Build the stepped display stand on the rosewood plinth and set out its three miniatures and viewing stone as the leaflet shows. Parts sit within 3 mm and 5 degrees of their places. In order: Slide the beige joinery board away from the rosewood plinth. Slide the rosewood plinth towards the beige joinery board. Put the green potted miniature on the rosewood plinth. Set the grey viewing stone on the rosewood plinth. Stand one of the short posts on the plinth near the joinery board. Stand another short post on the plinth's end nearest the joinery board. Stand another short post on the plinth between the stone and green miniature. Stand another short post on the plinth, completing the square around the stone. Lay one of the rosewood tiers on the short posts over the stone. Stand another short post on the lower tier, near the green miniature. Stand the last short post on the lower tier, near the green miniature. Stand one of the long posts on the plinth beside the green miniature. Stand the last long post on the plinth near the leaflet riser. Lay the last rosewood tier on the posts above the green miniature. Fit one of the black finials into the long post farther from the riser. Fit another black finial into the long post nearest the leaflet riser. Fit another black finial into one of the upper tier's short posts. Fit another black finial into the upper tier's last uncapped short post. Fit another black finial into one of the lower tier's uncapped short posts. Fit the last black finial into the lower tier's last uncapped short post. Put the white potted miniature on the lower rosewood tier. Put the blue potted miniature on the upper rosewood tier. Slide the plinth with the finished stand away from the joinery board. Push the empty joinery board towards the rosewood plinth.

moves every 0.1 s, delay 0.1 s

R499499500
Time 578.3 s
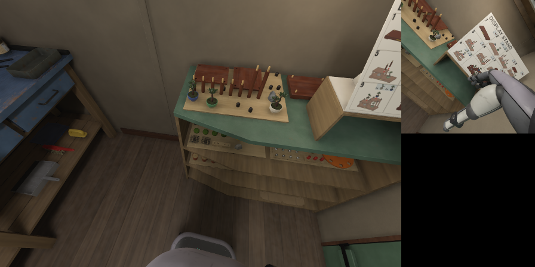C555 R637560281500600500522500598080t513490603i518589604m503590605r489590602e607569214 E513554

hold
Ri501500500r500491501
Rm501500500r500464495
Ri502500500m502500500r502447472
Rr502458456
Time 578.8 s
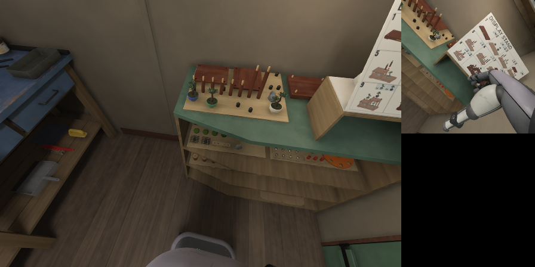C555 R637560281500600500522500598080t513490603i519589604m504590605r489564601e607569214 E513554

Rr502482465
Rr501497483
Rr500499494
Rr500500495
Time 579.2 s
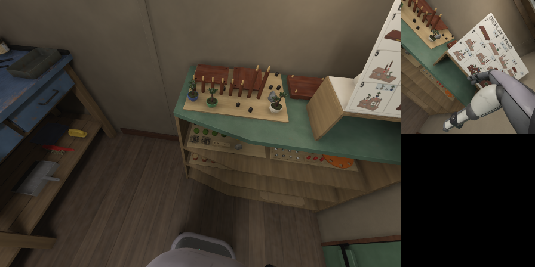C555 R637560281500600500522500598080t513489603i520589604m505590605r492533560e607569214 E513554

R498500501
R497500503501499500500
R494500507502496500500
R490499512503493501500
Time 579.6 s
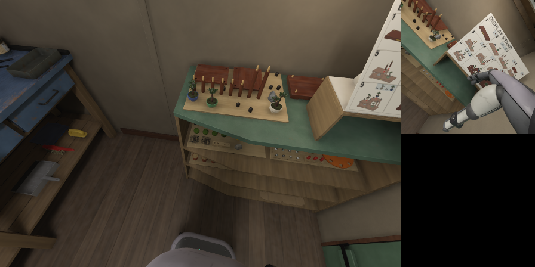C555 R637560281500600501521499598080t513489603i520589604m505590605r491534556e607569214 E513554

R485499518505490502500
R481499523507487503500
R476499527509485504500
R470498531511483505500
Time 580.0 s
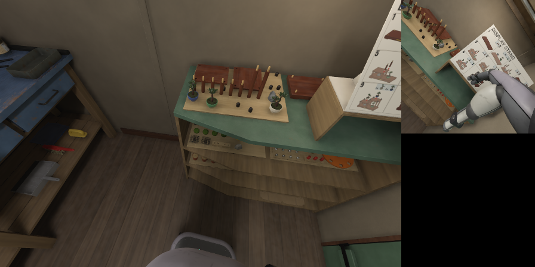C555 R632560287497600506510494599080t513489603i520589604m505590605r491534555e607569215 E513554

R465497534513481507500
R459495537515479509500
R455493538516478511500
R451491538518478513500
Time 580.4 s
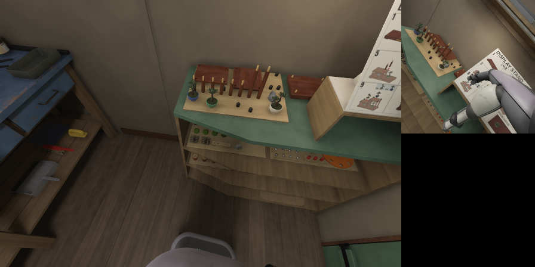C555 R621559298487597519490480598080t513489603i520589604m505590605r491534555e608569216 E513554

R447487537519478516500
R445484536521479520500
R446480534521482523500
R448476533521485527500
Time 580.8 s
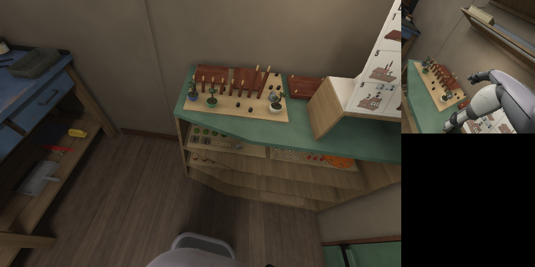C555 R606556309468590531474461588080t513489603i520589604m505590605r491534555e608569220 E513554

R452473531519488530500
R458472529517492534500
R465470527513495538500e500500510
R474471526508498541500
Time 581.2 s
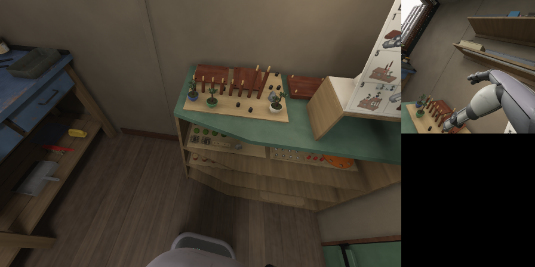C555 R588546321434563542481432571080t513489603i520589604m505590605r491534555e609569223 E513554

R482471525503501544500
R490474524498502546500
R497477522492502549500
R503481520487501551500
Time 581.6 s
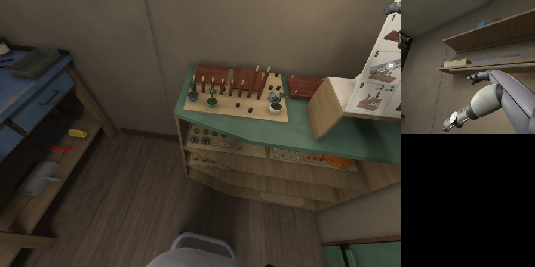C555 R582537328415529544511428568080t513489603i520589604m505590605r491534555e609570226 E513554

R508486519483500553500
R511491519479499554500
R513499519476497554500
R515507521473497554500
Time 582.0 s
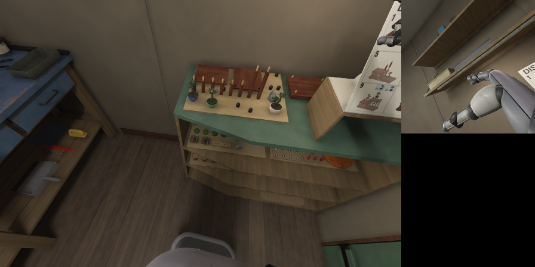C555 R584530335412479544548463579080t513489603i520589604m505590605r491534555e609571228 E513554

R515518524470497554500
R513530528464499553500
R509545533457501550500
R504558533449504543500e498477508
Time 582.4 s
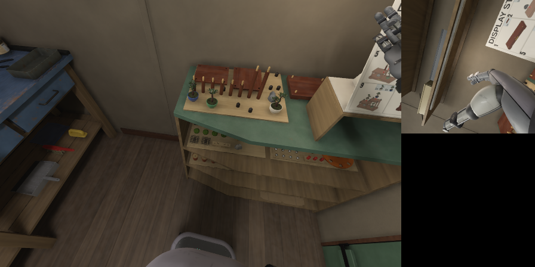C555 R590535344434448555550523583080t513489603i520589604m505590605r491534555e609571228 E513554

R500565529444506533500e493454510
R495570520441506524500e491454513
R495567509439507517500e488449515
R500559497437511510500e486446515
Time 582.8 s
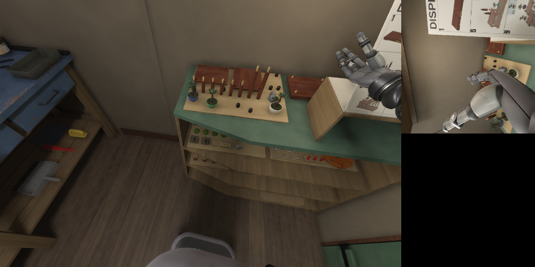C555 R590554354453464580536575555080t513489603i520589604m505590605r491534555e608564232 E513554

R502550483442511505500e485454515
R500538475449511501500e486464516
R499530471454510499500
R498522467457510498500
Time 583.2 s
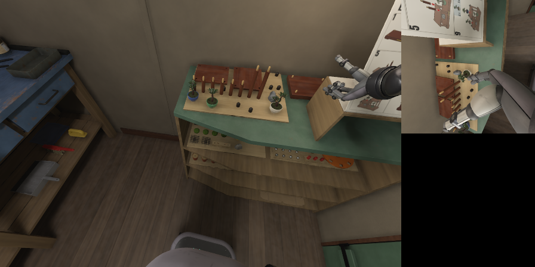C555 R591572350464518592533594495080t513489603i520589604m505590605r491534555e604548236 E513554

R497515464460509497500
R497507461462509497500
R496502460464509497500
R495497461467509496500
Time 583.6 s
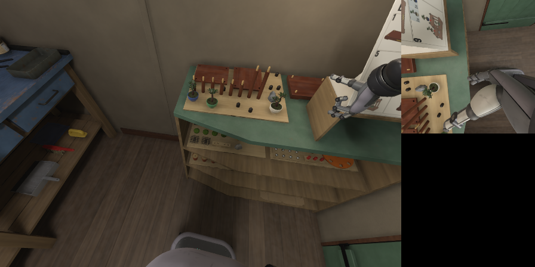C555 R591579338474557578532581452080t513489603i520589604m505590605r491534555e600540240 E513554

R495493463470508496500
R494490465473507496500
R494488467476506496500
R494487471479505496500
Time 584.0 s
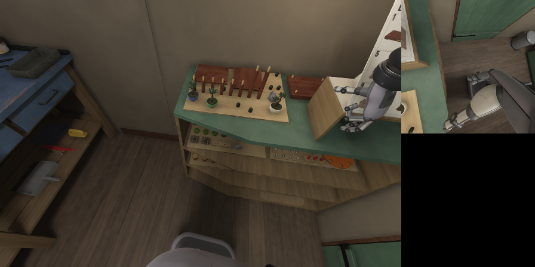C555 R590577325483580557529560425080t513489603i520589604m505590605r491534555e595533244 E513554

R495486475481505497500
R495487478484504497500
R496489482487504498500
R496491486490502498500
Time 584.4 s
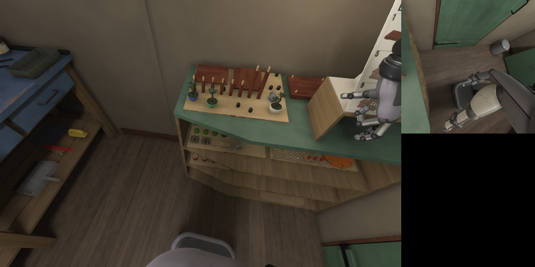C555 R589574317488590542527544414080t513489603i520589604m505590605r491534555e592529245 E513554

R497493490493502499500
R497495494495501499500
hold
hold
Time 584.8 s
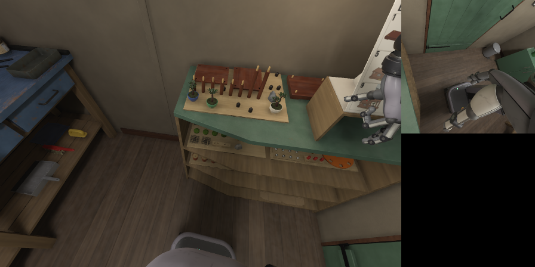C555 R588572313490594533526535410080t513489603i520589604m505590605r491534555e590528246 E513554

hold
R499500500
hold
hold
R498499500
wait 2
B502500500
B509501501
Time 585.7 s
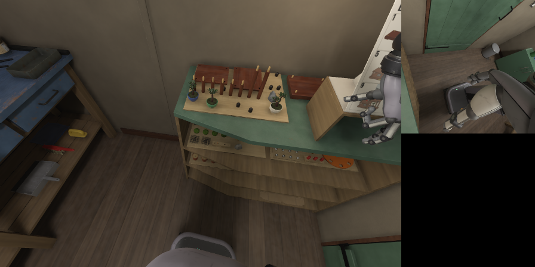C555 R588572313491594533526534409080t513489603i520589604m505590605r491534555e590527246 E513554

B521502502
B534503504
B546504505
B555505506
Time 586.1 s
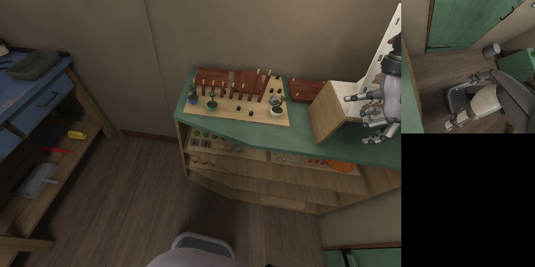C554 R588571313491594533526534410080t513489603i520589604m505590605r491534555e590528248 E513554

B561505507
B565505507
B567506507
B565506507
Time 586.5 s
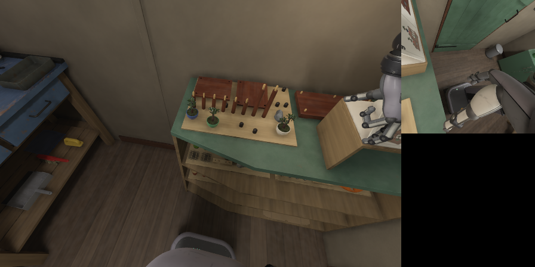C555 R588572313491594533526534409080t513489603i520589604m505590605r491534555e590527247 E513554

B561505507
B554504506
B545504505
B534503504
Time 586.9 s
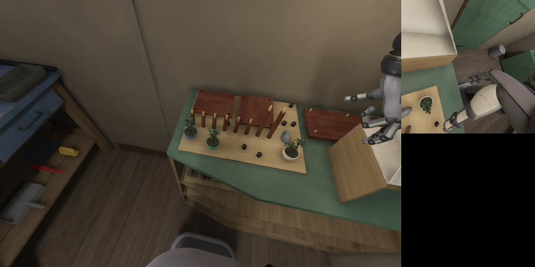C555 R588572312491594532526534409080t513489603i520589604m505590605r491534555e590527245 E513554

B522502503
B510501501
hold
hold
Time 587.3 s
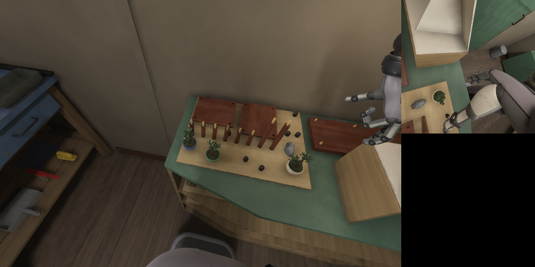C555 R588572312491594532526534409080t513489603i520589604m505590605r491534555e590527245 E513554

hold
hold
hold
hold
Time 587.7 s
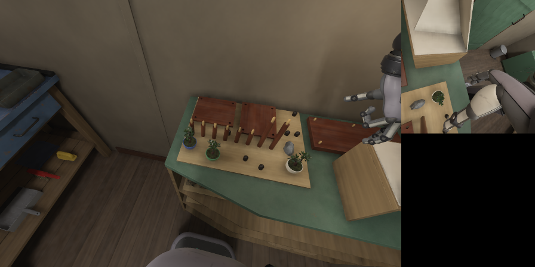C555 R588572313491594533526534409080t513489603i520589604m505590605r491534555e590527247 E513554

hold
R502505502t500504501i500494501m500496500
R506514507i500492501m500495500
R512527514t500504501m500495500
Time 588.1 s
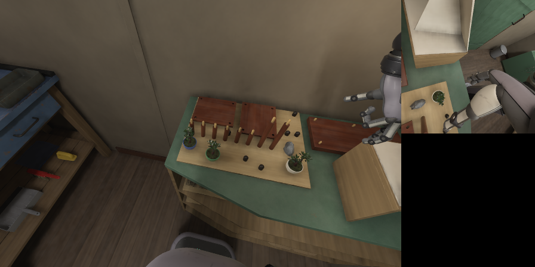C555 R588572313491594533526534410080t513490604i520587605m505589605r491534555e590528247 E513554

R518538520t500507500i500495500m500495500
R522547524t500506500i500495500m500495500
R524552526t500505500i500495500m500495500
R525555526t500505500i500495500m500495500
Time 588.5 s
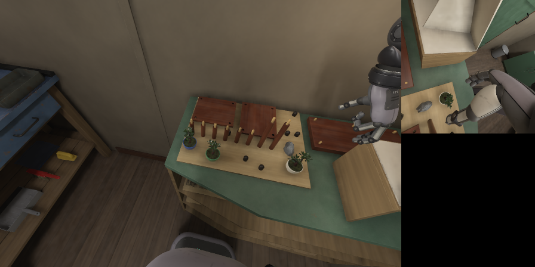C555 R593583318490594532526534409069t513498604i520578605m505582605r491534555e591531252 E513554

R524556525t500506500i500495500m500495500
R522556522i500495500m500495500
R518554519t500505500i500495500m500495500
R513545513t500505500i500495500m500495500
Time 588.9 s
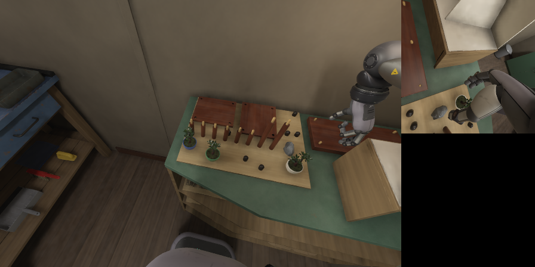C555 R601601326490594532525533409057t513504604i520572605m505576605r491534555e591539261 E513554

R507534508t500505500i500495500m500495500
R503520503t500505500i500495500m500495500
Rt500505500i500495500m500495500
Rt500504500i500495500m500495500
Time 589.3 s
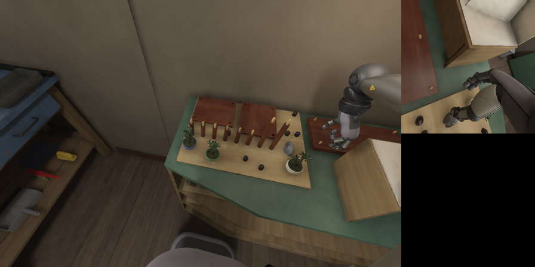C555 R605614330490594532526534409045t513510604i520566605m505569605r491534555e592545266 E513554

Rt500504500i500495500m500495500
Rt500504500i500495500m500495500
Rt500504500i500495500m500495500
Rt500504500i500495500m500495500
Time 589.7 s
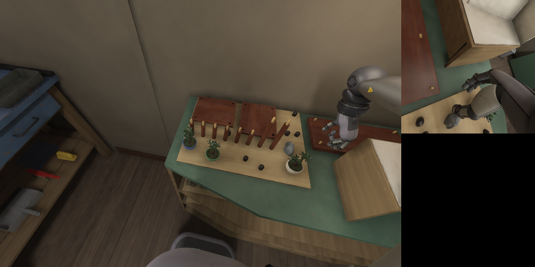C555 R605614330491594533526534409034t513515604i520559605m505563605r491534555e592545266 E513554

Rt500504500i500495500m500495500
R498498499t500504500i500495500m500495500
Rt500504500i500495500m500495500
Rt500505500i500495500m500495500
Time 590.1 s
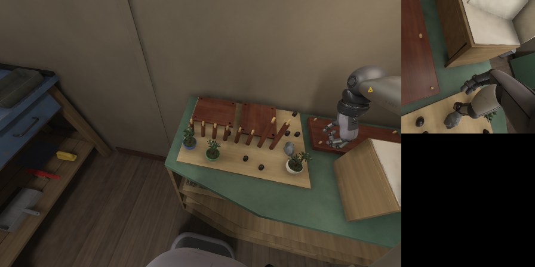C555 R605614330491594533526534409023t513519605i520553605m505557605r491534555e592545266 E513554

Rt500505500i500495500m500495500
Rt500505500m500495500
Rt500505500m500495500
Rt499505500
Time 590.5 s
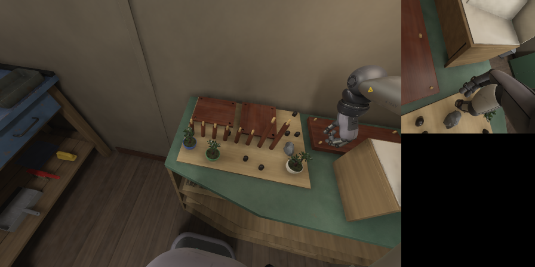C555 R605614330491594533526534409011t513525605i520548606m505551605r491534555e592545266 E513554

Rt499505500
Rt500504499i500498499m500498499
R499503500t500503500i500499500m500499500
R499512499i500501500
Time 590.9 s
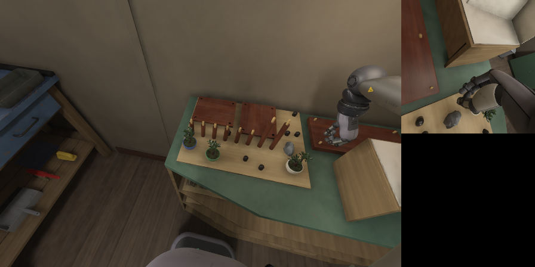C555 R605614330491594533526534409004t512530605i520547605m505547605r491534555e592545266 E513554

R500524499i500501500
R500537499
R500546499
R499550498
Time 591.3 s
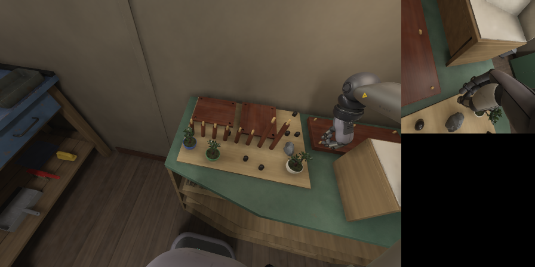C555 R605620330491594532526534409001t513532605i520547605m505546605r491534555e592548267 E513554

R499548498
R499543498501500500500
R499534499
R499524499
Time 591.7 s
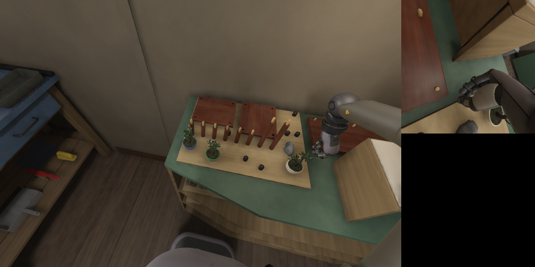C555 R605634329491594532526534409001t513532605i520547605m505546605r491534555e593554270 E513554

R498514500
R496507500
R493502501
R491500501
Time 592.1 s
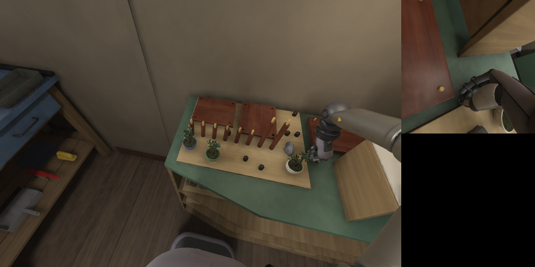C555 R605643329490594533526534410001t513532605i520547605m505546605r491534555e592558272 E513554

R486499501
R480499502
R472500503t498499500
R463500505t498498500
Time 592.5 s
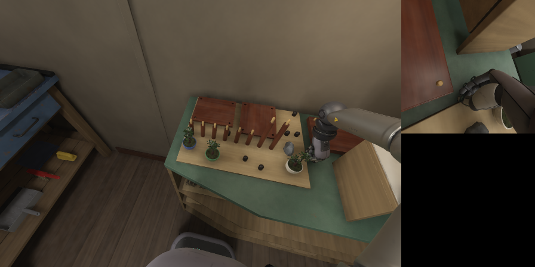C555 R603643330491594533525534410001t514533604i520546605m505547606r491534555e592557272 E513554

R459500506t497497500
R458500507
R458500507t496496501
R458500507t496495501m500497499
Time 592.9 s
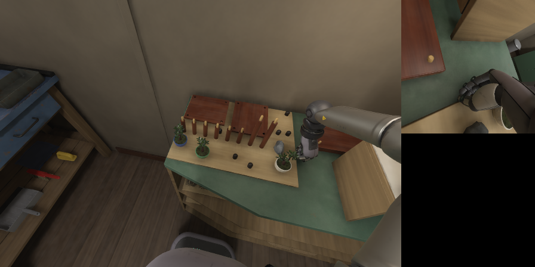C555 R594643331491594533526534410000t515534604i520546605m506548606r491534555e589556275 E513554

R458500506t495495501
R458500506m499497499
R458500506t494494502
R458500507t493493502m499496499
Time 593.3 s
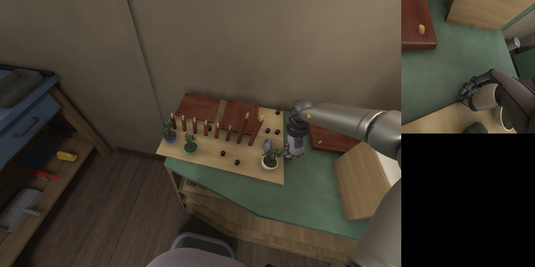C555 R581643333491594533526534410000t515535604i520546605m506548606r491534555e585554278 E513554

R457500507e482497514
R457500507t492492501m499495498
R457500507t492492501
R457500507t491492501
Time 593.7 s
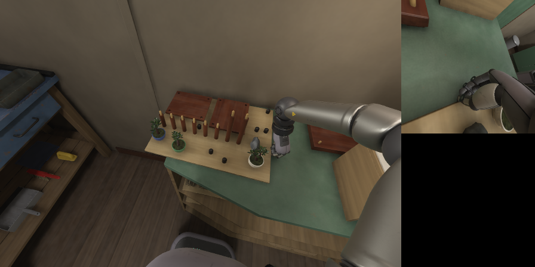C555 R570643335491594533525534409000t515534604i520547605m505548606r491534555e580553282 E513554

R460500507t491491501
R465500506m500496498
R475500504t491491501
R486500502
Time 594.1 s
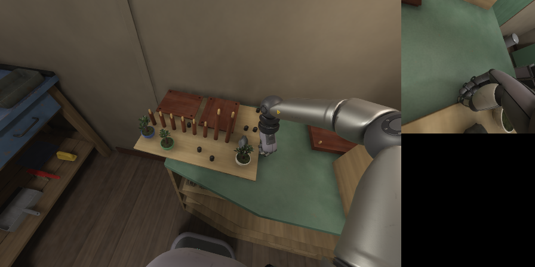C555 R559643337491594533525534409001t514533604i520546605m505546605r491534555e575553286 E513554

R495500500t490491501
R501500500
R502499500
R501499500500499500500m501501501
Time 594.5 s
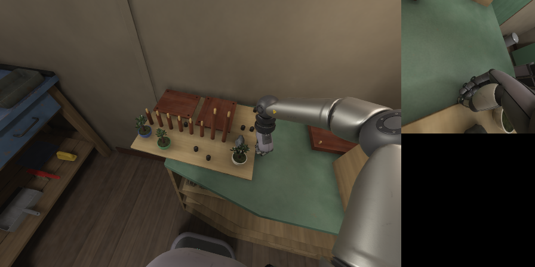C555 R557643337491594533525534410000t513532604i520546605m505544604r491534555e574553286 E513554

R499499500i501501501m501503501
hold
Ri501502501
Rt495494500
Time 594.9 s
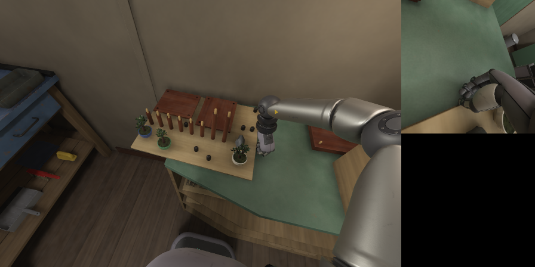C555 R558643337491594533526534410002t510531605i520545605m506546605r491534555e575553286 E513554

R498498500i500503501
R501494499t496494500i500504501
R505486498t497495501
R507470498
R506454498t503502501i500499500
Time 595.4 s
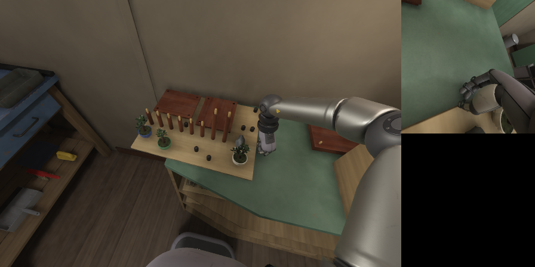C555 R559641336491594533526534410008t507526605i520548606m506547605r491534555e576553285 E513554

R504441498t505506500
R501434498
R499432499
R499431499t501502499
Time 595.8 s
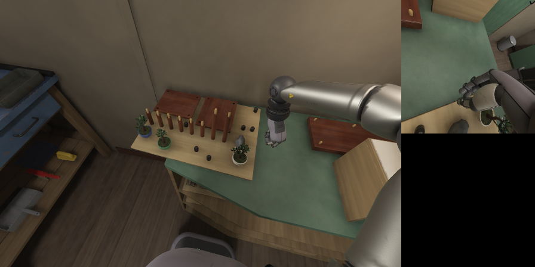C555 R561623336491594533526535410003t512531605i520547606m506547605r491534555e578544280 E513554

R498431499
R499432499
R498433499
R499437500
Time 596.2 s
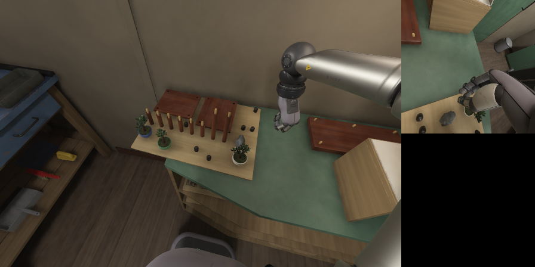C555 R561601336491594533526535410002t512532604i520547606m506547605r491534555e578536275 E513554

R498447500
R498461499
R498477499
R499488499
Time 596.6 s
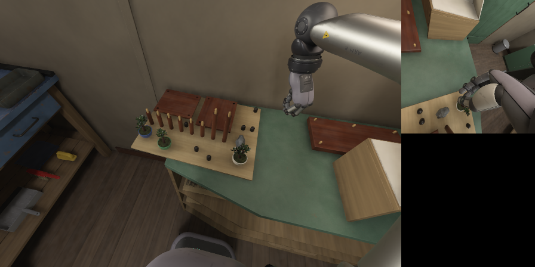C555 R561586336491594533526534410002t512532604i520547606m506547605r491534555e576531272 E513554

hold
hold
hold
B500500501
B499500508
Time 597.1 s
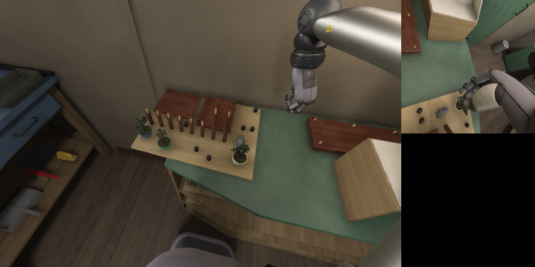C555 R561583336491594533526534410002t512532604i520547606m506547605r491534555e575530271 E513554

B498500521
B496501536
B495501550
B493501561
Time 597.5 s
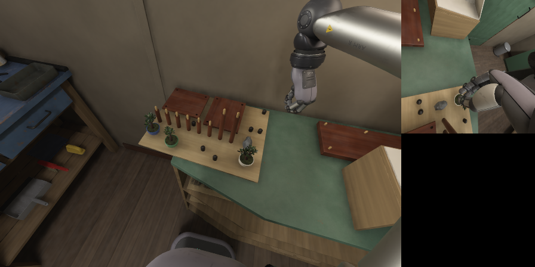C555 R561583336490594533526534410002t512532604i520547606m506547605r491534555e576530270 E513554

B493501569
B492502574
B492502576
B492502574
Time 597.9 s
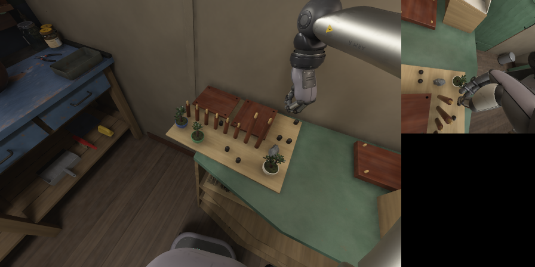C555 R561583336491594533526534410002t512532604i520547606m506547605r491534555e576530270 E513554

B493501568
B494501559
B495501548
B496501535
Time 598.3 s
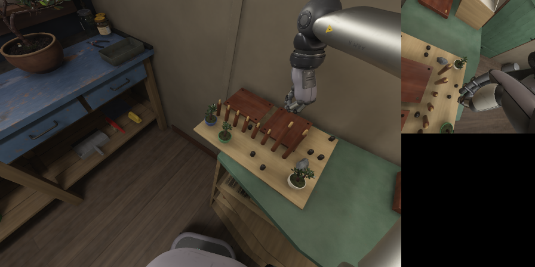C555 R561583336491594533526534410002t512532604i520547606m506547605r491534555e576530270 E513554

B498500519
hold
hold
hold
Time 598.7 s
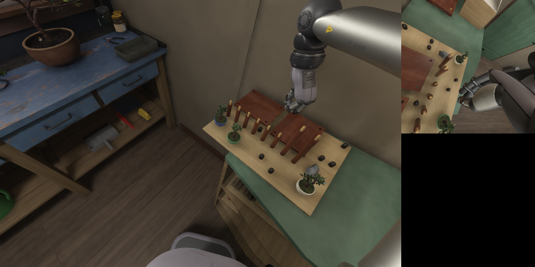C555 R561583336491594533526534410002t512532604i520547606m506547605r491534555e575530272 E513554

hold
hold
E493499
E472494
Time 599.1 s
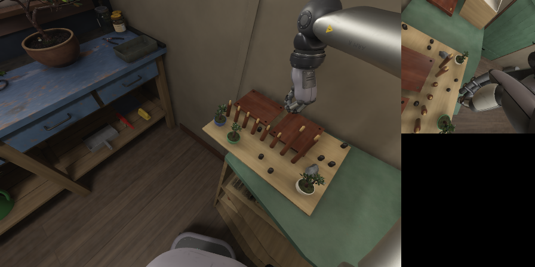C555 R561583336491594533526534410002t512532604i520547606m506547605r491534555e575530272 E512554

E440488
E406480
E376475
E357471
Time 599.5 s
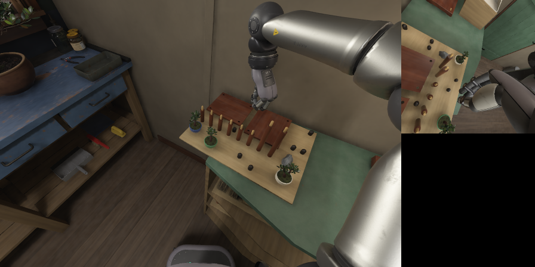C552 R533584347483594529548534419002t512532604i520547606m506547605r491534555e563531289 E498551

E350469
E357471
E376474
E407481
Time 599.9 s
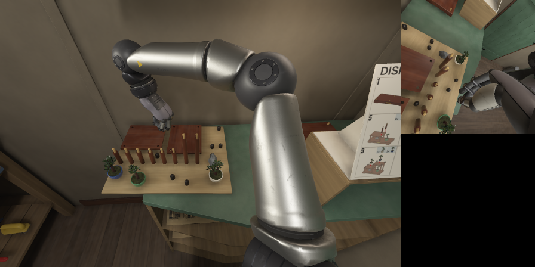C544 R461586344469594514586534462002t512532604i520547606m506547605r491534555e519533313 E463544

E443488
hold
hold
hold
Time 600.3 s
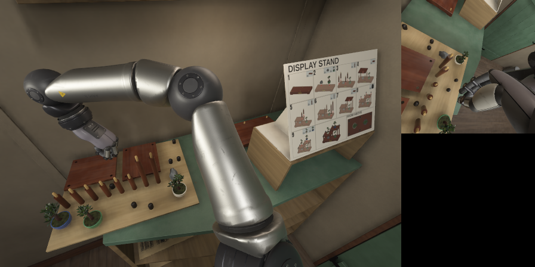C541 R433587330466594506593534485002t512532604i520547606m506547605r491534555e497534315 E448541

hold
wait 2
R506502505502502500500
R514505513504504500500
R527510526507507499500
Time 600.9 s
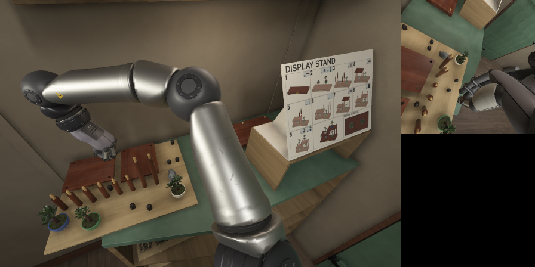C541 R433588330466594507593534485002t512532604i520547606m506547605r491534555e497534315 E448541

R538514536510509499500
R545517544512511499500
R548518547513512499500
R549519548513512498500
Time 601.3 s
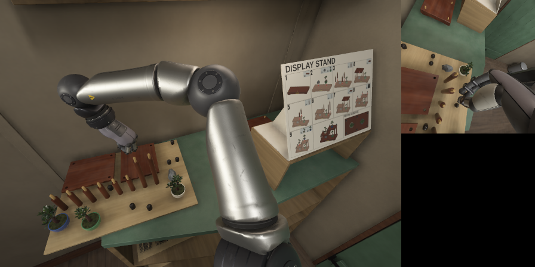C541 R443591340468593518591535480002t512532604i520547606m506547605r491534555e505535318 E448541

R549519548513512498500
R550520549513512498500
R550520549513513499500
R550520549513513499500
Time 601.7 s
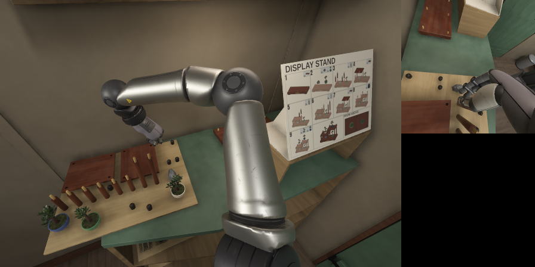C541 R459598357473590535589537473002t512532604i520547606m506547605r491534555e516537322 E448541

R549520549513513498500
R549520549514513498500
R549519550514512498500
R549519550514512499500
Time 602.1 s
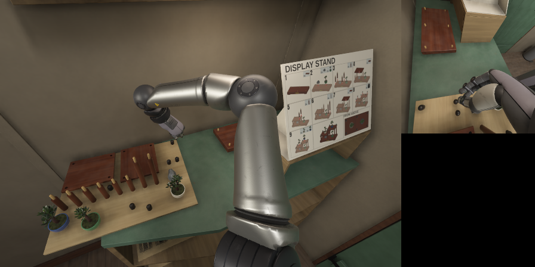C541 R477605376481583552584541465002t512532604i520547606m506547605r491534555e525541324 E448541

R549519550514512498500
R549520549513513498500
R549520550513513498500
R549520550514513499500
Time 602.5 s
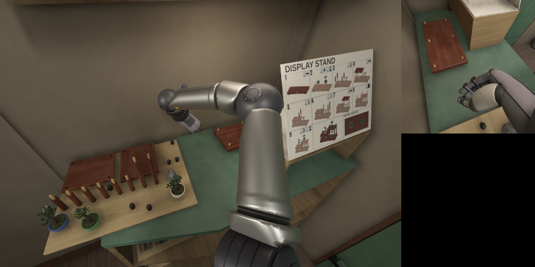C541 R493611393491575566580545460002t512532604i520547606m506547605r491534555e530546326 E448541

R549520550514513499500
R549521550514512499500
R548522549513512498500
R546527548513512498500
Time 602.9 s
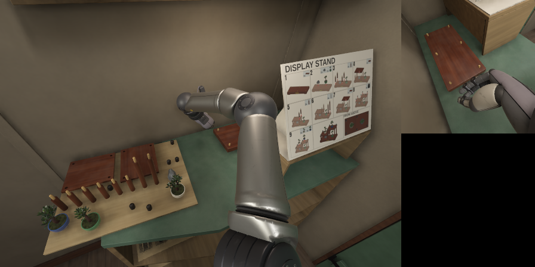C541 R509618410502564576575550456002t512532604i520547606m506547605r491534555e530553329 E448541

R542530544512511499500
R531531533510508499500
R520528521507505499500
R509519510
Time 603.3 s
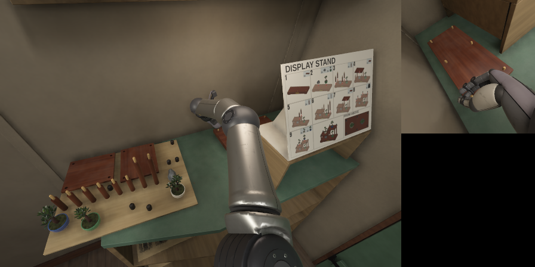C541 R523628423512555583570554454002t512532604i520547606m506547605r491534555e524564333 E448541

hold
hold
hold
hold
R501504498
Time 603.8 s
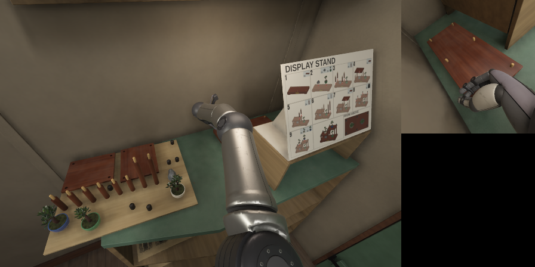C541 R524631425513553584570555454002t512532604i520547606m506547605r491534555e521569334 E448541

R502509497
R502513497
R502514497
R501512498
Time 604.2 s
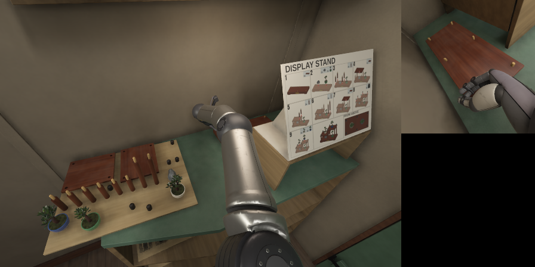C541 R525634425513553584570555454002t512532604i520547606m506547605r491534555e521570334 E448541

R499510498
R497505498
R494502497
R490500496
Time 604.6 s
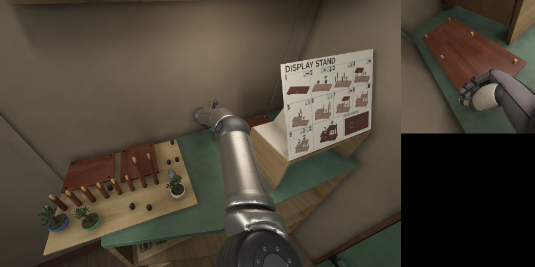C541 R525637425513553584570555454002t512532604i520547606m506547605r491534555e520572334 E448541

R484499494
R478499493
R471499491m499499500
R464500489m499496499
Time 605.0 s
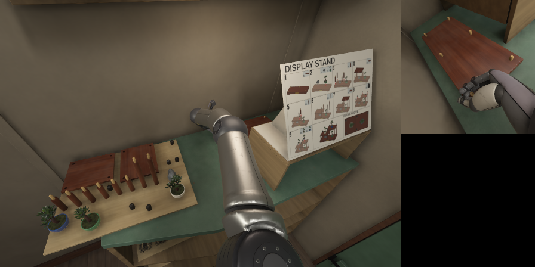C541 R521638424514553584570555454003t512532604i520547606m507550606r491533555e518572334 E448541

R459500488m498492497
R456501488m497489496
R458501489m496487495
R461501490m496485494
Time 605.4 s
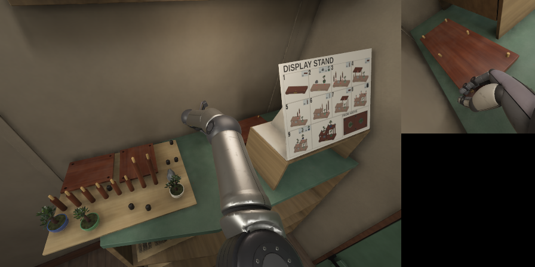C541 R513637422514552584571554454006t512532604i520547606m509556608r491533555e513571334 E448541

R467501492m496484494
R478501495m496484493
R489501498m497485493
R498500500m498487494
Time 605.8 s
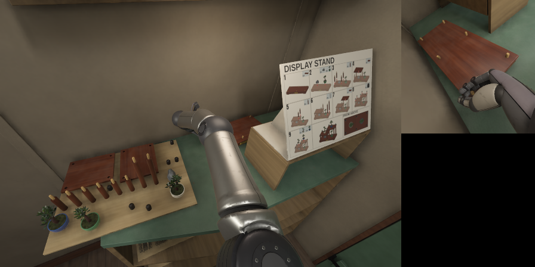C541 R503637419514553584571554454003t512532604i520547606m506549606r491533555e508572333 E448541

R501500501
R501499501m500492497
R499499500m501495498
Rm501497499
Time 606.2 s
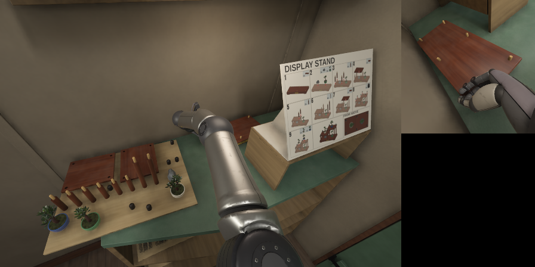C541 R504638419513553584570555454000t512532604i520547606m503541602r491533555e509572333 E448541

Rm501498499
Rm501500500
Rm501501500
R499495499m501502501
R500489499m501502501
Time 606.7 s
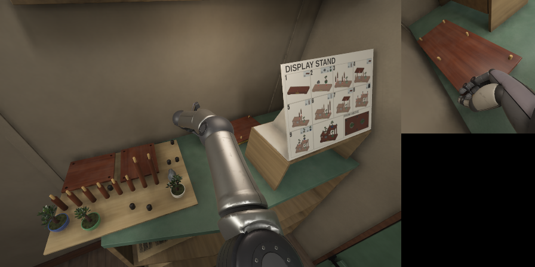C541 R504638419513553584570555454000t512532604i520547606m505541603r491533555e510572333 E448541

R504482493499501500500m501502501
R510478483497503500500m500503501
R517480470495504499500m500503501
R524488458493506497500e533468495
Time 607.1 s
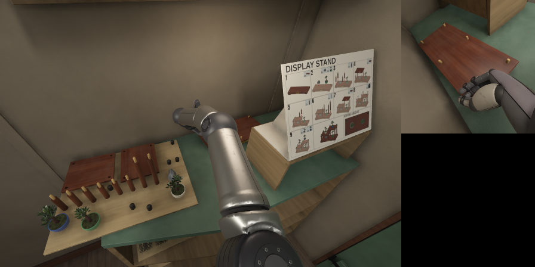C541 R505634418514554583570554453001t512532604i520547606m506544604r492533555e513568333 E448541

R527496450492506496500
R527500448492507496500
R524502453492506497500
R519501463494505497500
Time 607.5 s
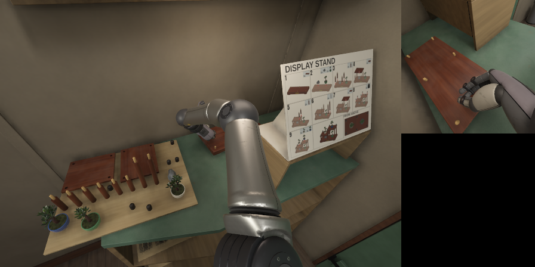C541 R513631404520559578568548445001t512532604i520547606m505546605r492533555e524558331 E448541

R513501475496504498500
R507500486
hold
hold
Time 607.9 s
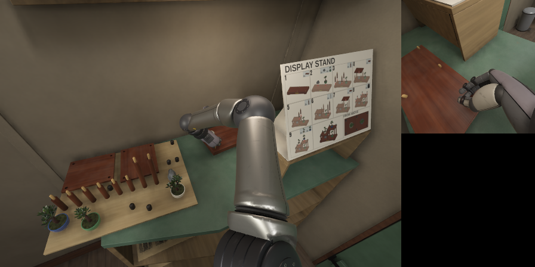C541 R518632394525563573566544439001t512532604i520547606m505546605r492533555e530555330 E448541

hold
hold
R500504499
R500509499
R500513499
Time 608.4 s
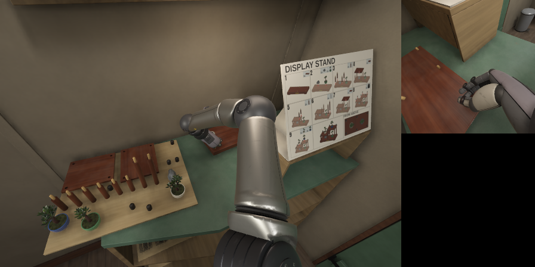C541 R519632394526563573566543439001t512532604i520547606m505546605r492533555e530555330 E448541

R499513499
R499511499
R499509498
R497505497
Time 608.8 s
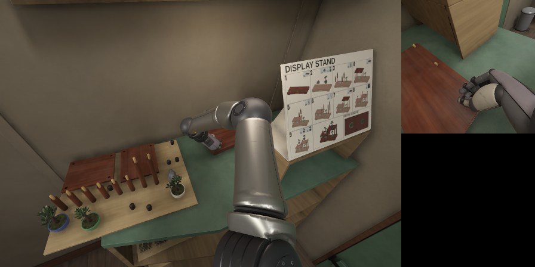C541 R519636394526563573566543439001t512532604i520547606m505546605r492533555e529557331 E448541

R494502496
R488500494
R483500491
R475499488
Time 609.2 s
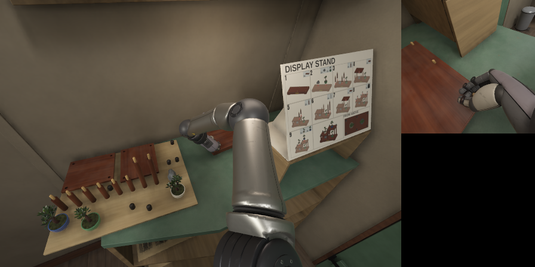C541 R517638393526563573566543439002t512532604i520547606m506547605r492533555e527558331 E448541

R468499485
R461499481
R459499480499500501500m498495498
R459500480m498493497
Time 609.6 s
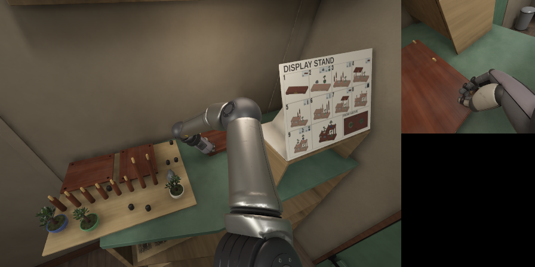C541 R509638390526563573567543439004t512532604i520547606m507551607r492533555e521557331 E448541

R459500481m498492497
R460500481m498491496
R460499481m497491496
R463499482m497491496
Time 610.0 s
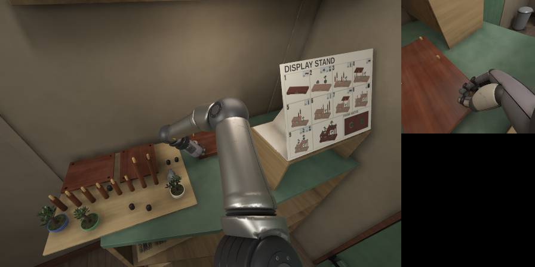C541 R498638385526563573567543439003t512532604i520547606m507550607r492533555e514557331 E448541

R469499485m498492496
R480499490m499492496
R491499495
R499499499
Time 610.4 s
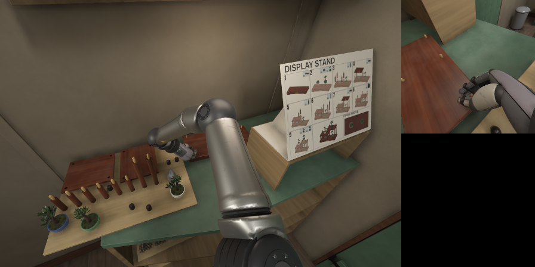C541 R490638381526563573567543439002t512532604i520547606m505547605r492533555e508557330 E448541

R502499500
R502498500
R501498500m500497498
Rm500498499
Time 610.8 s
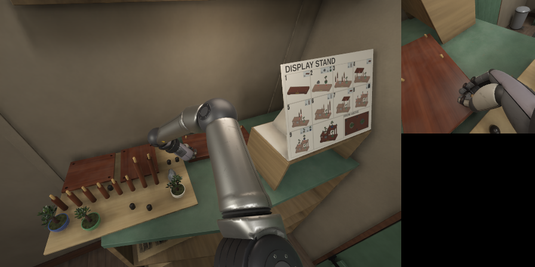C541 R491638381526563573566543439000t512532604i520547606m504543604r492533555e509557331 E448541

Rm500499499
Rm500501500
Rm500501501
R500495499m500502501
R501487499m500502501
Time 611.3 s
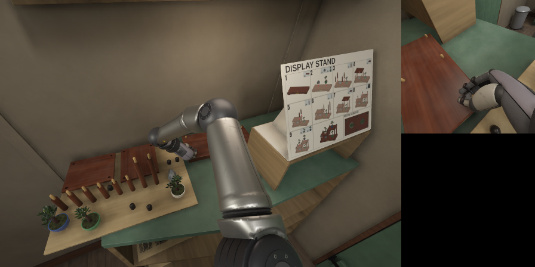C541 R491638382526564573566543439000t512532604i520547606m504544604r492533555e510557331 E448541

R502475499m501502501
R502460499m501502501
R502455499
R501459499
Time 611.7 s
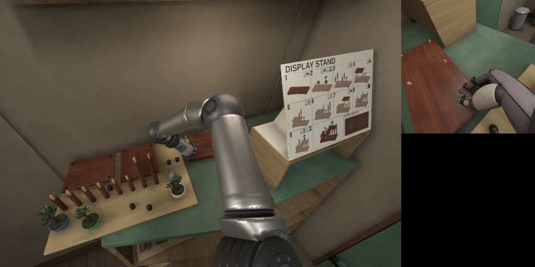C541 R491630382526564573566543439001t512532604i520547606m505546605r492533555e512554330 E448541

R501471499
R500483499
hold
hold
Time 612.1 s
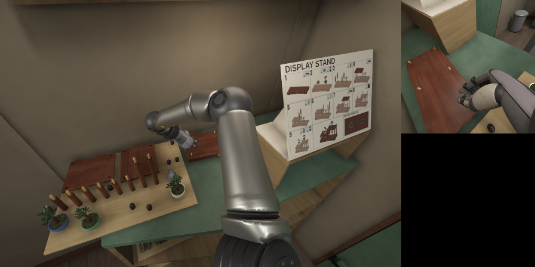C541 R492621382526564573566543439002t512532604i520547606m505546605r492533555e516549328 E448541

hold
B499500500
B491499501
B476497502
B460494502
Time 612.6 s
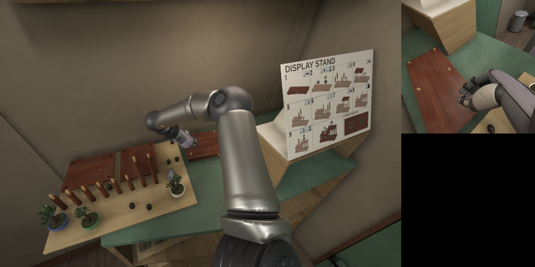C541 R492621381526564573566543439002t512532604i520547606m505547605r492533555e516548328 E448541

B450493502
B448493503
B454494503
B467495502
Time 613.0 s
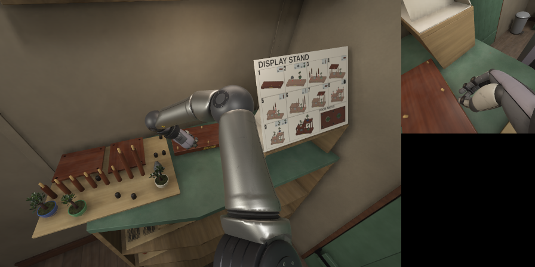C541 R491620382526564573566544439002t512532604i520547606m505547605r492533555e513549330 E448541

B484498501
hold
hold
hold
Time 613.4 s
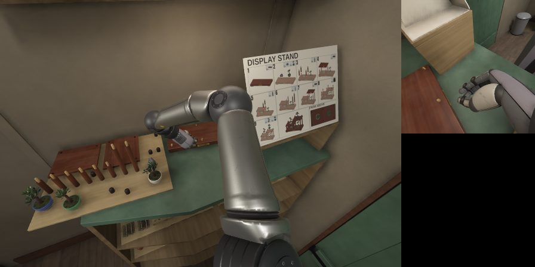C541 R491621382526564573566543439002t512532604i520547606m505547605r492533555e515549328 E448541

hold
hold
hold
hold
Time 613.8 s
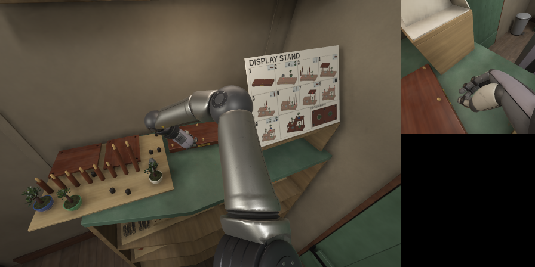C541 R492621382526564573566543439002t512532604i520547606m505547605r492533555e515549328 E448541

R505502502500498499500
R513504505499495498500
R525509511498491495500
R536512516497487493500
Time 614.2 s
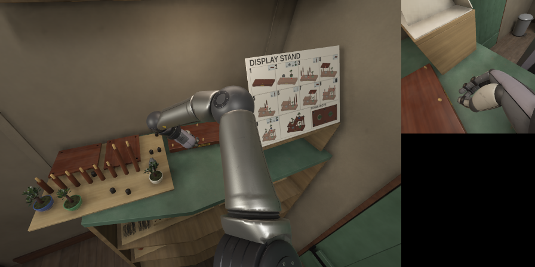C541 R494622383524564573568542440002t512532604i520547606m505547605r492533555e517549328 E448541

R544516520496484492500
R548518522496482491500
R549518522496482491500
R546517521496483491500
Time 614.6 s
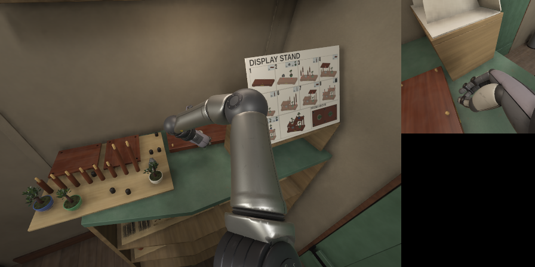C541 R507627390517565574581533452002t512532604i520547606m505547605r492533555e524551329 E448541

R538513517497486492500
R528510512498489494500
R516505507
hold
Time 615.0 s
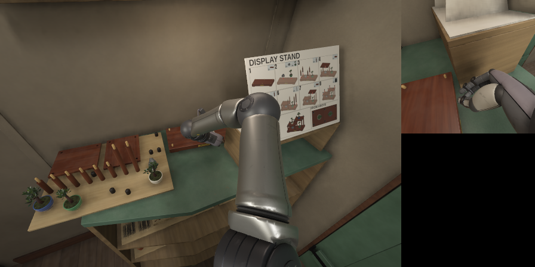C541 R519632395511566574590525464002t512532604i520547606m505547605r492533555e531553329 E448541

R502500500
hold
hold
R500507499
R500516499
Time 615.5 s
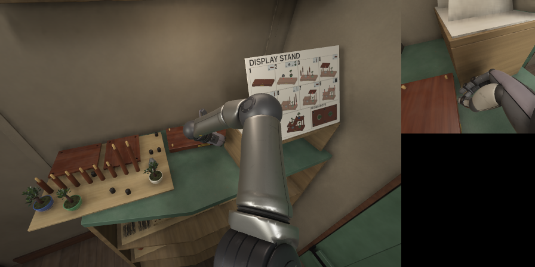C541 R520632396511566574591524466002t512532604i520547606m505547605r492533555e533553329 E448541

R500524498
R500527498
R501523498
R500517499
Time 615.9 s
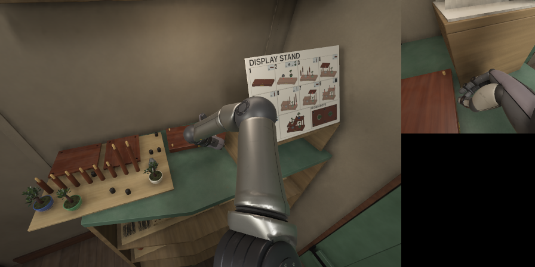C541 R520639396511566574591524465002t512532604i520547606m505547605r491533555e530557330 E448541

R500509501
R499504503
R498501505
R497500507
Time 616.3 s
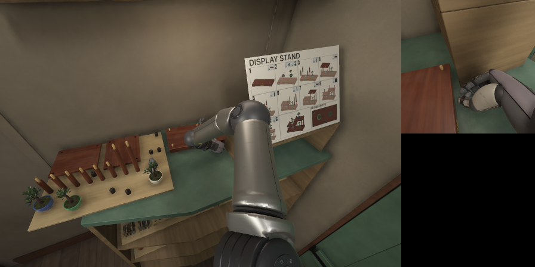C541 R520643396511566574591524465002t512532604i520547606m505547605r492533555e528559331 E448541

R497499509
R496499511
R496499514t501498501
R496500516t503495502
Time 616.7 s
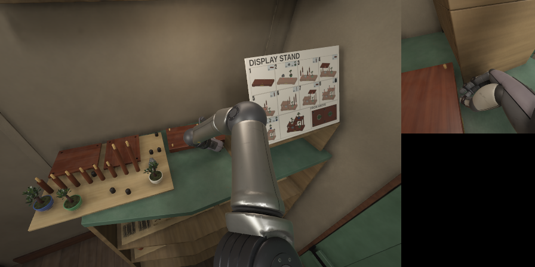C541 R520643399511566574591524465000t510536603i520547606m505547605r492533555e527560332 E448541

R497501512t504493503
R498500505t505491503i500499499
R499500499t505489504
R500499495t505488504
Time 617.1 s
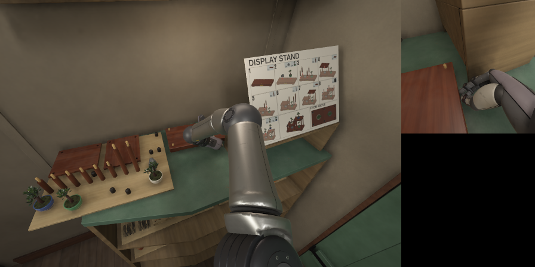C541 R519643402511567574591524465000t510539602i520547606m506548605r492533555e525562333 E448541

Rt504488503
R499498497t504488502
Rt503489502
Rt502490502
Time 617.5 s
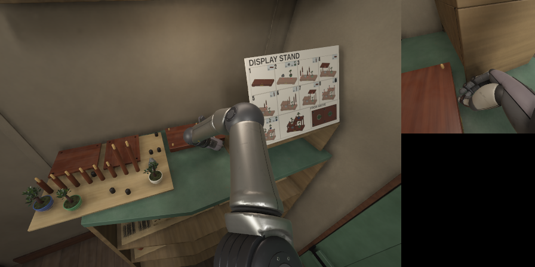C541 R519643400511567574591524465001t514533604i520546605m505547605r492533555e526561332 E448541

hold
hold
R499493496t501491502
R500486493
R501470491t501492502
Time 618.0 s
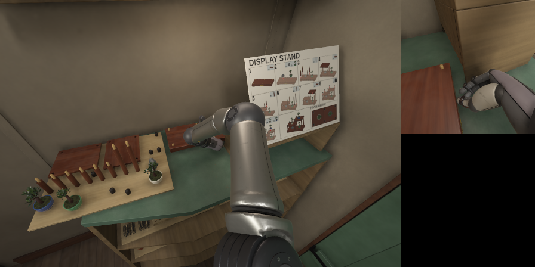C541 R519643400511566574591524465004t514530605i520546605m505547605r492533555e526561332 E448541

R502454492t500498500
R501441494t498506499
R500435496t498507498
R500432498t499506499
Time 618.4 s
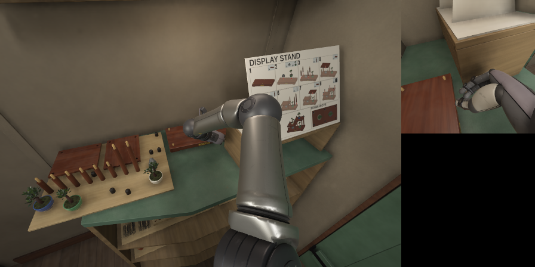C541 R520628398510566574591524466006t513528606i520546605m505547605r492533555e532554329 E448541

R500432499
R500433499
R500437499
R500447499
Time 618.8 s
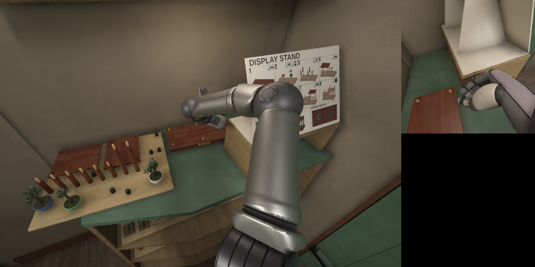C541 R520607398510566574591524466002t513532605i520546605m505547605r492533555e538544323 E448541

R499461499
R499477499
R499488499
hold
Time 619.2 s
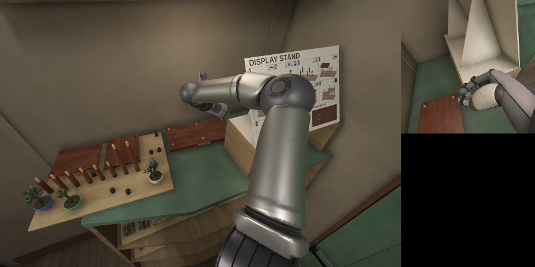C541 R520595398510567574591524466002t513532605i520546605m505547605r491533555e539539320 E448541

hold
R500499499
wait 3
R499500499
hold
hold
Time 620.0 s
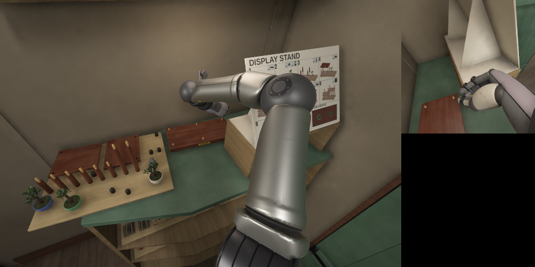C541 R520595397511566574591524465002t513532605i520546605m505547605r492533555e539539320 E448541

hold
B500501500
B501506500
B504516500
R498498498 B507529500
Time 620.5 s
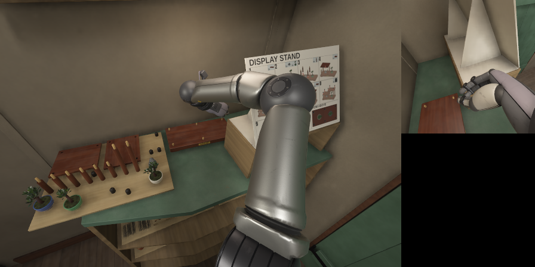C541 R520595397511566574591524465002t513532605i520546605m505547605r492533555e538539319 E448541

B509541500
B511551500
B513558500
B514563500
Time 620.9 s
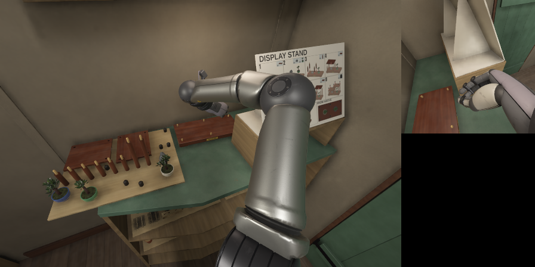C541 R519595397511566574591524465002t513532605i520546605m505547605r492533555e536539317 E448541

B514566500
B514566500
B514564500
B513559500
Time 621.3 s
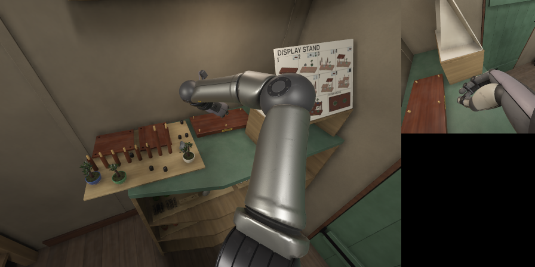C541 R520595397511566574591524465002t513532605i520546605m505547605r492533555e536539317 E448541

B511552500
B509542500
B507531500
B505520500
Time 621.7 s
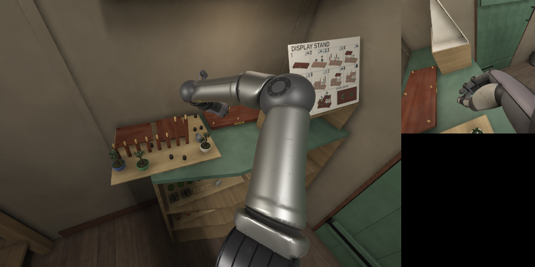C541 R520594398511566574591524465002t513532605i520546605m505547605r492533555e540539321 E448541

hold
hold
hold
hold
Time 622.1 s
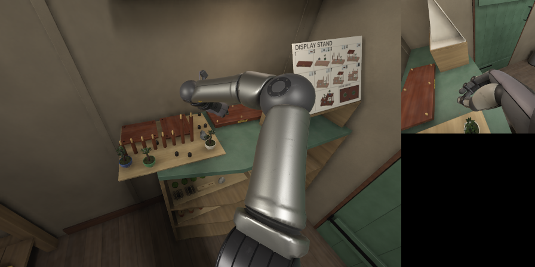C541 R520595398511566574591524465002t513532605i520546605m505547605r492533555e539539320 E448541

hold
hold
hold
hold
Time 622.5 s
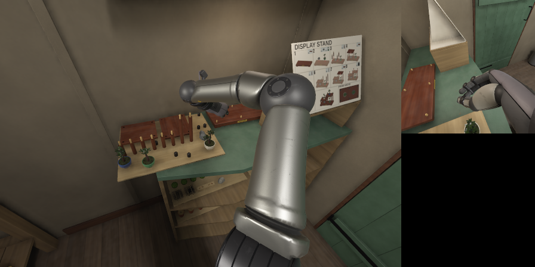C541 R520595398511566574591524465002t513532605i520546605m505547605r492533555e539539320 E448541

hold
hold
R498499498t500499500i500501500m500501500
R492501494500499499500t500491500i500510500m500509500
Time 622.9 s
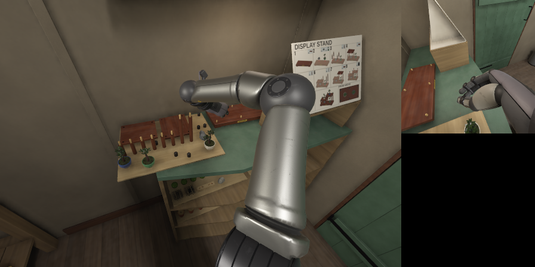C541 R520595398511566574591524465002t513532605i520546605m505547605r492533555e539539320 E448541

R483504489501498498500t500482500i500517500m500517500
R468508481501496497500t500476500i500521501m500523500
R454512474502494496500t500475499i500524500m500524500
R444515469502492495500t500483499i500517500
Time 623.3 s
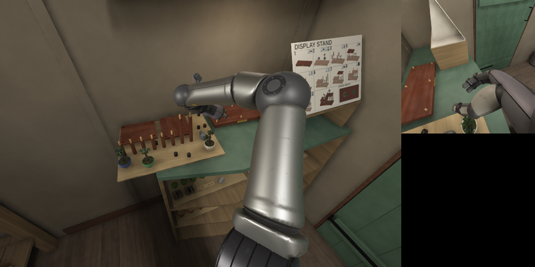C541 R515596395510566575592523467034t513516605i520562605m506563605r492533555e536538320 E448541

R440516466502491494500
R438517465502491494500
R438517464502491494500
R438517464502491494500
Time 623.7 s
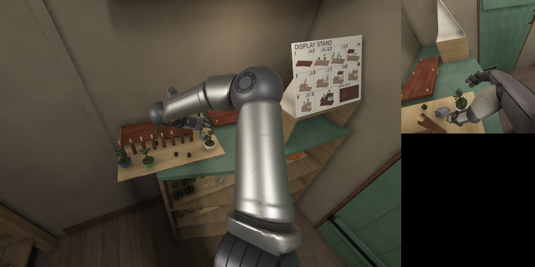C541 R497601385508563577596517476066t513500604i520579605m506579605r492533555e525536321 E448541

R438517464502491494500
R438517464502492494500
R438517464502492494500
R438517464502491494500
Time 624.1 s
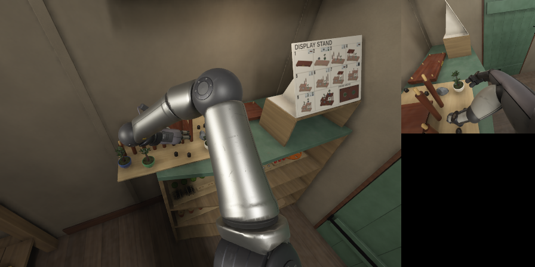C541 R475607373504560580599510487067t513499604i520579605m506579605r492533555e507537320 E448541

R438517464502491494500
R439517464502491495500
R442516466502492495500
R452513471501493496500
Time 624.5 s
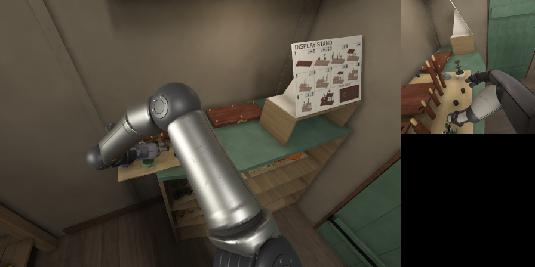C541 R455612362501558581600504496067t513499604i520579605m506579605r492533555e489542316 E448541

R463510478501495497500
R478505486501496498500
hold
hold
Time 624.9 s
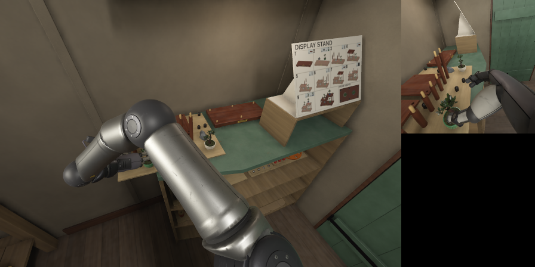C541 R443616356498557582600500502067t513499604i520579605m506579605r492533555e478547311 E448541

R500499498500500500500
hold
hold
R500508499
R500517500
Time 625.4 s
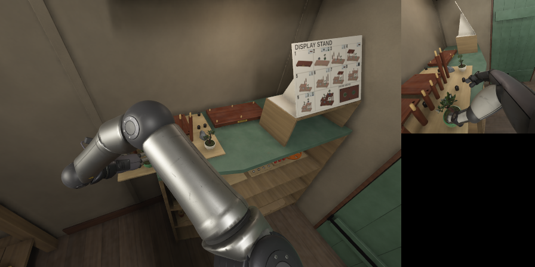C541 R443616355498557582600500502067t513499604i520579605m506579605r492533555e477547311 E448541

R501532500
R500542501
R501547507
R500544514
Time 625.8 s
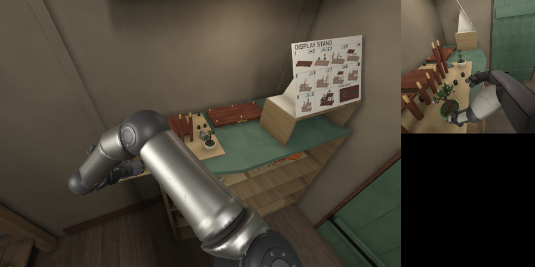C541 R443626356499557582600500502067t513499604i520579605m506579605r492533555e474553311 E448541

R500537522
R500530526
R500522526
R500517522
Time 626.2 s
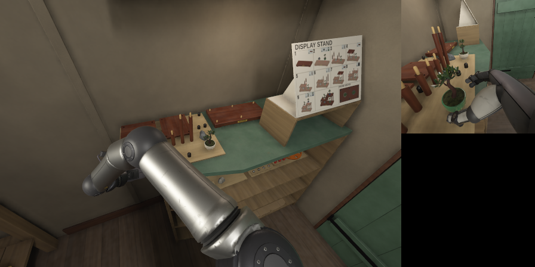C541 R443637362499557582600500502067t513499604i520579605m506579605r492533555e471564313 E448541

R500510514
hold
hold
Rt500506500i500496500m500496500
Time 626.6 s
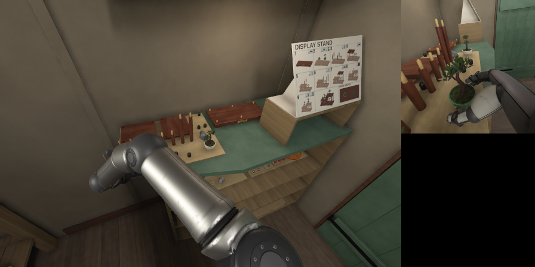C541 R443642368499557582600500502067t513499604i520579605m506579605r492533555e471569314 E448541

Rt500513500i500489500m500488500
Rt500507500i500488500m500488500
Rt500505500i500501500m500495500
Ri500501500
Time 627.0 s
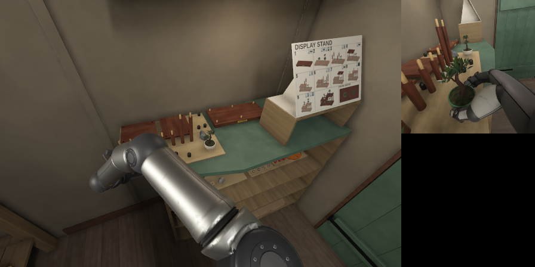C541 R443642368498557582600500502050t513507604i520570606m506569605r492533555e471569314 E448541

Rt500508500i500498500m500499500r500500499
Rt500512499i499494499m500496499r500500497
Rt501512499i499494500m500495499
Rt501512499i499494500m500493499r500500498
Rt501512499r500500498
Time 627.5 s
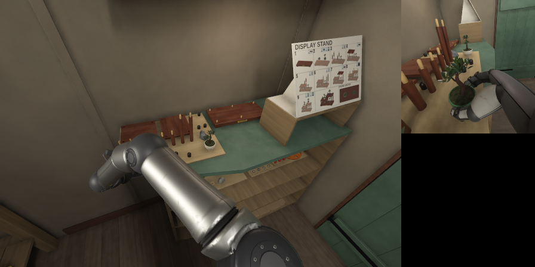C541 R443642368498557582600500502048t513510604i520571605m506570605r492534552e471569314 E448541

Rr500500498
Rr500500498
hold
Rr500501498
hold
hold
Rr500501498
R501498499
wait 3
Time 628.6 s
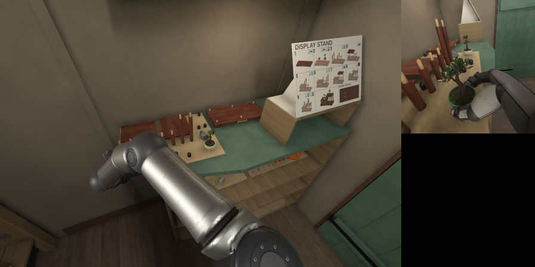C541 R443642368498557582600500502048t513509604i520570606m506569605r491535547e471569314 E448541

hold
R500491498
R500482498
R500473498500498500500
R501469498500496500500
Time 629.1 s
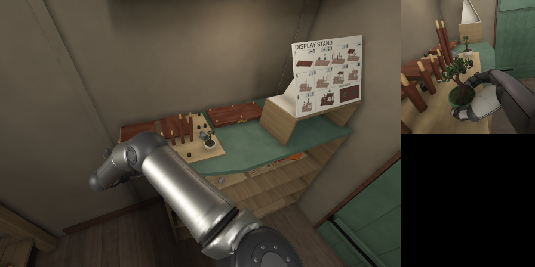C541 R443640368498557582600500502048t513509604i520570606m506569605r491535547e472568314 E448541

R501476499500490500500
R503486500500484500500
R503496500500479500500
R504500500500477500500
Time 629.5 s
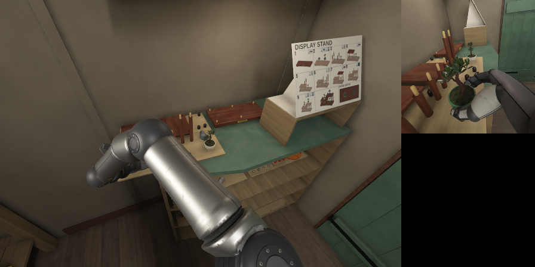C541 R443633368491557581599500511048t513509604i520570606m506569605r491535547e475559315 E448541

R503501499500476500500
R504501499500476500500
R503501499500475500500
R503502500500476500500
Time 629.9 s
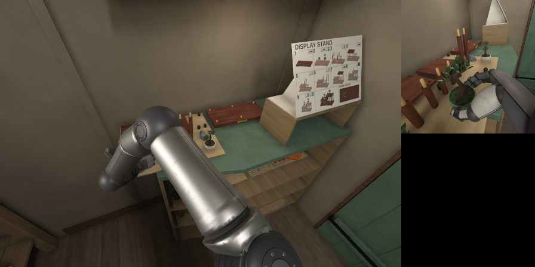C541 R443633368470557576593500537048t513509604i520570606m506569605r491535547e480553316 E448541

R503502500500476500500
R503502500500476500500
R503501500500475500500
R503502500500475500500
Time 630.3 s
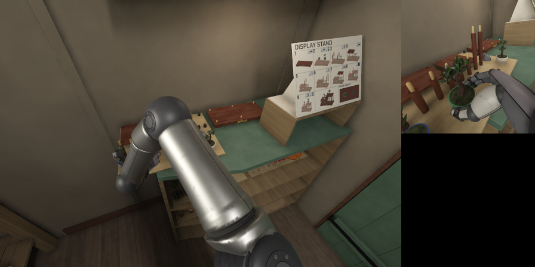C541 R443634368453557567582500557048t513509604i519570606m506569605r491535547e485549318 E448541

R503502500500476500500
R503502500500476500500
R502502501500476500500
R502502501500475500500
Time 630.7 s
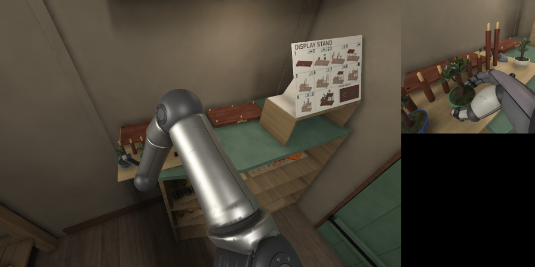C541 R444635369435557550561500580048t513509604i519570606m506569605r491535547e491546320 E448541

R502501501500475500500
R502501501500475500500
R502501501500476500500
R501501501500476500500
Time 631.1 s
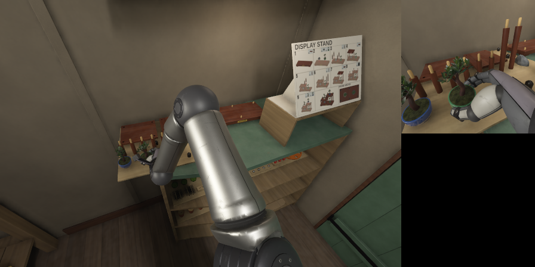C541 R444636369424557530537500593047t513509604i519570606m506569605r491535547e499546323 E448541

R501502501500476500500
R501502501500477500500
R502501501500481500500
R502500500500486500500
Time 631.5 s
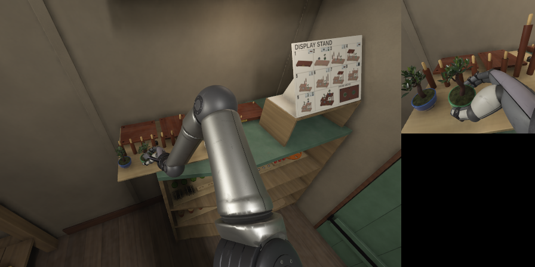C541 R444637369418557509511500599047t513509604i519570606m506569605r491535547e509548327 E448541

R501500500500491500500
hold
hold
hold
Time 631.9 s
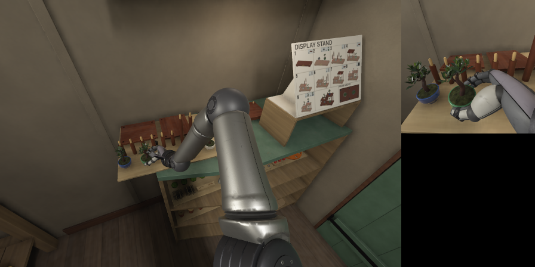C541 R444637369418557498498500600047t513509604i519570606m506569605r491535547e515550329 E448541

hold
R500501499500499499500i501494500m499494499r500501500
R499504499499498499500
R499507500499497498500
R499510500498497498500
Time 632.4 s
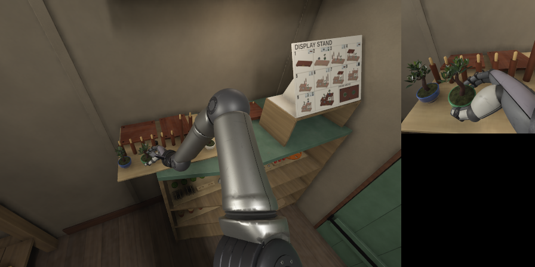C541 R444638369418558497497501600047t513509604i520570606m505569605r491536547e515551329 E448541

R500510500
R500510499
hold
hold
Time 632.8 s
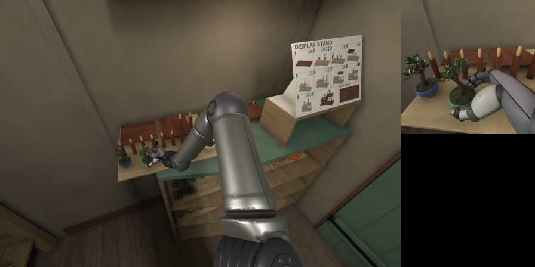C541 R444641369420559494494503600047t513509604i521570606m505569605r491536547e515553330 E448541

hold
R500500499
hold
hold
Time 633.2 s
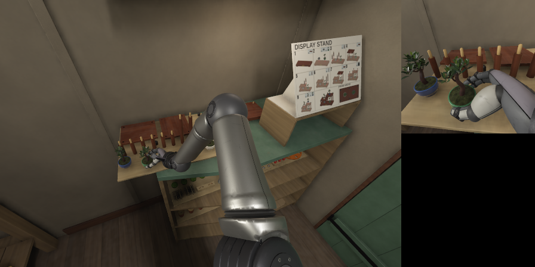C541 R444642369420559494494502600047t513509604i521570606m505569605r491536547e514554330 E448541

Rt500506500i499497500m500497500
Rt499500500i499500500m500500501
Rt500499500i500502500m500502500
Rt500498500i501503500m500503500
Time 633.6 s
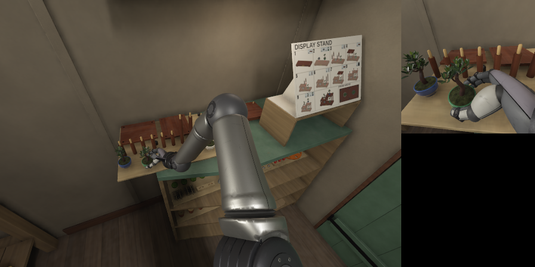C541 R444642369420559494494502600049t512508604i520570606m505570606r491536547e514554330 E448541

Rt501497500i501504500m500504499
Rt500492500i500507500m500507500r500499502
Rt500493500i499505500m500506500r500498505
Rr500498506
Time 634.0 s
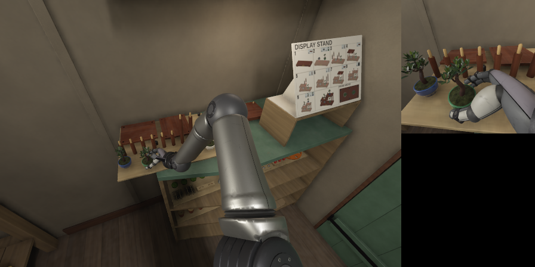C541 R444642369420559494494503600055t513506604i521574606m505574605r491536547e515554330 E448541

hold
Rr500500503
Rr500500502
Rr500500502
hold
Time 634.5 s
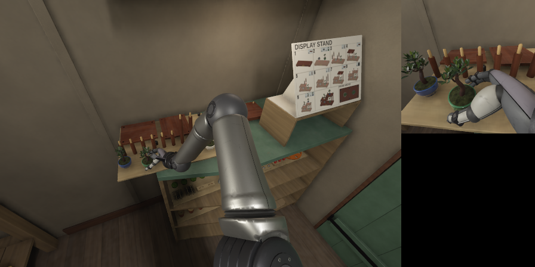C541 R444642369420559494494503600066t512500604i520578606m505578605r492534554e514554330 E448541

hold
R506495499
R513489499
R523483499
R529477499
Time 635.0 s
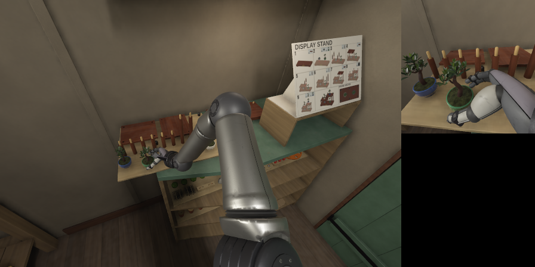C541 R446640369420559494494502600066t512500604i520578606m505578605r492534555e516553330 E448541

R528469499
R523460498500502500500i500501500m500501500e525468482
R513453495500507500500e505457476
R504451493501513500500
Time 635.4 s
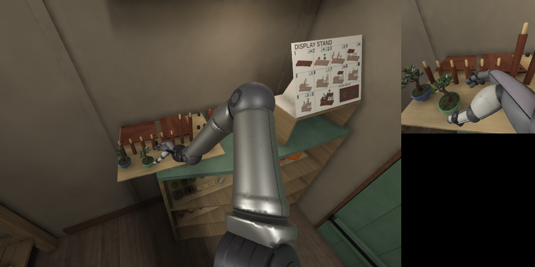C541 R455630369419559495495502600066t512500604i520579606m505579605r491534555e526546327 E448541

R498460490501519500500
R495473489501522500500
R495486489501524500500
R494493489501524500500
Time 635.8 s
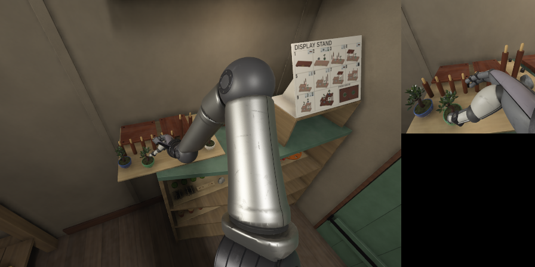C541 R455619367420559511515502599067t512500604i520579606m505579605r492534555e519532318 E448541

R494497488501525500500
R493498487501525500500
R493498487501525500500
R493498488501525500500
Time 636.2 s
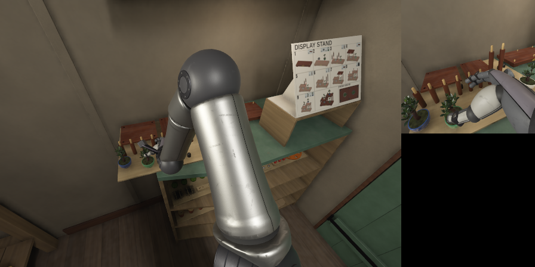C541 R453617364426558533541501591067t512500604i520579606m505579605r491534555e503527310 E448541

R494498488500524500500e458500471
R493498488500524500500
R493498488501524500500
R492497488501525500500
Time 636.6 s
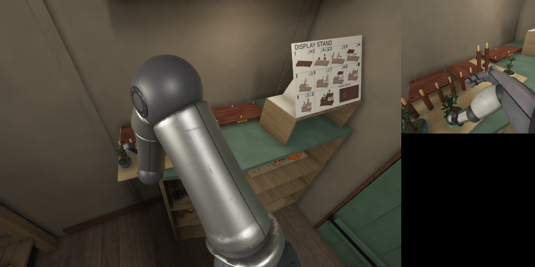C541 R451617362437558552564501577067t512500604i520579606m505579605r492534555e489526301 E448541

R493498488501525500500
R492498488500525500500
R493498488500524500500
R493498489500523500500
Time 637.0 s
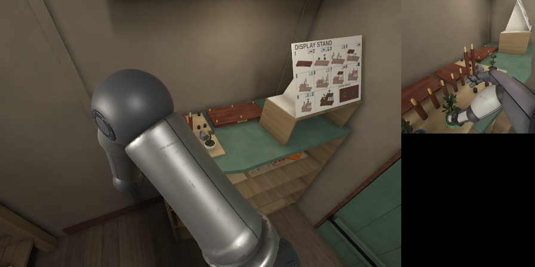C541 R449616359454557567582500557067t512500604i520579606m505579605r491534555e480528294 E448541

R494498491500519500500
R496499493500515500500
R498499495
hold
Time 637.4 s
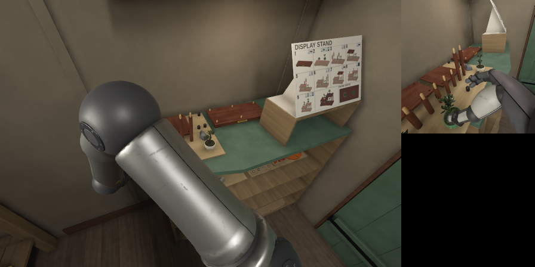C541 R448616357468557576592500538067t512500604i520579606m505579605r491534555e476531293 E448541

hold
hold
hold
R500508499
R500518500
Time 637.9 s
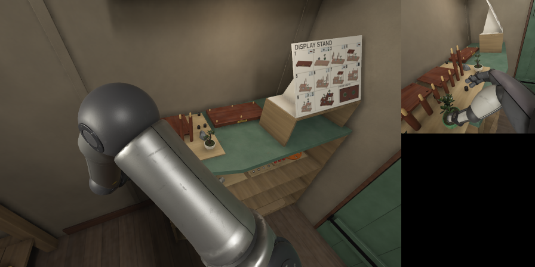C541 R448616356470557576593500537067t512500604i520579606m505579605r491534555e475531293 E448541

R500532500
R499543502500499500500
R497546507
R494545513
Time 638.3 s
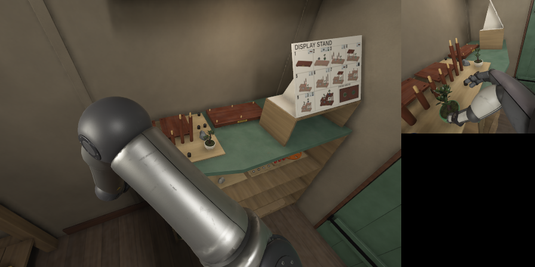C541 R448626357470557576593500537067t512500604i520579606m505579605r491534555e471537296 E448541

R492537520501499500500
R490530524
R490522524
R492517521
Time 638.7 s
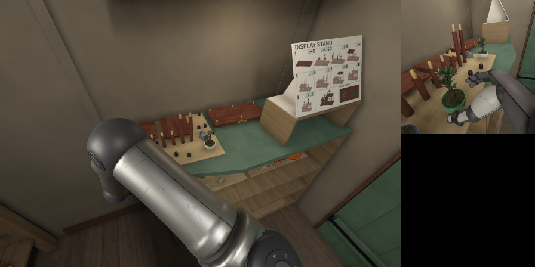C541 R445638363469557576593500538067t512499604i520579606m505579605r491534555e467549300 E448541

R495510513
hold
R499500501
Rt500505500i500498500m500496500
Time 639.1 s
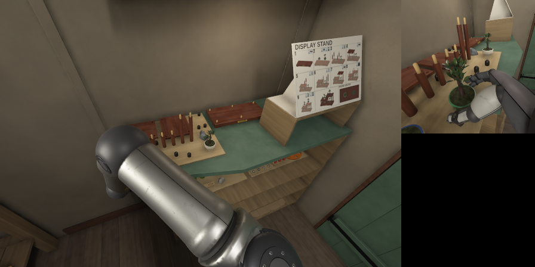C541 R444642368469557576593500538067t512500604i520579606m505579605r491534555e466555303 E448541

R500499499t500512500i500490500m500488500
Rm500488500
Rt500504500i500491500m500495500
Rt500499500i500502500
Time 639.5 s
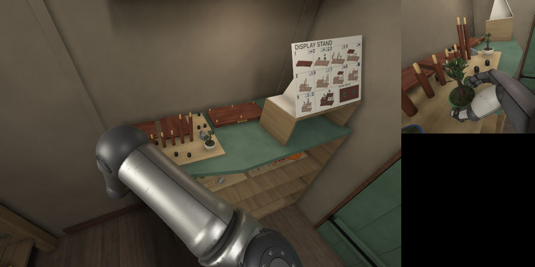C541 R443642368469557576593500538049t512508604i520570606m505570606r491534555e466556303 E448541

Rt500505500i499501499m500498499
Rt501510500i499499500m500496499r500500498
Rt501513499i499495500m500494499
Rt501511499r500500497
Rt500511499i500494500m500493499
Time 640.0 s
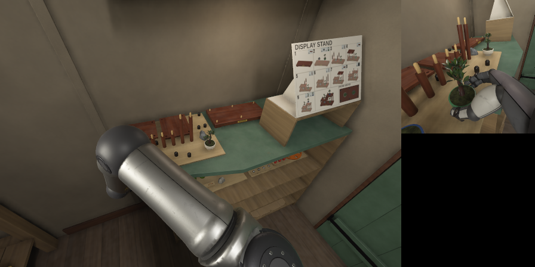C541 R443642368469557576593500538048t513510605i519571606m505570605r492534554e466556303 E448541

Rr500500498
Rr500500498
Rr500500498
hold
Rr500500498
R500495499
R500487499
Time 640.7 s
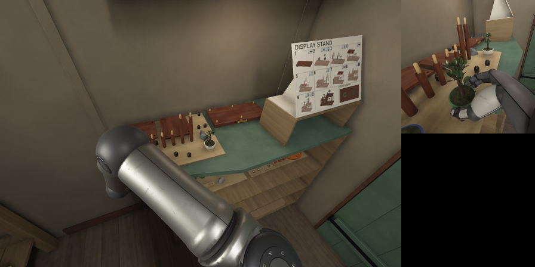C541 R443642368469557576593500538048t512509605i520570606m505570605r492534550e466556303 E448541

R500476499r500501498
R501466499
R501455498
R501443498499500500500e518458489
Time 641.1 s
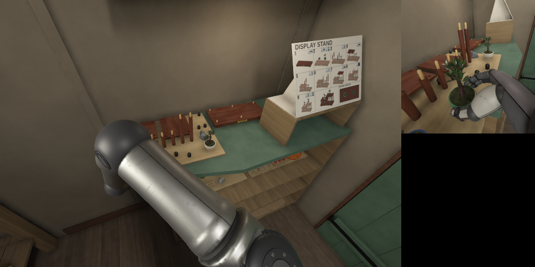C541 R443636368469557576593500538048t512510605i520570606m505570605r492535548e468551302 E448541

R500434499t501511499r500501499
R500429499500500500500
R500428499
R501428498
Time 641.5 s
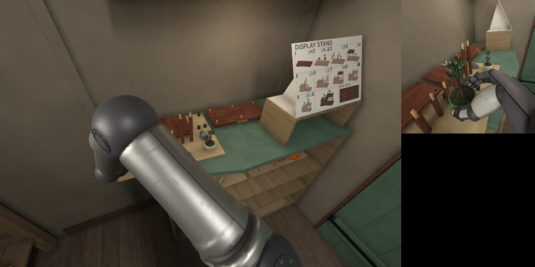C541 R443617368469558576593500538048t512510605i520570606m505570605r491536547e474537299 E448541

R500436498
R501448498
R500465499
hold
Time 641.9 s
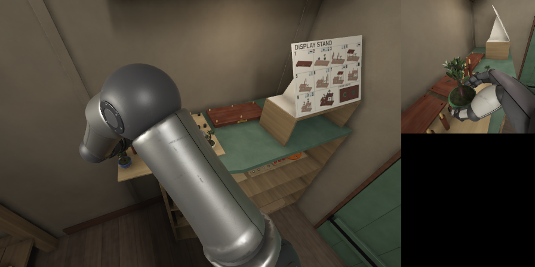C541 R443597368469557576593500538048t512510605i520570606m505570605r491536546e483526295 E448541

hold
R500497499
hold
hold
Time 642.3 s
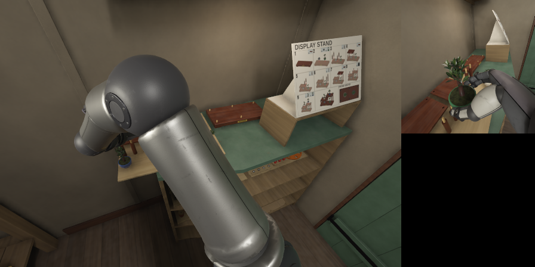C541 R444592368469557576593500538048t512510605i520570606m505570605r491536546e485524294 E448541

hold
B503495494
B508485484
B514474472
B519464460
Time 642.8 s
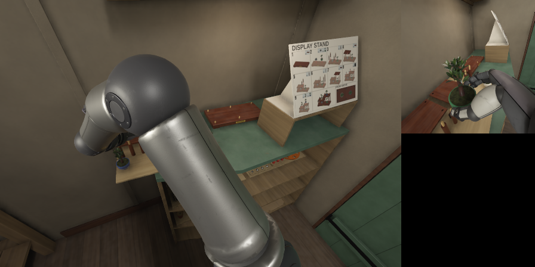C541 R444591369469557576593500538048t512509605i520570606m505570605r491536546e486524296 E448541

B523455450
B526448443
B529443438
B530440434
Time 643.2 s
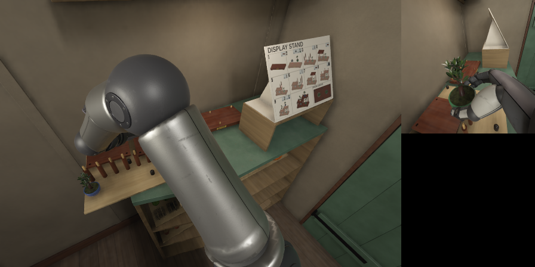C541 R444592368469557576593500538048t512509605i520570606m505570605r491536546e486524294 E448541

B530439433
B529440435
B528443438
B526448444
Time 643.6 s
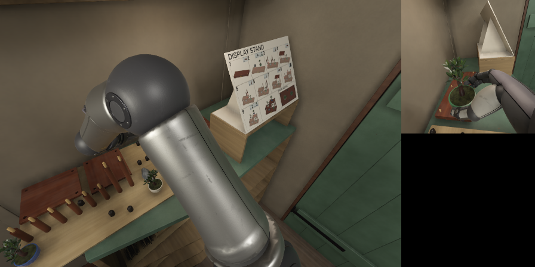C541 R444592368469557576593500538048t512509605i520570606m505570605r491536546e486524294 E448541

B523456451
B518465461
B513476472
B507486484
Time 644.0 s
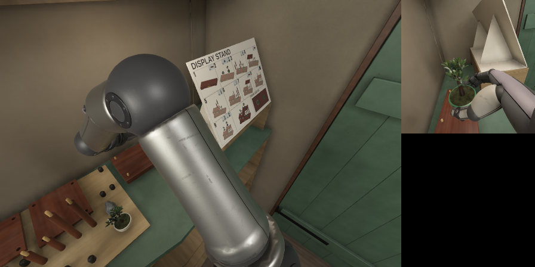C542 R444592367469558576593500538048t512509605i520570606m505570605r491536546e486524295 E448541

hold
hold
hold
hold
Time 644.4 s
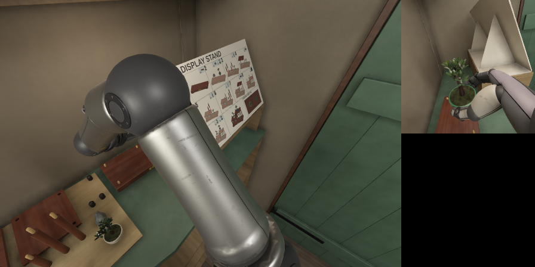C541 R443592368469557576593500538048t512509605i520570606m505570605r491536546e485524294 E448541

hold
hold
hold
hold
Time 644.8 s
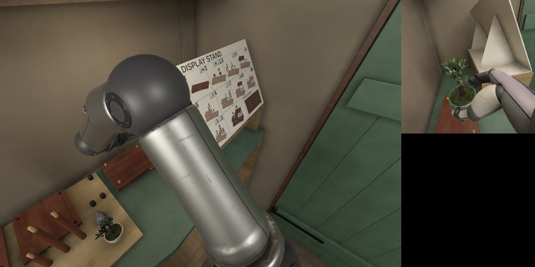C541 R444592368469557576593500538048t512509605i520570606m505570605r491536546e485524294 E448541

R501505502
R502513508500501500500
R504526516500502500500
R506536523500503500500
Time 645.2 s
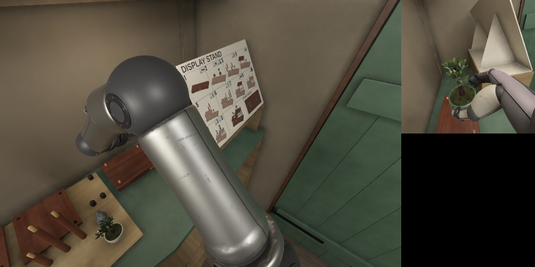C541 R444593369469557576593500538048t512509605i520570606m505570605r491536546e485525295 E448541

R507545528500503500500
R508550531500503500500
R509552532500503500500
R509552533501504500500
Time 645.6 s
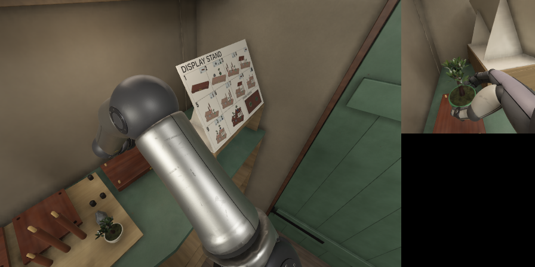C541 R446607377472558577594500535048t512509605i520570606m505570605r491536546e480534302 E448541

R509551532501504500500
R509548530
R507539524500502500500
R506528517500502500500
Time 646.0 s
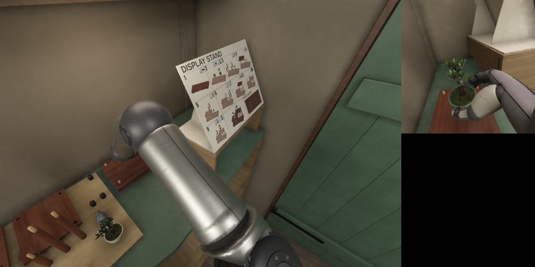C541 R449624388475557578595500530048t512509605i520570606m505570605r491536546e476549310 E448541

R503515509
hold
hold
hold
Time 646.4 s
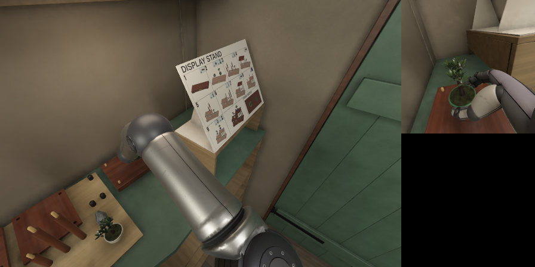C541 R450631393477557578596500529048t512509605i520570606m505570605r491536546e475556314 E448541

hold
R501502499500500501500
R501505499
R501509500500500502500
R501510500
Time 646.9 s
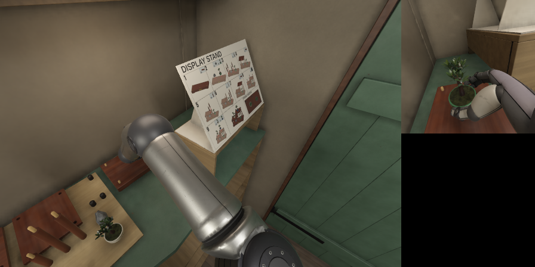C541 R450632393476557578596500529048t512509605i520570606m505570605r491536546e475557314 E448541

R501510500
R501508499
hold
R500501498
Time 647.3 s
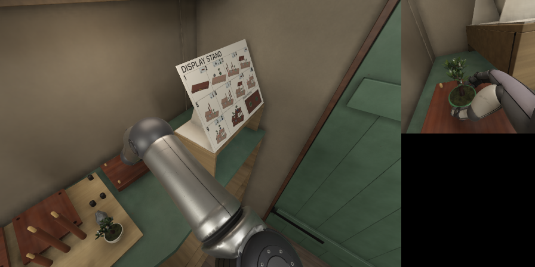C541 R450636394475557578596502529048t512509605i520570606m505570605r491536546e475560315 E448541

hold
hold
hold
R500499498500501500500
R500499498500502500500
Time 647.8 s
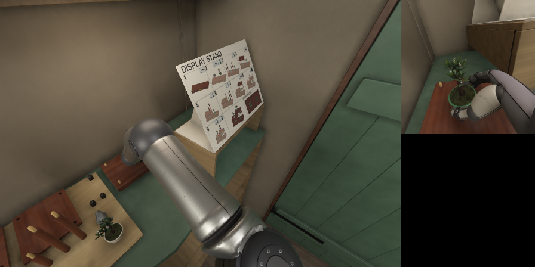C541 R450636394475557578596502529048t513509605i520570606m505570605r491536546e475560315 E448541

hold
R499498499500503500500
hold
R499499499500503501500
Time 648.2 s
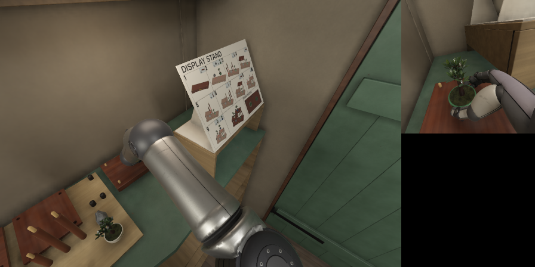C541 R450636394477557579596502527048t513509605i520570606m505570605r491536546e474560315 E448541

R500500498
hold
R500500498500501500500
hold
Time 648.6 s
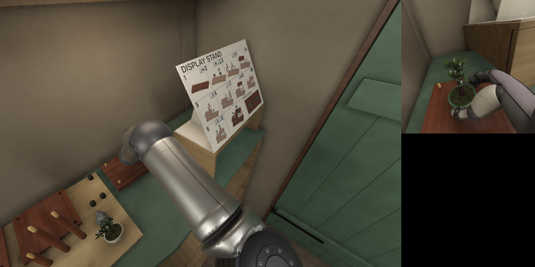C541 R450636394479557579597502524048t513509605i520570606m505570605r491536546e474561315 E448541

hold
hold
Rt501509499i499496499m500496500
Rt500503500i500499500m500499500
Rt500499500i500501500m500501500
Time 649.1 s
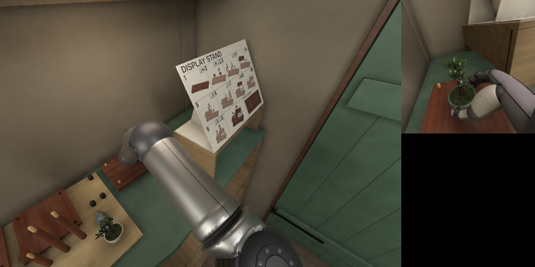C541 R450636394479557579597502524048t513509605i520570605m505570606r491536546e474562315 E448541

Rt500498500i500502500m500502500
Rt500497500i500503500m500503500
Rt500496500i500504500m500504500
Rt500493500i500506500m500507500r500499504
Rr500499505
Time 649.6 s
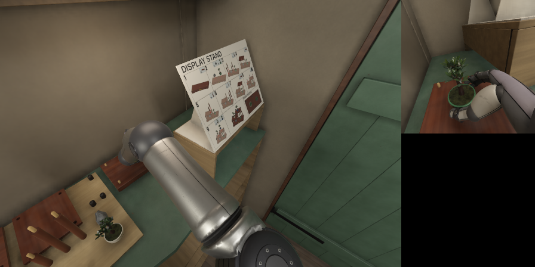C541 R450637394479557579597502524055t513506605i520574606m505573606r491536546e474562315 E448541

Rr500500505
Rr500499505
hold
Rr500499503
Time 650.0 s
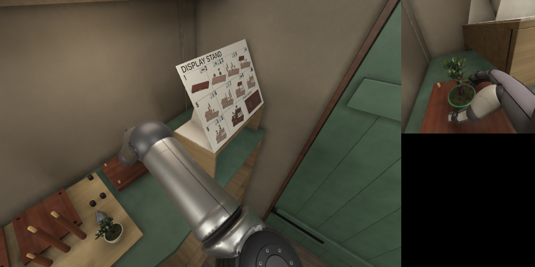C541 R450637394479557579597502524065t513500605i520578606m505579606r492535552e474562315 E448541

hold
hold
R502494493
R504489487
R506483478
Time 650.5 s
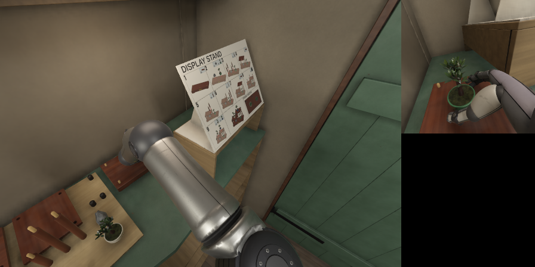C541 R450636393479557579597502524066t513500605i520578606m505579606r492534555e474561315 E448541

R508478472e501467486
R508471471e503463484
R508463474e507460483
R506451483e514458484
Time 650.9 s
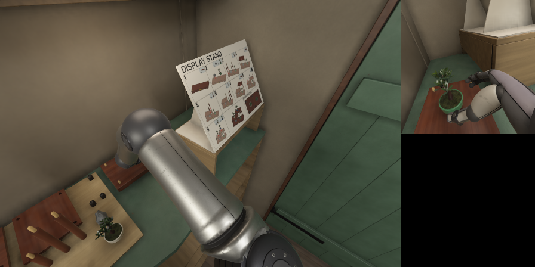C541 R453629385479557579597502524066t513500605i520578606m505579606r492534555e475552311 E448541

R503442490
R501435496
R501433498
R501433498
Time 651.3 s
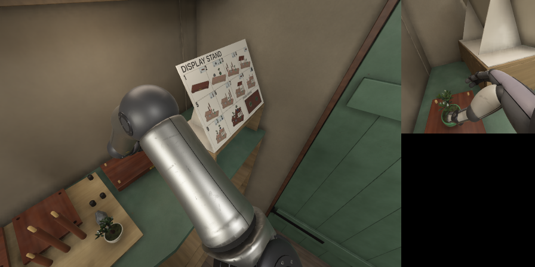C541 R454611382479557579597502524066t513500605i520578606m505579606r492534555e480538306 E448541

R500436498
R500447498
R500460499
R500476499
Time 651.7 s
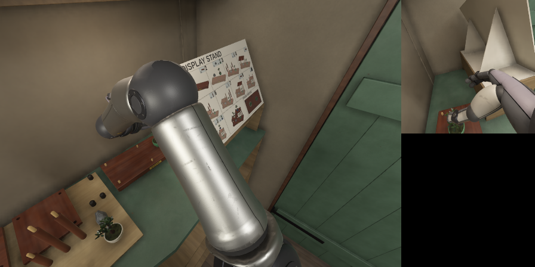C541 R454592382479557579597502524066t513500605i520578606m505579606r492534555e487528302 E448541

hold
hold
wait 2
R499499498500499500500
R494502498498496499500
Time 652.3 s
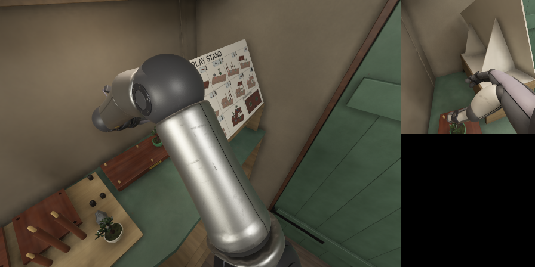C541 R454587382479557579597502524066t513500605i520578606m505579606r492534555e490526301 E448541

R485506497496490498500e499500500
R473511495492482497500e499501501
R459516491489472496500e500501502
R446520484486462495500e502501504
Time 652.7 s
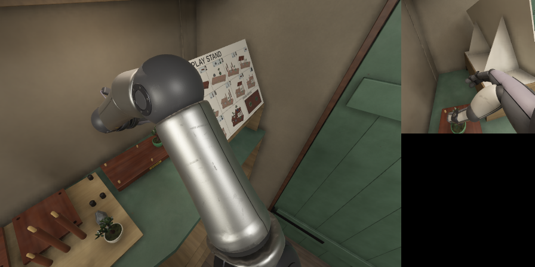C541 R450589381474561575595502532066t513500605i520578606m505579606r492534555e489526301 E448541

R434522475486452493500e503502506
R424522463487443492500e504503507
R417518449489435492500e505503508
R415513433493427492500e507504509
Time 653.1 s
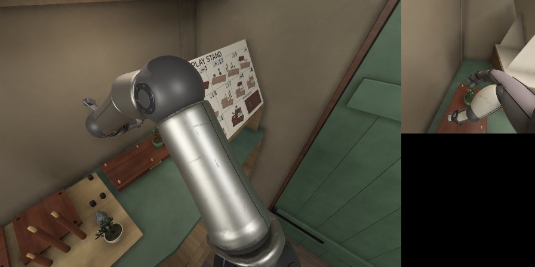C541 R430597374449573546570503571066t513500605i520579606m505579606r492534555e490527303 E448541

R425506424497426493500
R449501426499434494500
R479497440500448494500e529504522
R504495453499461493500e539505526
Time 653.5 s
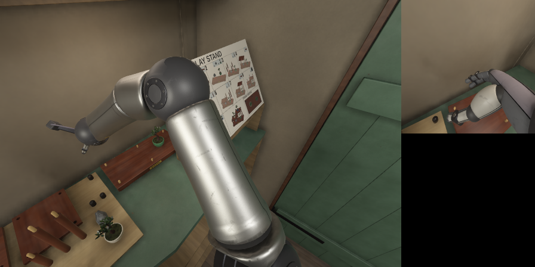C541 R405601352440580496501506600066t513500605i520579606m505579606r492534555e492528306 E448541

R517493461499468493500e545508528
R522490463500470494500
R522486463501470495500
R522484463502470497500
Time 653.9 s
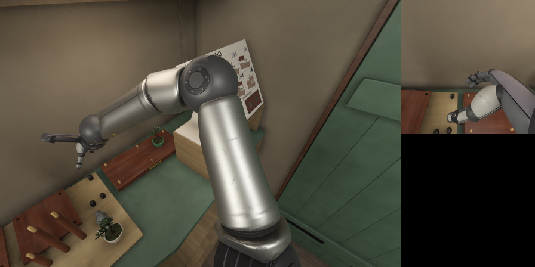C541 R408599337453584473462508592066t513500605i520579606m505579606r492534555e505530313 E448541

R521481464502471499500e540515518
R520481467503472501500e536515515
R518481470503474502500e531515512
R515482474504477503500e527515510
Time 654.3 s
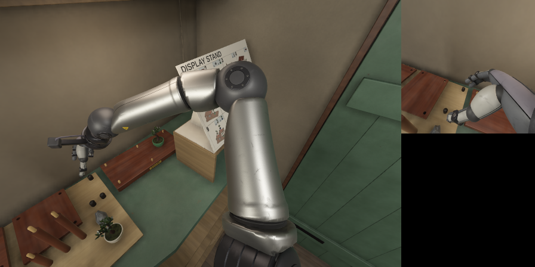C541 R415594326465586462435507576066t513500605i520579606m505579606r492534555e518534319 E448541

R513484479503481503500e522513508
R510487484503486503500
R507491488502490502500
R504495493
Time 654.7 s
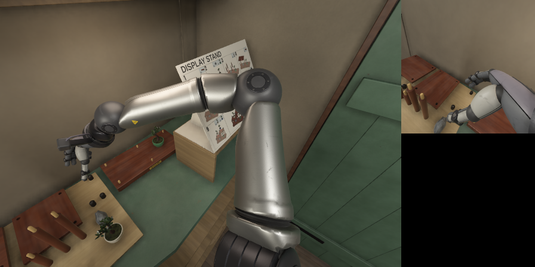C541 R420589318471586459419501559066t513500605i520579606m505579606r492534555e525538322 E448541

hold
hold
hold
hold
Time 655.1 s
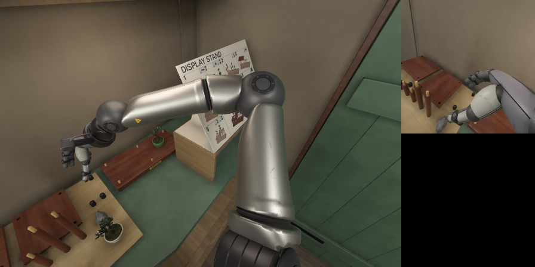C541 R421588317472587458417500555066t513500605i520579606m505579606r492534555e527539323 E448541

R500508499t499498500i500502500m500502500
R500519499t499497500i500503500m500503500
R499537499
R499551499t500499500
R499561499e478500501
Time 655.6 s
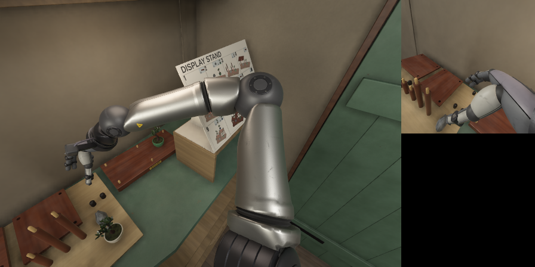C541 R421591317472586458417500555070t512498605i520581606m505581606r492534555e526540323 E448541

R500564498
R500554498
R501541498e471492493
R501524499e482496496
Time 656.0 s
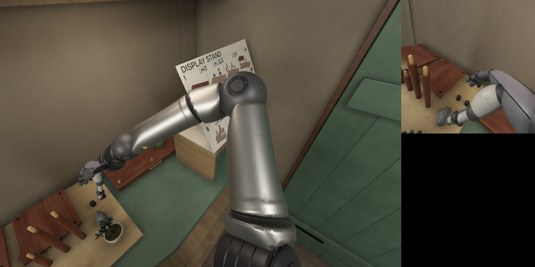C541 R421612317472586458417500555072t512497605i520582606m505582606r492534555e518539323 E448541

R501512499e492500499
hold
hold
hold
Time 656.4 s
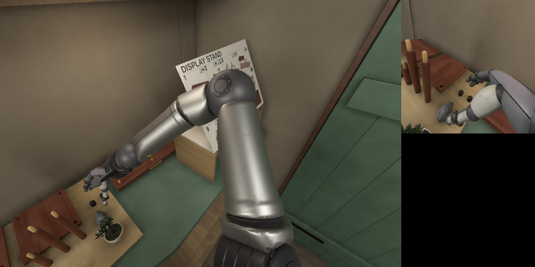C541 R421619317472586458417500555072t512497605i520582606m505582606r492534555e513538322 E448541

hold
R500506498
R499514498
R499527497500499500500
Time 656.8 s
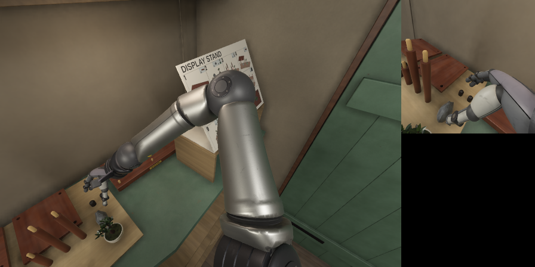C541 R421619317473587458417500555072t512497605i520582606m505582606r492534555e514539323 E448541

R498536498
R497541496
R495541493
R494538490
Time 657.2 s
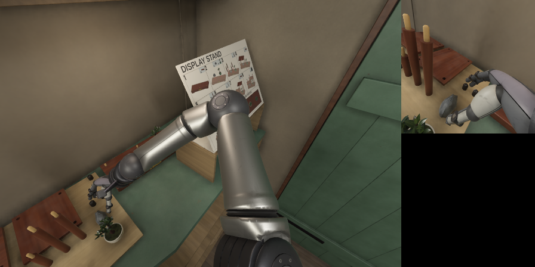C541 R420629316473587458416500554072t512497605i520582606m505582606r492534555e515552329 E448541

R493534487
R493528487
R493522489
R496514492
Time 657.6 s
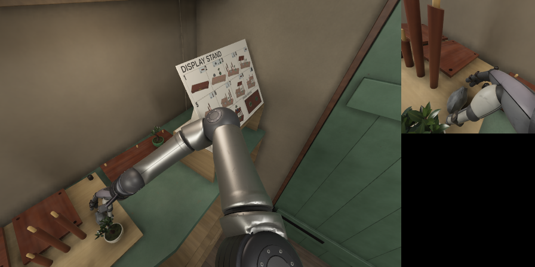C541 R418641313473587458416500554072t512497605i520582606m505582606r492534555e513565333 E448541

hold
hold
Rt500504500i499496500m500496500
Rt500511500i499489500m500489500
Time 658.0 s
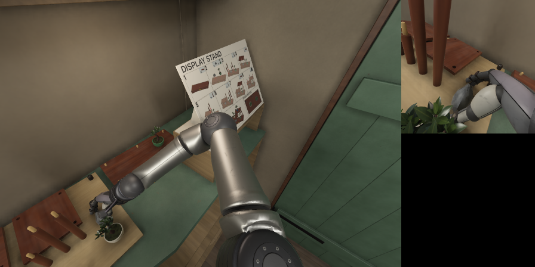C541 R417644311473587458416500554071t512497605i520581606m505582606r492534555e511569333 E448541

Rt500511500i500489500m500488500
Rt500504500i500501500m500497500
Rt500504500i500499500m500499500r500500499
Rt500509500i500496500m500496499r500500497
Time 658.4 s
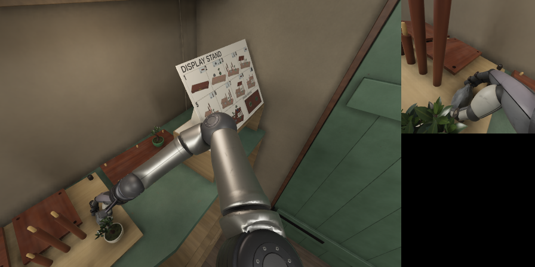C541 R417644311473587458416500554054t513507605i520574606m505572606r492534555e511569333 E448541

Rt501511499i500493500m500494499
Rr500500498
Rt500510499i499494499m500493499r500500498
Rt500511499m500492499r500500498
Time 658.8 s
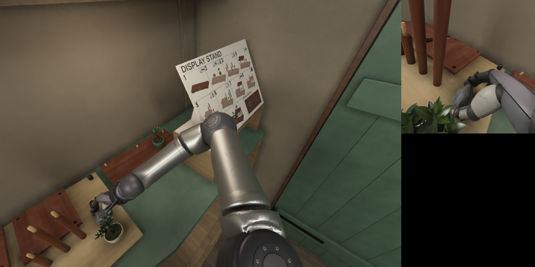C541 R417644311473587458416500554049t513510605i520571606m505571605r492534552e511569333 E448541

Rr500500498
Rr500500498
hold
R500495499i500495500r500501498
R500487499
R500476499
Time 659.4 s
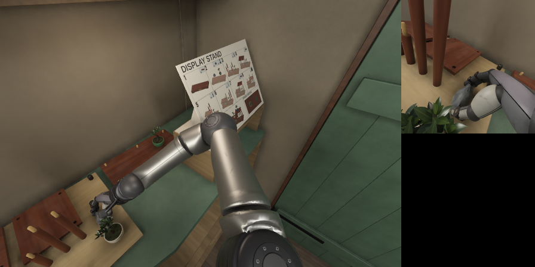C541 R417644311473587458416500554048t513509605i520570605m505571605r492534549e511569333 E448541

R500465499e506474496
R501460503500504500500i499497500r500501499e509473495
R502460511500512500500
R504468518500519500500
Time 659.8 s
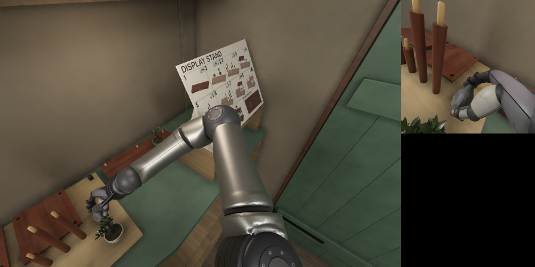C541 R417635311472586458416500555047t513510605i520567605m505571605r492535548e513562332 E448541

R504479523500523500500
R504489525501525500500
R504495526501525500500
R504498526500526500500
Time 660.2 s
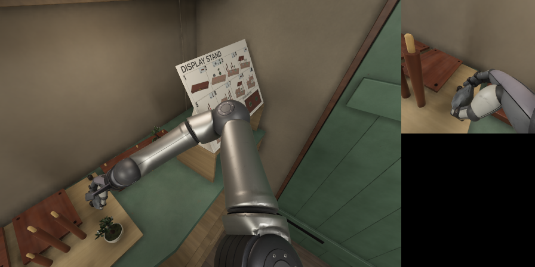C541 R418627319464586465431500572046t513510605i520568605m505571605r492536547e518560332 E448541

R505499526500526500500
R505499526500526500500
R504499526501526500500
R504498526501525500500
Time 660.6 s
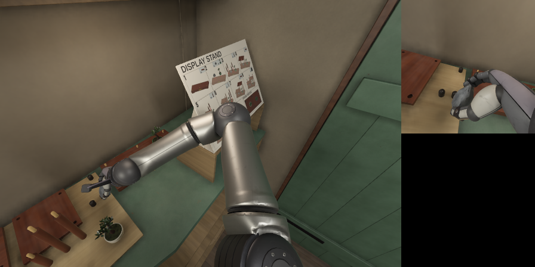C541 R419627327456586475451500587046t513510605i520568605m505571605r492536547e518561332 E448541

R503498526501525500500
R504498526500526500500
R504499525500526500500e486501499
R504499525500526500500e485503499
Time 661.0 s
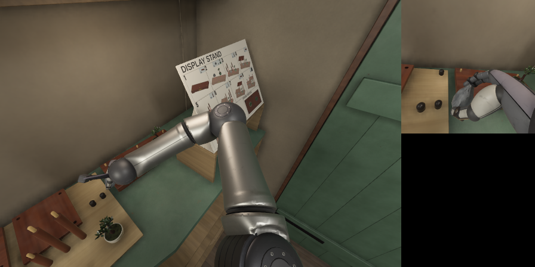C541 R421627337451587491481500598046t513510605i520568605m505571605r492536547e515561332 E448541

R503499525500526500500
R503499525501526500500
R503499525501526500500
R503498525501525500500
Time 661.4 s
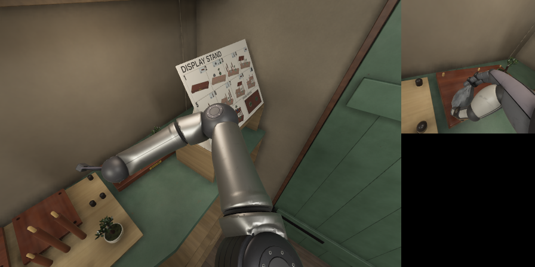C541 R422627346450587505510500599046t513510605i520568605m505571605r492536547e510561332 E448541

R503498526500525500500
R503499526500526500500
R503500526500526500500
R503502525500526500500
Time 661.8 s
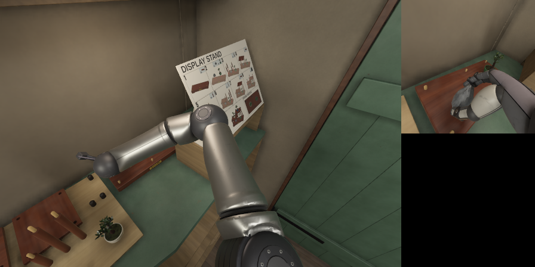C541 R423627355453587519538500593046t513510605i520567605m505571605r492536547e504562331 E448541

R503507525500525500500
R502513521501522500500
R502519515501516500500
R501519508501510500500
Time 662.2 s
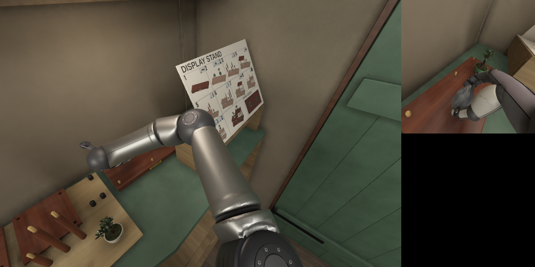C541 R424629364460587531562501579046t513510605i520567605m505571605r492536547e496564329 E448541

hold
hold
hold
R500499499
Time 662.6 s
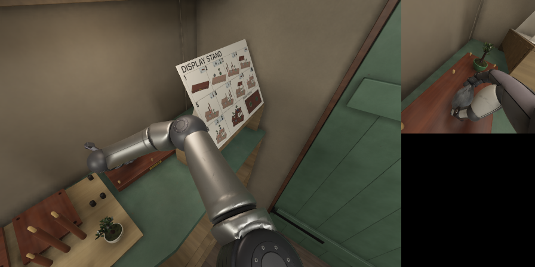C541 R424634366463586534568500573046t513510605i520567605m505571605r492536547e493567328 E448541

R500499499
hold
R500500499500499499500
R500501500499498499500
R500503500499497499500
R499504501499496499500
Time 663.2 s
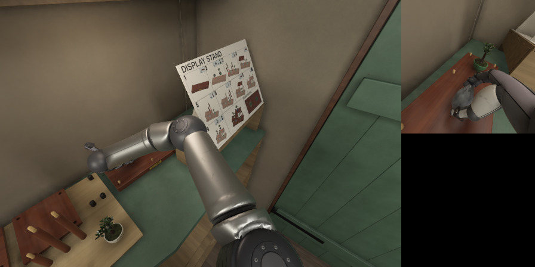C541 R424634367464587534568500573046t513510605i520567605m505571605r492536547e493567328 E448541

R499506501499496499500
R499507500t499511499
R500508500500498500500
R500507499
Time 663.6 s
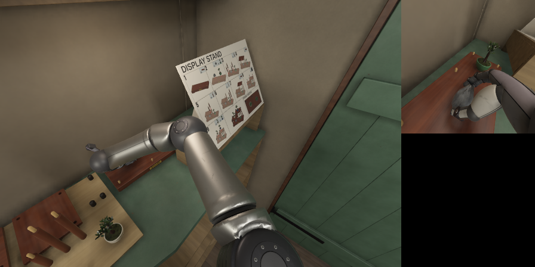C541 R424637367463588531565500576046t513510605i520567605m505571605r492536547e493568328 E448541

R500504499500499500500
hold
hold
hold
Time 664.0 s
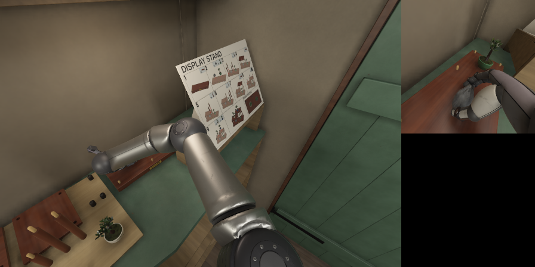C541 R424639367463588531564500577046t512510605i520567605m505571605r492536547e493569328 E448541

R500500498t500506500i500499500m500496500
Rt500499500i500499500m500499500
Rt500498500i500502500m500501500
Rt500497500i500503500m500503500
Rt500497500i500504500m500504500
R500499499t500493500i500509500m500508500r500499502
Rt500492500i500509500m500510500r500499504
Rm500510500r500498505
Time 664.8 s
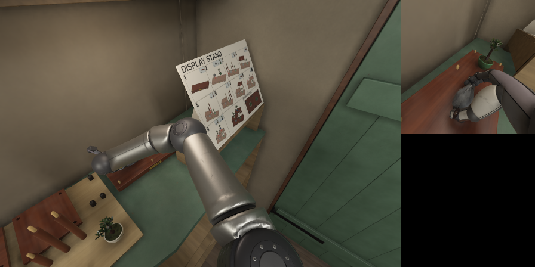C541 R424639367463588531564500577057t512505605i520573606m505576605r492536548e492569328 E448541

Rm500507499r500499505
Rt501499500r500499504
Rm500498500
Rm500494500
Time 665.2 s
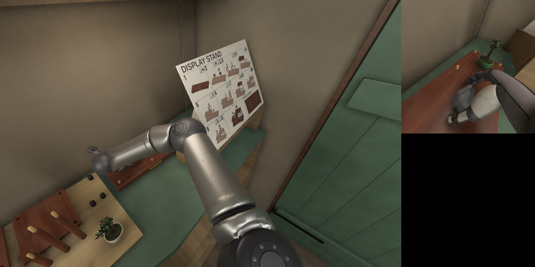C541 R424639367463588531564500577071t512499605i520579605m505586605r492534554e492569328 E448541

Rr500500501
hold
hold
R503492496
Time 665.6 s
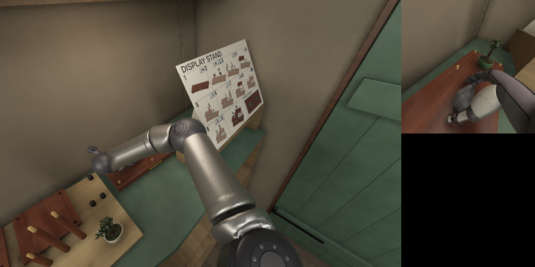C541 R424639367463588531564500577068t513499605i520579605m505580605r492533555e492569328 E448541

R506485494
R510476490e516490505
R512469488e519487505
R511461488e519481503
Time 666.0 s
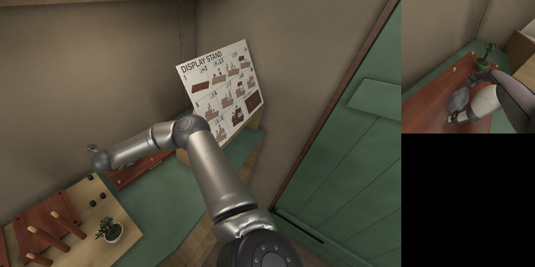C541 R426634366463588531564500577068t513499605i520579605m505580605r492534555e495567329 E448541

R508456491e517479501
R505458494
R503466496
R501479498
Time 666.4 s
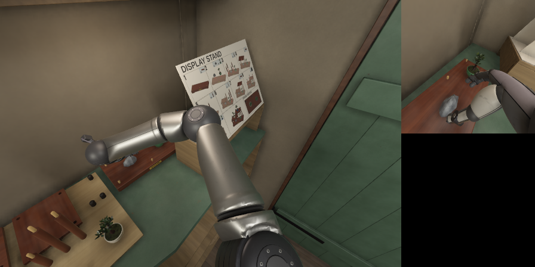C541 R428621363463588531564500577068t513499605i520579605m505580605r492534555e500561330 E448541

hold
hold
hold
hold
B501504504
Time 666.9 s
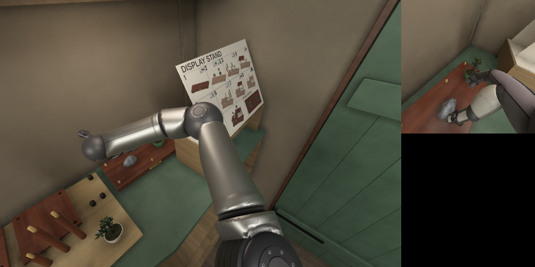C541 R428618363463588531564500577068t513499605i520579605m505580605r492534555e502559329 E448541

B503515515
B505530531
B507545545
B509554554
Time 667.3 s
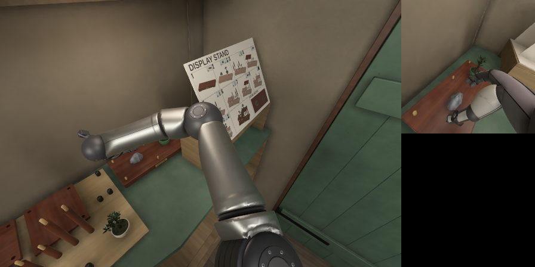C542 R428618362462588530564501577068t513499605i520579605m505580605r492534555e499559328 E448541

B509557557
B509554554
B507545545
R504498500 B505532532
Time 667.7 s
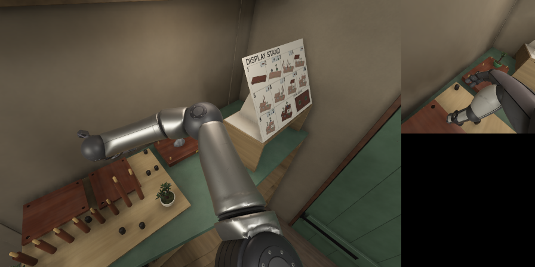C541 R429618363463588531564500577068t513499605i520579605m505580605r492534555e498559328 E448541

B503516517
hold
hold
hold
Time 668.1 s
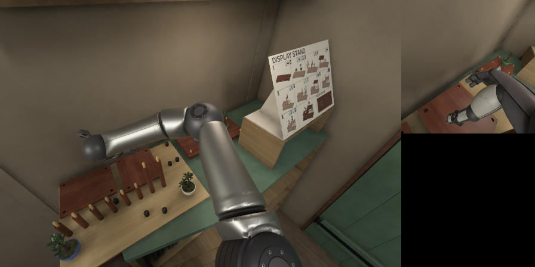C541 R429617363463588531564500577068t513499605i520579605m505580605r492534555e503559330 E448541

hold
hold
hold
hold
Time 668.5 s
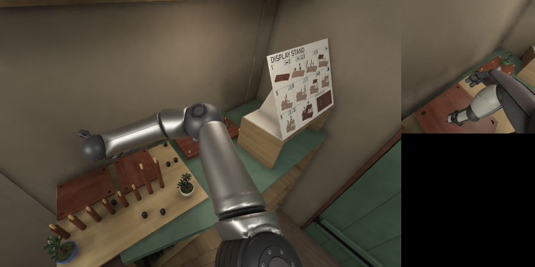C541 R428618363463588531564500577068t513499605i520579605m505580605r492534555e502559329 E448541

R499499495500497499500t500502500i500498500m500497501
R496498489499494498500t500510500i500490500m500489501
R492498479498488496500t500511500i500489500m500488500
R489498472498484494500t500511500i500489500m500488500
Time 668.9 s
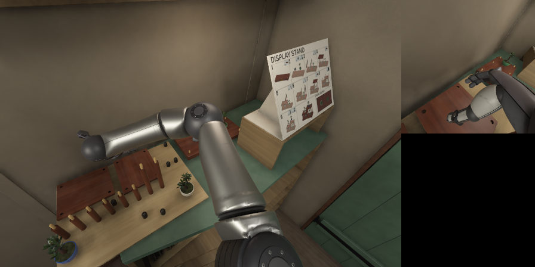C541 R428618362463588530562500578061t513502605i520576606m505576606r492534555e502559329 E448541

R487497467497480492500t500510500m500495500
R485497464497479491500t500504500i500495500m500495500
R484497463496478491500t500503500i500496500m500496500
R484497463496478491500t500499500i500499500m500499500
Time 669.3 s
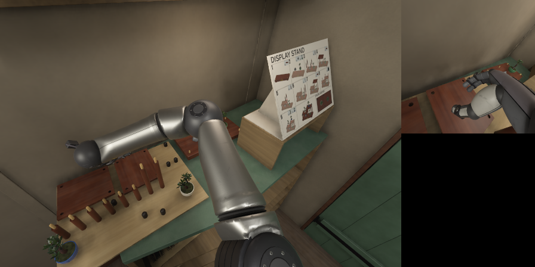C541 R425617354465591521548498588039t513513605i520565606m505565606r492534555e501557328 E448541

R485498463496477492500t500505499i499497499m500497499r500500499
R485498462497477492500t500503500i500499500m500499500r500501500
R485498462498477491500t500503500i500497500m500497500
R484497462499477491500t499500500i500500501m500501500r500500501
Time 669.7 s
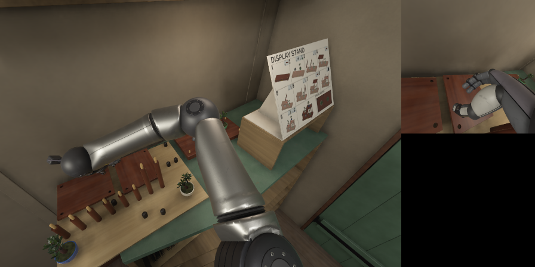C541 R420617341471595508522499598032t513517604i520562605m505562605r492534555e499555327 E448541

R483497461500478491500i500501500m500501500
R483497461500478491500i500501500m500501500e484497492
R483498460501478491500e482498491
R483498461502477491500
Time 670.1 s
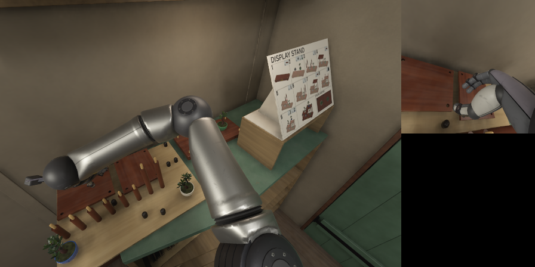C541 R415616328479598501497498600032t512517604i520562606m505562605r492534556e494553325 E448541

R483498461502477491500
R483498461502477491500
R483498461502478491500
R484498463502479491500
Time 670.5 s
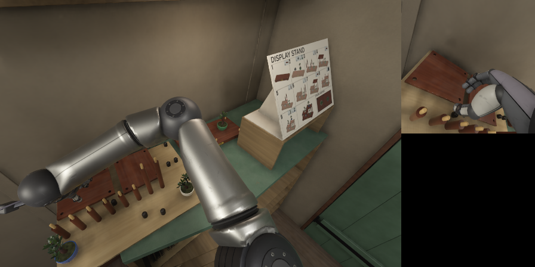C541 R409616316490599499472498596032t512517604i520562606m505562605r492534556e488551321 E448541

R487498469502483493500
R490498476501487495500
R494499485501492497500
hold
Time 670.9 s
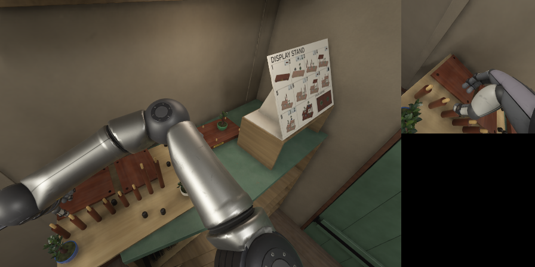C541 R405616306499600500453499588032t512517604i520562606m505562605r492534556e483550317 E448541

hold
hold
hold
R500506499
R500513499
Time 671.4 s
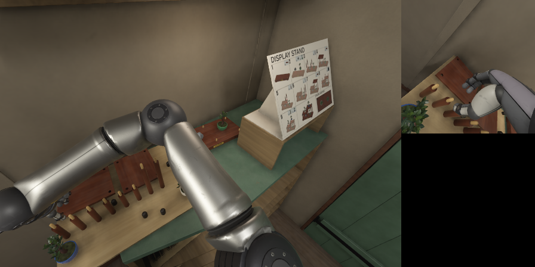C541 R404616304500600500449500586032t512517604i520562606m505562605r492534556e482550317 E448541

R500524499
R500531499
R500536499
R500536499
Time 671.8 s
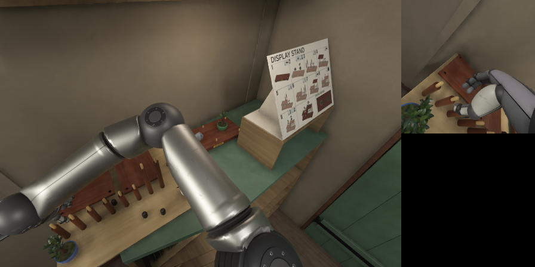C541 R404620304500600500449500586032t512517604i520562606m505562605r492534556e480553317 E448541

R501535499e493521503
R501534499e493520502
R501530499
R500524499
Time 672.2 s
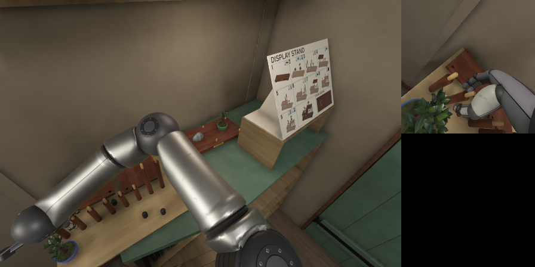C541 R404633304500600500450500586032t512517604i520562606m505562605r492534556e478559317 E448541

R500515499
hold
hold
Rt500504500i500495500m500496500
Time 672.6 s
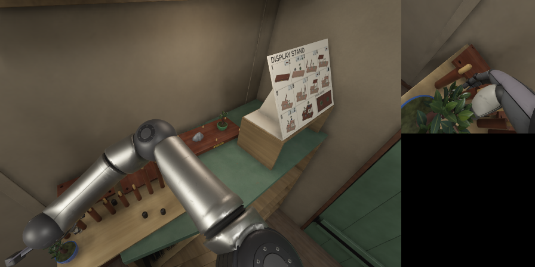C541 R404640304500600500449500586032t512517604i520562606m505562605r492534556e476562317 E448541

Rt500505500i500494500m500495500
Rt500505500i500494500m500495500
Rt500504500i500494500m500495500
Rt500504500i500494500m500495500
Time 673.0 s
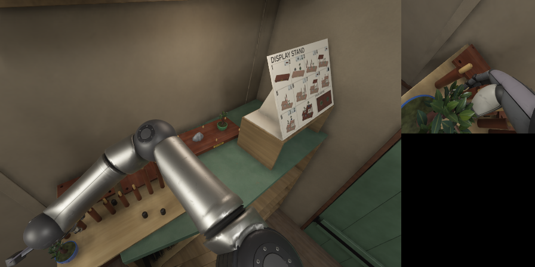C541 R404640304500600500449500586024t512521604i520557606m505558605r492534556e476562317 E448541

Rt500504500i500494500m500495500
Rt500504500i500495500m500495500
Rt500504500m500495500
Rt501504499i499497499m500499499r500500499
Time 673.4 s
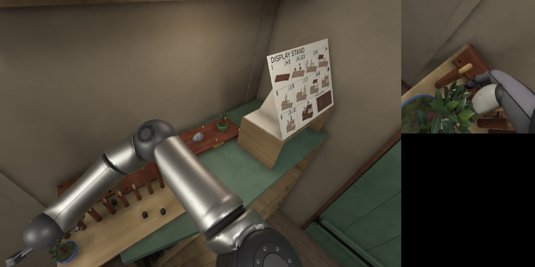C541 R404640304500600500449500586013t512525605i520550606m505552606r492534556e476562317 E448541

Rt501508497i499496498m500498498r500500498
Rt501512496i499494497m500496497r500500497
hold
Rm500495498r500500498
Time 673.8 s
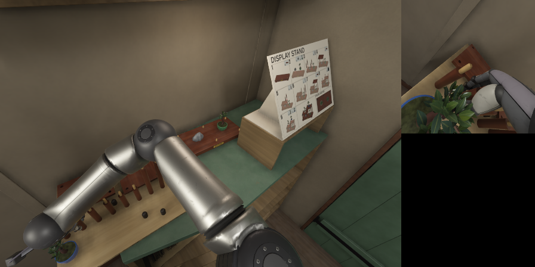C541 R404640304500600500450500586011t513526604i520549605m505551605r492534554e476562317 E448541

Rr500500498
Rr500500498
hold
Rr500500498
R500495499
R500488499
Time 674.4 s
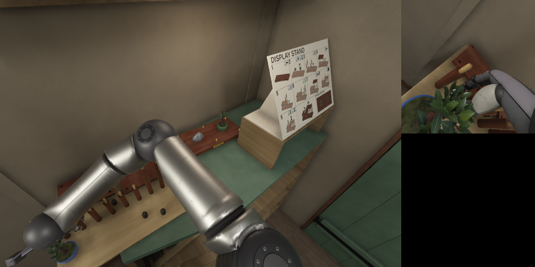C541 R404640304500600500450500586011t512526604i521548605m506551605r492534551e476562317 E448541

R500478499r500501498
R501468499499500500500
R501456499
R501445499
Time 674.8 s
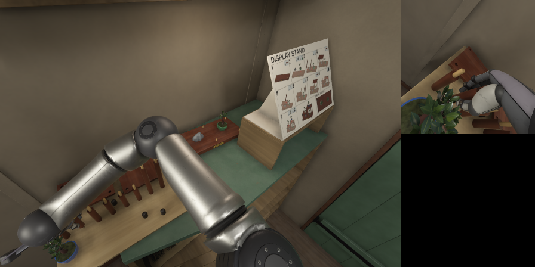C541 R404635304500600500450500586011t512526604i521548605m506551605r492535548e478559317 E448541

R504439504500501500500t502511497r500501499
R510440514500503500500e524476505
R519453527500506500500e530483511
R528474542500509500500e535493517
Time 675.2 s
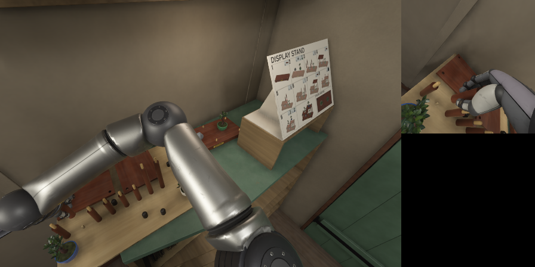C541 R405617306500600500450500587010t513527604i521549605m506551605r492536547e483551318 E448541

R534493551500511500500e538500520
R537505556500512499500e539506521
R538511557500513499500e539510520
R539512558501513499500
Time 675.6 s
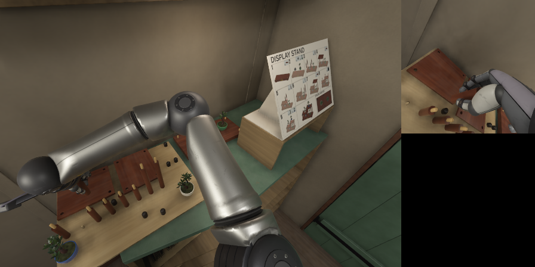C541 R415611321499600499460501592010t513527604i521549605m506551605r492536547e495549323 E448541

R539513558501513500500
R539512557501512500500
R539512557500512500500
R539512557500512500500
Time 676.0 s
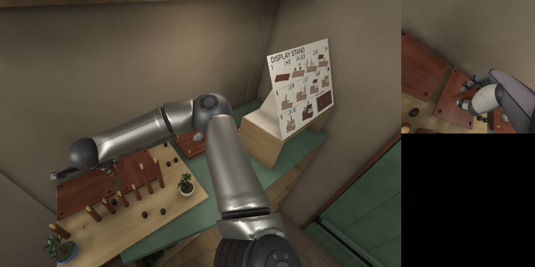C541 R427615340500600500473500596010t513527604i521549605m506551605r492536547e507553329 E448541

R538512557500513500500
R538512557501513500500
R538512557501513499500
R539513557500512499500e521514504
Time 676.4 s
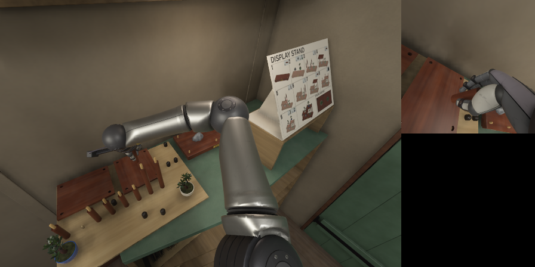C541 R439619358499600499487501599010t513527604i521549605m506551605r492536547e517557331 E448541

R539512558500512499500e518516504
R539512558500512500500
R539512558501513500500
R539512557501513500500
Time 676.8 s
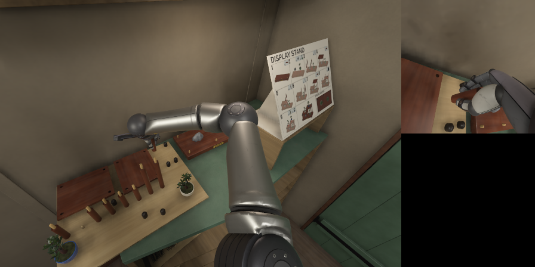C541 R452624377500600499501501600010t513527604i521549605m506551605r492536547e523561332 E448541

R538512556501513500500
R537511555501512500500
R533510549501511500500
R526507539501508500500
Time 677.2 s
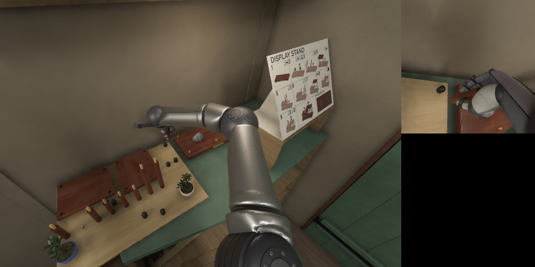C541 R464628396500600499515501599010t513527604i521549605m506551605r492536547e523565333 E448541

R518504526501506500500
hold
hold
hold
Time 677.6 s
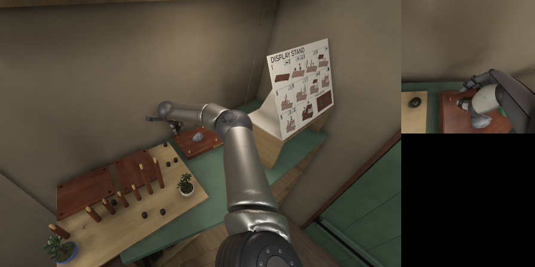C541 R471630407500600499523501597010t513527604i521549605m506551605r492536547e521567333 E448541

R500499499
hold
R500500499
R499502499
R499505500
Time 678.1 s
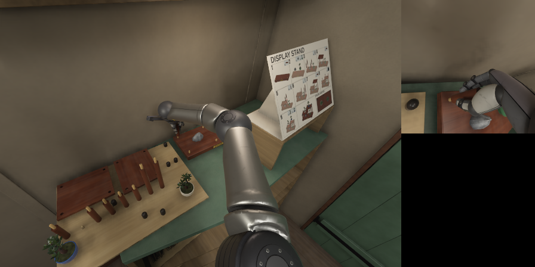C541 R472631407500600500523500597010t513527604i521549605m506551605r492536547e520567333 E448541

R499508499
R499509499
R500509499
R500507499
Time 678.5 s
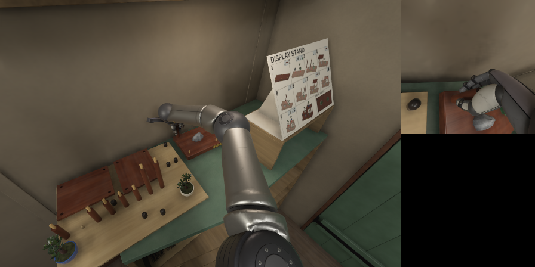C541 R471633407500600500523500597010t513527604i521549605m506551605r492536547e520568334 E448541

R500504499
hold
hold
Rt501508498i499496499m499496499
Rt500503500i500499500m500499500
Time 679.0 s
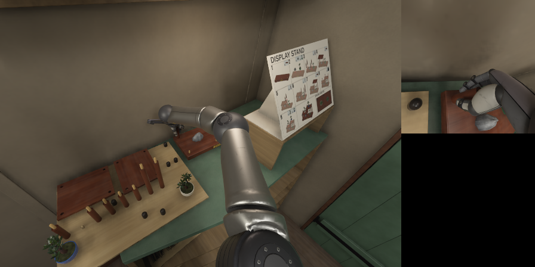C541 R471635407500600500523500597010t513527604i521549605m506551605r492536547e519569334 E448541

Rt500499500i500501500m500501500
Rt500498500i500502500m501502500
Rt500497500i500503500m500503500
Rt500496500i500504500m500504500
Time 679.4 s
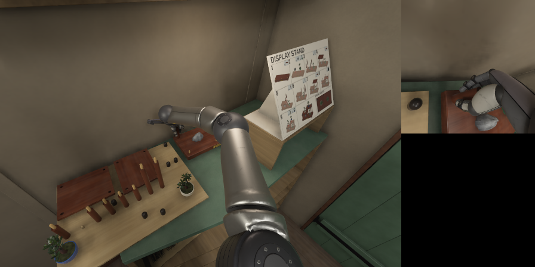C541 R471635407500600500523500597014t513525604i521550605m506553605r492536547e519569334 E448541

Rt500497500i500505500r500500501
Rt500499500r500499504
Ri499503500r500499504
R500499499r500499505
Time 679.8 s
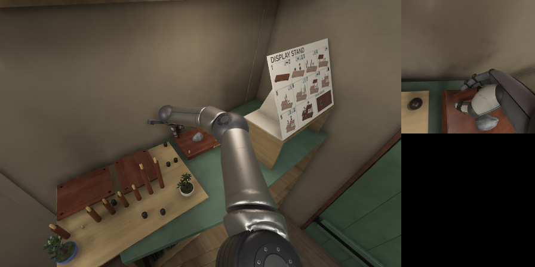C541 R471635407500600500523500597021t513522604i521555605m506556605r492535549e519569334 E448541

R500498499t500497500i499503500m500503500r500499504
R500490499i500503500r500499504
R500479498
R500464498
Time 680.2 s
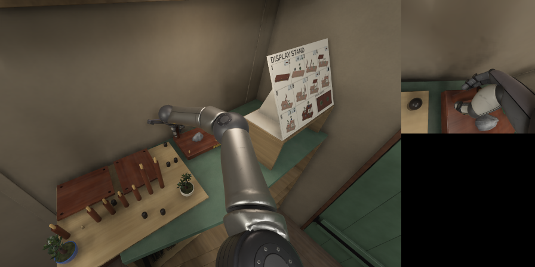C541 R471635407500600500523500597026t513520604i520559605m506559605r492534554e519569334 E448541

R500452498
R498443495500499500500
R494442488500497500500t500498500i500502500m500502500
R484454472500494500500
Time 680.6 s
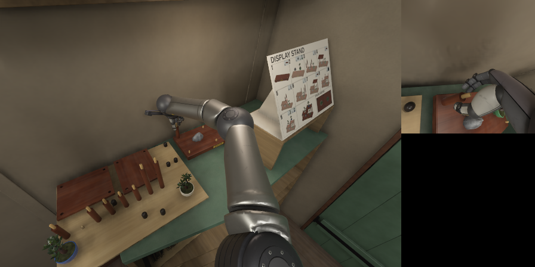C541 R471622407500600500523500597028t513519604i520560605m506559605r492534555e521564333 E448541

R475469456500490500500
R467485443500488500500e514493497
R464494438500486500500
R463500436500486500500
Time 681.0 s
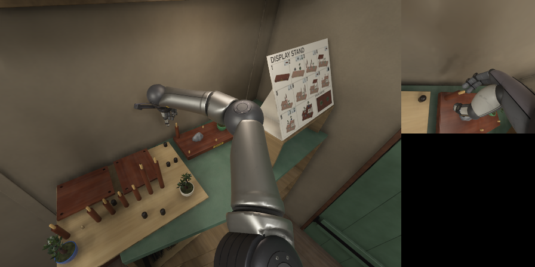C541 R464610396500600500514500599031t512517604i520562605m506561605r492534555e526559332 E448541

R463503436500486500500
R462504435499486500500
R462504435499486500500
R462504435499485500500
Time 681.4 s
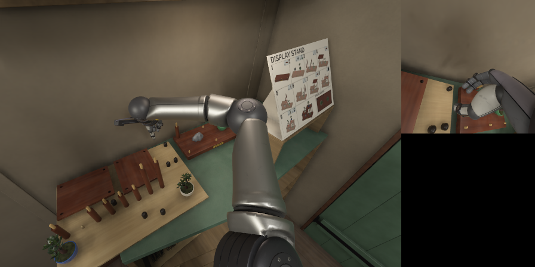C541 R454610379500600500501500600031t512517604i520562605m506561605r492534555e526557331 E448541

R463505435500485500500
R463505435500486500500e476493498
R463505435500486500500e472493497
R463504436499486500500e469494496
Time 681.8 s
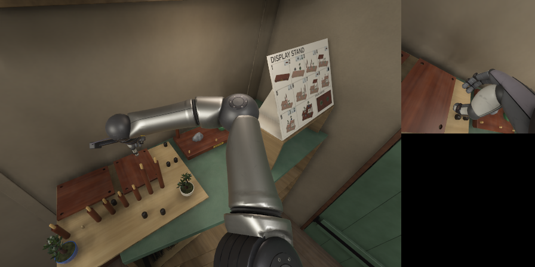C541 R440612356500600500482500598031t512517604i520562605m506561605r492534555e520554330 E448541

R463505436499486500500
R463504436499486500500
R463505435500486500500
R463504436500486500500
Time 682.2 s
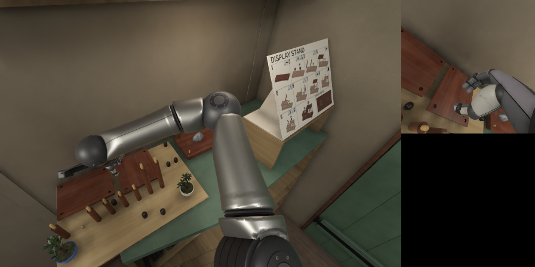C541 R429614335500600500467500595031t512517604i520562605m506561605r492534555e509552329 E448541

R465504439500486500500
R471504449500488500500
R478503461500491500500
R487501476
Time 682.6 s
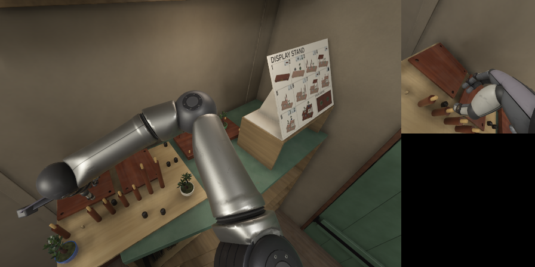C541 R417615316500600500453500588031t512517604i520562605m506561605r492534555e496549324 E448541

hold
hold
hold
hold
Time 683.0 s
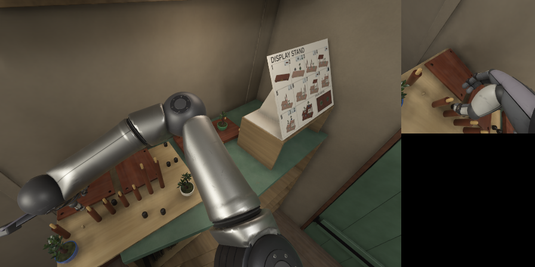C541 R414615311500600500450500586031t512517604i520562605m506561605r492534555e492549322 E448541

R500506499
R500514499e498510504
R500524499e495514504
R499532499
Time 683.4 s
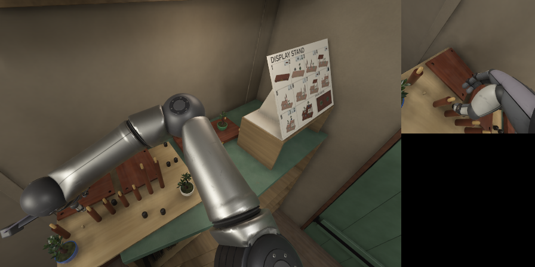C541 R414618311500600500450500586031t512517604i520562605m506561605r492534555e491550322 E448541

R499536499
R499536499
R500535499500499501500
R501534499
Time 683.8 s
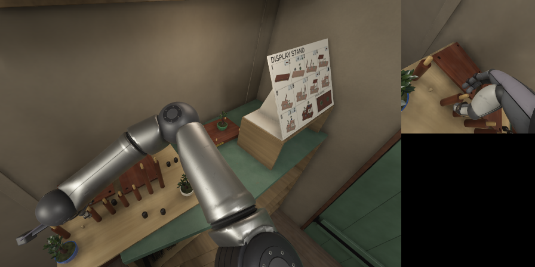C541 R414629311500600500450500586031t512517604i520562605m506561605r492534555e488555323 E448541

R500530498
R500524498500500500500
R500515498
hold
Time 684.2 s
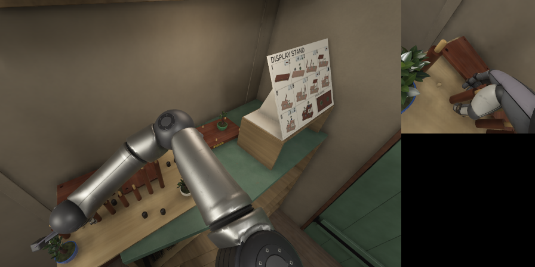C541 R414639310500600500449500586031t512517604i520562605m506561605r492534555e486560323 E448541

hold
Rt500505500i500496500m500496500
R500500499i500495500m500495500
Rt500505500i500495500m500495500
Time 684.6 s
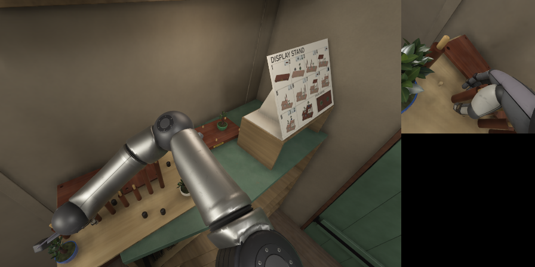C541 R414640310500600500449500586027t512519604i520560605m506559605r492534555e485561323 E448541

Rt500504500i500495500m500495500
Rt500504500i500495500m500495500
Rt500504500i500495500m500495500
Rt500504500i500494500m500495500
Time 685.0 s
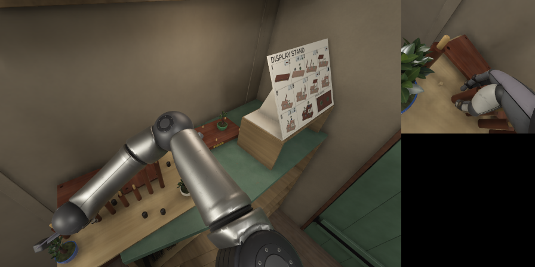C541 R414640310500600500449500586017t513524604i520554605m506554605r492534555e485561323 E448541

Rt500501500i500497500m500499500
Rt500504499i499499499m499498499
Rt501509497i499498498m499496497r500500498
Ri499498499m500496498
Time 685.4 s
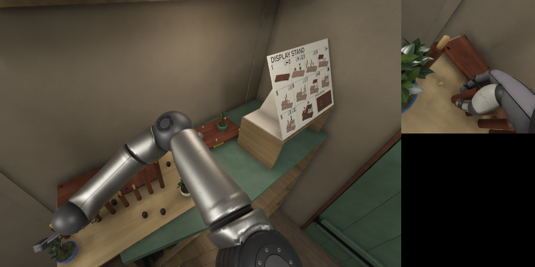C541 R414640310500600500449500586013t513526605i520550605m505552606r492534555e485561323 E448541

Rt500508498i500497499m500495498r500500497
Rt500507498
Ri499496499r500500498
Rr500500498
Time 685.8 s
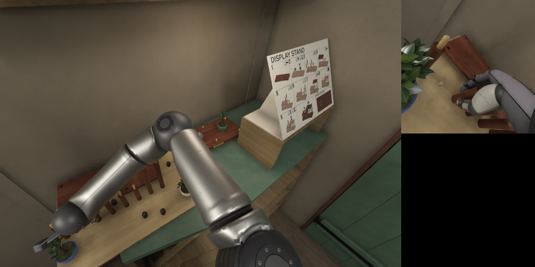C541 R414640310500600500449500586011t513527604i520550605m505552605r492534552e485561323 E448541

hold
Rr500500498
R500495499
R500487499
R500476499t499507498i500497499r500501498
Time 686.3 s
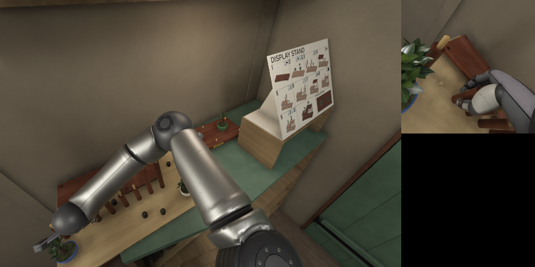C541 R414640310500600500449500586011t513527604i520550605m505551605r492534550e485561323 E448541

R501466499
R501455500e514481501
R501444500
R504436503r500501499
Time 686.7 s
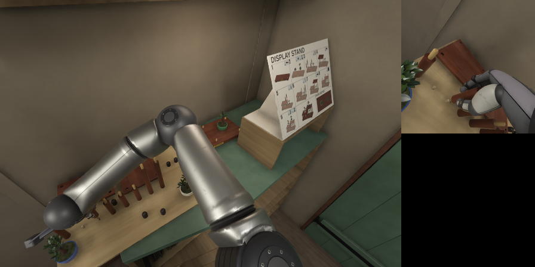C541 R414631311500600500449500586011t512527604i520550605m505551605r492535548e488556323 E448541

R510432508
R520437517
R531447528
R540461537
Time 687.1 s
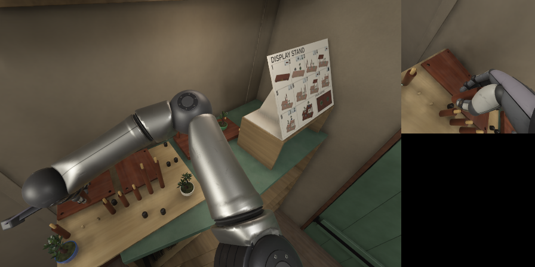C541 R416613312500600500449500586011t512527604i520550605m505551605r492536547e496548323 E448541

R546475544e561507516
R549487547t500509498
R551494548t501510497i499497499m500494498
R552498549500499499500t501511497i499496499r500501500
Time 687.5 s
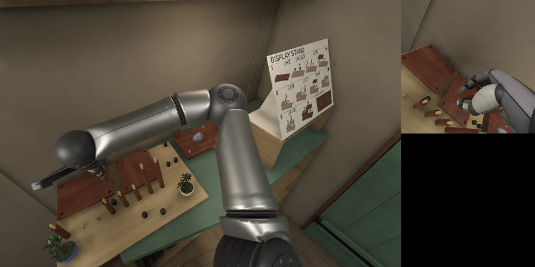C541 R430600326499600500449500586011t512527604i520550605m505551605r492536547e515548328 E448541

R552499549m500493497
R552500549
R552500549
R552500549
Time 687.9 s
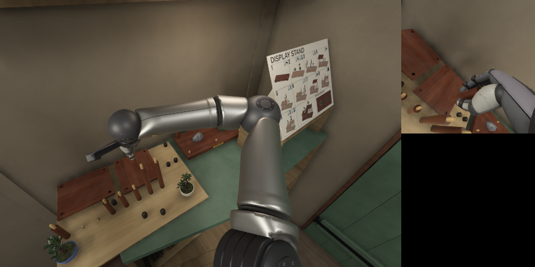C541 R447600343500600500448500586011t512527604i520550605m506552605r492537547e535556329 E448541

R551499549
R551500549500499500500
R551501549
R551506548
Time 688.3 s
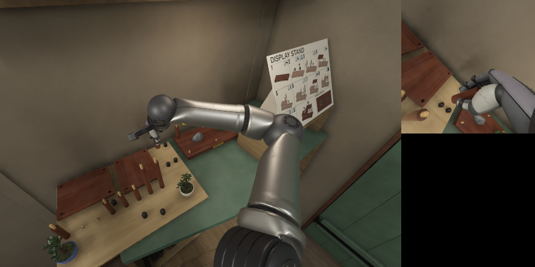C541 R461600357500600500448500585011t512527604i520550605m506552605r492537547e550567327 E448541

R550513547
R545526543
R538540536
R527553526
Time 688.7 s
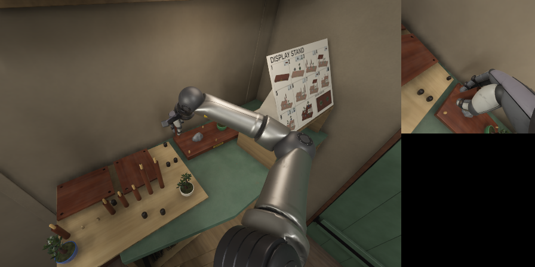C541 R479604374499600499447500585011t512527604i520550605m506552605r492537547e558577323 E448541

R517561516
R509558507
R504548502t500507498i500498499m499495498
R501533500t500508498m499494498
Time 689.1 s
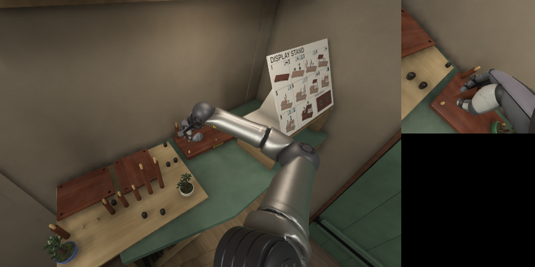C541 R487622381500600499447501585011t512527604i520550605m506552605r492537547e561583320 E448541

Rt500507498m500495498
hold
Ri499498500
hold
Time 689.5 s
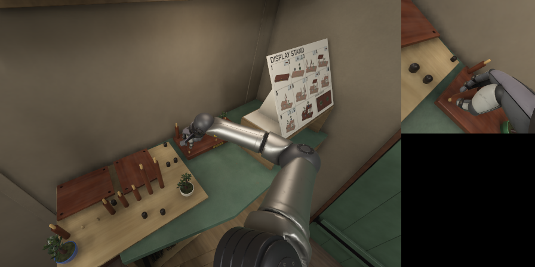C541 R487630382500600500447500585011t512527604i520550605m505552605r492537547e562584320 E448541

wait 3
R499500499
hold
R499500500
R499499500
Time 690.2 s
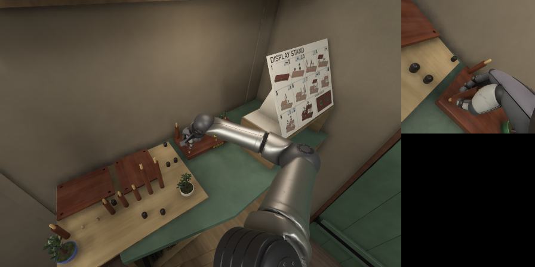C541 R487630382500600500447500585011t512527604i520550605m506552605r492537547e562584320 E448541

hold
hold
R498502499
R498506498
R498509498
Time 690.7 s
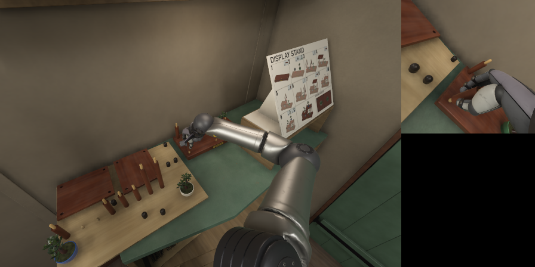C541 R487631382500600500447500585011t512527604i520550605m506552605r492537547e562583320 E448541

R499510498
R499509499
R500508499
hold
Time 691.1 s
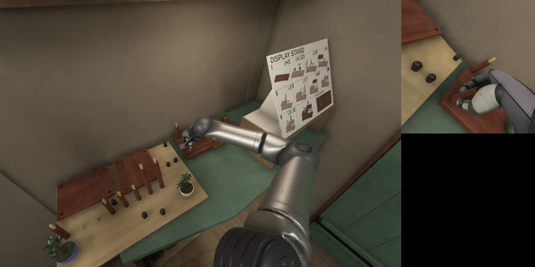C541 R486634382500600500447500585011t512527604i520550605m506552605r492537547e561583320 E448541

hold
hold
hold
hold
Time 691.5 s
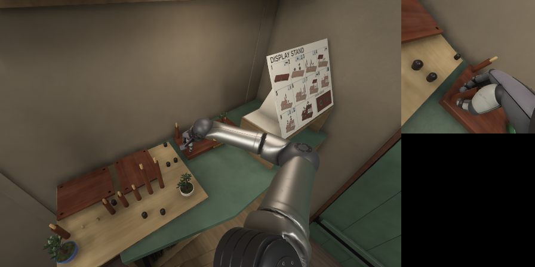C541 R487635382500600500447500585011t512527604i520550605m506552605r492537547e561583320 E448541

hold
R499501500
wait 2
Rt501509498m499494498
Rt501510497i500497499m499494497
Rt501511497m500493497
Rt501508498m500495498
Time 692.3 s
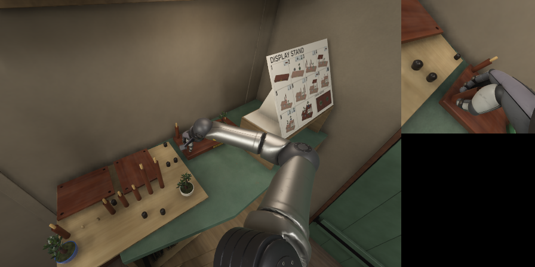C541 R486635382500600500447500585011t512527604i520550605m505551605r492537547e561583321 E448541

Rt500503500i499499500m500498500
Rt500499500i499501500m500501500
Rt500498500i500503500m500502500
Rt500497500i500504500m500504500
Rt500496500i500505500m500504500
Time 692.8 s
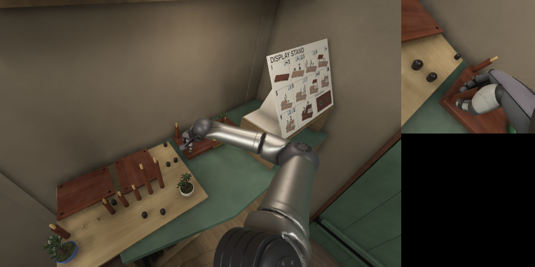C541 R486635382500600499447500585014t513525605i520551605m505553605r492537547e561583320 E448541

R500499499t500497500i500505500r500500501
Rt500499500m500502500r500499504
Rr500497505
Rr500498506
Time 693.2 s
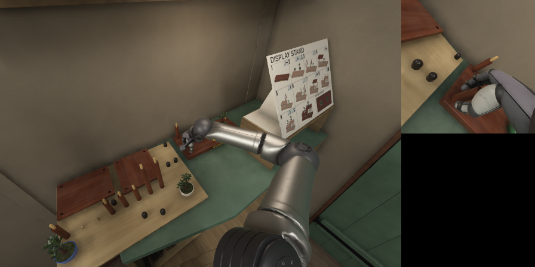C541 R487635382500600499447500585022t512522605i520557605m505556605r492536548e561583320 E448541

R499497499t500497500i500503500m500503500
R499490499r500500503
R499479499i500502500
R499465499
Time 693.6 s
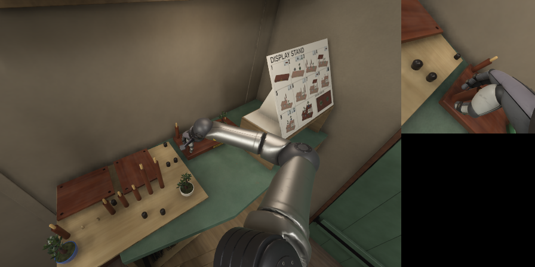C541 R486634382500600500447500585026t512520605i520559605m505559605r492534554e561583320 E448541

R499453498
R496443496500499500500
R492441491500497500500t500498500i500502500m500502500
R480447479500493500500
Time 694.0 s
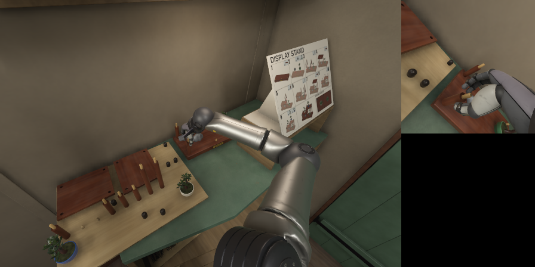C541 R486622381500600500447500585028t512519605i520560605m505560605r492534555e561583320 E448541

R468457466500489500500
R457469456500485499500
R452477450500483499500
R450482448500483500500
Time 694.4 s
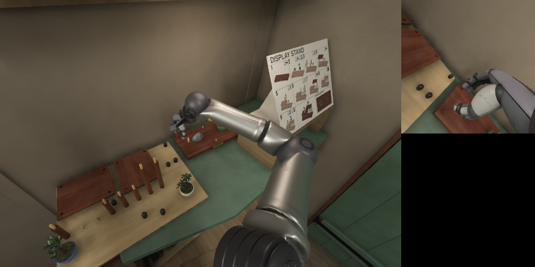C541 R478607373500600500439500579032t512517605i520562605m505562605r492534555e559578322 E448541

R449485447500483500500
R449486447500483500500
R449486447500482500500
R449486447500482500500e469471509
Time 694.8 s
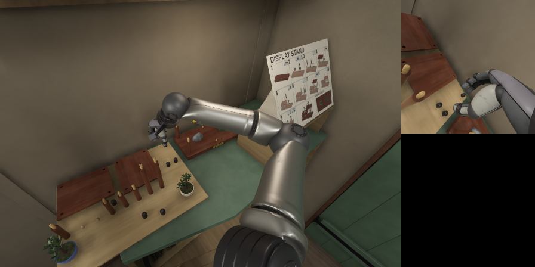C541 R462601357500600500425500566032t512517605i520562605m505562605r492534555e552570326 E448541

R449486446500482500500e464471508
R450487446499482500500
R449488446499482501500
R449493447499483501500
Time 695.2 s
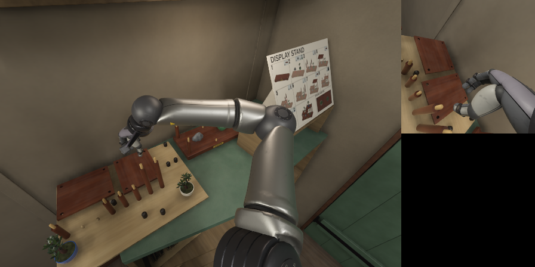C541 R446597340501600501413500550032t512517605i520562605m505562605r492534555e541560329 E448541

R450502448500483501500
R456520454500485500500
R464538461500487500500
R475553473500491500500
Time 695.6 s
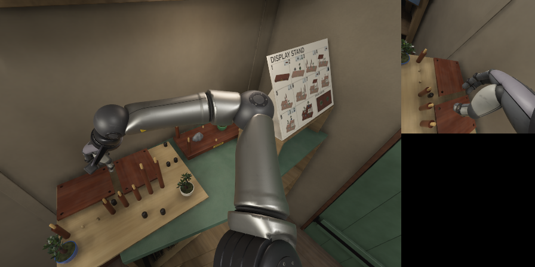C541 R430597324500600500406500533032t512517605i520562605m505562605r492534555e526551329 E448541

R485560483
R494554491
R498542495e490516505
R500525498
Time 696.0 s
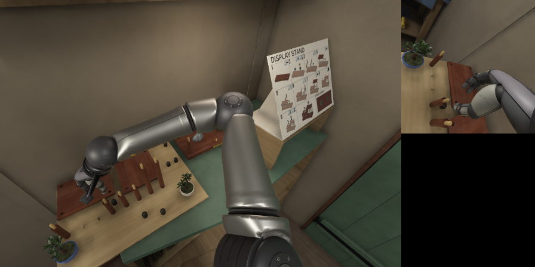C541 R424614317501600500403501526032t512517605i520562605m505562605r492534555e517554330 E448541

hold
hold
R500500499
hold
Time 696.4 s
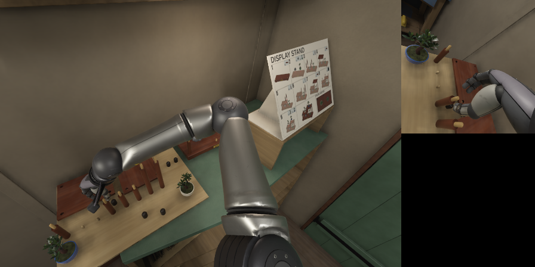C541 R423621317500600500403500525032t512517605i520562605m505562605r492534555e516557331 E448541

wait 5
R500506499
R500514499
R500524498
R500530498
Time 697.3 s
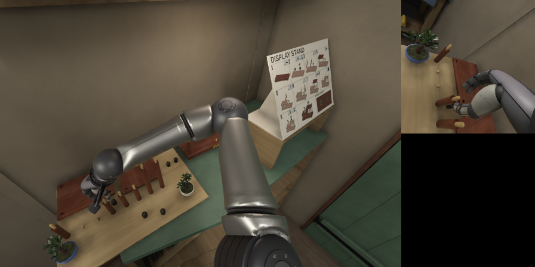C541 R423622317500600500403500525032t512517605i520562605m505562605r492534555e515557331 E448541

R500534498
R500535499
R501532499
R500526499
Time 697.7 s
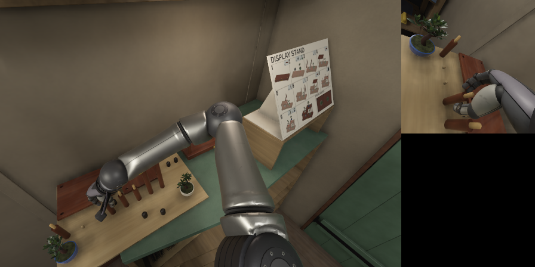C541 R424633317500600500403500525032t512517605i520562605m505562605r492534555e513561332 E448541

R500517499
R500509498
hold
Rt500505500i500496500m500496500
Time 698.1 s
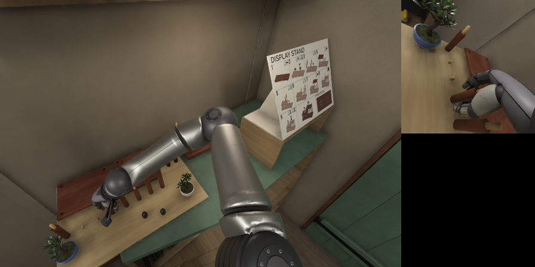C541 R424640317500600500403500525032t512517605i520562605m505562605r492534555e511564332 E448541

Rt500506500i500495500m500495500
Rt500506500i500495500m500495500
Rt500505500i500495500m500495500
Rt500504500i500495500m500495500
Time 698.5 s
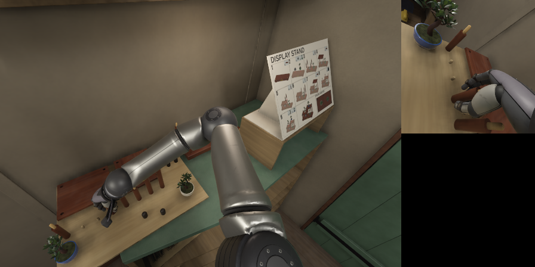C541 R424640316500600500403500525023t512522605i520558605m505558605r492534555e511564333 E448541

Rt500505500i500495500m500495500
Rt500505500i500495500m500495500
Rt500501500i500498500m500499500
Rt501505498i500498499m500497498
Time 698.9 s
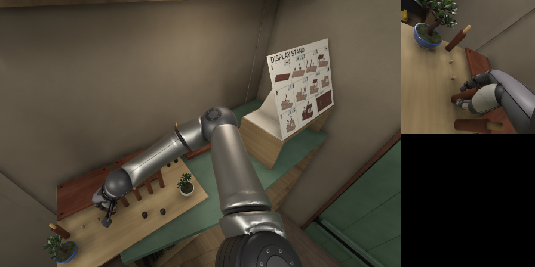C541 R424640316500600500403500525013t512526605i520551606m505553606r492534555e511564333 E448541

Rt501510496i499497498m500495497r500500498
Rt501512496i499496498m500494497
Rr500500498
Rr500500498
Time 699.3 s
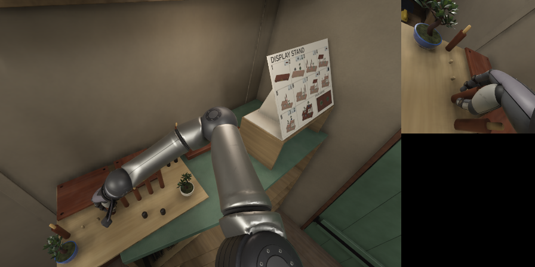C541 R424640316500600500403500525011t513527604i520551605m505552605r492534554e511564333 E448541

Rr500500498
Rr500500498
hold
Rr500500498
R500495499
R500488499e507498501
R500477499r500501498
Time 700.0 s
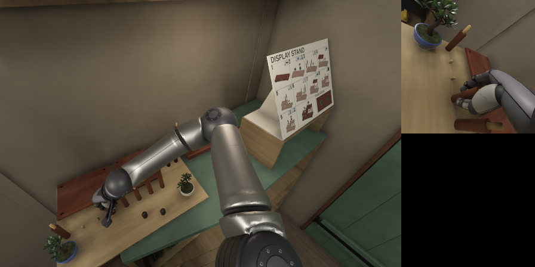C541 R424640316500600500403500525011t513527604i520551605m506552605r492534550e511564333 E448541

R500467499
R500455500
R500445500
R503437504500501500500t500511497r500501499
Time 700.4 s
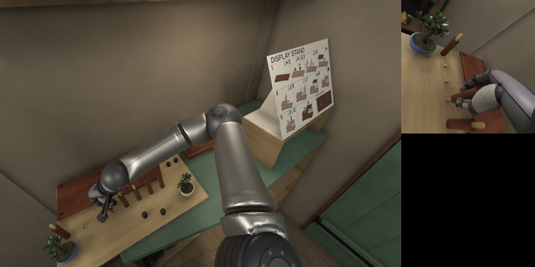C541 R424631317500600500403500526011t513527604i520551605m506552605r492535548e514561332 E448541

R508433510500503500500
R516439521499507500500
R525451533499511500500
R533467544500515500500e540507499
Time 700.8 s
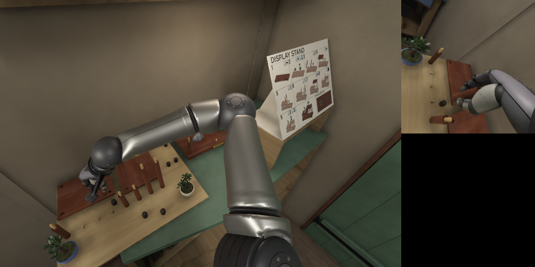C541 R426611320500600500404500528011t513528604i520551605m506552605r492536547e521553330 E448541

R538483551500518500500
R540495554500519500500
R541502556500519499500
R541506556500519499500
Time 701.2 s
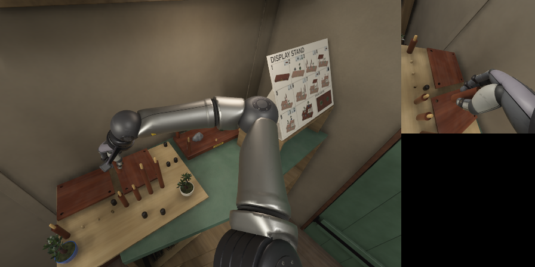C541 R437603335499600500411500545011t513528604i520551605m506552605r492536547e533557330 E448541

R541507557501519499500
R542507557501520500500
R542507557501520500500
R542507556500520500500
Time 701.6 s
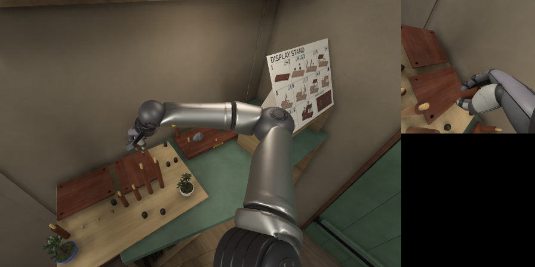C541 R450605354500600500422500563011t513528604i520551605m506552605r492536547e543563329 E448541

R541508556500519499500
R541508556500519499500
R541508557500519499500
R541507557501519500500
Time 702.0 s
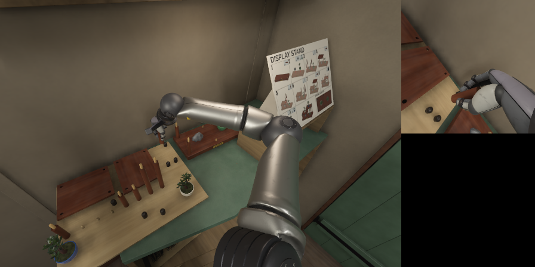C541 R463607372500600499438500578011t513528604i520551605m506552605r492536547e549568327 E448541

R542507557501520500500
R542507556501520500500
R542507556501520499500
R541507556501519499500
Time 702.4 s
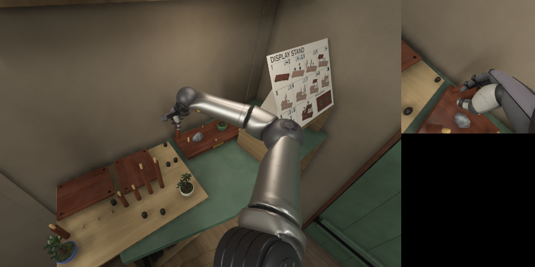C541 R477610391499600499456500590011t513528604i520551605m506552605r492536547e550569327 E448541

R541507557501519499500
R540510556501519500500
R540515555501519500500
R536524550501517500500
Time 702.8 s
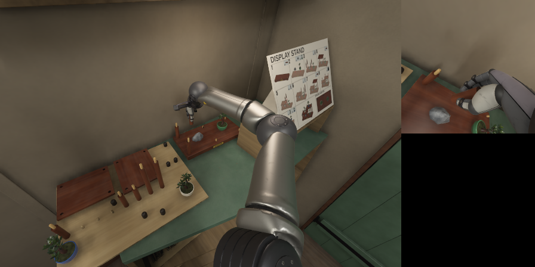C541 R490613409500600499476501597011t513528604i520551605m506552605r492536547e544567329 E448541

R531534543501515500500
R522539532501511500500
R513537520501507500500
R506527509
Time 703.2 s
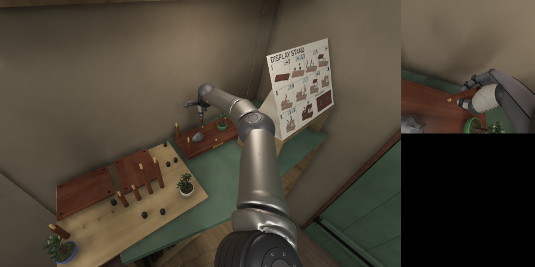C541 R501623424500600499493501600011t513528604i520551605m506552605r492536547e533569332 E448541

R502515503
hold
R500501499
hold
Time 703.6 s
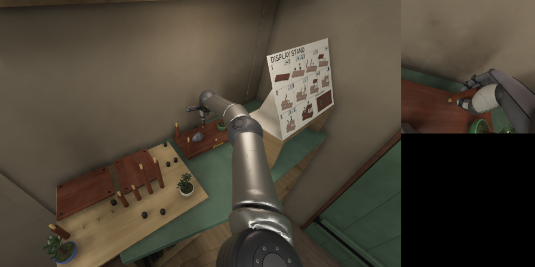C541 R503630427500600499496500600011t513528604i520551605m506552605r492536547e528573333 E448541

hold
R500502497
R499506497
R499508497
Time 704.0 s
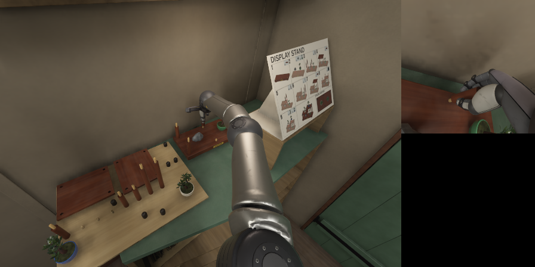C541 R503630427500600500496500600011t513528604i520551605m506552605r492536547e528573334 E448541

R500510497
R500509498
R500507498
R500504498
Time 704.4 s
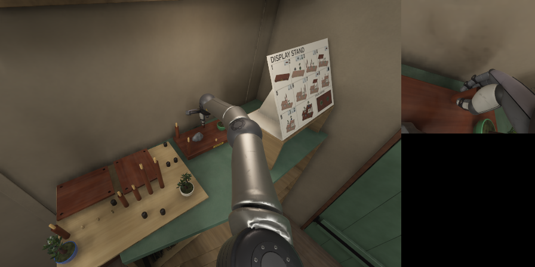C541 R503633427500600500496500600011t513528604i520551605m506552605r492536547e528574334 E448541

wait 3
Rt499508497i500497499m499495498
Rt500503500i500499500m500498500
Rt500499500i500501500m500501500
Rt500498500i500502500m501502500
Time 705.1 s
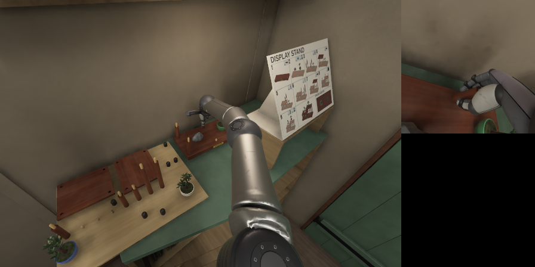C541 R503634427500600500496500600012t512527605i520551605m505553605r492536547e528574334 E448541

Rt500497500i500503500m500503500
Rt500497500i500504500m500504500
Rt500497500i500503500m500502500r500500501
Rt500497500m500501500r500499504
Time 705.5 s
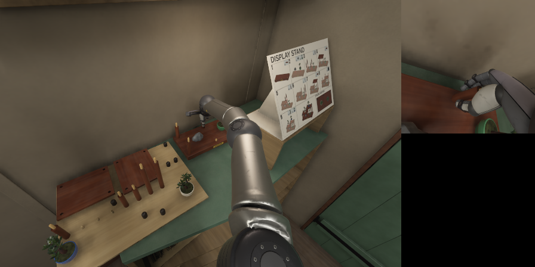C541 R503635427500600500496500600019t512524605i520555605m505556605r492536547e528575334 E448541

R499497499t500496500i500503500m500503500r500498505
R499490499i500503500r500498506
R499480499
R500465498r500500503
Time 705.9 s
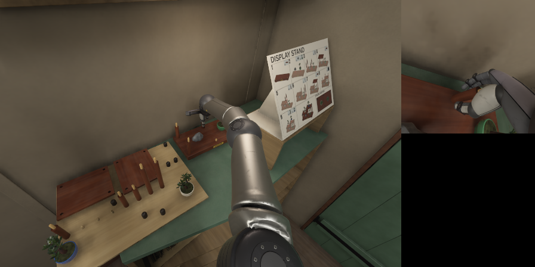C541 R503633427500600500496500600026t512520605i520558605m506559605r492534553e528574334 E448541

R500454497t500497500i500503500m500502500
R495450490500499500500
R488453481500498500500
R478463466500496500500
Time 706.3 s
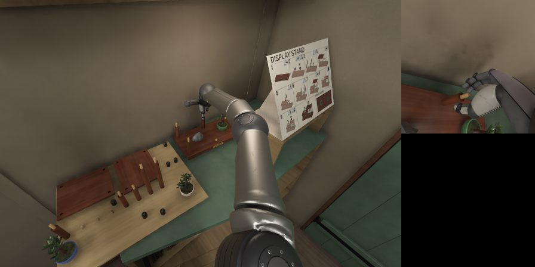C541 R502620426500600500496500600030t512518604i520561605m506561605r492534555e531569333 E448541

R470473453500494500500e538494489
R464481444500493500500e537503489
R461484441500492500500
R460485440500492500500
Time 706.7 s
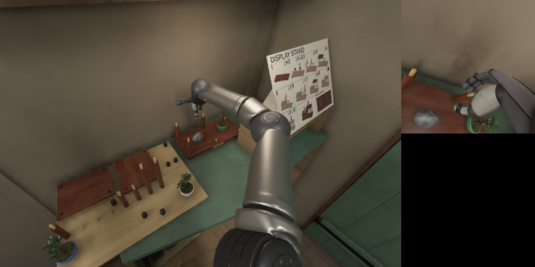C541 R493612412500600500490500599031t512517604i520562605m506561605r492534555e542566330 E448541

R460485440500492500500
R460486440500492500500
R460486440499492500500
R461486440499492500500
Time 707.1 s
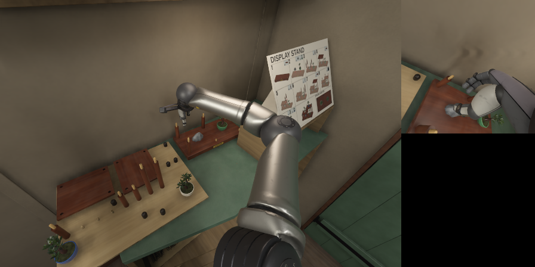C541 R480607393500600501481499598031t512517604i520562605m506561605r492534555e548567328 E448541

R460486440499491500500
R460486440499491500500
R460486440500492500500
R460486440500492500500
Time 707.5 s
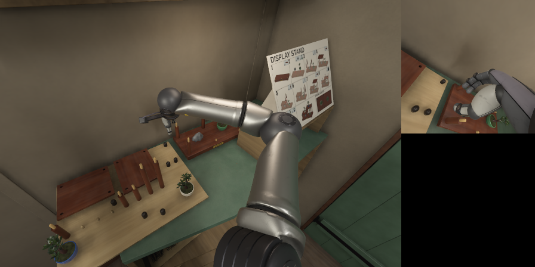C541 R469603377500600500473500596031t512517604i520562605m506561605r492534555e547565328 E448541

R461486440500492499500
R461486440499492499500
R461486440499492500500
R461486440499492500500
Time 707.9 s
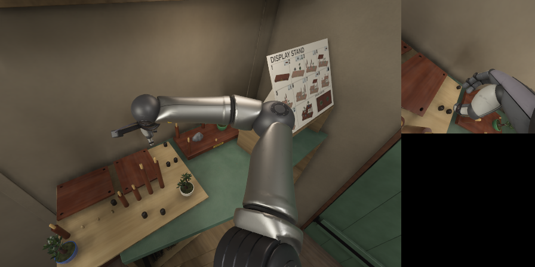C541 R456599358500600501465500594031t512517604i520562605m506561605r492534555e541558328 E448541

R461488441500492500500
R461495441500492500500e462477497
R461505442500492500500
R466522448499493500500
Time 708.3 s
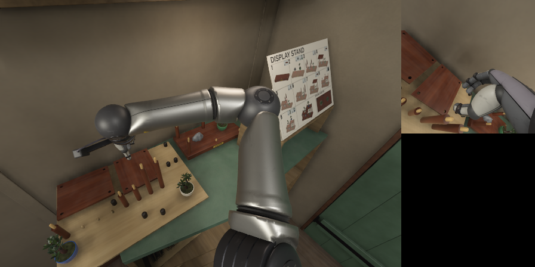C541 R442595337500600501456500590031t512517604i520562605m506561605r492534555e530549328 E448541

R472538458499494500500
R481552471
R489559483
R495553491
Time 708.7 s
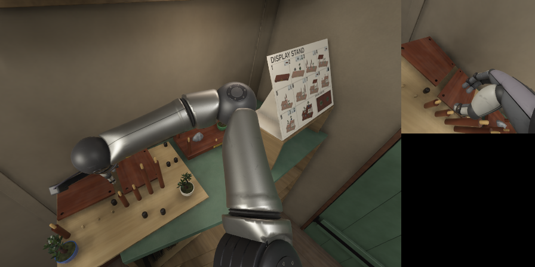C541 R434607324501600500450500587031t512517604i520562605m506561605r492534555e517546327 E448541

R498541496500499501500
R500524498
hold
hold
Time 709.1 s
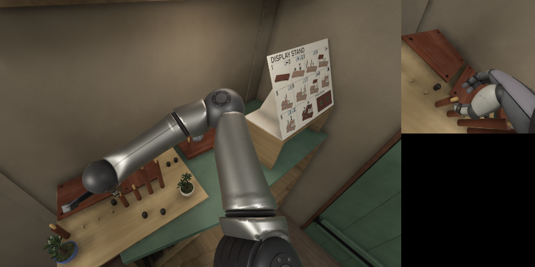C541 R433620323500600500450500587031t512517604i520562605m506561605r492534555e512550328 E448541

hold
hold
R500507499
R500514499e496509503
R500524499
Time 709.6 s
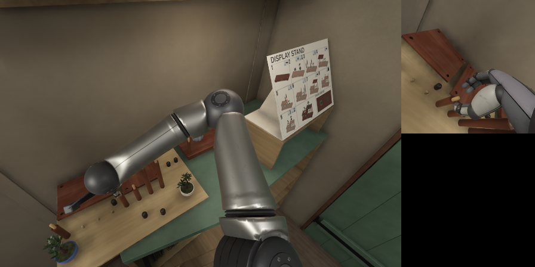C541 R433622323500600500450500586031t512517604i520562605m506561605r492534555e512551329 E448541

R500531499
R500535499
R500536499
R500532499
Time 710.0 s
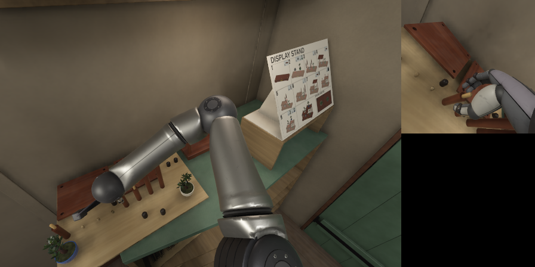C541 R433632323500600500450500586031t512517604i520562605m506561605r492534555e509555330 E448541

R501527499
R501518499
hold
hold
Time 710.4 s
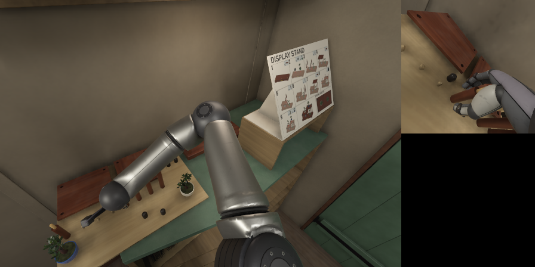C541 R433640323500600500450500586031t512517604i520562605m506561605r492534555e506559330 E448541

Rt500505500i500497500m500496500
Rt500506500i500496500m500495500
Ri500496500m500495500
Rt500505500i500496500m500495500
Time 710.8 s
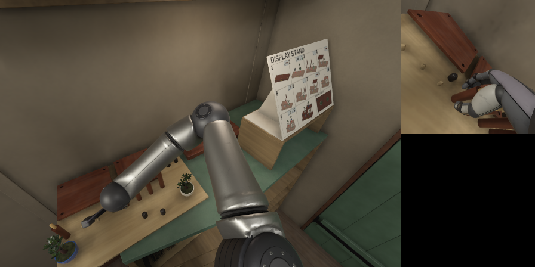C541 R433640323500600500450500586025t512521605i520559605m506558605r492534555e505559330 E448541

Rt500504500i500496500m500495500
Rt500504500i500496500m500495500
Rt500504500i500496500m500494500
Rt501500500i500496501m500499500
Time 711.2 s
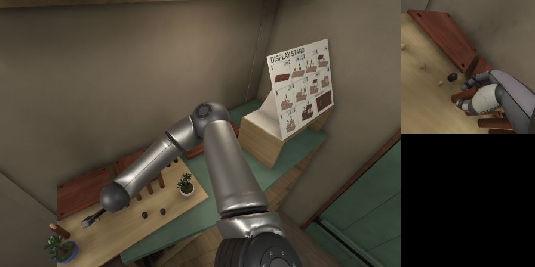C541 R433640323500600500450500586015t512526605i520554605m506552606r492534555e505559330 E448541

Ri500496500
Rt500503499i499499500m500497499
Rt500508498i499499499m500495498
Rt500511497i499498499m499494498r500500497
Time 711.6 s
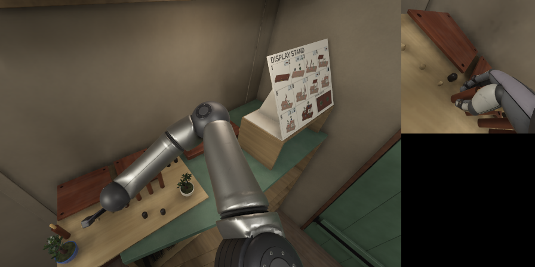C541 R433640323500600500450500586013t513525605i520551606m506551606r492534555e505559330 E448541

Ri499497499
Rt500509498
Ri500496499r500500498
Rr500500498
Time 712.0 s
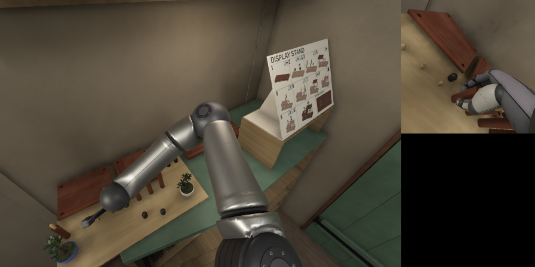C541 R433640323500600500450500586011t513527605i520552605m505551606r492534552e505559330 E448541

hold
Rr500500498
hold
R500495499
R500487499r500501498
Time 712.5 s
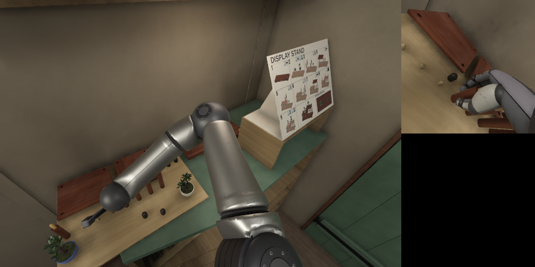C541 R433640323500600500450500586011t513527605i520551605m505551606r492534549e505559330 E448541

R499476499
R499466499e512488498
R499455498500499499500e515484497
R500444498
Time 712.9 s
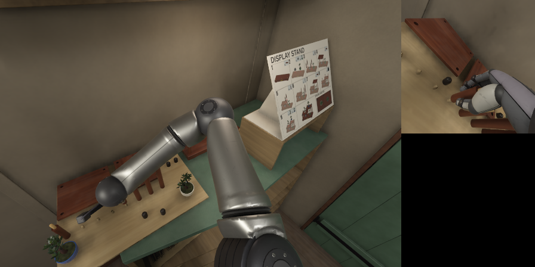C541 R433633323500600500450500586011t513527605i520551605m505551606r492535548e507556330 E448541

R500435499
R500430499
R503428501500501500500t499508498r500501500
R507428504500503500500
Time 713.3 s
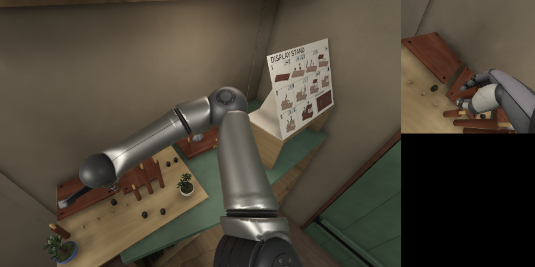C541 R433612323500600500449500586011t513527605i520551605m505551606r492535548e513549328 E448541

R516435513500507500500
R527446524500512500500e530495497
R538462534500517500500
R546481541500520499500t500510497m500494498
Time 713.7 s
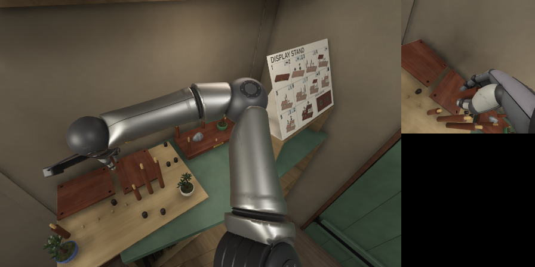C541 R439592328500600500457500590011t512527605i520551605m505551606r492536548e522544326 E448541

R551496545500522499500t500511496i499496498
R552506547501523499500t501512496i499495498m500493497r500500499
R552511547501523499500
R552513547501523499500
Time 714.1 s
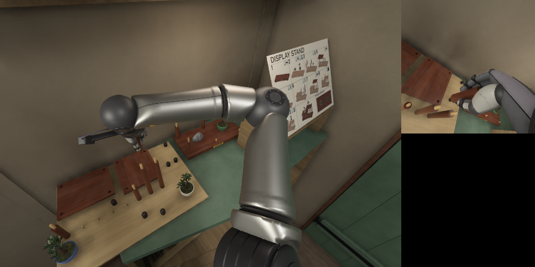C541 R455591343500600500479500598010t512528604i520551605m505551606r492536547e534549327 E448541

R552513547501523500500
R552513547501523500500
R552513547501523500500
R552514547500523499500
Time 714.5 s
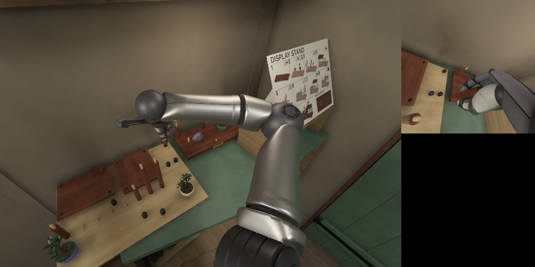C541 R471595358500600500504500600010t512528604i520551605m505551606r492536547e545558327 E448541

R552514547500523499500
R553513547500523499500
R553513547501522499500
R553513547501522499500
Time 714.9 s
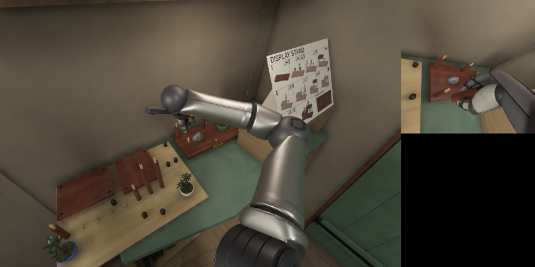C541 R488599374500600499530501596010t512528604i520551605m505551606r492536547e552567326 E448541

R552515547501522500500
R551518546501522500500
R548525544501521500500
R544534540501520499500
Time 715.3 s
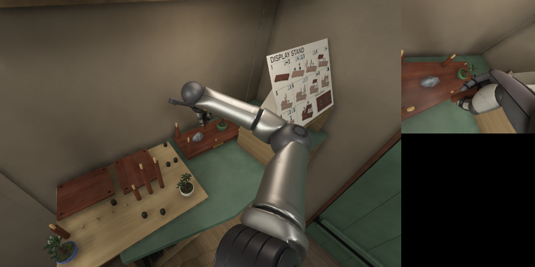C541 R503604387500600500549501587010t512528604i520551605m505551606r492536547e554572325 E448541

R537544533501516499500
R528552525501512499500
R518552516501508500500
R510545509
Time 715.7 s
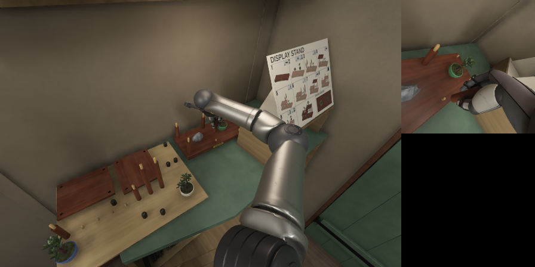C541 R517619400500600499566500575010t512528604i520551605m505551606r492536547e553572325 E448541

R504532503
hold
R500507499
hold
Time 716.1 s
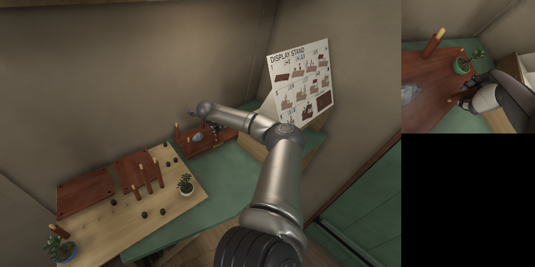C541 R519629401500600500568500573010t512528604i520551605m505551606r492536547e552573326 E448541

hold
hold
R500502499
R501505498
R501508498
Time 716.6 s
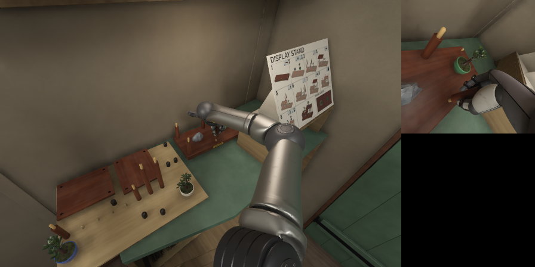C541 R519630402500600500568500573010t512528604i520551605m505551606r492536547e552573326 E448541

R501508498
R500508499
R499507499
R499507499
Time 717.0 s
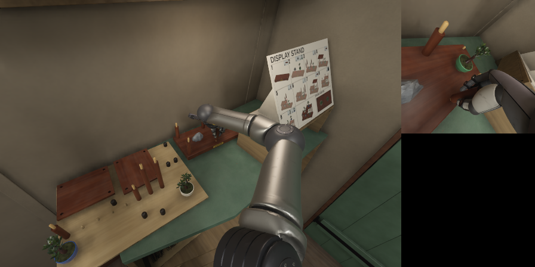C541 R519633401500600500568500573010t512528604i520551605m505551606r492536547e552573326 E448541

R500506499
hold
Rt502511497i498495499
R500501499
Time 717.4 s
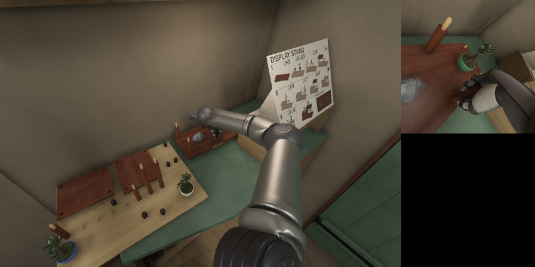C541 R519635401500600500568500573010t512528604i520551605m505551606r492536547e551573327 E448541

hold
hold
Rt501506498i500497499m500496498
Rt500501500i501500500m500500501
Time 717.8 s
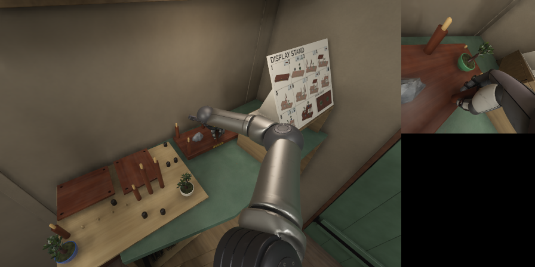C541 R519635402500600500568500573011t512527604i519551605m505550606r492536547e551573327 E448541

Rt500499500i500502500m500502500
Rt500498500i499503500m500503500
Rt500497500i499504500m500504500
Rt500495500i500504500m500506500r500499502
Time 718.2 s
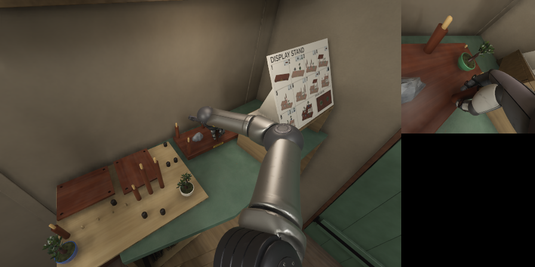C541 R519635401500600500568500573016t512525605i520554605m505553606r492536547e551573327 E448541

Rt500497500m500504500r500499504
Rr500499504
Rr500499505
Rr500499505
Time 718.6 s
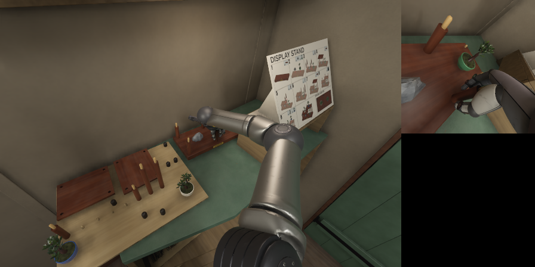C541 R519635401500600500568500573023t512522605i520557605m505557606r492535551e551573327 E448541

R500494499t500497500i500502500m500502499
R500485499
R499471499i500502500
R499457499
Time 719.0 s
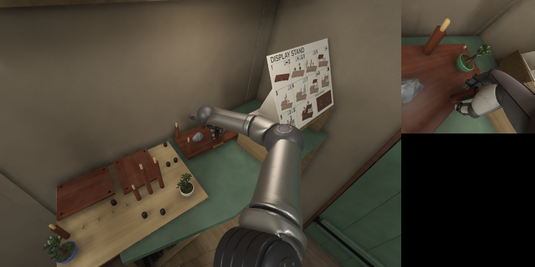C541 R519633401500600500568500573027t512519605i520559605m505559605r492534555e551573327 E448541

R499446499
R499440499
R500442498
R499451499
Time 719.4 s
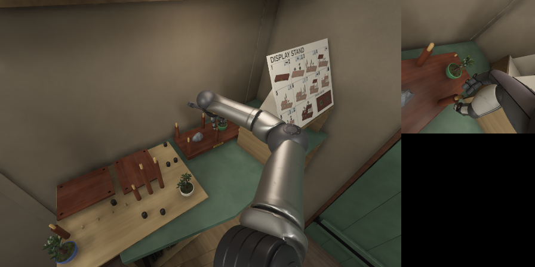C541 R519616401500600500568500573028t512519605i520559605m505559605r492534555e553572326 E448541

R500465498
hold
hold
hold
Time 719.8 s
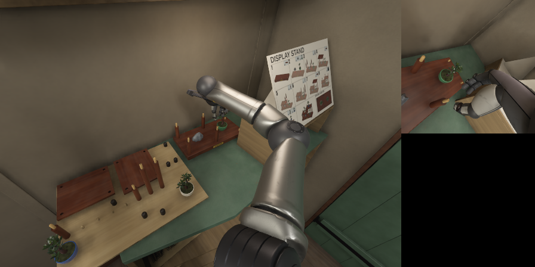C541 R519606401500600500568500573028t512519605i520559605m505559605r492534555e552570326 E448541

hold
hold
R499499499 B500502504
B499508514
B498516528
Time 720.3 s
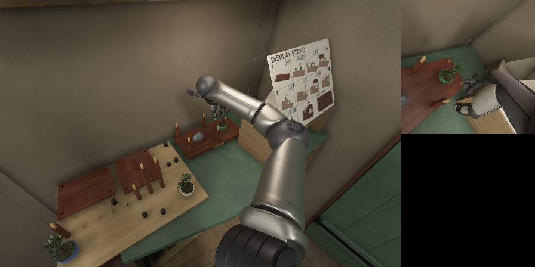C541 R519606401500600500568500573028t512519605i520560605m505559605r492534555e553569325 E448541

B497525543
R497497497 B496532555
B494538565
B493541572
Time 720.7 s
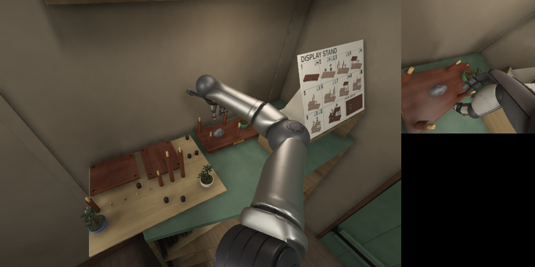C541 R519605401500600500568500573028t512519605i520560605m505559605r492534555e556569326 E448541

B493543576
B493542575
B493541572
B494537565
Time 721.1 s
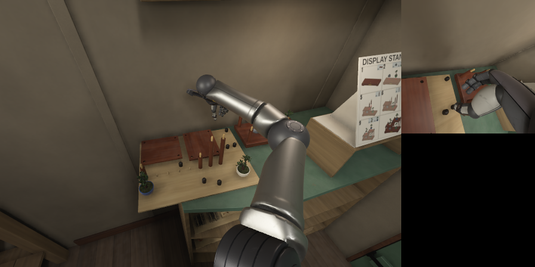C541 R519605401500600500568500573028t512519605i520560605m505559605r492534555e557569326 E448541

B495531555
B497524542
B498516528
B499507513
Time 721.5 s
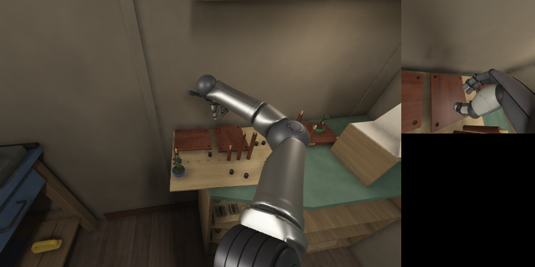C541 R519605402500600500568500573028t512519605i520560605m505559605r492534555e554569327 E448541

hold
hold
hold
hold
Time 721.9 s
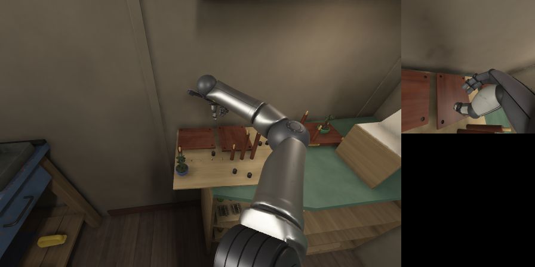C541 R519606401500600500568500573028t512519605i520560605m505559605r492534555e552569325 E448541

hold
hold
hold
R499500499500503501500t501498500i500503500m500503500
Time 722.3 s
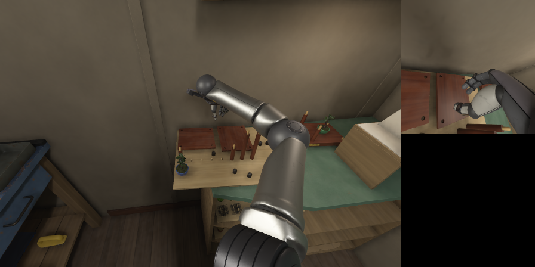C541 R519605401500600500568500573028t512519605i520560605m505559605r492534555e552569326 E448541

R497500498500507502500t501497500
R495500496499513503500
R493501496499518504500
R492502495498522506500
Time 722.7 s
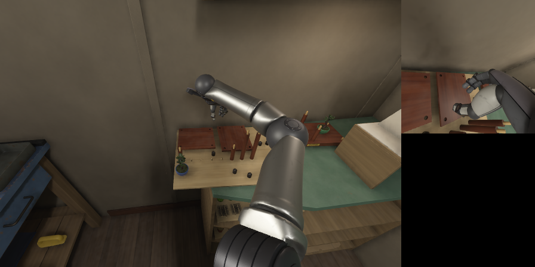C541 R518606401498600500574502567033t513516605i520562605m505562605r492534555e551568326 E448541

R491503495499524506500
R491503495499525507500
R492503495498525506500
R492502495498525507500
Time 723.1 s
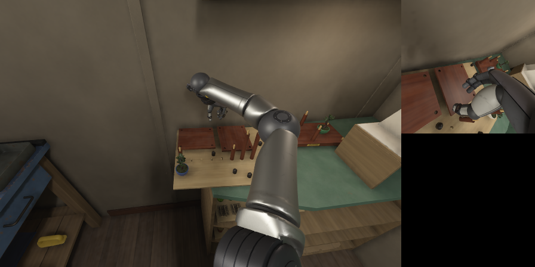C541 R515607400491600500589508545033t513516605i520562605m505562605r492534555e546564328 E448541

R491502495498525506500
R491502494499525506500
R491502494499525506500
R491502494499524507500
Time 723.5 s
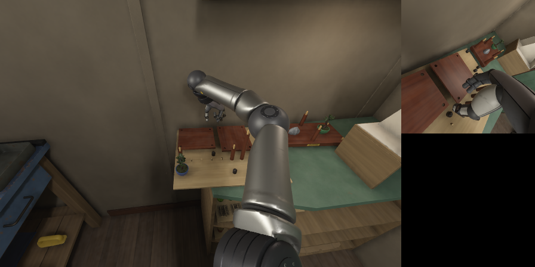C541 R512608398484599502597516519034t513516605i520562605m505562605r492534555e539561329 E448541

R492503494498524507500
R492503494498524507500
R492503494498525506500
R491502494499525506500
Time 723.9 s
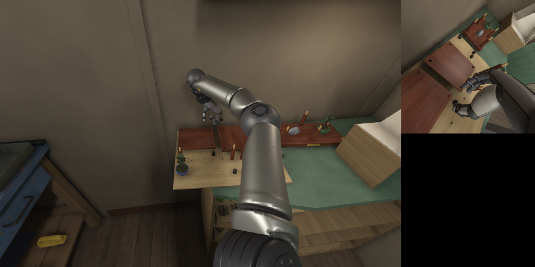C541 R510609397478597504597522495034t513516605i520562605m505562605r492534555e535561331 E448541

R491502494499525506500
R491502494501525506500
R491503494503525506500
R491503493504525505500
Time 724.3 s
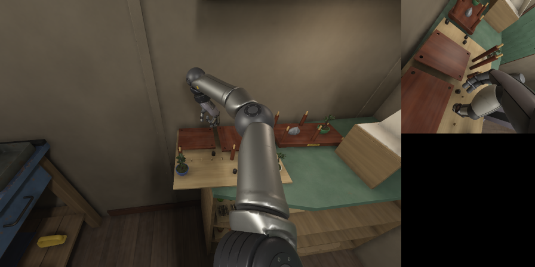C541 R507610396473596510590529469034t513516605i520562605m505562605r492534555e532561331 E448541

R492503493505525504500
R491502493505525504500
R491502493505524504500
R490503493505524504500
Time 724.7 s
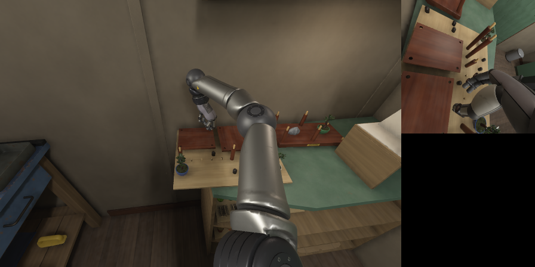C541 R504611394473593525575536444034t513516605i520562605m505562605r492534555e533562331 E448541

R491503493506525504500
R490503493506525504500
R490503493506525504500
R490503494505525504500
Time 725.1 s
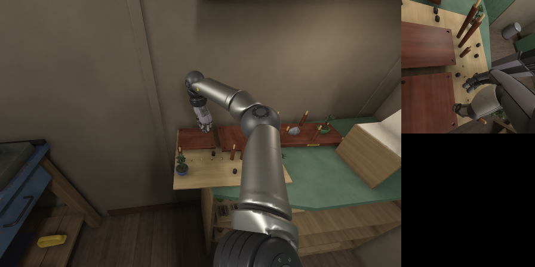C541 R501612393478590537555543429034t513516605i520562605m505562605r492534555e535562331 E448541

R491503494505525504500
R490502494505525504500
R490502494505524504500
R490502494505524504500
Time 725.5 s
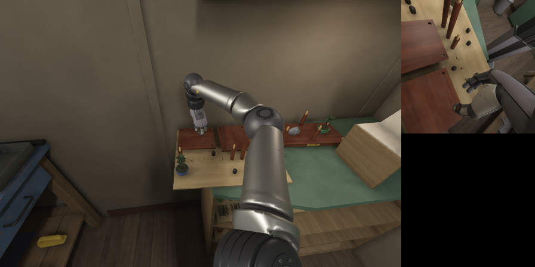C541 R498613392486587547532549419034t513516605i520562605m505562605r492534555e537563330 E448541

R490503494505523504500
R492502495505520504500
R494502496504515503500
R496501497502509502500
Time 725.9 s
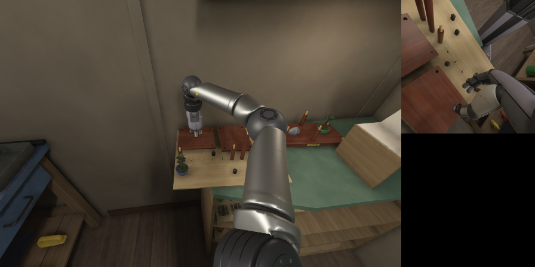C541 R496614391495584555509555417034t513516605i520562605m505562605r492534555e539564330 E448541

hold
hold
hold
hold
R500506499
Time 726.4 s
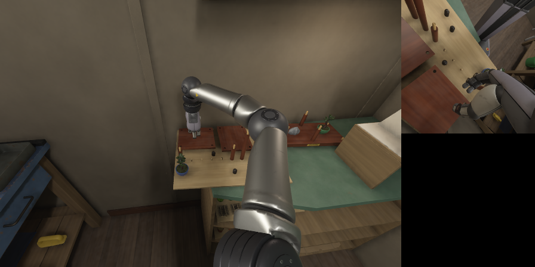C541 R495615390497583556504556417034t513516605i520562605m505562605r492534555e540564330 E448541

R500515499
R501529499
R501540499
R501544499
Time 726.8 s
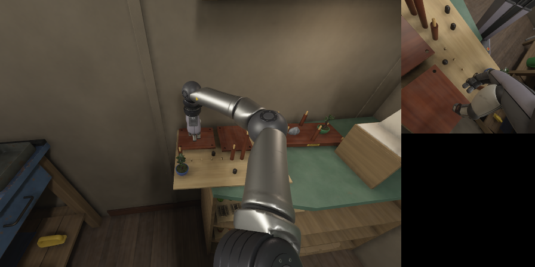C541 R495620390497583556504556417034t513516605i520562605m505562605r492534555e540565330 E448541

R500543500
R500539500
R500536501
R500532502
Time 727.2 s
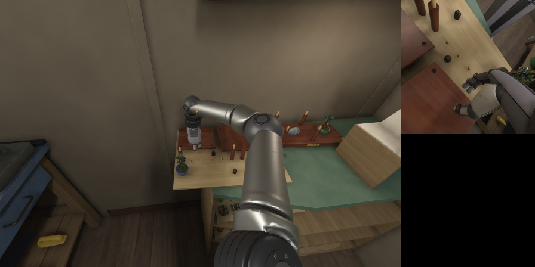C541 R495633391497583556504556417034t513516605i520562605m505562605r492534555e539568331 E448541

R500527503
R499518505
R499509506
R499503506
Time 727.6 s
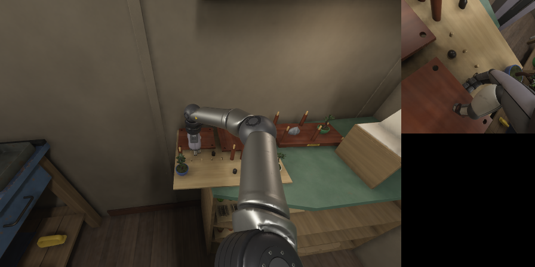C541 R495643392497583556504556417033t513516605i520562605m505562605r492534555e536570332 E448541

R500501506
R500501503501500500500
R500501500i500501500
R500501498502500500500
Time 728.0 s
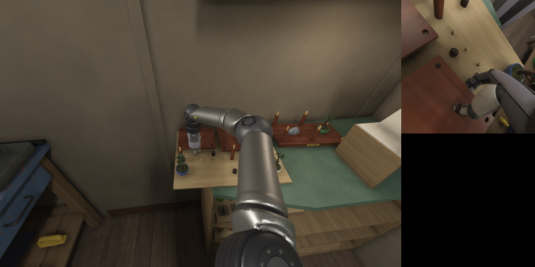C541 R495643394497583556504556417033t513516605i520562605m505562605r492534555e534571333 E448541

R500501496502500500500
hold
Ri501503501
Rm501502501
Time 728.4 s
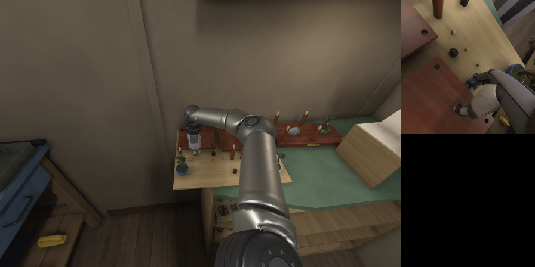C541 R495643393497582557504557418032t513516605i520560605m505561605r492534555e535571332 E448541

Rt500505500i501498501m501498501
Rt500513500i500489500m500489501
Rt500513500i500491500m500488500
Rt500501499i499498499m500500499
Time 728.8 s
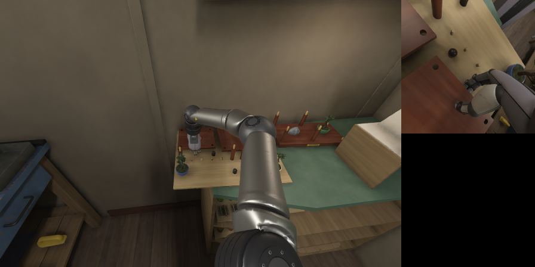C541 R495643393497582557504557418020t513522605i521556606m505555606r492534555e536571332 E448541

Rt500504498i499498498m500502498r500500499
Rt501509497i499496498m499500498r500500497
Rm499497498
Rt501510497i499493498m500495498r500500498
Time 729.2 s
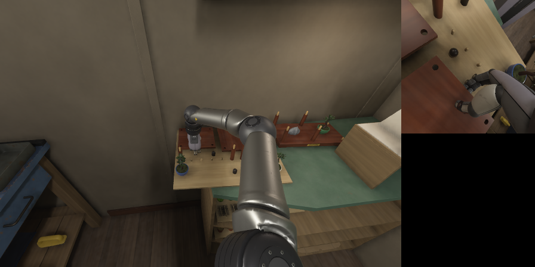C541 R495643393497582557504557418020t513523604i520556605m505556605r492534553e536571332 E448541

Ri499493499r500500498
Rr500500498
Rr500500498
hold
Rr500500498
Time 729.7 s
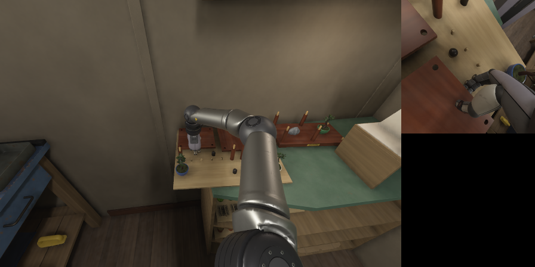C541 R495643393497582558504558418019t513524604i520555606m506555605r492534550e536571332 E448541

R500499499501500500500
R500499498502500500500
R500499497504500500500t501509498r500501499
R500499497506500500500
R500499497508500500500
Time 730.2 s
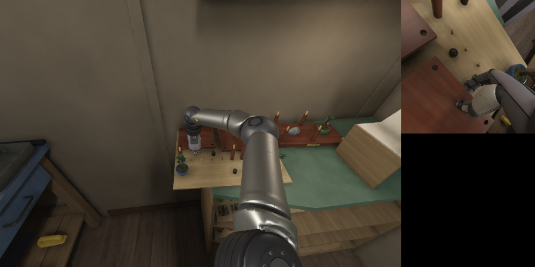C541 R495643392497580560504560420017t513525604i520555606m506555604r492534548e537571332 E448541

R500498496509500500500
R500498496510500500500t501508498i499493498m499495499r499501499
R500498496510500501500
R500498497509500501500
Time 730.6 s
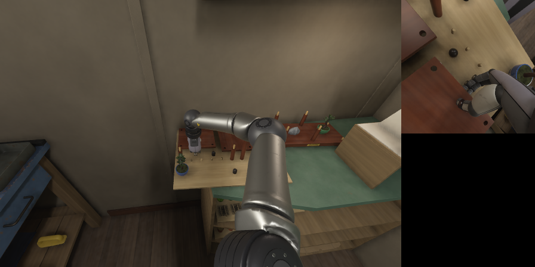C541 R495643392497573568504568427013t513527603i520553605m505553604r491535547e541571331 E448541

R500498497509500501500
R499497498509500500500
R499497498510500500500
R499497498510500500500t500506499i500495499
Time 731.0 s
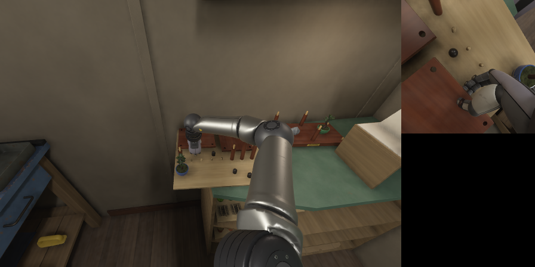C541 R495642392497566575503575434011t513528603i519552605m505552604r491536547e546572329 E448541

R500498498509500501500m500497499
R500498499509500501500m500496499
R500498499509500501500t500506499i499494499
R499497499510500500500i499494498m500496499
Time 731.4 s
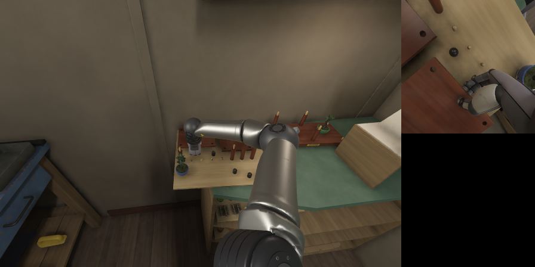C541 R495642392496558582502582442009t513529603i520551605m505551604r491536547e549574328 E448541

R499495500512500500500t500507498m500496499
R499492501513499501500t500508498i499494498m500495499
R499490501515499501500m500496499
R499489501515500501500
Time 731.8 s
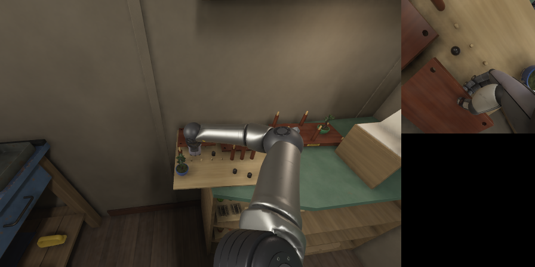C541 R495640392496547588502588453007t513530604i520549605m505550605r491536547e551575327 E448541

R499488502516500501500
R500488502515500501500
R500488502513500501500
R500491501510500500500
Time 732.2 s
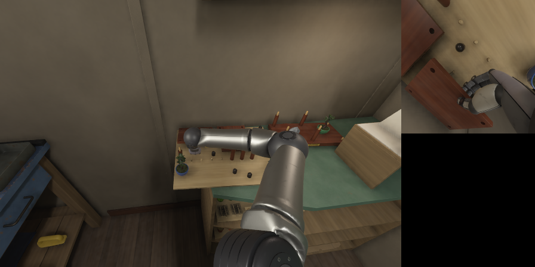C541 R495636394495531595501595469006t512530604i519549605m505549605r491536547e555577325 E448541

hold
R499497500t500508498i499494499m500496499
hold
hold
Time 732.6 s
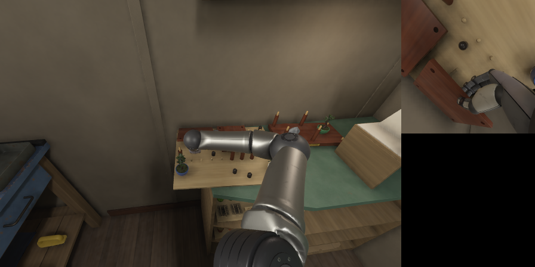C541 R495634394495525597501597475006t512530604i519549605m505549605r491536547e556578324 E448541

hold
Rt500512495i499494497m500496498
Rt501519492i499491496m500493496
R499498499501500500500i499490496m500492496
R500495497503500500500t502519492i498489496m500491496
R500491496507500500500
R500484494512500501500
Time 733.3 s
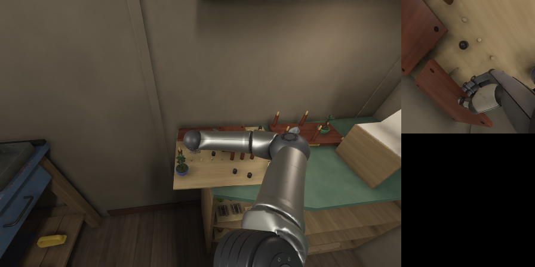C541 R495634394495523597501597477005t512530604i520548605m506548604r491536547e556578324 E448541

R500478492517500501500
R500473491521500501500
R500471490523500501500t502521491m499492497
R500470491523500501500
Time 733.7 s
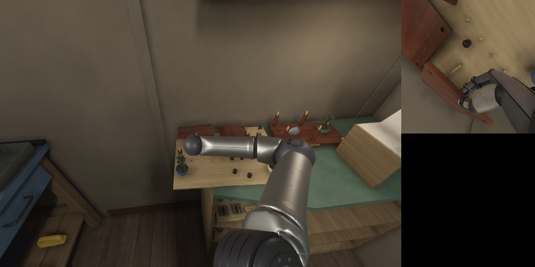C541 R495627392495506600501600494005t512529604i519547605m506548604r491536547e559581322 E448541

R499471491522500501500
R500475492519500501500
R499481494515500501500
hold
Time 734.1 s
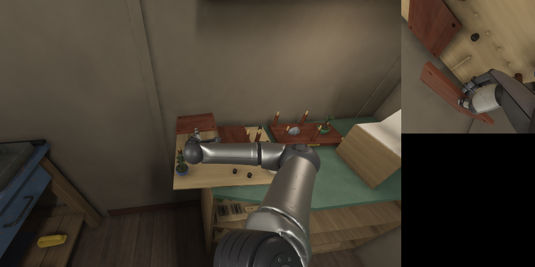C541 R495618390495485599500599515005t512529604i519547605m506548605r491536547e562584320 E448541

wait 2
R500498499
hold
R500498499501500500500t504522491i499492497
hold
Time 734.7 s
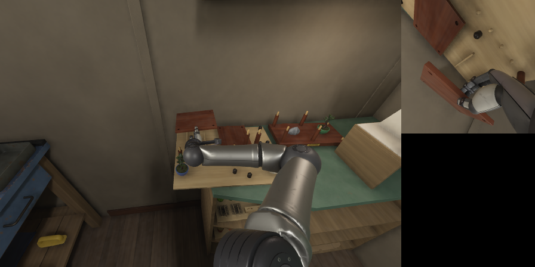C541 R495616389495478597499598522005t512529604i519547605m506548605r491536547e562584319 E448541

hold
R499491499
R499481499
R499465499
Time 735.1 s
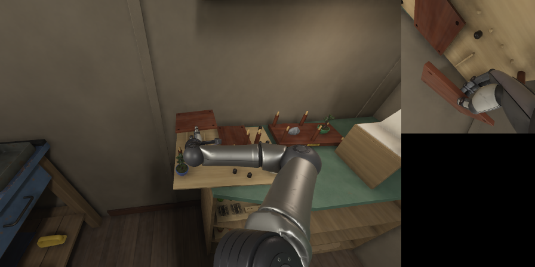C541 R495615389495478597499598522005t512529604i520547605m506548605r491536547e562584319 E448541

R499452499
R500441499
R500435499
R500432498
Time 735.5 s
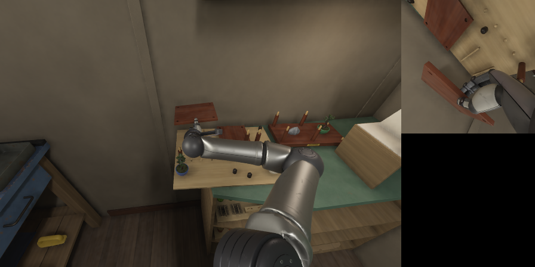C541 R495602389495478597499598522005t512529604i520547605m506548605r491536547e564585318 E448541

R499431498
R499431496
R500434491
R501445475
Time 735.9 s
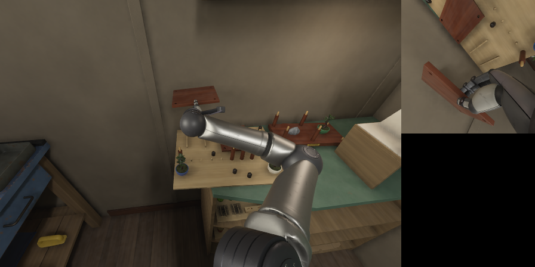C541 R495581389495478597499598522005t512529604i520547605m506548605r491536547e562583319 E448541

R503460459
R504476445
R505488442
R504495449
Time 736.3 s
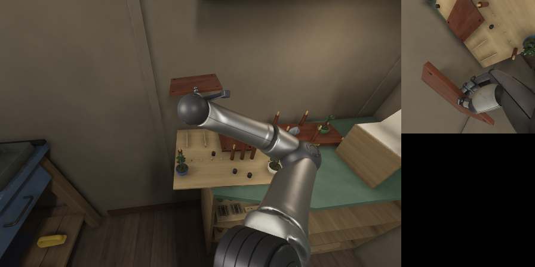C541 R496566379495478597499598522005t512529604i520547605m506548605r491536547e562581320 E448541

R503499462
R501500477
hold
Rt505522490
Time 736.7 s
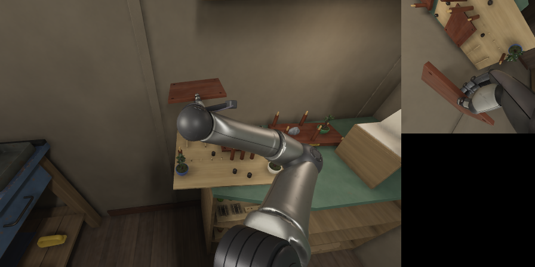C541 R497565365495478597499597522005t512530604i520547605m506548605r491536547e563583320 E448541

R499499498
hold
hold
hold
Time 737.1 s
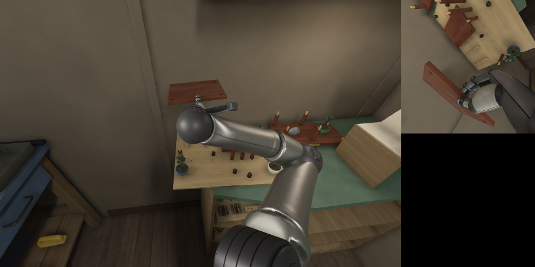C541 R497566364495478597499597522005t513530604i520547605m506548605r491536547e563583319 E448541

hold
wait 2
B500497497
B498490487
B496479472
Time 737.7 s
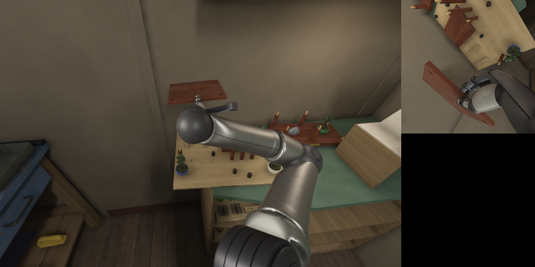C541 R497565364495478597499597522005t513530604i520547605m506548605r491536547e563583320 E448541

B493468457
R504500501 B491459444
B489452435
B488447428
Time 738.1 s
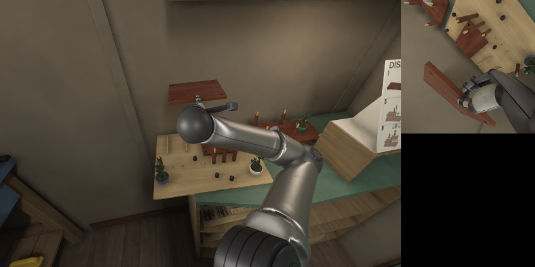C541 R498566365495478597499597522005t513530604i520547605m506548605r491536547e563583320 E448541

B487445425
B486445425
B487447428
B489452434
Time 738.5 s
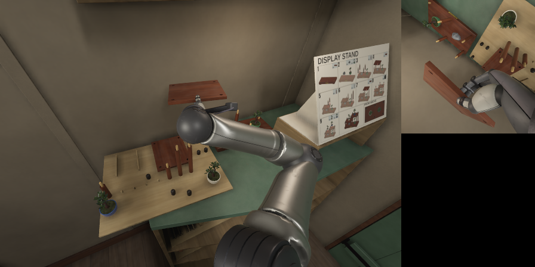C541 R497566364495478597499598522005t513530604i520547605m506548605r491536547e563583319 E448541

B491459444
B493468457
B496478471
B498490486
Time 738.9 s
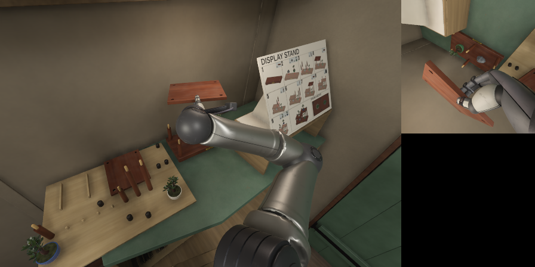C541 R497566364495478597499598522005t513530604i520547605m506548605r491536547e561582319 E448541

hold
hold
hold
hold
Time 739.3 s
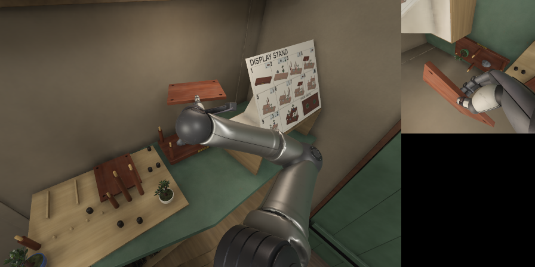C541 R497565364495478597499597522005t513530604i520547605m506548605r491536547e563582320 E448541

hold
hold
R498498498
hold
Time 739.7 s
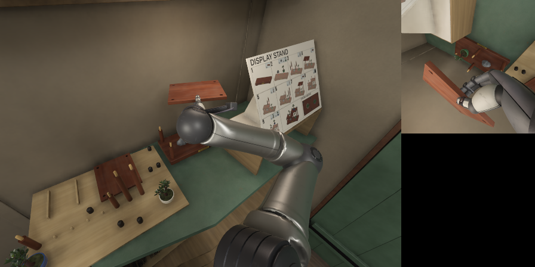C541 R497566364495478597499598522005t513530604i520547605m506548605r491536547e562583319 E448541

hold
hold
R498504502501497500500t503522490i499492497m498491496
R495511506501494501500
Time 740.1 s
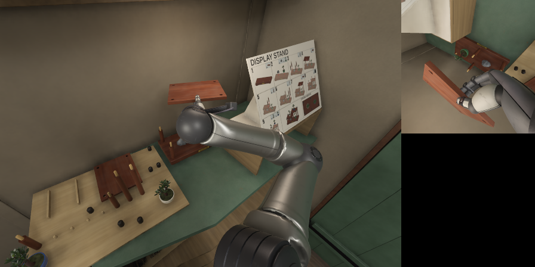C541 R497565364495478597499597522005t513530604i520547605m506548605r491536547e562583319 E448541

R492523514501489502500
R489533520501484503500i498493497m499492497
R487541525502481504500
R486547527502479504500
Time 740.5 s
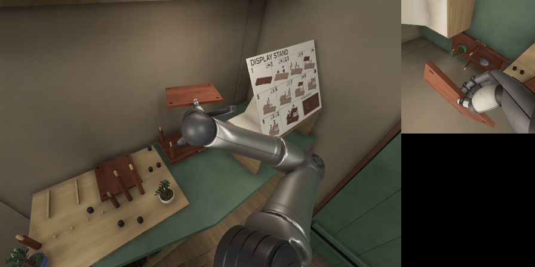C541 R495571368486477596495597522005t513530604i521548605m505549605r491536547e565588316 E448541

R486552527502478504500
R487557525502479504500
R489561521502482503500
R491562517502485503500
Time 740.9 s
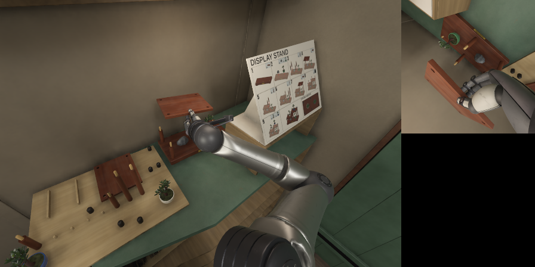C541 R490587377466475591486597521005t513530604i520548605m504549605r491536547e571598308 E448541

R493561512502489502500
R495558508501492502500
R497550504
R498538501
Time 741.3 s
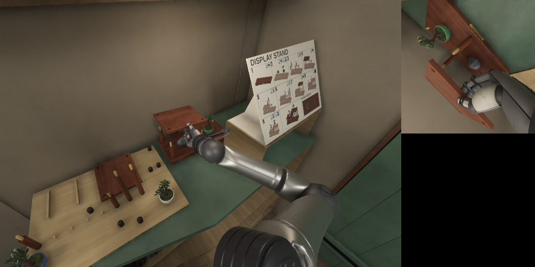C541 R487607382454473585480596520005t513530604i520548605m504549605r491536547e573603302 E448541

R498524500
hold
R499503499
hold
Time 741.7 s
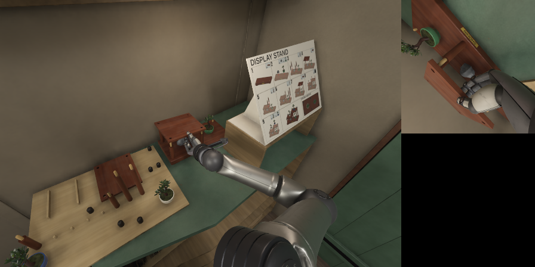C541 R487617383453472584479596520005t513530604i520548605m504549605r491536547e572606301 E448541

Rt502521490i498491497
hold
R499499499501500499500
R499498499501501497500
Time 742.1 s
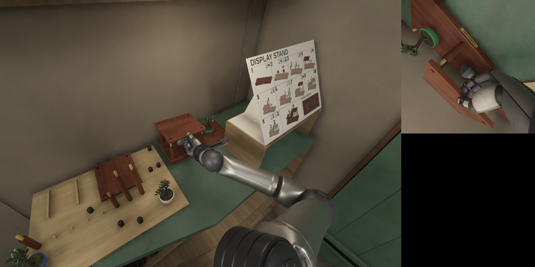C541 R487617382453472584479596520005t513530604i520548605m504549605r491536547e572606301 E448541

R499498499502502496500
R499498499502502495500
R499498499502502496500
hold
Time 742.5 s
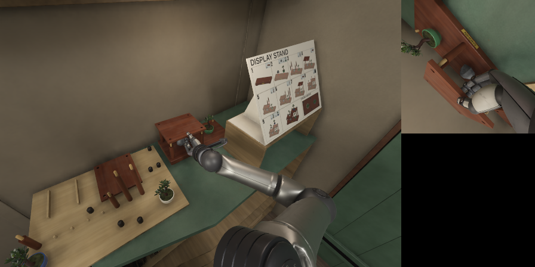C541 R487617382453473584483596521005t513530604i520548605m504549605r491536547e572606302 E448541

hold
hold
hold
R499501500501500500500
R499504500502500500500t501521491
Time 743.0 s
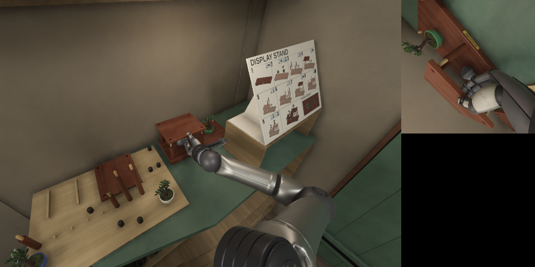C541 R487617382453474584486596522005t513530604i520548605m504549605r491536547e571606302 E448541

R499507500
R499509499
R499509499
R499510499501500500500
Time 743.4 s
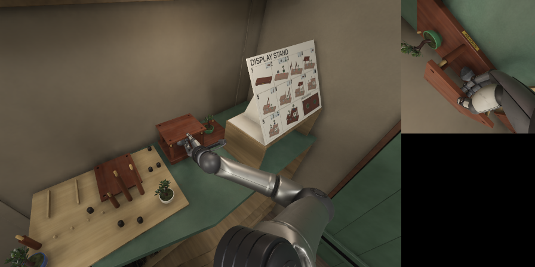C541 R487619383453473584486596523006t512530604i520548605m504549605r491536547e571607302 E448541

R499509499502500500500
R499509499502500501500
R500508499
R500507499502500501500
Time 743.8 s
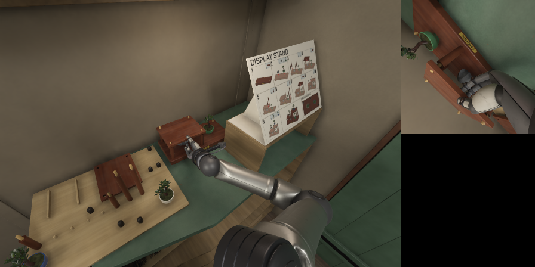C541 R486623383453472584486596524006t512530604i520548605m504549605r491536547e571609301 E448541

hold
R499502499
R499500499
hold
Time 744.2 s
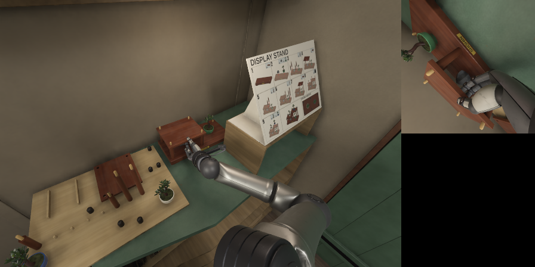C541 R487625383454470584485596526005t512530604i520548605m504549605r491536547e570611300 E448541

hold
R499500499500500500500t501511496i499495498m500496498
Rt500501500i500500501m500499500
Rt500499500i500502500m500502500
Rt500498500i500503500m500503500
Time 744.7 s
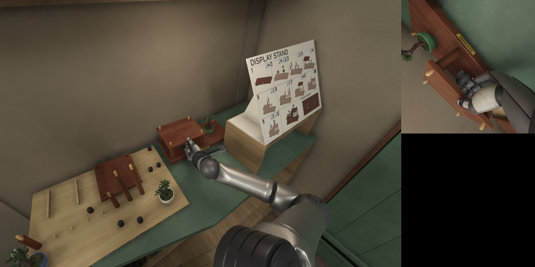C541 R486625383454471584485596526008t512528605i520549606m504549605r491536547e570611300 E448541

Rt500497499i500504499m500504500
Rt500495500i500506500m500506500r500499502
Rm501505500r500499504
Rr500499504
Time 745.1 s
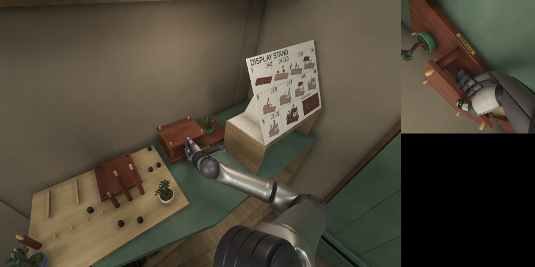C541 R486625383454470584485596526017t512524604i520554605m504554605r491535548e570611300 E448541

Rr501499505
Rr501499504
R502499496t500497500i500503500m500502500r500500504
R506499489r500500502
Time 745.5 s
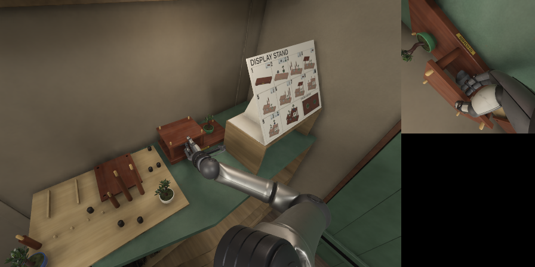C541 R486625383454470584485596526021t512522605i520556605m505556605r492534554e570611300 E448541

R510495481
R514489474
R513474476
R508456483
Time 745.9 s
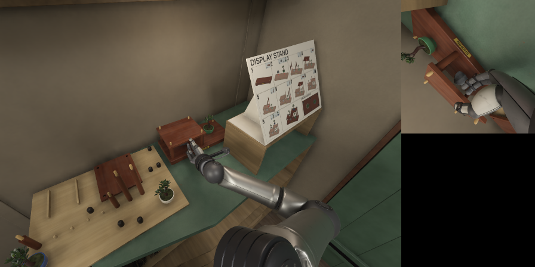C541 R490623377454471584485596525026t512520605i520559605m505558605r492534555e573611295 E448541

R503441492
R499435497
R498440499
R498451499
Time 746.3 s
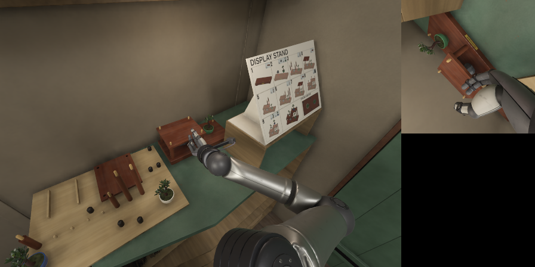C541 R492605374454471584485596525026t512520605i520559605m505558605r492534555e577604295 E448541

R498466499
R498481499
hold
hold
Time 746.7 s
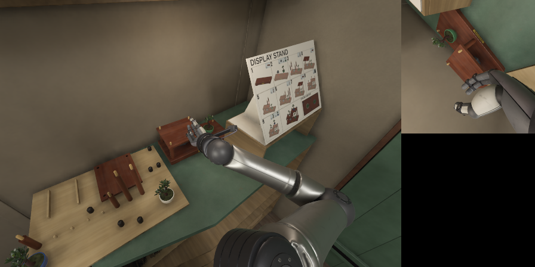C541 R491595374453471583485596525026t512520605i520559605m505558605r492534555e577600298 E448541

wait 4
R500500500
hold
hold
R499500500
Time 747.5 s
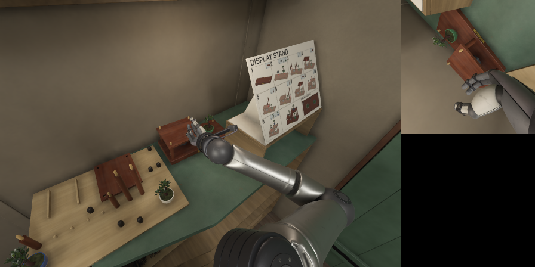C541 R491595374454470583485595526026t512520605i520559605m505558605r492534555e577600298 E448541

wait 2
R498499500
R496497501502499499500
R492492503504498498500
R487487506508495496500
R480480509512492494500
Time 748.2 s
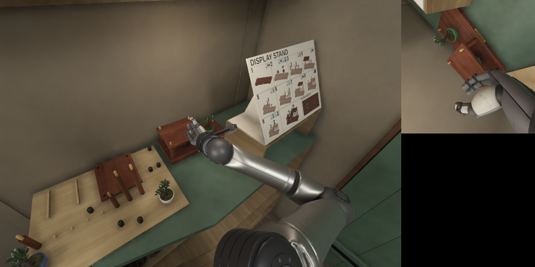C541 R491594375453469583486595527026t512520605i520559605m505558605r492534555e576600299 E448541

R472474512517489491500
R463468512522487489500
R455463511526484487500
R447459507530482486500
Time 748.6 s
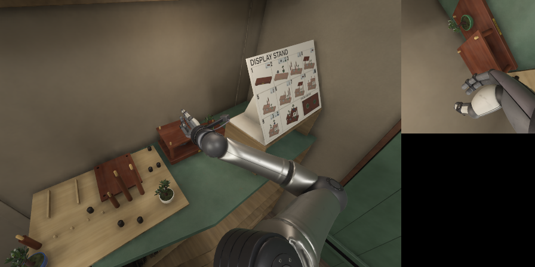C541 R483586378442461572490591541026t512520605i520559605m505558605r492534555e574595305 E448541

R438456502533479484500
R430454495537476482500
R422455486540474480500
R415457476543472478500
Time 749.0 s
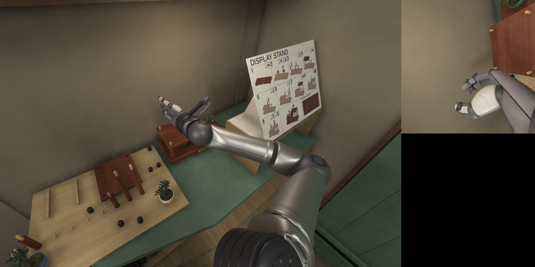C541 R464572379422453541492573568026t512520605i520559605m505558605r492534555e566586316 E448541

R410462465546470477500
R407468454548469476500
R407477444550467476500
R409486435551466476500
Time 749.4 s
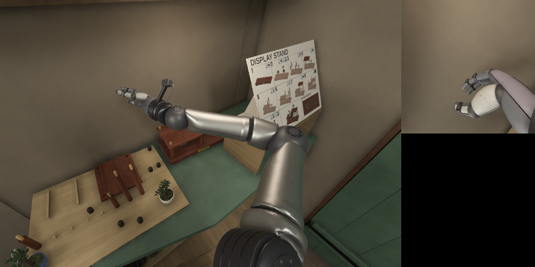C541 R436560368406466492479536591026t512520605i520559605m505558605r492534555e551572327 E448541

R413497428552465475500
R419506424553465476500
R426514421552465476500
R434522422551465477500
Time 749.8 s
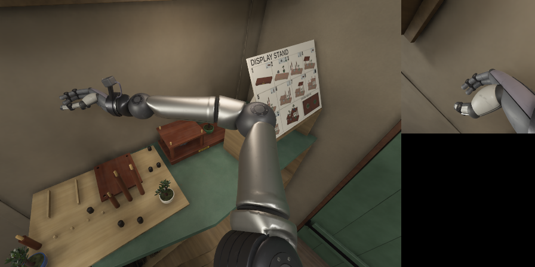C541 R408558345415510449448493585026t512520605i520559605m505558605r492534555e529559331 E448541

R443526424550466478500
R452530428548467479500
R461532433545469480500
R468532439542470481500
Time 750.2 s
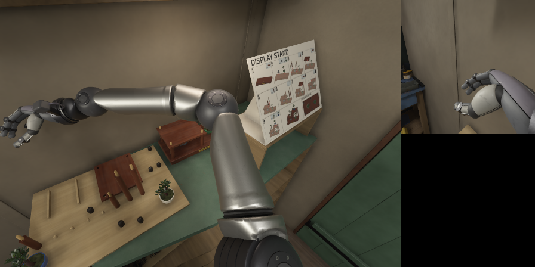C541 R391567324441555440420473553026t512520605i520559605m505558605r492534555e506550327 E448541

R475530446539472483500
R480527452536475485500
R484524458533477486500
R488520463529480488500e463496469
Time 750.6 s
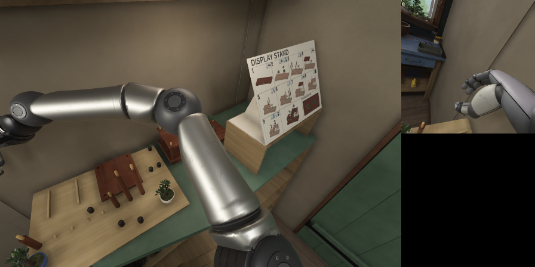C541 R381579304477590463403478506026t512520605i520559605m505558605r492534555e488545317 E448541

R491517469525483489500e469499473
R494514475520486491500
R496510480516489493500
R497507485512492495500
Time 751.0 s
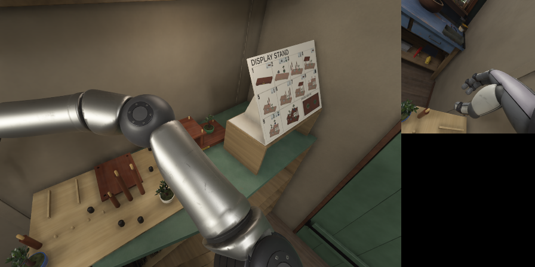C541 R378586295494599489402492481026t512520605i520559605m505558605r492534555e477543308 E448541

R498504490508495496500
hold
hold
hold
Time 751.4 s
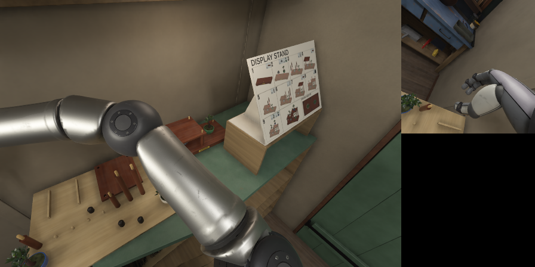C541 R377588291500600500404500473026t512520605i520559605m505558605r492534555e473543304 E448541

hold
hold
R501499498
R502499498
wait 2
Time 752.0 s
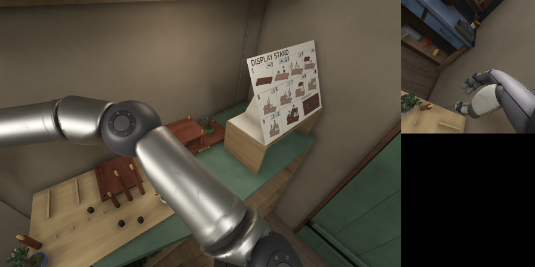C541 R377588291500600500404500473026t512520605i520559605m505558605r492534555e473543303 E448541

hold
hold
R500506498t500497500i500503500m500504500
R501516498
R501533499500500501500
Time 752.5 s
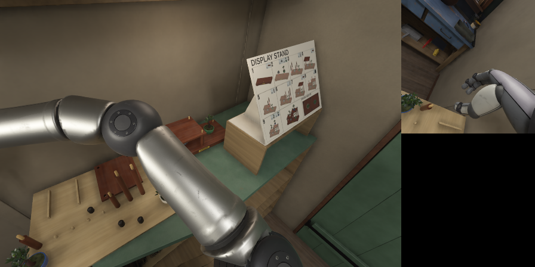C541 R377589291500600500404500473029t512518605i520560605m505560605r492534555e473543304 E448541

R500546499
R500554499
R500556499e494521508
R500548499
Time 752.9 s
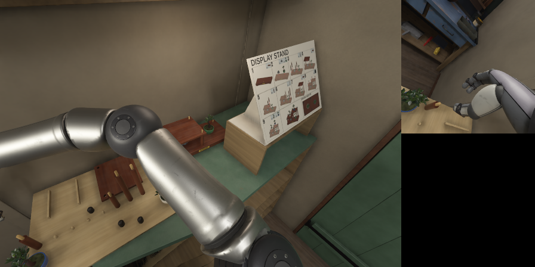C541 R377603291500600500404500473032t512517605i520562605m505562605r492534555e472546305 E448541

R501538499
R501523499
R501511498
hold
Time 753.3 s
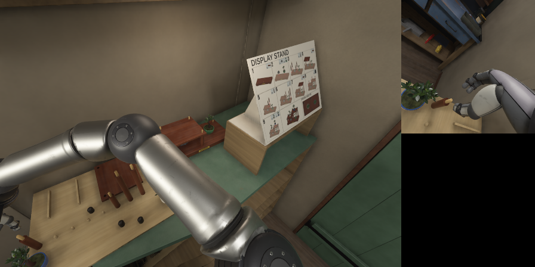C541 R377615291500600500404500473032t512517605i520562605m505562605r492534555e471552307 E448541

hold
hold
R500506499
R501513500
R501524500
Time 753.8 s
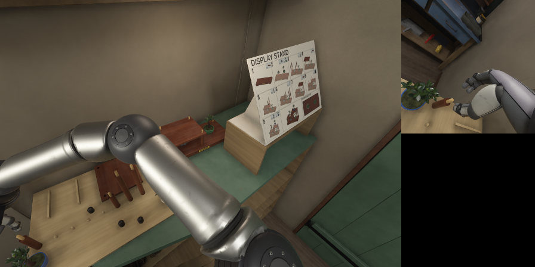C541 R377616291499600500404499473032t512517605i520562605m505562605r492534555e470552307 E448541

R501532500
R500536499
R500536499
R501535499
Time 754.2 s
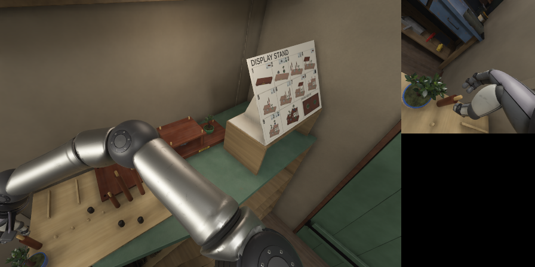C541 R377625291500600500404499473032t512517605i520562605m505562605r492534555e469556307 E448541

R501534499
R501530499
R500525499
R500515499
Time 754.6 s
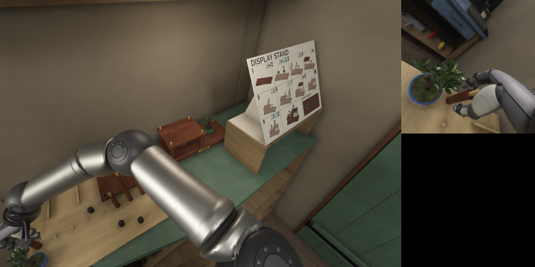C541 R377636291500600500404500473032t512517605i520562605m505562605r492534555e467562307 E448541

hold
R501502499
Rt501506500i499496500m500496500
Ri499495500m500495500
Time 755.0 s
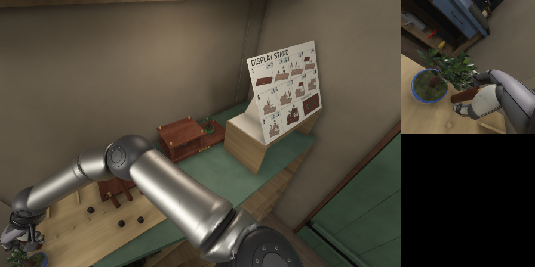C541 R377640291499600500404499473032t512517605i520562605m505562605r492534555e466564307 E448541

Rt500506500i500495500m500495500
Rt500505500i500495500m500495500
Rt500504500i500495500m500495500
Rt500504500i500495500m500495500
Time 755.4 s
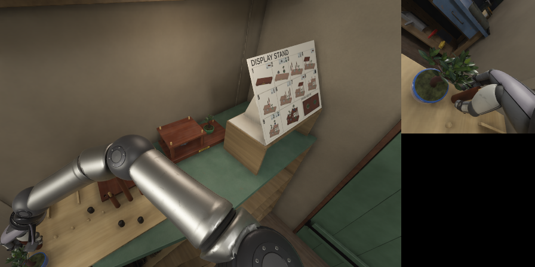C541 R377641291500600500404499473021t513523605i520557605m505557605r492534555e466564307 E448541

Rt500505500i500495500m500495500
Rt500500499i500495500m500495500
Rt500505498i500498499m500498499
Rt501510497i499498499m500497498r500500498
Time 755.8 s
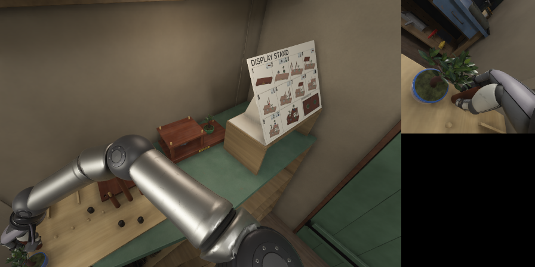C541 R377640291499600500404499473013t513525605i520551606m505551606r492534555e466564307 E448541

Rt501513496i499497498m500496497
Ri499496498r500500497
Rt501511497i499494498m500494497
Rr500500498
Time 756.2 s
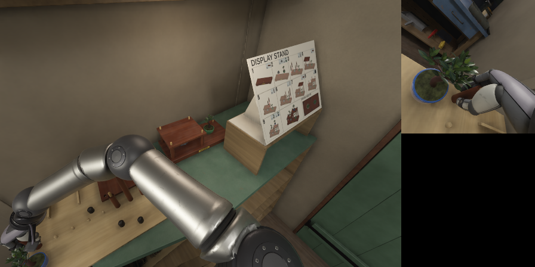C541 R377641291499600500404499473011t513528604i520551605m505552605r492534553e466564307 E448541

Rr500500498
Rt500509498i499496499m500495499r500500498
Rt500507498m500496499r500500498
R500495499r500500498
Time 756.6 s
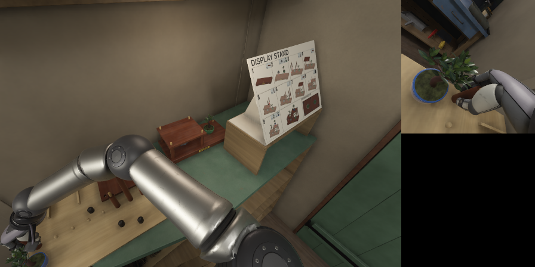C541 R377641291500600500404499473011t513528604i520551605m505552605r492534550e466564307 E448541

R500487499r500501498
R500475499
R501464500501500499500
R508458508501503499500e514475506
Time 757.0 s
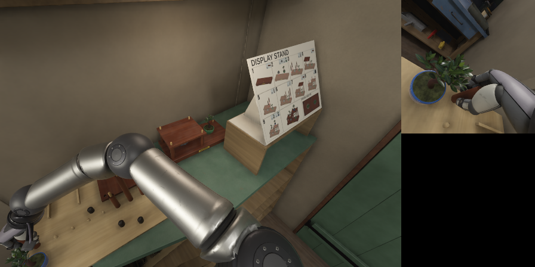C541 R377638291499600500404499473011t513527604i520551605m505552606r492535548e467563307 E448541

R520457521500508499500r500501499
R532463537500513500500
R541472548500516500500
R546480553500518500500t501508498m500495498
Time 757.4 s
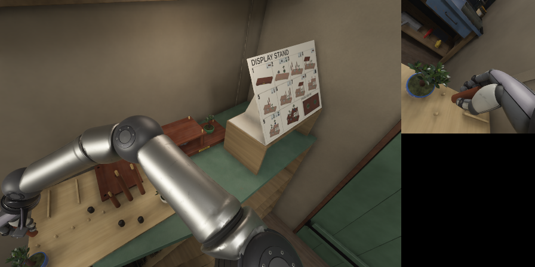C541 R382624297500600500402500480011t513527604i520551605m505552606r492536547e473553310 E448541

R548486555500519500500t501510497m500494497
R548488555500520500500t501511497i499495498
R549490556500520500500
R548490556500520499500
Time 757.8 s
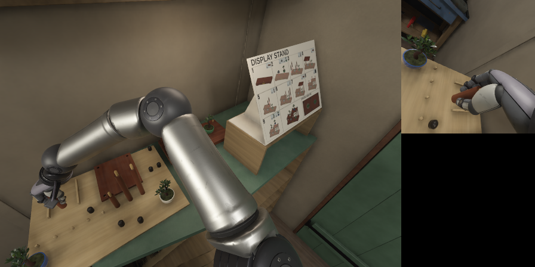C541 R395619312500600500400500498011t513527604i520551605m505552605r492536547e486542314 E448541

R549490556500520499500e539485508
R548490556500519499500
R548490556500519500500
R548490556500519500500
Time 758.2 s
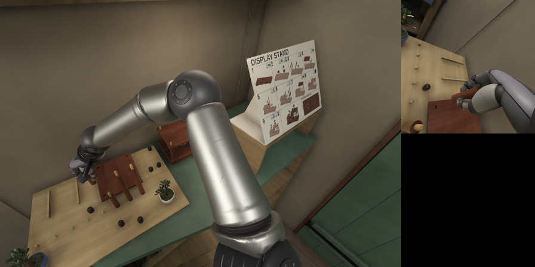C541 R412616333500600500403500522011t513528604i520551605m505552605r492536547e499536317 E448541

R548490556501520500500
R548490556501520499500
R548490556500520499500
R548490556500520499500
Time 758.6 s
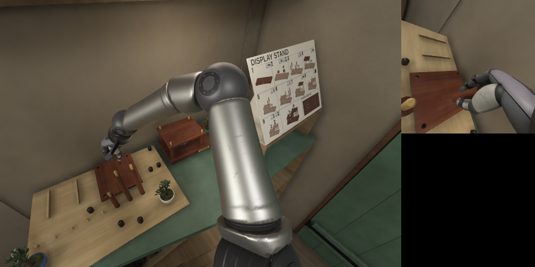C541 R427613351500600500410500543011t513528604i520551605m505552605r492536547e510534318 E448541

R548490556500520500500e527504506
R548490556501520500500e524506506
R548490556501520500500
R548490556501520499500
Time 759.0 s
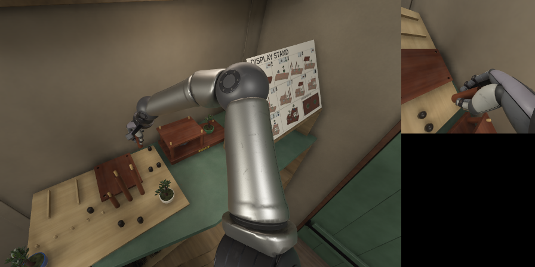C541 R443610370500600500421500562011t513528604i520551605m505552605r492536547e519535320 E448541

R547490556500519499500
R547490556500519499500
R547490556500520500500
R548490556501520500500
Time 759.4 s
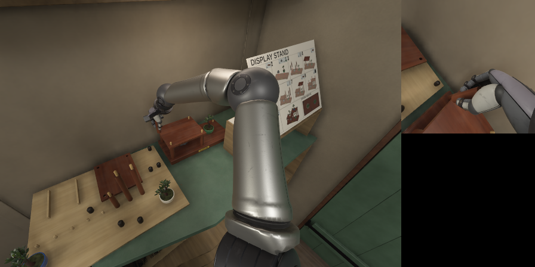C541 R458607388500600500437500577011t513528604i520551605m505552605r492536547e524538322 E448541

R548491556501520500500
R548494555501519500500
R547500555501519500500
R540507547500517499500
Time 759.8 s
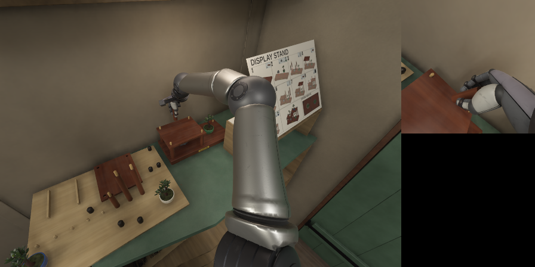C541 R473605407500600500455500589011t513528604i520551605m505552605r492536547e524543325 E448541

R529514534500512499500
R517515519501507499500
R508510508
R503504502501502500500
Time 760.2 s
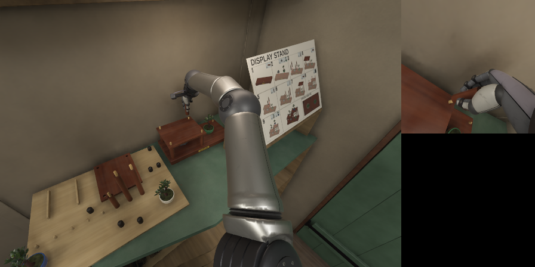C541 R484608419500600499469501595011t513528604i520551605m505552605r492536547e521552329 E448541

hold
hold
hold
hold
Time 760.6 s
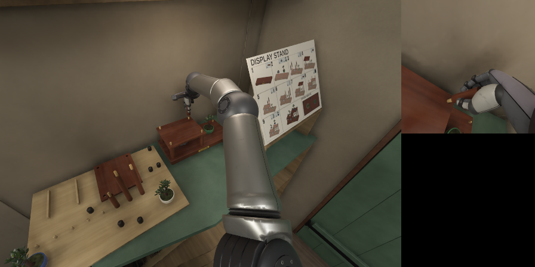C541 R485610421500600500471500596011t513528604i520551605m505552605r492536547e520553330 E448541

R500499498
R500501497
R500503496
R501506496
R501508497
R500509498
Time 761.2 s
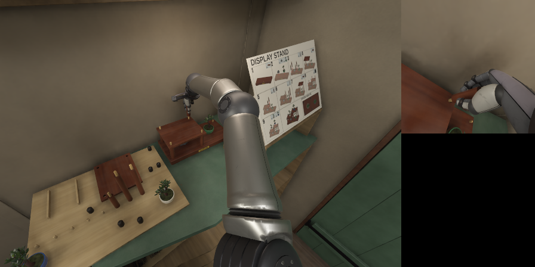C541 R485611420500600500471500596011t513528604i520551605m505552605r492536547e521553330 E448541

R500508498
R500507498
R500506498
R500505499
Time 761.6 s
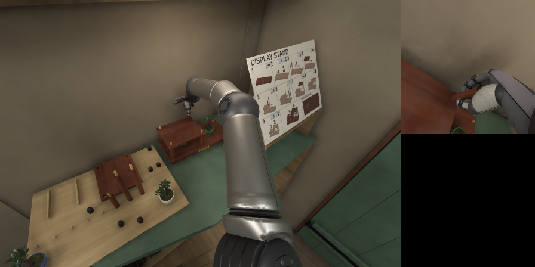C541 R485614420500600500471500596011t513528604i520551605m505552605r492536547e521554330 E448541

hold
hold
Rt500511496i500496499
hold
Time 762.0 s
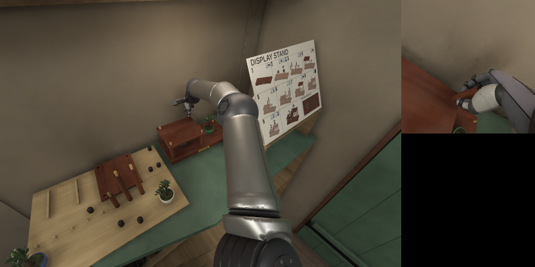C541 R485615420500600500471500596011t513528604i520551605m505552605r492536547e520554331 E448541

hold
Rt500505499i499498500m500497499
Rt500500501i499500500m500499500
Rt500498500i500502500m500501500
Rt500498500i500503500m500503500
Rt500497500i500504500m500504500
Rt500497500m500504500
Ri500502500m500502500r500499502
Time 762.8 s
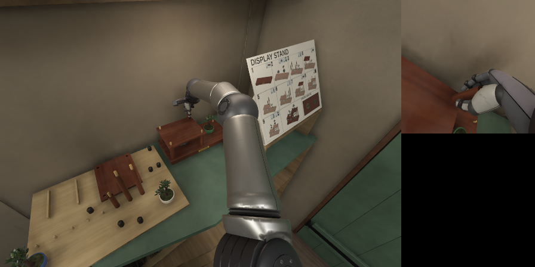C541 R485615420500600500471500596017t513525605i520554605m505555605r492536547e521554330 E448541

Rt500498500m500501500r500499504
Ri500501500r500499504
Ri500501500r500499505
R500494498t500497500i500504500m500503500r500499504e505501500
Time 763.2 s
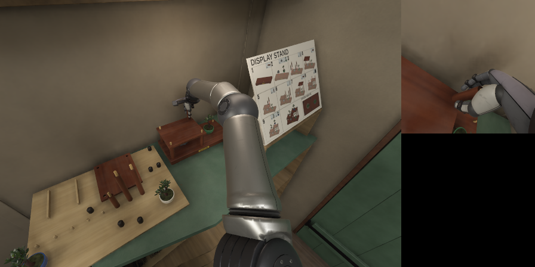C541 R485615420500600500471500596021t513522605i520556605m505557605r492535550e521554330 E448541

R500485498i500503500r500500503e505498499
R500471498r500500502
R500457498
R498451495500497500500t500498500i500502500m500502500
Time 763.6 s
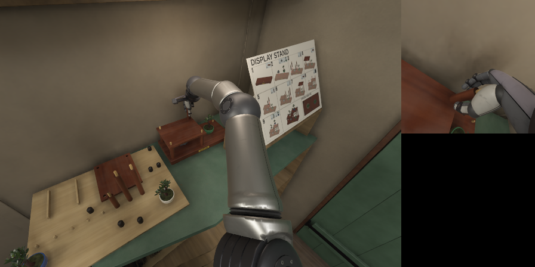C541 R485613420500600500471500596027t513520605i520559605m505559605r492534554e522554330 E448541

R495454490500493500500
R490465483500487500500t500498500i500502500
R486480476500481500500
R483491472500477500500
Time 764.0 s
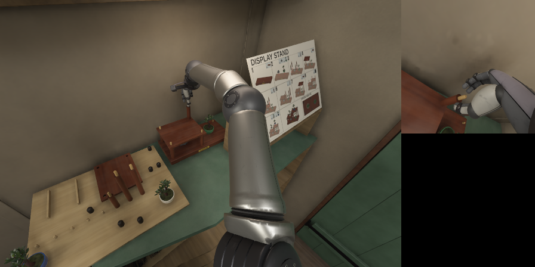C541 R484599419500600500467500594030t512518605i520561605m505561605r492534555e523548328 E448541

R482497469500475500500
R481499468500475500500
R481500468500475500500
R481500468500474500500
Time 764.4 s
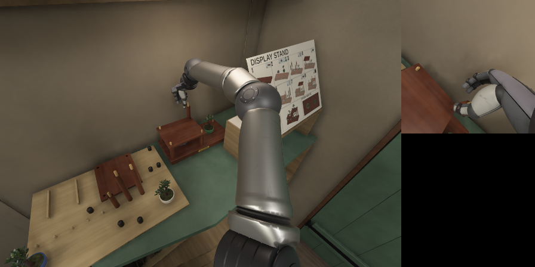C541 R478596409500600500442500581031t512517605i520562605m505561605r492534555e530546326 E448541

R481500468500474500500
R481500468500474500500
R481500468499475500500
R481500468499475500500
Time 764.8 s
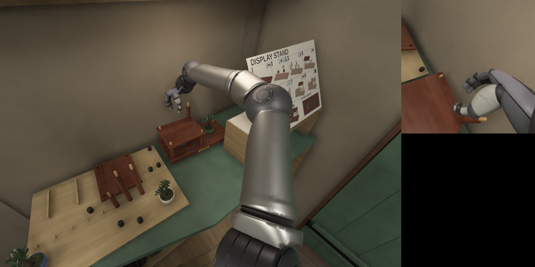C541 R472596399501600501421500562031t512517605i520562605m505561605r492534555e535547326 E448541

R481500468499474500500
R481500468500474501500
R482500468500474501500
R482501468500475500500
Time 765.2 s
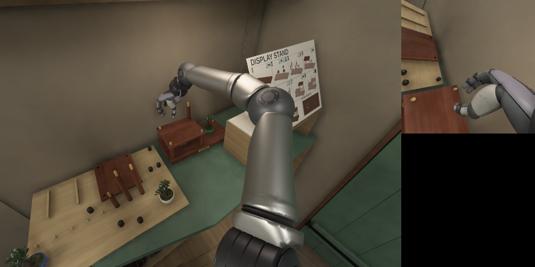C541 R466596389500600500407500537031t512517605i520562605m505561605r492534555e536549326 E448541

R482500469500475500500
R481500468500474500500
R481500468500474500500
R481500468500474500500
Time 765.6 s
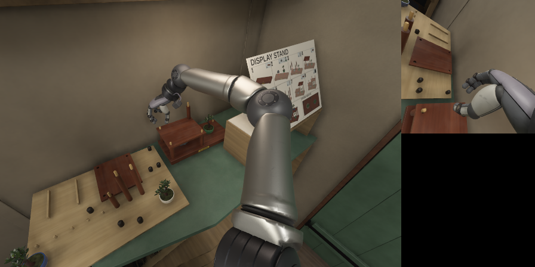C541 R461597379500600501400500509031t512517605i520562605m505561605r492534555e536550327 E448541

R481501468499475500500
R481501468499475500500
R481500469500475500500
R481500469500474500500
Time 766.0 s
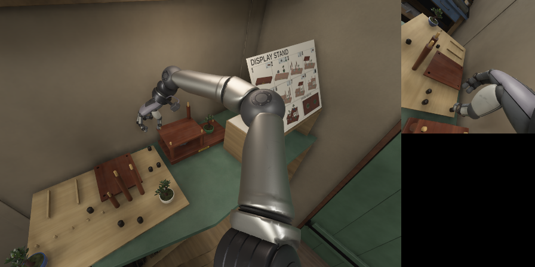C541 R454597370500600500402500481031t512517605i520562605m505561605r492534555e532550328 E448541

R481500468500474500500
R481500468500474500500e481503504
R481500468500475500500
R481501468500475500500
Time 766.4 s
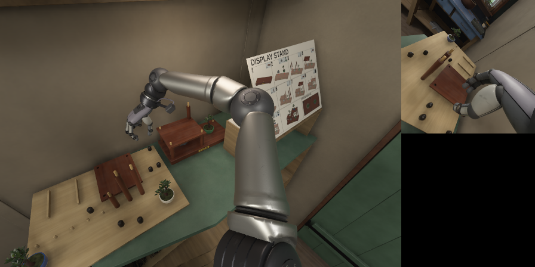C541 R448597360500600501411500454031t512517605i520562605m505561605r492534555e527550328 E448541

R481501469499475500500
R481500468499474500500
R481500468500474500500
R481500468500474500500
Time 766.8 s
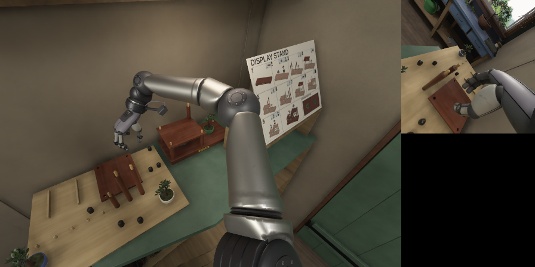C541 R442598350500600500428500431031t512517605i520562605m505561605r492534555e519551329 E448541

R481500468500475500500
R482501468500475500500
R481500468500475500500
R482501468500474500500
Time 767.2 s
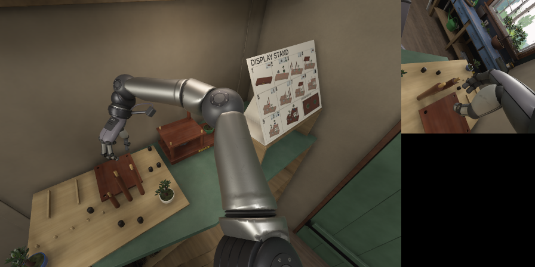C541 R436598340500600500450500413031t512517605i520562605m505561605r492534555e511550328 E448541

R481502468500474500500
R482509468500474500500
R482520469500475500500
R484534472500478500500
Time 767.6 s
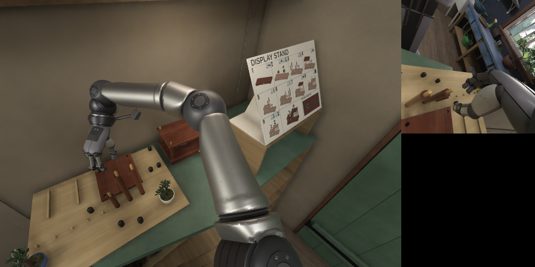C541 R430599331500600501477501403031t512517605i520562605m505561605r492534555e501550326 E448541

R487549478500483500500
R491553485500488500500
R496548491
R498533495500497500500
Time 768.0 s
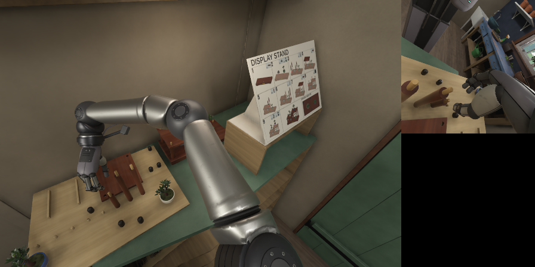C541 R426612323500600500499500400031t512517605i520562605m505561605r492534555e492556325 E448541

R500518497
hold
hold
hold
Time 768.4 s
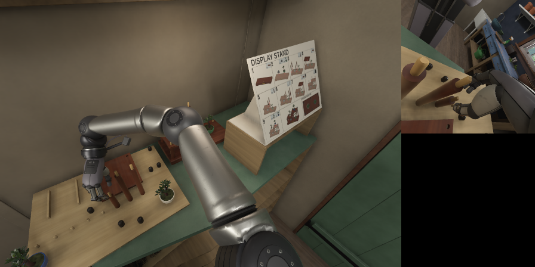C541 R425621322500600500501500400031t512517605i520562605m505561605r492534555e490559325 E448541

hold
R500506499
R500514500
R501524500
R500530499
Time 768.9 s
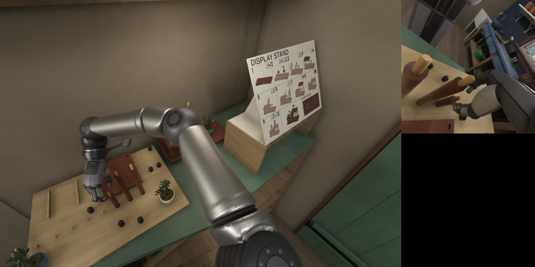C541 R425623322500600500501500400031t512517605i520562605m505561605r492534555e490560325 E448541

R500534499
R500535498
R500531499
R500526499
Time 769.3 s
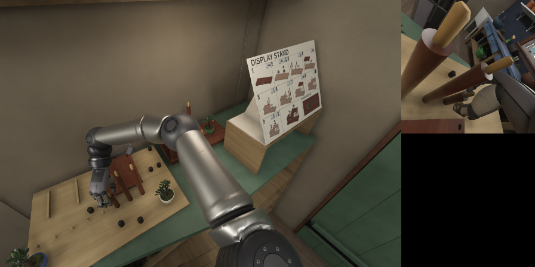C541 R425633323500600500501500400031t512517605i520562605m505561605r492534555e488565325 E448541

R500516499
hold
R501502498
Rt500505500i500496500m500496500
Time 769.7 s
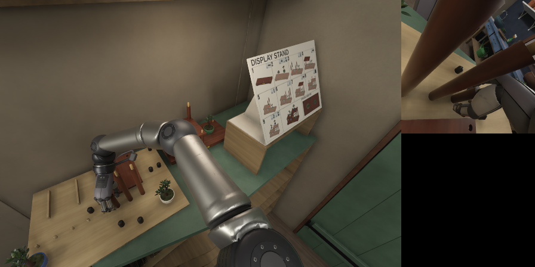C541 R425640323500600500501500400031t512517605i520562605m505561605r492534555e487568325 E448541

Rt500506500i500495500m500495500
R500499499t500506500i500495500m500495500
Rt500505500i500495500m500495500
Rt500504500i500495500m500495500
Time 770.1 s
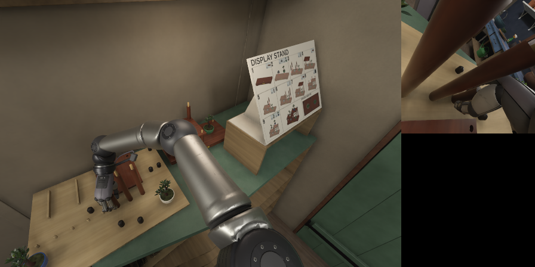C541 R426640323500600500501500400022t513522605i520557605m505557605r492534555e487568325 E448541

Rt500505500i500495500m500495500
Rt500505500i500495500m500495500
Rt500502500i500499500m500499500
Rt500506498i499498499m500498498r500500499
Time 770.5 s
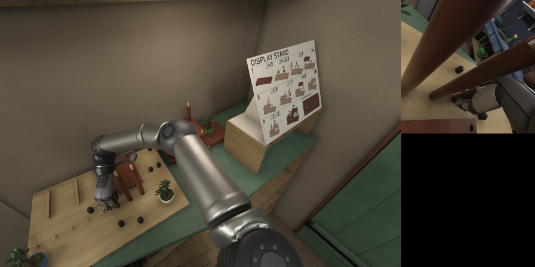C541 R426640323500600500501500400013t513526605i520551606m505552606r492534555e487568325 E448541

Rt501510496i499497498m500496497r500500497
Rm500495498
Rt500507498m500496499r500500498
Rr500500498
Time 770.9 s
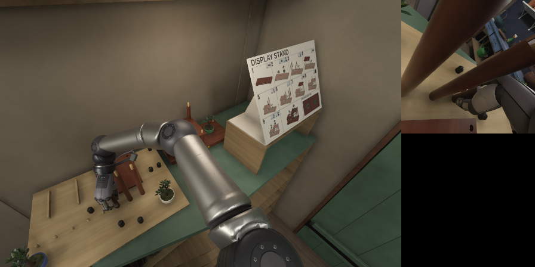C541 R426640323500600500501500400011t513528604i520551605m506552605r492534553e487568325 E448541

Rr500500498
Rr500500498
hold
Ri500498500r500500498
R500495498
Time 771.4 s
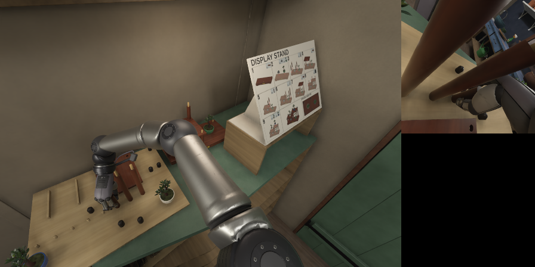C541 R426640323500600500501500400012t513527604i520551605m506552605r492534550e487568325 E448541

R500487498
R500476498i499497499r500501499
R500467499e507486501
R500455499e509483501
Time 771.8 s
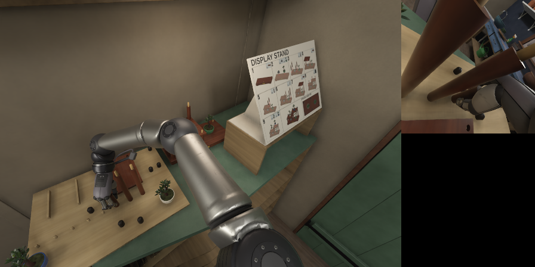C541 R426637322500600500501500400012t513527604i520551605m506553605r492534549e488567325 E448541

R500444498e509477499
R500434498m499495498r500501499
R500429498
R500428498
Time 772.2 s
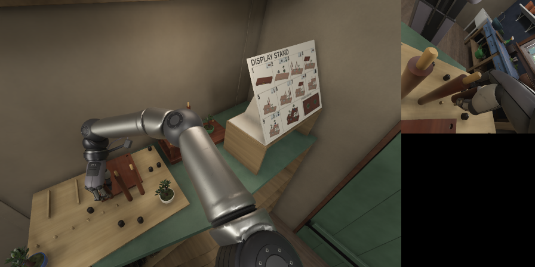C541 R425621322500600500501500400012t513527604i520551605m505553605r492535548e490560325 E448541

R500429498
R500437498
R501449498
R501466498
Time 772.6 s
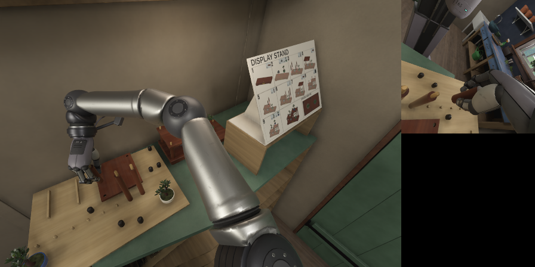C541 R425599323500600500501500400011t513527604i520551605m505552605r492536547e492551323 E448541

R500481498
hold
hold
R500499499
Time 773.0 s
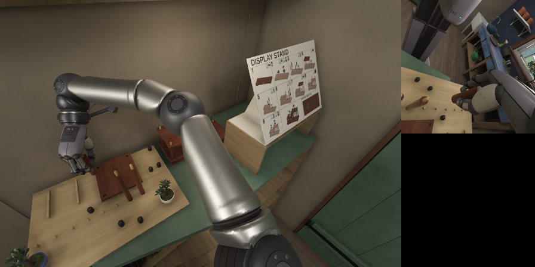C541 R425590322500600500501500400011t513527604i520551605m505552605r492536547e491548321 E448541

hold
B499499499
B496493492
B488481478
B479468463
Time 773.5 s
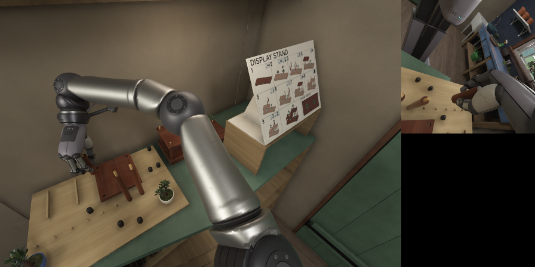C541 R426590323500600500501500400011t513527604i520551605m505552605r492536547e492548321 E448541

B472458452
B468453446
B468453445
B471457450
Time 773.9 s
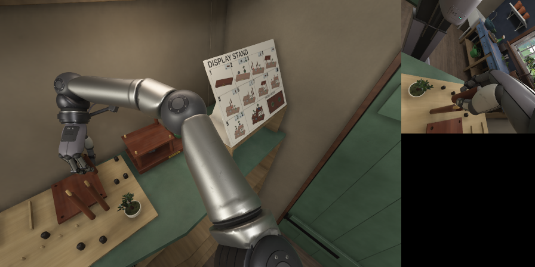C541 R426590322500600500501500400011t513527604i520551605m505552605r492536547e491548321 E448541

B477466460
B485477473
hold
hold
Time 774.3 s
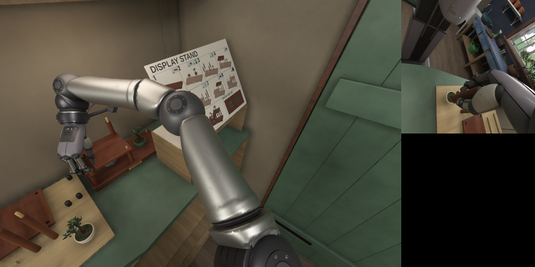C541 R425590322500600500501500400011t513527604i520551605m505552605r492536547e491548321 E448541

hold
hold
hold
Rt499506498
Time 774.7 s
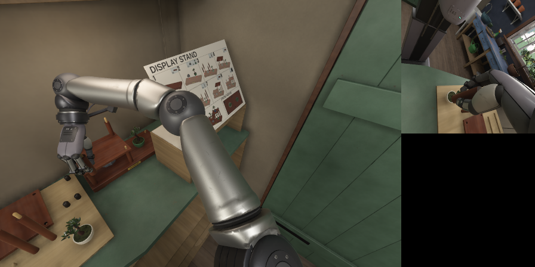C541 R426590322500600500501500400011t513527604i520551605m505552605r492536547e492548321 E448541

hold
hold
R499500500500503500500
R500501503500507500500
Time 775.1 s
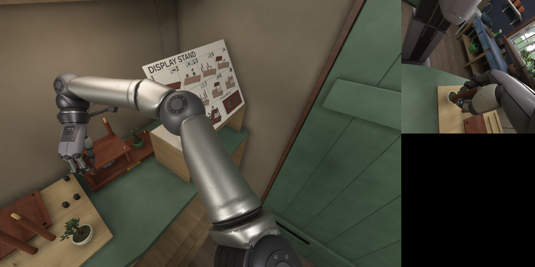C541 R425590322500600500501500400012t512527604i520551605m505552605r492536547e491548321 E448541

R501503508500514500500
R500504511500520500500
R500505513500524500500
R500506514500525500500
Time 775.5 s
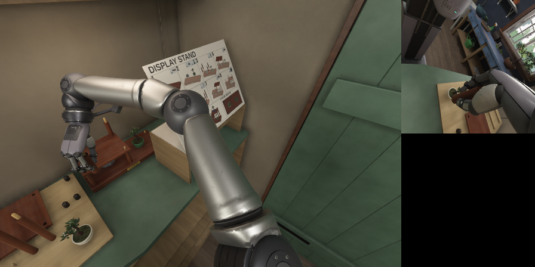C541 R425591325500600500489500401012t512527604i520551605m505552605r492536547e493548322 E448541

R500506514500526500500
R500506514500526500500
R500506514500526500500
R500505515500526500500
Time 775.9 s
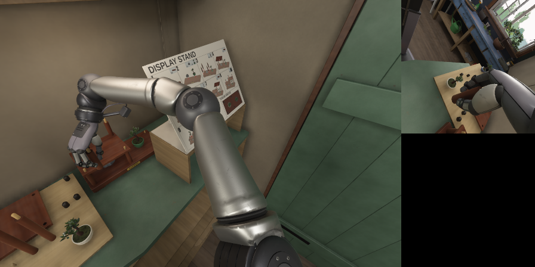C541 R425594330500600500461500408012t512527604i520551605m505552605r492536547e499548324 E448541

R500506515500526500500
R500506515501526500500
R500506515501526501500
R500506514501526501500
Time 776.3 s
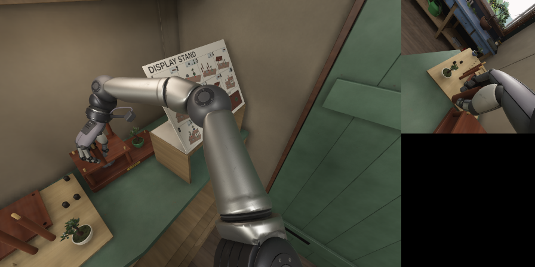C541 R425596335501600500437500423012t512527604i520551605m505552605r492536547e505547325 E448541

R500506514500526501500
R499506514500526500500
R499505515500526500500
R499505515500526500500
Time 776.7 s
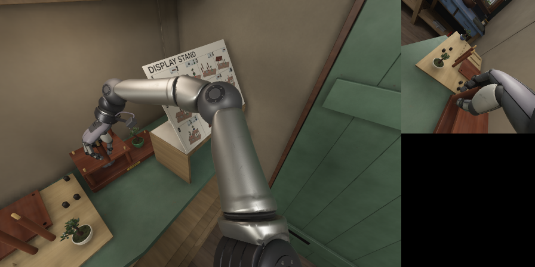C541 R425598340500600500417500444012t512527604i520551605m505552605r492536547e510545326 E448541

R499506515500526500500
R499506515500526500500
R499506515501526500500
R499506515501526500500
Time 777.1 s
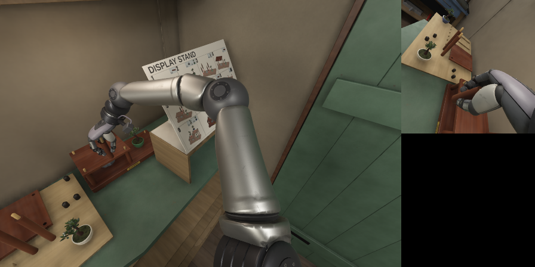C541 R425600345500600499404500471012t512527604i520551605m505552605r492536547e512543325 E448541

R499505515501526500500
R499506515500526500500
R499505515500526500500
R500506515500526500500
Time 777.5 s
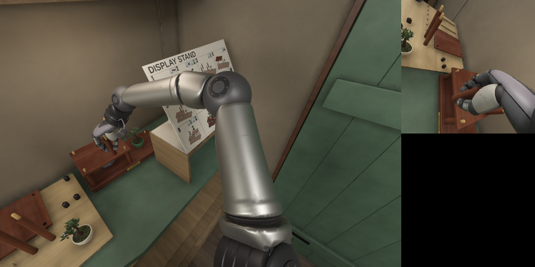C541 R424602351500600500400500499012t512527604i520551605m505552605r492536547e512539322 E448541

R499505515501526500500
R499506515501526500500
R499505515501526500500
R499505515501526500500
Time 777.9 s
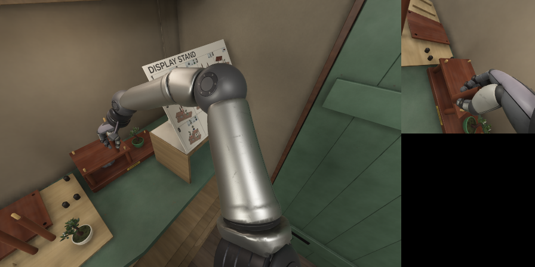C541 R424605356500600500404501528012t512527604i520551605m505552605r492536547e507534318 E448541

R499505515501526500500
R499506515501526500500t501507498i500499499m500495497
R499506515501526500500
R499506515500526500500
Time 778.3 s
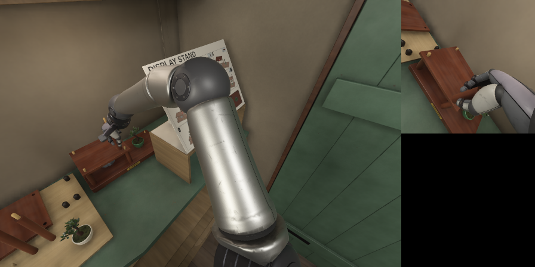C541 R424607361500600500416500555011t512527604i520551605m505552605r492536547e499530311 E448541

R499505515500526500500
R499505514501525500500
R499504511501521500500
R499503508501516500500
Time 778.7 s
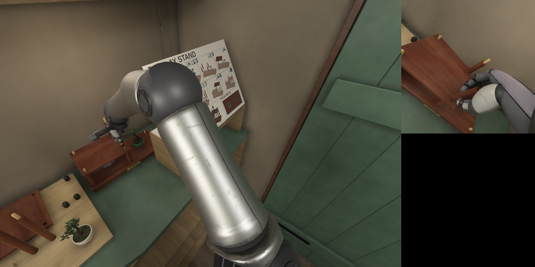C541 R424609366500600499433501574011t512527604i520551604m505552604r492536547e488530304 E448541

hold
hold
R501499500500502500500
R501499499
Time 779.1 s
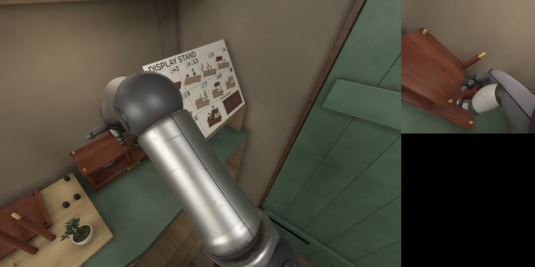C541 R424610369500600500447500584011t512527604i520551604m505552604r492536547e482531301 E448541

hold
hold
R500502498
R501505497
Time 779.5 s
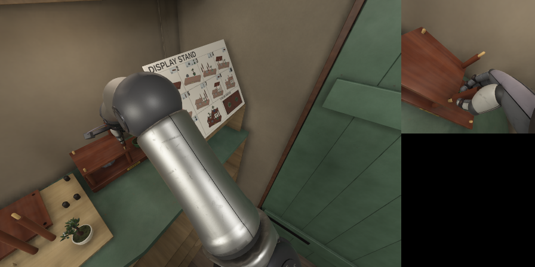C541 R424610369500600500447500585011t512527604i520551604m505552604r492536547e482531301 E448541

R501508497
R501508498
R500508498
R500507499
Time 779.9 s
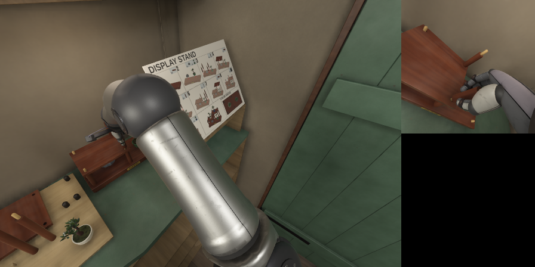C541 R424613369500600500447500585011t512527604i520551604m505552604r492536547e481532301 E448541

R500507499
R500506499
hold
hold
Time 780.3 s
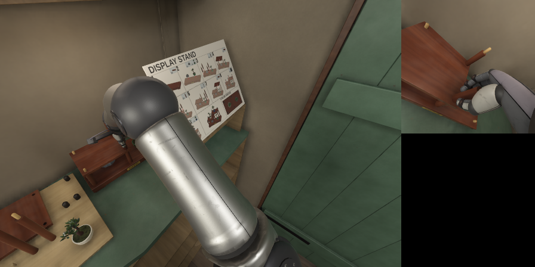C541 R424615369500600500447500585011t512527604i520551604m505552604r492536547e481533302 E448541

hold
Rt500503499i500499500m500497499
Rt500499500i500499500m500499500
Rt500498500i500502500m500501500
Rt500498500i500503500m500503500
Rt500498500i500503500m500503500
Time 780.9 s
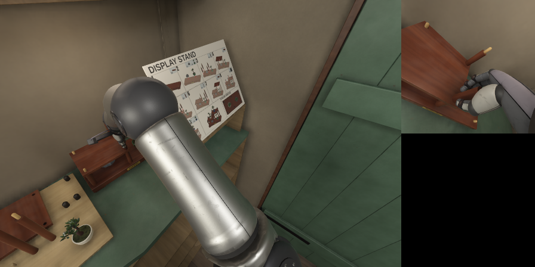C541 R424615369500600500447500585014t512526604i520552604m505552604r492536547e480533302 E448541

Ri500501500
Rt500498500i500501500r500499503
Rt500498500i500502500m500501500r500498505
R500494498t500496501i500505501m501504501r500498505
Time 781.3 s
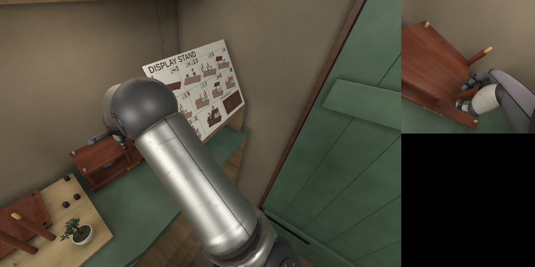C541 R424615369500600500447500585019t512523604i520554604m505555604r492535549e480533302 E448541

R500485498r500499505
R500471498t500497500e512488498
R500457498
R500445499
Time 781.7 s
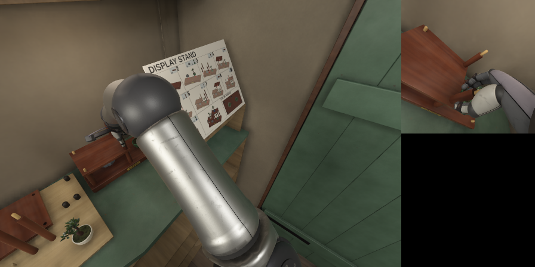C541 R424610368500600500447500585026t512520605i520559605m506559605r492533555e482532301 E448541

R501439499r500500501
R500441499
R500451498
R500465498
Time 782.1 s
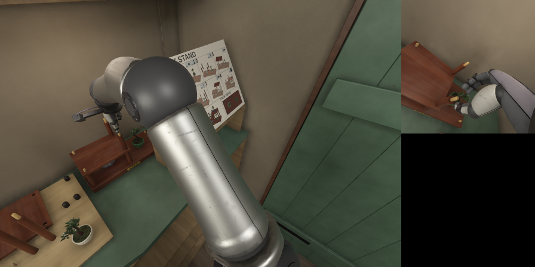C541 R424594369500600500447500585027t512519604i520559605m506559605r492533555e487526299 E448541

R500480498
hold
hold
hold
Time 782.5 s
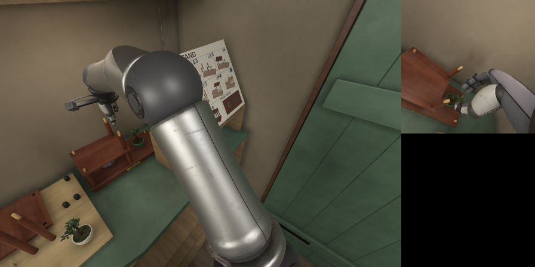C541 R424586368500600500447500585027t512519604i520559605m506559605r492534556e489524298 E448541

hold
B500499502
B499497510
B498494522
B497490534
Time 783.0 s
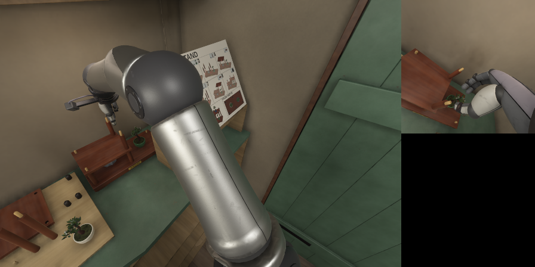C541 R424586368500600500447500585027t512519604i520559605m506559605r492534556e489524298 E448541

B496487544
B495484554
B494481563
B493478570
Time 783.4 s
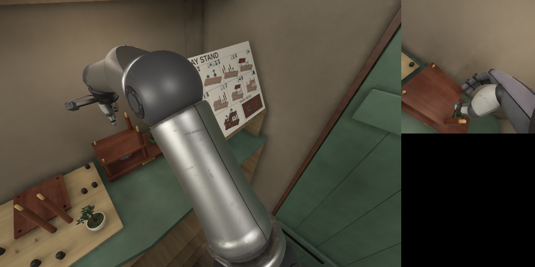C541 R424586368500600500447500585027t512519604i520559605m506559605r492534556e490524298 E448541

B493477575
B494476579
B494476582
B493475582
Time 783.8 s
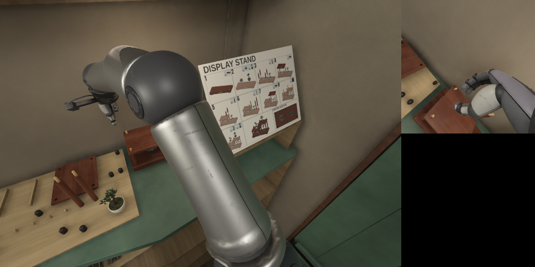C541 R424586368500600500447500585027t512519604i520559605m506559605r492534556e489524298 E448541

B493476580
B493477577
B494479572
B494480565
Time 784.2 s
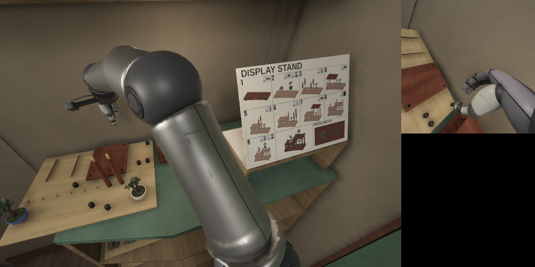C541 R424586368500600500447500585027t512519604i520559605m506559605r492534556e490524298 E448541

B495483557
B496486548
B497489537
B497492526
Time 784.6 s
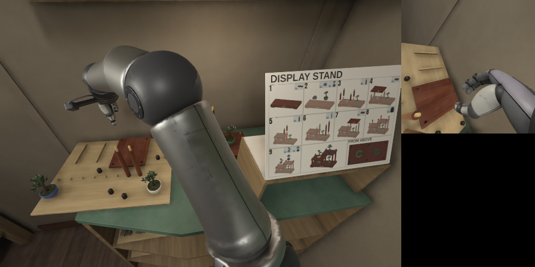C541 R424586368500600500447500585027t512519604i520559605m506559605r492534556e489524298 E448541

B498496514
hold
hold
hold
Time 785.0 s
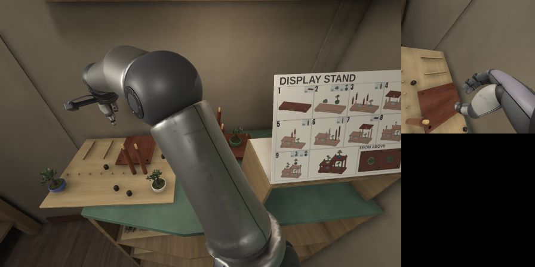C541 R424586368500600500447500585027t512519604i520559605m506559605r492534556e489524298 E448541

hold
hold
R503506493500497500500t501498500i500503500m500503500
R506514487500494500500
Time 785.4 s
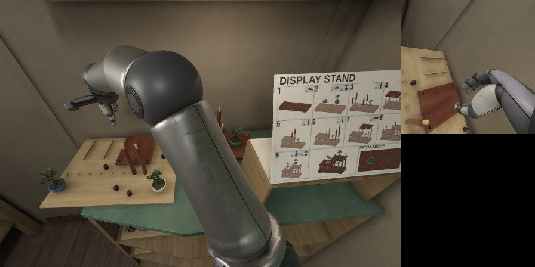C541 R424586368500600500447500585027t512519604i520559605m506559605r492534556e489524298 E448541

R511527479500488500500i500502500
R516536473500485500500t500499500
R516536473500485500500
R513530477500487501500
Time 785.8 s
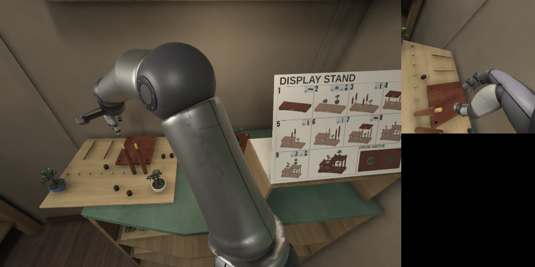C541 R428595363500600500437500578032t513517604i520562605m506562605r492534556e493522298 E448541

R507518485
hold
hold
hold
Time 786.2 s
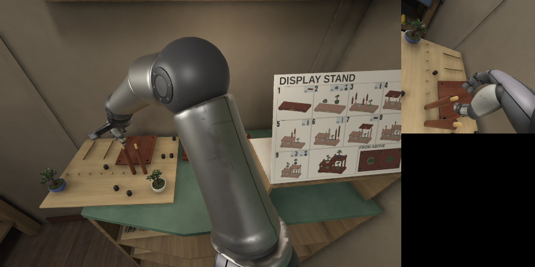C541 R430601358499600500430500572032t513517604i520562605m506562605r492534556e497521300 E448541

R500499498
hold
R500503498
R500510499
R500520499
R500529499
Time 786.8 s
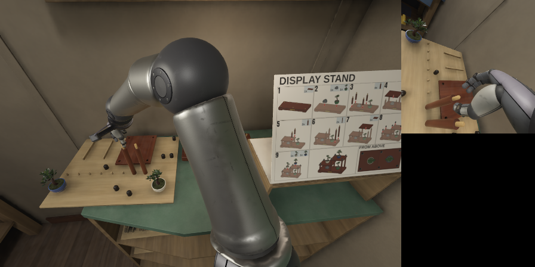C541 R430602358499600500430500572032t513517604i520562605m506562605r492534556e497521300 E448541

R500535498
R500537498
R500535498
R500531498501500499500
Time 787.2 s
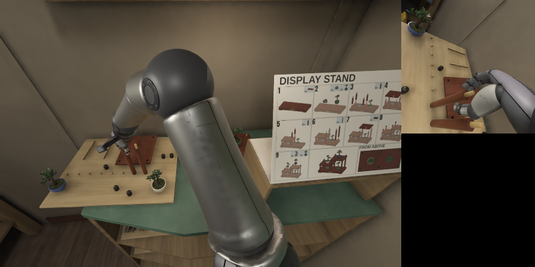C541 R430614358500600500430500572032t513517604i520562605m506562605r492534556e493525302 E448541

R500523498
R500513498
R500505498500500500500
R500501498
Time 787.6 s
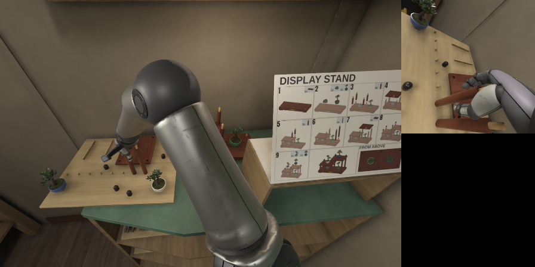C541 R430621358500600500430500572032t513517604i520562605m506562605r492534556e489528303 E448541

Rt500505500i500494500m500495500
hold
Ri500494500m500495500
Rt500504500i500494500m500494500
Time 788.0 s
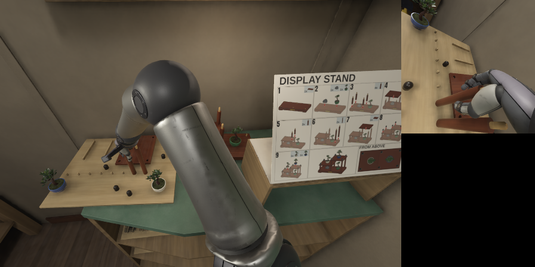C541 R430621358500600500430500572023t513521604i520557606m506558605r492534556e488528303 E448541

R500499499t500504500i500494500m500495500
Ri500494500m500494500
Rt500504500i500495500m500494500
Rt499500500i500498500m500499500
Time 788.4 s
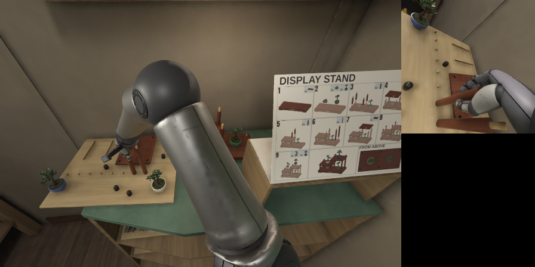C541 R430621358500600500430500572014t513524605i520550606m506552606r492534556e488528304 E448541

Rt500505499i499498499m499499499r500500499
Rt501510497i499496498m499497498r500500498
Rt501512496i499495498m500495497r500500497
Rt501509498i499496499m500496498
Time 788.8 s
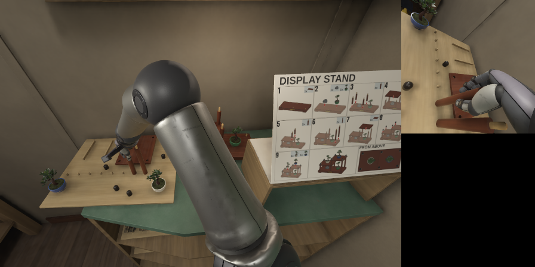C541 R430621358500600500430500572011t513526604i520549605m505551605r492534554e488528304 E448541

Rt501507498m500495498r500500498
Rr500500498
Rr500500498
Rt500508498r500500498
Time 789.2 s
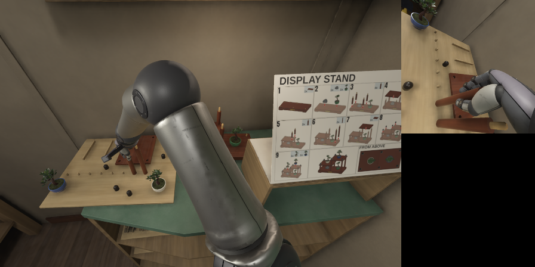C541 R430621358500600500430500572011t513526604i520549606m505551605r492534551e488528304 E448541

hold
Rm500496499r500501498
R500498499
R500491499
R500482499
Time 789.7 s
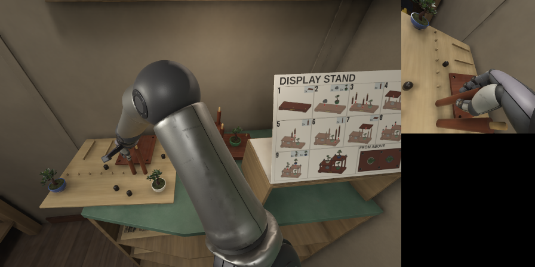C541 R430621358500600500430500572011t513526604i520549606m505551606r492534549e488528304 E448541

R500469498r500501499
R500459498
R500446498
R500436498
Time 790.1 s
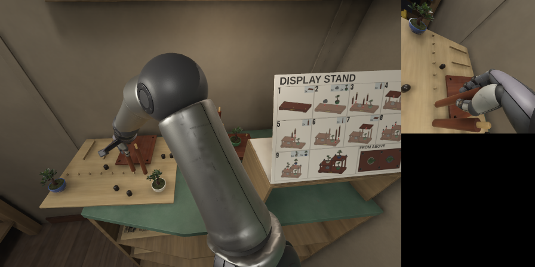C541 R430614358500600500430500572011t512526604i520549606m505551606r492535548e492525302 E448541

R500429499
R501426499
R506426501500502500500
R513429503500505500500
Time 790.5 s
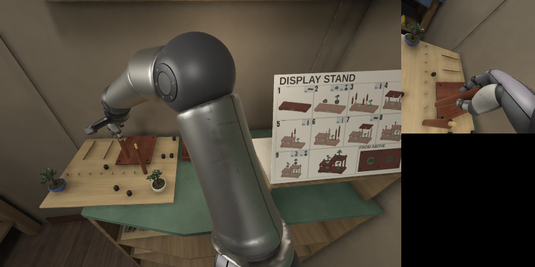C541 R430593358500600500430500572011t512526604i520549606m505551606r492536548e499519297 E448541

R526439509500512500500
R538453514500518500500
R547471518500522500500e515490484
R552487520500524500500
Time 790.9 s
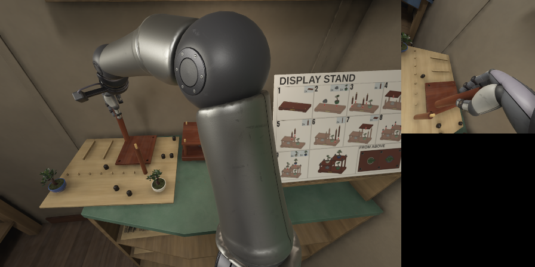C541 R437572361500600500438500578011t512526604i520549606m505551606r492536548e505515292 E448541

R554499521500525500500
R555505522500526499500
R554507522501526499500
R554508521501526499500i500495498m500495497
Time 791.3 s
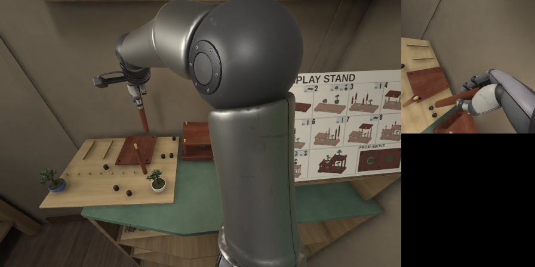C541 R454570367500600500461500592011t512526604i520549606m505551606r492536548e508512288 E448541

R554508521501525500500t501510497m500494497r499501499
R555508521500525500500t502511497i499495498
R555508522500526500500t501510498i499496499
R555508522500526499500t501510497
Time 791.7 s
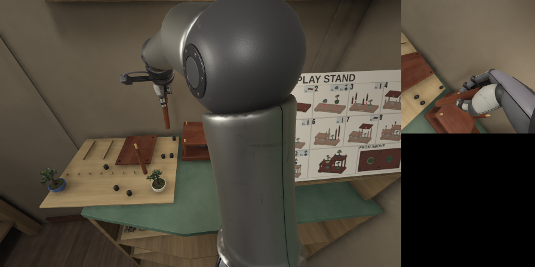C541 R471573375499600500489500599011t513526604i520548605m506551605r491536547e508512286 E448541

R554508521500526499500t501509498m499495498
R554508521500525499500t501510497
R554509521500525500500t501511497i499495498
R555508522501526500500m500494498
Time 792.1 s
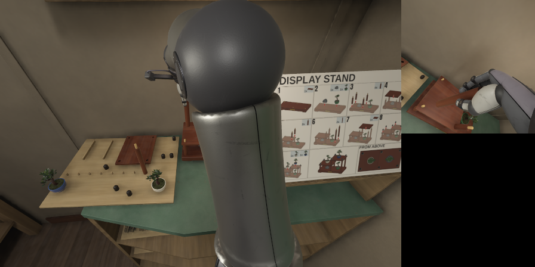C541 R489576382500600500518501598011t513526604i520548606m505551605r491536547e505513289 E448541

R555508522501526500500
R554508522501526499500t501509498i499496499m500495498
R554508521500526499500t501508498e501514528
R554508521500525499500i499497499
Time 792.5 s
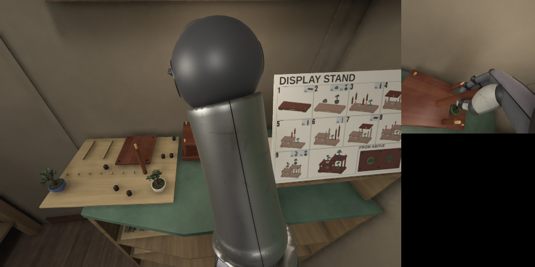C541 R507579390499600500545500589010t513526604i521548605m505551606r491536547e503516295 E448541

R555508521500525499500
R556509521500525499500
R555508522501526500500
R555509522501526500500
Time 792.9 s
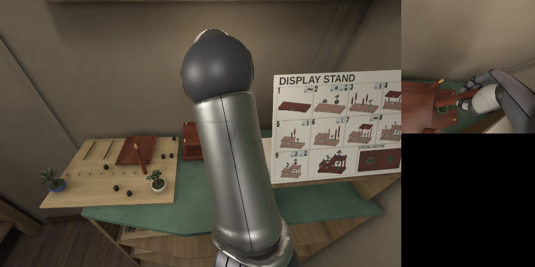C541 R524582397500600499568501573011t513526605i520548605m505551605r491536547e505522305 E448541

R555510522501526500500
R554514521500525499500
R552524520500524499500
R548535518500522499500
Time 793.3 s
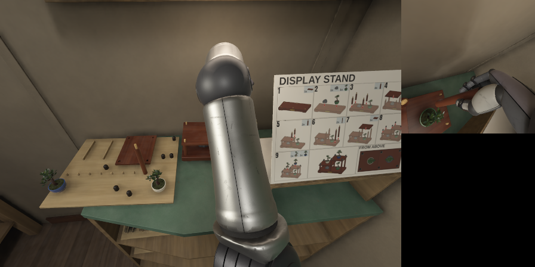C541 R540585403499600500584501554011t513526605i520548605m505551605r491536547e510532317 E448541

R539548515501518500500i499496499
R529554510501513500500t501510497i499495498
R517550505501508500500t501511496m500494497
R509540501
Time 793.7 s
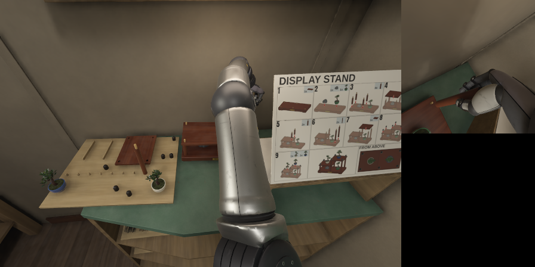C541 R555599410500600500595501531011t513526605i520548605m505551605r491536547e517548327 E448541

R503524500t501508498i499497499m500496498
R501512499
hold
hold
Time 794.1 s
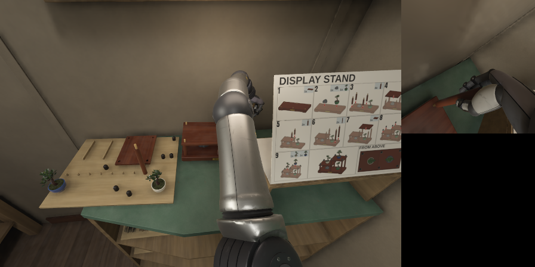C541 R558610411500600500596500528011t513526604i520548605m505551605r491536547e518553330 E448541

hold
R499499498
hold
R499500498
R499503498
R499507499499500501500
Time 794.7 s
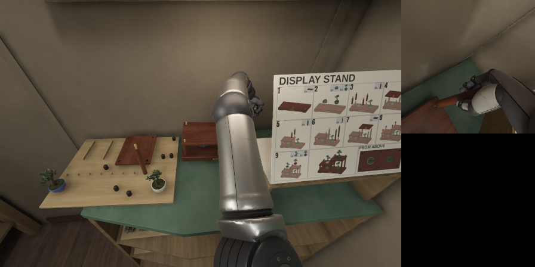C541 R558610411500600500596500528011t513526604i520548605m505551605r491536547e517554330 E448541

R499509499
R500510499
R500509498
R500508498
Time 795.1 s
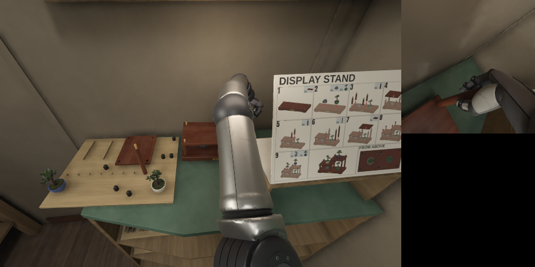C541 R558613411499600499596501528011t513526604i520548605m505551605r491536547e518555331 E448541

R500507498
R500505499
R500503499
hold
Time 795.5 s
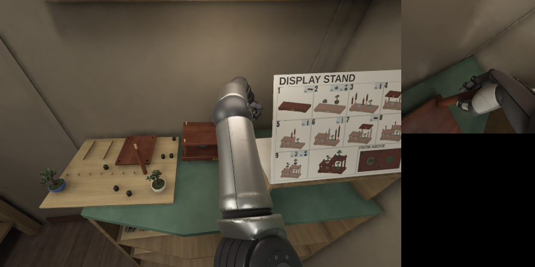C541 R558616411499600499596501528011t513526604i520548605m505551605r491536547e518556331 E448541

Rt501509497i499496498m500495498
Rt502510497i498495498
Rt502511497m500494498
Rt501509498i499496499m500496499
Rt500503500i500499500m500499500
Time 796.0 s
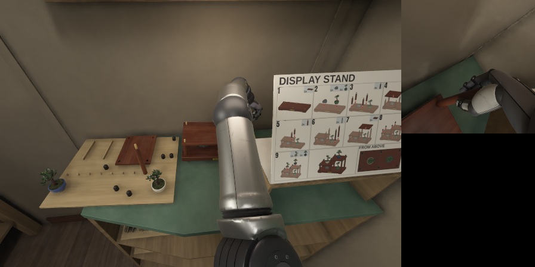C541 R558616411499600499596501528010t513526604i520548605m506551605r491536547e518557331 E448541

Rt500499500i501501500m500501500
Rt500498500i500502500m500502500
Rt500497500i500503500m500503500
Rt500496500i500504500m500504500
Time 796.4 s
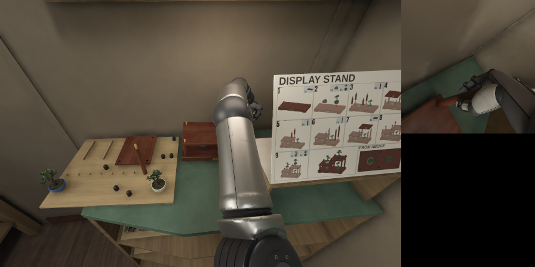C541 R558616411499600499596501528014t513524605i520549605m506552606r491536547e518557331 E448541

Rt500497500i500506500m500504500r500499501
Rt500499500r500499504
hold
Ri500502500r501499505
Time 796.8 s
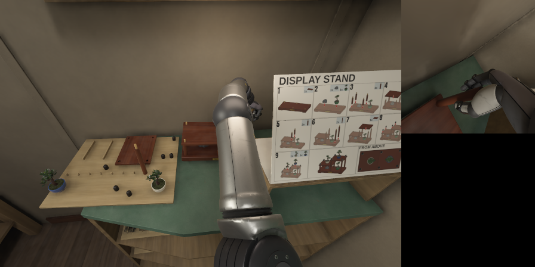C541 R558616411499600499596501528022t513521605i520555605m506557606r491536548e518557331 E448541

R499497499t500498500i500503500m500503500r501499504
R499489498i500503500r500499504
R499478498
R500463498
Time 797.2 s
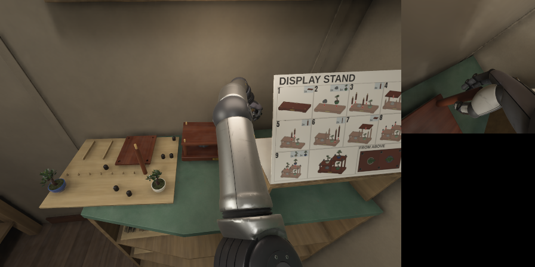C541 R558616411499600499596501528026t513520605i520558605m506559606r492534554e518556331 E448541

R499450498
R496442497501499500500
R489441494500496500500t500498500i500502500m500502500
R471454486500489500500
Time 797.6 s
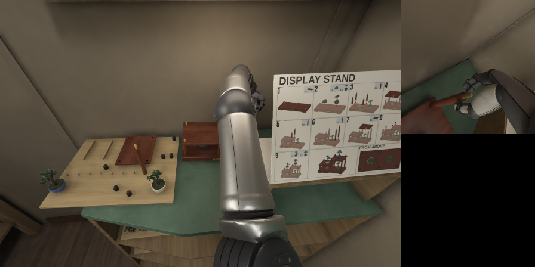C541 R557602411499600500596501528027t513519605i520559605m506560606r491534555e519551329 E448541

R453469477500483500500t500498500
R439486470500477499500
R433496467500475499500
R432503466500474499500e468462457
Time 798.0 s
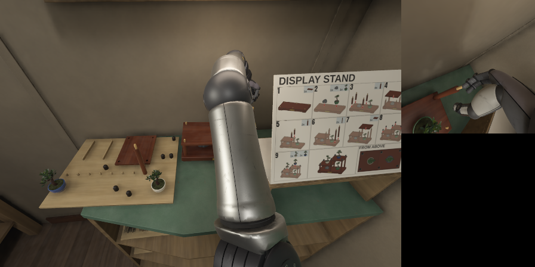C541 R548591407499600500592501540031t513518605i520561605m506562606r491534555e510537320 E448541

R432506467500474500500
R432507467500474500500
R431507467500474500500
R430507467500474500500
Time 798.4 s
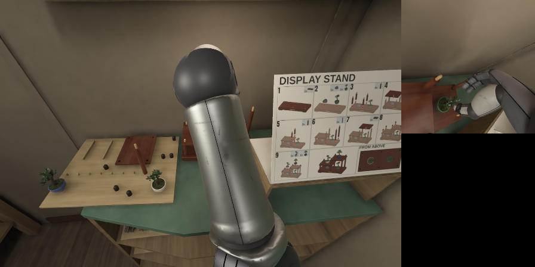C541 R524592395500600500574500567031t513517605i520561605m506562606r491534555e500525307 E448541

R430507467499474500500
R431507468499474500500
R432507468499474500500
R432506468500474501500
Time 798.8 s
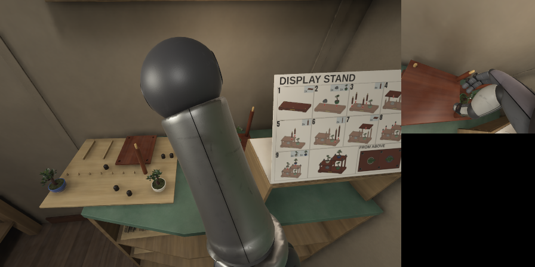C541 R501594385500600500552500585031t513517605i520561605m506562606r491534555e494520296 E448541

R431507467500474501500
R431507467500474501500
R431507467500474500500
R431507468500474500500
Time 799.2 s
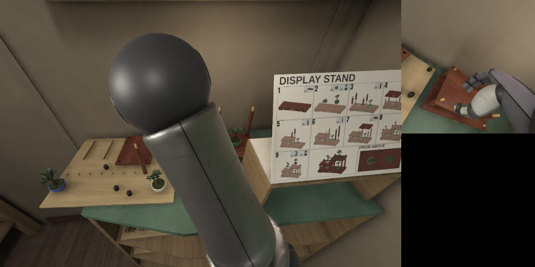C541 R479597376500600500525500597031t513517605i520561605m506562606r491534555e490518288 E448541

R431506468500474500500
R432507468500474500500
R435506469500475501500
R446506473500479501500
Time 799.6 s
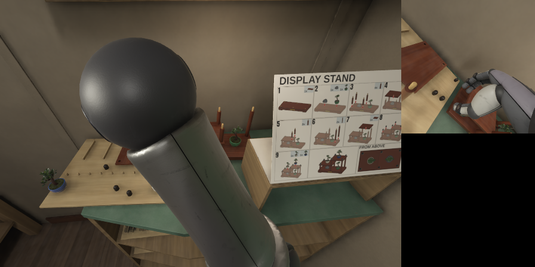C541 R460599367501600500500500600031t513517605i520561605m506562606r491534555e487518283 E448541

R459504479500484501500
R475502487
hold
hold
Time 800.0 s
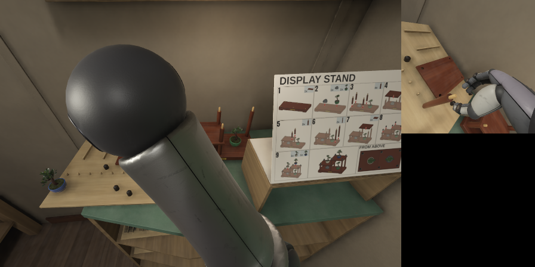C541 R442601359500600500477500597031t513517605i520561605m506562606r491534555e485519282 E448541

hold
hold
R500507499
R500515499
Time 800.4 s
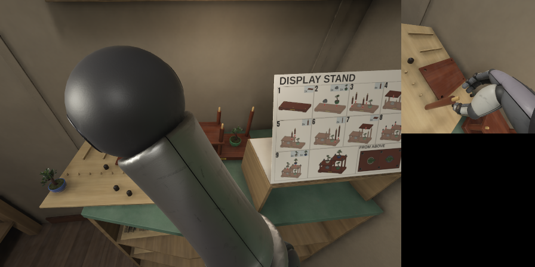C541 R441601358500600500476500597031t513517605i520561605m506562606r491534555e485519282 E448541

R501526499
R500532499
R501536499
R501537499500499500500
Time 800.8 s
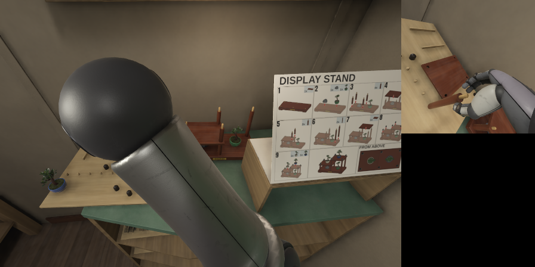C541 R441608358500600500476500597031t513517605i520561605m506562606r491534555e482522284 E448541

R501534499
R501528499
R500518499500500500500
hold
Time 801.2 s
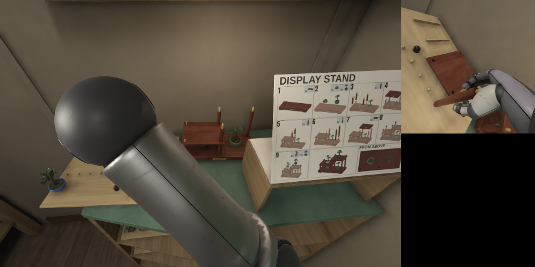C541 R442620358500600500475500597031t513517605i520561605m506562606r491534555e477527286 E448541

hold
Rt500505500i500496500m499495500
Rt500506500i500495500m499494500
Ri500495500m500494500
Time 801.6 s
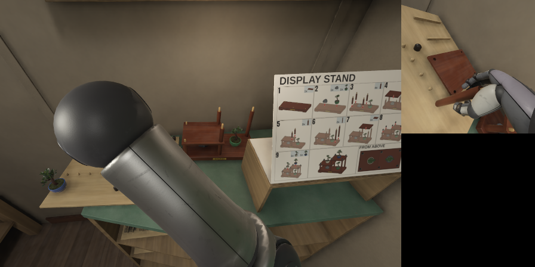C541 R442621358500600500475500597027t513520605i520559605m505559606r491534555e475528287 E448541

Rt500505500i500495500m500494500
Rt500504500i500495500m500494500
Rt500504500i500495500m500494500
Rt500505500i500495500m500495500
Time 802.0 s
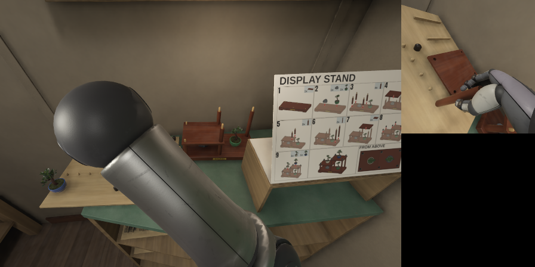C541 R442621358500600500475500597014t513525605i520553605m505552606r491534555e475528287 E448541

Rt500502499i500499500m500498499
Rt500506498i499498499m500497498r500500499
Rt501511496i499497498m500495497r500500498
hold
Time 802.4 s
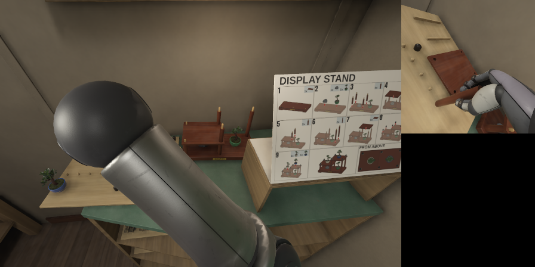C541 R442621358500600500475500597012t513526604i520551605m505551606r491534555e475528287 E448541

Rt500508498r500500498
Ri499496499r500500498
Rr500500498
Rr500500498
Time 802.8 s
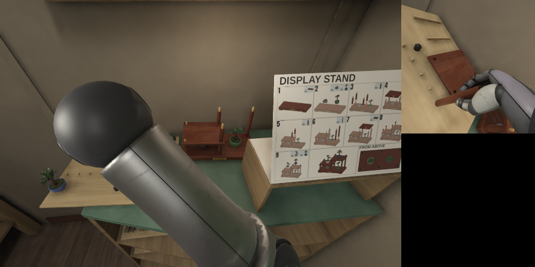C541 R442621358500600500475500597011t513527604i520551605m505551605r491534552e475528287 E448541

hold
Rr500501498
R500495499
R500487499
R500476499r500501498
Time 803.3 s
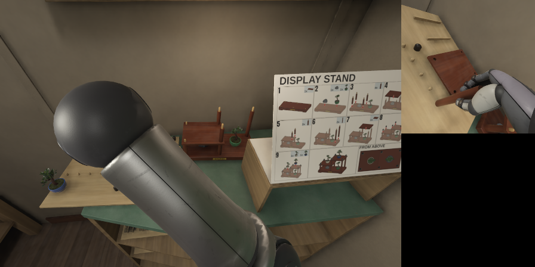C541 R442621358500600500475500597011t513526604i520551605m505551605r491535550e475528287 E448541

R500464499
R500452499e526478494
R500440499e532475492
R501432499e535475492
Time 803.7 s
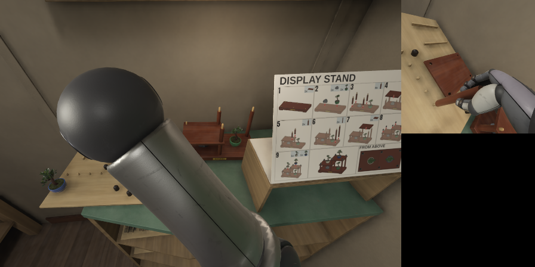C541 R441612358500600500475500597011t513526604i520551605m505551605r491536548e480523285 E448541

R501429498e534478491
R500434498
R500447498
R500464499
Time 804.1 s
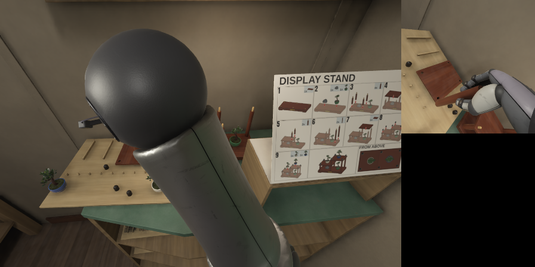C541 R442590358500600500475500597011t513526604i520551605m505551605r491536547e491516282 E448541

R500480499
hold
hold
hold
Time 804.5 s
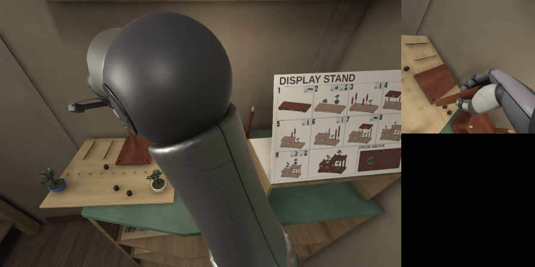C541 R442582358500600500475500597011t513526604i520551605m505551605r491536547e494514281 E448541

hold
hold
hold
R499499499
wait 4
B501502496
B504505487
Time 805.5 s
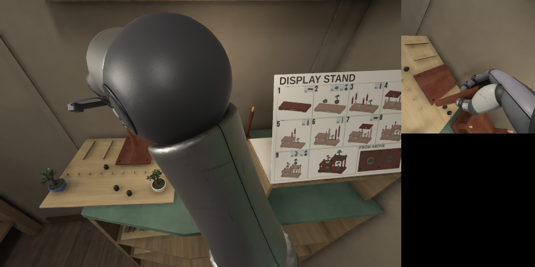C541 R441581358500600500475500597011t513526604i520551605m505551605r491536547e494514281 E448541

B507509477
B511513468
R498500499 B514517459
B516520450
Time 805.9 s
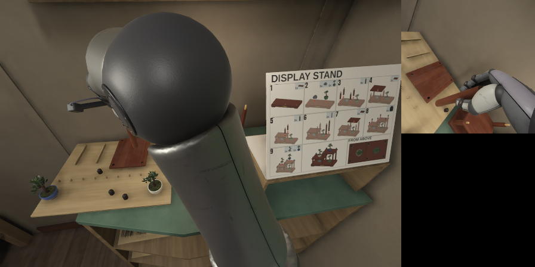C541 R441581358500600500475500597011t513526604i520551605m505551605r491536547e494514281 E448541

B519523443
Rt499508498i500497500 B521525436
B524527430
B525529424
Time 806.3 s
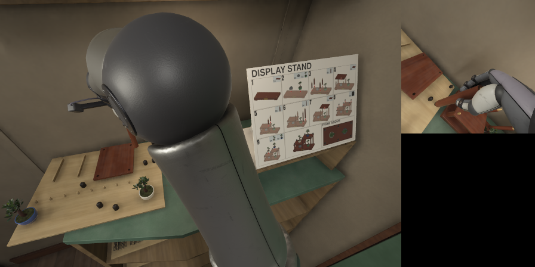C541 R441581358500600500475500597011t513527604i520551605m505551605r491536547e494514281 E448541

B527531420
B528532418
B529532416
B529532415
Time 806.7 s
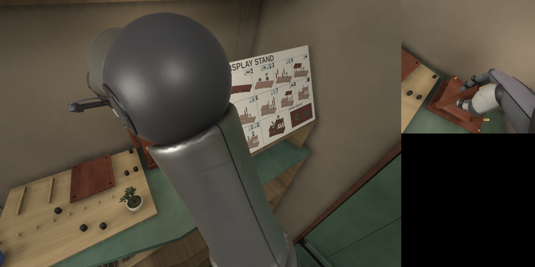C541 R441581358500600500475500597011t512526604i520551606m505551605r491536547e494514282 E448541

B528532415
B528532417
Rt501508498 B527531420
B526530423
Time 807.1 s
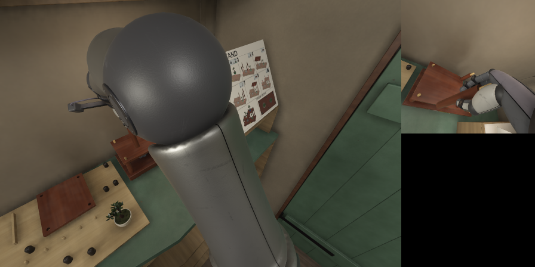C541 R441581358500600500475500597011t512526604i520551606m505551605r491536547e494514281 E448541

B524528428
B522526434
B520523441
B517520448
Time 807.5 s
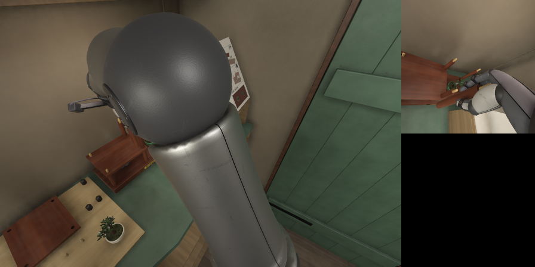C541 R441581358500600500475500597011t513526604i520551606m505551605r491536547e495514281 E448541

B514517456
B511514464
B508511474
B505507484
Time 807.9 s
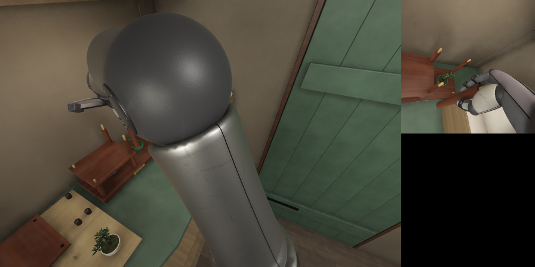C541 R441582358500600500475500597011t513526604i520551606m505551605r491536547e494514281 E448541

hold
hold
hold
R501490499 B500500500
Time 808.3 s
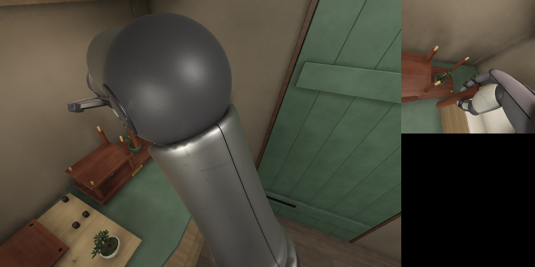C541 R441581358500600500475500597011t513526604i520551606m505551605r491536547e494514281 E448541

R500479499t502508498i499497499m499496499
R500463503500502500500
R501451507500505500500
R503447518500511500500
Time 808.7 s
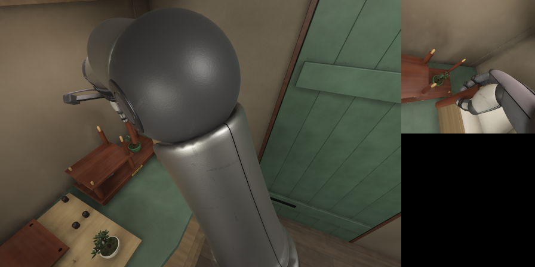C541 R441575359500600500476500597011t514527604i520551606m505550606r491536547e496514281 E448541

R504450528500516500500
R505464537500520500500
R505477542500522500500
R506488548501524500500t500508497i499496498
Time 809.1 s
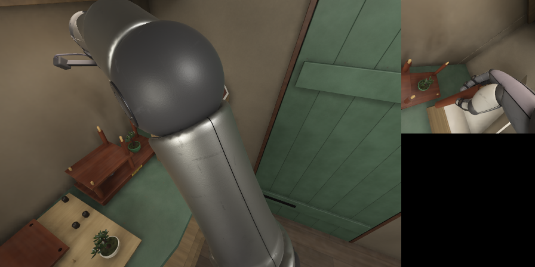C541 R443560368500600500493500600011t514527604i520551606m504550606r491536547e493516285 E448541

R506495551501523500500
R506502552501519500500t499508498
R506509551501513500500
R506523542501508500500t500510498i499495499m500495498
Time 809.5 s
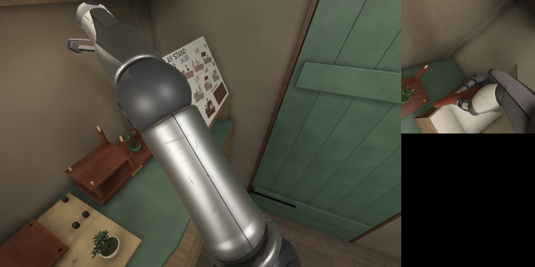C541 R445559385500600499517501599011t513527604i520551605m504550606r491536547e486527299 E448541

R505541529t501511497
R503555516i499494498r500500499
R501564506t500507498i500496499m501496499
R500567501t500508497i500495498m501496498
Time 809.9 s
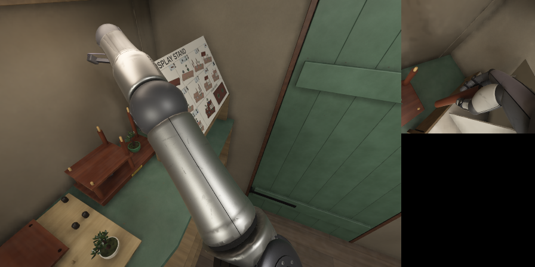C541 R446572395500600500522500598011t513527605i520551605m504550606r491536547e483538308 E448541

R500569499t500510497m500495498
R501568499t500511496i499495498m500494497
R501567498t500509497i499496499m500495498
R501558498t500507498i499497499m500496498
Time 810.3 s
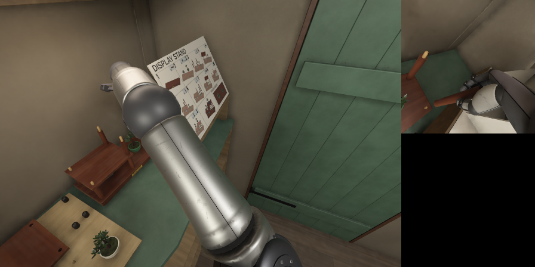C541 R446594395500600500522500598010t513527604i521551605m505550606r491536547e480539307 E448541

R500546498
R500529498r500500501
R500515498t501508498
hold
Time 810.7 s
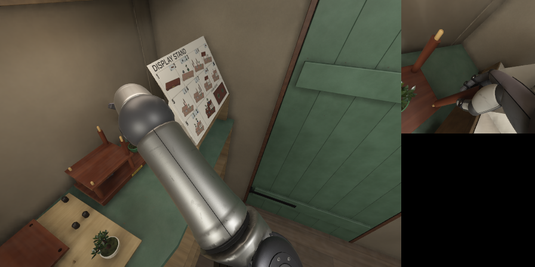C541 R446609395500600500522500598011t513527604i520551605m505551606r491536547e477543308 E448541

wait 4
R501498499
hold
hold
hold
R501501498500500499500
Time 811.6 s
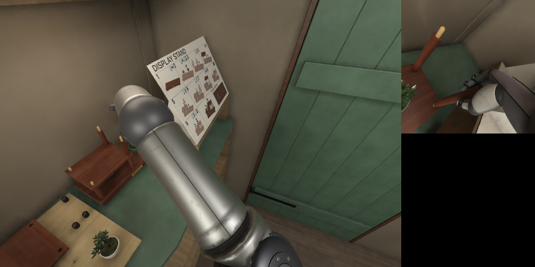C541 R446610395500600500522500598011t513527604i520551605m505551606r491536547e477544308 E448541

R501504497501500498500
R501507497
R500509498
R500509498
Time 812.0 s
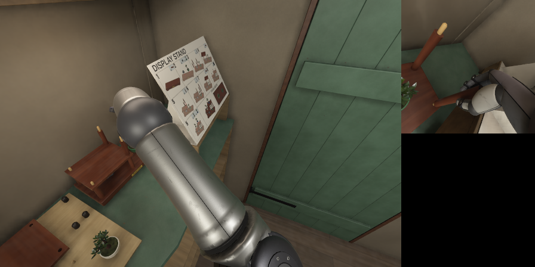C541 R447612395501600501522499598011t513527604i520551605m505551606r491536547e476544308 E448541

R500509499
R500508498
R500507498
R500504498
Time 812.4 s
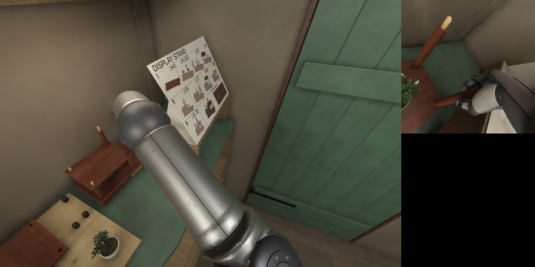C541 R447615395502600501522499598011t513527604i520551605m505551606r491536547e475546308 E448541

hold
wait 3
Rt500504499i500498500m500498499
Rt499500500i500500501m500500501
Rt500498500i500501500m500501500
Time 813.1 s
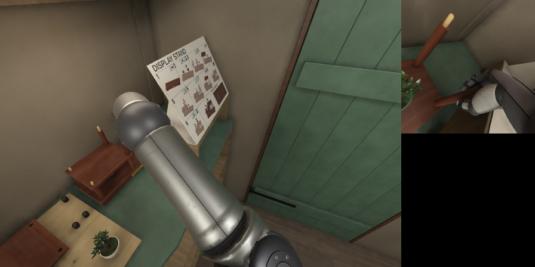C541 R447616395502600501522499598011t513527604i520551605m505551606r491536547e475546309 E448541

Rt500497500i500503500m500503500
Rt500496500i500504499m500504499
Ri500504500m500504500
Rm500504500r500499503
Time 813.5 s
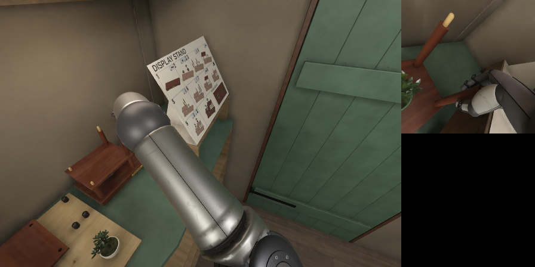C541 R447616395502600501522499598017t513523604i521554605m505554606r491536547e475547308 E448541

Rr500498505
R500494499t500497500i499503500m500504500r500498506
R500486499
R500473499r500500503
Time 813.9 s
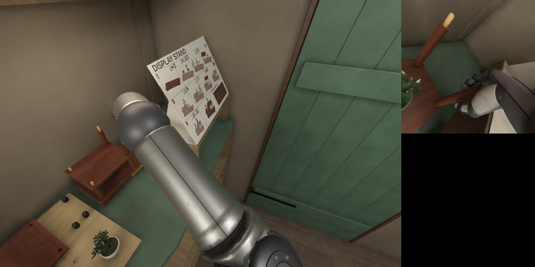C541 R447616395502600501522499598023t513521604i521557605m505558606r491534552e475546308 E448541

R500459498i500501500
R500448498
R500440498
R501436499
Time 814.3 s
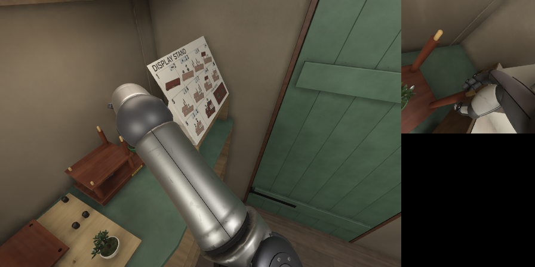C541 R447605395502600501522499598027t513519604i520559605m505560606r491534555e477542307 E448541

R501432499
R501430499
R500430498
R500437498
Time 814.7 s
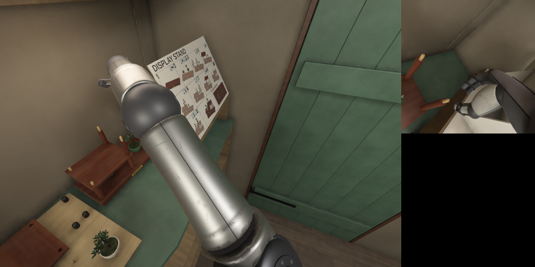C541 R447584395501600501522499598028t513519604i520559605m505560606r491534555e481537307 E448541

R500450498
R501466498
hold
hold
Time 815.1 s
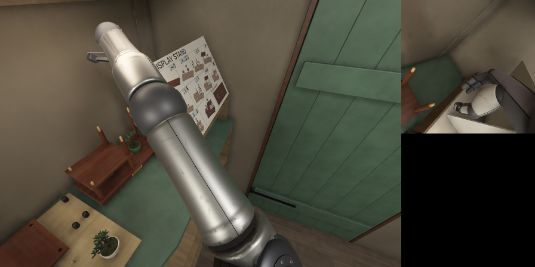C541 R447567395501600501522499598028t513519604i520559605m505560606r491534555e483539310 E448541

hold
R500498498
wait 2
B499499503
B497497509
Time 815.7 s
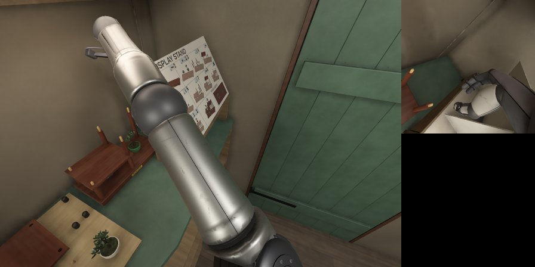C541 R447565395502600501522499598028t513519604i520559605m505560606r491534555e483540310 E448541

B495495517
B493492524
B491490530
B489487537
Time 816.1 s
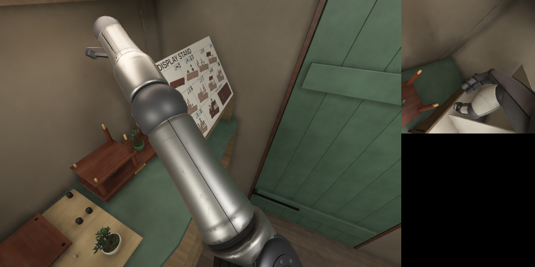C541 R447565395502600501522499598028t513519604i520559605m505560606r491534555e483540310 E448541

B487485544
B486483550
B484482555
B483480561
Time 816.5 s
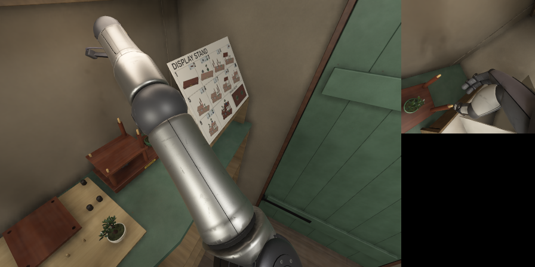C541 R447565395502600501522499598028t513519604i520559605m505560606r491534555e482540310 E448541

B481478566
B480476570
B479474574
B478473578
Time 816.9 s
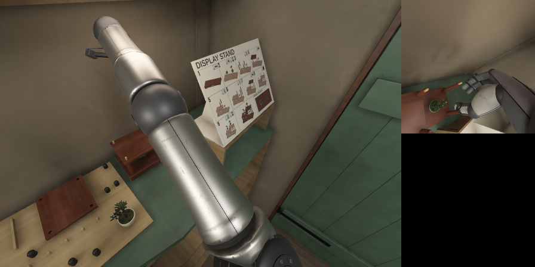C541 R447565395502600501522499598028t513519604i520559605m505560606r491534555e483540310 E448541

B477472582
B477471584
B476470586
B476470587
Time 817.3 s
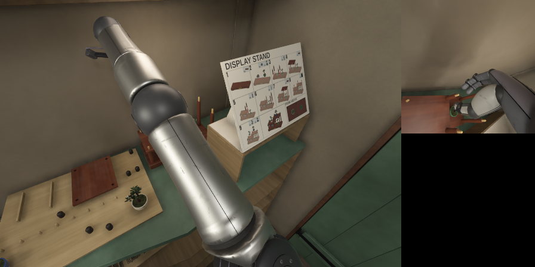C541 R447565395502600501522499598028t513519604i520559605m505560606r491534555e483540311 E448541

B476470588
B476470588
B476470588
B476470587
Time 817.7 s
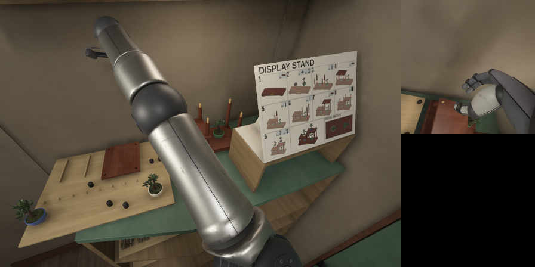C541 R447565395502600501522499598028t513519604i520559605m505560606r491534555e483540310 E448541

B476471585
B476471583
B477472581
B478473578
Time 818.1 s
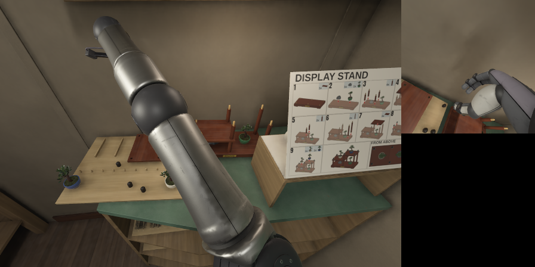C541 R447565395502600501522499598028t513519604i520559605m505560606r491534555e483540310 E448541

B480475574
B481477569
B482478565
B483480560
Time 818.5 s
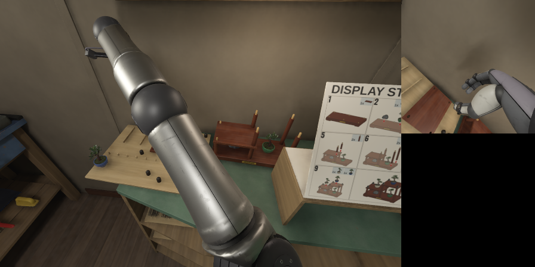C541 R447565395502600501522499598028t513519604i520559605m505560606r491534555e483540310 E448541

B484482554
B486484548
B487486543
B489488536
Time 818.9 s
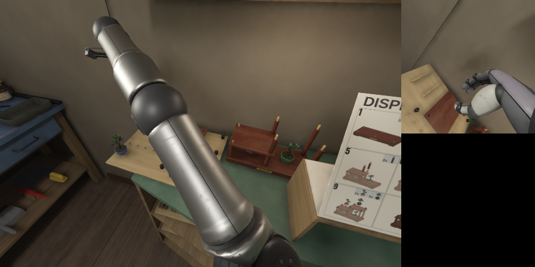C541 R447565395502600501522499598028t513519604i520559605m505560606r491534555e482540310 E448541

B491490529
B494492522
B496495516
B498498509
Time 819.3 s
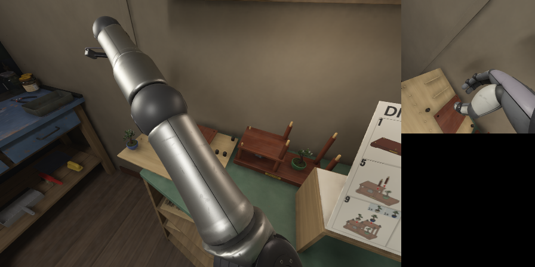C541 R447565395502600501522499598028t513519604i520559605m505560606r491534555e483540310 E448541

hold
hold
hold
hold
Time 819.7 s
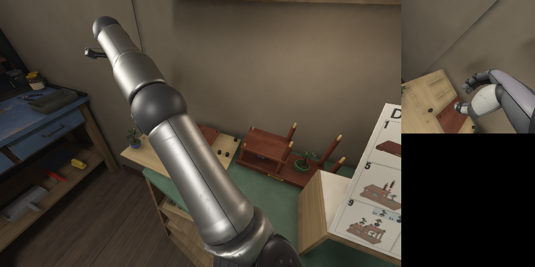C541 R447565395502600501522499598028t513519604i520559605m505560606r491534555e483540310 E448541

R502501499499497500500t500497500i500503500m500503500
R504504498499493500500
R507508498497487499500
R511511497496482499500i500501500
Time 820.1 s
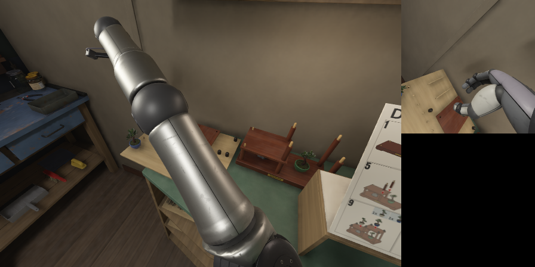C541 R447566395502600500519499598032t512517604i520561605m505562606r491534555e484539310 E448541

R513514497496478499500
R514515497495476499500
R513516497495475499500
R513516497495475499500
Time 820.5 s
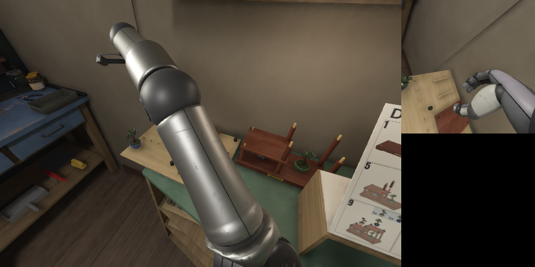C541 R451570395503600496498504600033t512516604i520562605m505563606r491534555e489532308 E448541

R513516498495475499500
R514516498495475499500
R514516498495475499500
R514516498495475499500
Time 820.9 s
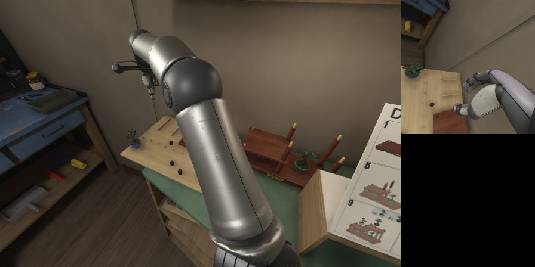C541 R455576394506599492470510595033t512516604i520562605m505563606r491534555e498530311 E448541

R513517498494475499500
R513516497494475498500
R513516498495475498500
R513516497496475497500
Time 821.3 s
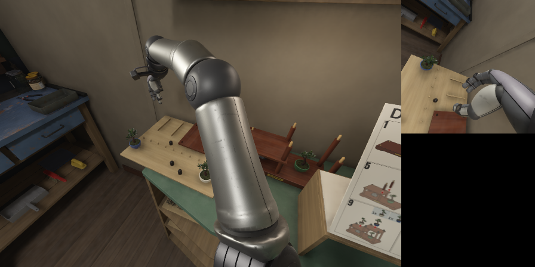C541 R459581394511599488445516582033t512516604i520562605m505563606r491534555e505532316 E448541

R512517497497475497500
R512516497497475496500
R512516497498475495500
R512516497498475495500
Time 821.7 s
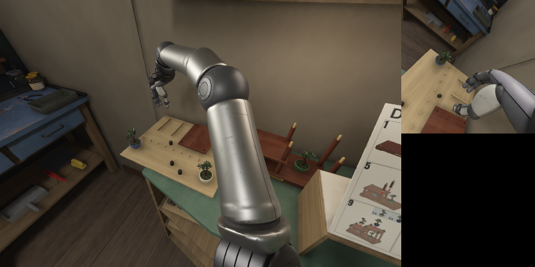C541 R464587393518598488425521563033t512516604i520562605m505563606r491534555e510536320 E448541

R511517497498475495500
R511517497498475495500
R512517497498475495500
R512516497498475495500
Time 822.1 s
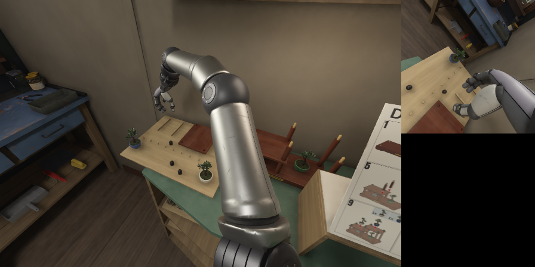C541 R467592393525596491414526543033t512516604i520562605m505563606r491534555e512541324 E448541

R512516496498475495500
R512516496498475495500
R511516496498475495500
R512516496498476495500
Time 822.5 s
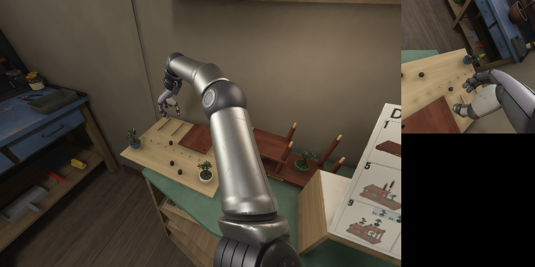C541 R472598392533594498406533513033t512516604i520562605m505563606r491534555e512546326 E448541

R512517496499476495500
R512517496501476495500
R512517496502475495500
R512516496503475495500
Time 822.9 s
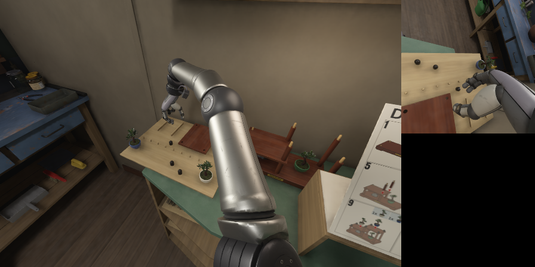C541 R476604392537592507408538487033t512516604i520562605m505563606r491534555e511550328 E448541

R513516495503475495500
R513516496503475495500
R513516495503475495500
R512516496503475495500
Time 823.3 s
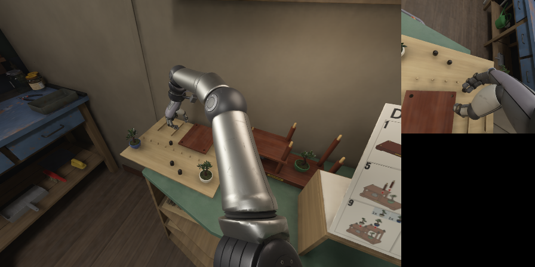C541 R480609392539590520418544464033t512516604i520562605m505563606r491534555e513550328 E448541

R512516495503475495500
R513516496503475495500
R514517496503475496500
R514519496503475496500
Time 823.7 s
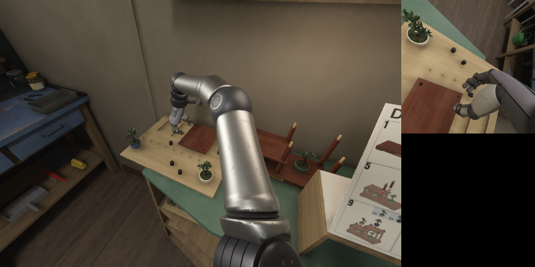C541 R483614391537587532431549447033t512516604i520562605m505563606r491534555e516549328 E448541

R513523496503475496500
R512528496503477496500
R509530496502482496500
R507529497501488497500
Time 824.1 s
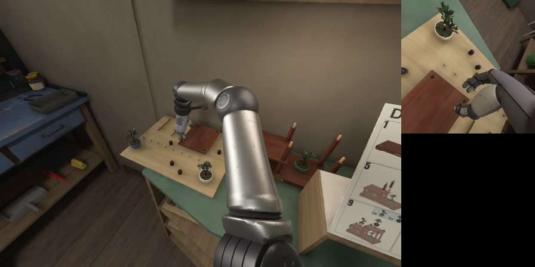C541 R488622391529584546453554430033t512516604i520562605m505563606r491534555e519549329 E448541

R504520498
hold
R500503498
hold
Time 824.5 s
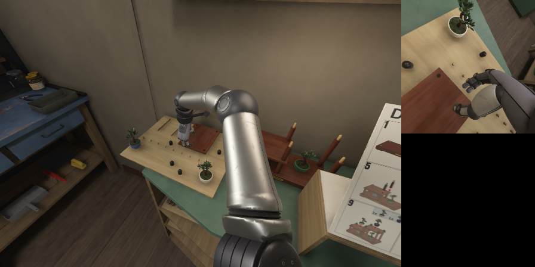C541 R490629390526583549462556426033t512516604i520562605m505563606r491534555e520552329 E448541

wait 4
R499499499
hold
hold
hold
R500506500
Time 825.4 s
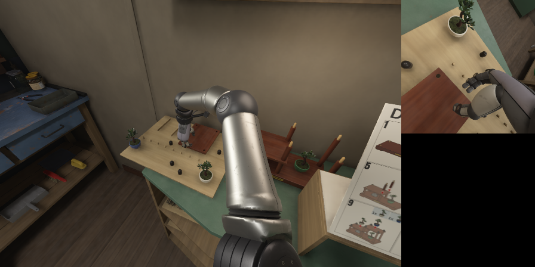C541 R489630390526583549462556426033t512516604i520562605m505563606r491534555e520552329 E448541

R500513500
R500522500
R501528500501499500500
R501530501
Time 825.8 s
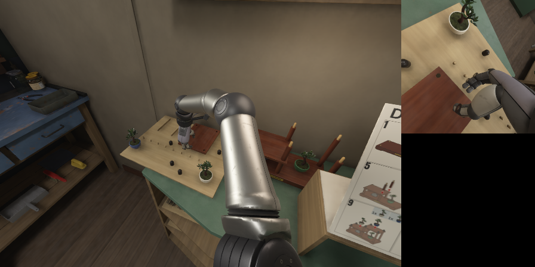C541 R489634391526583549462556426033t512516604i520562605m505563606r491534555e519554330 E448541

R502528502
R503519504
R503510505
R504503506
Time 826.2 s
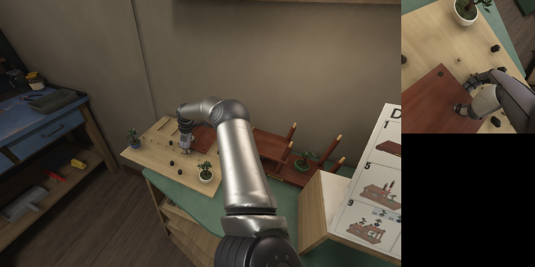C541 R490642392526583550462556426033t512516604i520562605m505563606r491534555e517559332 E448541

R504502505
hold
R501502501i500501500
R500503499501500499500
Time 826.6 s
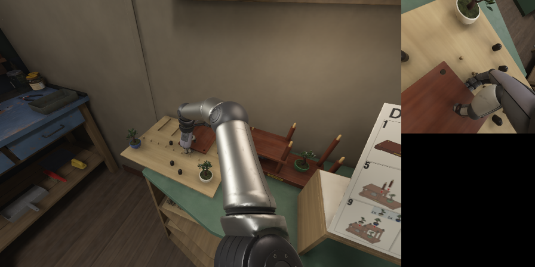C541 R491643393525583550462556426033t512516604i520562605m505562605r491534555e517560333 E448541

R499503497502500499500t500504500i500496500m500496500
Rt500512500i500489500m500488500
Rt500512500i500489500m500488500
R501501500t500505500i500496500m500497500
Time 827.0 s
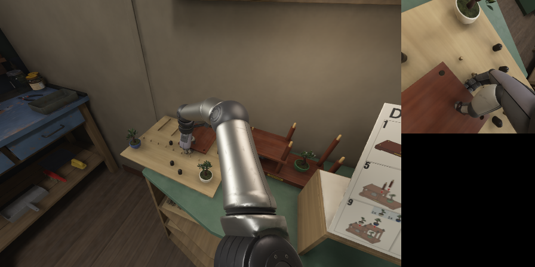C541 R490643393525582551463557427024t512520605i520558605m505557605r491534555e517560332 E448541

Rt501504498i499500499m500503499
Rt501508497i499499499m500501498r500500498
Rt501509497i499498499m500499498
Rt501512497i499493498m500494498r500500498
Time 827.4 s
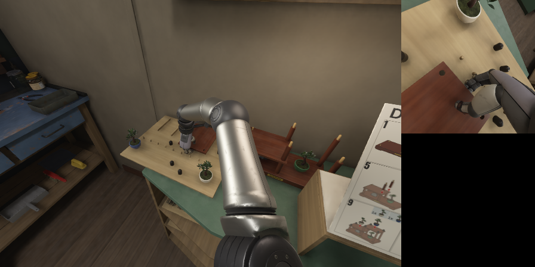C541 R490644393526582552463558427021t512522604i520556605m505556605r491534554e517559332 E448541

Rr500500498
hold
Rr500500498
hold
Rt502512497r500500498
R500500498500500499500
R500500498501500499500m499496499r500501498
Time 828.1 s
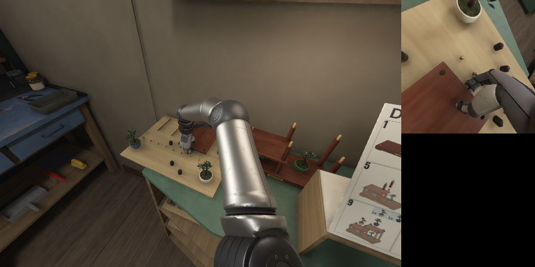C541 R490644393526581552463558428019t512523604i520556605m506554605r491534550e517559332 E448541

R499500498503500498500
R499499497505500497500
R499498497507500496500r500501498
R499498497508500496500
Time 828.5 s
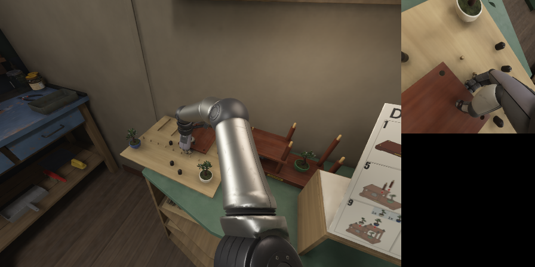C541 R490644393528579554464561429018t512524604i519555605m505553605r491535549e516558332 E448541

R499498498508500496500
R500498498508500496500e497491497
R500498498508500496500t500507499i500494499m500496498
R500498499509500496500
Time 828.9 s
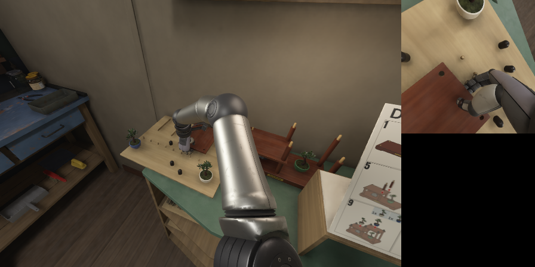C541 R490643392532572562467570436013t513528603i519554605m505553605r491536547e515554330 E448541

R500498499509500496500
R500497499509500496500t500507498i499494498m500495498
R500497499508500496500
R500497500508500496500
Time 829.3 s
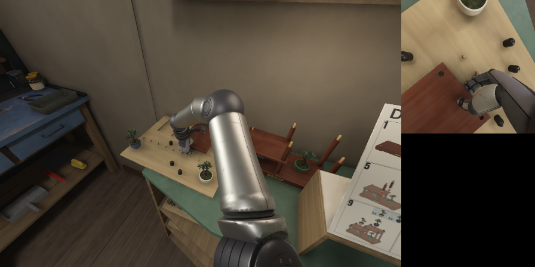C541 R490643392534565568470576442011t513528604i520552605m505552604r491536547e512551329 E448541

R500497500508500496500
R501496500508500495500
R501495501509500495500
R501494501510500494500i500496500m500496499
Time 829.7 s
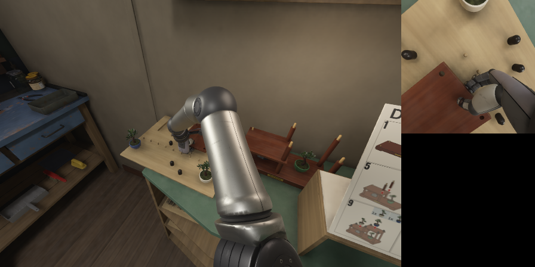C541 R491642393538556574475583451009t513529603i519551604m505551604r491536547e507549327 E448541

R502492502512500494500
R502490503513500494500m500496499
R502487504514500493500t500506499i499496499m500495499
R502485504514500493500
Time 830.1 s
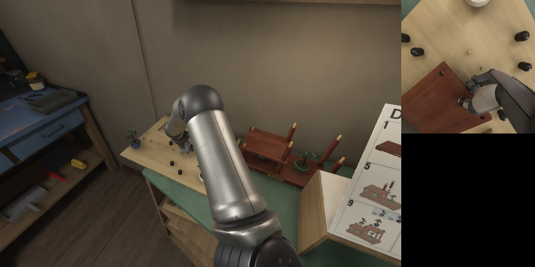C541 R491639394541543580480590462007t513530603i520550605m505550604r491536547e500546324 E448541

R502485504513500493500i499496498
R503487504512500494500t500507498i500495499m499495499
R502490503509500495500t500508498
hold
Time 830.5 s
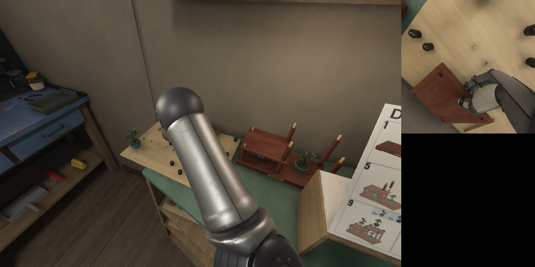C541 R492634396544528585487596475006t512530604i520549605m505549605r491536547e490545319 E448541

Rt500509497m500495498
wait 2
Rt501512496i499494498m500494497
Rt502519493i498491497m499491496
R500498498501500500500t502519492i498491496
R500495497503500499500t502520492i498490496m499490496
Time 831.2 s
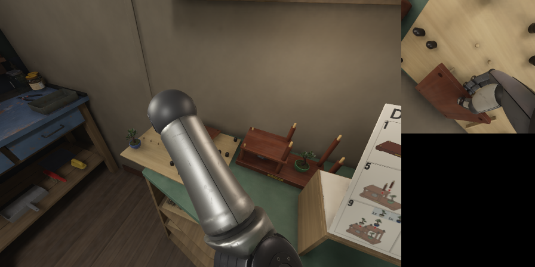C541 R492634397544525586489597478005t512530604i520548605m505548605r491536547e486545317 E448541

R499491496507500497500m500490495
R498484494512500494500
R497478493517500491500
R496473491520500489500
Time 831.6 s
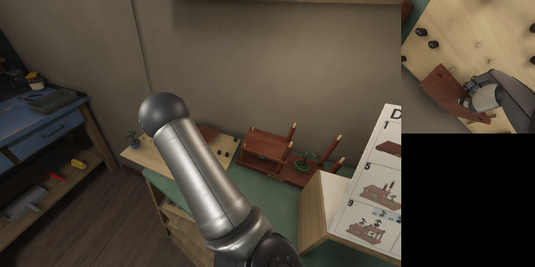C541 R492632396545518588492598484005t512530604i520548605m505548605r491536547e481546313 E448541

R496471491522500489500
R496470491523500489500e455529457
R496471492522500489500
R496475493519500491500
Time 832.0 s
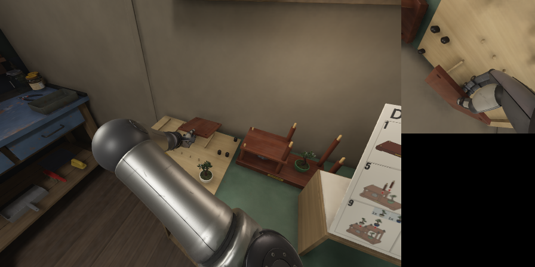C541 R492623394545493589503600506005t512529605i520547604m506548604r491536547e465552300 E448541

R497481494515500493500t502522490i498492497m499491496e485516482
R498488496e492509490
hold
hold
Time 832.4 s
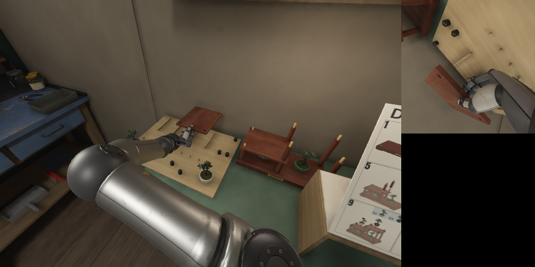C541 R490615392544474586512597523005t512529604i519547604m505548604r491536547e459558293 E448541

hold
hold
R500498498501500499500
R500496498
R501489498e504490501
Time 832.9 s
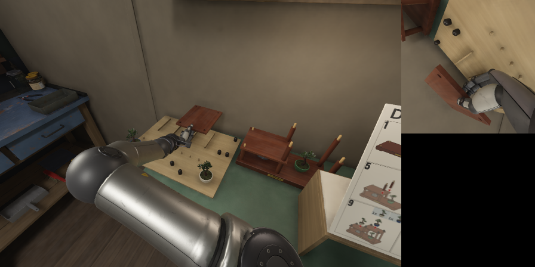C541 R490615392544473586512596524005t512529604i519547604m505548604r491536547e459558292 E448541

R502478497501501500500e510476502
R505462495501503500500e520457503
R509449490501506500500t502522491m499492497e525448498
R518445482501511500500
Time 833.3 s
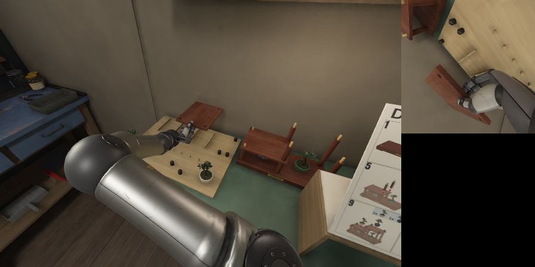C541 R491608392545473585513596524005t512529604i519547605m505548604r491536547e461552293 E448541

R527450474501516500500
R535464467501520500500
R540478465501523499500
R543489466501525499500
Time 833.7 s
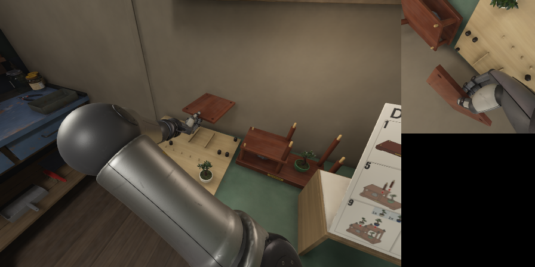C541 R500593384559473576516596522005t512529604i519547605m504548604r491536547e469536290 E448541

R544495469501526499500
R546497474501526500500
R547498479501526500500
R549498485501525500500
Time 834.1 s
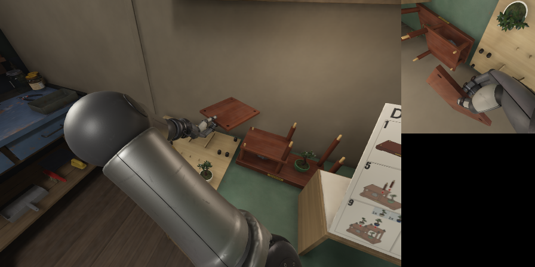C541 R513592375575472560522596517005t512530604i519547605m504548604r491536547e472533291 E448541

R550498490500525499500
R552497494500525499500
R552497497500525499500
R553497498501525499500
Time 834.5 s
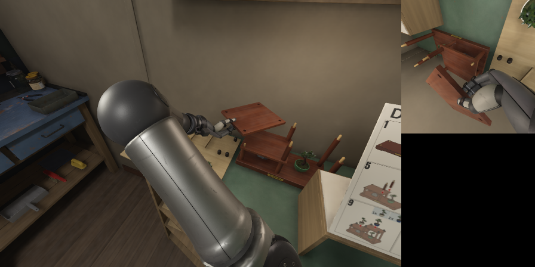C541 R532591370590472533526596510005t512530604i519547605m504548605r491536547e478533298 E448541

R553498499501525499500
R554497499501525499500
R554497500500525499500
R554498500500525499500
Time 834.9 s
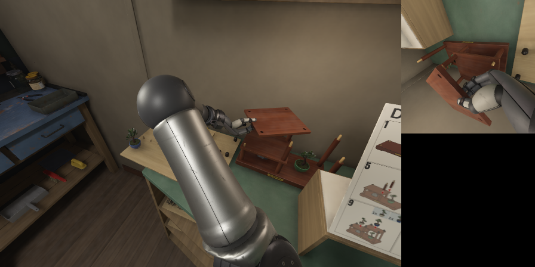C541 R549591370596472507528596503005t512530604i519547605m504548605r491536547e486536309 E448541

R554498500500525499500
R555498499501524499500
R555500499501524499500
R554504499500524499500
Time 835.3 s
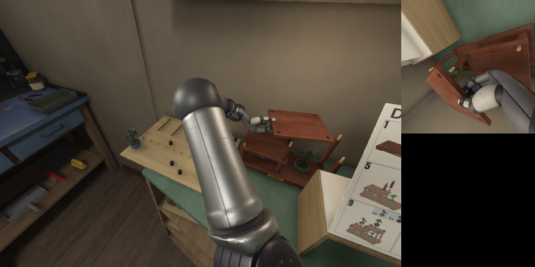C541 R566591369594472480528596495005t512530604i519547605m504548605r491536547e498541320 E448541

R551510499500523499500
R540516499500518499500
R527519499500512499500
R514514498
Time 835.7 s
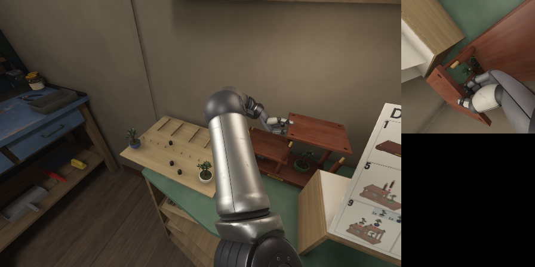C541 R581594369586472458526596488005t512530604i519547605m504548605r491536547e512552329 E448541

hold
hold
hold
hold
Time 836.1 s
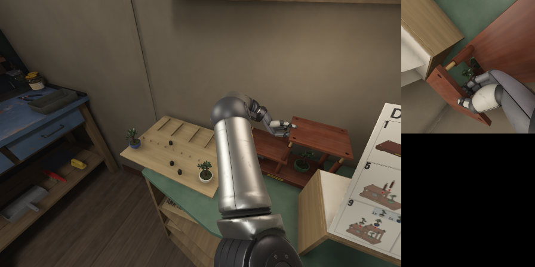C541 R584597368585471455526596487005t512530604i519547605m504548605r491536547e517557331 E448541

R499499498499501500500
R498499498499503501500
hold
hold
hold
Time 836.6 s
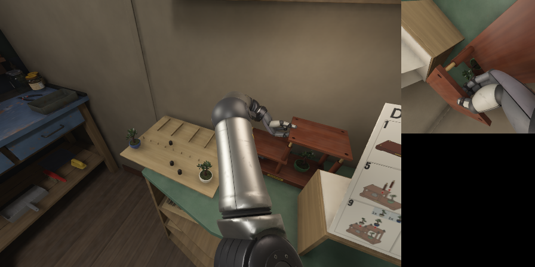C541 R583598368584472454524596486005t512530604i519547605m504548605r491536547e517557331 E448541

hold
R500502498
R500506498
R500509498
R500510498500500499500
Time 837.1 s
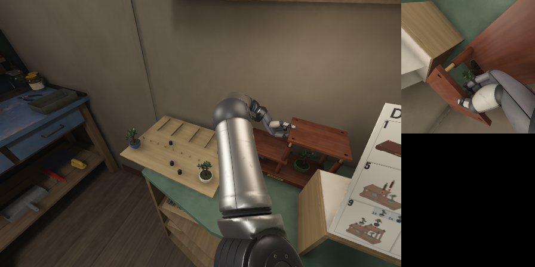C541 R583598368584472453524596486005t512530604i519547605m504548605r491536547e518558331 E448541

R499510498
R499511498499500498500
R499510498499500498500
R500508498t502523490m501493497
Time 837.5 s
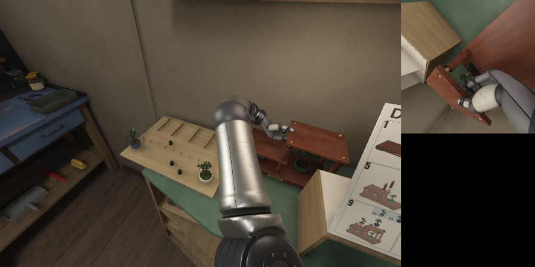C541 R583602368584472453524596486005t512530604i519547605m504548605r491536547e517560332 E448541

R500505499
R500502499500500499500
hold
hold
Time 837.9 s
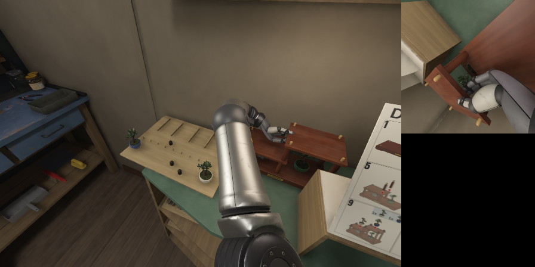C541 R583605368583470453526596485005t512530604i519547605m506548605r491536547e518562333 E448541

hold
Rt501512496i499496499m499496499
Rt500501500i500499500m500499500
Rt500498500i500501500m500502500
Rt500498500i500503500m500503500
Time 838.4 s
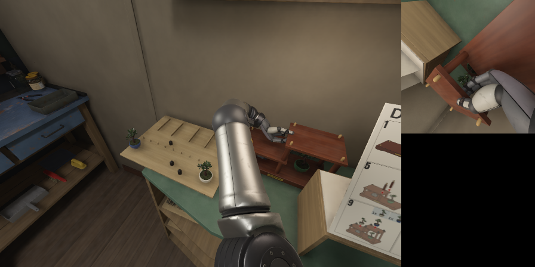C541 R584605368583470453526595485007t512528605i519548605m506548605r491536547e518563333 E448541

Rt500497500i500504500m500504500
Rt500494500i500506500m500506500r500499502
Rt500495500r500499504
Rr500498505
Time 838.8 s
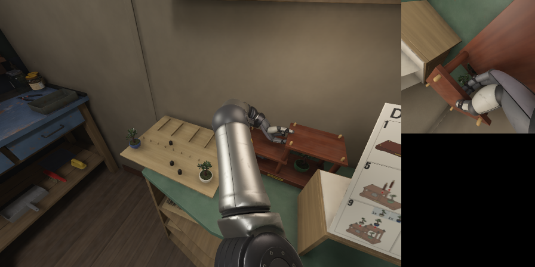C541 R584605368583470453526595485017t512524605i519554605m506554605r491535548e518563333 E448541

Rt501500499r500499505
Rr500500504
R495499500t501498500i500503500m499503500r500500503
R488499504
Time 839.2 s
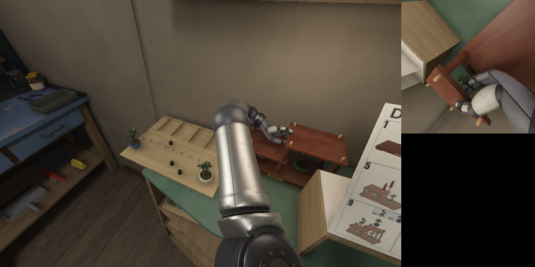C541 R584605368583470453526595485020t512523604i519556605m506556605r491534553e518563333 E448541

R480495509
R474489512t500499500
R476475512
R484456507
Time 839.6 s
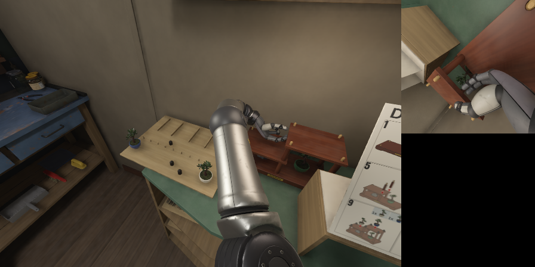C541 R579604371583470453526595485025t513520604i520558605m505559605r491534555e516564333 E448541

R492441502
R497433499
R499438498
R500450499
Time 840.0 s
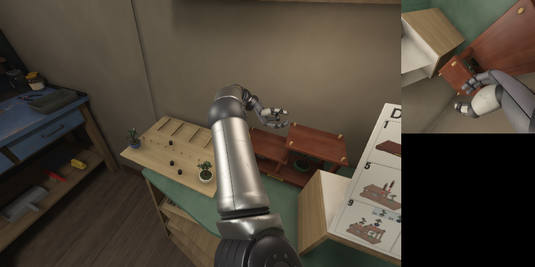C541 R575585373583470454526595486025t513520604i520558605m505559605r491534555e515557331 E448541

R500466499
hold
hold
hold
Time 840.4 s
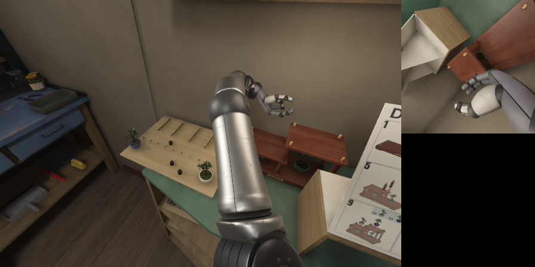C541 R575575373583470453526595485026t513520604i520558605m505559605r491534555e515551329 E448541

hold
hold
B500501497
B502502487
B505505473
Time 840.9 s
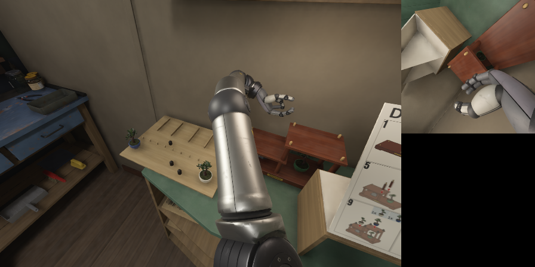C541 R575575373583470453526595485026t513520604i520558605m505559605r491534555e515551329 E448541

R500499498 B507508458
B509511446
B510512436
B512513428
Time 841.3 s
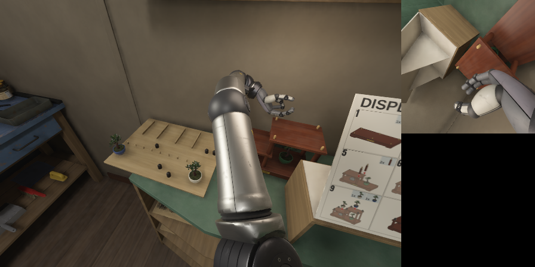C541 R575574373583470453526595485026t513520604i520558605m505559605r491534555e513551329 E448541

B512514424
B513514424
B512513427
B511512432
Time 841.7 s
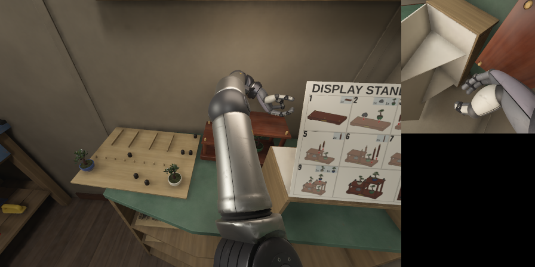C541 R575574373583470453526595485026t513520604i520558605m505559605r491534555e513551329 E448541

B509511441
B508509452
B505507466
B503504480
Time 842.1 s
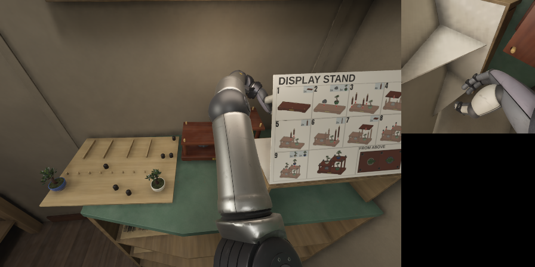C541 R575574373583470453526595485026t513520604i520558605m505559605r491534555e514551329 E448541

hold
hold
hold
hold
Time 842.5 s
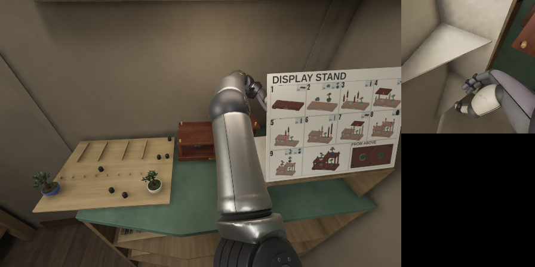C541 R575575373583470453526595485026t513520604i520558605m505559605r491534555e515551329 E448541

hold
R493500499503501502500t500497500i500503500m500503500
R486502500506503503500
R474503501511505506500
R464505501515507509500
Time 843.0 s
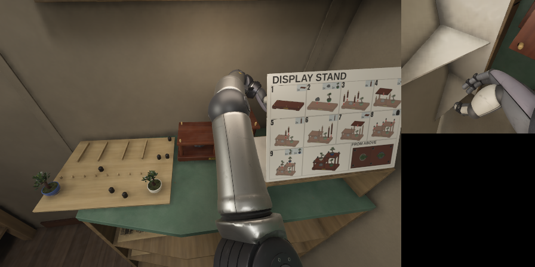C541 R574575373583471453525596486028t513519604i520560605m505560605r491534555e515551329 E448541

R456506502518508511500
R452506502520508512500
R451506502521509512500
R452506502521509513500
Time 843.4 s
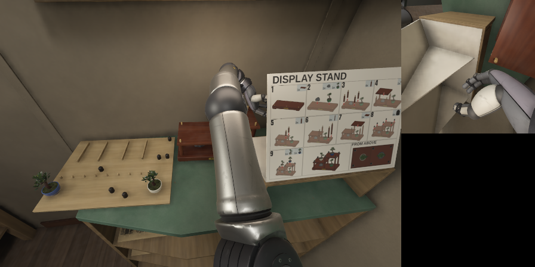C541 R561578374581490442514599503031t513517604i520561605m505562605r491534555e513549328 E448541

R452507502521509513500
R452507502521509513500
R452507502521509512500
R452507501521509512500
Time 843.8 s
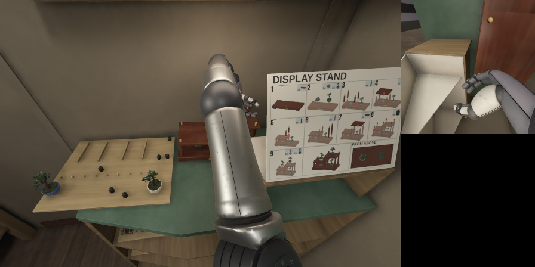C541 R545581375575516435502597526031t513517604i520561605m505562605r491534555e510545325 E448541

R452507501521509513500
R452507501521509513500
R452507501521509513500
R452507500521509513500
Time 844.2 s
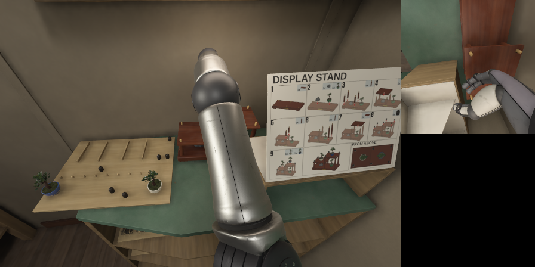C541 R529584376564541435493588548031t513517604i520561605m505562605r491534555e506538321 E448541

R452507500521509513500
R452507500521509513500
R453507500521509513500
R453507500521509513500
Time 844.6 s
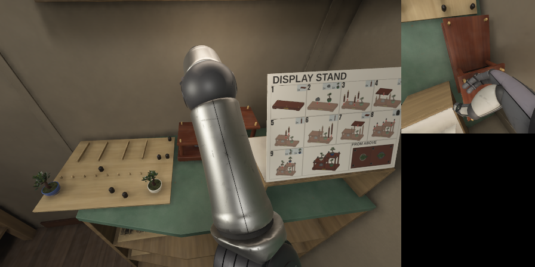C541 R513588376551563441487573567031t513517604i520561605m505562605r491534555e503531314 E448541

R453507500521509513500
R452508499521509513500
R453508499521509513500
R453508499521509513500
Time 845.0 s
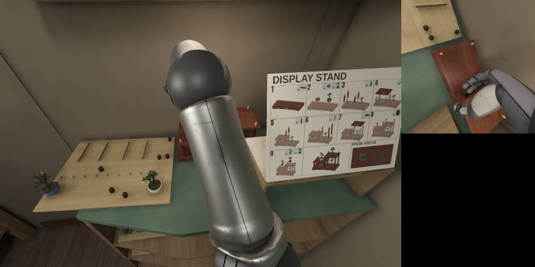C541 R498591377536581454486553583031t513517604i520561605m505562605r491534555e498526307 E448541

R453508499521509513500
R453509499521509512500
R453512499521509512500
R453517499520508512500
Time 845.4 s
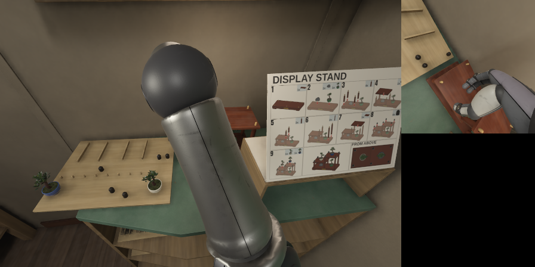C541 R482595378519594472489531595031t513517604i520561605m505562605r491534555e492523299 E448541

R455530499519508512500
R460544499518507511500
R470558499514506509500
R480566499510504506500
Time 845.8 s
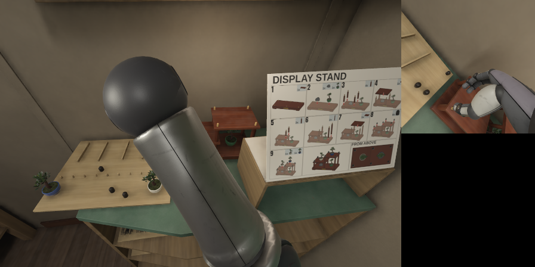C541 R467603379505599492495509600031t513517604i520561605m505562605r491534555e483525294 E448541

R489570499
R495569499
R498558499
R499543498
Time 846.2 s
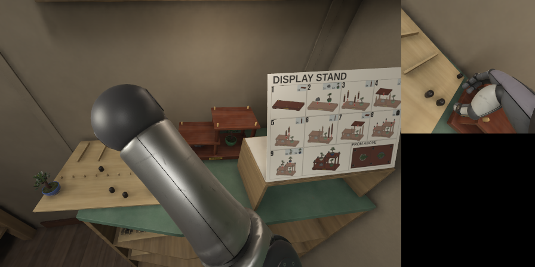C541 R462625379500600500499500600031t513517604i520561605m505562605r491534555e475535298 E448541

R500525498
hold
hold
hold
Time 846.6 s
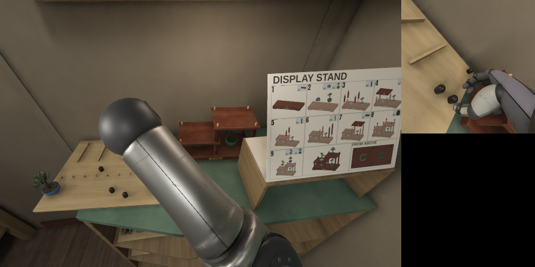C541 R462636379500600500499500600031t513517604i520561605m505562605r491534555e473542302 E448541

hold
R501507500
R501516500
R501523500
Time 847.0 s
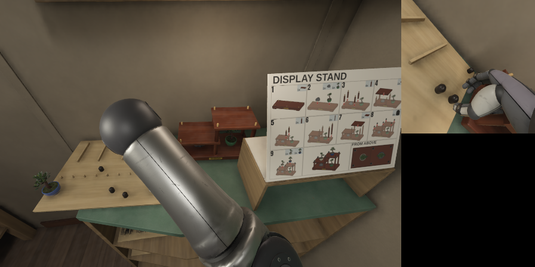C541 R462638380500600500499500600031t513517604i520561605m505562605r491534555e473542303 E448541

R501524500
R501517500
hold
hold
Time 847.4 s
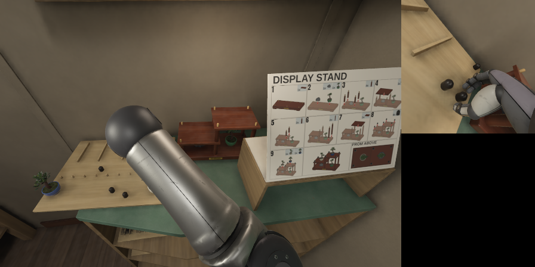C541 R462645380500600500499500600031t513517604i520561605m505562605r491534555e472547305 E448541

Rt500505500i500496500m500496500
hold
Rt500505500i500496500m500496500
Rt500504500i500496500m500496500
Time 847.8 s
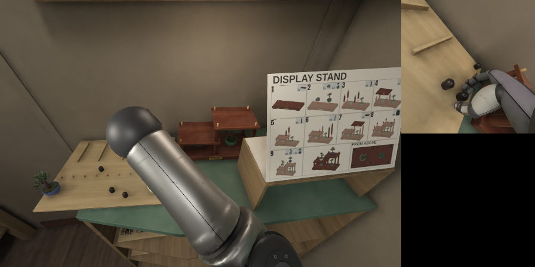C541 R462645380500600500499500600024t513521604i520558605m505558605r491534555e472547306 E448541

Rt500504500i500496500m500496500
Ri500496500m500496500
Rt500503500i500496500m500496500
Rt500504500i500496500m500496500
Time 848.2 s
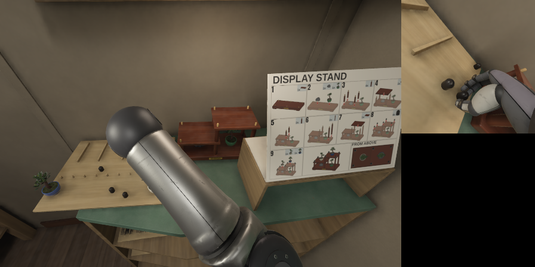C541 R462645380500600500499500600016t513525604i520554605m505554605r491534555e472547306 E448541

Rt500504500m500496500
Rt500501500i500499500m501500500
Rt500505498i500497499m500499499
Rt501509497i499495498m500497498r500500498
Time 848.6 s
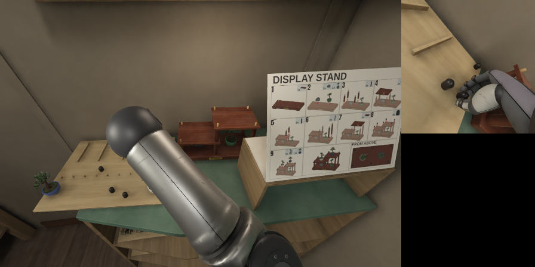C541 R462645380500600500499500600012t513526605i520552606m505551605r491534555e472547306 E448541

Rt501508498i499496499m500497499
Ri499496499m500497499r500500497
hold
Ri499495498r500500498
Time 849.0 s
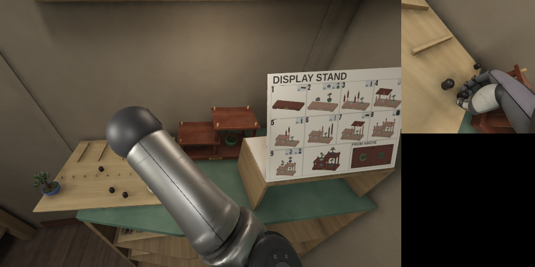C541 R462645380500600500499500600010t513528604i520552606m505551605r491534552e472547306 E448541

Rr500500498
hold
Rt501507498r500501498
R500495498
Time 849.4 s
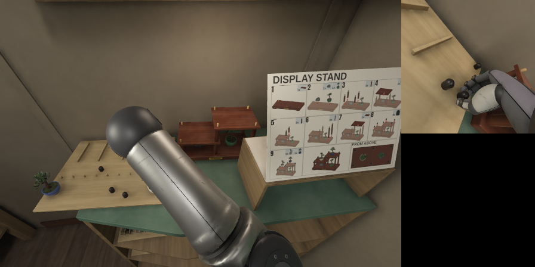C541 R462645380500600500499500600010t513528604i520551605m505551605r491534550e472547306 E448541

R500487498
R500476498r500501498
R500466498
R500455499
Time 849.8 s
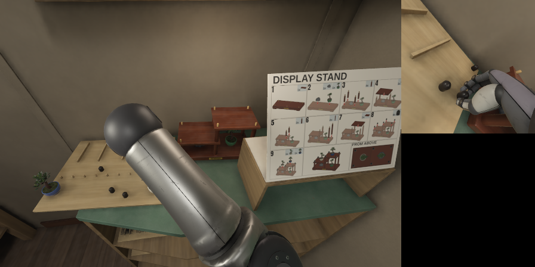C541 R462642380500600500499500600010t513528604i520551605m505551605r491535549e472545305 E448541

R500444499
R500435499
R500430498
R503428499500501500500
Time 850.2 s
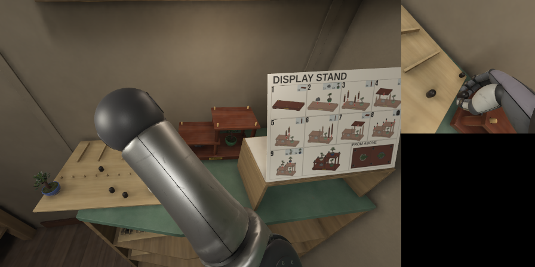C541 R462626380500600500498500600010t513528604i520551605m505551605r491536547e475536299 E448541

R508428501500503500500
R518433505500506500500
R531441509500510500500
R544454514500514500500
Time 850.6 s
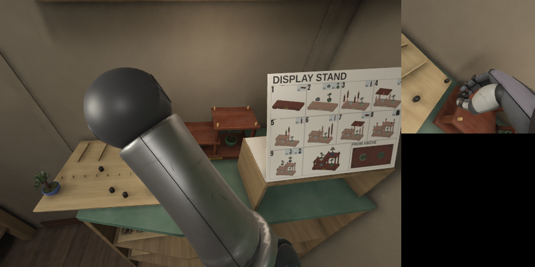C541 R464604381500600500501500600010t513528604i520551605m505551605r491536547e480527292 E448541

R556469518500518500500
R563483521500520500500
R566494522500522499500
R567500522500522499500
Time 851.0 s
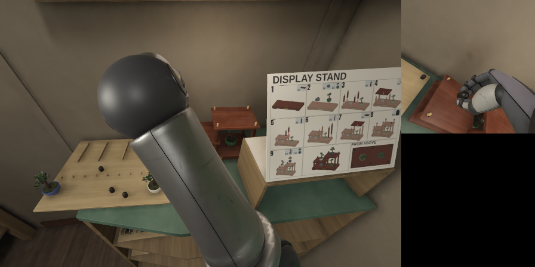C541 R483592387499600500521500598010t513528604i520551605m505551605r491536547e484524292 E448541

R568502522500522499500
R568502522500522500500
R568502522501522500500
R568503522501523500500
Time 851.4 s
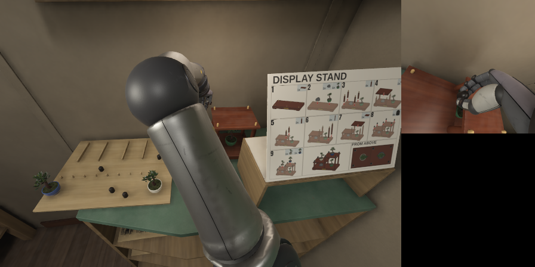C541 R502592394500600500542500591010t513528604i520551605m505551605r491536547e488526300 E448541

R568503523501523499500
R568503522500522499500
R568503522500522499500
R567503522500522500500
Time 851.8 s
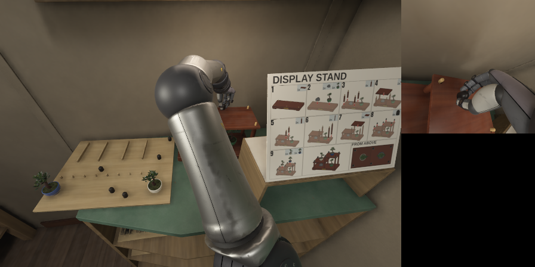C541 R523593401500600500563500577010t513528604i520551605m505551605r491536547e493532311 E448541

R566503522501522500500
R559502519501519500500
R547502514501515499500
R531500509500510499500
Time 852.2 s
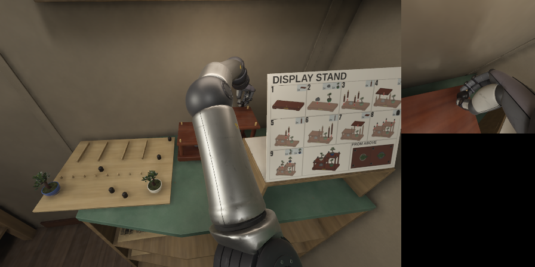C541 R547595409499600500581501558010t513528604i520551605m505551605r491536547e503541322 E448541

R516500504
hold
R502499499
hold
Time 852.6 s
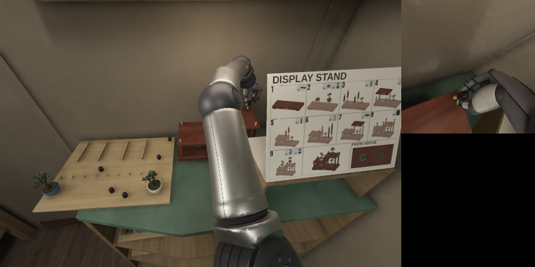C541 R552595411500600500585500553010t513528604i520551605m505551605r491536547e509546326 E448541

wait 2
R499502499
R499505499
R499508499
R499510499
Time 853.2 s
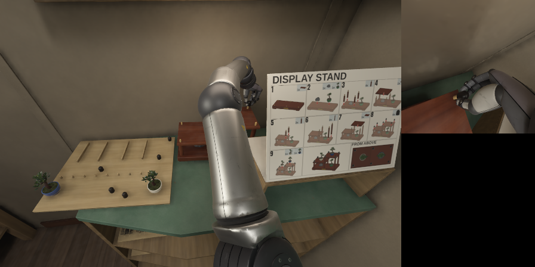C541 R553596411500600500585500553010t513528604i520551605m505551605r491536547e509546326 E448541

R499509499
R499508499
hold
hold
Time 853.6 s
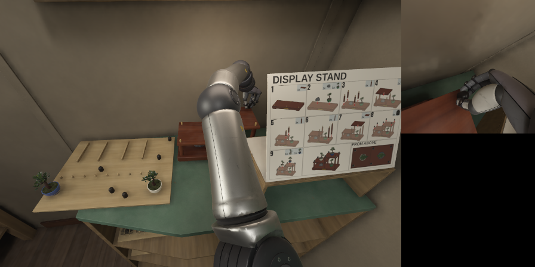C541 R552599411500600500585500553010t513528604i520551605m505551605r491536547e509547327 E448541

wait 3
R500500499
hold
hold
Rt501504499i500498500m500499500
Rt500501500i500500501m500500501
Rt500498500i500501500m500502500
Rt500497500i500503499m500503499
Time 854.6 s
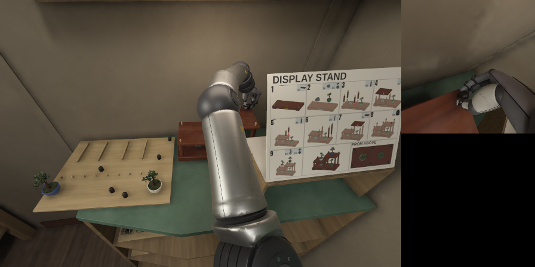C541 R553600412500600500585500553012t513527605i520552606m505551605r491536547e509548327 E448541

Rt500496499i500504499m500504499
Rt500496500i500504500
Rt500496500i500502500
hold
R500495499t500493500i500503500m500504500r500499503
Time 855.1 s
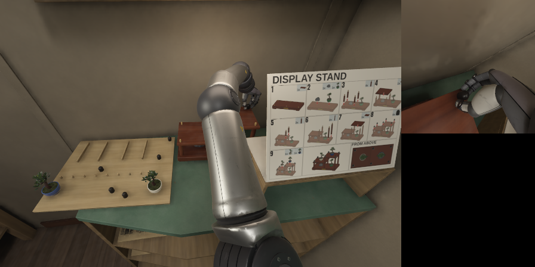C541 R553600412500600500585500553019t513524604i520556605m505555604r491536547e509548327 E448541

R500488499t500493501m500504501r500498505
R500475498t500495501r500498505
R500460498t499500500r500500505
R500447498t500502500
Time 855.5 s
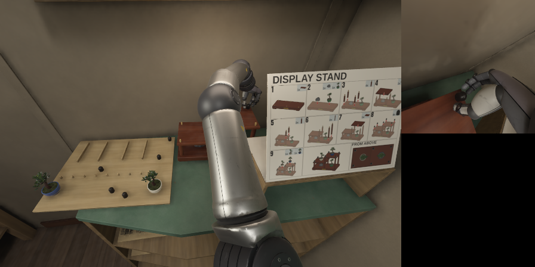C541 R553597411500600500585500553029t513517605i520559605m505559605r491534552e509547326 E448541

R500438498
R499435497
R499434494
R497442485
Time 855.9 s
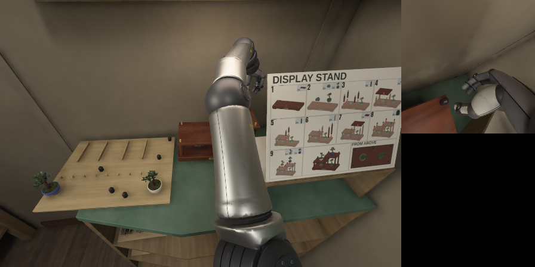C541 R552579412500600500585500553028t513519605i520559605m505559605r491534555e514543325 E448541

R494456473
R491469461e468461469
R488482451
R487490445
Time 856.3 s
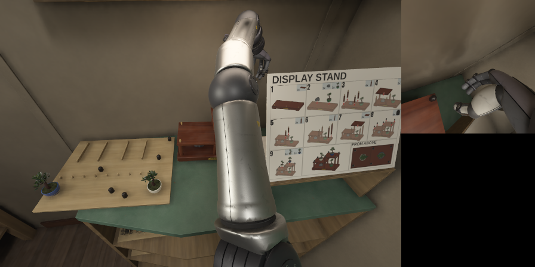C541 R551565407500600500585500553027t513519605i520559605m505559605r491534555e512535320 E448541

R489497450
R492499460
R496500475
hold
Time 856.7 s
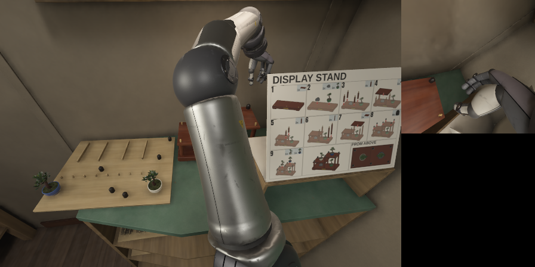C541 R548561390500600501585500553027t513519605i520559605m505559605r491534555e500525307 E448541

hold
hold
hold
hold
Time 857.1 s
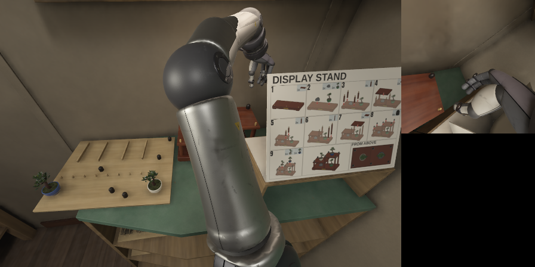C541 R547562387500600500585500553027t513519605i520559605m505559605r491534555e499524304 E448541

hold
R499500499
R496502500
R489508501498500501500
R480514503495499501500e499504504
R470522505492499500500e499505506
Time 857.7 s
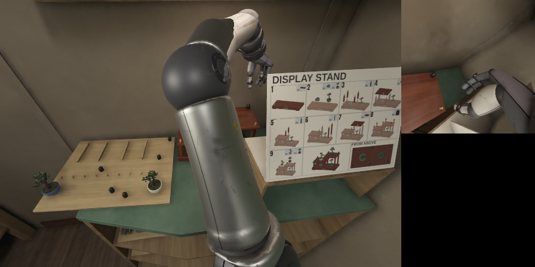C541 R545563387500600499585501553027t513519605i520559605m505559605r491534555e498524304 E448541

R462529506491498500500e499506507
R453535505489498499500e497508508
R445539503489497499500e496510509
R437540501488497498500e495512510
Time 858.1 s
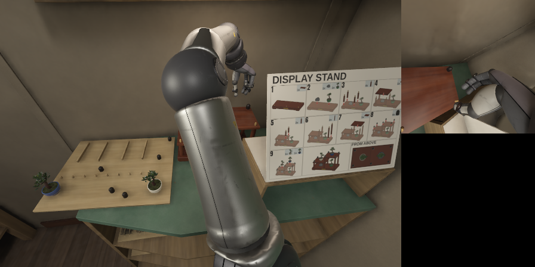C541 R535571389500599490584506554027t513519605i520559605m505559605r491534555e497526306 E448541

R432540499489497497500e494513511
R428539496490497496500e494514512
R425536493493497495500e494514511
R424531490496497495500e493514510
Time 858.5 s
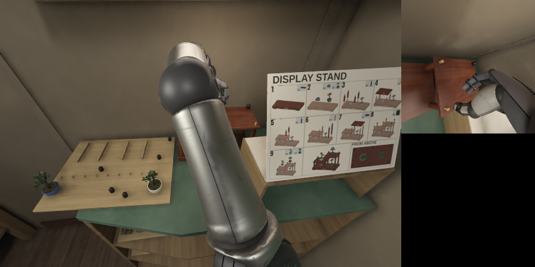C541 R512586389505597476582510556027t513519605i520559605m505559605r491534555e495530309 E448541

R424525488499497496500e493514510
R425518486502498497500e493514509
R428512485504499498500e494513509
R432505485507500500500e495512508
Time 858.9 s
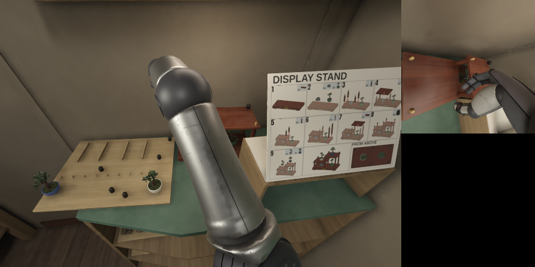C541 R488594385511596475581506558027t513519605i520559605m505559605r491534555e493534312 E448541

R437499486509501502500e495511507
R443494486511502503500e496510505
R450490487511503504500e496510505
R457487488511504505500e497508504
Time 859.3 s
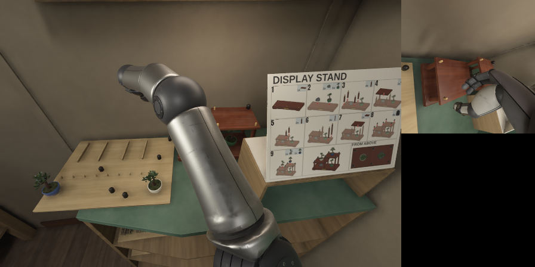C541 R468594382509598485582501558027t513519605i520559605m505559605r491534555e491538315 E448541

R465486490510505506500e498507504
R472486491509505506500e499505503
R479487493508504505500e499504502
R484489494506503504500e499503501
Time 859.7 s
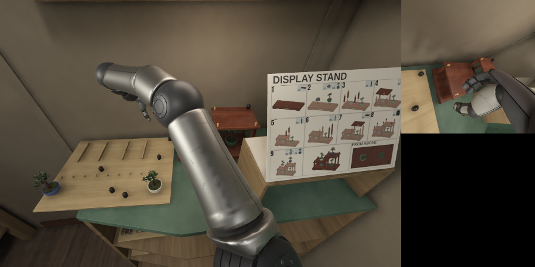C541 R456590379503600495585500553027t513519605i520559605m505559605r491534555e490540316 E448541

R490492496504502503500e499502501
Re500501501
hold
hold
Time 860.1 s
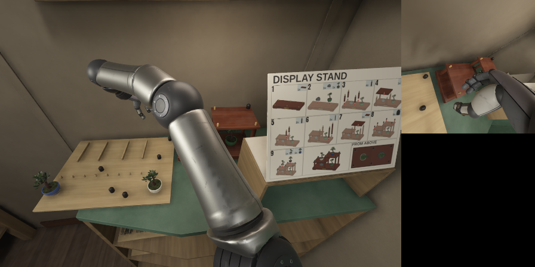C541 R453588378500600500586500551027t513519605i520559605m505559605r491534555e490541316 E448541

hold
hold
R500507498t500498500i500503500m500502500
R500516498
R500532498m500502500
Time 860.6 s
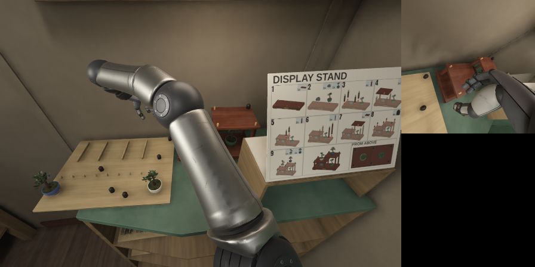C541 R453589378500600500586500551029t513518605i520561605m505560605r491534555e490541316 E448541

R500545499
R500556499
R500562499e497521512
R500565498
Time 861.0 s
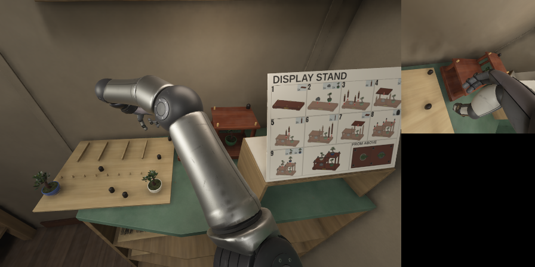C541 R452601379500600500586500551032t513517605i520562605m505562605r491534555e490544318 E448541

R500565498
R500564498
R500559498
R500549498
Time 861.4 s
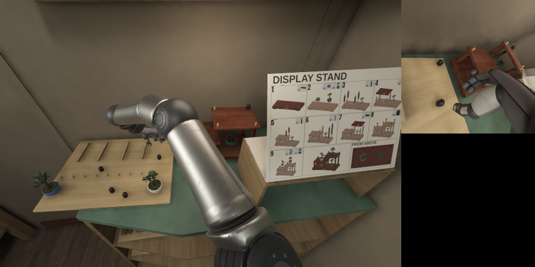C541 R452625378500600500586500551032t513517605i520562605m505562605r491534555e488552321 E448541

R501536499
R501521499
hold
hold
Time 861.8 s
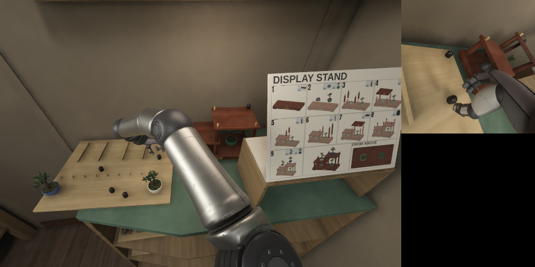C541 R453636378500600500586500551032t513517605i520562605m505562605r491534555e485559322 E448541

hold
hold
R500507498
R500515498501501500500e499512503
R501522498
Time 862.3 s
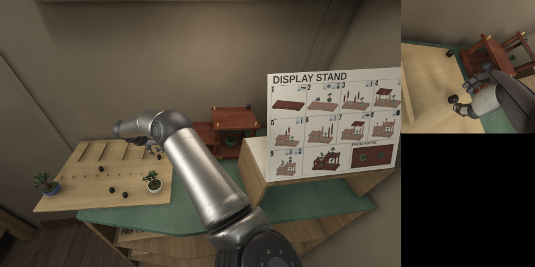C541 R453637378500600500586500551032t513517605i520562605m505562605r491534555e485560322 E448541

R501523499
R501517499500500500500
hold
hold
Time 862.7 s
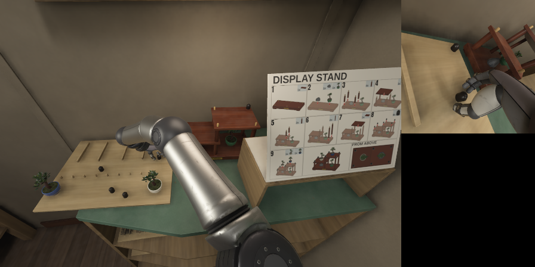C541 R453645378500600500586500551032t513517605i520562605m505562605r491534555e484565323 E448541

Rt500505500i500497500m500495500
Rt500506500i500496500
Rt500506500i500496500m500495500
Rt500505500i500496500m500495500
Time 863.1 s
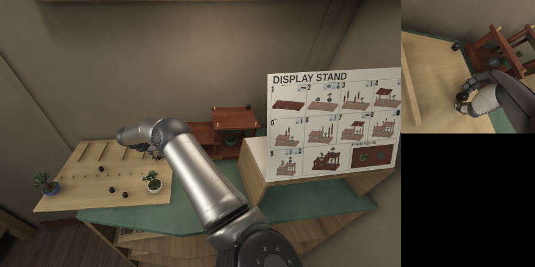C541 R453645378500600500586500551024t513522605i520559605m505557605r491534555e484565323 E448541

Rt500504500i500496500m500495500
Rt500505500i500496501m500494500
Rt500505500i500496501m500494500
Rt500505500i500495500
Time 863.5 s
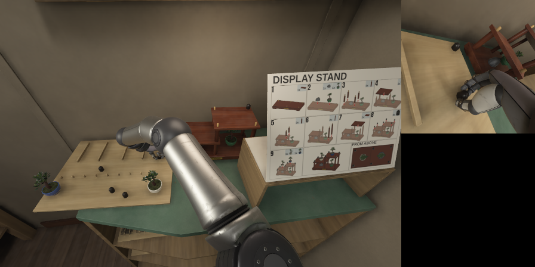C541 R453645378500600500586500551013t513527605i520555606m505551606r491534555e484565323 E448541

Rt500502499i500497499m500499499
Rt500506497i499496498m500498498
Rt501511496i499495498m500496498r500500498
Rt501513496i499494498m500495498
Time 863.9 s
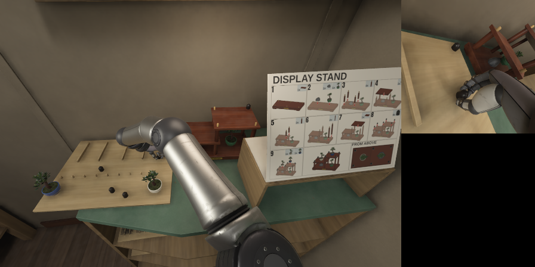C541 R453645378500600500586500551011t513527605i520553605m505549605r491534555e484565323 E448541

Rr500500498
Rt501510497r500500498
Rt502509497i498492498m500498499r500500498
Rr500500498
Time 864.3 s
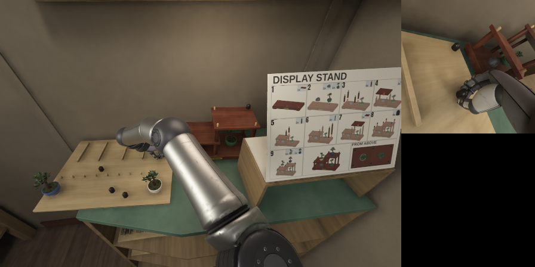C541 R453645378500600500586500551007t512530604i521553605m505547604r491534552e484565323 E448541

hold
Rr500500498
hold
Rr500501498
hold
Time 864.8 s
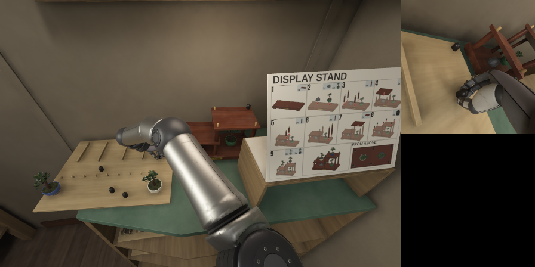C541 R453645378500600500586500551007t513530604i520554606m505547604r491535549e484565323 E448541

hold
Rr500501498
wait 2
R501490499
R501480498
R500468498
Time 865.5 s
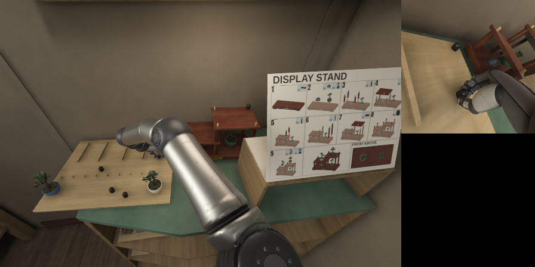C541 R453645378500600500586500551007t513530604i520554606m505547604r491536547e484565323 E448541

R500458498
R500446499i499491497m500499500
R500436499e512468495
R501430499e513468494
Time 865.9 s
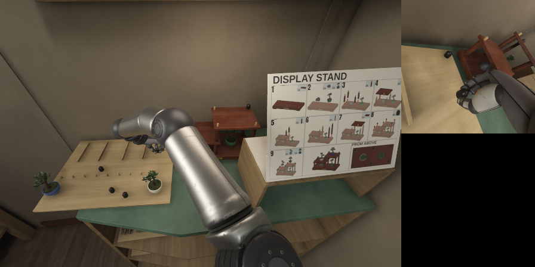C541 R453633378500600500586500551007t513530604i520554606m505547604r491536547e486557322 E448541

R501430498e512471493
R500440498
R500454498
R499472498
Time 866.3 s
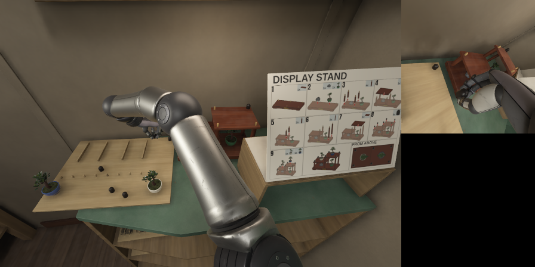C541 R453612378500600500586500551007t512530604i521553606m505547605r491536547e490547320 E448541

hold
hold
hold
hold
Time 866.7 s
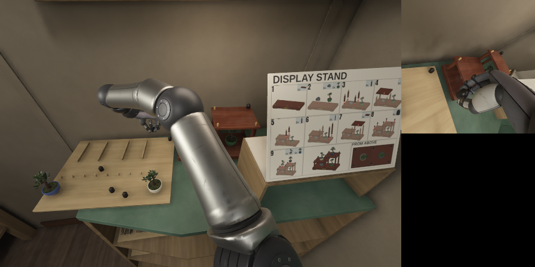C541 R453605378500600500586500551007t512530604i521553606m505547605r491536547e490545319 E448541

Rt503509497i498491497 B500500499
B503504492
B510511480
B517520465
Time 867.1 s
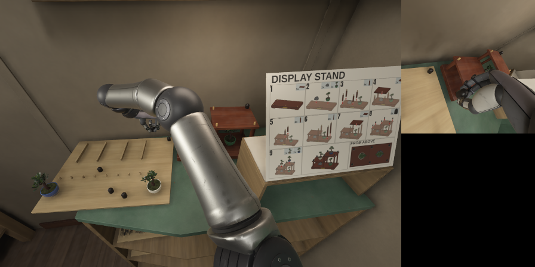C541 R452605378500600500586500551007t513530604i521553606m505547605r491536547e489545318 E448541

B524527451
B530532439
B534536431
B536539426
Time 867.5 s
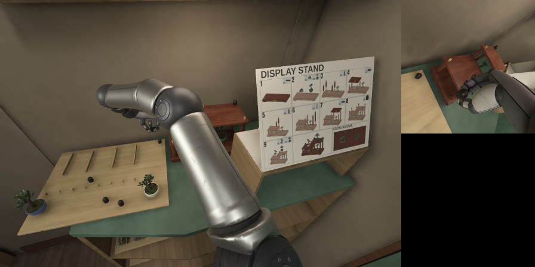C541 R452605378500600500586500551007t513530604i521553606m505547605r491536547e490545319 E448541

B537540425
B537538426
B534536431
B530532438
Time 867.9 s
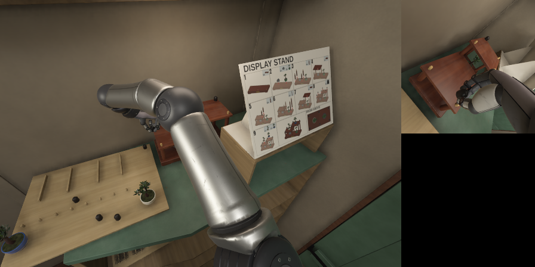C541 R453605378500600500586500551007t513530604i521553606m505547605r491536547e490545319 E448541

B524527449
B518520462
B511512477
hold
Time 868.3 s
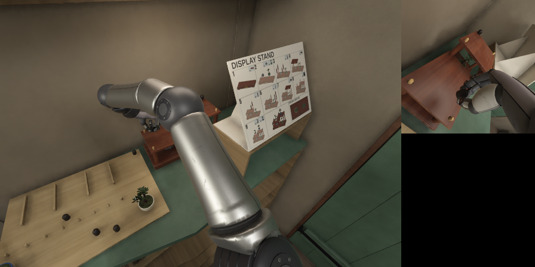C541 R453605378500600500586500551007t513530604i521553606m505547605r491536547e491545319 E448541

hold
hold
hold
R499499498
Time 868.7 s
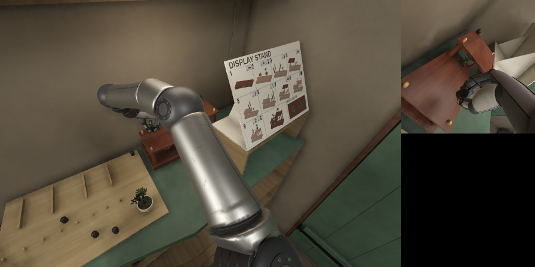C541 R453605378500600500586500551007t513530604i521553606m505547605r491536547e490545318 E448541

hold
hold
hold
hold
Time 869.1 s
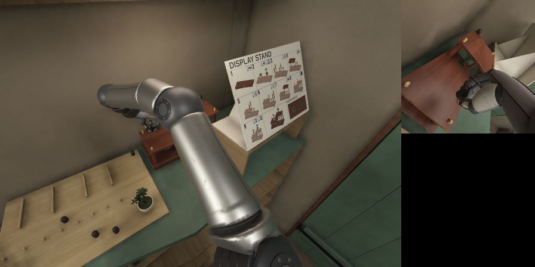C541 R453605378500600500586500551007t513530604i521553606m505547605r491536547e490545319 E448541

hold
R500490499t503509497m500501500
R503480500
R513468504500501500500
R527462510500503500500t503507498
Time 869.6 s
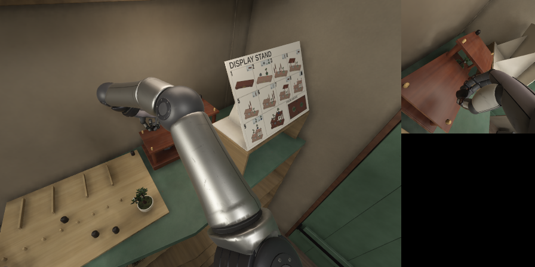C541 R453603378500600500586500551007t513530604i521553606m505548605r491536547e490544318 E448541

R543466518500505500500t502506499i498493498m500501501
R554477523500506500500
R561489527500507500500e537496511
R564497528500507500500e538500512
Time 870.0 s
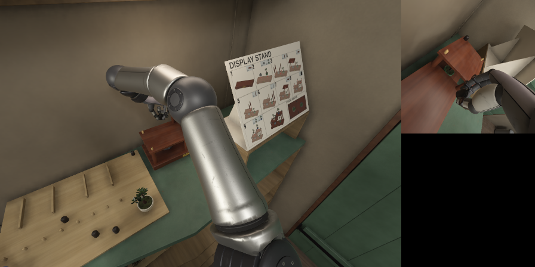C541 R462593382500600500588500548009t514529604i520553606m505548605r491536547e497540319 E448541

R565502528500507499500e536505513
R565503528500507499500
R565504528500507499500
R564504529501507500500
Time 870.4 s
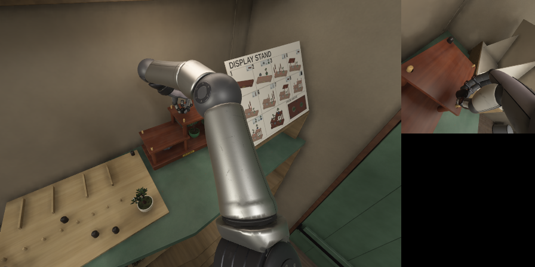C541 R482592392500600500591500541009t514529605i520553606m505549605r491536547e509540323 E448541

R564504528501507500500
R561504527501507500500
R551503522
R538502516500504499500
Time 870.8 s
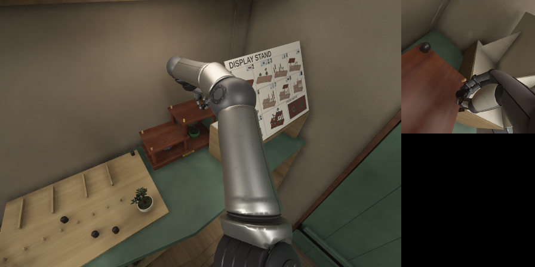C541 R505594402500600500594500533009t514529605i520553606m505549605r491536547e516544326 E448541

R522500509
hold
hold
hold
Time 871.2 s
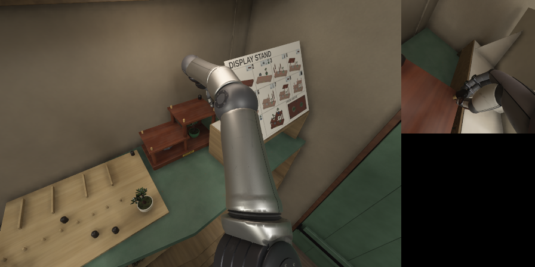C541 R515595407500600500596500530009t514529605i520553606m505549605r491536547e518547327 E448541

hold
R499501497
R499504496
R499506496
R500508497
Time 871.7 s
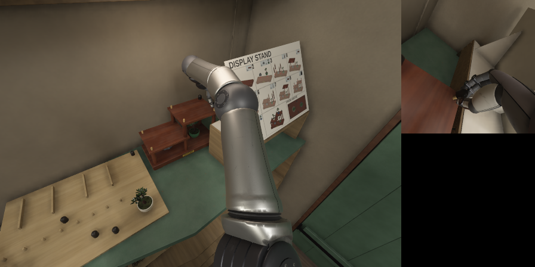C541 R515595407500600500596500530009t514529605i520553606m505549605r491536547e518547327 E448541

R500507498
R500507498
R499506498
R499506498
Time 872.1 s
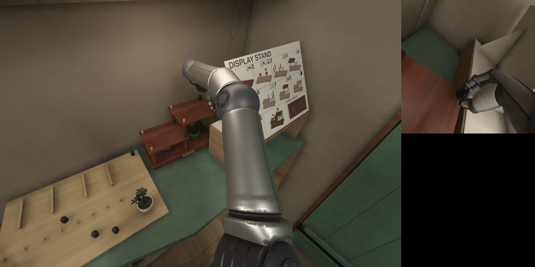C541 R515598406501600500596500530009t514529605i520553606m505549605r491536547e519547327 E448541

Rt501506498m500499500r500500501e504504502
hold
hold
hold
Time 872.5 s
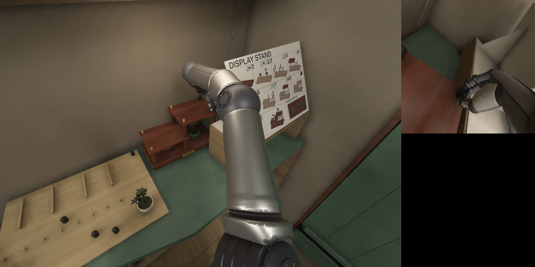C541 R515600406500600500596500529009t513529605i520553606m505548606r491536547e520548328 E448541

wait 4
R500500499
hold
hold
Rt500505499i499495499
Rt500502500i500498500
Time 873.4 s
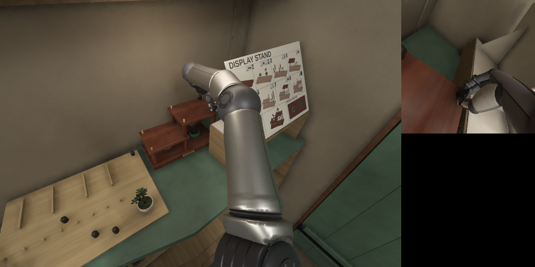C541 R515600406500600500596500530009t513529604i520553606m505548605r491536548e520548328 E448541

Rt500499500i500501500m500501500
Rt500498500i500502500m500502500
Rt500496500i500504500m500504500
Rt500495500i500505500m500505500
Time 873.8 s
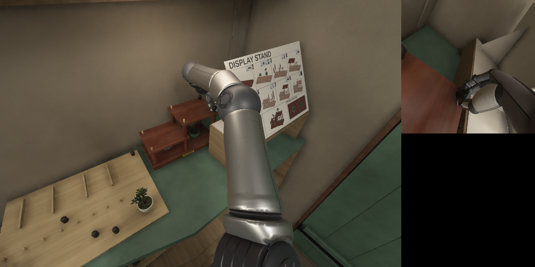C541 R515600406500600500596500530011t513528605i520554606m505549605r491536548e520548328 E448541

Rt500493500i500506500m500508500r500499503
Rt500493500i500504500m500506500r500498505
Rt500493500i500499500r500498506
hold
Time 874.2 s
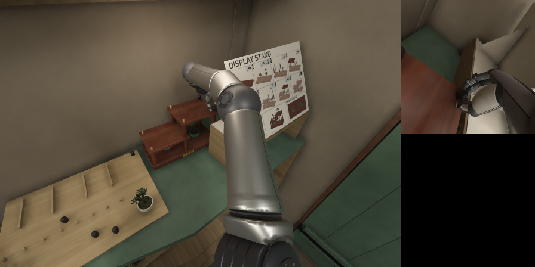C541 R515600406500600500596500530022t513523604i520560606m505556605r491535550e520548328 E448541

R499498499t499493500i500500499m500504500r500500503
R499490499i500501500
R498480498m500503500
R491466496500497500500t500501500m500501500
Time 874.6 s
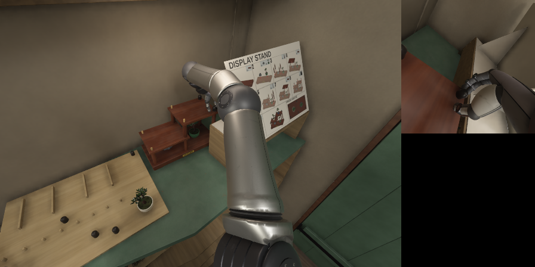C541 R515600406500600500596500530029t513517604i520559605m505559605r491534555e520548328 E448541

R480459493500493500500t500501500i500502500m500501500
R464468490500486500500
R449484487500480500500
R440500485500476500500
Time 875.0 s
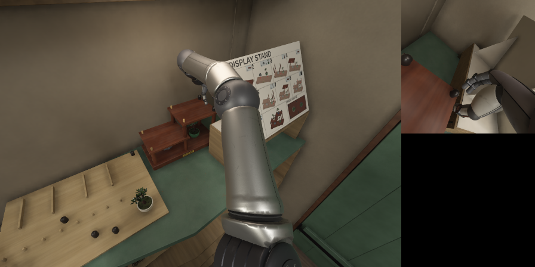C541 R509589405500600500593500536032t512516604i520561606m505561605r491534555e517544326 E448541

R436509484500475500500
R434513483500475501500e488494495
R434514483500474501500
R434515483500474501500
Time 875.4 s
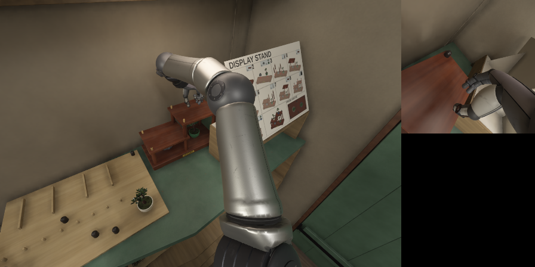C541 R493589401501600500583499556032t512516604i520562606m505562605r491534555e513540323 E448541

R434515483500474500500
R434515483500474500500
R434515483500474501500
R435515483500474501500
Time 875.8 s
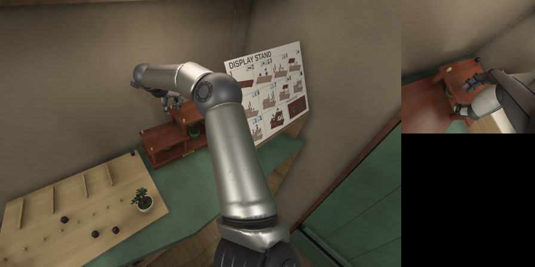C541 R471594396501600500563500577032t512516604i520562606m505562605r491534555e507540322 E448541

R435515483500475501500e474511498
R435516483500475501500e472515498
R435518484501475500500e471518498
R436524484500475500500
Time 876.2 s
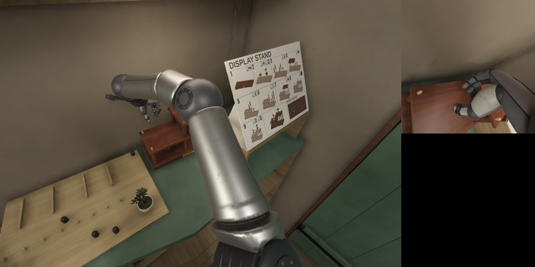C541 R448600391500600500535500593032t512516604i520562606m505562605r491534555e498543321 E448541

R440533485500476500500
R448545486500479501500
R459555489500483501500
R473563492500489501500
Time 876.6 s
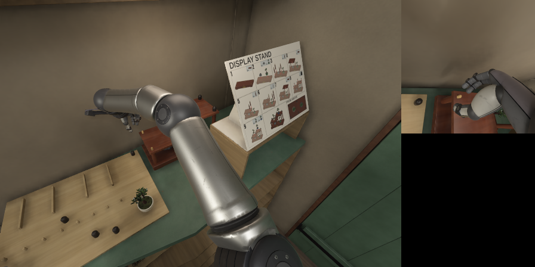C541 R428610386501600500509500600032t512516604i520562606m505562605r491534555e487550320 E448541

R484565495
R493556497501497501500
R497543498
R499525498
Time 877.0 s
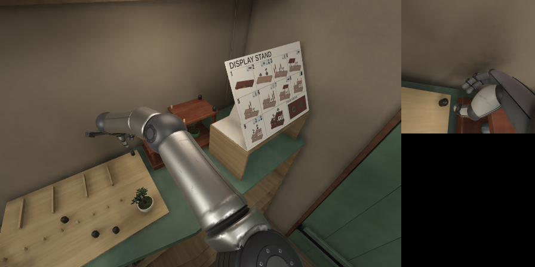C541 R421630385500600500500500600032t512516604i520562606m505562605r491534555e481562320 E448541

hold
R501503499
hold
hold
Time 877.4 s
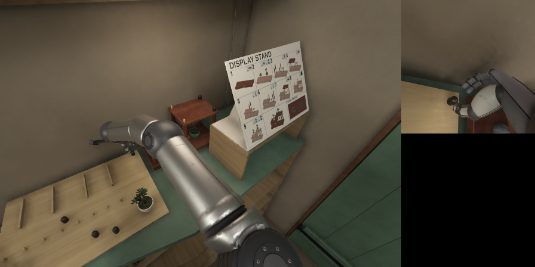C541 R421637385500600500499500600032t512516604i520562606m505562605r491534555e479565320 E448541

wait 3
R501498498
hold
hold
R500498499
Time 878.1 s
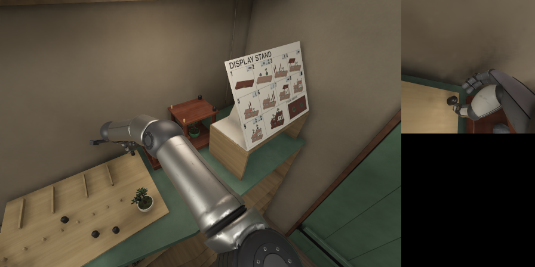C541 R421637385500600500499500600032t512516604i520562606m505562605r491534555e480565320 E448541

hold
hold
R500507498
R500515498
R500522498e499516501
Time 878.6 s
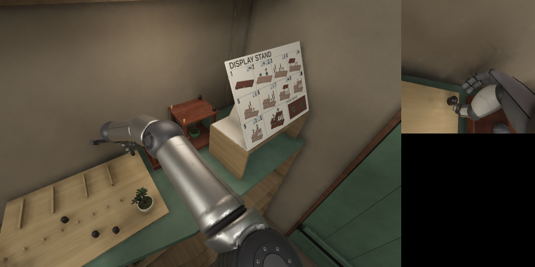C541 R421637385500600500499500600032t512516604i520562606m505562605r491534555e480565320 E448541

R500522498500500499500
R501517497
hold
R500502498
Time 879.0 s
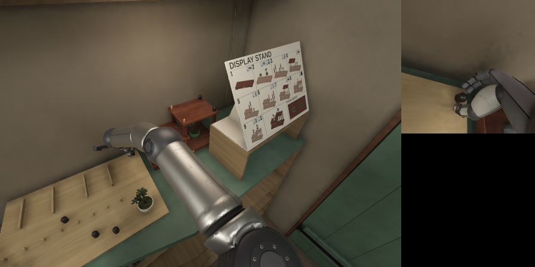C541 R421645384501600500499500600032t512516604i520562606m505562605r491534555e479570320 E448541

Rt500504501i500495500m500496500
Ri500494500m500495500
Rt500505500i500494500m500495500
Rt500506500i500494500m500495500
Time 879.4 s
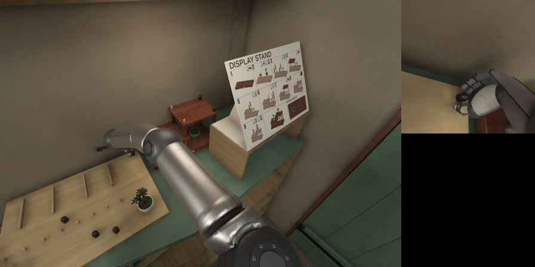C541 R421645384501600500499500600025t512520605i520557606m505558605r491534555e478571320 E448541

Rt500506500i500494500m500495500
Rt500505500i500493500m500495500
Rt500506500m500495500
Ri499498500m500497500
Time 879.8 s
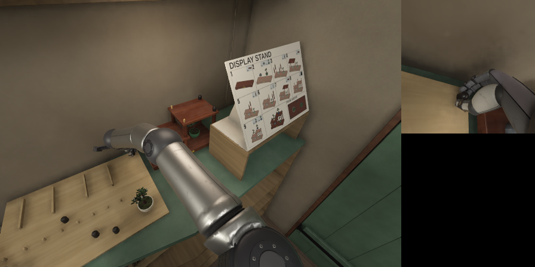C541 R421645384501600500499500600013t513525605i521550606m505552606r491534555e478571320 E448541

Rt501506498i499497499m500498499
Rt501510497i499495498m500497498r500500498
Rt501512495i499494497m500495497
Rt501511496r500500498
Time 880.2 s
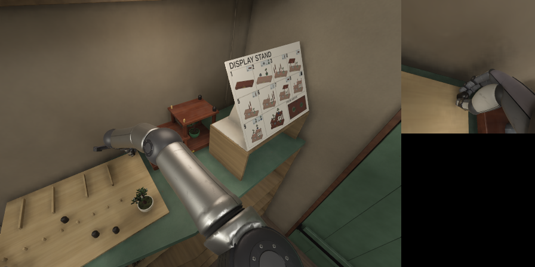C541 R421645384501600500499500600010t513527605i520549606m505551605r491534554e478571320 E448541

Rt501512496i498493497m500493497r500500498
Ri498493498r500500498
Rr500500498
hold
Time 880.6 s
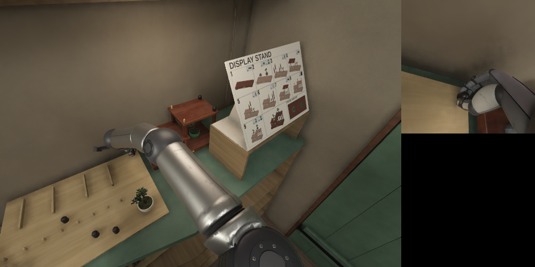C541 R421645384501600500499500600010t512527604i520549605m506551605r491534552e478571320 E448541

Ri499493498r500500498
R500494498
R500486498r500501498
R501475498500500501500
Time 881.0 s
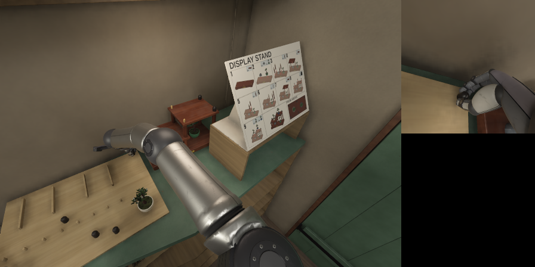C541 R421645384501600500499500600009t512527604i520548606m506551605r491534550e478571320 E448541

R501464499
R503452500r500501498
R505440502
R512433506
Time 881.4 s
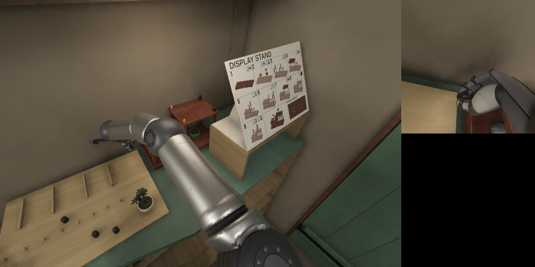C541 R421633384500600500499500600009t512527604i520548606m506551605r491536548e481564321 E448541

R521432511e527467504
R532437518
R542445523500499500500
R549453528
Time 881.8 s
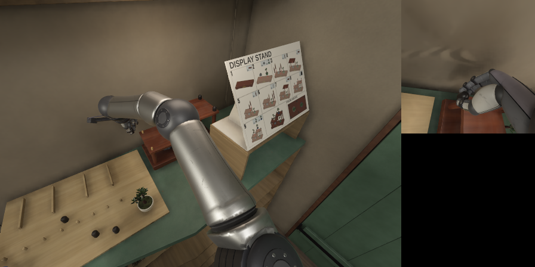C541 R428612389500600500499500600009t512527604i520548606m506551605r491536547e488553322 E448541

R554460531
R557464533500499499500
R558467534
R559471535
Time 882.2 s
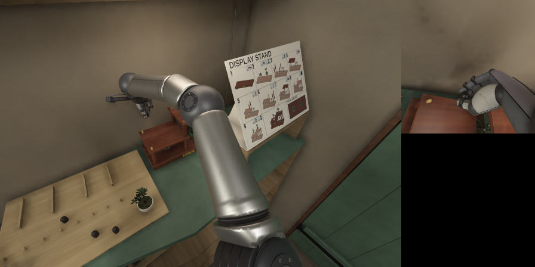C541 R443600398500600500498500600009t512527604i520548606m506551605r491536547e500547324 E448541

R559476535500499500500t503512497e532506510
R552486531
R539499523
R524507513
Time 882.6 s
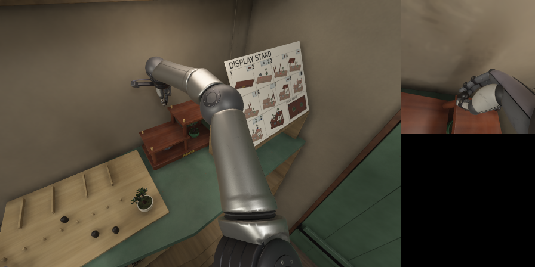C541 R463593410500600500496500600009t513527605i520548606m506551605r491536547e510548327 E448541

R511507505
R504503501
hold
hold
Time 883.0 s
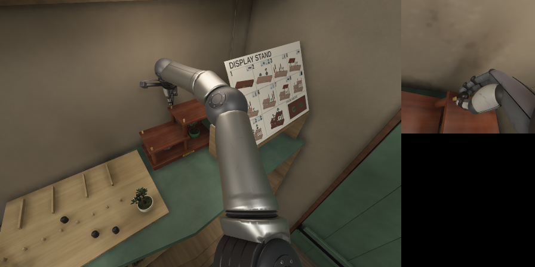C541 R467595413500600500496500600009t513527605i520548606m506551605r491536547e513549328 E448541

hold
R500502498
R499506498
R499508498
R499509498
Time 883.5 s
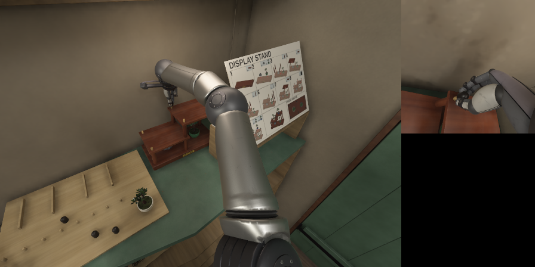C541 R467596413500600500496500600009t513527605i520548606m506551605r491536547e514550328 E448541

R500508498
R500507498t501513496m499494498
R500505499
hold
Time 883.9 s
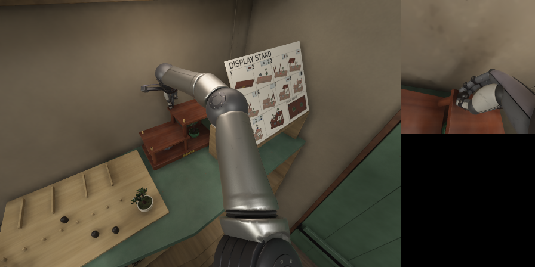C541 R467599413500600500496500600009t513527605i520548606m505550605r491536547e514550328 E448541

R500500499
hold
hold
hold
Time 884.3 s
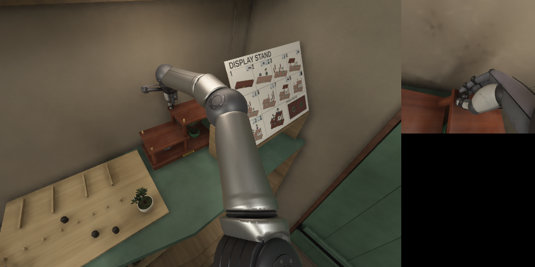C541 R467599413500600500496500600009t513527605i520548606m505550605r491536547e514550329 E448541

hold
R500501499
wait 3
Rt500506498i499497499m500498499
Rt500499500i500499500m500499500
Rt500499500i500502500m500502500
Rt500498500i500503500m500503500
Rt500497500i500505500m500504500
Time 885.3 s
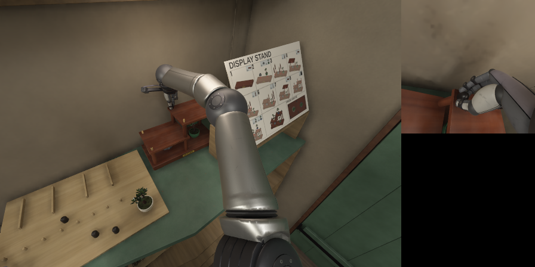C541 R467600413500600500496500600012t512525605i521549606m505551605r491536547e514551329 E448541

Rt500494500i500509500m500506500r500499502
Rt500494500i500509500m500504500r500499504
Rt500494500i499505500r500499504
R499500498i499500500r500499505
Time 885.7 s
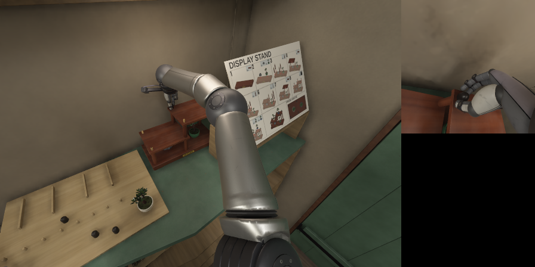C541 R467600413500600500496500600021t513523604i520557606m505557605r491535549e514551329 E448541

Rt500496500r500499504
R499495498t500494500i500501500m501503500r500499504
R500487498
R499475495t500498500
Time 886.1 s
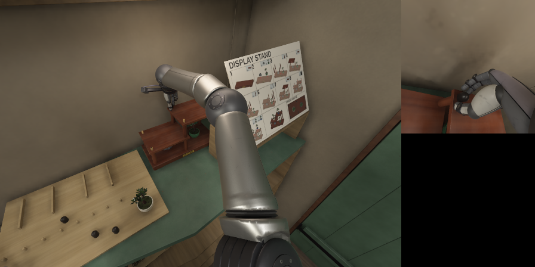C541 R467600413500600500497500600027t512518604i520558606m505558605r491534554e514551329 E448541

R497462488t500502500
R492463475t500501500i500502500m500502500
R487476457t500501500e520474488
R483493444i500502500e525474486
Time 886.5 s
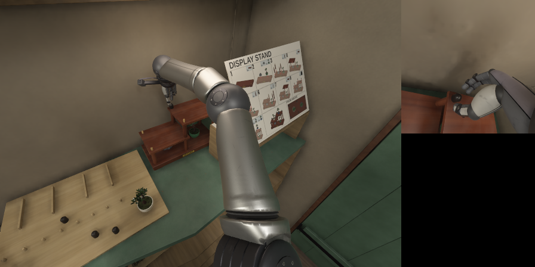C541 R466591410500600500496500600030t513517604i520560606m506561605r491533556e514546327 E448541

R481506436e525477486
R481513434e518480487
R480516433e512482487
R480518433499501500500e505483487
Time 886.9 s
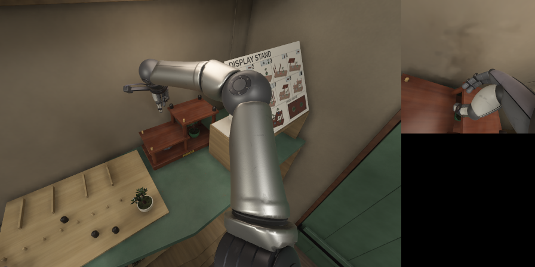C541 R460590392500600501497499600032t513517604i520562606m506562605r491533556e522538322 E448541

R480519433e499484488
R480519434e494485488
R480518434e490485488
R480518434e485486488
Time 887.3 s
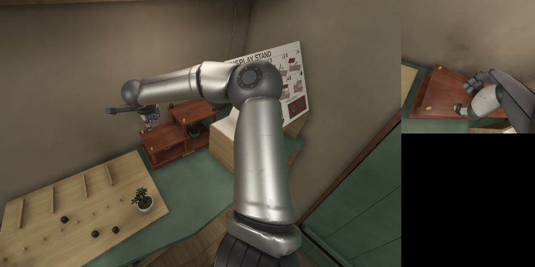C541 R454596371500600500497500600032t513517604i520562606m506562605r491533556e522533318 E448541

R480518434e481487488
R480519434e476488487
R480519434e472489486
R480519434500501500500e468490485
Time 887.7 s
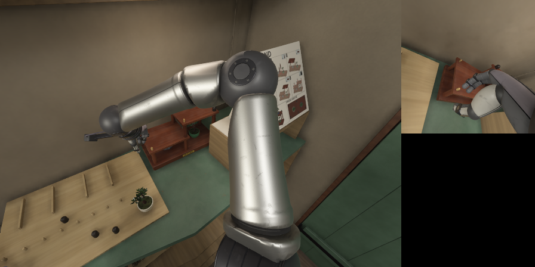C541 R447602350500600500497500600032t513517604i520562606m506562605r491533556e517528314 E448541

R480519434e465492483
R480519434e462494482
R479519435e460496480
R480518435e459498478
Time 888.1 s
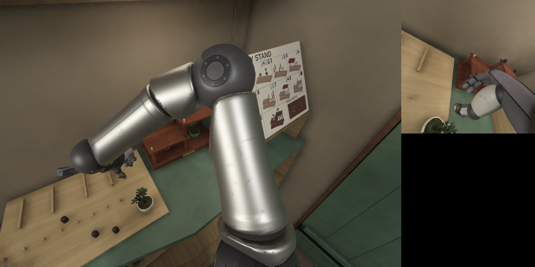C541 R441608329500600501498499600032t513517604i520562606m506562605r491533556e506525309 E448541

R480518437e458500476
R483516443e463502478
R487513454
R491508469
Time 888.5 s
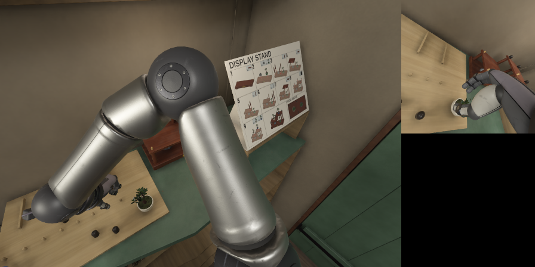C541 R435614312500600501498499600032t513517604i520562606m506562605r491533556e493524301 E448541

hold
R498501493
hold
hold
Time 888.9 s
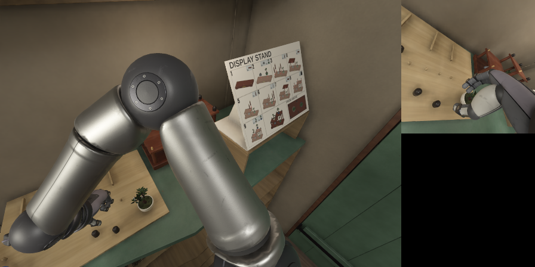C541 R432617302500600500498500600032t513517604i520562606m506562605r491533556e488525298 E448541

R500509499
R500521499
R500537500
R499548500e471523502
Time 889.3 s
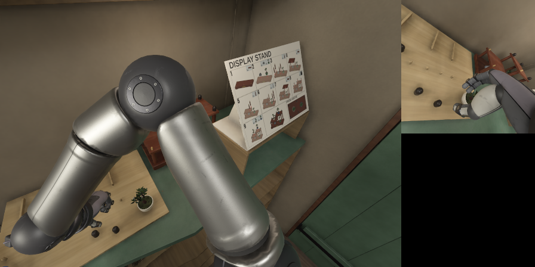C541 R432619302500600500498500600032t513517604i520562606m506562605r491533556e486526298 E448541

R499554500e468528503
R500553499
R500546499500500500500
R501536499
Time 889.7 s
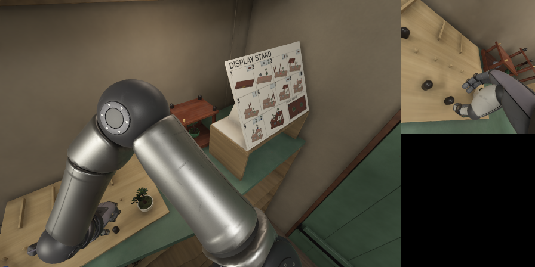C541 R432635302500600500498500600032t513517604i520562606m506562605r491533556e477534298 E448541

R500523499
hold
hold
Rt500504500i500495500m500496500
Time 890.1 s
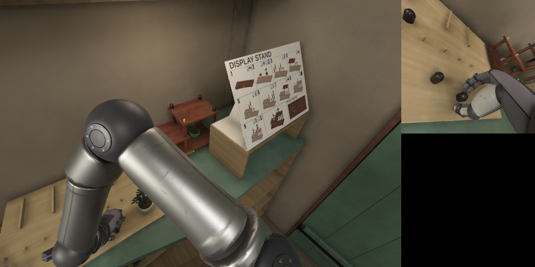C541 R432645302500600500499500600032t513517604i520562606m506562605r491533556e471540298 E448541

Rt500505500i500494500m500495500
Ri500494500m500495500
Rt500504500i500494499m500495500
Rt500503500i500494499m500495500
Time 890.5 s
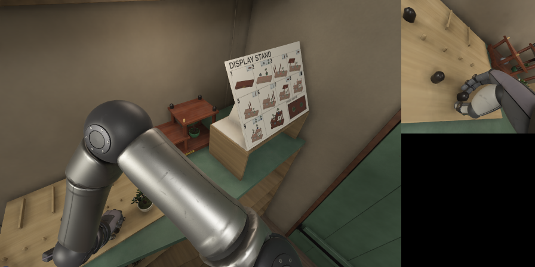C541 R432645302500600500499500600023t513521604i520556606m506557605r491533556e471540298 E448541

Rt500503500i500494500m500495500
Rt500503500m500495500
Rt500504500i500497500m500495500
Rt499500500i500499500m500498500
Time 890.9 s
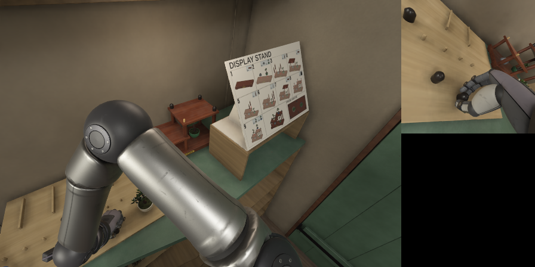C541 R432645302500600500498500600013t513524604i520550606m506551605r491533556e471540298 E448541

Rt500504499i500498499m499498499r500500499
Rt501509498i499496499m499497498r500500498
Rt501512496i499495498m499495497r500500497
Rt501510497
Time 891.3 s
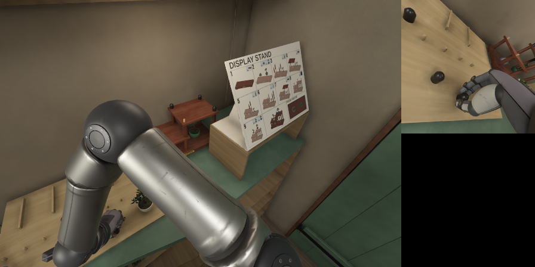C541 R432645302500600500498500600012t513525604i520548605m505550606r491533555e471540298 E448541

Rt500507498m500495498r500500498
Ri499496499r500500498
Rr500500498
Rr500500498
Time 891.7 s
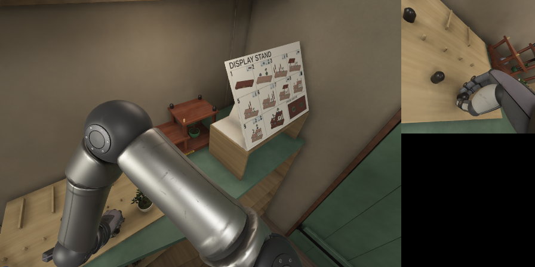C541 R432645302500600500499500600010t513526604i520548605m505550605r491533552e471540298 E448541

hold
Rr500501498
R500495499
R501487499
R501475499
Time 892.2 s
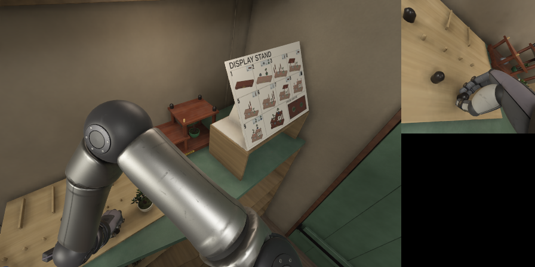C541 R432645302500600500498500600010t513526604i520547605m505550605r491534549e471540298 E448541

R501464499500501500500r500501499e521479503
R503453504500502500500e530474505
R508444512500505500500e540471508
R515442524500509500500e547471511
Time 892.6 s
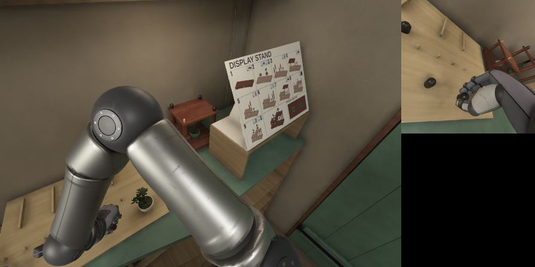C541 R432635302500600500499500600010t513526604i520547605m505550605r491535548e477534298 E448541

R523446537500513500500e550476514
R529455547500516499500t499509497i499495498r500501499e550483517
R534464555500519499500t500510497m500494498e547489518
R536471559500520499500t500511497e544495517
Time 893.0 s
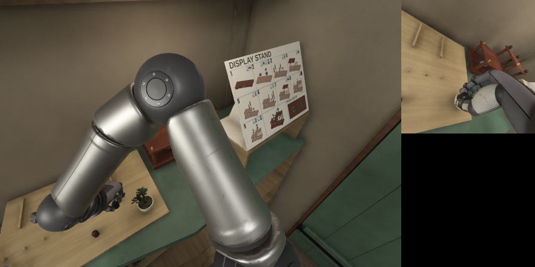C541 R438618312500600500511500599010t513526604i520547605m505550605r491536547e492525302 E448541

R537474560500521500500e541498516
R537476561500521500500e537501514
R537476561500522500500e533502513
R537476561500522500500e529504512
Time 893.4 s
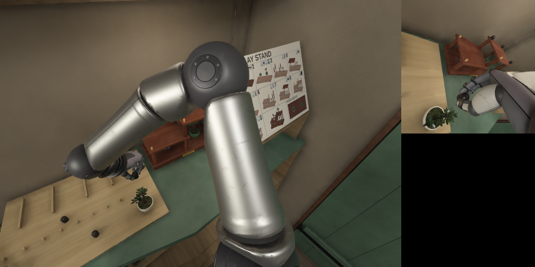C541 R450609332500600499533501594010t512526604i519547605m505550605r491536547e506524308 E448541

R537476560501522499500e525506511
R537476560501521499500e521507510
R537476560501521499500e516508510
R537476561501521500500e511509510
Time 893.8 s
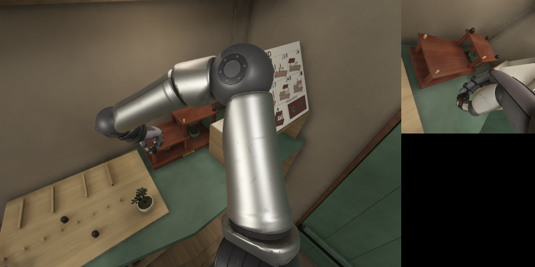C541 R462601352500600499555501583010t512526604i519547605m505550605r491536547e515526311 E448541

R537476561501521500500e506511511
R538480561501522499500e500514513
R537485560500522499500e494518516
R533494552500519499500
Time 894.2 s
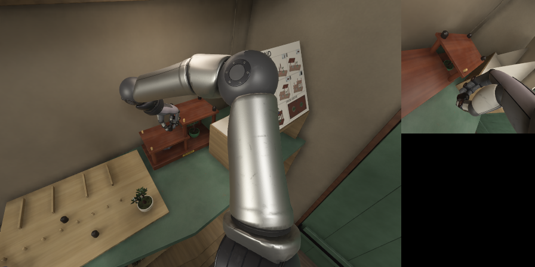C541 R474594372499600499573501568010t512526604i519547605m505550605r491536547e518529315 E448541

R524505539501514500500
R515510523501508500500
R507509510
Rt501507498i500497499m500495498
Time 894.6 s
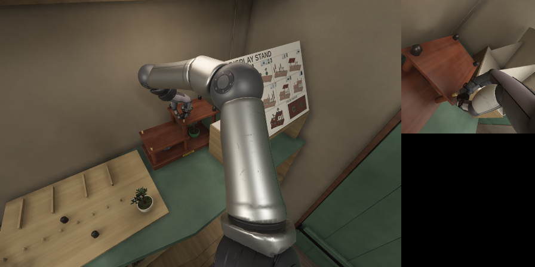C541 R483594386500600499584501554010t512526604i519547605m505550605r491536547e515535319 E448541

hold
R500499499
hold
R500499499
R500502500
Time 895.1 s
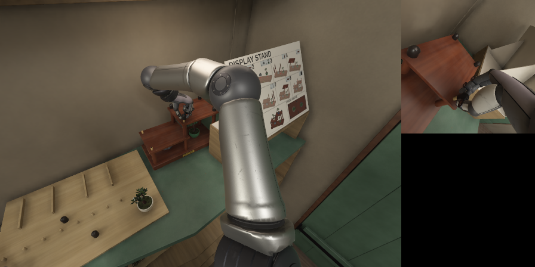C541 R483595387500600499585500553010t512526604i520547605m506550605r491536547e515535320 E448541

R500505501
R500509501
R500510500
R500510499
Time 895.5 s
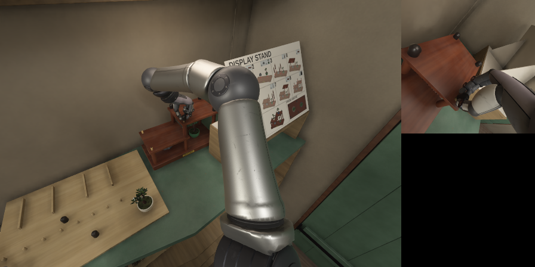C541 R483597388500600499585500553010t512526604i520547605m506550605r491536547e514536321 E448541

R500508499
hold
hold
Rt501509498
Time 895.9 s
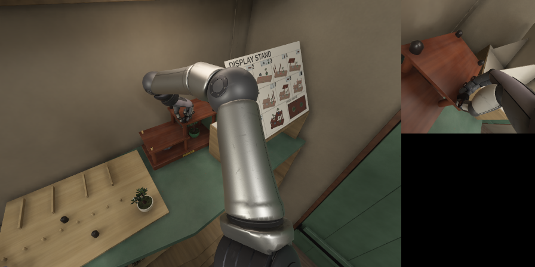C541 R483599388500600500585500553010t513525604i520547605m506550605r491536547e514537321 E448541

Rt501510497i499496499m499494497
Rt501511497
hold
Rt501506499i499498499m500497499
Rt500499500i500500499m501500500
Rt500498500i500502500m500502500
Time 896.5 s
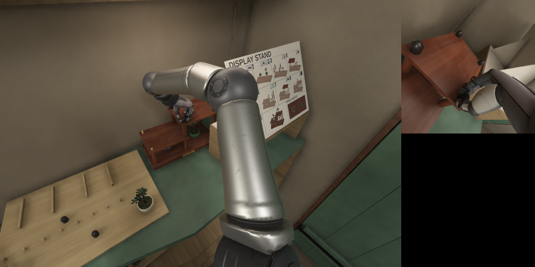C541 R483599388500600500585500553010t513525604i520547605m505549605r491536547e514537321 E448541

Rt500498500i500503500m500503500
Rt500497499i500504500m500504500
Rt500496500i500509501m500507501r500499502
Rt500498500i500510501m500507501r500499504
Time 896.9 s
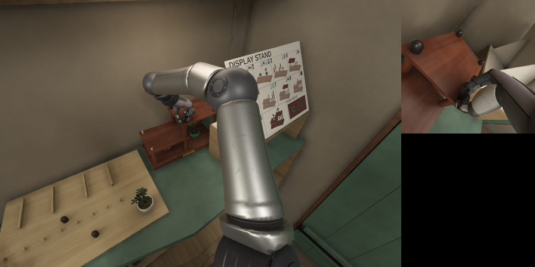C541 R484600388500600500585500553015t513523604i520549604m505552605r491536547e514537321 E448541

Rt500500501i500510501m500506501r500499504
R500495499t500499500i500511500m500507500r500499505
R500486500i500509500m500507500r500499504
R497474495500499500500i500507500m500505500r500499504
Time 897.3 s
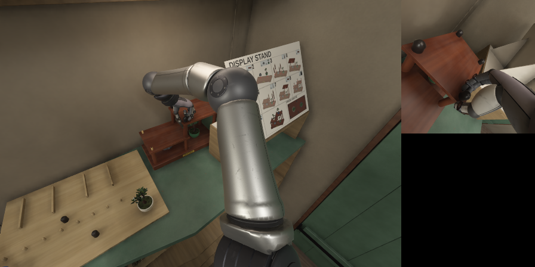C541 R484599388500600500585500553026t512520605i520559605m505559605r491535552e514537321 E448541

R490462486500497500500t500499500i500498500m500499500e503486490
R480464472501494500500t500497500i500497500m500499500e504482486
R470479458500490500500m500499500e503481484
R462496448500488500500e499482484
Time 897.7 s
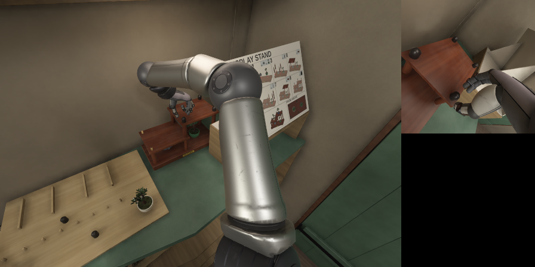C541 R481590385500600500583501555031t512519604i520563605m505562605r491534555e515533318 E448541

R458509442500486500500e495485485
R457515440500486500500e490487486
R457518440500486500500e485490487
R457519440500486500500e481492488
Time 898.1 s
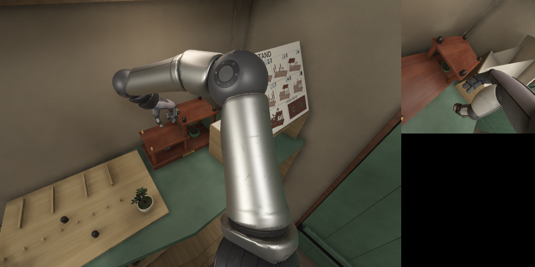C541 R468591368500600500574500567032t512517604i520562605m505562605r491534555e514527313 E448541

R456520440499486500500e477494488
R456520440499485500500e473495487
R456520441499485500500e470496486
R457520440500485500500e467498485
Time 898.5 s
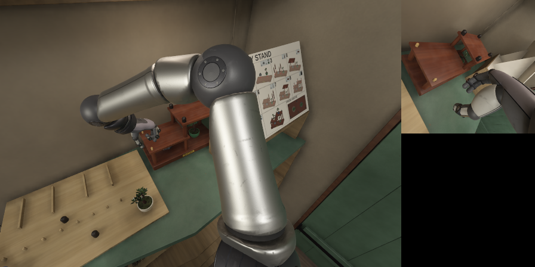C541 R454597349500600500563500578032t512517604i520562605m505562605r491534555e506525309 E448541

R457520440500486500500e465500484
R457520440500486500500e463503482
R456519440500486500500e462505480
R457521441499486500500e461508479
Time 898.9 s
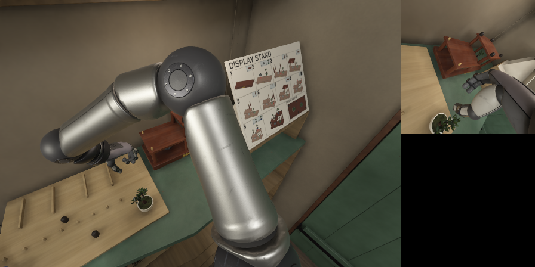C541 R440604331501600501550499587032t512517604i520562605m505562605r491534555e495525304 E448541

R457523441499486501500e460511477
R460530444499487501500e459515478
R463539449500487501500e457521479
R469549458500489500500e458527482
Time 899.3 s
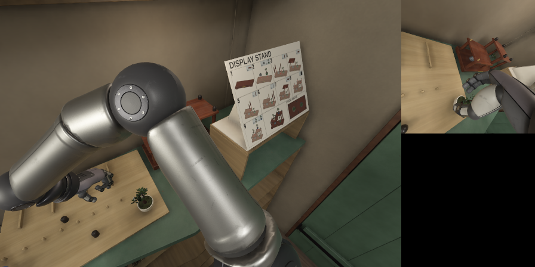C541 R427611312500600500536500593032t512517604i520562605m505562605r491534555e482528297 E448541

R477557468500492500500e460532485
R485556478500495500500e467532489
R492548487
R497534493
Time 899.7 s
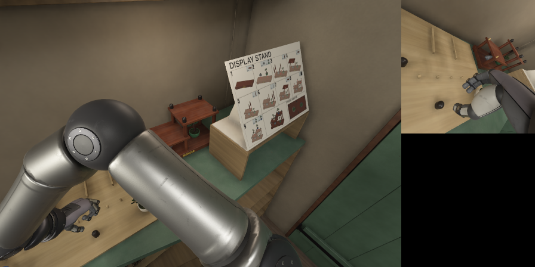C541 R418628301501600500526499597032t512517604i520562605m505562605r491534555e469537292 E448541

R499519497500499501500
hold
hold
hold
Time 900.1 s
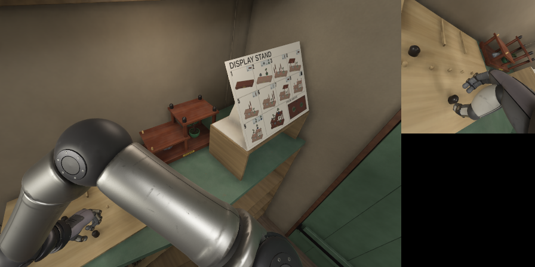C541 R417637299500600500525500597032t512517604i520562605m505562605r491534555e465542290 E448541

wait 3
R501499500
hold
hold
R500499500
hold
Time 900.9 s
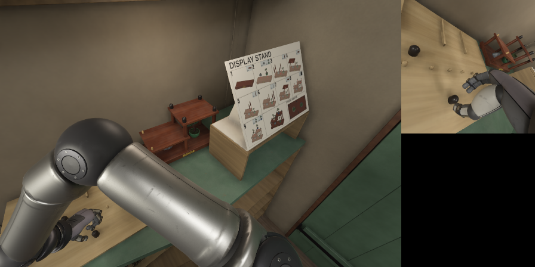C541 R417637299500600500525500597032t512517604i520562605m505562605r491534555e465542290 E448541

hold
R501507499
R501515499
R501522499
R501523499
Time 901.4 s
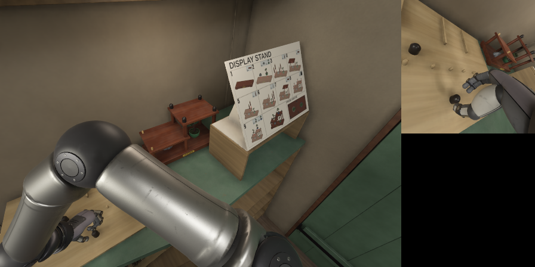C541 R417640299500600500525500597032t512517604i520562605m505562605r491534555e464543290 E448541

R501516499
R501509499499500500500
hold
Rt500503500i500497500m500496500
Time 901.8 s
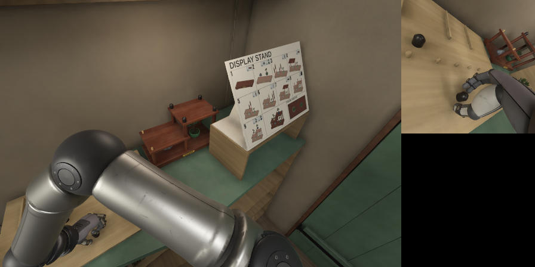C541 R418645299500600500525500597032t512517604i520562605m505562605r491534555e462547290 E448541

Rt500504500i500496500m500495500
R500499499t500504500i500496500m500495500
Rt500504500i500496500m500495500
Rt500503500i500496500m500495500
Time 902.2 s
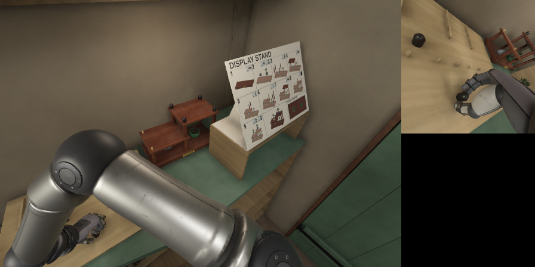C541 R417645299500600499525500597024t512521604i520558605m505557605r491534555e462547290 E448541

Rt500503500i500496500m500495500
Rt500504500i500496500m500495500
Ri500496500m500495500
Rt500504500i500496500
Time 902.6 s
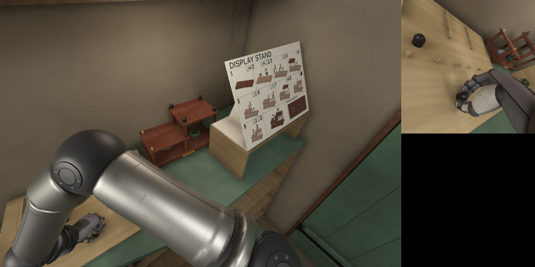C541 R417645299500600499525500597014t513525604i520553605m505551605r491534555e462547290 E448541

Rt500502500i500496500
Rt500503499i500499499m500499499
Rt501507498i500498499m500497498r500500498
Rt501511496i499496498m500495497
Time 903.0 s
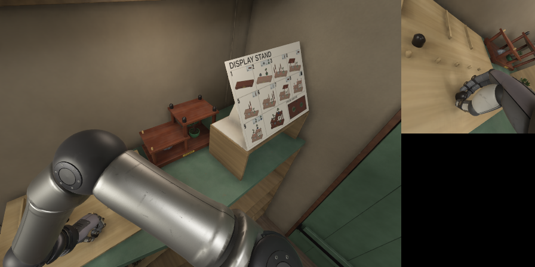C541 R417645299500600500525500597012t513525604i520551605m505549605r491534555e462547290 E448541

Rt501510497m500496498r500500497
Rt501510497i499494498m499495498
Rr500500498
Rr500500498
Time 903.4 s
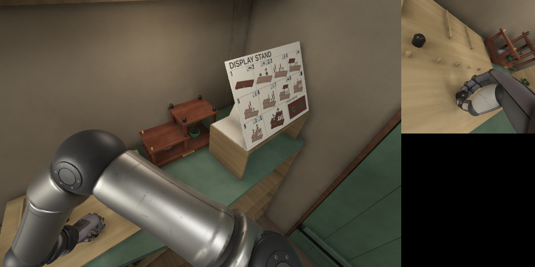C541 R417645299500600500525500597009t513527604i520551605m505548604r491534552e462547290 E448541

Rm500496499r500500498
hold
Rm500497499r500501498
hold
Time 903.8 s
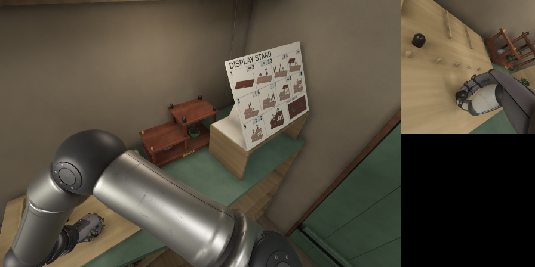C541 R417645299500600499525500597009t513527604i520551605m505547605r491534550e462547290 E448541

R501495499
R501487499r500501498e505494503
R501477502e509487504
R502469506501500500500e514482506
R504467519
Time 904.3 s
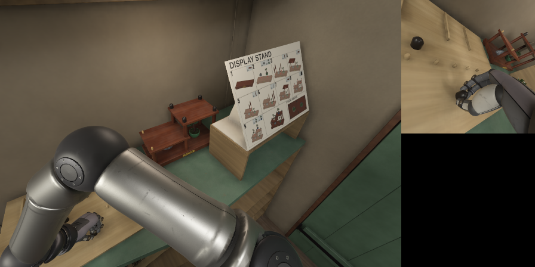C541 R418642299500600500525500597009t513527604i520551605m505547605r491536547e464545290 E448541

R508470538
R511474554
R513477564e529489530
R514479568500499500500e530492532
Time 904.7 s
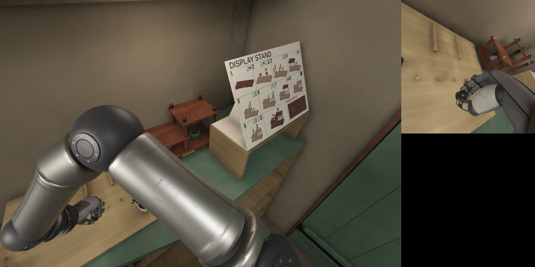C541 R419632309500600500525500597009t513527604i520551605m505547605r491536547e470539295 E448541

R514479569e530495531
R514479569e528497528
R514479568e526500525
R514479568e525503524
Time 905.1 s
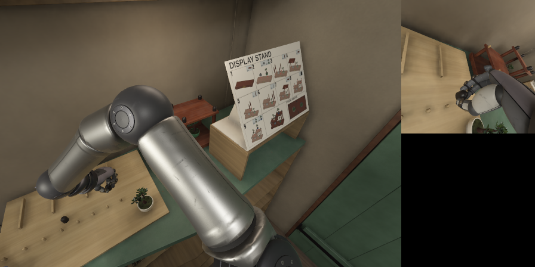C541 R424626331500600500524500597009t513527604i520551605m505547605r491536547e479537305 E448541

R514479568
R514479568500499500500
R514478568
R514479568
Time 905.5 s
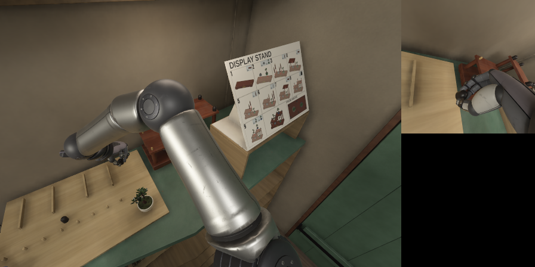C541 R427620350500600500524500597009t513527604i520551605m505547605r491536547e487538312 E448541

R514479568e511518519
R514483568e507524519
R514488568
R513497559
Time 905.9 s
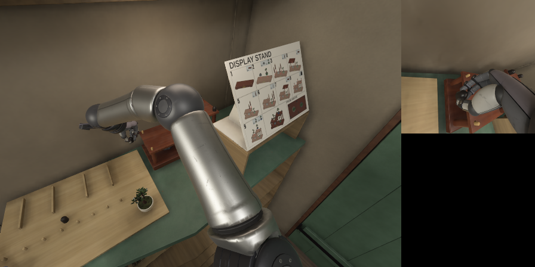C541 R432613376500600499523501597009t513527604i520551605m505547605r491536547e490544318 E448541

R509507542501499500500t500509498r500501500
R506511524
hold
R501503503
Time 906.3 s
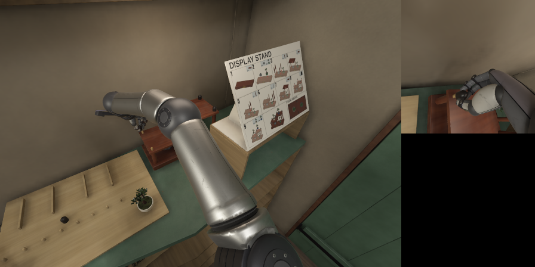C541 R436614391501600499522501597009t513527604i520551605m505547605r491536547e489553322 E448541

hold
hold
hold
hold
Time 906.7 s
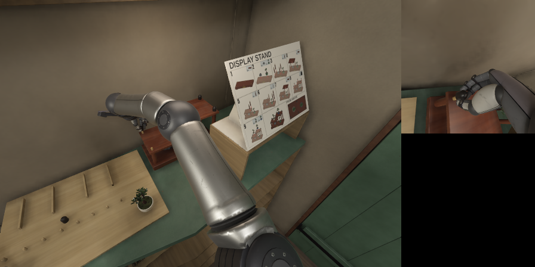C541 R436615393500600500522500598009t512527604i520551605m505547605r491537547e488554322 E448541

hold
hold
R500498497
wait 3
R500499499
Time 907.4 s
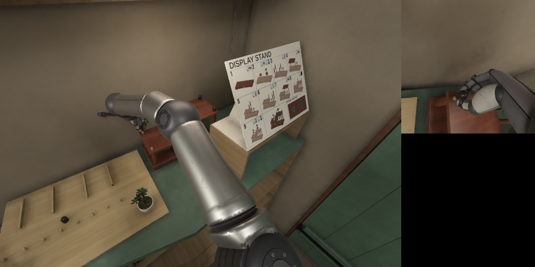C541 R436615393500600500522500598009t512527604i520551605m505547605r491537547e489554322 E448541

hold
R500500499
R501502498
R502505498
R502508499
R501509499
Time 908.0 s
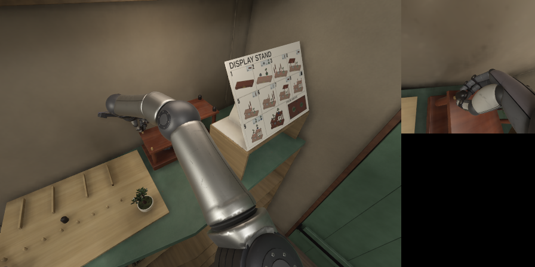C541 R436616393500600500522500598009t512527604i520551605m505547605r491537547e489554322 E448541

R500509499
R500507499
Rt501509497i498493498m501498499
Rt501508497i498494498
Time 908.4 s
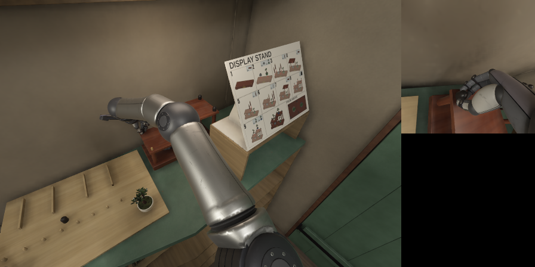C541 R436619393500600500522500598009t512527604i520551605m505547605r491537547e488555323 E448541

Rt500506498i499495498m500499499
Ri499495499
R500499498
Rm500498500
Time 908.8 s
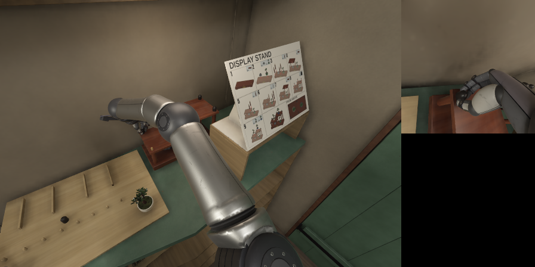C541 R436619393500600500522500598010t512527604i519551605m505548605r491537547e488556323 E448541

Rt500503499i500498499m500499500
Rt501500500i500500499m500500499
Rt500498500i500502500m500502500
Rt500497500i500503500m500503500
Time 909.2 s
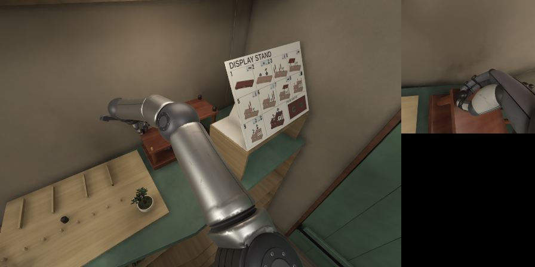C541 R436619393500600500522500598011t512526604i519552605m505548604r491537547e488555323 E448541

Rt500496500i500504500m500504500
Rt500497500m500504500
Rm500506500r500499504
hold
R500494499t500497500i500503500m500505500r500499504
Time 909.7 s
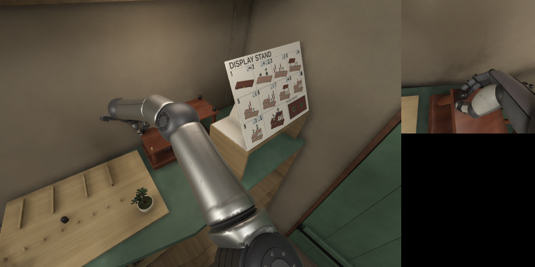C541 R436619393500600500522500598019t512522604i519556605m505553605r491537547e488555323 E448541

R500486499r500499504
R498474495500499500500r500499504
R494463487500496500500r500499503
R486465474500492500500t501497500i500503500m500503500e509475492
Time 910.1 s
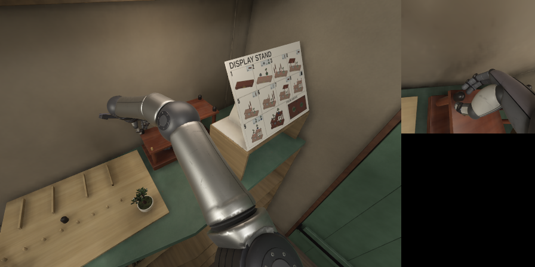C541 R436616392500600500522500598026t512520604i519559605m505559605r491535554e488554322 E448541

R477479459501486500500e509474491
R470498447500482500500e505478491
R466512441500480500500e500482490
R465519440500479500500e495487489
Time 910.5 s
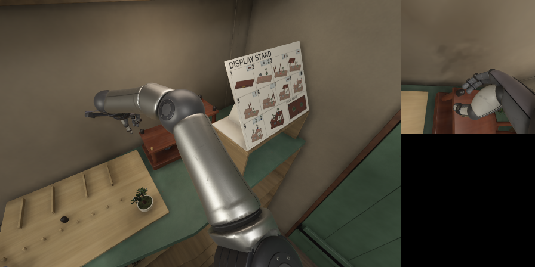C541 R430608382500600500510500600031t513517604i520561605m505562605r491534555e491546320 E448541

R465521439500479500500e491491489
R465522439500479500500
R465522440500479500500
R465523440499479500500
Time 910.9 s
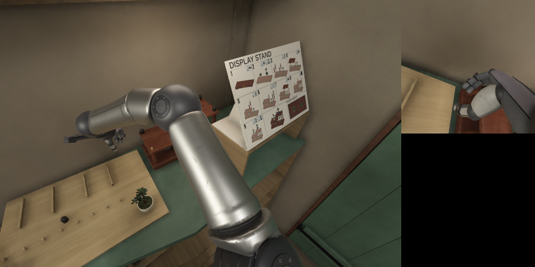C541 R420614366500600501489499599032t513517604i520562605m505562605r491534555e488542316 E448541

R465523440499479500500e480502487
R465523439499479501500e478505487
R465523439500479501500e477507486
R465523440500479501500e475509484
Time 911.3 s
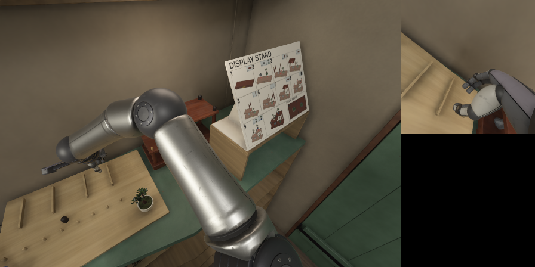C541 R407623345500600500464500593032t513517604i520562605m505562605r491534555e482542312 E448541

R465523440500480500500e474512483
R466523440500480500500
R467522442500480500500
R470520448500482500500
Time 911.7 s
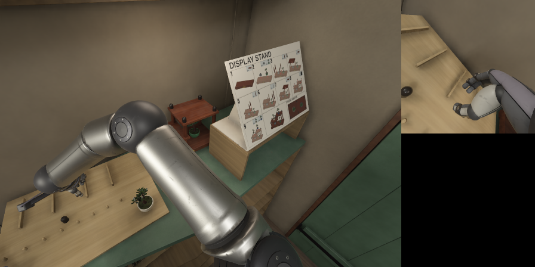C541 R396630326500600500444500583032t513517604i520562605m505562605r491534555e473546306 E448541

R476516458500485500500
R484510471500490501500
hold
R497501493
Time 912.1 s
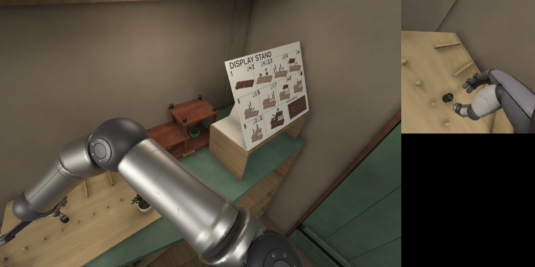C541 R388636312500600501431500572032t513517604i520562605m505562605r491534555e467550301 E448541

hold
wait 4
R501500500
hold
hold
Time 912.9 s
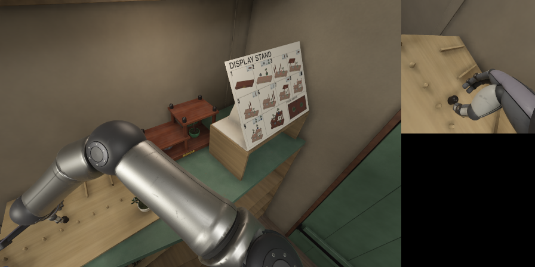C541 R387637310499600500429499570032t513517604i520562605m505562605r491534555e466550300 E448541

R501507500
R501515499e497511503
R501522499500500499500e495515502
R501523499
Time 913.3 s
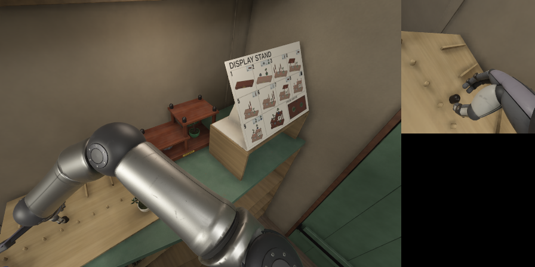C541 R387639310499600500429499570032t513517604i520562605m505562605r491534555e466552300 E448541

R501517499
hold
hold
Rt500503500i500497500m500497500
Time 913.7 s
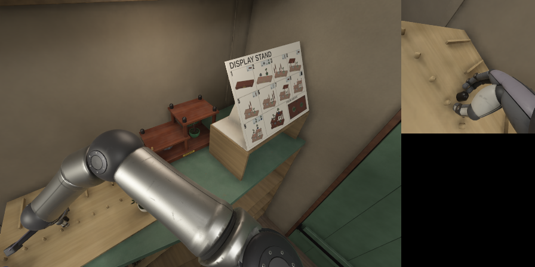C541 R387645310500600500429500570032t513517604i520562605m505562605r491534555e464556300 E448541

Rt500504500i500496500m500496500
Ri500496500
Rt500503500i500496500m500496500
Rt500503500i500496500m500496500
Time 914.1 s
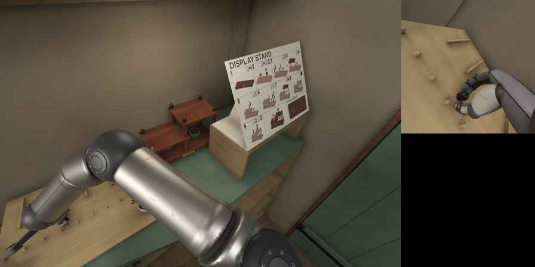C541 R387645310500600500429500570024t513521604i519558605m505558605r491534555e464556300 E448541

Ri500496500m500496500
Rt500503500i500496500m500496500
Rt500503500i500496500m500496500
Ri500496500m500496500
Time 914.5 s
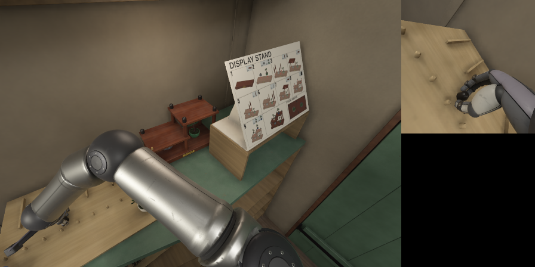C541 R387645310500600500429500570017t513523604i520553605m505553605r491534555e464556300 E448541

Rt500503500i500496500m500496500
Rt500499500i500498500m500499500
Rt500503499
Rt500508498i500498499m500498499r500500498
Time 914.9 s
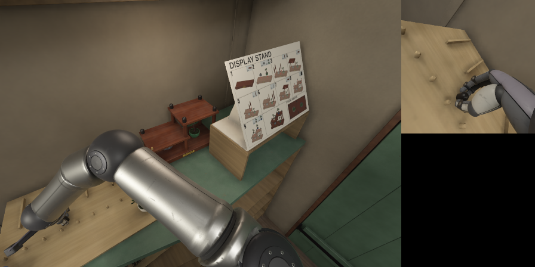C541 R387645310500600500429500570013t513524604i520550605m505550605r491534555e464556300 E448541

Rt501511497i499496498m500496498
Rr500500498
Rt501509498i499495499m500495498r500500498
Rr500500498
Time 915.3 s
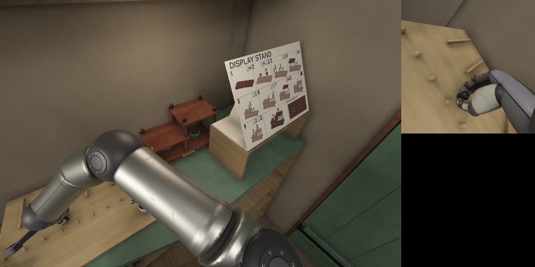C541 R387645310500600500429500570010t513527604i520550605m505550605r491534553e464556300 E448541

Ri499495498r500500498
Rr500500498
hold
Rr500501498
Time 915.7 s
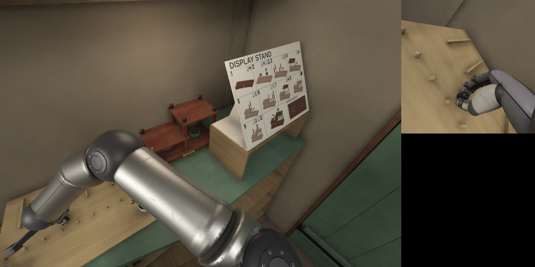C541 R387645310500600500429500570010t513527604i520549605m505550605r491534550e464556300 E448541

R501495499
R501487499
R502477501r500501498
R505469504500499500500
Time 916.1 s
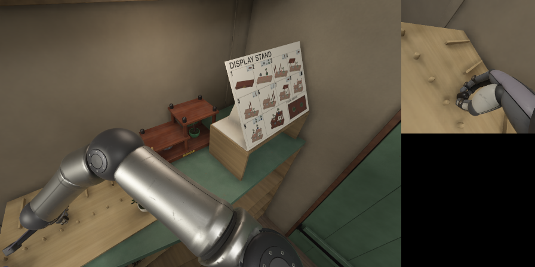C541 R387643310500600500429500570010t513527604i520549605m505550605r491535549e464555300 E448541

R516467513500498500500
R530471525499496500500e533473522
R543477537499494500500e544473530
R551481544500493500500e550476533
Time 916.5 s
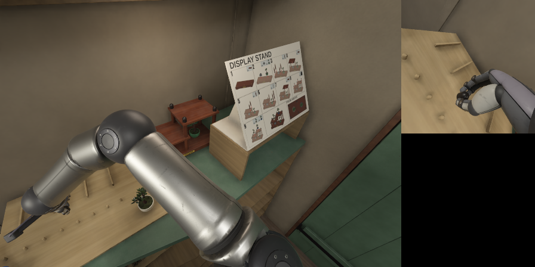C541 R393634315500600500427500568010t513527604i520549605m505550605r491536547e470547303 E448541

R554483546500493500500e554479531
R554483546500493500500e556483528
R554483545500494500500e558487526
R554483545500493500500
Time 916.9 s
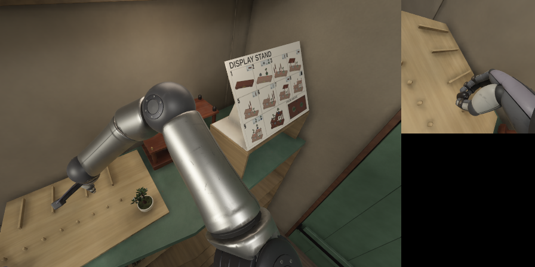C541 R407629328500600500422500563010t513527604i520549605m505550605r491536547e486540313 E448541

R554483545500493500500
R554483546500493500500
R553483546500494499500e564508518
R553483546500494499500
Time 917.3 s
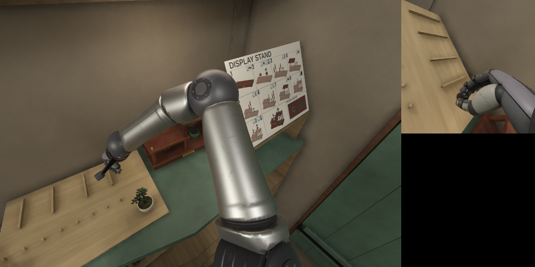C541 R427623345499600500417499556010t513527604i520549605m505550605r491536547e506537320 E448541

R553483545500493499500
R552484545500493500500
R547486539500493500500
R537489531
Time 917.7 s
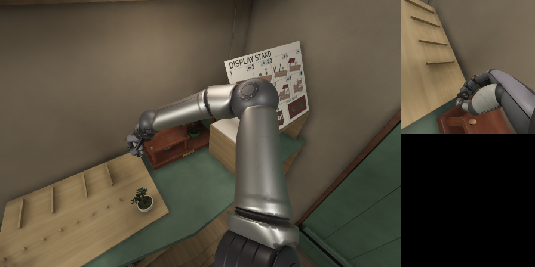C541 R443617360499600500414500550010t513527604i520549605m505550605r491536547e526543325 E448541

R525492520500496499500
R513495511
R505497504
hold
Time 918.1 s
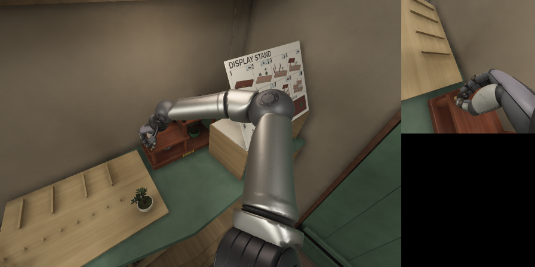C541 R452615367500600499412500547010t513527604i520549605m505550605r491536547e537550326 E448541

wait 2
R499502499
R498505499
R498508499
R498510499e500505502
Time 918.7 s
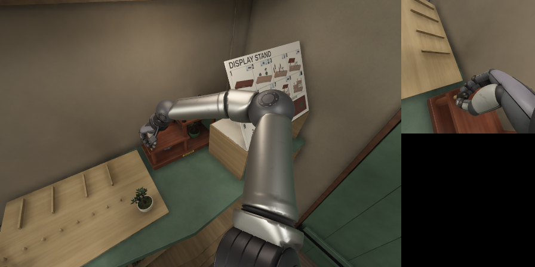C541 R452616368500600500411500547010t513527604i520549605m505550605r491536547e537550327 E448541

R499510499
R500508499
R500505499
hold
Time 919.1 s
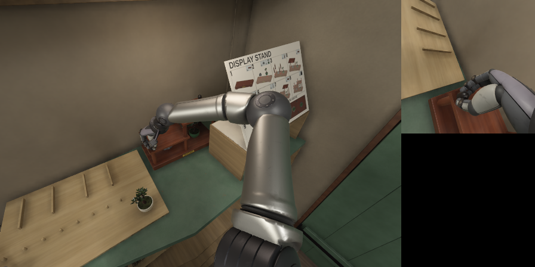C541 R451619368500600500412500547010t513527604i520550605m505550605r491536547e536551327 E448541

hold
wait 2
Rt500507498i500497500
Rt500502500i500499500m500499500
Rt500499500i500501500m500501500
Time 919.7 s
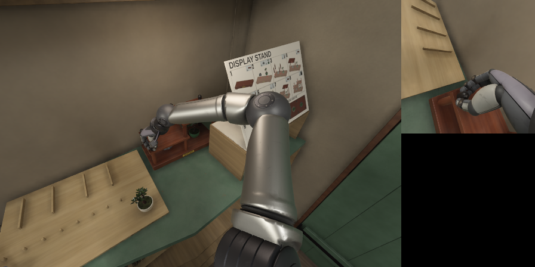C541 R451619368500600500411500547010t513527604i520550605m505550605r491536547e536552328 E448541

Rt500498500i500502500m500502500
Rt500497500i500503500m500504500
Rt500497500i500503500
Ri500503500
Rt500499500i500503500m500501500
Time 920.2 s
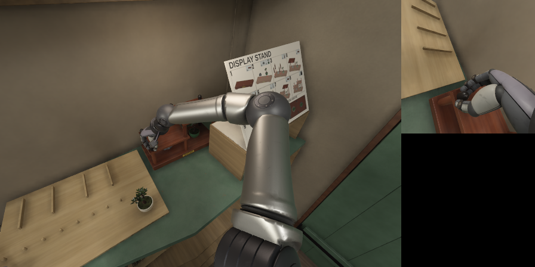C541 R451620368500600500411500547017t513523604i520552605m505553605r491536547e536552327 E448541

hold
Ri499502500
R499498499t500498500i500504500m500505500r500499501
R499491499t500497500r500499504
R499480499r500499504
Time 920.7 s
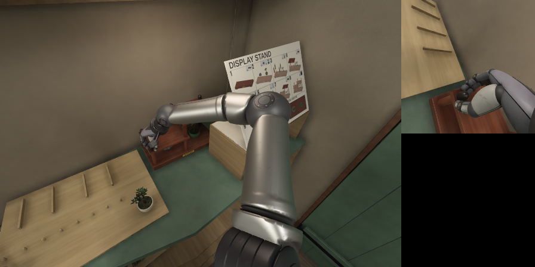C541 R451619368500600500411500547023t513521604i519557605m505557605r491535548e536552327 E448541

R500465498i500502500m500502500r500499505
R500454498r500499504
R500454498r500499504
R500461498
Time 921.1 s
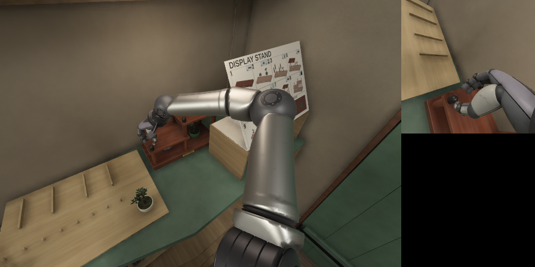C541 R451611368500600500412500547027t513519604i520559605m505559605r491534553e538550326 E448541

R500476499
hold
hold
hold
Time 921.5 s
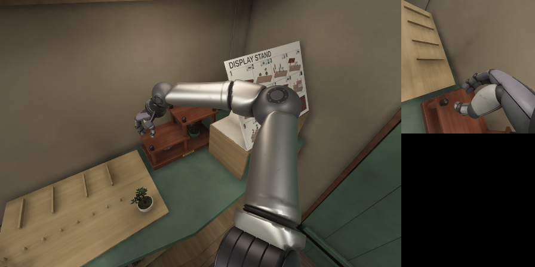C541 R451601368500600500411500547027t513519604i520560605m505560605r491533555e538547325 E448541

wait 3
R499499498
hold
hold
R499499499
hold
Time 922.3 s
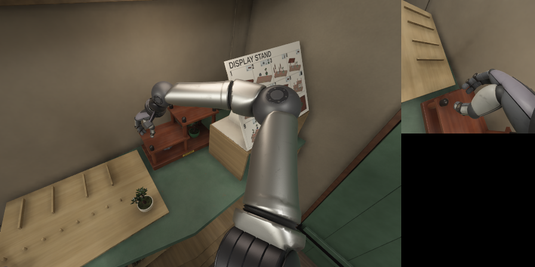C541 R451601367500600500411500547027t513519604i520560605m505560605r491533555e538547325 E448541

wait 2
B496499500
B486498500
B471496501
B457494501
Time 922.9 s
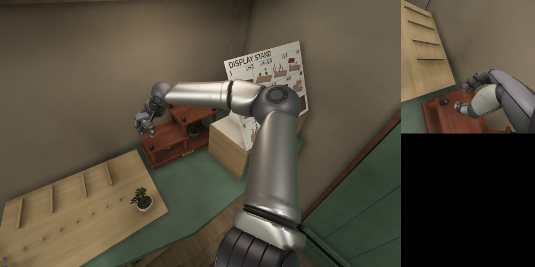C541 R451601367500600499411501547027t513519604i520560605m505560605r491533555e539547324 E448541

B447492501
B442491501
B441491502
B446491502
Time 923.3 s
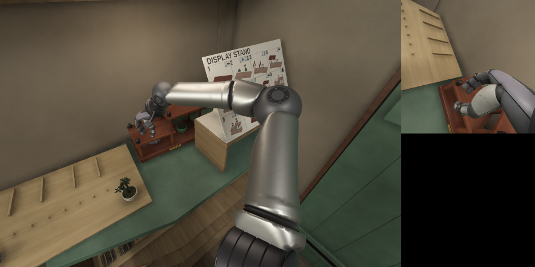C541 R451601367500600500411500547027t513519604i520560605m505560605r491533555e538547325 E448541

B456493501
B469495500
B484498500
hold
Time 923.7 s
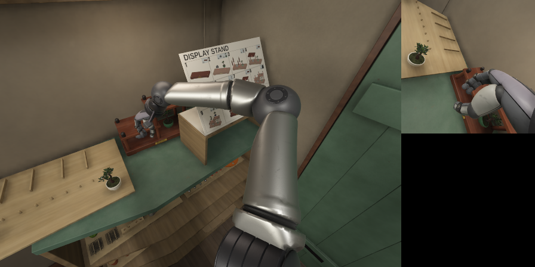C541 R450601368500600500411500547027t513519604i520560605m505560605r491533555e536547325 E448541

hold
hold
hold
hold
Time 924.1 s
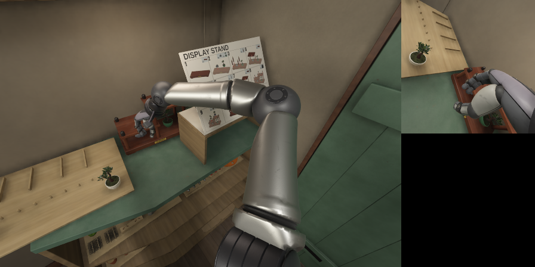C541 R451601367500600500411500547027t513519604i520560605m505560605r491533555e538547324 E448541

hold
hold
R496501498497500501500t500498500i500502500m500502500
R492503497494500503500t500489500i500510500m500511500
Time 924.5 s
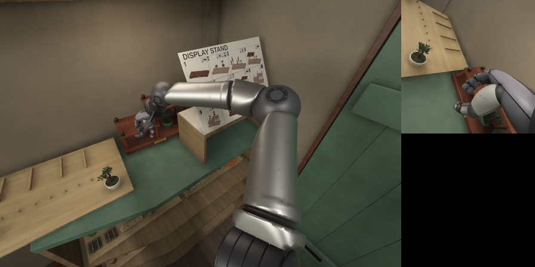C541 R451601368500600500411500547027t513519604i520560605m505560605r491533555e538547325 E448541

R486506494488500506500t500481500i500518500m500519500
R480510492484500509500t500483500i500517500
R476512491480500511500i500510500m500510500
R474514491479500512500
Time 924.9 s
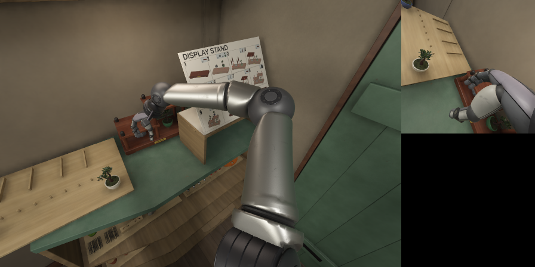C541 R447603366495599489411501546060t513503605i520576605m506576605r491533555e536549326 E448541

R474514490478500512500m500501500
R473514490478500512500
R473514490477500512500
R473514490477501512500
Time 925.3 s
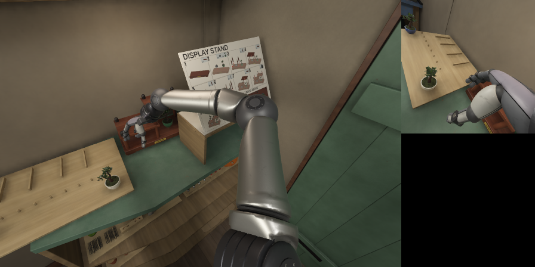C541 R439607362483592466411501546068t513499604i520580605m506580605r491533555e530555330 E448541

R473515490477501513500
R473515489478501513500
R473515489478500513500
R475514490479500512500
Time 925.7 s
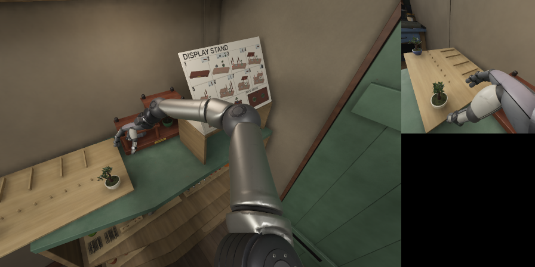C541 R429612359471578444411501546068t513499604i520580605m506580605r491533555e524563333 E448541

R479512491482500510500
R484509493487501507500
R490505495492501504500
hold
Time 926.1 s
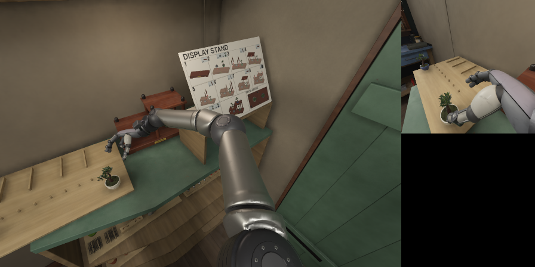C541 R423615356464562430411500546068t513499604i520580605m506580605r491533555e517571334 E448541

hold
hold
hold
R500507498
R500517498500499500500
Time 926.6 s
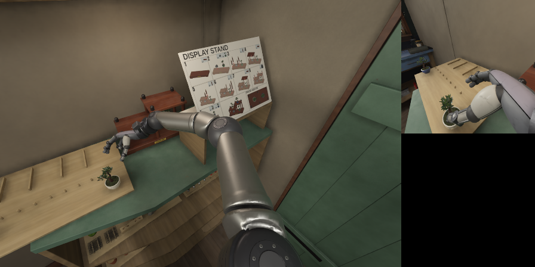C541 R421616355462557428412500547068t513499604i520580605m506580605r491533555e516573334 E448541

R500531498
R500542497500498500500
R497546492
R494544485
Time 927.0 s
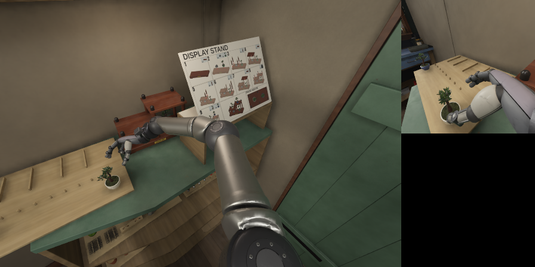C541 R421624355463557427411501546068t513499604i520580605m506580605r491533555e514577334 E448541

R490536479
R488529474
R488522474
R490517478
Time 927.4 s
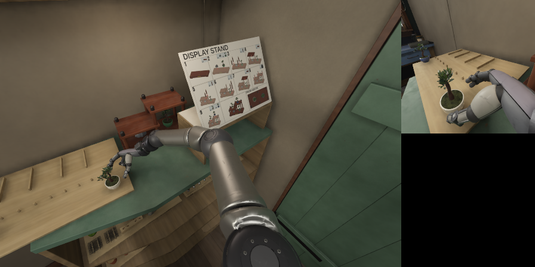C541 R418637350463557427411501545068t513499604i520580605m506580605r491533555e511583333 E448541

R493510485
hold
R499501496
Rt500505500i500496500m500496500
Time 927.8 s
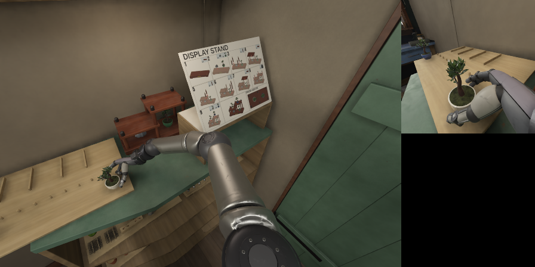C541 R415641344463557427411500545068t513499604i520580605m506580605r491533555e510585333 E448541

Rt500513500i500488500m500488500
Ri500488500m500488500
Rt500504500i500499500m500498500
Rt500506500i500499500m500499500r500501498
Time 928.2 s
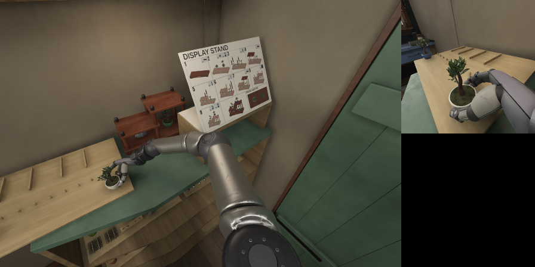C541 R415642344463557427411500545049t513508605i520570605m506570605r491533555e510585333 E448541

Rt500511499i500497500m500497499r500500497
hold
Rt501511499i499493500m500493499r500500498
Ri499492499r500500498
Rr500500498
Rt501511499r500500498
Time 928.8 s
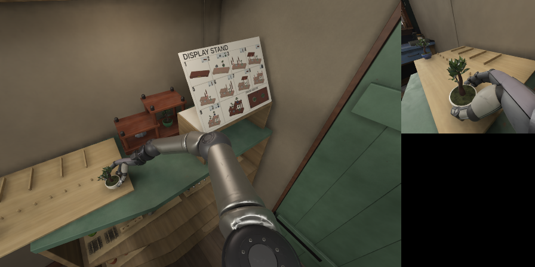C541 R415642344463557427411500545047t513510604i520571605m506570605r491534552e510585333 E448541

hold
Ri500494500r500501498
R500496499
R500490499
R500481499r500501498
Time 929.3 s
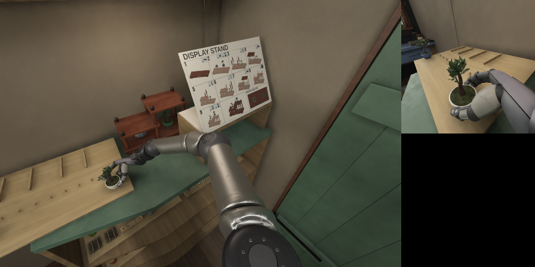C541 R415642344463557427411501545047t513510604i520570605m506570605r491535549e510585333 E448541

R500473498
R500464498
R500455498
R500448499e512474501
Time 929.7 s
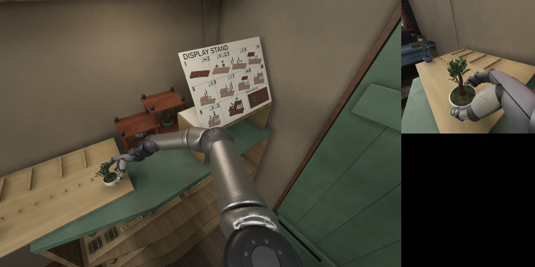C541 R415636344463557427411500545047t513510604i520570605m506570605r491535547e512580334 E448541

R500445499e512474500
R500450499e511478499
R500459498
R500472499
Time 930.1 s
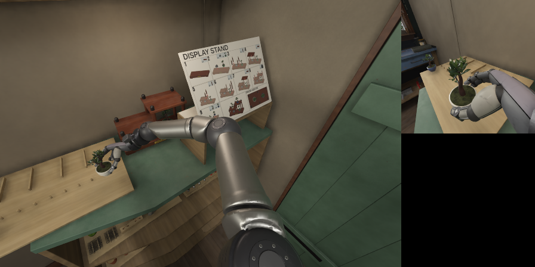C541 R415620344463557427411500545047t513510604i520570605m506570605r491536547e515572334 E448541

hold
R500493499
hold
hold
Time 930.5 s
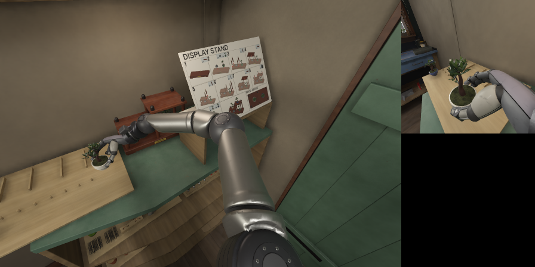C541 R415612344463557427411501545047t513510604i520570605m506570605r491536547e517569334 E448541

hold
B501502499
B505506495
B511513489
B518520482
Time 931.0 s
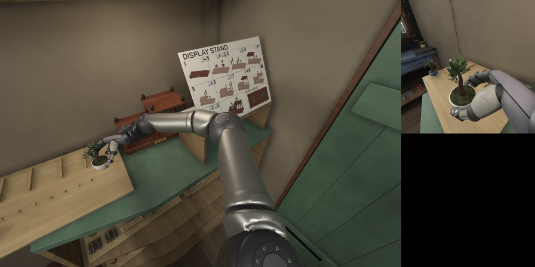C541 R415612344463557427411500545047t513510604i520570605m506570605r491536547e516569334 E448541

B524527476
B529533471
B534539467
B538544462
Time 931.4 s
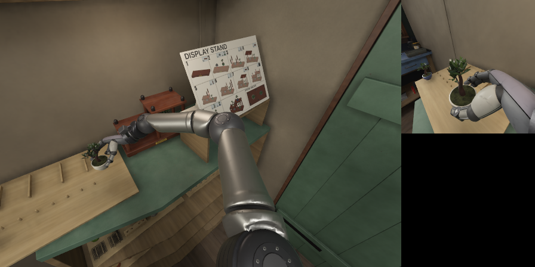C541 R415612344463557427411500545047t513510604i520570605m506570605r491536547e516569334 E448541

B542547459
B545550456
B547552454
B548553452
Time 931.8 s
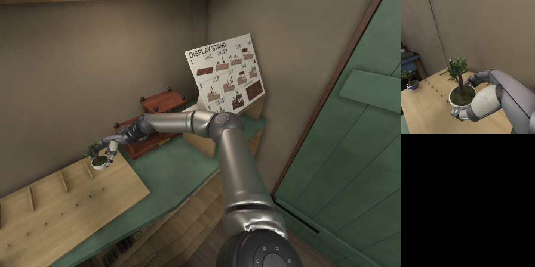C541 R415611344463557427411500545047t513510604i520570605m506570605r491536547e516569334 E448541

B549554452
B549554453
B547552454
B544549456
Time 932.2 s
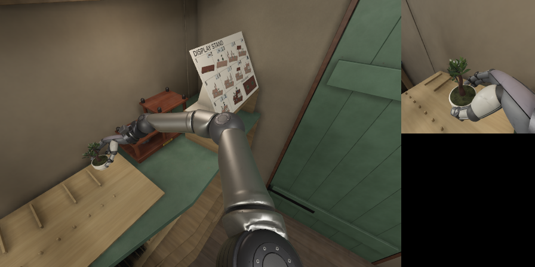C541 R415612344463557427411500545047t513510604i520570605m506570605r491536547e514569333 E448541

B541546459
B538543463
B534538467
B529532472
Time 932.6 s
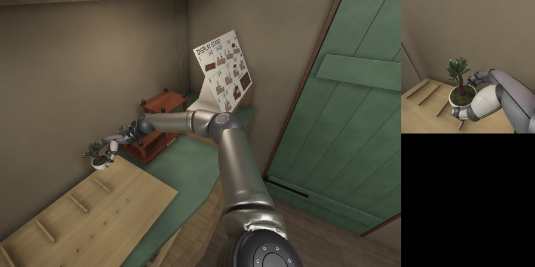C541 R415612344463557427411500545047t513510604i520570605m506570605r491536547e517569334 E448541

B523526477
B516520483
B510513489
B505506495
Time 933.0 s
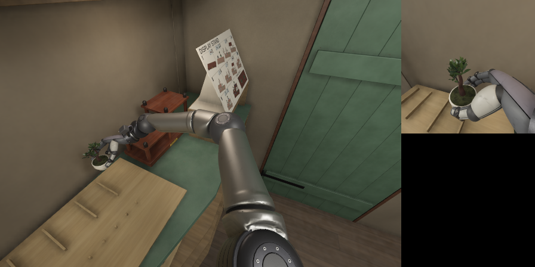C541 R416612344463557427411501545047t513510604i520570605m506570605r491536547e518569334 E448541

hold
hold
Rt502512499i499494500r500501500
hold
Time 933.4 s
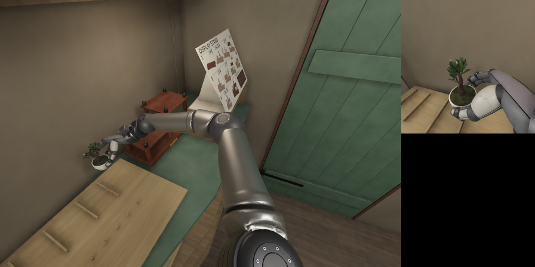C541 R415612344463557427411500545047t513510604i520570605m506570605r491536547e517569334 E448541

hold
hold
hold
R500491500500502500500
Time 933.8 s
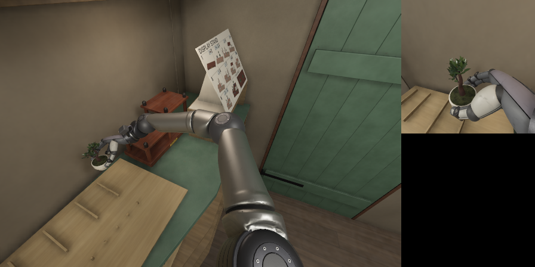C541 R415612344463557427411500545047t514510605i520570605m506570605r491536547e517569334 E448541

R501483502500505500500
R503479505501511500500
R506481509501517500500
R509487512501522500500
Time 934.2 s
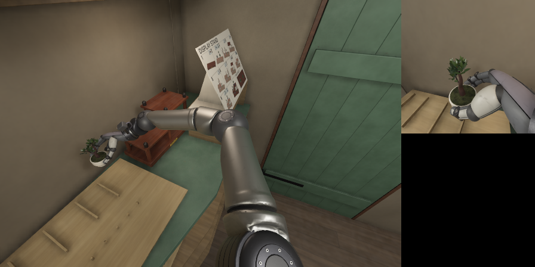C541 R415608345460557429413501549047t514510605i520570605m506570605r491536547e518567333 E448541

R510493513500524501500
R511497513500525501500
R510500513500525500500
R510500513500525500500
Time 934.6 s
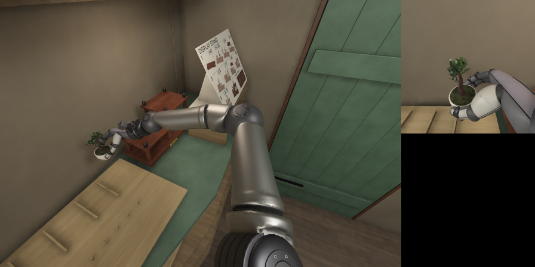C541 R418605350441557443431500572047t514510605i520570605m506570605r491536547e526562332 E448541

R510501513500525500500
R510501513500525500500t500512499
R510501513500526500500
R510501513501526500500
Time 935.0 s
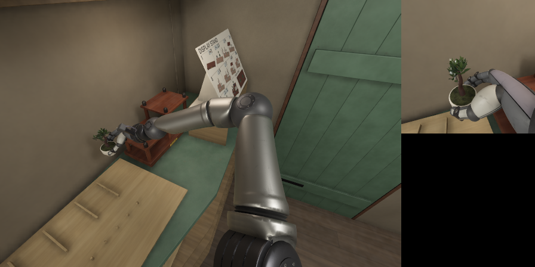C541 R420606355428557461453500588047t513510605i520570605m506570605r491536547e528553329 E448541

R510501513501526500500
R510501514501526500500
R510501514500526499500
R509501513500526499500
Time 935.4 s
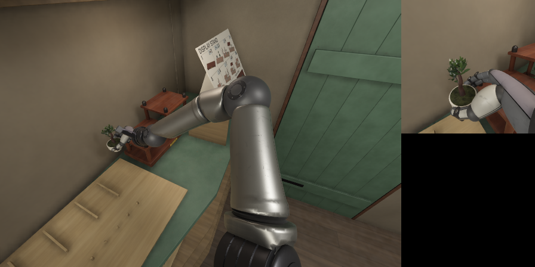C541 R423607361419557484480500598047t513510605i520570605m506570605r491536547e522542325 E448541

R509501513500525499500
R508502512501525500500
R508502512501525500500
R508502512500526500500
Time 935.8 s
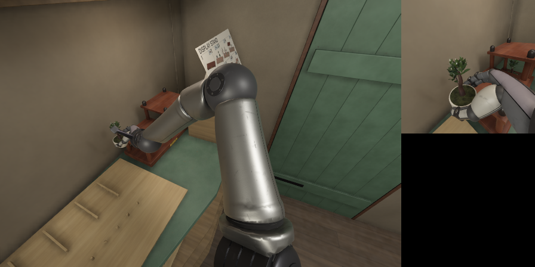C541 R426607366418557507508500600047t513510605i520570605m506570605r491536547e513535319 E448541

R508501513500526500500
R507501512500526500500
R507501512500525499500
R507502512500525499500
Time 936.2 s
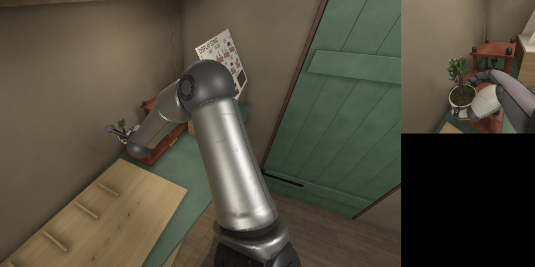C541 R429608371422557527533500594047t513510605i520570605m506570605r491536547e502532314 E448541

R507501513500526500500
R507502513500526500500
R506501513500526500500
R506501512500525500500
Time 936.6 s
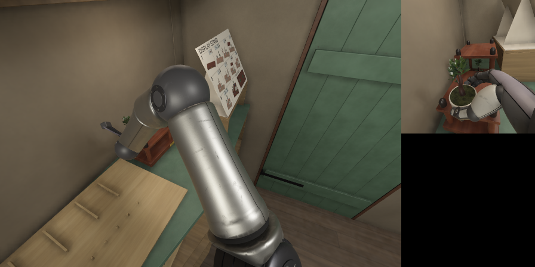C541 R432609377435557550561500579047t513510605i520570605m506570605r491536547e492532310 E448541

R506501512500525500500
R506501513501525500500
R507501514501526500500
R506501513500526500500
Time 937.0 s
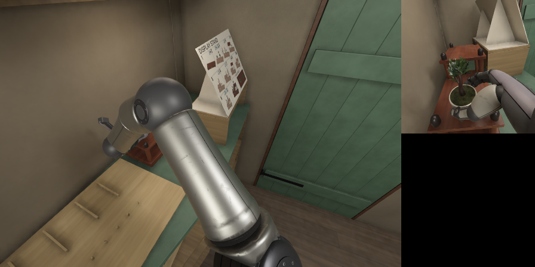C541 R434610382451557566580500559047t513510605i520570605m506570605r491536547e485537309 E448541

R506501513500526500500
R506501513500525500500
R506501514500525500500
R506501514500525500500
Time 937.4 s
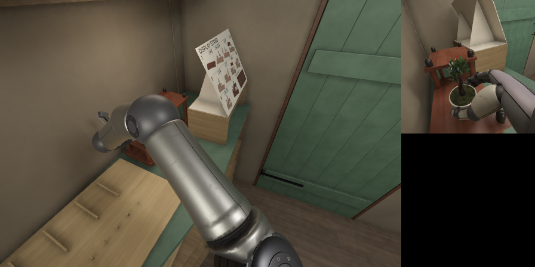C541 R437610388472557577594500534047t513510605i520570605m506570605r491536547e479545311 E448541

R505501513500524500500
R505501511500520500500
R504500508501515500500
R503499504501509500500
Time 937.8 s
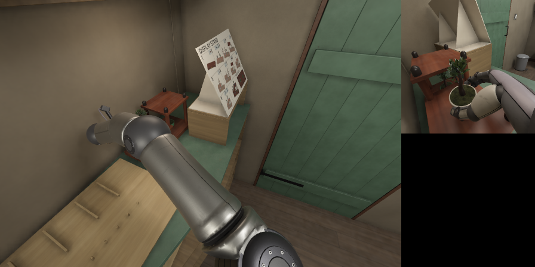C541 R440611392492558581600500509047t513510605i520570605m506570605r491536547e474557313 E448541

hold
hold
hold
hold
hold
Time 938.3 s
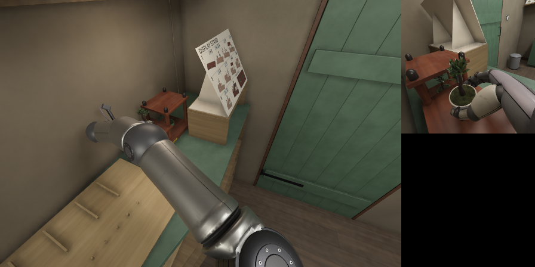C541 R440611393497557582600500503047t513510605i520570605m506570605r491536547e472562313 E448541

R500499498
hold
hold
R501498497
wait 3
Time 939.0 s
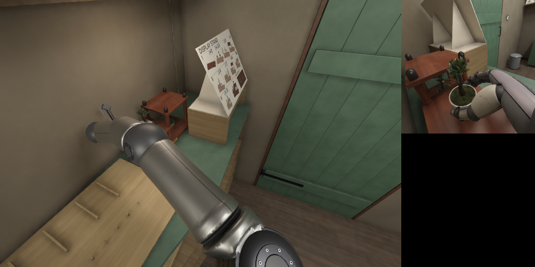C541 R440611393497557582600500503047t513510605i520570605m506570605r491536547e472562313 E448541

hold
R500500499499499500500
R500501499499499501500
R499503500498498502500
R499505500498498503500
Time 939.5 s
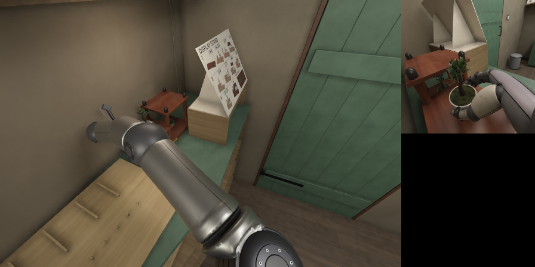C541 R440612393496558582600501504047t513510605i520570605m506570605r491536547e472562313 E448541

R500507500498498502500
R500508500499498502500
R500508500
R500507499
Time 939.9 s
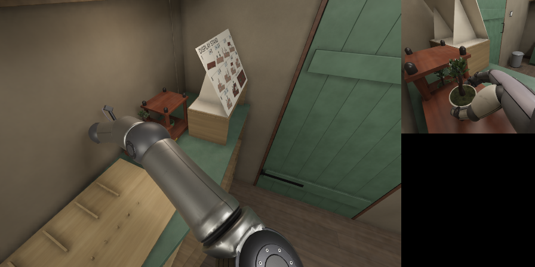C541 R440614394493559580600503506047t513510605i520570605m506570605r491536547e473562314 E448541

hold
hold
hold
hold
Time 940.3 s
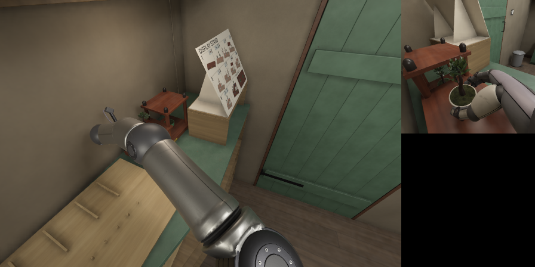C541 R440616394492559580600504507047t513510605i520570605m506570605r491536547e473563314 E448541

R500500499t500509499i500496500m499496500
Rt500503500i500499500m500499500
Rt500499500i500501500m500501500
Rt500498500i500502500m500502500
Rt500497500i500504500m500503500
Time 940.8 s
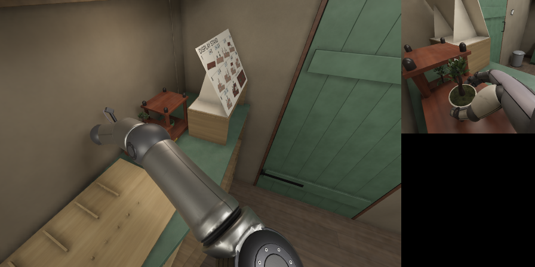C541 R440616394492559580600503507050t513508605i520571605m506571605r491536547e473563314 E448541

R501499498500500500500t500496500i500505500m500504500
R501498498t500493500i500506500m500507500r500499504
Rr500498505
Rr500498506
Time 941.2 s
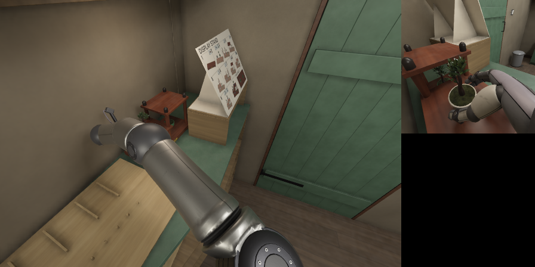C541 R440616394492559580600503507062t513502605i520577606m506577605r491536549e473563314 E448541

hold
Rr500499503
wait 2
Rr500500501
R500498498
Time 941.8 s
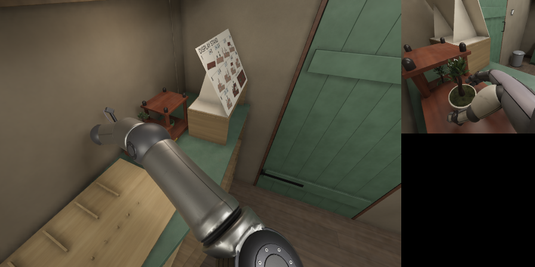C541 R440616394492559580600503507066t513500605i520578606m506579605r491533555e473563314 E448541

R500494492
R501489485
R501483476
R501476470
R501468469
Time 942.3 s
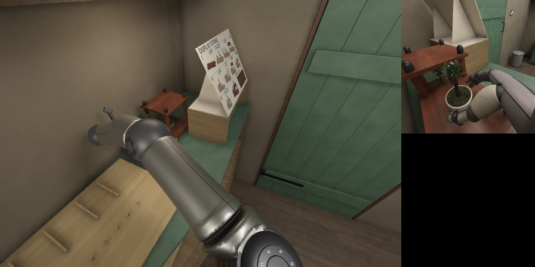C541 R440614390492559580600503507066t513500605i520578606m506579605r491534555e474558313 E448541

R503461469
R509460464
R516465456
R522476447
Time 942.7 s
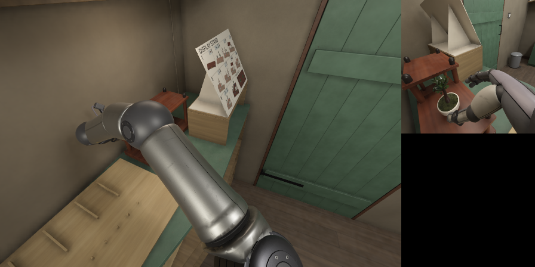C541 R441603381492559580600504507066t513500605i520578606m506579605r491534555e477545310 E448541

R525487443e519460478
R522494450
R517498461
R510500477
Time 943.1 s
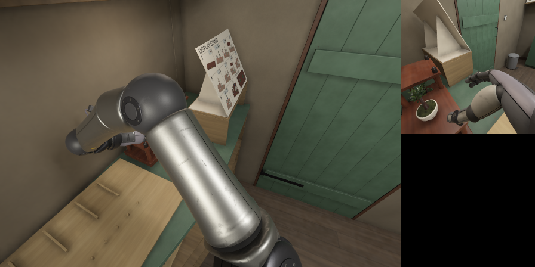C541 R448597365492559580600504508066t513500605i520578606m506579605r491534555e484532303 E448541

R505500488
hold
hold
hold
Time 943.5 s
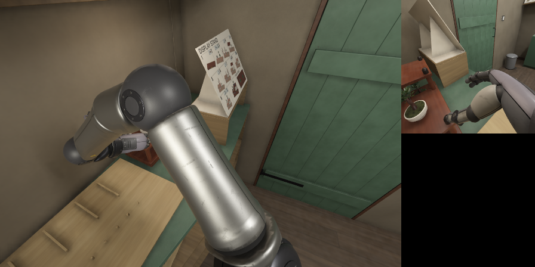C541 R450597359492559580600504507066t513500605i520578606m506579605r491534555e485529301 E448541

hold
B500501504
B499502511
B498503520
B496504528
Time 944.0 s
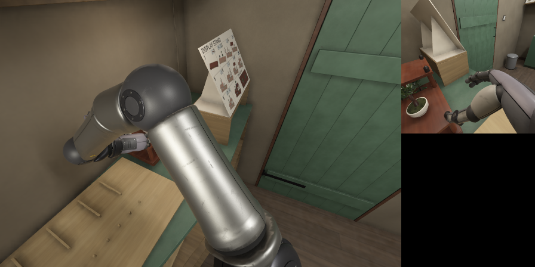C541 R450597359492559580600504507066t513500605i520578606m506579605r491534555e486529301 E448541

B495505535
B495506543
B494508550
B493509557
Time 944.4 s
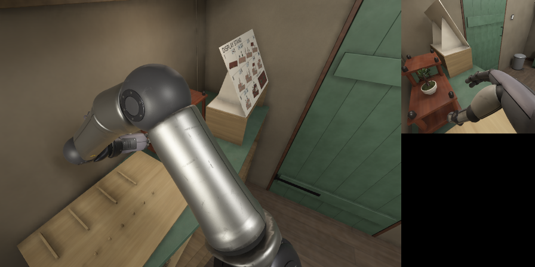C541 R450597359492559580600504507066t513500605i520578606m506579605r491534555e486529302 E448541

B492510563
B492510568
B491511573
B490511578
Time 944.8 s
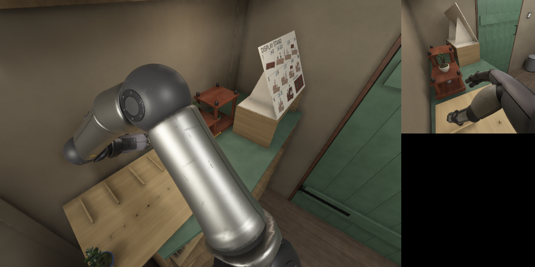C541 R450597359492559580600503507066t513500605i520578606m506579605r491534555e487529303 E448541

B490511581
B490512583
B490513585
B489513587
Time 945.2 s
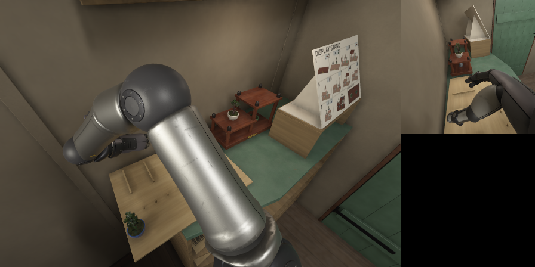C541 R450597359492559580600503507066t513500605i520578606m506579605r491534555e488529303 E448541

B489512587
B489512586
R501499499 B489513584
B490513583
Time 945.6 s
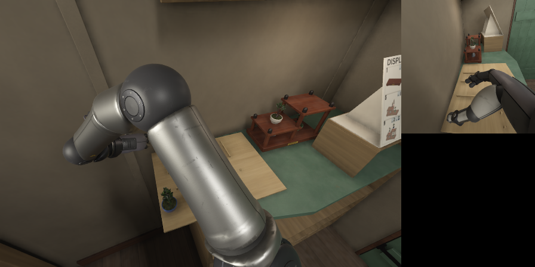C541 R450597359492559580600503507066t513500605i520578606m506579605r491534555e488529303 E448541

B490512580
B490511576
B491510571
B492509566
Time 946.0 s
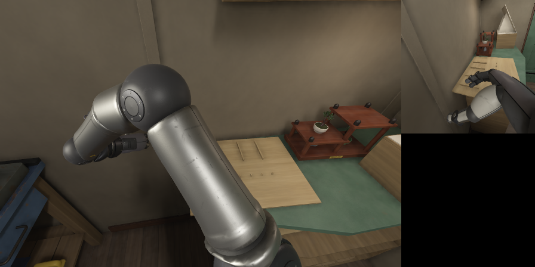C541 R450597359493559580600503507066t513500605i520578606m506579605r491534555e488529303 E448541

B493509561
B493508554
B494507547
B495506540
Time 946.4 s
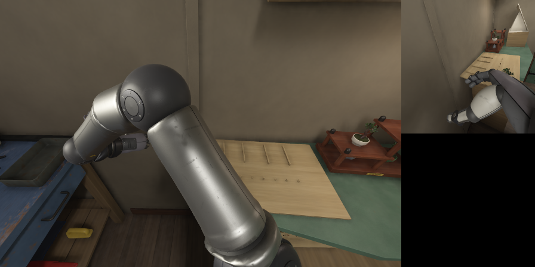C541 R450597359493559580600503507066t513500605i520578606m506579605r491534555e485529301 E448541

B497505533
B497504525
B498503517
hold
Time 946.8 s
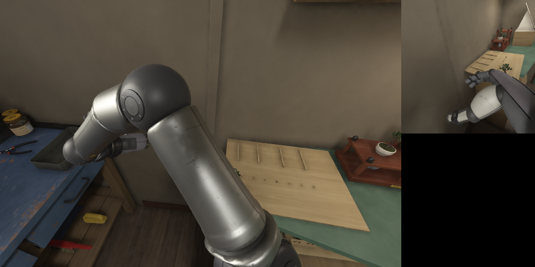C541 R450597359492559580600503507066t513500605i520578606m506579605r491534555e486529302 E448541

hold
hold
hold
hold
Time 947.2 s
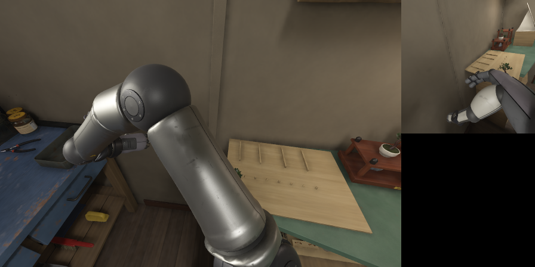C541 R450597359492559580600503507066t513500605i520578606m506579605r491534555e485529301 E448541

hold
R504500497500503500500t500499500i500501500m500501500
R509502496500507500500
R517504493500513500500
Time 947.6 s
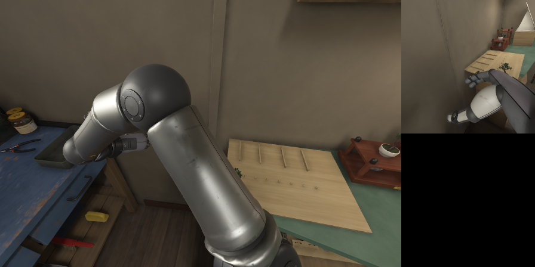C541 R450597359493559580600504506066t513500605i520579606m506579605r491534555e485529301 E448541

R524506491500517499500
R530508489500521499500
R533509489500523499500
R534509489501524499500
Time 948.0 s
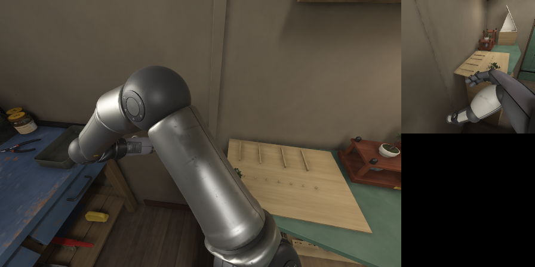C541 R457599357506559580599503490067t513499604i520579606m506580605r491534555e485530302 E448541

R534509489501525499500
R533509489500525499500
R534509489500525499500
R534509489500525499500
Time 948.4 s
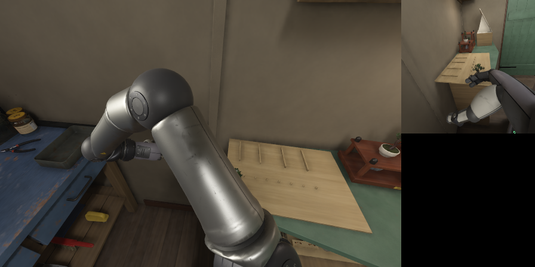C541 R470603353531559575592502461067t513499604i520579606m506580605r491534555e486532305 E448541

R534509489500524499500
R534509490500525499500
R534509490500524500500
R534509490500525500500
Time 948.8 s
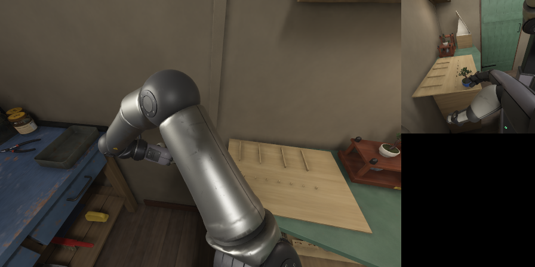C541 R482606349550559564578502437067t513499604i520579606m506580605r491534555e488533309 E448541

R534509490500525500500
R535509490500525499500
R535509490500524499500
R535509490499524499500
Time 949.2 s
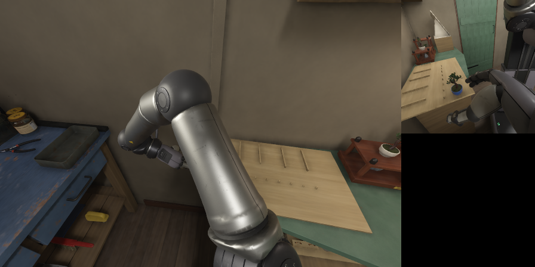C541 R492609347564558550561502420067t513499604i520579606m506580605r491534555e493535313 E448541

R535508491499524499500
R535508491500525499500
R535508491500525499500
R535509491500524499500
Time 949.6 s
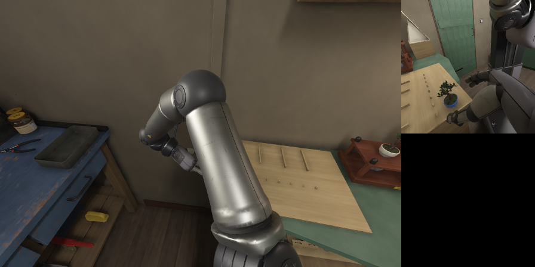C541 R505612343577558528534501406067t513499604i520579606m506580605r491534555e500537318 E448541

R533509491500523500500
R528507493500519500500
R521505494500514500500
R512502496500508500500
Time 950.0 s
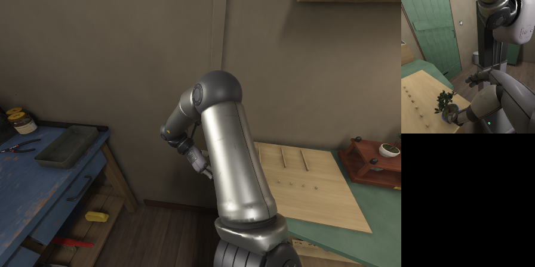C541 R515615340581558510512500401067t513499604i520579606m506580605r491534555e507538321 E448541

hold
hold
hold
hold
hold
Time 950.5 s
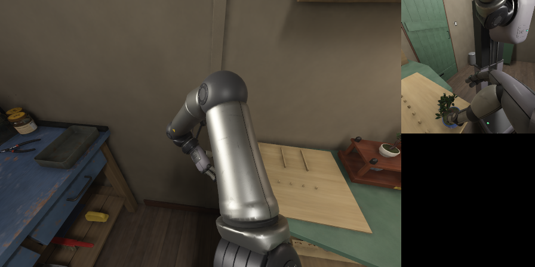C541 R518616339582558504505500400067t513499604i520579606m506580605r491534555e510539322 E448541

hold
R500500500
hold
R500499500
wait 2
R500507499
R500518499
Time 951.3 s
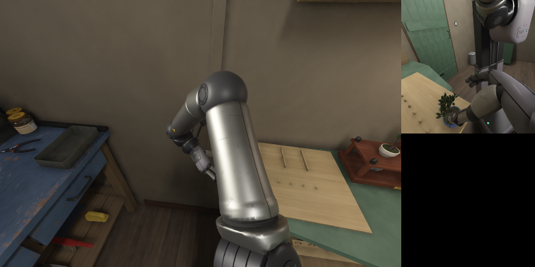C541 R518616340582558504505500400067t513499604i520579606m506580605r491534555e510539322 E448541

R501532498
R502543499
R508546499
R515544499
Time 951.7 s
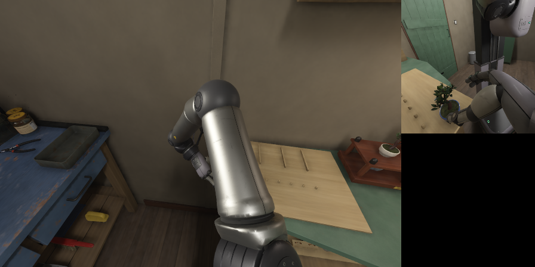C541 R518626339582557504505500400067t513499604i520579606m506580605r491534555e508544325 E448541

R523537499
R527530500500500500500
R527522500
R524517500
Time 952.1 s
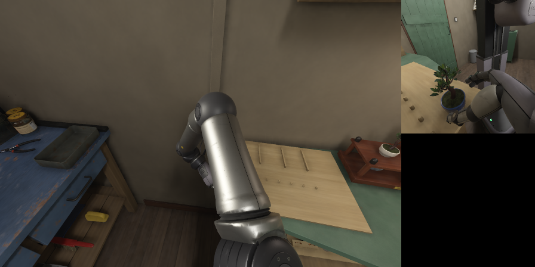C541 R525638340582557504505500400067t513499604i520579606m506580605r491534555e508552329 E448541

R516510499
R508505499
hold
Rt500504500i500497500m500496500
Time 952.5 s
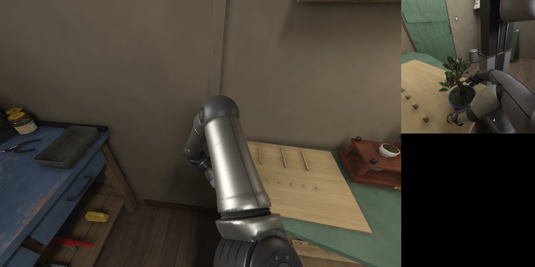C541 R530642340582557504505500400067t513499604i520579606m506580605r491534555e510555330 E448541

Rt500512500i500489500m500488500
Rt500512500i500489500m500488500
Rt500502500i499500500m500499500
Rt500505500i499499500m500499500r500500499
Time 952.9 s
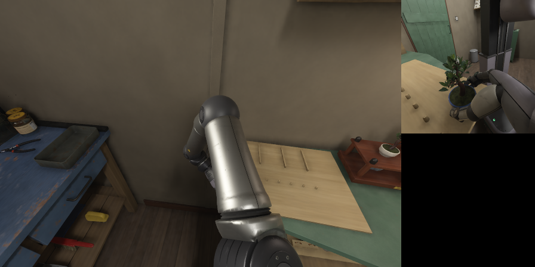C541 R531642340582557504505500400050t513508605i520571606m506570605r491534555e510555330 E448541

Rt500510499i499497499m499497499r500500497
Rt500511499i500495500m499495499
Rt500512499i500493500m500493499r500500498
Rr500500498
Rt501511499r500500498
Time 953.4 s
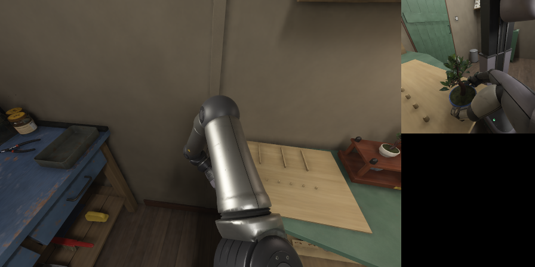C541 R531642340582557504505500400048t512510604i520571606m505570605r491534552e510555330 E448541

Rr500500498
Rt501512499r500500498
hold
R500496499r500501498
R500491499
R500484499
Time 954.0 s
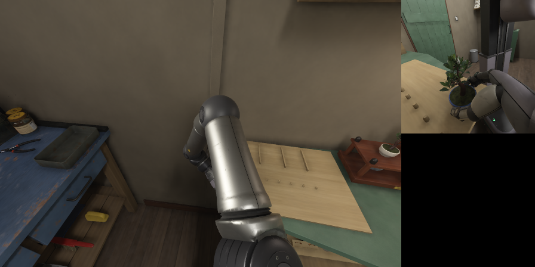C541 R531641340582557504505500400047t513510605i520570606m506570605r491534549e510555330 E448541

R500478498r500501499
R499475498
R499477499
R500482499
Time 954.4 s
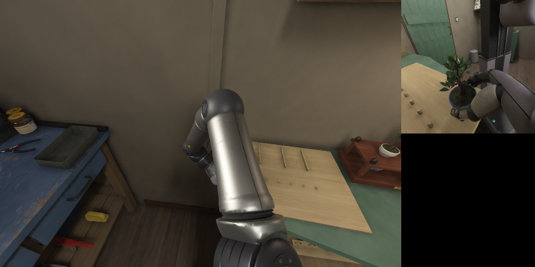C541 R531635340582558504505500400047t513510605i520570606m506570605r491535548e512551329 E448541

hold
hold
hold
hold
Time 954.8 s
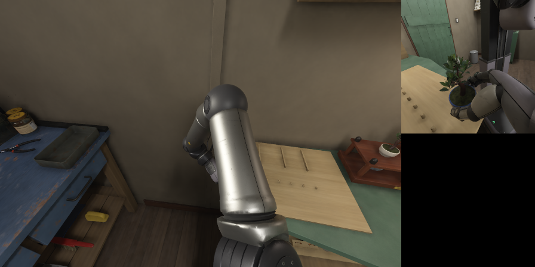C541 R531632340582557504505500400047t513510605i520570606m506570605r491535548e513548327 E448541

hold
B496498494
R499499499 B489495484
B481492472
B473489460
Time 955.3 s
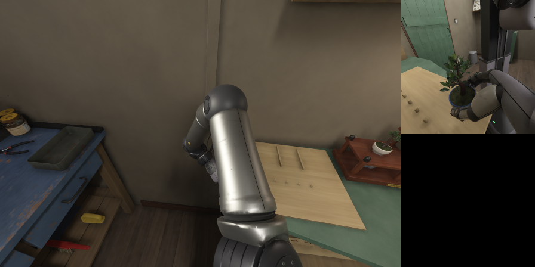C541 R531632340582557504505500400047t513510605i520570606m506570605r491535548e512547327 E448541

B466486449
B460483440
B454481433
B450480427
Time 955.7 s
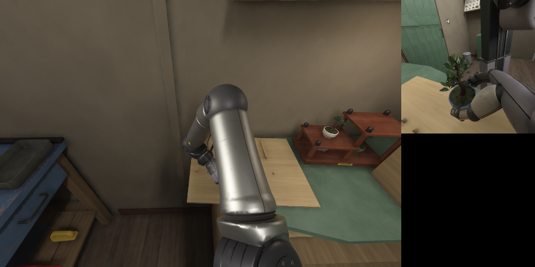C541 R531632340582557504505500400047t513510605i520570606m506570605r491535548e508547327 E448541

B447480422
B445480419
Rt502512499r500501499 B445479418
B446479420
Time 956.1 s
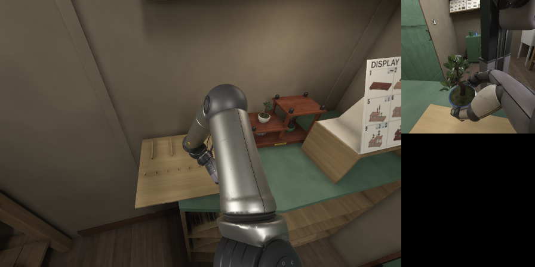C541 R530632339582557504505500400047t513510605i520570606m506570605r491535548e506547327 E448541

B448480423
B451481428
B456483434
B461485443
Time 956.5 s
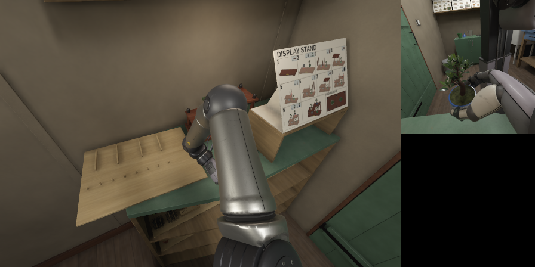C541 R530632340582557504505500400047t513510605i520570606m506570605r491536547e507547328 E448541

B468487452
B476489463
B484492475
B491496487
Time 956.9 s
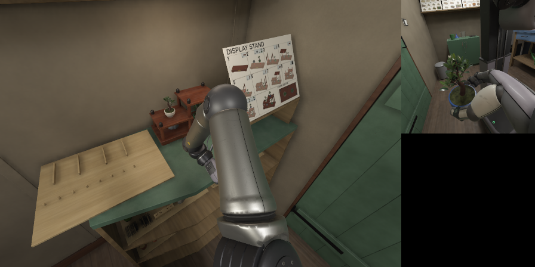C541 R530632340582558504505500400047t513510605i520570606m506570605r491536547e509547328 E448541

hold
hold
hold
hold
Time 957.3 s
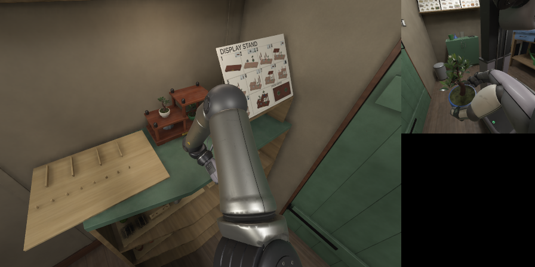C541 R530632340582557504505500400047t513510605i520570606m506570605r491536547e513547327 E448541

hold
hold
hold
R499497499
R500490499
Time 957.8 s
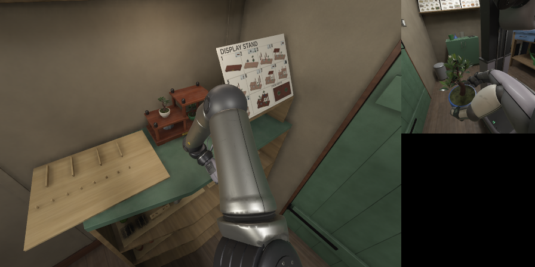C541 R530632340582557504505500400047t513510605i520570606m506570605r491536547e512548327 E448541

R500479501500498500500
R498464507500494500500
R494453514500489500500
R490454523500483500500
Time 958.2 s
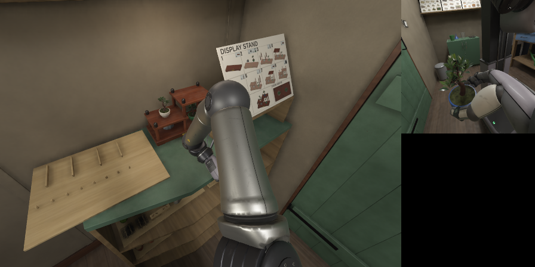C541 R531628340582557505506500400047t513510605i520570606m506570605r491536547e513544325 E448541

R487462530500479499500
R485472536500476499500
R484480538500475499500
R484484538500475500500
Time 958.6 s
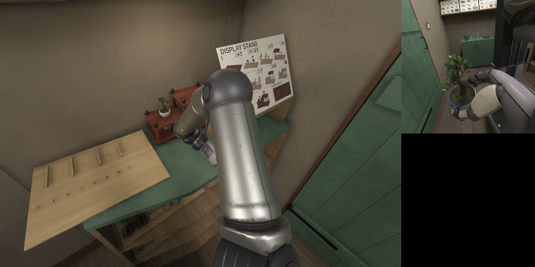C541 R528615349579558520524500403047t513510605i520570606m506570605r491536547e511537321 E448541

R484485537500475500500
R484485538500474500500
R484486538500474500500
R484486538501474500500t500512498
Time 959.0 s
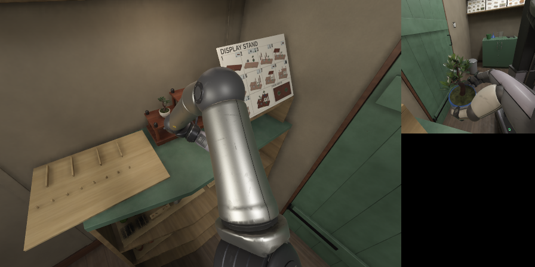C541 R522610362571558540550500413047t513510605i520570606m506570605r491536547e508536320 E448541

R484486538501475500500
R484486538501474500500
R485485538500474500500
R485486538500474500500
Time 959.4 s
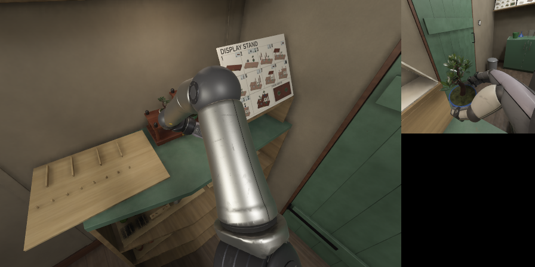C541 R516605377555558561574500433047t513510604i520570606m506570605r491536547e506535318 E448541

R485486538500475500500
R485486539501475500500
R486486539501475500500
R486486539501474500500
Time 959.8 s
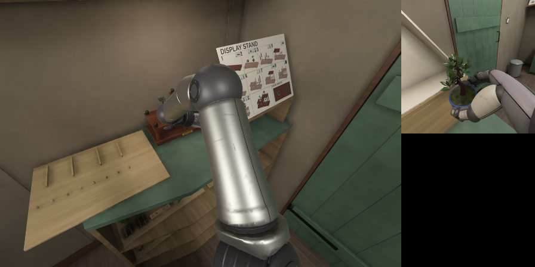C541 R511601390536558573590500457047t513510604i520570606m506570605r491536547e506534318 E448541

R486485539500474500500
R486485539500474500500
R486485539500474500500
R486486540500475500500
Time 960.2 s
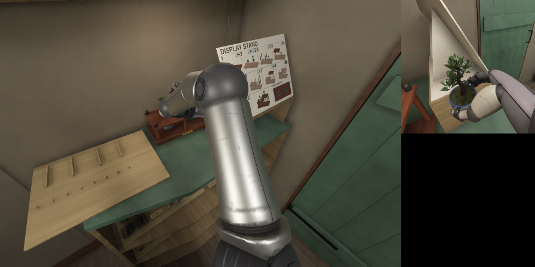C541 R505597403513558581599500484047t513510604i520570606m506570605r491536547e509534318 E448541

R486486540501475500500
R487486540501475500500
R487486540501474500500
R487486540500474501500
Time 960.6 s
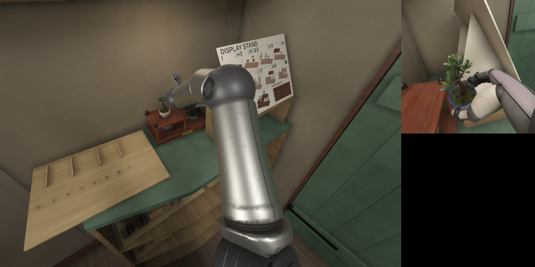C541 R500593417491558581599499512047t513510604i520570606m506570605r491536547e513535320 E448541

R486486541500474501500
R486486541500474501500
R485488541500474500500
R486492541501475500500
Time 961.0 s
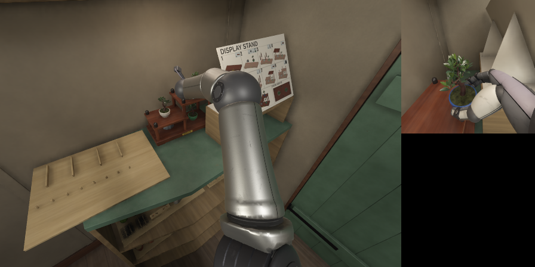C541 R495589430468558575592500539047t513510604i520570606m506570605r491536547e517540324 E448541

R487498539501476501500
R492506531501482501500
R496512521501487501500
R499511510
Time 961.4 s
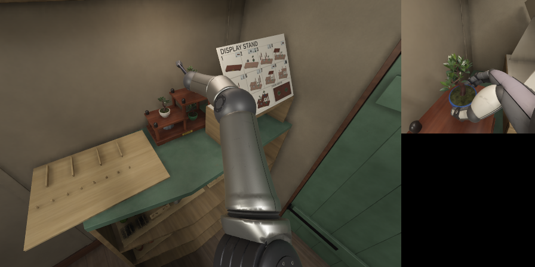C541 R489588442450559563578500562047t513510604i520570606m506570605r491536547e518552329 E448541

Rt502512499i499494499
hold
hold
hold
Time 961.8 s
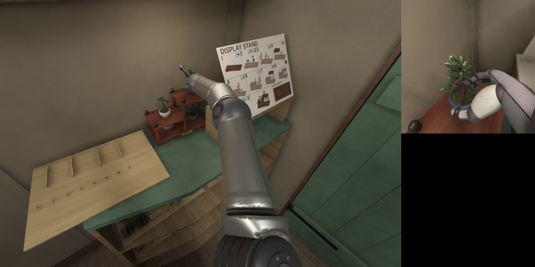C541 R489591445446558561575500567047t513510604i519570605m506570605r491536547e518558331 E448541

R501499499
hold
R500501499
R500502498499500499500
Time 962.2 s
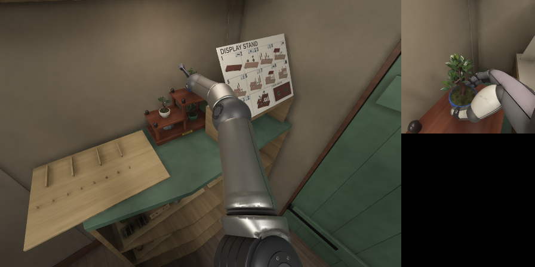C541 R489591446445558561575500567047t513510604i519570605m506569605r491536547e518558331 E448541

R500504499498500498500
R500505499497500498500
R500507499497500499500
R500509499497500499500t500512499
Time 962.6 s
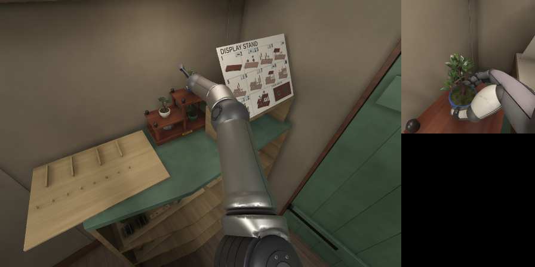C541 R489593446446560560575500567047t513510604i519570605m506569605r491536547e517559332 E448541

R500508498
R500507498
R500504498
hold
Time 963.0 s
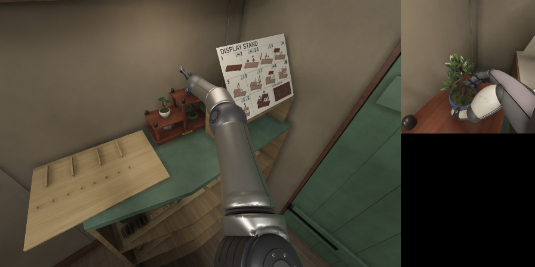C541 R489596446447562558575502566047t513509604i519570605m506570605r491536547e516562332 E448541

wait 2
Rt500509500i499496500m500496500
Rt500503500i500499500m500499500
Rt500499500i500501500m500501500
Rt500498500i500502500m500502500
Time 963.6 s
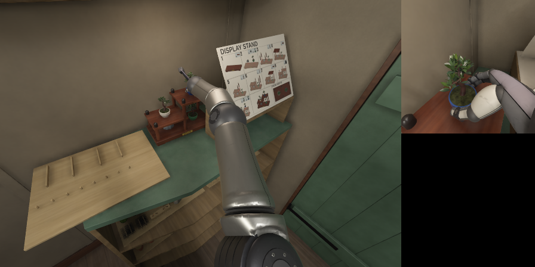C541 R489596446447561558575501567048t513509604i519570605m506570605r491536547e516562333 E448541

Rt500497500i500503500m500503500
Rt500496500i500505500m500504500
Rt500493500i500507500m500507500r500499504
Ri500505500r500497505
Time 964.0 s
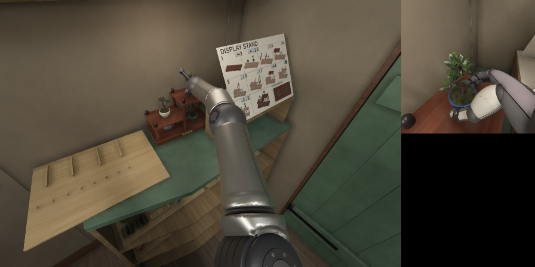C541 R489597446447562558575502566055t513506604i520574605m506573605r491536547e516562332 E448541

Rr500498506
Rm499501500r500499505
hold
hold
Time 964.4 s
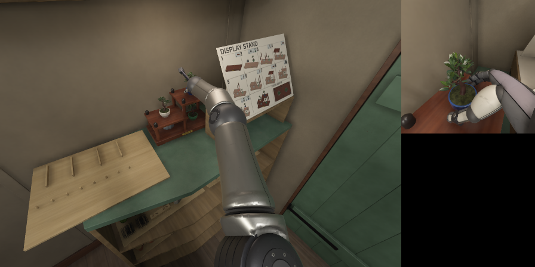C541 R489597446447562558575502566065t513500604i520579605m506578605r491534553e516562332 E448541

hold
Rr500500501
R500498497
hold
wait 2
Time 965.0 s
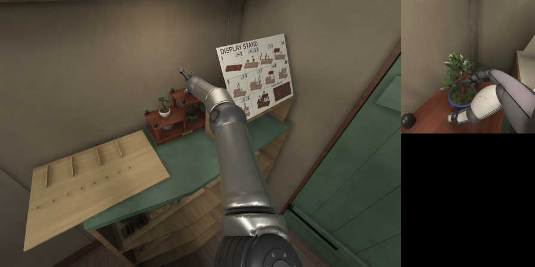C541 R489597446447562558575501567066t513500604i520579605m505578605r491534556e516562332 E448541

hold
R504494493
R509489488
R515482481
R519478477
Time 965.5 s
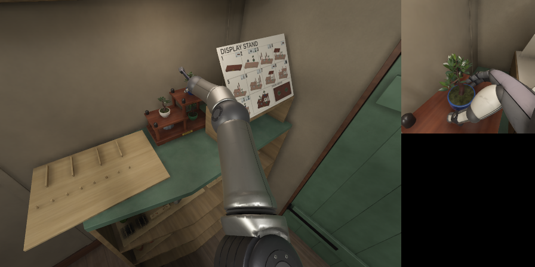C541 R489596445447562558575501567066t513500604i520579605m505578605r491534556e518559331 E448541

R519478476e528466485
R517482479
R511489486
R506494492
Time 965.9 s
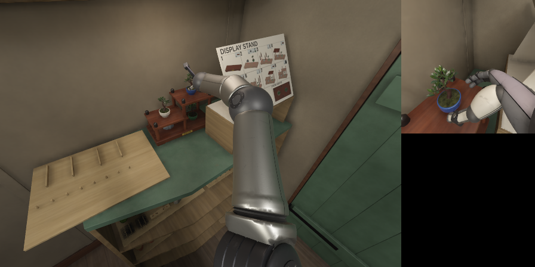C541 R495589438447561558575501567066t513500604i520579605m505578605r491534556e527548327 E448541

hold
R500499498
hold
hold
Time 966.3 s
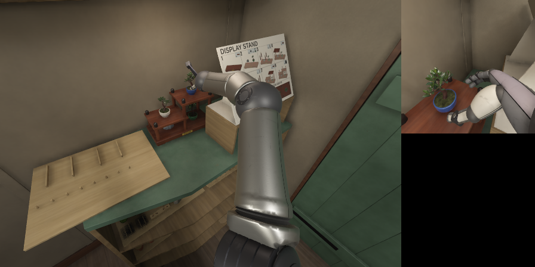C541 R497588436447562558575502566066t513500604i520579605m505578605r491534556e529546326 E448541

hold
hold
R499498499
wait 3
B501501499
B506505494
R499499499 B516512484
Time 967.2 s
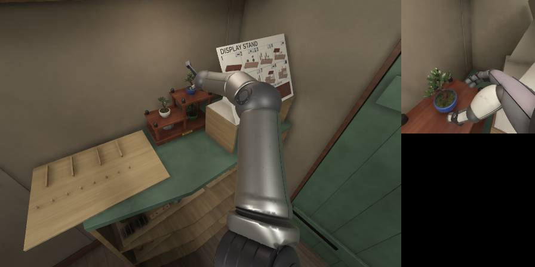C541 R497588437447562558575502566066t513500604i520579605m505578605r491534556e529546326 E448541

B529521473
B539528463
B546533456
B550536453
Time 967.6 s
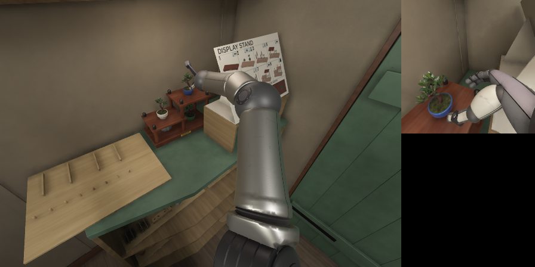C541 R496587436447561558575502567066t513500604i520579605m505578605r491534556e526546326 E448541

B550536453
B547533456
B540528462
B530522470
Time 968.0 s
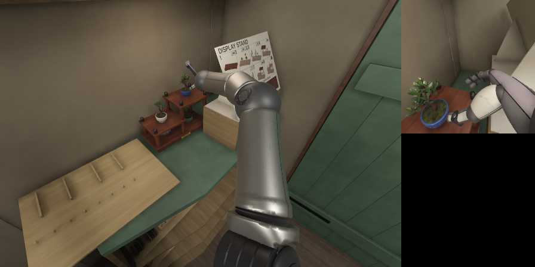C541 R497587437447562558575501567066t513500604i520579605m505578605r491534556e528546326 E448541

B518514481
hold
hold
hold
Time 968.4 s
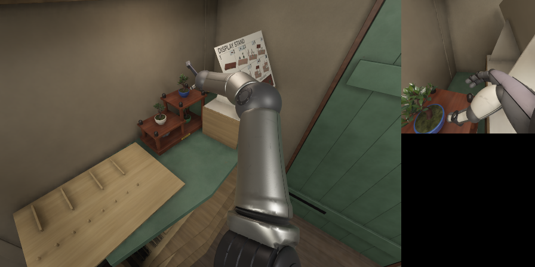C541 R498588437447562558575501566066t513500604i520579605m505578605r491534556e530546326 E448541

hold
hold
hold
hold
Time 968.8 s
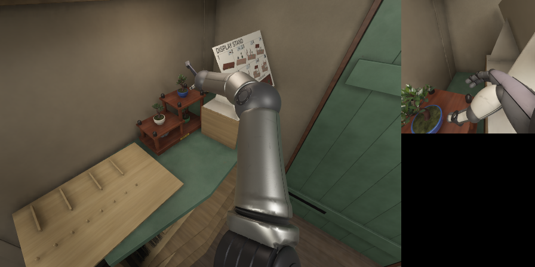C541 R497588437447562558575502566066t513500604i520579605m505578605r491534556e529546326 E448541

hold
R500489498
R499477498500499499500t500505500i500495500m500496500
R496459496499497497500t500506500i500494500m500495500
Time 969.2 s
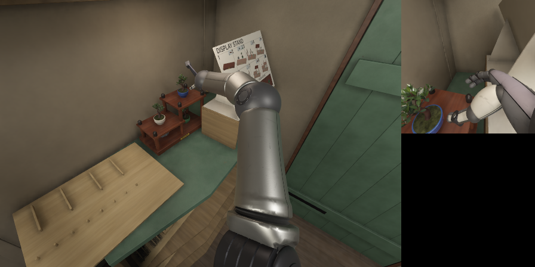C541 R497587437447562558575502566066t513500604i520579605m505578605r491534556e529546326 E448541

R493447493498495495500t500506500i500494500m500495500
R488449488496490491500t500506500i500494500m500495500
R483461484494486487500t499505500i500494500m500495500
R480479482493483484500t499505500i500495500m500495500
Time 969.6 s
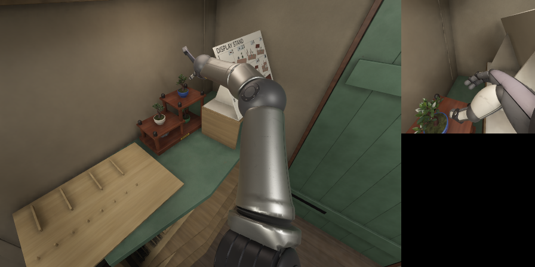C541 R495575436447564556573500569054t513506604i520572605m505573605r491534556e530543324 E448541

R478493481493482483500t500505500i500495500m500495500
R477503481493482482500t500504500i500495500m500495500
R477507481493482482500t500504500i500495500m500495500
R477508481493482483500t500504500i500496500m500495500
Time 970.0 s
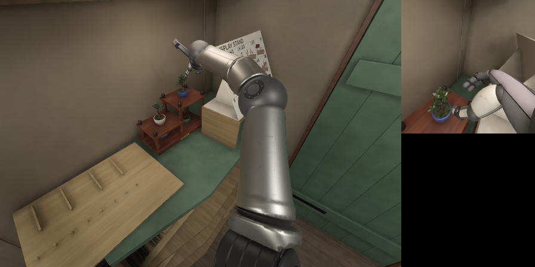C541 R489569429451578539556494582040t513512604i519565605m505566605r491534556e529542324 E448541

R477509481492482483500t500504500i500496500m500495500
R477509480492482483500t500504500i500496500m500495500
R477510480492482483500t500504500i500496500m500495500
R477509480493482483500t500504500i500496500m500495500
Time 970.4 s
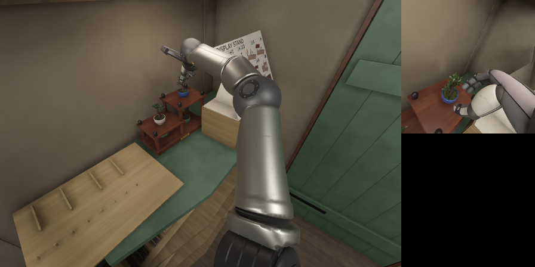C541 R482573423462589523537492592030t513517604i519559605m505560605r491534556e526542324 E448541

R477509480493482483500t500504500i500496500m500495500
R477509480493483483500t500504500i500496500m500495500
R477510481493483483500t500504500i500496500m500495500
R476510480493483482500t500504500i500496500m500495500
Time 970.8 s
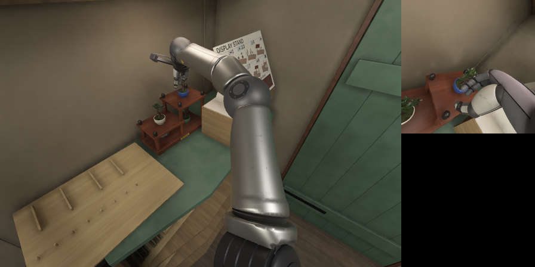C541 R475576417476597510517494598020t513521604i519554605m505554605r491534556e522542325 E448541

R476510480495482482500t500504500i500496500m500495500
R476510479499482482500t500505500i500495500
R477510478503482483500t500505500
R477510477506482483500t500505500
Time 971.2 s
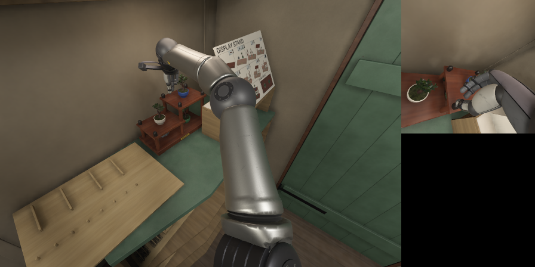C541 R468580410495600501497499600009t513526604i520549605m505548606r491534556e515543325 E448541

R477510477508483484500t500501500m500499500e495486491
R477510477509483483500t500505498i500497499m500497498r500500499
R477510478509482483500t500502499i500499499m500499499r501500500
R477510477509482483500t500506498i500498499m500498499r500500499
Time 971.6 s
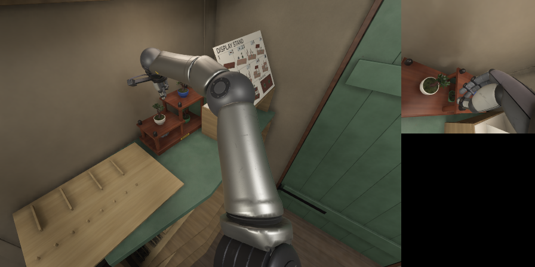C541 R461584404513599510477494597003t513531604i520546605m505546605r491534555e513539322 E448541

R477511477508482484500t501508498i499497499m500497499r500500497
R478511477508482484500t501508497m500496498
R477511477508482484500m500497499
R477511477508482483500t500498501i500500501m500501501r500500498
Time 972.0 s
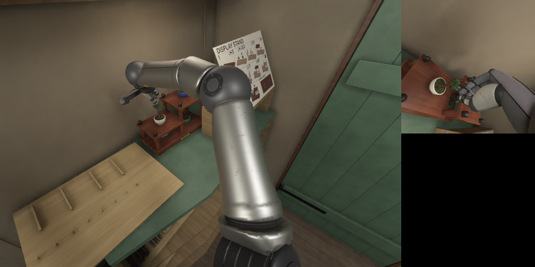C541 R454587398528593523457491590000t513537602i519545604m505543604r492534553e510535320 E448541

R477512477509483483500r500500498
R478514477509483483500r500501498
R479519477509483484500t499497501i501502500m500503501r500500504
R479532478508483484500i501502500
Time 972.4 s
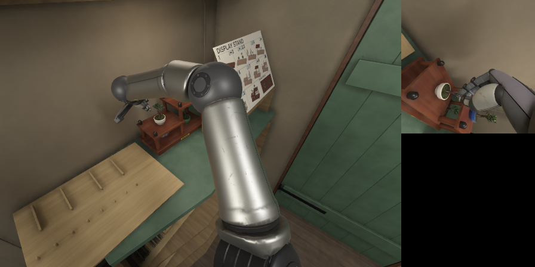C541 R447591391539584538439493579000t513535603i519545605m505544604r491534550e505533316 E448541

R481546480507484485500
R485560484505487488500
R490568489504491492500r500500501
R494571493
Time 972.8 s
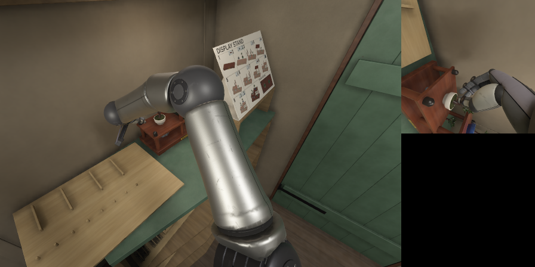C541 R441603386544573552425498566001t512532604i520547605m505547605r492534555e497535315 E448541

R498570496
R499558497
R500544498
R500525498
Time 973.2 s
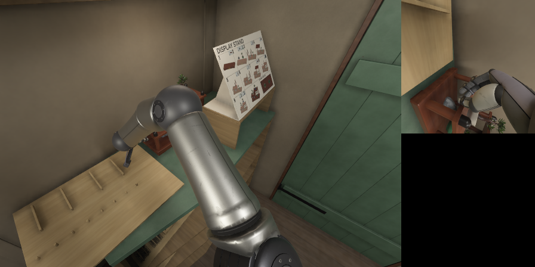C541 R440626384545570555422500563002t512532604i520547605m505547605r492534556e489545318 E448541

hold
hold
hold
R500499499
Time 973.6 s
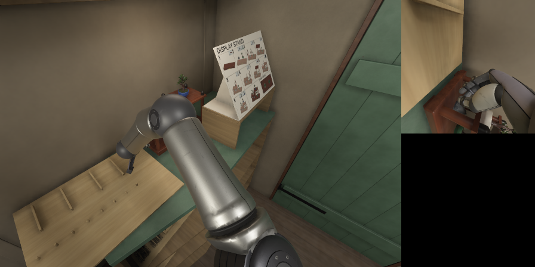C541 R440632384544571555422500563002t512532604i520547605m505547605r492534556e486548319 E448541

hold
R500504499
R500512499
R500520499
R500526499
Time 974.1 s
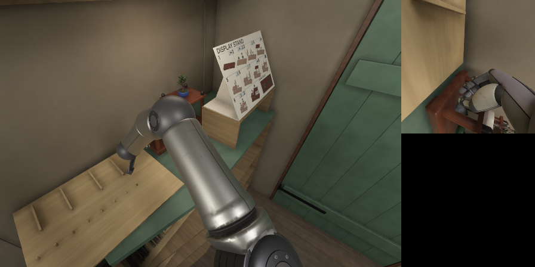C541 R440634385544571555422500563002t512532604i520547605m505547605r492534556e486549319 E448541

R500525499
R500521499
R501514499
R503507501
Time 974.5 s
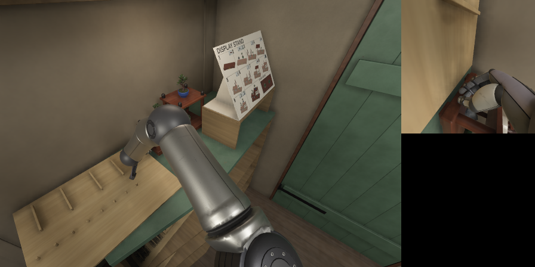C541 R440642384544571555422500563002t512532604i520547605m505547605r492534556e484555320 E448541

R505502504
R506499506
R508499509
R512499514
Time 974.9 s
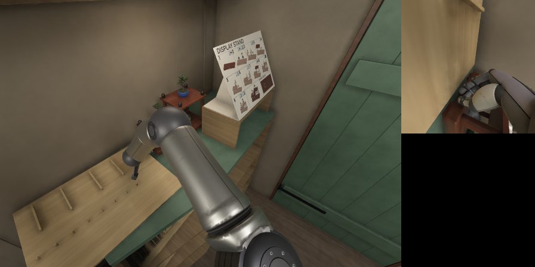C541 R441644386544571555422500563002t512532604i520547605m505547605r492534556e484556320 E448541

R518499520
R525498527
R530498532
R531498534m500505504
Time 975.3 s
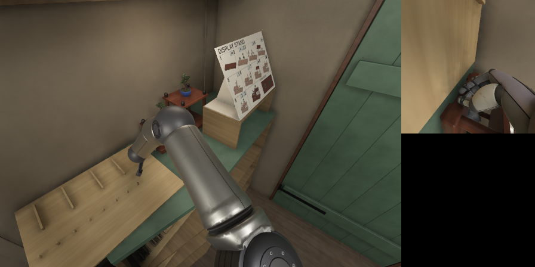C541 R445644391544571555421500562000t512532604i520547605m505542602r492534556e487557323 E448541

R531499534
R530500534m501508505
R531500535m501510506
R531500535m501512507
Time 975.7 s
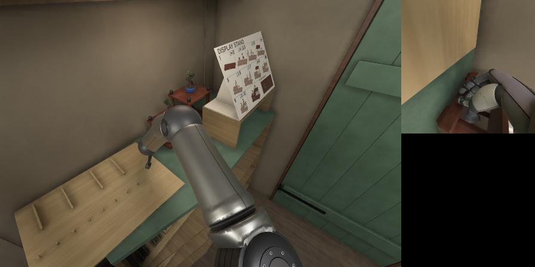C541 R451643400544571556422500562000t514532604i520547605m505540600r492534556e490558326 E448541

R532504535t496498501
R529504534t497502499i499497499m500506504r500500499
R529504533t497507497i499495498m500504503r500500497
R529504533t497509496i499494498m500502502e514515509
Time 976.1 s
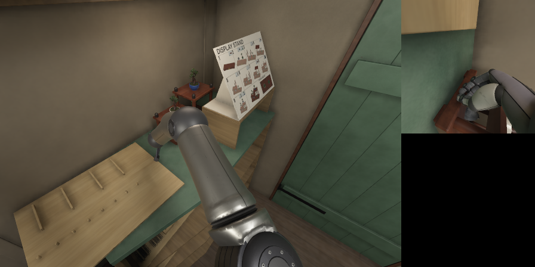C541 R458642408544571555422499562000t517534604i520545605m505540600r492534555e493560328 E448541

R528504532t498509497r500500498
R525503528t498511496i499494498m500502503r500500498
R519503521t498511496m500502503r500500498
R512503512t497509496i498495498r500500498
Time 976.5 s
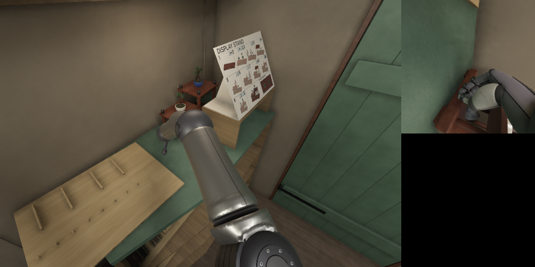C541 R465642416544571555422500562000t517537603i520545605m504538599r492534552e496564330 E448541

R506503504t497507497i498495498m500504504r500500498
R503503500t497505498i499496498m501505504r500500498
R502503499t497503499r500501498
R502503499i499496498m501506504r500501498
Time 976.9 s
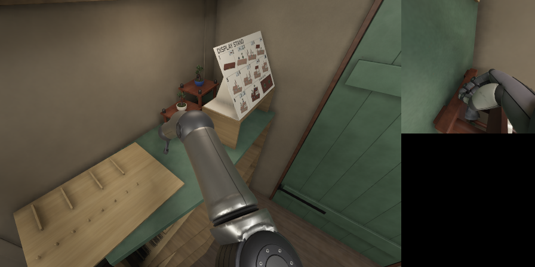C541 R465643417544571555422499563000t517538602i520546605m504537599r492534549e497564330 E448541

Rt497502499i499497499m500506505
Rr500501499
Ri499496499r500501499
Rr500501499
R501503499
R498502495
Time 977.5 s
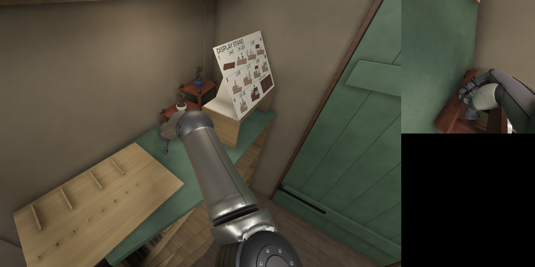C541 R465643416544570556422499563000t515537602i520545605m504538600r492536547e496564329 E448541

R493499489t498502500i500497499
R489486484t498495502i500501500m501509505r500498509
R487468482t498495502m501510505
R490458485i500501500m501505502
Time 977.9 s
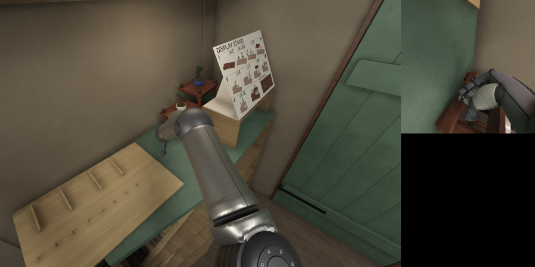C541 R463641413544571555422500563000t514535604i520546605m505544604r492534551e496562328 E448541

R495468490m500501500
hold
R500495499m500499500
hold
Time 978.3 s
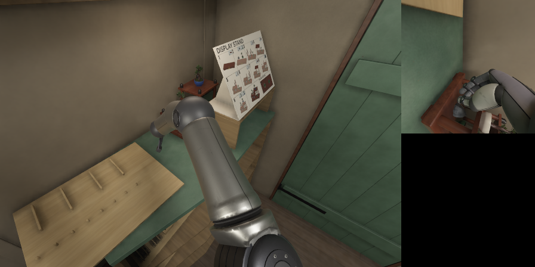C541 R461632410544571555422500563001t513532605i520546605m505547605r492534556e496554326 E448541

hold
hold
R500490498
R500480499
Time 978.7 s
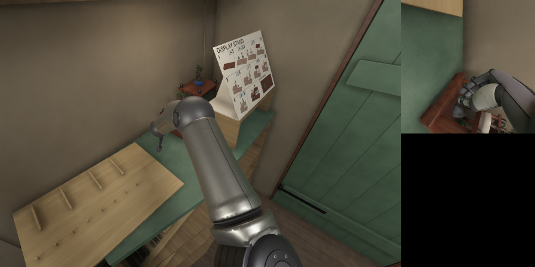C541 R461632410544571555422500563001t513532605i520546605m505547605r492534556e496553326 E448541

R500463499
R500448498
R500438498
R501436498
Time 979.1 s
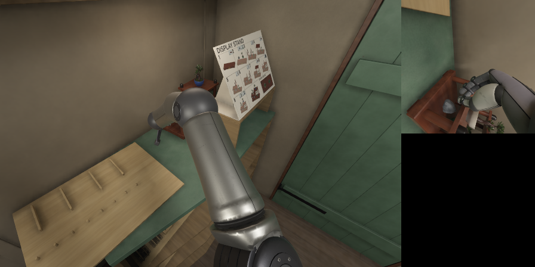C541 R461623410544571555422500563001t513532605i520546605m505547605r492534556e497548323 E448541

R501445498
R501458498
R500475498
hold
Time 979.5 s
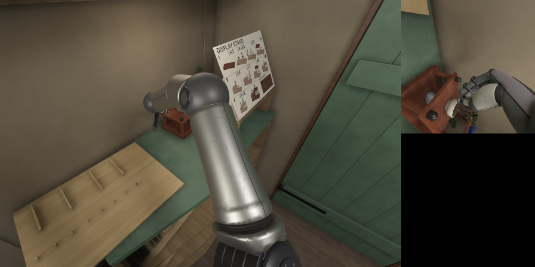C541 R461604410544571555422500563001t513532605i520546605m505547605r492534556e501539320 E448541

R500495499
hold
hold
hold
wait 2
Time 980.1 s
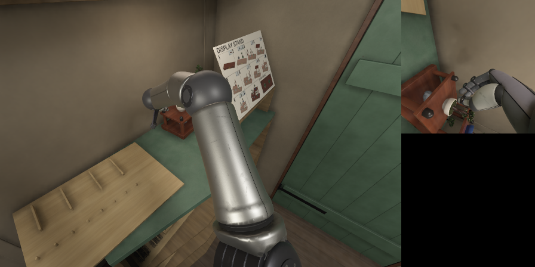C541 R461602410544571555422500563001t513532605i520546605m505547605r492534556e502538319 E448541

R500500499
hold
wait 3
R501500498
R501503498499500502500e507503504
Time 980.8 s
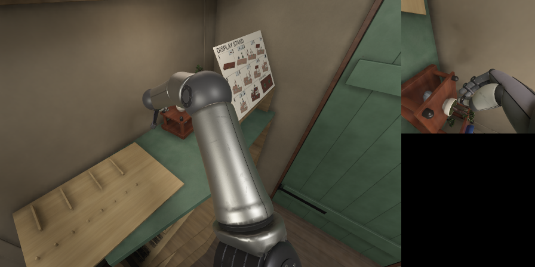C541 R461602410544571555422500563001t513532605i520546605m505547605r492534556e502538319 E448541

R501508496497501504500e512506508
R500513495495501507500e518510511
R500517494494502510500e523513514
R500518493494503513500e529517516
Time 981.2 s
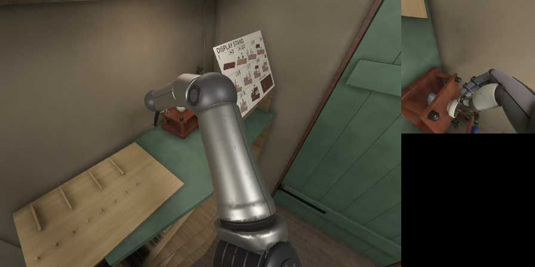C541 R461605409541575552423498563001t513532605i520546605m505547605r492534556e505539321 E448541

R501518493493505518500e536521517
R502517493492508523500e542526517
R504514493492513531500e548530516
R506510494491518538500e552534513
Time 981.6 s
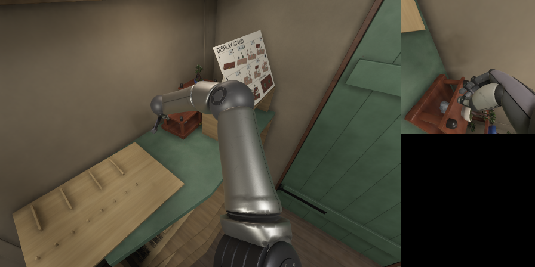C541 R461611407530584545427490567001t513532605i520546605m505547605r492534556e516545326 E448541

R507505495491523544500e553536509
R509499496490525548500e551537505
R511493497491527550500e549538501
R513487499491527551500
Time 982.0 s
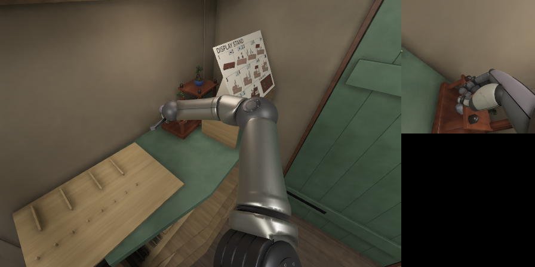C541 R461615405498595533453471583001t513532605i520546605m505547605r492534556e532556330 E448541

R516481501492527551500
R520476503493527551500
R524472504494526551500
R528469505495524550500
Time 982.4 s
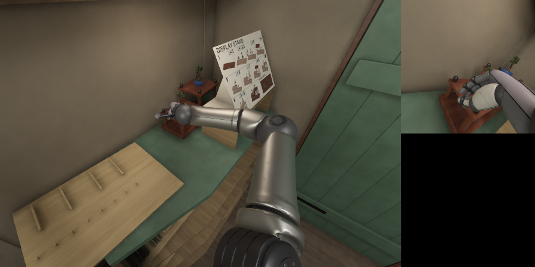C541 R466608406452581532505466594001t513532605i520546605m505547605r492534556e546567328 E448541

R532468505497522547500
R534468505499519543500
R534470503500517539500
R532472502501514534500e520521486
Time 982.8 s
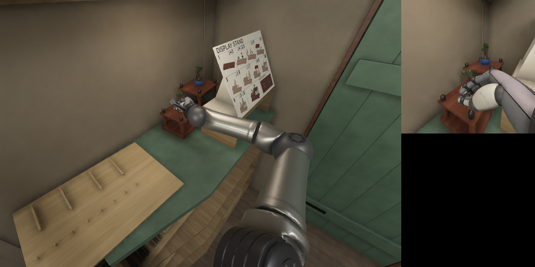C541 R475597408426550545542482589001t513532605i520546605m505547605r492534556e557578324 E448541

R528477501501512529500
R523482501501509522500
R517487500501506516500
R510492500
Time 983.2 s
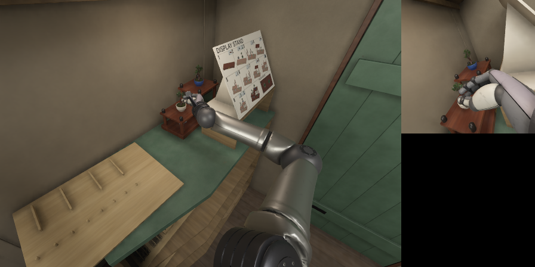C541 R484589409421526555556497583001t513532605i520546605m505547605r492534556e563584319 E448541

R504496499500502504500
R501498499
hold
hold
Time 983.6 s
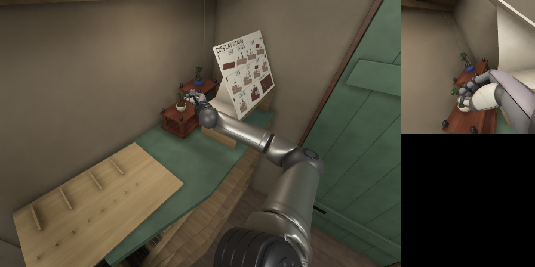C541 R486588410421521557558500581001t513532605i520546605m505547605r492534556e564586318 E448541

hold
hold
hold
R498500499
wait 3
R500506500t500496500i500504500m500504500
R500515500t500487500i500513500m500513500
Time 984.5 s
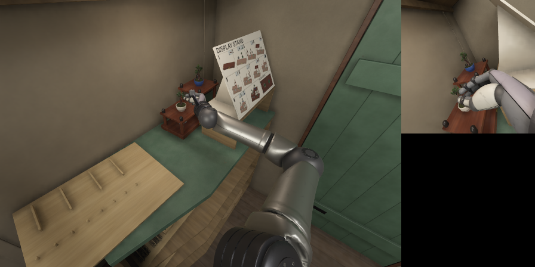C541 R485588410421521557558500581001t513532605i520546605m505547605r492534556e564585318 E448541

R500530500501500500500t500485500i500515500m500515500
R500543500t500488500
R500553499
R499559499
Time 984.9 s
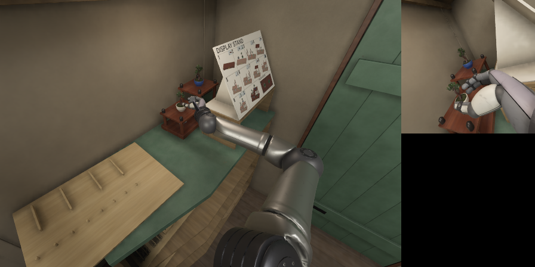C541 R486596410421521557558500581029t513519605i520561605m505561605r492534556e564586318 E448541

R499561499
R499562499
R500560499
R500557499
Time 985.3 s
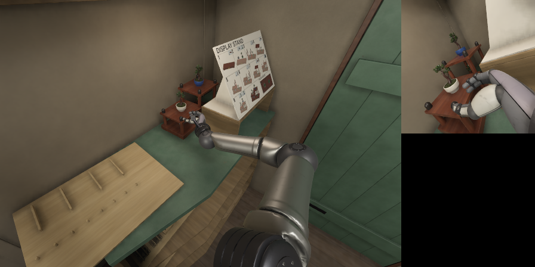C541 R485615410421521557558499581033t512516605i520562605m505562605r492534556e560583321 E448541

R500546499
R499534499
R499519499
hold
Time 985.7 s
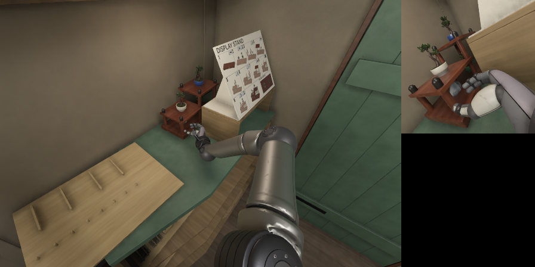C541 R486632410420521557558499581033t512516605i520562605m505562605r492534556e548576328 E448541

R499502499
hold
hold
hold
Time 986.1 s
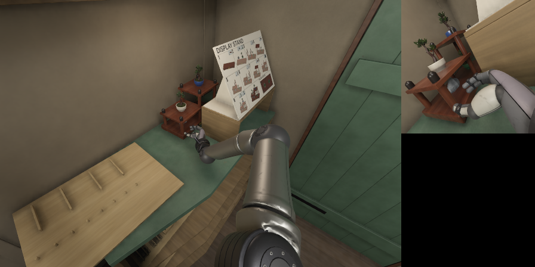C541 R485634410421521557558500581033t512516605i520562605m505562605r492534556e545576330 E448541

hold
hold
R500498499
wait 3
R495501502
R489502506
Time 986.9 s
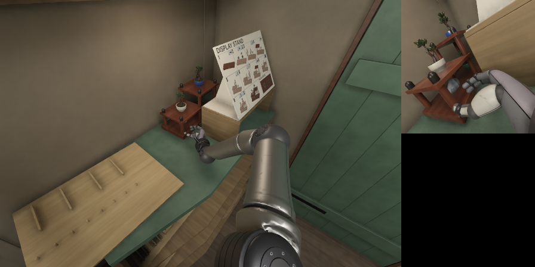C541 R486634410421521557558500581033t512516605i520562605m505562605r492534556e545576330 E448541

R483504510
R479505512
R480504512
R482503510
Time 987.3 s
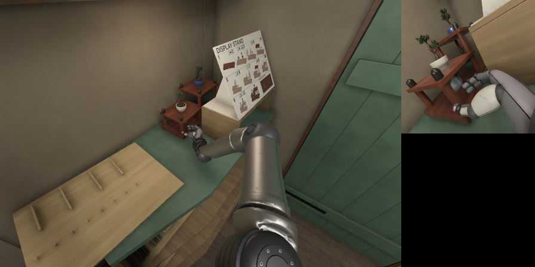C541 R482635413421521557558499581033t512516605i520562605m505562605r492534556e538575332 E448541

R488502506
hold
hold
Rt500506500i500497500m500496500
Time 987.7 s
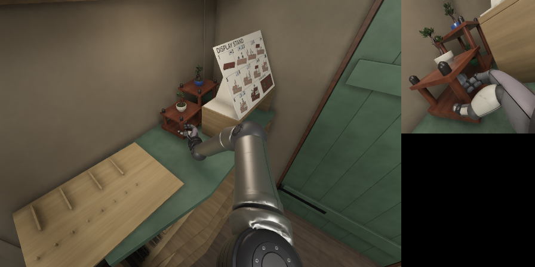C541 R477636416421521557558499581033t512516605i520562605m505562605r492534556e531576333 E448541

Ri500496500m500495500
Rt500506500i500496500m500495500
Rt500505500i500496500m500495500
Rt500505500i500496500m500495500
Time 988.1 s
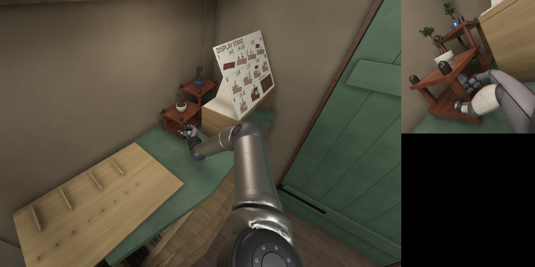C541 R477636416421521557558500581025t513521605i520559605m505558605r492534556e531576333 E448541

Rt500504500i500496500m500495500
Rt500505500i500496500m500495500
Rt500500499i500496501m500499500
Ri500496500
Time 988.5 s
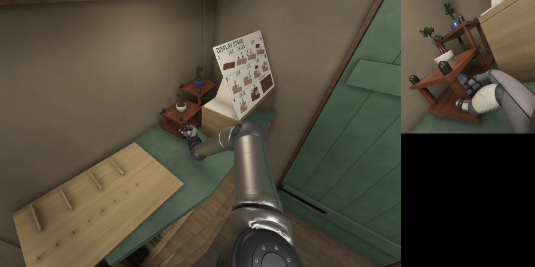C541 R477636416421521557558500581015t513526605i520554605m505553606r492534556e531576333 E448541

Ri500495500
Rt501514497i499495498m499493497r500500499
Rt503525491i498491496m499488494r500500497
Rt504532486i498487494m499485493
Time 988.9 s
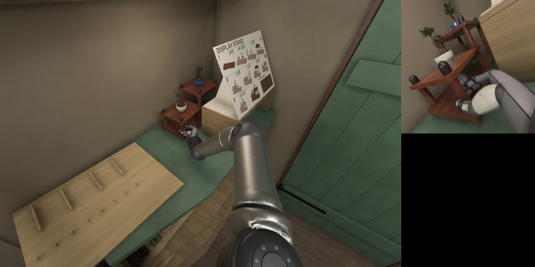C541 R477636416421521557558500581013t513526604i520550606m505552605r492534556e531576333 E448541

Rr500500498
R501499499t503528487m500484493r500500498
R503499498500500501500t502524488i497488495m500484492r500500498
Rt501520490i497488495m499487493r500500498
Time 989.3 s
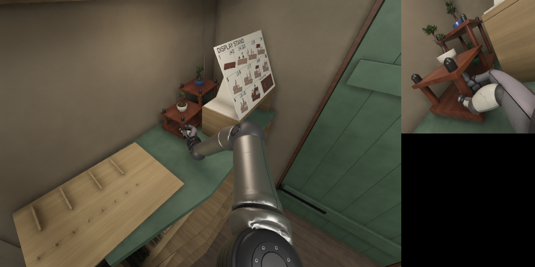C541 R476636416420521557558499581003t514533603i520548604m505550605r492534553e531576333 E448541

Rt500516492m497491495r500500498
Rt500515493i498490496m497492496r500500498
Rt500514494i499491497m498493497r500501498
Rt501512495i499492497m500494497r500501498
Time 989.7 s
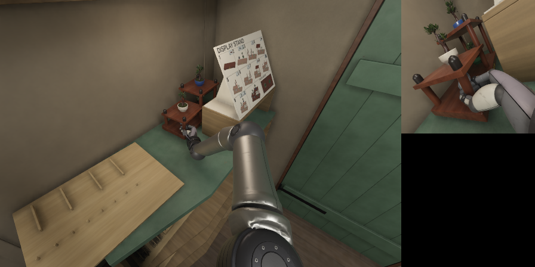C541 R476636416420520556558500582000t513538602i518546603m505544603r492534550e531576333 E448541

R505500495t500511496
R503500494t500509497i500495499m499496498r500501499
R502500492t499506498i500496499m499497498r500501499
R501500491t499504498i500497499m499497498
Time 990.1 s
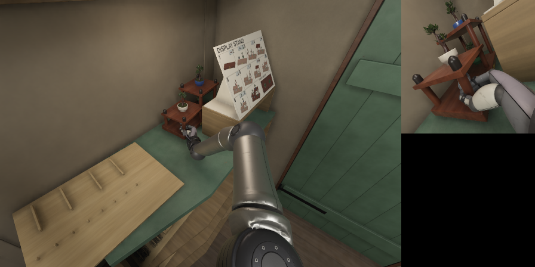C541 R476636416420520557558500582000t513537602i519546604m505545604r492535548e531576333 E448541

R499500490t498501500i500497499m500498499
R498500489t498499500i500497499
R497500488t499498501
R496500487
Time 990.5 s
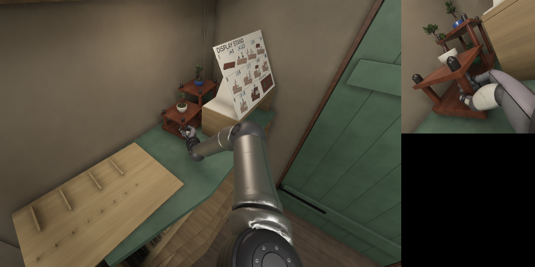C541 R475636414420520557558500581000t512537603i520549605m505548606r492536547e531575333 E448541

R496500487t501495502i499496500m500498499r500496507
R496500487m499496498
R496500488t501496501i498492499m499493498r500498506
Ri497488497m499490496r500501503
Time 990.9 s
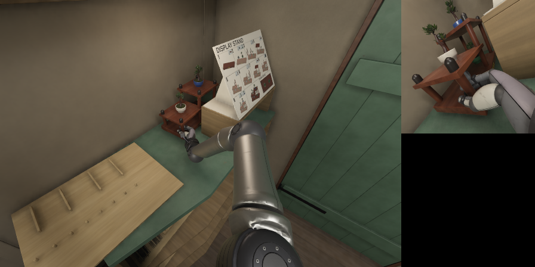C542 R474636412420520557558500581010t512533604i522556607m506555608r492532552e531575332 E448541

Ri497485497m499489496
R500497497500500500500i497483496m499487495
Ri497483495m498487495
Ri497483494m498488494
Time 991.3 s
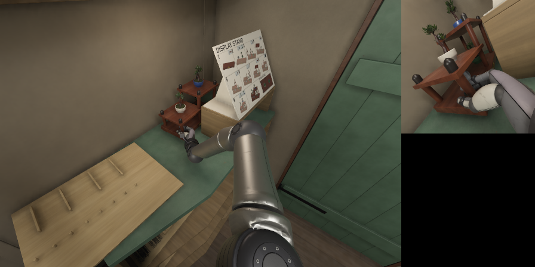C542 R473636412420520557558500581010t513531604i521554607m506552607r492533555e530575332 E448541

Ri497485495m499490495
Ri497487495m500490495
Rt500498500i497490496m500493496
R499499493t500490500i499500497m500503497
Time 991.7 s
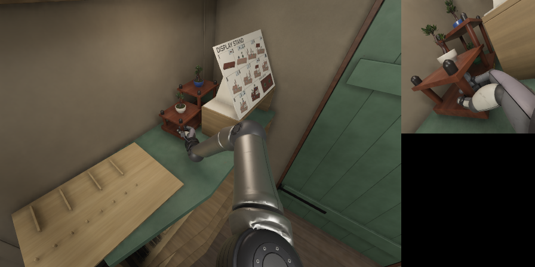C542 R474635413420519557558500581004t513531605i520547605m505547605r492533555e531575332 E448541

R500499494t500488500i499505497m500509497
R502500495t500490500i499507498m500510498
R504500498i499507499m500507498
R505500500i500506501m500505500
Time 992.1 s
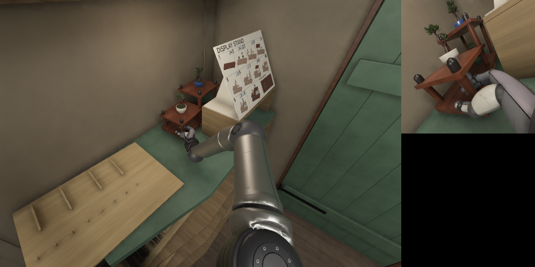C541 R474635413420520557558500582019t513522605i519552603m505555603r492533555e531575333 E448541

R505500501i500505501
R505500501500500499500i501503502
R504500501m500500501
R503499501500500499500m500499502
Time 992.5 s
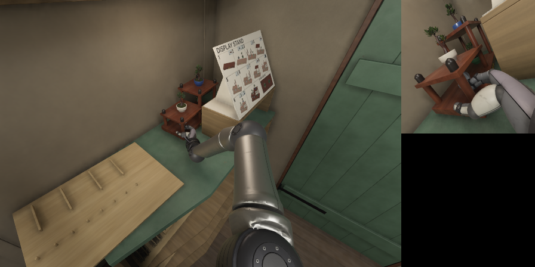C541 R475636413420520557558500581030t513518605i519560604m505562603r492533555e531575333 E448541

R503499501
R503499501
R503499501
hold
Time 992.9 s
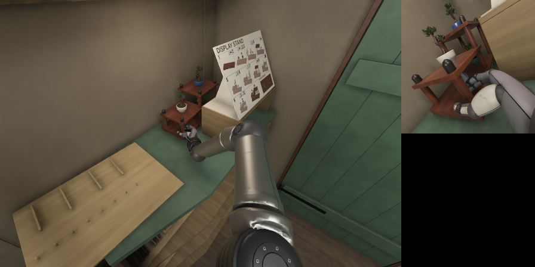C541 R476636414420521557558500581030t513518605i519560605m505561605r492533555e532575333 E448541

hold
hold
R500499499497501500500
R500499500495501500500
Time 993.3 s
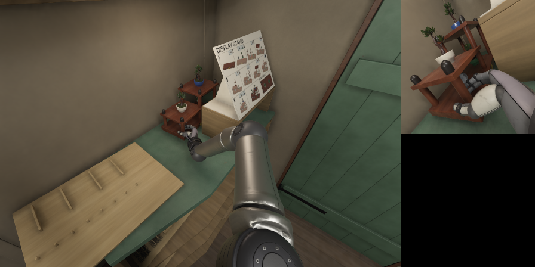C541 R477636414420521557558500581030t513518605i519560605m505561605r492533555e532575333 E448541

R500499500492501500500
R501498500490502500500
R501498500489502500500
R501498501488502500500
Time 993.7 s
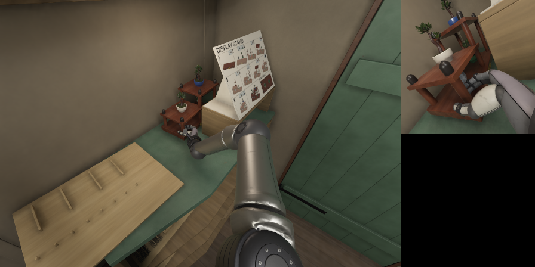C541 R477636415421525556559506580030t513518605i519560605m505561605r492533555e533574333 E448541

R500498501488502500500
R499498501487502501500
R500498500487502501500
R500498500488501501500
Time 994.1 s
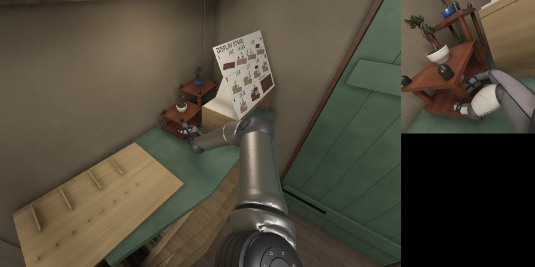C541 R477636415423533554561518577030t513518605i519560605m505561605r492533555e535571332 E448541

R500498500488501500500
R499498500489501500500
R498500498491501500500
R496502495
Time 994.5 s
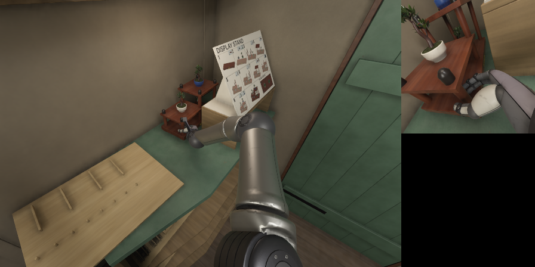C541 R477636415423539550562528573030t513518605i519560605m505561605r492533555e534568332 E448541

R494502492497501500500
R493501490
R492500489
R492499489
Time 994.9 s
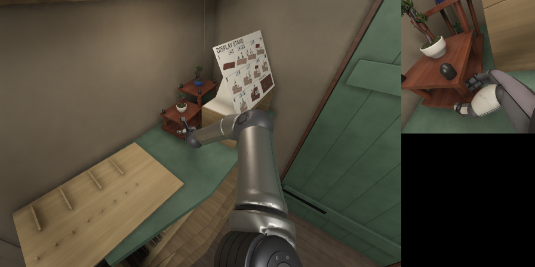C541 R476637413423541550563531571031t513518605i519560605m505562605r492533555e533566332 E448541

R492499489
R492499490m499494499
R493500491i500499500m499491498
Ri500497500m498488498
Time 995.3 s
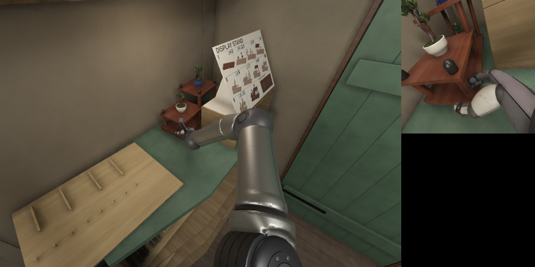C541 R474637411424541550563531571035t513518605i520563605m507569606r492533555e532565331 E448541

R495500493i500496500m498486497
Ri500495500m498484497
Ri499494500m498482496
Ri499494499m497481495
R494500493t500505500i499497499m498494498
R493500490i499498500m498497499
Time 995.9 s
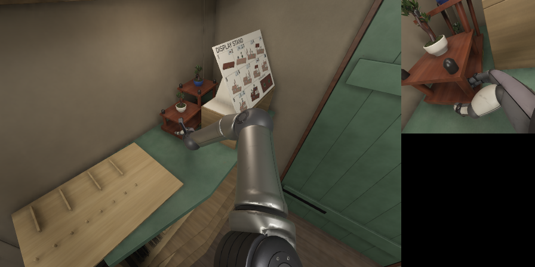C541 R474637411424541551564530571036t513518605i521563606m507569607r492533555e532565331 E448541

R491500488t500502500i499498500m499497499
R490500487t501507498i499491499m498490498r500500499
R489500485t502519493i498482496m498481496r500500498
R487500483t503530486i497474494m497473493r500500497
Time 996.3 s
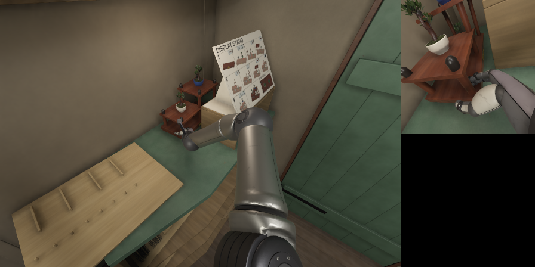C541 R473636409424541551564530571034t513525604i522569606m508575606r492533555e531564331 E448541

R486500481t503526487i496474494m497473493
R486498480t502514492r500500498
R490498482t502508496m498481494r500500498
R492498483i498484495m499485495r500500498
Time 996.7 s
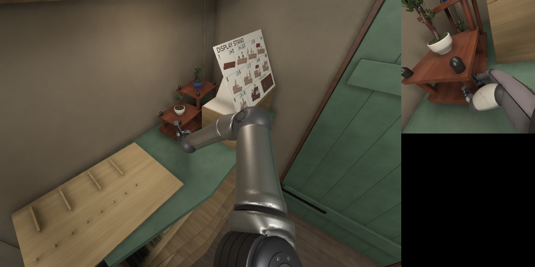C542 R470637406424541550563530571000t515548594i519554604m506559603r492533552e531564331 E448541

R494498487t500502500i499488497m499491498r500500498
R495498491t500498502i499491498m499495500r500501498
Rt499494504i499495499m499498501r500501498
Rt498476508i500505501m500501502r500500506
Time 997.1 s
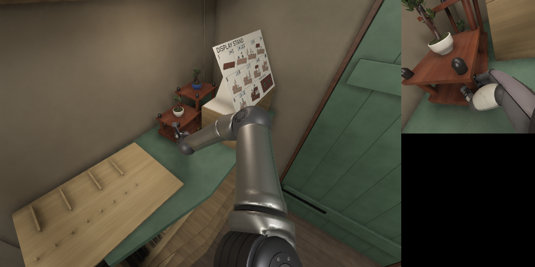C541 R468637404423541550563531571000t515546596i520551604m505555603r492534549e530563331 E448541

Ri500506501m500500502r500500506
Ri500505501r500500505
Ri500501501r500500502
Rm499494500
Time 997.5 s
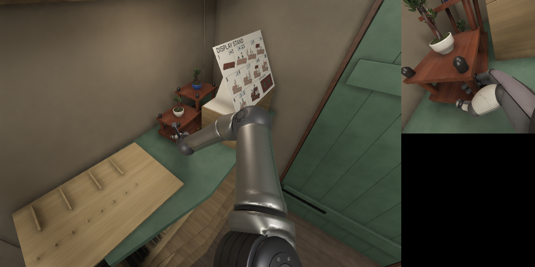C541 R468636403423541550563531571023t513524604i520559605m506560607r492534555e531563332 E448541

R500499499500500500500i500497500m499493499r500500501
Rm499492498r500500501
Ri499496499m499491497
hold
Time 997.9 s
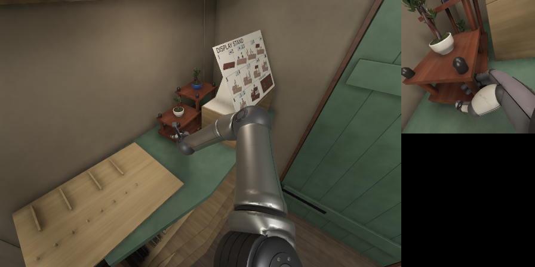C541 R468636404423541549563531572023t513523604i520558606m505559607r492533556e531563332 E448541

Ri499497499m499492497r500501501
Rt500493500i500505500m499500498
R500498498i500507500m500502498
R502498499i500507500m500502499
R504498502i500503500m500501499
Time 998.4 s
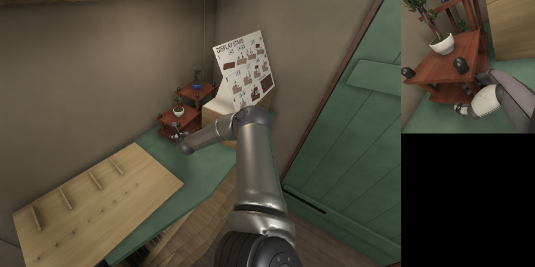C541 R468636404423541549563531572029t512518604i520560605m505559605r492534556e531563332 E448541

R506498504m500501500
R507498505m500502500r500500499
R508497503m500502501
R513495497
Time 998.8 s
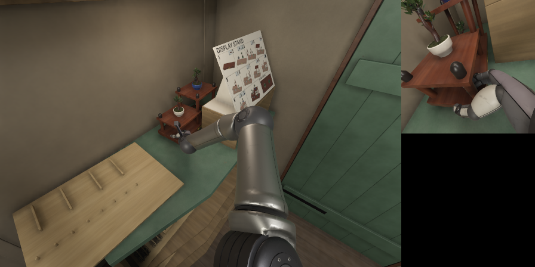C541 R470636405423541549563531571034t512516604i520563605m505561604r492534556e532563332 E448541

R518493490
R523492485
R522492481
R514494477
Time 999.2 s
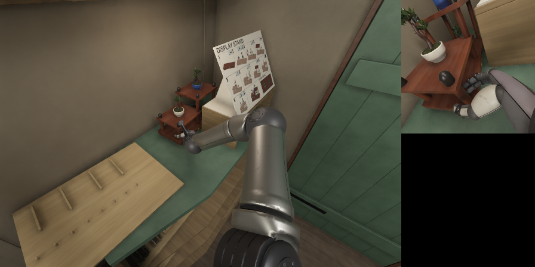C541 R476634403424541550563531571034t512516604i520563605m505562605r492534556e539563330 E448541

R503496474500501500500t500504500i500495500m500496500
R490499476500504500500
R480501479500507500500t500504500i500495500m500496500
R473503484500511500500t500504500i500495500m500496500
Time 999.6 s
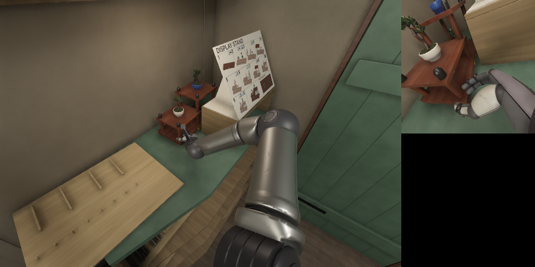C541 R477633396424541551564531570027t513519604i520559605m505559605r492534556e545563328 E448541

R469505488500513500500i500495500m500496500
R467507492500513500500t500503500i500495500m500496500
R466509497500512501500t500503500i500495500m500496500
R468511503t500503500i500495500m500496500
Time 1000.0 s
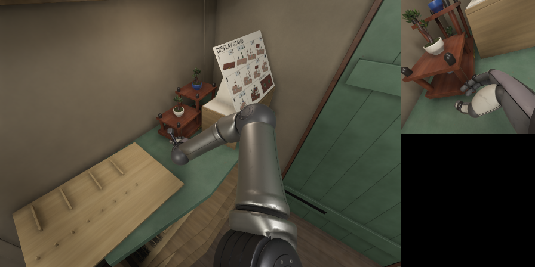C541 R468635393432541561573531561018t513522604i520553605m505554605r492534556e532561331 E448541

R471512509500505500500t500503500i500495500m500496500
R474512514500502500500t500504500m500496500
R476512517t500504500m500497500
R477512517t500504500
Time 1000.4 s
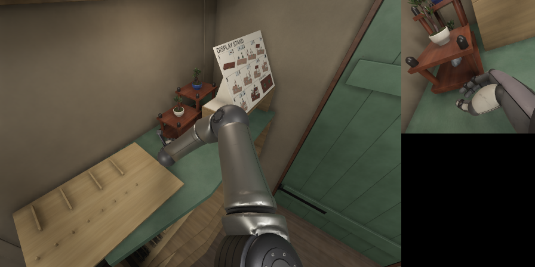C541 R459639396436541565577531556009t513526604i520548606m505549605r492534556e518563333 E448541

R479511517t500504500
R481509514t500504499i500498499m500498499
R485507512t499500500i500501500m501500500
R490504507t500503499i500499499m500499499
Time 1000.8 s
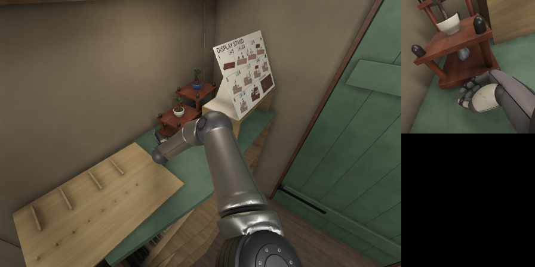C541 R452643402436541565577531556003t513531604i520546605m505547605r492534556e509567333 E448541

Rt501509497i499496498m500496498r500500498
Rt502516494i499492497m499493497
Rt502514494m499493497r500500498
R500499498t501506498i499497499m500498499r500500498
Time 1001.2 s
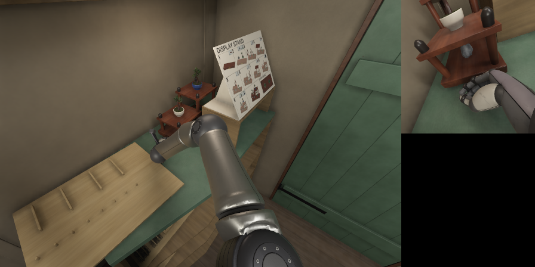C541 R450644403436541565577531556000t513538602i520544604m505543603r492534554e505569332 E448541

Rt499493503i500504501m501505502r500500502
Rm501505503
hold
Rt500497501m500501501
hold
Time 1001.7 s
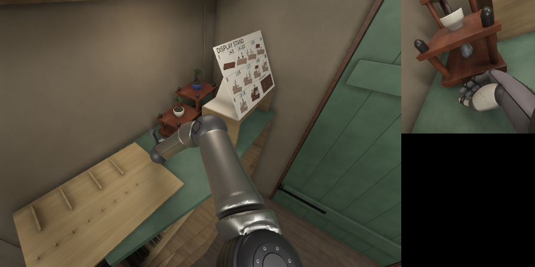C541 R450644403436541565577531556003t512532604i520548605m505548605r492534555e505569332 E448541

hold
R502499500
R503499502
R504499504
R504499505
R505499505
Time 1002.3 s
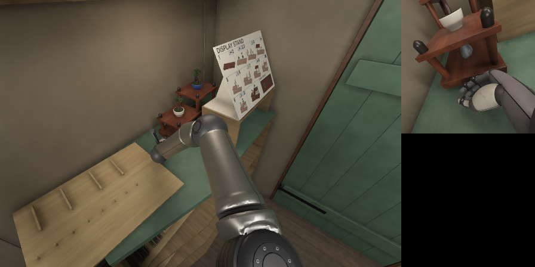C541 R451644404436541565577531556004t512531605i520548605m505548605r492534556e506570332 E448541

R505499506
R504499505
hold
R502499503
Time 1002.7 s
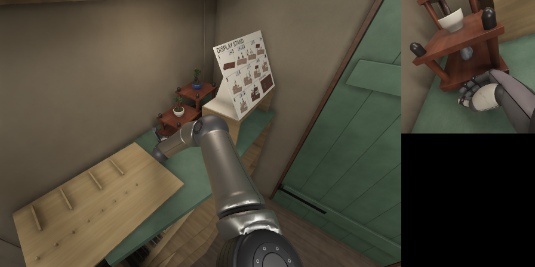C541 R452644406436541565576531556003t512531605i520548605m505546605r492534556e506570333 E448541

hold
R502499504m500503500
Rm501504501
R502499505m501505501
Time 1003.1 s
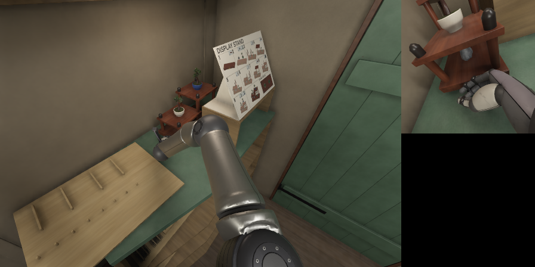C541 R453644407436541565577532556002t512531605i520548605m505544604r492534556e506570333 E448541

Rm501506502
R502499506m501507502
R502499507
Rm501508502
R502499507
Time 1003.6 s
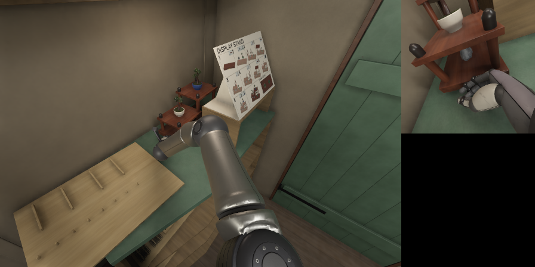C541 R453644407436541565577532555002t512531605i520548605m505545604r492534556e506570333 E448541

R503499506m502509502
R503499507
Rm502509502
R504499507
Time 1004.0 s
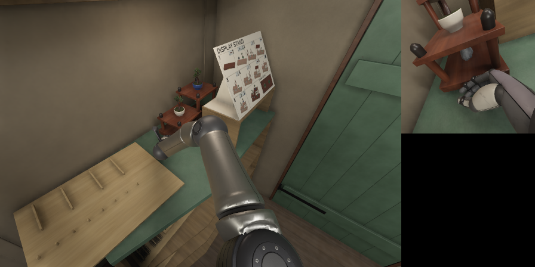C541 R453644408436541565577532555003t512531605i520548605m505546605r492534556e506571333 E448541

R504499507
Rm501508502
R504499507
R504499507
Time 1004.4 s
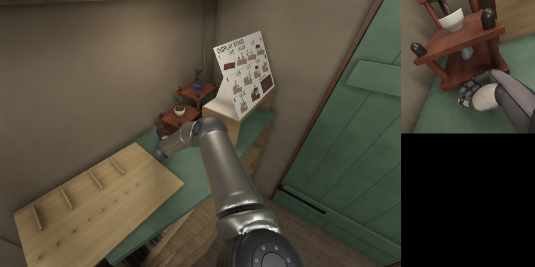C541 R453644409436541565577532555004t512531605i520548605m505548605r492534556e506571333 E448541

R504499507
R504499508
R504500507
R504499507
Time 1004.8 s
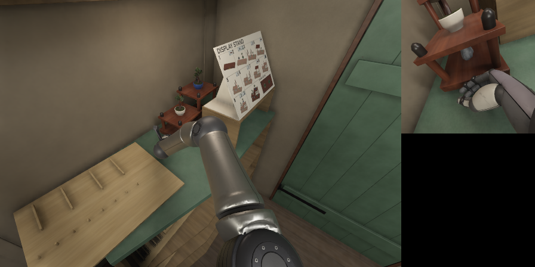C541 R453644409436541565577532555004t512531605i520548605m505548605r492534556e506571333 E448541

hold
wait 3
R504500507m501507502
hold
hold
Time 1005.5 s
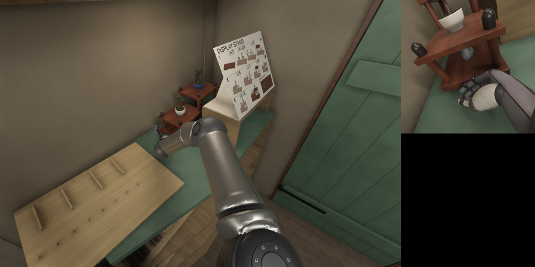C541 R453644410436541565577532555004t512531605i520548605m505548606r492534556e506571334 E448541

Rm502506501
hold
hold
Rm501506501
hold
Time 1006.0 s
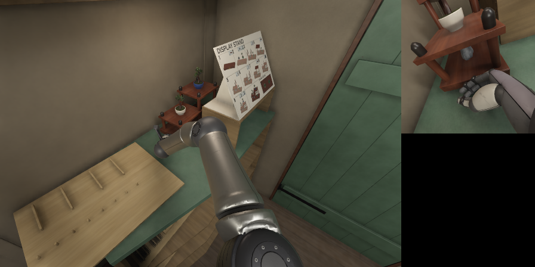C541 R453644410436541565577532555004t512531605i520548605m506548605r492534556e506572333 E448541

hold
hold
R503499505
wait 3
Rm501507501
hold
hold
R504499505
hold
hold
Rm501508502
R504500506
hold
Rm501508502
R504500506
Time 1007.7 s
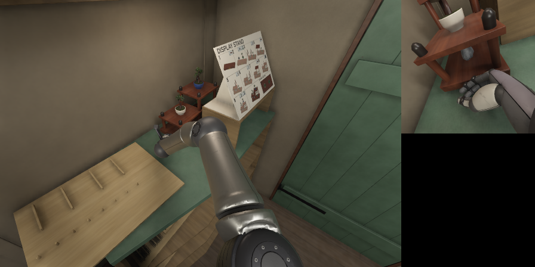C541 R453644411436541565577532555004t512531605i520548605m505547605r492534556e506572334 E448541

hold
Rm501508502
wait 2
R502500501
R501499496t500495500i500504501m501512502
R505495488t500487500i500512500m501522500
R512490481t500486500i500514500m501525499
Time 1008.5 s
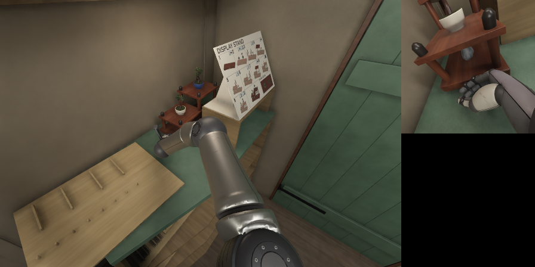C541 R453644410436541566577532555005t512531605i520548605m505549606r492534556e506571333 E448541

R522485476m500522498
R529481475m500515498
R533480475
R535481477499499500500m501505499
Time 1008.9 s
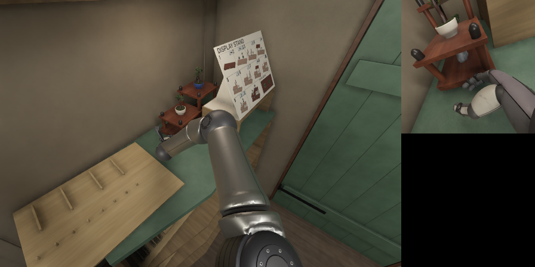C541 R458640403436541565577532556037t512517605i520562605m505571605r492534556e513566333 E448541

R536484483496497501500m501501500
R537486491493494502500m501498501
R535489498491492503500m500492501e561503490
R533492503490492503500m500490501
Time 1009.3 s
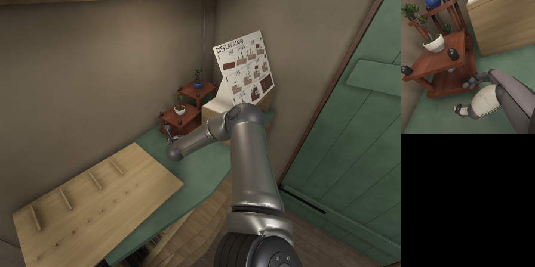C541 R468635397434542562575534557039t512516605i520563605m506573604r492534556e529561332 E448541

R530495508490492503500
R527496512492494502500m500496500
R521497515495496502500
R515498516
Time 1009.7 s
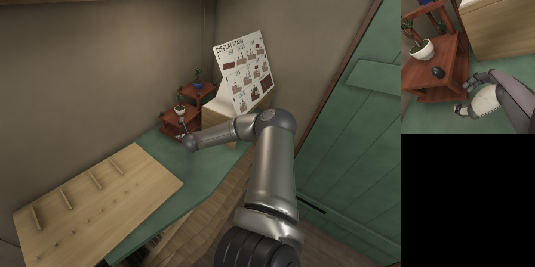C541 R479633399428546551569542559034t512516605i520563605m506564605r492534556e544563328 E448541

R509499512
hold
hold
hold
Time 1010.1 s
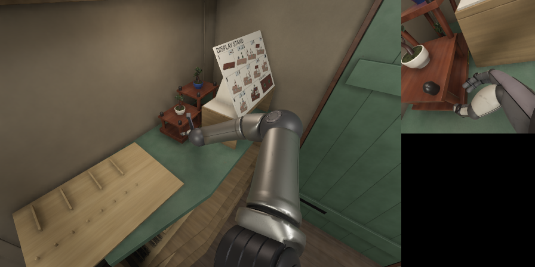C541 R483633404426547549568545559034t512516605i520563605m506563605r492534556e546563327 E448541

hold
R496500503
R491501507
R486503510
R483504510
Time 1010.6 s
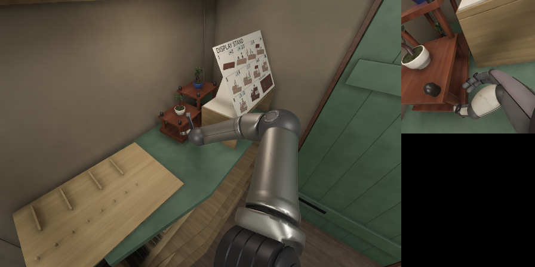C541 R482633405427547549568544559034t512516605i520563605m506563605r492534556e545563328 E448541

R483504511
R483504510t500504500i500496500m500496500
R483504510t500505500i500495500m500495500
R484504509t500505500m500495500
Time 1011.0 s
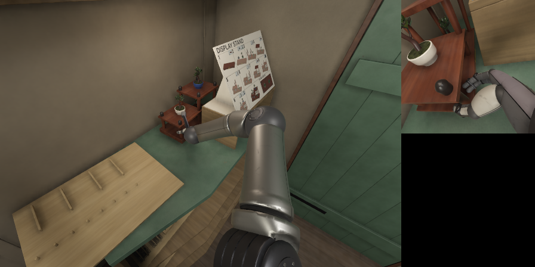C541 R477634408427547549568544559032t512517605i520562605m506562605r492534556e537562330 E448541

R486503505t500501500i500500501m499500500
R489502500t501510498i500495499m499495499r500500499
R492501496t500502500i500497500m500497500r500499500
R493500495t501510498i499494499m500495499r500500499
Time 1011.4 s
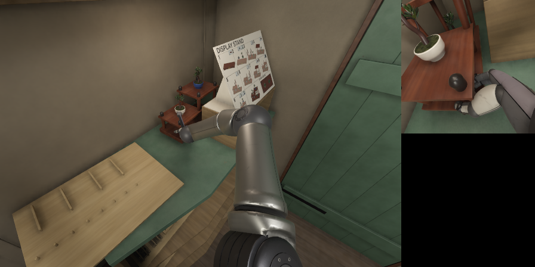C541 R472636411427547549568544559023t513522604i520558606m505558605r492534555e530562332 E448541

R494500494t502518494i499490498m500491497r500500497
R494500495t500497500i500501500m500501500r500500501
R493499495t499490503r500500501
R493499495t499488503m500504502r500500502
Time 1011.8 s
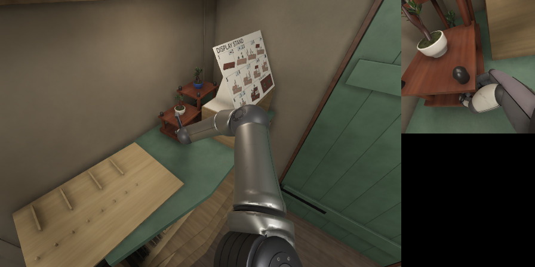C541 R470636410427547550568544559003t514535601i519550604m505552604r492534554e529562332 E448541

R493498494m500502501
R493499494
R492499494m499498500
R491499494m499496499
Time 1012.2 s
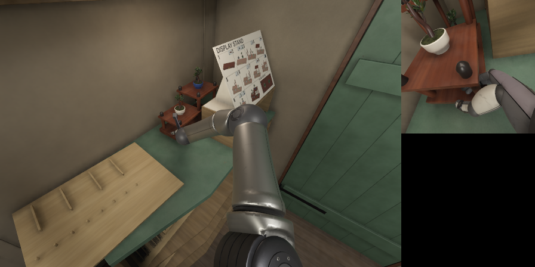C541 R468636408427547550568544559022t513523604i520556605m506560606r492534556e528562332 E448541

R490499493m499494499
R489499493m499492498
R488499492i500498500m498490498
R487499491i500497500m498489498
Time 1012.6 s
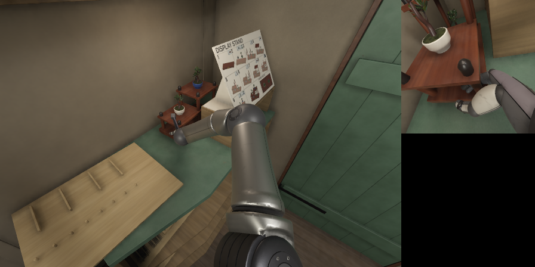C541 R467636408427547550568544559024t513523604i520558605m507562606r492534556e526562332 E448541

R488499490i500496500m498488498
R488499490m498487497
R489499491i499496500m498487497
R490499491m498487496
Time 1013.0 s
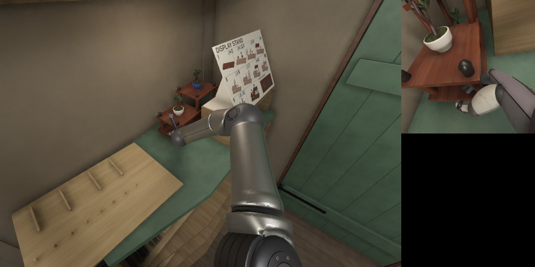C541 R465636407427547550568544559023t513523604i521557606m506560606r492534556e525562331 E448541

R491499492499500500500i499497499m498487496
hold
hold
R495498494m499488497
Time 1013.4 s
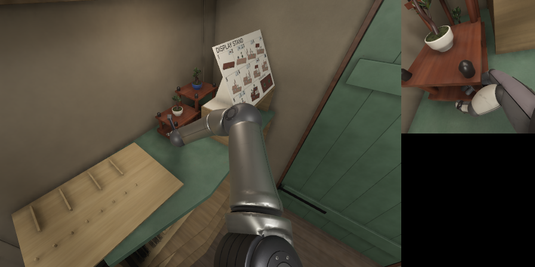C541 R463636406427547549568544559020t513523604i520554605m505557605r492534555e524561331 E448541

hold
Rm499487496
R495498493i499500500
R494498492m498487496
R493498491i500501500
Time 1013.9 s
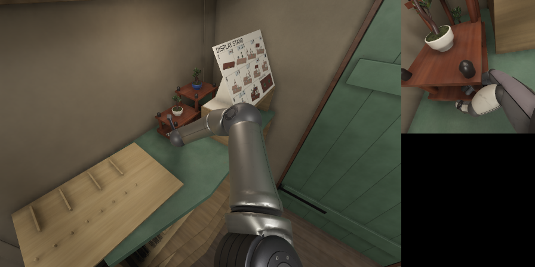C541 R463636406427547549568544559019t513523604i519554605m506556605r492534555e524561331 E448541

R492498490
R491498490
R491498489
R490498488m499487496
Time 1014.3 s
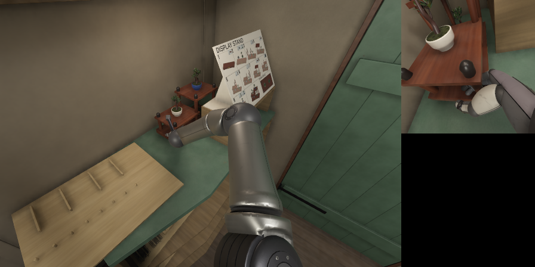C542 R462636405427547549568543559020t513523604i520555605m505557605r492534555e524561331 E448541

R490498488
R490498488
R491498488
R491498488i501500500m498486495r499500500
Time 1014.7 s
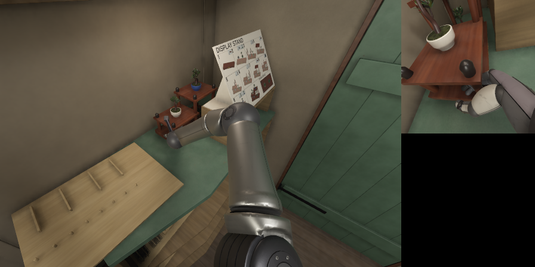C542 R461636403427547549568543559020t513523604i520555605m506557605r492534555e523561331 E448541

R491498488
Ri501500500
Ri500500501
Rr500500501
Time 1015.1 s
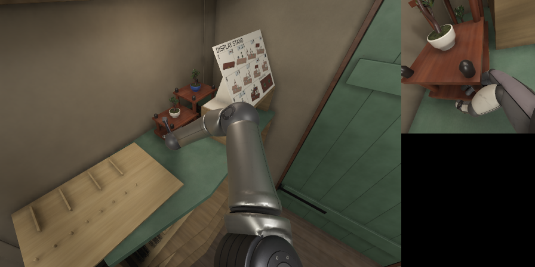C541 R459636402427547549568543560020t513523604i521556605m505556605r491534555e522561331 E448541

Ri499500500
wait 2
R496499494
R496499493m500486496
R495499493r499501501
R495499492
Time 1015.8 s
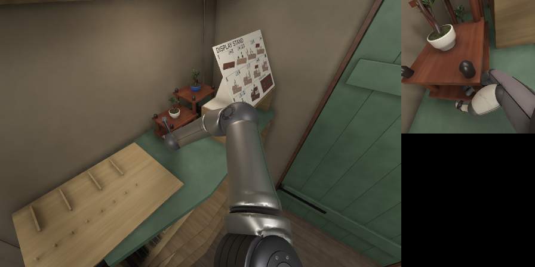C541 R459636401427547549568543560020t513523604i520556605m505556605r492533555e522561331 E448541

R495498492
R494498492m498487495
hold
R495497492
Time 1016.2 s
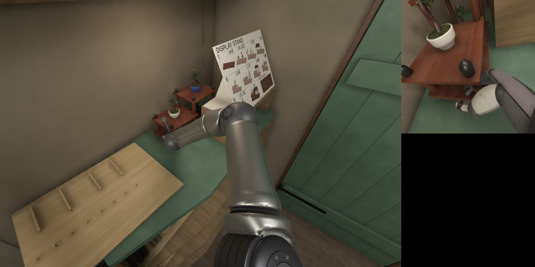C541 R459637401427547549568543559019t513523604i520556605m506555605r491534556e522561331 E448541

R495498492
Rt500495500i500504500m498493496r500500501
R497498494t500493500i500507500m497497497r501500501
R499498495m497498498
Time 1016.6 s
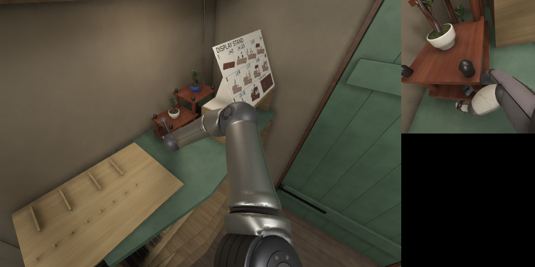C541 R458637400427547549568544559021t513522604i520557605m506555605r491534556e522561331 E448541

R502498497i500503500m497498498
R505499498m498497499r500500499
R508499500m498498499
R510499501m498499500
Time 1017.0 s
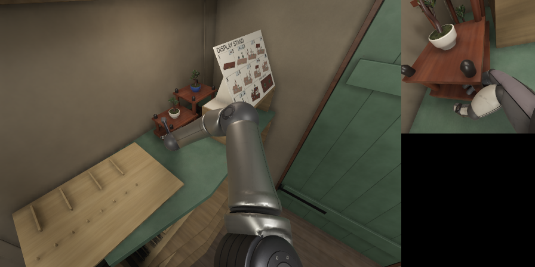C541 R459636401426547549567544560031t513517604i520562605m504558604r492534557e523561332 E448541

R511499502m499500500
R511499503m499502501
R510499504m500503501
R511499504m500504501
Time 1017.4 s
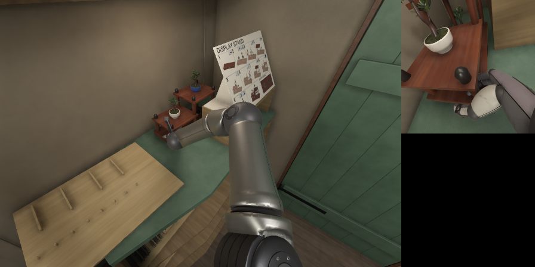C541 R462636402427547549568544559031t513516604i520562605m503557604r492534556e525561332 E448541

R515497498m501505501
R519495491m501505501
R522493483m500504501e537503494
R521491479m501502501
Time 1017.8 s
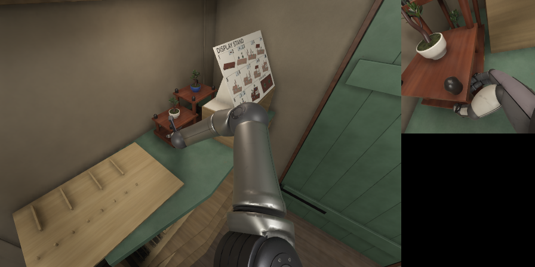C541 R466635402427547549568544559033t513516604i520562605m504562605r492534556e530561331 E448541

R514492475m501500500
R505494473501500500500t500504500i500495500m501496500
R492497474502502499500m501495500
R481500478504505499500t500504500i500495500m500495500
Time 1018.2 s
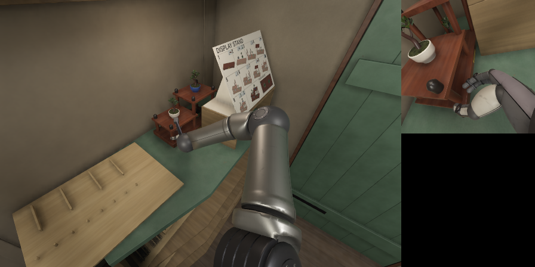C541 R471633395427547549568544559032t513517604i520561605m505562605r492534556e540562329 E448541

R473502483507508498500t500504500i500494500m500495500
R469505487509510497500i500494500m500495500
R467506489510511497500t500503500i500494500m500495500
R467507491509511497500t500504500i500494500m500494500
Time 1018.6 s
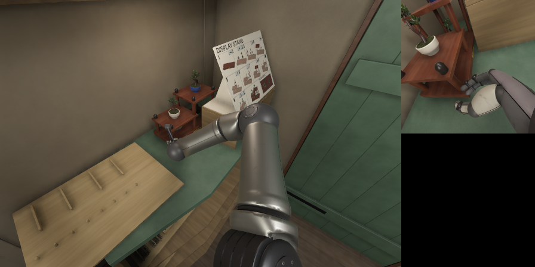C541 R465634390432545557573539556020t513522604i520554606m505556605r492534556e532560331 E448541

R469509497507509498500m500494500
R471512503505506499500t500504500m500495500
R475513509503504499500t500504500
R478514512t500504500
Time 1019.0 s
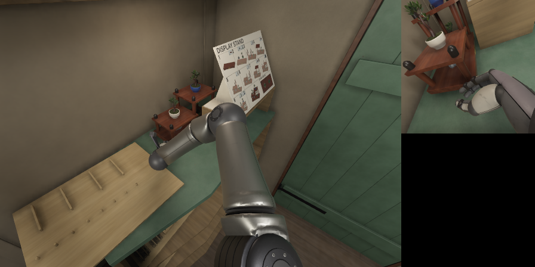C541 R456636389439542568580532551010t513526604i520548606m505549606r492534556e514562332 E448541

R481513514t499500500i500499500
R483513514t500505498i499496498m500497498r500500499
R485511512t500502500i500500499m500500499
R488509510t500504499i500499499m500498499
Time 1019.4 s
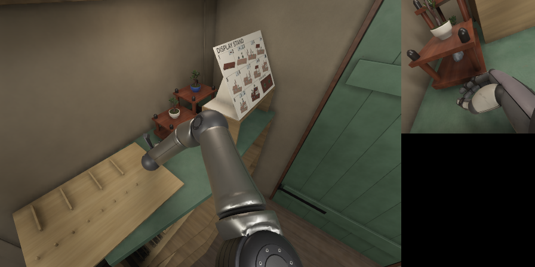C541 R449641394441541570581531550004t513529604i520546605m505547605r492534556e505567332 E448541

R492505506t501509497i500497499m500496498r500500498
Rt502516493i499492497m499492496r500500497
Rt502514494
Rt501507497i499496499m500497499r500500498
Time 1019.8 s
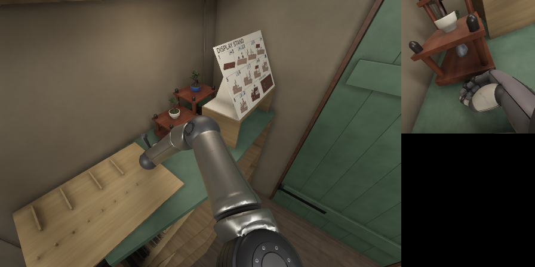C541 R446644397441541569581531550000t513537602i520544604m505543603r492534553e501570331 E448541

Rt500498501i499500500m501502501r500500498
Rt499493503i500504501m501506503r500500503
R503498495t499485503i501512501m500514502
R509497490t499483502i500515501m500516502
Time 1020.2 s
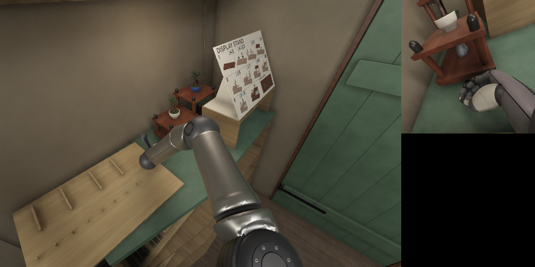C541 R446644397441541569581531550000t513534603i520546604m505546604r492534553e501570331 E448541

R517495481t500487501
R524492473i500506500m500506500
R529490467
R532490464
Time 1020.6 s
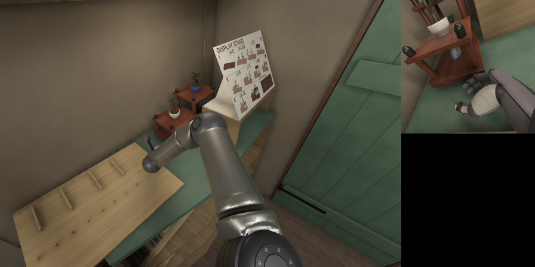C541 R451642391441541569581531550028t512519605i520560605m505560605r492534555e505567332 E448541

R532491469502498500500t500494500i500506500m500506500
R531492478505495499500t500486500i500514500m500514500
R527493491508492498500t500479500i500521500m500521500
R523495501510490497500t500482500m500517500
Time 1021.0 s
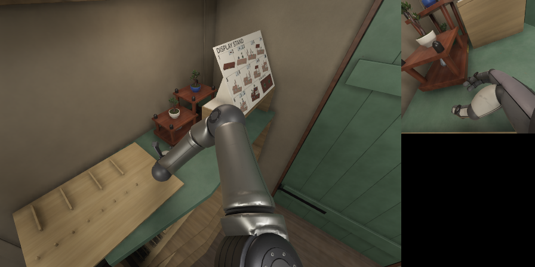C541 R461640382439540569579529554048t512509605i520570605m505570605r492534555e516563333 E448541

R519497508512489496500i500509500
R517497511512488496500i500503500
R516498513512488495500
R516497513512488496500
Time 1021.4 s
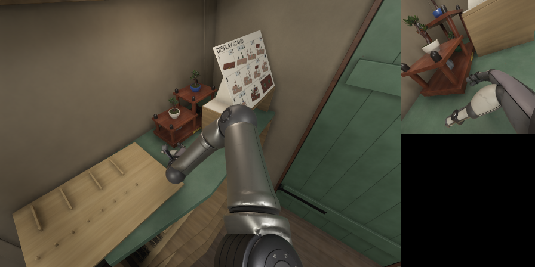C541 R467639384432534565573519566076t512495605i520583605m505584605r492534555e523563333 E448541

R516497514512489496500
R517497514512489496500
R519497517510490496500
R521497521508492497500
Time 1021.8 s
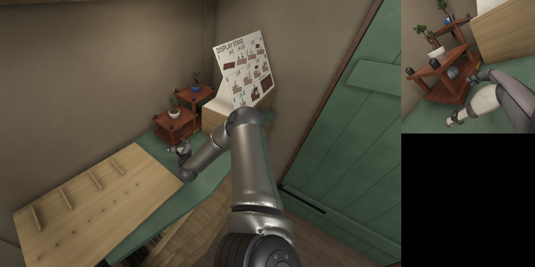C541 R472638389426529560564506576076t512495605i520583605m505584605r492534555e527564333 E448541

R523497525505495498500
R522497527
R522496527
R521496527
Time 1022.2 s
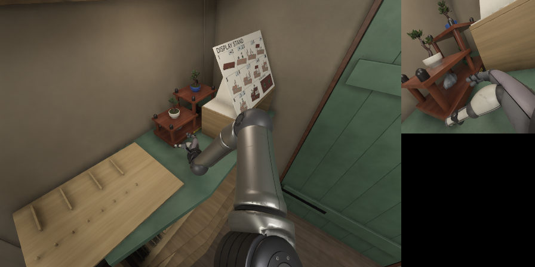C541 R479637397423527557560500580076t512495605i520583605m505584605r492534555e532565332 E448541

R520496527
R516497526
R510497522
R502498516
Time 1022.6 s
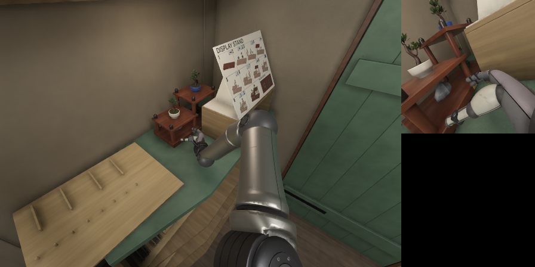C541 R485636406423527557560500580076t512495605i520583605m505584605r492534555e535566332 E448541

R497498510
hold
hold
hold
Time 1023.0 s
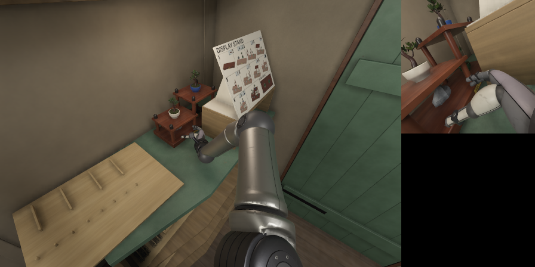C541 R485636410423527557560500580076t512495605i520583605m505584605r492534555e534567332 E448541

hold
R494499503
R488499509
R481499515
R477499520
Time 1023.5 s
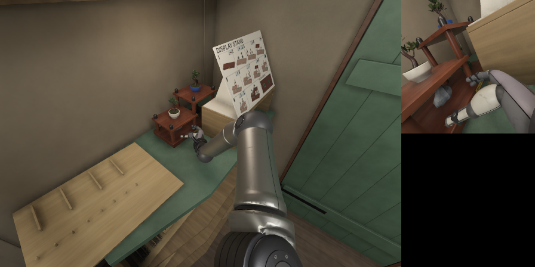C541 R484636411423527558560500580076t512495605i520583605m505584605r492534555e532567333 E448541

R474498522
R473498522
R474498521
R475499519
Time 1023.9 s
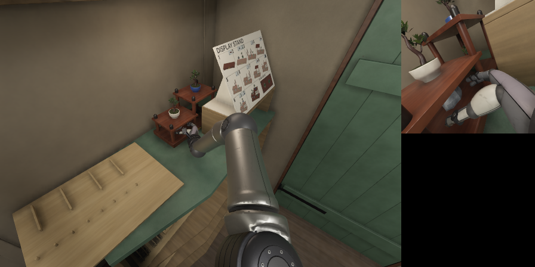C541 R477636417423527558560500580076t512495605i520583605m505584605r492534555e523570334 E448541

R480499513
R486499506
R492499500
R495498497
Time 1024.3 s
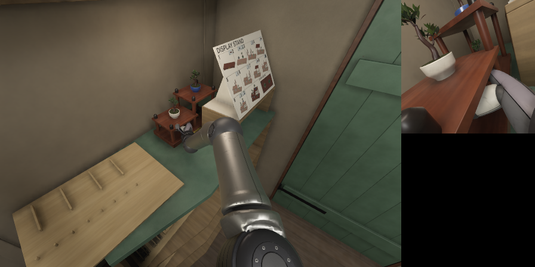C541 R470636423423527557560500580076t512495605i520583605m505584605r492534555e516573334 E448541

R496498496
R497498496
hold
hold
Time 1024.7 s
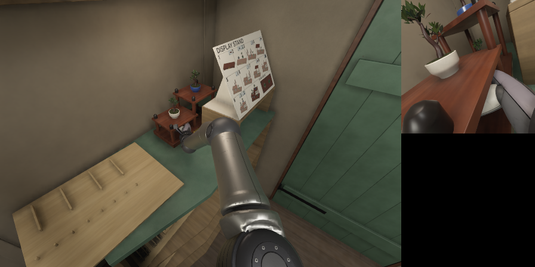C541 R468636422423527558560500580076t512495605i520583605m505584605r492534555e515573334 E448541

Rm500499500
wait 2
R507499495
R514499491
R524499484500500499500
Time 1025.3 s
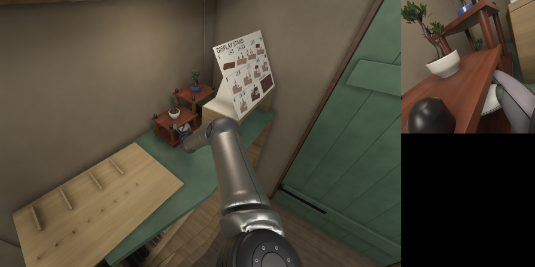C541 R468636422423527557560500580076t512495605i520583605m506584605r492534555e515573334 E448541

R529499478t500503500i500496500m500496500
R531499478498500496500t500511500i500489500m500488500
R529499481495501494500i500489500m500488500
R527498485494501492500t500509499i500489500m500488500
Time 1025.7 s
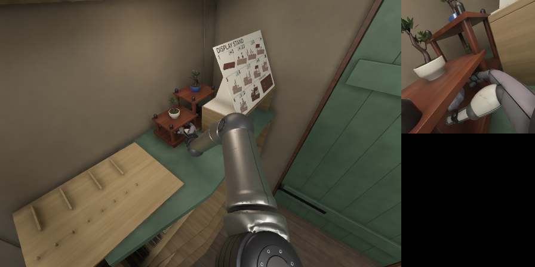C541 R475636417423528558560500580071t513497605i520580606m505581605r492534555e524569334 E448541

R525499487493502491500t500509500i500496500m500495500
R525499489493502490500t500503500i500495500m500495500
R524500490492502490500t500503500
R518506493i500498500
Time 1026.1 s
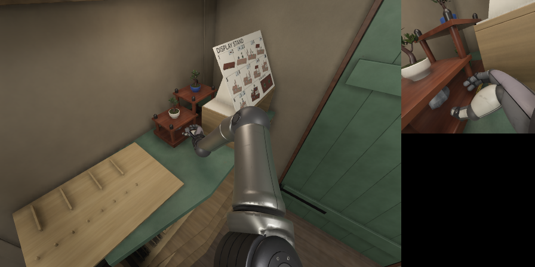C541 R485636412428540556561500579045t513510605i520568606m505568605r492534555e530563332 E448541

R511512496496501495500t501515498i499493499m500493498r500500499
R505518498t500503500i500498500m500498500r500500501
R501519500t500499500i500501500m500501500r500500501
R499518500
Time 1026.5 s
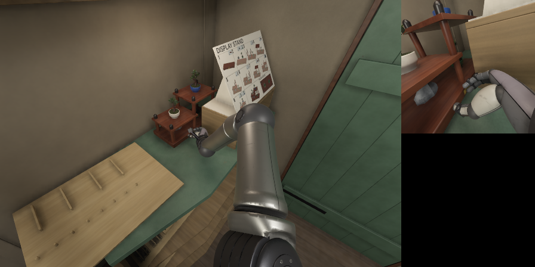C541 R490639411432548555562500578031t513518604i520563605m505562604r492534555e531562332 E448541

R499514500m500502500
R499509499
hold
hold
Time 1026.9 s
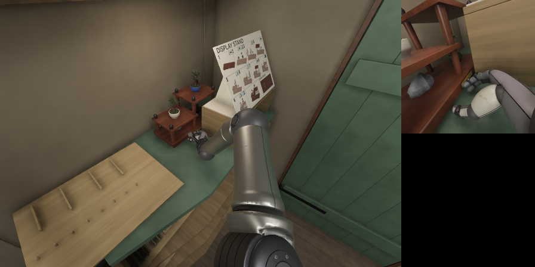C541 R490645411432548555562500578039t513513605i520566605m505565605r492534556e530566333 E448541

hold
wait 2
R498499501
R497499502
R496499503
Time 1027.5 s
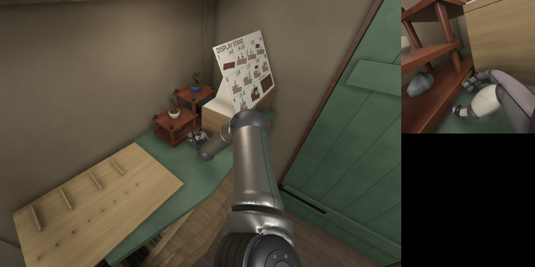C541 R490645411432548555562499578039t513513605i520566605m505565605r492534556e529566333 E448541

R495499503
R494499503
R493499504
R491499506
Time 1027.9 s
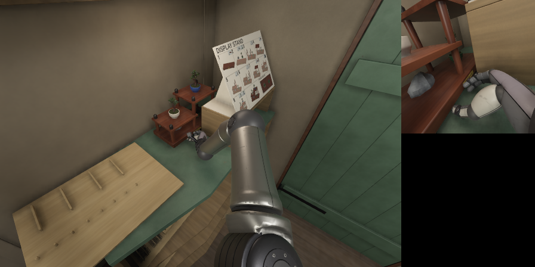C541 R488645413432548555563499578039t513513605i519565605m505565605r492534556e528567333 E448541

R489499507
R487499508
R486499509i502503501
R486500509
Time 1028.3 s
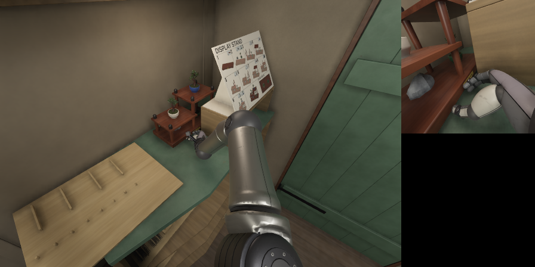C541 R487645414433548556564499577038t513513605i518563605m505565605r492534556e525567334 E448541

R486500508i503505501
Ri503506501
Ri503507501
hold
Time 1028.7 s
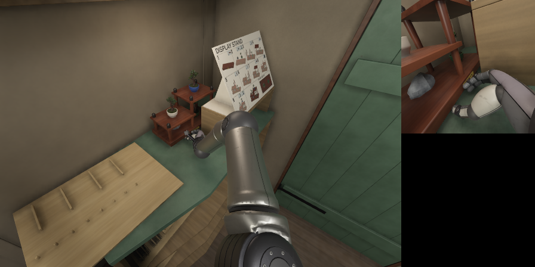C541 R486645415433548556564500577038t513513604i519562604m505565605r492534556e523568334 E448541

Ri503508502
Ri504508502
Ri504509501
hold
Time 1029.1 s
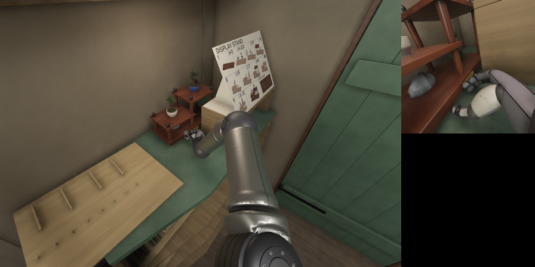C541 R485645415432548556563500577038t513513604i520564606m505565605r492534556e523568334 E448541

hold
R500497498500499500500t500502500i502503501m500499500
R504496493t500505500i500496500m500495500
R501494482t500505500i500495500
R494493471t500505500i499493499m500495500
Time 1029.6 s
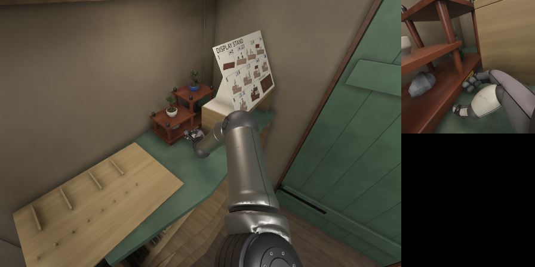C541 R486645415432548555563500578038t513514605i521565606m505565605r492534556e525567334 E448541

R481491462t500504500i499494500m500495500
R471491458t500504500i499495500m500495500
R463492457499502502500t500504500i500495500m500495500
R462493459498505504500t500505500i500494500m500495500
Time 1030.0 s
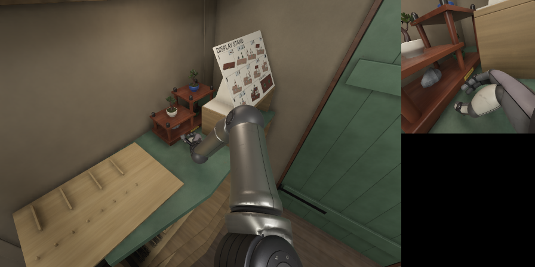C541 R482643404432548555563500578023t513520605i520556606m505557605r492534556e526562332 E448541

R464495465496509507500t500505500i500495500m500495500
R468497470494512510500t500505500i500495500m500495500
R471499474493514511500t500505500i500496500m500495500
R472500476493515512500t500505500
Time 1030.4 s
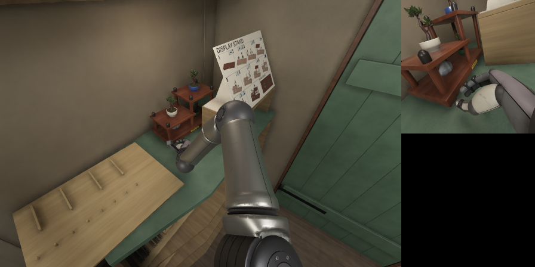C541 R470641393433546559569507572012t513526605i520550606m505551605r492534556e519560332 E448541

R472499476493515512500t500509497i499495498m500496498r500500499
R472499478493515512500t500502500i500500499m500499500r500499500
R471500485494513511500i500501500
R470501495495511509500m500501501
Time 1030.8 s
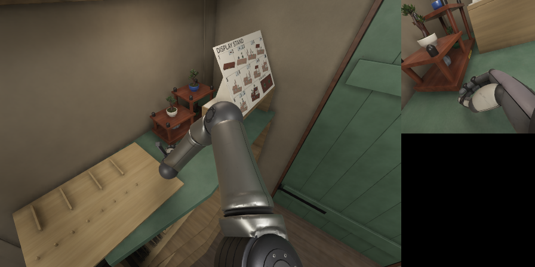C541 R462641386438542566578522559000t513533603i519545604m505547604r492534555e513560332 E448541

R471502507496507506500
R473503517r500501500
R476503523
R478503526
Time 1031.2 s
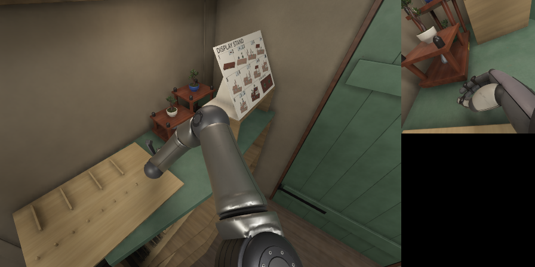C541 R453642387441541570581531550004t513531605i520548605m505547605r492533556e505563331 E448541

R479502527
R479502526
R481502523
R484502519
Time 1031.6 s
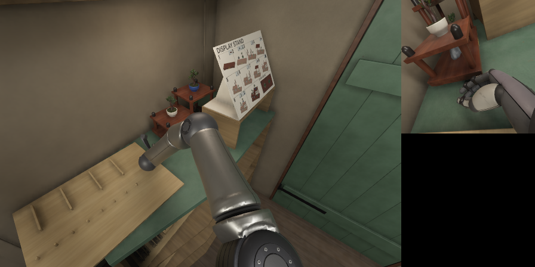C541 R445643396441541570581531549004t513531605i520548605m505547605r492534556e498567330 E448541

R490501512
R495499506
hold
hold
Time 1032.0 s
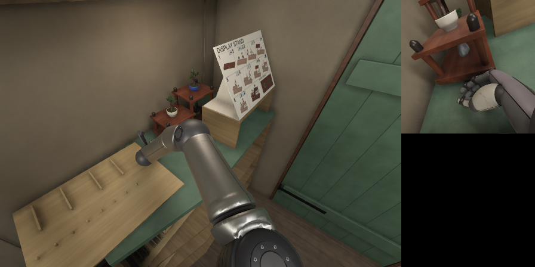C541 R442644401441541570581531550004t513531605i520548605m505547605r492534556e495571329 E448541

hold
R505499503
R510499508
R517499515
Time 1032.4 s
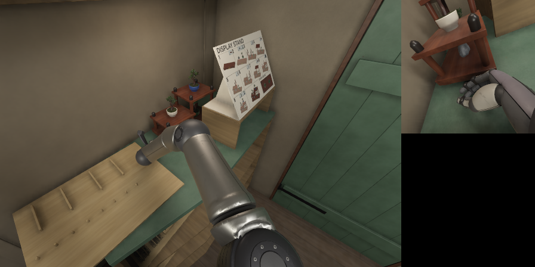C541 R442644402441541570581531550004t513531605i520548605m505547605r492534556e495571329 E448541

R521499519
R524498522
R528498526
R532499530m501509503
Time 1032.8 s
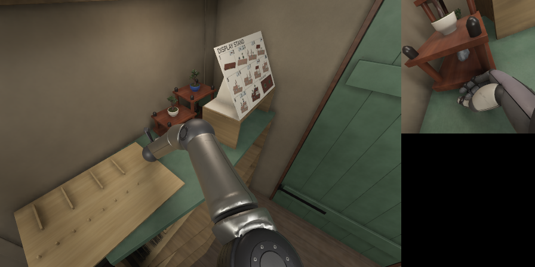C541 R446644406441541570581532550001t513531605i520548605m505541603r492534556e498572331 E448541

R531499528m501509503
R528499524m501511503
R523499519m501511503
R512499509501500499500m501511503
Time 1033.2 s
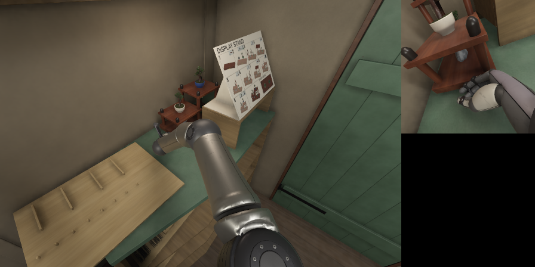C541 R455644415441541570581532549002t513531605i520548605m505544604r492534556e502573332 E448541

R501499499m501510502
R493499491
R489499487
R490499488
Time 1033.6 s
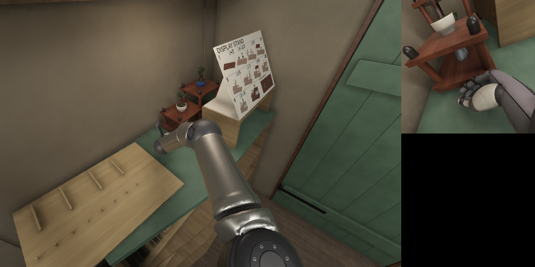C541 R456644414442541571582531549007t513531605i520548605m506553606r492534556e502573332 E448541

Rm500496499
Rm500494499
Rm499494499
R500499498
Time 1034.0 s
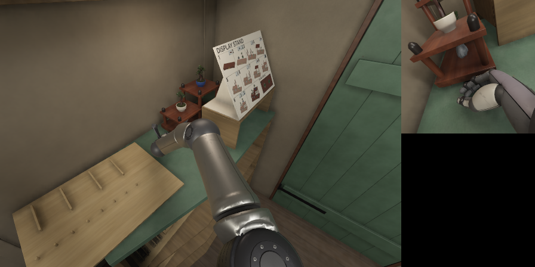C541 R453644412442541570581531549005t513531605i520548605m506550606r492534556e501572332 E448541

hold
Rm500499500
R503498501
R508498506
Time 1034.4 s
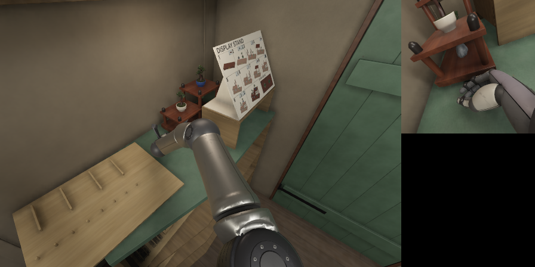C541 R453644412442541570581531549004t513531605i520548605m505548605r492534556e501572332 E448541

R511498509
R511499510
R510499509
R509499508
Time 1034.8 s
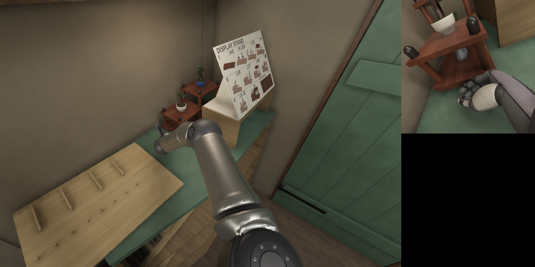C541 R456644415442541570581531549004t513531605i520548605m505547605r492534556e502573332 E448541

R508499507
R508499509m501503501
R508499509m501505501
Rm501507502
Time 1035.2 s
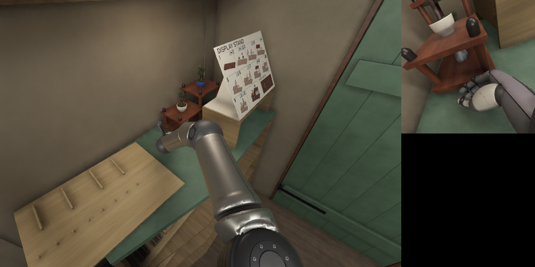C541 R458644417442541570581531549001t513531605i520548605m505542604r492534556e504573333 E448541

Rm501509502
Rm501510503
Rm502511503
Rm502512503
Rm502512503
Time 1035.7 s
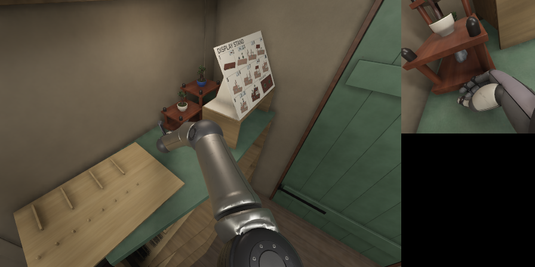C541 R458644417442541571582532549001t513531605i520548605m505543604r492534556e504574333 E448541

R507499506m502512503
R508499507
R508499508
R509499508m501510502
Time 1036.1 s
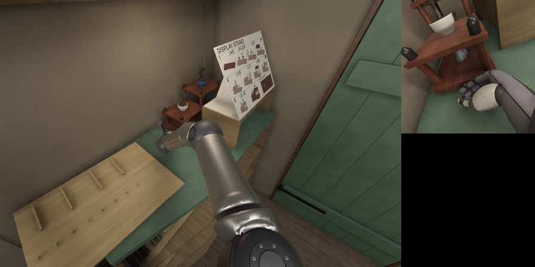C541 R459644418442541571582532549004t513531605i520548605m505547605r492534556e504574333 E448541

R509499509
R509499509m501509502
R508499508
hold
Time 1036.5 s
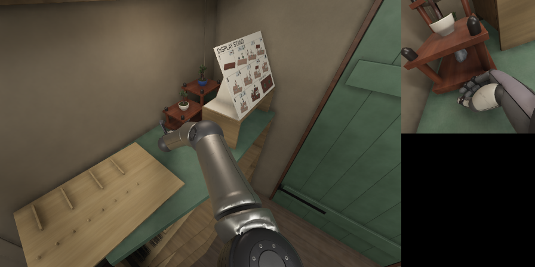C541 R460644419442541571582532548004t513531605i520548605m505549606r492534556e504574333 E448541

hold
Rm502507501
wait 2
R501499500m501507501
R497498495
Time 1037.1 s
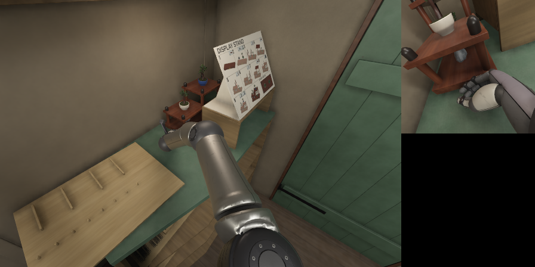C541 R460644420442541571582532548004t513531605i520548605m506549605r492534556e504575333 E448541

R491496488
R487491482m501504501
R485475480m500498500
R487457483m499494499
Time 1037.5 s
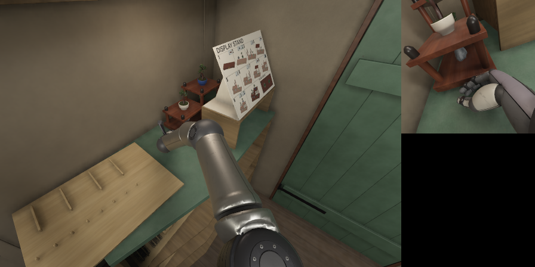C541 R458643416442541571581531549007t513531605i520548605m506555606r492534556e503573332 E448541

R492443489m499494499
R497435494
R499432497
R500431498
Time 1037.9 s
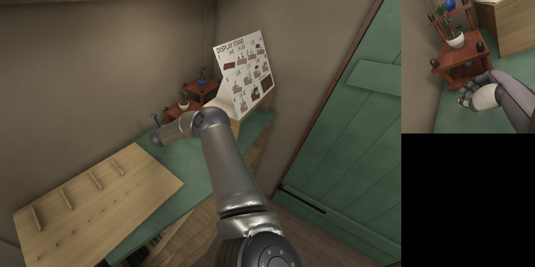C541 R454628413442541570581531549004t513531605i520548605m506549605r492534556e507562331 E448541

R500432498
R500435499
R500446499
R500459499
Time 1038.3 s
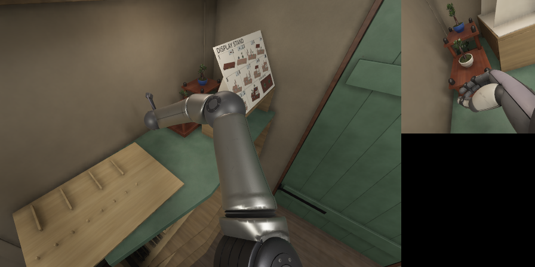C541 R454607412442541570581531549004t513531605i520548605m506548605r492534556e514551329 E448541

R500476499
hold
hold
hold
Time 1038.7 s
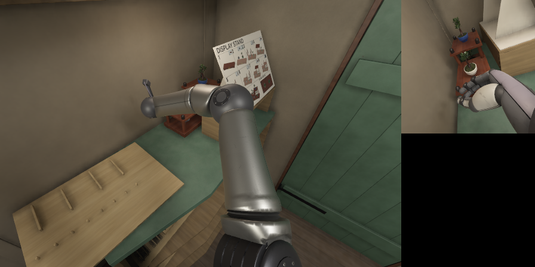C541 R454596412442541570581531549004t513531605i520548605m506548605r492534556e516547328 E448541

hold
R501499498
R505502499499502496500
R513506501497506491500e488494496
R524506503496510484500e476487491
R533499505496515480500e466481485
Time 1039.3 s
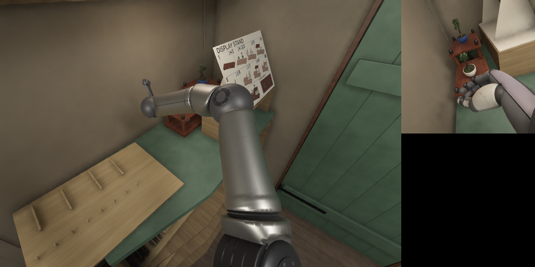C541 R456597413445543571583529547004t513531605i520548605m506548605r492534556e515547327 E448541

R540486505497518478500e461479480
R540473504499519480500e461480478
R535465503501518484500e465482478
R526466501502514489500e473487482
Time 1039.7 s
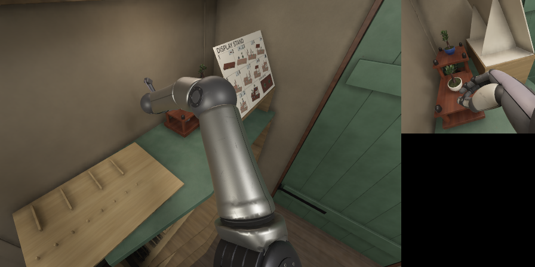C541 R468596415469556577594510531004t513531605i520548605m506548605r492534556e504541322 E448541

R515475499501509493500e483492488
hold
hold
R501498499
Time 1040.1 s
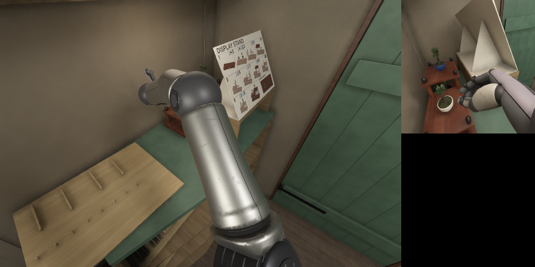C541 R475587416484558580598500520004t513531605i520548605m506548605r492534556e498537317 E448541

hold
hold
hold
B500493500
B501480500
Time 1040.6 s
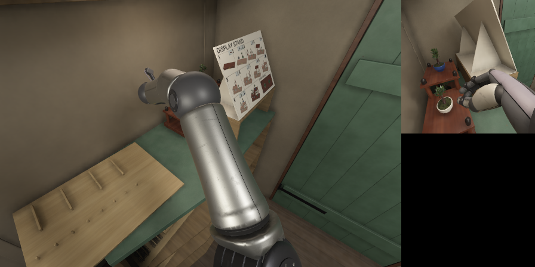C541 R476587416485558580598500519004t513531605i520548605m506548605r492534556e497537317 E448541

B503465500
B504453500
B504444500
B504439500
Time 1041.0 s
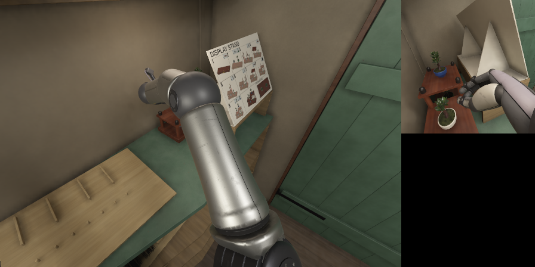C541 R476587416485558580598500519004t513531605i520548605m506548605r492534556e498537318 E448541

B505437499
B504439499
B504445500
B503455500
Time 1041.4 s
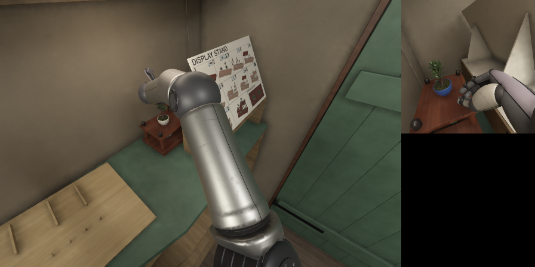C541 R476588415484558580598500519004t513531605i520548605m506548605r492534556e495537314 E448541

R499497496501500500500 B503467500
R498497495 B501481500
hold
hold
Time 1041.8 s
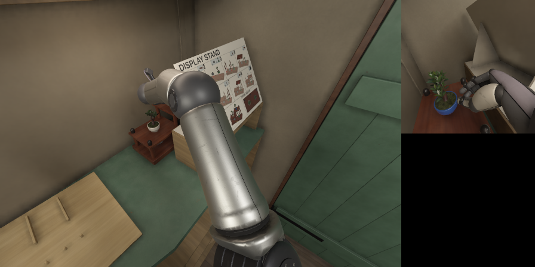C542 R475588415484558580598500519004t513531605i520548605m506548605r492534556e496537315 E448541

hold
hold
R502501502
hold
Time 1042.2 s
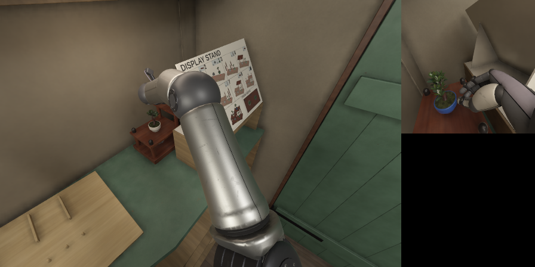C541 R476587415484557580598500519004t513531605i520548605m506548605r492534556e497537317 E448541

hold
hold
R499498498t500493500i500508500m500507500
R499498499t500484500i500516500m500516500
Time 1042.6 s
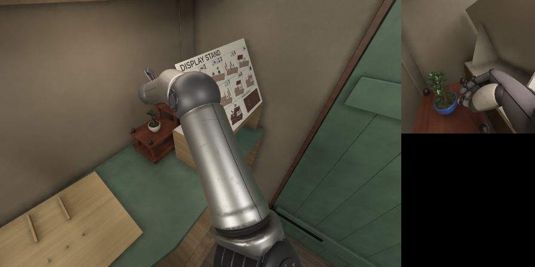C541 R476587416484557580598500519005t513531605i520548605m506548605r492534556e497537317 E448541

Rt500477500i500523500m500520500
R499498498t500475500i500525500m500523500
Ri500517500m500517500
Rt500490499
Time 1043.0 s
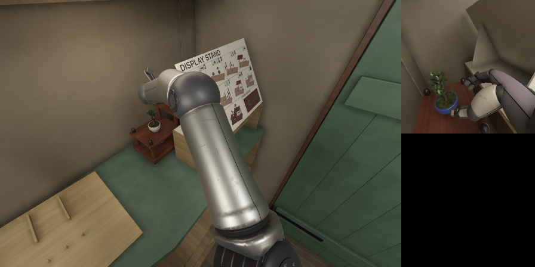C541 R475587416484557580598500519056t513505605i520575606m506573606r492534556e497537317 E448541

hold
hold
R499502503
R499506509
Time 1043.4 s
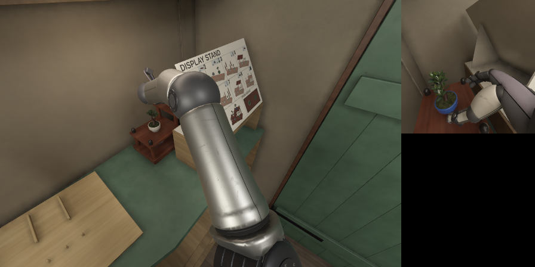C541 R475587415484557580598500519067t513499604i520580605m506579606r492534556e497537317 E448541

R498511515
R497514519
R496515521
R495515521
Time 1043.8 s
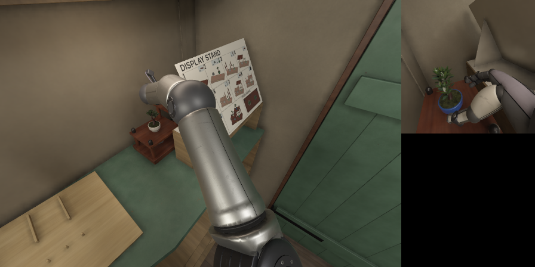C541 R474591420485558580598500519067t513499604i520580605m506579606r492534556e495542320 E448541

R496513519
R497510515
R498506509
hold
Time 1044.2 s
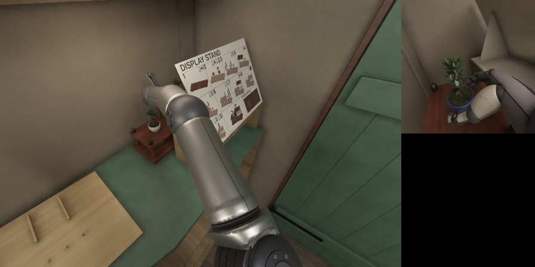C541 R473595427485558580598500519067t513499604i520580605m506579606r492534556e493552323 E448541

R500500500
Rt500505500i500496500m500496500
Rt500513500i500488500m500489500
Rm500488500
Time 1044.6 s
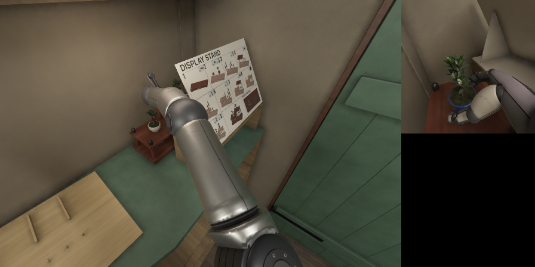C541 R473596428484558580598500519062t513502604i520577605m506577606r492534556e492554324 E448541

Rt500504500i500499500m500499499
Rt500507500i500499500m500499499r500500498
Rt500511499i500496500m499497499
Rr500500497
Rt501511499i499493499m500494499
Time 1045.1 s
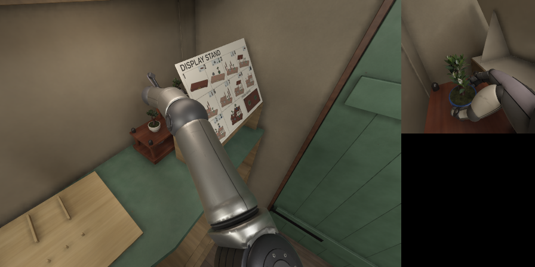C541 R473596428484557580598500519049t513510604i520572606m505571605r492534554e492554324 E448541

Rm500493499r500500498
Rt501511499r500500498
Rr500500498
hold
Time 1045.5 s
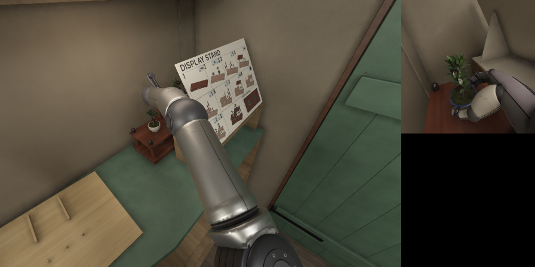C541 R473596428484557580598500519047t513510604i520571605m505570605r492534551e492554324 E448541

Ri500494500r500500498
hold
R499497498
R498497498r500501498
R498498498
hold
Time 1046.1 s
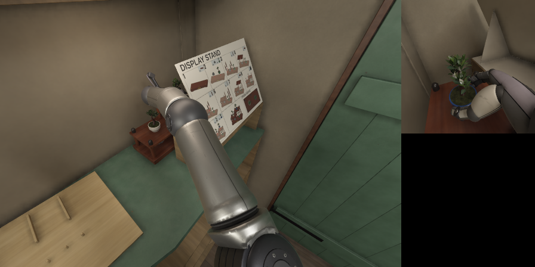C541 R473596428484557580598500519047t513510604i520571605m505570605r492535548e492554324 E448541

hold
R500499498r499501499
hold
hold
Rt500506500i500497500m500497500
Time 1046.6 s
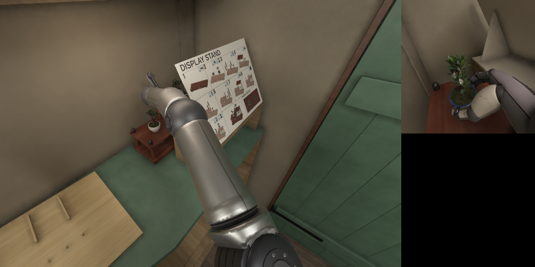C541 R472596428484557580598500519047t513510604i520571605m505570605r491536547e492554324 E448541

Rt499500500i500499500m500499500r501499501
Rt500499500i500502500m500501500
Rt500498500i500503500m500503500
Rt500497500i500504500m500504500
Rt500491500i500507500m500508500r500500502
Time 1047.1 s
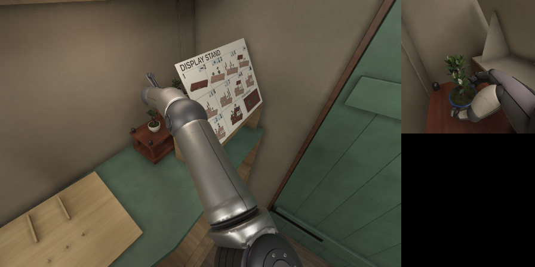C541 R472596428484557580598500519051t512508604i520572605m505571605r492535547e492554324 E448541

Rt500492500i500505500m500505500r500499504
Rt500495500r500499505
Rr500499505
hold
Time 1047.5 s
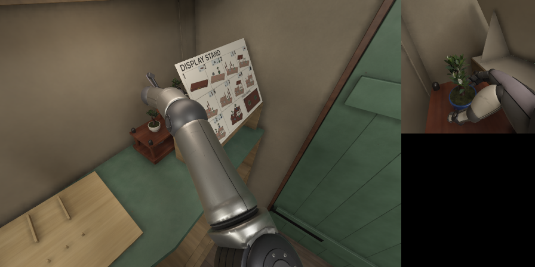C541 R472596428484557580598500519065t512500605i520579605m505578605r492534551e492554324 E448541

Rr500500502
hold
Rr500500501
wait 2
R501494492
R503488484
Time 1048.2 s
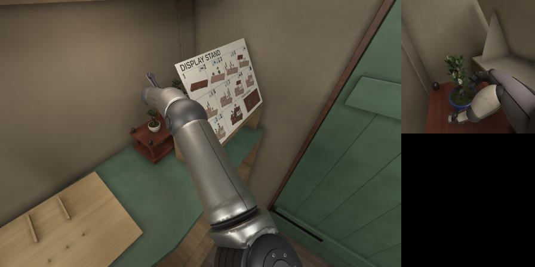C541 R472596428484557580598500519066t512500605i520579605m505578605r492534555e492554324 E448541

R505481475
R506475469
R506467470
R505461474
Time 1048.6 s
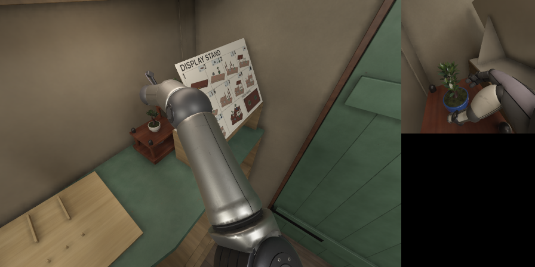C541 R474591422484557580598500519066t512500605i520579605m505578605r492534555e495545321 E448541

R503461483
R501466491
R500477496
hold
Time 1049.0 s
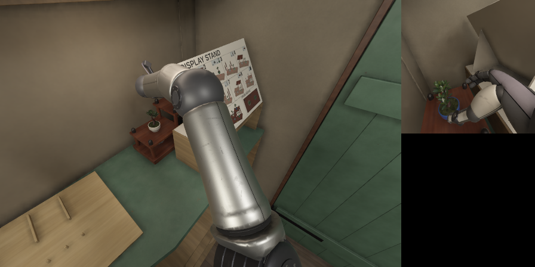C541 R475580416484557580598500519066t512500605i520579605m505578605r492534555e499535316 E448541

hold
hold
hold
B500501501
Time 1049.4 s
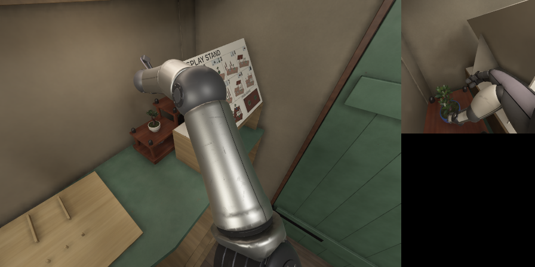C541 R475577415484557580598500519066t512500605i520579605m505578605r492534555e499534316 E448541

B499504508
B498510520
B497518536
B496525550
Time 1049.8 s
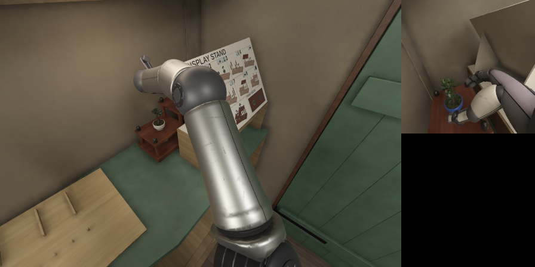C541 R474577415484558580598500519066t512500605i520579605m505578605r492534555e500534316 E448541

B494531561
B493535569
B492538574
B492538576
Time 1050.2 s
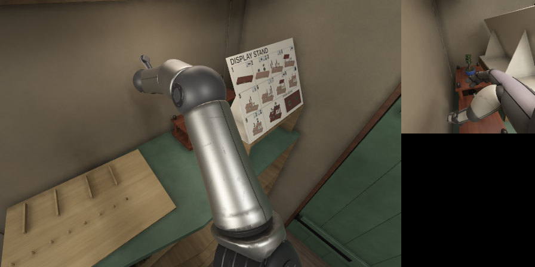C541 R474577415484557580598500519066t512500605i520579605m505578605r492534555e503534317 E448541

B492537574
B493535569
B494531561
B495525550
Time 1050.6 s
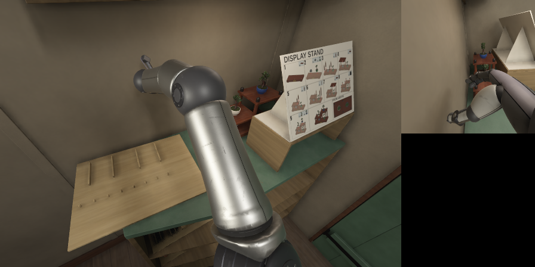C541 R475577415485557580598500519066t512500605i520579605m505578605r492534555e503534318 E448541

B497518537
B498511522
hold
hold
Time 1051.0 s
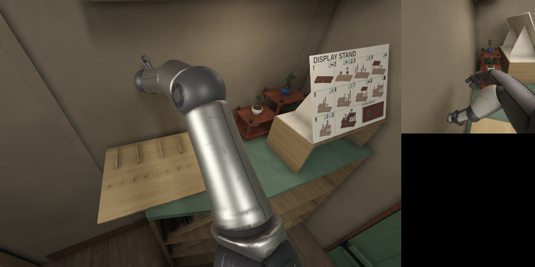C541 R475577416485557580598500519066t512500605i520579605m505578605r492534555e500535317 E448541

hold
hold
hold
R495501493499497499500t500502500i500497500m500497500
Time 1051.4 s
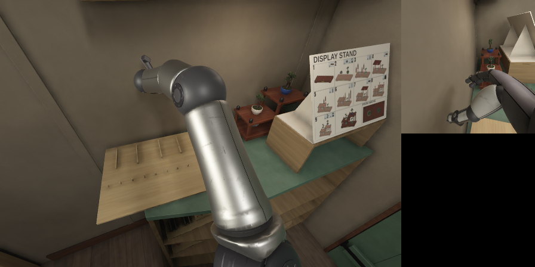C541 R475577415484558580598500519066t512500605i520579605m505578605r492534555e499534316 E448541

R491506489497494498500t500504500i500494500m500495500
R483513482495488496500t500504500m500495500
R475518475492484494500t500504500i500495500m500495500
R469521469491481493500t500504500i500495500m500495500
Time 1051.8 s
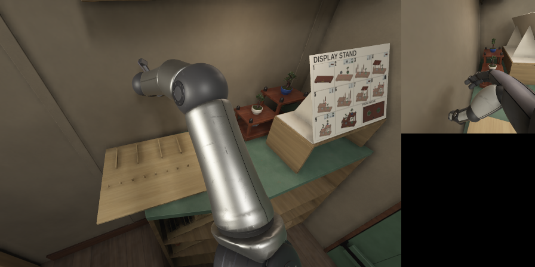C541 R471580412480561577596498527057t512503605i520573605m505573605r492534555e500533315 E448541

R466523466490479493500t500504500i500495500m500495500
R466524466490478493500t500504500i500495500m500495500
R466524466489478493500t500504500i500495500m500495500
R465524466489478493500t500504500i500495500m500495500
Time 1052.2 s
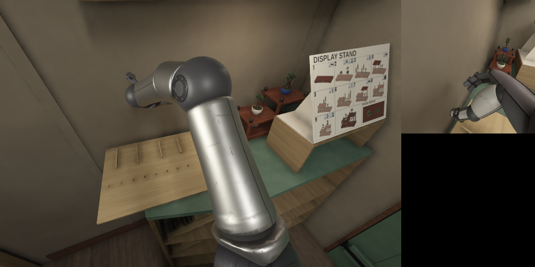C541 R460588402469570564587495548046t513508605i520567605m505567605r492534555e500530312 E448541

R465524466489478492500t500504500i500495500m500495500
R465525466489477492500t500504500i500495500m500495500
R465525467490477492500t500504500i500495500m500495500
R465525467490478493500t500505500i500495500m500495500
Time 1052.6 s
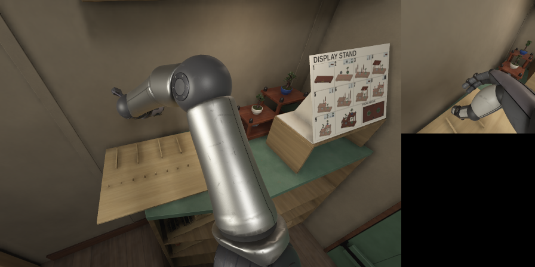C541 R449596391462580546572495569035t513513605i520561605m505561605r492534555e500529311 E448541

R464524467490478493500t500505500i500495500m500495500
R464525466490478492500t500505500i500495500m500495500e489506501
R464525466492478491500t500505500i500495500m500495500
R464525466495478489500t500505500i500495500m500495500
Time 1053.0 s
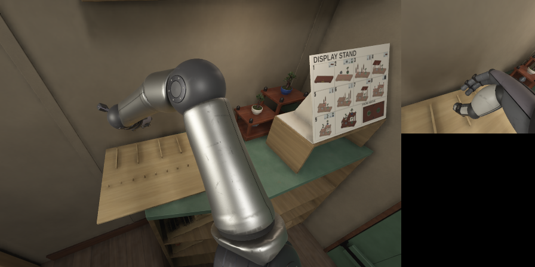C541 R437605380460588527553498585023t513518605i520555605m505555605r492534555e498531312 E448541

R464525466497478488500t500505500i500495500m500495500
R464525466498478488500t500505500i500495500m500495500
R464525466498478487500t500505500i500496500m500496500
R464526466499477487500t500506500
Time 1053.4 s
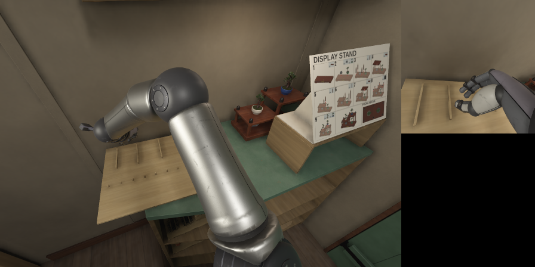C541 R426613369467593515531496595011t513524605i520549605m505548605r492534555e492533311 E448541

R464526466499478487500t500506500
R464526466499478488500
R464525465499478488500t500505498i499497499m500498499
R464525465499478488500t500502500i500499500m501500500
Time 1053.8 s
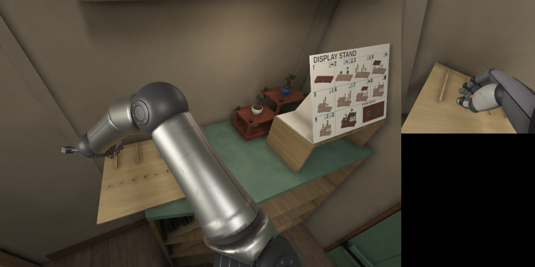C541 R415622358479597507506494600004t513530605i520547605m505547605r492534555e484539310 E448541

R464525465499478487500m500501500
R464525466499478487500i500501500m500501500
R466524468499479488500i500501500
R471521473499482490500
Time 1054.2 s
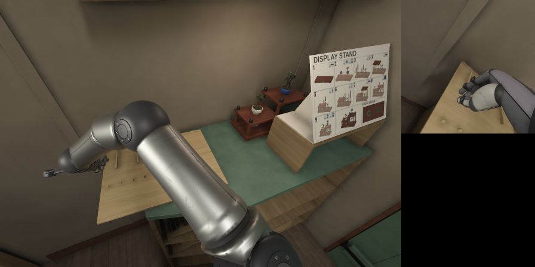C541 R403631347492600502480497598002t513532605i520546605m505547605r492534555e475546308 E448541

R479515479499487493500
R487509486499492496500
hold
hold
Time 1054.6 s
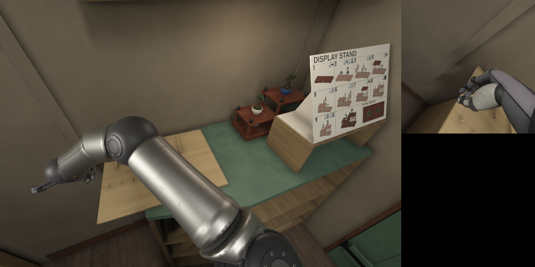C541 R397636341500600500466500594002t513532605i520547605m505547605r492534555e470553307 E448541

hold
hold
R501507500
R502516501
R502524501
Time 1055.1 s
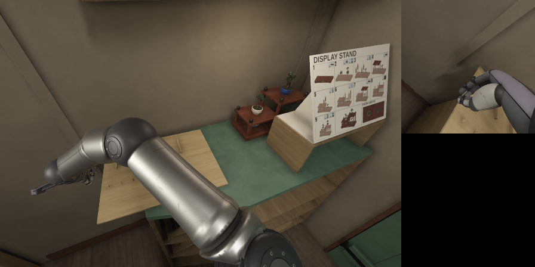C541 R397636341500600500466500594002t513532605i520547605m505547605r492534555e469554307 E448541

R501527501
R501524500
R501518499
R503510500
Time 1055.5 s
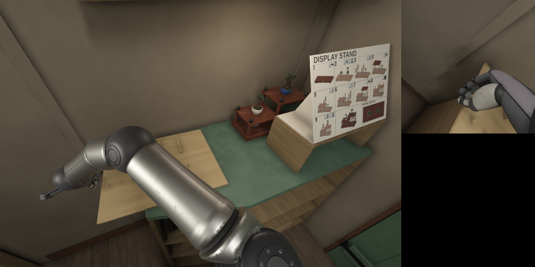C541 R397645341500600500466500594002t513532605i520547605m505547605r492534555e468559307 E448541

R506504500e499498498
R508501501
R510499502
R515499504
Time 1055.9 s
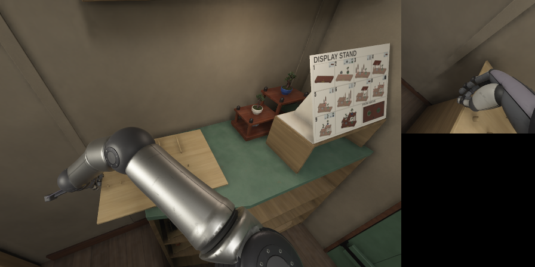C541 R399647342500600500466500594002t513532605i520547605m505547605r492534555e467559306 E448541

R521499507
R529499510m500499500
R533499511
R535499512
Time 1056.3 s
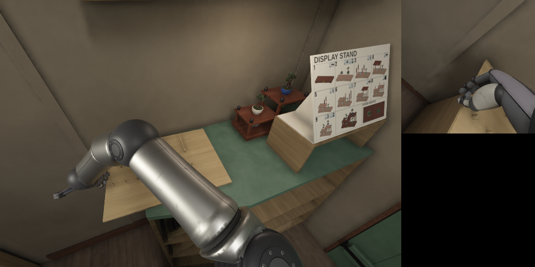C541 R404647344500600500465500594002t513532605i520547605m506547605r492534555e470556308 E448541

R535499512m499499500
R535499512
R535499512
R535499512
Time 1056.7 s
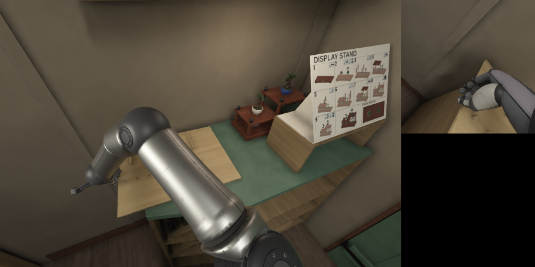C541 R415647348500600500465500594002t513532605i520547605m505546605r492534555e475551311 E448541

R535499512
R535499512
R535499512
R535499512m500501500
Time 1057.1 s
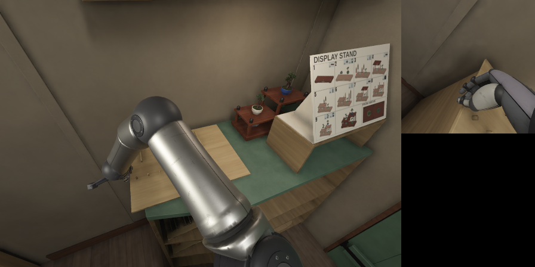C541 R426647352500600500465500594002t513532605i520547605m505546605r492534555e480547313 E448541

R534499512
R531499511
R525499508
R515499505
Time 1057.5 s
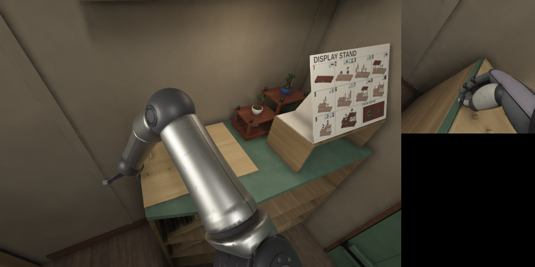C541 R435647355500600500465500594002t513532605i520547605m505547605r492534555e486544316 E448541

R506499501
R498499499m500499500
R494499497
hold
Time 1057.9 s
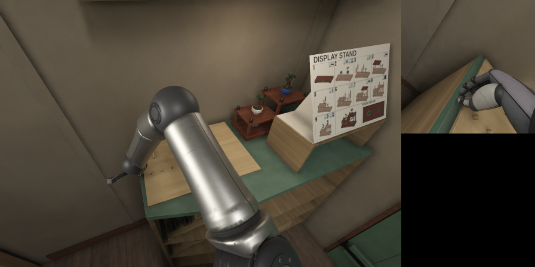C541 R437647356500600500466500594002t513532605i520547605m505547605r492534555e488543317 E448541

hold
hold
hold
hold
R499492498
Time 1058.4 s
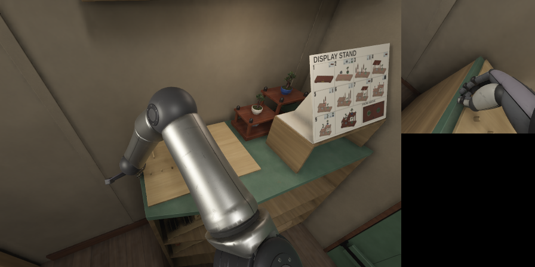C541 R436647355500600500466500594002t513532605i520547605m505546605r492534555e487544316 E448541

R498483499t500496500i500504500m500504500
R494468501t500488500i500512500m500513500
R490455505t500480500i500518500m500519500
R485446510t500480500i500520500m500519500
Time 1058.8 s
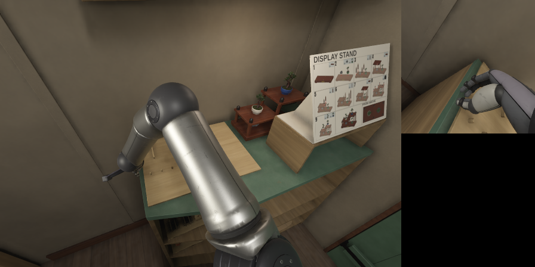C541 R435641356500600500466500594017t513525605i520554605m505555605r492534555e488541315 E448541

R481442514i500513500
R480442516m500506500
R480446515
R484455512
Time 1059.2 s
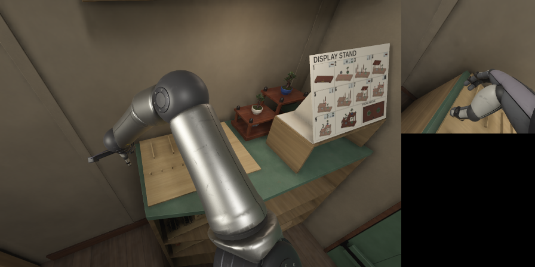C541 R430626360500600500466500594048t513509605i520570605m505570605r492534555e492535313 E448541

R488466508
R492479505
hold
hold
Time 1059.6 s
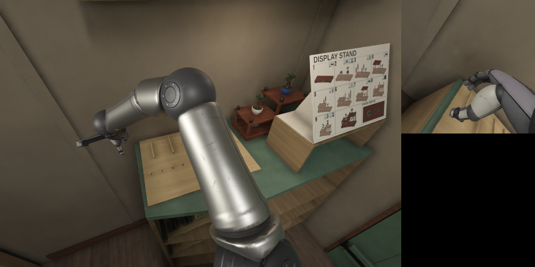C541 R425613364500600500466500594050t513508605i520570605m505570605r492534555e495534314 E448541

hold
hold
hold
hold
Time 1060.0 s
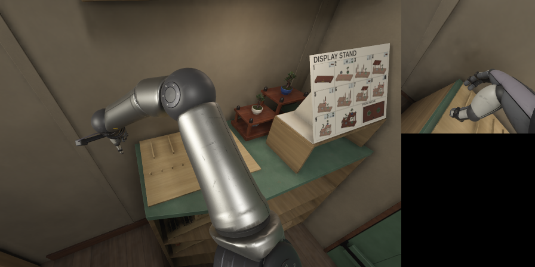C541 R425613364500600500466500594050t513508605i520570605m505570605r492534555e495535314 E448541

hold
hold
hold
hold
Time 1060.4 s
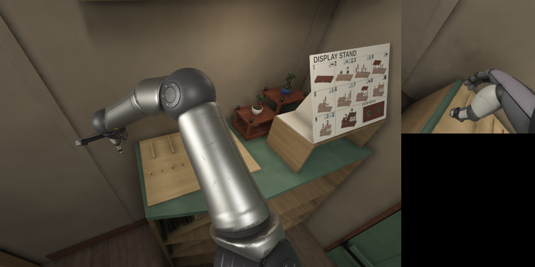C541 R425613364500600500466500594050t513508605i520570605m505570605r492534555e495535314 E448541

done
